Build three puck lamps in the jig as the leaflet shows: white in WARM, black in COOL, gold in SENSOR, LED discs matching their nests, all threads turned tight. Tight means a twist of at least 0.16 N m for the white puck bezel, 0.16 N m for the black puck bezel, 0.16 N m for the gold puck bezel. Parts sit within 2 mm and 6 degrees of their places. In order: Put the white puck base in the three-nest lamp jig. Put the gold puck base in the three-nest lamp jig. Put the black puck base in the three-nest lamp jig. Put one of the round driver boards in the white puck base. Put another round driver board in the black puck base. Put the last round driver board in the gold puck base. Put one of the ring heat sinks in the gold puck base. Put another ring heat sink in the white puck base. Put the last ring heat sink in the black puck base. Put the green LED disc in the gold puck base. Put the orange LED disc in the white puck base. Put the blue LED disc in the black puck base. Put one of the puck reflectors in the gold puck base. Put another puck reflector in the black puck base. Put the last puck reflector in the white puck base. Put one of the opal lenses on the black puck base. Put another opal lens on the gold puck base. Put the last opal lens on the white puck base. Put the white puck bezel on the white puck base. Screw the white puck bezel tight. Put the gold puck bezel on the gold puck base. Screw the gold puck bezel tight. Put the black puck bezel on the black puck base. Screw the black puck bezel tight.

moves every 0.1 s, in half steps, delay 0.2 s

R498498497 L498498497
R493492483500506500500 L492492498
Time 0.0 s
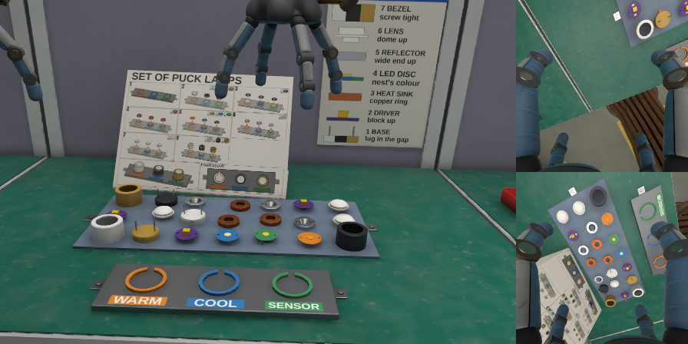C520 R512531443500600500405500467195t500390679i609500679m500609679r391500679e552430351 L385532416500600500594500533196t500610679i610500679m500390679r390500679e411469314

R484480462502514499500 L481482503
R476468439502530499500 L466470511
R466460417500548500500 L452458515
R462458408498558501500 L443450516
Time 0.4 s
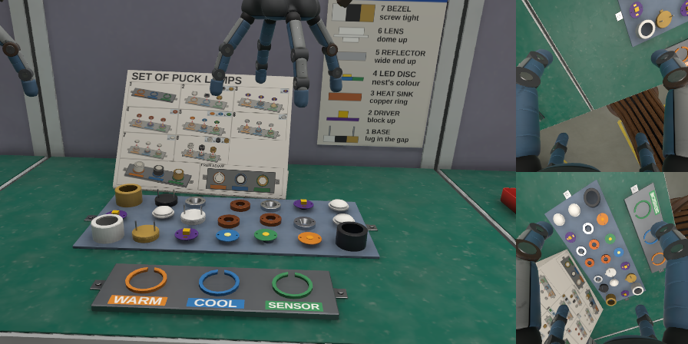C520 R509527436500600501402501480195t500390679i609500679m500609679r391500679e555430345 L381528417500600500594500533196t500610679i610500679m500390679r390500679e410468317

R461460410498562501500 L440448519
R464460414498566501500e508518440 L439448520
R464460414498566501500e506510445 L440448521
R465460413498562501500e516474460 L444450521e494464548
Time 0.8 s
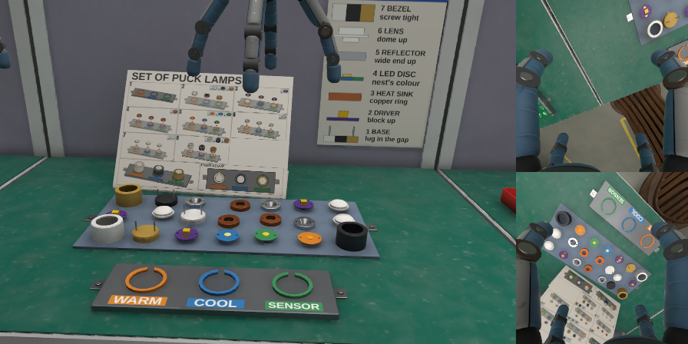C520 R502519418500600501402500521195t500390679i609500679m500609679r391500679e557433333 L369519421500600500594500533196t500610679i610500679m500390679r390500679e407466324

R464460411497556502500e528422481 L447454519e509446549
R468464420497544502500e531400499 L457462512e516440542
R476472439497528502500e521416505 L470472508e510456529
R484482462497516502500e510448508 L482482505e501478516
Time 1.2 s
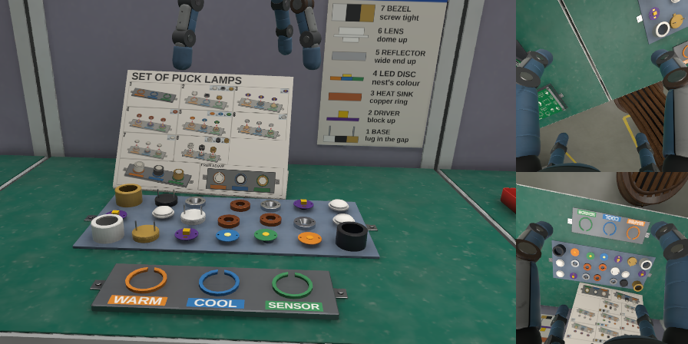C520 R494511400501600501422500563195t500390679i609500679m500609679r391500679e562426322 L357508426501600500594499533196t500610679i610500679m500390679r390500679e406458335

R492492481e503478505
hold
hold
L499498496
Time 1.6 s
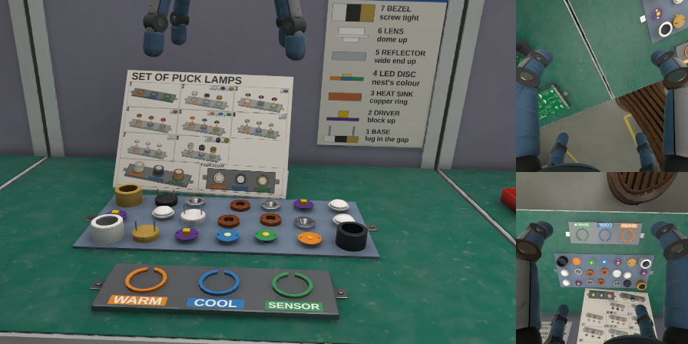C520 R492508393500600500429500571195t500390679i609500679m500609679r391500679e565414322 L354505427500600500594500533196t500610679i610500679m500390679r390500679e407452339

hold
hold
R498496497 L496498493
R497496495
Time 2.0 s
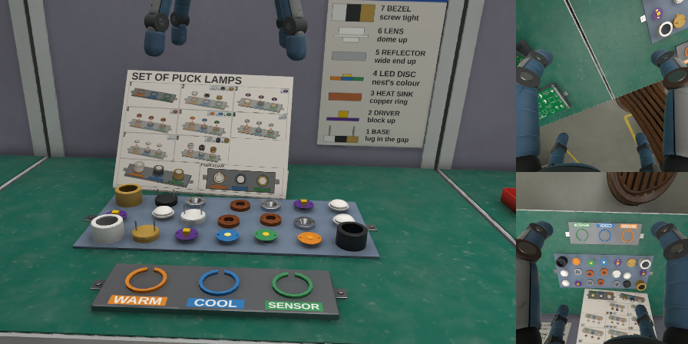C520 R492508393500600500429500570195t500390679i609500679m500609679r391500679e565413322 L354505427500600500594500533196t500610679i610500679m500390679r390500679e407452339

hold
hold
R493508514t500502500i499500500m500499500r501500500e497482536
R483518536t500507500i493500500m500493500r507500500e493478568
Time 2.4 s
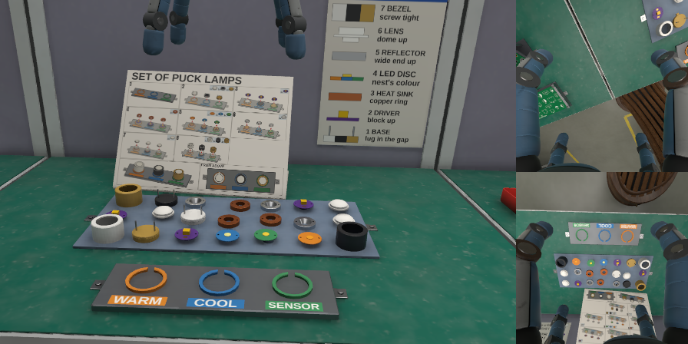C520 R492507393500600500429500570195t500390679i609500679m500609679r391500679e565413322 L354505427500600500594500533196t500610679i610500679m500390679r390500679e407452339

R474528558500502500500t500512500i488500500m500488500r512500500e484500583
R470536573t500511500i489500500m500489500r511500500e475528584
R467538580502502499500t500508500i489500500m500489500r511500500
R468540577502504499500t500505500i489500500m500489500r511500500 L499496496
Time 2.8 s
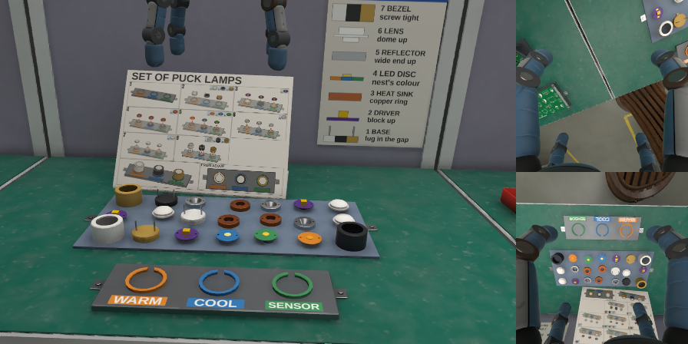C520 R488513403500600499430500571179t500401679i599500679m500599679r401500679e563411335 L354505427500600500594500533196t500610679i610500679m500390679r390500679e407452339

R468540577t500505500i489500500m500489500r511500500
R468538577503504501500t500506500i489500500m500489500r511500500
R466538578t500507500i489500500m500489500r511500500e456548561
R467540580504504499500t500508500i489500500m500489500r511500500e449552561
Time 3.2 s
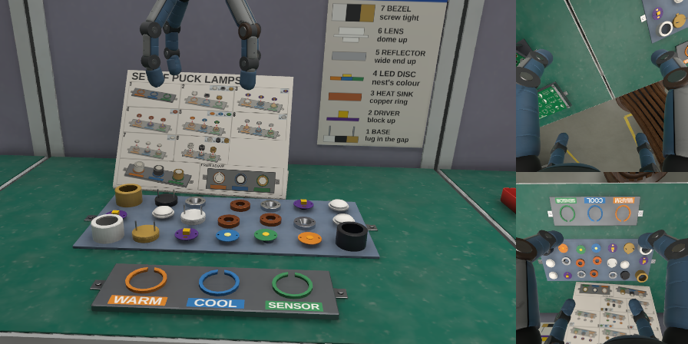C520 R480522421500600499431501573157t500409679i586500679m500586679r414500679e555420353 L354505427500600500594500533196t500610679i610500679m500390679r390500679e407452339

R469542579503504498500t500509500i489500500m500489500r511500500
R470548573t500509500i489500500m500489500r511500500
R474554561503502501500t500509500i488500500m500488500r512500500
R479558548t500509500i488500500m500488500r512500500
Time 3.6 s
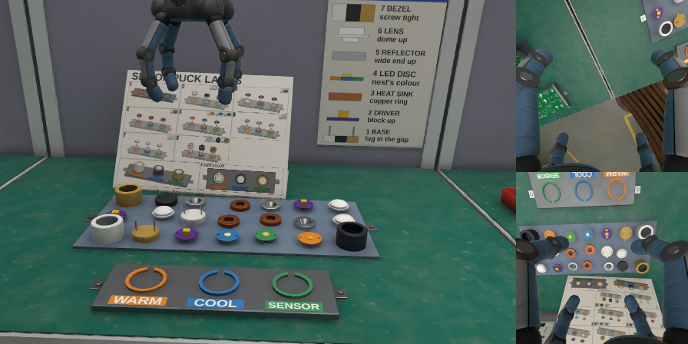C520 R473534442501600499433501575130t500421679i571500679m500571679r429500679e541432370 L354505427500600500594500533196t500610679i610500679m500390679r390500679e407452338

R489550527504502499500t500509500i488500500m500488500r512500500
R496538508t500511500i487500500m500487500r513500500e479520512
R499520498t500512500i487500500m500487500r513500500
Rt500512500i487500500m500487500r513500500
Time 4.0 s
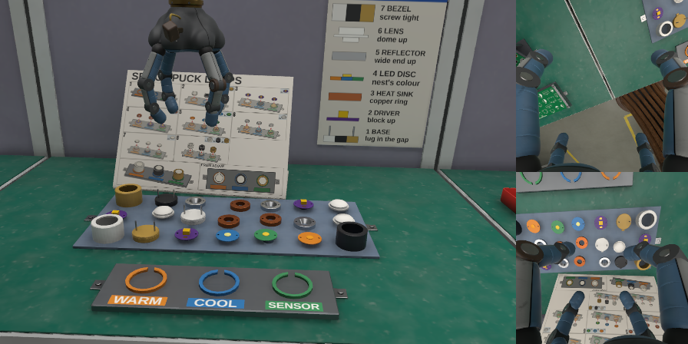C520 R469545449500600499435501576107t500431679i558500679m500558679r442500679e534438375 L354505427500600500594500533196t500610679i610500679m500390679r390500679e407452338

Rt500513500i493500500m500493500r507500500
R499496498500500500500t500513499i494500499m500494499r506500499
Rt500513499i496500499m500496499r504500499
Rt500503499i492500498m500492498r508500498
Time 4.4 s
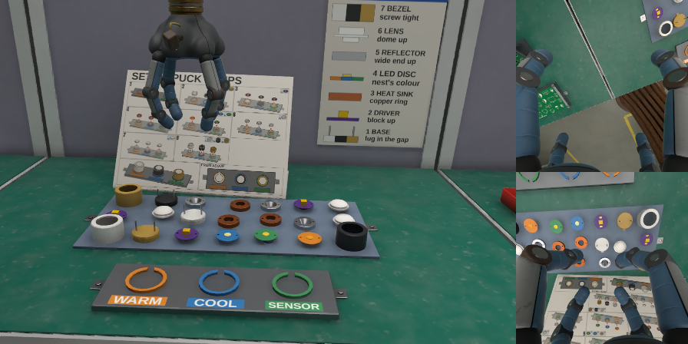C520 R470546449500600500435500576075t500450679i544500679m500544679r456500679e533439375 L354505427500600500594500533196t500610679i610500679m500390679r390500679e407452338

Rt500501500i499500500m500499500r501500500
R499504496t500501500i499500500m500499500r501500500e496508505 L499504496e499504503
R499514496t500513496i485500494m500484494r515500494e496518505 L499516496e499516503
R498526497t500501501i501500501m500501501r499500501e495532503 L498528497e498528504
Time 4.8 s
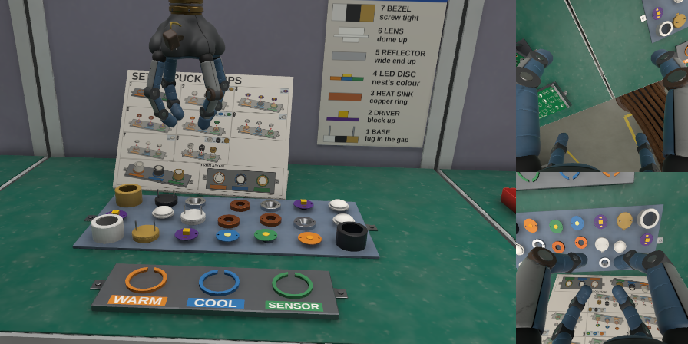C520 R470547449500600500435500576065t500455678i540500678m500540678r460500678e533439375 L354506427500600500594500533196t500610679i610500679m500390679r390500679e407452338

R499538498t500500501i499500500m500500501r501500500e495542503 L498538497e498536504
R499548498t500497502i508500503m500509503r492500503e493548504 L498546497e497542502
R498548497e492548503 L499548498e497544502
R498540497e495544503 L498542497e497540502
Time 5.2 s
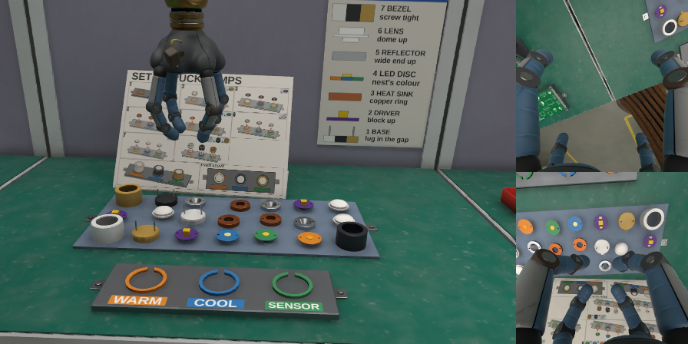C520 R470554449500600500435500576058t500459679i536500677m500537678r464500678e533445375 L354513427500600500594500533196t500610679i610500679m500390679r390500679e407458338

R501536497e497542502 L498538497e498538504
R501536497e497542502 L499538496e498538504
R498538497e495542503 L499538496e498538504
R498538497e495542503 L498538497e498536504
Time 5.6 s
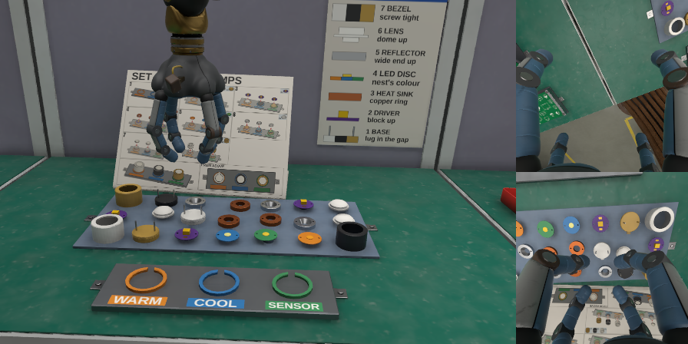C520 R470564449500600500435500576062t500459679i540500679m500541679r460500679e533455375 L354523427500600500594500533196t500610679i610500679m500390679r390500679e407468338

R499538498e495542503 L498538497e498536504
R499536498e496540505 L499538498e498536504
R499534498e498540504 L499536498e498536504
R501534497e497540502 L498534497e498536504
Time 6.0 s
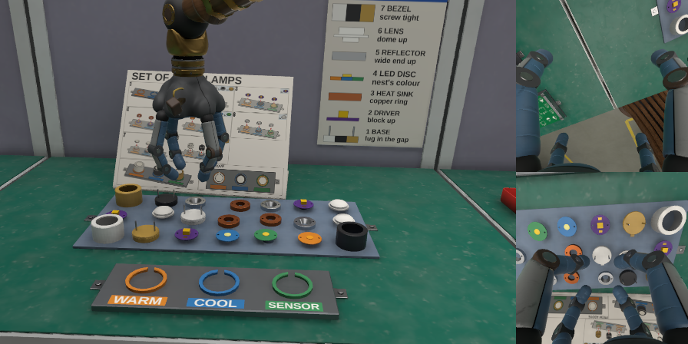C520 R470574449500600500435500576062t500459679i540500679m500541679r460500679e533464375 L354532427500600500594500533196t500610679i610500679m500390679r390500679e407477338

R499534496e497538502 L498534497e498536504
R498536497e495540503 L498536497e498536504
R499532498e498540504 L498534497e498536504
R499522498e501534504 L499524498e502532506
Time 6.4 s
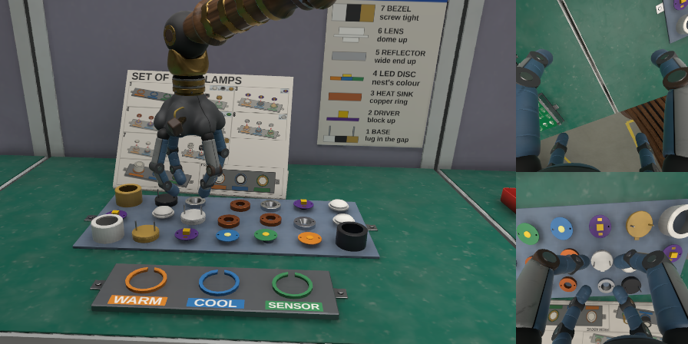C520 R470582449500600500435500576062t500459679i540500679m500541679r460500679e533472375 L354540427500600500594500533196t500610679i610500679m500390679r390500679e407485338

R499510498 L501510497
hold
R498498497
hold
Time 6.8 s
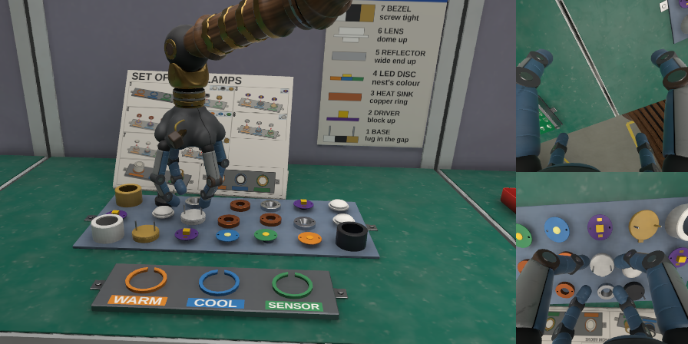C520 R470586449500600500435500576062t500459679i540500679m500541679r460500679e533479375 L354545427500600500594500533196t500610679i610500679m500390679r390500679e408491339

hold
R499500498
R499512498
R499524498 L498500497
R501532497
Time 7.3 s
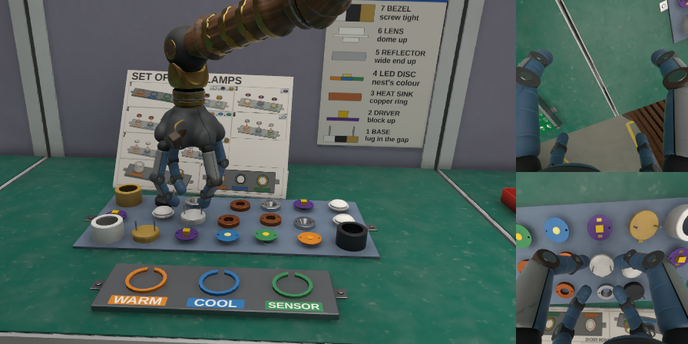C520 R470587449500600500435500576062t500459679i540500679m500541679r460500679e533479375 L354545427500600500594500533196t500610679i610500679m500390679r390500679e408492338

R501534497
R499530498
R499520498
R499510496
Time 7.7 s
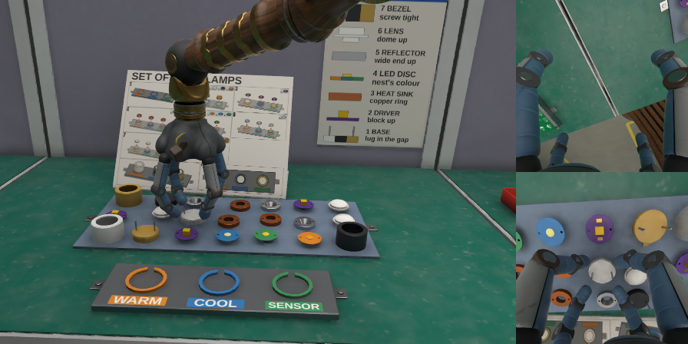C520 R470595449500600499435500576062t500459679i540500679m500541679r460500679e530484375 L354545427500600500594500533196t500610679i610500679m500390679r390500679e407492338

hold
hold
R499496498
hold
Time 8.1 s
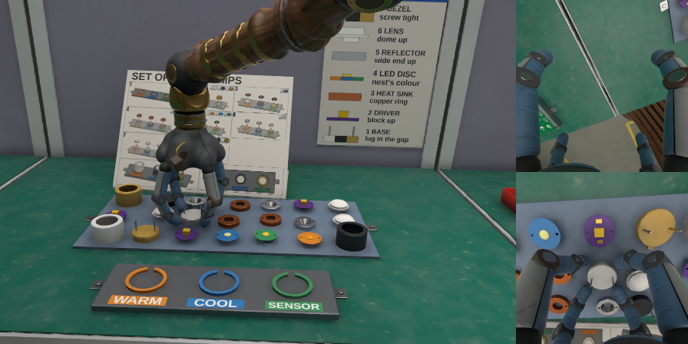C520 R470597449500600500435500576062t500459679i540500679m500541679r460500679e530484375 L354545427500600500594500533196t500610679i610500679m500390679r390500679e407492338

R499498498
Rt500505500i496500500m500495500r504500500
hold
Rt500505500i495500500m500495500r505500500
Rt500505500i495500500m500495500r505500500
Rt500505500i495500500m500495500r505500500
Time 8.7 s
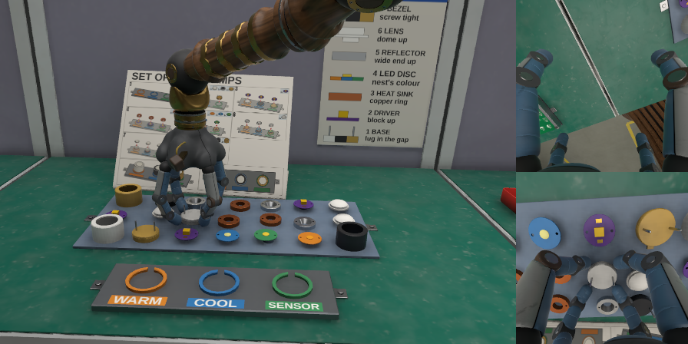C520 R470597449500600500435500576055t500463679i538500679m500537679r462500679e530484375 L354545427500600500594500533196t500610679i610500679m500390679r390500679e407492338

Rt500505500i495500500m500495500r505500500
Rt500501500i499500500m500499500r501500500
Rt500503498i495500497m500494497r505500497
Ri495500497
Rt500504498r505500498
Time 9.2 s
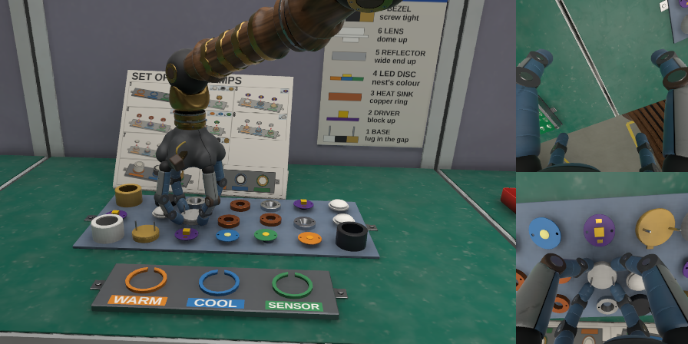C520 R470597449500600500435500576047t500467679i533500679m500534680r467500679e530484375 L354545427500600500594500533196t500610679i610500679m500390679r390500679e407492338

Rm500495498
hold
hold
R499478496
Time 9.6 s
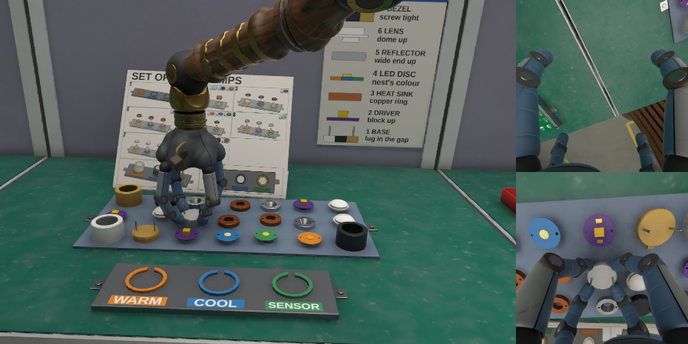C520 R470597449500600500435500576046t500468679i533500678m500533679r467500679e530484375 L354545427500600500594500533196t500610679i610500679m500390679r390500679e407492338

R498458489e513480501
R492458467e522480490
R486468440500502500500e527490475
R483484417e528500462
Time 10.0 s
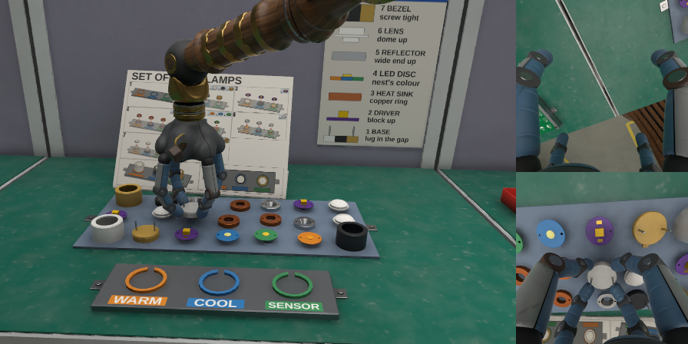C520 R470591448500600500435500576046t500468679i533500678m500533679r467500679e532482374 L354545427500600500594500533196t500610679i610500679m500390679r390500679e407492338

R482496406e528508455
R479506401e523514456
R478510399e519516456
R480510402e517514457
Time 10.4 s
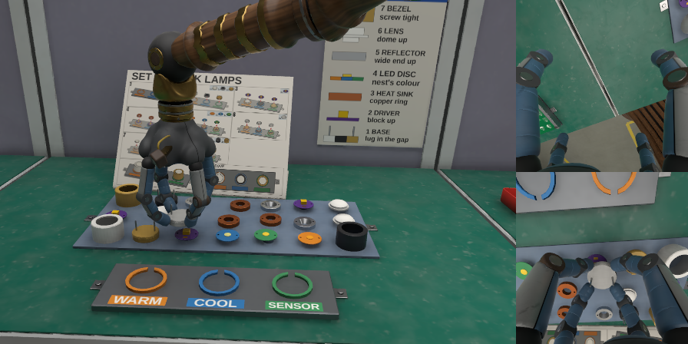C520 R466589429500600501435500576046t500468679i533500678m500533679r467500679e539481366 L354545426500600500594500533196t500610679i610500679m500390679r390500679e407492338

R482510409e515514461
R485508428e510510472
R490504449
R495502475
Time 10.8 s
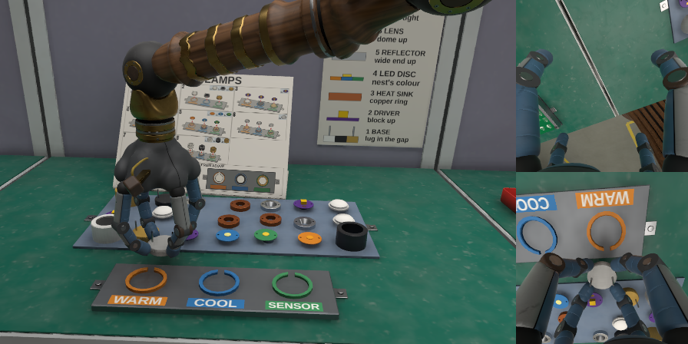C520 R462592407500600501435499576046t500468679i533500678m500533679r467500679e544485354 L354545426500600500594500533196t500610679i610500679m500390679r390500679e407492339

R497500492
hold
hold
R497498485500502500500
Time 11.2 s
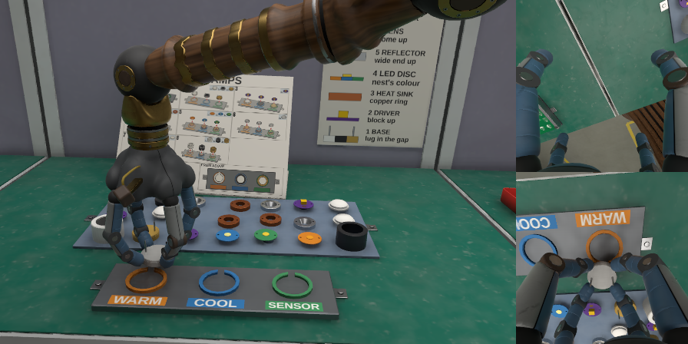C520 R461592404500600500435500576046t500468679i533500678m500533679r467500679e544486353 L354545427500600500594500533196t500610679i610500679m500390679r390500679e407492339

R496498469500504500500
R493498457500506500500
R489498455500506500500
R491504465
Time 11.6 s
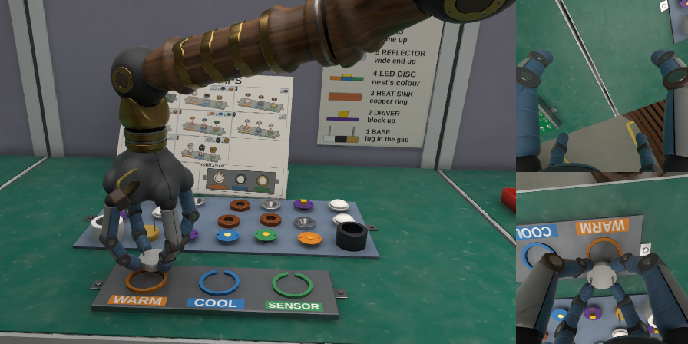C520 R460592399500600500438500578046t500468679i533500678m500533679r467500679e545487349 L354545427500600500594500533196t500610679i610500679m500390679r390500679e407492339

R494508477
R497510488
R498508494
R501504497500496500500
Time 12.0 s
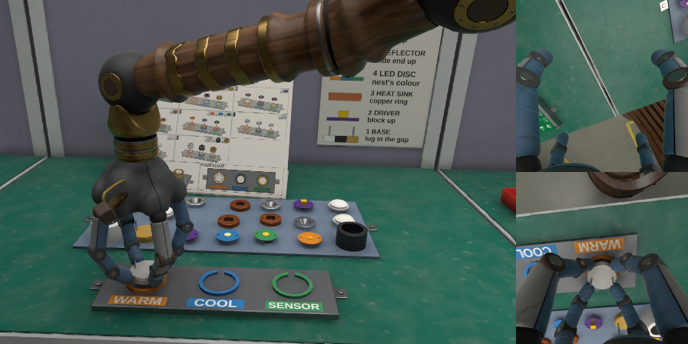C520 R459594393500600500439500579046t500468679i533500678m500533679r467500679e545488347 L354545427500600500594500533196t500610679i610500679m500390679r390500679e407492339

R502500499500492500500
R499500498500490500500
R499498498500492500500
R498498497500498500500
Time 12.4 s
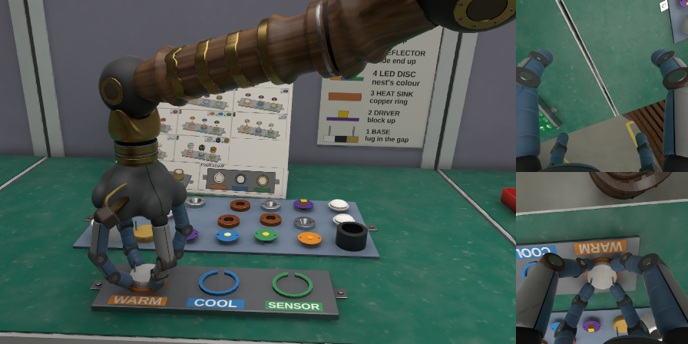C520 R459595393500600500435500576046t500468679i533500678m500533679r467500679e545488347 L354545427500600500594500533196t500610679i610500679m500390679r390500679e407492339

R498498497500504500500
R498498497500506500500
hold
hold
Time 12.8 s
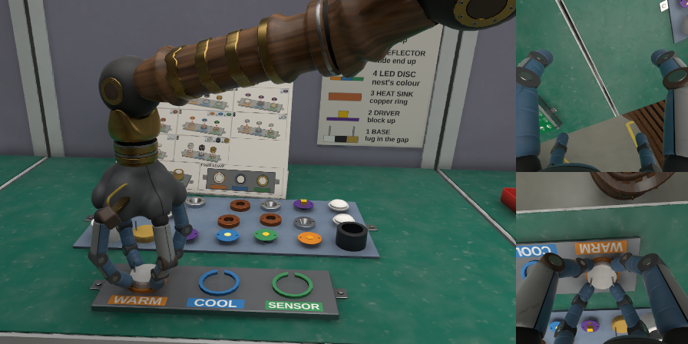C520 R459595393500600500436500576046t500468679i533500678m500533679r467500679e545488347 L354545427500600500594500533196t500610679i610500679m500390679r390500679e407492339

Rt500503499i497500499m499497499r504499499
Rt500501500i499500500m500499500r501500500
Rt500499500i501500500m500501500r499500500
Rt500499500i501500500m500501500r498500500
Rt500498500i502500500m500502500r498500500
Rt500497500i503500500m500503500r497500500
Rt500496500i503500500m500505500r496500500
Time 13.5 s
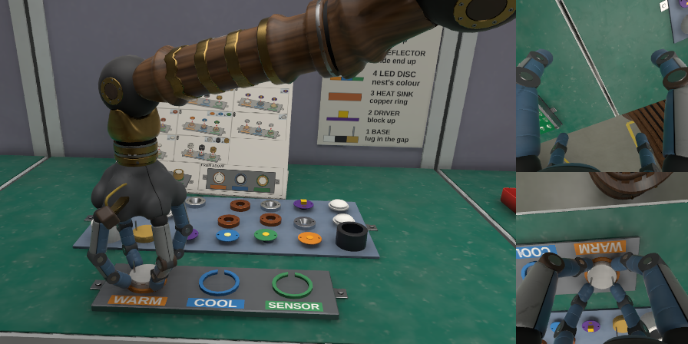C520 R459594393500600500436500577049t500466679i534500679m500534679r465500679e545488347 L354545427500600500594500533196t500610679i610500679m500390679r390500679e407492339

Rm500503500
Ri502500500m500502500
hold
hold
hold
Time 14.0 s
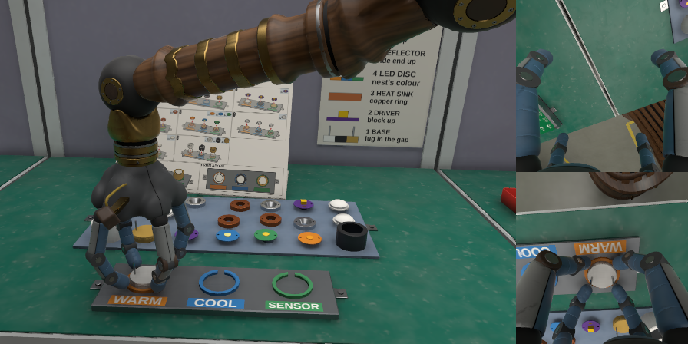C520 R459595393500600500436500577057t500462679i538500679m500538679r462500679e545488347 L354545427500600500594500533196t500610679i610500679m500390679r390500679e407492339

R499480498t500497500i503500500m500502500r498500500
R498460501
R496454515500498500500t500498500i502500500r498500500
R491460533500496500500
R483470560500494500500
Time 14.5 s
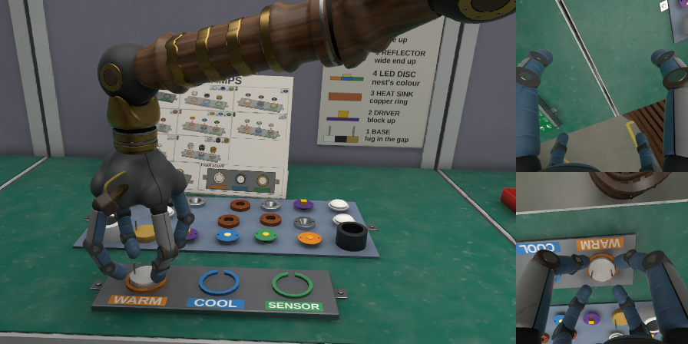C520 R459589394500600500436500577061t500459679i541500679m500540679r460500679e546486348 L354545427500600500594500533196t500610679i610500679m500390679r390500679e407492339

R479482579500492500500
R477492588500492500500
R475496589500492500500
R477500583502492499500
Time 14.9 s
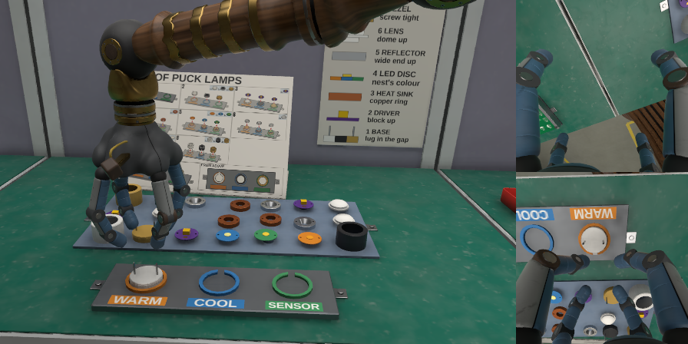C520 R455584409500600499432500573062t500459679i541500679m500540679r459500679e543483358 L354545427500600500594500533196t500610679i610500679m500390679r390500679e407492339

R479504577503492501500e462496555
R486510558e469498540
R492512534503498501500
R495508513
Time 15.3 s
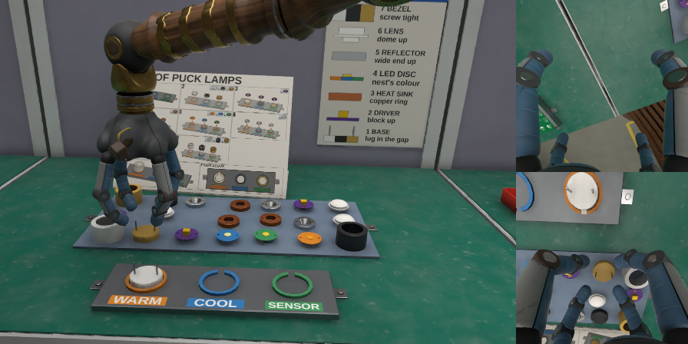C520 R450585429500600499428501569062t500459679i541500679m500540679r459500679e532483373 L354545427500600500594500533196t500610679i610500679m500390679r390500679e407492338

hold
R501498497
hold
hold
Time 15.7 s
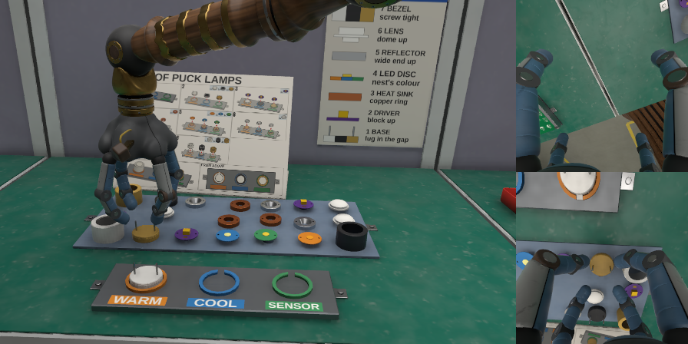C520 R450586431500600500427500569062t500459679i541500679m500540679r459500679e531483374 L354545427500600500594500533196t500610679i610500679m500390679r390500679e408492338

hold
R499512498
R498524497
R498532497
R498534497
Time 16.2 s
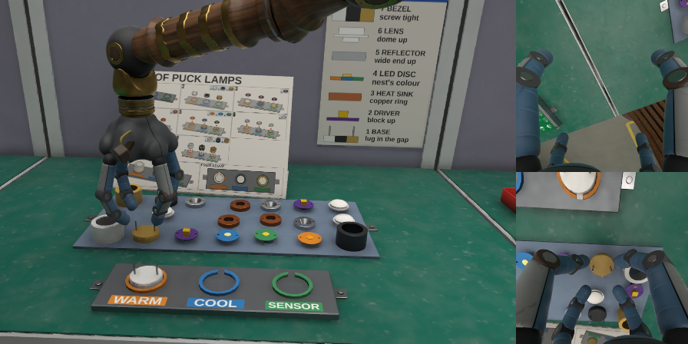C520 R450589431500600500427500569062t500459679i541500679m500540679r459500679e530485374 L354545427500600500594500533196t500610679i610500679m500390679r390500679e407492338

R501528497
R501518497
R499510498
hold
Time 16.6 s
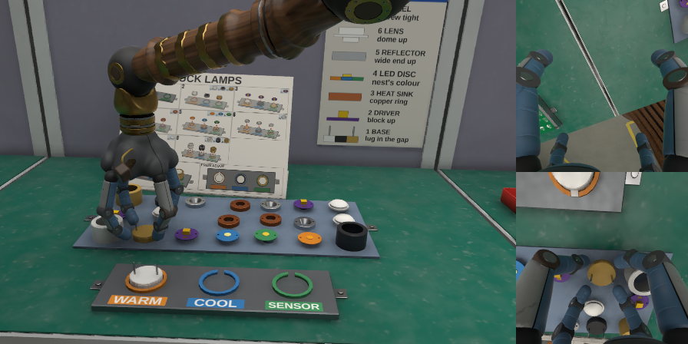C520 R450595431500600500427500569062t500459679i541500679m500540679r459500679e529488373 L354545427500600500594500533196t500610679i610500679m500390679r390500679e407492338

hold
hold
Rt500506500i495500500m500495500r505500500
hold
Rt500506500i495500500m500495500r505500500
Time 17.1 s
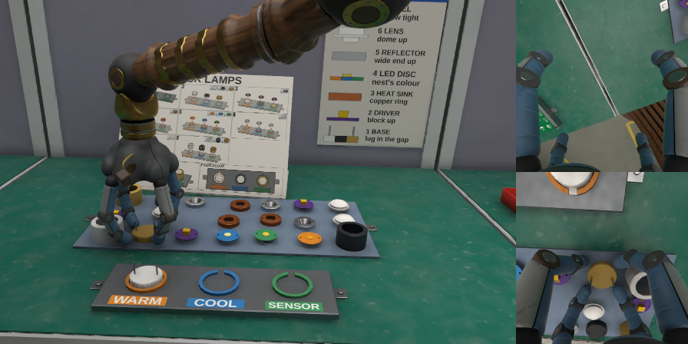C520 R450597431500600500427500569061t500459679i541500679m500540679r459500679e528489373 L354545427500600500594500533196t500610679i610500679m500390679r390500679e407492338

Rt500506500i495500500m500495500r505500500
Rt500506500i495500500m500495500r505500500
Rt500503500i495500500m500495500r505500500
Rt500502499i499500499m500498499r502500499
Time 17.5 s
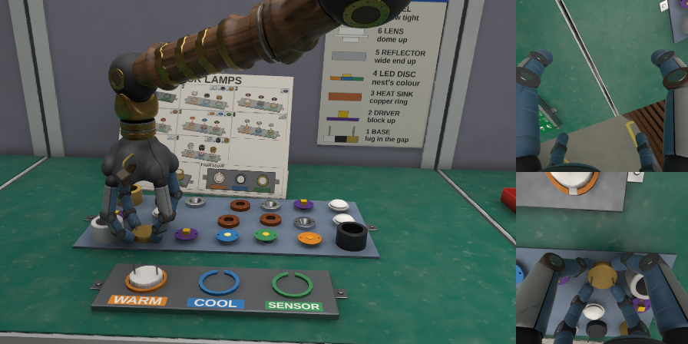C520 R450597431500600500427500569046t500468680i533500679m500534680r467500679e528489373 L354545427500600500594500533196t500610679i610500679m500390679r390500679e407492338

Rt500505497i495500497m500493497r506500497
hold
Ri495500498
hold
hold
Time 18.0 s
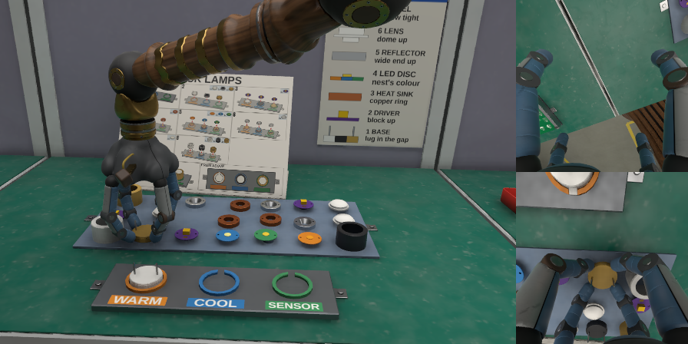C520 R450597431500600500427500569045t500469679i533500678m500534679r468500679e528489373 L354545427500600500594500533196t500610679i610500679m500390679r390500679e407492338

R499478496
R506460494
R526458485
R547466473e539470476
R569478463
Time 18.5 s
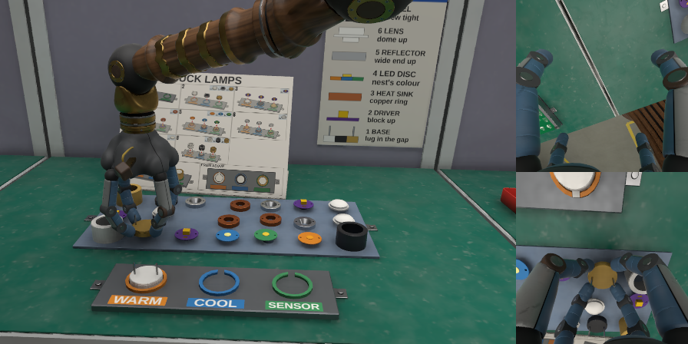C520 R451591430500600500427500569045t500469679i533500678m500534679r468500679e532485371 L354545427500600500594500533196t500610679i610500679m500390679r390500679e407492338

R584490456
R587500454
R590506454499498498500
R589506452
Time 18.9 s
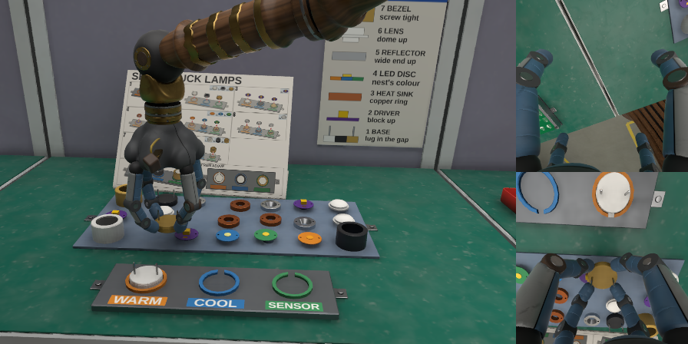C520 R468588422500600500427499569045t500469679i533500678m500534679r468500679e545479358 L354545427500600500594500533196t500610679i610500679m500390679r390500679e407492338

R587506454
R587506454e537470437
R588506455e534468439
R587506454e529470439
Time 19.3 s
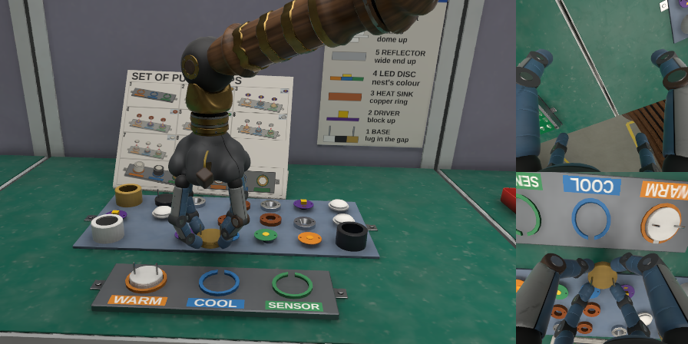C520 R488590412500600500427500568045t500469679i533500678m500534679r468500679e554473343 L354545427500600500594500533196t500610679i610500679m500390679r390500679e407492339

R582506457
R564502466
R542500477
R520500487
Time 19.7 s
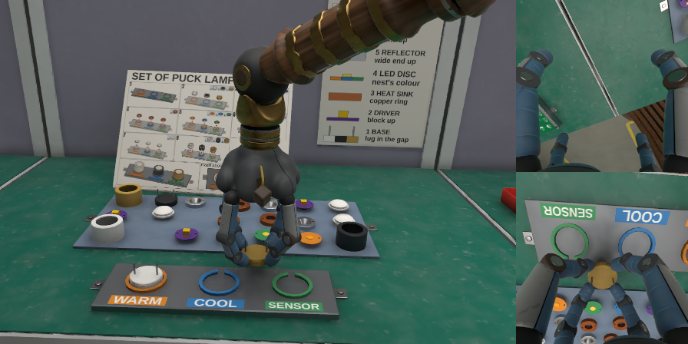C520 R505591404500600500427500568045t500469679i533500678m500534679r468500679e559468332 L354545427500600500594500533196t500610679i610500679m500390679r390500679e407492339

hold
hold
hold
R505498487500502500500e504482507
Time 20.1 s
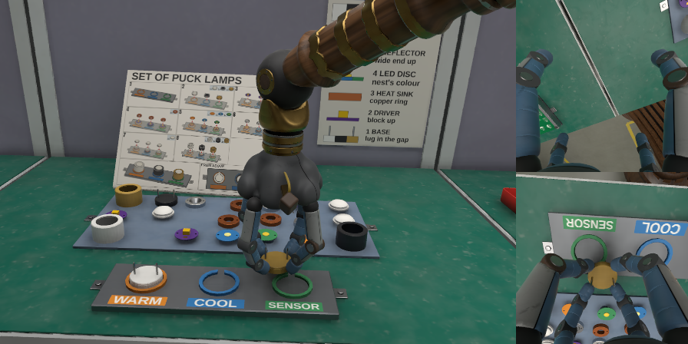C520 R511592401500600500427500568045t500469679i533500678m500534679r468500679e561466328 L354545427500600500594500533196t500610679i610500679m500390679r390500679e407492339

R514498474500504500500e510462508
R521498464500504500500e512464492
R523498463500504500500e511466488
R518504469e506474498
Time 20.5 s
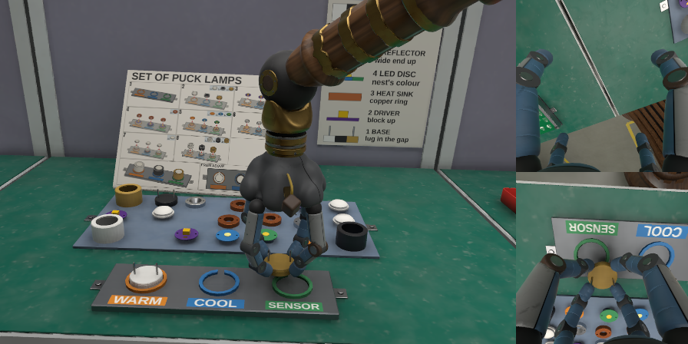C520 R513592398500600500428500569045t500469679i533500678m500534679r468500679e562460327 L354545427500600500594500533196t500610679i610500679m500390679r390500679e407492339

R513508479e503482508
R505508489e500496507
R499506496e499502506
R499502498500496500500
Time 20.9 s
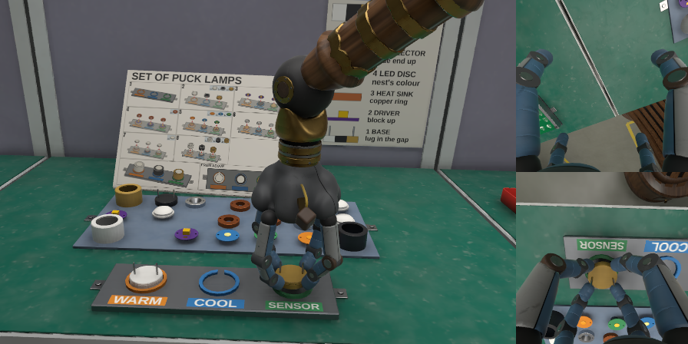C520 R517593392500600500429500570045t500469679i533500678m500534679r468500679e563456327 L354545426500600500594500533196t500610679i610500679m500390679r390500679e407492339

R501500497500492500500
R501498497500490500500
R499498498500492500500
R497498499500500500500t500504499i496500499m500492497r505501498
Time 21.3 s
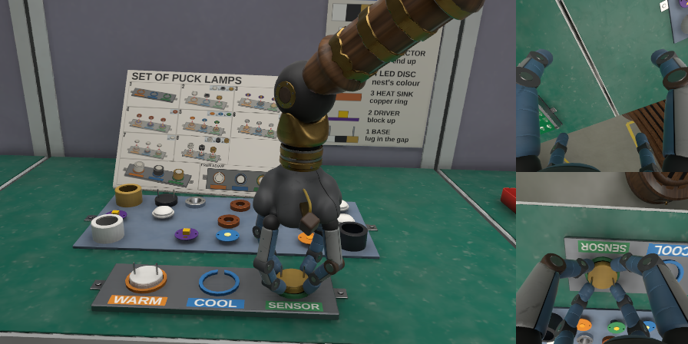C520 R517594392500600500426500567045t500469679i533500678m500534679r468500679e563456328 L354545427500600500594500533196t500610679i610500679m500390679r390500679e407492339

R498498497500506500500
hold
R499498498
hold
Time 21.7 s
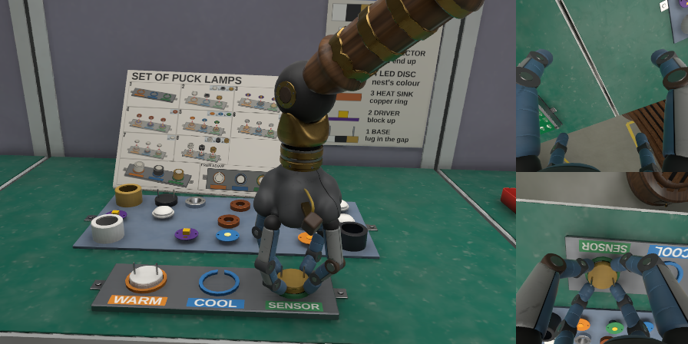C520 R517594392500600500426500567045t500468679i533500679m500534679r468500679e563456328 L354545427500600500594500533196t500610679i610500679m500390679r390500679e407492339

hold
Rt500503499i496500499m500494498r504500499
Rt500501500i499500500m500498500r501500500
Rt500499500i501500500m500501500r499500500
Rt500499500i501500500m500502500r499500500
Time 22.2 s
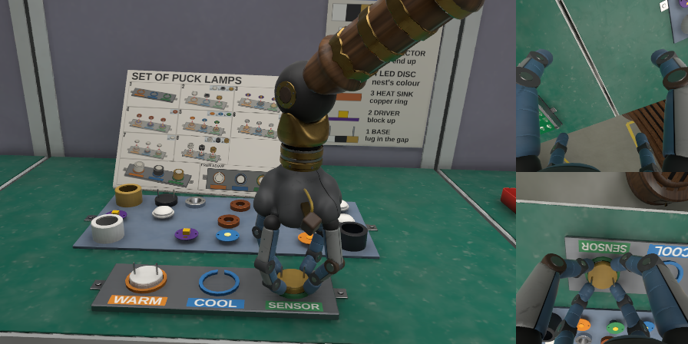C520 R517594392500600500426500568046t500468680i533500679m500534679r467500679e563456328 L354545427500600500594500533196t500610679i610500679m500390679r390500679e407492339

Rt500498500i502500500m500502500r498500500
Rt500498500i503500500m500502500r497500500
Rt500494500i506500500m500505500r495500500
Rt500495499i503500499m500503499
Rt500497499
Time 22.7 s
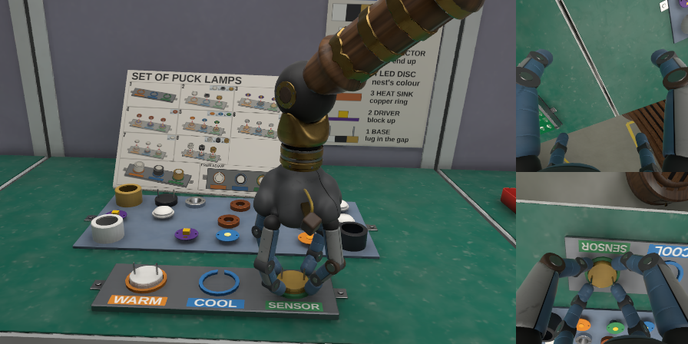C520 R517594392500600500426500568050t500466680i535500679m500536679r465500679e563456328 L354545427500600500594500533196t500610679i610500679m500390679r390500679e407492339

hold
Ri500500501
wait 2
R498478497t500498500i502500500m500502500r498500500
R497458499
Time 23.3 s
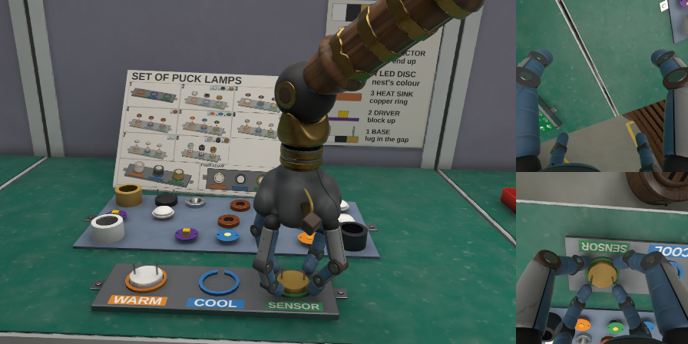C520 R517594392500600500426500568058t500461679i539500679m500539679r461500679e563456328 L354545427500600500594500533196t500610679i610500679m500390679r390500679e407492339

R486454512
R473462528
R456474549
R443486565
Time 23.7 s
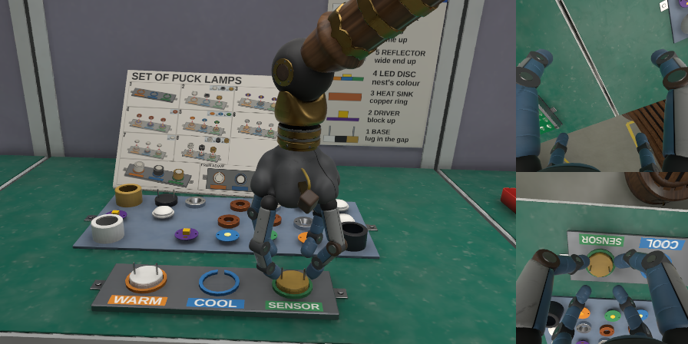C520 R514586396500600500426500568062t500459679i541500679m500540679r459500679e564451330 L354545426500600500594500533196t500610679i610500679m500390679r390500679e407492339

R435494575e473522586
R433498576e467524590 L499498498
R432500575502502499500e464528582
R434500574e460526580
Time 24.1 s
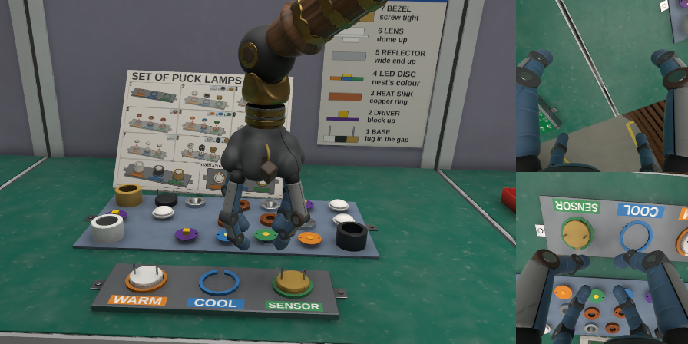C520 R502584410500600499426500568062t500459679i541500679m500540679r459500679e560454342 L354545427500600500594500533196t500610679i610500679m500390679r390500679e407492339

R434500574
R433500576
R433502576
R433502576e444522574
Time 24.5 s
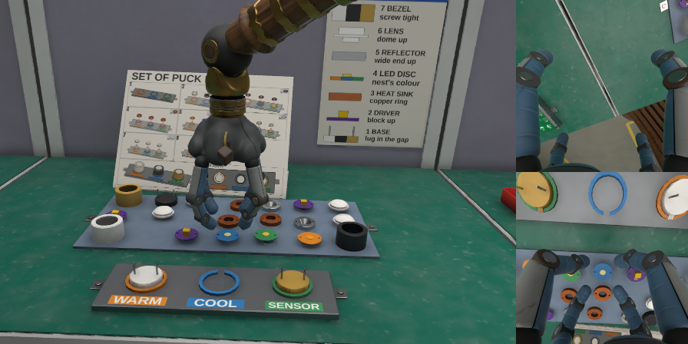C520 R486585429500600499427501568062t500459679i541500679m500540679r459500679e548461365 L354545427500600500594500533196t500610679i610500679m500390679r390500679e407492339

R433500576e440518572
R433500576e434520571
R435500575e434518564
R434500574e429518562
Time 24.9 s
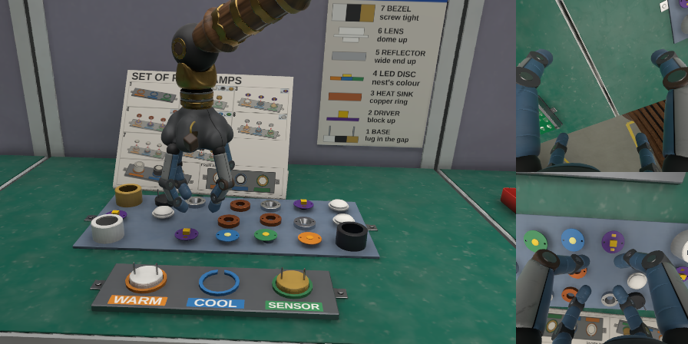C520 R471586447500600499427501568062t500459679i541500679m500540679r459500679e534465381 L354545427500600500594500533196t500610679i610500679m500390679r390500679e407492339

R435500572e426518559
R439500570e426514555
R452500554
R466498535503500501500
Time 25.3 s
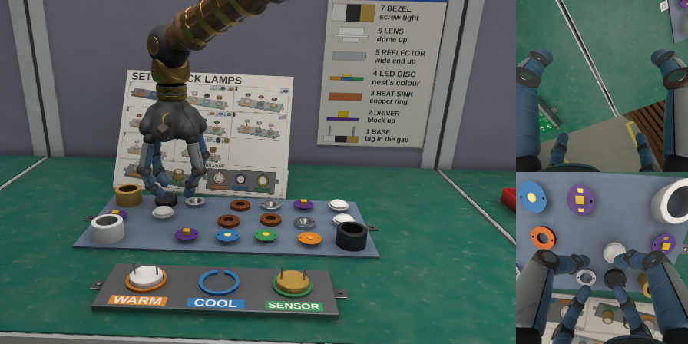C520 R456587464500600499427501568062t500459679i541500679m500540679r459500679e518469395 L354545427500600500594500533196t500610679i610500679m500390679r390500679e408492338

R483498514
R497496502
hold
hold
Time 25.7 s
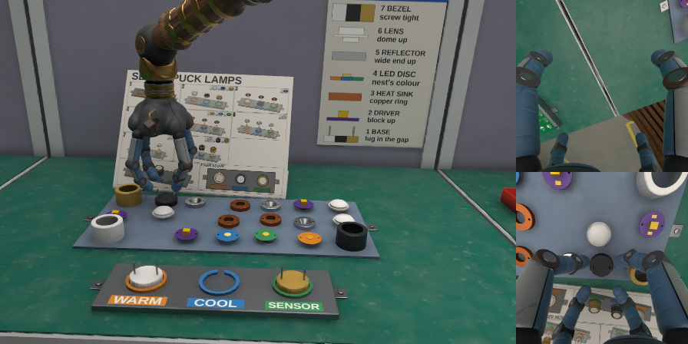C520 R452587469500600499427501568062t500459679i541500679m500541679r459500679e513470398 L354545427500600500594500533196t500610679i610500679m500390679r390500679e408492338

R499510498
R499524498
R498532497
R501532497
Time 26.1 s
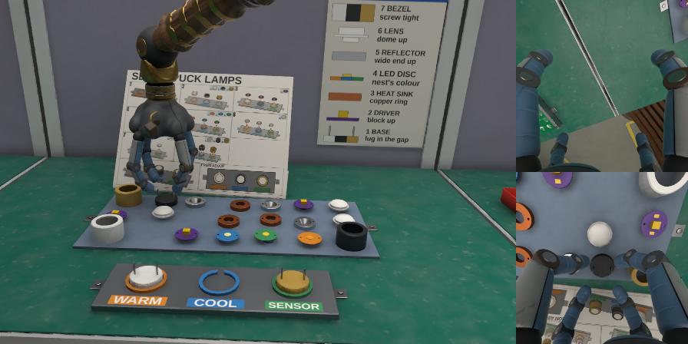C520 R452589469500600500427500568062t500459679i541500679m500541679r459500679e513470398 L354545427500600500594500533196t500610679i610500679m500390679r390500679e408492338

R501528497e482518502
R501520497e485514503
R498510497e489510502
Re492504503
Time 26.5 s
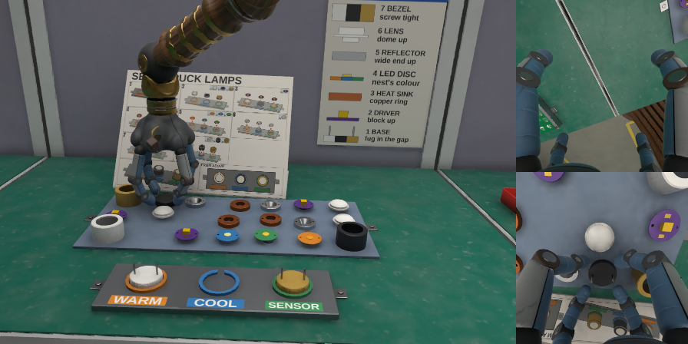C520 R452596469500600500427500568062t500459679i541500679m500541679r459500679e510475397 L354545427500600500594500533196t500610679i610500679m500390679r390500679e408492338

hold
hold
Rt500503500i496500500m500498500r504500500
Rt500505500i494500500m500496500r506500500
Rt500505500m500496500r506500499
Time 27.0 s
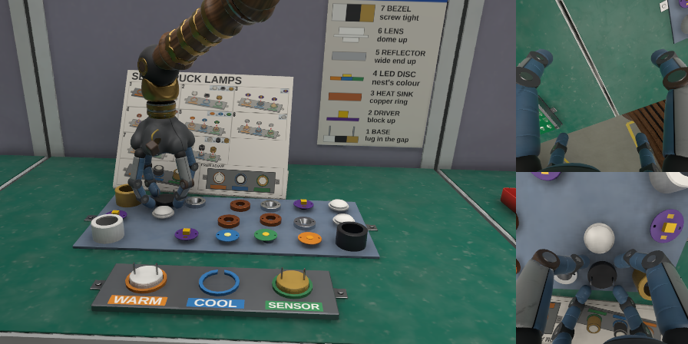C520 R452597469500600500427500568061t500460679i540500679m500540679r460500679e510475397 L354545427500600500594500533196t500610679i610500679m500390679r390500679e408492338

Rt500505500i494500499m500496500r506500499
Rt500505500i494500500m500496500r506500500
Rt500505500i495500500m500496500
Rt500501500i500501500m500495500r499500500
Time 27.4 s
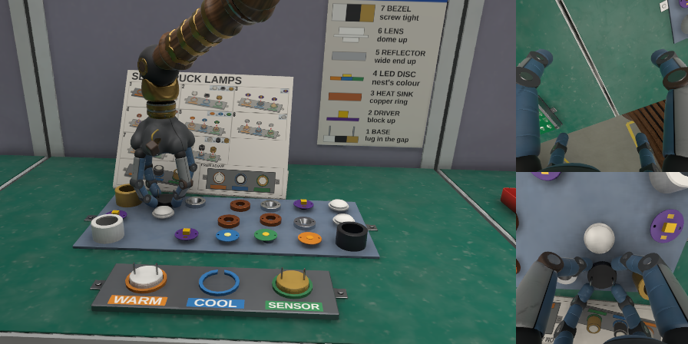C520 R452597469500600500427500568050t500466679i534500679m500536679r466500679e510475397 L354545427500600500594500533196t500610679i610500679m500390679r390500679e408492338

Rt500501500i497500499m499500500r503500499
Rt500504498i492500497m500496498r508500497
Rt500505498m500495498
Rm500495498
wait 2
R498478494
R502458489
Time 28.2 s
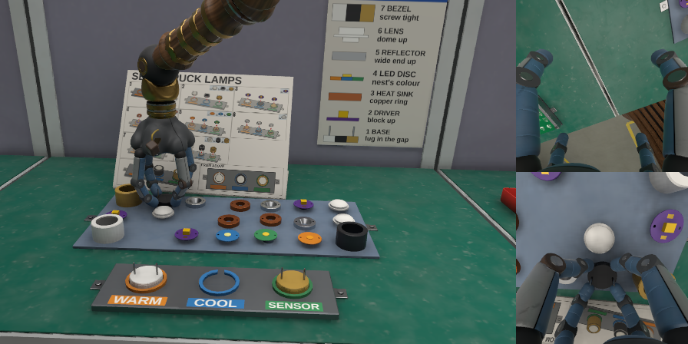C520 R452597469500600500427500568046t500468679i532500679m500534679r467500679e510475397 L354545427500600500594500533196t500610679i610500679m500390679r390500679e408492338

R513454469
R525464444e550478474
R536478421e561482461
R541490407498502501500e566492448
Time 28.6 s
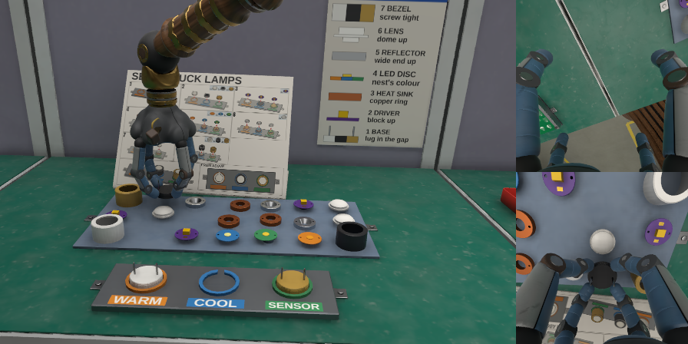C520 R455589462500600501427500568046t500468679i532500679m500534679r467500679e519470394 L354545427500600500594500533196t500610679i610500679m500390679r390500679e408492338

R544502401e563496443
R544506401e559496441
R544506401e555498439
R544506401500502500500e553498435
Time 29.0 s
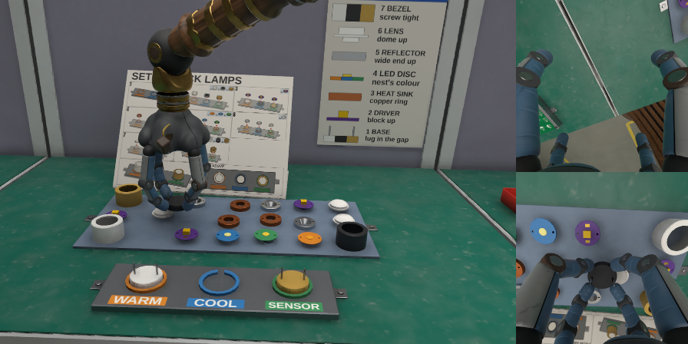C520 R465588441500600501428499569046t500468679i532500679m500534679r467500679e534468380 L354545427500600500594500533196t500610679i610500679m500390679r390500679e407492339

R544506401e550494435
R544508401
R543508403497500499500i493498497
R541506407
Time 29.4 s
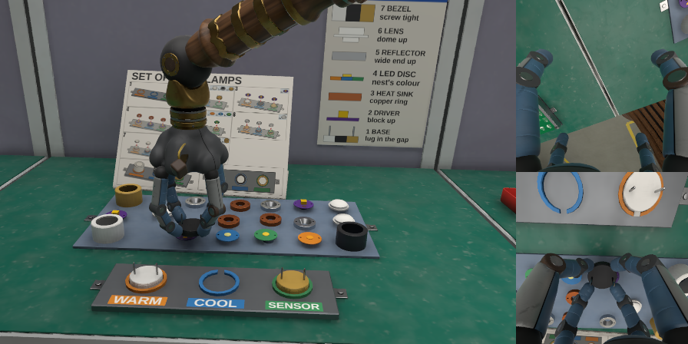C520 R475590420500600501428499570046t500468679i532500679m500534679r467500679e547466364 L354545427500600500594500533196t500610679i610500679m500390679r390500679e407492339

R532504426
R520502448
R508500473
hold
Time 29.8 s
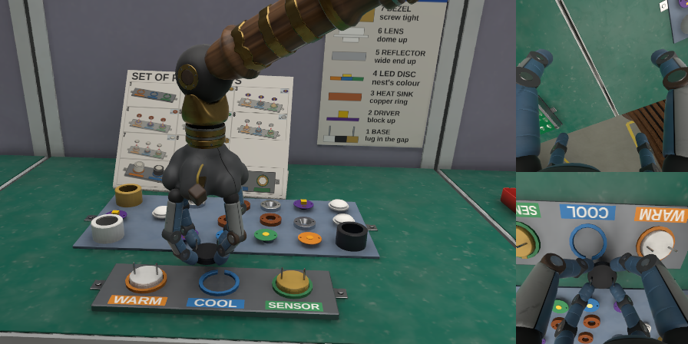C520 R482591404500600501428499570046t500468679i532500679m500534679r467500679e553465353 L354545427500600500594500533196t500610679i610500679m500390679r390500679e407492339

R499498498
hold
hold
hold
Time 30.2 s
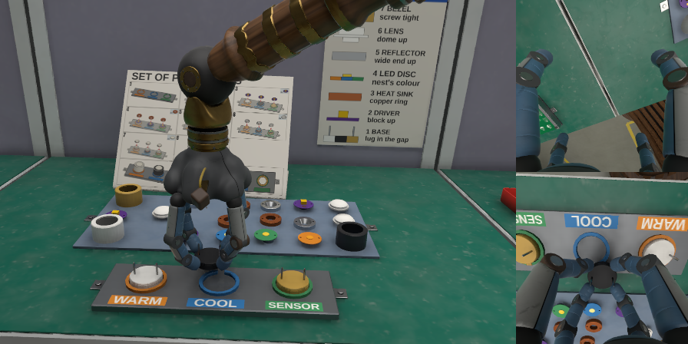C520 R483592403500600500428500570046t500468679i532500679m500534679r467500679e554465351 L354545427500600500594500533196t500610679i610500679m500390679r390500679e407492339

R504498485500502500500e502494499
R511498473500504500500
R516498463500506500500
R517500457500506500500
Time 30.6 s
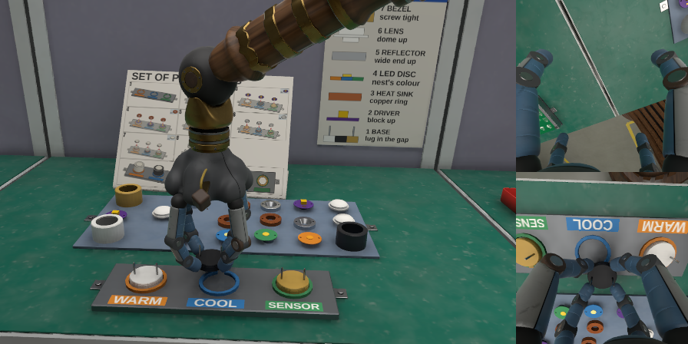C520 R484592401500600500429500570046t500468679i532500679m500534679r467500679e555464350 L354545427500600500594500533196t500610679i610500679m500390679r390500679e407492339

R513504465
R509508477
R504508488
R501506497
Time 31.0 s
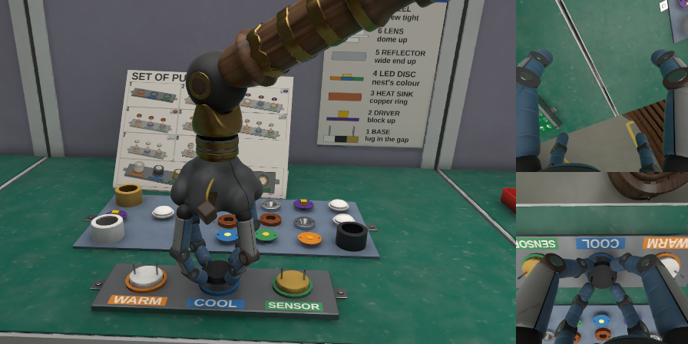C520 R488592393500600500431500573046t500468679i532500679m500534679r467500679e558464343 L354545426500600500594500533196t500610679i610500679m500390679r390500679e407492339

R499504498500496500500
R499502498500492500500
R499500498500490500500
R499498498500492500500
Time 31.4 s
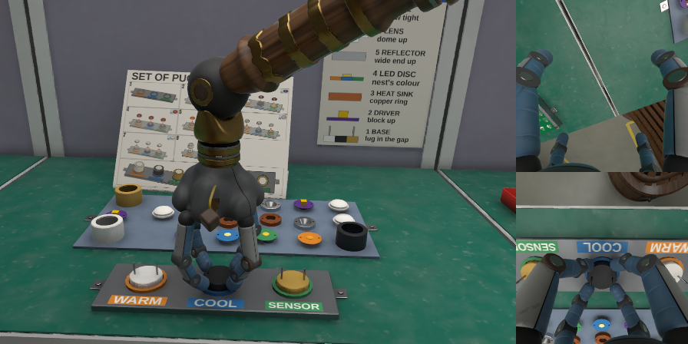C520 R488594393500600500430500571046t500468679i532500679m500533678r467500679e558464342 L354545427500600500594500533196t500610679i610500679m500390679r390500679e407492339

R498498497500498500500
R498498497500504500500
R499498498500506500500
hold
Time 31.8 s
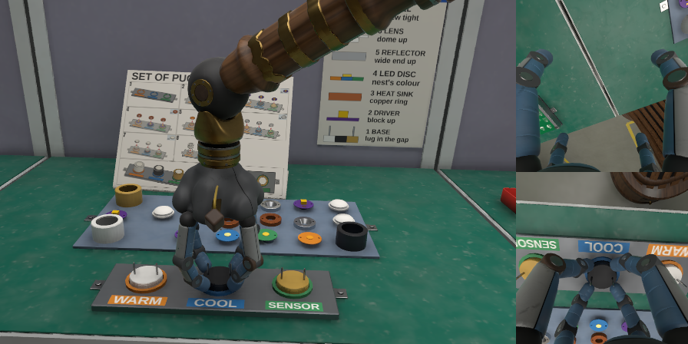C520 R488594393500600500428500569046t500468679i532499679m500533678r467500679e557464343 L354545427500600500594500533196t500610679i610500679m500390679r390500679e407492339

hold
R499498496t500503498i495500498m501496498r505500498
Rt500501500i498500500m500499500r502500500
Rt500499500i501500500m500501500r499500500
R499498498t500499500i501500500r499500500
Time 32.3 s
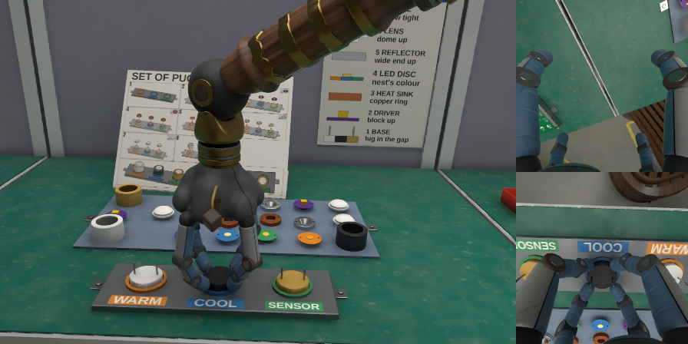C520 R488594393500600500429500570046t500468679i533500679m501533678r467500679e558464343 L354545427500600500594500533196t500610679i610500679m500390679r390500679e407492339

Rt500498500i502500500m500502500r498500500
Rt500497500i502500500m500503500r497500500
Rt500495500i505500499m500506500r495500499
Rm500503500
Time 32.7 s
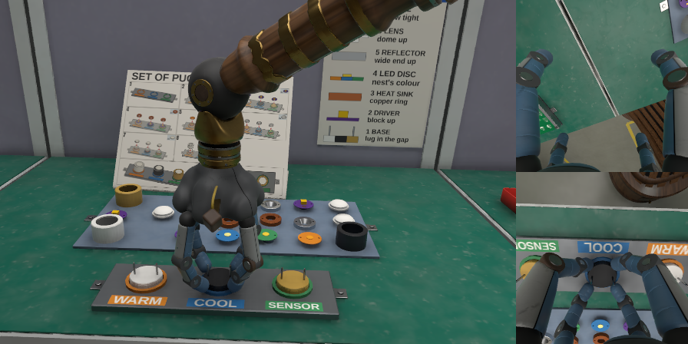C520 R488594393500600500429500570050t500466679i534500680m501535679r465500680e558464343 L354545427500600500594500533196t500610679i610500679m500390679r390500679e407492339

hold
hold
hold
hold
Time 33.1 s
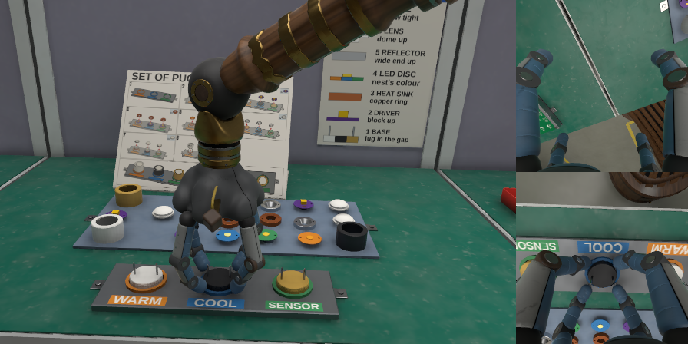C520 R488594393500600500429500570058t500461679i539500679m501539679r461500679e558464343 L354545427500600500594500533196t500610679i610500679m500390679r390500679e407492339

R497478499
R495458503
R491444518
R481438532
R481450532
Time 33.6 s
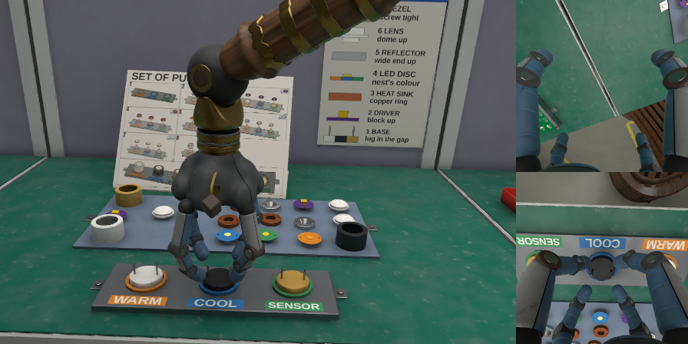C520 R488588394500600500429500570058t500461679i539500679m501539679r461500679e558461343 L354545427500600500594500533196t500610679i610500679m500390679r390500679e407492339

R484468523
R493482512
hold
hold
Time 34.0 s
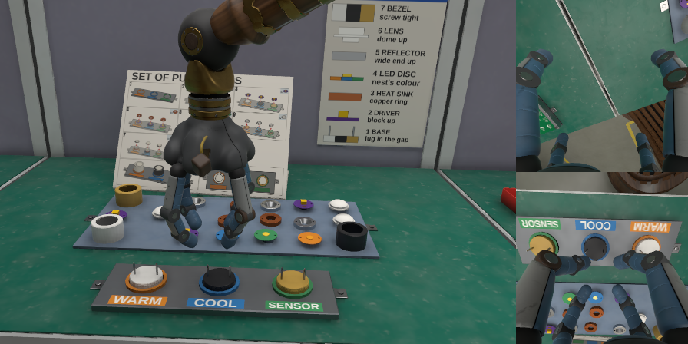C520 R484579401500600500429500570058t500461679i539500679m501539679r461500679e558455349 L354545427500600500594500533196t500610679i610500679m500390679r390500679e407492339

hold
hold
Rt500490503i515500504m499510503r486500504
Rt500467506i548500506m499533506r452500506
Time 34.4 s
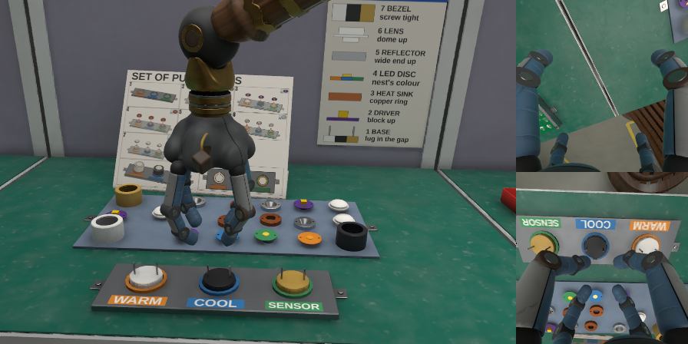C520 R484579400500600500429500570058t500461679i539500679m501539679r461500679e558455349 L354545427500600500594500533196t500610679i610500679m500390679r390500679e407492339

Rt500450503i580500494m500555503r420500494
Rt500444497i584500477m500558497r415500477
Rt500464495i557500475m500539494r443500475
Rt500480495m500519495
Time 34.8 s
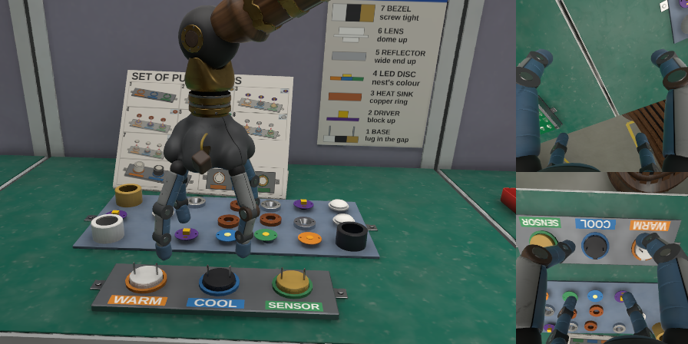C520 R484579401500600500429500570162t500409684i616500677m500591684r384500677e558455349 L354545427500600500594500533196t500610679i610500679m500390679r390500679e407492339

Ri512500491r489500491
Rr494500495
Rt500504500m500499500
R497500499t500515500m500493500
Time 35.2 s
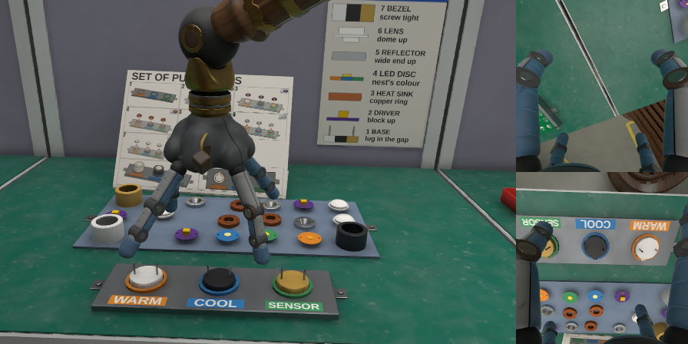C520 R484579400500600500429500570195t500389679i645500659m500609679r356500659e558455349 L354545427500600500594500533196t500610679i610500679m500390679r390500679e407492339

R495502503t500513500m500489500
R492502510502502499500t500509499m500489499
R491504516t500505499m500490499
R487506521t500504500m500489500
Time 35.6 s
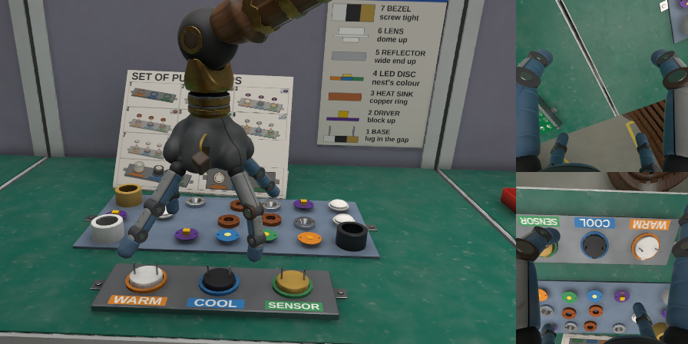C520 R484579401500600500429500570177t500403679i644500659m500600679r354500657e557456349 L354545427500600500594500533196t500610679i610500679m500390679r390500679e407492339

R485508524t500505500m500488500
R482508527t500507500m500488500
R483510528500502500500t500508500m500488500e482510534
R482510531t500508500m500488500
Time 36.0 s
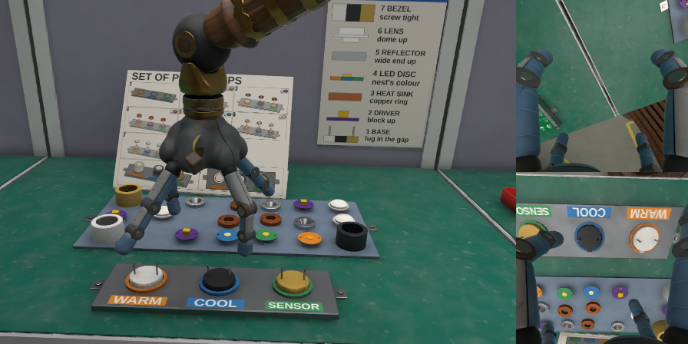C520 R481581407500600500429500571156t500410679i644500659m500586679r354500657e555458354 L354545427500600500594500533196t500610679i610500679m500390679r390500679e407492339

R482510531t500507500m500488500
R481510529t500507500m500488500
R484510530502502499500t500508500m500488500
R484510530t500509500m500488500
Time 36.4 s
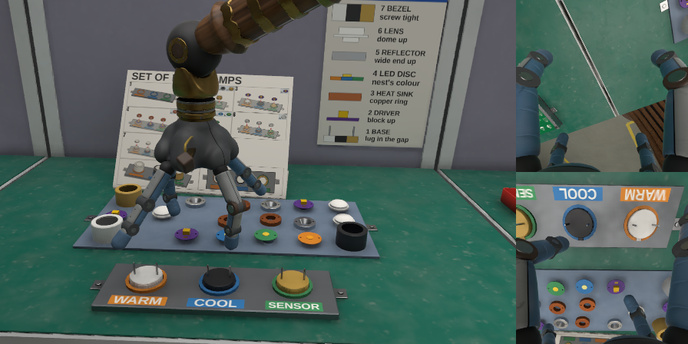C520 R477584415500600500430500571129t500421679i644500659m500569679r354500657e550462362 L354545427500600500594500533196t500610679i610500679m500390679r390500679e407492339

R482510531t500508500m500488500
R482510531t500511500m500488500
R483508528t500512500m500488500
R485506524501502502500t500512500m500488495
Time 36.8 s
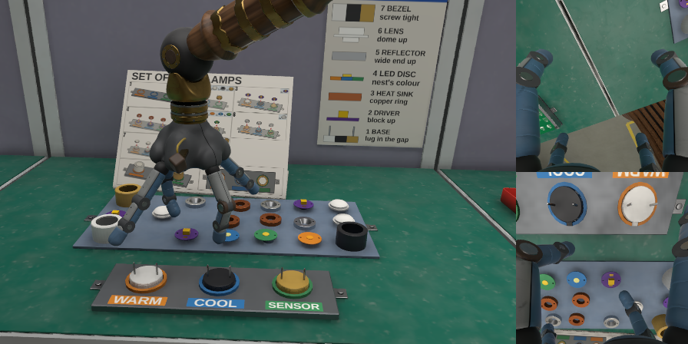C520 R474587422501600500431501572106t500430679i644500659m500556679r354500657e546464366 L354545427500600500594500533196t500610679i610500679m500390679r390500679e407492339

R486506522t500512500m500488490
R488506518t500512500m500493493
R491504516t500512497m500495493
R493502512t500512491m500497495
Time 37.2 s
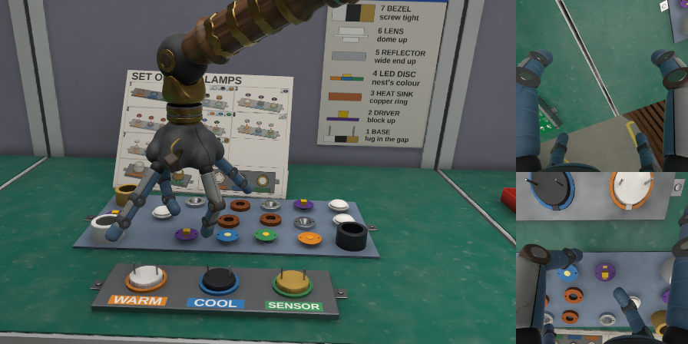C520 R470589428500600500431500573074t500447679i644500659m500540672r354500657e542467371 L354545427500600500594500533196t500610679i610500679m500390679r390500679e407492339

R496502508t500510489
R497500502t500505494m500499499
Rt500503498m500498500
Rt500503500i500501500m500494497r503500503
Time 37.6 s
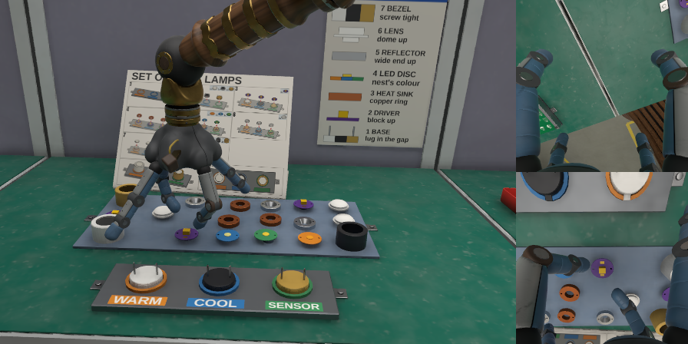C520 R469590430500600500431500572055t500462669i644500659m500536666r354500657e540468373 L354545427500600500594500533196t500610679i610500679m500390679r390500679e407492339

Rt500501499i502500498m500501500r501500500
Rt500500498i502500498m500502501
R499508498r498500498e493504507
R499520498i503500497e490508509
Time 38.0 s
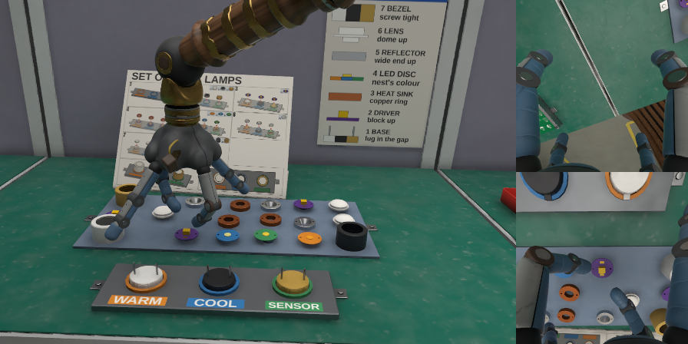C520 R469590430500600500431500573050t500464668i644500659m500534665r356500660e540469373 L354545427500600500594500533196t500610679i610500679m500390679r390500679e407492339

R498528497
R498532497
R498530497
R501522497
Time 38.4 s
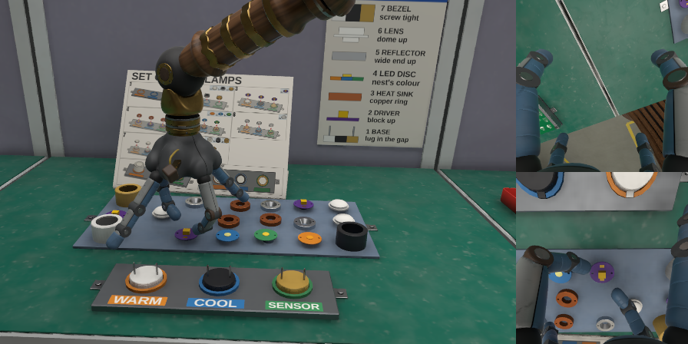C520 R469596430500600500431500572053t500464667i644500660m500536666r356500659e538472374 L354545427500600500594500533196t500610679i610500679m500390679r390500679e407492339

R499512496
R498502497
R499498498
hold
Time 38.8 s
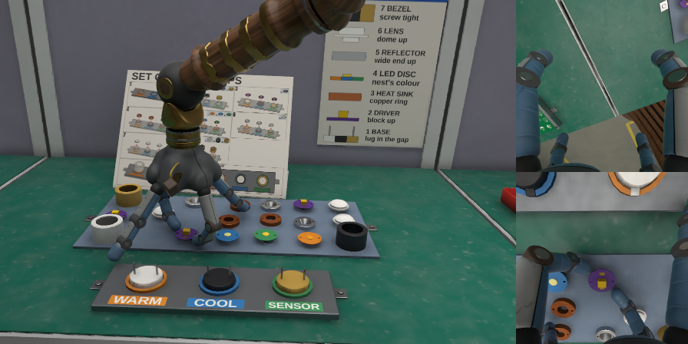C520 R469600430500600500431500573053t500464667i644500660m500536666r356500659e537474373 L354545427500600500594500533196t500610679i610500679m500390679r390500679e407492339

Rt500501499i502500498m500499498r498500498
Rt500505496m500495496
Rm500495497
Rm500496499
Rm500495500
Rt500501500m500495500
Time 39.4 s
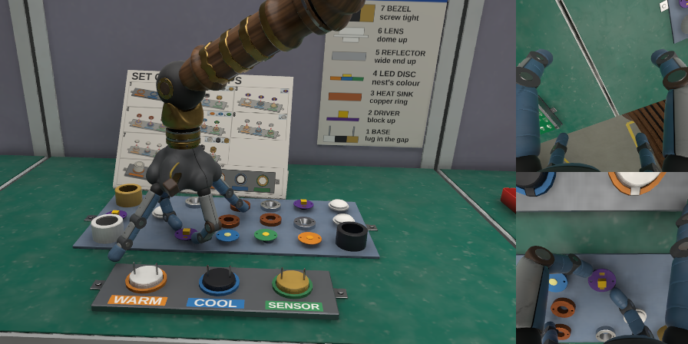C520 R469600430500600500431500573043t500468663i643500661m500531663r357500660e537474373 L354545427500600500594500533196t500610679i610500679m500390679r390500679e407492339

Rt500502500m500494499
Rm500494499
Rm500499499
Rt500502499i501500499m500499499r500500499
Ri499500500r501500501
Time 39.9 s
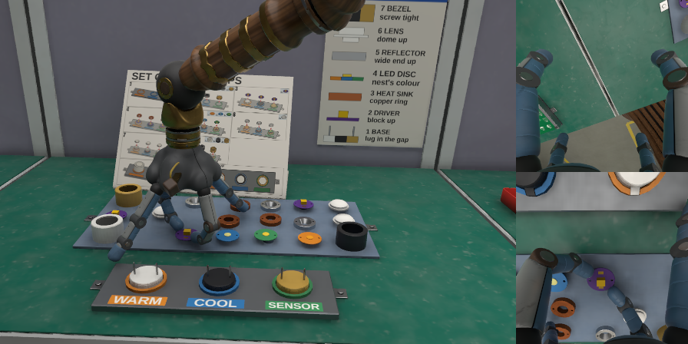C520 R469600430500600500431500573037t500469663i643500661m500526663r357500660e537474373 L354545427500600500594500533196t500610679i610500679m500390679r390500679e407492339

hold
Ri501500499r499500499
hold
hold
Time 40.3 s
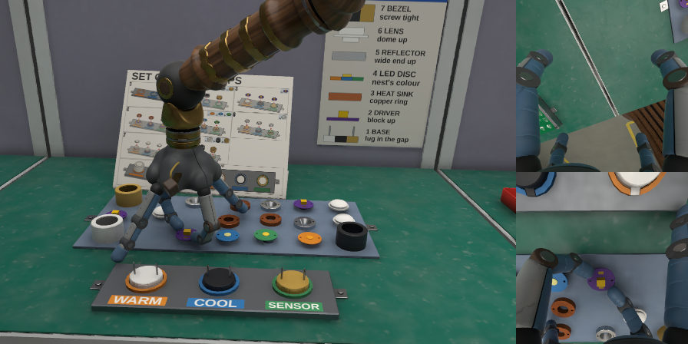C520 R469600430500600500431500573037t500470663i637500665m500527663r359500662e537474373 L354545427500600500594500533196t500610679i610500679m500390679r390500679e407492339

R498478497i503500497r502500502
R496460491
R492454470
R485458445r500500499
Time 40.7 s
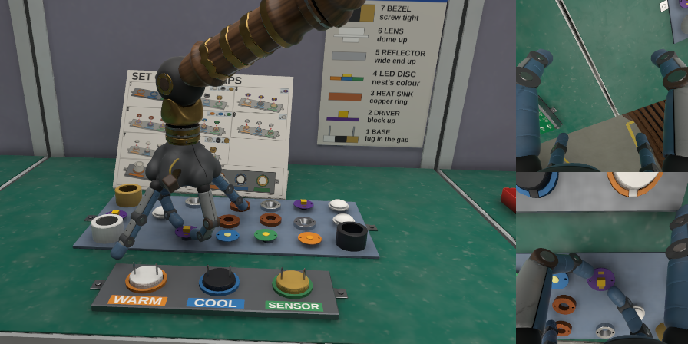C520 R469596430500600500431500573037t500470663i636500666m500527663r360500663e539472373 L354545427500600500594500533196t500610679i610500679m500390679r390500679e407492339

R477470424e518488481
R473484410r500500499
R474490407r502500502
R472494412
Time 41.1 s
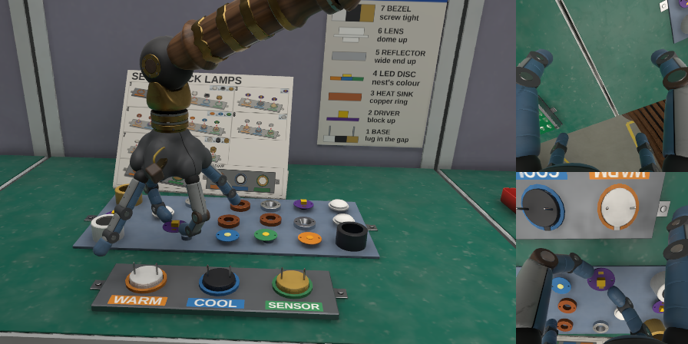C520 R465589417500600501431499573037t500470663i635500667m500527663r361500663e543469369 L354545427500600500594500533196t500610679i610500679m500390679r390500679e407492339

R479496432
R486496454
R492498474
hold
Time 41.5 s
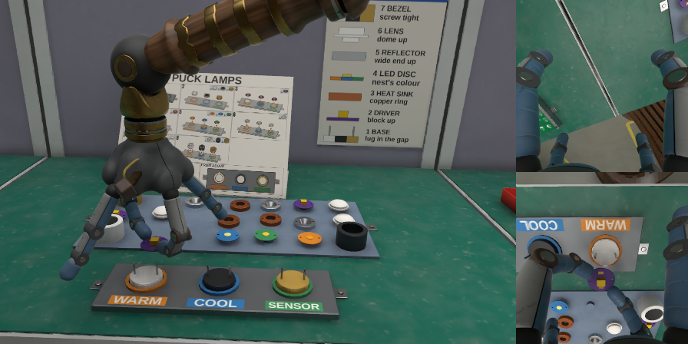C520 R461588400500600501431499573037t500470663i635500667m500527663r363500665e546471362 L354545427500600500594500533196t500610679i610500679m500390679r390500679e407492339

hold
hold
R496500486
R492504474500502500500
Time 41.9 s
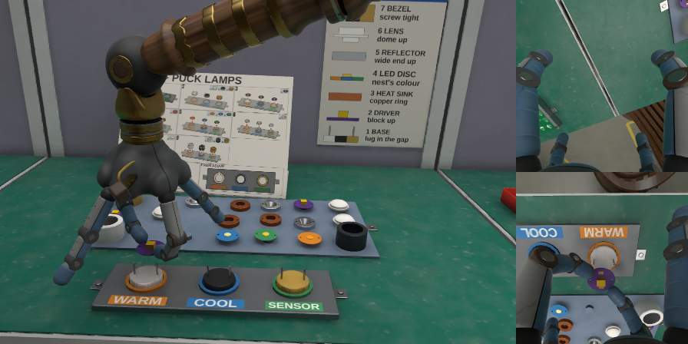C520 R460588398500600500431500573037t500470663i635500667m500527663r363500665e546472362 L354545427500600500594500533196t500610679i610500679m500390679r390500679e407492339

R492508474
R495512482
R496510491
R498508497
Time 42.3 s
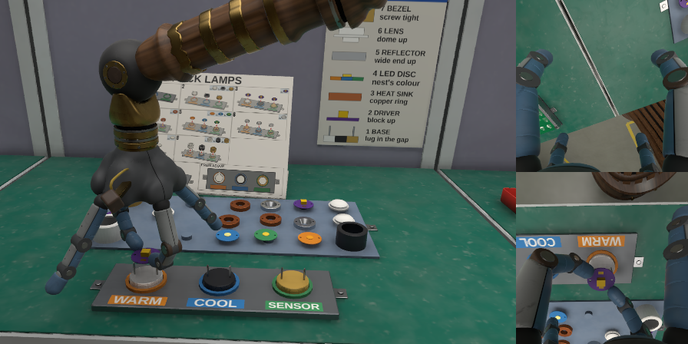C520 R459590394500600500432500573037t500470663i635500667m500527663r363500665e546474360 L354545427500600500594500533196t500610679i610500679m500390679r390500679e407492339

R499506498
R499504496
R499502496
hold
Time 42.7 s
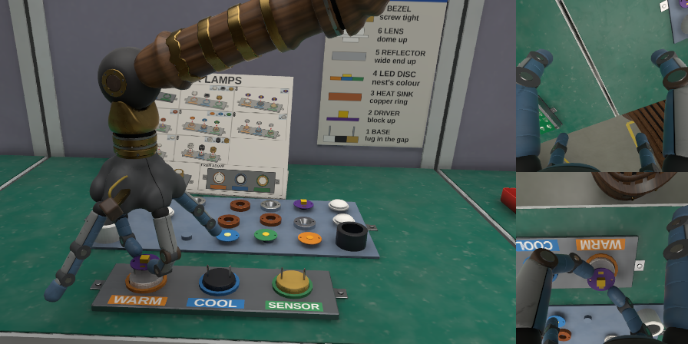C520 R459592394500600500432500573037t500470663i635500667m500527663r363500665e546475360 L354545427500600500594500533196t500610679i610500679m500390679r390500679e407492339

hold
R499504498
R499512498
R499516498e493506507
R499514498
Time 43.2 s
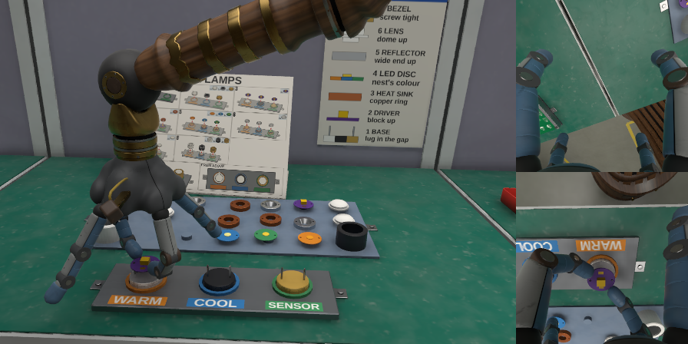C520 R459593394500600500432500573037t500470663i635500667m500527663r363500665e545476359 L354545427500600500594500533196t500610679i610500679m500390679r390500679e407492339

R499510498
R498506497
hold
hold
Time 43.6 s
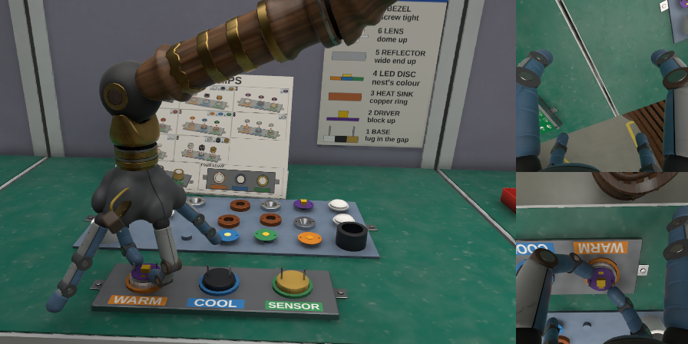C520 R459596394500600500432500573037t500470663i635500667m500527663r363500665e545477360 L354545427500600500594500533196t500610679i610500679m500390679r390500679e407492339

R499498498
hold
Ri505500496
Rt500501500i502500499m500499500
Rt500499500i501500500m500501500
Rt500498500m500502500
Rt500497500i499500501m500503500
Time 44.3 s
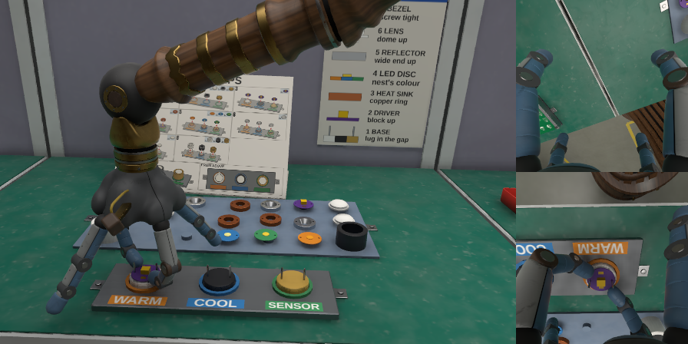C520 R459597394500600500432500573037t500470663i636500666m500527663r363500665e545478360 L354545427500600500594500533196t500610679i610500679m500390679r390500679e407492339

Rt500497500i503500497m500505500r497500497
Rt500499500i507500494r494500495
Ri509500493r493500494
Rt500501500i507500494r494500495
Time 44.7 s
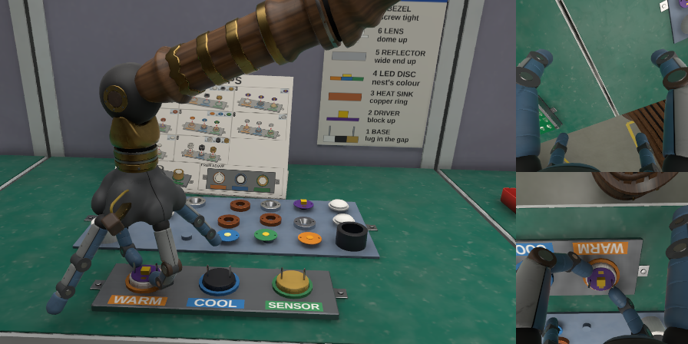C520 R459597394500600500432500573043t500467663i635500667m500530663r363500665e545478360 L354545427500600500594500533196t500610679i610500679m500390679r390500679e407492339

Ri504500496
Ri503500498
Rr499500499
hold
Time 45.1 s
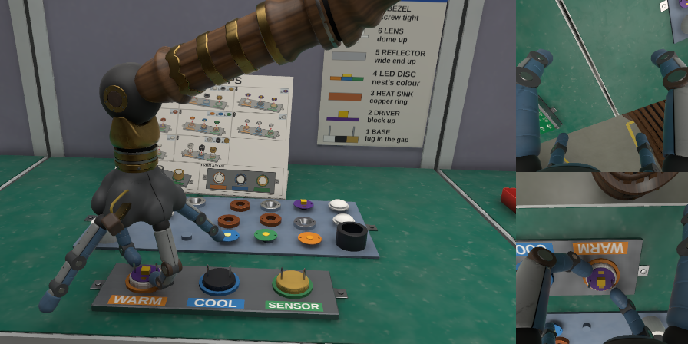C520 R459597394500600500432500573046t500467663i644500659m500532663r355500659e545478360 L354545427500600500594500533196t500610679i610500679m500390679r390500679e407492339

R499494498t500498502m500503503
R499478498m500504503
R497462499t500498501
R492458513
R482462531500498500500
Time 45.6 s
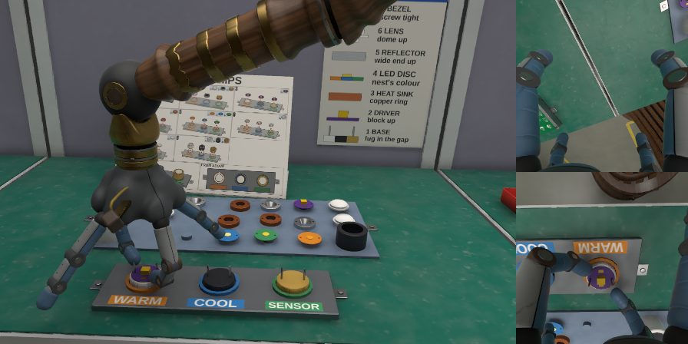C520 R459595394500600500432500573049t500466665i646500658m500535665r354500658e545477360 L354545427500600500594500533196t500610679i610500679m500390679r390500679e407492339

R469474554499496498500
R460488573499496498500
R455498581500494500500
R454502582502494499500e449504563
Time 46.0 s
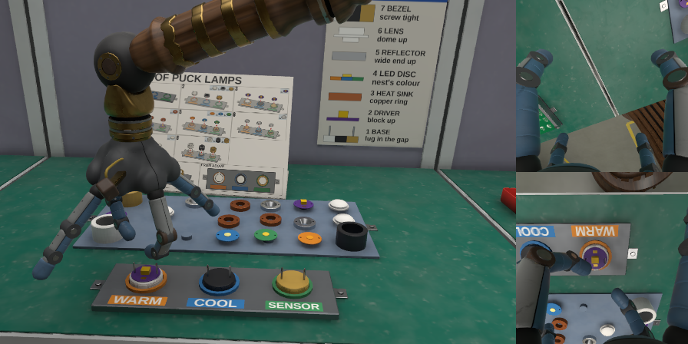C520 R455587401500600500431500572051t500465665i646500658m500536666r354500658e543473366 L354545427500600500594500533196t500610679i610500679m500390679r390500679e407492339

R455502581503494501500e445504561
R455504581501494502500e444506557
R455504581501494502500e442508553
R457504582503494501500e440508550
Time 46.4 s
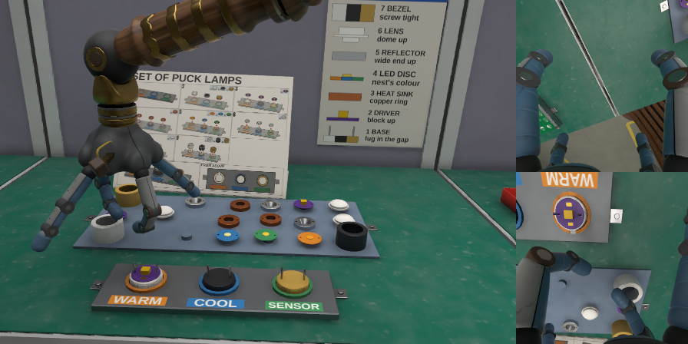C520 R445588420500600499428501569051t500465665i646500658m500536666r354500658e531474380 L354545427500600500594500533196t500610679i610500679m500390679r390500679e407492339

R457504580503494501500e438506547
R460504573
R469502554503498501500
R479500536
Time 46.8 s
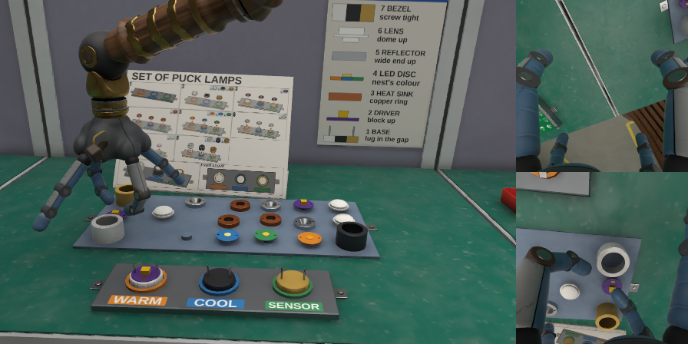C520 R435589439500600499424501565051t500465665i646500658m500536666r354500658e518475392 L354545427500600500594500533196t500610679i610500679m500390679r390500679e408492338

R490498517
hold
R499498496502500499500
R499498496
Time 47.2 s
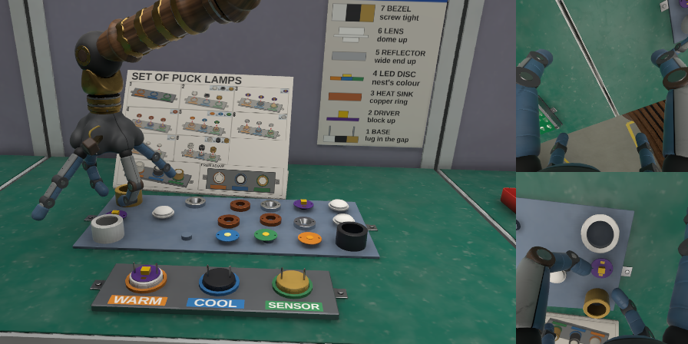C520 R430590448500600499424500565052t500465665i646500658m500536666r354500658e510476396 L354545427500600500594500533196t500610679i610500679m500390679r390500679e408492338

R499500498
R499510498
R499522496
R501530497
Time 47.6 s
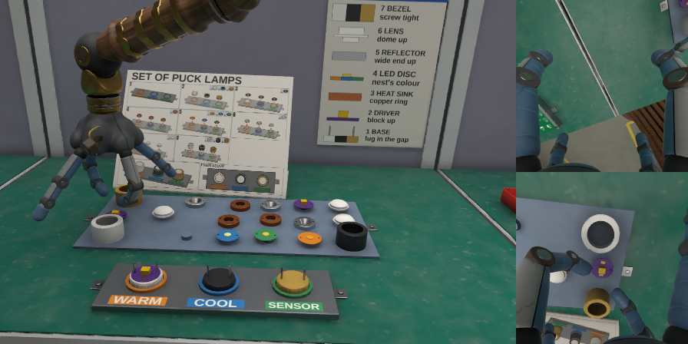C520 R430591448500600500424500565052t500465665i646500658m500536666r354500658e510477396 L354545427500600500594500533196t500610679i610500679m500390679r390500679e408492338

R499532498
R498528497e487514502
R499520498
R501508497
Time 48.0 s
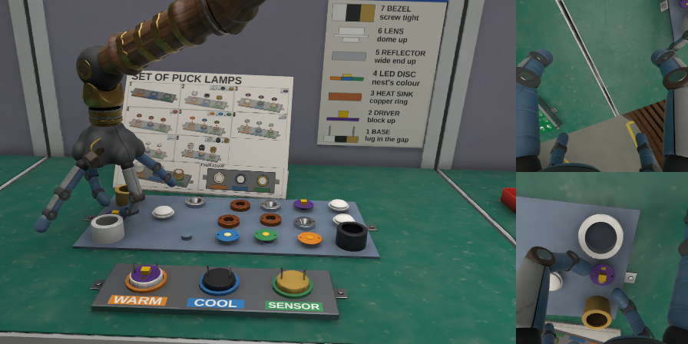C520 R430598448500600500424500565052t500465665i646500658m500536666r354500658e507481396 L354545427500600500594500533196t500610679i610500679m500390679r390500679e408492338

hold
hold
hold
Rt500506498m500495497
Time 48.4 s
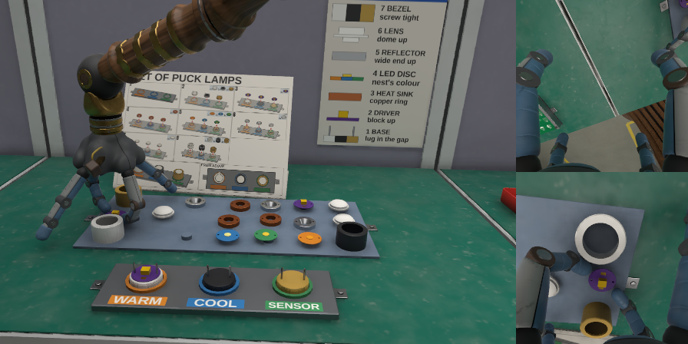C520 R430600448500600500424500565052t500465665i646500658m500536666r354500658e507481396 L354545427500600500594500533196t500610679i610500679m500390679r390500679e408492338

hold
Rt500504499
Rm500496499
Rt500499500m500494500
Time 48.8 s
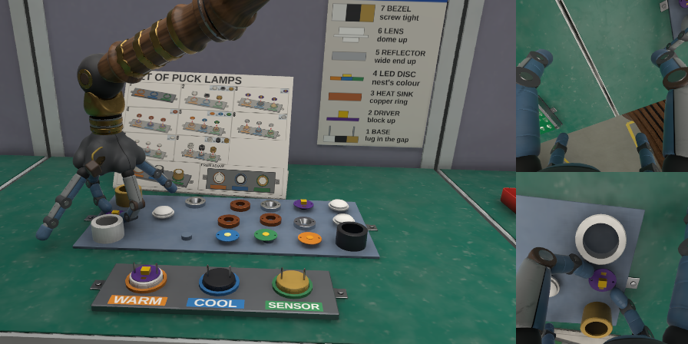C520 R430600448500600500424500565042t500470663i646500658m500532664r354500658e507481396 L354545427500600500594500533196t500610679i610500679m500390679r390500679e408492338

Rt500500499
Rt500502500m500495500
Rt500501500m500499499
Rt500502499i497500503m500498498r503500503
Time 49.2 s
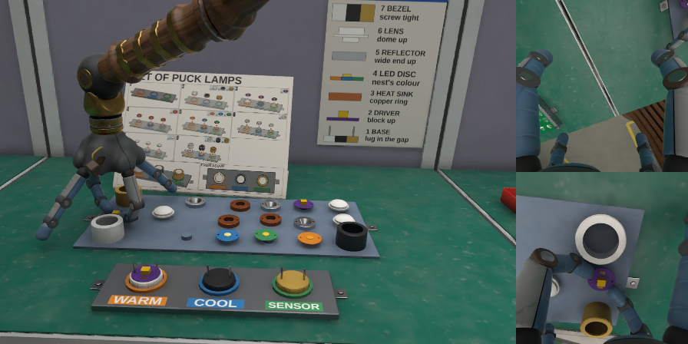C520 R430600448500600500424500565038t500470663i646500658m500527664r354500658e507481396 L354545427500600500594500533196t500610679i610500679m500390679r390500679e408492338

Ri494500505r505500505
Ri495500504r507500505
Rr504500503
Ri497500502r502500502
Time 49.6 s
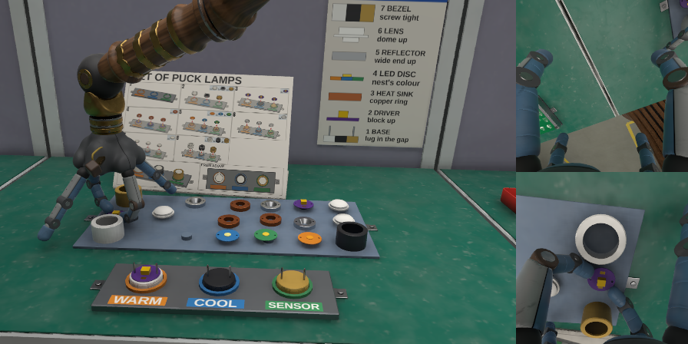C520 R430600448500600500424500565038t500470663i642500661m500527663r357500661e507481396 L354545427500600500594500533196t500610679i610500679m500390679r390500679e408492338

Rr502500502
hold
R499488496i498500502r500500499
R501468494r500500499
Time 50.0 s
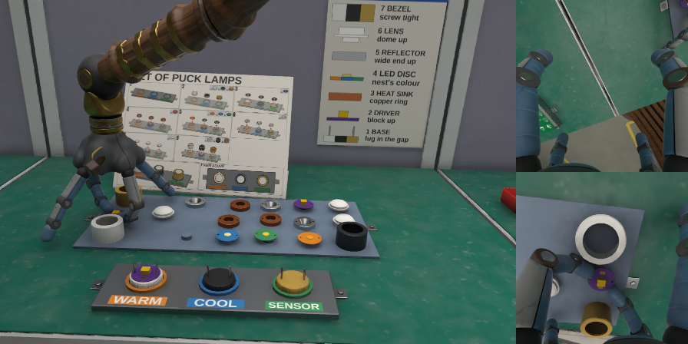C520 R430600448500600500424500565038t500470663i638500664m500527663r362500665e507481396 L354545427500600500594500533196t500610679i610500679m500390679r390500679e408492338

R514456486r501500500
R532458469
R551470451500498500500e558476471
R569480437e569476459
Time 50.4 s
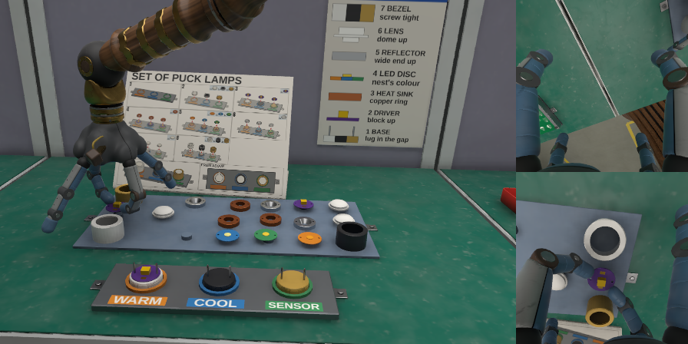C520 R434592445500600500424500565038t500470663i637500665m500527663r363500664e514477393 L354545427500600500594500533196t500610679i610500679m500390679r390500679e408492338

R577488431e572482446
R577494429e571484440
R579496428e567482438
R578496426497498499500e565480435
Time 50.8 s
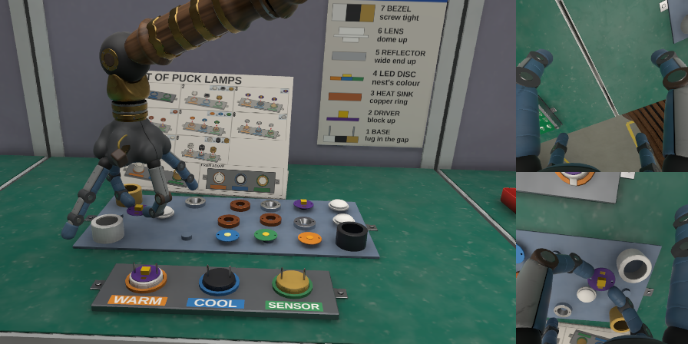C520 R451589430500600501423499564038t500470663i637500665m500527663r364500665e531472382 L354545427500600500594500533196t500610679i610500679m500390679r390500679e408492338

R579496428e561478433
R577496429e558474432
R577496429e554472430
R576496430e549472429
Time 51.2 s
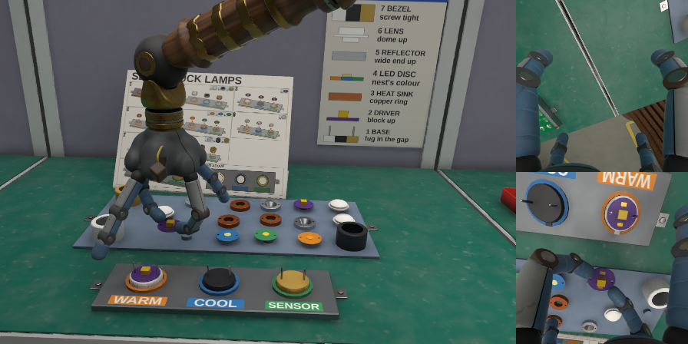C520 R466589416500600500423500563038t500470663i637500665m500527663r364500665e542469370 L354545427500600500594500533196t500610679i610500679m500390679r390500679e407492339

R565496439e540474437
R548496453e526480456
R527498472
R509498489
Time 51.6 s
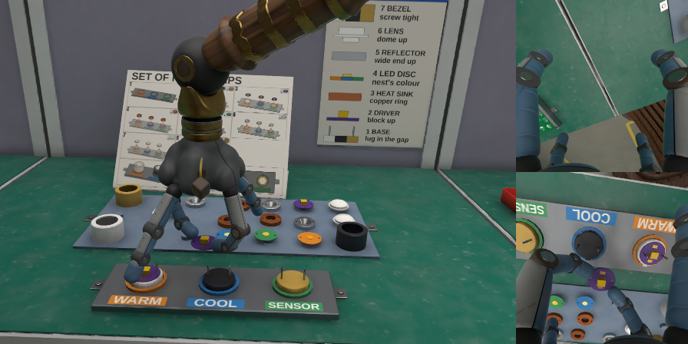C520 R482588402500600500423500563038t500470663i637500665m500527663r364500665e554462353 L354545427500600500594500533196t500610679i610500679m500390679r390500679e407492339

hold
hold
hold
R507500478500496500500
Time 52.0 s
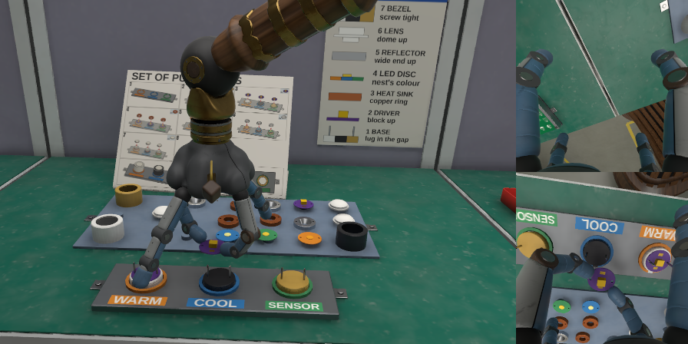C520 R485588400500600500423500563038t500470663i637500665m500527663r364500665e556461350 L354545427500600500594500533196t500610679i610500679m500390679r390500679e407492339

R513502462500494500500
R513508462
R508512473502498499500
R503510483
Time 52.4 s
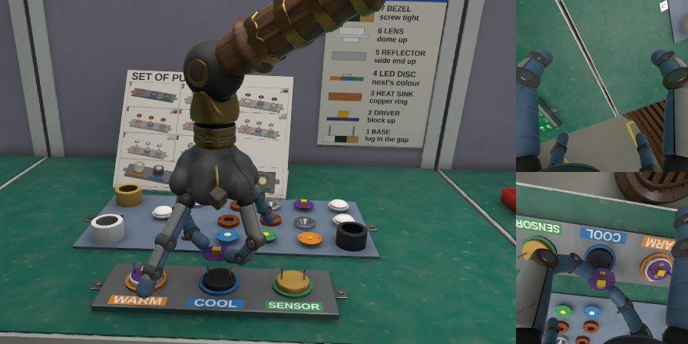C520 R487589395500600500421500561038t500470663i637500665m500527663r364500665e558460345 L354545427500600500594500533196t500610679i610500679m500390679r390500679e407492339

R498506494
R499506498
R499506498
hold
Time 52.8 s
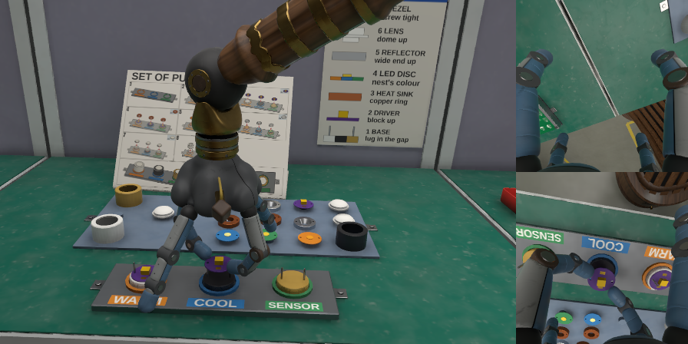C520 R488591393500600500421500561038t500470663i637500665m500527663r364500665e558461344 L354545427500600500594500533196t500610679i610500679m500390679r390500679e407492339

hold
hold
R499506498
R499512498
R498514497
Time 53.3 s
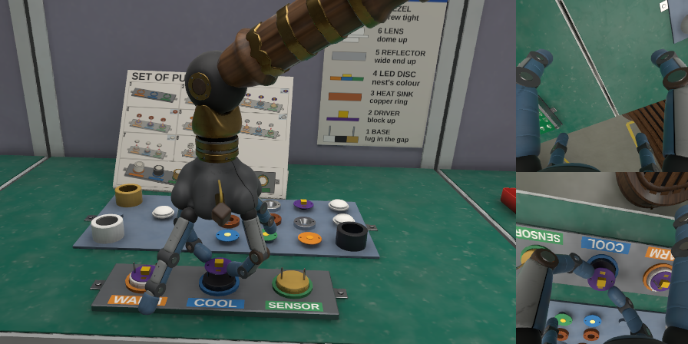C520 R488592393500600500421500561038t500470663i637500665m500527663r364500665e557462344 L354545427500600500594500533196t500610679i610500679m500390679r390500679e407492339

R501514497
R501510497
R498506497
hold
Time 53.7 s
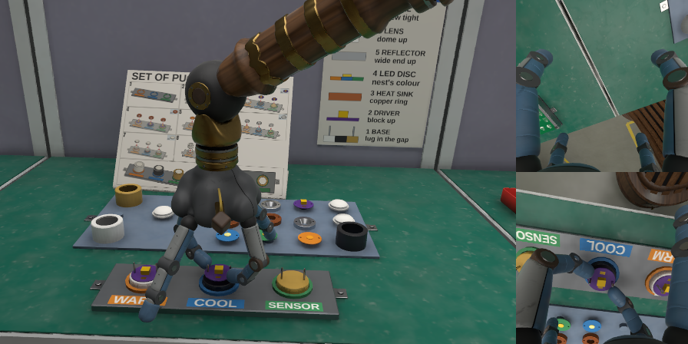C520 R488596393501600500421500561038t500470663i637500665m500527663r364500665e557464344 L354545427500600500594500533196t500610679i610500679m500390679r390500679e407492339

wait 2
Rt500501499m500499499
Rt500499500m500499500
Rm500501500
Rt500498500m500502500
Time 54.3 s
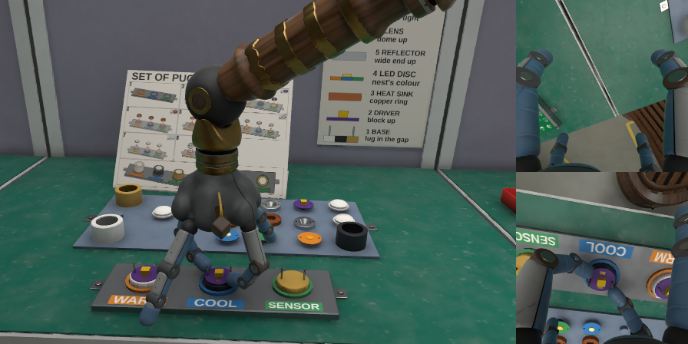C520 R488597393500600500421500561038t500470663i637500665m500527663r364500665e557465344 L354545427500600500594500533196t500610679i610500679m500390679r390500679e407492339

Rt500497500i502500499m500506500r498500499
Rt500498500i505500496m500505500r495500496
Ri507500494r493500495
Ri506500495r494500495
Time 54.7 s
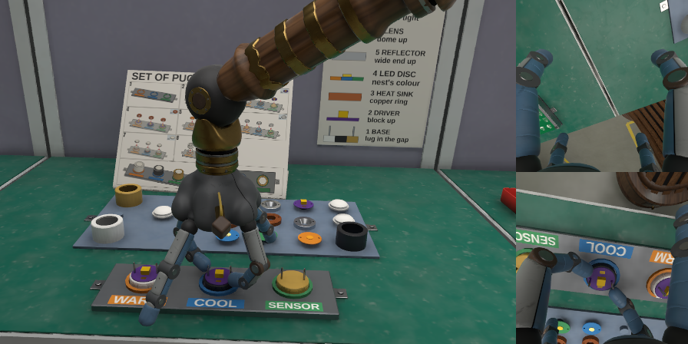C520 R488597393500600500421500561045t500467663i639500664m500532663r361500663e557465344 L354545427500600500594500533196t500610679i610500679m500390679r390500679e407492339

Ri505500496r496500497
Rr498500498
hold
Rr499500499
Ri501500499
R499486498t500497503m500503503
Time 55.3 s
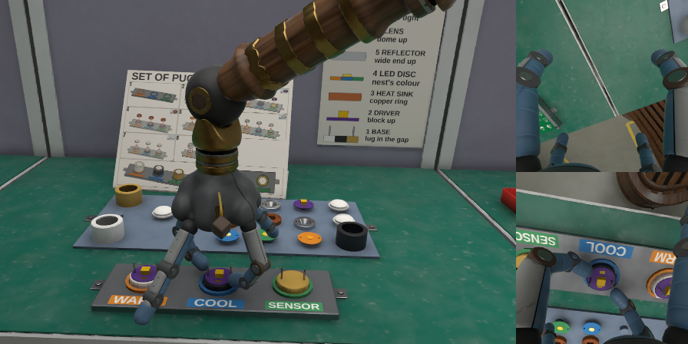C520 R488597393500600500421500561046t500467663i645500659m500533663r355500658e557465344 L354545427500600500594500533196t500610679i610500679m500390679r390500679e407492339

R499466498
R507454510i502500498
R518456531
R530468555498502501500
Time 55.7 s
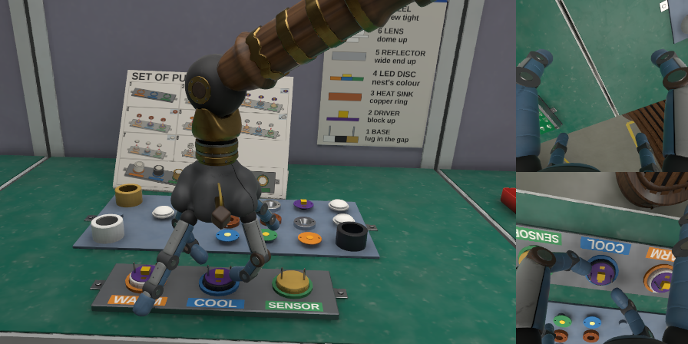C520 R488592393500600500421500561051t500464666i644500659m500535666r354500657e557463344 L354545427500600500594500533196t500610679i610500679m500390679r390500679e407492339

R544484576498504501500
R550494589500504500500e488484539
R551500594e485492542
R553502592502504499500e481498544
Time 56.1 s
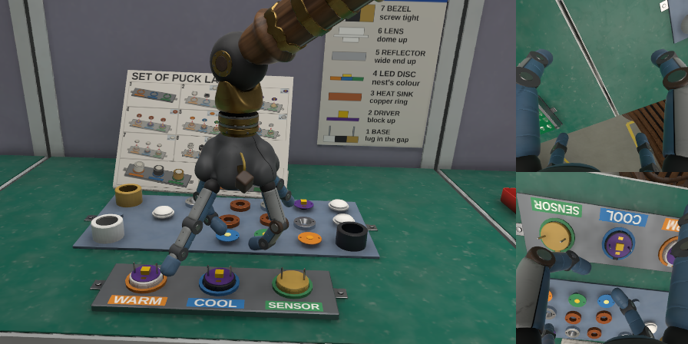C520 R496587408500600499422500562052t500464666i644500659m500536666r354500657e558456349 L354545427500600500594500533196t500610679i610500679m500390679r390500679e407492339

R551502591503506501500
R551502591
R551504591502504499500
R553502592502506499500
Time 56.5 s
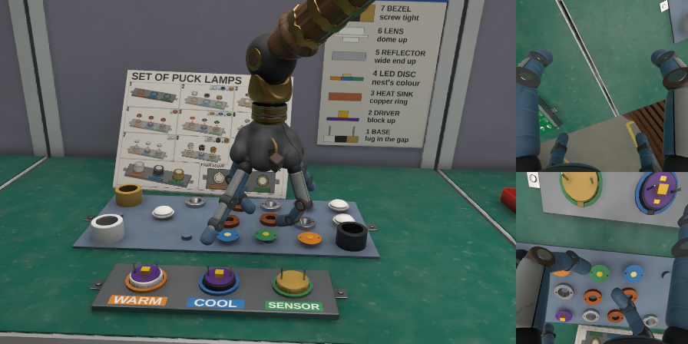C520 R508588429499600499424500565052t500464666i644500659m500536666r354500657e554454358 L354545427500600500594500533196t500610679i610500679m500390679r390500679e407492339

R553504592e464522551
R551504591503504498500
R550502589503504498500
R543502575
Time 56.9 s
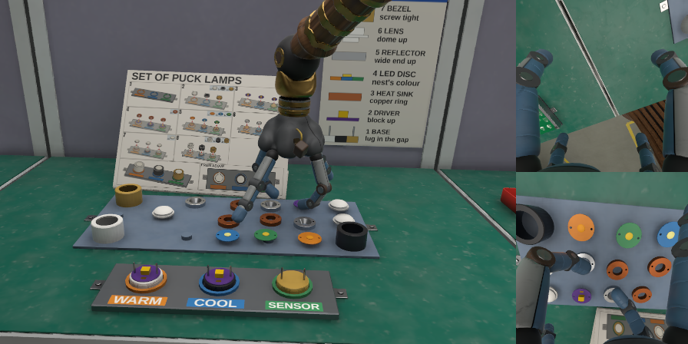C520 R519589451499600499426500567052t500464666i644500659m500536666r354500657e548459367 L354545427500600500594500533196t500610679i610500679m500390679r390500679e407492339

R532500555
R518500531502502496500
R507498510
hold
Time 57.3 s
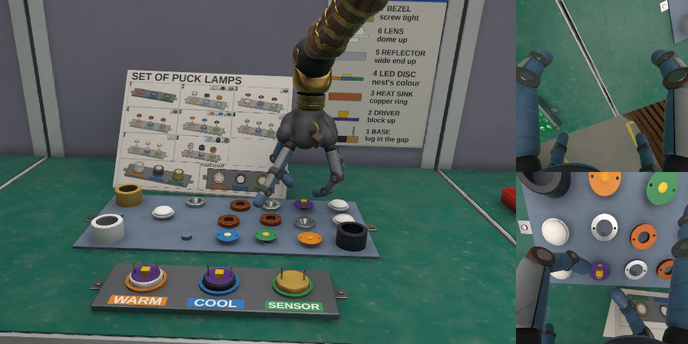C520 R528590466499600499427500568052t500464666i644500659m500536666r354500657e539464376 L354545427500600500594500533196t500610679i610500679m500390679r390500679e407492339

hold
hold
R499510498
R499522498e482520512
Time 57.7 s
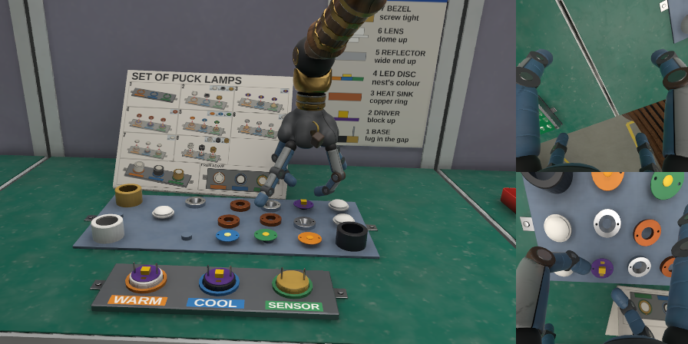C520 R529590467500600500427500569052t500464666i644500659m500536666r354500657e538465377 L354545427500600500594500533196t500610679i610500679m500390679r390500679e407492338

R498530497e478524515
R498530497e477528513
R499526496e480528509
R499520496e483524507
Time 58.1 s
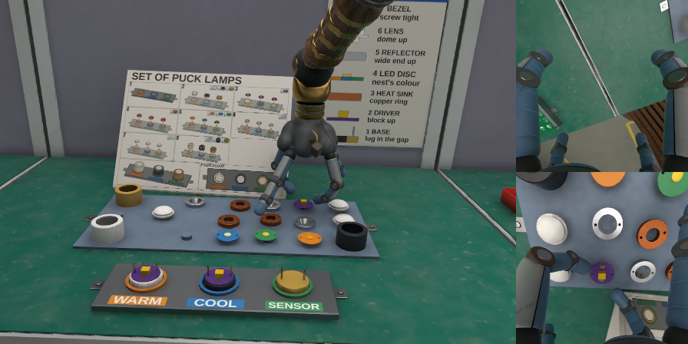C520 R529596467500600500427500569052t500464666i644500659m500536666r354500657e536468379 L354545427500600500594500533196t500610679i610500679m500390679r390500679e407492339

R498510497e486516507
hold
hold
hold
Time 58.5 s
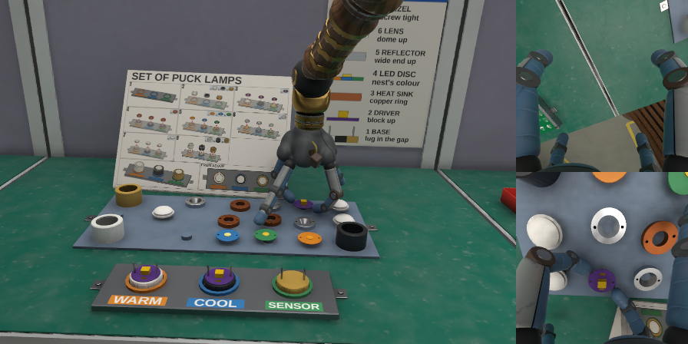C520 R529600467500600500427500569052t500464666i644500659m500536666r354500657e534471379 L354545427500600500594500533196t500610679i610500679m500390679r390500679e407492339

hold
hold
R499496498
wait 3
Rt500507497i502500498m500496497
hold
Rt500504497m500496497
Rt500500499m500496499
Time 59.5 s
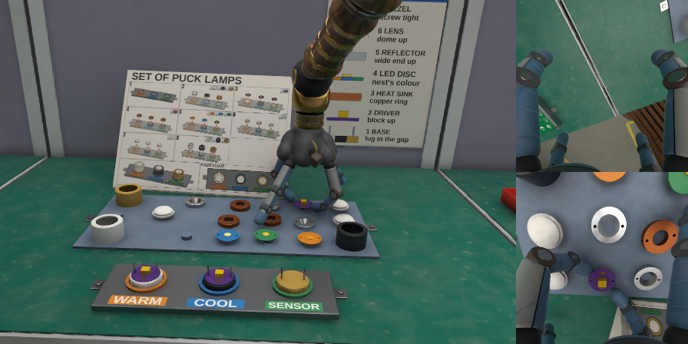C520 R529600467500600500427500569046t500468664i644500660m500534664r354500657e534471379 L354545427500600500594500533196t500610679i610500679m500390679r390500679e407492339

Rm500495500
Rm500495500
Rt500501500m500495500
Rt500505500m500495500
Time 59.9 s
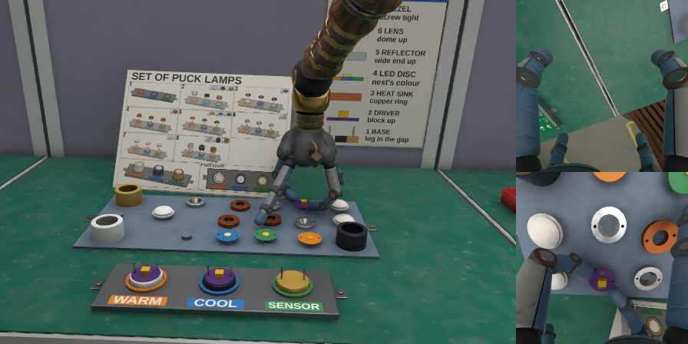C520 R529600467500600500427500569040t500469663i643500660m500529663r354500657e534471379 L354545427500600500594500533196t500610679i610500679m500390679r390500679e407492339

Rt500502499i502500498m500498499r501500501
Ri500500499m500498498r505500504
Ri499500500r506500505
Rr506500505
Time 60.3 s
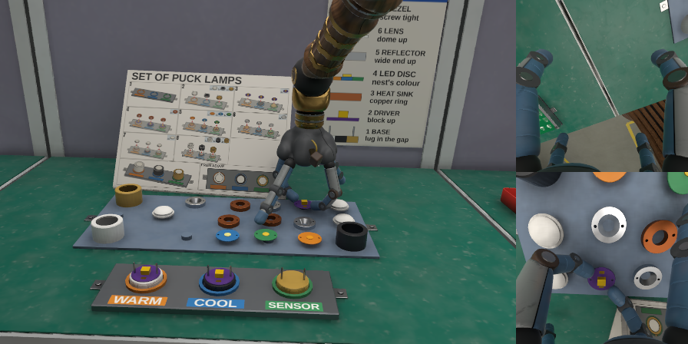C520 R529600467500600500427500569037t500470663i642500661m500527663r355500659e534471379 L354545427500600500594500533196t500610679i610500679m500390679r390500679e407492339

Ri502500498r504500504
hold
hold
R498476494i504500497r499500499
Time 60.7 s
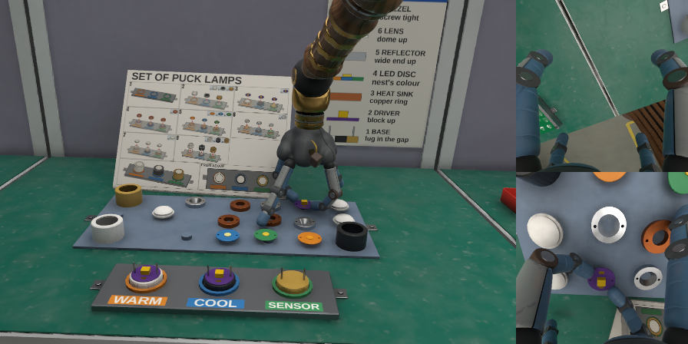C520 R529600467500600500427500569037t500470663i637500666m500527663r361500663e534471379 L354545427500600500594500533196t500610679i610500679m500390679r390500679e407492339

R497458488
R494454466
R489460437r501500500e544464461
R486470415e549464450
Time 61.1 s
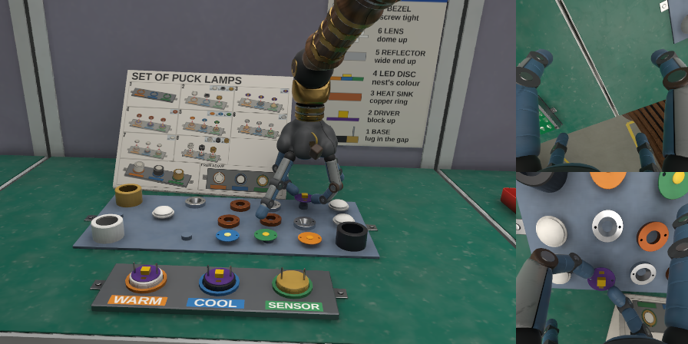C520 R528593464501600500427500569037t500470663i640500663m500527663r360500663e539466376 L354545427500600500594500533196t500610679i610500679m500390679r390500679e407492339

R482482401499502503500r503500502e547472442
R481492397e542480438
R483494396498502501500e538482438
R481496397e534486439
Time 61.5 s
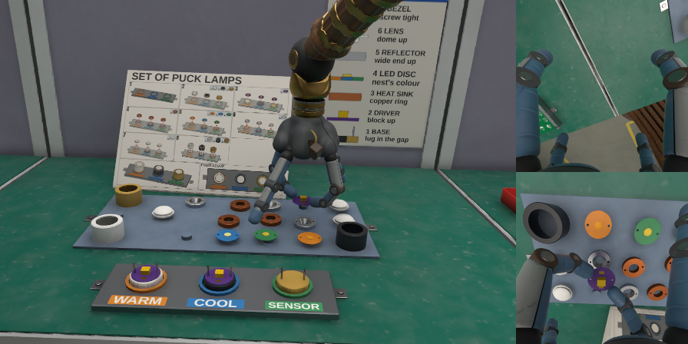C520 R525589444500600501428500569037t500470663i640500663m500527663r363500665e551457362 L354545427500600500594500533196t500610679i610500679m500390679r390500679e407492339

R480496395498502501500e529488442
R483496396e526488442
R481496397e523490441
R481496400e520494441
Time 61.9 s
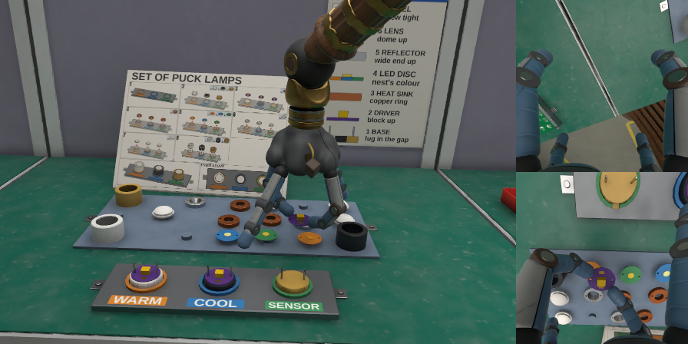C520 R521589421501600501429500570037t500470663i640500663m500527663r363500665e559453347 L354545427500600500594500533196t500610679i610500679m500390679r390500679e407492339

R484496405e516494446
R486498425
R490496449
R494498473
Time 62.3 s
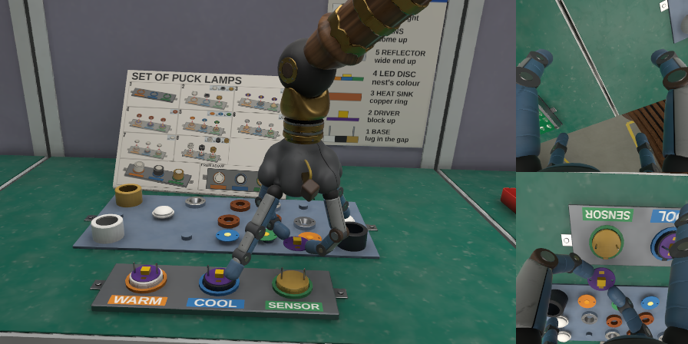C520 R518588402501600501429500570037t500470663i640500663m500527663r364500665e562451336 L354545427500600500594500533196t500610679i610500679m500390679r390500679e407492339

hold
hold
R499498498
hold
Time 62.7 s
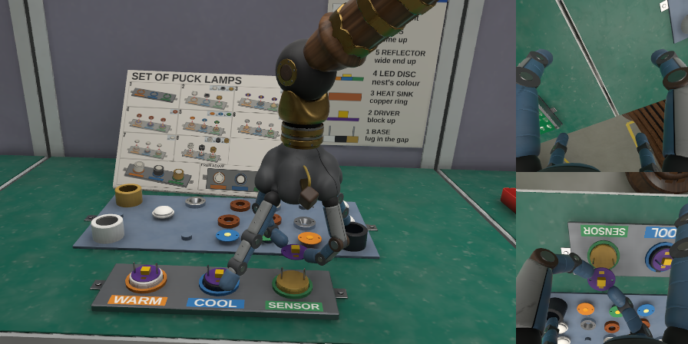C520 R517588398500600500429500570037t500470663i640500663m500527663r364500665e564451332 L354545427500600500594500533196t500610679i610500679m500390679r390500679e407492339

hold
hold
R498498497
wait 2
R497502485500502500500
R497504473
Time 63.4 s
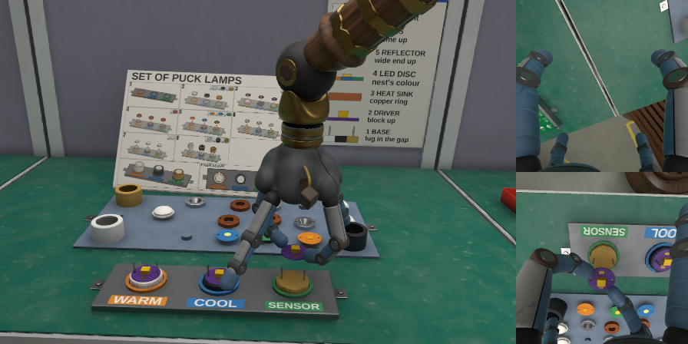C520 R517588398500600500429500570037t500470663i640500663m500527663r364500665e564450332 L354545427500600500594500533196t500610679i610500679m500390679r390500679e407492339

R495508475
R495512479
R497512488
R499508496
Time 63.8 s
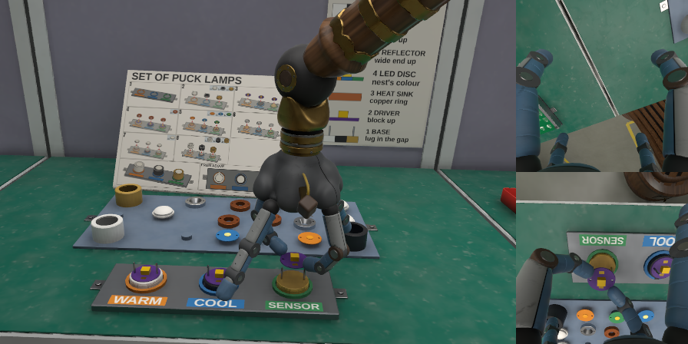C520 R517590393500600500429500571037t500470663i640500663m500527663r364500665e564452329 L354545427500600500594500533196t500610679i610500679m500390679r390500679e407492339

R499504498
R499504498
hold
hold
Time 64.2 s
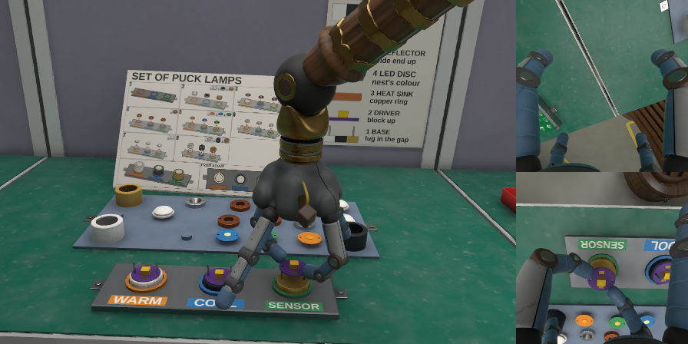C520 R517592393500600500429500571037t500470663i640500663m500527663r364500665e564454329 L354545427500600500594500533196t500610679i610500679m500390679r390500679e407492339

hold
R498504497
R498512497
R499516498
R499514498
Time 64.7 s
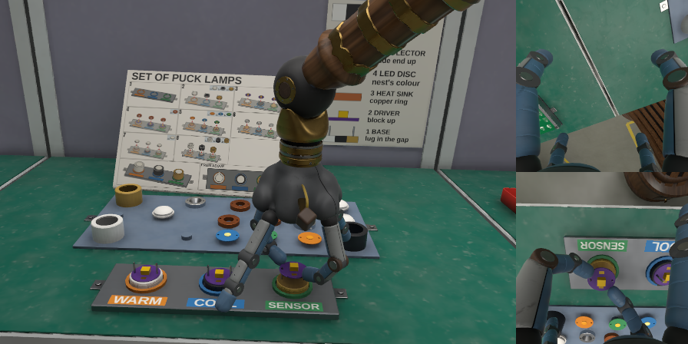C520 R517593392500600500429500571037t500470663i640500663m500527663r364500665e564454329 L354545427500600500594500533196t500610679i610500679m500390679r390500679e407492339

R499510498
R498506497
hold
hold
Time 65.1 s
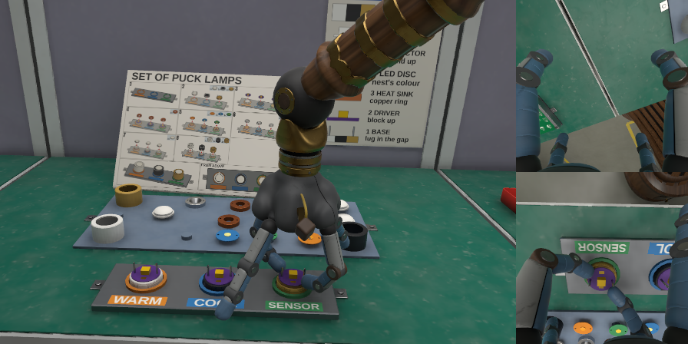C520 R516597393500600500429500571037t500470663i640500663m500527663r364500665e563457329 L354545427500600500594500533196t500610679i610500679m500390679r390500679e407492339

hold
Rm500499500
Rt500499500m500499500
R499498498m500501500
Rt500498500m500502500
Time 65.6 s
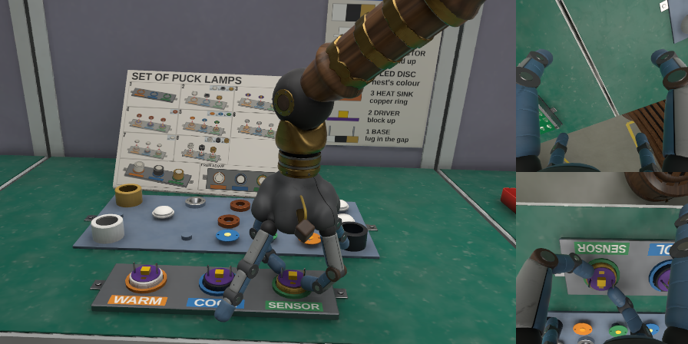C520 R516597393500600500429500571038t500470663i640500663m500527663r364500665e563457329 L354545427500600500594500533196t500610679i610500679m500390679r390500679e407492339

Rt500497500m500503500
Rt500498500i502500498m500505500r496500497
Ri504500496r493500495
Ri505500496r493500494
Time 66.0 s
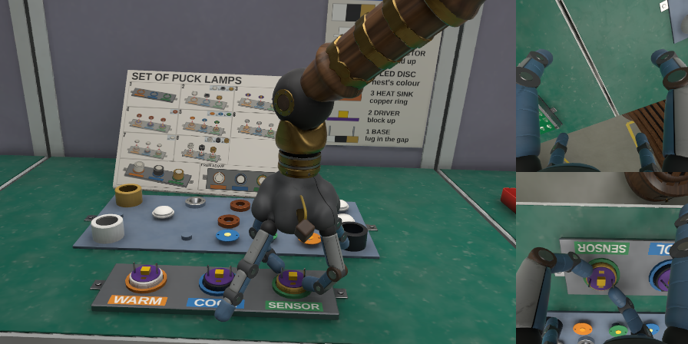C520 R516597393500600500429500571043t500467663i640500663m500530663r363500664e563457329 L354545427500600500594500533196t500610679i610500679m500390679r390500679e407492339

Rt500501500r495500496
Rr498500498
Ri504500496r495500496
Rr497500497
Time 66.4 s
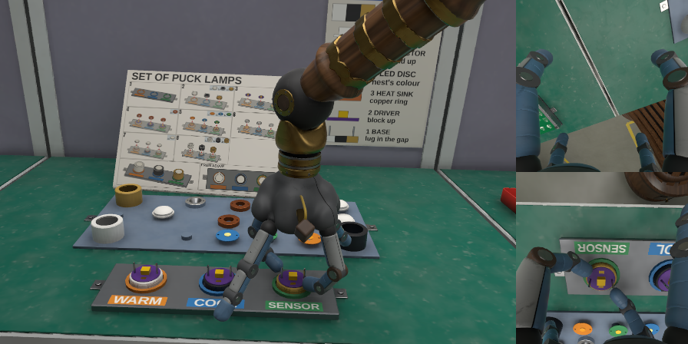C520 R516597393500600500429500571046t500467663i643500661m500532663r357500661e563457329 L354545427500600500594500533196t500610679i610500679m500390679r390500679e407492339

Ri504500496
R499486498t500497503i503500497m500504503
R499462498
R498450508t500497502
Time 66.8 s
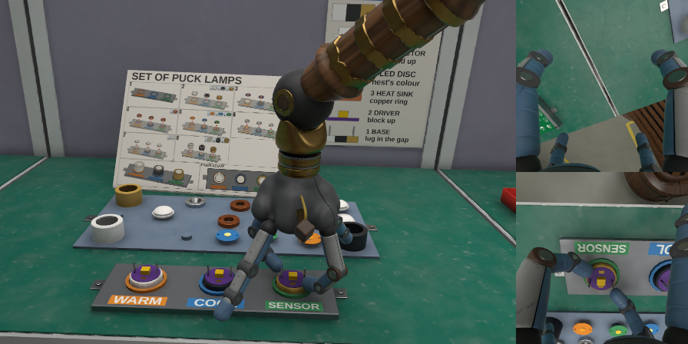C520 R516597393500600500429500571045t500467663i642500661m500532663r354500658e563457329 L354545427500600500594500533196t500610679i610500679m500390679r390500679e407492339

R495454525500498500500i503500497
R492470553500496500500e492480553
R491488583500492500500i503500497
R486498601500490500500i503500497
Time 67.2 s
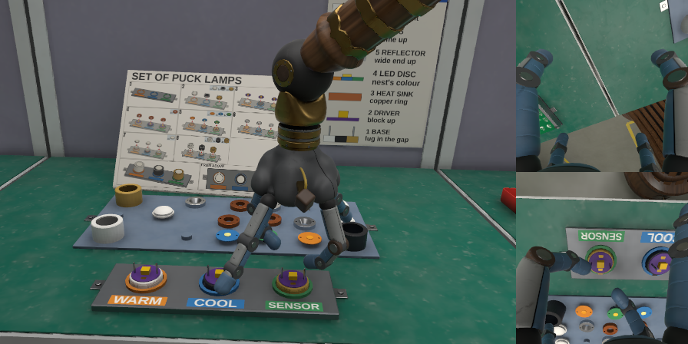C520 R516587399500600500428500570052t500464666i640500662m500536666r354500657e563450334 L354545426500600500594500533196t500610679i610500679m500390679r390500679e407492339

R485504604500488500500i503500497
R488506600500488500500i507500494
R488504600502488499500e461520582
R488504600502488499500i508500493e457518582
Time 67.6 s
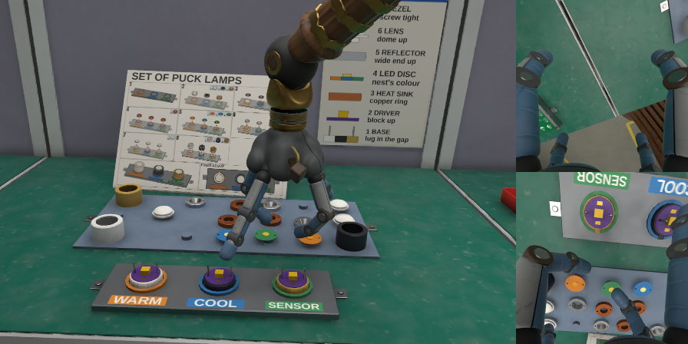C520 R513588422500600499423500563052t500464666i640500663m500536666r354500657e557453352 L354545427500600500594500533196t500610679i610500679m500390679r390500679e407492339

R487506598502490499500i503500497e453524577
R488504585503494501500e458526562
R492502563503496501500
R497500536
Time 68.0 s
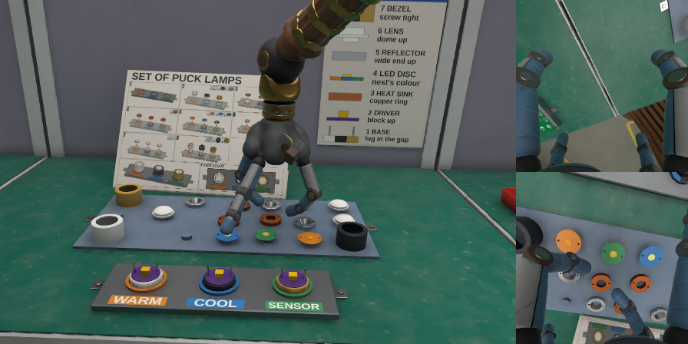C520 R510590444500600499418500557053t500464666i646500658m500536666r354500657e547457368 L354545427500600500594500533196t500610679i610500679m500390679r390500679e407492339

R499498510
hold
R499496496502500499500
hold
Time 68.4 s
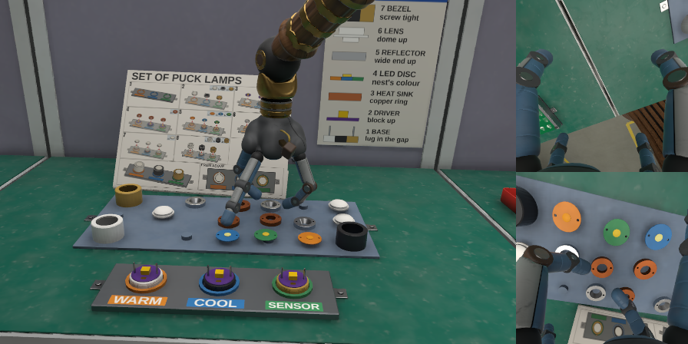C520 R510590449500600500418500557053t500464666i646500657m500536666r354500657e545459371 L354545427500600500594500533196t500610679i610500679m500390679r390500679e407492338

R499504498
R499516498
R498526497
R498532497
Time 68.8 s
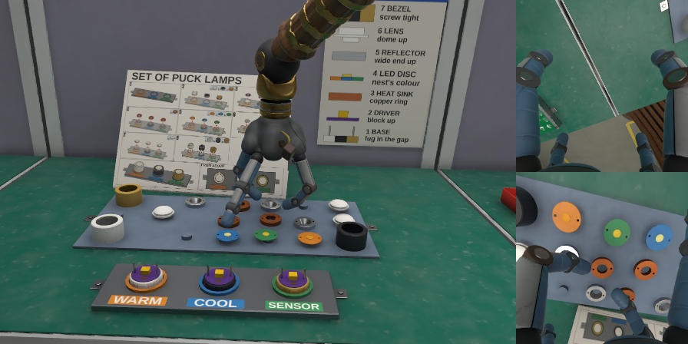C520 R510591449500600500418500557053t500464666i646500657m500536666r354500657e545459371 L354545427500600500594500533196t500610679i610500679m500390679r390500679e407492339

R501530497
R498524497
R498516497e490512507
hold
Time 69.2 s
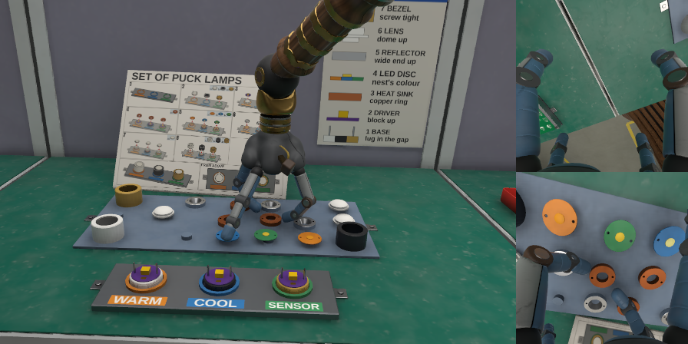C520 R510598449500600500418500557053t500464666i646500657m500536666r354500657e543464372 L354545427500600500594500533196t500610679i610500679m500390679r390500679e407492339

hold
hold
hold
hold
hold
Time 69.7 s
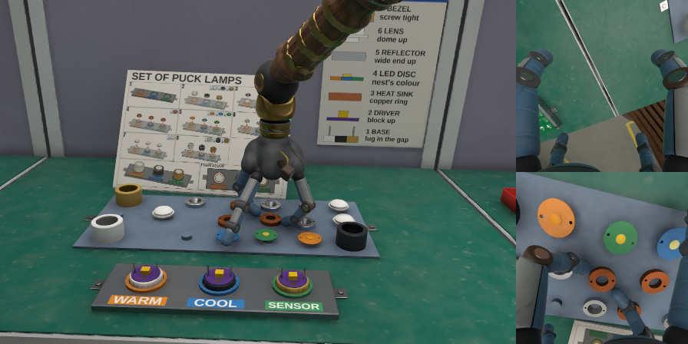C520 R510600449500600500418500557053t500464666i646500657m500536666r354500657e542465372 L354545427500600500594500533196t500610679i610500679m500390679r390500679e407492339

R497496499
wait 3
R501498497t500505497m500495497
hold
hold
Rm500496499
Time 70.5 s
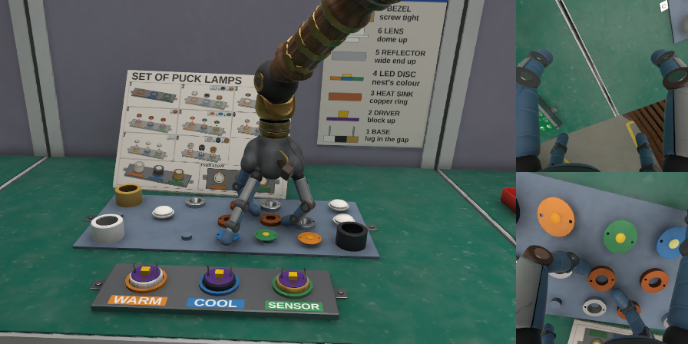C520 R510600449500600500418500557047t500467664i646500657m500534665r354500657e542465372 L354545427500600500594500533196t500610679i610500679m500390679r390500679e407492339

Rm500494500
Rt500501500
Rm500495500
Rt500502500m500494499
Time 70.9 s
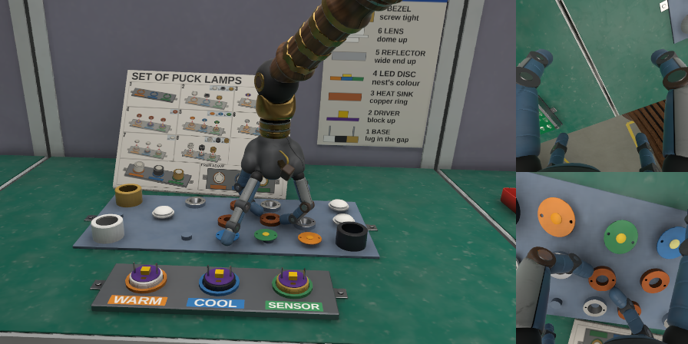C520 R510600449500600500418500557040t500469663i646500657m500528663r354500657e542465372 L354545427500600500594500533196t500610679i610500679m500390679r390500679e407492339

Rm500498499
Rt500503498i496500504m500497497r504500504
Ri493500506m500497497r507500506
hold
hold
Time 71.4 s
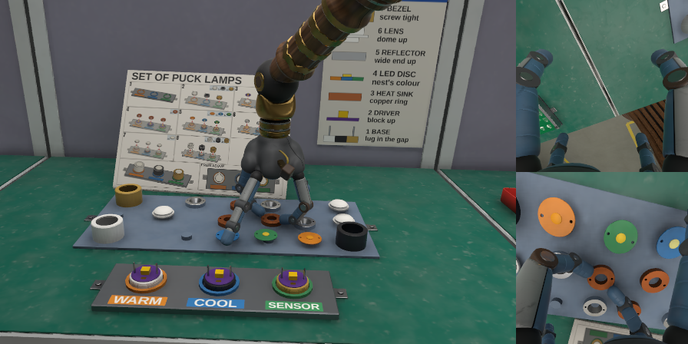C520 R510600449500600500418500557037t500469663i646500658m500526664r354500658e542465372 L354545427500600500594500533196t500610679i610500679m500390679r390500679e407492339

R499496498t500502499i496500503r504500503
R498490497i496500503r504500503
R498476497
R499462491i497500502r503500502
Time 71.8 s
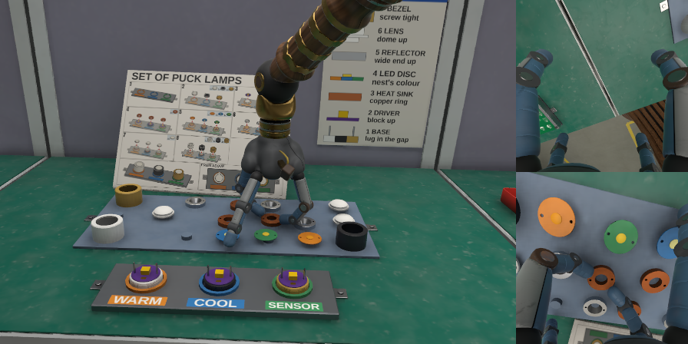C520 R510599449500600500418500557037t500469663i637500665m500526663r363500665e542465372 L354545427500600500594500533196t500610679i610500679m500390679r390500679e407492339

R501458473500504500500
R504460449500508500500e529468471
R509468427500510500500e536470454
R510480411500512500500e537480444
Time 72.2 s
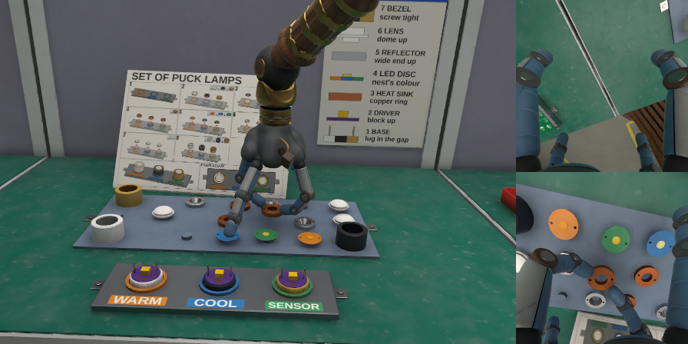C520 R510592446500600500419500558037t500469663i634500667m500526663r366500667e545461370 L354545427500600500594500533196t500610679i610500679m500390679r390500679e407492339

R508490405498516501500e535484440
R508492405498516501500
R509496402498516501500
R508496405498516501500
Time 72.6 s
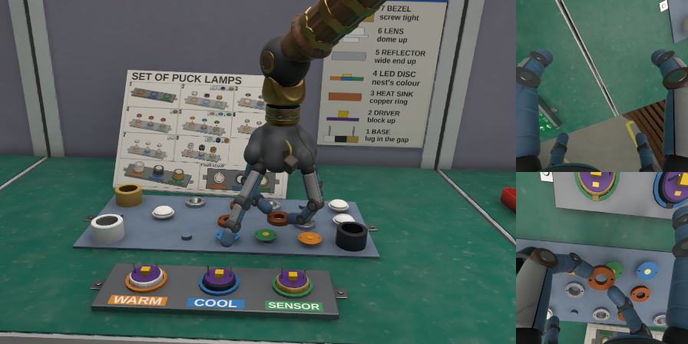C520 R513588426500600501425500567037t500469663i634500667m500526663r366500667e554454357 L354545427500600500594500533196t500610679i610500679m500390679r390500679e407492339

R510496407498514501500
R507494413500512500500e519490442
R506496433
R503498455497504499500
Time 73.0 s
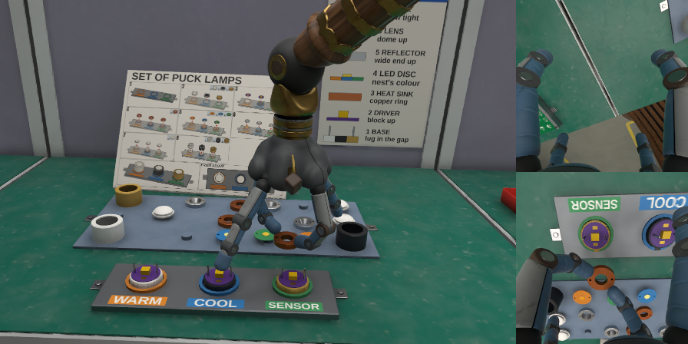C520 R515588406500600501434499575037t500469663i634500667m500526663r366500667e561453340 L354545427500600500594500533196t500610679i610500679m500390679r390500679e407492339

R500498476
hold
R499498498
hold
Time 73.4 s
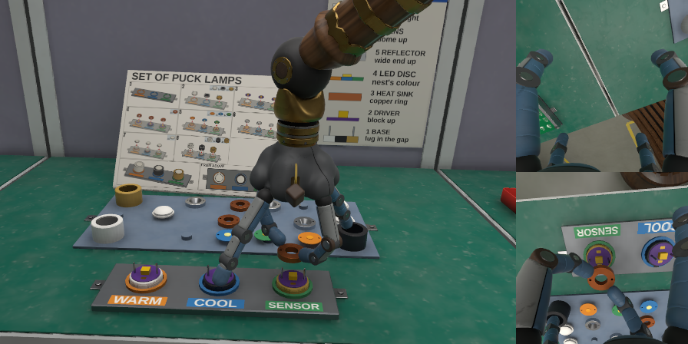C520 R516587398500600500436500577037t500469663i634500667m500526663r366500667e563451332 L354545427500600500594500533196t500610679i610500679m500390679r390500679e407492339

R499498496
R500496486
R500496476500498500500
R500502476
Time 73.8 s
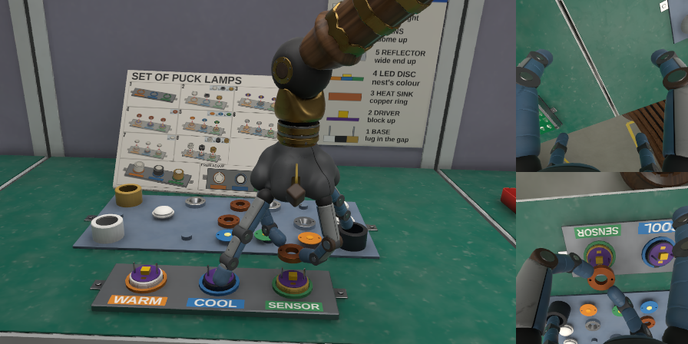C520 R516587397500600500436500577037t500469663i634500667m500526663r366500667e563451332 L354545427500600500594500533196t500610679i610500679m500390679r390500679e407492339

R501508480
R499508488
R499506496
R499506498
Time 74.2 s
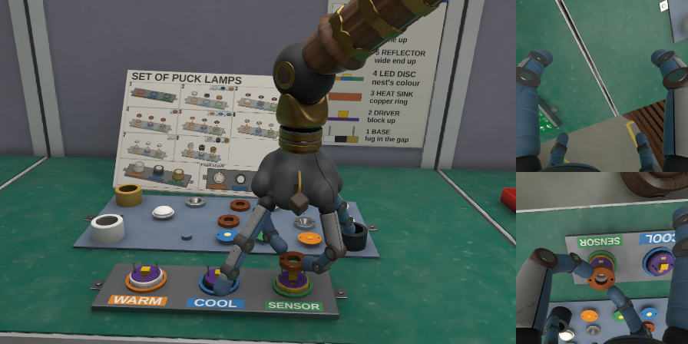C520 R516589393500600500435500576037t500469663i634500667m500526663r366500667e564451329 L354545427500600500594500533196t500610679i610500679m500390679r390500679e407492339

R498506497
hold
hold
hold
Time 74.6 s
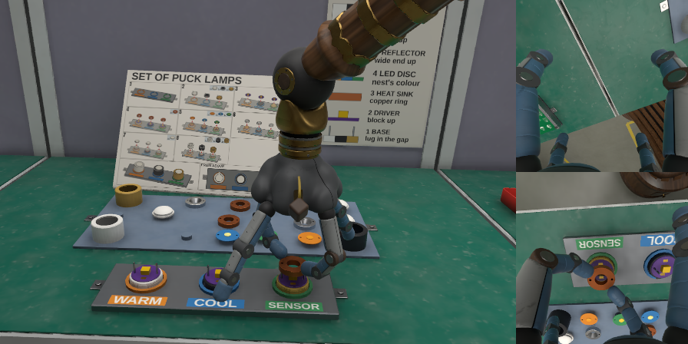C520 R516590393500600499435501576037t500469663i634500667m500526663r366500667e564452329 L354545427500600500594500533196t500610679i610500679m500390679r390500679e407492339

R499504498
R499510498
R499514498
R501512497
R499508498
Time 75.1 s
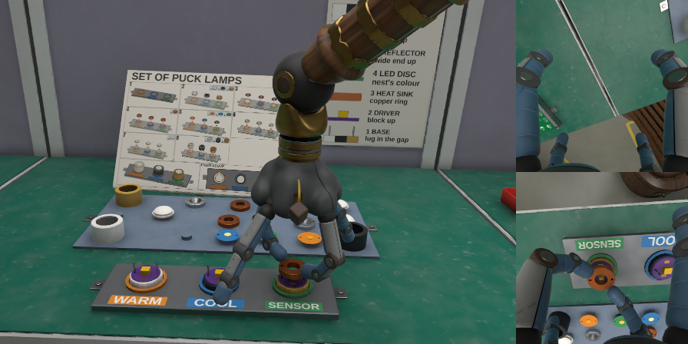C520 R516592393500600499435501576037t500469663i634500667m500526663r366500667e563454329 L354545427500600500594500533196t500610679i610500679m500390679r390500679e407492339

R499504498
hold
hold
hold
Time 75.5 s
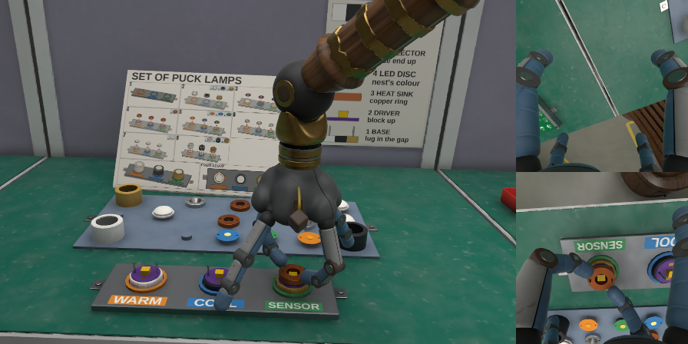C520 R517594393500600500435501576037t500469663i634500667m500526663r366500667e563455330 L354545427500600500594500533196t500610679i610500679m500390679r390500679e407492339

Rm500499499
Rt500501500m500499500
Rt500499500m500501500
Rt500497500m500502500
Ri501500499m500504500r499500499
Rt500498500i506500496m500506500r494500496
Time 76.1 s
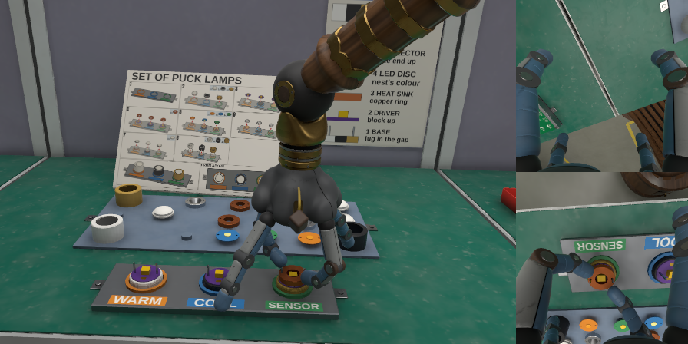C520 R517594393500600500435501576039t500468663i634500667m500527663r366500667e563455329 L354545427500600500594500533196t500610679i610500679m500390679r390500679e407492339

Ri509500493r491500493
Rt500501500i508500494r492500494
Rt500501500i505500495r495500495
Ri503500497r497500497
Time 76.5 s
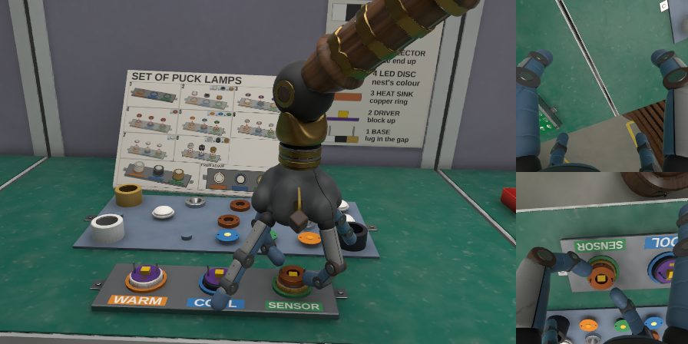C520 R517594393500600500435501576046t500466663i641500662m500533663r359500662e563455329 L354545427500600500594500533196t500610679i610500679m500390679r390500679e407492339

Ri502500498r499500498
Rr495500496
Rr495500496
R497488499t500497503m500503503
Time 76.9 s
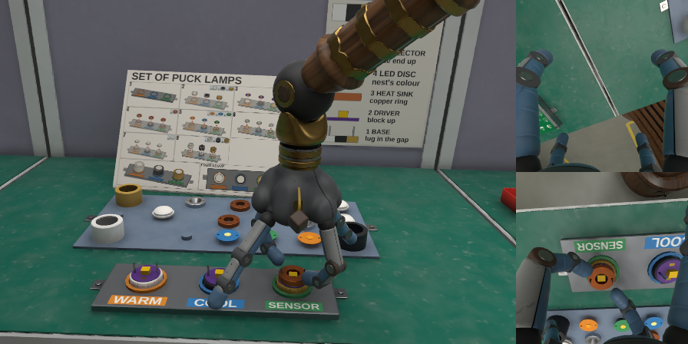C520 R517594393500600500435501576046t500467663i646500658m500533663r359500662e563455329 L354545427500600500594500533196t500610679i610500679m500390679r390500679e407492339

R497470502
R491462523500502500500t500497502
R482466553500504500500
R473480578500508500500e484504566
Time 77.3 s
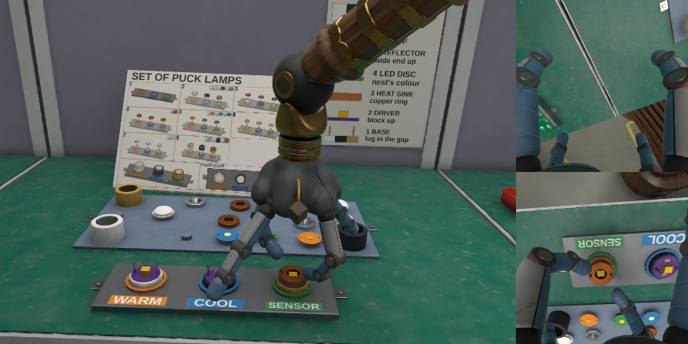C520 R516589395500600500436500577051t500465666i646500657m500536666r354500658e564452331 L354545427500600500594500533196t500610679i610500679m500390679r390500679e407492339

R467492594500510500500e476516579
R467498602500510500500e468526584
R467502602502510499500e464530582
R466504600502512499500e460530580
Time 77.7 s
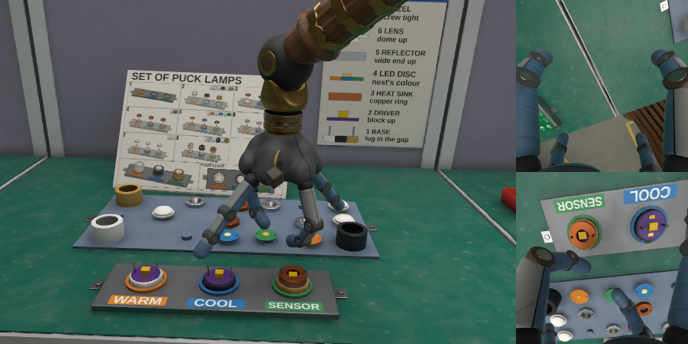C520 R509587416500600499441501581052t500464666i646500657m500536666r354500658e558455347 L354545427500600500594500533196t500610679i610500679m500390679r390500679e407492339

R466502600502512499500e454530579
R466502600503512501500e450528577
R466504600503512501500e446528577
R468504599502510499500e443528572
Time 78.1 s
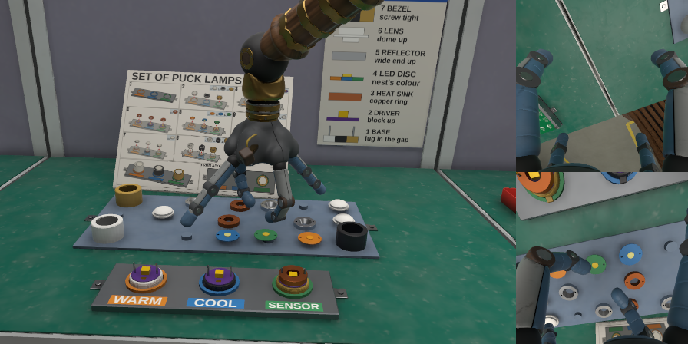C520 R502588439500600499449501586052t500464666i646500657m500536666r354500658e548461364 L354545427500600500594500533196t500610679i610500679m500390679r390500679e407492339

R468502599502508499500e437526574
R472502584503506498500e441520563
R479500562503504498500e452516547
R487498535
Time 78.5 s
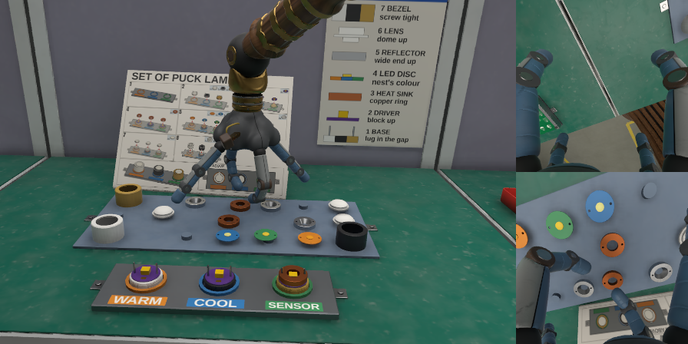C520 R495590459500600499455501589052t500464666i646500657m500536666r354500658e538465377 L354545427500600500594500533196t500610679i610500679m500390679r390500679e407492339

R495498511503502501500
hold
hold
hold
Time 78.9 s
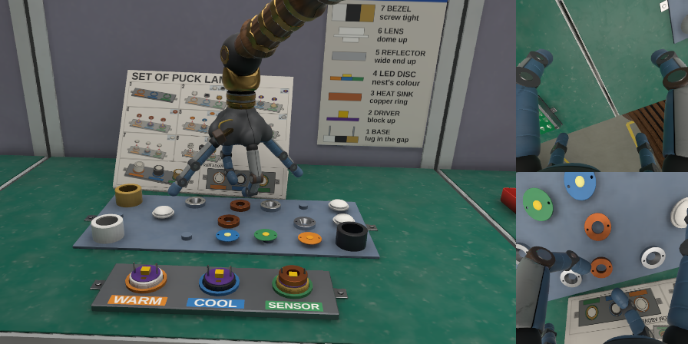C520 R493590466500600499457501590052t500464666i646500657m500536666r354500658e532467383 L354545427500600500594500533196t500610679i610500679m500390679r390500679e408492338

R499510498
R499524498
R499530498
R499532496
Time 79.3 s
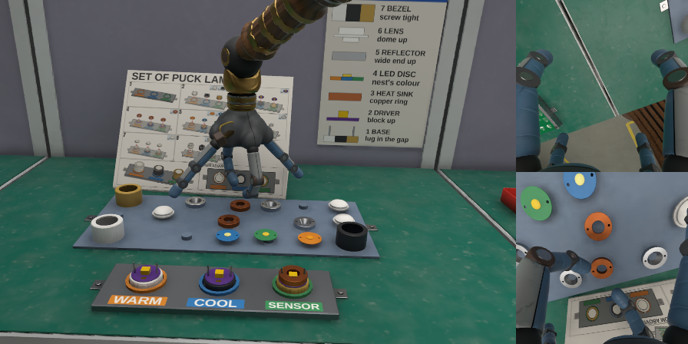C520 R493592466500600500457500590052t500464666i646500657m500536666r354500658e532468383 L354545427500600500594500533196t500610679i610500679m500390679r390500679e407492339

R499526496
R498520497
R499510498
hold
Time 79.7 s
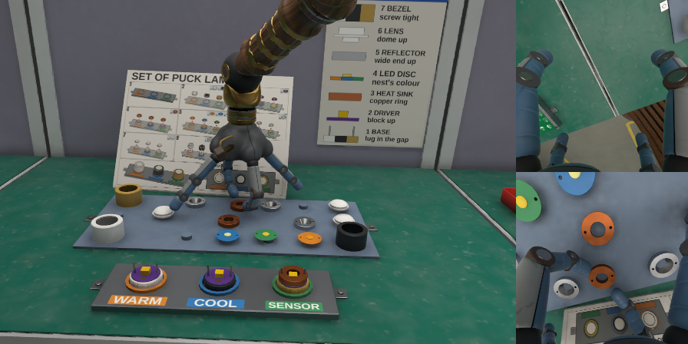C520 R493599466500600500457500590052t500464666i646500657m500536666r354500658e529473383 L354545427500600500594500533196t500610679i610500679m500390679r390500679e407492339

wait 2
Rt500504497m500498496
Rt500507497m500496497
Rt500505498m500495498
Rt500502499m500496499
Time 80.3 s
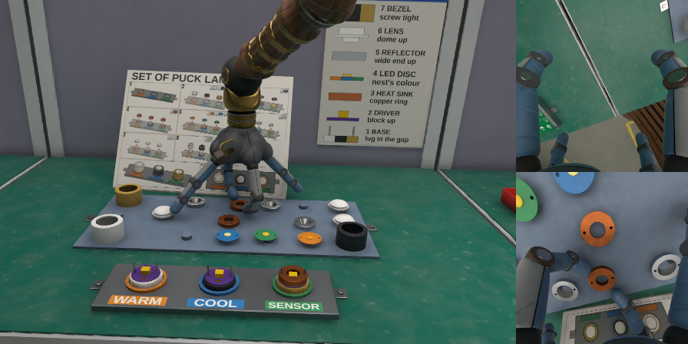C520 R493600466500600500457500590048t500467664i646500657m500534664r354500658e528474383 L354545427500600500594500533196t500610679i610500679m500390679r390500679e407492339

Rt500499500m500494500
Rt500500499m500495500
Rt500501500m500495500
Rt500503500m500494500
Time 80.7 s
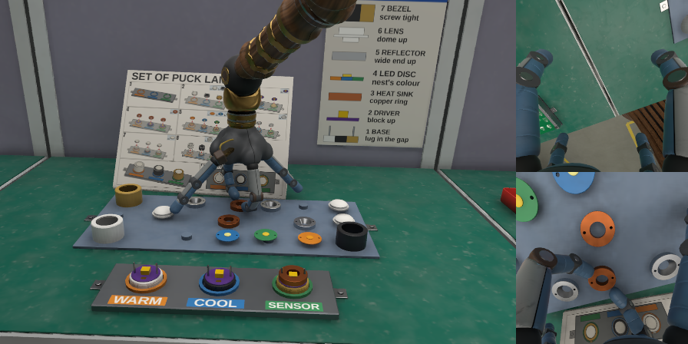C520 R493600466500600500457500590040t500469663i646500657m500529663r354500658e528474383 L354545427500600500594500533196t500610679i610500679m500390679r390500679e407492339

Rt500501500m500498499
Rt500502498i496500504m500497497r502500502
Ri493500506r504500503
Rr505500504
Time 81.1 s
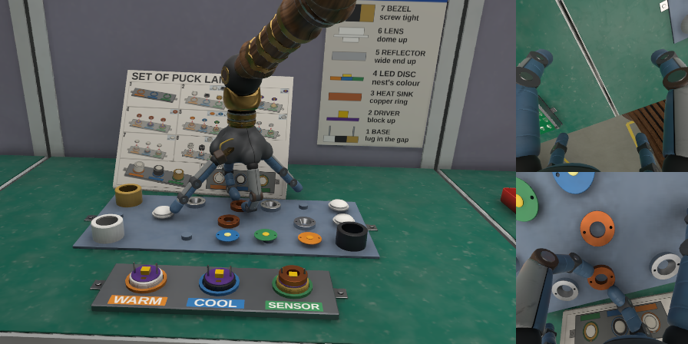C520 R493600466500600500457500590037t500469664i646500657m500526664r354500658e528474383 L354545427500600500594500533196t500610679i610500679m500390679r390500679e407492339

Rt500502499m500497498r504500503
Ri496500503r506500505
Ri496500503r506500505
hold
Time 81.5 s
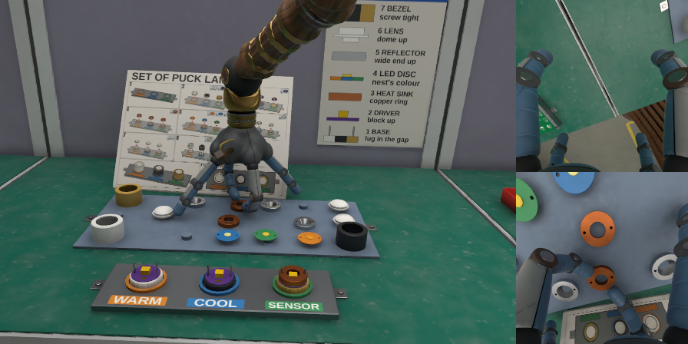C520 R493600466500600500457500590038t500469663i639500664m500527663r360500662e528474383 L354545427500600500594500533196t500610679i610500679m500390679r390500679e407492339

R498494497
R498490497i498500501r500500499e496492508
R498474494
R495458489r501500500
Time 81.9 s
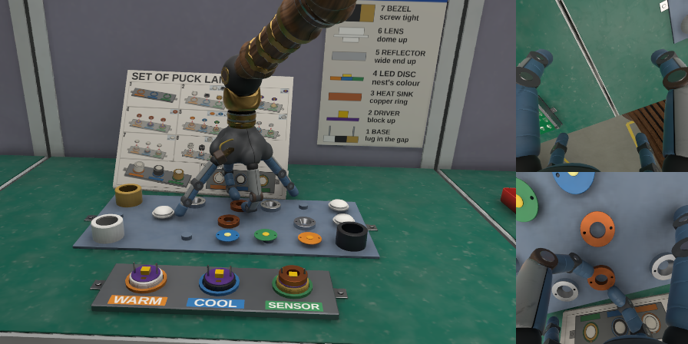C520 R493600466500600500457500590038t500469663i635500666m500527663r365500667e528474383 L354545427500600500594500533196t500610679i610500679m500390679r390500679e407492339

R485456467
R474462443
R461474420500498500500e531480474
R455482408e530484473
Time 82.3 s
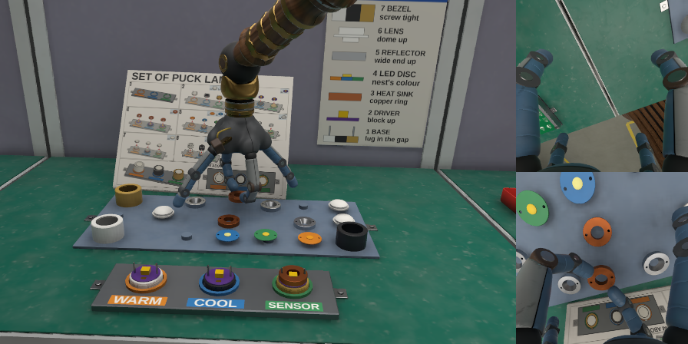C520 R491592461500600500457500590038t500469663i634500667m500527663r366500666e535467380 L354545427500600500594500533196t500610679i610500679m500390679r390500679e407492338

R452490400e526496470
R452496400e522502471
R450498401498498501500
R452496400
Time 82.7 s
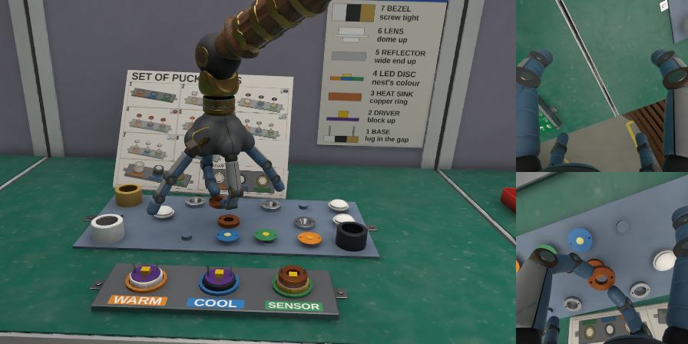C520 R483589443500600501456499590038t500469663i634500667m500527663r366500667e541464374 L354545427500600500594500533196t500610679i610500679m500390679r390500679e407492339

R452496400
R452496400
R451496403e504512485
R453496409e502512489
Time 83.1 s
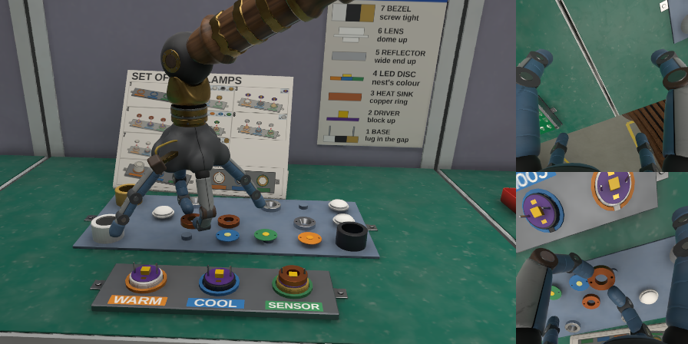C520 R471588418500600501455499589038t500469663i634500667m500527663r366500667e546467365 L354545427500600500594500533196t500610679i610500679m500390679r390500679e407492339

R464498425e499518488
R474498447e499516491
R487498473e497506499
Re497502502
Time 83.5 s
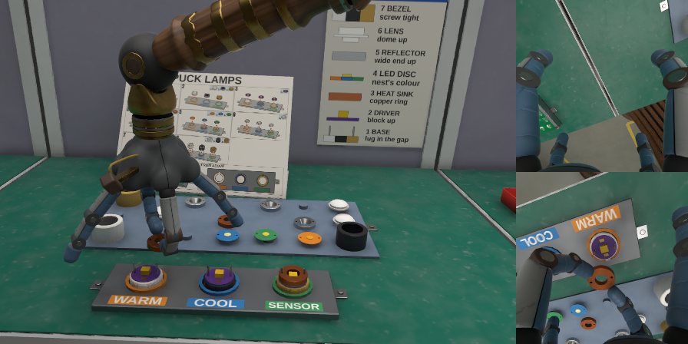C520 R463588402500600501455499589038t500469663i634500667m500527663r366500667e547469363 L354545427500600500594500533196t500610679i610500679m500390679r390500679e407492339

hold
hold
R493496486499502498500
R488496475
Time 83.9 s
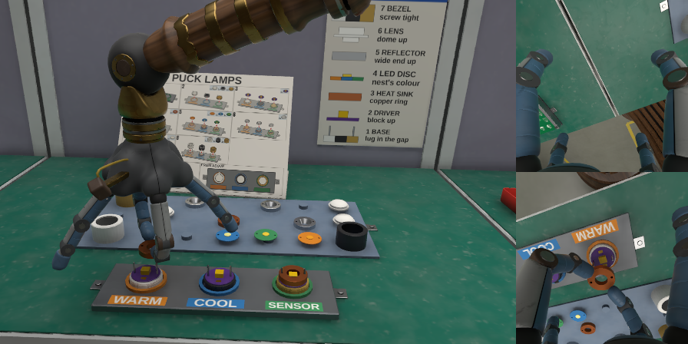C520 R461588399500600501455500589038t500469663i634500667m500527663r366500667e547470362 L354545427500600500594500533196t500610679i610500679m500390679r390500679e407492339

R488502475501502497500t500503498m499498499
R492508481
R495508489
R498506497
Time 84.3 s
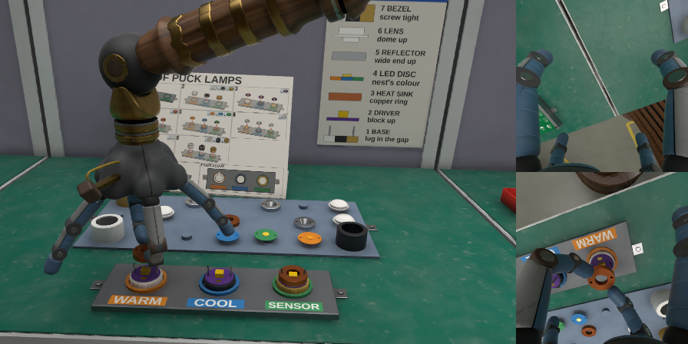C520 R459588394501600500457500590038t500470663i634500667m500527663r366500667e546473361 L354545427500600500594500533196t500610679i610500679m500390679r390500679e407492339

R499504498
R499504498
hold
R498500497
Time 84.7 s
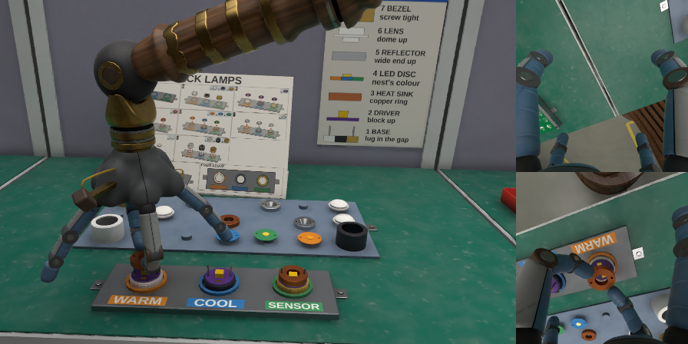C520 R459590394502600500457501590038t500470662i634500667m500527664r366500667e546474361 L354545427500600500594500533196t500610679i610500679m500390679r390500679e407492339

hold
hold
R501504497
R501510497
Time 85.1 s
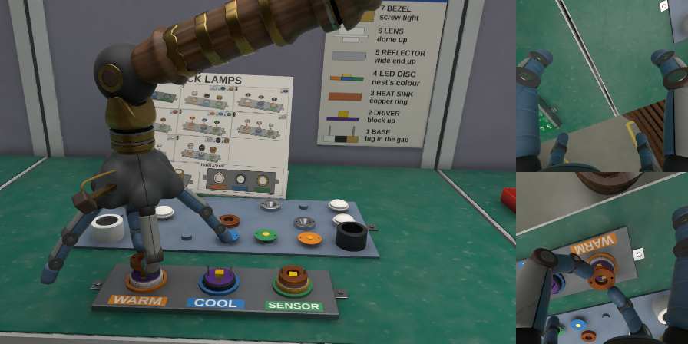C520 R459590394502600500457501590038t500470662i634500667m500527664r366500667e545474361 L354545427500600500594500533196t500610679i610500679m500390679r390500679e407492339

R499514498
R498514497
R498508497
R499504498
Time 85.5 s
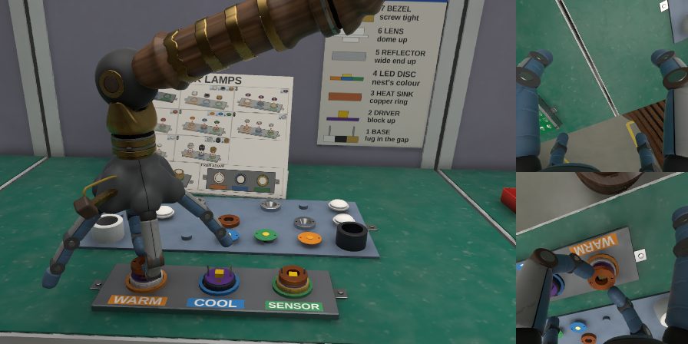C520 R459593394502600500457501590038t500470662i634500667m500527664r366500667e545475361 L354545427500600500594500533196t500610679i610500679m500390679r390500679e407492339

hold
hold
hold
R501498497t500501500m500498499
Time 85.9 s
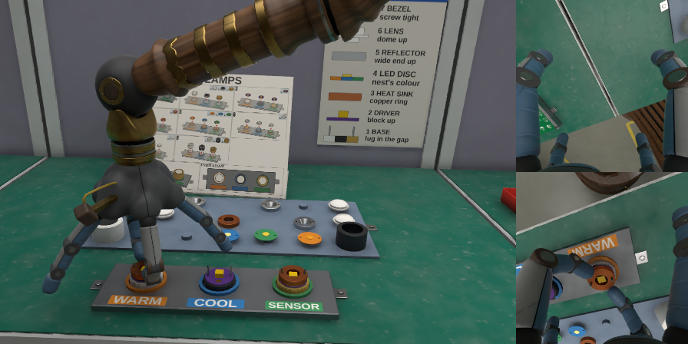C520 R459594394502600500457501590038t500470662i634500667m500527664r366500667e545476361 L354545427500600500594500533196t500610679i610500679m500390679r390500679e407492339

Rt500501500m500499500
Rt500499500m500501500
Rt500498500m500502500
Rt500497500m500503500
Rt500497500i505500496m500505500r495500496
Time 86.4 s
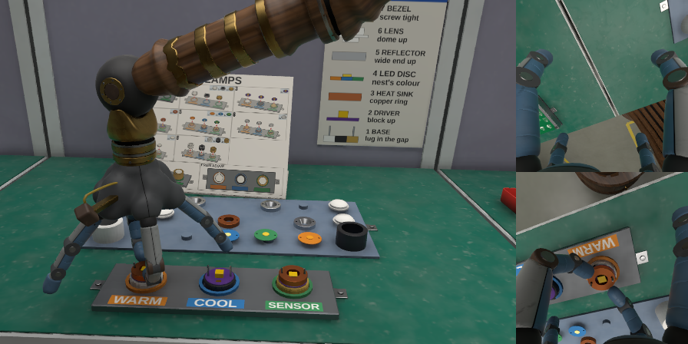C520 R459594394502600500457501590038t500470663i634500667m500528664r366500667e545476361 L354545427500600500594500533196t500610679i610500679m500390679r390500679e407492339

Rt500499500i509500494m500504499r492500494
Ri509500493r492500494
Ri506500495r494500496
Ri503500497r495500496
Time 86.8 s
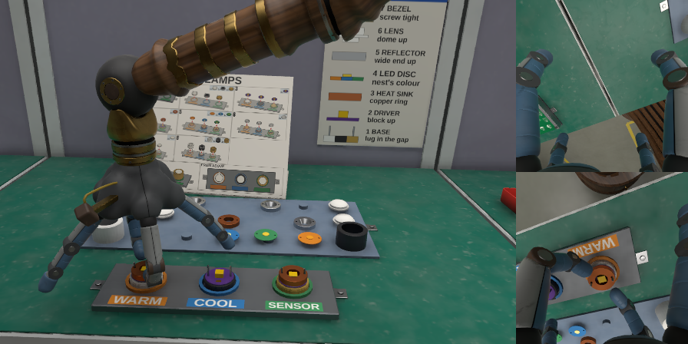C520 R459594394502600500457501590046t500467663i643500660m500533663r359500661e545476361 L354545427500600500594500533196t500610679i610500679m500390679r390500679e407492339

Ri503500497
hold
Ri503500497
R499492498t500497502i503500497m500503503
R501474502500504500500i506500494
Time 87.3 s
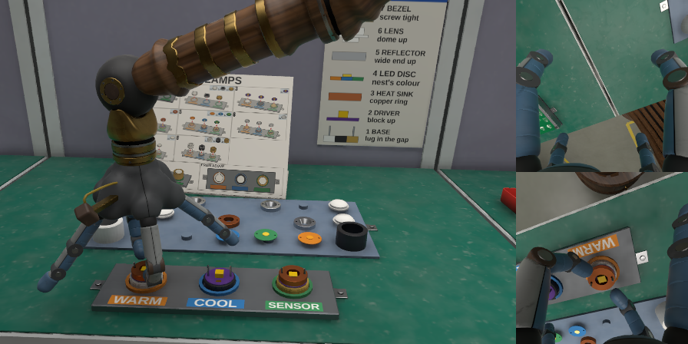C520 R459594394502600500457501590046t500467663i640500663m500533663r354500658e545476361 L354545427500600500594500533196t500610679i610500679m500390679r390500679e407492339

R509462513500510500500t500498502i507500494
R520466537501520502500
R533478560501532502500i505500496
R545490578500544500500i502500498
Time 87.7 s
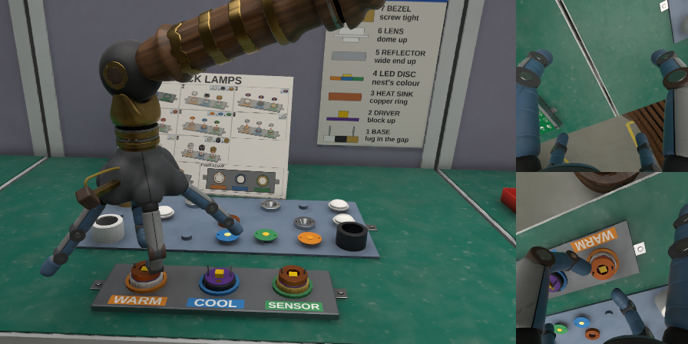C520 R461589397501600500462500592051t500465665i642500661m500536666r354500658e546474360 L354545427500600500594500533196t500610679i610500679m500390679r390500679e407492339

R549498587500552500500i501500499e498510497
R549504587501558502500t500499501e492518498
R549504587501560502500e488526501
R549504587502558499500e483528507
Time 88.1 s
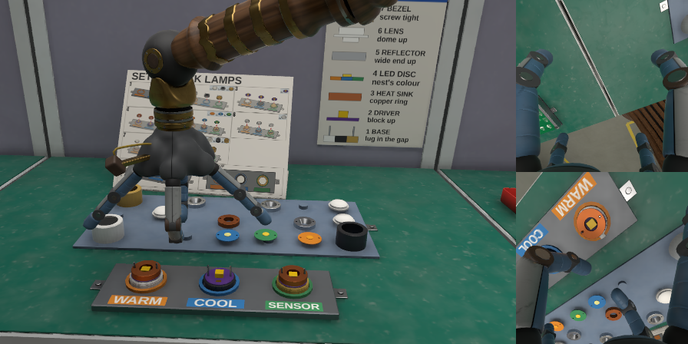C520 R471587415500600499497501600051t500465665i645500658m500536666r354500658e547474358 L354545427500600500594500533196t500610679i610500679m500390679r390500679e407492339

R548504586502554499500e478526515
R547504584502550499500e477518523
R540506574502540499500e478514525
R531502556503526498500e481510522
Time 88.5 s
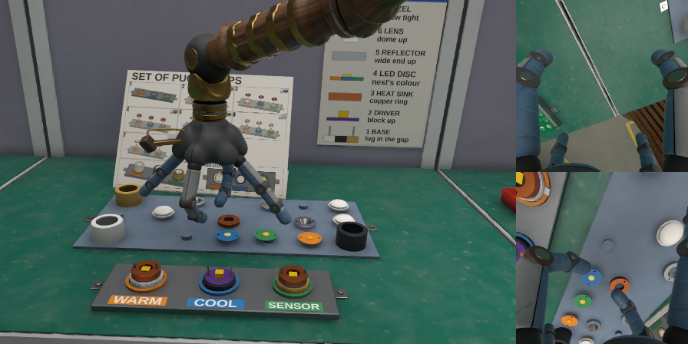C520 R483589437500600498545502589052t500464666i646500658m500536666r354500658e542480361 L354545427500600500594500533196t500610679i610500679m500390679r390500679e407492339

R519500535503512498500e487506516
R509498513e494502509
R500498500503500501500e497502502
R498498497
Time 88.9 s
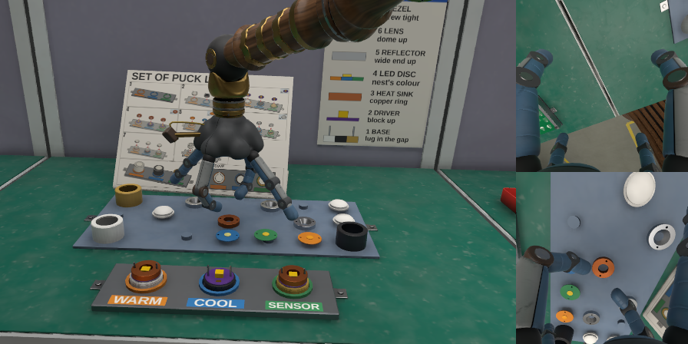C520 R488590446500600499556501583052t500464666i646500658m500536666r354500658e540481364 L354545427500600500594500533196t500610679i610500679m500390679r390500679e407492339

R498498497502500499500
R499498498
hold
R499502498
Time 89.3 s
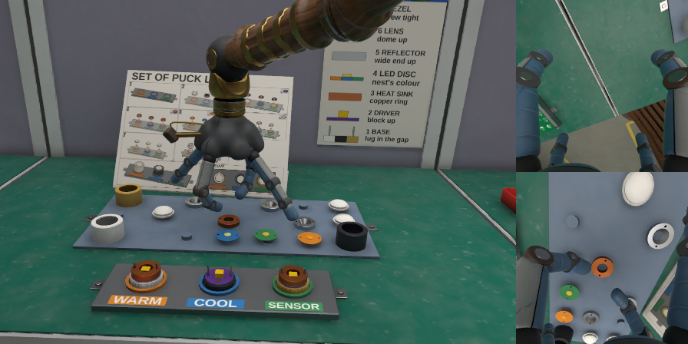C520 R488590446500600500556500583052t500464666i646500658m500536666r354500658e540481364 L354545427500600500594500533196t500610679i610500679m500390679r390500679e407492339

R498512497
R498524497
R499532498
R499532498
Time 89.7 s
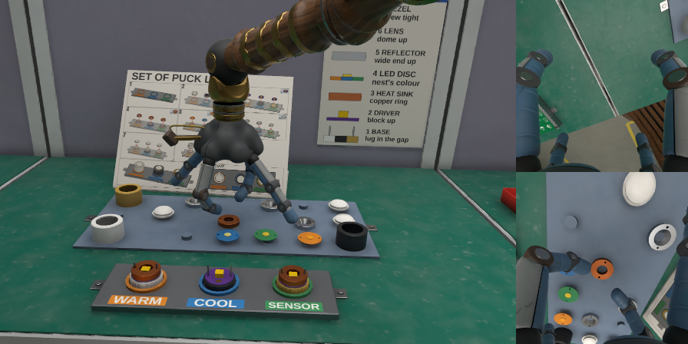C520 R488593447500600500556500583052t500464666i646500658m500536666r354500658e539483364 L354545427500600500594500533196t500610679i610500679m500390679r390500679e407492339

R498526497
R498516497
R501506497
hold
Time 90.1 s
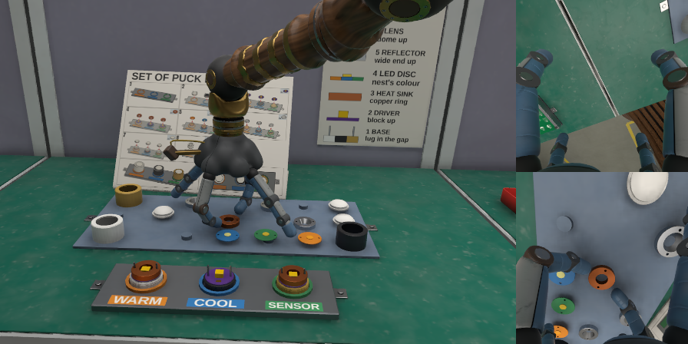C520 R488599447500600499556500583052t500464666i646500658m500536666r354500658e537486364 L354545427500600500594500533196t500610679i610500679m500390679r390500679e407492339

hold
hold
Rt500505497m500496497
Rm500495497
hold
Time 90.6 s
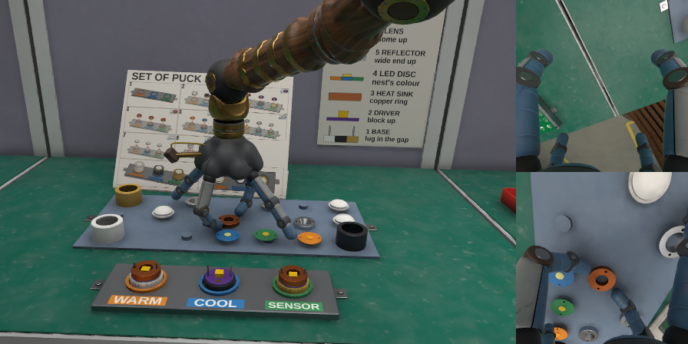C520 R488600447500600500556500583052t500464666i646500658m500536666r354500658e537487364 L354545427500600500594500533196t500610679i610500679m500390679r390500679e407492339

Rm500495499
Rm500495500
Rt500501500m500495500
Rt500502500m500495500
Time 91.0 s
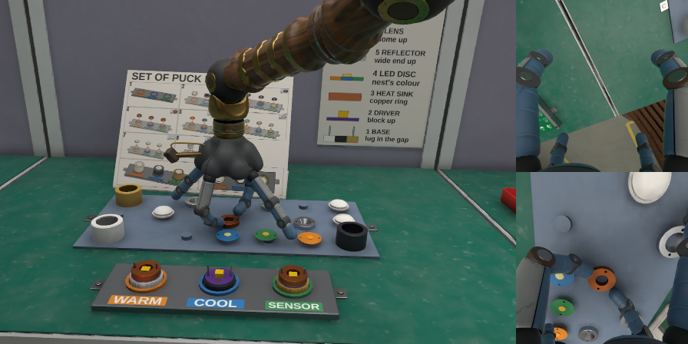C520 R488600447500600500556500583041t500469663i646500658m500530663r354500658e537487364 L354545427500600500594500533196t500610679i610500679m500390679r390500679e407492339

Rm500495500
Rt500502499m500499499
Rt500503498i497500503m500497497r504500504
Ri495500504r506500505
Ri495500504m500496498r507500506
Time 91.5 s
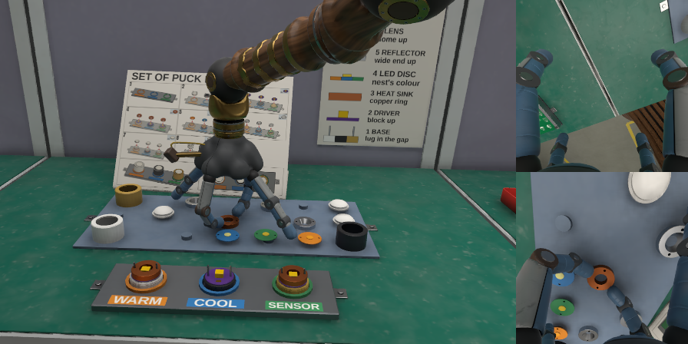C520 R488600447500600500556500583037t500470663i645500658m500527663r355500658e537487364 L354545427500600500594500533196t500610679i610500679m500390679r390500679e407492339

Ri496500503
Rt500503499i494500504r505500503
hold
Ri496500503r503500502
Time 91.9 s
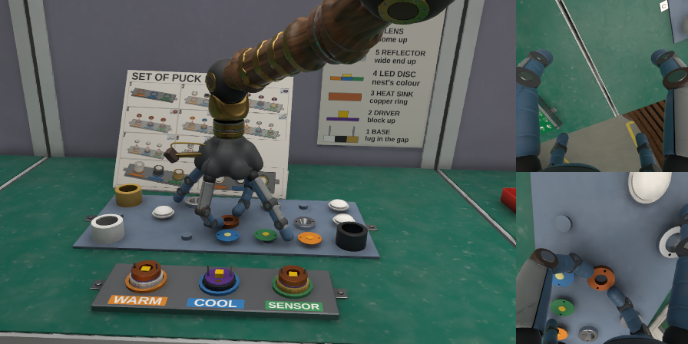C520 R488600447500600500556500583037t500470663i639500663m500527663r362500664e537487364 L354545427500600500594500533196t500610679i610500679m500390679r390500679e407492339

R499496498
R498486497
R498468494e509482503
R502456482500498500500e520474494
R505454453500496500500e531478472
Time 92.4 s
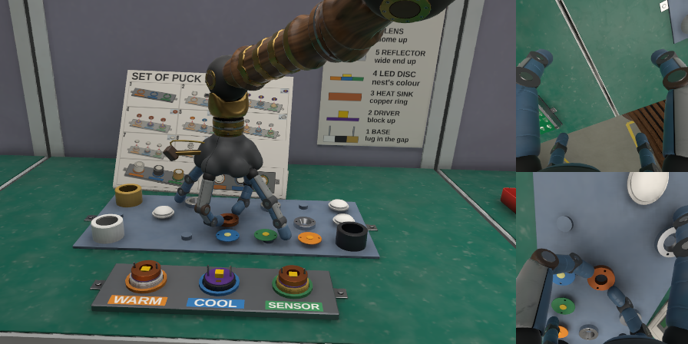C520 R488597446500600500556500583037t500470664i635500666m500527664r365500666e538485364 L354545427500600500594500533196t500610679i610500679m500390679r390500679e407492339

R506462426500494500500e540482452
R511474408500492500500e541486439
R513486397498492501500e538488431
R513492395498492501500e534488429
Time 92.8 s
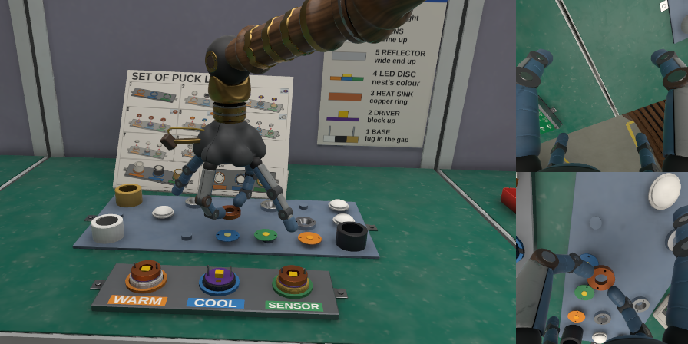C520 R490589435500600501553499585037t500470664i635500666m500527664r365500666e545481357 L354545427500600500594500533196t500610679i610500679m500390679r390500679e407492339

R511496394498490501500e531486428
R510496397497492499500e528484431
R510496407497494499500e528462455
R507496428498496501500e524452482
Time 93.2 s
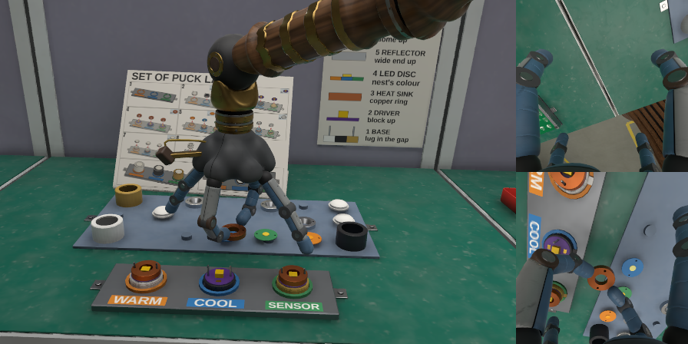C520 R493588412500600501547499588037t500470664i635500666m500527664r365500666e554478339 L354545427500600500594500533196t500610679i610500679m500390679r390500679e407492339

R506496455e513470491
R501498480497498499500
hold
R499498498
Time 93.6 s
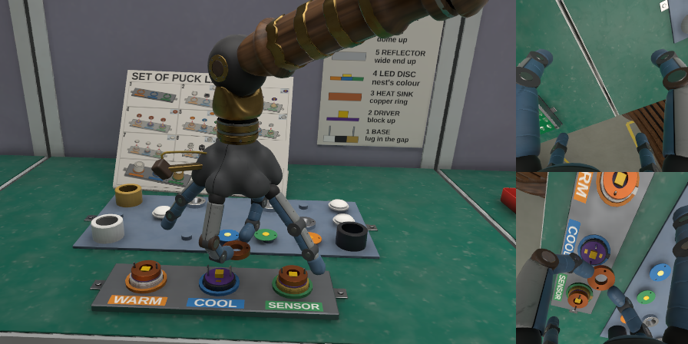C520 R494587398500600500545500589037t500470664i635500666m500527664r365500666e559470331 L354545427500600500594500533196t500610679i610500679m500390679r390500679e407492339

hold
R493496493
R479496483e499502503
R469498475e501488519
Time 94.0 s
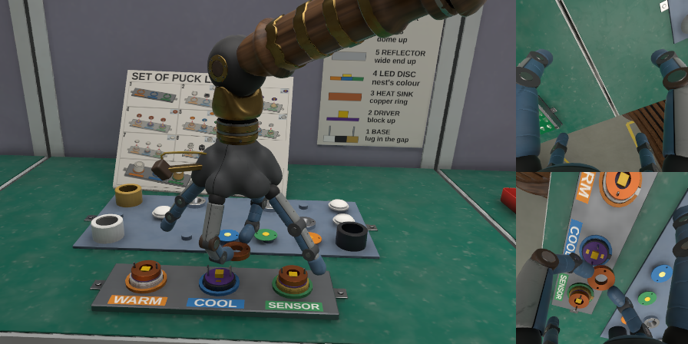C520 R494587398500600499544500590037t500470664i635500666m500527664r365500666e559470332 L354545427500600500594500533196t500610679i610500679m500390679r390500679e407492339

R472504476e500482529
R481508482e498494518
R489508491
R497506495
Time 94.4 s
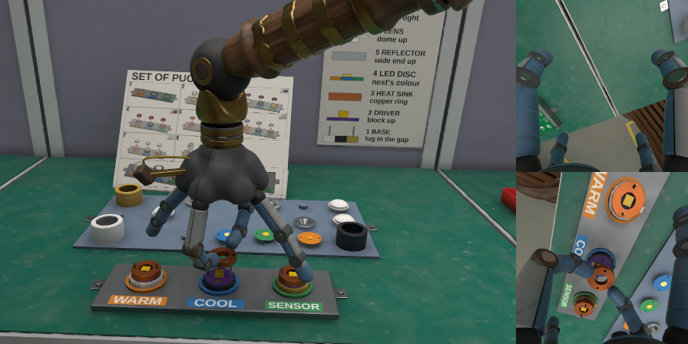C520 R489588394501600500544500590037t500470664i635500666m500527664r365500666e559468335 L354545427500600500594500533196t500610679i610500679m500390679r390500679e407492339

R501504497
R499504498
hold
hold
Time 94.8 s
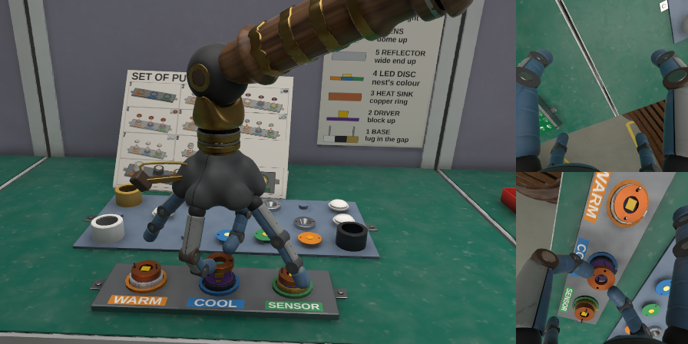C520 R488590393500600499544500590037t500470664i635500666m500527664r365500666e558469335 L354545427500600500594500533196t500610679i610500679m500390679r390500679e407492339

hold
R499504496
R499510496
R501512497
R499512498
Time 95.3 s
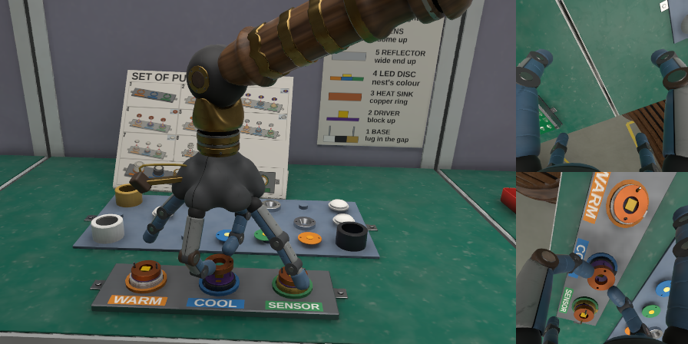C520 R488591393500600499544500590037t500470664i635500666m500527664r365500666e558470335 L354545427500600500594500533196t500610679i610500679m500390679r390500679e407492339

R499510498
R498506497
hold
hold
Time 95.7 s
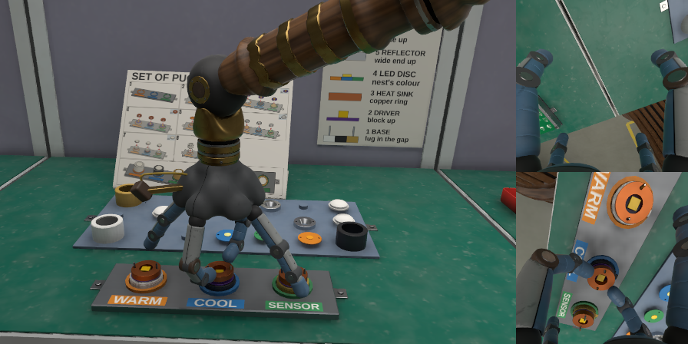C520 R488594393500600499544500590037t500470664i635500666m500527664r365500666e557472335 L354545427500600500594500533196t500610679i610500679m500390679r390500679e407492339

hold
Rt500501499m500498499
Rt500501500m500499500
Rt500499500m500501500
Rt500498500m500502500
Rt500497500m500503500
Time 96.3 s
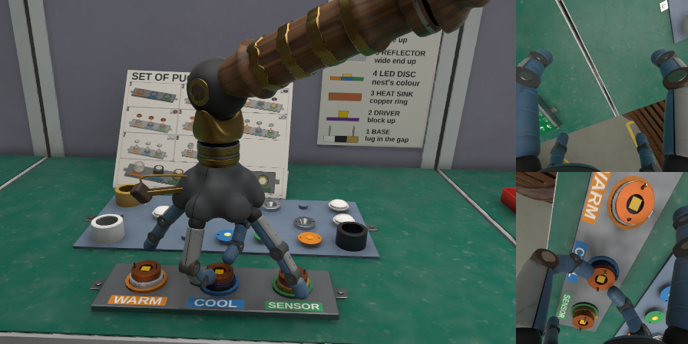C520 R488594393500600499544500590037t500470664i635500666m500527664r365500666e557472335 L354545427500600500594500533196t500610679i610500679m500390679r390500679e407492339

Rt500497500i505500496m500506500r495500496
Rt500499499i508500494m500505499r492500494
Ri509500493m500503499r491500493
Ri506500495r494500495
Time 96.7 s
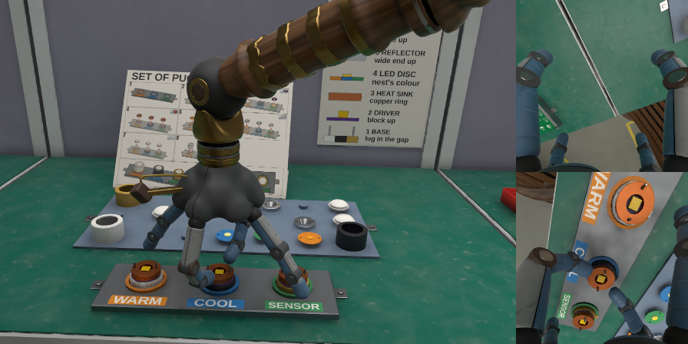C520 R488594393500600499544500590046t500467664i639500663m500532663r361500663e557472335 L354545427500600500594500533196t500610679i610500679m500390679r390500679e407492339

Ri504500497r496500497
hold
hold
R502484503500496500500t500498502m500503503
R507468514500488500500
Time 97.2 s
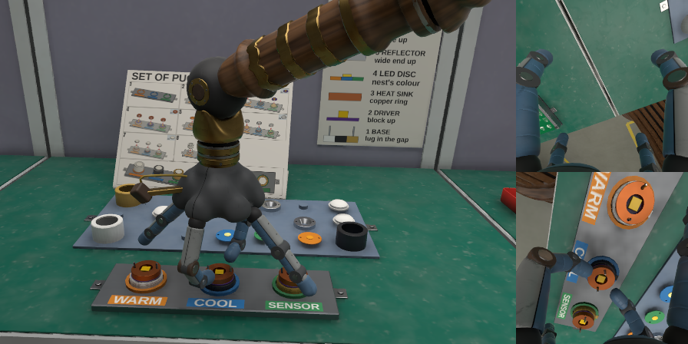C520 R488594393500600499544500590046t500467663i646500658m500533663r354500658e557472335 L354545427500600500594500533196t500610679i610500679m500390679r390500679e407492339

R518470538502470499500
R532480563500452500500
R535488573500440500500e494434577
R535490573501434502500
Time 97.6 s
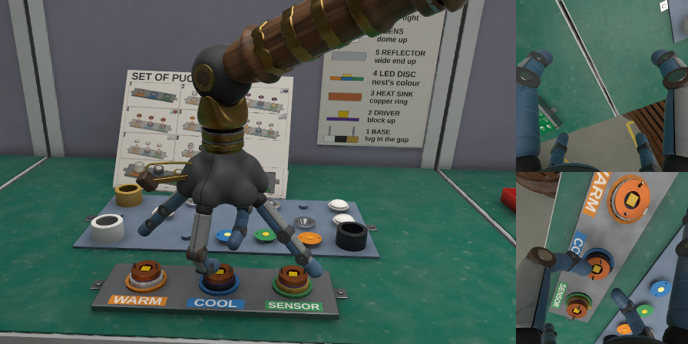C520 R490590397501600500533500594050t500465665i646500658m500535665r354500658e558466339 L354545427500600500594500533196t500610679i610500679m500390679r390500679e407492339

R534492569500430500500
R536494568500430500500
R535496570500434500500
R535500570502440499500
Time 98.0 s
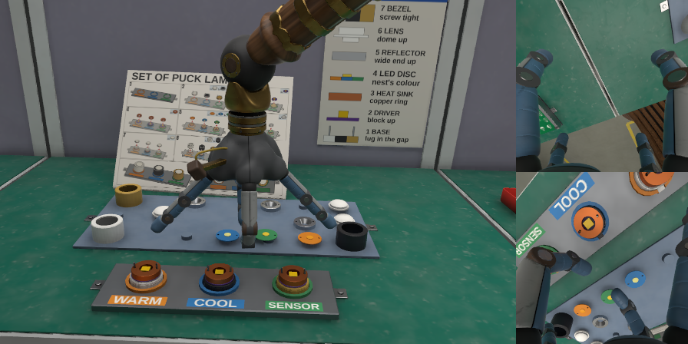C520 R498588414500600500483500599051t500465665i646500658m500536666r354500658e555453355 L354545427500600500594500533196t500610679i610500679m500390679r390500679e407492339

R527506554502458499500e486514522
R518510534503476501500e494534499
R509508513503488501500e496528498
Re497516499
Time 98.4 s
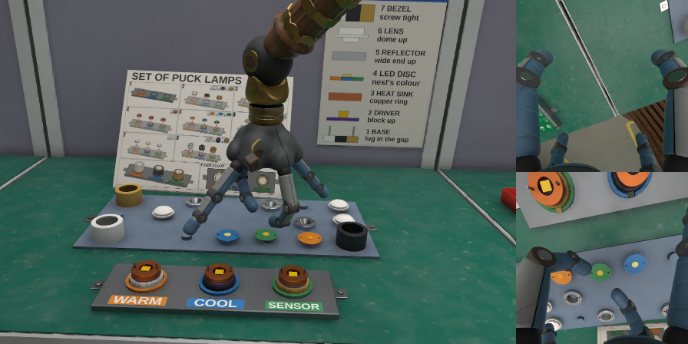C520 R506589430500600500441500581051t500465665i646500658m500536666r354500658e551452363 L354545427500600500594500533196t500610679i610500679m500390679r390500679e407492339

hold
hold
R499510498
R499524498
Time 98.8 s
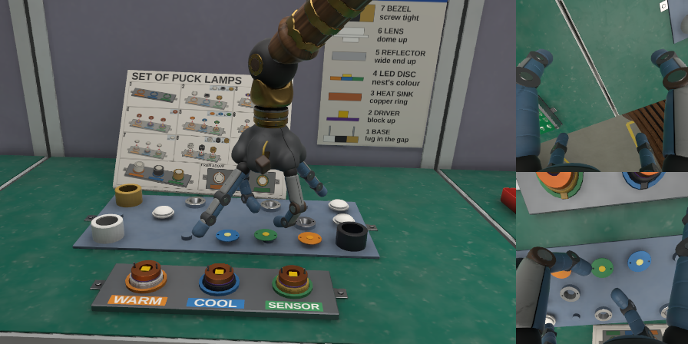C520 R507590431500600500438500579051t500465665i646500658m500536666r354500658e551453363 L354545427500600500594500533196t500610679i610500679m500390679r390500679e407492339

R498532497
R498532497
R498526497
R498520497e493528497
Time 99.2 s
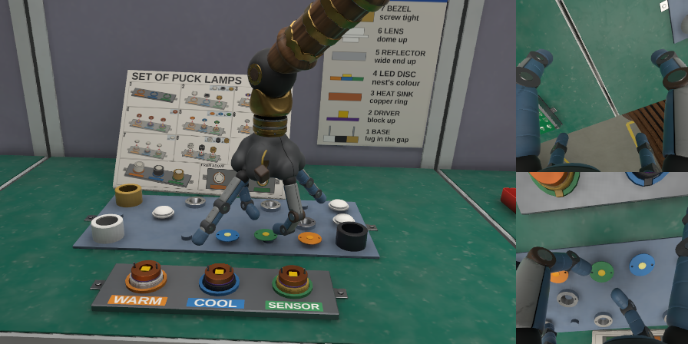C520 R507595431500600500439500579051t500465665i646500658m500536666r354500658e550457363 L354545427500600500594500533196t500610679i610500679m500390679r390500679e407492339

Re493524497
R498500497
R499498498499500498500
hold
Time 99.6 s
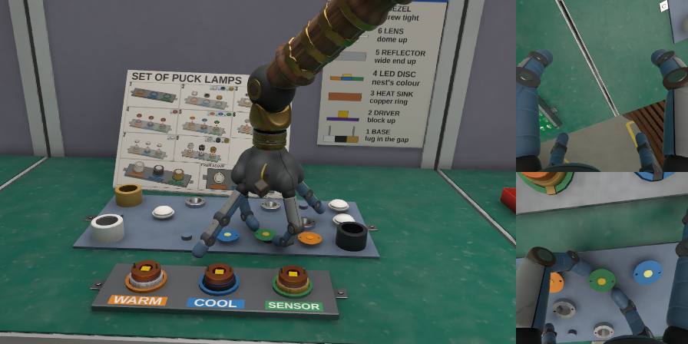C520 R507600431500600500439500579051t500465665i646500658m500536666r354500658e549462363 L354545427500600500594500533196t500610679i610500679m500390679r390500679e407492339

R499498498500500500500
Rt500502499m500498497
Rt500506498m500495497
Rt500505498
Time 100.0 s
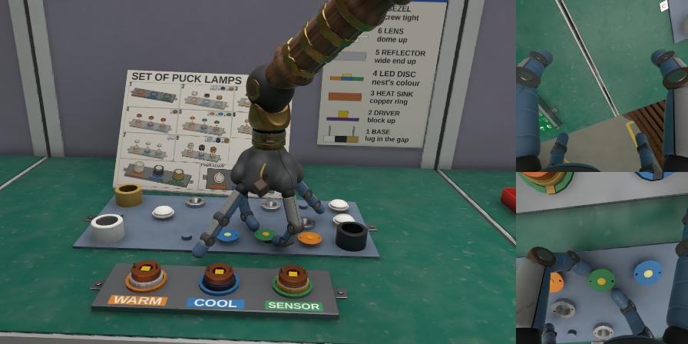C520 R507600431500600500439500579051t500465665i646500658m500536666r354500658e549462363 L354545427500600500594500533196t500610679i610500679m500390679r390500679e407492339

Rt500502499m500496499
Rm500495500
Rm500495500
Rt500501500m500495500
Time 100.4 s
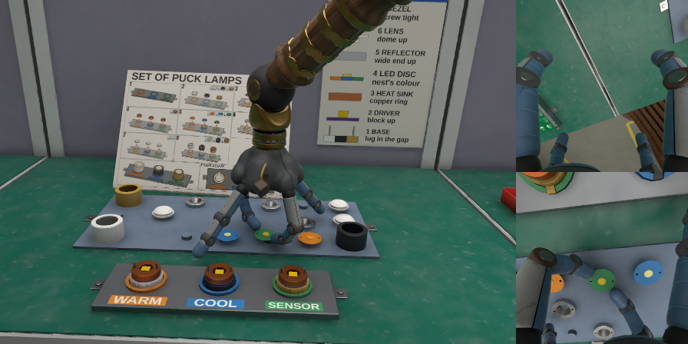C520 R507600431500600500439500579041t500470663i646500658m500531663r354500658e549462363 L354545427500600500594500533196t500610679i610500679m500390679r390500679e407492339

Rt500502500m500499500
Rt500502499i499500501m500498498r501500501
Ri497500502r503500502
Ri496500503r504500503
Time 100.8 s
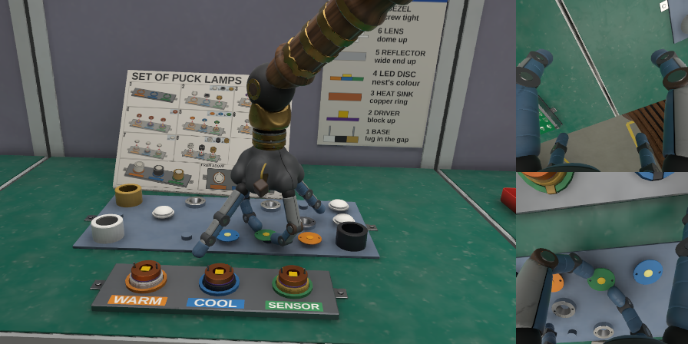C520 R507600431500600500439500579037t500470663i646500658m500527663r354500658e549462363 L354545427500600500594500533196t500610679i610500679m500390679r390500679e407492339

Ri496500503r503500503
Ri495500504r505500504
hold
hold
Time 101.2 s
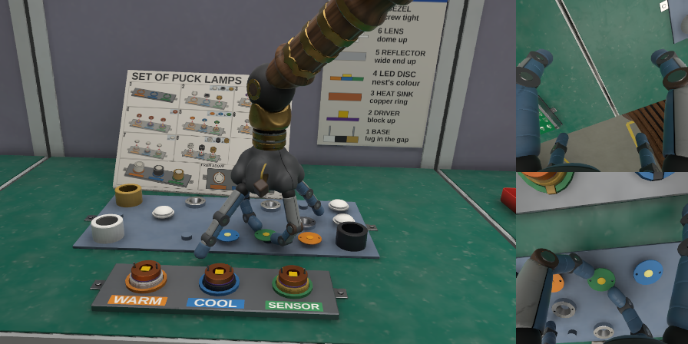C520 R507600431500600500439500579038t500470663i642500661m500527663r358500661e549462363 L354545427500600500594500533196t500610679i610500679m500390679r390500679e407492339

R499478496
R501458487
R507450464500496500500
R514452438500494500500
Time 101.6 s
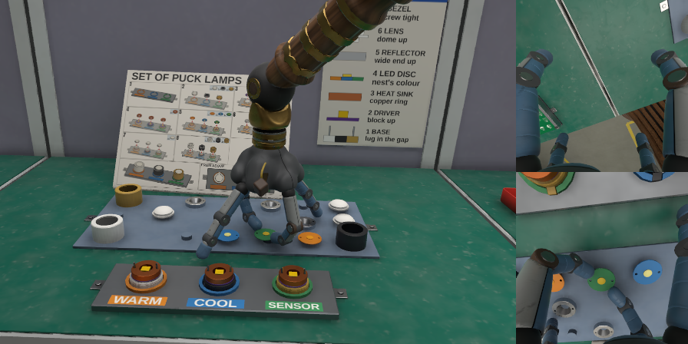C520 R507598431500600500439500579038t500470663i638500664m500527663r362500664e550461363 L354545427500600500594500533196t500610679i610500679m500390679r390500679e407492339

R518462416500492500500
R522474403500490500500e532466437
R523486402498492501500e528470438
R521494409498492501500e524480438
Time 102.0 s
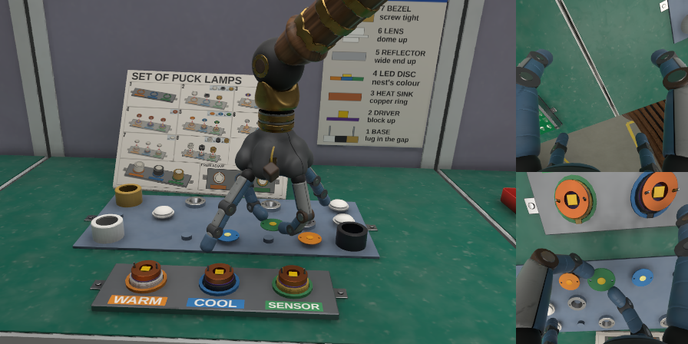C520 R511588416501600501434500575038t500470663i638500664m500527663r362500664e559450348 L354545427500600500594500533196t500610679i610500679m500390679r390500679e407492339

R515502429e516488453
R508508454498498501500
R504506478
hold
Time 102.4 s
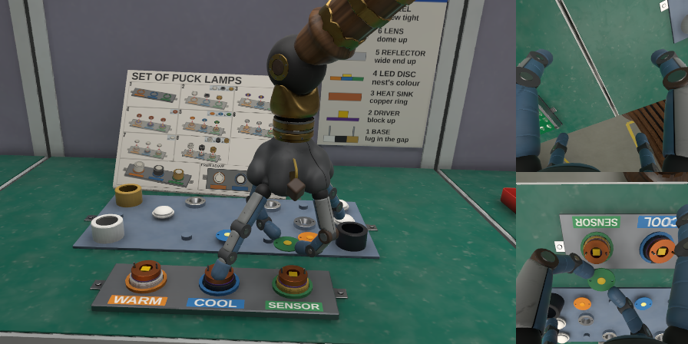C520 R515587399500600501431500572038t500470663i638500664m500527663r362500664e563447337 L354545427500600500594500533196t500610679i610500679m500390679r390500679e407492339

R498498497
hold
hold
hold
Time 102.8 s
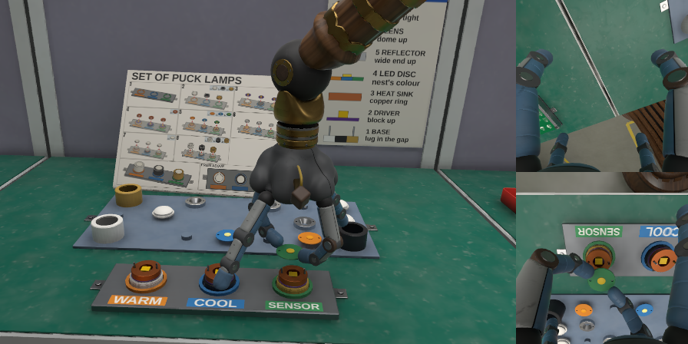C520 R515588397500600500431500572038t500470663i638500664m500527663r362500664e563447337 L354545427500600500594500533196t500610679i610500679m500390679r390500679e407492339

R503502486
R505506475
R504508473
R501512480
R501510490
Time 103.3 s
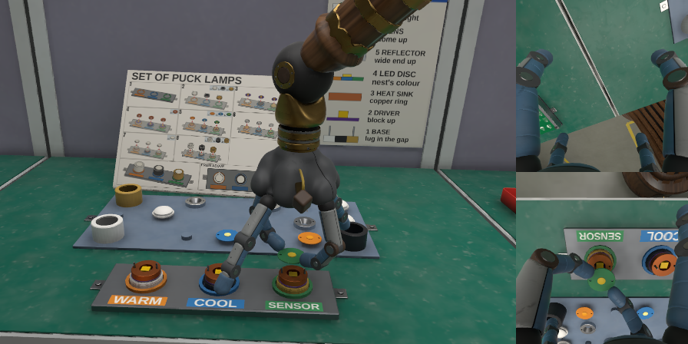C520 R516589395500600500431500572038t500470663i638500664m500527663r362500664e563447335 L354545427500600500594500533196t500610679i610500679m500390679r390500679e407492339

R501506497
R499506498
R498506497
hold
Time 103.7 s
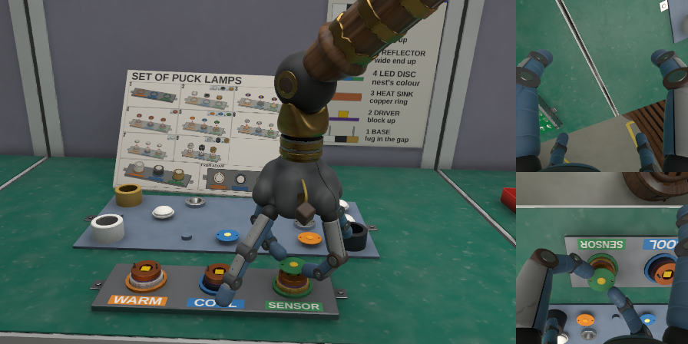C520 R517591393500600500431500572038t500470663i638500664m500527663r362500664e564449333 L354545427500600500594500533196t500610679i610500679m500390679r390500679e407492339

hold
hold
R499502498t500502499i499500501m500499500r501500501
R499508498
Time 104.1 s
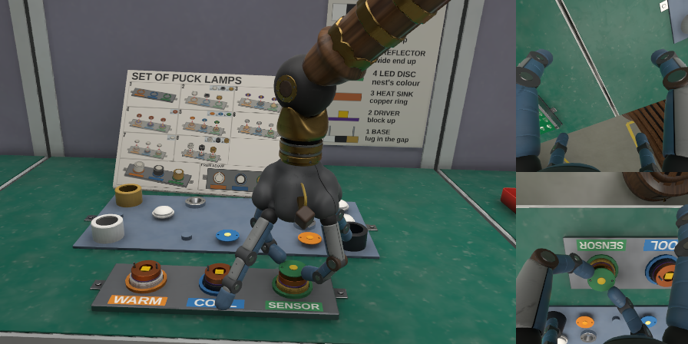C520 R517592392500600500431500572038t500470663i638500664m500527663r362500664e563450333 L354545427500600500594500533196t500610679i610500679m500390679r390500679e407492339

R499508498
hold
R501500497
hold
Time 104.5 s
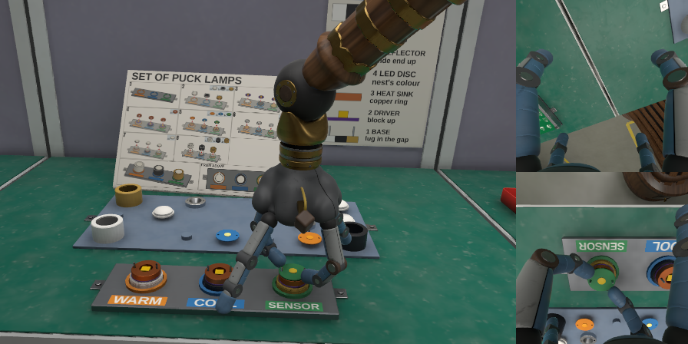C520 R517594393500600500431500572037t500471663i637500665m500528663r363500665e563451333 L354545427500600500594500533196t500610679i610500679m500390679r390500679e407492339

hold
Rt500501499
Rt500501500m500499500
Rt500499500m500501500
Rt500498500m500502500
Rt500497500m500503500
Rt500497500i502500498m500505500r498500498
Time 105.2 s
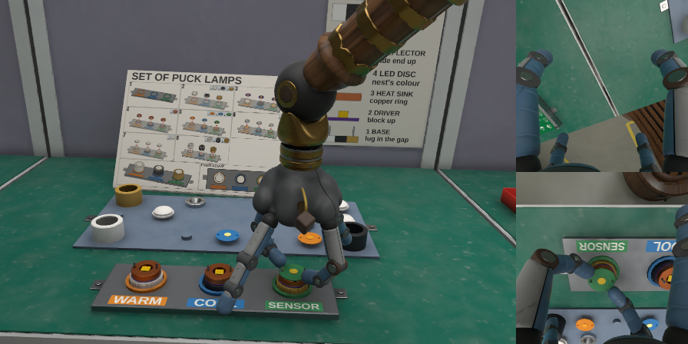C520 R517594393500600500431500572038t500470663i637500665m500528663r363500665e563451333 L354545427500600500594500533196t500610679i610500679m500390679r390500679e407492339

Ri505500496r494500496
Ri507500494m500502500r493500494
Ri506500495r494500495
Ri504500496r496500496
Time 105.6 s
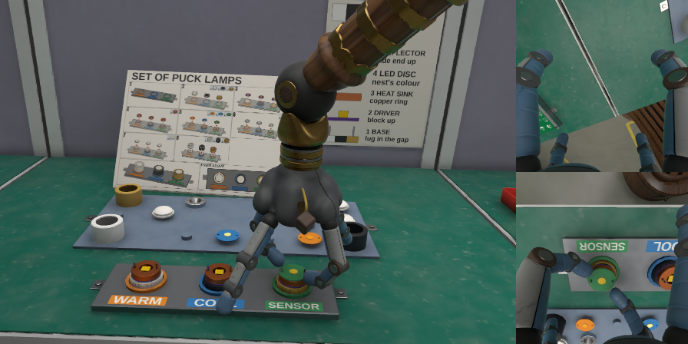C520 R517594393500600500431500572046t500467663i640500662m500533663r360500662e563451333 L354545427500600500594500533196t500610679i610500679m500390679r390500679e407492339

Rr497500498
Ri502500499
hold
R499494498t500498502m500503503
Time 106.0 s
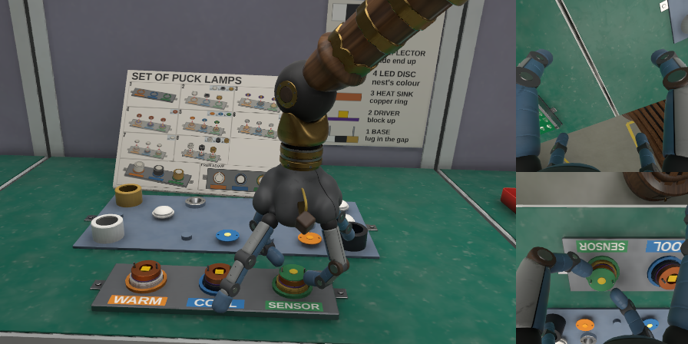C520 R517594393500600500431500572046t500467663i645500658m500533663r355500658e563451333 L354545427500600500594500533196t500610679i610500679m500390679r390500679e407492339

R498478501
R501464509t500498502
R511466538502504499500
R520476569500510500500
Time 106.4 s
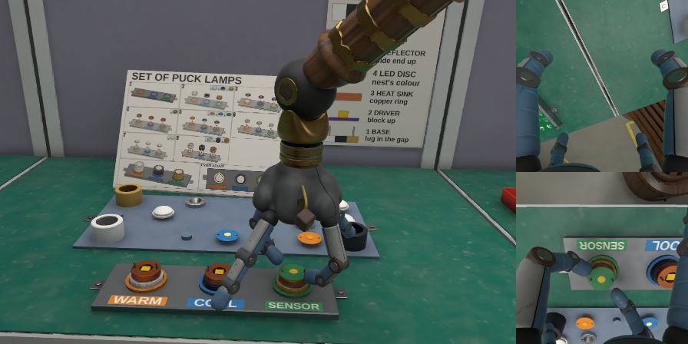C520 R517591393500600500431500572050t500465664i646500657m500535666r354500658e564448333 L354545427500600500594500533196t500610679i610500679m500390679r390500679e407492339

R526490586500512500500
R529502594500512500500e479516562
R528508595500514500500e476520564
R526508589502512499500
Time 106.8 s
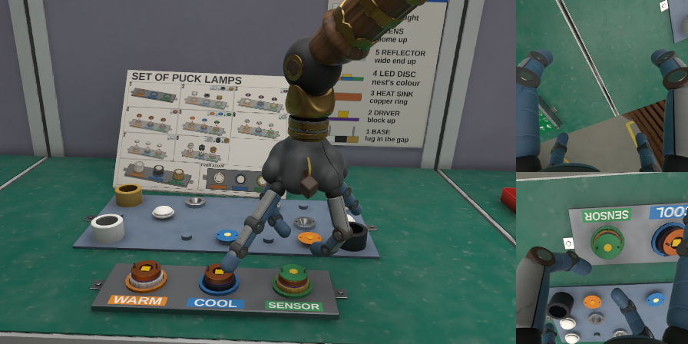C520 R521587407500600500435500576051t500465665i646500658m500536666r354500658e562447340 L354545427500600500594500533196t500610679i610500679m500390679r390500679e407492339

R521504568502508499500
R514502546502504499500
R507500522
hold
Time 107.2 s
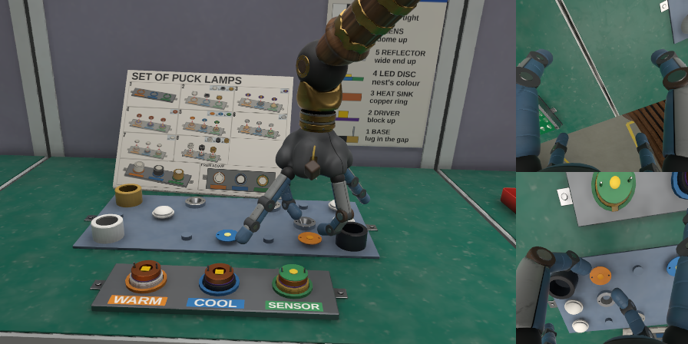C520 R527590426500600499442501582051t500465665i646500658m500536666r354500658e557452352 L354545427500600500594500533196t500610679i610500679m500390679r390500679e407492339

hold
hold
R501510497
R501522497
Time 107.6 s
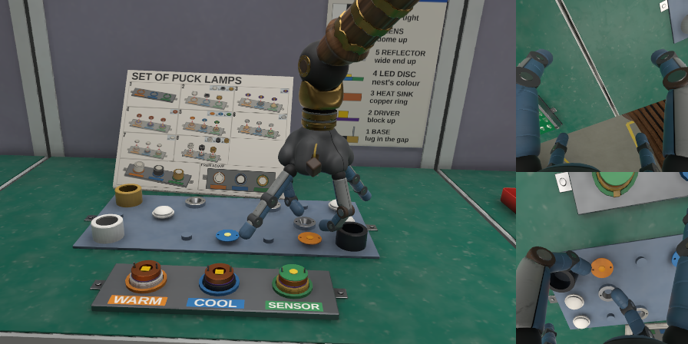C520 R528590429500600500443500582051t500465665i646500658m500536666r354500658e556453353 L354545427500600500594500533196t500610679i610500679m500390679r390500679e407492339

R498530497
R498532497e489526512
R498528497e489524512
R498520497e491520508
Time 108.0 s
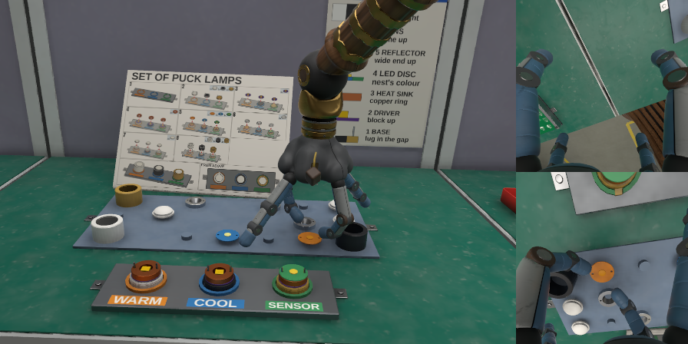C520 R528596429500600499443500582051t500465665i646500658m500536666r354500658e555458355 L354545427500600500594500533196t500610679i610500679m500390679r390500679e407492339

R499508498
R499500498
hold
hold
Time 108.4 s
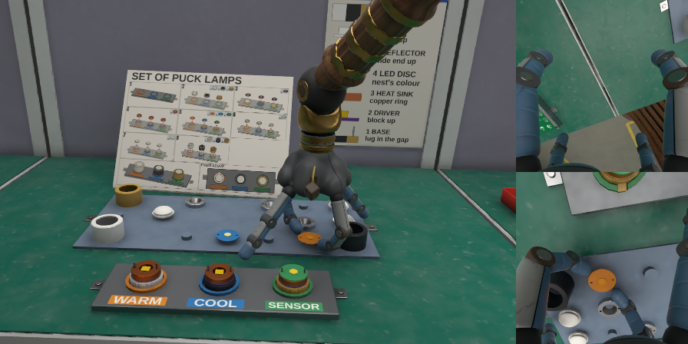C520 R528600429500600500443500582051t500465665i646500658m500536666r354500658e554460355 L354545427500600500594500533196t500610679i610500679m500390679r390500679e407492339

Rt500506498m500496497
hold
Rt500504498m500496497
Rm500496499
Rm500494500
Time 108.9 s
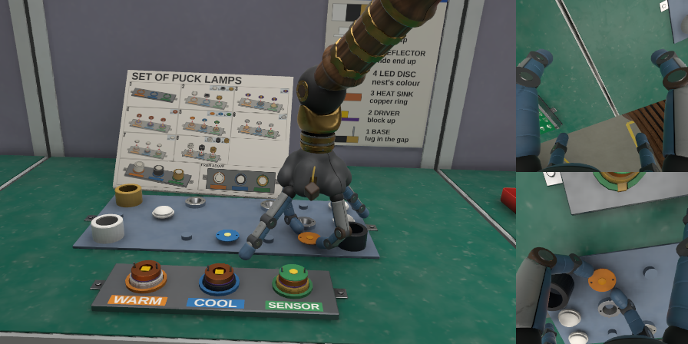C520 R528600429500600500443500582043t500470663i646500658m500532664r354500658e554460355 L354545427500600500594500533196t500610679i610500679m500390679r390500679e407492339

Rm500495500
Rt500501500m500495500
Rm500498499
Rt500503499i497500502r502500502
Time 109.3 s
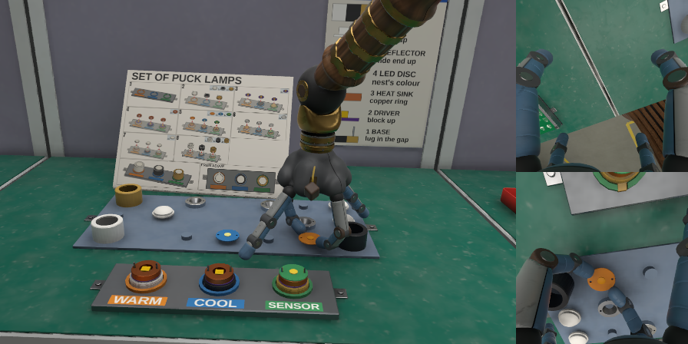C520 R528600429500600500443500582038t500470663i646500658m500527663r354500658e554460355 L354545427500600500594500533196t500610679i610500679m500390679r390500679e407492339

Ri496500503r503500503
Ri495500504r504500503
Rt500502499i495500504r503500503
Ri495500504r503500502
Rr504500503
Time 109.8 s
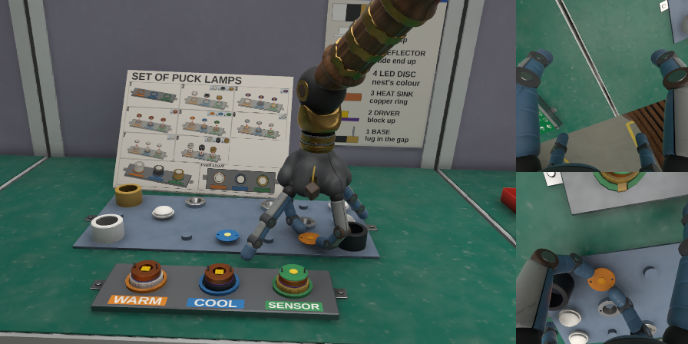C520 R528600429500600500443500582037t500471663i641500661m500528663r358500661e554460355 L354545427500600500594500533196t500610679i610500679m500390679r390500679e407492339

hold
R498488497
R495470496
R481458489i499500501r502500501
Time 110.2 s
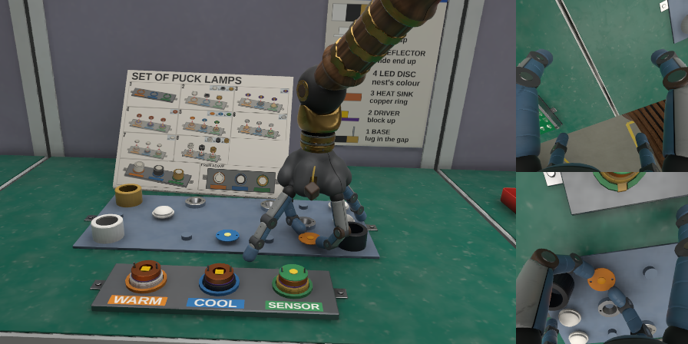C520 R528600429500600500443500582037t500471663i637500664m500528663r362500664e554460355 L354545427500600500594500533196t500610679i610500679m500390679r390500679e407492339

R457456476
R435466464e504478499
R420478457e501488504
R411488454e495502511
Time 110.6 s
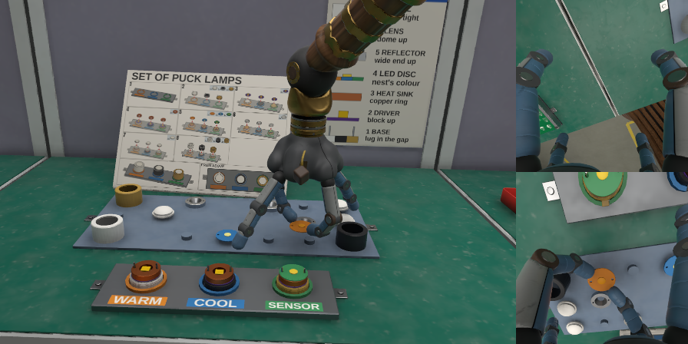C520 R519591425500600500443500582037t500471663i637500665m500528663r364500665e556453353 L354545427500600500594500533196t500610679i610500679m500390679r390500679e407492339

R408494453500498500500e494512509
R408496453e492518510
R409496450e491522511
R409496450e487526516
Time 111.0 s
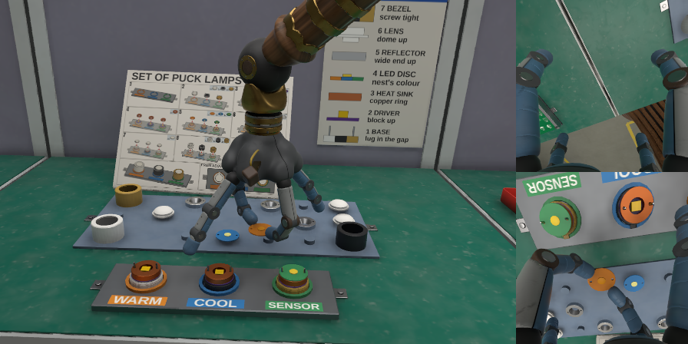C520 R502589416501600501442500581037t500471663i637500665m500528663r364500665e556453354 L354545427500600500594500533196t500610679i610500679m500390679r390500679e407492339

R410496452e483530518
R411496454e482534519
R411496454e480536521
R423496460
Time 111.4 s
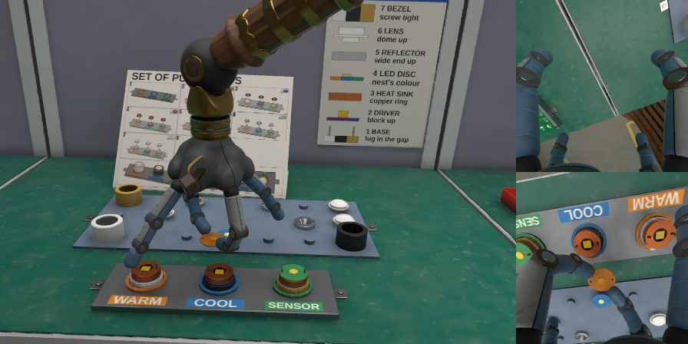C520 R479588404501600501442500581037t500471663i636500665m500528663r364500665e552460358 L354545427500600500594500533196t500610679i610500679m500390679r390500679e407492339

R444498470
R468498481498498501500
R486498490
hold
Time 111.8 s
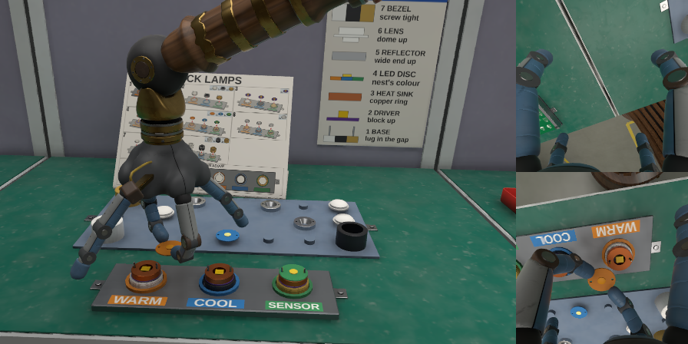C520 R467588398501600500442500581037t500471663i637500665m500528663r364500665e549466360 L354545427500600500594500533196t500610679i610500679m500390679r390500679e407492339

hold
R483500490
R465504480
R465508480
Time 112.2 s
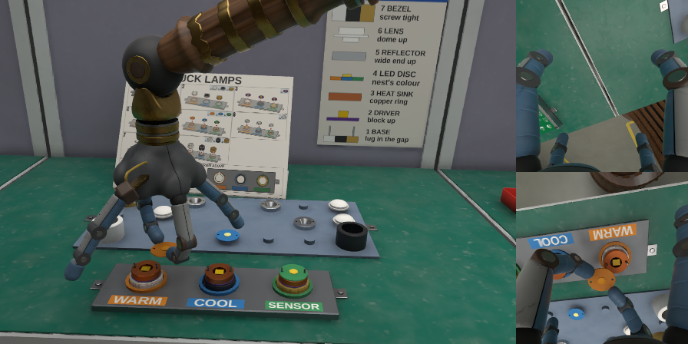C520 R466588397500600500441500581037t500471663i636500665m500528663r364500665e549466361 L354545427500600500594500533196t500610679i610500679m500390679r390500679e407492339

R473512485
R486510490
R494508494
R499506498
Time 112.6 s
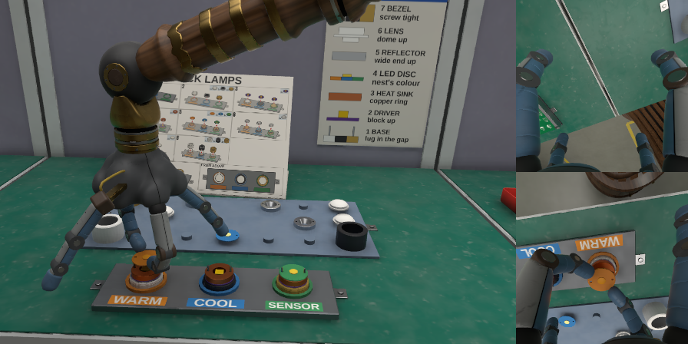C520 R459591394500600500441500581037t500471663i636500665m500528663r364500665e546472362 L354545427500600500594500533196t500610679i610500679m500390679r390500679e407492339

R499504498
R499502498
hold
hold
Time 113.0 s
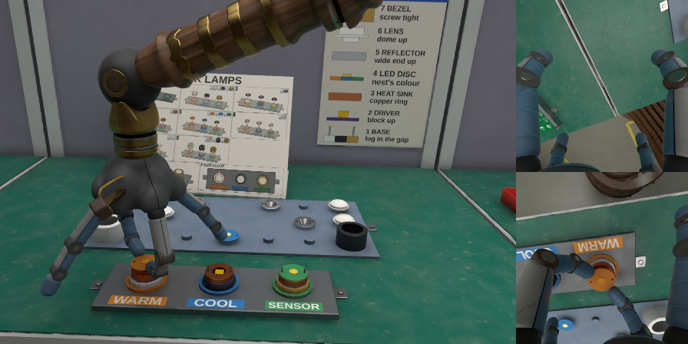C520 R459592394500600500441500581037t500471663i636500665m500528663r364500665e545473362 L354545427500600500594500533196t500610679i610500679m500390679r390500679e407492339

R498502497
R499506496
R501506497
R499504498
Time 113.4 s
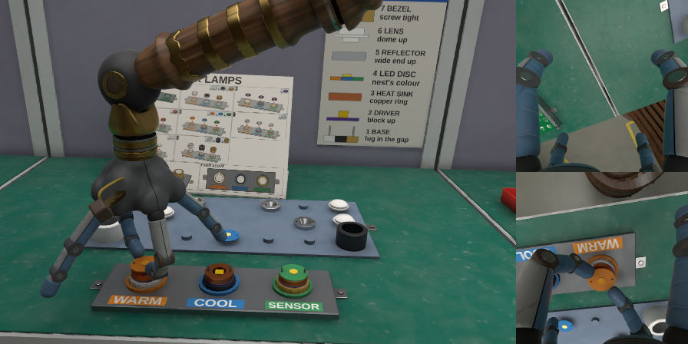C520 R459593394500600500441500581037t500471663i636500665m500528663r364500665e545473362 L354545427500600500594500533196t500610679i610500679m500390679r390500679e407492339

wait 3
Rt500501499m500499499
Rt500499500m500499500
Rm500501500
Rt500498500m500502500
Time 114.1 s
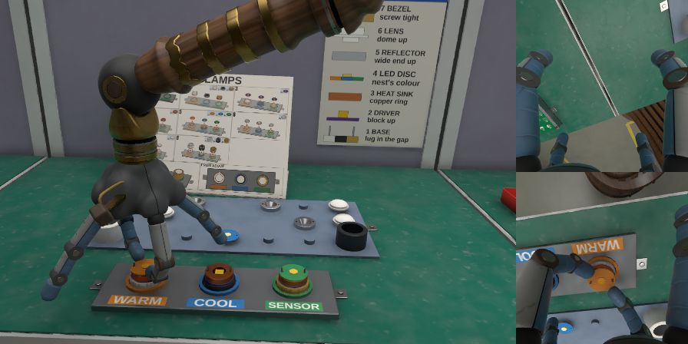C520 R459594394500600500441500581038t500471663i636500665m500528663r364500665e545474362 L354545427500600500594500533196t500610679i610500679m500390679r390500679e407492339

Rt500497500i501500500m500504500r499500500
Ri505500496m500505500r495500496
Ri506500495r493500495
Ri506500494m500502500r493500495
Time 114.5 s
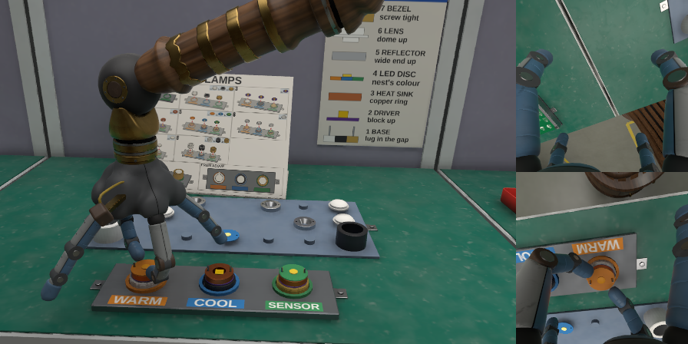C520 R459594394500600500441500581043t500468663i638500665m500530663r363500664e545474362 L354545427500600500594500533196t500610679i610500679m500390679r390500679e407492339

Ri505500496r496500496
Rr498500498
Ri502500499r497500497
hold
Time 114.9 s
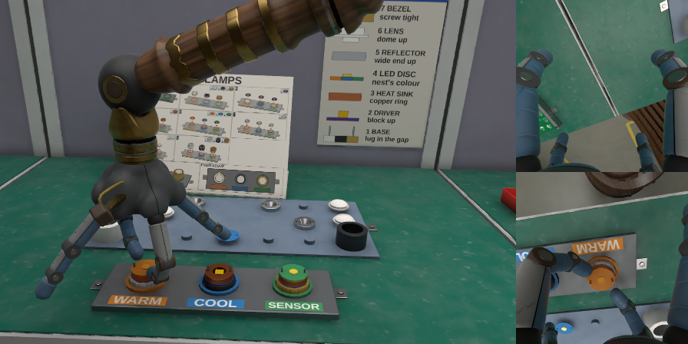C520 R459594394500600500441500581046t500467663i644500659m500533663r356500660e545474362 L354545427500600500594500533196t500610679i610500679m500390679r390500679e407492339

hold
R504484502t500497503i501500498m500503503r495500496
R509470510
R527474533500496500500i503500497r498500498
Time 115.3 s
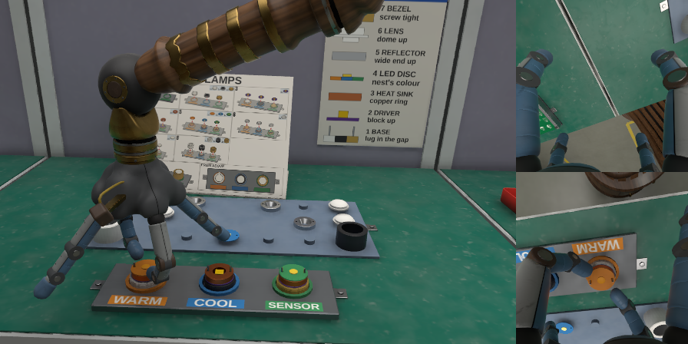C520 R459594394500600500441500581046t500467663i644500659m500533663r357500660e545474362 L354545427500600500594500533196t500610679i610500679m500390679r390500679e407492339

R545486552500494500500i503500497e509456513
R556494566500492500500i503500497e506458516
R558496572500492500500i503500497e504464514
R561498572500492500500i503500497e501468516
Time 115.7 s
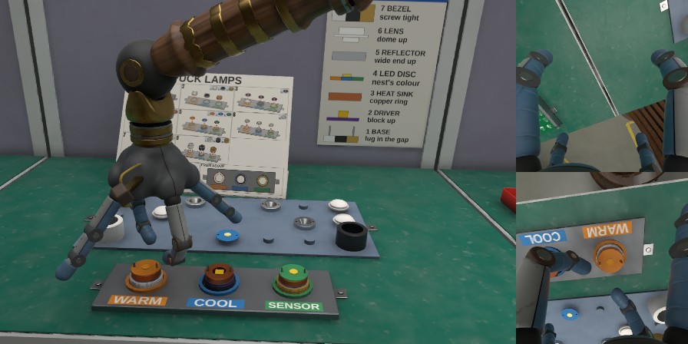C520 R467589403500600500439500579052t500464666i642500661m500536666r354500658e547465364 L354545427500600500594500533196t500610679i610500679m500390679r390500679e407492339

R560500571503490501500i503500497e498472516
R556500569503490501500i503500497
R552500564502494499500i506500494
R542500549502496499500
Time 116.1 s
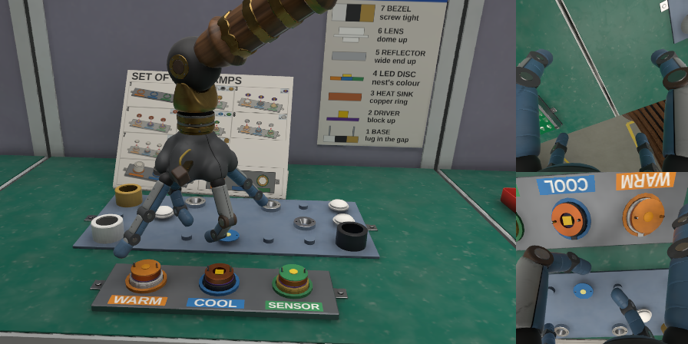C520 R480590420500600500433500574052t500464666i639500663m500536666r354500658e547458368 L354545427500600500594500533196t500610679i610500679m500390679r390500679e407492339

R528498531
R513498515
hold
hold
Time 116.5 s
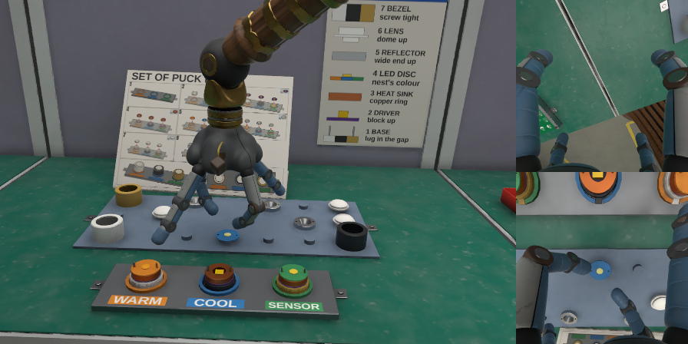C520 R489590430500600500431500572052t500464666i640500663m500536666r354500658e547457369 L354545427500600500594500533196t500610679i610500679m500390679r390500679e407492339

hold
hold
hold
R499498496
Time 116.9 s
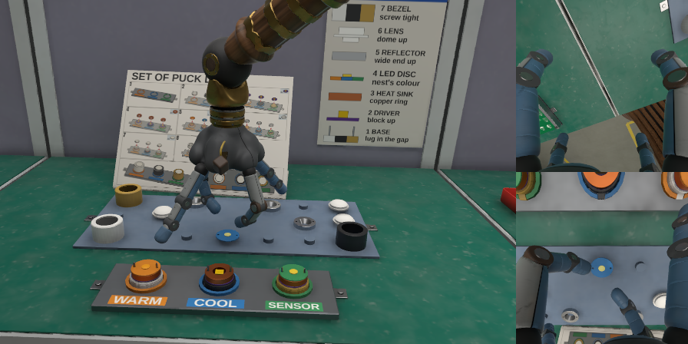C520 R489590430500600501431500572052t500464666i640500663m500536666r354500658e547457369 L354545427500600500594500533196t500610679i610500679m500390679r390500679e407492339

hold
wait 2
R499510498
R499524498
R499532498
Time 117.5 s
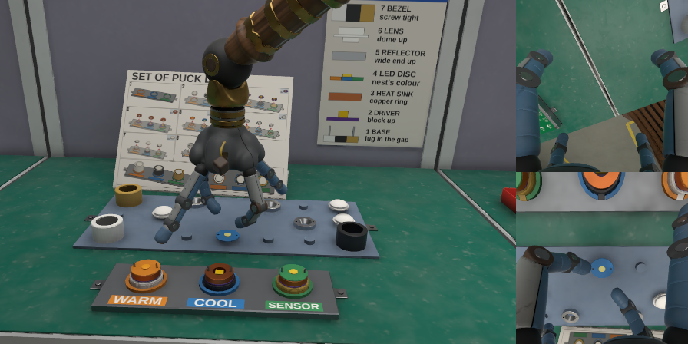C520 R489590430500600501431500572052t500464666i640500663m500536666r354500658e547457369 L354545427500600500594500533196t500610679i610500679m500390679r390500679e407492339

R501532497e488522508
R498526497
R498518497
R499510496
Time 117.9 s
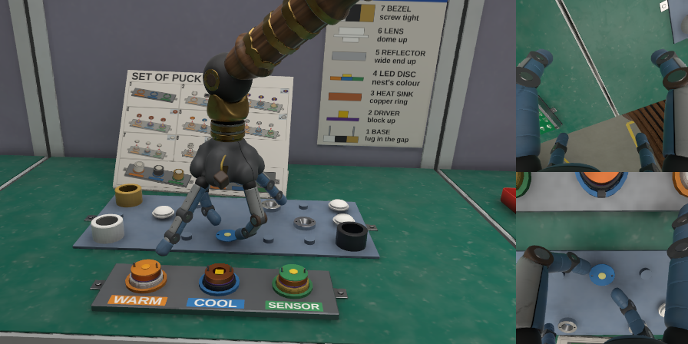C520 R489598430500600500431500572052t500464666i640500663m500536666r354500658e545463370 L354545427500600500594500533196t500610679i610500679m500390679r390500679e407492339

R501502497500500500500
hold
hold
Rt500502498m500498497
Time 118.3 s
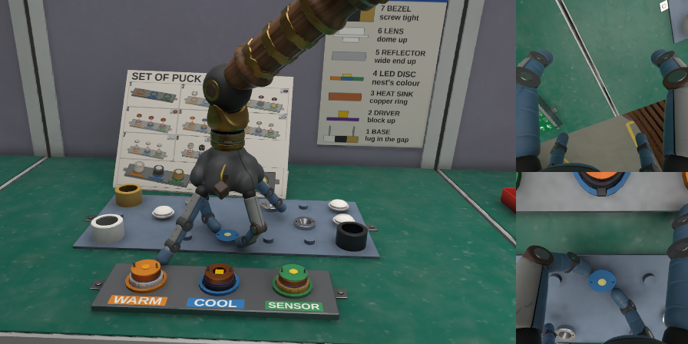C520 R489600430500600500431500572052t500464666i640500663m500536666r354500658e544464370 L354545427500600500594500533196t500610679i610500679m500390679r390500679e407492339

Rt500505497m500496497
R499496498m500496497
Rm500496499
Rm500494499
Rt500501500m500495500
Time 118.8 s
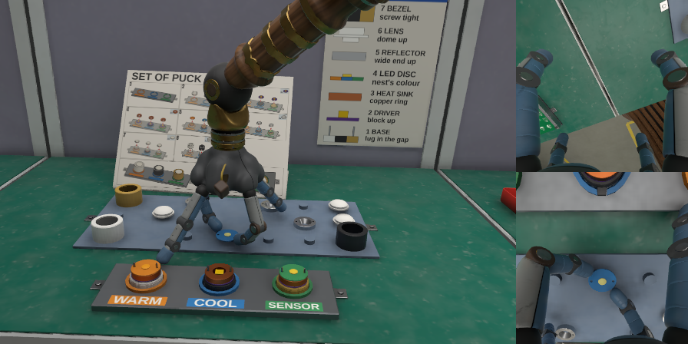C520 R489600430500600500431500572044t500469663i640500663m500532663r354500658e544464370 L354545427500600500594500533196t500610679i610500679m500390679r390500679e407492339

Rm500495500
Rt500502500m500495500
Rt500502499m500499499
Ri504500497m500499499r504500503
Ri503500498m500499498r505500505
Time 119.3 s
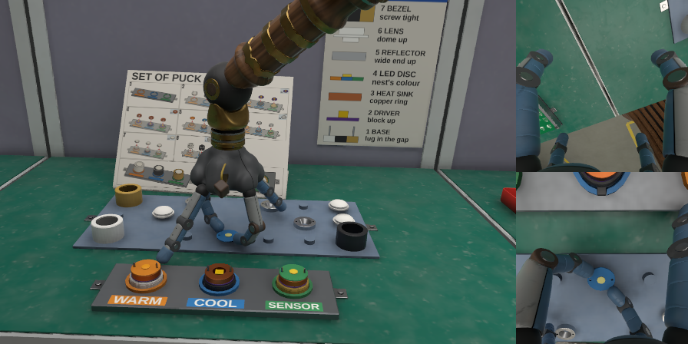C520 R489600430500600500431500572037t500469663i640500663m500526664r354500658e544464370 L354545427500600500594500533196t500610679i610500679m500390679r390500679e407492339

Rt500502499i501500499r506500505
Rr505500504
hold
hold
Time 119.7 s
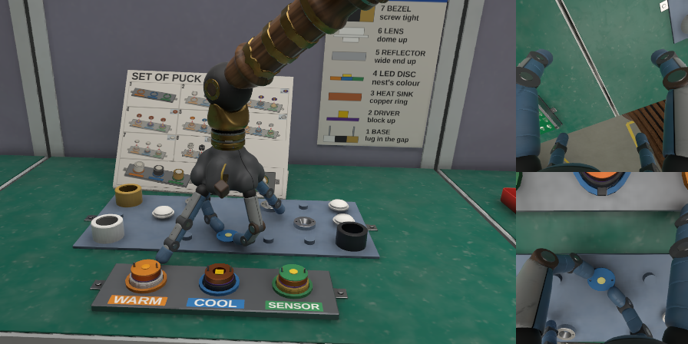C520 R489600430500600500431500572037t500470663i640500663m500527663r360500662e544464370 L354545427500600500594500533196t500610679i610500679m500390679r390500679e407492339

R498478497
R498458489i502500498r501500501
R499452467
R497454442e525468473
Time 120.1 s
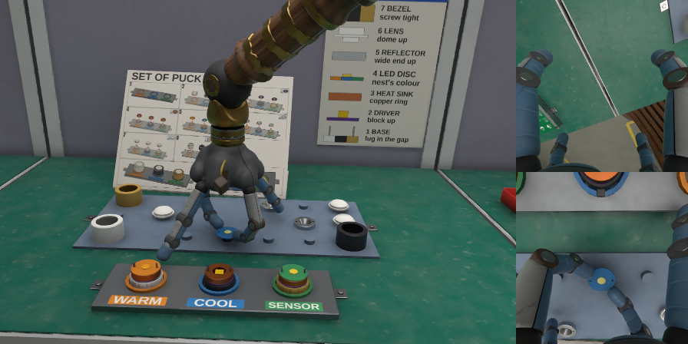C520 R489597430500600500431500573037t500470663i638500664m500527663r362500664e545463369 L354545427500600500594500533196t500610679i610500679m500390679r390500679e407492339

R495464421e529472464
R495474410500502500500e529482454
R495484407e527492451
R496492411e522498454
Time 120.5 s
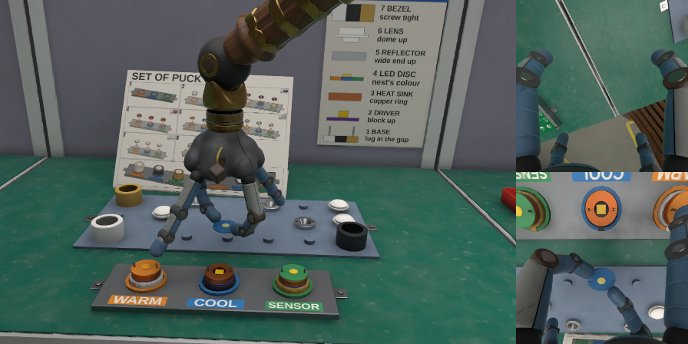C520 R488588416500600501431499573037t500470663i636500666m500527663r363500665e551455363 L354545427500600500594500533196t500610679i610500679m500390679r390500679e407492339

R496502433
R497510456
R497508478
R497502492497500499500
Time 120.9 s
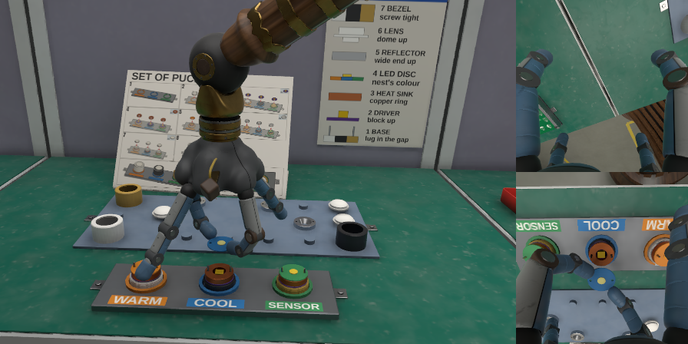C520 R488587399500600501432499573037t500470663i636500666m500527663r363500665e557454352 L354545427500600500594500533196t500610679i610500679m500390679r390500679e407492339

hold
hold
R500500486
R501504473
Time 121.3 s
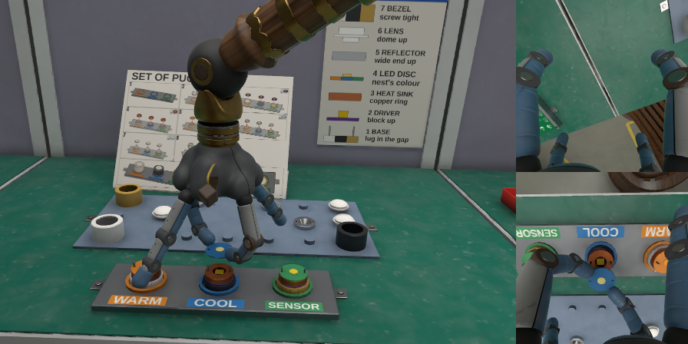C520 R488588398500600500432500573037t500470663i636500666m500527663r363500665e557455351 L354545427500600500594500533196t500610679i610500679m500390679r390500679e407492339

R499508474
R498512479
R498510489
R498508497
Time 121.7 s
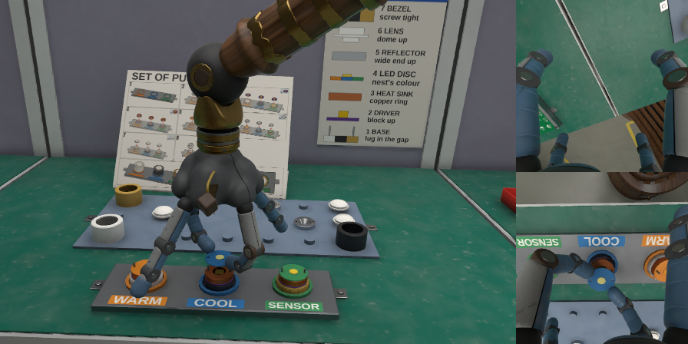C520 R488590393500600500432500573037t500470663i636500666m500527663r363500665e557457348 L354545427500600500594500533196t500610679i610500679m500390679r390500679e407492339

R499506498
R499504498
R498502497
hold
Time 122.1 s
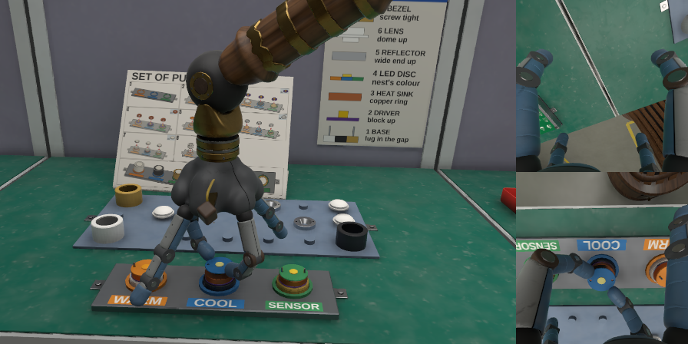C520 R488592393500600500432500573037t500470663i636500666m500527663r363500665e557458348 L354545427500600500594500533196t500610679i610500679m500390679r390500679e407492339

hold
hold
R499502498
R500506500
R499506498
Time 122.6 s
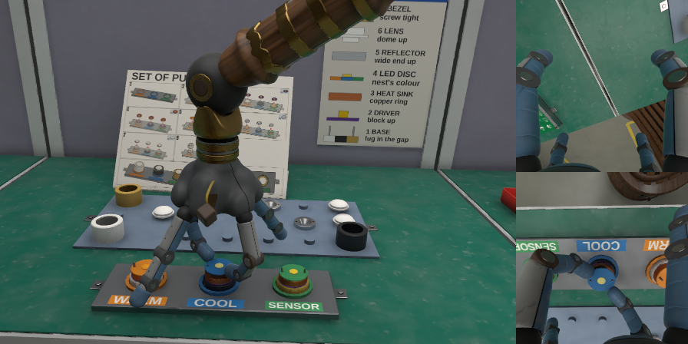C520 R488593393500600500432500573037t500470663i636500666m500527663r363500665e557459348 L354545427500600500594500533196t500610679i610500679m500390679r390500679e407492339

R501504497
hold
hold
Rt500501500i503500497
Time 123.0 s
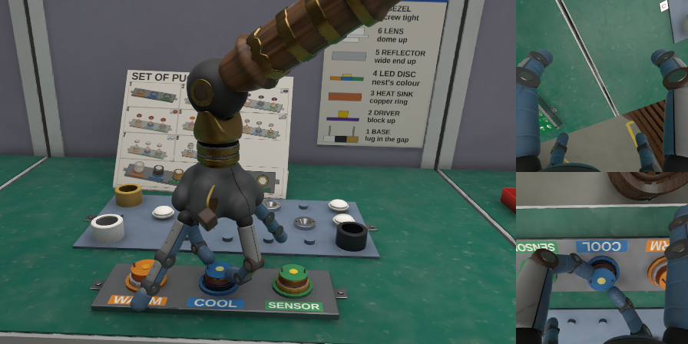C520 R488594393500600500432500573037t500471663i636500666m500527663r363500665e557460348 L354545427500600500594500533196t500610679i610500679m500390679r390500679e407492339

Ri501500499m500499500
Rt500499500i501500500m500501500
Rt500498500m500502500
Rt500497500m500503500
Rt500497500i503500498m500505500r498500499
Ri506500495r495500496
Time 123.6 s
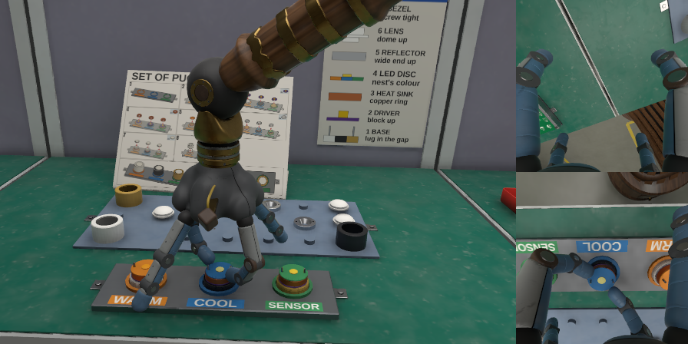C520 R488594393500600500432500573041t500469663i636500666m500529663r363500665e557460348 L354545427500600500594500533196t500610679i610500679m500390679r390500679e407492339

Ri507500494r494500495
Ri506500495r494500495
Ri505500496
Ri505500496r498500498
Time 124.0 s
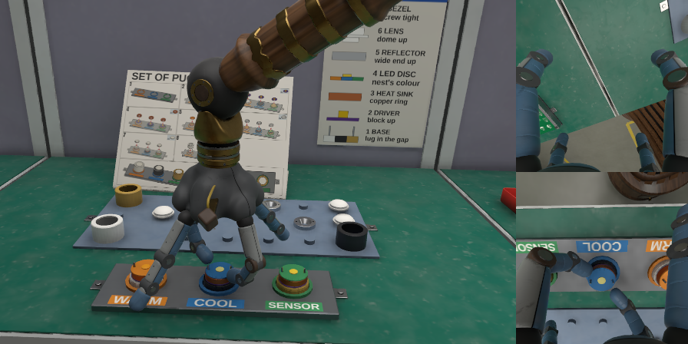C520 R488594393500600500432500573046t500467663i640500663m500533663r357500660e557460348 L354545427500600500594500533196t500610679i610500679m500390679r390500679e407492339

Ri504500497r499500499
hold
R499496498t500498502m500503503r497500497
R499480503t500497503
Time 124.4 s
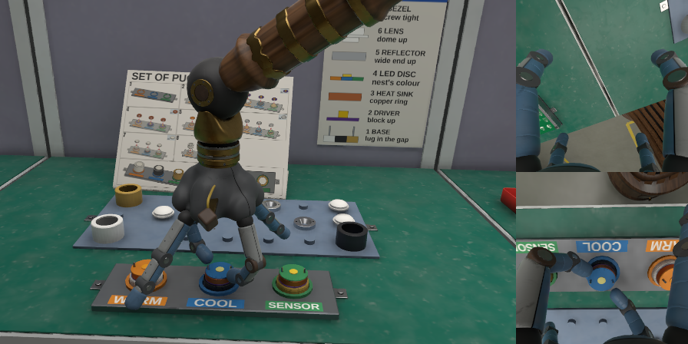C520 R488594393500600500432500573046t500467663i645500659m500533663r356500660e557460348 L354545427500600500594500533196t500610679i610500679m500390679r390500679e407492339

R502462511m500503503
R510462537t500499501
R519474564
R526486586e485476549
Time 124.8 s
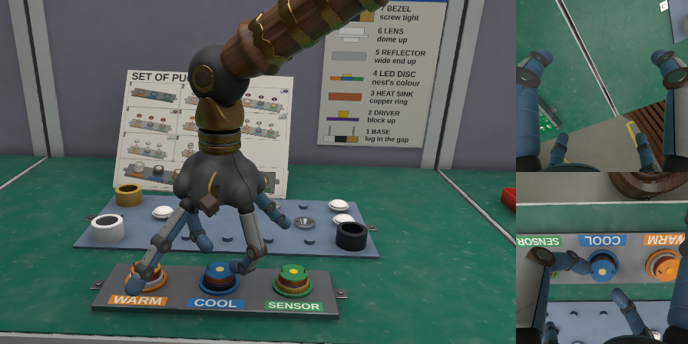C520 R489588397500600500432500573052t500464666i646500658m500536666r356500660e557455350 L354545427500600500594500533196t500610679i610500679m500390679r390500679e407492339

R530496598e480486552
R532502601500498500500e477496549
R532502601e473504549
R531502600e470510549
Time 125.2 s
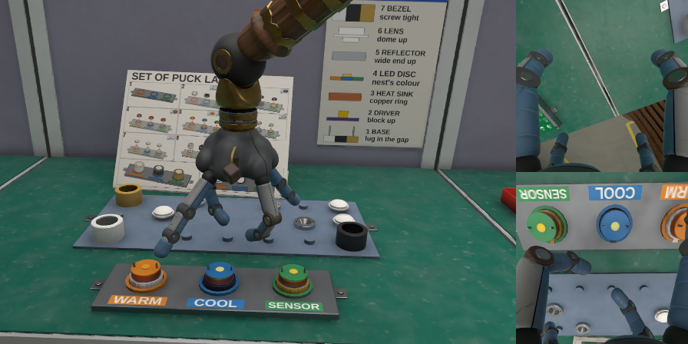C520 R495587416500600499432501573052t500464666i646500658m500536666r357500660e554452358 L354545427500600500594500533196t500610679i610500679m500390679r390500679e407492339

R531502600e467516548
R531504600e465520548
R531504600e462526545
R530504598e458530545
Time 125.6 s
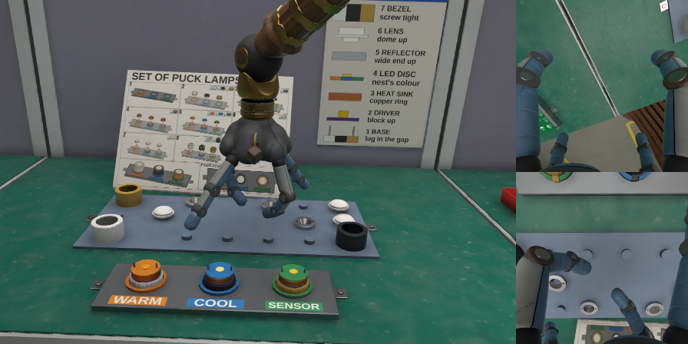C520 R503589442500600499431501572052t500464666i646500658m500536666r357500660e546454371 L354545427500600500594500533196t500610679i610500679m500390679r390500679e407492339

R529504594e453528548
R524502571
R516500549
R507500522
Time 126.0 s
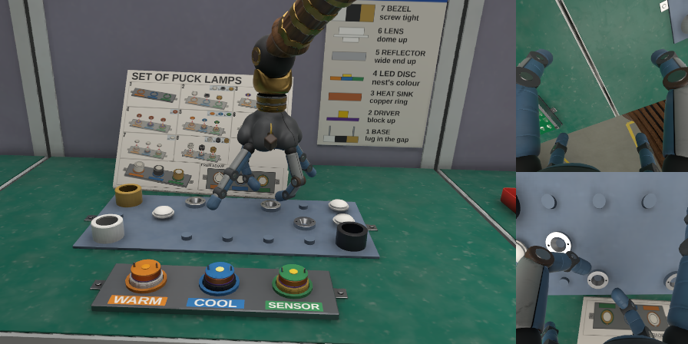C520 R509590463499600498431501572052t500464666i646500658m500536666r357500660e537460381 L354545427500600500594500533196t500610679i610500679m500390679r390500679e407492339

hold
R501496497
hold
R499500498
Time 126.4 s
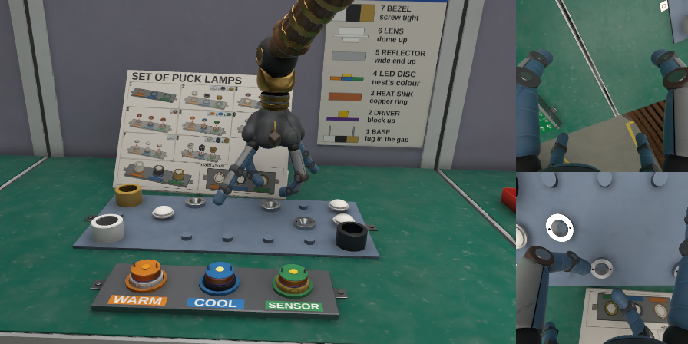C520 R510590466500600499431500572052t500464666i646500658m500536666r357500660e535461382 L354545427500600500594500533196t500610679i610500679m500390679r390500679e407492338

R499518498
R499538498
R498542497
R498534497e480528506
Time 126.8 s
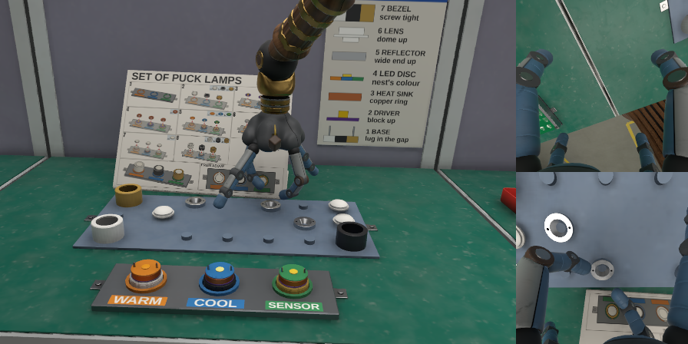C520 R511593466500600499431500572052t500464666i646500658m500536666r357500660e534463382 L354545427500600500594500533196t500610679i610500679m500390679r390500679e407492339

R498518497e484514508
R501502497502500499500
R501496497
hold
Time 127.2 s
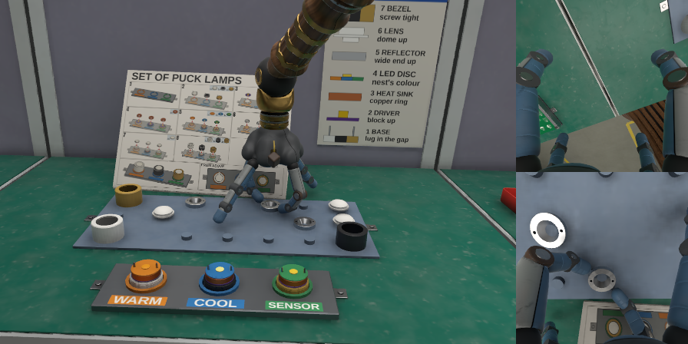C520 R510600466500600500431500572052t500464666i646500658m500536666r357500660e531468383 L354545427500600500594500533196t500610679i610500679m500390679r390500679e407492339

Rt500502498m500497496r497500498
Rt500506497m500495497
R498496497t500505498
Rt500502499m500496499
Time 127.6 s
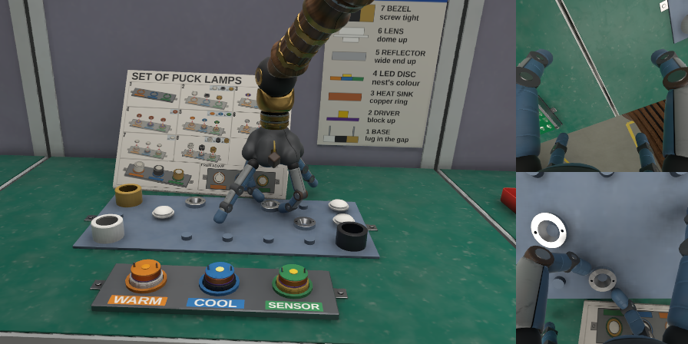C520 R511600466500600500431500572047t500467664i646500658m500533664r355500659e531468383 L354545427500600500594500533196t500610679i610500679m500390679r390500679e407492339

Rm500494500
Rt500501500
Rm500495500
Rt500503500m500494500
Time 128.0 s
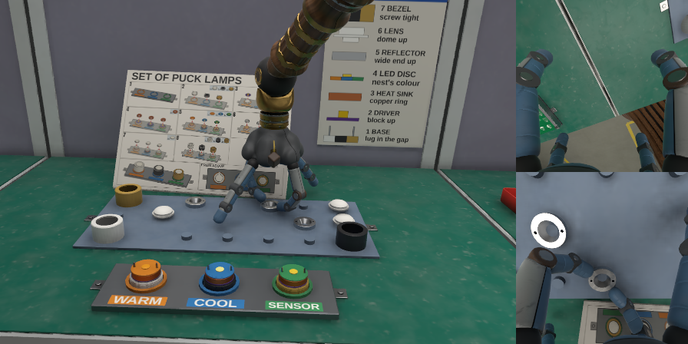C520 R510600466500600500431500572039t500469663i646500658m500528663r354500657e532468383 L354545427500600500594500533196t500610679i610500679m500390679r390500679e407492339

Rt500502499m500498499
Rt500503498i496500503m500498497r504500504
Ri494500505m500498497r506500505
Ri494500505r507500506
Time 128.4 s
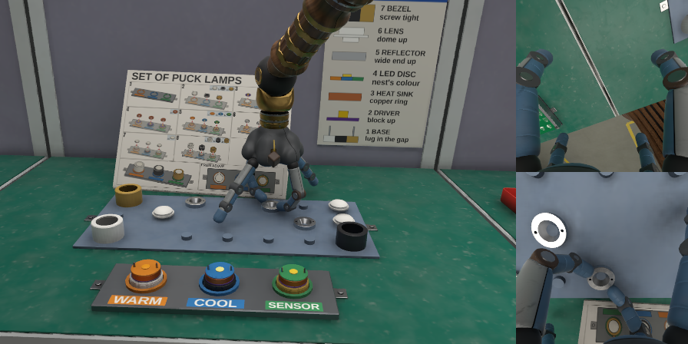C520 R510600466500600500431500572037t500469664i646500658m500526664r354500657e532467383 L354545427500600500594500533196t500610679i610500679m500390679r390500679e407492339

Rt500502499i495500504r504500503
Ri496500503r504500503
R499496498
hold
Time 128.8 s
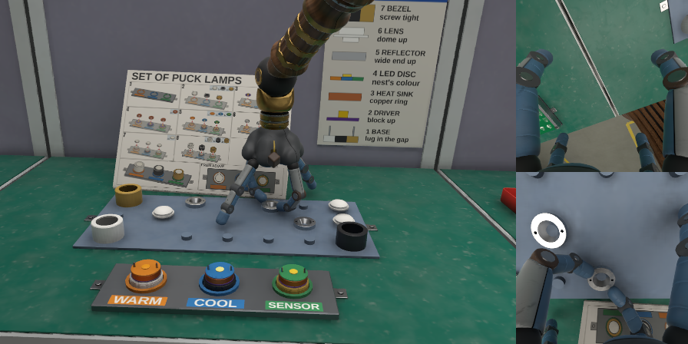C520 R510600466500600500431500572038t500470663i638500664m500527663r361500663e532468383 L354545427500600500594500533196t500610679i610500679m500390679r390500679e407492339

hold
hold
R499496498
Ri499500501r501500501
hold
R498496497
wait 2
R499494498
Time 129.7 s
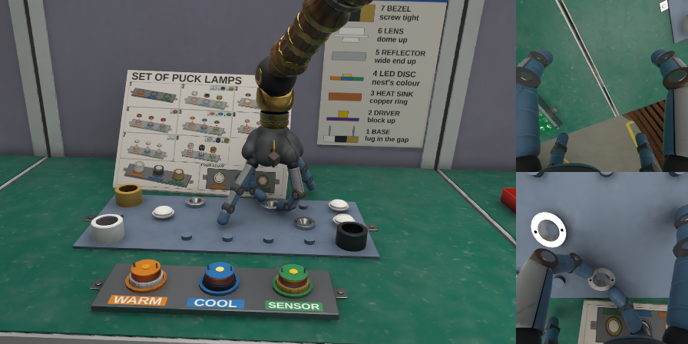C520 R510600466500600500431500572038t500470663i636500665m500527663r364500666e532467383 L354545427500600500594500533196t500610679i610500679m500390679r390500679e407492339

R499482496
R500466493
R500458478
R500458454
R505466429e546464457
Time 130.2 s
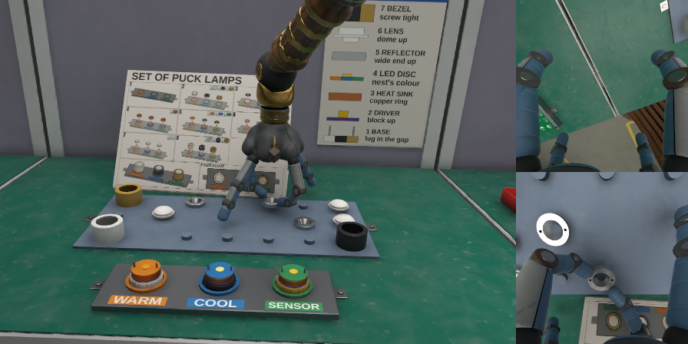C520 R511595465500600500431500572038t500470663i636500666m500527663r364500666e535463381 L354545427500600500594500533196t500610679i610500679m500390679r390500679e407492339

R506478409e547470452
R507488399e545476445
R507494396498502501500e544480439
R507494396e539484440
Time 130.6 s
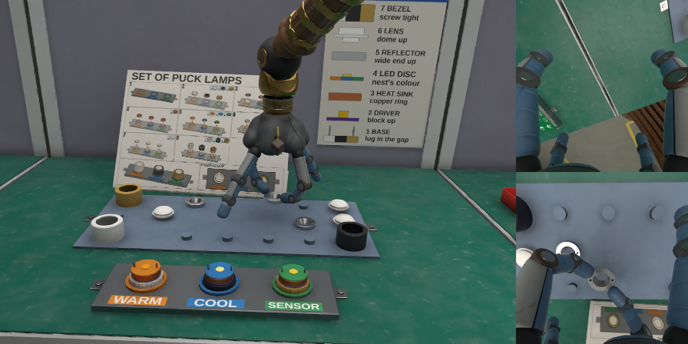C520 R512589449501600501431500572038t500470663i636500666m500527663r364500666e547455370 L354545427500600500594500533196t500610679i610500679m500390679r390500679e407492339

R506496397e535488440
R507496399e532486440
R506496397e529488439
R507496399e528484438
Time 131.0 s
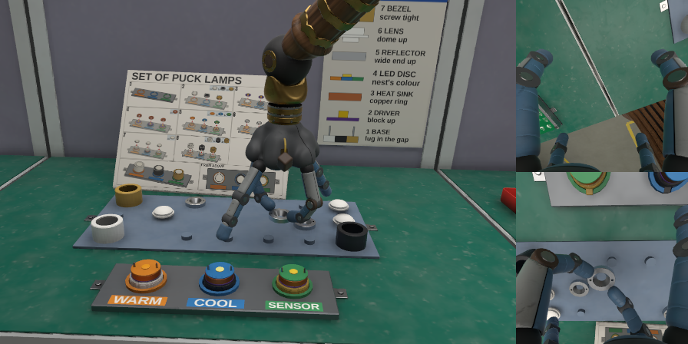C520 R514588426501600501432500573038t500470663i636500666m500527663r364500666e556450355 L354545427500600500594500533196t500610679i610500679m500390679r390500679e407492339

R508496401e525484437
R505496415e519488446
R502496438498502501500
R502498463
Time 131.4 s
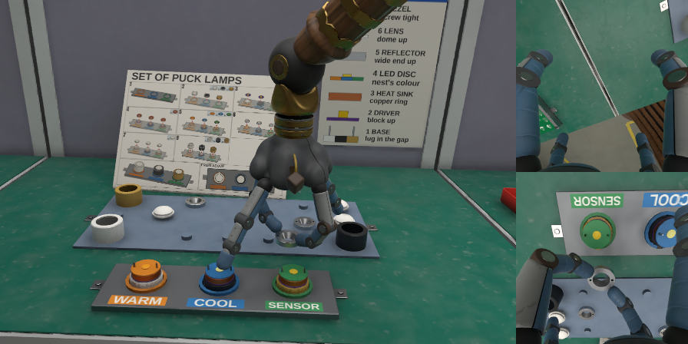C520 R516588404500600501432500573038t500470663i636500666m500527663r364500666e562446340 L354545427500600500594500533196t500610679i610500679m500390679r390500679e407492339

R500498486
hold
R499498498
hold
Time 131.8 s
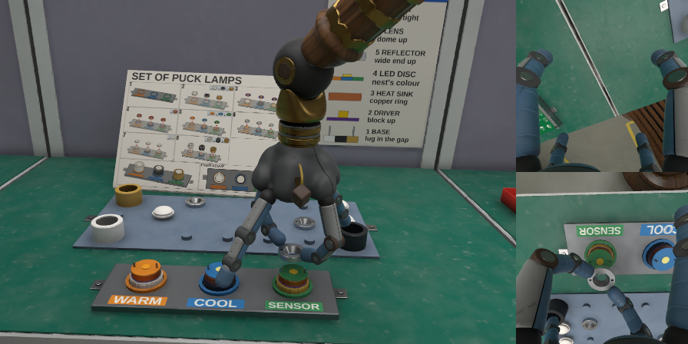C520 R516588398500600500432500574038t500470663i636500666m500527663r364500666e563446337 L354545427500600500594500533196t500610679i610500679m500390679r390500679e407492339

hold
R499496484
R501498473
R501502473
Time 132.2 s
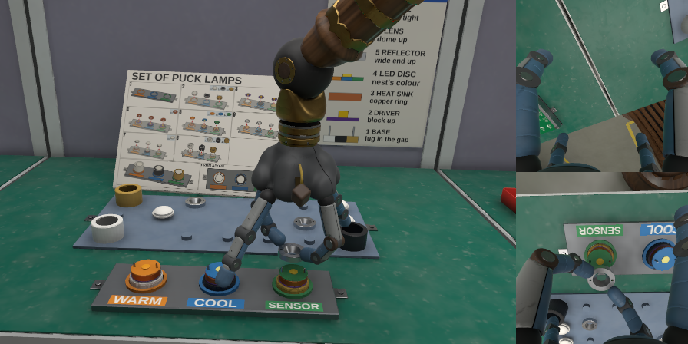C520 R516588398500600500432500574038t500470663i636500666m500527663r364500666e563446336 L354545427500600500594500533196t500610679i610500679m500390679r390500679e407492339

R500508478
R499508488
R499506496
R499506498
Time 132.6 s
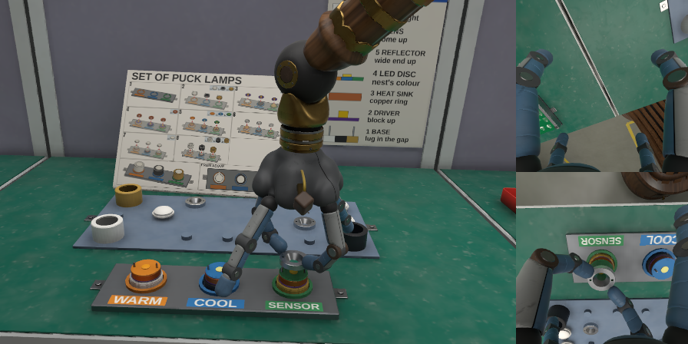C520 R517588393500600500432500574038t500470663i636500666m500527663r364500666e564446333 L354545427500600500594500533196t500610679i610500679m500390679r390500679e407492339

R497504499
R498502497
hold
hold
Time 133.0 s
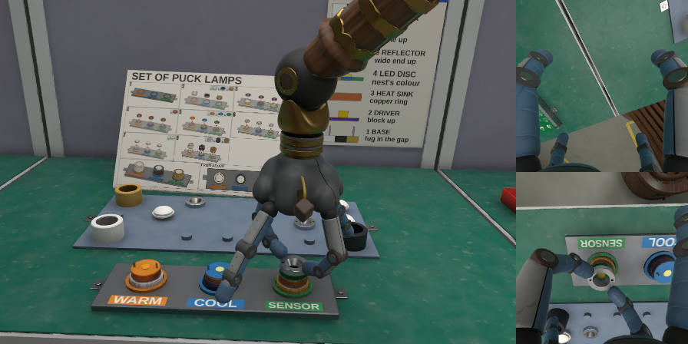C520 R517590393500600500432500574038t500470663i636500666m500527663r364500666e564448333 L354545427500600500594500533196t500610679i610500679m500390679r390500679e407492339

hold
R497500499
R497504499
R499504498
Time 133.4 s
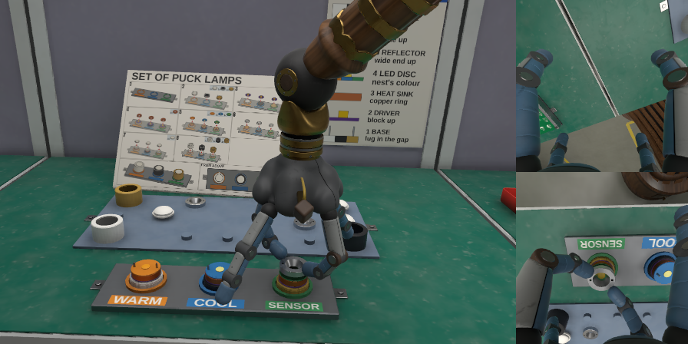C520 R517590392500600500432500574038t500470663i636500666m500527663r364500666e564448333 L354545427500600500594500533196t500610679i610500679m500390679r390500679e407492339

R498502497
R498500497
hold
hold
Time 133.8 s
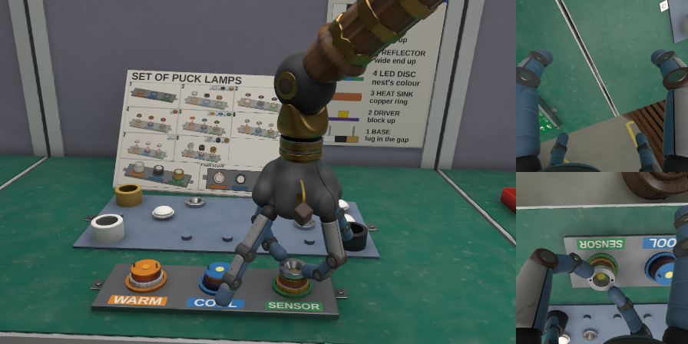C520 R516592393500600500432500574038t500470663i636500666m500527663r364500666e563449333 L354545427500600500594500533196t500610679i610500679m500390679r390500679e407492339

Rt500501499m500499500
Rt500501500m500499500
Rt500499500m500501500
Rt500498500m500502500
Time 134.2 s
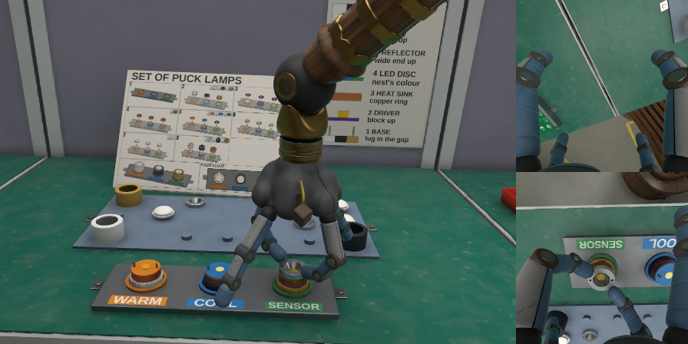C520 R516592393500600500432500574038t500470663i636500666m500527663r364500666e563449333 L354545427500600500594500533196t500610679i610500679m500390679r390500679e407492339

Rt500497500m500503500
Ri504500497m500505500r496500496
Ri507500495r493500494
Ri508500494r492500494
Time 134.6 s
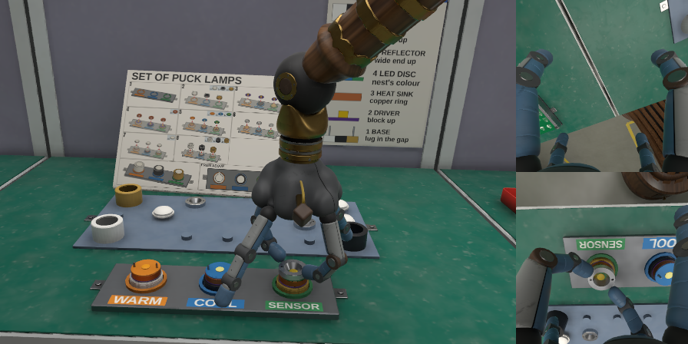C520 R516592393500600500432500574041t500468663i636500666m500529663r364500666e563449333 L354545427500600500594500533196t500610679i610500679m500390679r390500679e407492339

Ri505500495r494500495
Rr497500497
Ri503500497
Rr498500499
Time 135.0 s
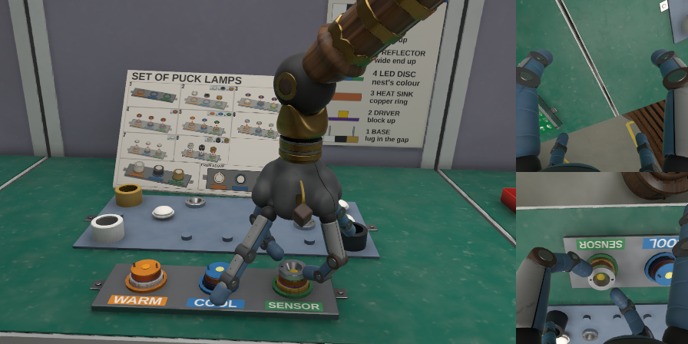C520 R516592393500600500432500574046t500467663i644500660m500533663r356500659e563449333 L354545427500600500594500533196t500610679i610500679m500390679r390500679e407492339

Ri505500496
R499490503t500497503i505500496m500504503
R502474511i503500497
R506472534500504500500i501500499m500503502
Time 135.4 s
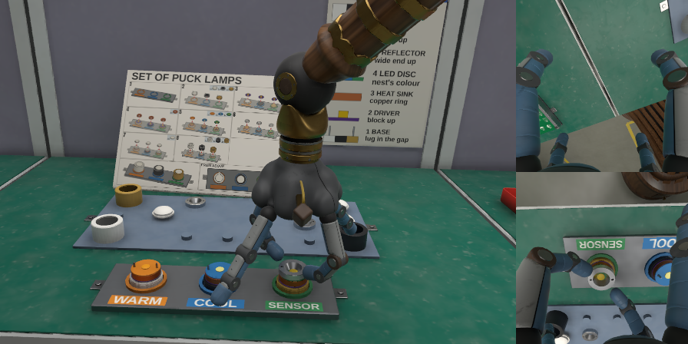C520 R516592393500600500432500574046t500467663i643500660m500533663r354500657e563449333 L354545427500600500594500533196t500610679i610500679m500390679r390500679e407492339

R513482566500508500500i502500498
R517494590500512500500e482506563
R520502602500514500500
R520504605502516499500
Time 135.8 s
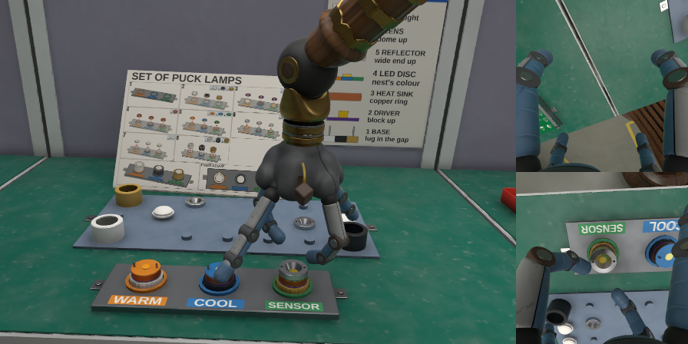C520 R518587401500600500435500576052t500464666i644500659m500536666r354500658e563446338 L354545426500600500594500533196t500610679i610500679m500390679r390500679e407492339

R520504602502516499500
R521502599502516499500e467530566
R520504598502514499500e464528565
R518502587503510498500e466528557
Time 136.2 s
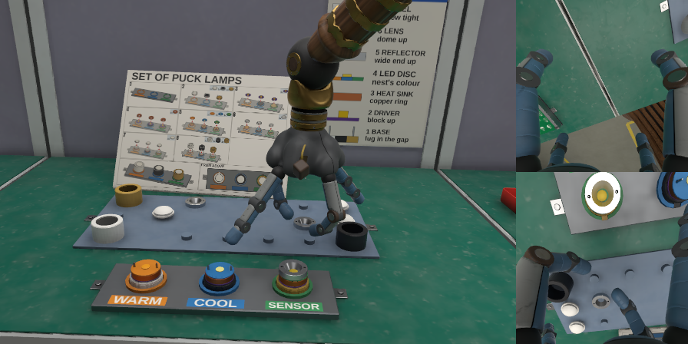C520 R523589425500600499444500583053t500464666i644500659m500536666r354500658e557451352 L354545427500600500594500533196t500610679i610500679m500390679r390500679e407492339

R512502564502506499500e472524541
R507500536502504499500e480518528
R502498511
hold
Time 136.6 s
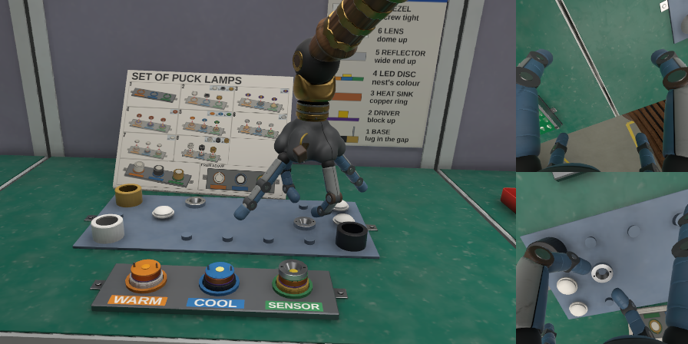C520 R527590444499600499451500587053t500464666i644500659m500536666r354500658e550456364 L354545427500600500594500533196t500610679i610500679m500390679r390500679e407492339

hold
hold
R499510498
R499524498
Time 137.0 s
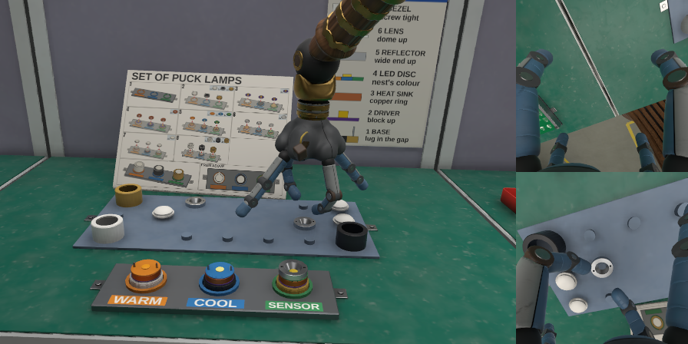C520 R527590446500600500452500588053t500464666i644500659m500536666r354500658e549456365 L354545427500600500594500533196t500610679i610500679m500390679r390500679e407492339

R499532498
R501532497
R499526496
R498518497
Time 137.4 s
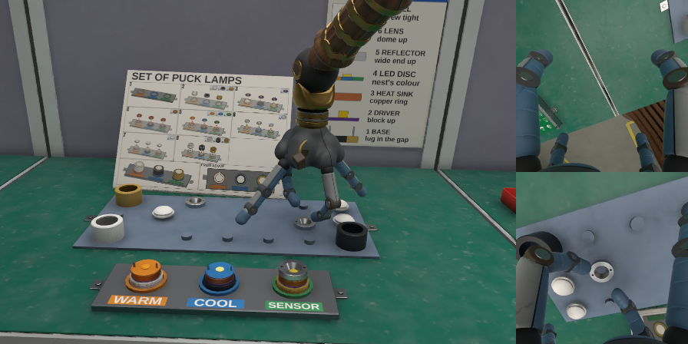C520 R527595446500600500452500588053t500464666i644500659m500536666r354500658e548460365 L354545427500600500594500533196t500610679i610500679m500390679r390500679e407492339

R499510498
hold
hold
hold
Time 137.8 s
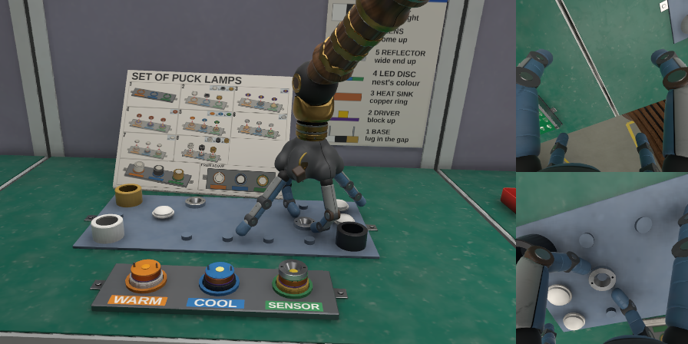C520 R527600446500600500452500588053t500464666i644500659m500536666r354500658e547464366 L354545427500600500594500533196t500610679i610500679m500390679r390500679e407492339

Rt500505497i502500498m500495497
hold
R498496497m500495497
Rt500501499m500496499e496498508
Rm500495500
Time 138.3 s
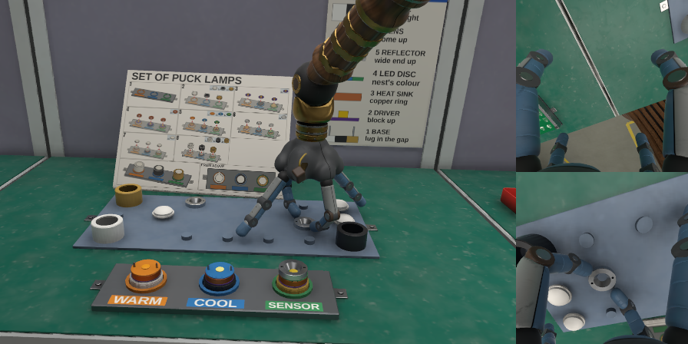C520 R527600446500600500452500588044t500468664i644500660m500532663r354500658e547464366 L354545427500600500594500533196t500610679i610500679m500390679r390500679e407492339

Rt500501500m500495500
Rt500502500m500495500
Rt500503500m500495500
Rt500502499m500499499
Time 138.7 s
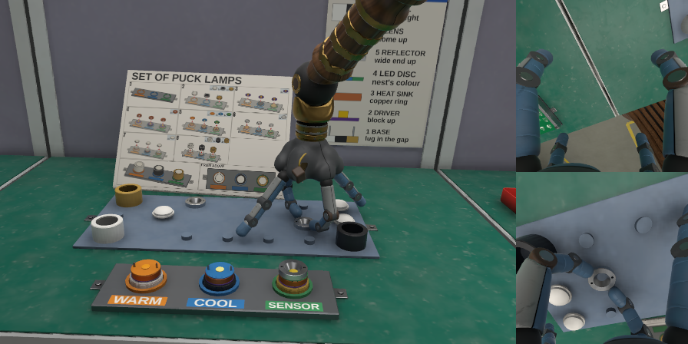C520 R527600446500600500452500588039t500469663i643500660m500528663r354500658e547463366 L354545427500600500594500533196t500610679i610500679m500390679r390500679e407492339

Ri501500499m500497497r503500502
R499498498t500502498i499500501r504500504
Ri498500501m500497498r506500505
Ri499500501r506500505
hold
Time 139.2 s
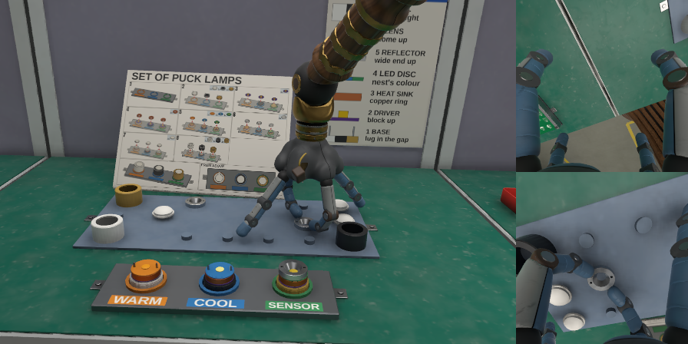C520 R527600446500600500452500588037t500470663i642500661m500527663r357500660e547463366 L354545427500600500594500533196t500610679i610500679m500390679r390500679e407492339

Ri496500503r503500502
Ri498500501r503500502
R499494498
R498482497i497500502
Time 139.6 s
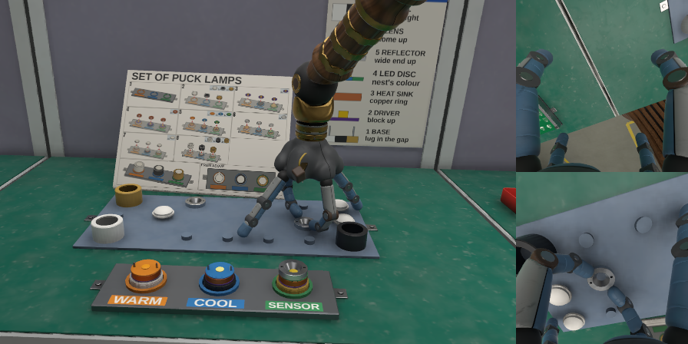C520 R527600446500600500452500588038t500470663i638500664m500527663r364500665e547463366 L354545427500600500594500533196t500610679i610500679m500390679r390500679e407492339

R498466494
R488456482
R472456461500502500500
R458466441500504500500e520468477
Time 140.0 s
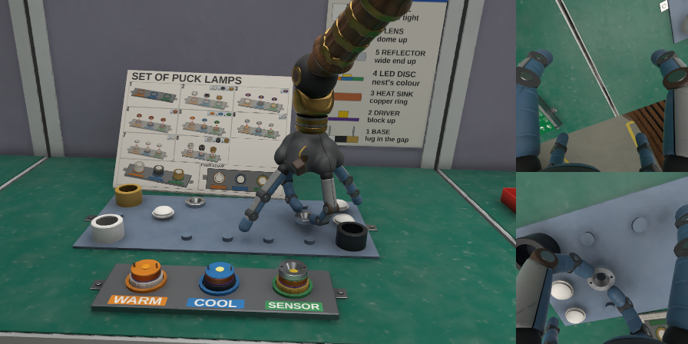C520 R526594445500600500452500588038t500470663i636500666m500527663r364500666e549459364 L354545427500600500594500533196t500610679i610500679m500390679r390500679e407492339

R446478428500506500500e520474472
R439488420500506500500e517486472
R438494414498506501500e514494474
R437494417498506501500e512500475
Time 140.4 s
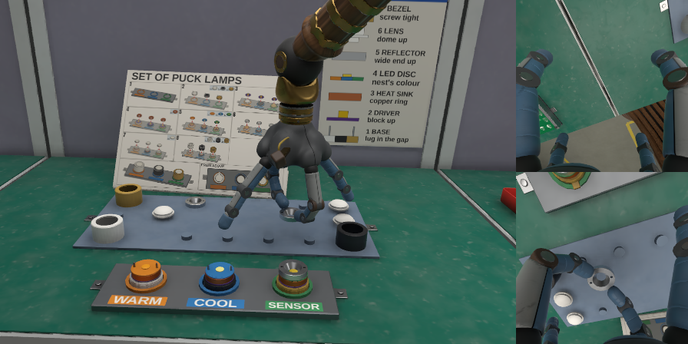C520 R515589430501600501456500590038t500470663i636500666m500527663r364500666e554452358 L354545427500600500594500533196t500610679i610500679m500390679r390500679e407492339

R439496416e511506473
R440496418498502501500e509506477
R441496419
R447496432
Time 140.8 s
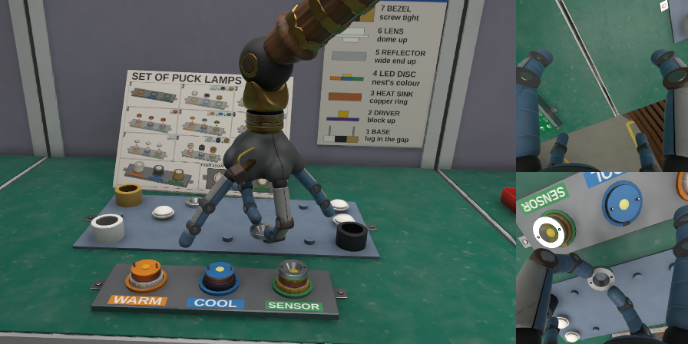C520 R503588414501600501458500591038t500470663i636500666m500527663r364500666e557452353 L354545427500600500594500533196t500610679i610500679m500390679r390500679e407492339

R463496448
R478498467
R488498486
hold
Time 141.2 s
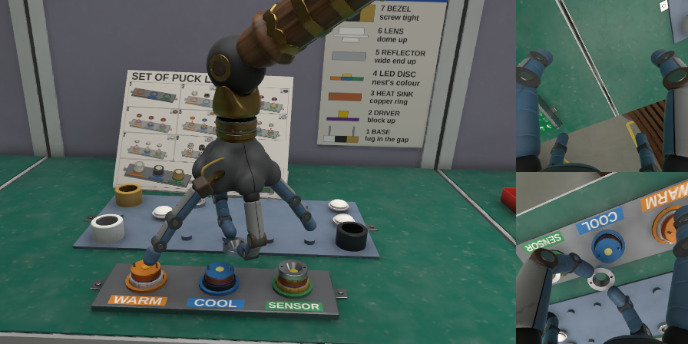C520 R493587400501600501459500591038t500470663i636500666m500527663r364500666e558455347 L354545427500600500594500533196t500610679i610500679m500390679r390500679e407492339

hold
hold
R488498482
R476498468
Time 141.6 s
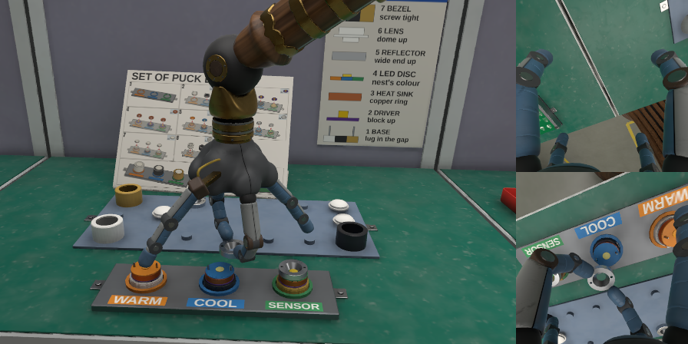C520 R493587400500600500459500591038t500470663i636500666m500527663r364500666e558455347 L354545427500600500594500533196t500610679i610500679m500390679r390500679e407492339

R475502466500498500500
R480508475
R490508485
R497506495
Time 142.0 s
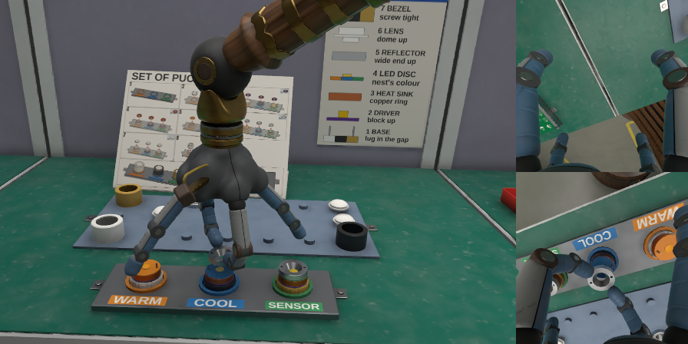C520 R489588394500600500458500591038t500470663i635500666m500527663r364500666e558457346 L354545427500600500594500533196t500610679i610500679m500390679r390500679e407492339

R499506498
R498506497
hold
hold
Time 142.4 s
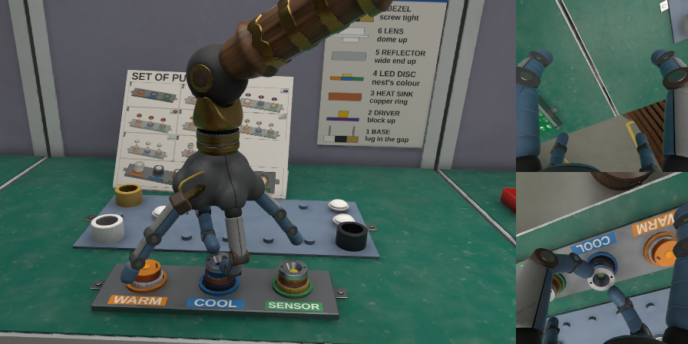C520 R488590393500600500458500591038t500470663i635500666m500527663r364500666e558459346 L354545427500600500594500533196t500610679i610500679m500390679r390500679e407492339

hold
R499502498
R499504498
R501504497
R501502497
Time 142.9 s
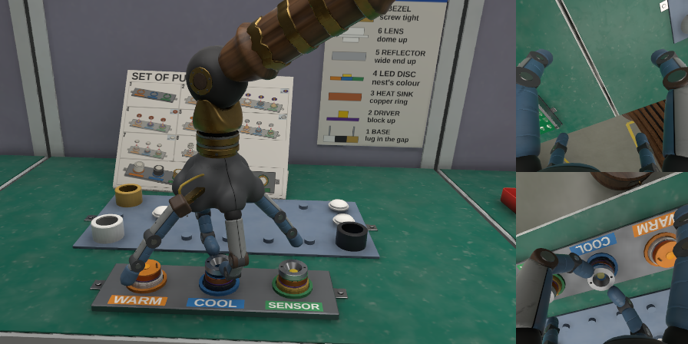C520 R488591393500600500458500591038t500470663i635500666m500527663r364500666e558460346 L354545427500600500594500533196t500610679i610500679m500390679r390500679e407492339

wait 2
Rt500502499m500498499
Rt500501500m500499500
Rt500499500m500501500
Rt500498500
Rt500497500m500503500
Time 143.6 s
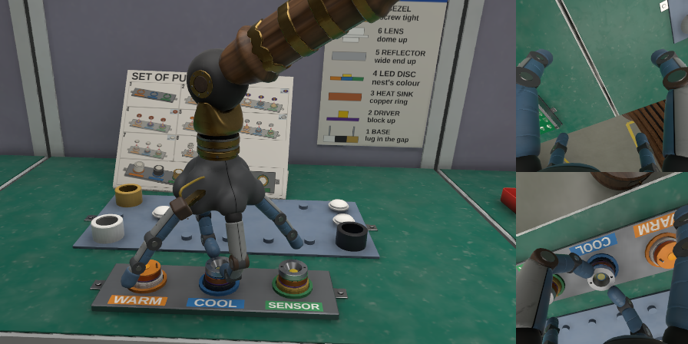C520 R488592393500600500458500591038t500470663i635500666m500527663r364500666e558460345 L354545427500600500594500533196t500610679i610500679m500390679r390500679e407492339

Rt500497500i505500496m500506500r495500496
Rt500499500i508500494r493500494
Ri508500494r492500494
Ri505500496m500501500r494500496
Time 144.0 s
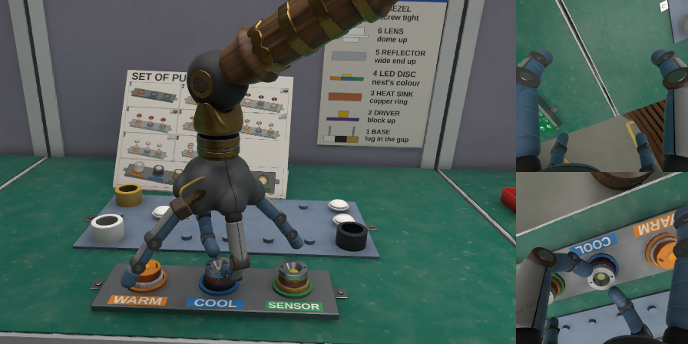C520 R488592393500600500458500591043t500467663i636500665m500530663r363500665e558460345 L354545427500600500594500533196t500610679i610500679m500390679r390500679e407492339

Ri502500498
Ri501500499r499500499
Ri503500497
Ri504500496r498500498
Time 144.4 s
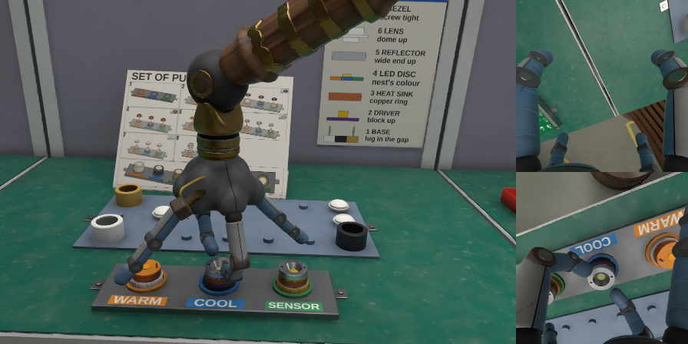C520 R488592393500600500458500591046t500467663i643500660m500533663r356500659e558460345 L354545427500600500594500533196t500610679i610500679m500390679r390500679e407492339

R497496499t500498502m500503503
R496482505i504500496
R493470519r497500497
R486476551500502500500e487488542
R478488578500504500500e473502564
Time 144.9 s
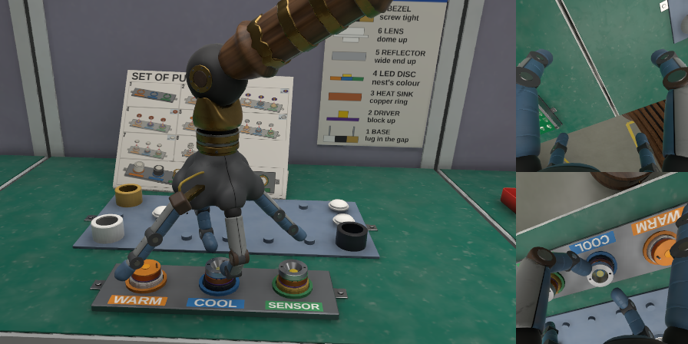C520 R488589394500600500458500591050t500465665i643500660m500535666r356500660e558459346 L354545427500600500594500533196t500610679i610500679m500390679r390500679e407492339

R473496596500506500500e464512572
R472502601500506500500e460516573
R472502601502506499500e456518571
R473502600503506501500e454520565
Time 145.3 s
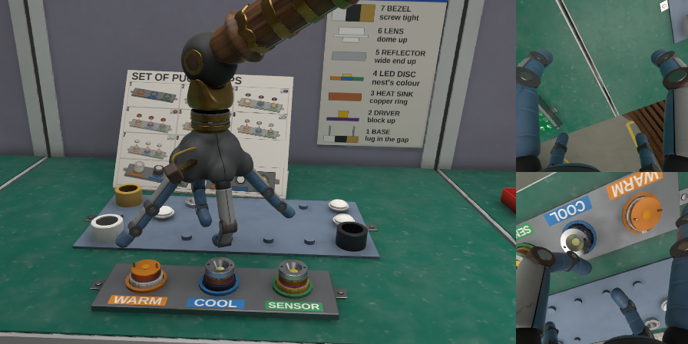C520 R483587413500600499461501592051t500465665i643500660m500536666r356500660e553459358 L354545427500600500594500533196t500610679i610500679m500390679r390500679e407492339

R473502600503506501500e452522561
R475502599502506499500e448520562
R473502600502506499500e443518562
R472502601503506501500e439520560
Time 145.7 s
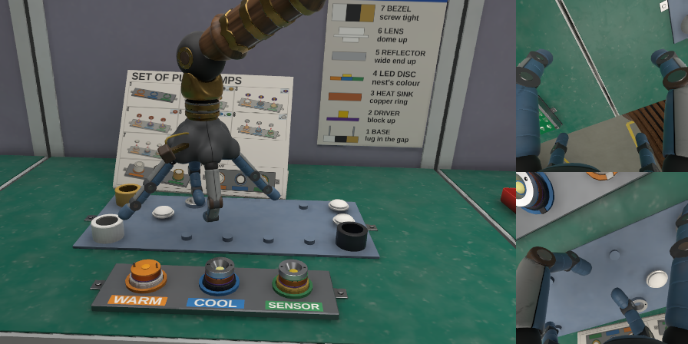C520 R477588436500600499466501594051t500465665i643500660m500536666r356500660e542463373 L354545427500600500594500533196t500610679i610500679m500390679r390500679e407492339

R472502598503506501500e437520557
R475502592e434516556
R480502571503502498500e444516542
R487498549503502498500e460514527
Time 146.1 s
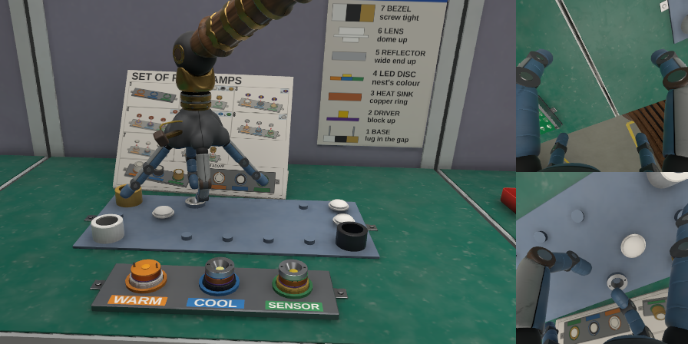C520 R471590459499600499470501595051t500465665i643500660m500536666r356500660e529466386 L354545427500600500594500533196t500610679i610500679m500390679r390500679e407492338

R496496522e478508515
R499496503
hold
hold
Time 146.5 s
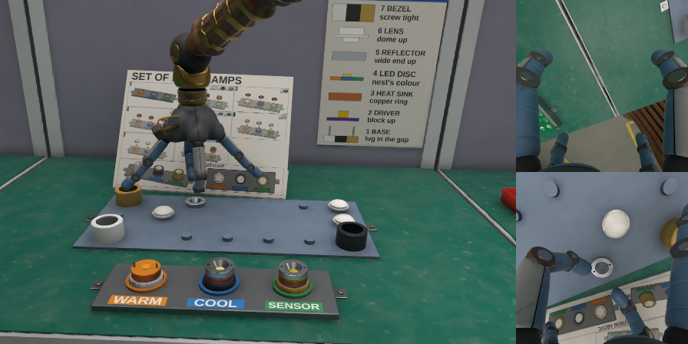C520 R468590468500600499471501596051t500465665i643500660m500536666r356500660e520468393 L354545427500600500594500533196t500610679i610500679m500390679r390500679e408492338

R499512498
R499524498
R498530497
R498532497
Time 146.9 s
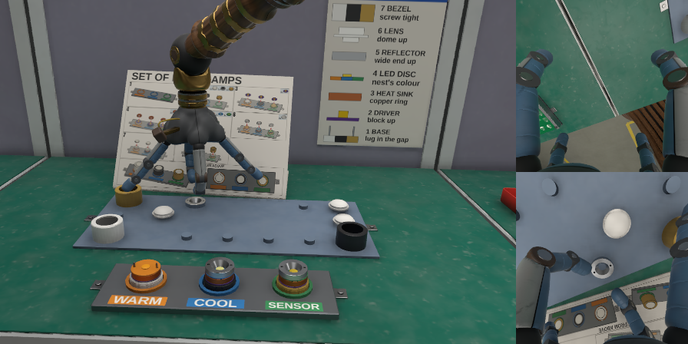C520 R468592468500600500471500596051t500465665i643500660m500536666r356500660e520469393 L354545427500600500594500533196t500610679i610500679m500390679r390500679e408492338

R498528497
R501520497
R501508497
hold
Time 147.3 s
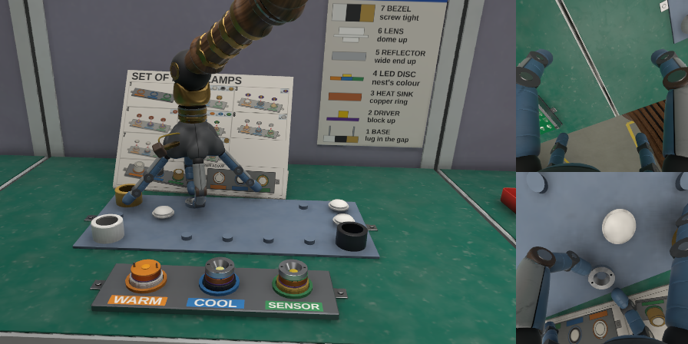C520 R468599468500600500471500596051t500465665i643500660m500536666r356500660e517475393 L354545427500600500594500533196t500610679i610500679m500390679r390500679e408492338

hold
Rt500502499i503500497m500498497r498500498
Rt500506498m500496497
Rt500505498m500496498
Rt500502499m500496499r497500497
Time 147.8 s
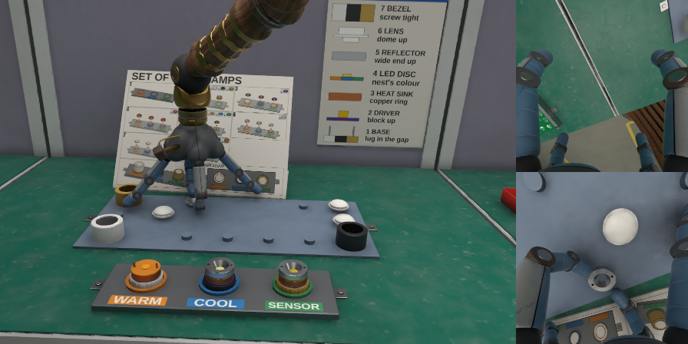C520 R468600468500600500471500596050t500466665i643500660m500535665r357500660e517475393 L354545427500600500594500533196t500610679i610500679m500390679r390500679e408492338

Rm500494499
hold
Rt500501500m500495500
Rt500505499m500495500r496500496
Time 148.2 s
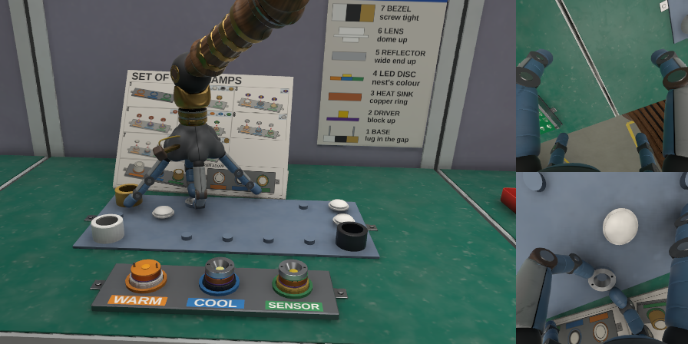C520 R468600468500600500471500596039t500470663i642500661m500529663r358500661e517475393 L354545427500600500594500533196t500610679i610500679m500390679r390500679e408492338

Rt500502499m500499499
Rt500502498i502500498m500498497r498500498
Ri500500499r499500499
Ri499500500m500497498r500500499
Rr499500499
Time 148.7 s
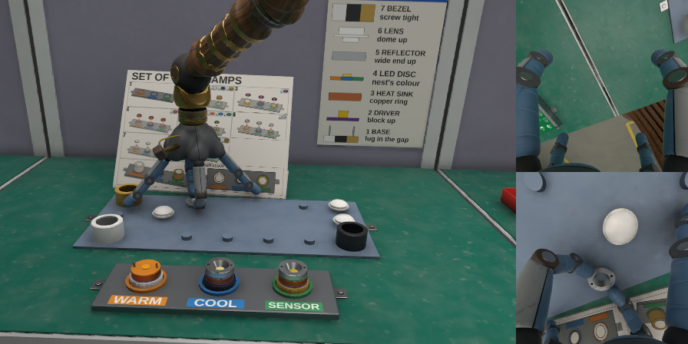C520 R468600468500600500471500596038t500470663i641500662m500528663r359500662e517475393 L354545427500600500594500533196t500610679i610500679m500390679r390500679e408492338

hold
hold
R499494498
R499490498i505500496r497500498e496494505
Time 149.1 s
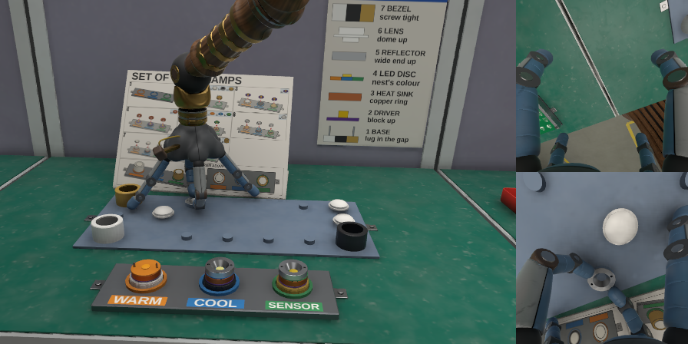C520 R468600468500600500471500596038t500470663i635500667m500528663r363500665e517475393 L354545427500600500594500533196t500610679i610500679m500390679r390500679e408492338

R499476496e503484505
R498460489
R496458469
R492464445
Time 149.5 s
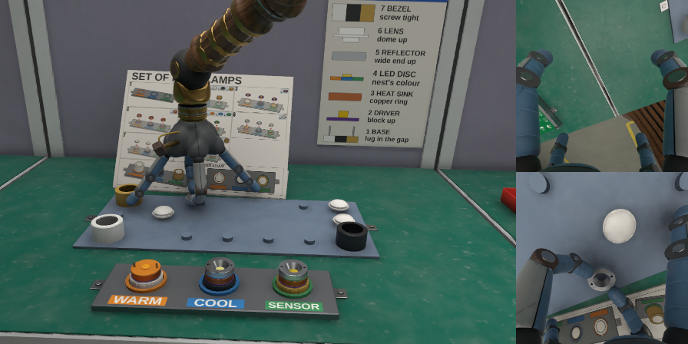C520 R468596468500600500471500596038t500470663i636500666m500528663r361500664e518473393 L354545427500600500594500533196t500610679i610500679m500390679r390500679e408492338

R489472423e540482473
R486482408e541486468
R486490401e540492463
R487496398498502501500e536498464
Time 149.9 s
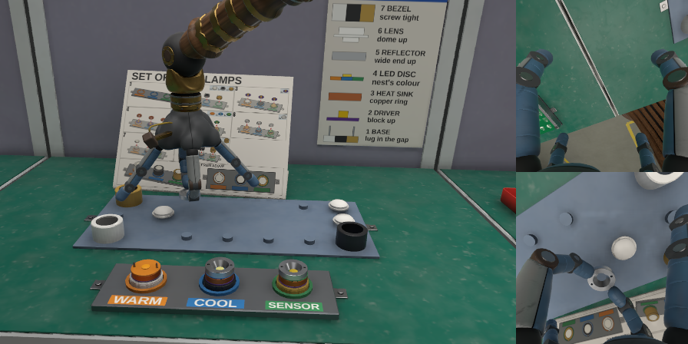C520 R466589452501600501471499596038t500470663i637500665m500528663r360500663e529466386 L354545427500600500594500533196t500610679i610500679m500390679r390500679e408492338

R485496399e531502464
R485496399e529506464
R487496398e525504466
R487496398e524504467
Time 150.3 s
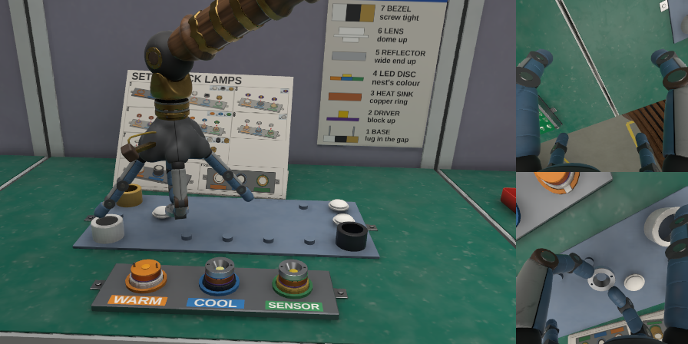C520 R464588433500600501472499596038t500470663i637500665m500528663r360500663e536466379 L354545427500600500594500533196t500610679i610500679m500390679r390500679e407492339

R486496401e521508467
R486498408e518510469
R490498427
R493498450
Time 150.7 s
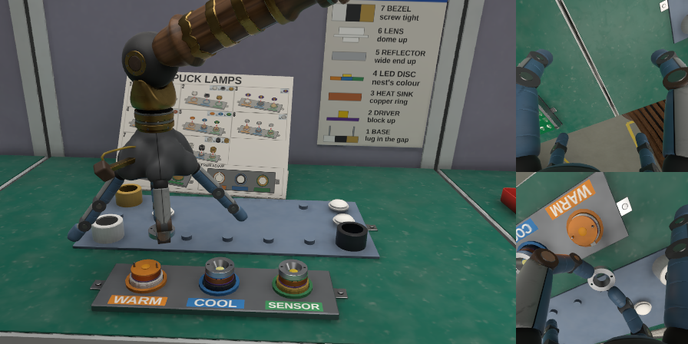C520 R461588408500600501472499596038t500470663i637500665m500528663r360500663e544467369 L354545427500600500594500533196t500610679i610500679m500390679r390500679e407492339

R495498475
hold
hold
hold
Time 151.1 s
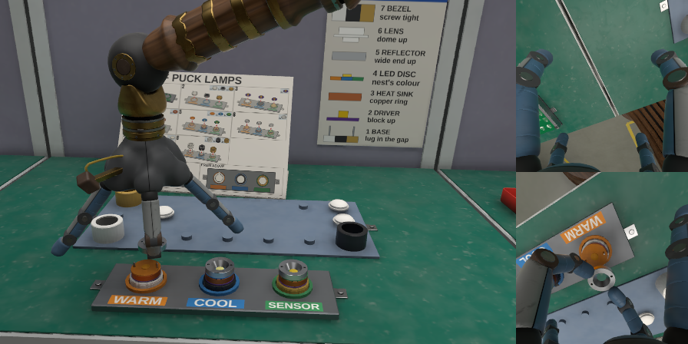C520 R460588402500600500472500596038t500470663i637500665m500528663r360500663e545468366 L354545427500600500594500533196t500610679i610500679m500390679r390500679e407492339

R497496478500498500500
R495496460500496500500
R495502460
R494508470
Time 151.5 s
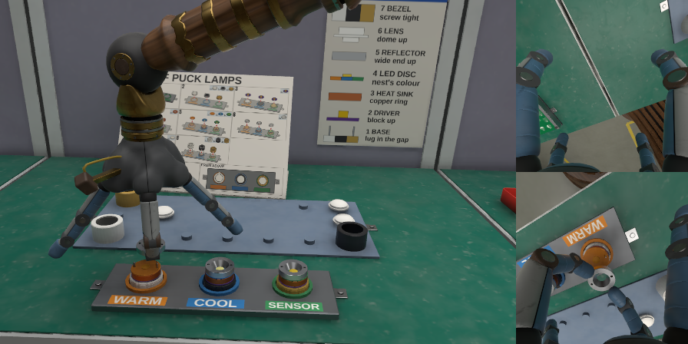C520 R460588399500600500471500596038t500470663i637500665m500528663r360500663e545468366 L354545427500600500594500533196t500610679i610500679m500390679r390500679e407492339

R496510483
R498508494
R499506498
R499504498
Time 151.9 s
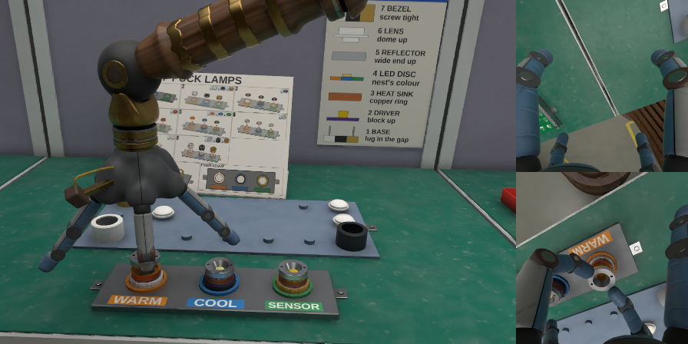C520 R459590394500600500470500595038t500470663i637500665m500528663r360500663e546470363 L354545427500600500594500533196t500610679i610500679m500390679r390500679e407492339

R499502496
hold
hold
hold
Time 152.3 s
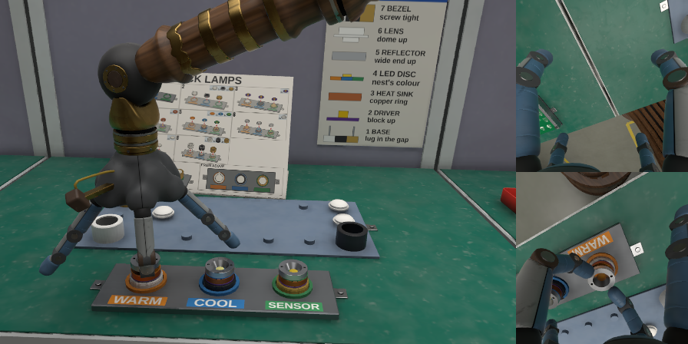C520 R459591394500600500470500595038t500470663i637500665m500528663r360500663e546471363 L354545427500600500594500533196t500610679i610500679m500390679r390500679e407492339

R497500499
R497504499
R498504497
R498502497
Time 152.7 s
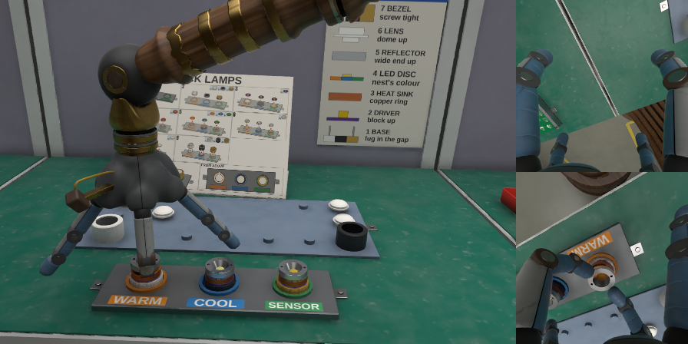C520 R459591394500600500470500595038t500470663i637500665m500527663r360500663e546471363 L354545427500600500594500533196t500610679i610500679m500390679r390500679e407492339

R499500498
hold
hold
Rt500501500i502500498
Ri501500499m500499500
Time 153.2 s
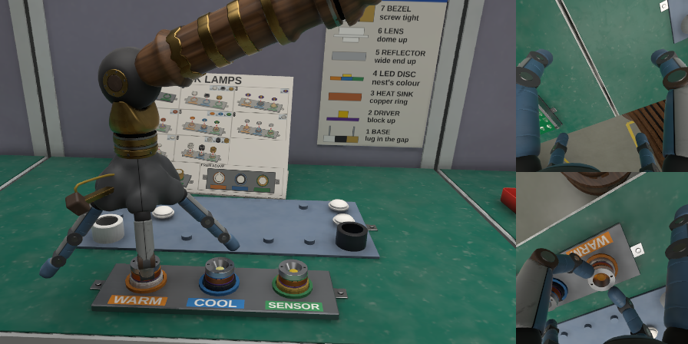C520 R459592394500600500470500595038t500470663i637500665m500528663r360500663e545472363 L354545427500600500594500533196t500610679i610500679m500390679r390500679e407492339

Rt500499500i501500500m500501500
Rm500502500
Rt500497500m500503500
Rt500498500i505500496m500505500r497500498
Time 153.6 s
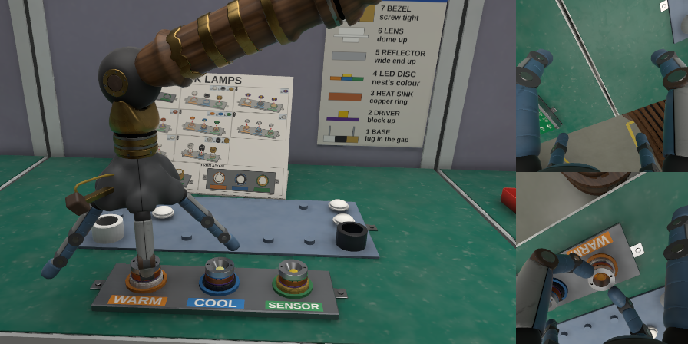C520 R459592394500600500470500595039t500469663i635500667m500528663r360500663e545472363 L354545427500600500594500533196t500610679i610500679m500390679r390500679e407492339

Ri507500494r496500496
Ri507500494r496500496
Ri505500495r495500496
Ri504500497r497500497
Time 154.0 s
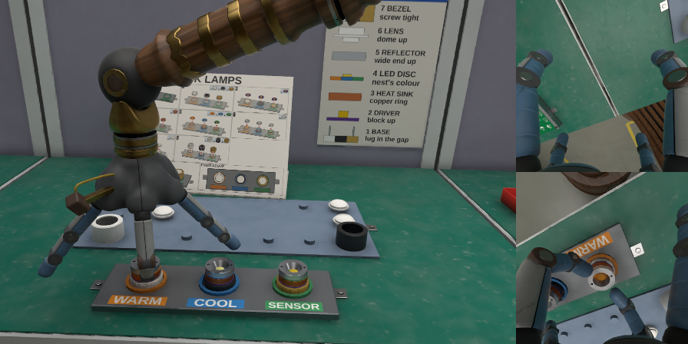C520 R459592394500600500470500595045t500467663i640500663m500532663r359500662e545472363 L354545427500600500594500533196t500610679i610500679m500390679r390500679e407492339

Rr497500497
Rr495500496
Rr497500497
R499496498t500497502m500503503r497500497
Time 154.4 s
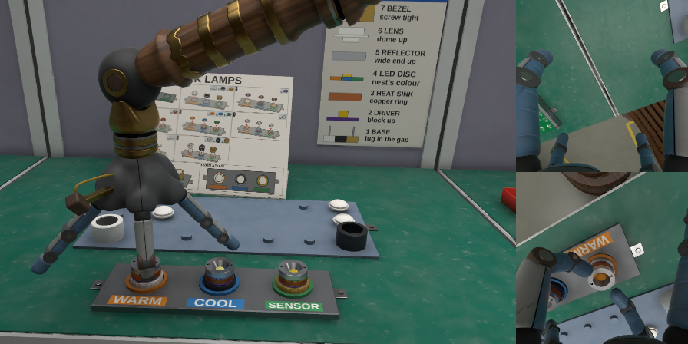C520 R459592394500600500470500595046t500467663i646500657m500533663r360500663e545472363 L354545427500600500594500533196t500610679i610500679m500390679r390500679e407492339

R498484504t500497503r495500496
R497472514500498500500
R496476544500496500500t500499501m500501501e489476534
R493488575500496500500r495500496e476480550
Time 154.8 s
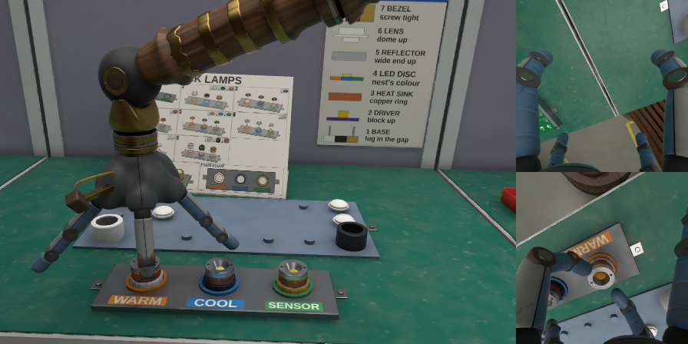C520 R459590395500600500470500595050t500465665i646500658m500535665r360500663e545471363 L354545427500600500594500533196t500610679i610500679m500390679r390500679e407492339

R489496592500494500500
R489500594500492500500r499500498
R490502593502492499500
R490502593502494499500e460498548
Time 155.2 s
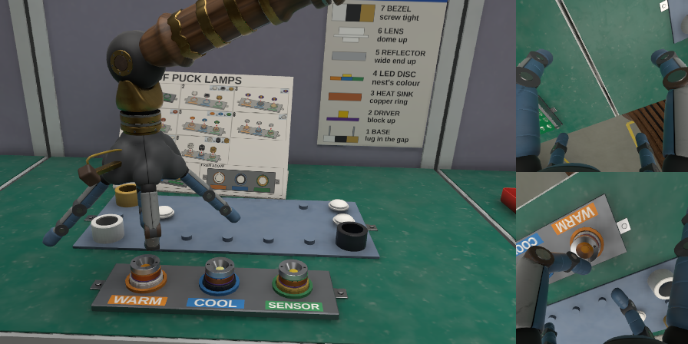C520 R458588409500600500467500594052t500464666i646500658m500536666r354500658e541467372 L354545427500600500594500533196t500610679i610500679m500390679r390500679e407492339

R490502593503496501500e457498548
R492502595503496501500r500500501e457502543
R492504592e455510540
R491504583r500500501e454510538
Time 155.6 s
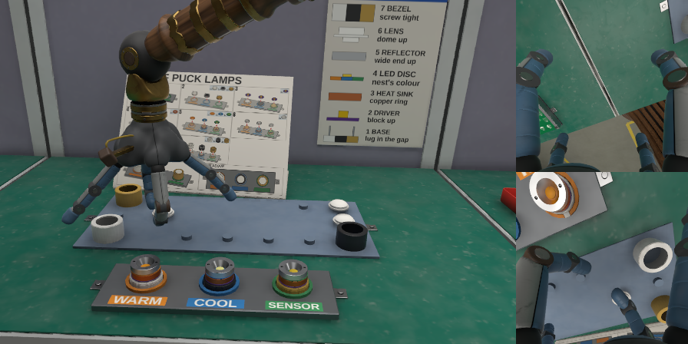C520 R455589434500600500462500592052t500464666i646500658m500536666r354500657e530466386 L354545427500600500594500533196t500610679i610500679m500390679r390500679e407492338

R493502565
R496498544
R497498521r499500499
hold
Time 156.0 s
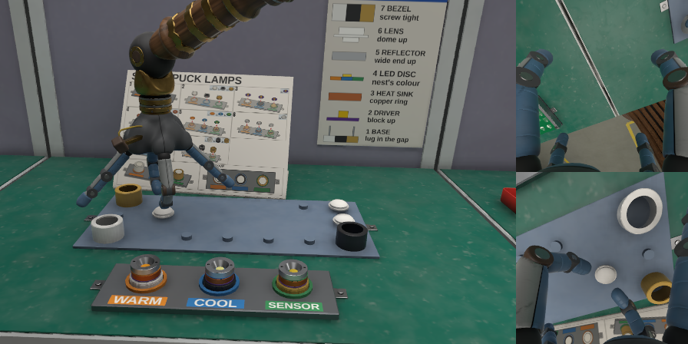C520 R454590450500600499461501592052t500464666i646500658m500536666r355500658e523467391 L354545427500600500594500533196t500610679i610500679m500390679r390500679e407492338

hold
Rr498500498
R499500496
R499520496
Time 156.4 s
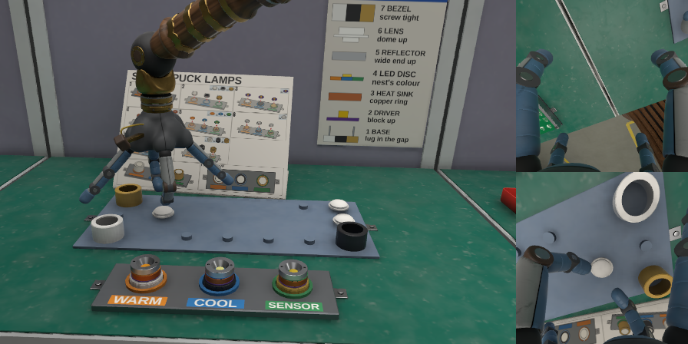C520 R453590453500600500461500592052t500464666i646500658m500536666r356500659e521468392 L354545427500600500594500533196t500610679i610500679m500390679r390500679e408492338

R499538498
R499542498r497500497e481528503
R501534497e483520504
R499518496
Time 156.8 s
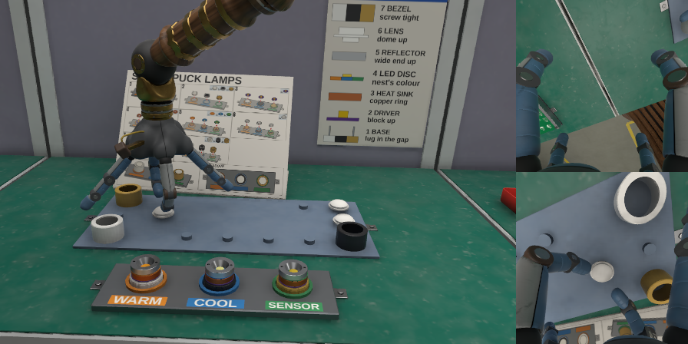C520 R454596453500600500461500592052t500464666i646500658m500536666r356500660e519472392 L354545427500600500594500533196t500610679i610500679m500390679r390500679e407492338

hold
hold
hold
Rt500502498m500497497r498500498
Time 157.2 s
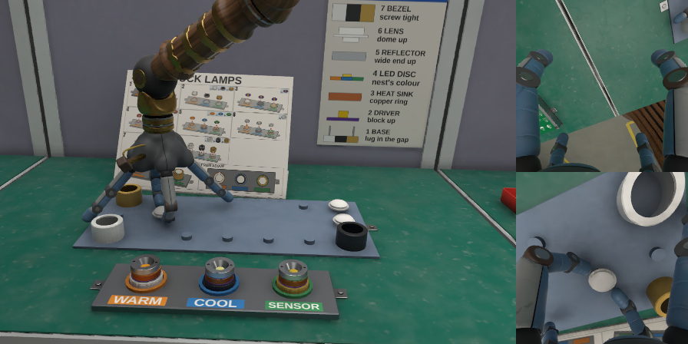C520 R454600453500600500461500592052t500464666i646500658m500536666r356500660e518474392 L354545427500600500594500533196t500610679i610500679m500390679r390500679e408492338

Rt500505497m500495497
hold
R499498498m500496499
Rm500494499
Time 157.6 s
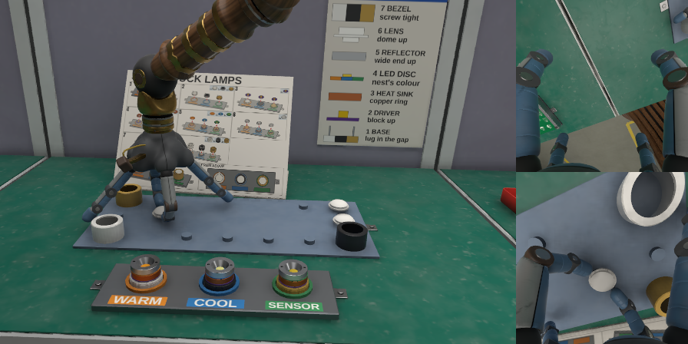C520 R454600453500600500461500592044t500468663i646500658m500532663r357500661e519474392 L354545427500600500594500533196t500610679i610500679m500390679r390500679e407492338

Rm500495500
Rt500501500m500495500
Rt500502500m500495500
Rm500499499
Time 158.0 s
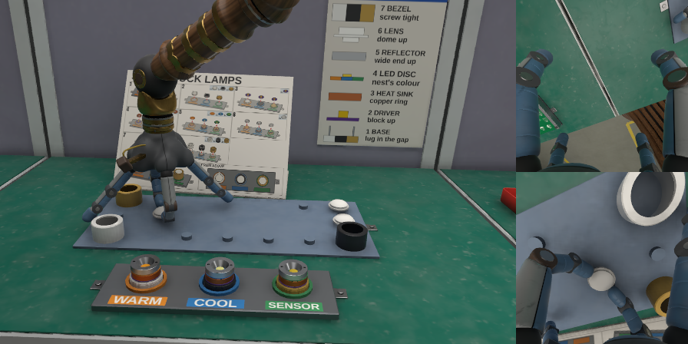C520 R454600453500600500461500592038t500469663i646500658m500526663r357500661e518474392 L354545427500600500594500533196t500610679i610500679m500390679r390500679e408492338

Rt500503498i498500501m500498498r498500498
Ri497500503r500500499
Ri496500503r501500500
Rt500501499i494500505
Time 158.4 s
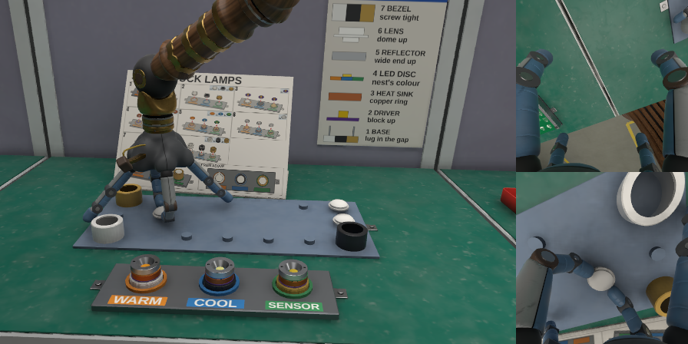C520 R454600453500600500461500592037t500470663i644500659m500527663r358500661e518474392 L354545427500600500594500533196t500610679i610500679m500390679r390500679e407492338

hold
hold
R499494498i498500502r495500496
R499490498
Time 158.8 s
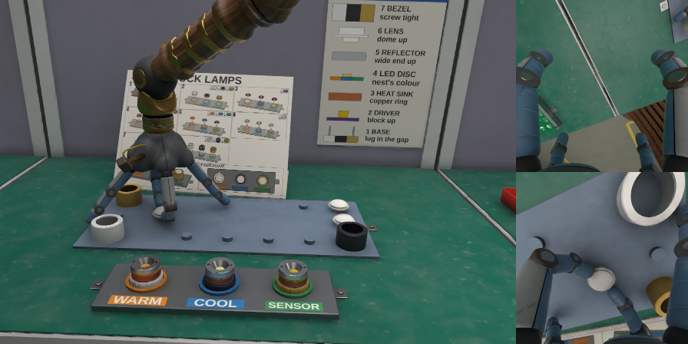C520 R454600453500600500461500592038t500470663i639500664m500527663r364500666e518474392 L354545427500600500594500533196t500610679i610500679m500390679r390500679e407492338

R499474496
R500458493500498500500t500502499i502500498r497500497
R509452482500496500500
R518454466500494500500e533468488
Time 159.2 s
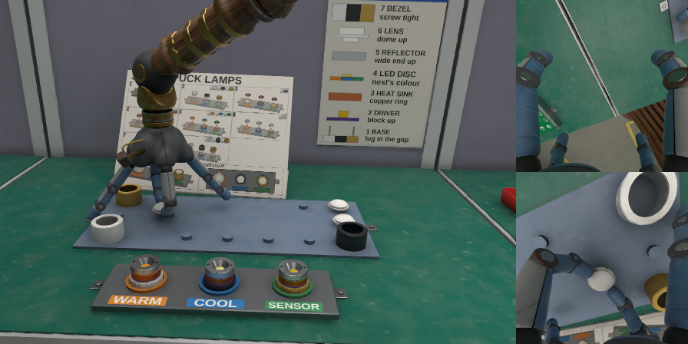C520 R454596453500600501461500592038t500470663i638500665m500527663r362500664e520472392 L354545427500600500594500533196t500610679i610500679m500390679r390500679e407492338

R531464446500490500500e544468475
R543474428500486500500e553476460
R550488416498484501500e556480450
R552496412497482499500e553480450
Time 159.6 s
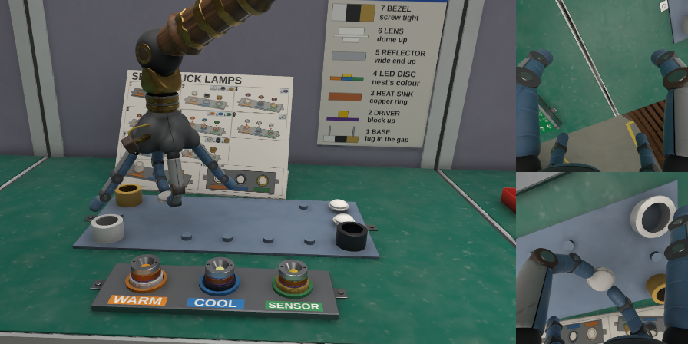C520 R461587441500600501454499589038t500470663i636500666m500527663r365500667e532463385 L354545427500600500594500533196t500610679i610500679m500390679r390500679e408492338

R551500410497482499500e551482447
R549500412498482501500e548478446
R552500412500482500500
R552500412499484498500
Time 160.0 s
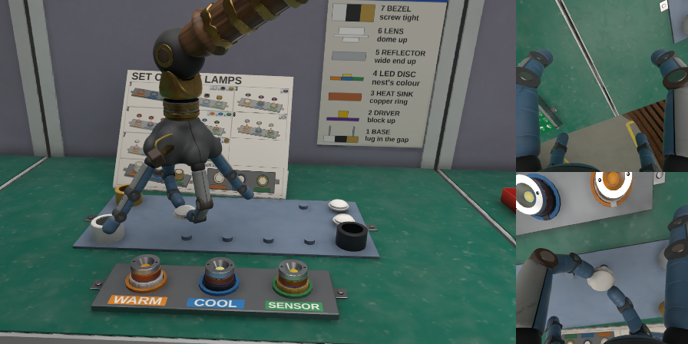C520 R472587422499600501442499581038t500470663i636500666m500527663r365500667e544458372 L354545427500600500594500533196t500610679i610500679m500390679r390500679e407492339

R550500413497486499500
R547500420499488498500e533476449
R537500437500492500500
R524500457498494501500
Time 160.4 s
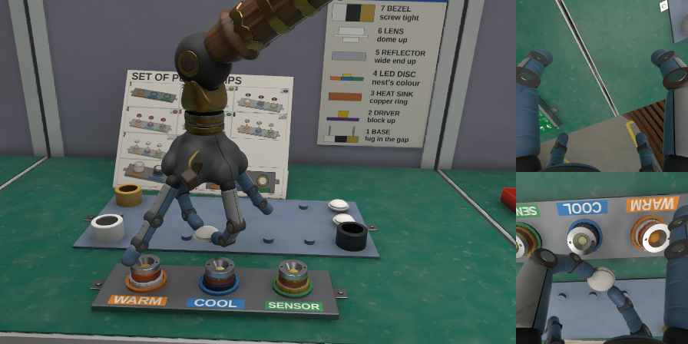C520 R484587404500600501433499574038t500470663i636500666m500527663r365500667e554453358 L354545427500600500594500533196t500610679i610500679m500390679r390500679e407492339

R512498478
R502498492499500498500
hold
hold
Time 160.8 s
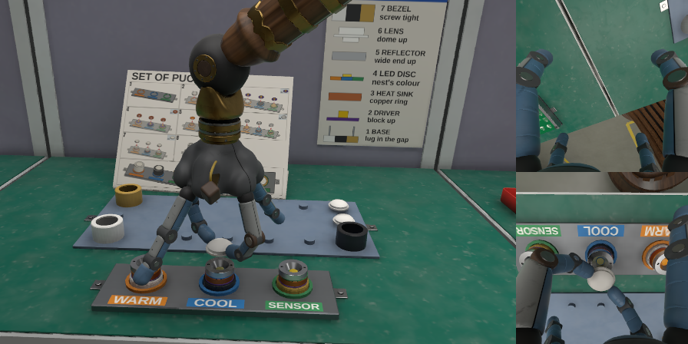C520 R488587398499600501431499572038t500470663i636500666m500527663r365500667e556451354 L354545427500600500594500533196t500610679i610500679m500390679r390500679e407492339

R498498487
R499498474
R499502474
R501508480
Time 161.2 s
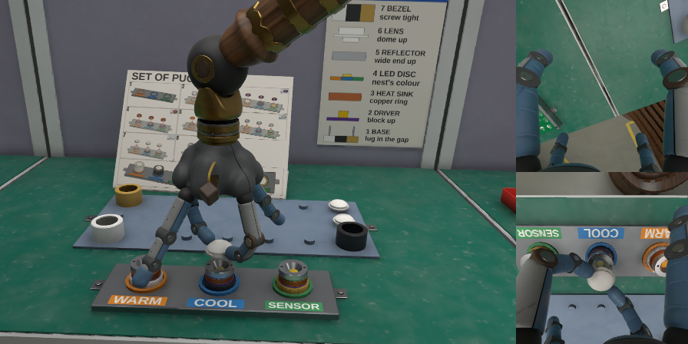C520 R488587396500600500431500572038t500470663i636500666m500527663r365500667e557452352 L354545427500600500594500533196t500610679i610500679m500390679r390500679e407492339

R499510488
R499510496
R499508498
R499504498
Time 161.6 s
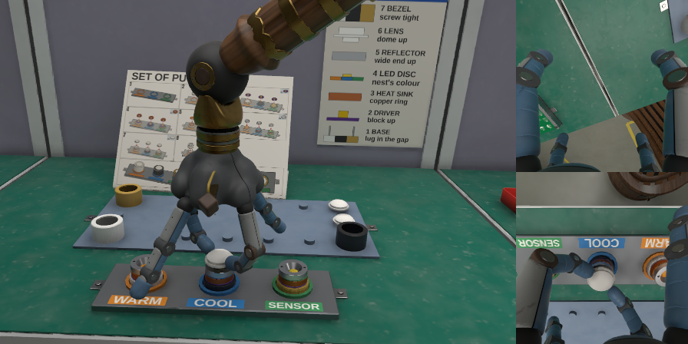C520 R488590393500600500431500572038t500470663i636500666m500527663r365500667e557454351 L354545427500600500594500533196t500610679i610500679m500390679r390500679e407492339

R498502497
R498502497
hold
hold
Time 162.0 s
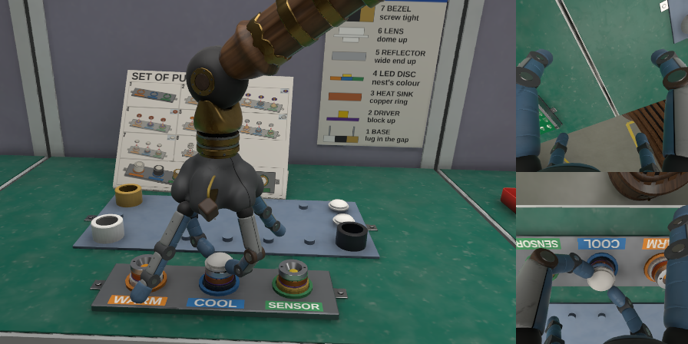C520 R488591393500600500431500572038t500470663i636500666m500527663r365500667e557455351 L354545427500600500594500533196t500610679i610500679m500390679r390500679e407492339

hold
Rt500501500i503500498m500498499r497500498
Rt500499500i501500500m500499500r499500500
Rm500501500
Rt500498500i499500501m500502500
Rt500496501i502500498m500507500r497500498
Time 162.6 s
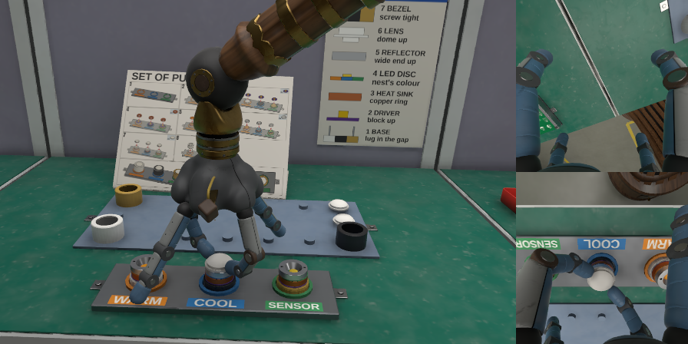C520 R488591393500600500431500572038t500469663i637500666m500526663r365500666e557455351 L354545427500600500594500533196t500610679i610500679m500390679r390500679e407492339

Rt500498500i506500495m500506500r493500495
Ri508500493m500504500r493500494
Rt500501499i507500494r494500495
Ri505500496
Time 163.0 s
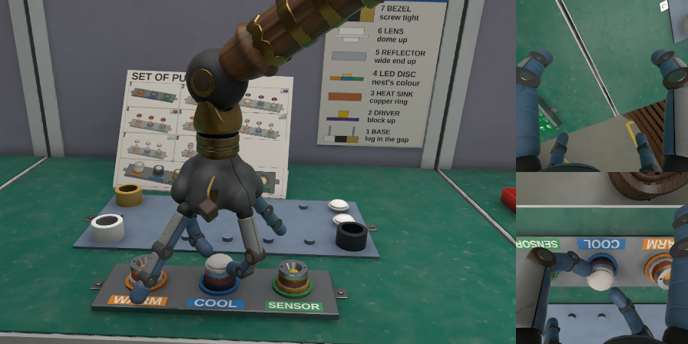C520 R488591393500600500431500572047t500466664i639500663m500532663r360500663e557455351 L354545427500600500594500533196t500610679i610500679m500390679r390500679e407492339

Rr495500496
Ri501500499r497500497
hold
hold
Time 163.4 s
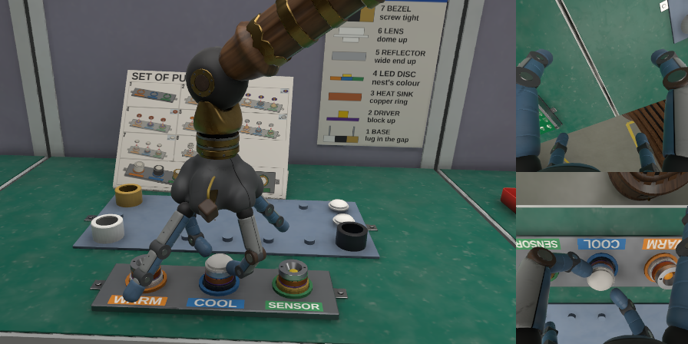C520 R488591393500600500431500572046t500467663i646500658m500533663r356500659e557455351 L354545427500600500594500533196t500610679i610500679m500390679r390500679e407492339

R504484502t500497504i501500499m500503503
R513470508
R533472528
R554484548
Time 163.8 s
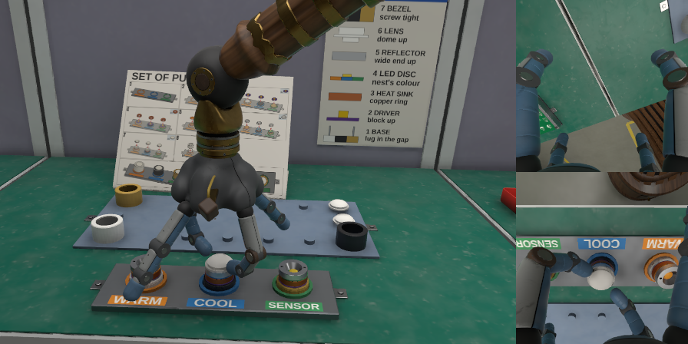C520 R488590394500600500431500572048t500466664i646500658m500534664r354500658e557454351 L354545427500600500594500533196t500610679i610500679m500390679r390500679e407492339

R567492561e498462518
R570496564
R572498565
R572500565
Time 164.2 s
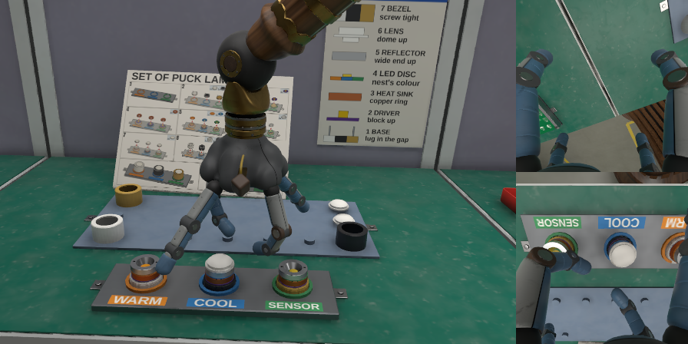C520 R499586403500600500431500572052t500464667i646500657m500536666r354500658e558445353 L354545427500600500594500533196t500610679i610500679m500390679r390500679e407492339

R572498565
R572498565
R572498565
R571498566e493538504
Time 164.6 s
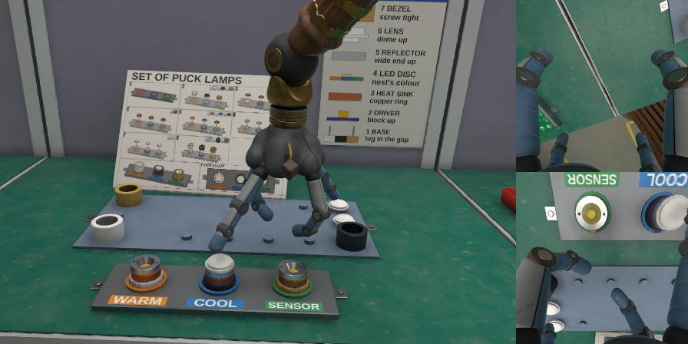C520 R515586419500600500431500572052t500464667i646500657m500536666r354500658e557443356 L354545427500600500594500533196t500610679i610500679m500390679r390500679e407492339

R571500563e492546503
R573502562e485540520
R570504561
R562506557
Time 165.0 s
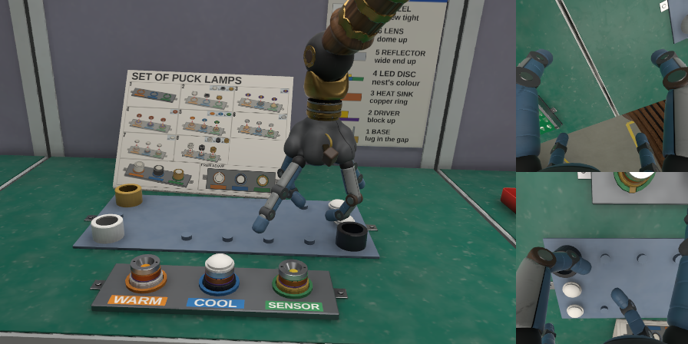C520 R532587434499600500431500572052t500464667i646500657m500536666r354500658e555449357 L354545427500600500594500533196t500610679i610500679m500390679r390500679e407492339

R547510541
R531512525
R514508510
hold
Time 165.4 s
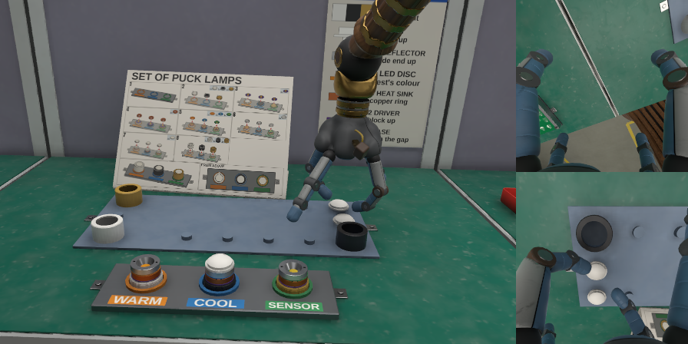C520 R546589447499600500431500572052t500464667i646500657m500536666r354500658e551456362 L354545427500600500594500533196t500610679i610500679m500390679r390500679e407492339

R498496497
hold
R499500498
R499520498e487520516
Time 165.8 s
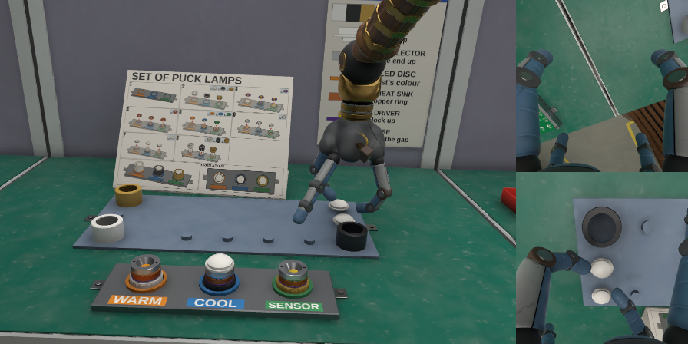C520 R548590448500600500431500572052t500464667i646500657m500536666r354500658e550458363 L354545427500600500594500533196t500610679i610500679m500390679r390500679e407492339

R499538498e481534518
R497542499e480540516
R498534497
R499516496
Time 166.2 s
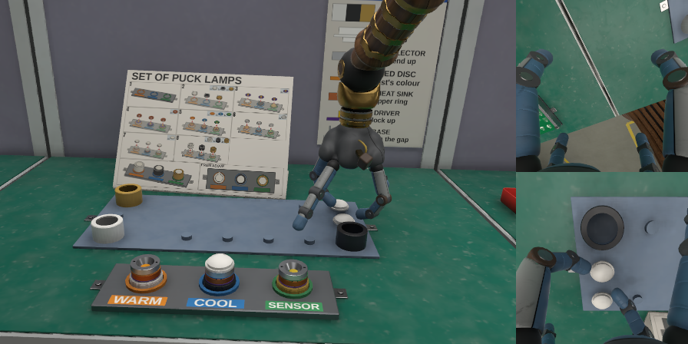C520 R548595449500600500431500572052t500464667i646500657m500536666r354500658e549461364 L354545427500600500594500533196t500610679i610500679m500390679r390500679e407492339

hold
hold
hold
Rt500504497m500498497
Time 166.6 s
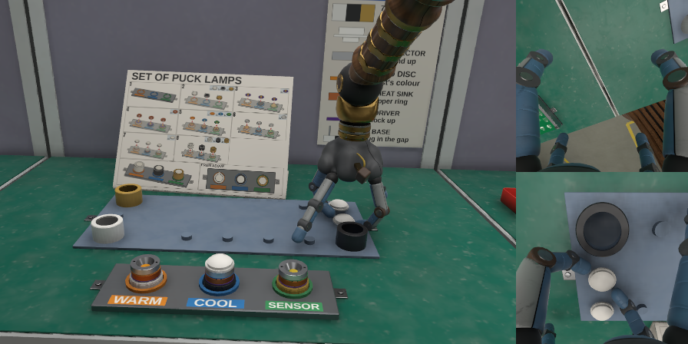C520 R548600449500600500431500572052t500464667i646500657m500536666r354500658e547465365 L354545427500600500594500533196t500610679i610500679m500390679r390500679e407492339

Rt500507496m500496497
Rt500505497m500496498
Rt500501499m500496499
Rm500494500
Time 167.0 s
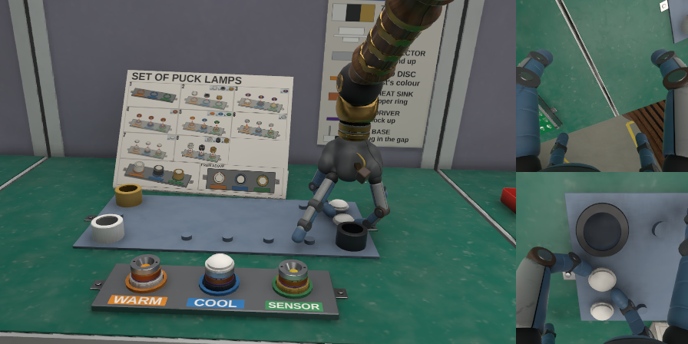C520 R548600449500600500431500572044t500469663i646500657m500533663r354500658e547464365 L354545427500600500594500533196t500610679i610500679m500390679r390500679e407492339

hold
Rt500501500m500495500
Rt500503500m500494500
Rm500499500
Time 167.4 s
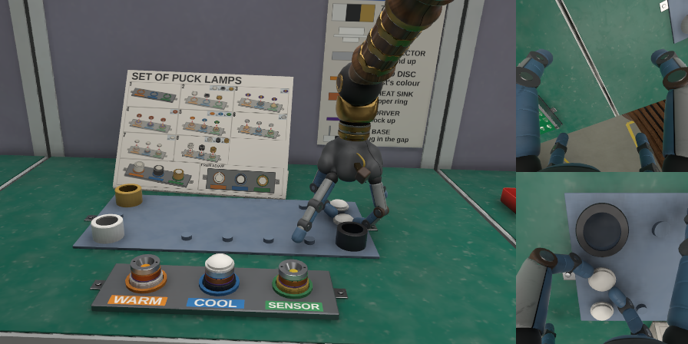C520 R548600449500600500431500572038t500469663i646500657m500527663r354500658e547464365 L354545427500600500594500533196t500610679i610500679m500390679r390500679e407492339

Rt500502498i498500502m500497497r502500502
Rt500502498i495500504r505500504
Ri494500505r506500505
Ri495500504m500497498r506500505
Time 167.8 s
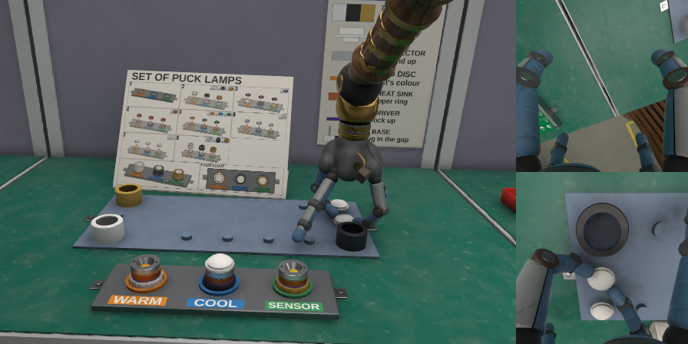C520 R548600449500600500431500572037t500470664i646500658m500527664r355500658e547464365 L354545427500600500594500533196t500610679i610500679m500390679r390500679e407492339

Ri496500503
hold
hold
hold
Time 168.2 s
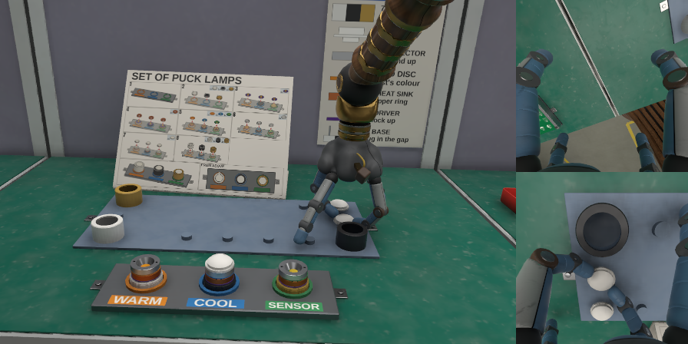C520 R548600449500600500431500572037t500470663i639500663m500527663r362500664e547464365 L354545427500600500594500533196t500610679i610500679m500390679r390500679e407492339

R499490498i499500501r501500501
R498472497
R494454492
R485448474r499500499
R474450455e525454476
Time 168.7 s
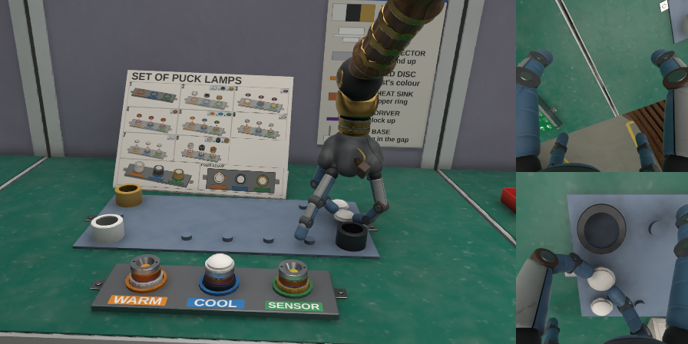C520 R547596448500600500431500572037t500470663i637500665m500527663r363500665e548463365 L354545427500600500594500533196t500610679i610500679m500390679r390500679e407492339

R464462432e529454464
R453478416r501500501e527466458
R446492406e523476458
R446496406
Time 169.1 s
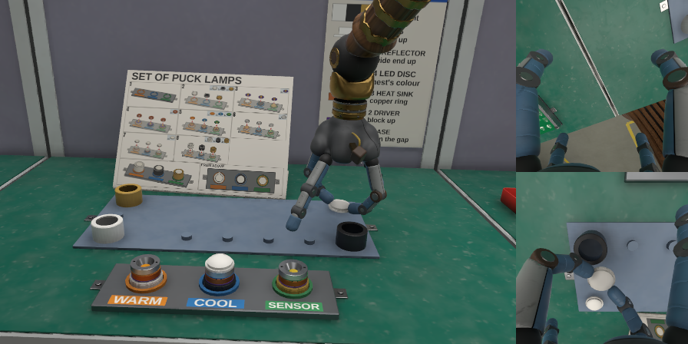C520 R541587437501600501431500572037t500470663i637500665m500527663r362500664e555451357 L354545427500600500594500533196t500610679i610500679m500390679r390500679e407492339

R445500404r499500499
R445502404
R446502406e513494462
R450500411m499497499r501500500
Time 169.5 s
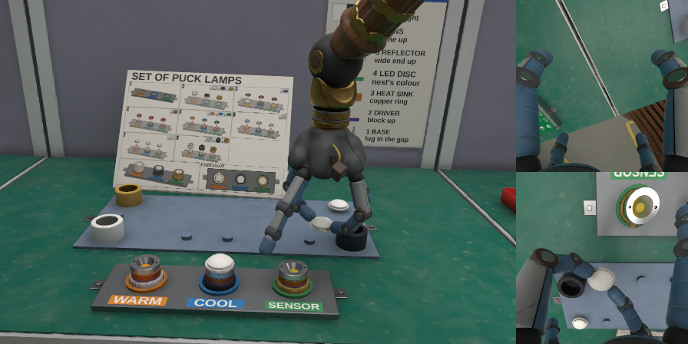C520 R529587416501600501431500572037t500470663i637500665m500527663r363500665e560445346 L354545427500600500594500533196t500610679i610500679m500390679r390500679e407492339

R460500430
R472500451
R485500474
hold
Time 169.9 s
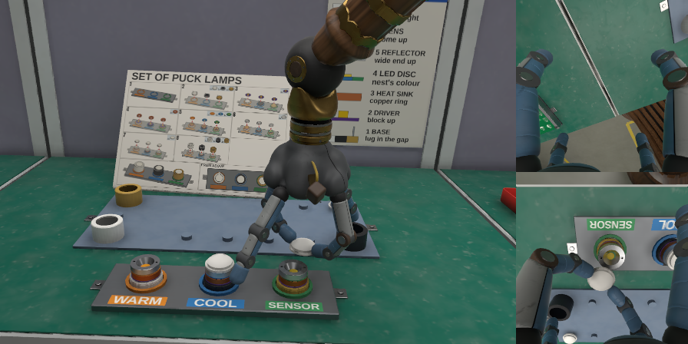C520 R519587398500600501431499572037t500470663i637500665m500527664r363500665e563445336 L354545427500600500594500533196t500610679i610500679m500390679r390500679e407492339

R498498497498500501500
hold
R498498497
R493498486
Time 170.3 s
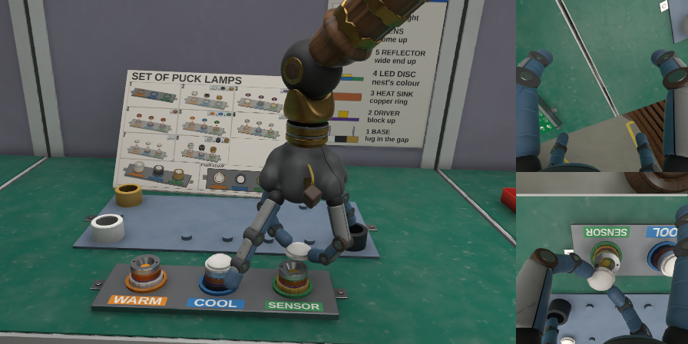C520 R519587397500600500431500572037t500470663i637500665m500527664r363500665e563445335 L354545427500600500594500533196t500610679i610500679m500390679r390500679e407492339

R487498477
R487502477
R490506482
R493508490
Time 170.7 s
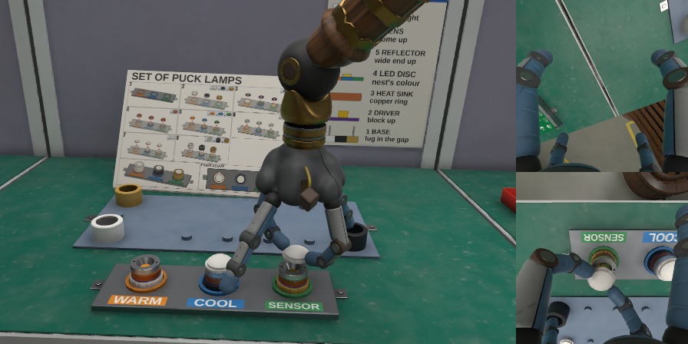C520 R517588394500600500431500572037t500470663i637500665m500527664r363500665e564445334 L354545427500600500594500533196t500610679i610500679m500390679r390500679e407492339

R497510495
R499508498
R499504498
R499502496
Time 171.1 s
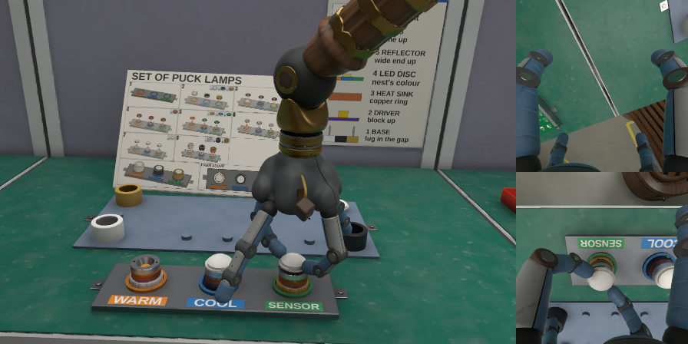C520 R516590393500600500431500572037t500470663i637500665m500527664r363500665e564447333 L354545427500600500594500533196t500610679i610500679m500390679r390500679e407492339

R499502496
hold
hold
hold
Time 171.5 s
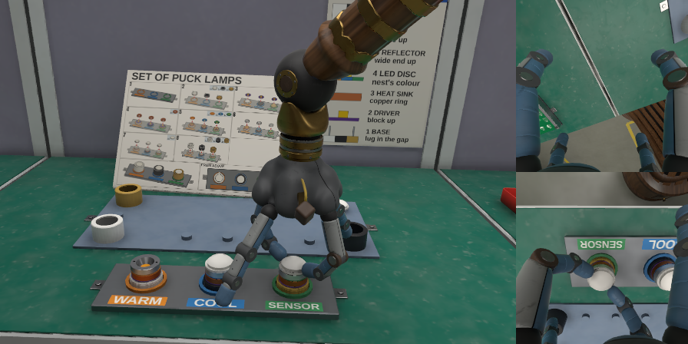C520 R516591392500600500431500572037t500470663i637500665m500527664r363500665e564448333 L354545427500600500594500533196t500610679i610500679m500390679r390500679e407492339

R499498498t500501499m500499499
Rt500501500m500499500
Rt500499500m500501500
Rt500498500m500502500
Rt500497500m500503500
Rt500497500i504500497m500506499r496500497
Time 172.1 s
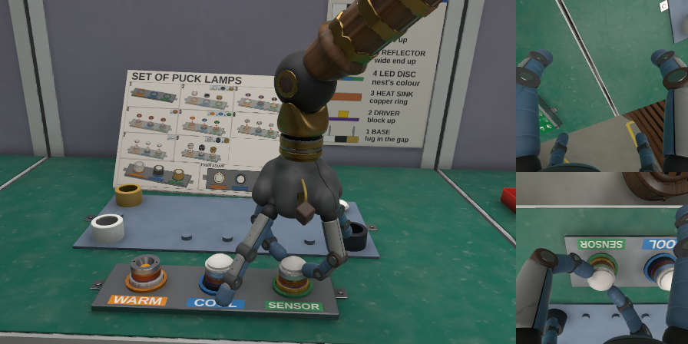C520 R517591393500600500431500572038t500469663i637500665m500527664r363500665e564448333 L354545427500600500594500533196t500610679i610500679m500390679r390500679e407492339

Rt500499500i506500495r493500495
Ri507500494r493500495
Rm500501500r495500496
Ri503500497
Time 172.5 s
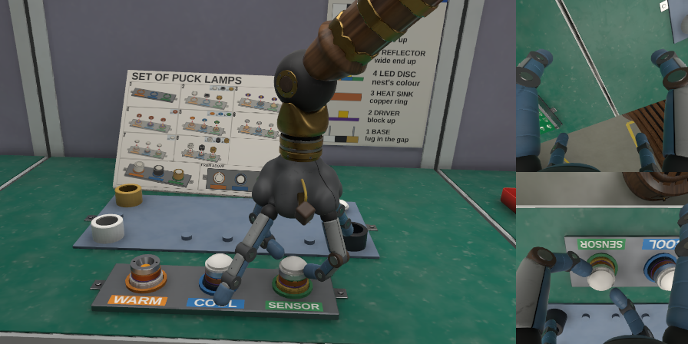C520 R516591393500600500431500572047t500466663i642500660m500533663r357500660e564448333 L354545427500600500594500533196t500610679i610500679m500390679r390500679e407492339

hold
Ri501500499r499500499
hold
R500488500t500498502m500503504
R499470503
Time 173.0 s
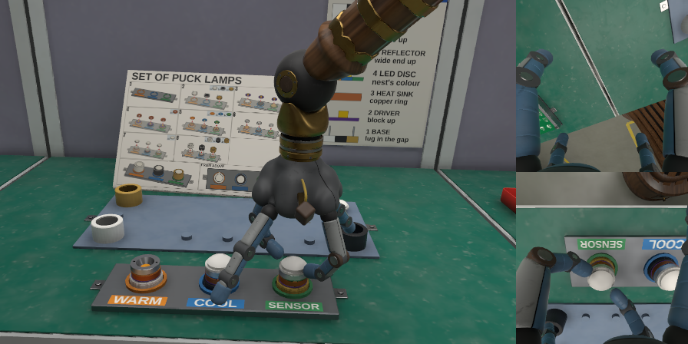C520 R516591392500600500431500572047t500467663i645500658m500533663r355500658e564448333 L354545427500600500594500533196t500610679i610500679m500390679r390500679e407492339

R507464517m500502502
R518470541
R526482564e489484548
R534492583
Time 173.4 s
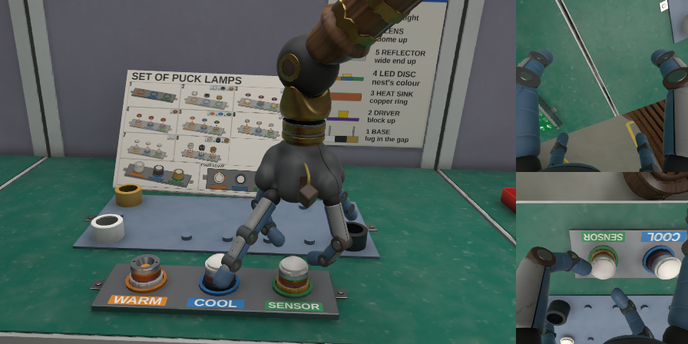C520 R518585396500600500431500572051t500465665i646500657m500536666r354500658e564444334 L354545427500600500594500533196t500610679i610500679m500390679r390500679e407492339

R539500590
R540504589
R540506589
R539506590
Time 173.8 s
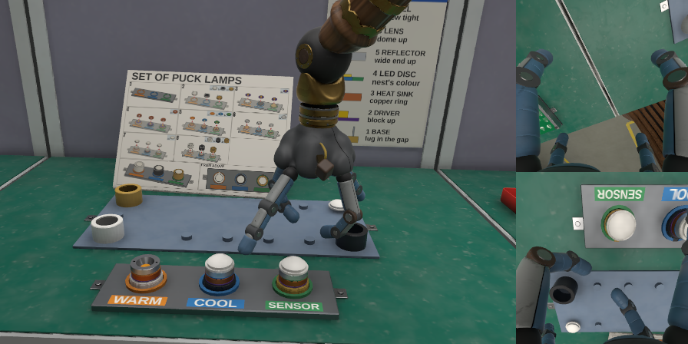C520 R527585417499600499431500572051t500465665i646500657m500536666r354500658e560444347 L354545427500600500594500533196t500610679i610500679m500390679r390500679e407492339

R538506588e471530558
R538506588e469532557
R539508590e465538555
R539508590e458544560
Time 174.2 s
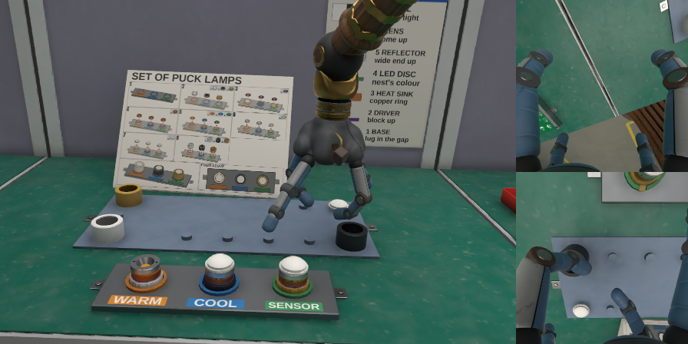C520 R535587435499600499431500572051t500465665i646500657m500536666r354500658e556449356 L354545427500600500594500533196t500610679i610500679m500390679r390500679e407492339

R539506587e452546561
R537506584e446546563
R531506571
R523502552
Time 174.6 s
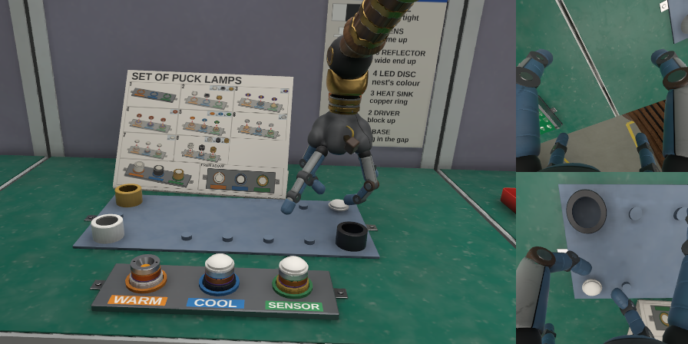C520 R544589459499600499431500572051t500465665i646500657m500536666r354500658e544459372 L354545427500600500594500533196t500610679i610500679m500390679r390500679e407492339

R516500530
hold
hold
hold
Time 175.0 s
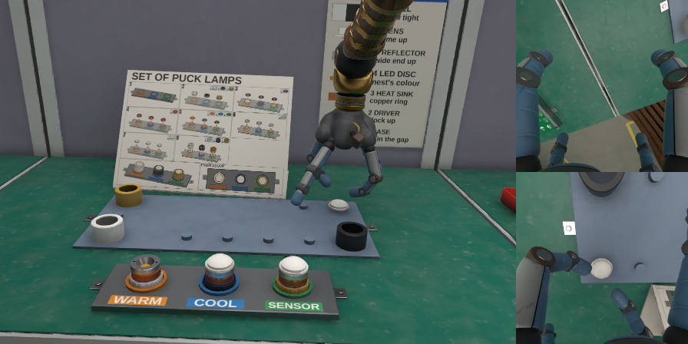C520 R548590467499600499431500572051t500465665i646500657m500536666r354500658e538464378 L354545427500600500594500533196t500610679i610500679m500390679r390500679e407492339

hold
R497518499
R499540498
R498544497
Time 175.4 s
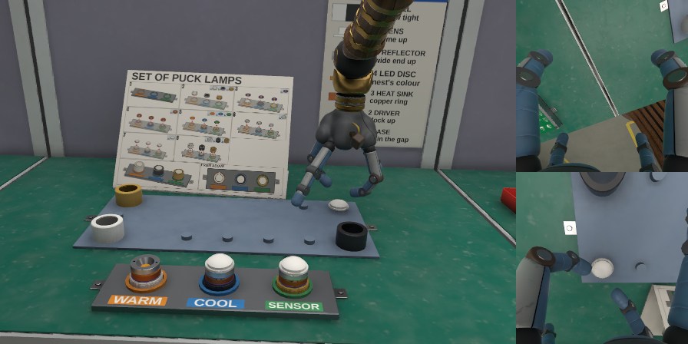C520 R548590467500600500431500572051t500465665i646500657m500536666r354500658e538464377 L354545427500600500594500533196t500610679i610500679m500390679r390500679e407492339

R498534497
R498516497
hold
R499496496
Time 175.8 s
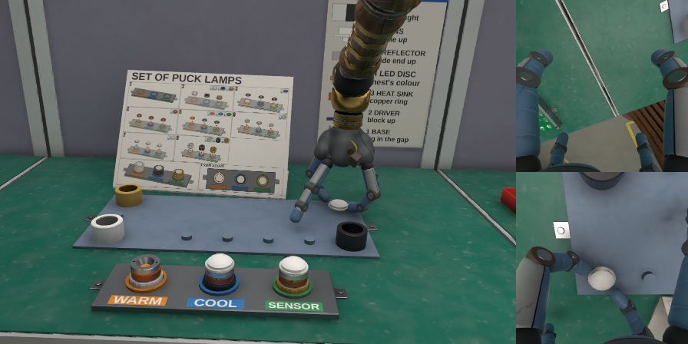C520 R548600467499600500431500572051t500465665i646500657m500536666r354500658e533472379 L354545427500600500594500533196t500610679i610500679m500390679r390500679e407492339

hold
Rt500502499m500498497
Rt500506498m500495497
Rt500505498
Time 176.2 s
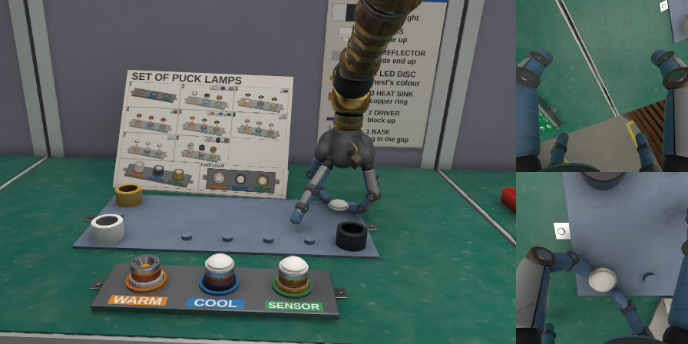C520 R548600467500600500431500572051t500465665i646500657m500536666r354500658e533472379 L354545427500600500594500533196t500610679i610500679m500390679r390500679e407492339

Rt500502499m500496499
Rm500494499
hold
Rt500501500m500495500
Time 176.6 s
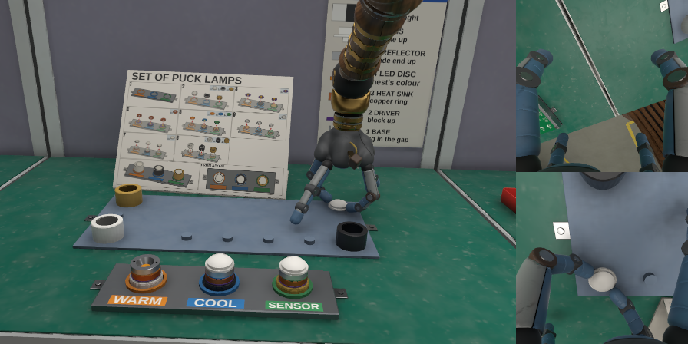C520 R548600467500600500431500572040t500470663i646500657m500529663r354500658e533472379 L354545427500600500594500533196t500610679i610500679m500390679r390500679e407492339

Rt500505499m500495500
Rt500502499m500499499
Ri497500503m500498498r504500503
Ri496500504r506500505
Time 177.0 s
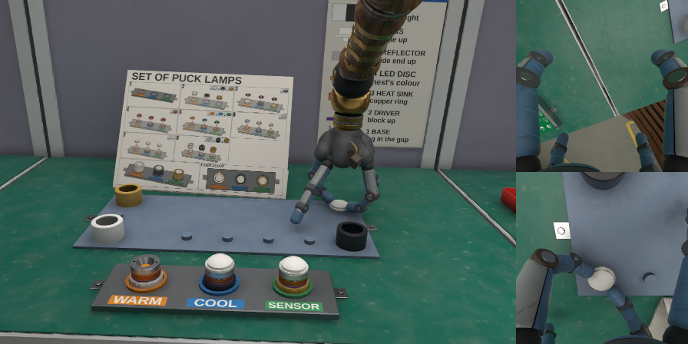C520 R548600467500600500431500572037t500470664i646500657m500527664r354500658e533472379 L354545427500600500594500533196t500610679i610500679m500390679r390500679e407492339

Ri495500504r506500505
Ri494500505r505500504
hold
hold
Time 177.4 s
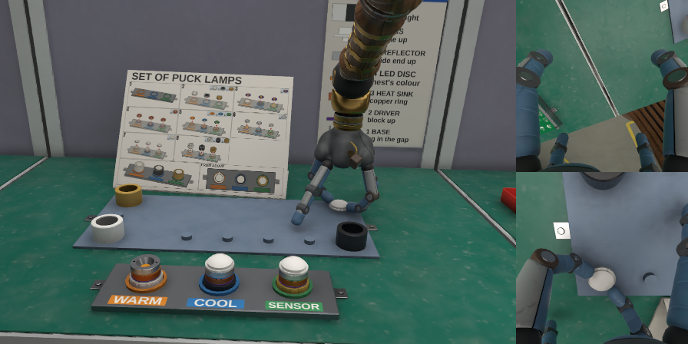C520 R548600467500600500431500572037t500470663i641500662m500527663r360500662e533472379 L354545427500600500594500533196t500610679i610500679m500390679r390500679e407492339

R498494497
R498490497
R497472495e504482507
R492456491
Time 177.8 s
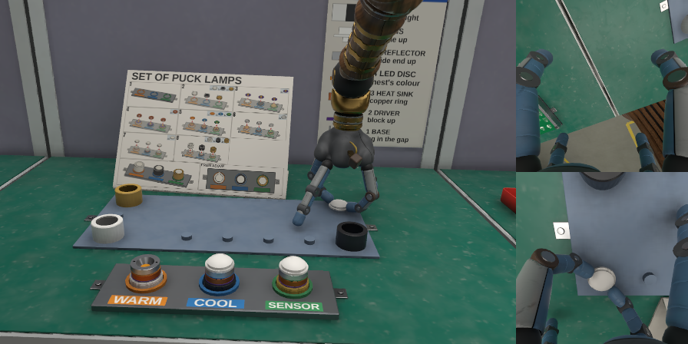C520 R548600467500600500431500572037t500470663i638500664m500527663r362500664e533472379 L354545427500600500594500533196t500610679i610500679m500390679r390500679e407492339

R474452479
R453462462
R434472445i499500501r501500501e533460473
R421484433e528462477
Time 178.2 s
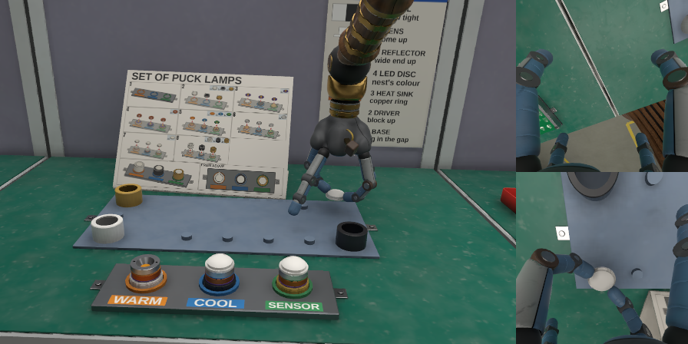C520 R544592464500600501431500572037t500470663i638500664m500527663r362500664e539464376 L354545427500600500594500533196t500610679i610500679m500390679r390500679e407492339

R414490430e524476474
R414494430e521508467
R414496430i501500499
R414498430
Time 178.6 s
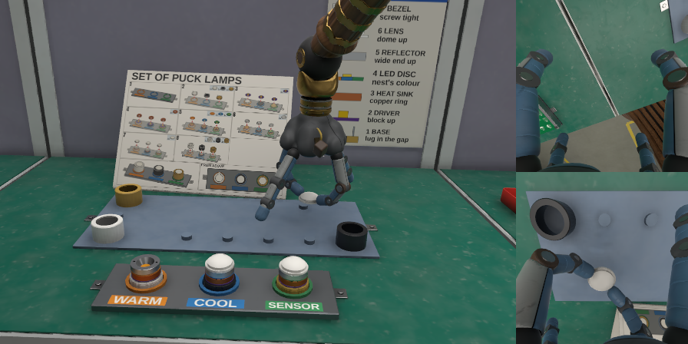C520 R527589449501600501431500572037t500470663i637500665m500527663r363500665e547454369 L354545427500600500594500533196t500610679i610500679m500390679r390500679e407492339

R414496430
R414496430i499500500e502502496
R414496430
R414496430
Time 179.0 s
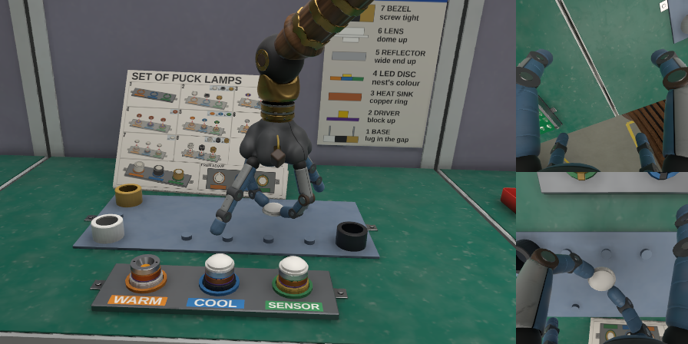C520 R508588434500600501431500572037t500470663i638500664m500527663r363500665e551454363 L354545427500600500594500533196t500610679i610500679m500390679r390500679e407492339

R414496430e495512503
R414498430e493514507
R416498429e490524507
R415496432e488528508
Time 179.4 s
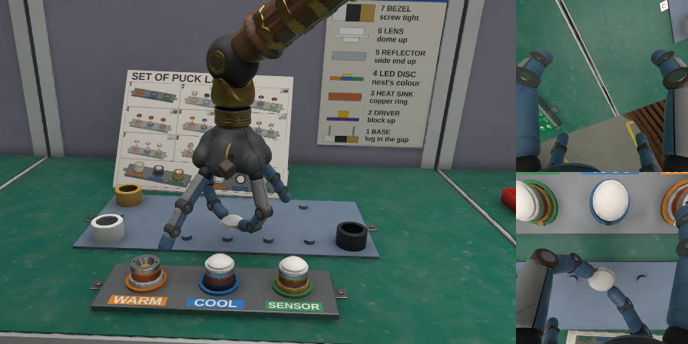C520 R487588417500600501431500572037t500470663i636500665m500527663r363500665e551456362 L354545427500600500594500533196t500610679i610500679m500390679r390500679e407492339

R415496432
R421498433
R438498448
R457496464
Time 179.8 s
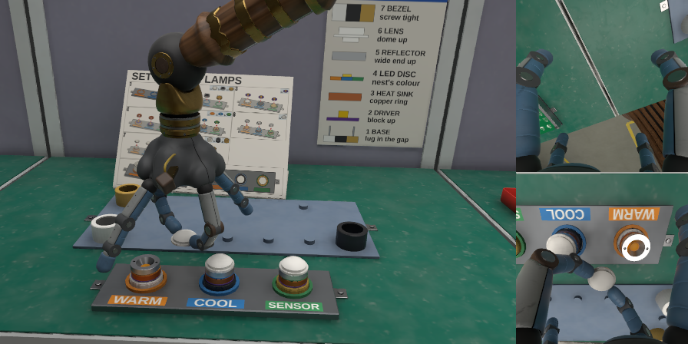C520 R471588404500600501431500572037t500470663i636500665m500527663r363500665e550461363 L354545427500600500594500533196t500610679i610500679m500390679r390500679e407492339

R478498481
R493498493
hold
hold
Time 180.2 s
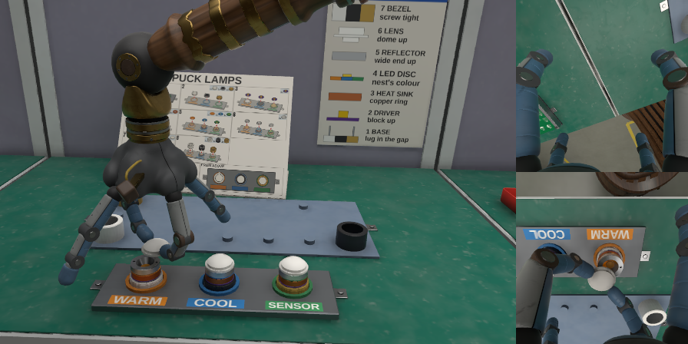C520 R463587397500600500431500572037t500470663i636500665m500527663r363500665e547466363 L354545427500600500594500533196t500610679i610500679m500390679r390500679e407492339

R491498490
R481498482
R481504482
R486508486
R492510491
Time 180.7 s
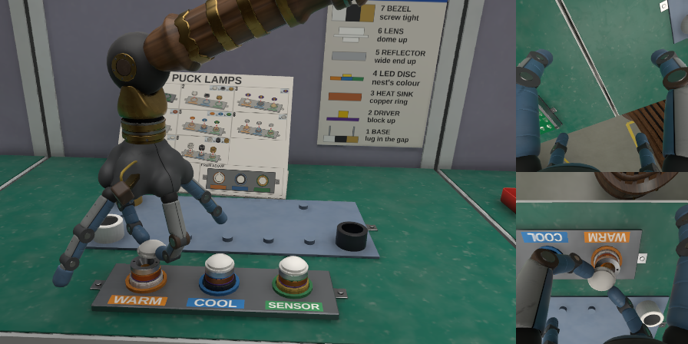C520 R461587395500600500431500572037t500470663i636500665m500527663r363500665e547468364 L354545427500600500594500533196t500610679i610500679m500390679r390500679e407492339

R497510495
R498508497
R499504498
R499502498
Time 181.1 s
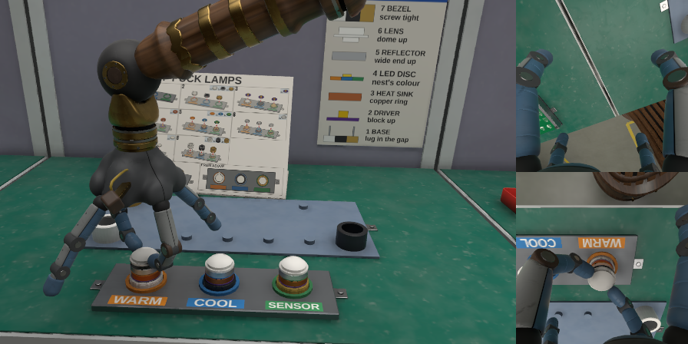C520 R459590394500600500431500572037t500470663i636500665m500527663r363500665e546470364 L354545427500600500594500533196t500610679i610500679m500390679r390500679e407492339

R499502498
hold
hold
hold
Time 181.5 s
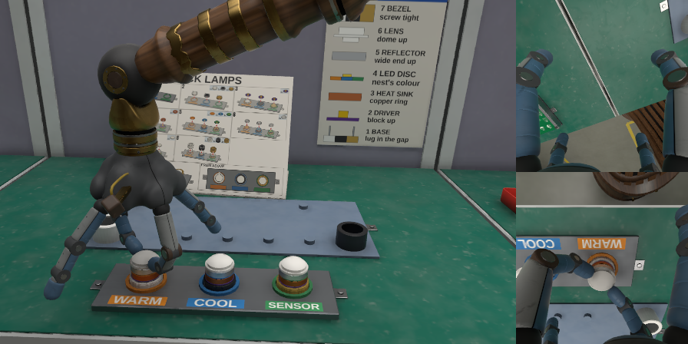C520 R459591394500600500431500572037t500470663i636500665m500527663r363500665e545471364 L354545427500600500594500533196t500610679i610500679m500390679r390500679e407492339

Rt500501500m500499499
Rt500501500m500499500
Rt500499500m500501500
Rt500498500m500502500
Rt500497500m500503500
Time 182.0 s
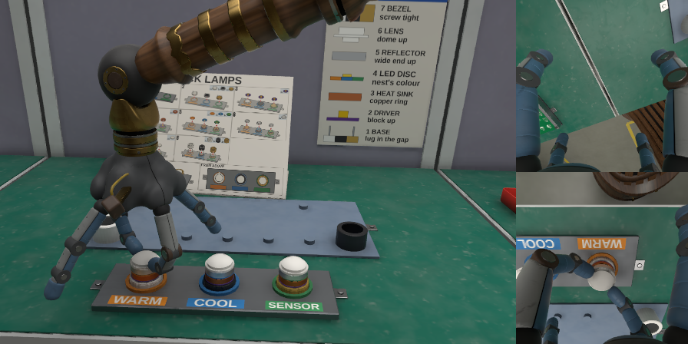C520 R459591394500600500431500572038t500470664i636500665m500527663r363500665e545471364 L354545427500600500594500533196t500610679i610500679m500390679r390500679e407492339

Ri505500497m500505500r496500497
Ri507500495r493500495
Ri506500495r493500494
Rt500500499i504500496r495500496
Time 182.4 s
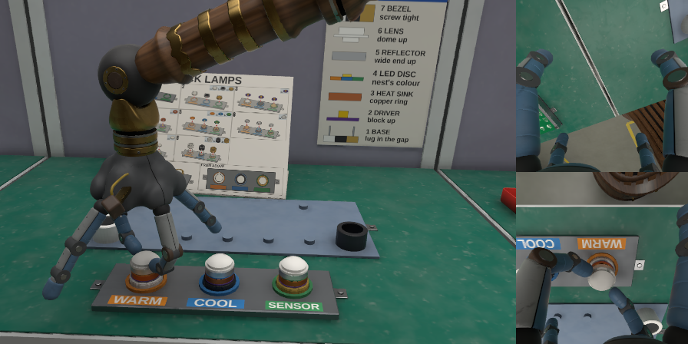C520 R459591394500600500431500572044t500467664i640500663m500531663r361500664e545471364 L354545427500600500594500533196t500610679i610500679m500390679r390500679e407492339

Ri503500497r497500497
hold
hold
hold
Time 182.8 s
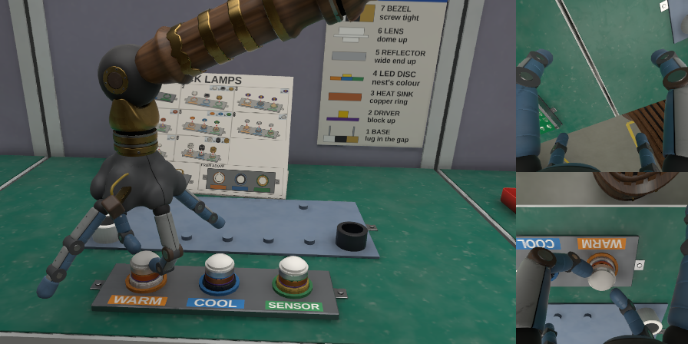C520 R459591394500600500431500572046t500467663i645500658m500533663r355500659e545471364 L354545427500600500594500533196t500610679i610500679m500390679r390500679e407492339

R498482497500498500500i501500500r497500497
R496464501500494500500r497500497
R487454516500482500500r497500497e494454538
R476452528500470500500r497500497e481446558
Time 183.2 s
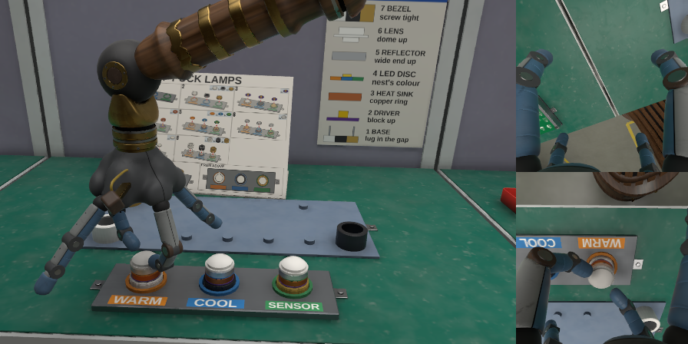C520 R459588394500600500430500571046t500467663i646500657m500533663r359500662e546470364 L354545427500600500594500533196t500610679i610500679m500390679r390500679e407492339

R475460531499472498500r494500494e479462551
R481474522500482500500e482480531
R490486509500492500500
hold
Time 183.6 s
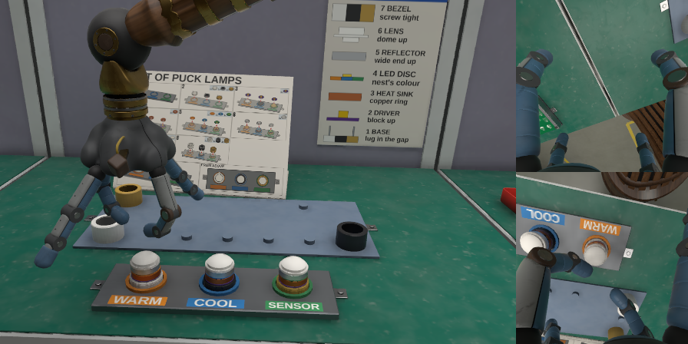C520 R455580400500600500418500557046t500467663i646500658m500533663r361500663e543461373 L354545427500600500594500533196t500610679i610500679m500390679r390500679e407492339

hold
hold
hold
hold
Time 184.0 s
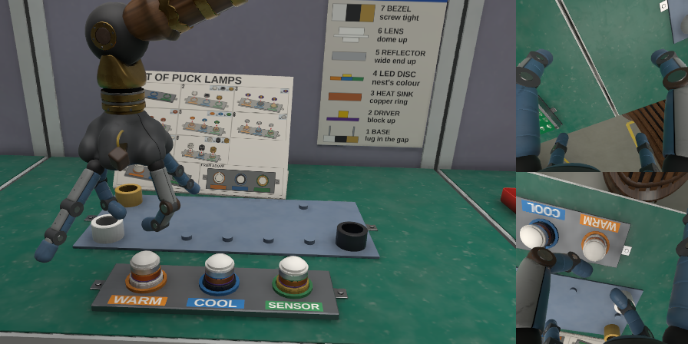C520 R454578401500600500417500555046t500467663i646500658m500533663r360500663e542459375 L354545427500600500594500533196t500610679i610500679m500390679r390500679e407492339

R497500499
R499500498
hold
hold
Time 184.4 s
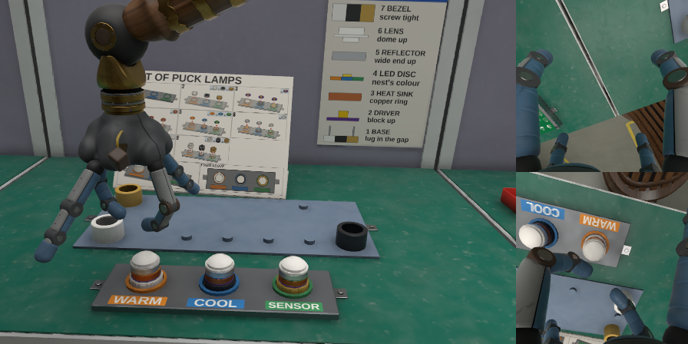C520 R454579401500600500417500555046t500467663i646500658m500533663r360500663e542459375 L354545427500600500594500533196t500610679i610500679m500390679r390500679e407492339

hold
Rt500497503i498500501m500503502r496500496
Rt500481513i490500508m500519512r504500503
Rt500454519i478500515m500547519r517500510
Rt500441513i470500517m500562513r525500513
Rt500447502i474500513m500554502r523500510
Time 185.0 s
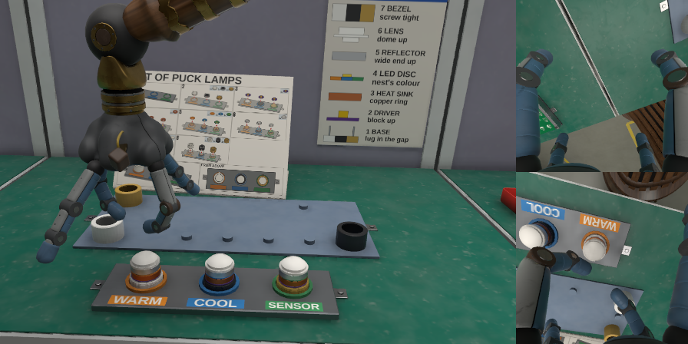C520 R454579401500600500417500555058t500461668i642500660m500538668r362500665e542459375 L354545427500600500594500533196t500610679i610500679m500390679r390500679e407492339

Rt500468497m500533497
Rt500486497m501515497
hold
hold
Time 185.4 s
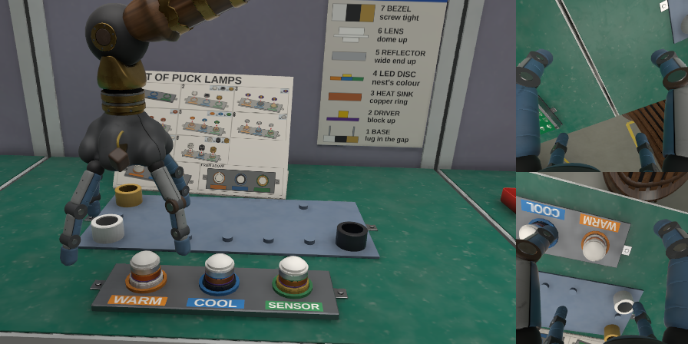C520 R454579401500600500417500555191t500394680i612500678m500605680r389500678e542459375 L354545427500600500594500533196t500610679i610500679m500390679r390500679e407492339

R493500504500496500500t500510500i495500501m500496500r505500501
R488502511500492500500t500514500i490500500m500490500r510500500
R483504518500486500500i488500500m500489500r512500500
R479506526502480499500t500506499i489500499m500490499r511500499
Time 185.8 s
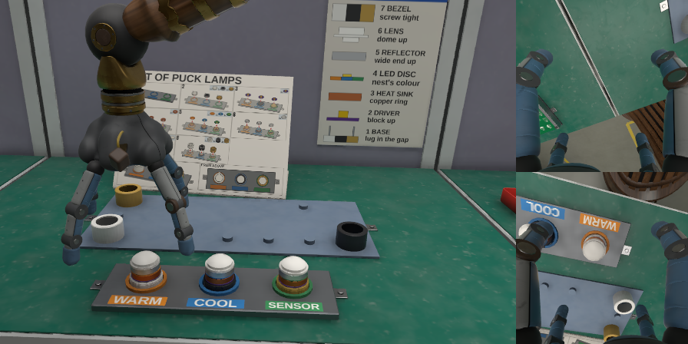C520 R454579402500600500416500554195t500393679i609500679m500609679r391500679e541459376 L354545427500600500594500533196t500610679i610500679m500390679r390500679e407492339

R474508532502472499500t500504500i488500500m500489500r511500500
R470508535501466502500t500504500i488500500m500489500r512500500
R471506536501464502500t500505500i487500500m500488500r512500500
R475506534500462500500t500507500i488500500m500489500r512500500
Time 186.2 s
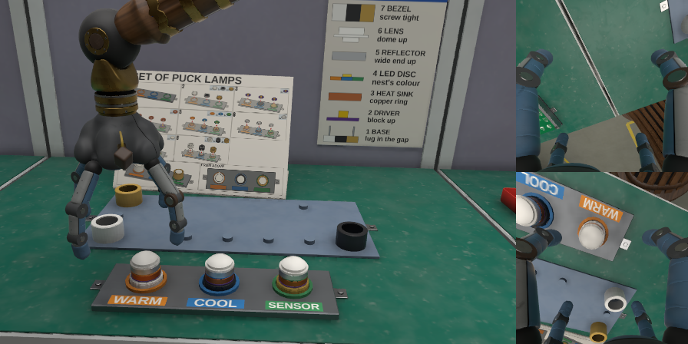C520 R449581407500600500409500540168t500406679i593500679m500594679r407500679e535459383 L354545427500600500594500533196t500610679i610500679m500390679r390500679e407492339

R474506532500462500500t500508500i488500500m500489500r512500500e459484542
R472506531500462500500t500508500i488500500m500488500r512500500e459486540
R474506532503462501500t500508500i488500500m500488500r512500500e463488535
R474508532503464501500t500509500i488500500m500488500r512500500
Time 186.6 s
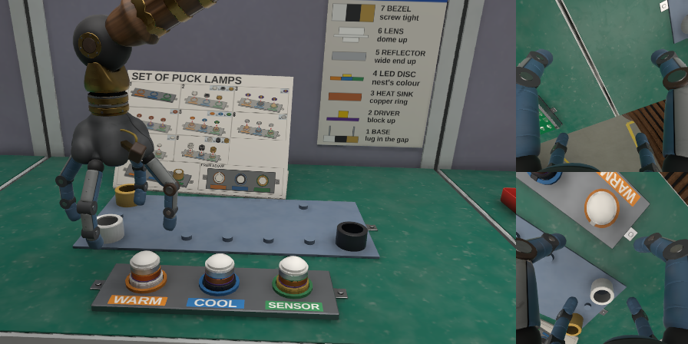C520 R442583417500600500400500508143t500416679i576500679m500578679r424500679e525455394 L354545427500600500594500533196t500610679i610500679m500390679r390500679e407492338

R472508533500466500500t500510500i488500500m500488500r512500500
R472506533500468500500t500509500i488500500m500488500r512500500
R477504530500474500500t500511500i488500500m500488500r512500500
R481504525500480500500t500512500i488500500m500488500r512500500
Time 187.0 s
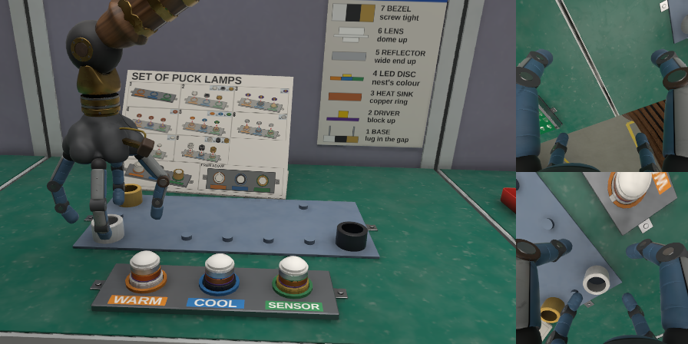C520 R436585425500600500402500480116t500427679i561500679m500563679r439500679e516453401 L354545427500600500594500533196t500610679i610500679m500390679r390500679e408492339

R485504517503488501500t500512500i489500500m500487500r512500500
R490502509503494501500t500512500i495500500m500494500r505500500
R495500503t500512500i496500500m500494500r504500500
R497498499500498500500i499500500m500499500r501500500
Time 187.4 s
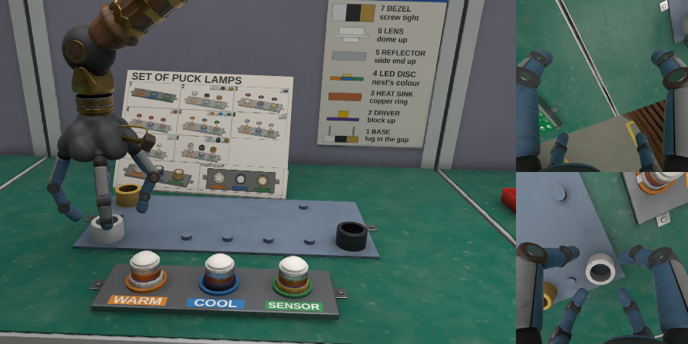C520 R433587430500600500406500467086t500442679i547500679m500548679r453500679e511454404 L354545427500600500594500533196t500610679i610500679m500390679r390500679e408492338

Rt500507498i486500496m500486496r514500496
Rt500502500i499500500m500499500r501500500
Rt500505498i495500498m500494498r505500498
Rt500514496i485500494m500484494r515500494
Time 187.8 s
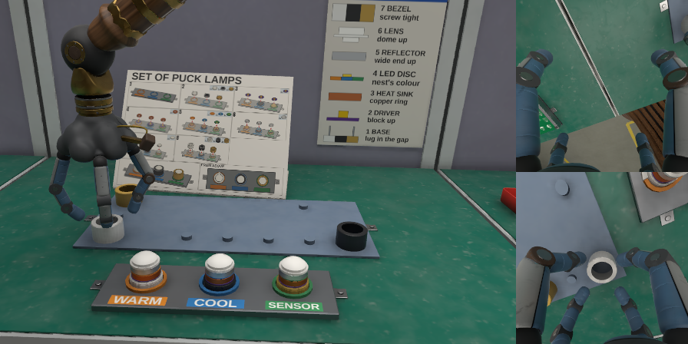C520 R432587431500600500406500466071t500453679i542500678m500543678r457500678e511454404 L354545427500600500594500533196t500610679i610500679m500390679r390500679e408492338

Rt500500501i502500501m500501501r499500501
R499496496t500496502i509500503m500509503r491500503
hold
hold
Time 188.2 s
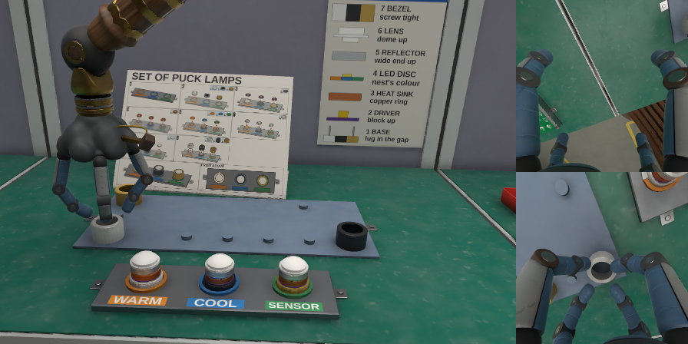C520 R432587431500600500406500466056t500459677i535500676m500535676r465500676e511454404 L354545427500600500594500533196t500610679i610500679m500390679r390500679e408492338

hold
hold
R499514498
R501530497
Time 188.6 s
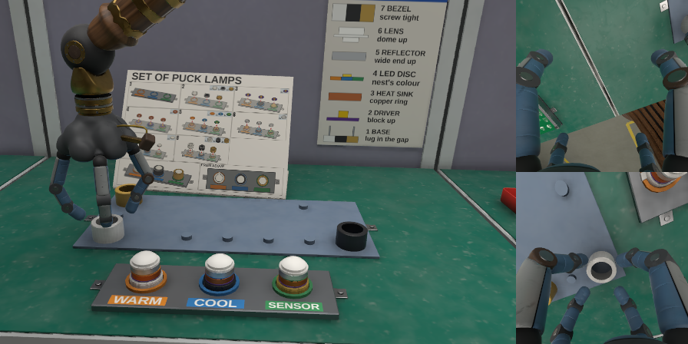C520 R432587430500600500406500466069t500456679i544500678m500544679r456500679e511453404 L354545427500600500594500533196t500610679i610500679m500390679r390500679e408492338

R501532497e487522502
R500524500
R498514497
hold
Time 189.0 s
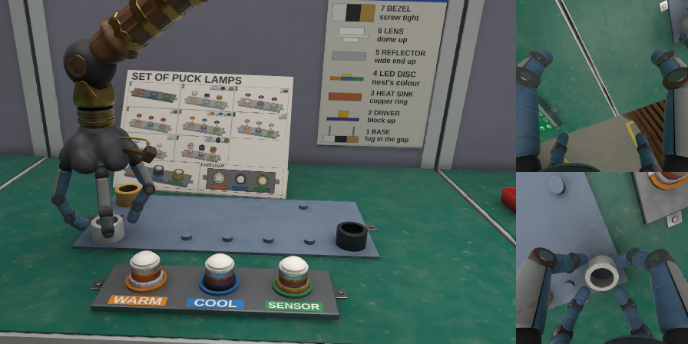C520 R432593431500600500406500466069t500456679i544500678m500544679r456500679e510457404 L354545427500600500594500533196t500610679i610500679m500390679r390500679e408492338

hold
hold
Rt500502500i498500500m500497500r502500500
Rt500504500i496500500m500495500r504500500
R499496498t500504500r504500500
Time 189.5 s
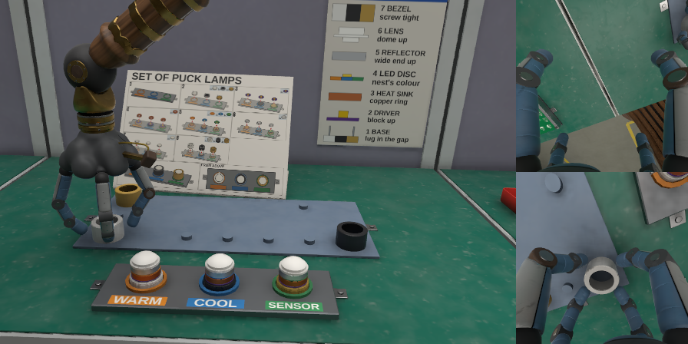C520 R432594430500600500406500466068t500456679i544500678m500544679r456500679e509458404 L354545427500600500594500533196t500610679i610500679m500390679r390500679e408492338

Rt500504500i496500500m500495500r504500500
Rt500504500i496500500m500495500r504500500
Rt500504500i496500500m500495500r504500500
Rt500504500i496500500m500495500r504500500
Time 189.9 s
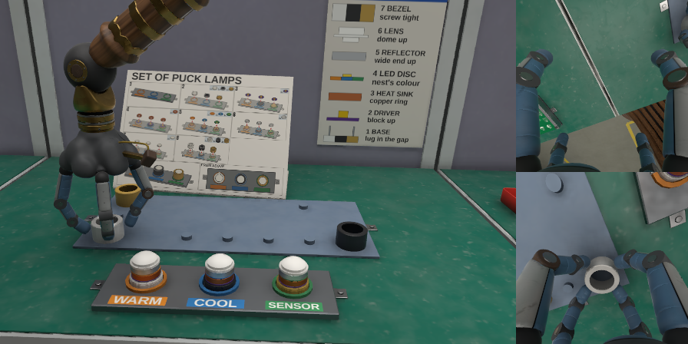C520 R432594431500600500406500466058t500461678i540500678m500538679r460500679e509458404 L354545427500600500594500533196t500610679i610500679m500390679r390500679e408492338

Rt500499500i496500500m500500499r501500500
Rt500501500i499500500m500497499r501500500
Rt500505498i495500498m500492497r506500498
Rt500508497i492500496m500489496r510500496
hold
Rt500506498
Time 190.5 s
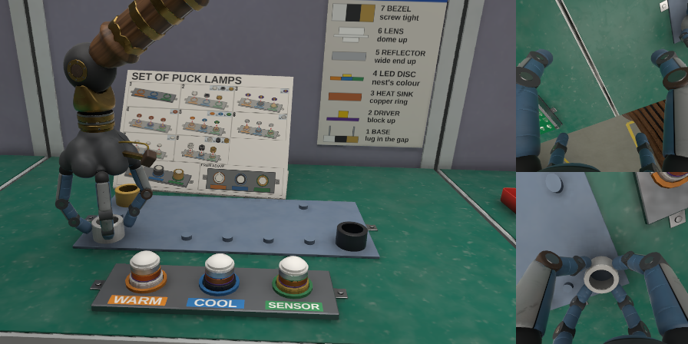C520 R432594430500600500406500466053t500463679i536500679m500536679r463500679e509458404 L354545427500600500594500533196t500610679i610500679m500390679r390500679e408492338

Rr508500497
Ri493500498
R501494497
R501476494500494500500
R503458491500484500500
R517450472500460500500
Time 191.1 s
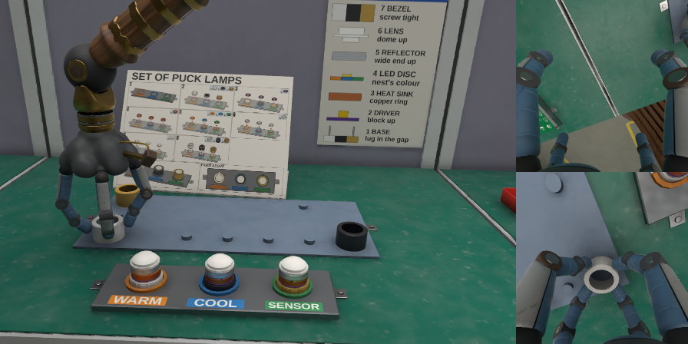C520 R432593430500600500406500465052t500463679i536500678m501535679r464500678e510456404 L354545427500600500594500533196t500610679i610500679m500390679r390500679e408492338

R533452452500434500500e541462482
R539464443500418500500e543464478
R541474439500410500500e527448489
R539480440500408500500e511442498
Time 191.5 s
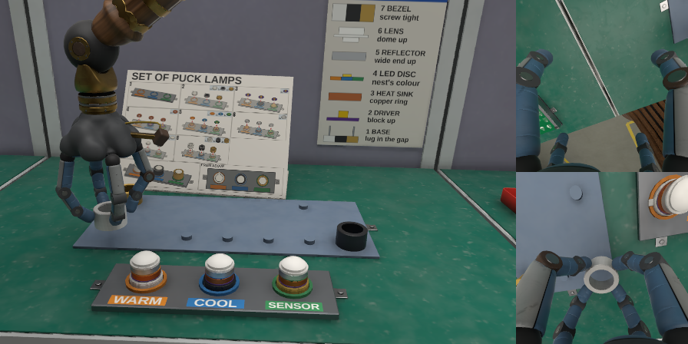C520 R438583423500600500426500433052t500463679i536500678m501535679r464500678e518447401 L354545427500600500594500533196t500610679i610500679m500390679r390500679e408492338

R539486443499408498500e504440502
R539486443499408498500m499491497e496438505
R541486439499408498500e500446500
R545488434499410498500e529476478
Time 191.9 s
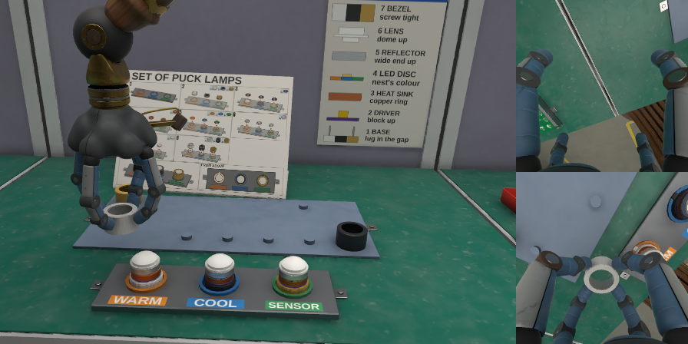C520 R447579411500600501489501401052t500463679i536500678m501535679r464500678e520433400 L354545427500600500594500533196t500610679i610500679m500390679r390500679e407492339

R545492431498416501500e560508453
R539498443498438501500e560522450
R528506459499462498500e540526463
R512506478499482498500
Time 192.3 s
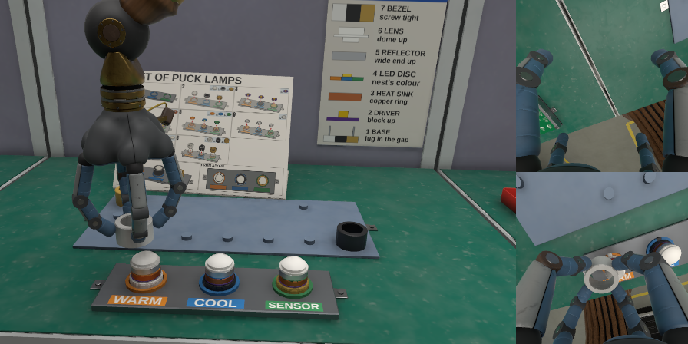C520 R456577398500600500548500412052t500463679i536500678m500535679r464500678e527431395 L354545427500600500594500533196t500610679i610500679m500390679r390500679e408492339

hold
R496500501500500500500
hold
hold
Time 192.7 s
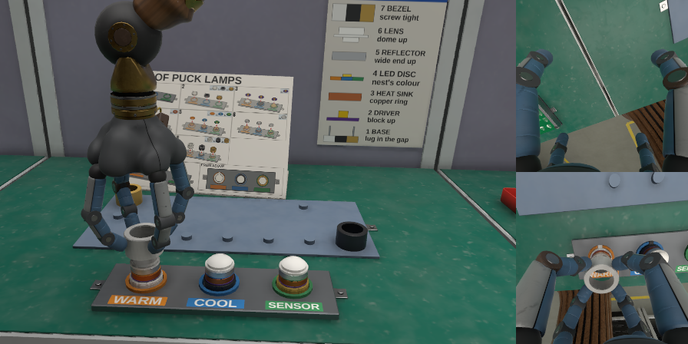C520 R460578393500600500563500422052t500463679i536500678m500535679r464500678e533434390 L354545427500600500594500533196t500610679i610500679m500390679r390500679e407492339

R502504496e504512495
R501510497e511526488
R499516498e512536485
R498520497e510538486
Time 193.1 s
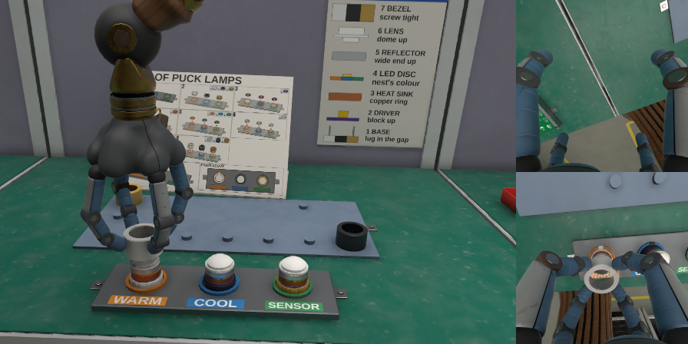C520 R460579393500600500563500422052t500463679i536500678m500535679r464500678e533435389 L354545427500600500594500533196t500610679i610500679m500390679r390500679e407492339

R498522497e510538486
R499520498e509538484
R499518498e509534484
R498518497e507534486
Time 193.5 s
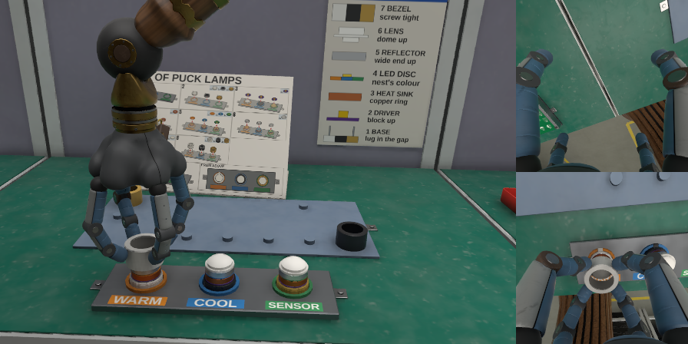C520 R460584393500600499563500422052t500463679i536500678m500535679r464500678e537445385 L354545427500600500594500533196t500610679i610500679m500390679r390500679e407492339

R498516497e508536483
R499510498e508530483
R499506498e511524481
R498506497e508524483
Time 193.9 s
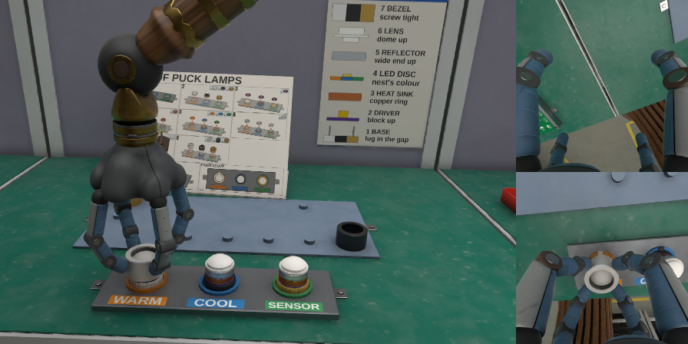C520 R459588393500600499563500422052t500463679i536500678m500535679r464500678e538451382 L354545427500600500594500533196t500610679i610500679m500390679r390500679e407492339

Re502516492
hold
Rm498491497r508499497
hold
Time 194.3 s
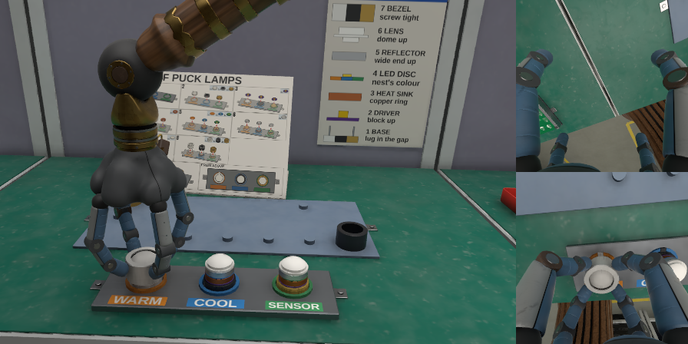C520 R459589393500600500563500422052t500463679i536500678m500535679r463500678e540455378 L354545427500600500594500533196t500610679i610500679m500390679r390500679e407492339

R501500497500504500500
R499500498500524500500
R498500497500548500500
R498500497502574499500
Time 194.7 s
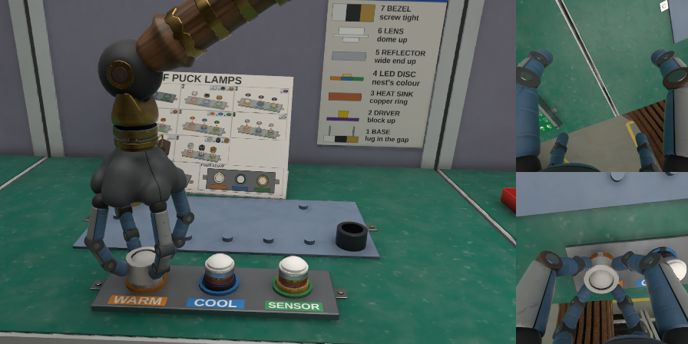C520 R459589393500600500557500418052t500463679i535500678m500535679r463500678e541457377 L354545427500600500594500533196t500610679i610500679m500390679r390500679e407492339

R498500497502596499500e524580424
R499500498500606500500
R499500498500606500500
R499500498502606499500e502586417
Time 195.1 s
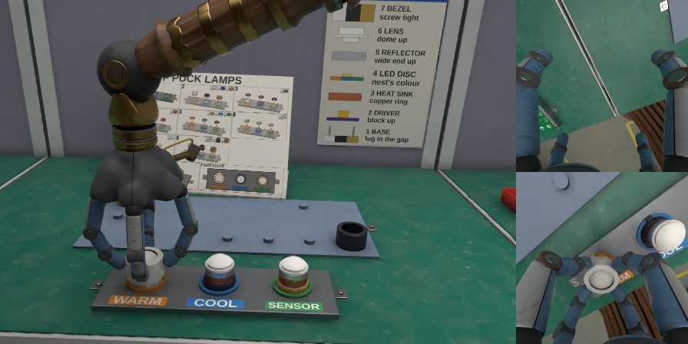C520 R459589393500600500503500400052t500463679i535500678m500535679r463500678e545467366 L354545427500600500594500533196t500610679i610500679m500390679r390500679e407492339

R499500498502606499500
R499500498502606499500
R499500498500606500500e475586416
R499500498500606500500
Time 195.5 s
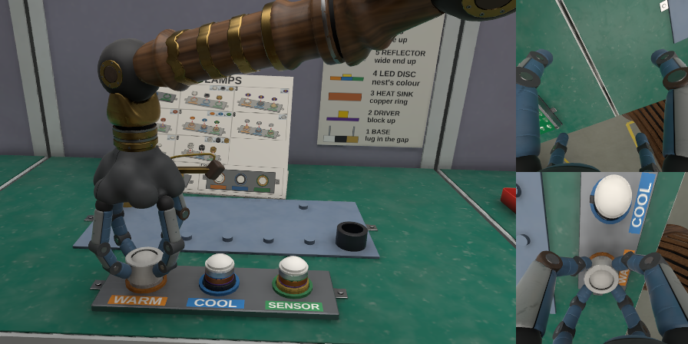C520 R459589393500600500429500430052t500463679i535500678m500535679r463500678e547486347 L354545427500600500594500533196t500610679i610500679m500390679r390500679e407492339

R501500497502604499500
R501500497501600497500e450578430
R499500498499594498500
R499500498502592499500t500506497i493500497m500491497e469538468
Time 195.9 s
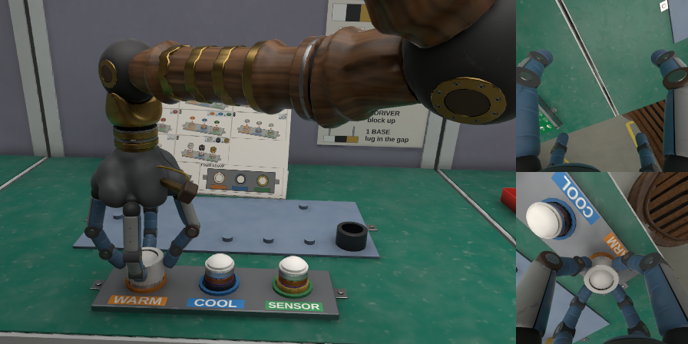C520 R459589393499600500400499503052t500464679i535500678m500535679r463500678e540504329 L354545427500600500594500533196t500610679i610500679m500390679r390500679e407492339

R499500498502590499500e492508496
R501500497499590498500e499500506
R501500497500590500500e499500506
R501500497500590500500e499500503
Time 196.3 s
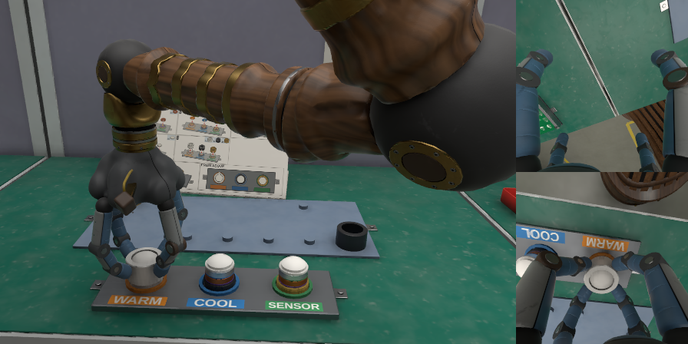C520 R459589393500600500433500574052t500464678i536500678m500536679r463500678e533513320 L354545427500600500594500533196t500610679i610500679m500390679r390500679e407492339

R501500497500592500500e498500504
R501500497500592500500e498500504
R501500497500590500500e499500506
R498500497500590500500e499500506
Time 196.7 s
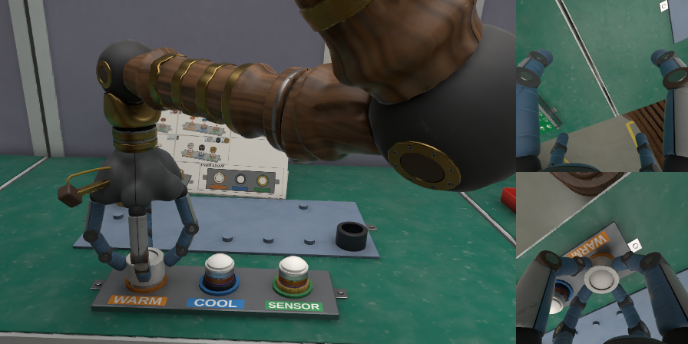C520 R459589393500600500489500599052t500464678i536500678m501535679r464500678e533513320 L354545427500600500594500533196t500610679i610500679m500390679r390500679e407492339

R498500497500590500500e499500503
R498500497500590500500e499500503
R501500497500590500500e499500503
R501500497500590500500e499500503
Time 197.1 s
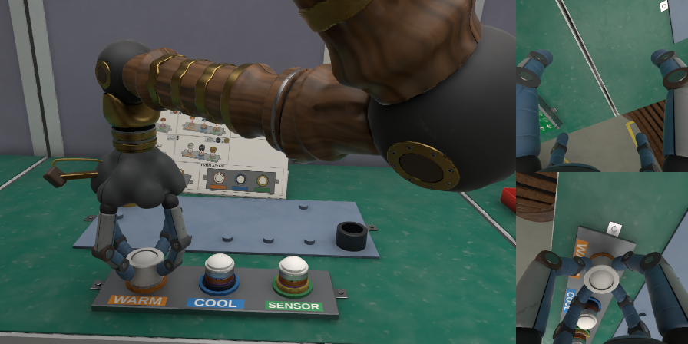C520 R459590393500600500563500577052t500464678i536500678m501535679r464500678e533513320 L354545427500600500594500533196t500610679i610500679m500390679r390500679e407492339

R498500497501588502500e499500503
R498500497501556502500e501500502
R499500498500518500500
hold
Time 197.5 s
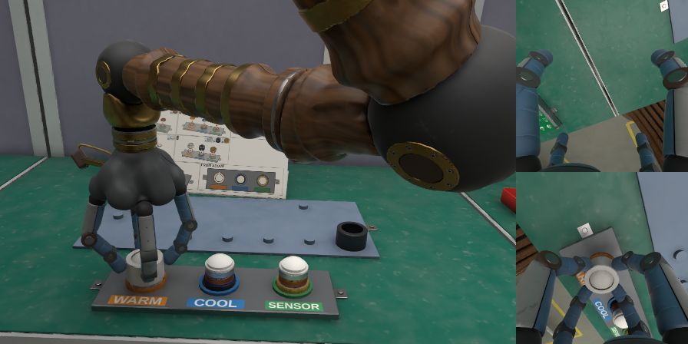C520 R459590393500600500595500530052t500463678i536500678m501535679r464500678e533513320 L354545427500600500594500533196t500610679i610500679m500390679r390500679e407492339

hold
R498500497t500503499i496500499m499495499r504500499e507490510
R498500497500494500500t500501500i499500500m500499500r501500500e515480519
R498500497500490500500t500499500i501500500m500501500r499500500e518476524
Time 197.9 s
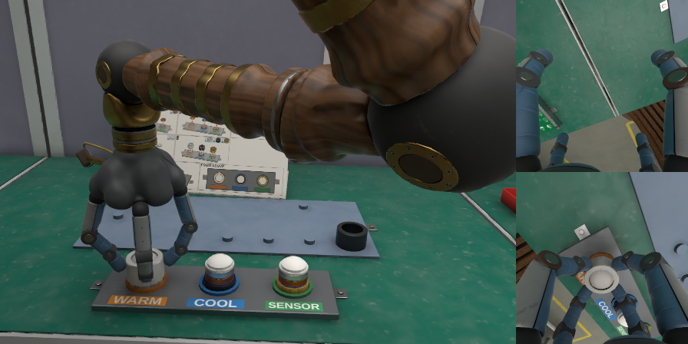C520 R459590393501600500596499527052t500463678i536500678m501535679r464500678e534512321 L354545427500600500594500533196t500610679i610500679m500390679r390500679e407492339

R498500497498486501500t500498500i502500500m500501500r498500500e518478524
R498500497498476501500t500498500i502500500m500502500r498500500e510488515
R499498498501462502500
R499498498501434502500
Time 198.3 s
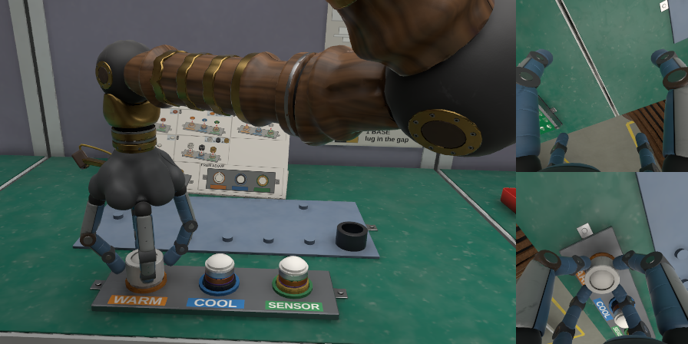C520 R459590393500600499592500538057t500461679i538500679m500537680r462500679e537508326 L354545427500600500594500533196t500610679i610500679m500390679r390500679e407492339

R498498497500410500500i501500500m500503500r499500500
R499498498500400500500m500503499
R499498498500398500500t500499500i502500500r499500500
R499496498500398500500
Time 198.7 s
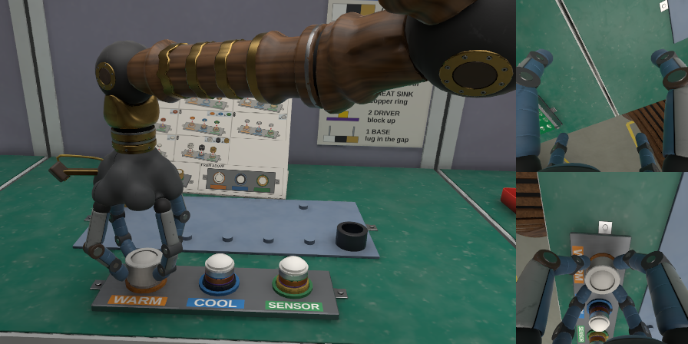C520 R459590393501600500560500580059t500460679i539500679m500539679r461500679e542499334 L354545427500600500594500533196t500610679i610500679m500390679r390500679e407492339

R498496497498398501500e514414585
R498498497498398501500
R499498498498398501500
R501498497498398501500e488416583
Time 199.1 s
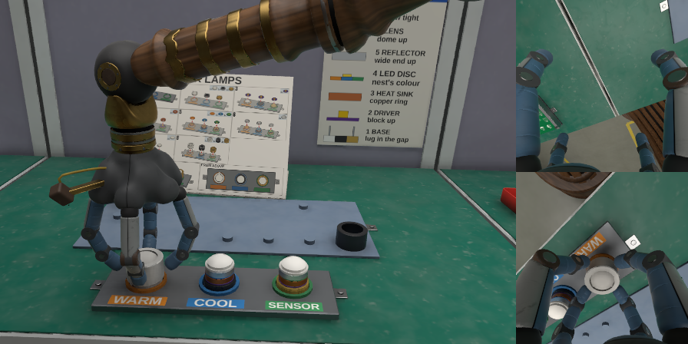C520 R459590393501600500474500597062t500460679i541500679m500541679r460500679e546477357 L354545427500600500594500533196t500610679i610500679m500390679r390500679e407492339

R499496498500398500500
R499496498500398500500
R499498498498398501500
R499498498498398501500e453422580
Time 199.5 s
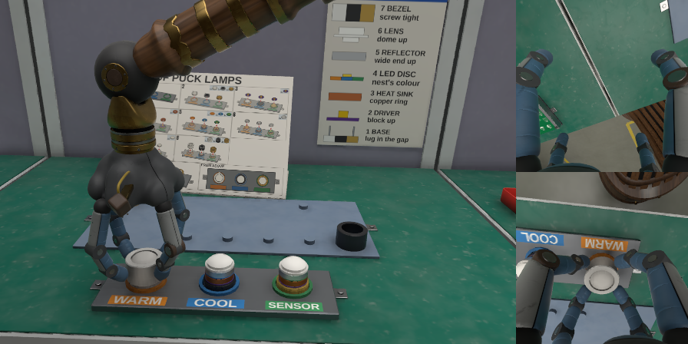C520 R459590393501600501418500557062t500460679i541500679m500541679r460500679e543463371 L354545427500600500594500533196t500610679i610500679m500390679r390500679e407492339

R499496498500400500500
R499496498500402500500e445436566
R499498496498406501500e466468535
R501498497500408500500e490492509
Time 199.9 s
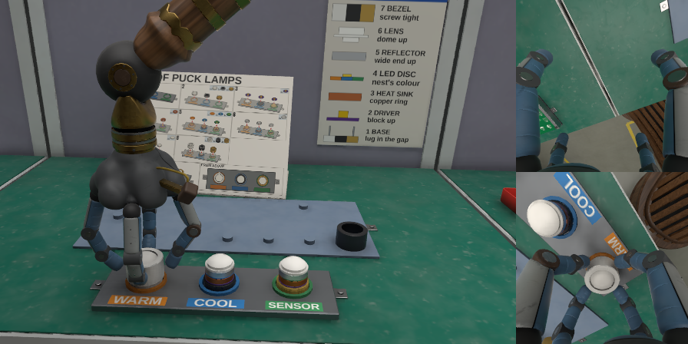C520 R459590393500600501402500481062t500460679i541500679m500541679r460500679e534447388 L354545427500600500594500533196t500610679i610500679m500390679r390500679e407492339

R501498497500408500500e497500502
R501498497500408500500e497500502
R499498498500408500500e495500503
R499498498502408499500e498502501
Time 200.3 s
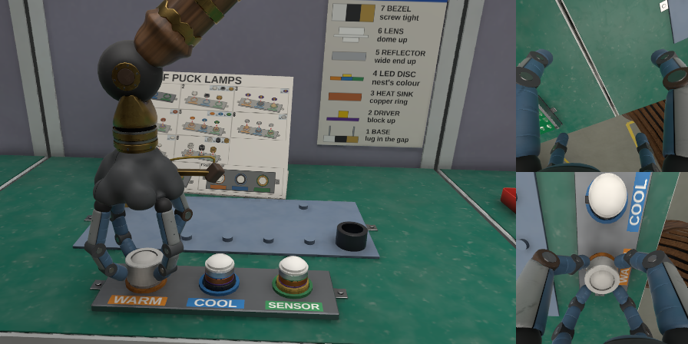C520 R459590393499600500446500416062t500459679i541500679m500541679r460500679e530442392 L354545427500600500594500533196t500610679i610500679m500390679r390500679e407492338

R499498498502406499500e500502500
R498498497500406500500e500502500
R498498497500408500500e498502501
R501498497500414500500e498500501
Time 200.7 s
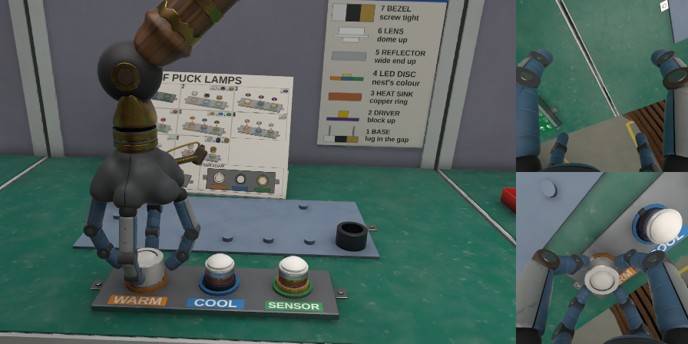C520 R459590393500600500508500400062t500459679i541500679m500541679r460500679e529442392 L354545427500600500594500533196t500610679i610500679m500390679r390500679e407492339

R501498497500448500500e498498501
R498500497500484500500
hold
R499498498
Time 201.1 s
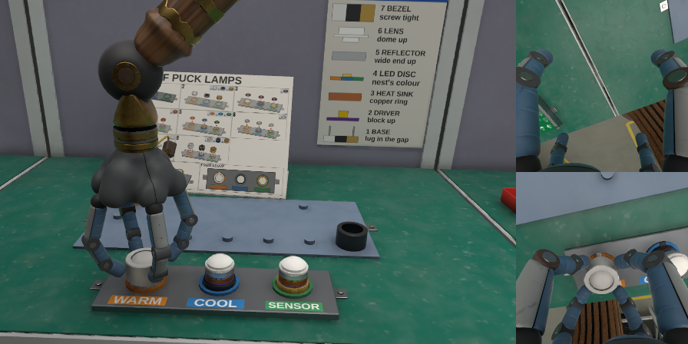C520 R459590393500600499555500417062t500459679i541500679m500541679r460500679e529442393 L354545427500600500594500533196t500610679i610500679m500390679r390500679e407492339

hold
hold
R499498498500506500500t500504500i496500500m500496500r505500500e511514488
R499498498502514499500e523522477
R499498496502532499500t500504500i496500500m500496500r505500500
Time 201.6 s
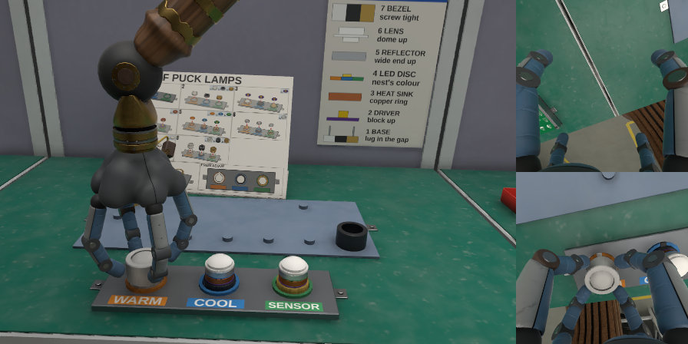C520 R459590393500600499555500416062t500459679i541500679m500541679r460500679e529442392 L354545427500600500594500533196t500610679i610500679m500390679r390500679e407492339

R498498497500554500500t500504500i495500500m500496500r500501500
R501500497500576500500t500499500i499500500m500496500e543554442
R501500497500592500500t500501500m500499500r502500500
R499500496500598500500t500504498i495500498m500495498r508499497
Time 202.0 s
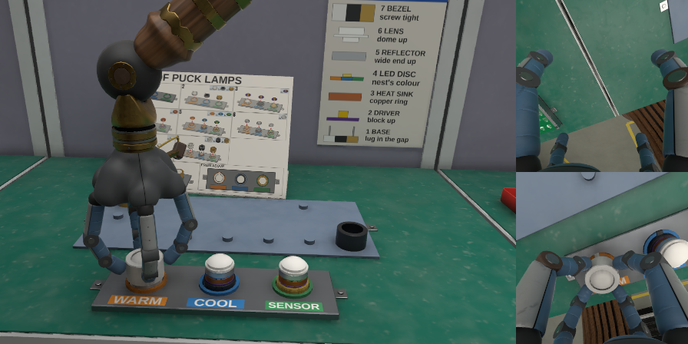C520 R459590394500600500525500403053t500464679i537500679m500537679r463501679e538452382 L354545427500600500594500533196t500610679i610500679m500390679r390500679e407492339

R498500497502598499500t500508497i491500496m499492496r512499495
R499500498502598499500r511499496e523582419
R499498498502600499500
R499498498502600499500r510498497
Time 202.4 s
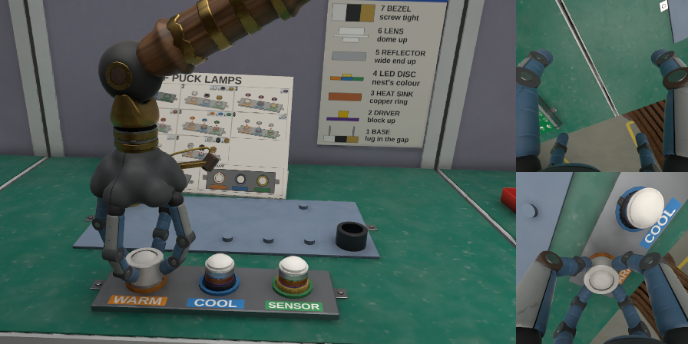C520 R459590393500600499460499408052t500464679i536500678m501535678r464501679e544464369 L354545427500600500594500533196t500610679i610500679m500390679r390500679e407492339

R498500497500598500500i493500498
R499500498500598500500
R499498498502598499500e484582422
R499498496501598497500
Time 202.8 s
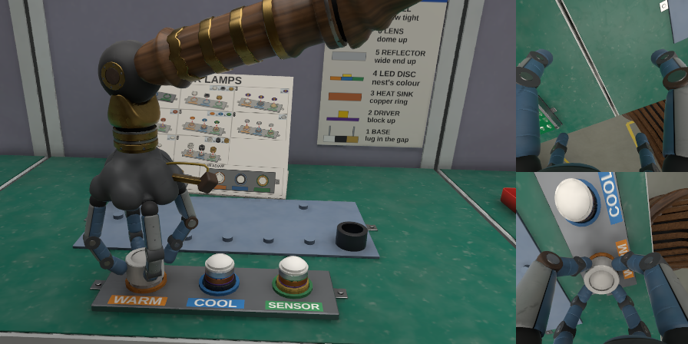C520 R459590393499600500407499463052t500464679i535500678m500535678r464500679e547482351 L354545427500600500594500533196t500610679i610500679m500390679r390500679e407492339

R498500497499600498500
R499500498500600500500
R499498498502598499500e451576427
R498498497501594497500e450566440
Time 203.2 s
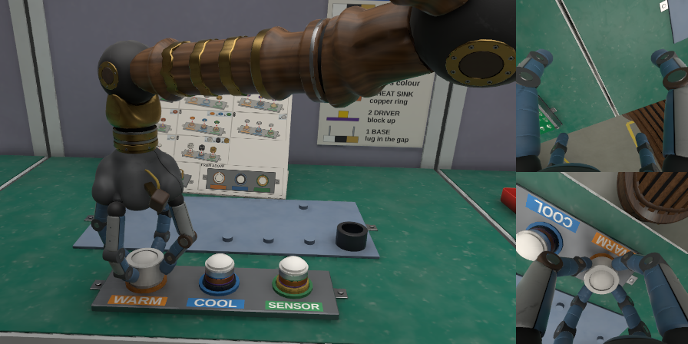C520 R459590393499600499412500548052t500464679i535500678m500536678r464500679e540504329 L354545427500600500594500533196t500610679i610500679m500390679r390500679e407492339

R498500497501592497500e468538471
R499500498499590498500e489512495
R499498498500588500500e499500503
R501498497502590499500e502498503
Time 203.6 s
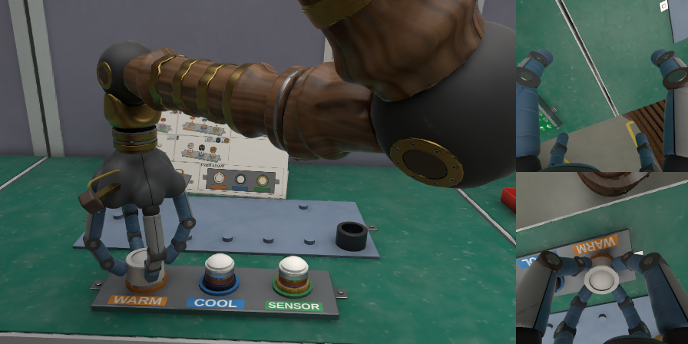C520 R459590393500600500467500594052t500464679i535500678m500536678r464500679e533513320 L354545427500600500594500533196t500610679i610500679m500390679r390500679e407492339

R501498497500590500500e501500504
R501498497500590500500e499500503
R499498498500590500500e499500503
R498498497500590500500e501498504
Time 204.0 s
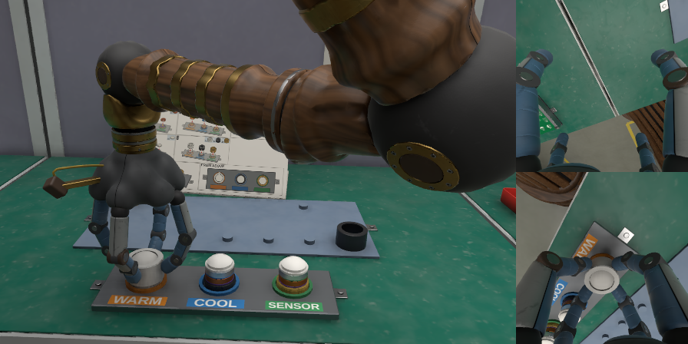C520 R459590393500600500536500593052t500464679i535500679m501536678r464500679e533513320 L354545427500600500594500533196t500610679i610500679m500390679r390500679e407492339

R498498497500590500500e501498504
R501498497500584500500e499500503
R501498497500550500500m498493498r510498496e499500503
R498498497502516499500
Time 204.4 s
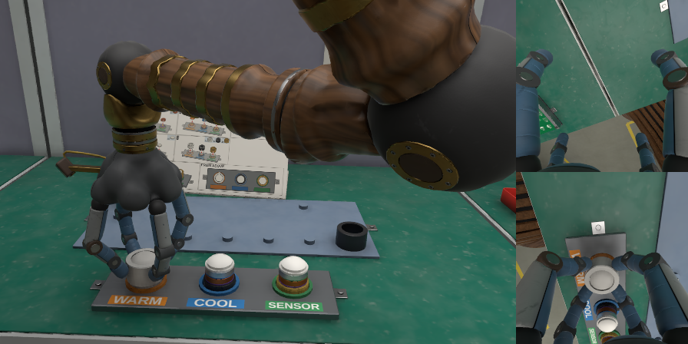C520 R459590393500600500583500555052t500464679i535500679m501536678r464500679e533513320 L354545427500600500594500533196t500610679i610500679m500390679r390500679e407492339

hold
hold
R501498497500496500500t500505498i494499498m499495498r508498497e509490513
R501498497500494500500t500502499i498500499m500498499r503499499e516480520
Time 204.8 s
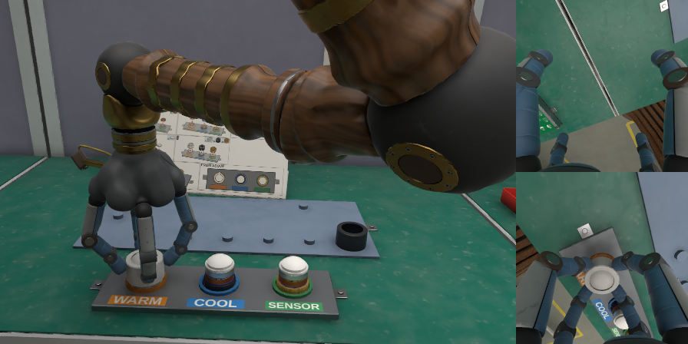C520 R459590393500600500594500535052t500464679i535500679m500536678r464500679e533513320 L354545427500600500594500533196t500610679i610500679m500390679r390500679e407492339

R498498497500492500500t500499500i501500500m500501500r499500500e520476525
R498498497500488500500t500499500i501500500m500502500e518476527
R499498498500476500500t500498500i502500500m500502500r498500500e510486515
R499498498500464500500t500498500i502500500m500502500r497500500
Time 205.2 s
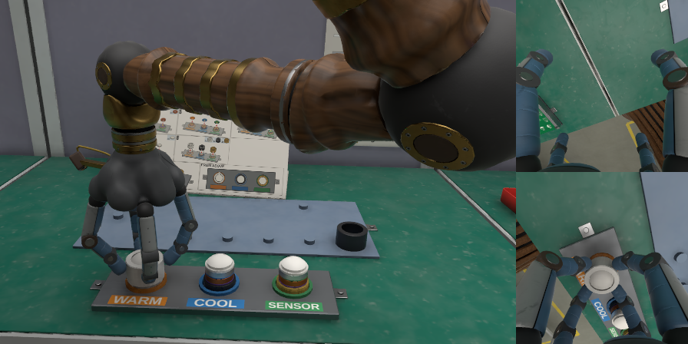C520 R459590393500600500592500539054t500463679i536500679m500536679r463500679e536510324 L354545427500600500594500533196t500610679i610500679m500390679r390500679e407492339

R499498498500438500500t500498500i503500500m500502500
R499498498498412501500t500498500m500502500r497500500
R499500498498400501500
R499498498501398502500
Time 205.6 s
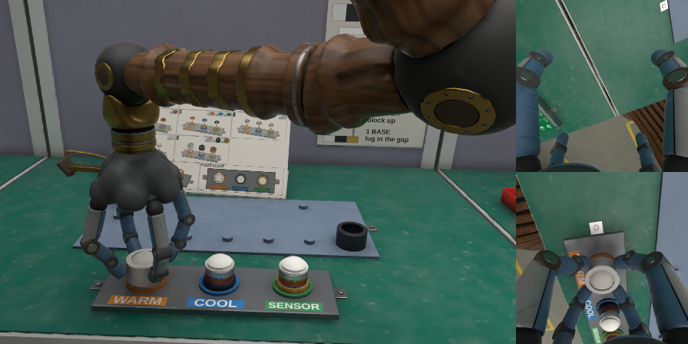C520 R459590393501600500576499565058t500461679i539500679m500539679r461500679e540504330 L354545427500600500594500533196t500610679i610500679m500390679r390500679e407492339

R501496497501400502500m500501500
R499496496498400501500e513418583
R498498497498400501500
R499498498500400500500
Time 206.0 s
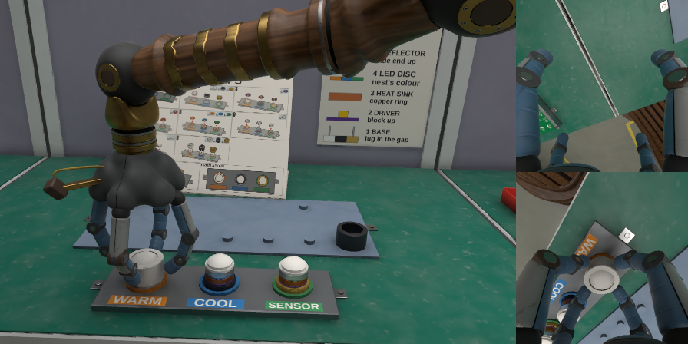C520 R459590393500600501507499600061t500459679i540500679m500540679r459500679e546487347 L354545427500600500594500533196t500610679i610500679m500390679r390500679e407492339

R499498498500400500500e486418584
R499498498498402501500
R499496498498402501500
R499496498500400500500
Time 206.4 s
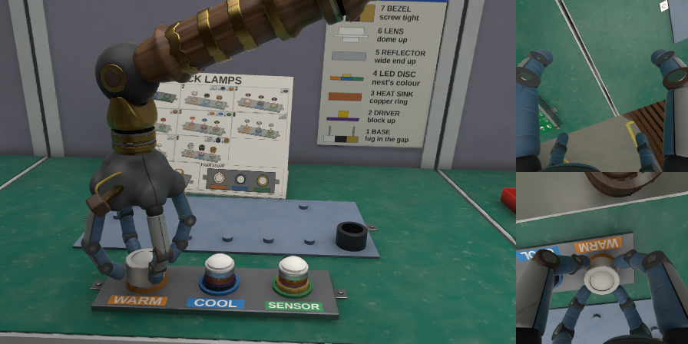C520 R459590393500600501435500576062t500460679i540500679m500541679r459500679e545469366 L354545427500600500594500533196t500610679i610500679m500390679r390500679e407492339

R499498498500400500500e454422582
R499498496500400500500
R499496498500404500500
R499496498499408498500e465462541
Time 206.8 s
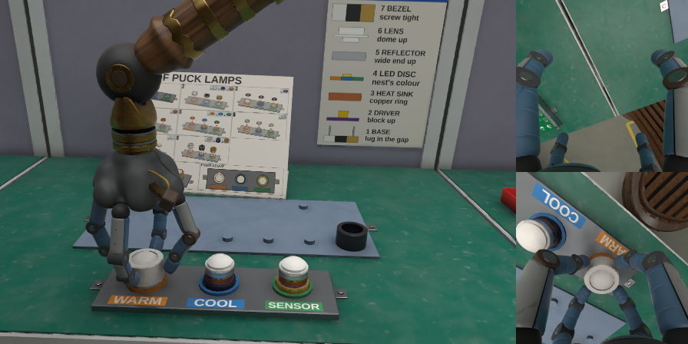C520 R459590393500600501400500508062t500459679i540500679m500541679r459500679e537452383 L354545427500600500594500533196t500610679i610500679m500390679r390500679e407492339

R501498497499410498500e486488514
R499498496498410501500e495498503
R499498498500410500500e502502499
R499498498500410500500e500502500
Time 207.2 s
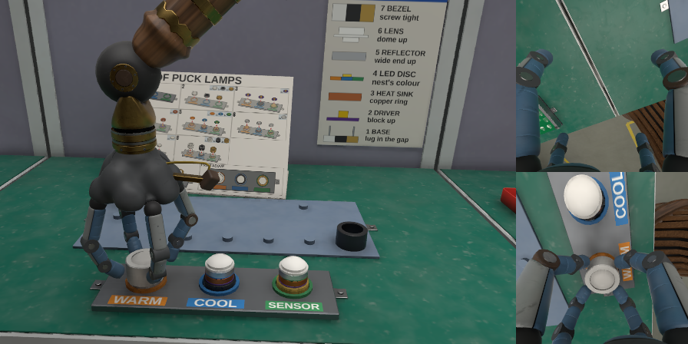C520 R459590393500600500427500432062t500459679i540500679m500541679r459500679e529443392 L354545427500600500594500533196t500610679i610500679m500390679r390500679e407491338

R499498498500410500500e497500502
R499498498500408500500e498500501
R499500496500408500500e498502501
R501498497502410499500e498502501
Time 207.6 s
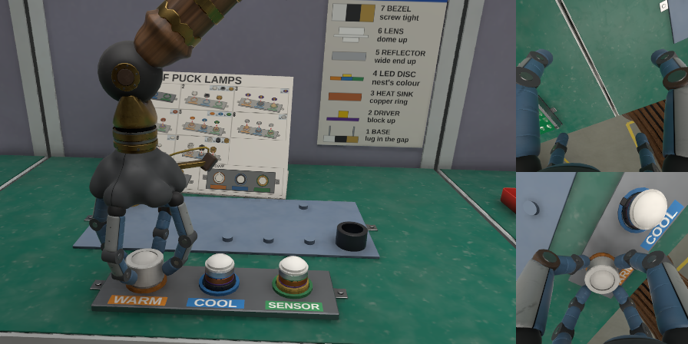C520 R459590393500600500489500401062t500459679i540500679m500541679r459500679e529443392 L354545427500600500594500533196t500610679i610500679m500390679r390500679e407492339

R499498498502416499500e499498503
R499498498500448500500e498500501
hold
hold
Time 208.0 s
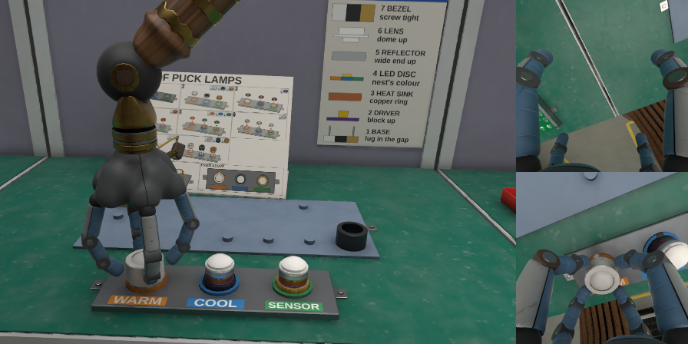C520 R459590393500600500552500414062t500459679i540500679m500541679r459500679e529443392 L354545427500600500594500533196t500610679i610500679m500390679r390500679e407492339

hold
R498498497500506500500t500503500i497500500m500498500r504500499e509508492
R498498497500514500500t500505500i495500500m500496500r506500499e522520478
R501498497500534500500t500505500i495500500m500496500r506500500
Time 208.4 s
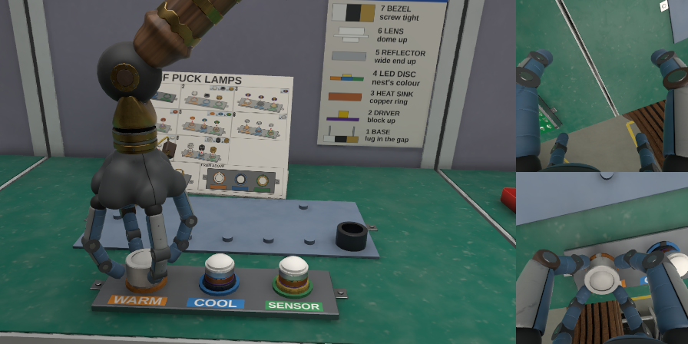C520 R459590393500600500554500416062t500459679i540500679m500541679r459500679e529443392 L354545427500600500594500533196t500610679i610500679m500390679r390500679e407492339

R499498498500554500500t500505500i495500500m500496500r505500500
R499500498502574499500t500501500i499500500m500495500r499500500
R498500497502592499500t500502499i497500499m500498499r503500499
R499500496500598500500t500505498i492500497m500494497r508499497e540580420
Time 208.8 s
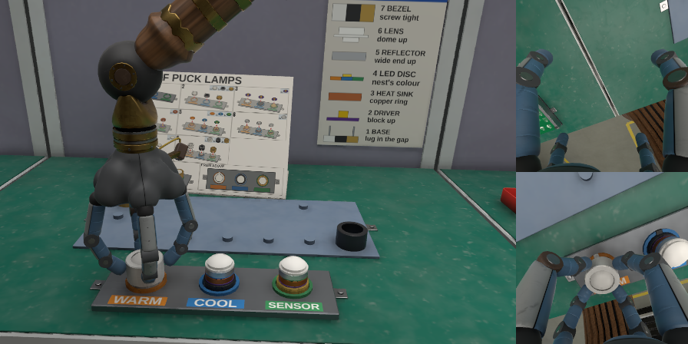C520 R459590394500600499523499403053t500465679i536500679m500537679r463501679e538452382 L354545427500600500594500533196t500610679i610500679m500390679r390500679e407492339

R499500496500600500500t500507497i490500496m499492496r511499496
R499500496502600499500
R498500497502598499500
R498498497502598499500
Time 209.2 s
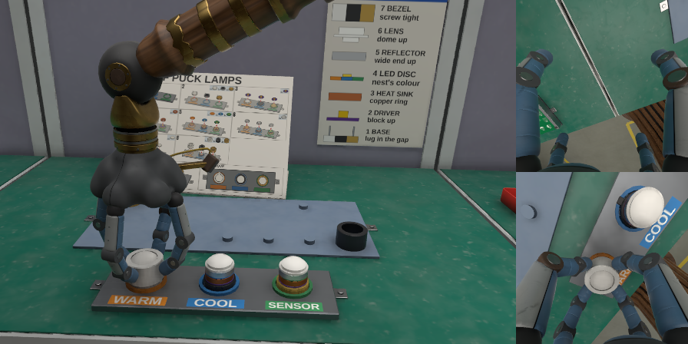C520 R459590393500600499449499414052t500465679i535500679m500536678r464500679e546469364 L354545427500600500594500533196t500610679i610500679m500390679r390500679e407492339

R498498497502598499500e500582418
R499498498500598500500
R499500498500600500500
R498500497502600499500
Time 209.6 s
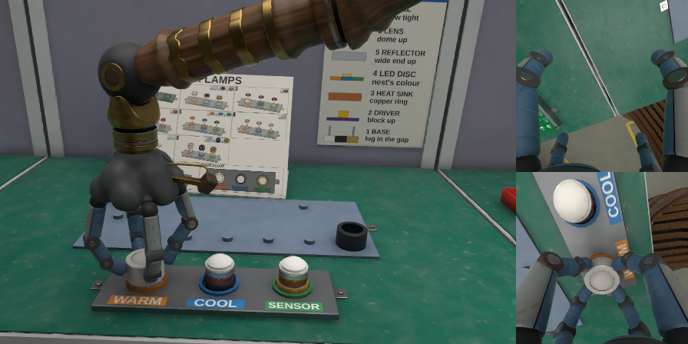C520 R459590393500600500404500473051t500465679i535500679m500536678r464500679e546487346 L354545427500600500594500533196t500610679i610500679m500390679r390500679e407492339

R498498497501598497500
R499498498499598498500e458580427
R499500498500598500500
R499500496502596499500e454562442
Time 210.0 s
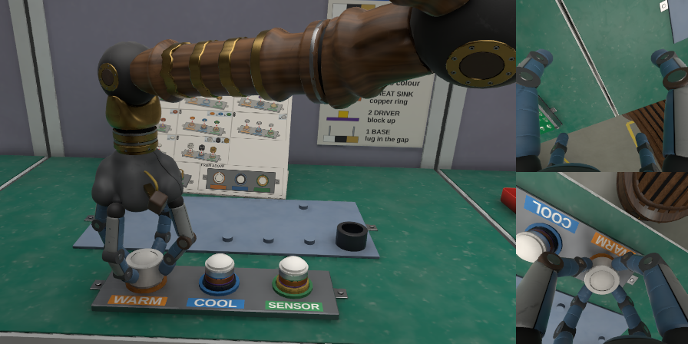C520 R459590393500600500413500549052t500465679i535500679m500536678r464500679e539505329 L354545427500600500594500533196t500610679i610500679m500390679r390500679e407492339

R498498497501592497500e472532473
R499498498499590498500e491510497
R499500498500588500500e498502504
R499498498500588500500e501500504
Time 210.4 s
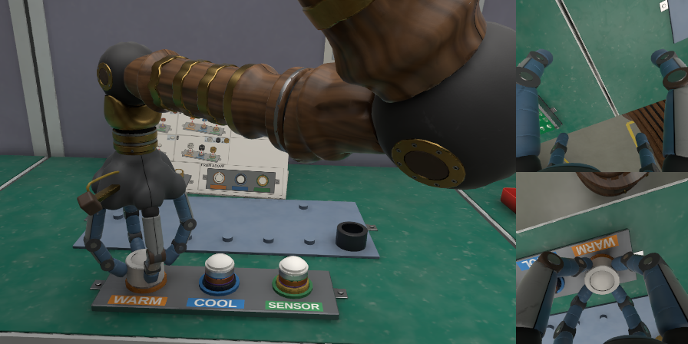C520 R459590393500600500460500592052t500465679i535500679m500536678r464500679e533513320 L354545427500600500594500533196t500610679i610500679m500390679r390500679e407492339

R501498497500590500500e501498504
R501498497500590500500e499498503
R501498497502590499500e499500503
R501498497502590499500e499500503
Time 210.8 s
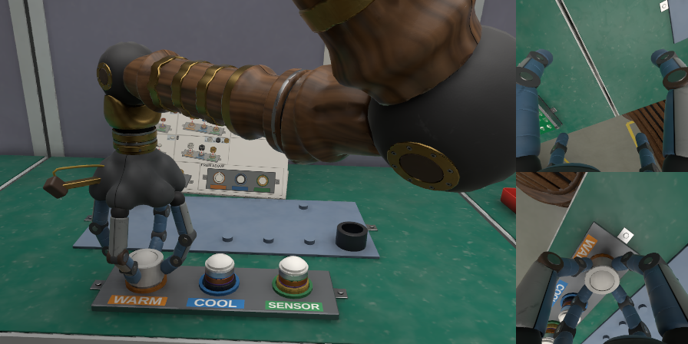C520 R459590393500600500529500596051t500465679i535500679m500536678r464500679e533513320 L354545427500600500594500533196t500610679i610500679m500390679r390500679e407492339

R501498497500590500500e501500504
R499498498500584500500e501498504
R499498498500552500500e499500503
hold
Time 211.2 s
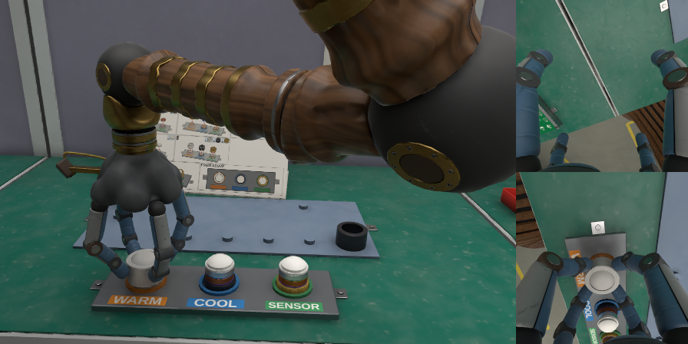C520 R459590393500600500588500548051t500465679i535500679m500536678r464500679e533513320 L354545427500600500594500533196t500610679i610500679m500390679r390500679e407492339

hold
hold
R501498497500498500500t500503499i495500498m500496499r505500498e508490512
R501498497500496500500t500499500i499500500m500499500r501500500e516480520
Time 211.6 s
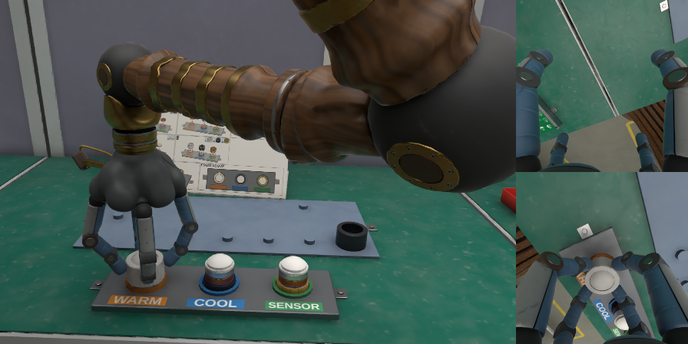C520 R459590393500600500594500534051t500465679i535500679m500536678r464500679e533513320 L354545427500600500594500533196t500610679i610500679m500390679r390500679e407492339

R499498498500492500500i501500500m500501500r499500500e518476527
R498498497500486500500t500499500i502500500m500502500r498500500e517476525
R498498497500476500500t500498500i502500500m500503500r498500500e510486515
R499498498500464500500t500497500i503500500m500503500r497500500
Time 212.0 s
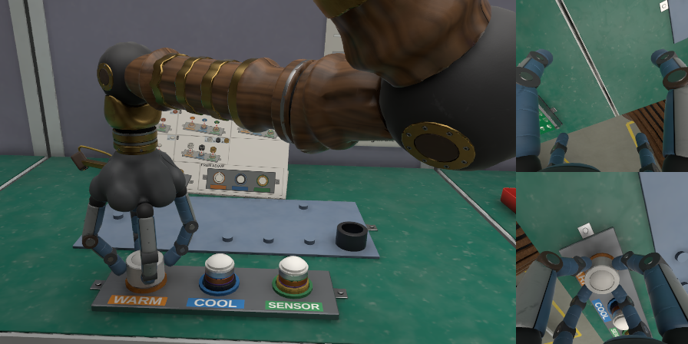C520 R459590393500600500593500537054t500463679i536500679m500537678r463500679e536510324 L354545427500600500594500533196t500610679i610500679m500390679r390500679e407492339

R499498498500438500500i503500500m500502500
R498498497500412500500t500498500
R499500498500400500500r499500500
R499498498500398500500
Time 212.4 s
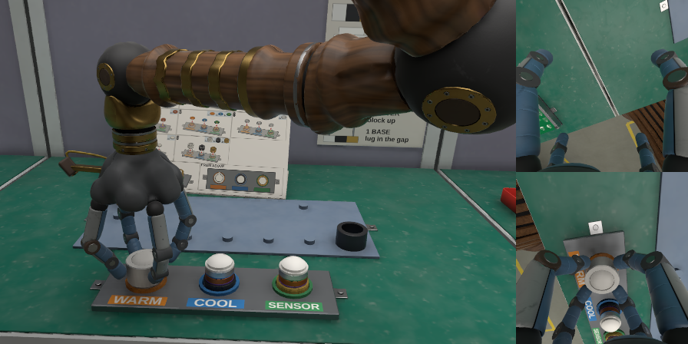C520 R459590393501600500570500571060t500460679i540500679m500540678r460500679e542499334 L354545427500600500594500533196t500610679i610500679m500390679r390500679e407492339

R499498498499400503500
R498496497499400503500e513418580
R499496496500400500500
R499498498500400500500
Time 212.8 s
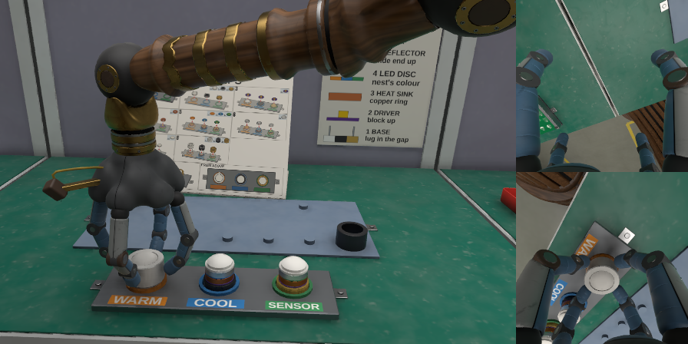C520 R459591393500600500499500600061t500459679i541500679m500540678r460500679e547482352 L354545427500600500594500533196t500610679i610500679m500390679r390500679e407492339

R499498498498400501500
R501498497498400501500e478416585
R499496498500400500500
R499496498500400500500
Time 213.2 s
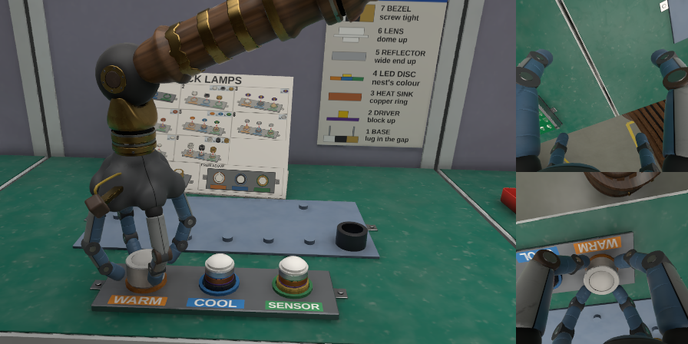C520 R459591393500600500435500576061t500459679i541500679m500540678r459500679e545469365 L354545427500600500594500533196t500610679i610500679m500390679r390500679e407492339

R498498497498400501500
R499498498500402500500
R499496498500406500500
R499496498499408498500e461462543
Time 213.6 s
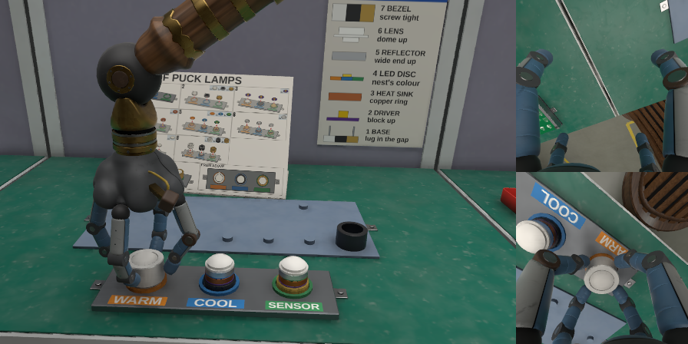C520 R459591393500600500400500498061t500459679i541500679m500540678r459500679e534448387 L354545427500600500594500533196t500610679i610500679m500390679r390500679e407492339

R501498497499408498500e489490512
R502498496500410500500e497498502
R501498497500410500500e497500502
R499498498500408500500e498500501
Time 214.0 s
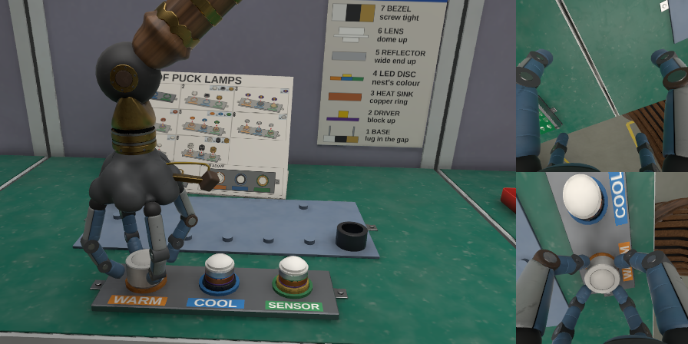C520 R459590393500600500426500432061t500459679i541500679m500540678r459500679e530443392 L354545427500600500594500533196t500610679i610500679m500390679r390500679e407492339

R496500498500408500500e498504501
R499498498500410500500e497500502
R499498498500410500500e497500502
R499498498500408500500e502502499
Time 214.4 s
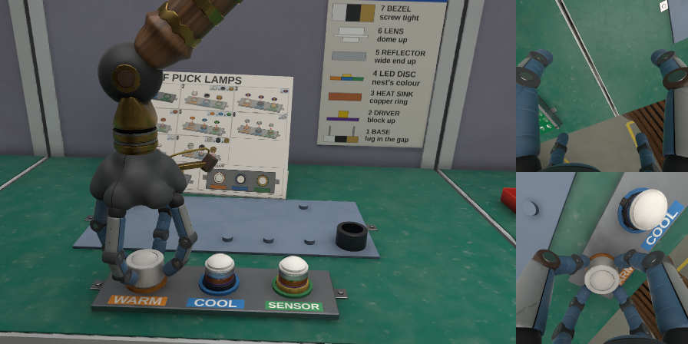C520 R459590393500600500480500402061t500459679i541500679m500540678r459500679e530443392 L354545427500600500594500533196t500610679i610500679m500390679r390500679e407492339

R499498496500416500500e500502500
R501498497500450500500e497500502
R499498498501484502500
hold
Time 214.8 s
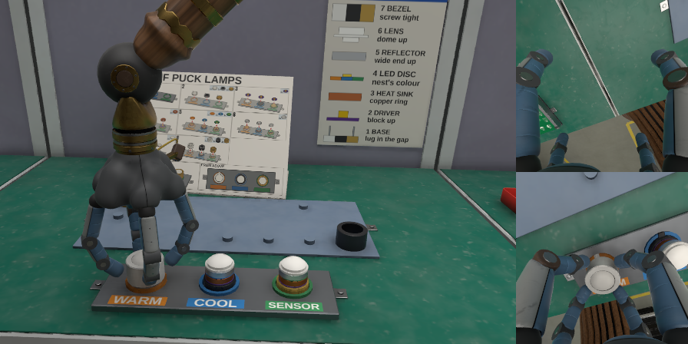C520 R459590393500600499551499414061t500459679i541500679m500540678r459500679e529443392 L354545427500600500594500533196t500610679i610500679m500390679r390500679e407492339

R499498496502500499500
hold
R499498498
hold
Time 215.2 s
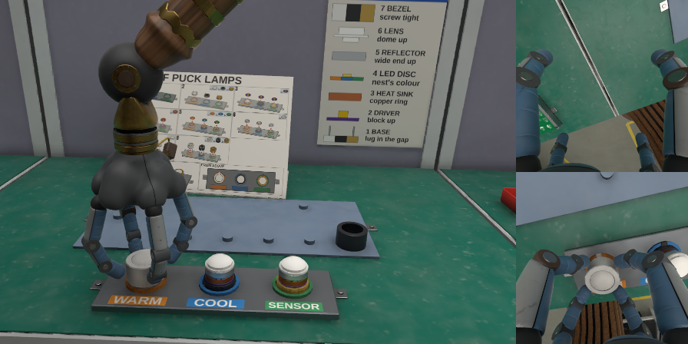C520 R459590393500600500554500416061t500459679i541500679m500540678r459500679e530443392 L354545427500600500594500533196t500610679i610500679m500390679r390500679e407492339

hold
R498498497500506500500t500506500i494500500m500496501r506500500e507508493
R498498497500516500500e520520479
R501500497500534500500t500506500i494500500m500495500r506500500
R501500497500552500500t500501499i498500499m500498499r502500499
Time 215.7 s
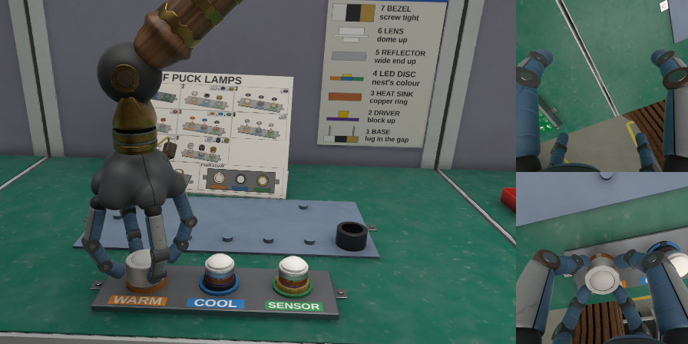C520 R459590393500600500552500415059t500461679i540500679m500540679r461500679e530444391 L354545427500600500594500533196t500610679i610500679m500390679r390500679e407492339

R501500497500574500500t500504498i494501497m500494497r506500497e540558442
R498500497500592500500t500507497i489501496m500490496r510500496
R498498497502598499500i490501496
R498498497502598499500
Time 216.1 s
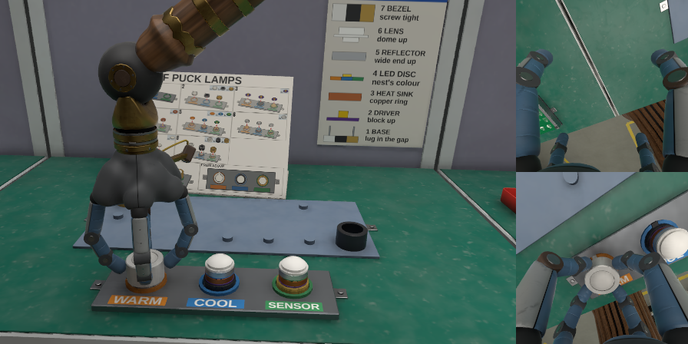C520 R459590393500600499514500401053t500464679i536499679m500537679r464500679e538453381 L354545427500600500594500533196t500610679i610500679m500390679r390500679e407492339

R498498497500600500500m499491497
R498498497500600500500
R498498497502598499500e507582418
R498500497502598499500
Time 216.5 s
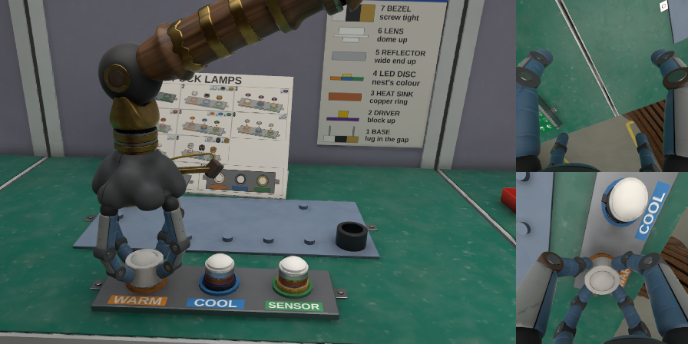C520 R459590393499600500441499419052t500465679i535499679m500536679r464500679e546470364 L354545427500600500594500533196t500610679i610500679m500390679r390500679e407492339

R498500497500598500500
R499498498500598500500
R499498498501598497500e475580423
R498500497501600497500r510499496
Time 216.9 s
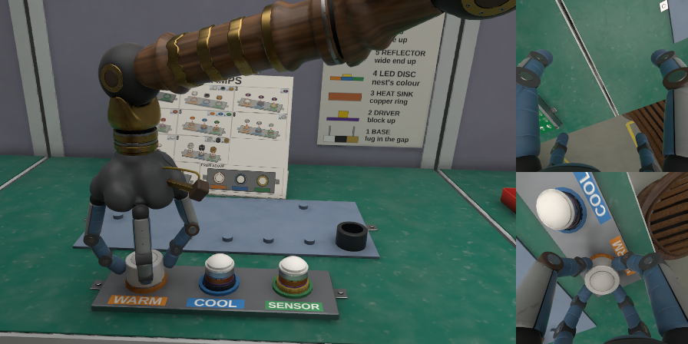C520 R459590393499600500401499483052t500465679i535500679m500536679r464500679e546487346 L354545427500600500594500533196t500610679i610500679m500390679r390500679e407492339

R498500497500600500500
R499498498500598500500
R499498498501594497500
R498498497501592497500e472534473
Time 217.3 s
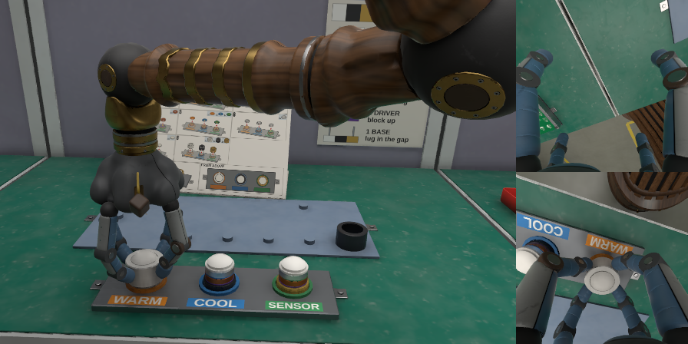C520 R459591393499600500418500558051t500465679i535500679m500536679r464500679e539505328 L354545427500600500594500533196t500610679i610500679m500390679r390500679e407492339

R498498497502590499500e496506498
R501500497500588500500e501498504
R501498497500590500500e499500503
R501498497500590500500e499500503
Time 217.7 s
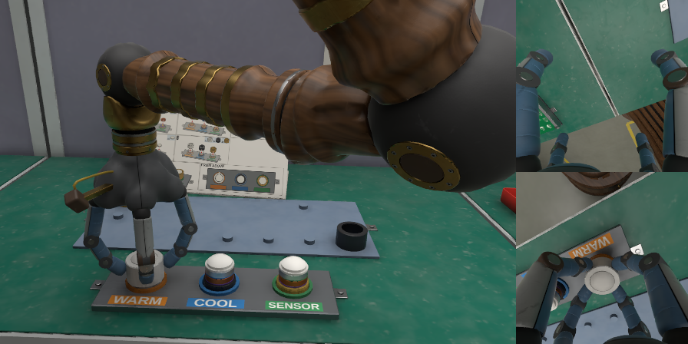C520 R459591393500600500477500597051t500465679i535500679m500536679r464500679e533513320 L354545427500600500594500533196t500610679i610500679m500390679r390500679e407492339

R499498498500590500500e501500504
R501498497500590500500e501498504
R501498497500590500500i491503497m497491497r509497497e499498503
R501498497500592500500e499500503
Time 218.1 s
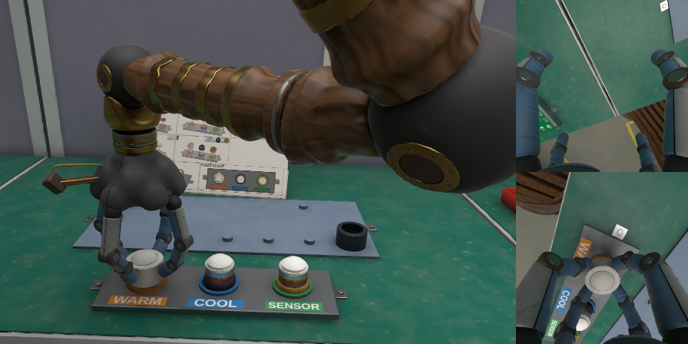C520 R459591393500600500545500589051t500465679i536499679m501536679r465501679e533513320 L354545427500600500594500533196t500610679i610500679m500390679r390500679e407492339

R501498497500586500500i490506497m495491497r508495497e499500503
R501498497500552500500i490508496r509494496
R501498497502518499500e498500501
hold
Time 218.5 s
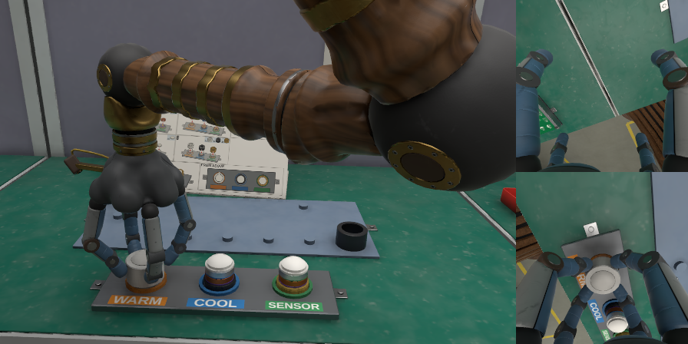C520 R459591393500600500591500541051t500465679i536497679m502536679r465501679e533513320 L354545427500600500594500533196t500610679i610500679m500390679r390500679e407492339

hold
Rt500505498i492504497m496493497r506496498
Rt500502499i497502499m499498499r502499499
Rt500499500i501500500m500501500r499500500
Rt500499500i501500500m500501500r499500500
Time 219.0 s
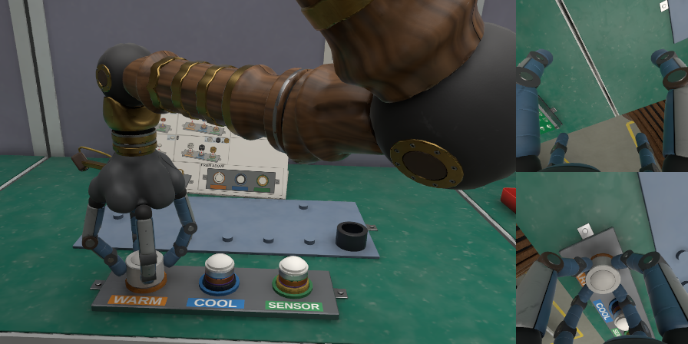C520 R459591393500600500594500534051t500465679i537497679m502536679r466501678e534513320 L354545427500600500594500533196t500610679i610500679m500390679r390500679e407492339

Rt500498500i502501500m500502500r498500500
Rt500498500i502501500m500503500r497500500
Rt500495500i505501500m499506500r494500500
Rt500493499i505501499m499506500r493499500
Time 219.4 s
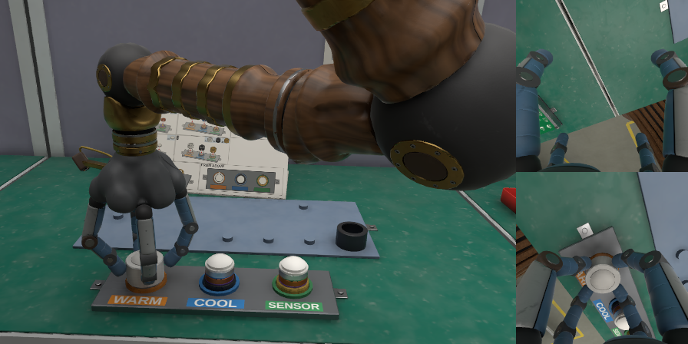C520 R459591393500600500594500534055t500463679i539497680m502538679r464501678e533513320 L354545427500600500594500533196t500610679i610500679m500390679r390500679e407492339

Rt500495500i504502500m498504500
Rt500498500i502502500
R499498498
hold
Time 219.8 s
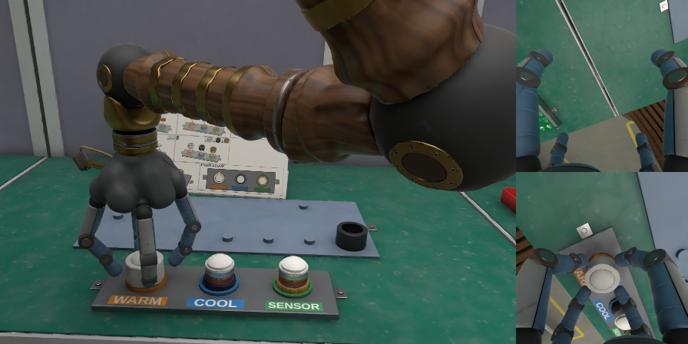C520 R459591393500600500594500533068t500456679i544499679m501544679r457500678e533513320 L354545427500600500594500533196t500610679i610500679m500390679r390500679e407492339

hold
R497480499500496500500e516480523
R497460502500492500500e533456550
R492454517500482500500e538438578
R484460537498472501500e525442591
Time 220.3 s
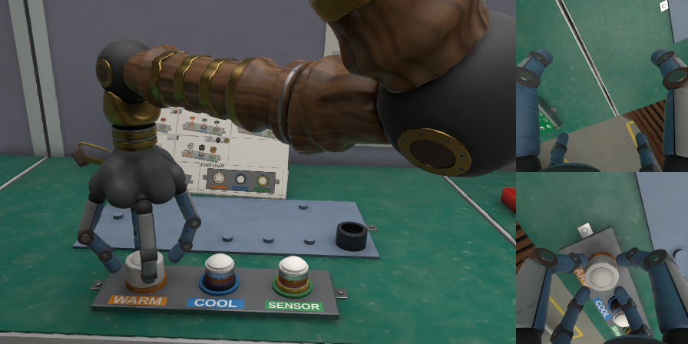C520 R459588394500600500594500535069t500456679i544500679m500544679r456500678e535511322 L354545427500600500594500533196t500610679i610500679m500390679r390500679e407492339

R475470560498460501500e502458600
R469484576500448500500e487466603
R467496583500438500500e476472601
R468502584501432502500e469478591
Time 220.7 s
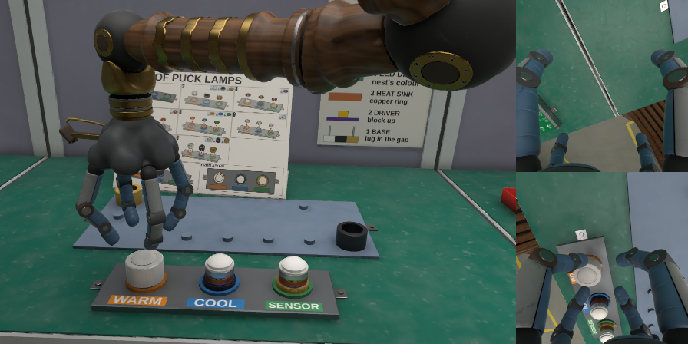C520 R454580406500600500578500563069t500456679i544500679m500544679r456500678e538498347 L354545427500600500594500533196t500610679i610500679m500390679r390500679e407492339

R470506581501430502500
R472506577503430501500
R470506578503430501500
R470506578503430501500e460460580
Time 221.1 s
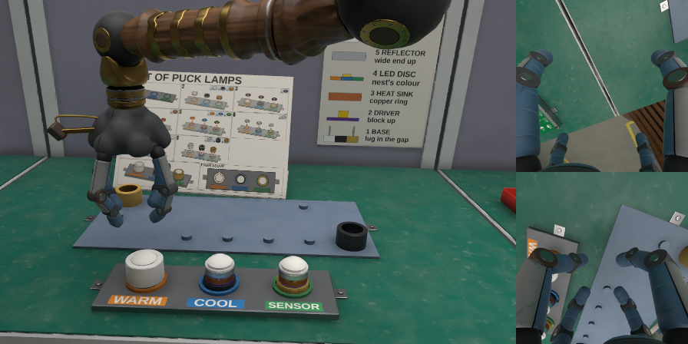C520 R447582425500600499534501594069t500456679i544500679m500544679r456500678e531491368 L354545427500600500594500533196t500610679i610500679m500390679r390500679e407492339

R470506578501432502500e456460575
R470506578501432502500e451466571
R469506583503430501500e443470570
R467506587503432501500e435476565
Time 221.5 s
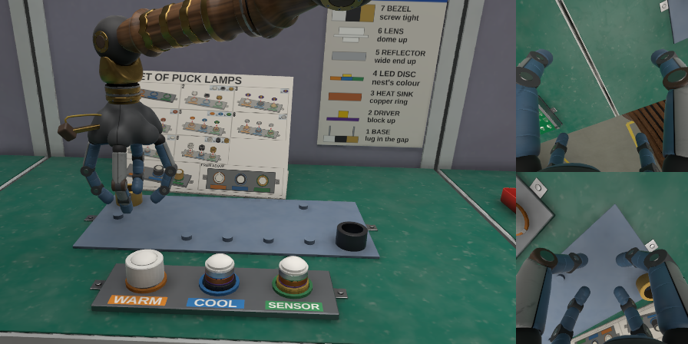C520 R441584441500600499487501599069t500456679i544500679m500544679r456500678e524484381 L354545427500600500594500533196t500610679i610500679m500390679r390500679e407492338

R466506586501440502500e430482557
R470506581503450501500e430488550
R478504563503466501500e442494536
R485504542503480501500
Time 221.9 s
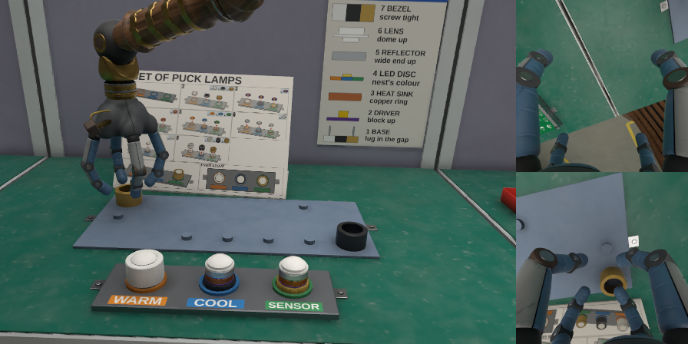C520 R433586463500600499438501579069t500456679i544500679m500544679r456500678e506477399 L354545427500600500594500533196t500610679i610500679m500390679r390500679e408492338

R493500519503490501500
R498498501
hold
hold
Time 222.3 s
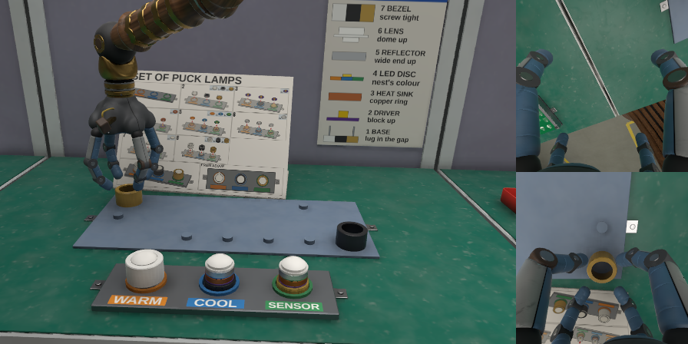C520 R431587469500600499431500572069t500456679i544500679m500544679r456500678e501477401 L354545427500600500594500533196t500610679i610500679m500390679r390500679e408492338

R499514496
R499530496
R498532497
R499524498
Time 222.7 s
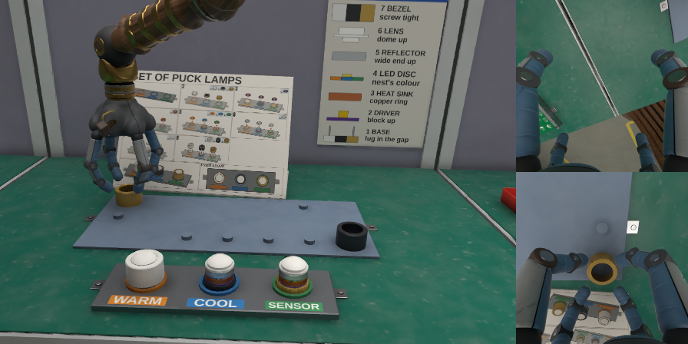C520 R431589469500600500431500572069t500456679i544500679m500544679r456500678e500478401 L354545427500600500594500533196t500610679i610500679m500390679r390500679e408492338

R501512497
R501502497
hold
hold
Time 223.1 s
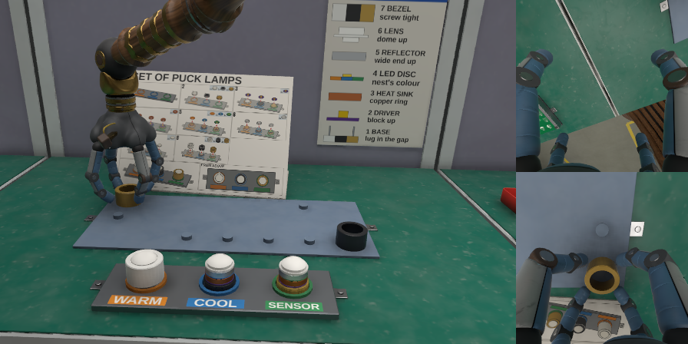C520 R431594469500600500431500572069t500456679i544500679m500544679r456500678e498481401 L354545427500600500594500533196t500610679i610500679m500390679r390500679e408492338

Rt500505500i494500500m500495500r504500501
hold
R498496497t500505500i494500500m500495500r505500500
Rt500505500i494500500m500494500r506500500
Rt500505500i494500500m500494500r506500500
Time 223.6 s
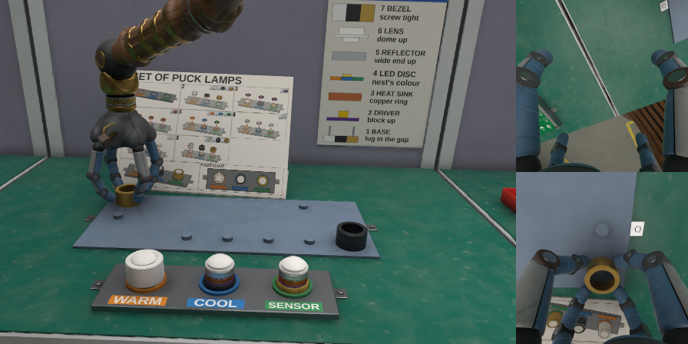C520 R431594469500600500431500572060t500460679i540500679m500540679r459500679e498481400 L354545427500600500594500533196t500610679i610500679m500390679r390500679e408492338

Rt500505500i494500500m500494500r506500500
Rt500502499i495500498m500496498r504500498
Rt500505498i491500496m500492496r509500496
Rt500506497i489500495m500490495r510500495
Ri490500496
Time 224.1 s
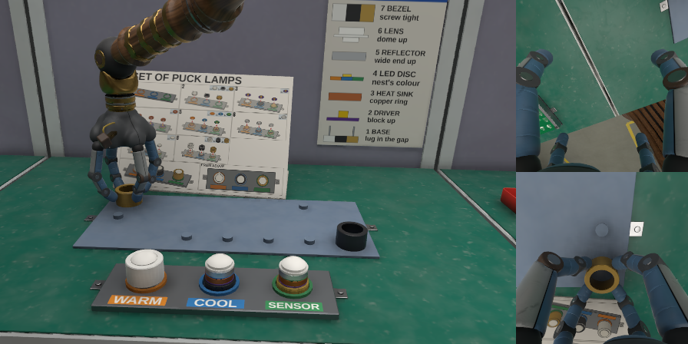C520 R431594469500600500431500572054t500464679i536500680m500537680r463500680e498481400 L354545427500600500594500533196t500610679i610500679m500390679r390500679e408492338

hold
hold
R502476496500498500500
R506456491500492500500e518474505
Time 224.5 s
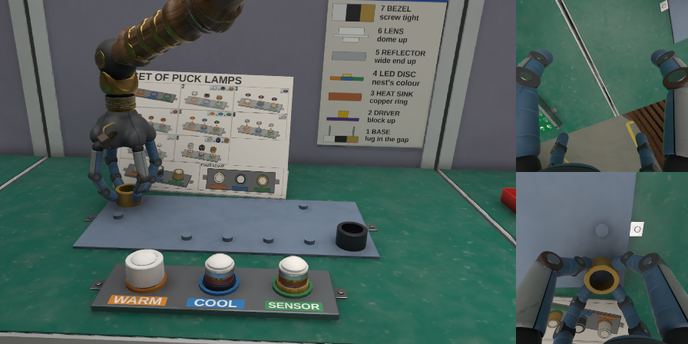C520 R431594469500600500431500572052t500464679i535500679m500536679r464500679e498481400 L354545427500600500594500533196t500610679i610500679m500390679r390500679e408492338

R523452477500484500500e537468497
R541460460500476500500e555472482
R560470443500464500500
R573480429499452498500
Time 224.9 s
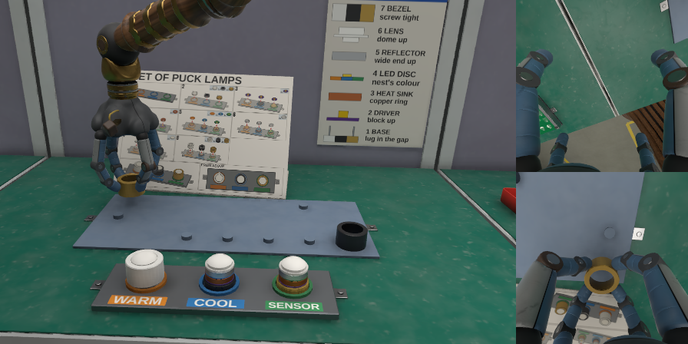C520 R436585465500600501423499564052t500464679i535500679m500536679r464500679e508475399 L354545427500600500594500533196t500610679i610500679m500390679r390500679e408492338

R580488425499444498500e576470456
R580492425498440501500e574466453
R580494425497434499500e570464450
R580494425499430498500e564462452
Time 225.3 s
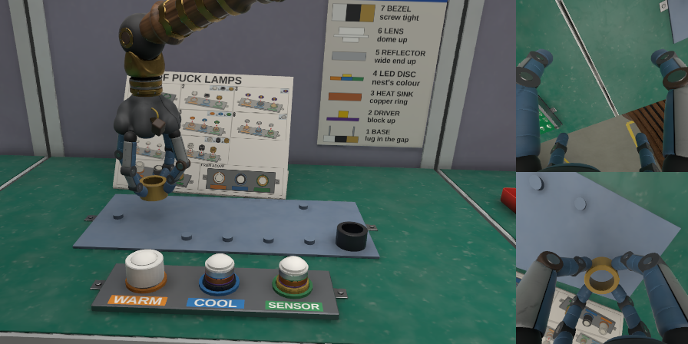C520 R451582451500600501405500532052t500464679i535500679m500536679r464500679e523470391 L354545427500600500594500533196t500610679i610500679m500390679r390500679e408492338

R580492425499430498500e560454453
R580492425497430499500
R580494425497428499500
R580494425497428499500
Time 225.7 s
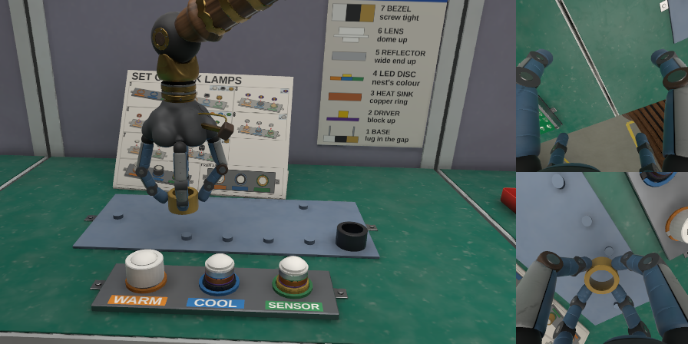C520 R472581433500600501404500472052t500464679i535500679m500536679r464500679e542457376 L354545427500600500594500533196t500610679i610500679m500390679r390500679e407492339

R580492425498432501500e543442449
R580492425500434500500m500492497
R578492426499438498500
R578492426499442498500
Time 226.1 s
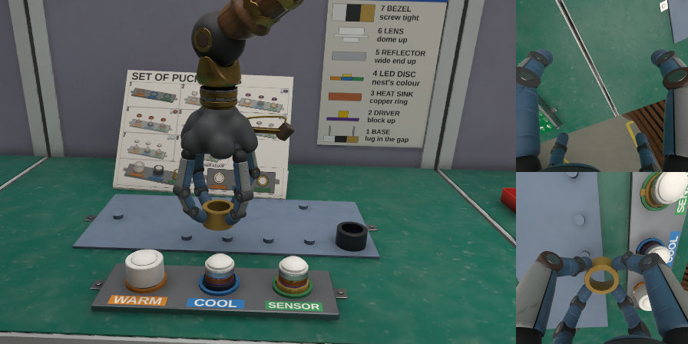C520 R488580418499600501428500431052t500464679i535500679m500536679r464500679e550448366 L354545427500600500594500533196t500610679i610500679m500390679r390500679e407492339

R578494426500448500500
R575494428498458501500
R559494444497470499500
R539494462499482498500
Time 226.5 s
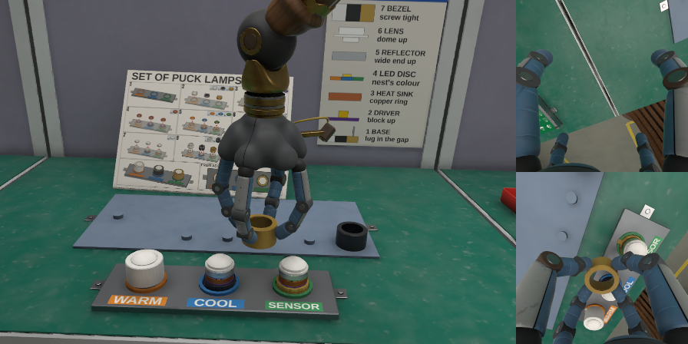C520 R506579402499600501463500407052t500464679i535500679m500536679r464500679e558435353 L354545427500600500594500533196t500610679i610500679m500390679r390500679e407492339

R518496481500492500500
hold
hold
R498498497499500498500
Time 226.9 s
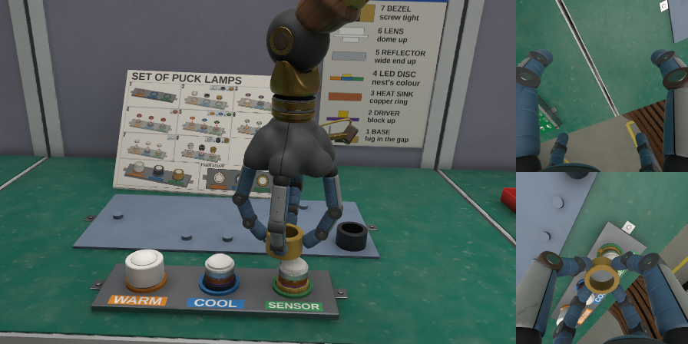C520 R513578396499600500475500403052t500464679i535500679m500536679r464500679e561428346 L354545427500600500594500533196t500610679i610500679m500390679r390500679e407492339

hold
R499498496
R508498490
R518500483
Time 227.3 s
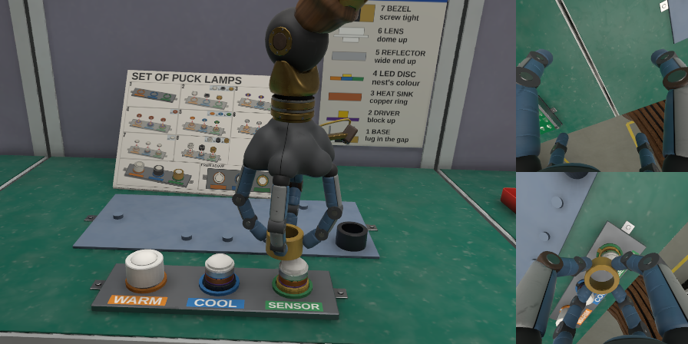C520 R513578395500600500475500403052t500464679i535500679m500536679r464500679e561428347 L354545427500600500594500533196t500610679i610500679m500390679r390500679e407492339

R517504482
R512510485
R504516492500496500500
R501518497500494500500
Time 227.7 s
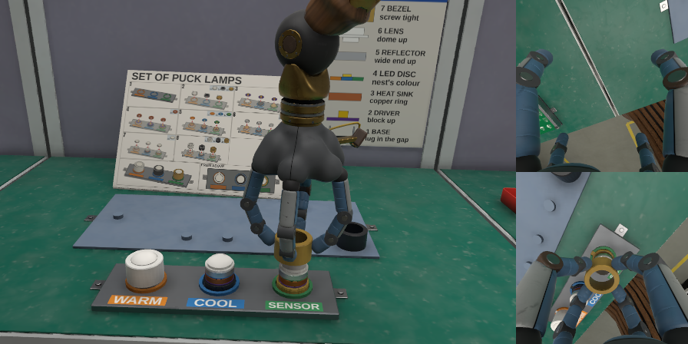C520 R517579393500600500475500403052t500464679i535500679m500536679r464500679e561428344 L354545427500600500594500533196t500610679i610500679m500390679r390500679e407492339

R499520498500492500500
R498522497502492499500
R498520497502492499500
R501518497500492500500
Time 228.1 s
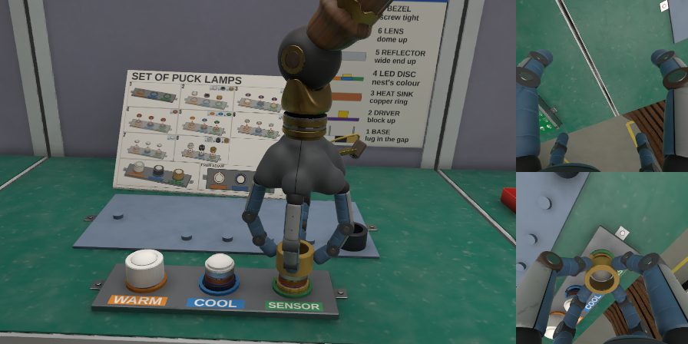C520 R517584392500600500480499402052t500464679i535500679m500536679r464500679e561431345 L354545427500600500594500533196t500610679i610500679m500390679r390500679e407492339

R501514497500492500500
R498510497500492500500
R496506498500492500500
R499504498502492499500
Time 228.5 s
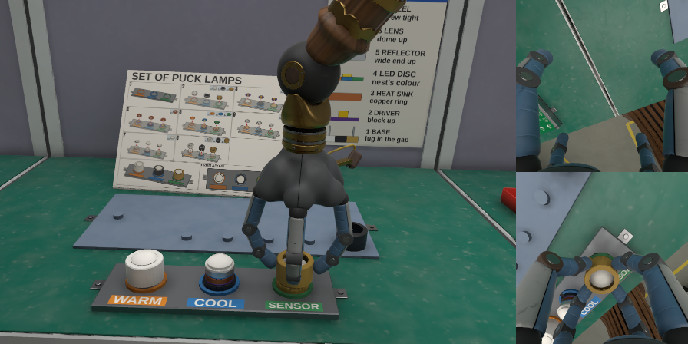C520 R517588392500600500486500401052t500464679i535500679m500536679r464500679e561434346 L354545427500600500594500533196t500610679i610500679m500390679r390500679e407492339

hold
hold
R498500497500522500500
R498500497500550500500t500506497i490500495r509501497
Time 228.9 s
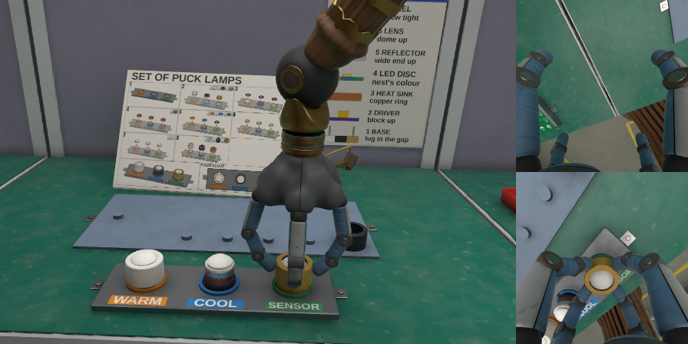C520 R517589392500600500491500400052t500464679i535500679m500536679r463500679e560435347 L354545427500600500594500533196t500610679i610500679m500390679r390500679e407492339

R498498497500576500500
R499500496500596500500
R501498497500604500500
R501498497502604499500
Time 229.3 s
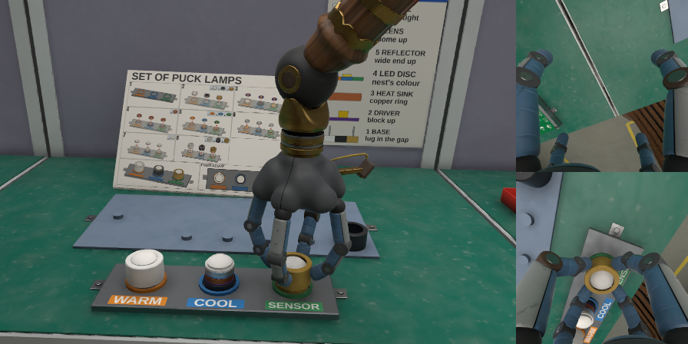C520 R517590392500600500439500420052t500464678i535500679m500536679r463500679e563443337 L354545427500600500594500533196t500610679i610500679m500390679r390500679e407492339

R499500498502604499500
R499498498500604500500
R499498498500598500500i490501496m499492497r509499497e495542467
R499500498502594499500e498512494
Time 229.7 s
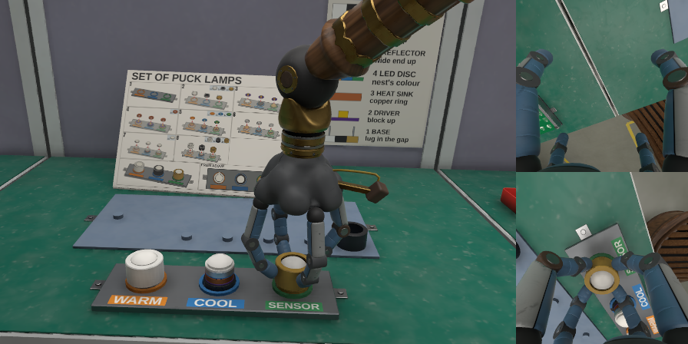C520 R517590392500600500402500480052t500465678i535500679m500537679r463501679e564454325 L354545427500600500594500533196t500610679i610500679m500390679r390500679e407492339

R499498498501590497500e499502506
R499498498500590500500e499502506
R499500498500590500500e499502506
R501498497500590500500e499502506
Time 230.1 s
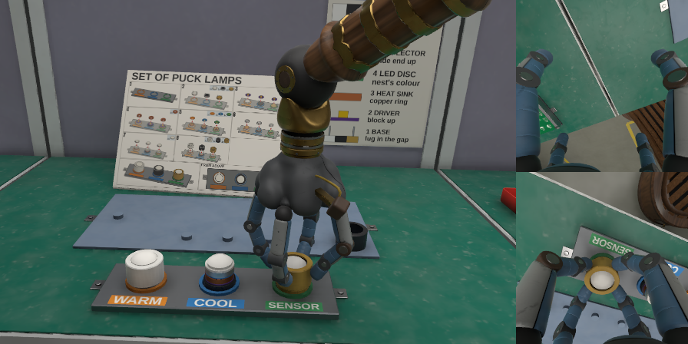C520 R517590392500600500413500550052t500465678i535500678m500537679r463500679e564459321 L354545427500600500594500533196t500610679i610500679m500390679r390500679e407492339

R499498498500592500500e499502506
R499498498500592500500e499502506
R499500498500590500500e499502506
R499498498500590500500e499502506
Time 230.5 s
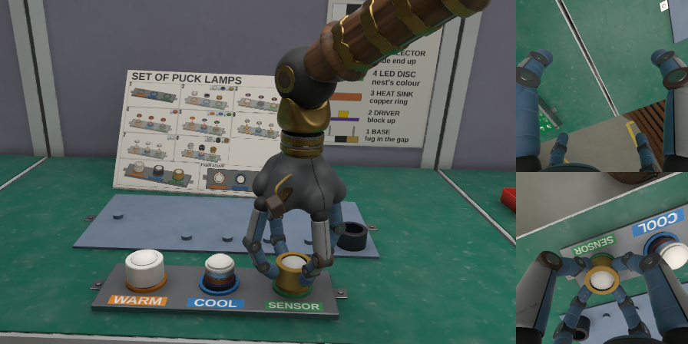C520 R517590392500600500467500595052t500465678i535500678m500537679r463500679e564459320 L354545427500600500594500533196t500610679i610500679m500390679r390500679e407492339

R501498497500590500500e499500503
R501500497500590500500e499502503
R499500496500592500500e499502503
R499498496502592499500e499500506
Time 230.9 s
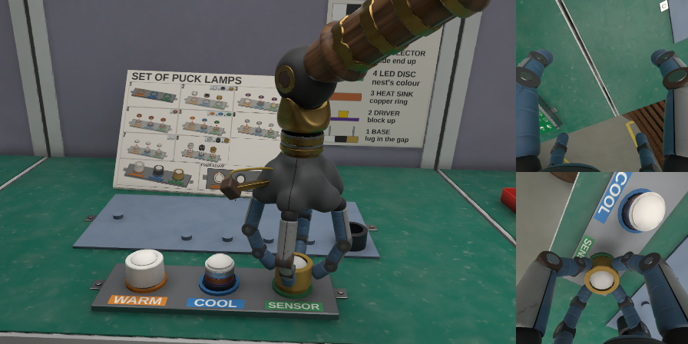C520 R517590392500600500545500590052t500465678i535500678m500537679r463500679e564459321 L354545427500600500594500533196t500610679i610500679m500390679r390500679e407492339

R501498497500590500500e499500506
R499500498500590500500e499502506
R498500497500592500500e499502503
R499498496500590500500e499502503
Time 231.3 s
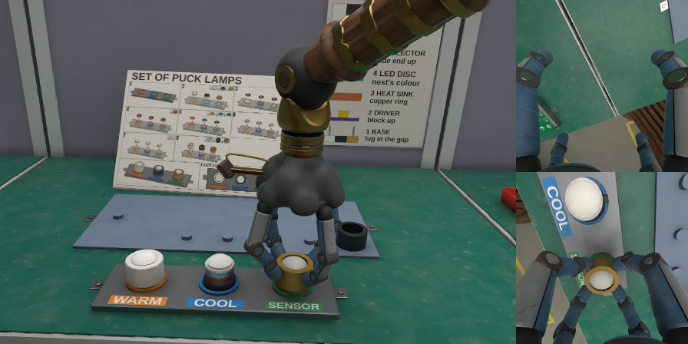C520 R517590392500600500592500539052t500464678i535500678m500536679r463500679e564459321 L354545427500600500594500533196t500610679i610500679m500390679r390500679e407492339

R501498497500590500500e499502503
R499498498500592500500e499502503
R498498497502576499500i491501497m499491497r510500496e499502503
R499498496502540499500
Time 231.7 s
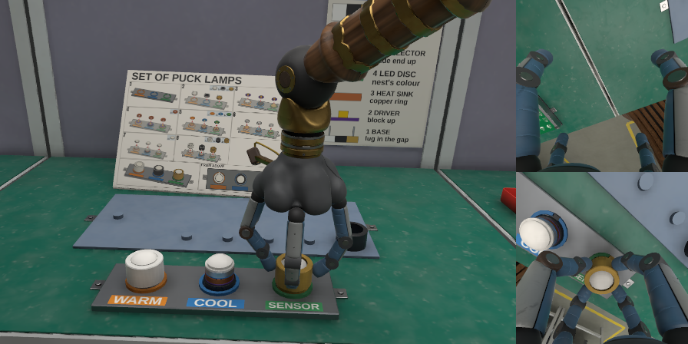C520 R517590392500600500595500469052t500464678i535500678m500537679r463500679e564459321 L354545427500600500594500533196t500610679i610500679m500390679r390500679e407492339

hold
hold
R498500497500496500500t500505498i492500497m499493497r508500497
R499500496500494500500t500502499i497500499m500497499r503500499
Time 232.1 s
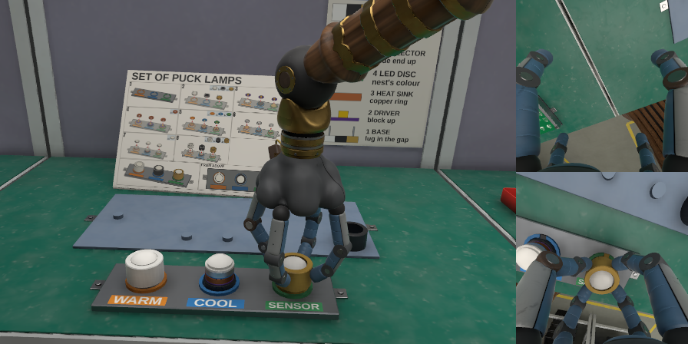C520 R517590392500600500588500452052t500464678i535500679m500536679r464500679e564460320 L354545427500600500594500533196t500610679i610500679m500390679r390500679e407492339

R501498497500492500500t500499500i501500500m500501500r499500500
R501498497500488500500t500499500e500490517
R498498497500478500500t500499500i502500500m500502500r498501500
R498498497500462500500t500498500i502500500m500503500r498501500
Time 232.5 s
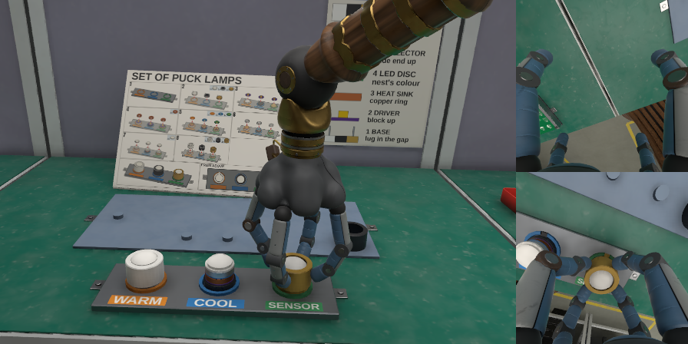C520 R517590392500600500590500457055t500463678i537500679m500537679r462499679e564459320 L354545427500600500594500533196t500610679i610500679m500390679r390500679e407492339

R498500497500436500500i502500500e501462545
R499498498500412500500i502500500r498500500
R497496499500400500500i502500500e495444568
R499496498500398500500
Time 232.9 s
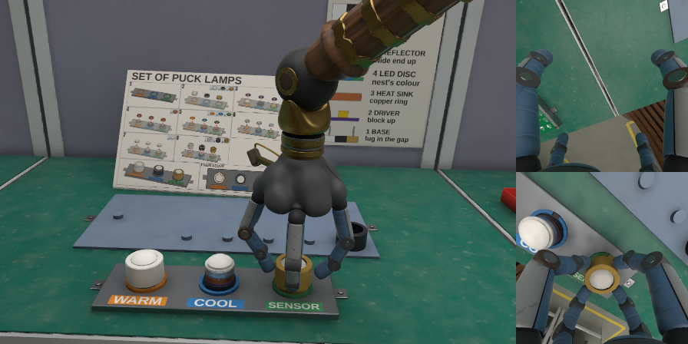C520 R517590392500600500600500505060t500460678i539500679m500540679r460500679e564450330 L354545427500600500594500533196t500610679i610500679m500390679r390500679e407492339

R499498498500400500500t500499500e486446572
R498498497500402500500
R499496498500404500500
R499496498498406501500e489478534
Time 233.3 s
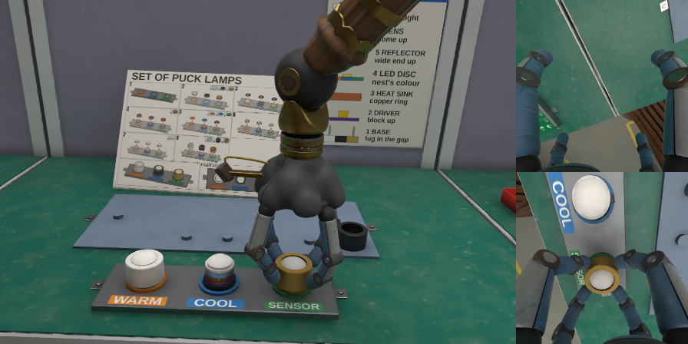C520 R517590392500600500574499568061t500460678i540500679m500540679r459500679e562440341 L354545427500600500594500533196t500610679i610500679m500390679r390500679e407492339

R499498498498408501500e495500513
R499500496500410500500e497502507
R499498496502410499500e498504504
R498498497500408500500e498506504
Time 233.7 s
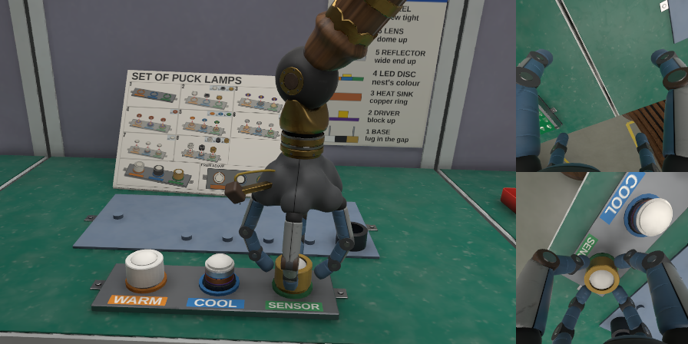C520 R517590392500600500501500600061t500460678i541500679m500540679r459500679e560435348 L354545427500600500594500533196t500610679i610500679m500390679r390500679e407492339

R499498498500408500500e498506504
R499498498500410500500e497502507
R499498498500410500500e497502507
R499498498500408500500e498506504
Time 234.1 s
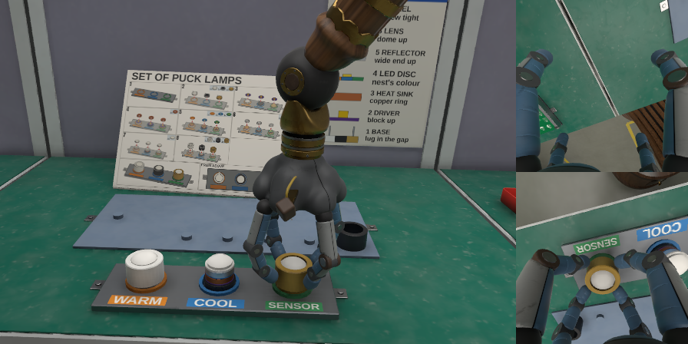C520 R517590392500600500442500581061t500459678i541500679m500540679r459500679e560435348 L354545427500600500594500533196t500610679i610500679m500390679r390500679e407492339

R499496498502408499500e498504504
R498498497502408499500e499500503
R498498497500408500500e499502503
R499498498500410500500e498506504
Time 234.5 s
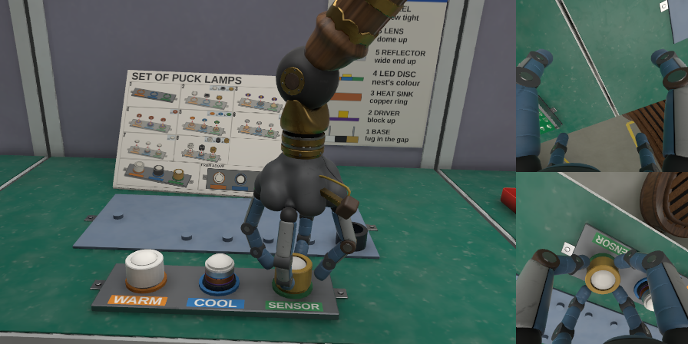C520 R517590392500600500403500523061t500459678i541500679m500540679r459500679e560434349 L354545427500600500594500533196t500610679i610500679m500390679r390500679e407491339

R499498498500410500500e498506504
R501496497500408500500e500502500
R499498496502408499500e498504504
R498498497502410499500e497502507
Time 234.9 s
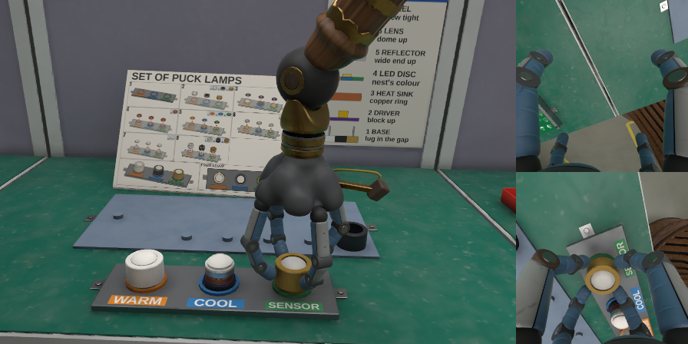C520 R517590392500600500416499446061t500459678i541500679m500540679r459500679e560435348 L354545427500600500594500533196t500610679i610500679m500390679r390500679e407492339

R499498498500410500500e498506504
R499498498500408500500e500504500
R499498498500408500500e499502503
R499498498500410500500e499502503
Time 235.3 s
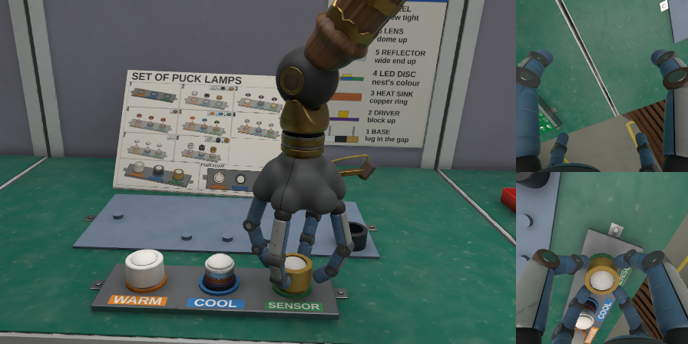C520 R517590392500600500472500404061t500459678i541500679m500540679r459500679e560435348 L354545427500600500594500533196t500610679i610500679m500390679r390500679e407491339

R499498498500410500500e499500503
R501498497500410500500e499500503
R499498496500440500500
R498498497500478500500e499500503
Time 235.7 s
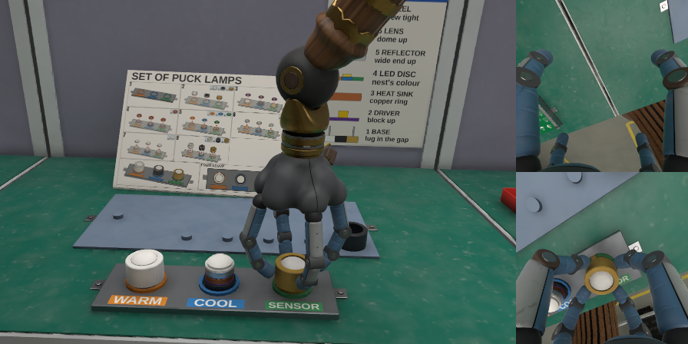C520 R517590392500600499542499409061t500459678i541500679m500540679r459500679e560435349 L354545427500600500594500533196t500610679i610500679m500390679r390500679e407491339

hold
hold
R498498497502508499500t500501500i498500500m500499500r502500500
R498498497502516499500t500504500i495500500m500495500r506500500
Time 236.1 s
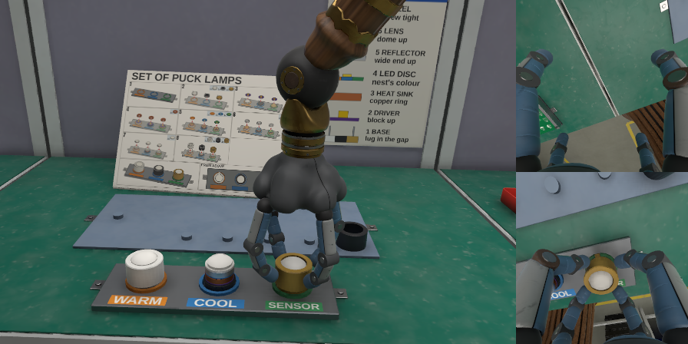C520 R517590392500600499551499414061t500459678i541500679m500540679r459500679e560434349 L354545427500600500594500533196t500610679i610500679m500390679r390500679e407491339

R499498496500534500500i495500500
R499498498500554500500t500504500i494500500m500495500r506500500
R499498498500574500500t500499500i499500499m500495500r500500499
R501500497500590500500t500502499i496500498m500497499r505500498
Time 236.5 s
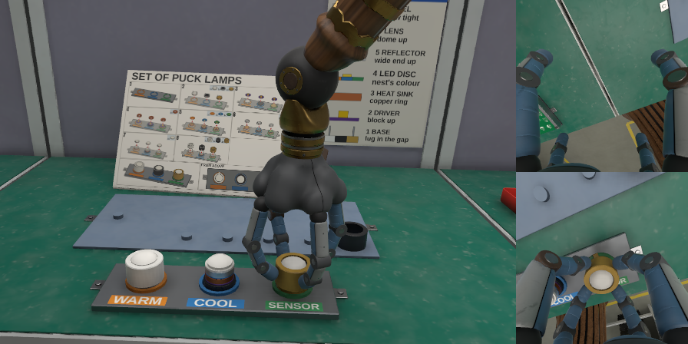C520 R517590392500600500532500405055t500462679i537500679m500537679r463500680e561437346 L354545427500600500594500533196t500610679i610500679m500390679r390500679e407491339

R501500497502598499500t500505498i492500497m500493497r510499496
R499498498502600499500t500507498i491501497m500492496r512499496
R499498498500600500500
R499498498500598500500
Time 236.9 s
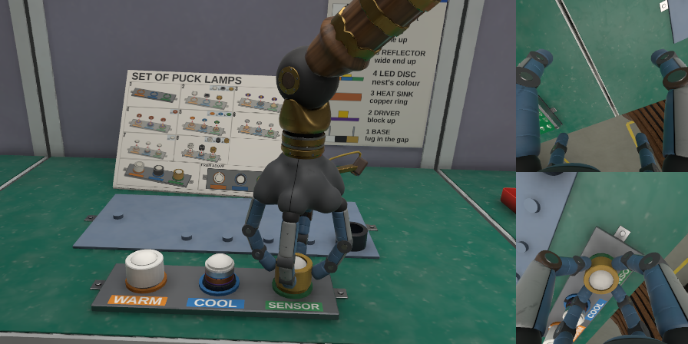C520 R517590392500600500454500411052t500463679i535500679m500535679r464500679e564450330 L354545427500600500594500533196t500610679i610500679m500390679r390500679e407491339

R499498498502594499500i492500497r510499496e496548459
R499500498501592497500e497526485
R499498498499590498500e498508504
R499498498500590500500e499500506
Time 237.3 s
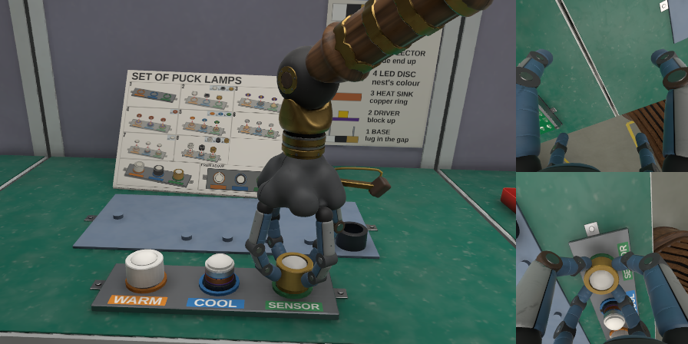C520 R517590392499600500409500458052t500463679i535500679m500535678r464501679e564458321 L354545427500600500594500533196t500610679i610500679m500390679r390500679e407492339

R499498498502590499500e501498504
R501498497502590499500e501498504
R501498497500590500500e499500506
R501498497500590500500e499500506
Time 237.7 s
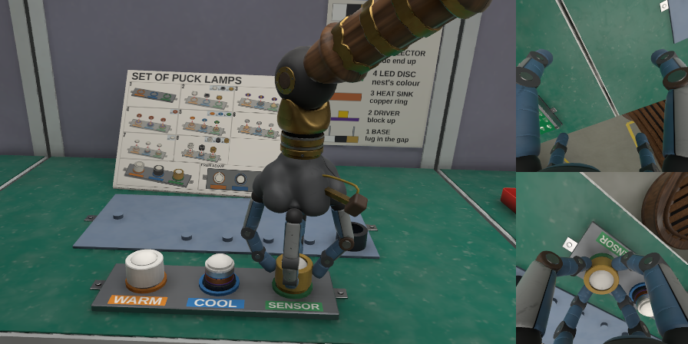C520 R517590392500600500404500526052t500463679i535500679m500535678r464501679e564459321 L354545427500600500594500533196t500610679i610500679m500390679r390500679e407492339

R501498497500590500500e499502506
R501498497500590500500e499502503
R499498496500590500500e498504504
R499498496500590500500e499500506
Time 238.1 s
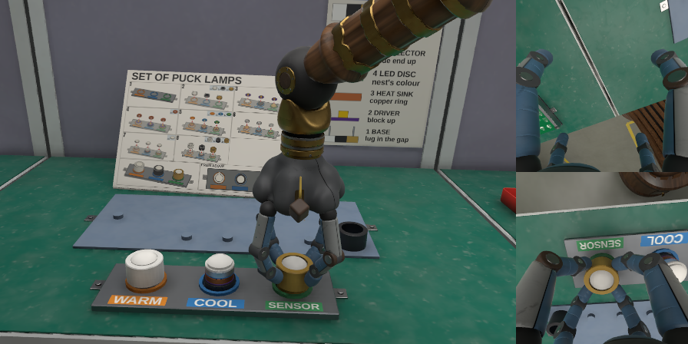C520 R517590392500600500451500587052t500463679i535500679m500535678r464501679e564459320 L354545427500600500594500533196t500610679i610500679m500390679r390500679e407492339

R499498496500590500500e499500506
R499498496500590500500m498492497r510497497e497504507
R501498497499590498500e499502506
R501498497499590498500e500500507
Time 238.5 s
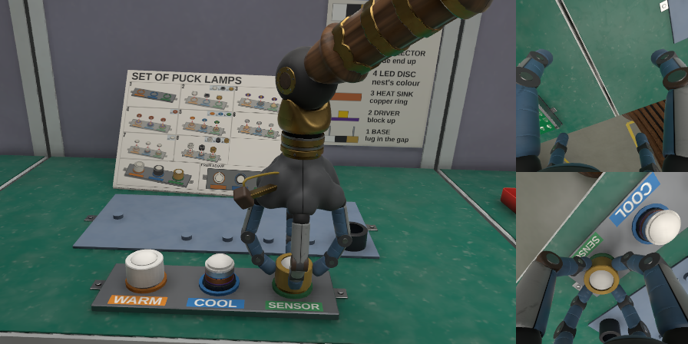C520 R517590392500600500519500598052t500463679i535500679m500535678r464501679e564459320 L354545427500600500594500533196t500610679i610500679m500390679r390500679e407492339

R499500496500590500500e499502506
R499498496500590500500e499500503
R499498496500590500500e499500506
R499500496500578500500e499502506
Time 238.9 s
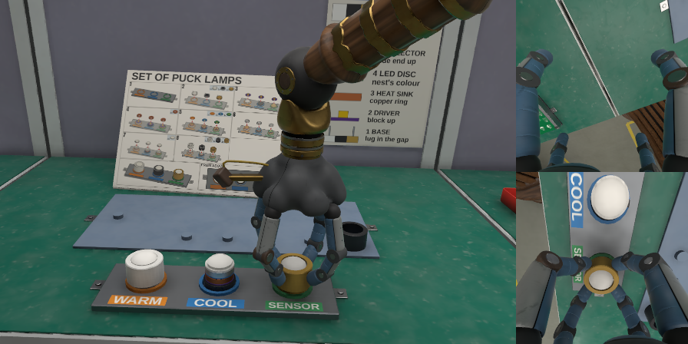C520 R517590392500600500578500562052t500463679i535500679m499535678r464500680e564459320 L354545427500600500594500533196t500610679i610500679m500390679r390500679e407492339

R499498496500544500500
hold
hold
R498498497499496498500i493499497m499493497r509499496e501490519
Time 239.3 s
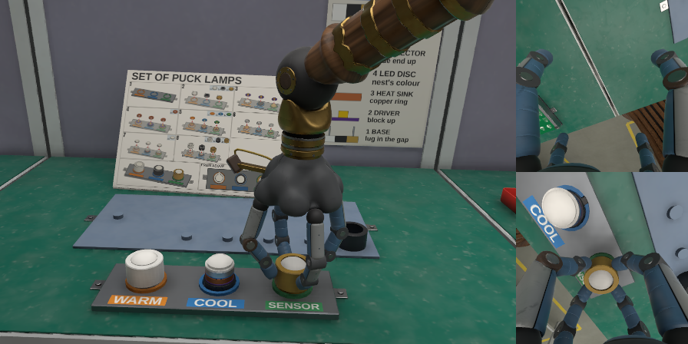C520 R517590392500600500596500529052t500463679i535500679m499535678r464500680e564460320 L354545427500600500594500533196t500610679i610500679m500390679r390500679e407492339

R498498497499494498500t500502499i497500499m500497499r504500498e503476529
R498498497500492500500t500499500i501500500m500501500r499500500e502472532
R498498497500486500500t500499500i501500500e501474531
R499498496500476500500t500498500i502500500m500502500r498500500
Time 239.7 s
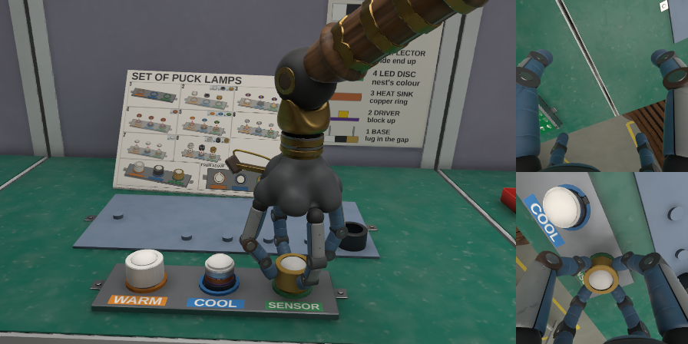C520 R517590392500600500595500532053t500463679i536500679m499535678r463500679e564457323 L354545427500600500594500533196t500610679i610500679m500390679r390500679e407492339

R498498497500464500500t500498500i502500500m500502500r497500500e500474532
R498498497500438500500t500497500i503500500m500503500r497500500
R497498499500414500500t500499500i502499500
R499498498500412500500r497500500
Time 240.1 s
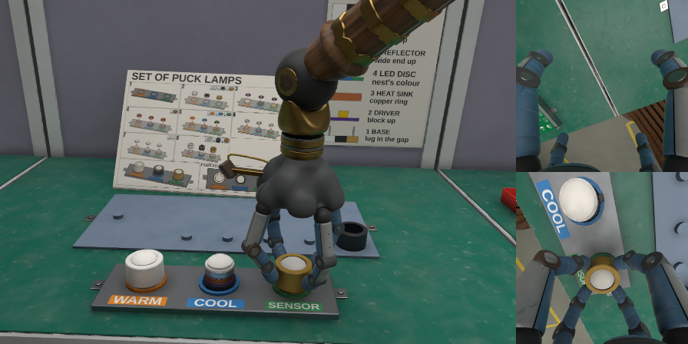C520 R517590392500600500579500561059t500460679i539501679m499538679r460500679e564449331 L354545427500600500594500533196t500610679i610500679m500390679r390500679e407492339

R499496498500420500500r499500500
R499496498500418500500m501501500
R499498498500410500500
R498498497500406500500e484466552
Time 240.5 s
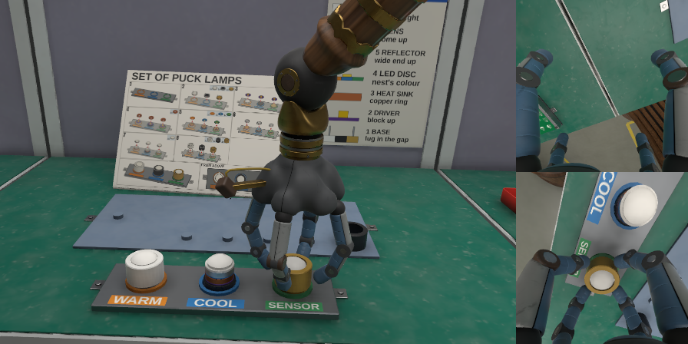C520 R517590392500600500533500594060t500460679i540500679m499540679r459500680e563442339 L354545427500600500594500533196t500610679i610500679m500390679r390500679e407492339

R499498496500406500500e490484528
R501498497500408500500r501500499e497496509
R499498498500408500500e497502507
R499498498500408500500e498506504
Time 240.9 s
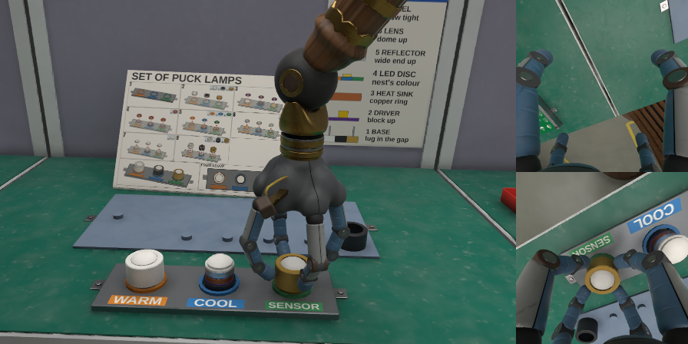C520 R517590392500600501453500589061t500460679i540500679m500540679r459500679e560435348 L354545427500600500594500533196t500610679i610500679m500390679r390500679e407492339

R498498497499408498500e499502503
R498498497500408500500e498506504
R499498498500406500500e498506504
R499496498500408500500e499500503
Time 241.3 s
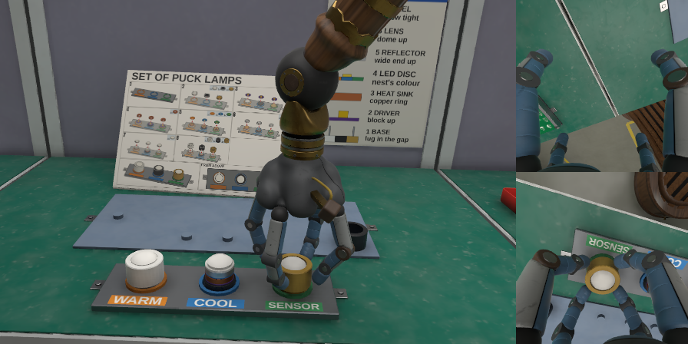C520 R517590392500600500410500544061t500460679i540500679m500540679r460500679e560435348 L354545427500600500594500533196t500610679i610500679m500390679r390500679e407491339

R499496498500408500500e498502504 Le499498503
R501498497502408499500e498504504
R501498497502408499500e498504504
R498500497500406500500e497504507
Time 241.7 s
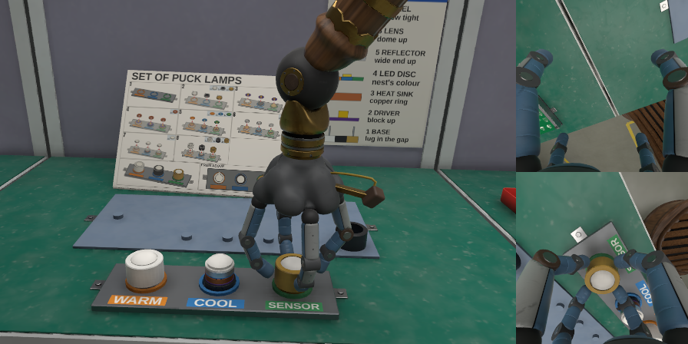C520 R517590392500600500404500473061t500460679i540500679m500540679r460500679e560435348 L354545427500600500594500533196t500610679i610500679m500390679r390500679e407492339

R499498498500408500500e498506504
R499498498500408500500e500506500
R499498498500408500500e499502503
R498498497500408500500e497502507
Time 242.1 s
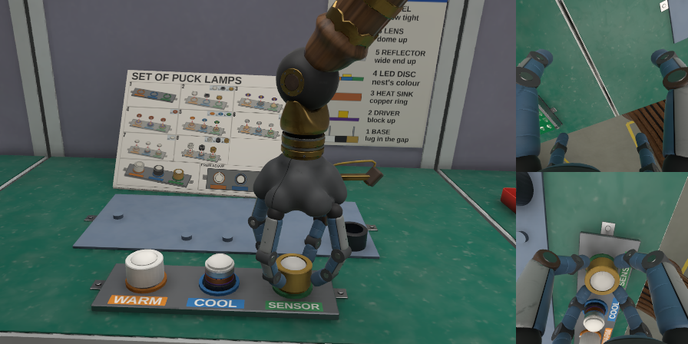C520 R517590392500600500446500416061t500460679i540500679m500540679r460500679e560435349 L354545427500600500594500533196t500610679i610500679m500390679r390500679e407491339

R501496497502408499500e498502504
R501498497502408499500e500504500
R498498497500432500500e498506504
R498498497500472500500
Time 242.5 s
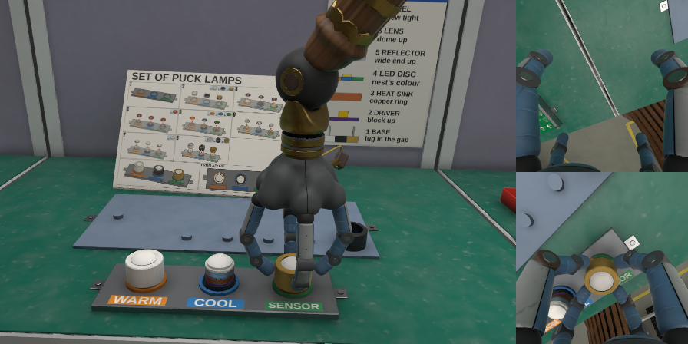C520 R517590392500600500515500401061t500460679i540500679m500540679r460500679e560435349 L354545427500600500594500533196t500610679i610500679m500390679r390500679e407492339

hold
R499498498500500500500
R499498498
Rt500501500i499500500
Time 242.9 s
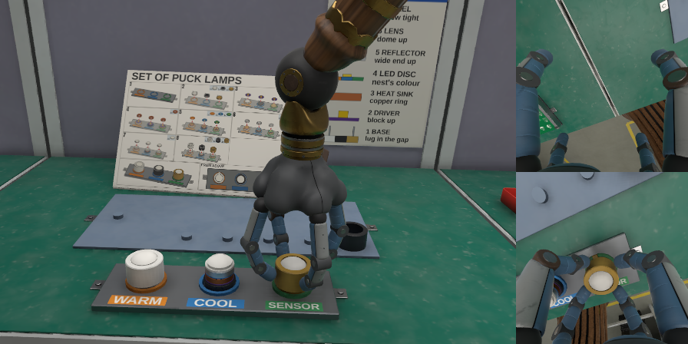C520 R517590392500600500536500407061t500460679i540500679m500540679r460500679e560435349 L354545427500600500594500533196t500610679i610500679m500390679r390500679e407492339

R498498497500504500500t500505500i495500500m500495500r504500500
R498496497500510500500t500505500
R499498498500526500500t500505500i495500500m500495500r504500500
R501498497500544500500t500501500i494500500m500499500r500501500
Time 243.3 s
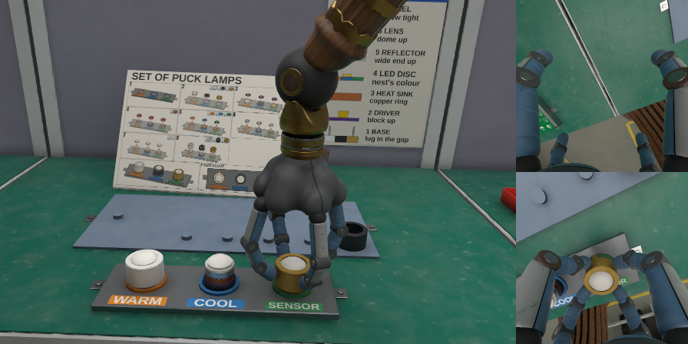C520 R517590392500600500533500406055t500463679i537500679m500537679r462500679e560435348 L354545427500600500594500533196t500610679i610500679m500390679r390500679e407492339

R501498497502566499500t500501500i499500500r501500500
R499500496502586499500t500505498i495500498m500494498r506500498
R498500497500596500500t500508497i492501496m500489496r511499496
R499500498500600500500e507566435
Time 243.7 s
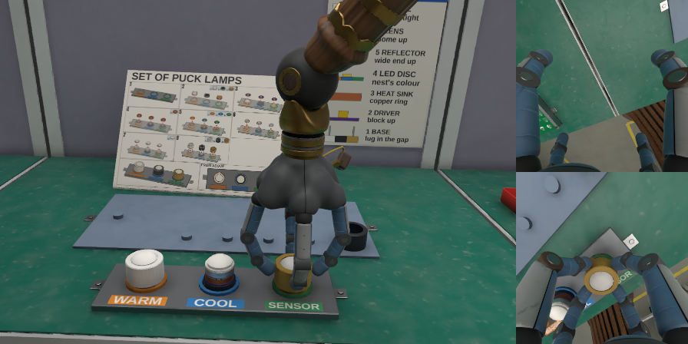C520 R517590392500600500484500401053t500464679i535499679m500537679r462501679e563442338 L354545427500600500594500533196t500610679i610500679m500390679r390500679e407492339

R499498498502600499500
R498498497502598499500
R499498498500596500500e495550457
R499498498500594500500e497526481
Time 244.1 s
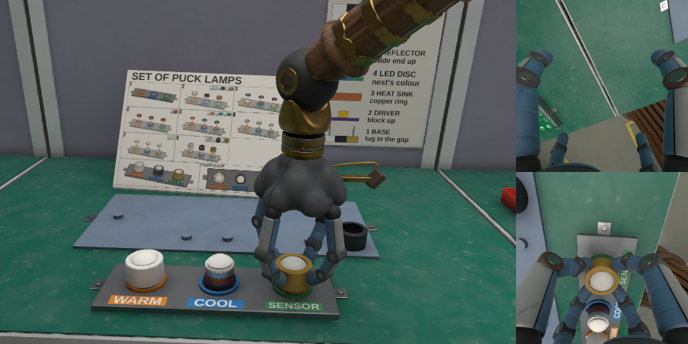C520 R517590392500600500420500441052t500465679i534500679m500536679r463501679e564456323 L354545427500600500594500533196t500610679i610500679m500390679r390500679e407492339

R499498498502590499500e497508499
R499498498502590499500e499500506
R499498498500590500500e501498504
R499498498500590500500e499502506
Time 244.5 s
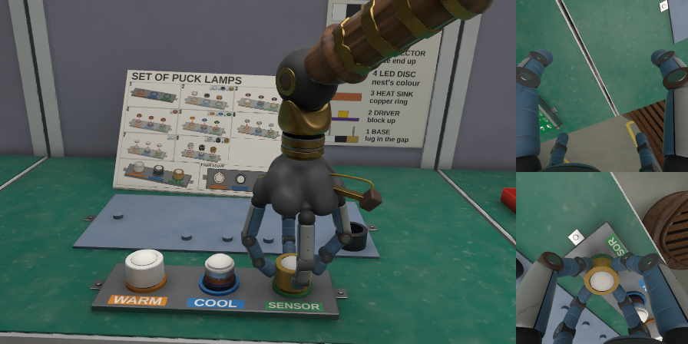C520 R517590392500600500400500509052t500465679i534500679m500536679r463501679e564459320 L354545427500600500594500533196t500610679i610500679m500390679r390500679e407492339

R499498498500590500500e499502506
R501498497500590500500e499502506
R501498497500590500500m498490496r509498496e499500506
R499498498500590500500e497504507
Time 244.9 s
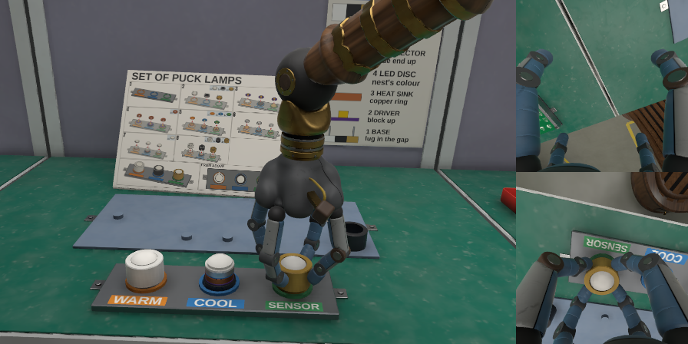C520 R517590392500600500424500565052t500465679i534500679m501536679r463501679e564459320 L354545427500600500594500533196t500610679i610500679m500390679r390500679e407492339

R499498498500590500500e499502506
R501498497500590500500e501498504
R501498497500590500500e499500506
R499498496499590498500e499502503
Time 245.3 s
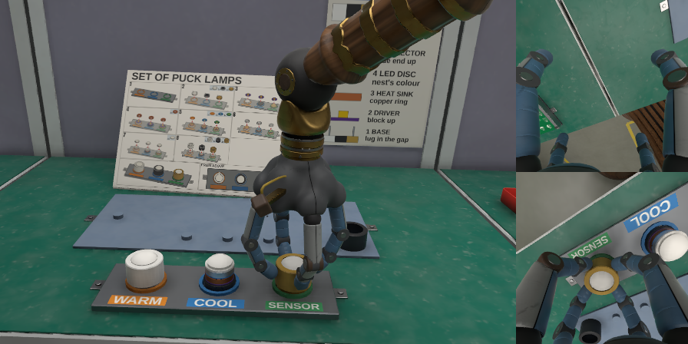C520 R517590392500600500492500600051t500465679i534500679m500536679r463500678e564459321 L354545427500600500594500533196t500610679i610500679m500390679r390500679e407492339

R499498496499590498500e499502503
R499498496500590500500e499500503
R501498497500590500500e499502503
R499498496500590500500e501498504
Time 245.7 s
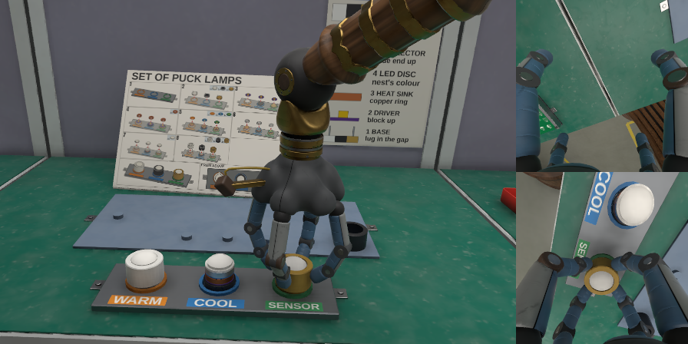C520 R517590392500600500551500586051t500465679i534500679m500536679r463500678e563460321 L354545427500600500594500533196t500610679i610500679m500390679r390500679e407492339

R499498496500590500500e499500506
R499498496499588498500e499502506
R499498496499558498500e499502506
R499498496500520500500
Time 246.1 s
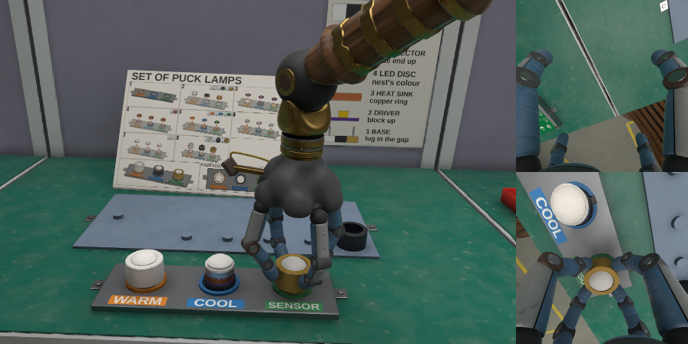C520 R517590392500600500597500524051t500465679i534500679m500536679r463500678e563460321 L354545427500600500594500533196t500610679i610500679m500390679r390500679e407492339

hold
hold
Rt500504498i495500498m499494498r505499498e501490516
R499498496499496498500t500501500i499500500m500499500r501500500e502480525
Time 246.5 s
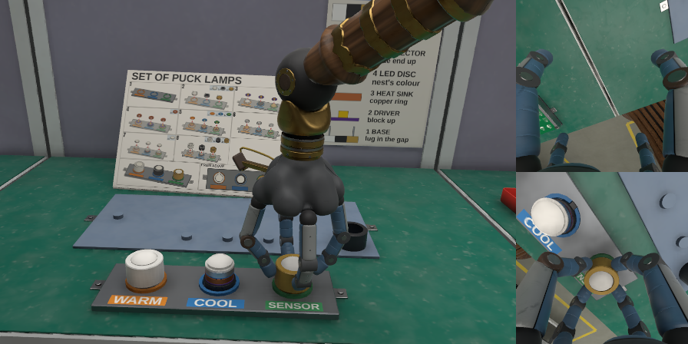C520 R517590392500600500599500515051t500465679i534500679m500536679r463500678e563460320 L354545427500600500594500533196t500610679i610500679m500390679r390500679e407492339

R499498496499490498500t500499500i501500500m500501500r499500500e502484521
R499498496500484500500t500499500i502500500m500502500r499500500
R499498496500476500500t500498500i502500500m500502500r498500500
R499498496500464500500t500498500i502500500m500503500r497500500
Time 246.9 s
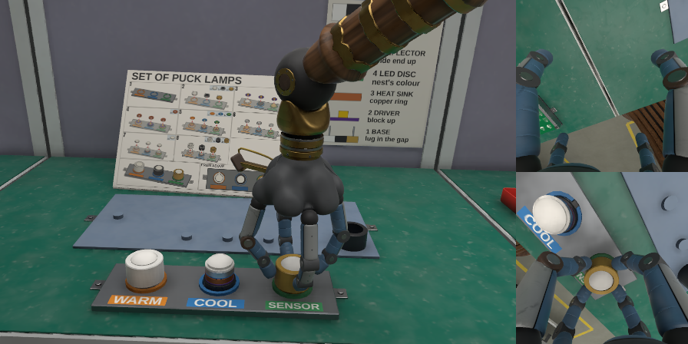C520 R517590392500600500598500520054t500463680i536500679m500537679r462500679e564457323 L354545427500600500594500533196t500610679i610500679m500390679r390500679e407492339

R498498497500436500500t500497500i503500500m500503500e499460549
R496498498500410500500t500498499i502500499r500500499
R497498499500400500500r501500500e491442573
R499498498500398500500i501500500
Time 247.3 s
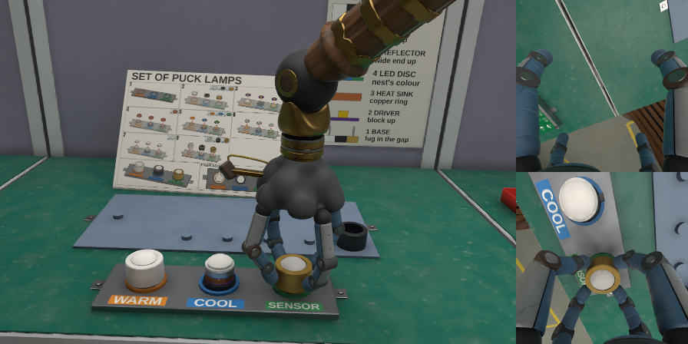C520 R517590392500600500583500556060t500460680i539500679m500540679r459500679e564451329 L354545427500600500594500533196t500610679i610500679m500390679r390500679e407492339

R499496498500400500500r500500501
R501496497500404500500
R501496497500406500500e486474543
R499498498500408500500r499500500e493492519 Le498502501
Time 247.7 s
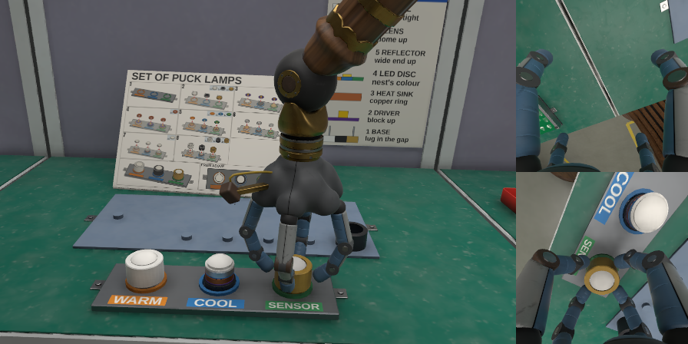C520 R517591392500600500519500598062t500459679i540500679m500541679r460500679e562439343 L354545427500600500594500533196t500610679i610500679m500390679r390500679e407492339

R498498497500408500500e497500507
R498498497500408500500e497502507
R498498497499410498500e499504503
R499498498499410498500e499502503
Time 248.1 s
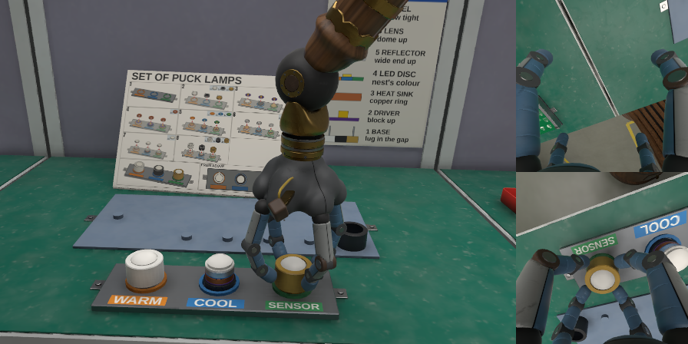C520 R517590392500600501448499586062t500459679i540500679m500541679r459500679e560435348 L354545427500600500594500533196t500610679i610500679m500390679r390500679e407492339

R499498498500408500500e499500503
R499498498500408500500e498506504
R499498498500408500500e498506504
R501496497500408500500e500502500
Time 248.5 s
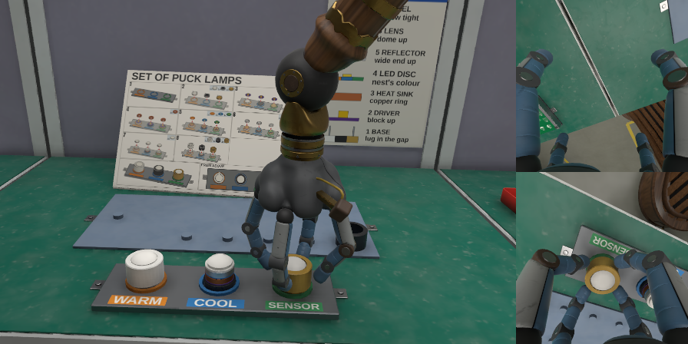C520 R517591392500600500405500531062t500459679i540500679m500541679r459500679e560435348 L354545427500600500594500533196t500610679i610500679m500390679r390500679e407492339

R499500496500408500500e499502503
R499498498502408499500e497502507
R499496498502408499500e498504504
R498498497500410500500e500504500
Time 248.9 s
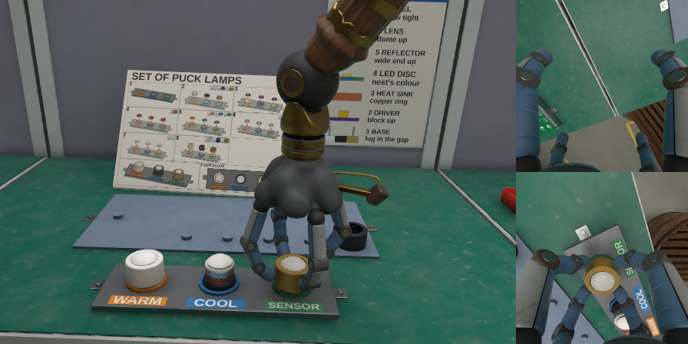C520 R517590392500600500412500452062t500459679i541500679m500541679r459500679e560435349 L354545427500600500594500533196t500610679i610500679m500390679r390500679e407492339

R498498497500410500500e498506504
R499498498500408500500e497502507
R499498498500408500500e497502507
R501498497500408500500e499500503
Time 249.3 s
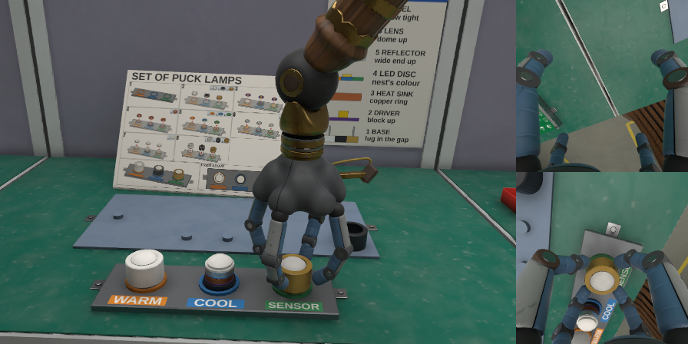C520 R517590392500600500465500406062t500459679i541500679m500541679r459500679e560435349 L354545427500600500594500533196t500610679i610500679m500390679r390500679e407492339

R501498497500408500500e500504500
R499498498500418500500e500506500
R498498497500452500500
hold
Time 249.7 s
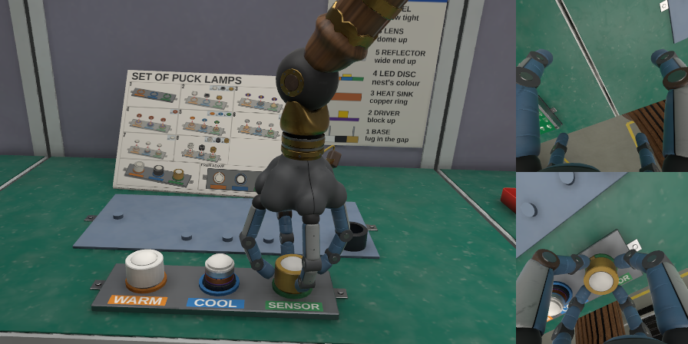C520 R517590392500600499533499406062t500459679i541500679m500541679r459500679e560435348 L354545427500600500594500533196t500610679i610500679m500390679r390500679e407492339

hold
hold
R499498498503506501500t500503500i496500500m500496500r504500500
R499498498503514501500t500505500i495500500m500495500r506500500
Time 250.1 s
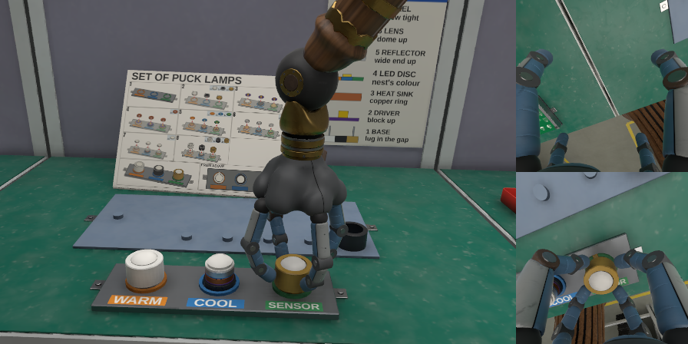C520 R517590392500600499539499408062t500459679i540500679m500541679r459500679e560435349 L354545427500600500594500533196t500610679i610500679m500390679r390500679e407492339

R498498497500534500500i495500500m500495500
R498498497500554500500t500505500i495500500m500494500r501500500
R501498497500574500500t500499500i499500500m500494500
R501500497500592500500t500503499i496500498m500495498r507500498
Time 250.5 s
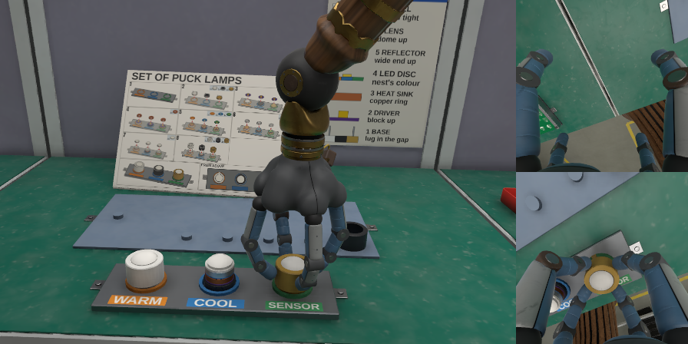C520 R517590392500600500520500402054t500463679i536500679m500536679r463500680e561437346 L354545427500600500594500533196t500610679i610500679m500390679r390500679e407492339

R501500497500598500500t500506497i492501496m500492495r512500495
R499500498500598500500t500507497m500492495r513500495e505562436
R499500498501600497500r511499496
R499498498501598497500i492500497m499492497
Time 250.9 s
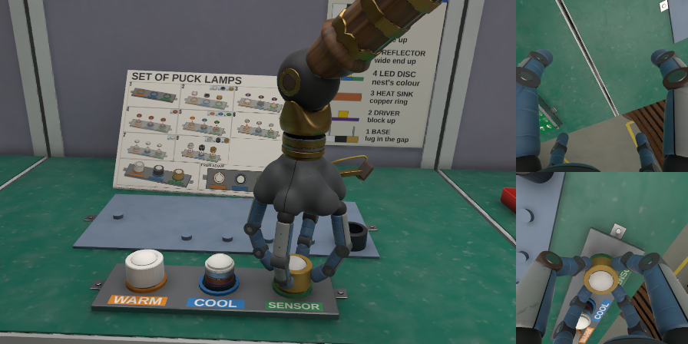C520 R517590392499600500444499417052t500464679i535500678m501535678r464501679e564451329 L354545427500600500594500533196t500610679i610500679m500390679r390500679e407492339

R499498498500594500500e495542465
R499498498500592500500e498516489
R499498498502590499500e498504504
R498498497502590499500e499500503
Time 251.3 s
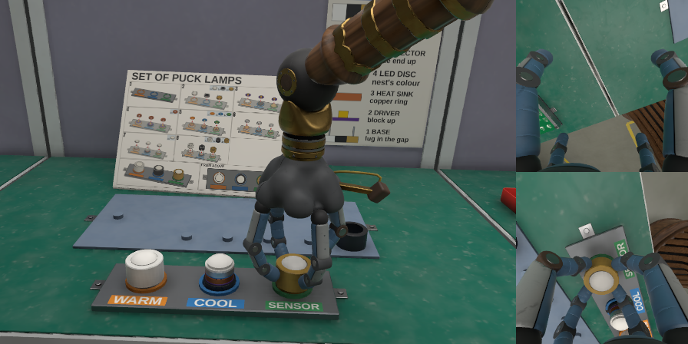C520 R517591392499600500403499478052t500464678i535500678m501535678r464501679e564460321 L354545427500600500594500533196t500610679i610500679m500390679r390500679e407492339

R501498497500590500500e499500506
R501498497500590500500e499502506
R499498498500590500500e499502506
R499498498500590500500m498492497r510497496e499502506
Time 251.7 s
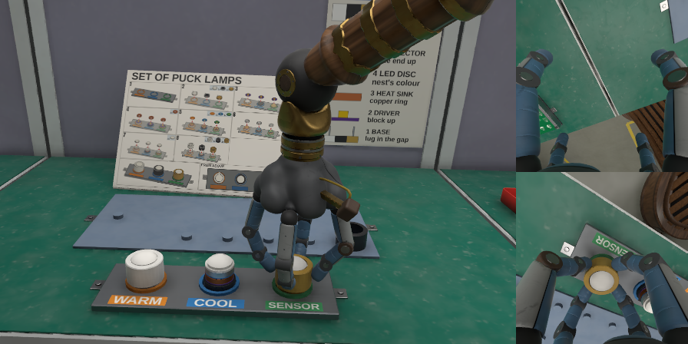C520 R517591392500600500407500538052t500464678i535500678m501535678r464501679e564460320 L354545427500600500594500533196t500610679i610500679m500390679r390500679e407492339

R501498497500590500500e499500506
R499498496500590500500e499500506
R499498496500590500500e499502506
R499498496500590500500e499502506
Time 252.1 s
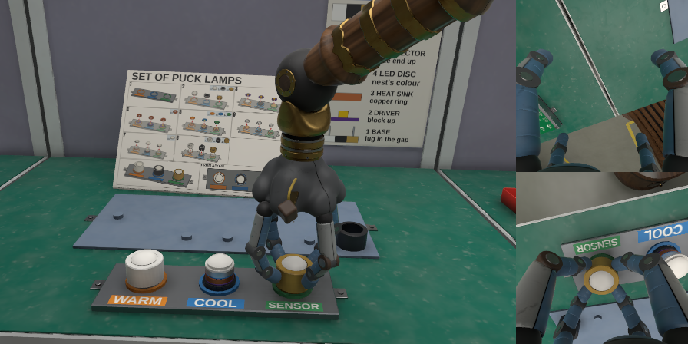C520 R517591392500600500454500589052t500464678i535500678m500535678r464500679e564460321 L354545427500600500594500533196t500610679i610500679m500390679r390500679e407492339

R499498496500590500500e499502506
R499498496500590500500e499500506
R499498496500590500500e499500506
R501498497500590500500e497504507
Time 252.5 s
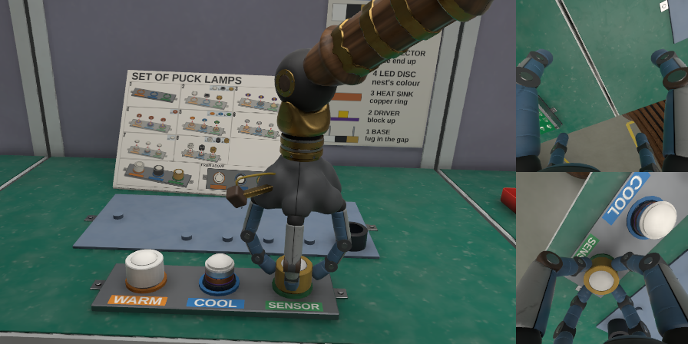C520 R517591392500600500523500597052t500464678i535500678m500535678r464500679e564460321 L354545427500600500594500533196t500610679i610500679m500390679r390500679e407492339

R501498497500590500500e498504504
R499498496500590500500i493502498m496493498r511496496e499502506
R499498496500592500500e499502506
R501498497499580498500t500507497i492507497m494492497r510494496e499502506
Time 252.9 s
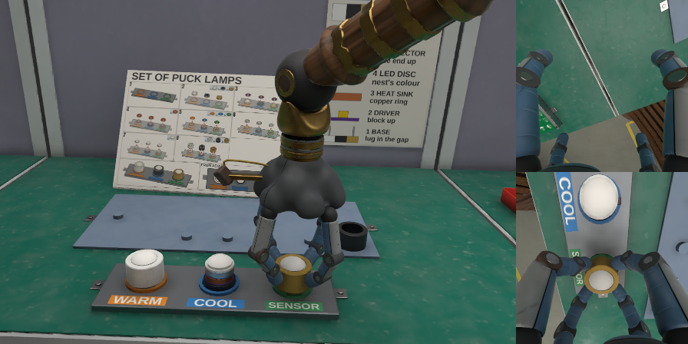C520 R517591392500600500580500560052t500464679i536497678m502535678r465501679e563460320 L354545427500600500594500533196t500610679i610500679m500390679r390500679e407492339

R501498497500544500500
R499498498500514500500
Rt500506498i489508496m498492497r507495497
hold
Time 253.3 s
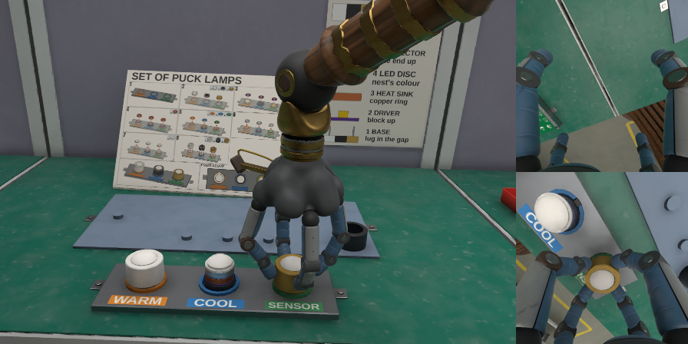C520 R517591392500600500598500519052t500464678i537496679m499535679r466500678e563460320 L354545427500600500594500533196t500610679i610500679m500390679r390500679e407492339

Rt500504499i493504498m499494498r505498499
Rt500501500i498501500m500498500r501501500
Rt500499500i501500500m500501500r499501500
Rt500499500i502500500m500501500r499501500
Rt500498499i502501499m500502499r498501499
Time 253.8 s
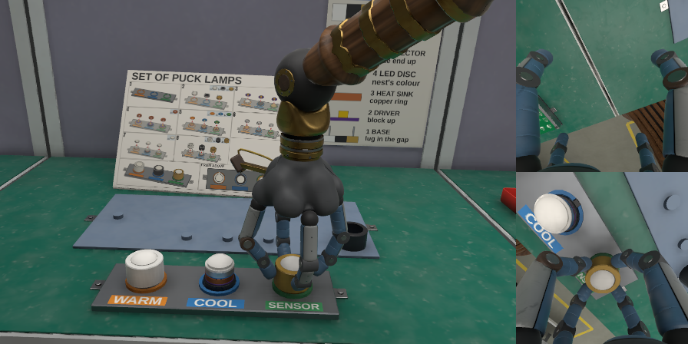C520 R517591392500600499598500518053t500463679i538496680m499536679r465498679e563460320 L354545427500600500594500533196t500610679i610500679m500390679r390500679e407492339

Rt500498500i502501500m500503500r497501500
Rt500494500i505501500m500507500r493501500
Rt500494500i505502500r493500500
Rt500497500i503503500r495500500
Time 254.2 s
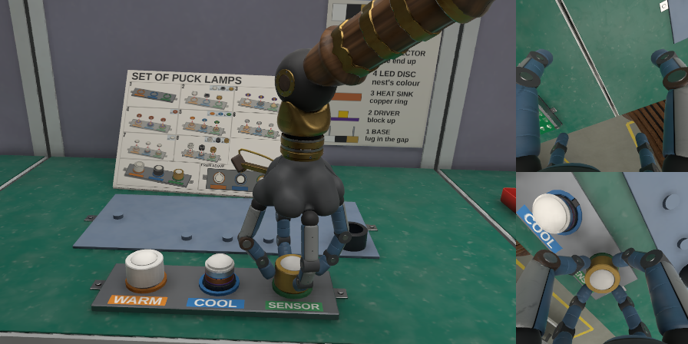C520 R517591392500600500598500518059t500461678i540496679m499539679r463499678e563460320 L354545427500600500594500533196t500610679i610500679m500390679r390500679e407492339

Rt500499500
hold
Rr499501501
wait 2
R500478500500492500500e506460527
R504456502500482500500i500501500e510424547
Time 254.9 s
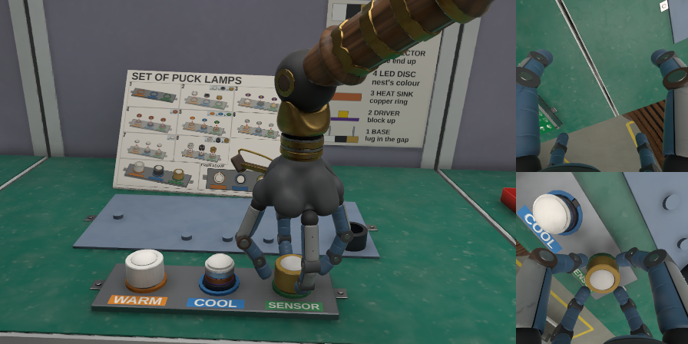C520 R517591392500600500598500518069t500456679i544499679m499544679r456500679e563460320 L354545427500600500594500533196t500610679i610500679m500390679r390500679e407492339

R514452517500464500500e507416550
R525462529500444500500e500432553
R533476538500434500500e495444554
R535490541500430500500e490458557
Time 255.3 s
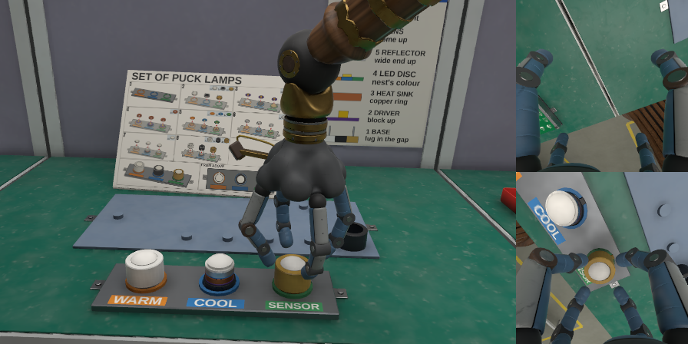C520 R519583395500600500592500539069t500456679i544500679m499544679r456500679e565444330 L354545427500600500594500533196t500610679i610500679m500390679r390500679e407492339

R534498540500430500500e492476542
R531500535500430500500e493496526
R530504533500430500500e491498533
R531506535500428500500
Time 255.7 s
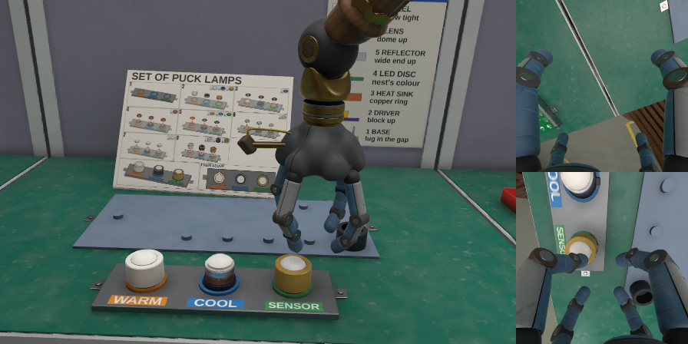C520 R526581403500600500564500577069t500456679i544500679m499544679r456500679e563438338 L354545427500600500594500533196t500610679i610500679m500390679r390500679e407492339

R531506535500426500500
R530506538500426500500
R532506536502428499500e487508535
R533506538502428499500
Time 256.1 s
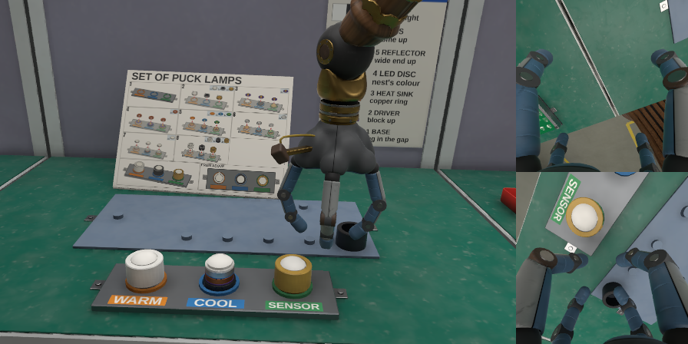C520 R534583413500600499506501600069t500456679i544500679m499544679r456500679e561437347 L354545427500600500594500533196t500610679i610500679m500390679r390500679e407492339

R537506540502428499500
R538508542500432500500
R534506540502444499500e488526525
R527506533502460499500
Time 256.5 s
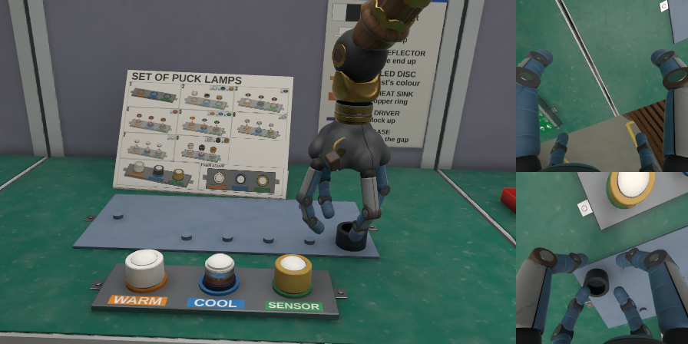C520 R542585422500600500452500588069t500456679i544500679m499544679r456500679e559440351 L354545427500600500594500533196t500610679i610500679m500390679r390500679e407492339

R517504518502476499500
R506500506
hold
hold
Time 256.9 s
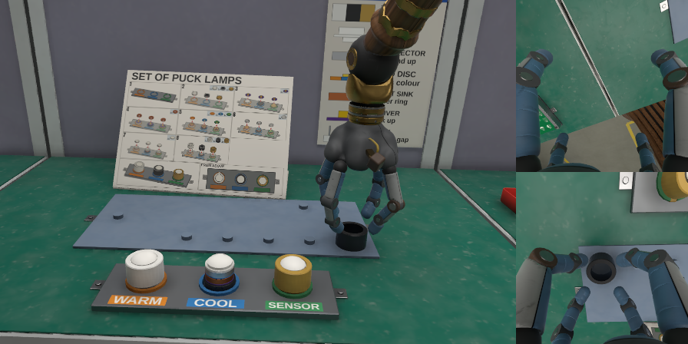C520 R547587428499600500431500572069t500456679i544500679m499544679r456500679e557443354 L354545427500600500594500533196t500610679i610500679m500390679r390500679e407492338

R498512497e499532496
R499528498e498552489
R501532497e495548496
R501524497e493532504
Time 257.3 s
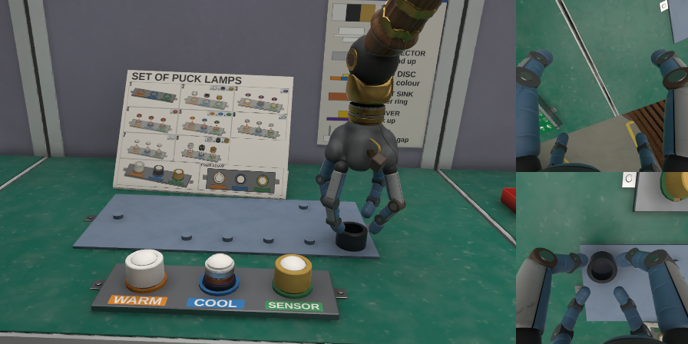C520 R547589429500600500431500572069t500456679i544500679m499544679r456500679e557448352 L354545427500600500594500533196t500610679i610500679m500390679r390500679e407492339

R498514497
hold
hold
hold
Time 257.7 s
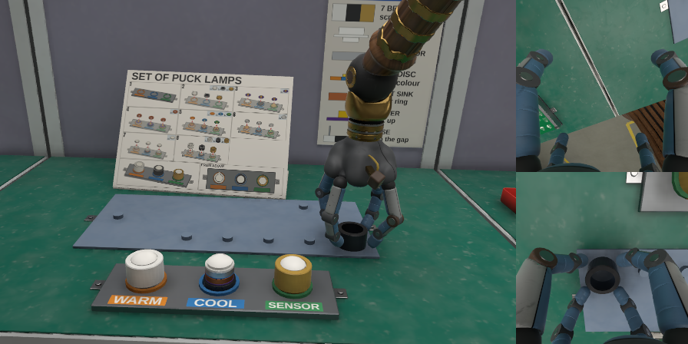C520 R548594429500600500431500572069t500456679i544500679m499544679r456500679e557452352 L354545427500600500594500533196t500610679i610500679m500390679r390500679e407492339

Rt500502501i496500500m501497500r504500500
R499496498t500504501i494500500m501495500r506500500
Rt500505500i494500500m500495500r506500500
Rt500506500i494500500m500495500r506500500
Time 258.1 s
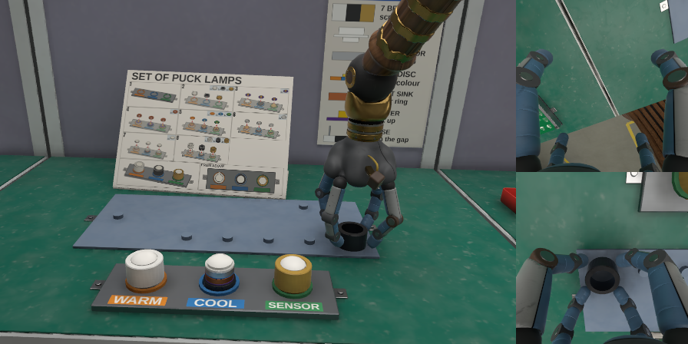C520 R547594429500600500431500572066t500457679i542500679m500543679r458500679e557452352 L354545427500600500594500533196t500610679i610500679m500390679r390500679e407492339

Rt500506500i494500500m500495500r506500500
Rt500506500i494500500m500495500r506500500
Rt500502499i497500499m500498499r503500499
Rt500504497i492500496m500494497r508500496
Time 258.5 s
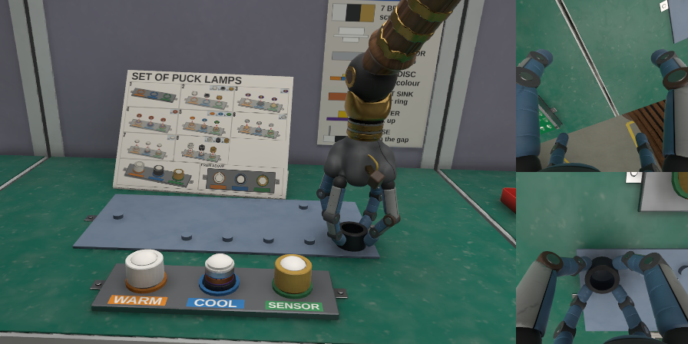C520 R547594429500600500431500572054t500464680i537500680m500538680r463500680e557451352 L354545427500600500594500533196t500610679i610500679m500390679r390500679e407492339

Rt500507497i488500495m500489496r512500495
Rm500490496
Ri489500496r511500496
hold
hold
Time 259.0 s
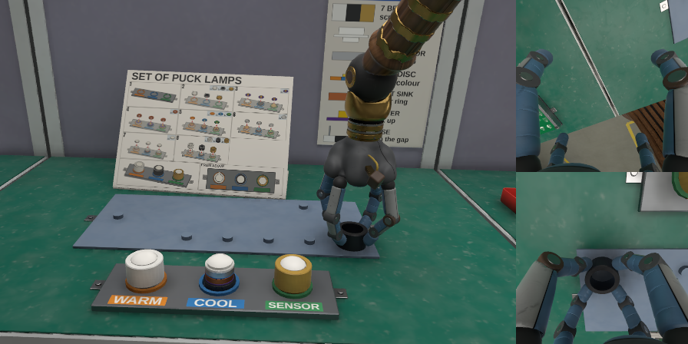C520 R547594429500600500431500572052t500465679i536500679m500537679r464500679e557451352 L354545427500600500594500533196t500610679i610500679m500390679r390500679e407492339

R497476495500494500500
R490456492500484500500
R472450480500462500500
R452456467500438500500e507460493
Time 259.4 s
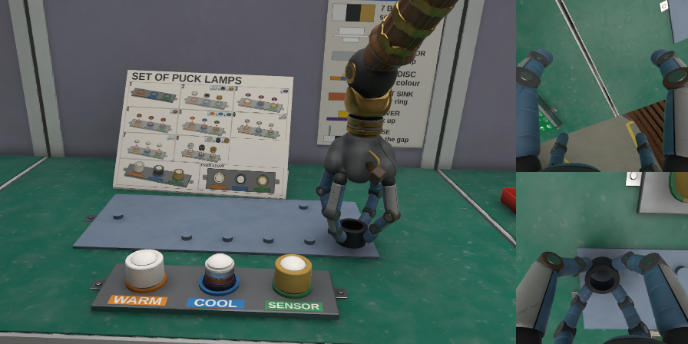C520 R547591428500600500428500570052t500465679i536500679m500537679r464500679e557450352 L354545427500600500594500533196t500610679i610500679m500390679r390500679e407492339

R439468459500420500500e502462503
R432480456500410500500e501468504
R434488455500406500500e499478506
R439490459498404501500e496480512
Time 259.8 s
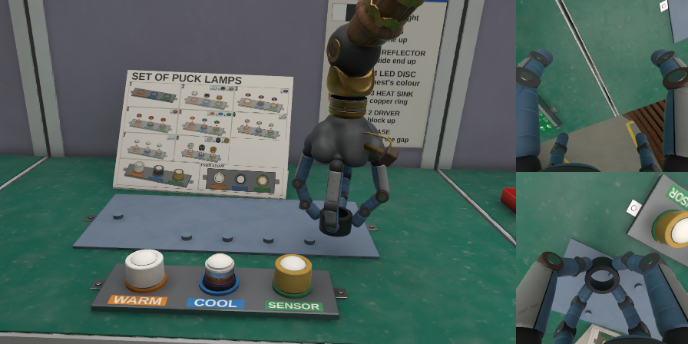C520 R536583421500600501403500525052t500465679i536500679m500537679r464500679e559440349 L354545427500600500594500533196t500610679i610500679m500390679r390500679e407492339

R442492460498404501500e491480523
R440494461500406500500
R440492461500406500500e499498506
R440492458498406501500e498506504
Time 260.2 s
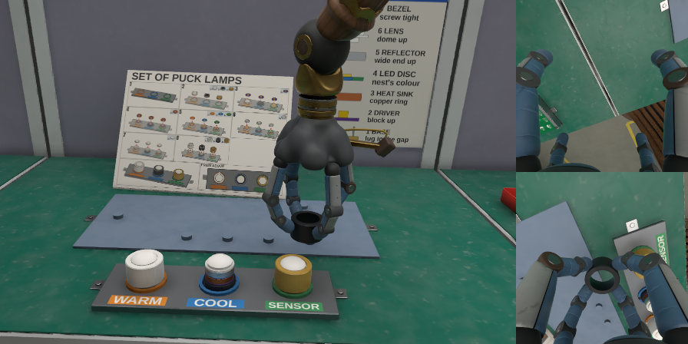C520 R523581413500600500412500452052t500465679i536500679m500537679r464500679e559433352 L354545427500600500594500533196t500610679i610500679m500390679r390500679e407492339

R439492456498406501500e497504507
R435492457500406500500e495502513
R430492453500408500500e490502521
R427492453500414500500e494508516
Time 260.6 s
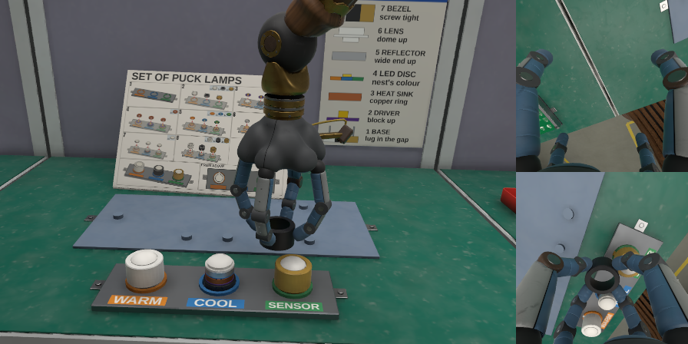C520 R509580404500600500468500405052t500465679i536500679m500537679r464500679e558432353 L354545427500600500594500533196t500610679i610500679m500390679r390500679e407492339

R437492460498434501500e495512513
R455494470498460501500e492504520
R476496482500482500500
hold
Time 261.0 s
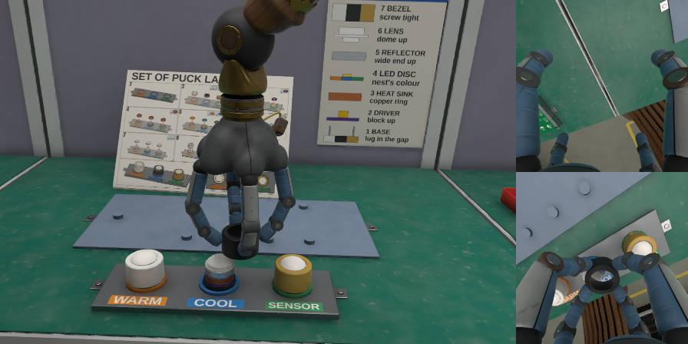C520 R494578394500600500528500404052t500465679i536500679m500537679r464500679e557433357 L354545427500600500594500533196t500610679i610500679m500390679r390500679e407492339

hold
hold
R488500496
R475500495
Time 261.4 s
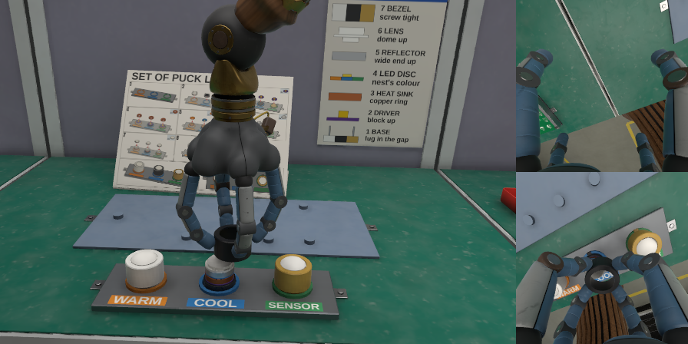C520 R493578393500600500530500404052t500465679i536500679m500537679r464500679e556433357 L354545427500600500594500533196t500610679i610500679m500390679r390500679e407492339

R475504495
R481510496500498500500
R489516495
R498518497
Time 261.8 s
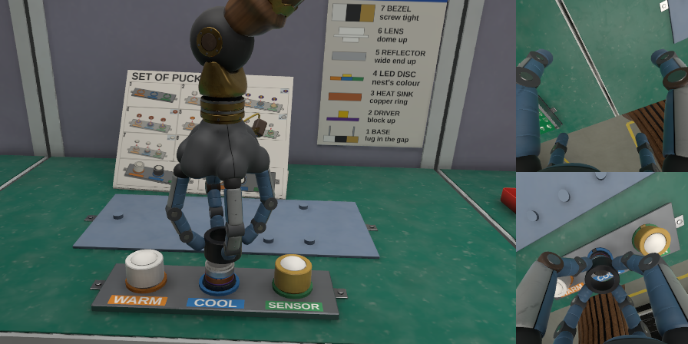C520 R489579393500600500530500405052t500465679i536500679m500537679r464500679e555435359 L354545427500600500594500533196t500610679i610500679m500390679r390500679e407492339

R499520498e502532492
R498522497e505542482
R499520496e505538482
R499518498e504532485
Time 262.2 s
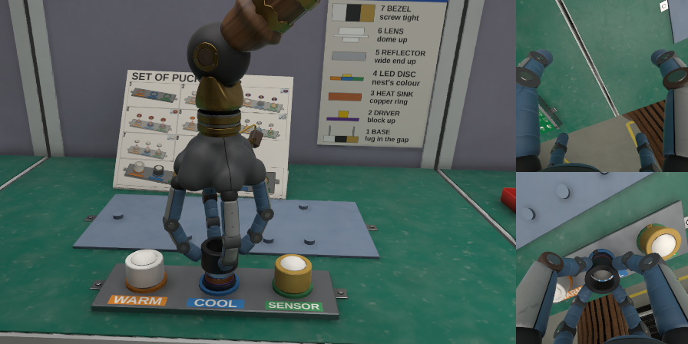C520 R488585393500600499530499405052t500465679i536500679m500537679r464500679e556443358 L354545427500600500594500533196t500610679i610500679m500390679r390500679e407492339

R499514498
R499510498
R498508497
R498506497
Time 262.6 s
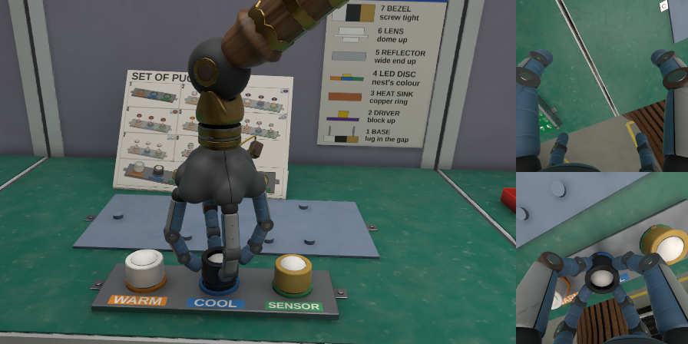C520 R488588393500600500530500405052t500465679i536500679m500537679r464500679e556448356 L354545427500600500594500533196t500610679i610500679m500390679r390500679e407492339

hold
hold
hold
R499498496500524500500
R499498496500550500500
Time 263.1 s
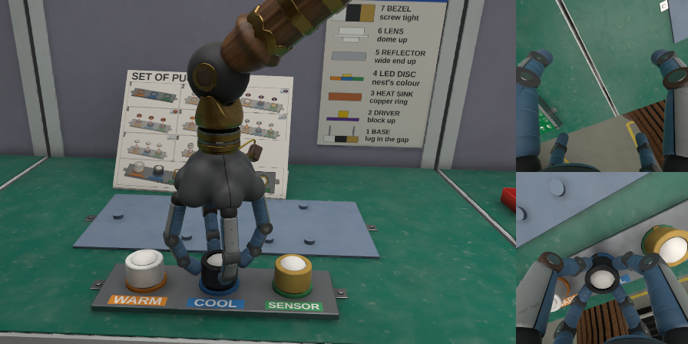C520 R488589393500600500530500405052t500465679i536500679m500537679r464500679e556449356 L354545427500600500594500533196t500610679i610500679m500390679r390500679e407492339

R499500496502576499500e514558438
R499500496502596499500
R498498497500604500500
R498500497500604500500e496580426
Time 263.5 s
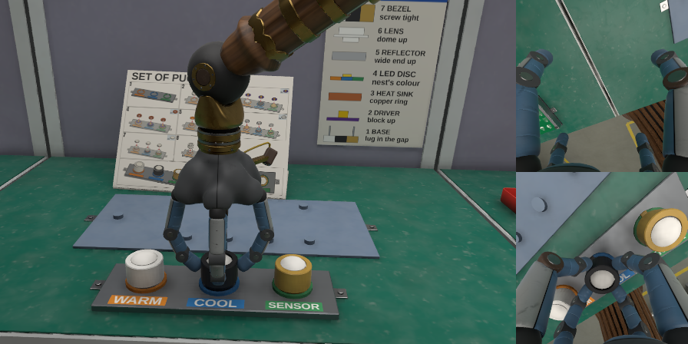C520 R488589393500600500495500400052t500465679i536500679m500536679r464500679e558456347 L354545427500600500594500533196t500610679i610500679m500390679r390500679e407492339

R499500498500604500500
R499498498500604500500
R498500497501598497500
R498500497499594498500i489502496m500492497e482548466
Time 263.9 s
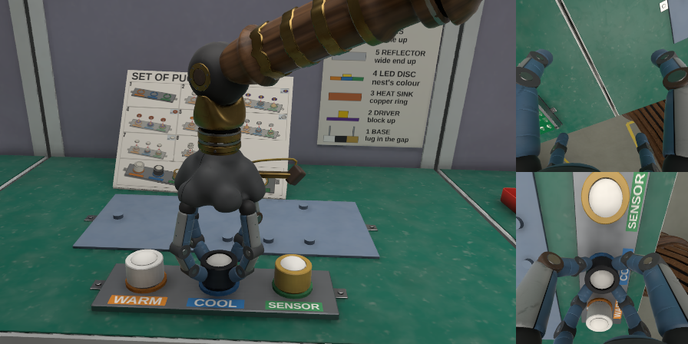C520 R488589393499600500424499435052t500465679i536500679m500537679r464500679e558473330 L354545427500600500594500533196t500610679i610500679m500390679r390500679e407492339

R499500498500592500500e492516491
R498500497500590500500e498502504
R496498498500590500500e499502506
R496498498500590500500e499502506
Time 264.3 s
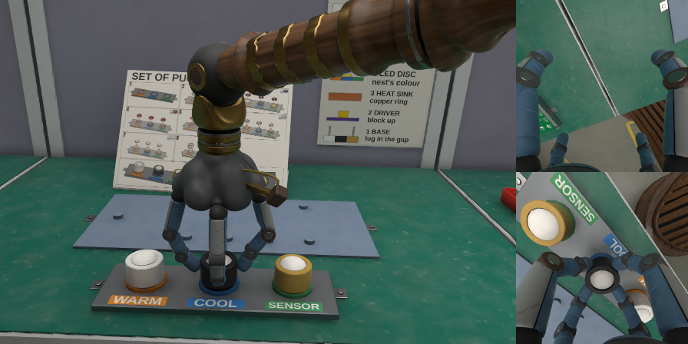C520 R488589393500600500401500513052t500465679i536501679m500537679r464501679e555483321 L354545427500600500594500533196t500610679i610500679m500390679r390500679e407492339

R498500497500590500500e499500506
R498498497500590500500e499500506
R499498498500590500500e498502504
R499500498500590500500e498502504
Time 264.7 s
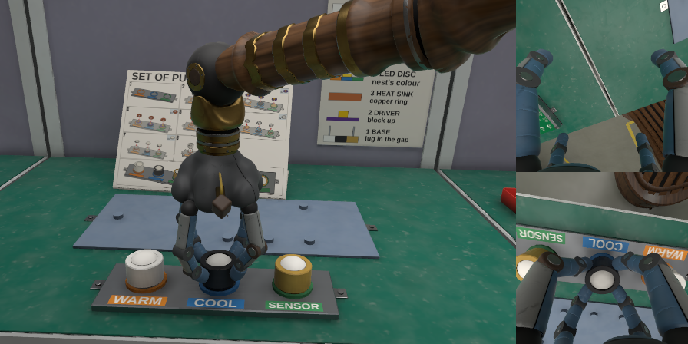C520 R488590393500600500427500568052t500465679i536501679m500537679r464501679e555484321 L354545427500600500594500533196t500610679i610500679m500390679r390500679e407492339

R499498498500590500500e499500503
R499498498500590500500e499500503
R499500498500592500500e499500503
R499500498500592500500e501500504
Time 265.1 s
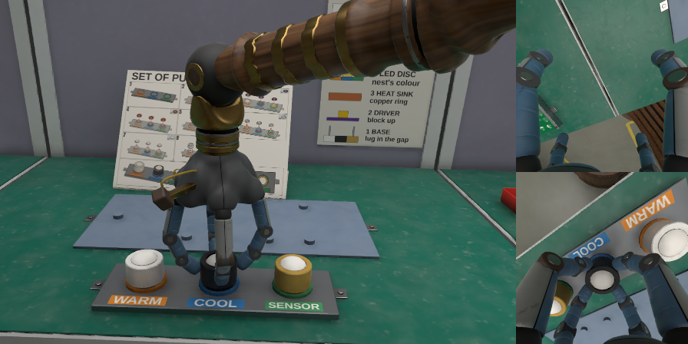C520 R488589393500600500489500599052t500465679i536501679m500537679r464501679e554484321 L354545427500600500594500533196t500610679i610500679m500390679r390500679e407492339

R499498498500590500500e501500504
R499498498500590500500e499500503
R501500497500590500500e499500503
R501500497502590499500e499500503
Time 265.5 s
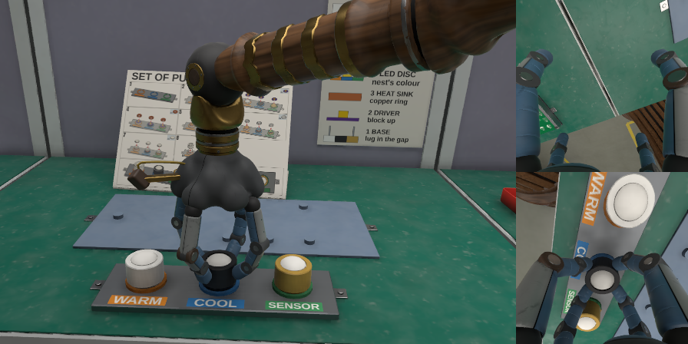C520 R488590393500600499563501577052t500465679i536501679m500537679r464501679e554484321 L354545427500600500594500533196t500610679i610500679m500390679r390500679e407492339

R501498497502592499500e499500503
R501498497500592500500e499500503
R501500497500576500500e499500503
R498500497500540500500
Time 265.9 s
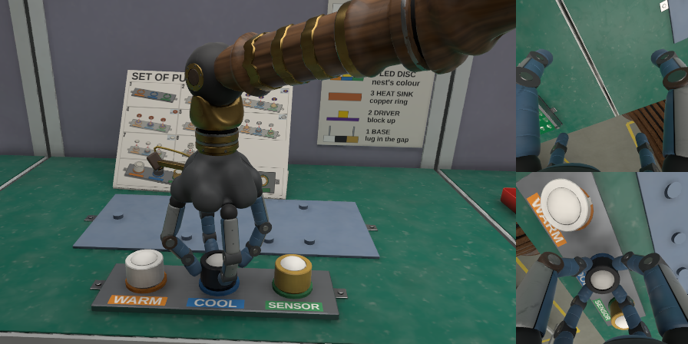C520 R488590393500600500597500526052t500465679i536500679m500537679r464501679e554484321 L354545427500600500594500533196t500610679i610500679m500390679r390500679e407492339

R498498497t500506497m499491497
Re502496506
hold
hold
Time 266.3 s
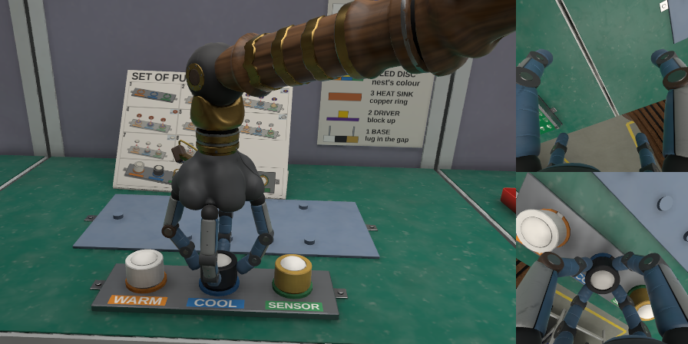C520 R488590393500600500600500490052t500465679i536501679m500537679r464501679e554485320 L354545427500600500594500533196t500610679i610500679m500390679r390500679e407492339

R501498497500498500500t500504499i493501498m499495499r506500498e505488511
R501498497500496500500t500501500i499500500m500499500r501500500e508480519
R501500497500492500500t500499500i501500500m500501500r499500500e507482517
R501500497500486500500t500499500i501500500m500501500r499500500
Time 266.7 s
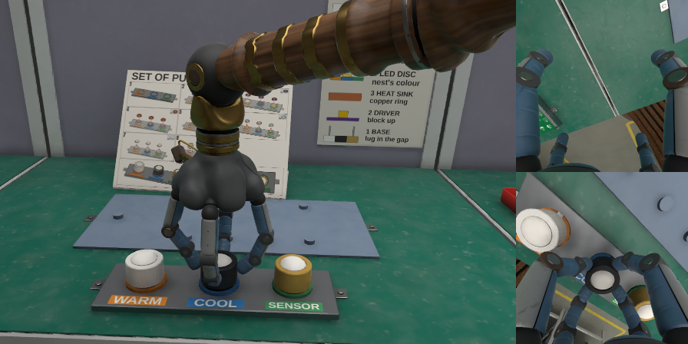C520 R488590393500600500600500491053t500465679i536501679m500537679r464500679e555483322 L354545427500600500594500533196t500610679i610500679m500390679r390500679e407492339

R501500497500478500500t500498500i502500500m500502500r498500500
R499498498500464500500t500498500i502500500m500503500r497500500
R499496498500436500500t500497499i503500499e512450550
R498498497500410500500i503500499r497500499
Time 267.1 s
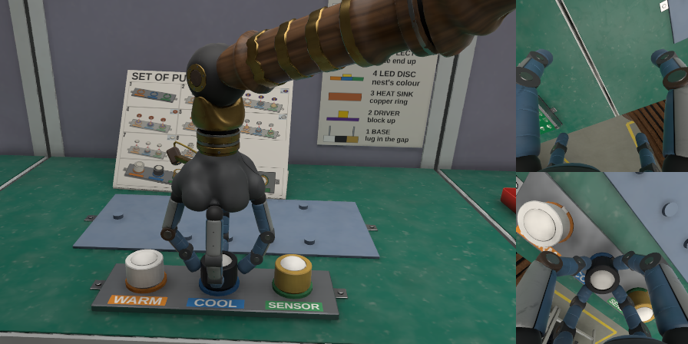C520 R488590393500600500600500502056t500463679i538501680m500539679r462500680e556479325 L354545427500600500594500533196t500610679i610500679m500390679r390500679e407492339

R499498498500398500500e508422577
R499498498500398500500i501499500r499500500
R499496498500398500500e494424581
R498496497498398501500
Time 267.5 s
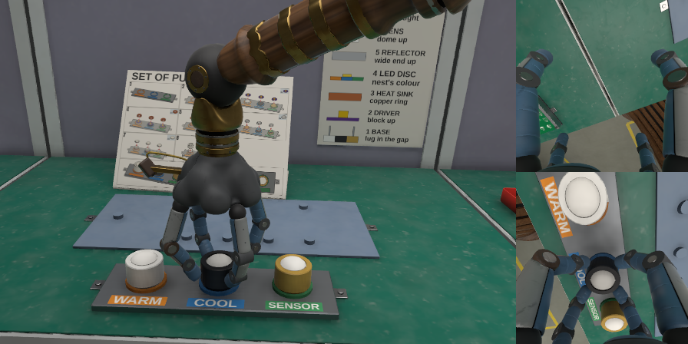C520 R488590392501600500579500561062t500460678i541501679m500541679r459500679e558465339 L354545427500600500594500533196t500610679i610500679m500390679r390500679e407492339

R499496498498398501500r501500500e479424584
R499498498498398501500
R499498498500402500500
R499498496500406500500e475458553
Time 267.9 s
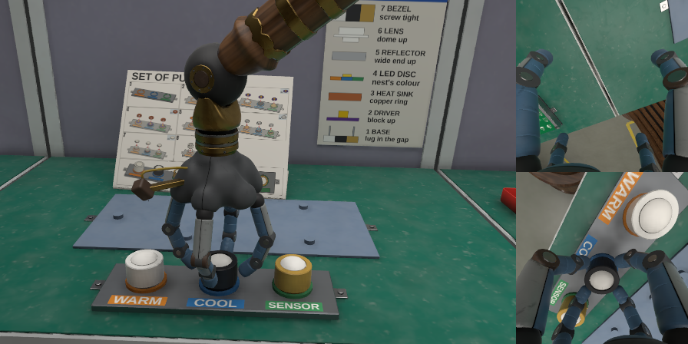C520 R488590393501600500501500600062t500460678i541500679m500541679r459500679e554445361 L354545427500600500594500533196t500610679i610500679m500390679r390500679e407492339

R499496496498408501500e486480526
R501498497498408501500e493492512
R501498497500408500500e496500505
R498498497500408500500e500504500
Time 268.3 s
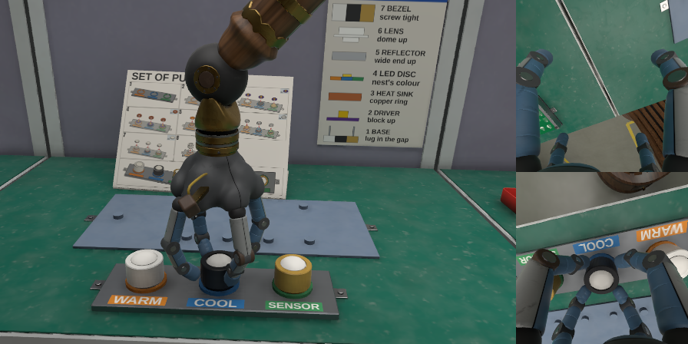C520 R488590393500600500440500580062t500460678i541500679m500541679r459500679e551440367 L354545427500600500594500533196t500610679i610500679m500390679r390500679e407492339

R499498498500408500500e497506502
R499498498502406499500e499498503
R499498498502406499500e498500504
R498498497500408500500e498504501
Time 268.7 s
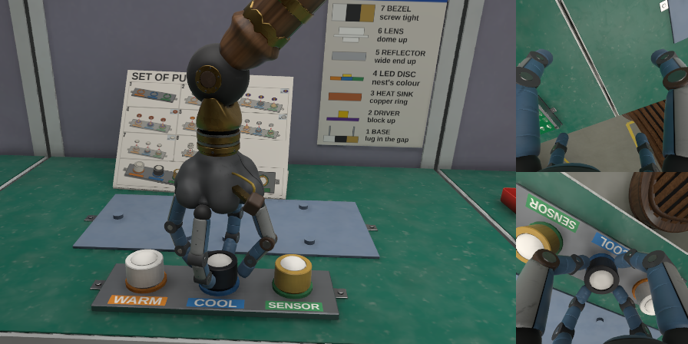C520 R488590393500600500401500511062t500460678i541500679m500541679r459500679e550439368 L354545427500600500594500533196t500610679i610500679m500390679r390500679e407492339

R501498497500408500500e498502501
R501500497500408500500e500504500
R498498497500408500500e500504500
R498496497500406500500e498498504
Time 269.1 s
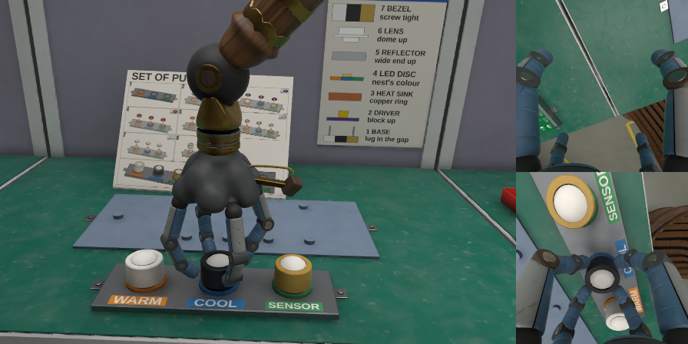C520 R488590393500600500419500442062t500460678i541500679m500541679r459500679e551440367 L354545427500600500594500533196t500610679i610500679m500390679r390500679e407492339

R499498498502406499500e499498503
R499500498502408499500e498502504
R499498496500408500500e502500499
R501496497500406500500e502498499
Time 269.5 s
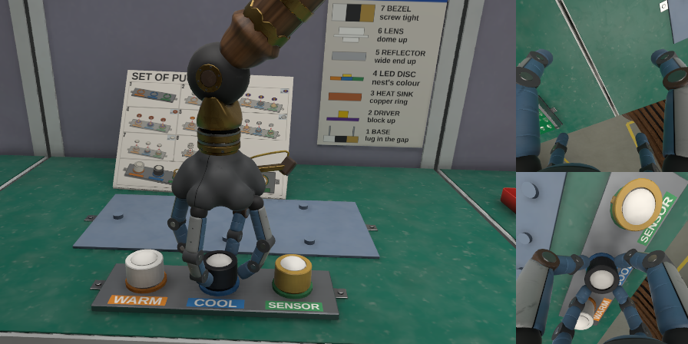C520 R488590393500600500478500402062t500460678i541500679m500541679r459500679e550440368 L354545427500600500594500533196t500610679i610500679m500390679r390500679e407492339

R499498498500408500500e498504501
R499498498500420500500e498500504
R499498498500456500500
R498498497500488500500
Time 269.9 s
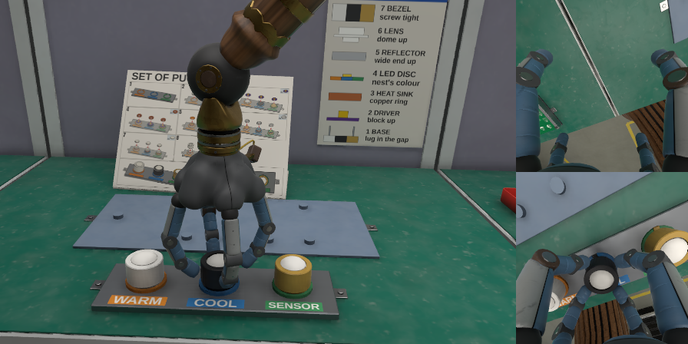C520 R488590393500600500547500412062t500460678i541500679m500541679r459500679e550439368 L354545427500600500594500533196t500610679i610500679m500390679r390500679e407492339

Re501506497
hold
hold
R501498497500506500500t500503501i496500500m500495500r505500500e507510488
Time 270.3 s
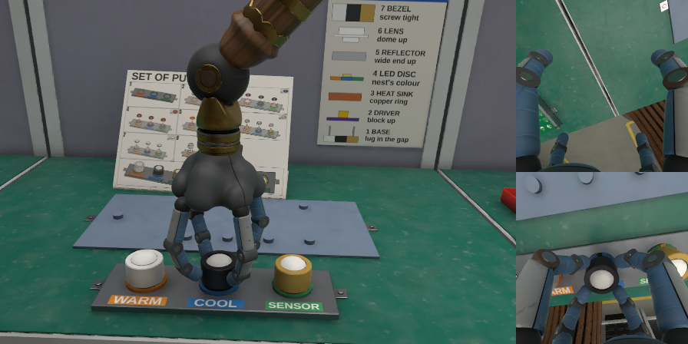C520 R488590393500600499558500418062t500460678i541500679m500541679r459500679e550439368 L354545427500600500594500533196t500610679i610500679m500390679r390500679e407492339

R499498498500514500500t500504501i495500500m500494500r506500500e514526471
R499500498502532499500t500504501i495500500m500494500r506500500e524542450
R501500497502554499500t500506500i495500500m500494500r503500500
R501498497500576500500t500502499i499500499m500498499r502500499
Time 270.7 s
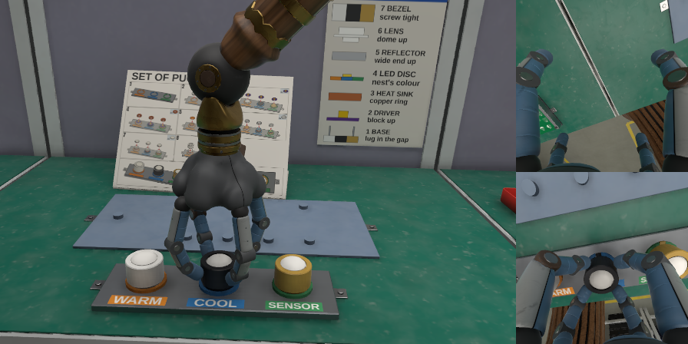C520 R488590393500600499553499415056t500462679i538500679m500538679r462500680e552442364 L354545427500600500594500533196t500610679i610500679m500390679r390500679e407492339

R501498497500590500500t500505498i495500498m500495498r507499497e519566427
R498500497502590499500t500508496i490500496m500490495r512499495e513556441
R498500497502582499500
R499498498500584500500r510499496
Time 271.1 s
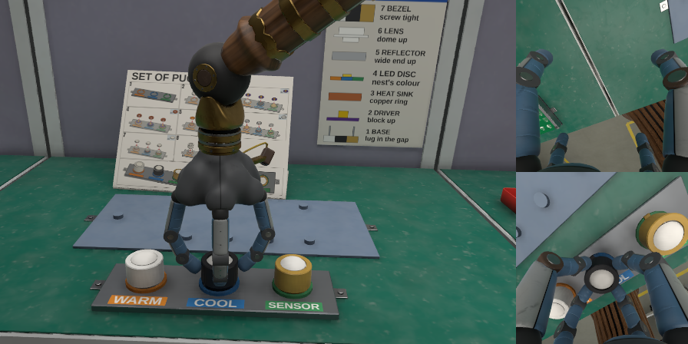C520 R488590393499600499501499400053t500463680i537500679m500536679r464501679e558454349 L354545427500600500594500533196t500610679i610500679m500390679r390500679e407492339

R499498498500592500500t500507497
R498500497501596497500
R498498497501598497500e486578432
R499498498502598499500
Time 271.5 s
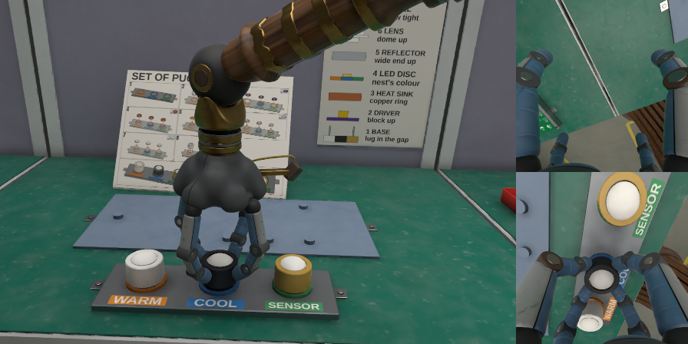C520 R488590393499600500430499428051t500464679i536500679m500535679r465501679e558471333 L354545427500600500594500533196t500610679i610500679m500390679r390500679e407492339

R499498498500594500500e480562448
R499498498500590500500e489530476
R499500498501588497500e496508498
R499500498499590498500e499502506
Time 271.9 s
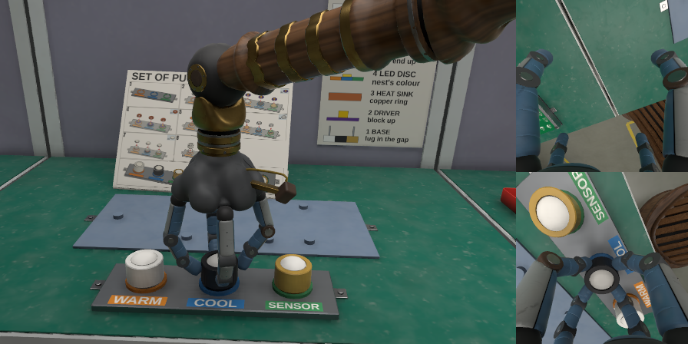C520 R488590393499600500401499486051t500464679i536500679m500535679r465501679e555483322 L354545427500600500594500533196t500610679i610500679m500390679r390500679e407492339

R499498498500590500500e501500504
R499498496500590500500e499500503
R499498496500590500500e499498503
R498498497500590500500e501498504
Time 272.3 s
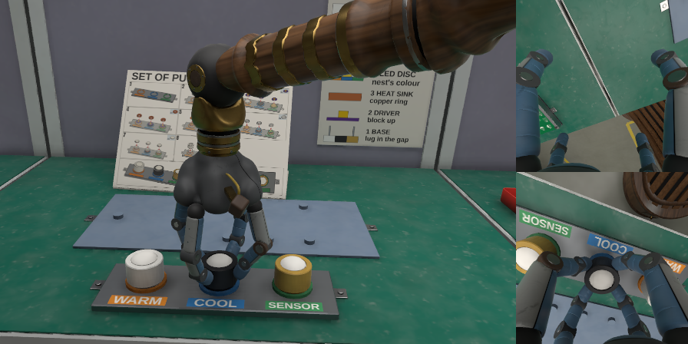C520 R488590393500600500420500561051t500464679i536500679m500535679r465501679e555484321 L354545427500600500594500533196t500610679i610500679m500390679r390500679e407492339

R498498497500590500500e499500506
R498498497500590500500e499500506
R499498498500590500500e499500506
R499498498500590500500e499502506
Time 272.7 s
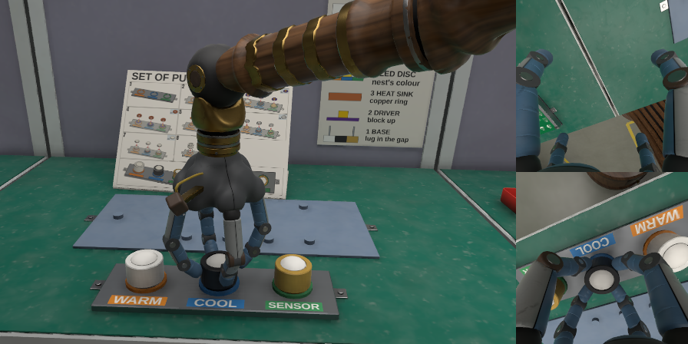C520 R488590393500600500479500598051t500464679i536500679m500535679r465501679e555484321 L354545427500600500594500533196t500610679i610500679m500390679r390500679e407492339

R498498497500590500500e499502503
R498498497500590500500e499500503
R498498497500590500500e498500504
R498498497500590500500e499500503
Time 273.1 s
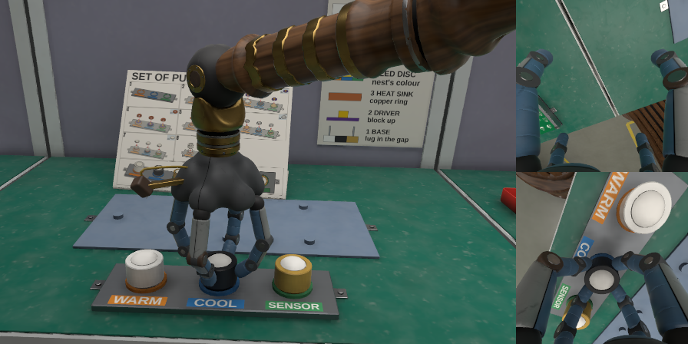C520 R488590393500600500539500592051t500464679i536500679m500535679r465501679e555484321 L354545427500600500594500533196t500610679i610500679m500390679r390500679e407492339

R499498496500586500500m498491497r510498497e501498504
R499498498500554500500
R499498498500518500500e499500503
hold
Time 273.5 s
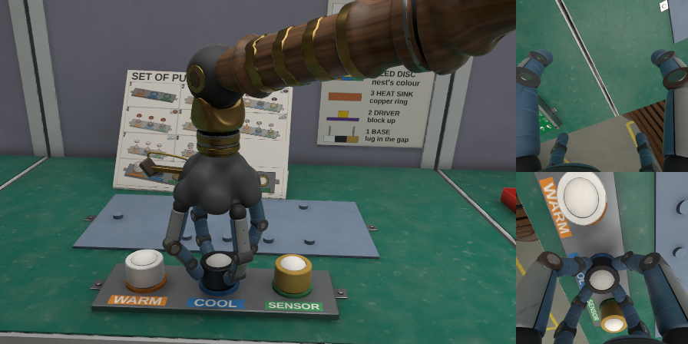C520 R488590393500600500589500545051t500464679i536500679m500535679r465501679e555484321 L354545427500600500594500533196t500610679i610500679m500390679r390500679e407492339

hold
R498498497500498500500t500505498i493500497m500492497r508499497e504490514
R498498497500496500500t500502499i497500499m500497499r503500499e507480522
R498498497500490500500t500499500i501500500m500501500r499500500e506482520
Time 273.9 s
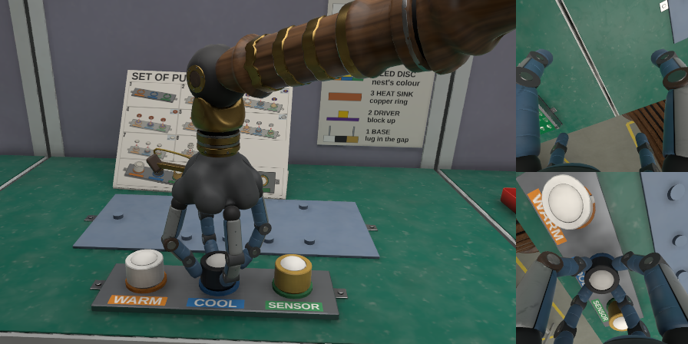C520 R488590393500600500592500538051t500464679i536500679m499535679r465500679e555483322 L354545427500600500594500533196t500610679i610500679m500390679r390500679e407492339

R499498498500486500500t500499500m500501500r499500500
R499498498500478500500t500498500i502500500m500502500r498500500
R499498498500464500500t500498500i502499500m500502500r498500500
R501498497500436500500t500497500i504499500m500503500r496500500
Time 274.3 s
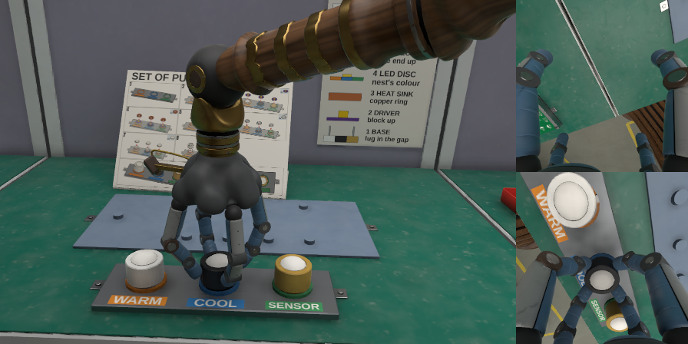C520 R488590393500600500589500546055t500463679i537501679m499537679r463500680e556479325 L354545427500600500594500533196t500610679i610500679m500390679r390500679e407492339

R499498498500412500500i503500500r497500500e511432567
R499496498500404500500i501500500r497500500
R499496498500402500500m501501500e501426577
R498498497500400500500r500500499
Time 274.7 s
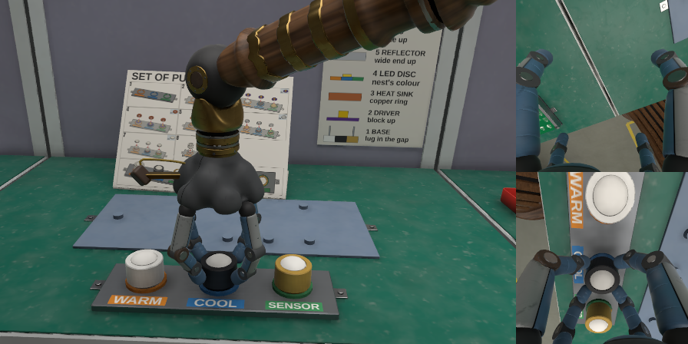C520 R488590393501600500551500586061t500460679i541500679m499540679r459500680e558466338 L354545427500600500594500533196t500610679i610500679m500390679r390500679e407492339

R499498496498402501500e487428581
R501498497498402501500
R500496500500402500500i501500500
R499496498500406500500e467436580
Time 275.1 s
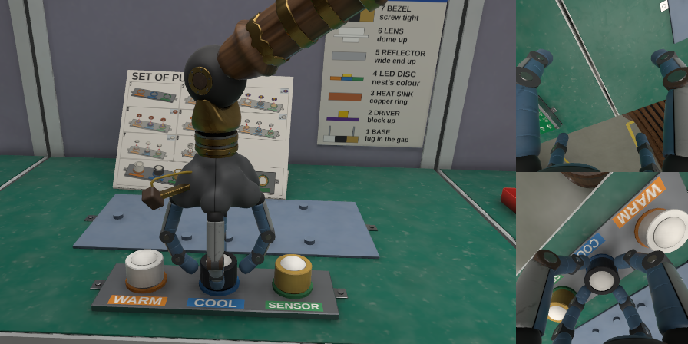C520 R488590393500600500477500597061t500459679i540500679m500540679r459500679e556450355 L354545427500600500594500533196t500610679i610500679m500390679r390500679e407492339

R499498496498410501500e468448567
R498498497498410501500e485474532
R499498496500410500500e494498509
R501496497500412500500e498498504
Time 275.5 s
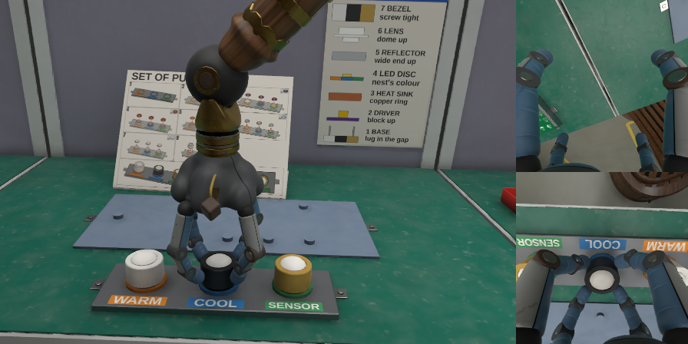C520 R488590393500600500423500564061t500459679i541500679m500540679r459500679e551441367 L354545427500600500594500533196t500610679i610500679m500390679r390500679e407492339

R501498497500412500500e499498503
R499498498502410499500e497506502
R499498498502410499500e500502500
R499498498500412500500e500502500
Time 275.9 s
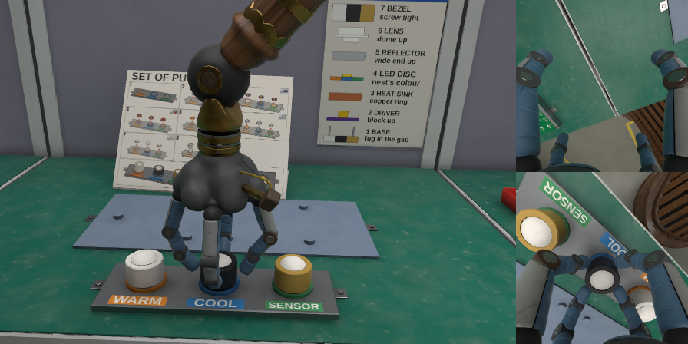C520 R488590393499600500400499499061t500459679i541500679m500540679r459500679e551440367 L354545427500600500594500533196t500610679i610500679m500390679r390500679e407492339

R498498497500412500500e498504501
R498498497500410500500e498500504
R501498497500410500500e496500505
R501498497502410499500e500502500
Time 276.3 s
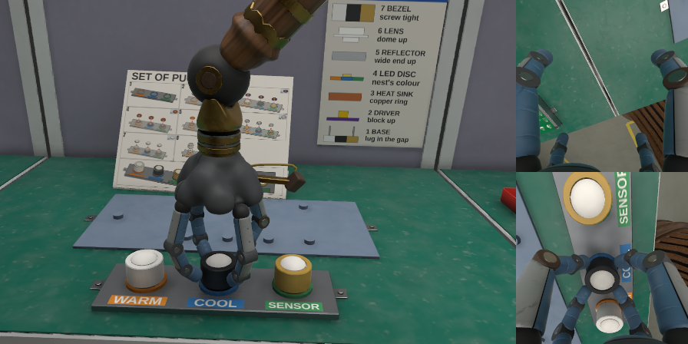C520 R488590393500600500430500428061t500459679i541500679m500540679r459500679e551440367 L354545427500600500594500533196t500610679i610500679m500390679r390500679e407492339

R499498498502410499500e502502499
R498498497500410500500e498500504
R499498498500412500500e499498503
R501498497500412500500e498504501
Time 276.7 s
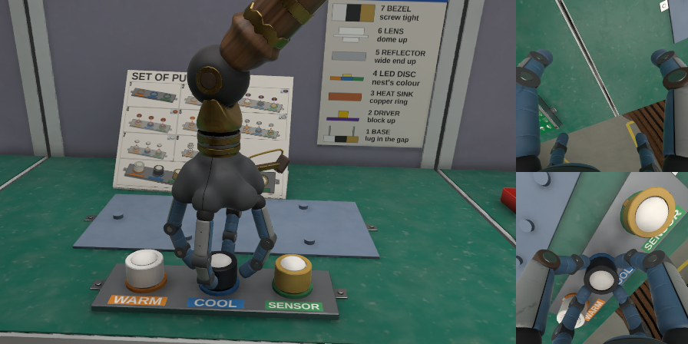C520 R488590393500600500494500400061t500459679i541500679m500540679r459500679e550440367 L354545427500600500594500533196t500610679i610500679m500390679r390500679e407492339

R499498496500428500500e500502500
R499498498500464500500
hold
hold
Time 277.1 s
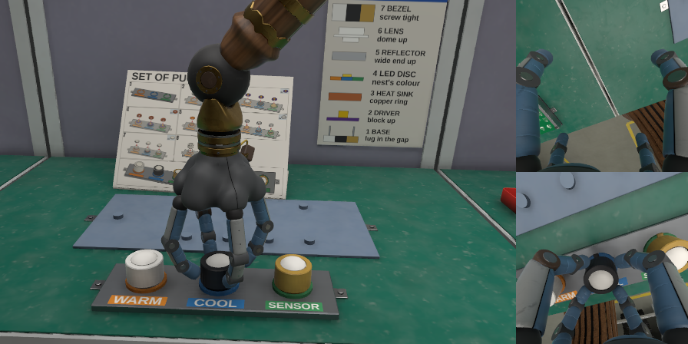C520 R488590393500600500550500413061t500459679i541500679m500540679r459500679e550440368 L354545427500600500594500533196t500610679i610500679m500390679r390500679e407492339

R498498497
R498498497502504499500t500506500i495500500m500494500r505500500e503510493
R498498497502508499500e509518482
R499498496500520500500t500506500i495500500m500494500r505500500e520536458
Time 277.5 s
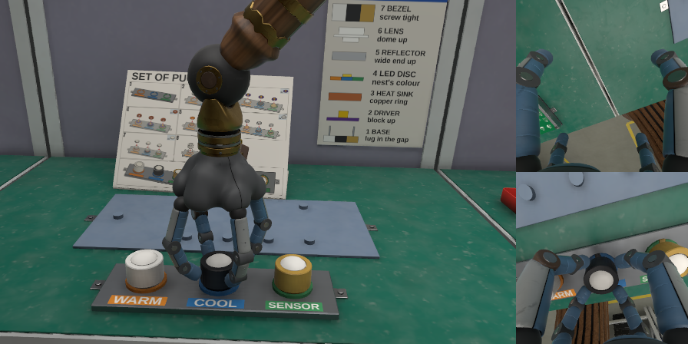C520 R488590393500600499551500414061t500459679i541500679m500540679r459500679e550440368 L354545427500600500594500533196t500610679i610500679m500390679r390500679e407492339

R499498496500540500500t500501499i495500500m500498499r501500500
R501498497500562500500t500502499i499500500m500497499r501500500e523550441
R499500498500584500500t500506498i496500498m500493497r506500498
R499500498502592499500t500509497i491500496m500489496r511500496
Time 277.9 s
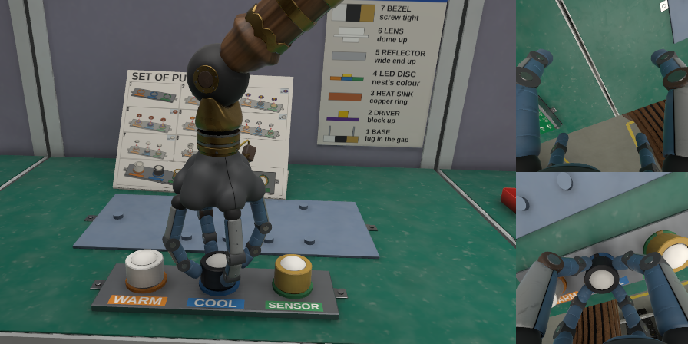C520 R488590393500600500529500404053t500463679i536500679m500536680r463500679e556449356 L354545427500600500594500533196t500610679i610500679m500390679r390500679e407492339

R499498498502586499500m499489496e507550449
R499498498502582499500r509499496
R498500497500588500500
R498500497500594500500
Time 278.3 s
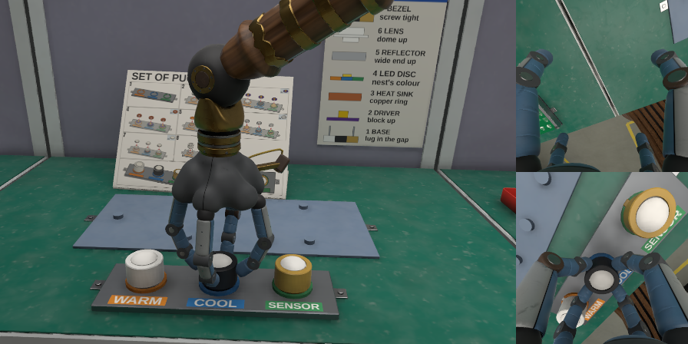C520 R488590393500600500462500407051t500465679i535500679m501536679r464501679e558461342 L354545427500600500594500533196t500610679i610500679m500390679r390500679e407492339

R499498498502598499500
R499498498502598499500
R498498497500594500500
R499498498499592498500e482552462
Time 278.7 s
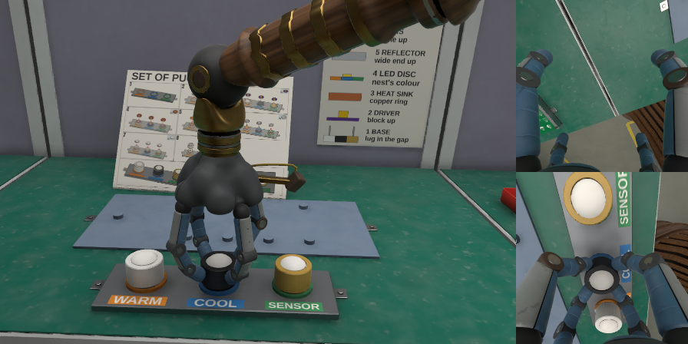C520 R488590393500600500410500457051t500465679i535500679m501535679r464501678e557477326 L354545427500600500594500533196t500610679i610500679m500390679r390500679e407492339

R499500498499590498500e491522487
R499500498502590499500e498504501
R499498498502590499500e501500504
R499498498500590500500e499500506
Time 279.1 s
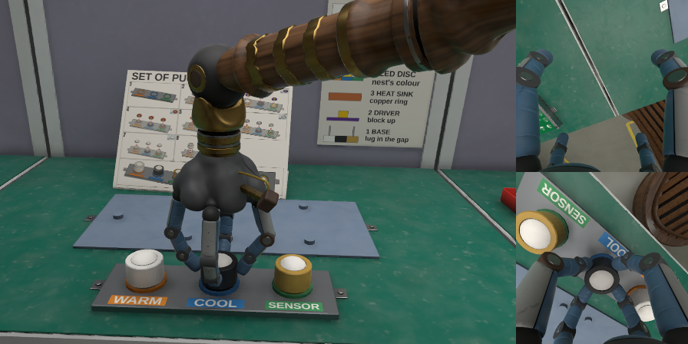C520 R488590393500600500402500519051t500465679i535500679m501535679r464501678e555484321 L354545427500600500594500533196t500610679i610500679m500390679r390500679e407492339

R499498498500590500500e498500504
R498498497500590500500e499500503
R499498496500590500500e501500504
R501498497500590500500i492501497m498489496r509498497e501500504
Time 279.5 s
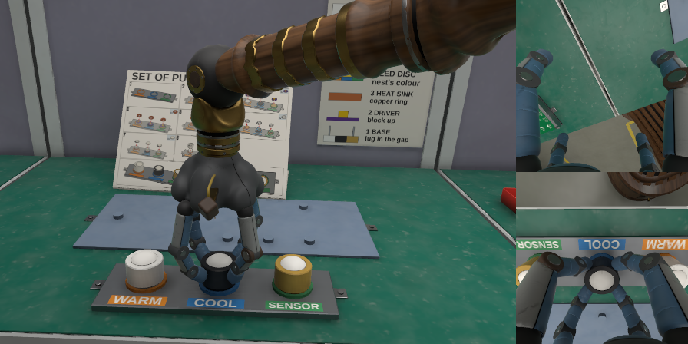C520 R488590393500600500445500583051t500465679i535500679m501535679r464501678e554484321 L354545427500600500594500533196t500610679i610500679m500390679r390500679e407492339

R499498498500590500500e499500503
R499498498500590500500e498500504
R499498498500590500500e499500503
R499498498500590500500e501500504
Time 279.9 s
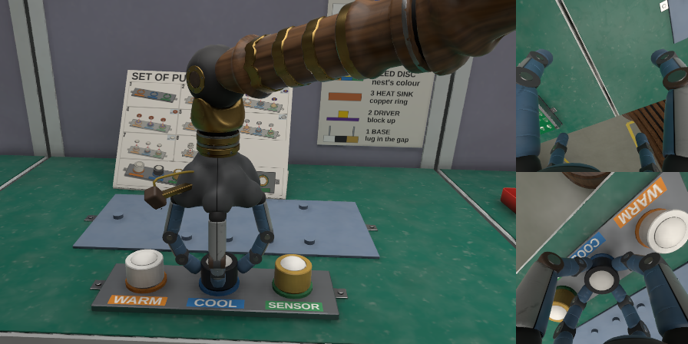C520 R488590393500600500512500599051t500465679i535500678m500535679r464500679e554484321 L354545427500600500594500533196t500610679i610500679m500390679r390500679e407492339

R499498496500590500500e501498504
R499498496500590500500e499500503
R499498498500590500500e499500503
R499498498500574500500e499500503
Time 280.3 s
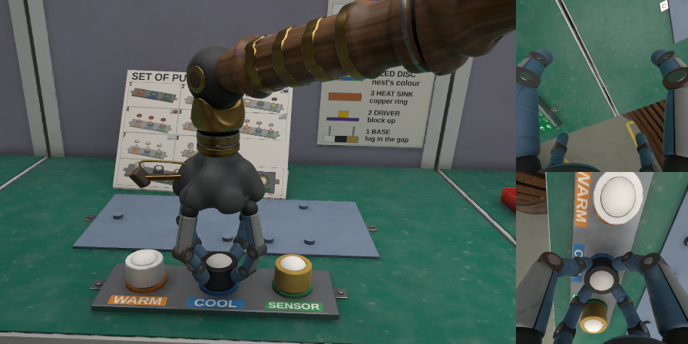C520 R488590393500600500567500574051t500465679i535500678m500535679r464500679e554484321 L354545427500600500594500533196t500610679i610500679m500390679r390500679e407492339

R498498497502538499500
R499498496502510499500
hold
R501498497500500500500
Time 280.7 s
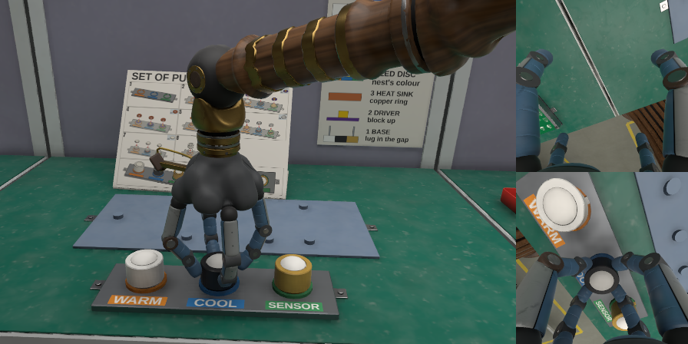C520 R488590393500600500595500530051t500465679i535500678m500535679r464500679e554485320 L354545427500600500594500533196t500610679i610500679m500390679r390500679e407492339

Rt500505498i495500498m500494498r506499498e503492512
R499498496500498500500t500501500i499500500m500499500r501500500e506482520
R499498496500494500500t500499500i501500500m500501500r499500500e507478522
R499498496500490500500t500499500i501500500m500501500r498500500
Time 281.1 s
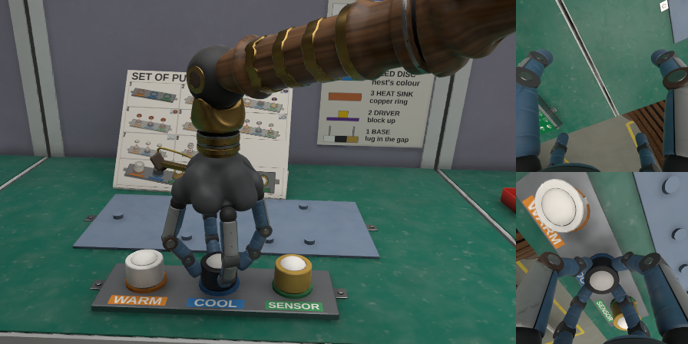C520 R488590393500600500595500530051t500465679i535500678m500535679r464500679e555484321 L354545427500600500594500533196t500610679i610500679m500390679r390500679e407492339

R499498496500484500500t500498500i502500500m500502500r498500500
R499498496500474500500t500498500i502500500m500503500r497500500
R498498497500456500500t500496500i503500500m500504500r497500500
R499498498500428500500i503499499r498500500e511444560
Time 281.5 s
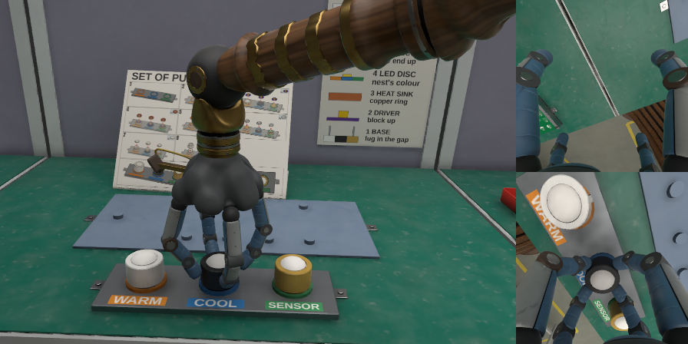C520 R488590392500600500592500540056t500462680i538501679m500538680r462500679e556479325 L354545427500600500594500533196t500610679i610500679m500390679r390500679e407492339

R499498498500406500500
R499498498500400500500i500499500
R499498498500400500500t500501499i499500500m500500499e499424580
R499496498500400500500
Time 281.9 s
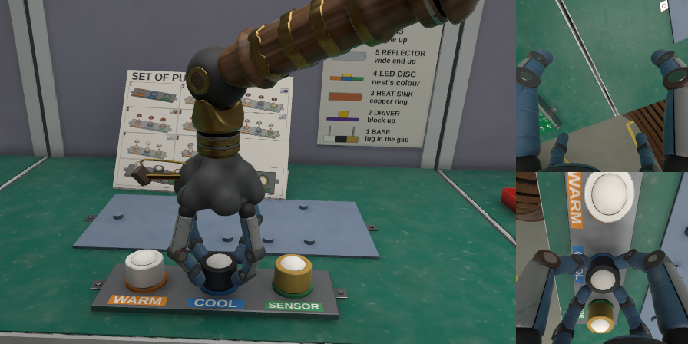C520 R488590392500600500553500585063t500458680i541500678m500541680r459500679e559465339 L354545427500600500594500533196t500610679i610500679m500390679r390500679e407492339

R499496498498400501500
R499498498498400501500e474430587
R499498498500402500500
R499496498500404500500
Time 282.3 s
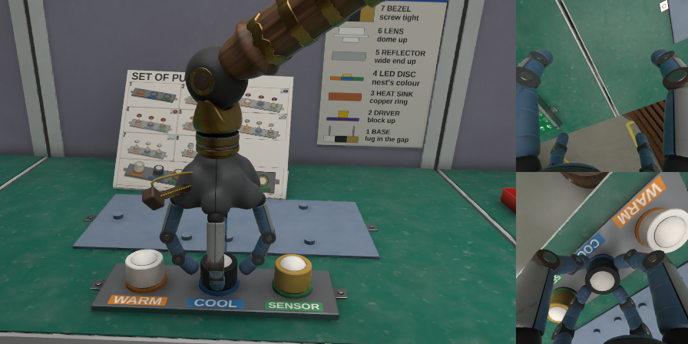C520 R488590392500600500487500599062t500459679i541500679m500541679r459500679e557453352 L354545427500600500594500533196t500610679i610500679m500390679r390500679e407492339

R499496498500408500500e478464546
R499496498500410500500e491490516
R499498496500408500500e498500504
R501498497500408500500e499498503
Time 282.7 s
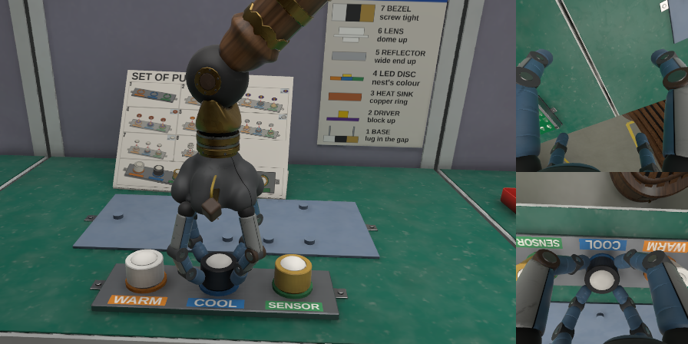C520 R488590393500600501423500563062t500459679i540500678m500541679r459500679e551441367 L354545427500600500594500533196t500610679i610500679m500390679r390500679e407492339

R501498497499410498500e499500503
R499498498499410498500e498502504
R497500499500408500500e498502504
R499498498500408500500e499498503
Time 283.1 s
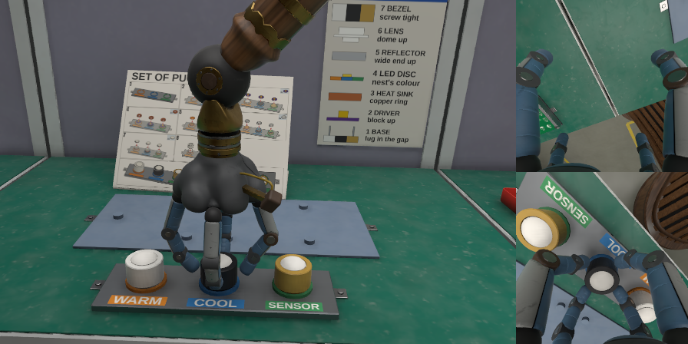C520 R488590392500600500400500497062t500459679i540500678m500541679r459500679e551440367 L354545427500600500594500533196t500610679i610500679m500390679r390500679e407492339

R501498497502410499500e502500499
R499498498502410499500e502502499
R498498497500408500500e498500504
R498498497500408500500e499498503
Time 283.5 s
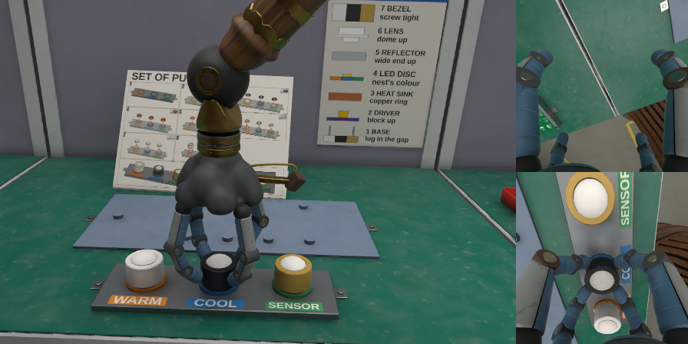C520 R488590393500600500427500432062t500459679i540500678m500541679r459500679e551440367 L354545427500600500594500533196t500610679i610500679m500390679r390500679e407492339

R499498498500410500500e500502500
R499498498500410500500e500502500
R501498497500408500500e498498504
R499498496500410500500e499498503
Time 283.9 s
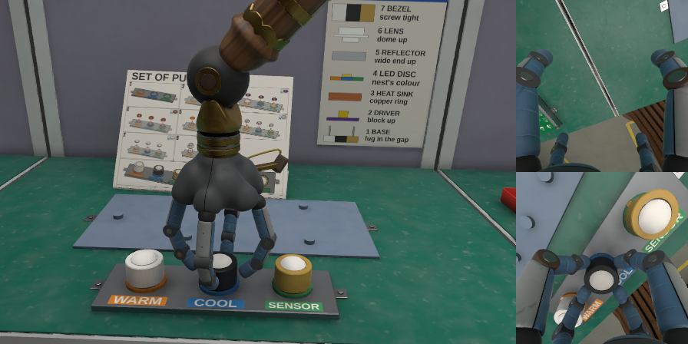C520 R488590393500600500489500401062t500459679i540500678m500541679r459500679e551440367 L354545427500600500594500533196t500610679i610500679m500390679r390500679e407492339

R499498498500438500500e498504501
R499498498500476500500
hold
hold
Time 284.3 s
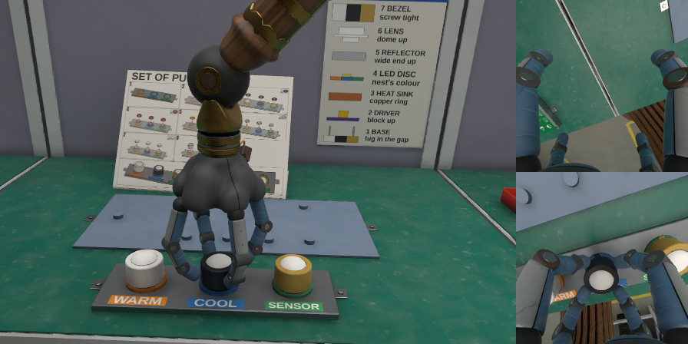C520 R488590393500600499551499414062t500459679i540500678m500541679r459500679e551440367 L354545427500600500594500533196t500610679i610500679m500390679r390500679e407492339

R498498497500506500500t500501500m500499500r502500500e508510487
R498498497500514500500t500505500i496500500m500495500r506500500e514526471
R498498497502532499500e523542451
R499498498502554499500t500505500i496500500m500495500r506500500
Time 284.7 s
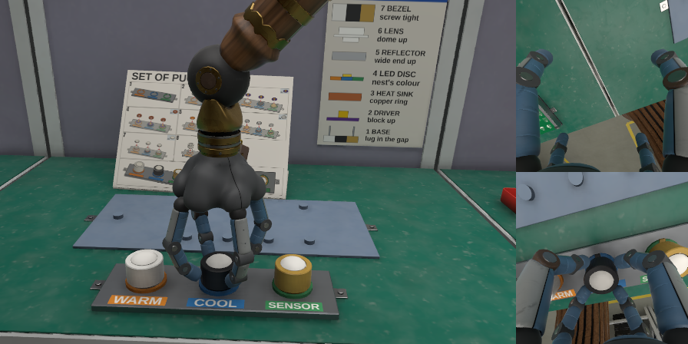C520 R488590393500600499548499412061t500460679i540500678m500540679r460500679e552443364 L354545427500600500594500533196t500610679i610500679m500390679r390500679e407492339

R501500497500576500500t500499500i496500500m500495500r501500499e521558435
R501500497500590500500t500501500i499500500m500499500r502500499
R501500497502590499500t500505498i496500498m500495498r507500497e511552444
R499498498502582499500t500509497i493501497m500492497r512499496
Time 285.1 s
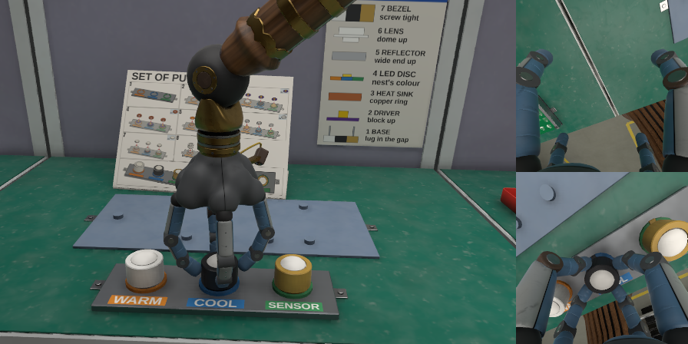C520 R488590392500600499502499400054t500462679i536500679m500536679r463500679e558455349 L354545427500600500594500533196t500610679i610500679m500390679r390500679e407492339

R499498498502584499500t500508497m499492497
R498500497500592500500i493500497m499492496
R499500496500596500500r510498496
R499498496501598497500
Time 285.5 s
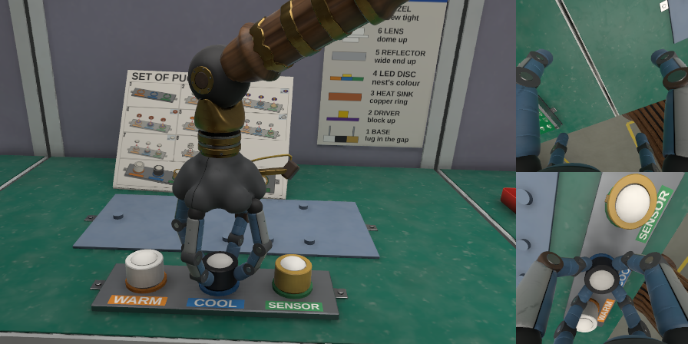C520 R488590393500600500446500416051t500464679i536500678m501535679r465501679e559464340 L354545427500600500594500533196t500610679i610500679m500390679r390500679e407492339

R498498497501598497500e479580432
R499498498500594500500e480562448
R501498497500590500500e489526481
R498500497499588498500e498504504
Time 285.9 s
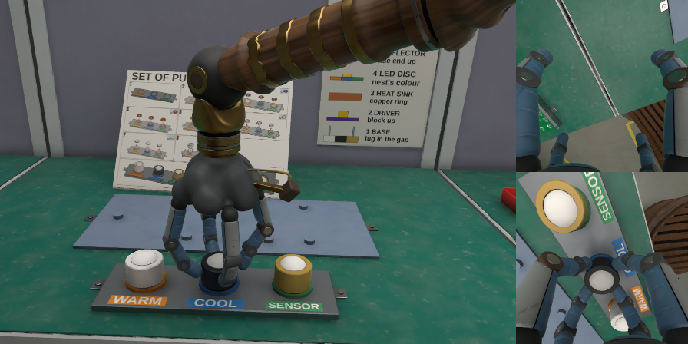C520 R488590392500600500401500486051t500464679i536500678m500535678r465501679e555483321 L354545427500600500594500533196t500610679i610500679m500390679r390500679e407492339

R498500497499590498500e499500506
R501498497500590500500e499500503
R499498496500590500500e501500504
R499498496500590500500m498492497r510497496e499500506
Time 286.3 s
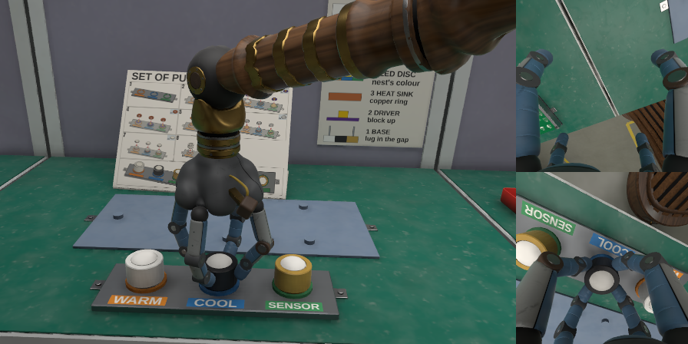C520 R488591392500600500411500545051t500464679i536500678m501535678r465501679e555484321 L354545427500600500594500533196t500610679i610500679m500390679r390500679e407492339

R499498496500590500500e499498506
R499498496500590500500e499500506
R499498496499590498500e499500506
R499498496500590500500e499500506
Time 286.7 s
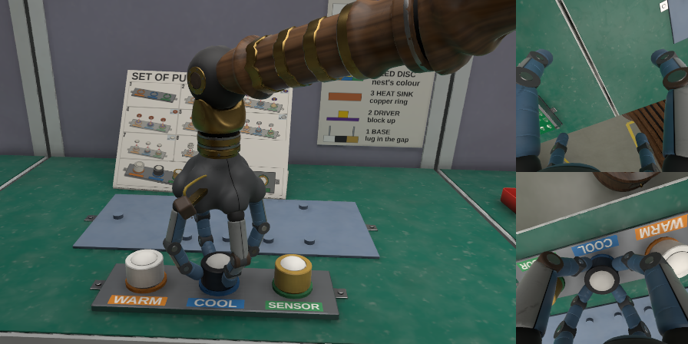C520 R488591392500600500461500592051t500465679i536500678m500535678r465501679e555484320 L354545427500600500594500533196t500610679i610500679m500390679r390500679e407492339

R499498496500590500500e501498504
R499498496500590500500e499500506
R501498497500590500500e499500506
R501498497500590500500e499500506
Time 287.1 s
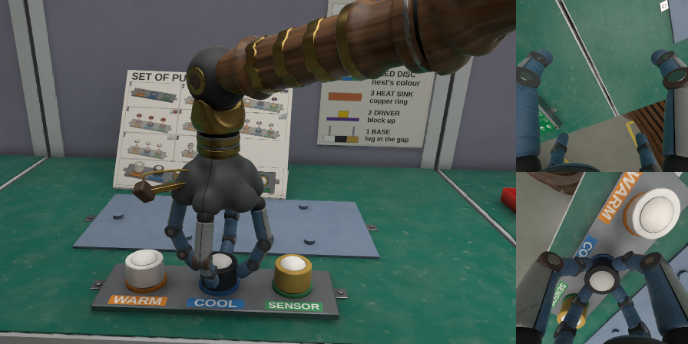C520 R488591392500600500530500595051t500465679i536500678m501535678r465501679e555484320 L354545427500600500594500533196t500610679i610500679m500390679r390500679e407492339

R499498496500590500500i493502498m495492498e499500506
R499498498500586500500e499500506
R500498500500556500500i491508497m495491497r509495497e499500506
R499498498500522500500
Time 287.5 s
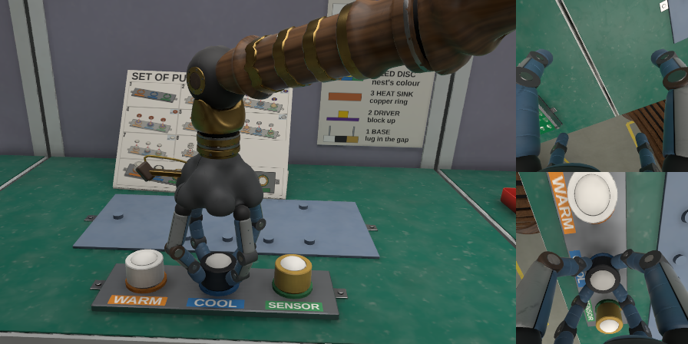C520 R488591392500600500588500547052t500465679i537494678m501536679r466501678e555484321 L354545427500600500594500533196t500610679i610500679m500390679r390500679e407492339

R499498498
Ri491507496r507495497
hold
Ri491508497r507494497
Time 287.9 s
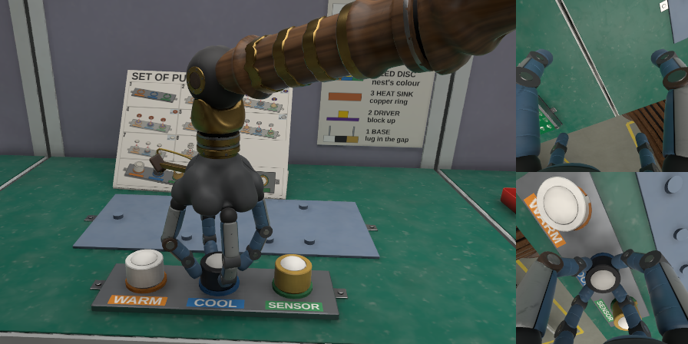C520 R488591392500600500595500532052t500465679i537498678m501536679r467501678e555484321 L354545427500600500594500533196t500610679i610500679m500390679r390500679e407492339

Rt500504498i495504498m498495498r504497498
Rt500501500i499499500m500499500r501500500
Rt500499500i501499500m500501500r499500500
Rt500498500i501499500m500502500r499500500
Rt500498500i502500500m499502500r498500500
Rt500498500i503500500m499503500r497500500
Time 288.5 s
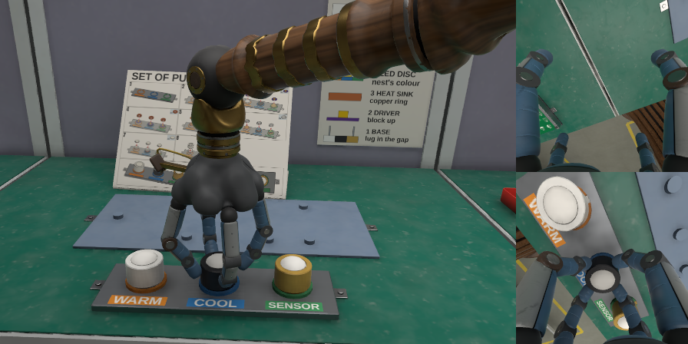C520 R488590392500600500595500531054t500463679i539497679m502537679r465501679e555484321 L354545427500600500594500533196t500610679i610500679m500390679r390500679e407492339

Rt500494500i507501500m499506500r492500500
Ri505502500r492499500
Ri502502500m499504500
hold
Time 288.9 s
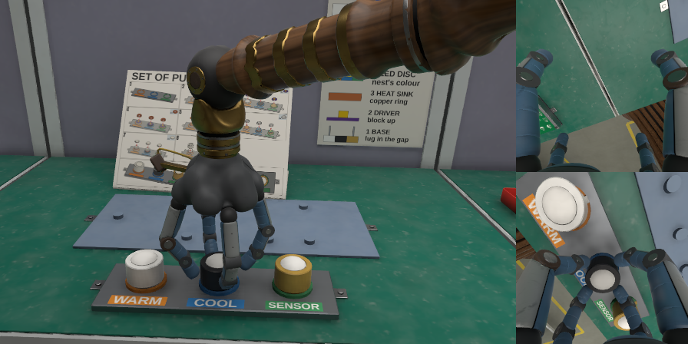C520 R488591392500600500595500531066t500457679i545498679m501542679r458501679e555484321 L354545427500600500594500533196t500610679i610500679m500390679r390500679e407492339

Ri499501500
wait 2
R501476497e513468520
R499452498500496500500e525434541
R499442506500476500500e529400568
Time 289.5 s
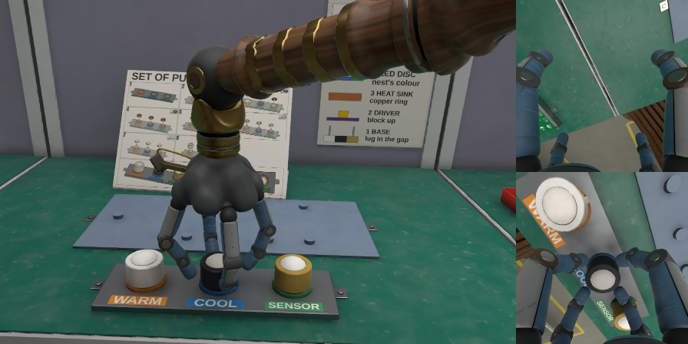C520 R488591392500600500595500531068t500456679i544500679m500544679r456500679e555484321 L354545427500600500594500533196t500610679i610500679m500390679r390500679e407492339

R498444511500456500500e523392576
R500448517500440500500e512406569
R501456519498430501500e504420560
R500460517498428501500e497426557
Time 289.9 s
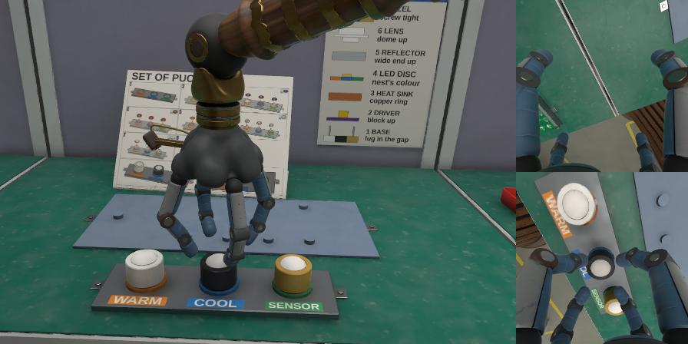C520 R488579394500600500588499547069t500456679i544500679m500544679r456500679e560464333 L354545427500600500594500533196t500610679i610500679m500390679r390500679e407492339

R500464517500428500500e494428555
R500466517500428500500
R500466517500428500500e493448533
R500468517500428500500e491454530
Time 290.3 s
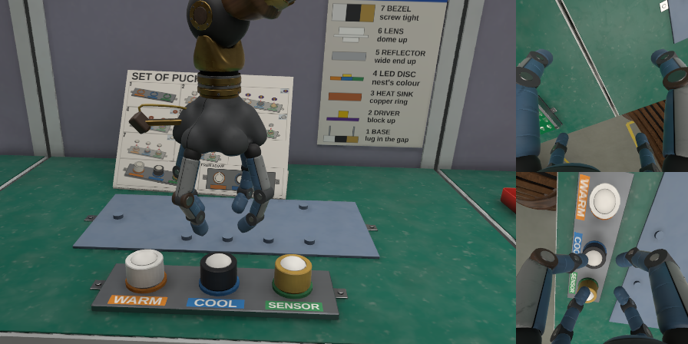C520 R488570399501600500544500590069t500456679i544500679m500544679r456500679e560443348 L354545427500600500594500533196t500610679i610500679m500390679r390500679e407492339

R500468517500428500500
R501466519500428500500
R499464520500428500500
R499462520498428501500
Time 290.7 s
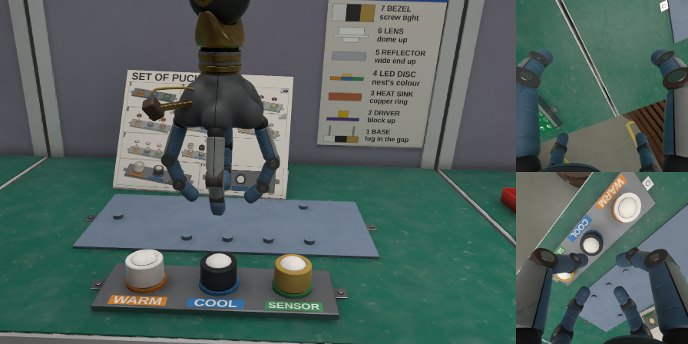C520 R488563403500600500489500599069t500456679i544500679m500544679r456500679e557431355 L354545427500600500594500533196t500610679i610500679m500390679r390500679e407492339

R499462520498434501500e480440531
R501464519500448500500
R498472516500464500500
R499484506500482500500
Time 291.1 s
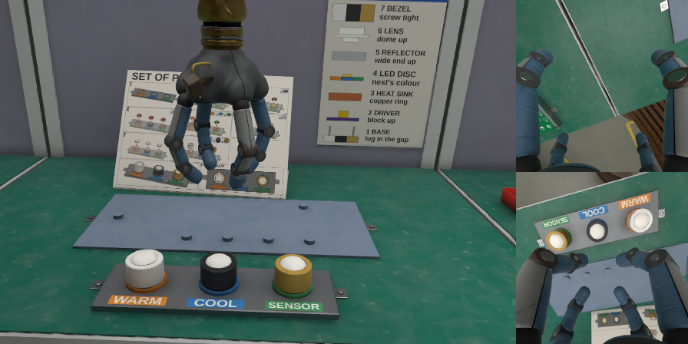C520 R488555409500600500440500580069t500456679i544500679m500544679r456500679e554418360 L354545427500600500594500533196t500610679i610500679m500390679r390500679e407492339

hold
hold
hold
hold
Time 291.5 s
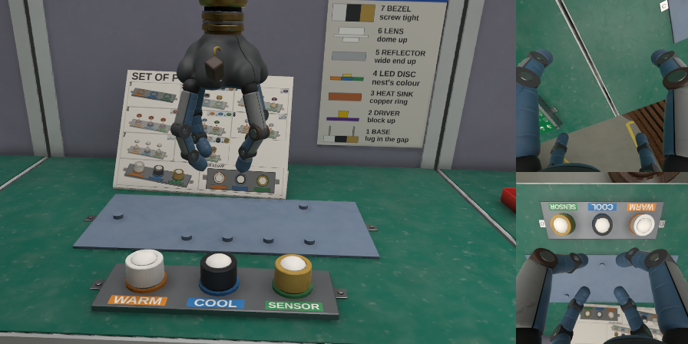C520 R489552410500600500431500572069t500456679i544500679m500544679r456500679e553416361 L354545427500600500594500533196t500610679i610500679m500390679r390500679e407492339

hold
hold
hold
hold
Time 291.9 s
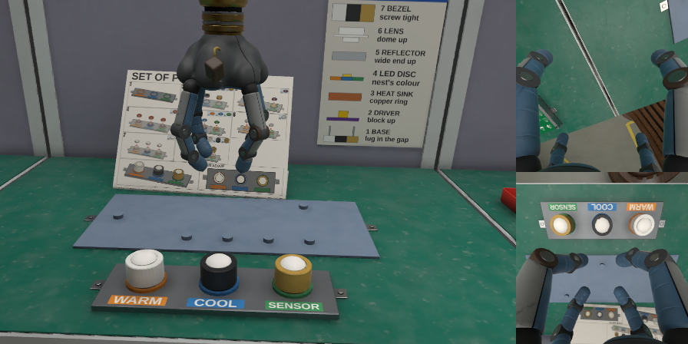C520 R488552410500600500431500572069t500456679i544500679m500544679r456500679e553416361 L354545427500600500594500533196t500610679i610500679m500390679r390500679e407492339

hold
hold
hold
hold
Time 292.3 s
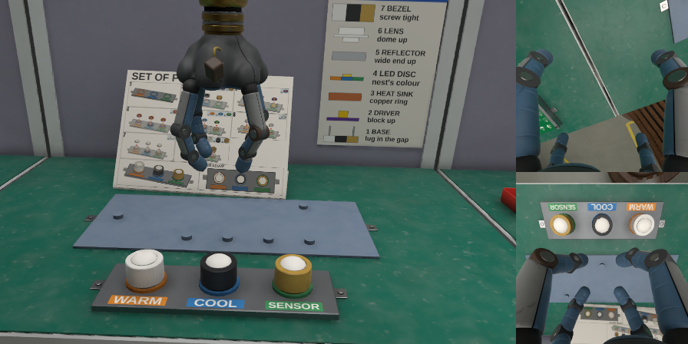C520 R488552410500600500431500572069t500456679i544500679m500544679r456500679e553416361 L354545427500600500594500533196t500610679i610500679m500390679r390500679e407492339

done
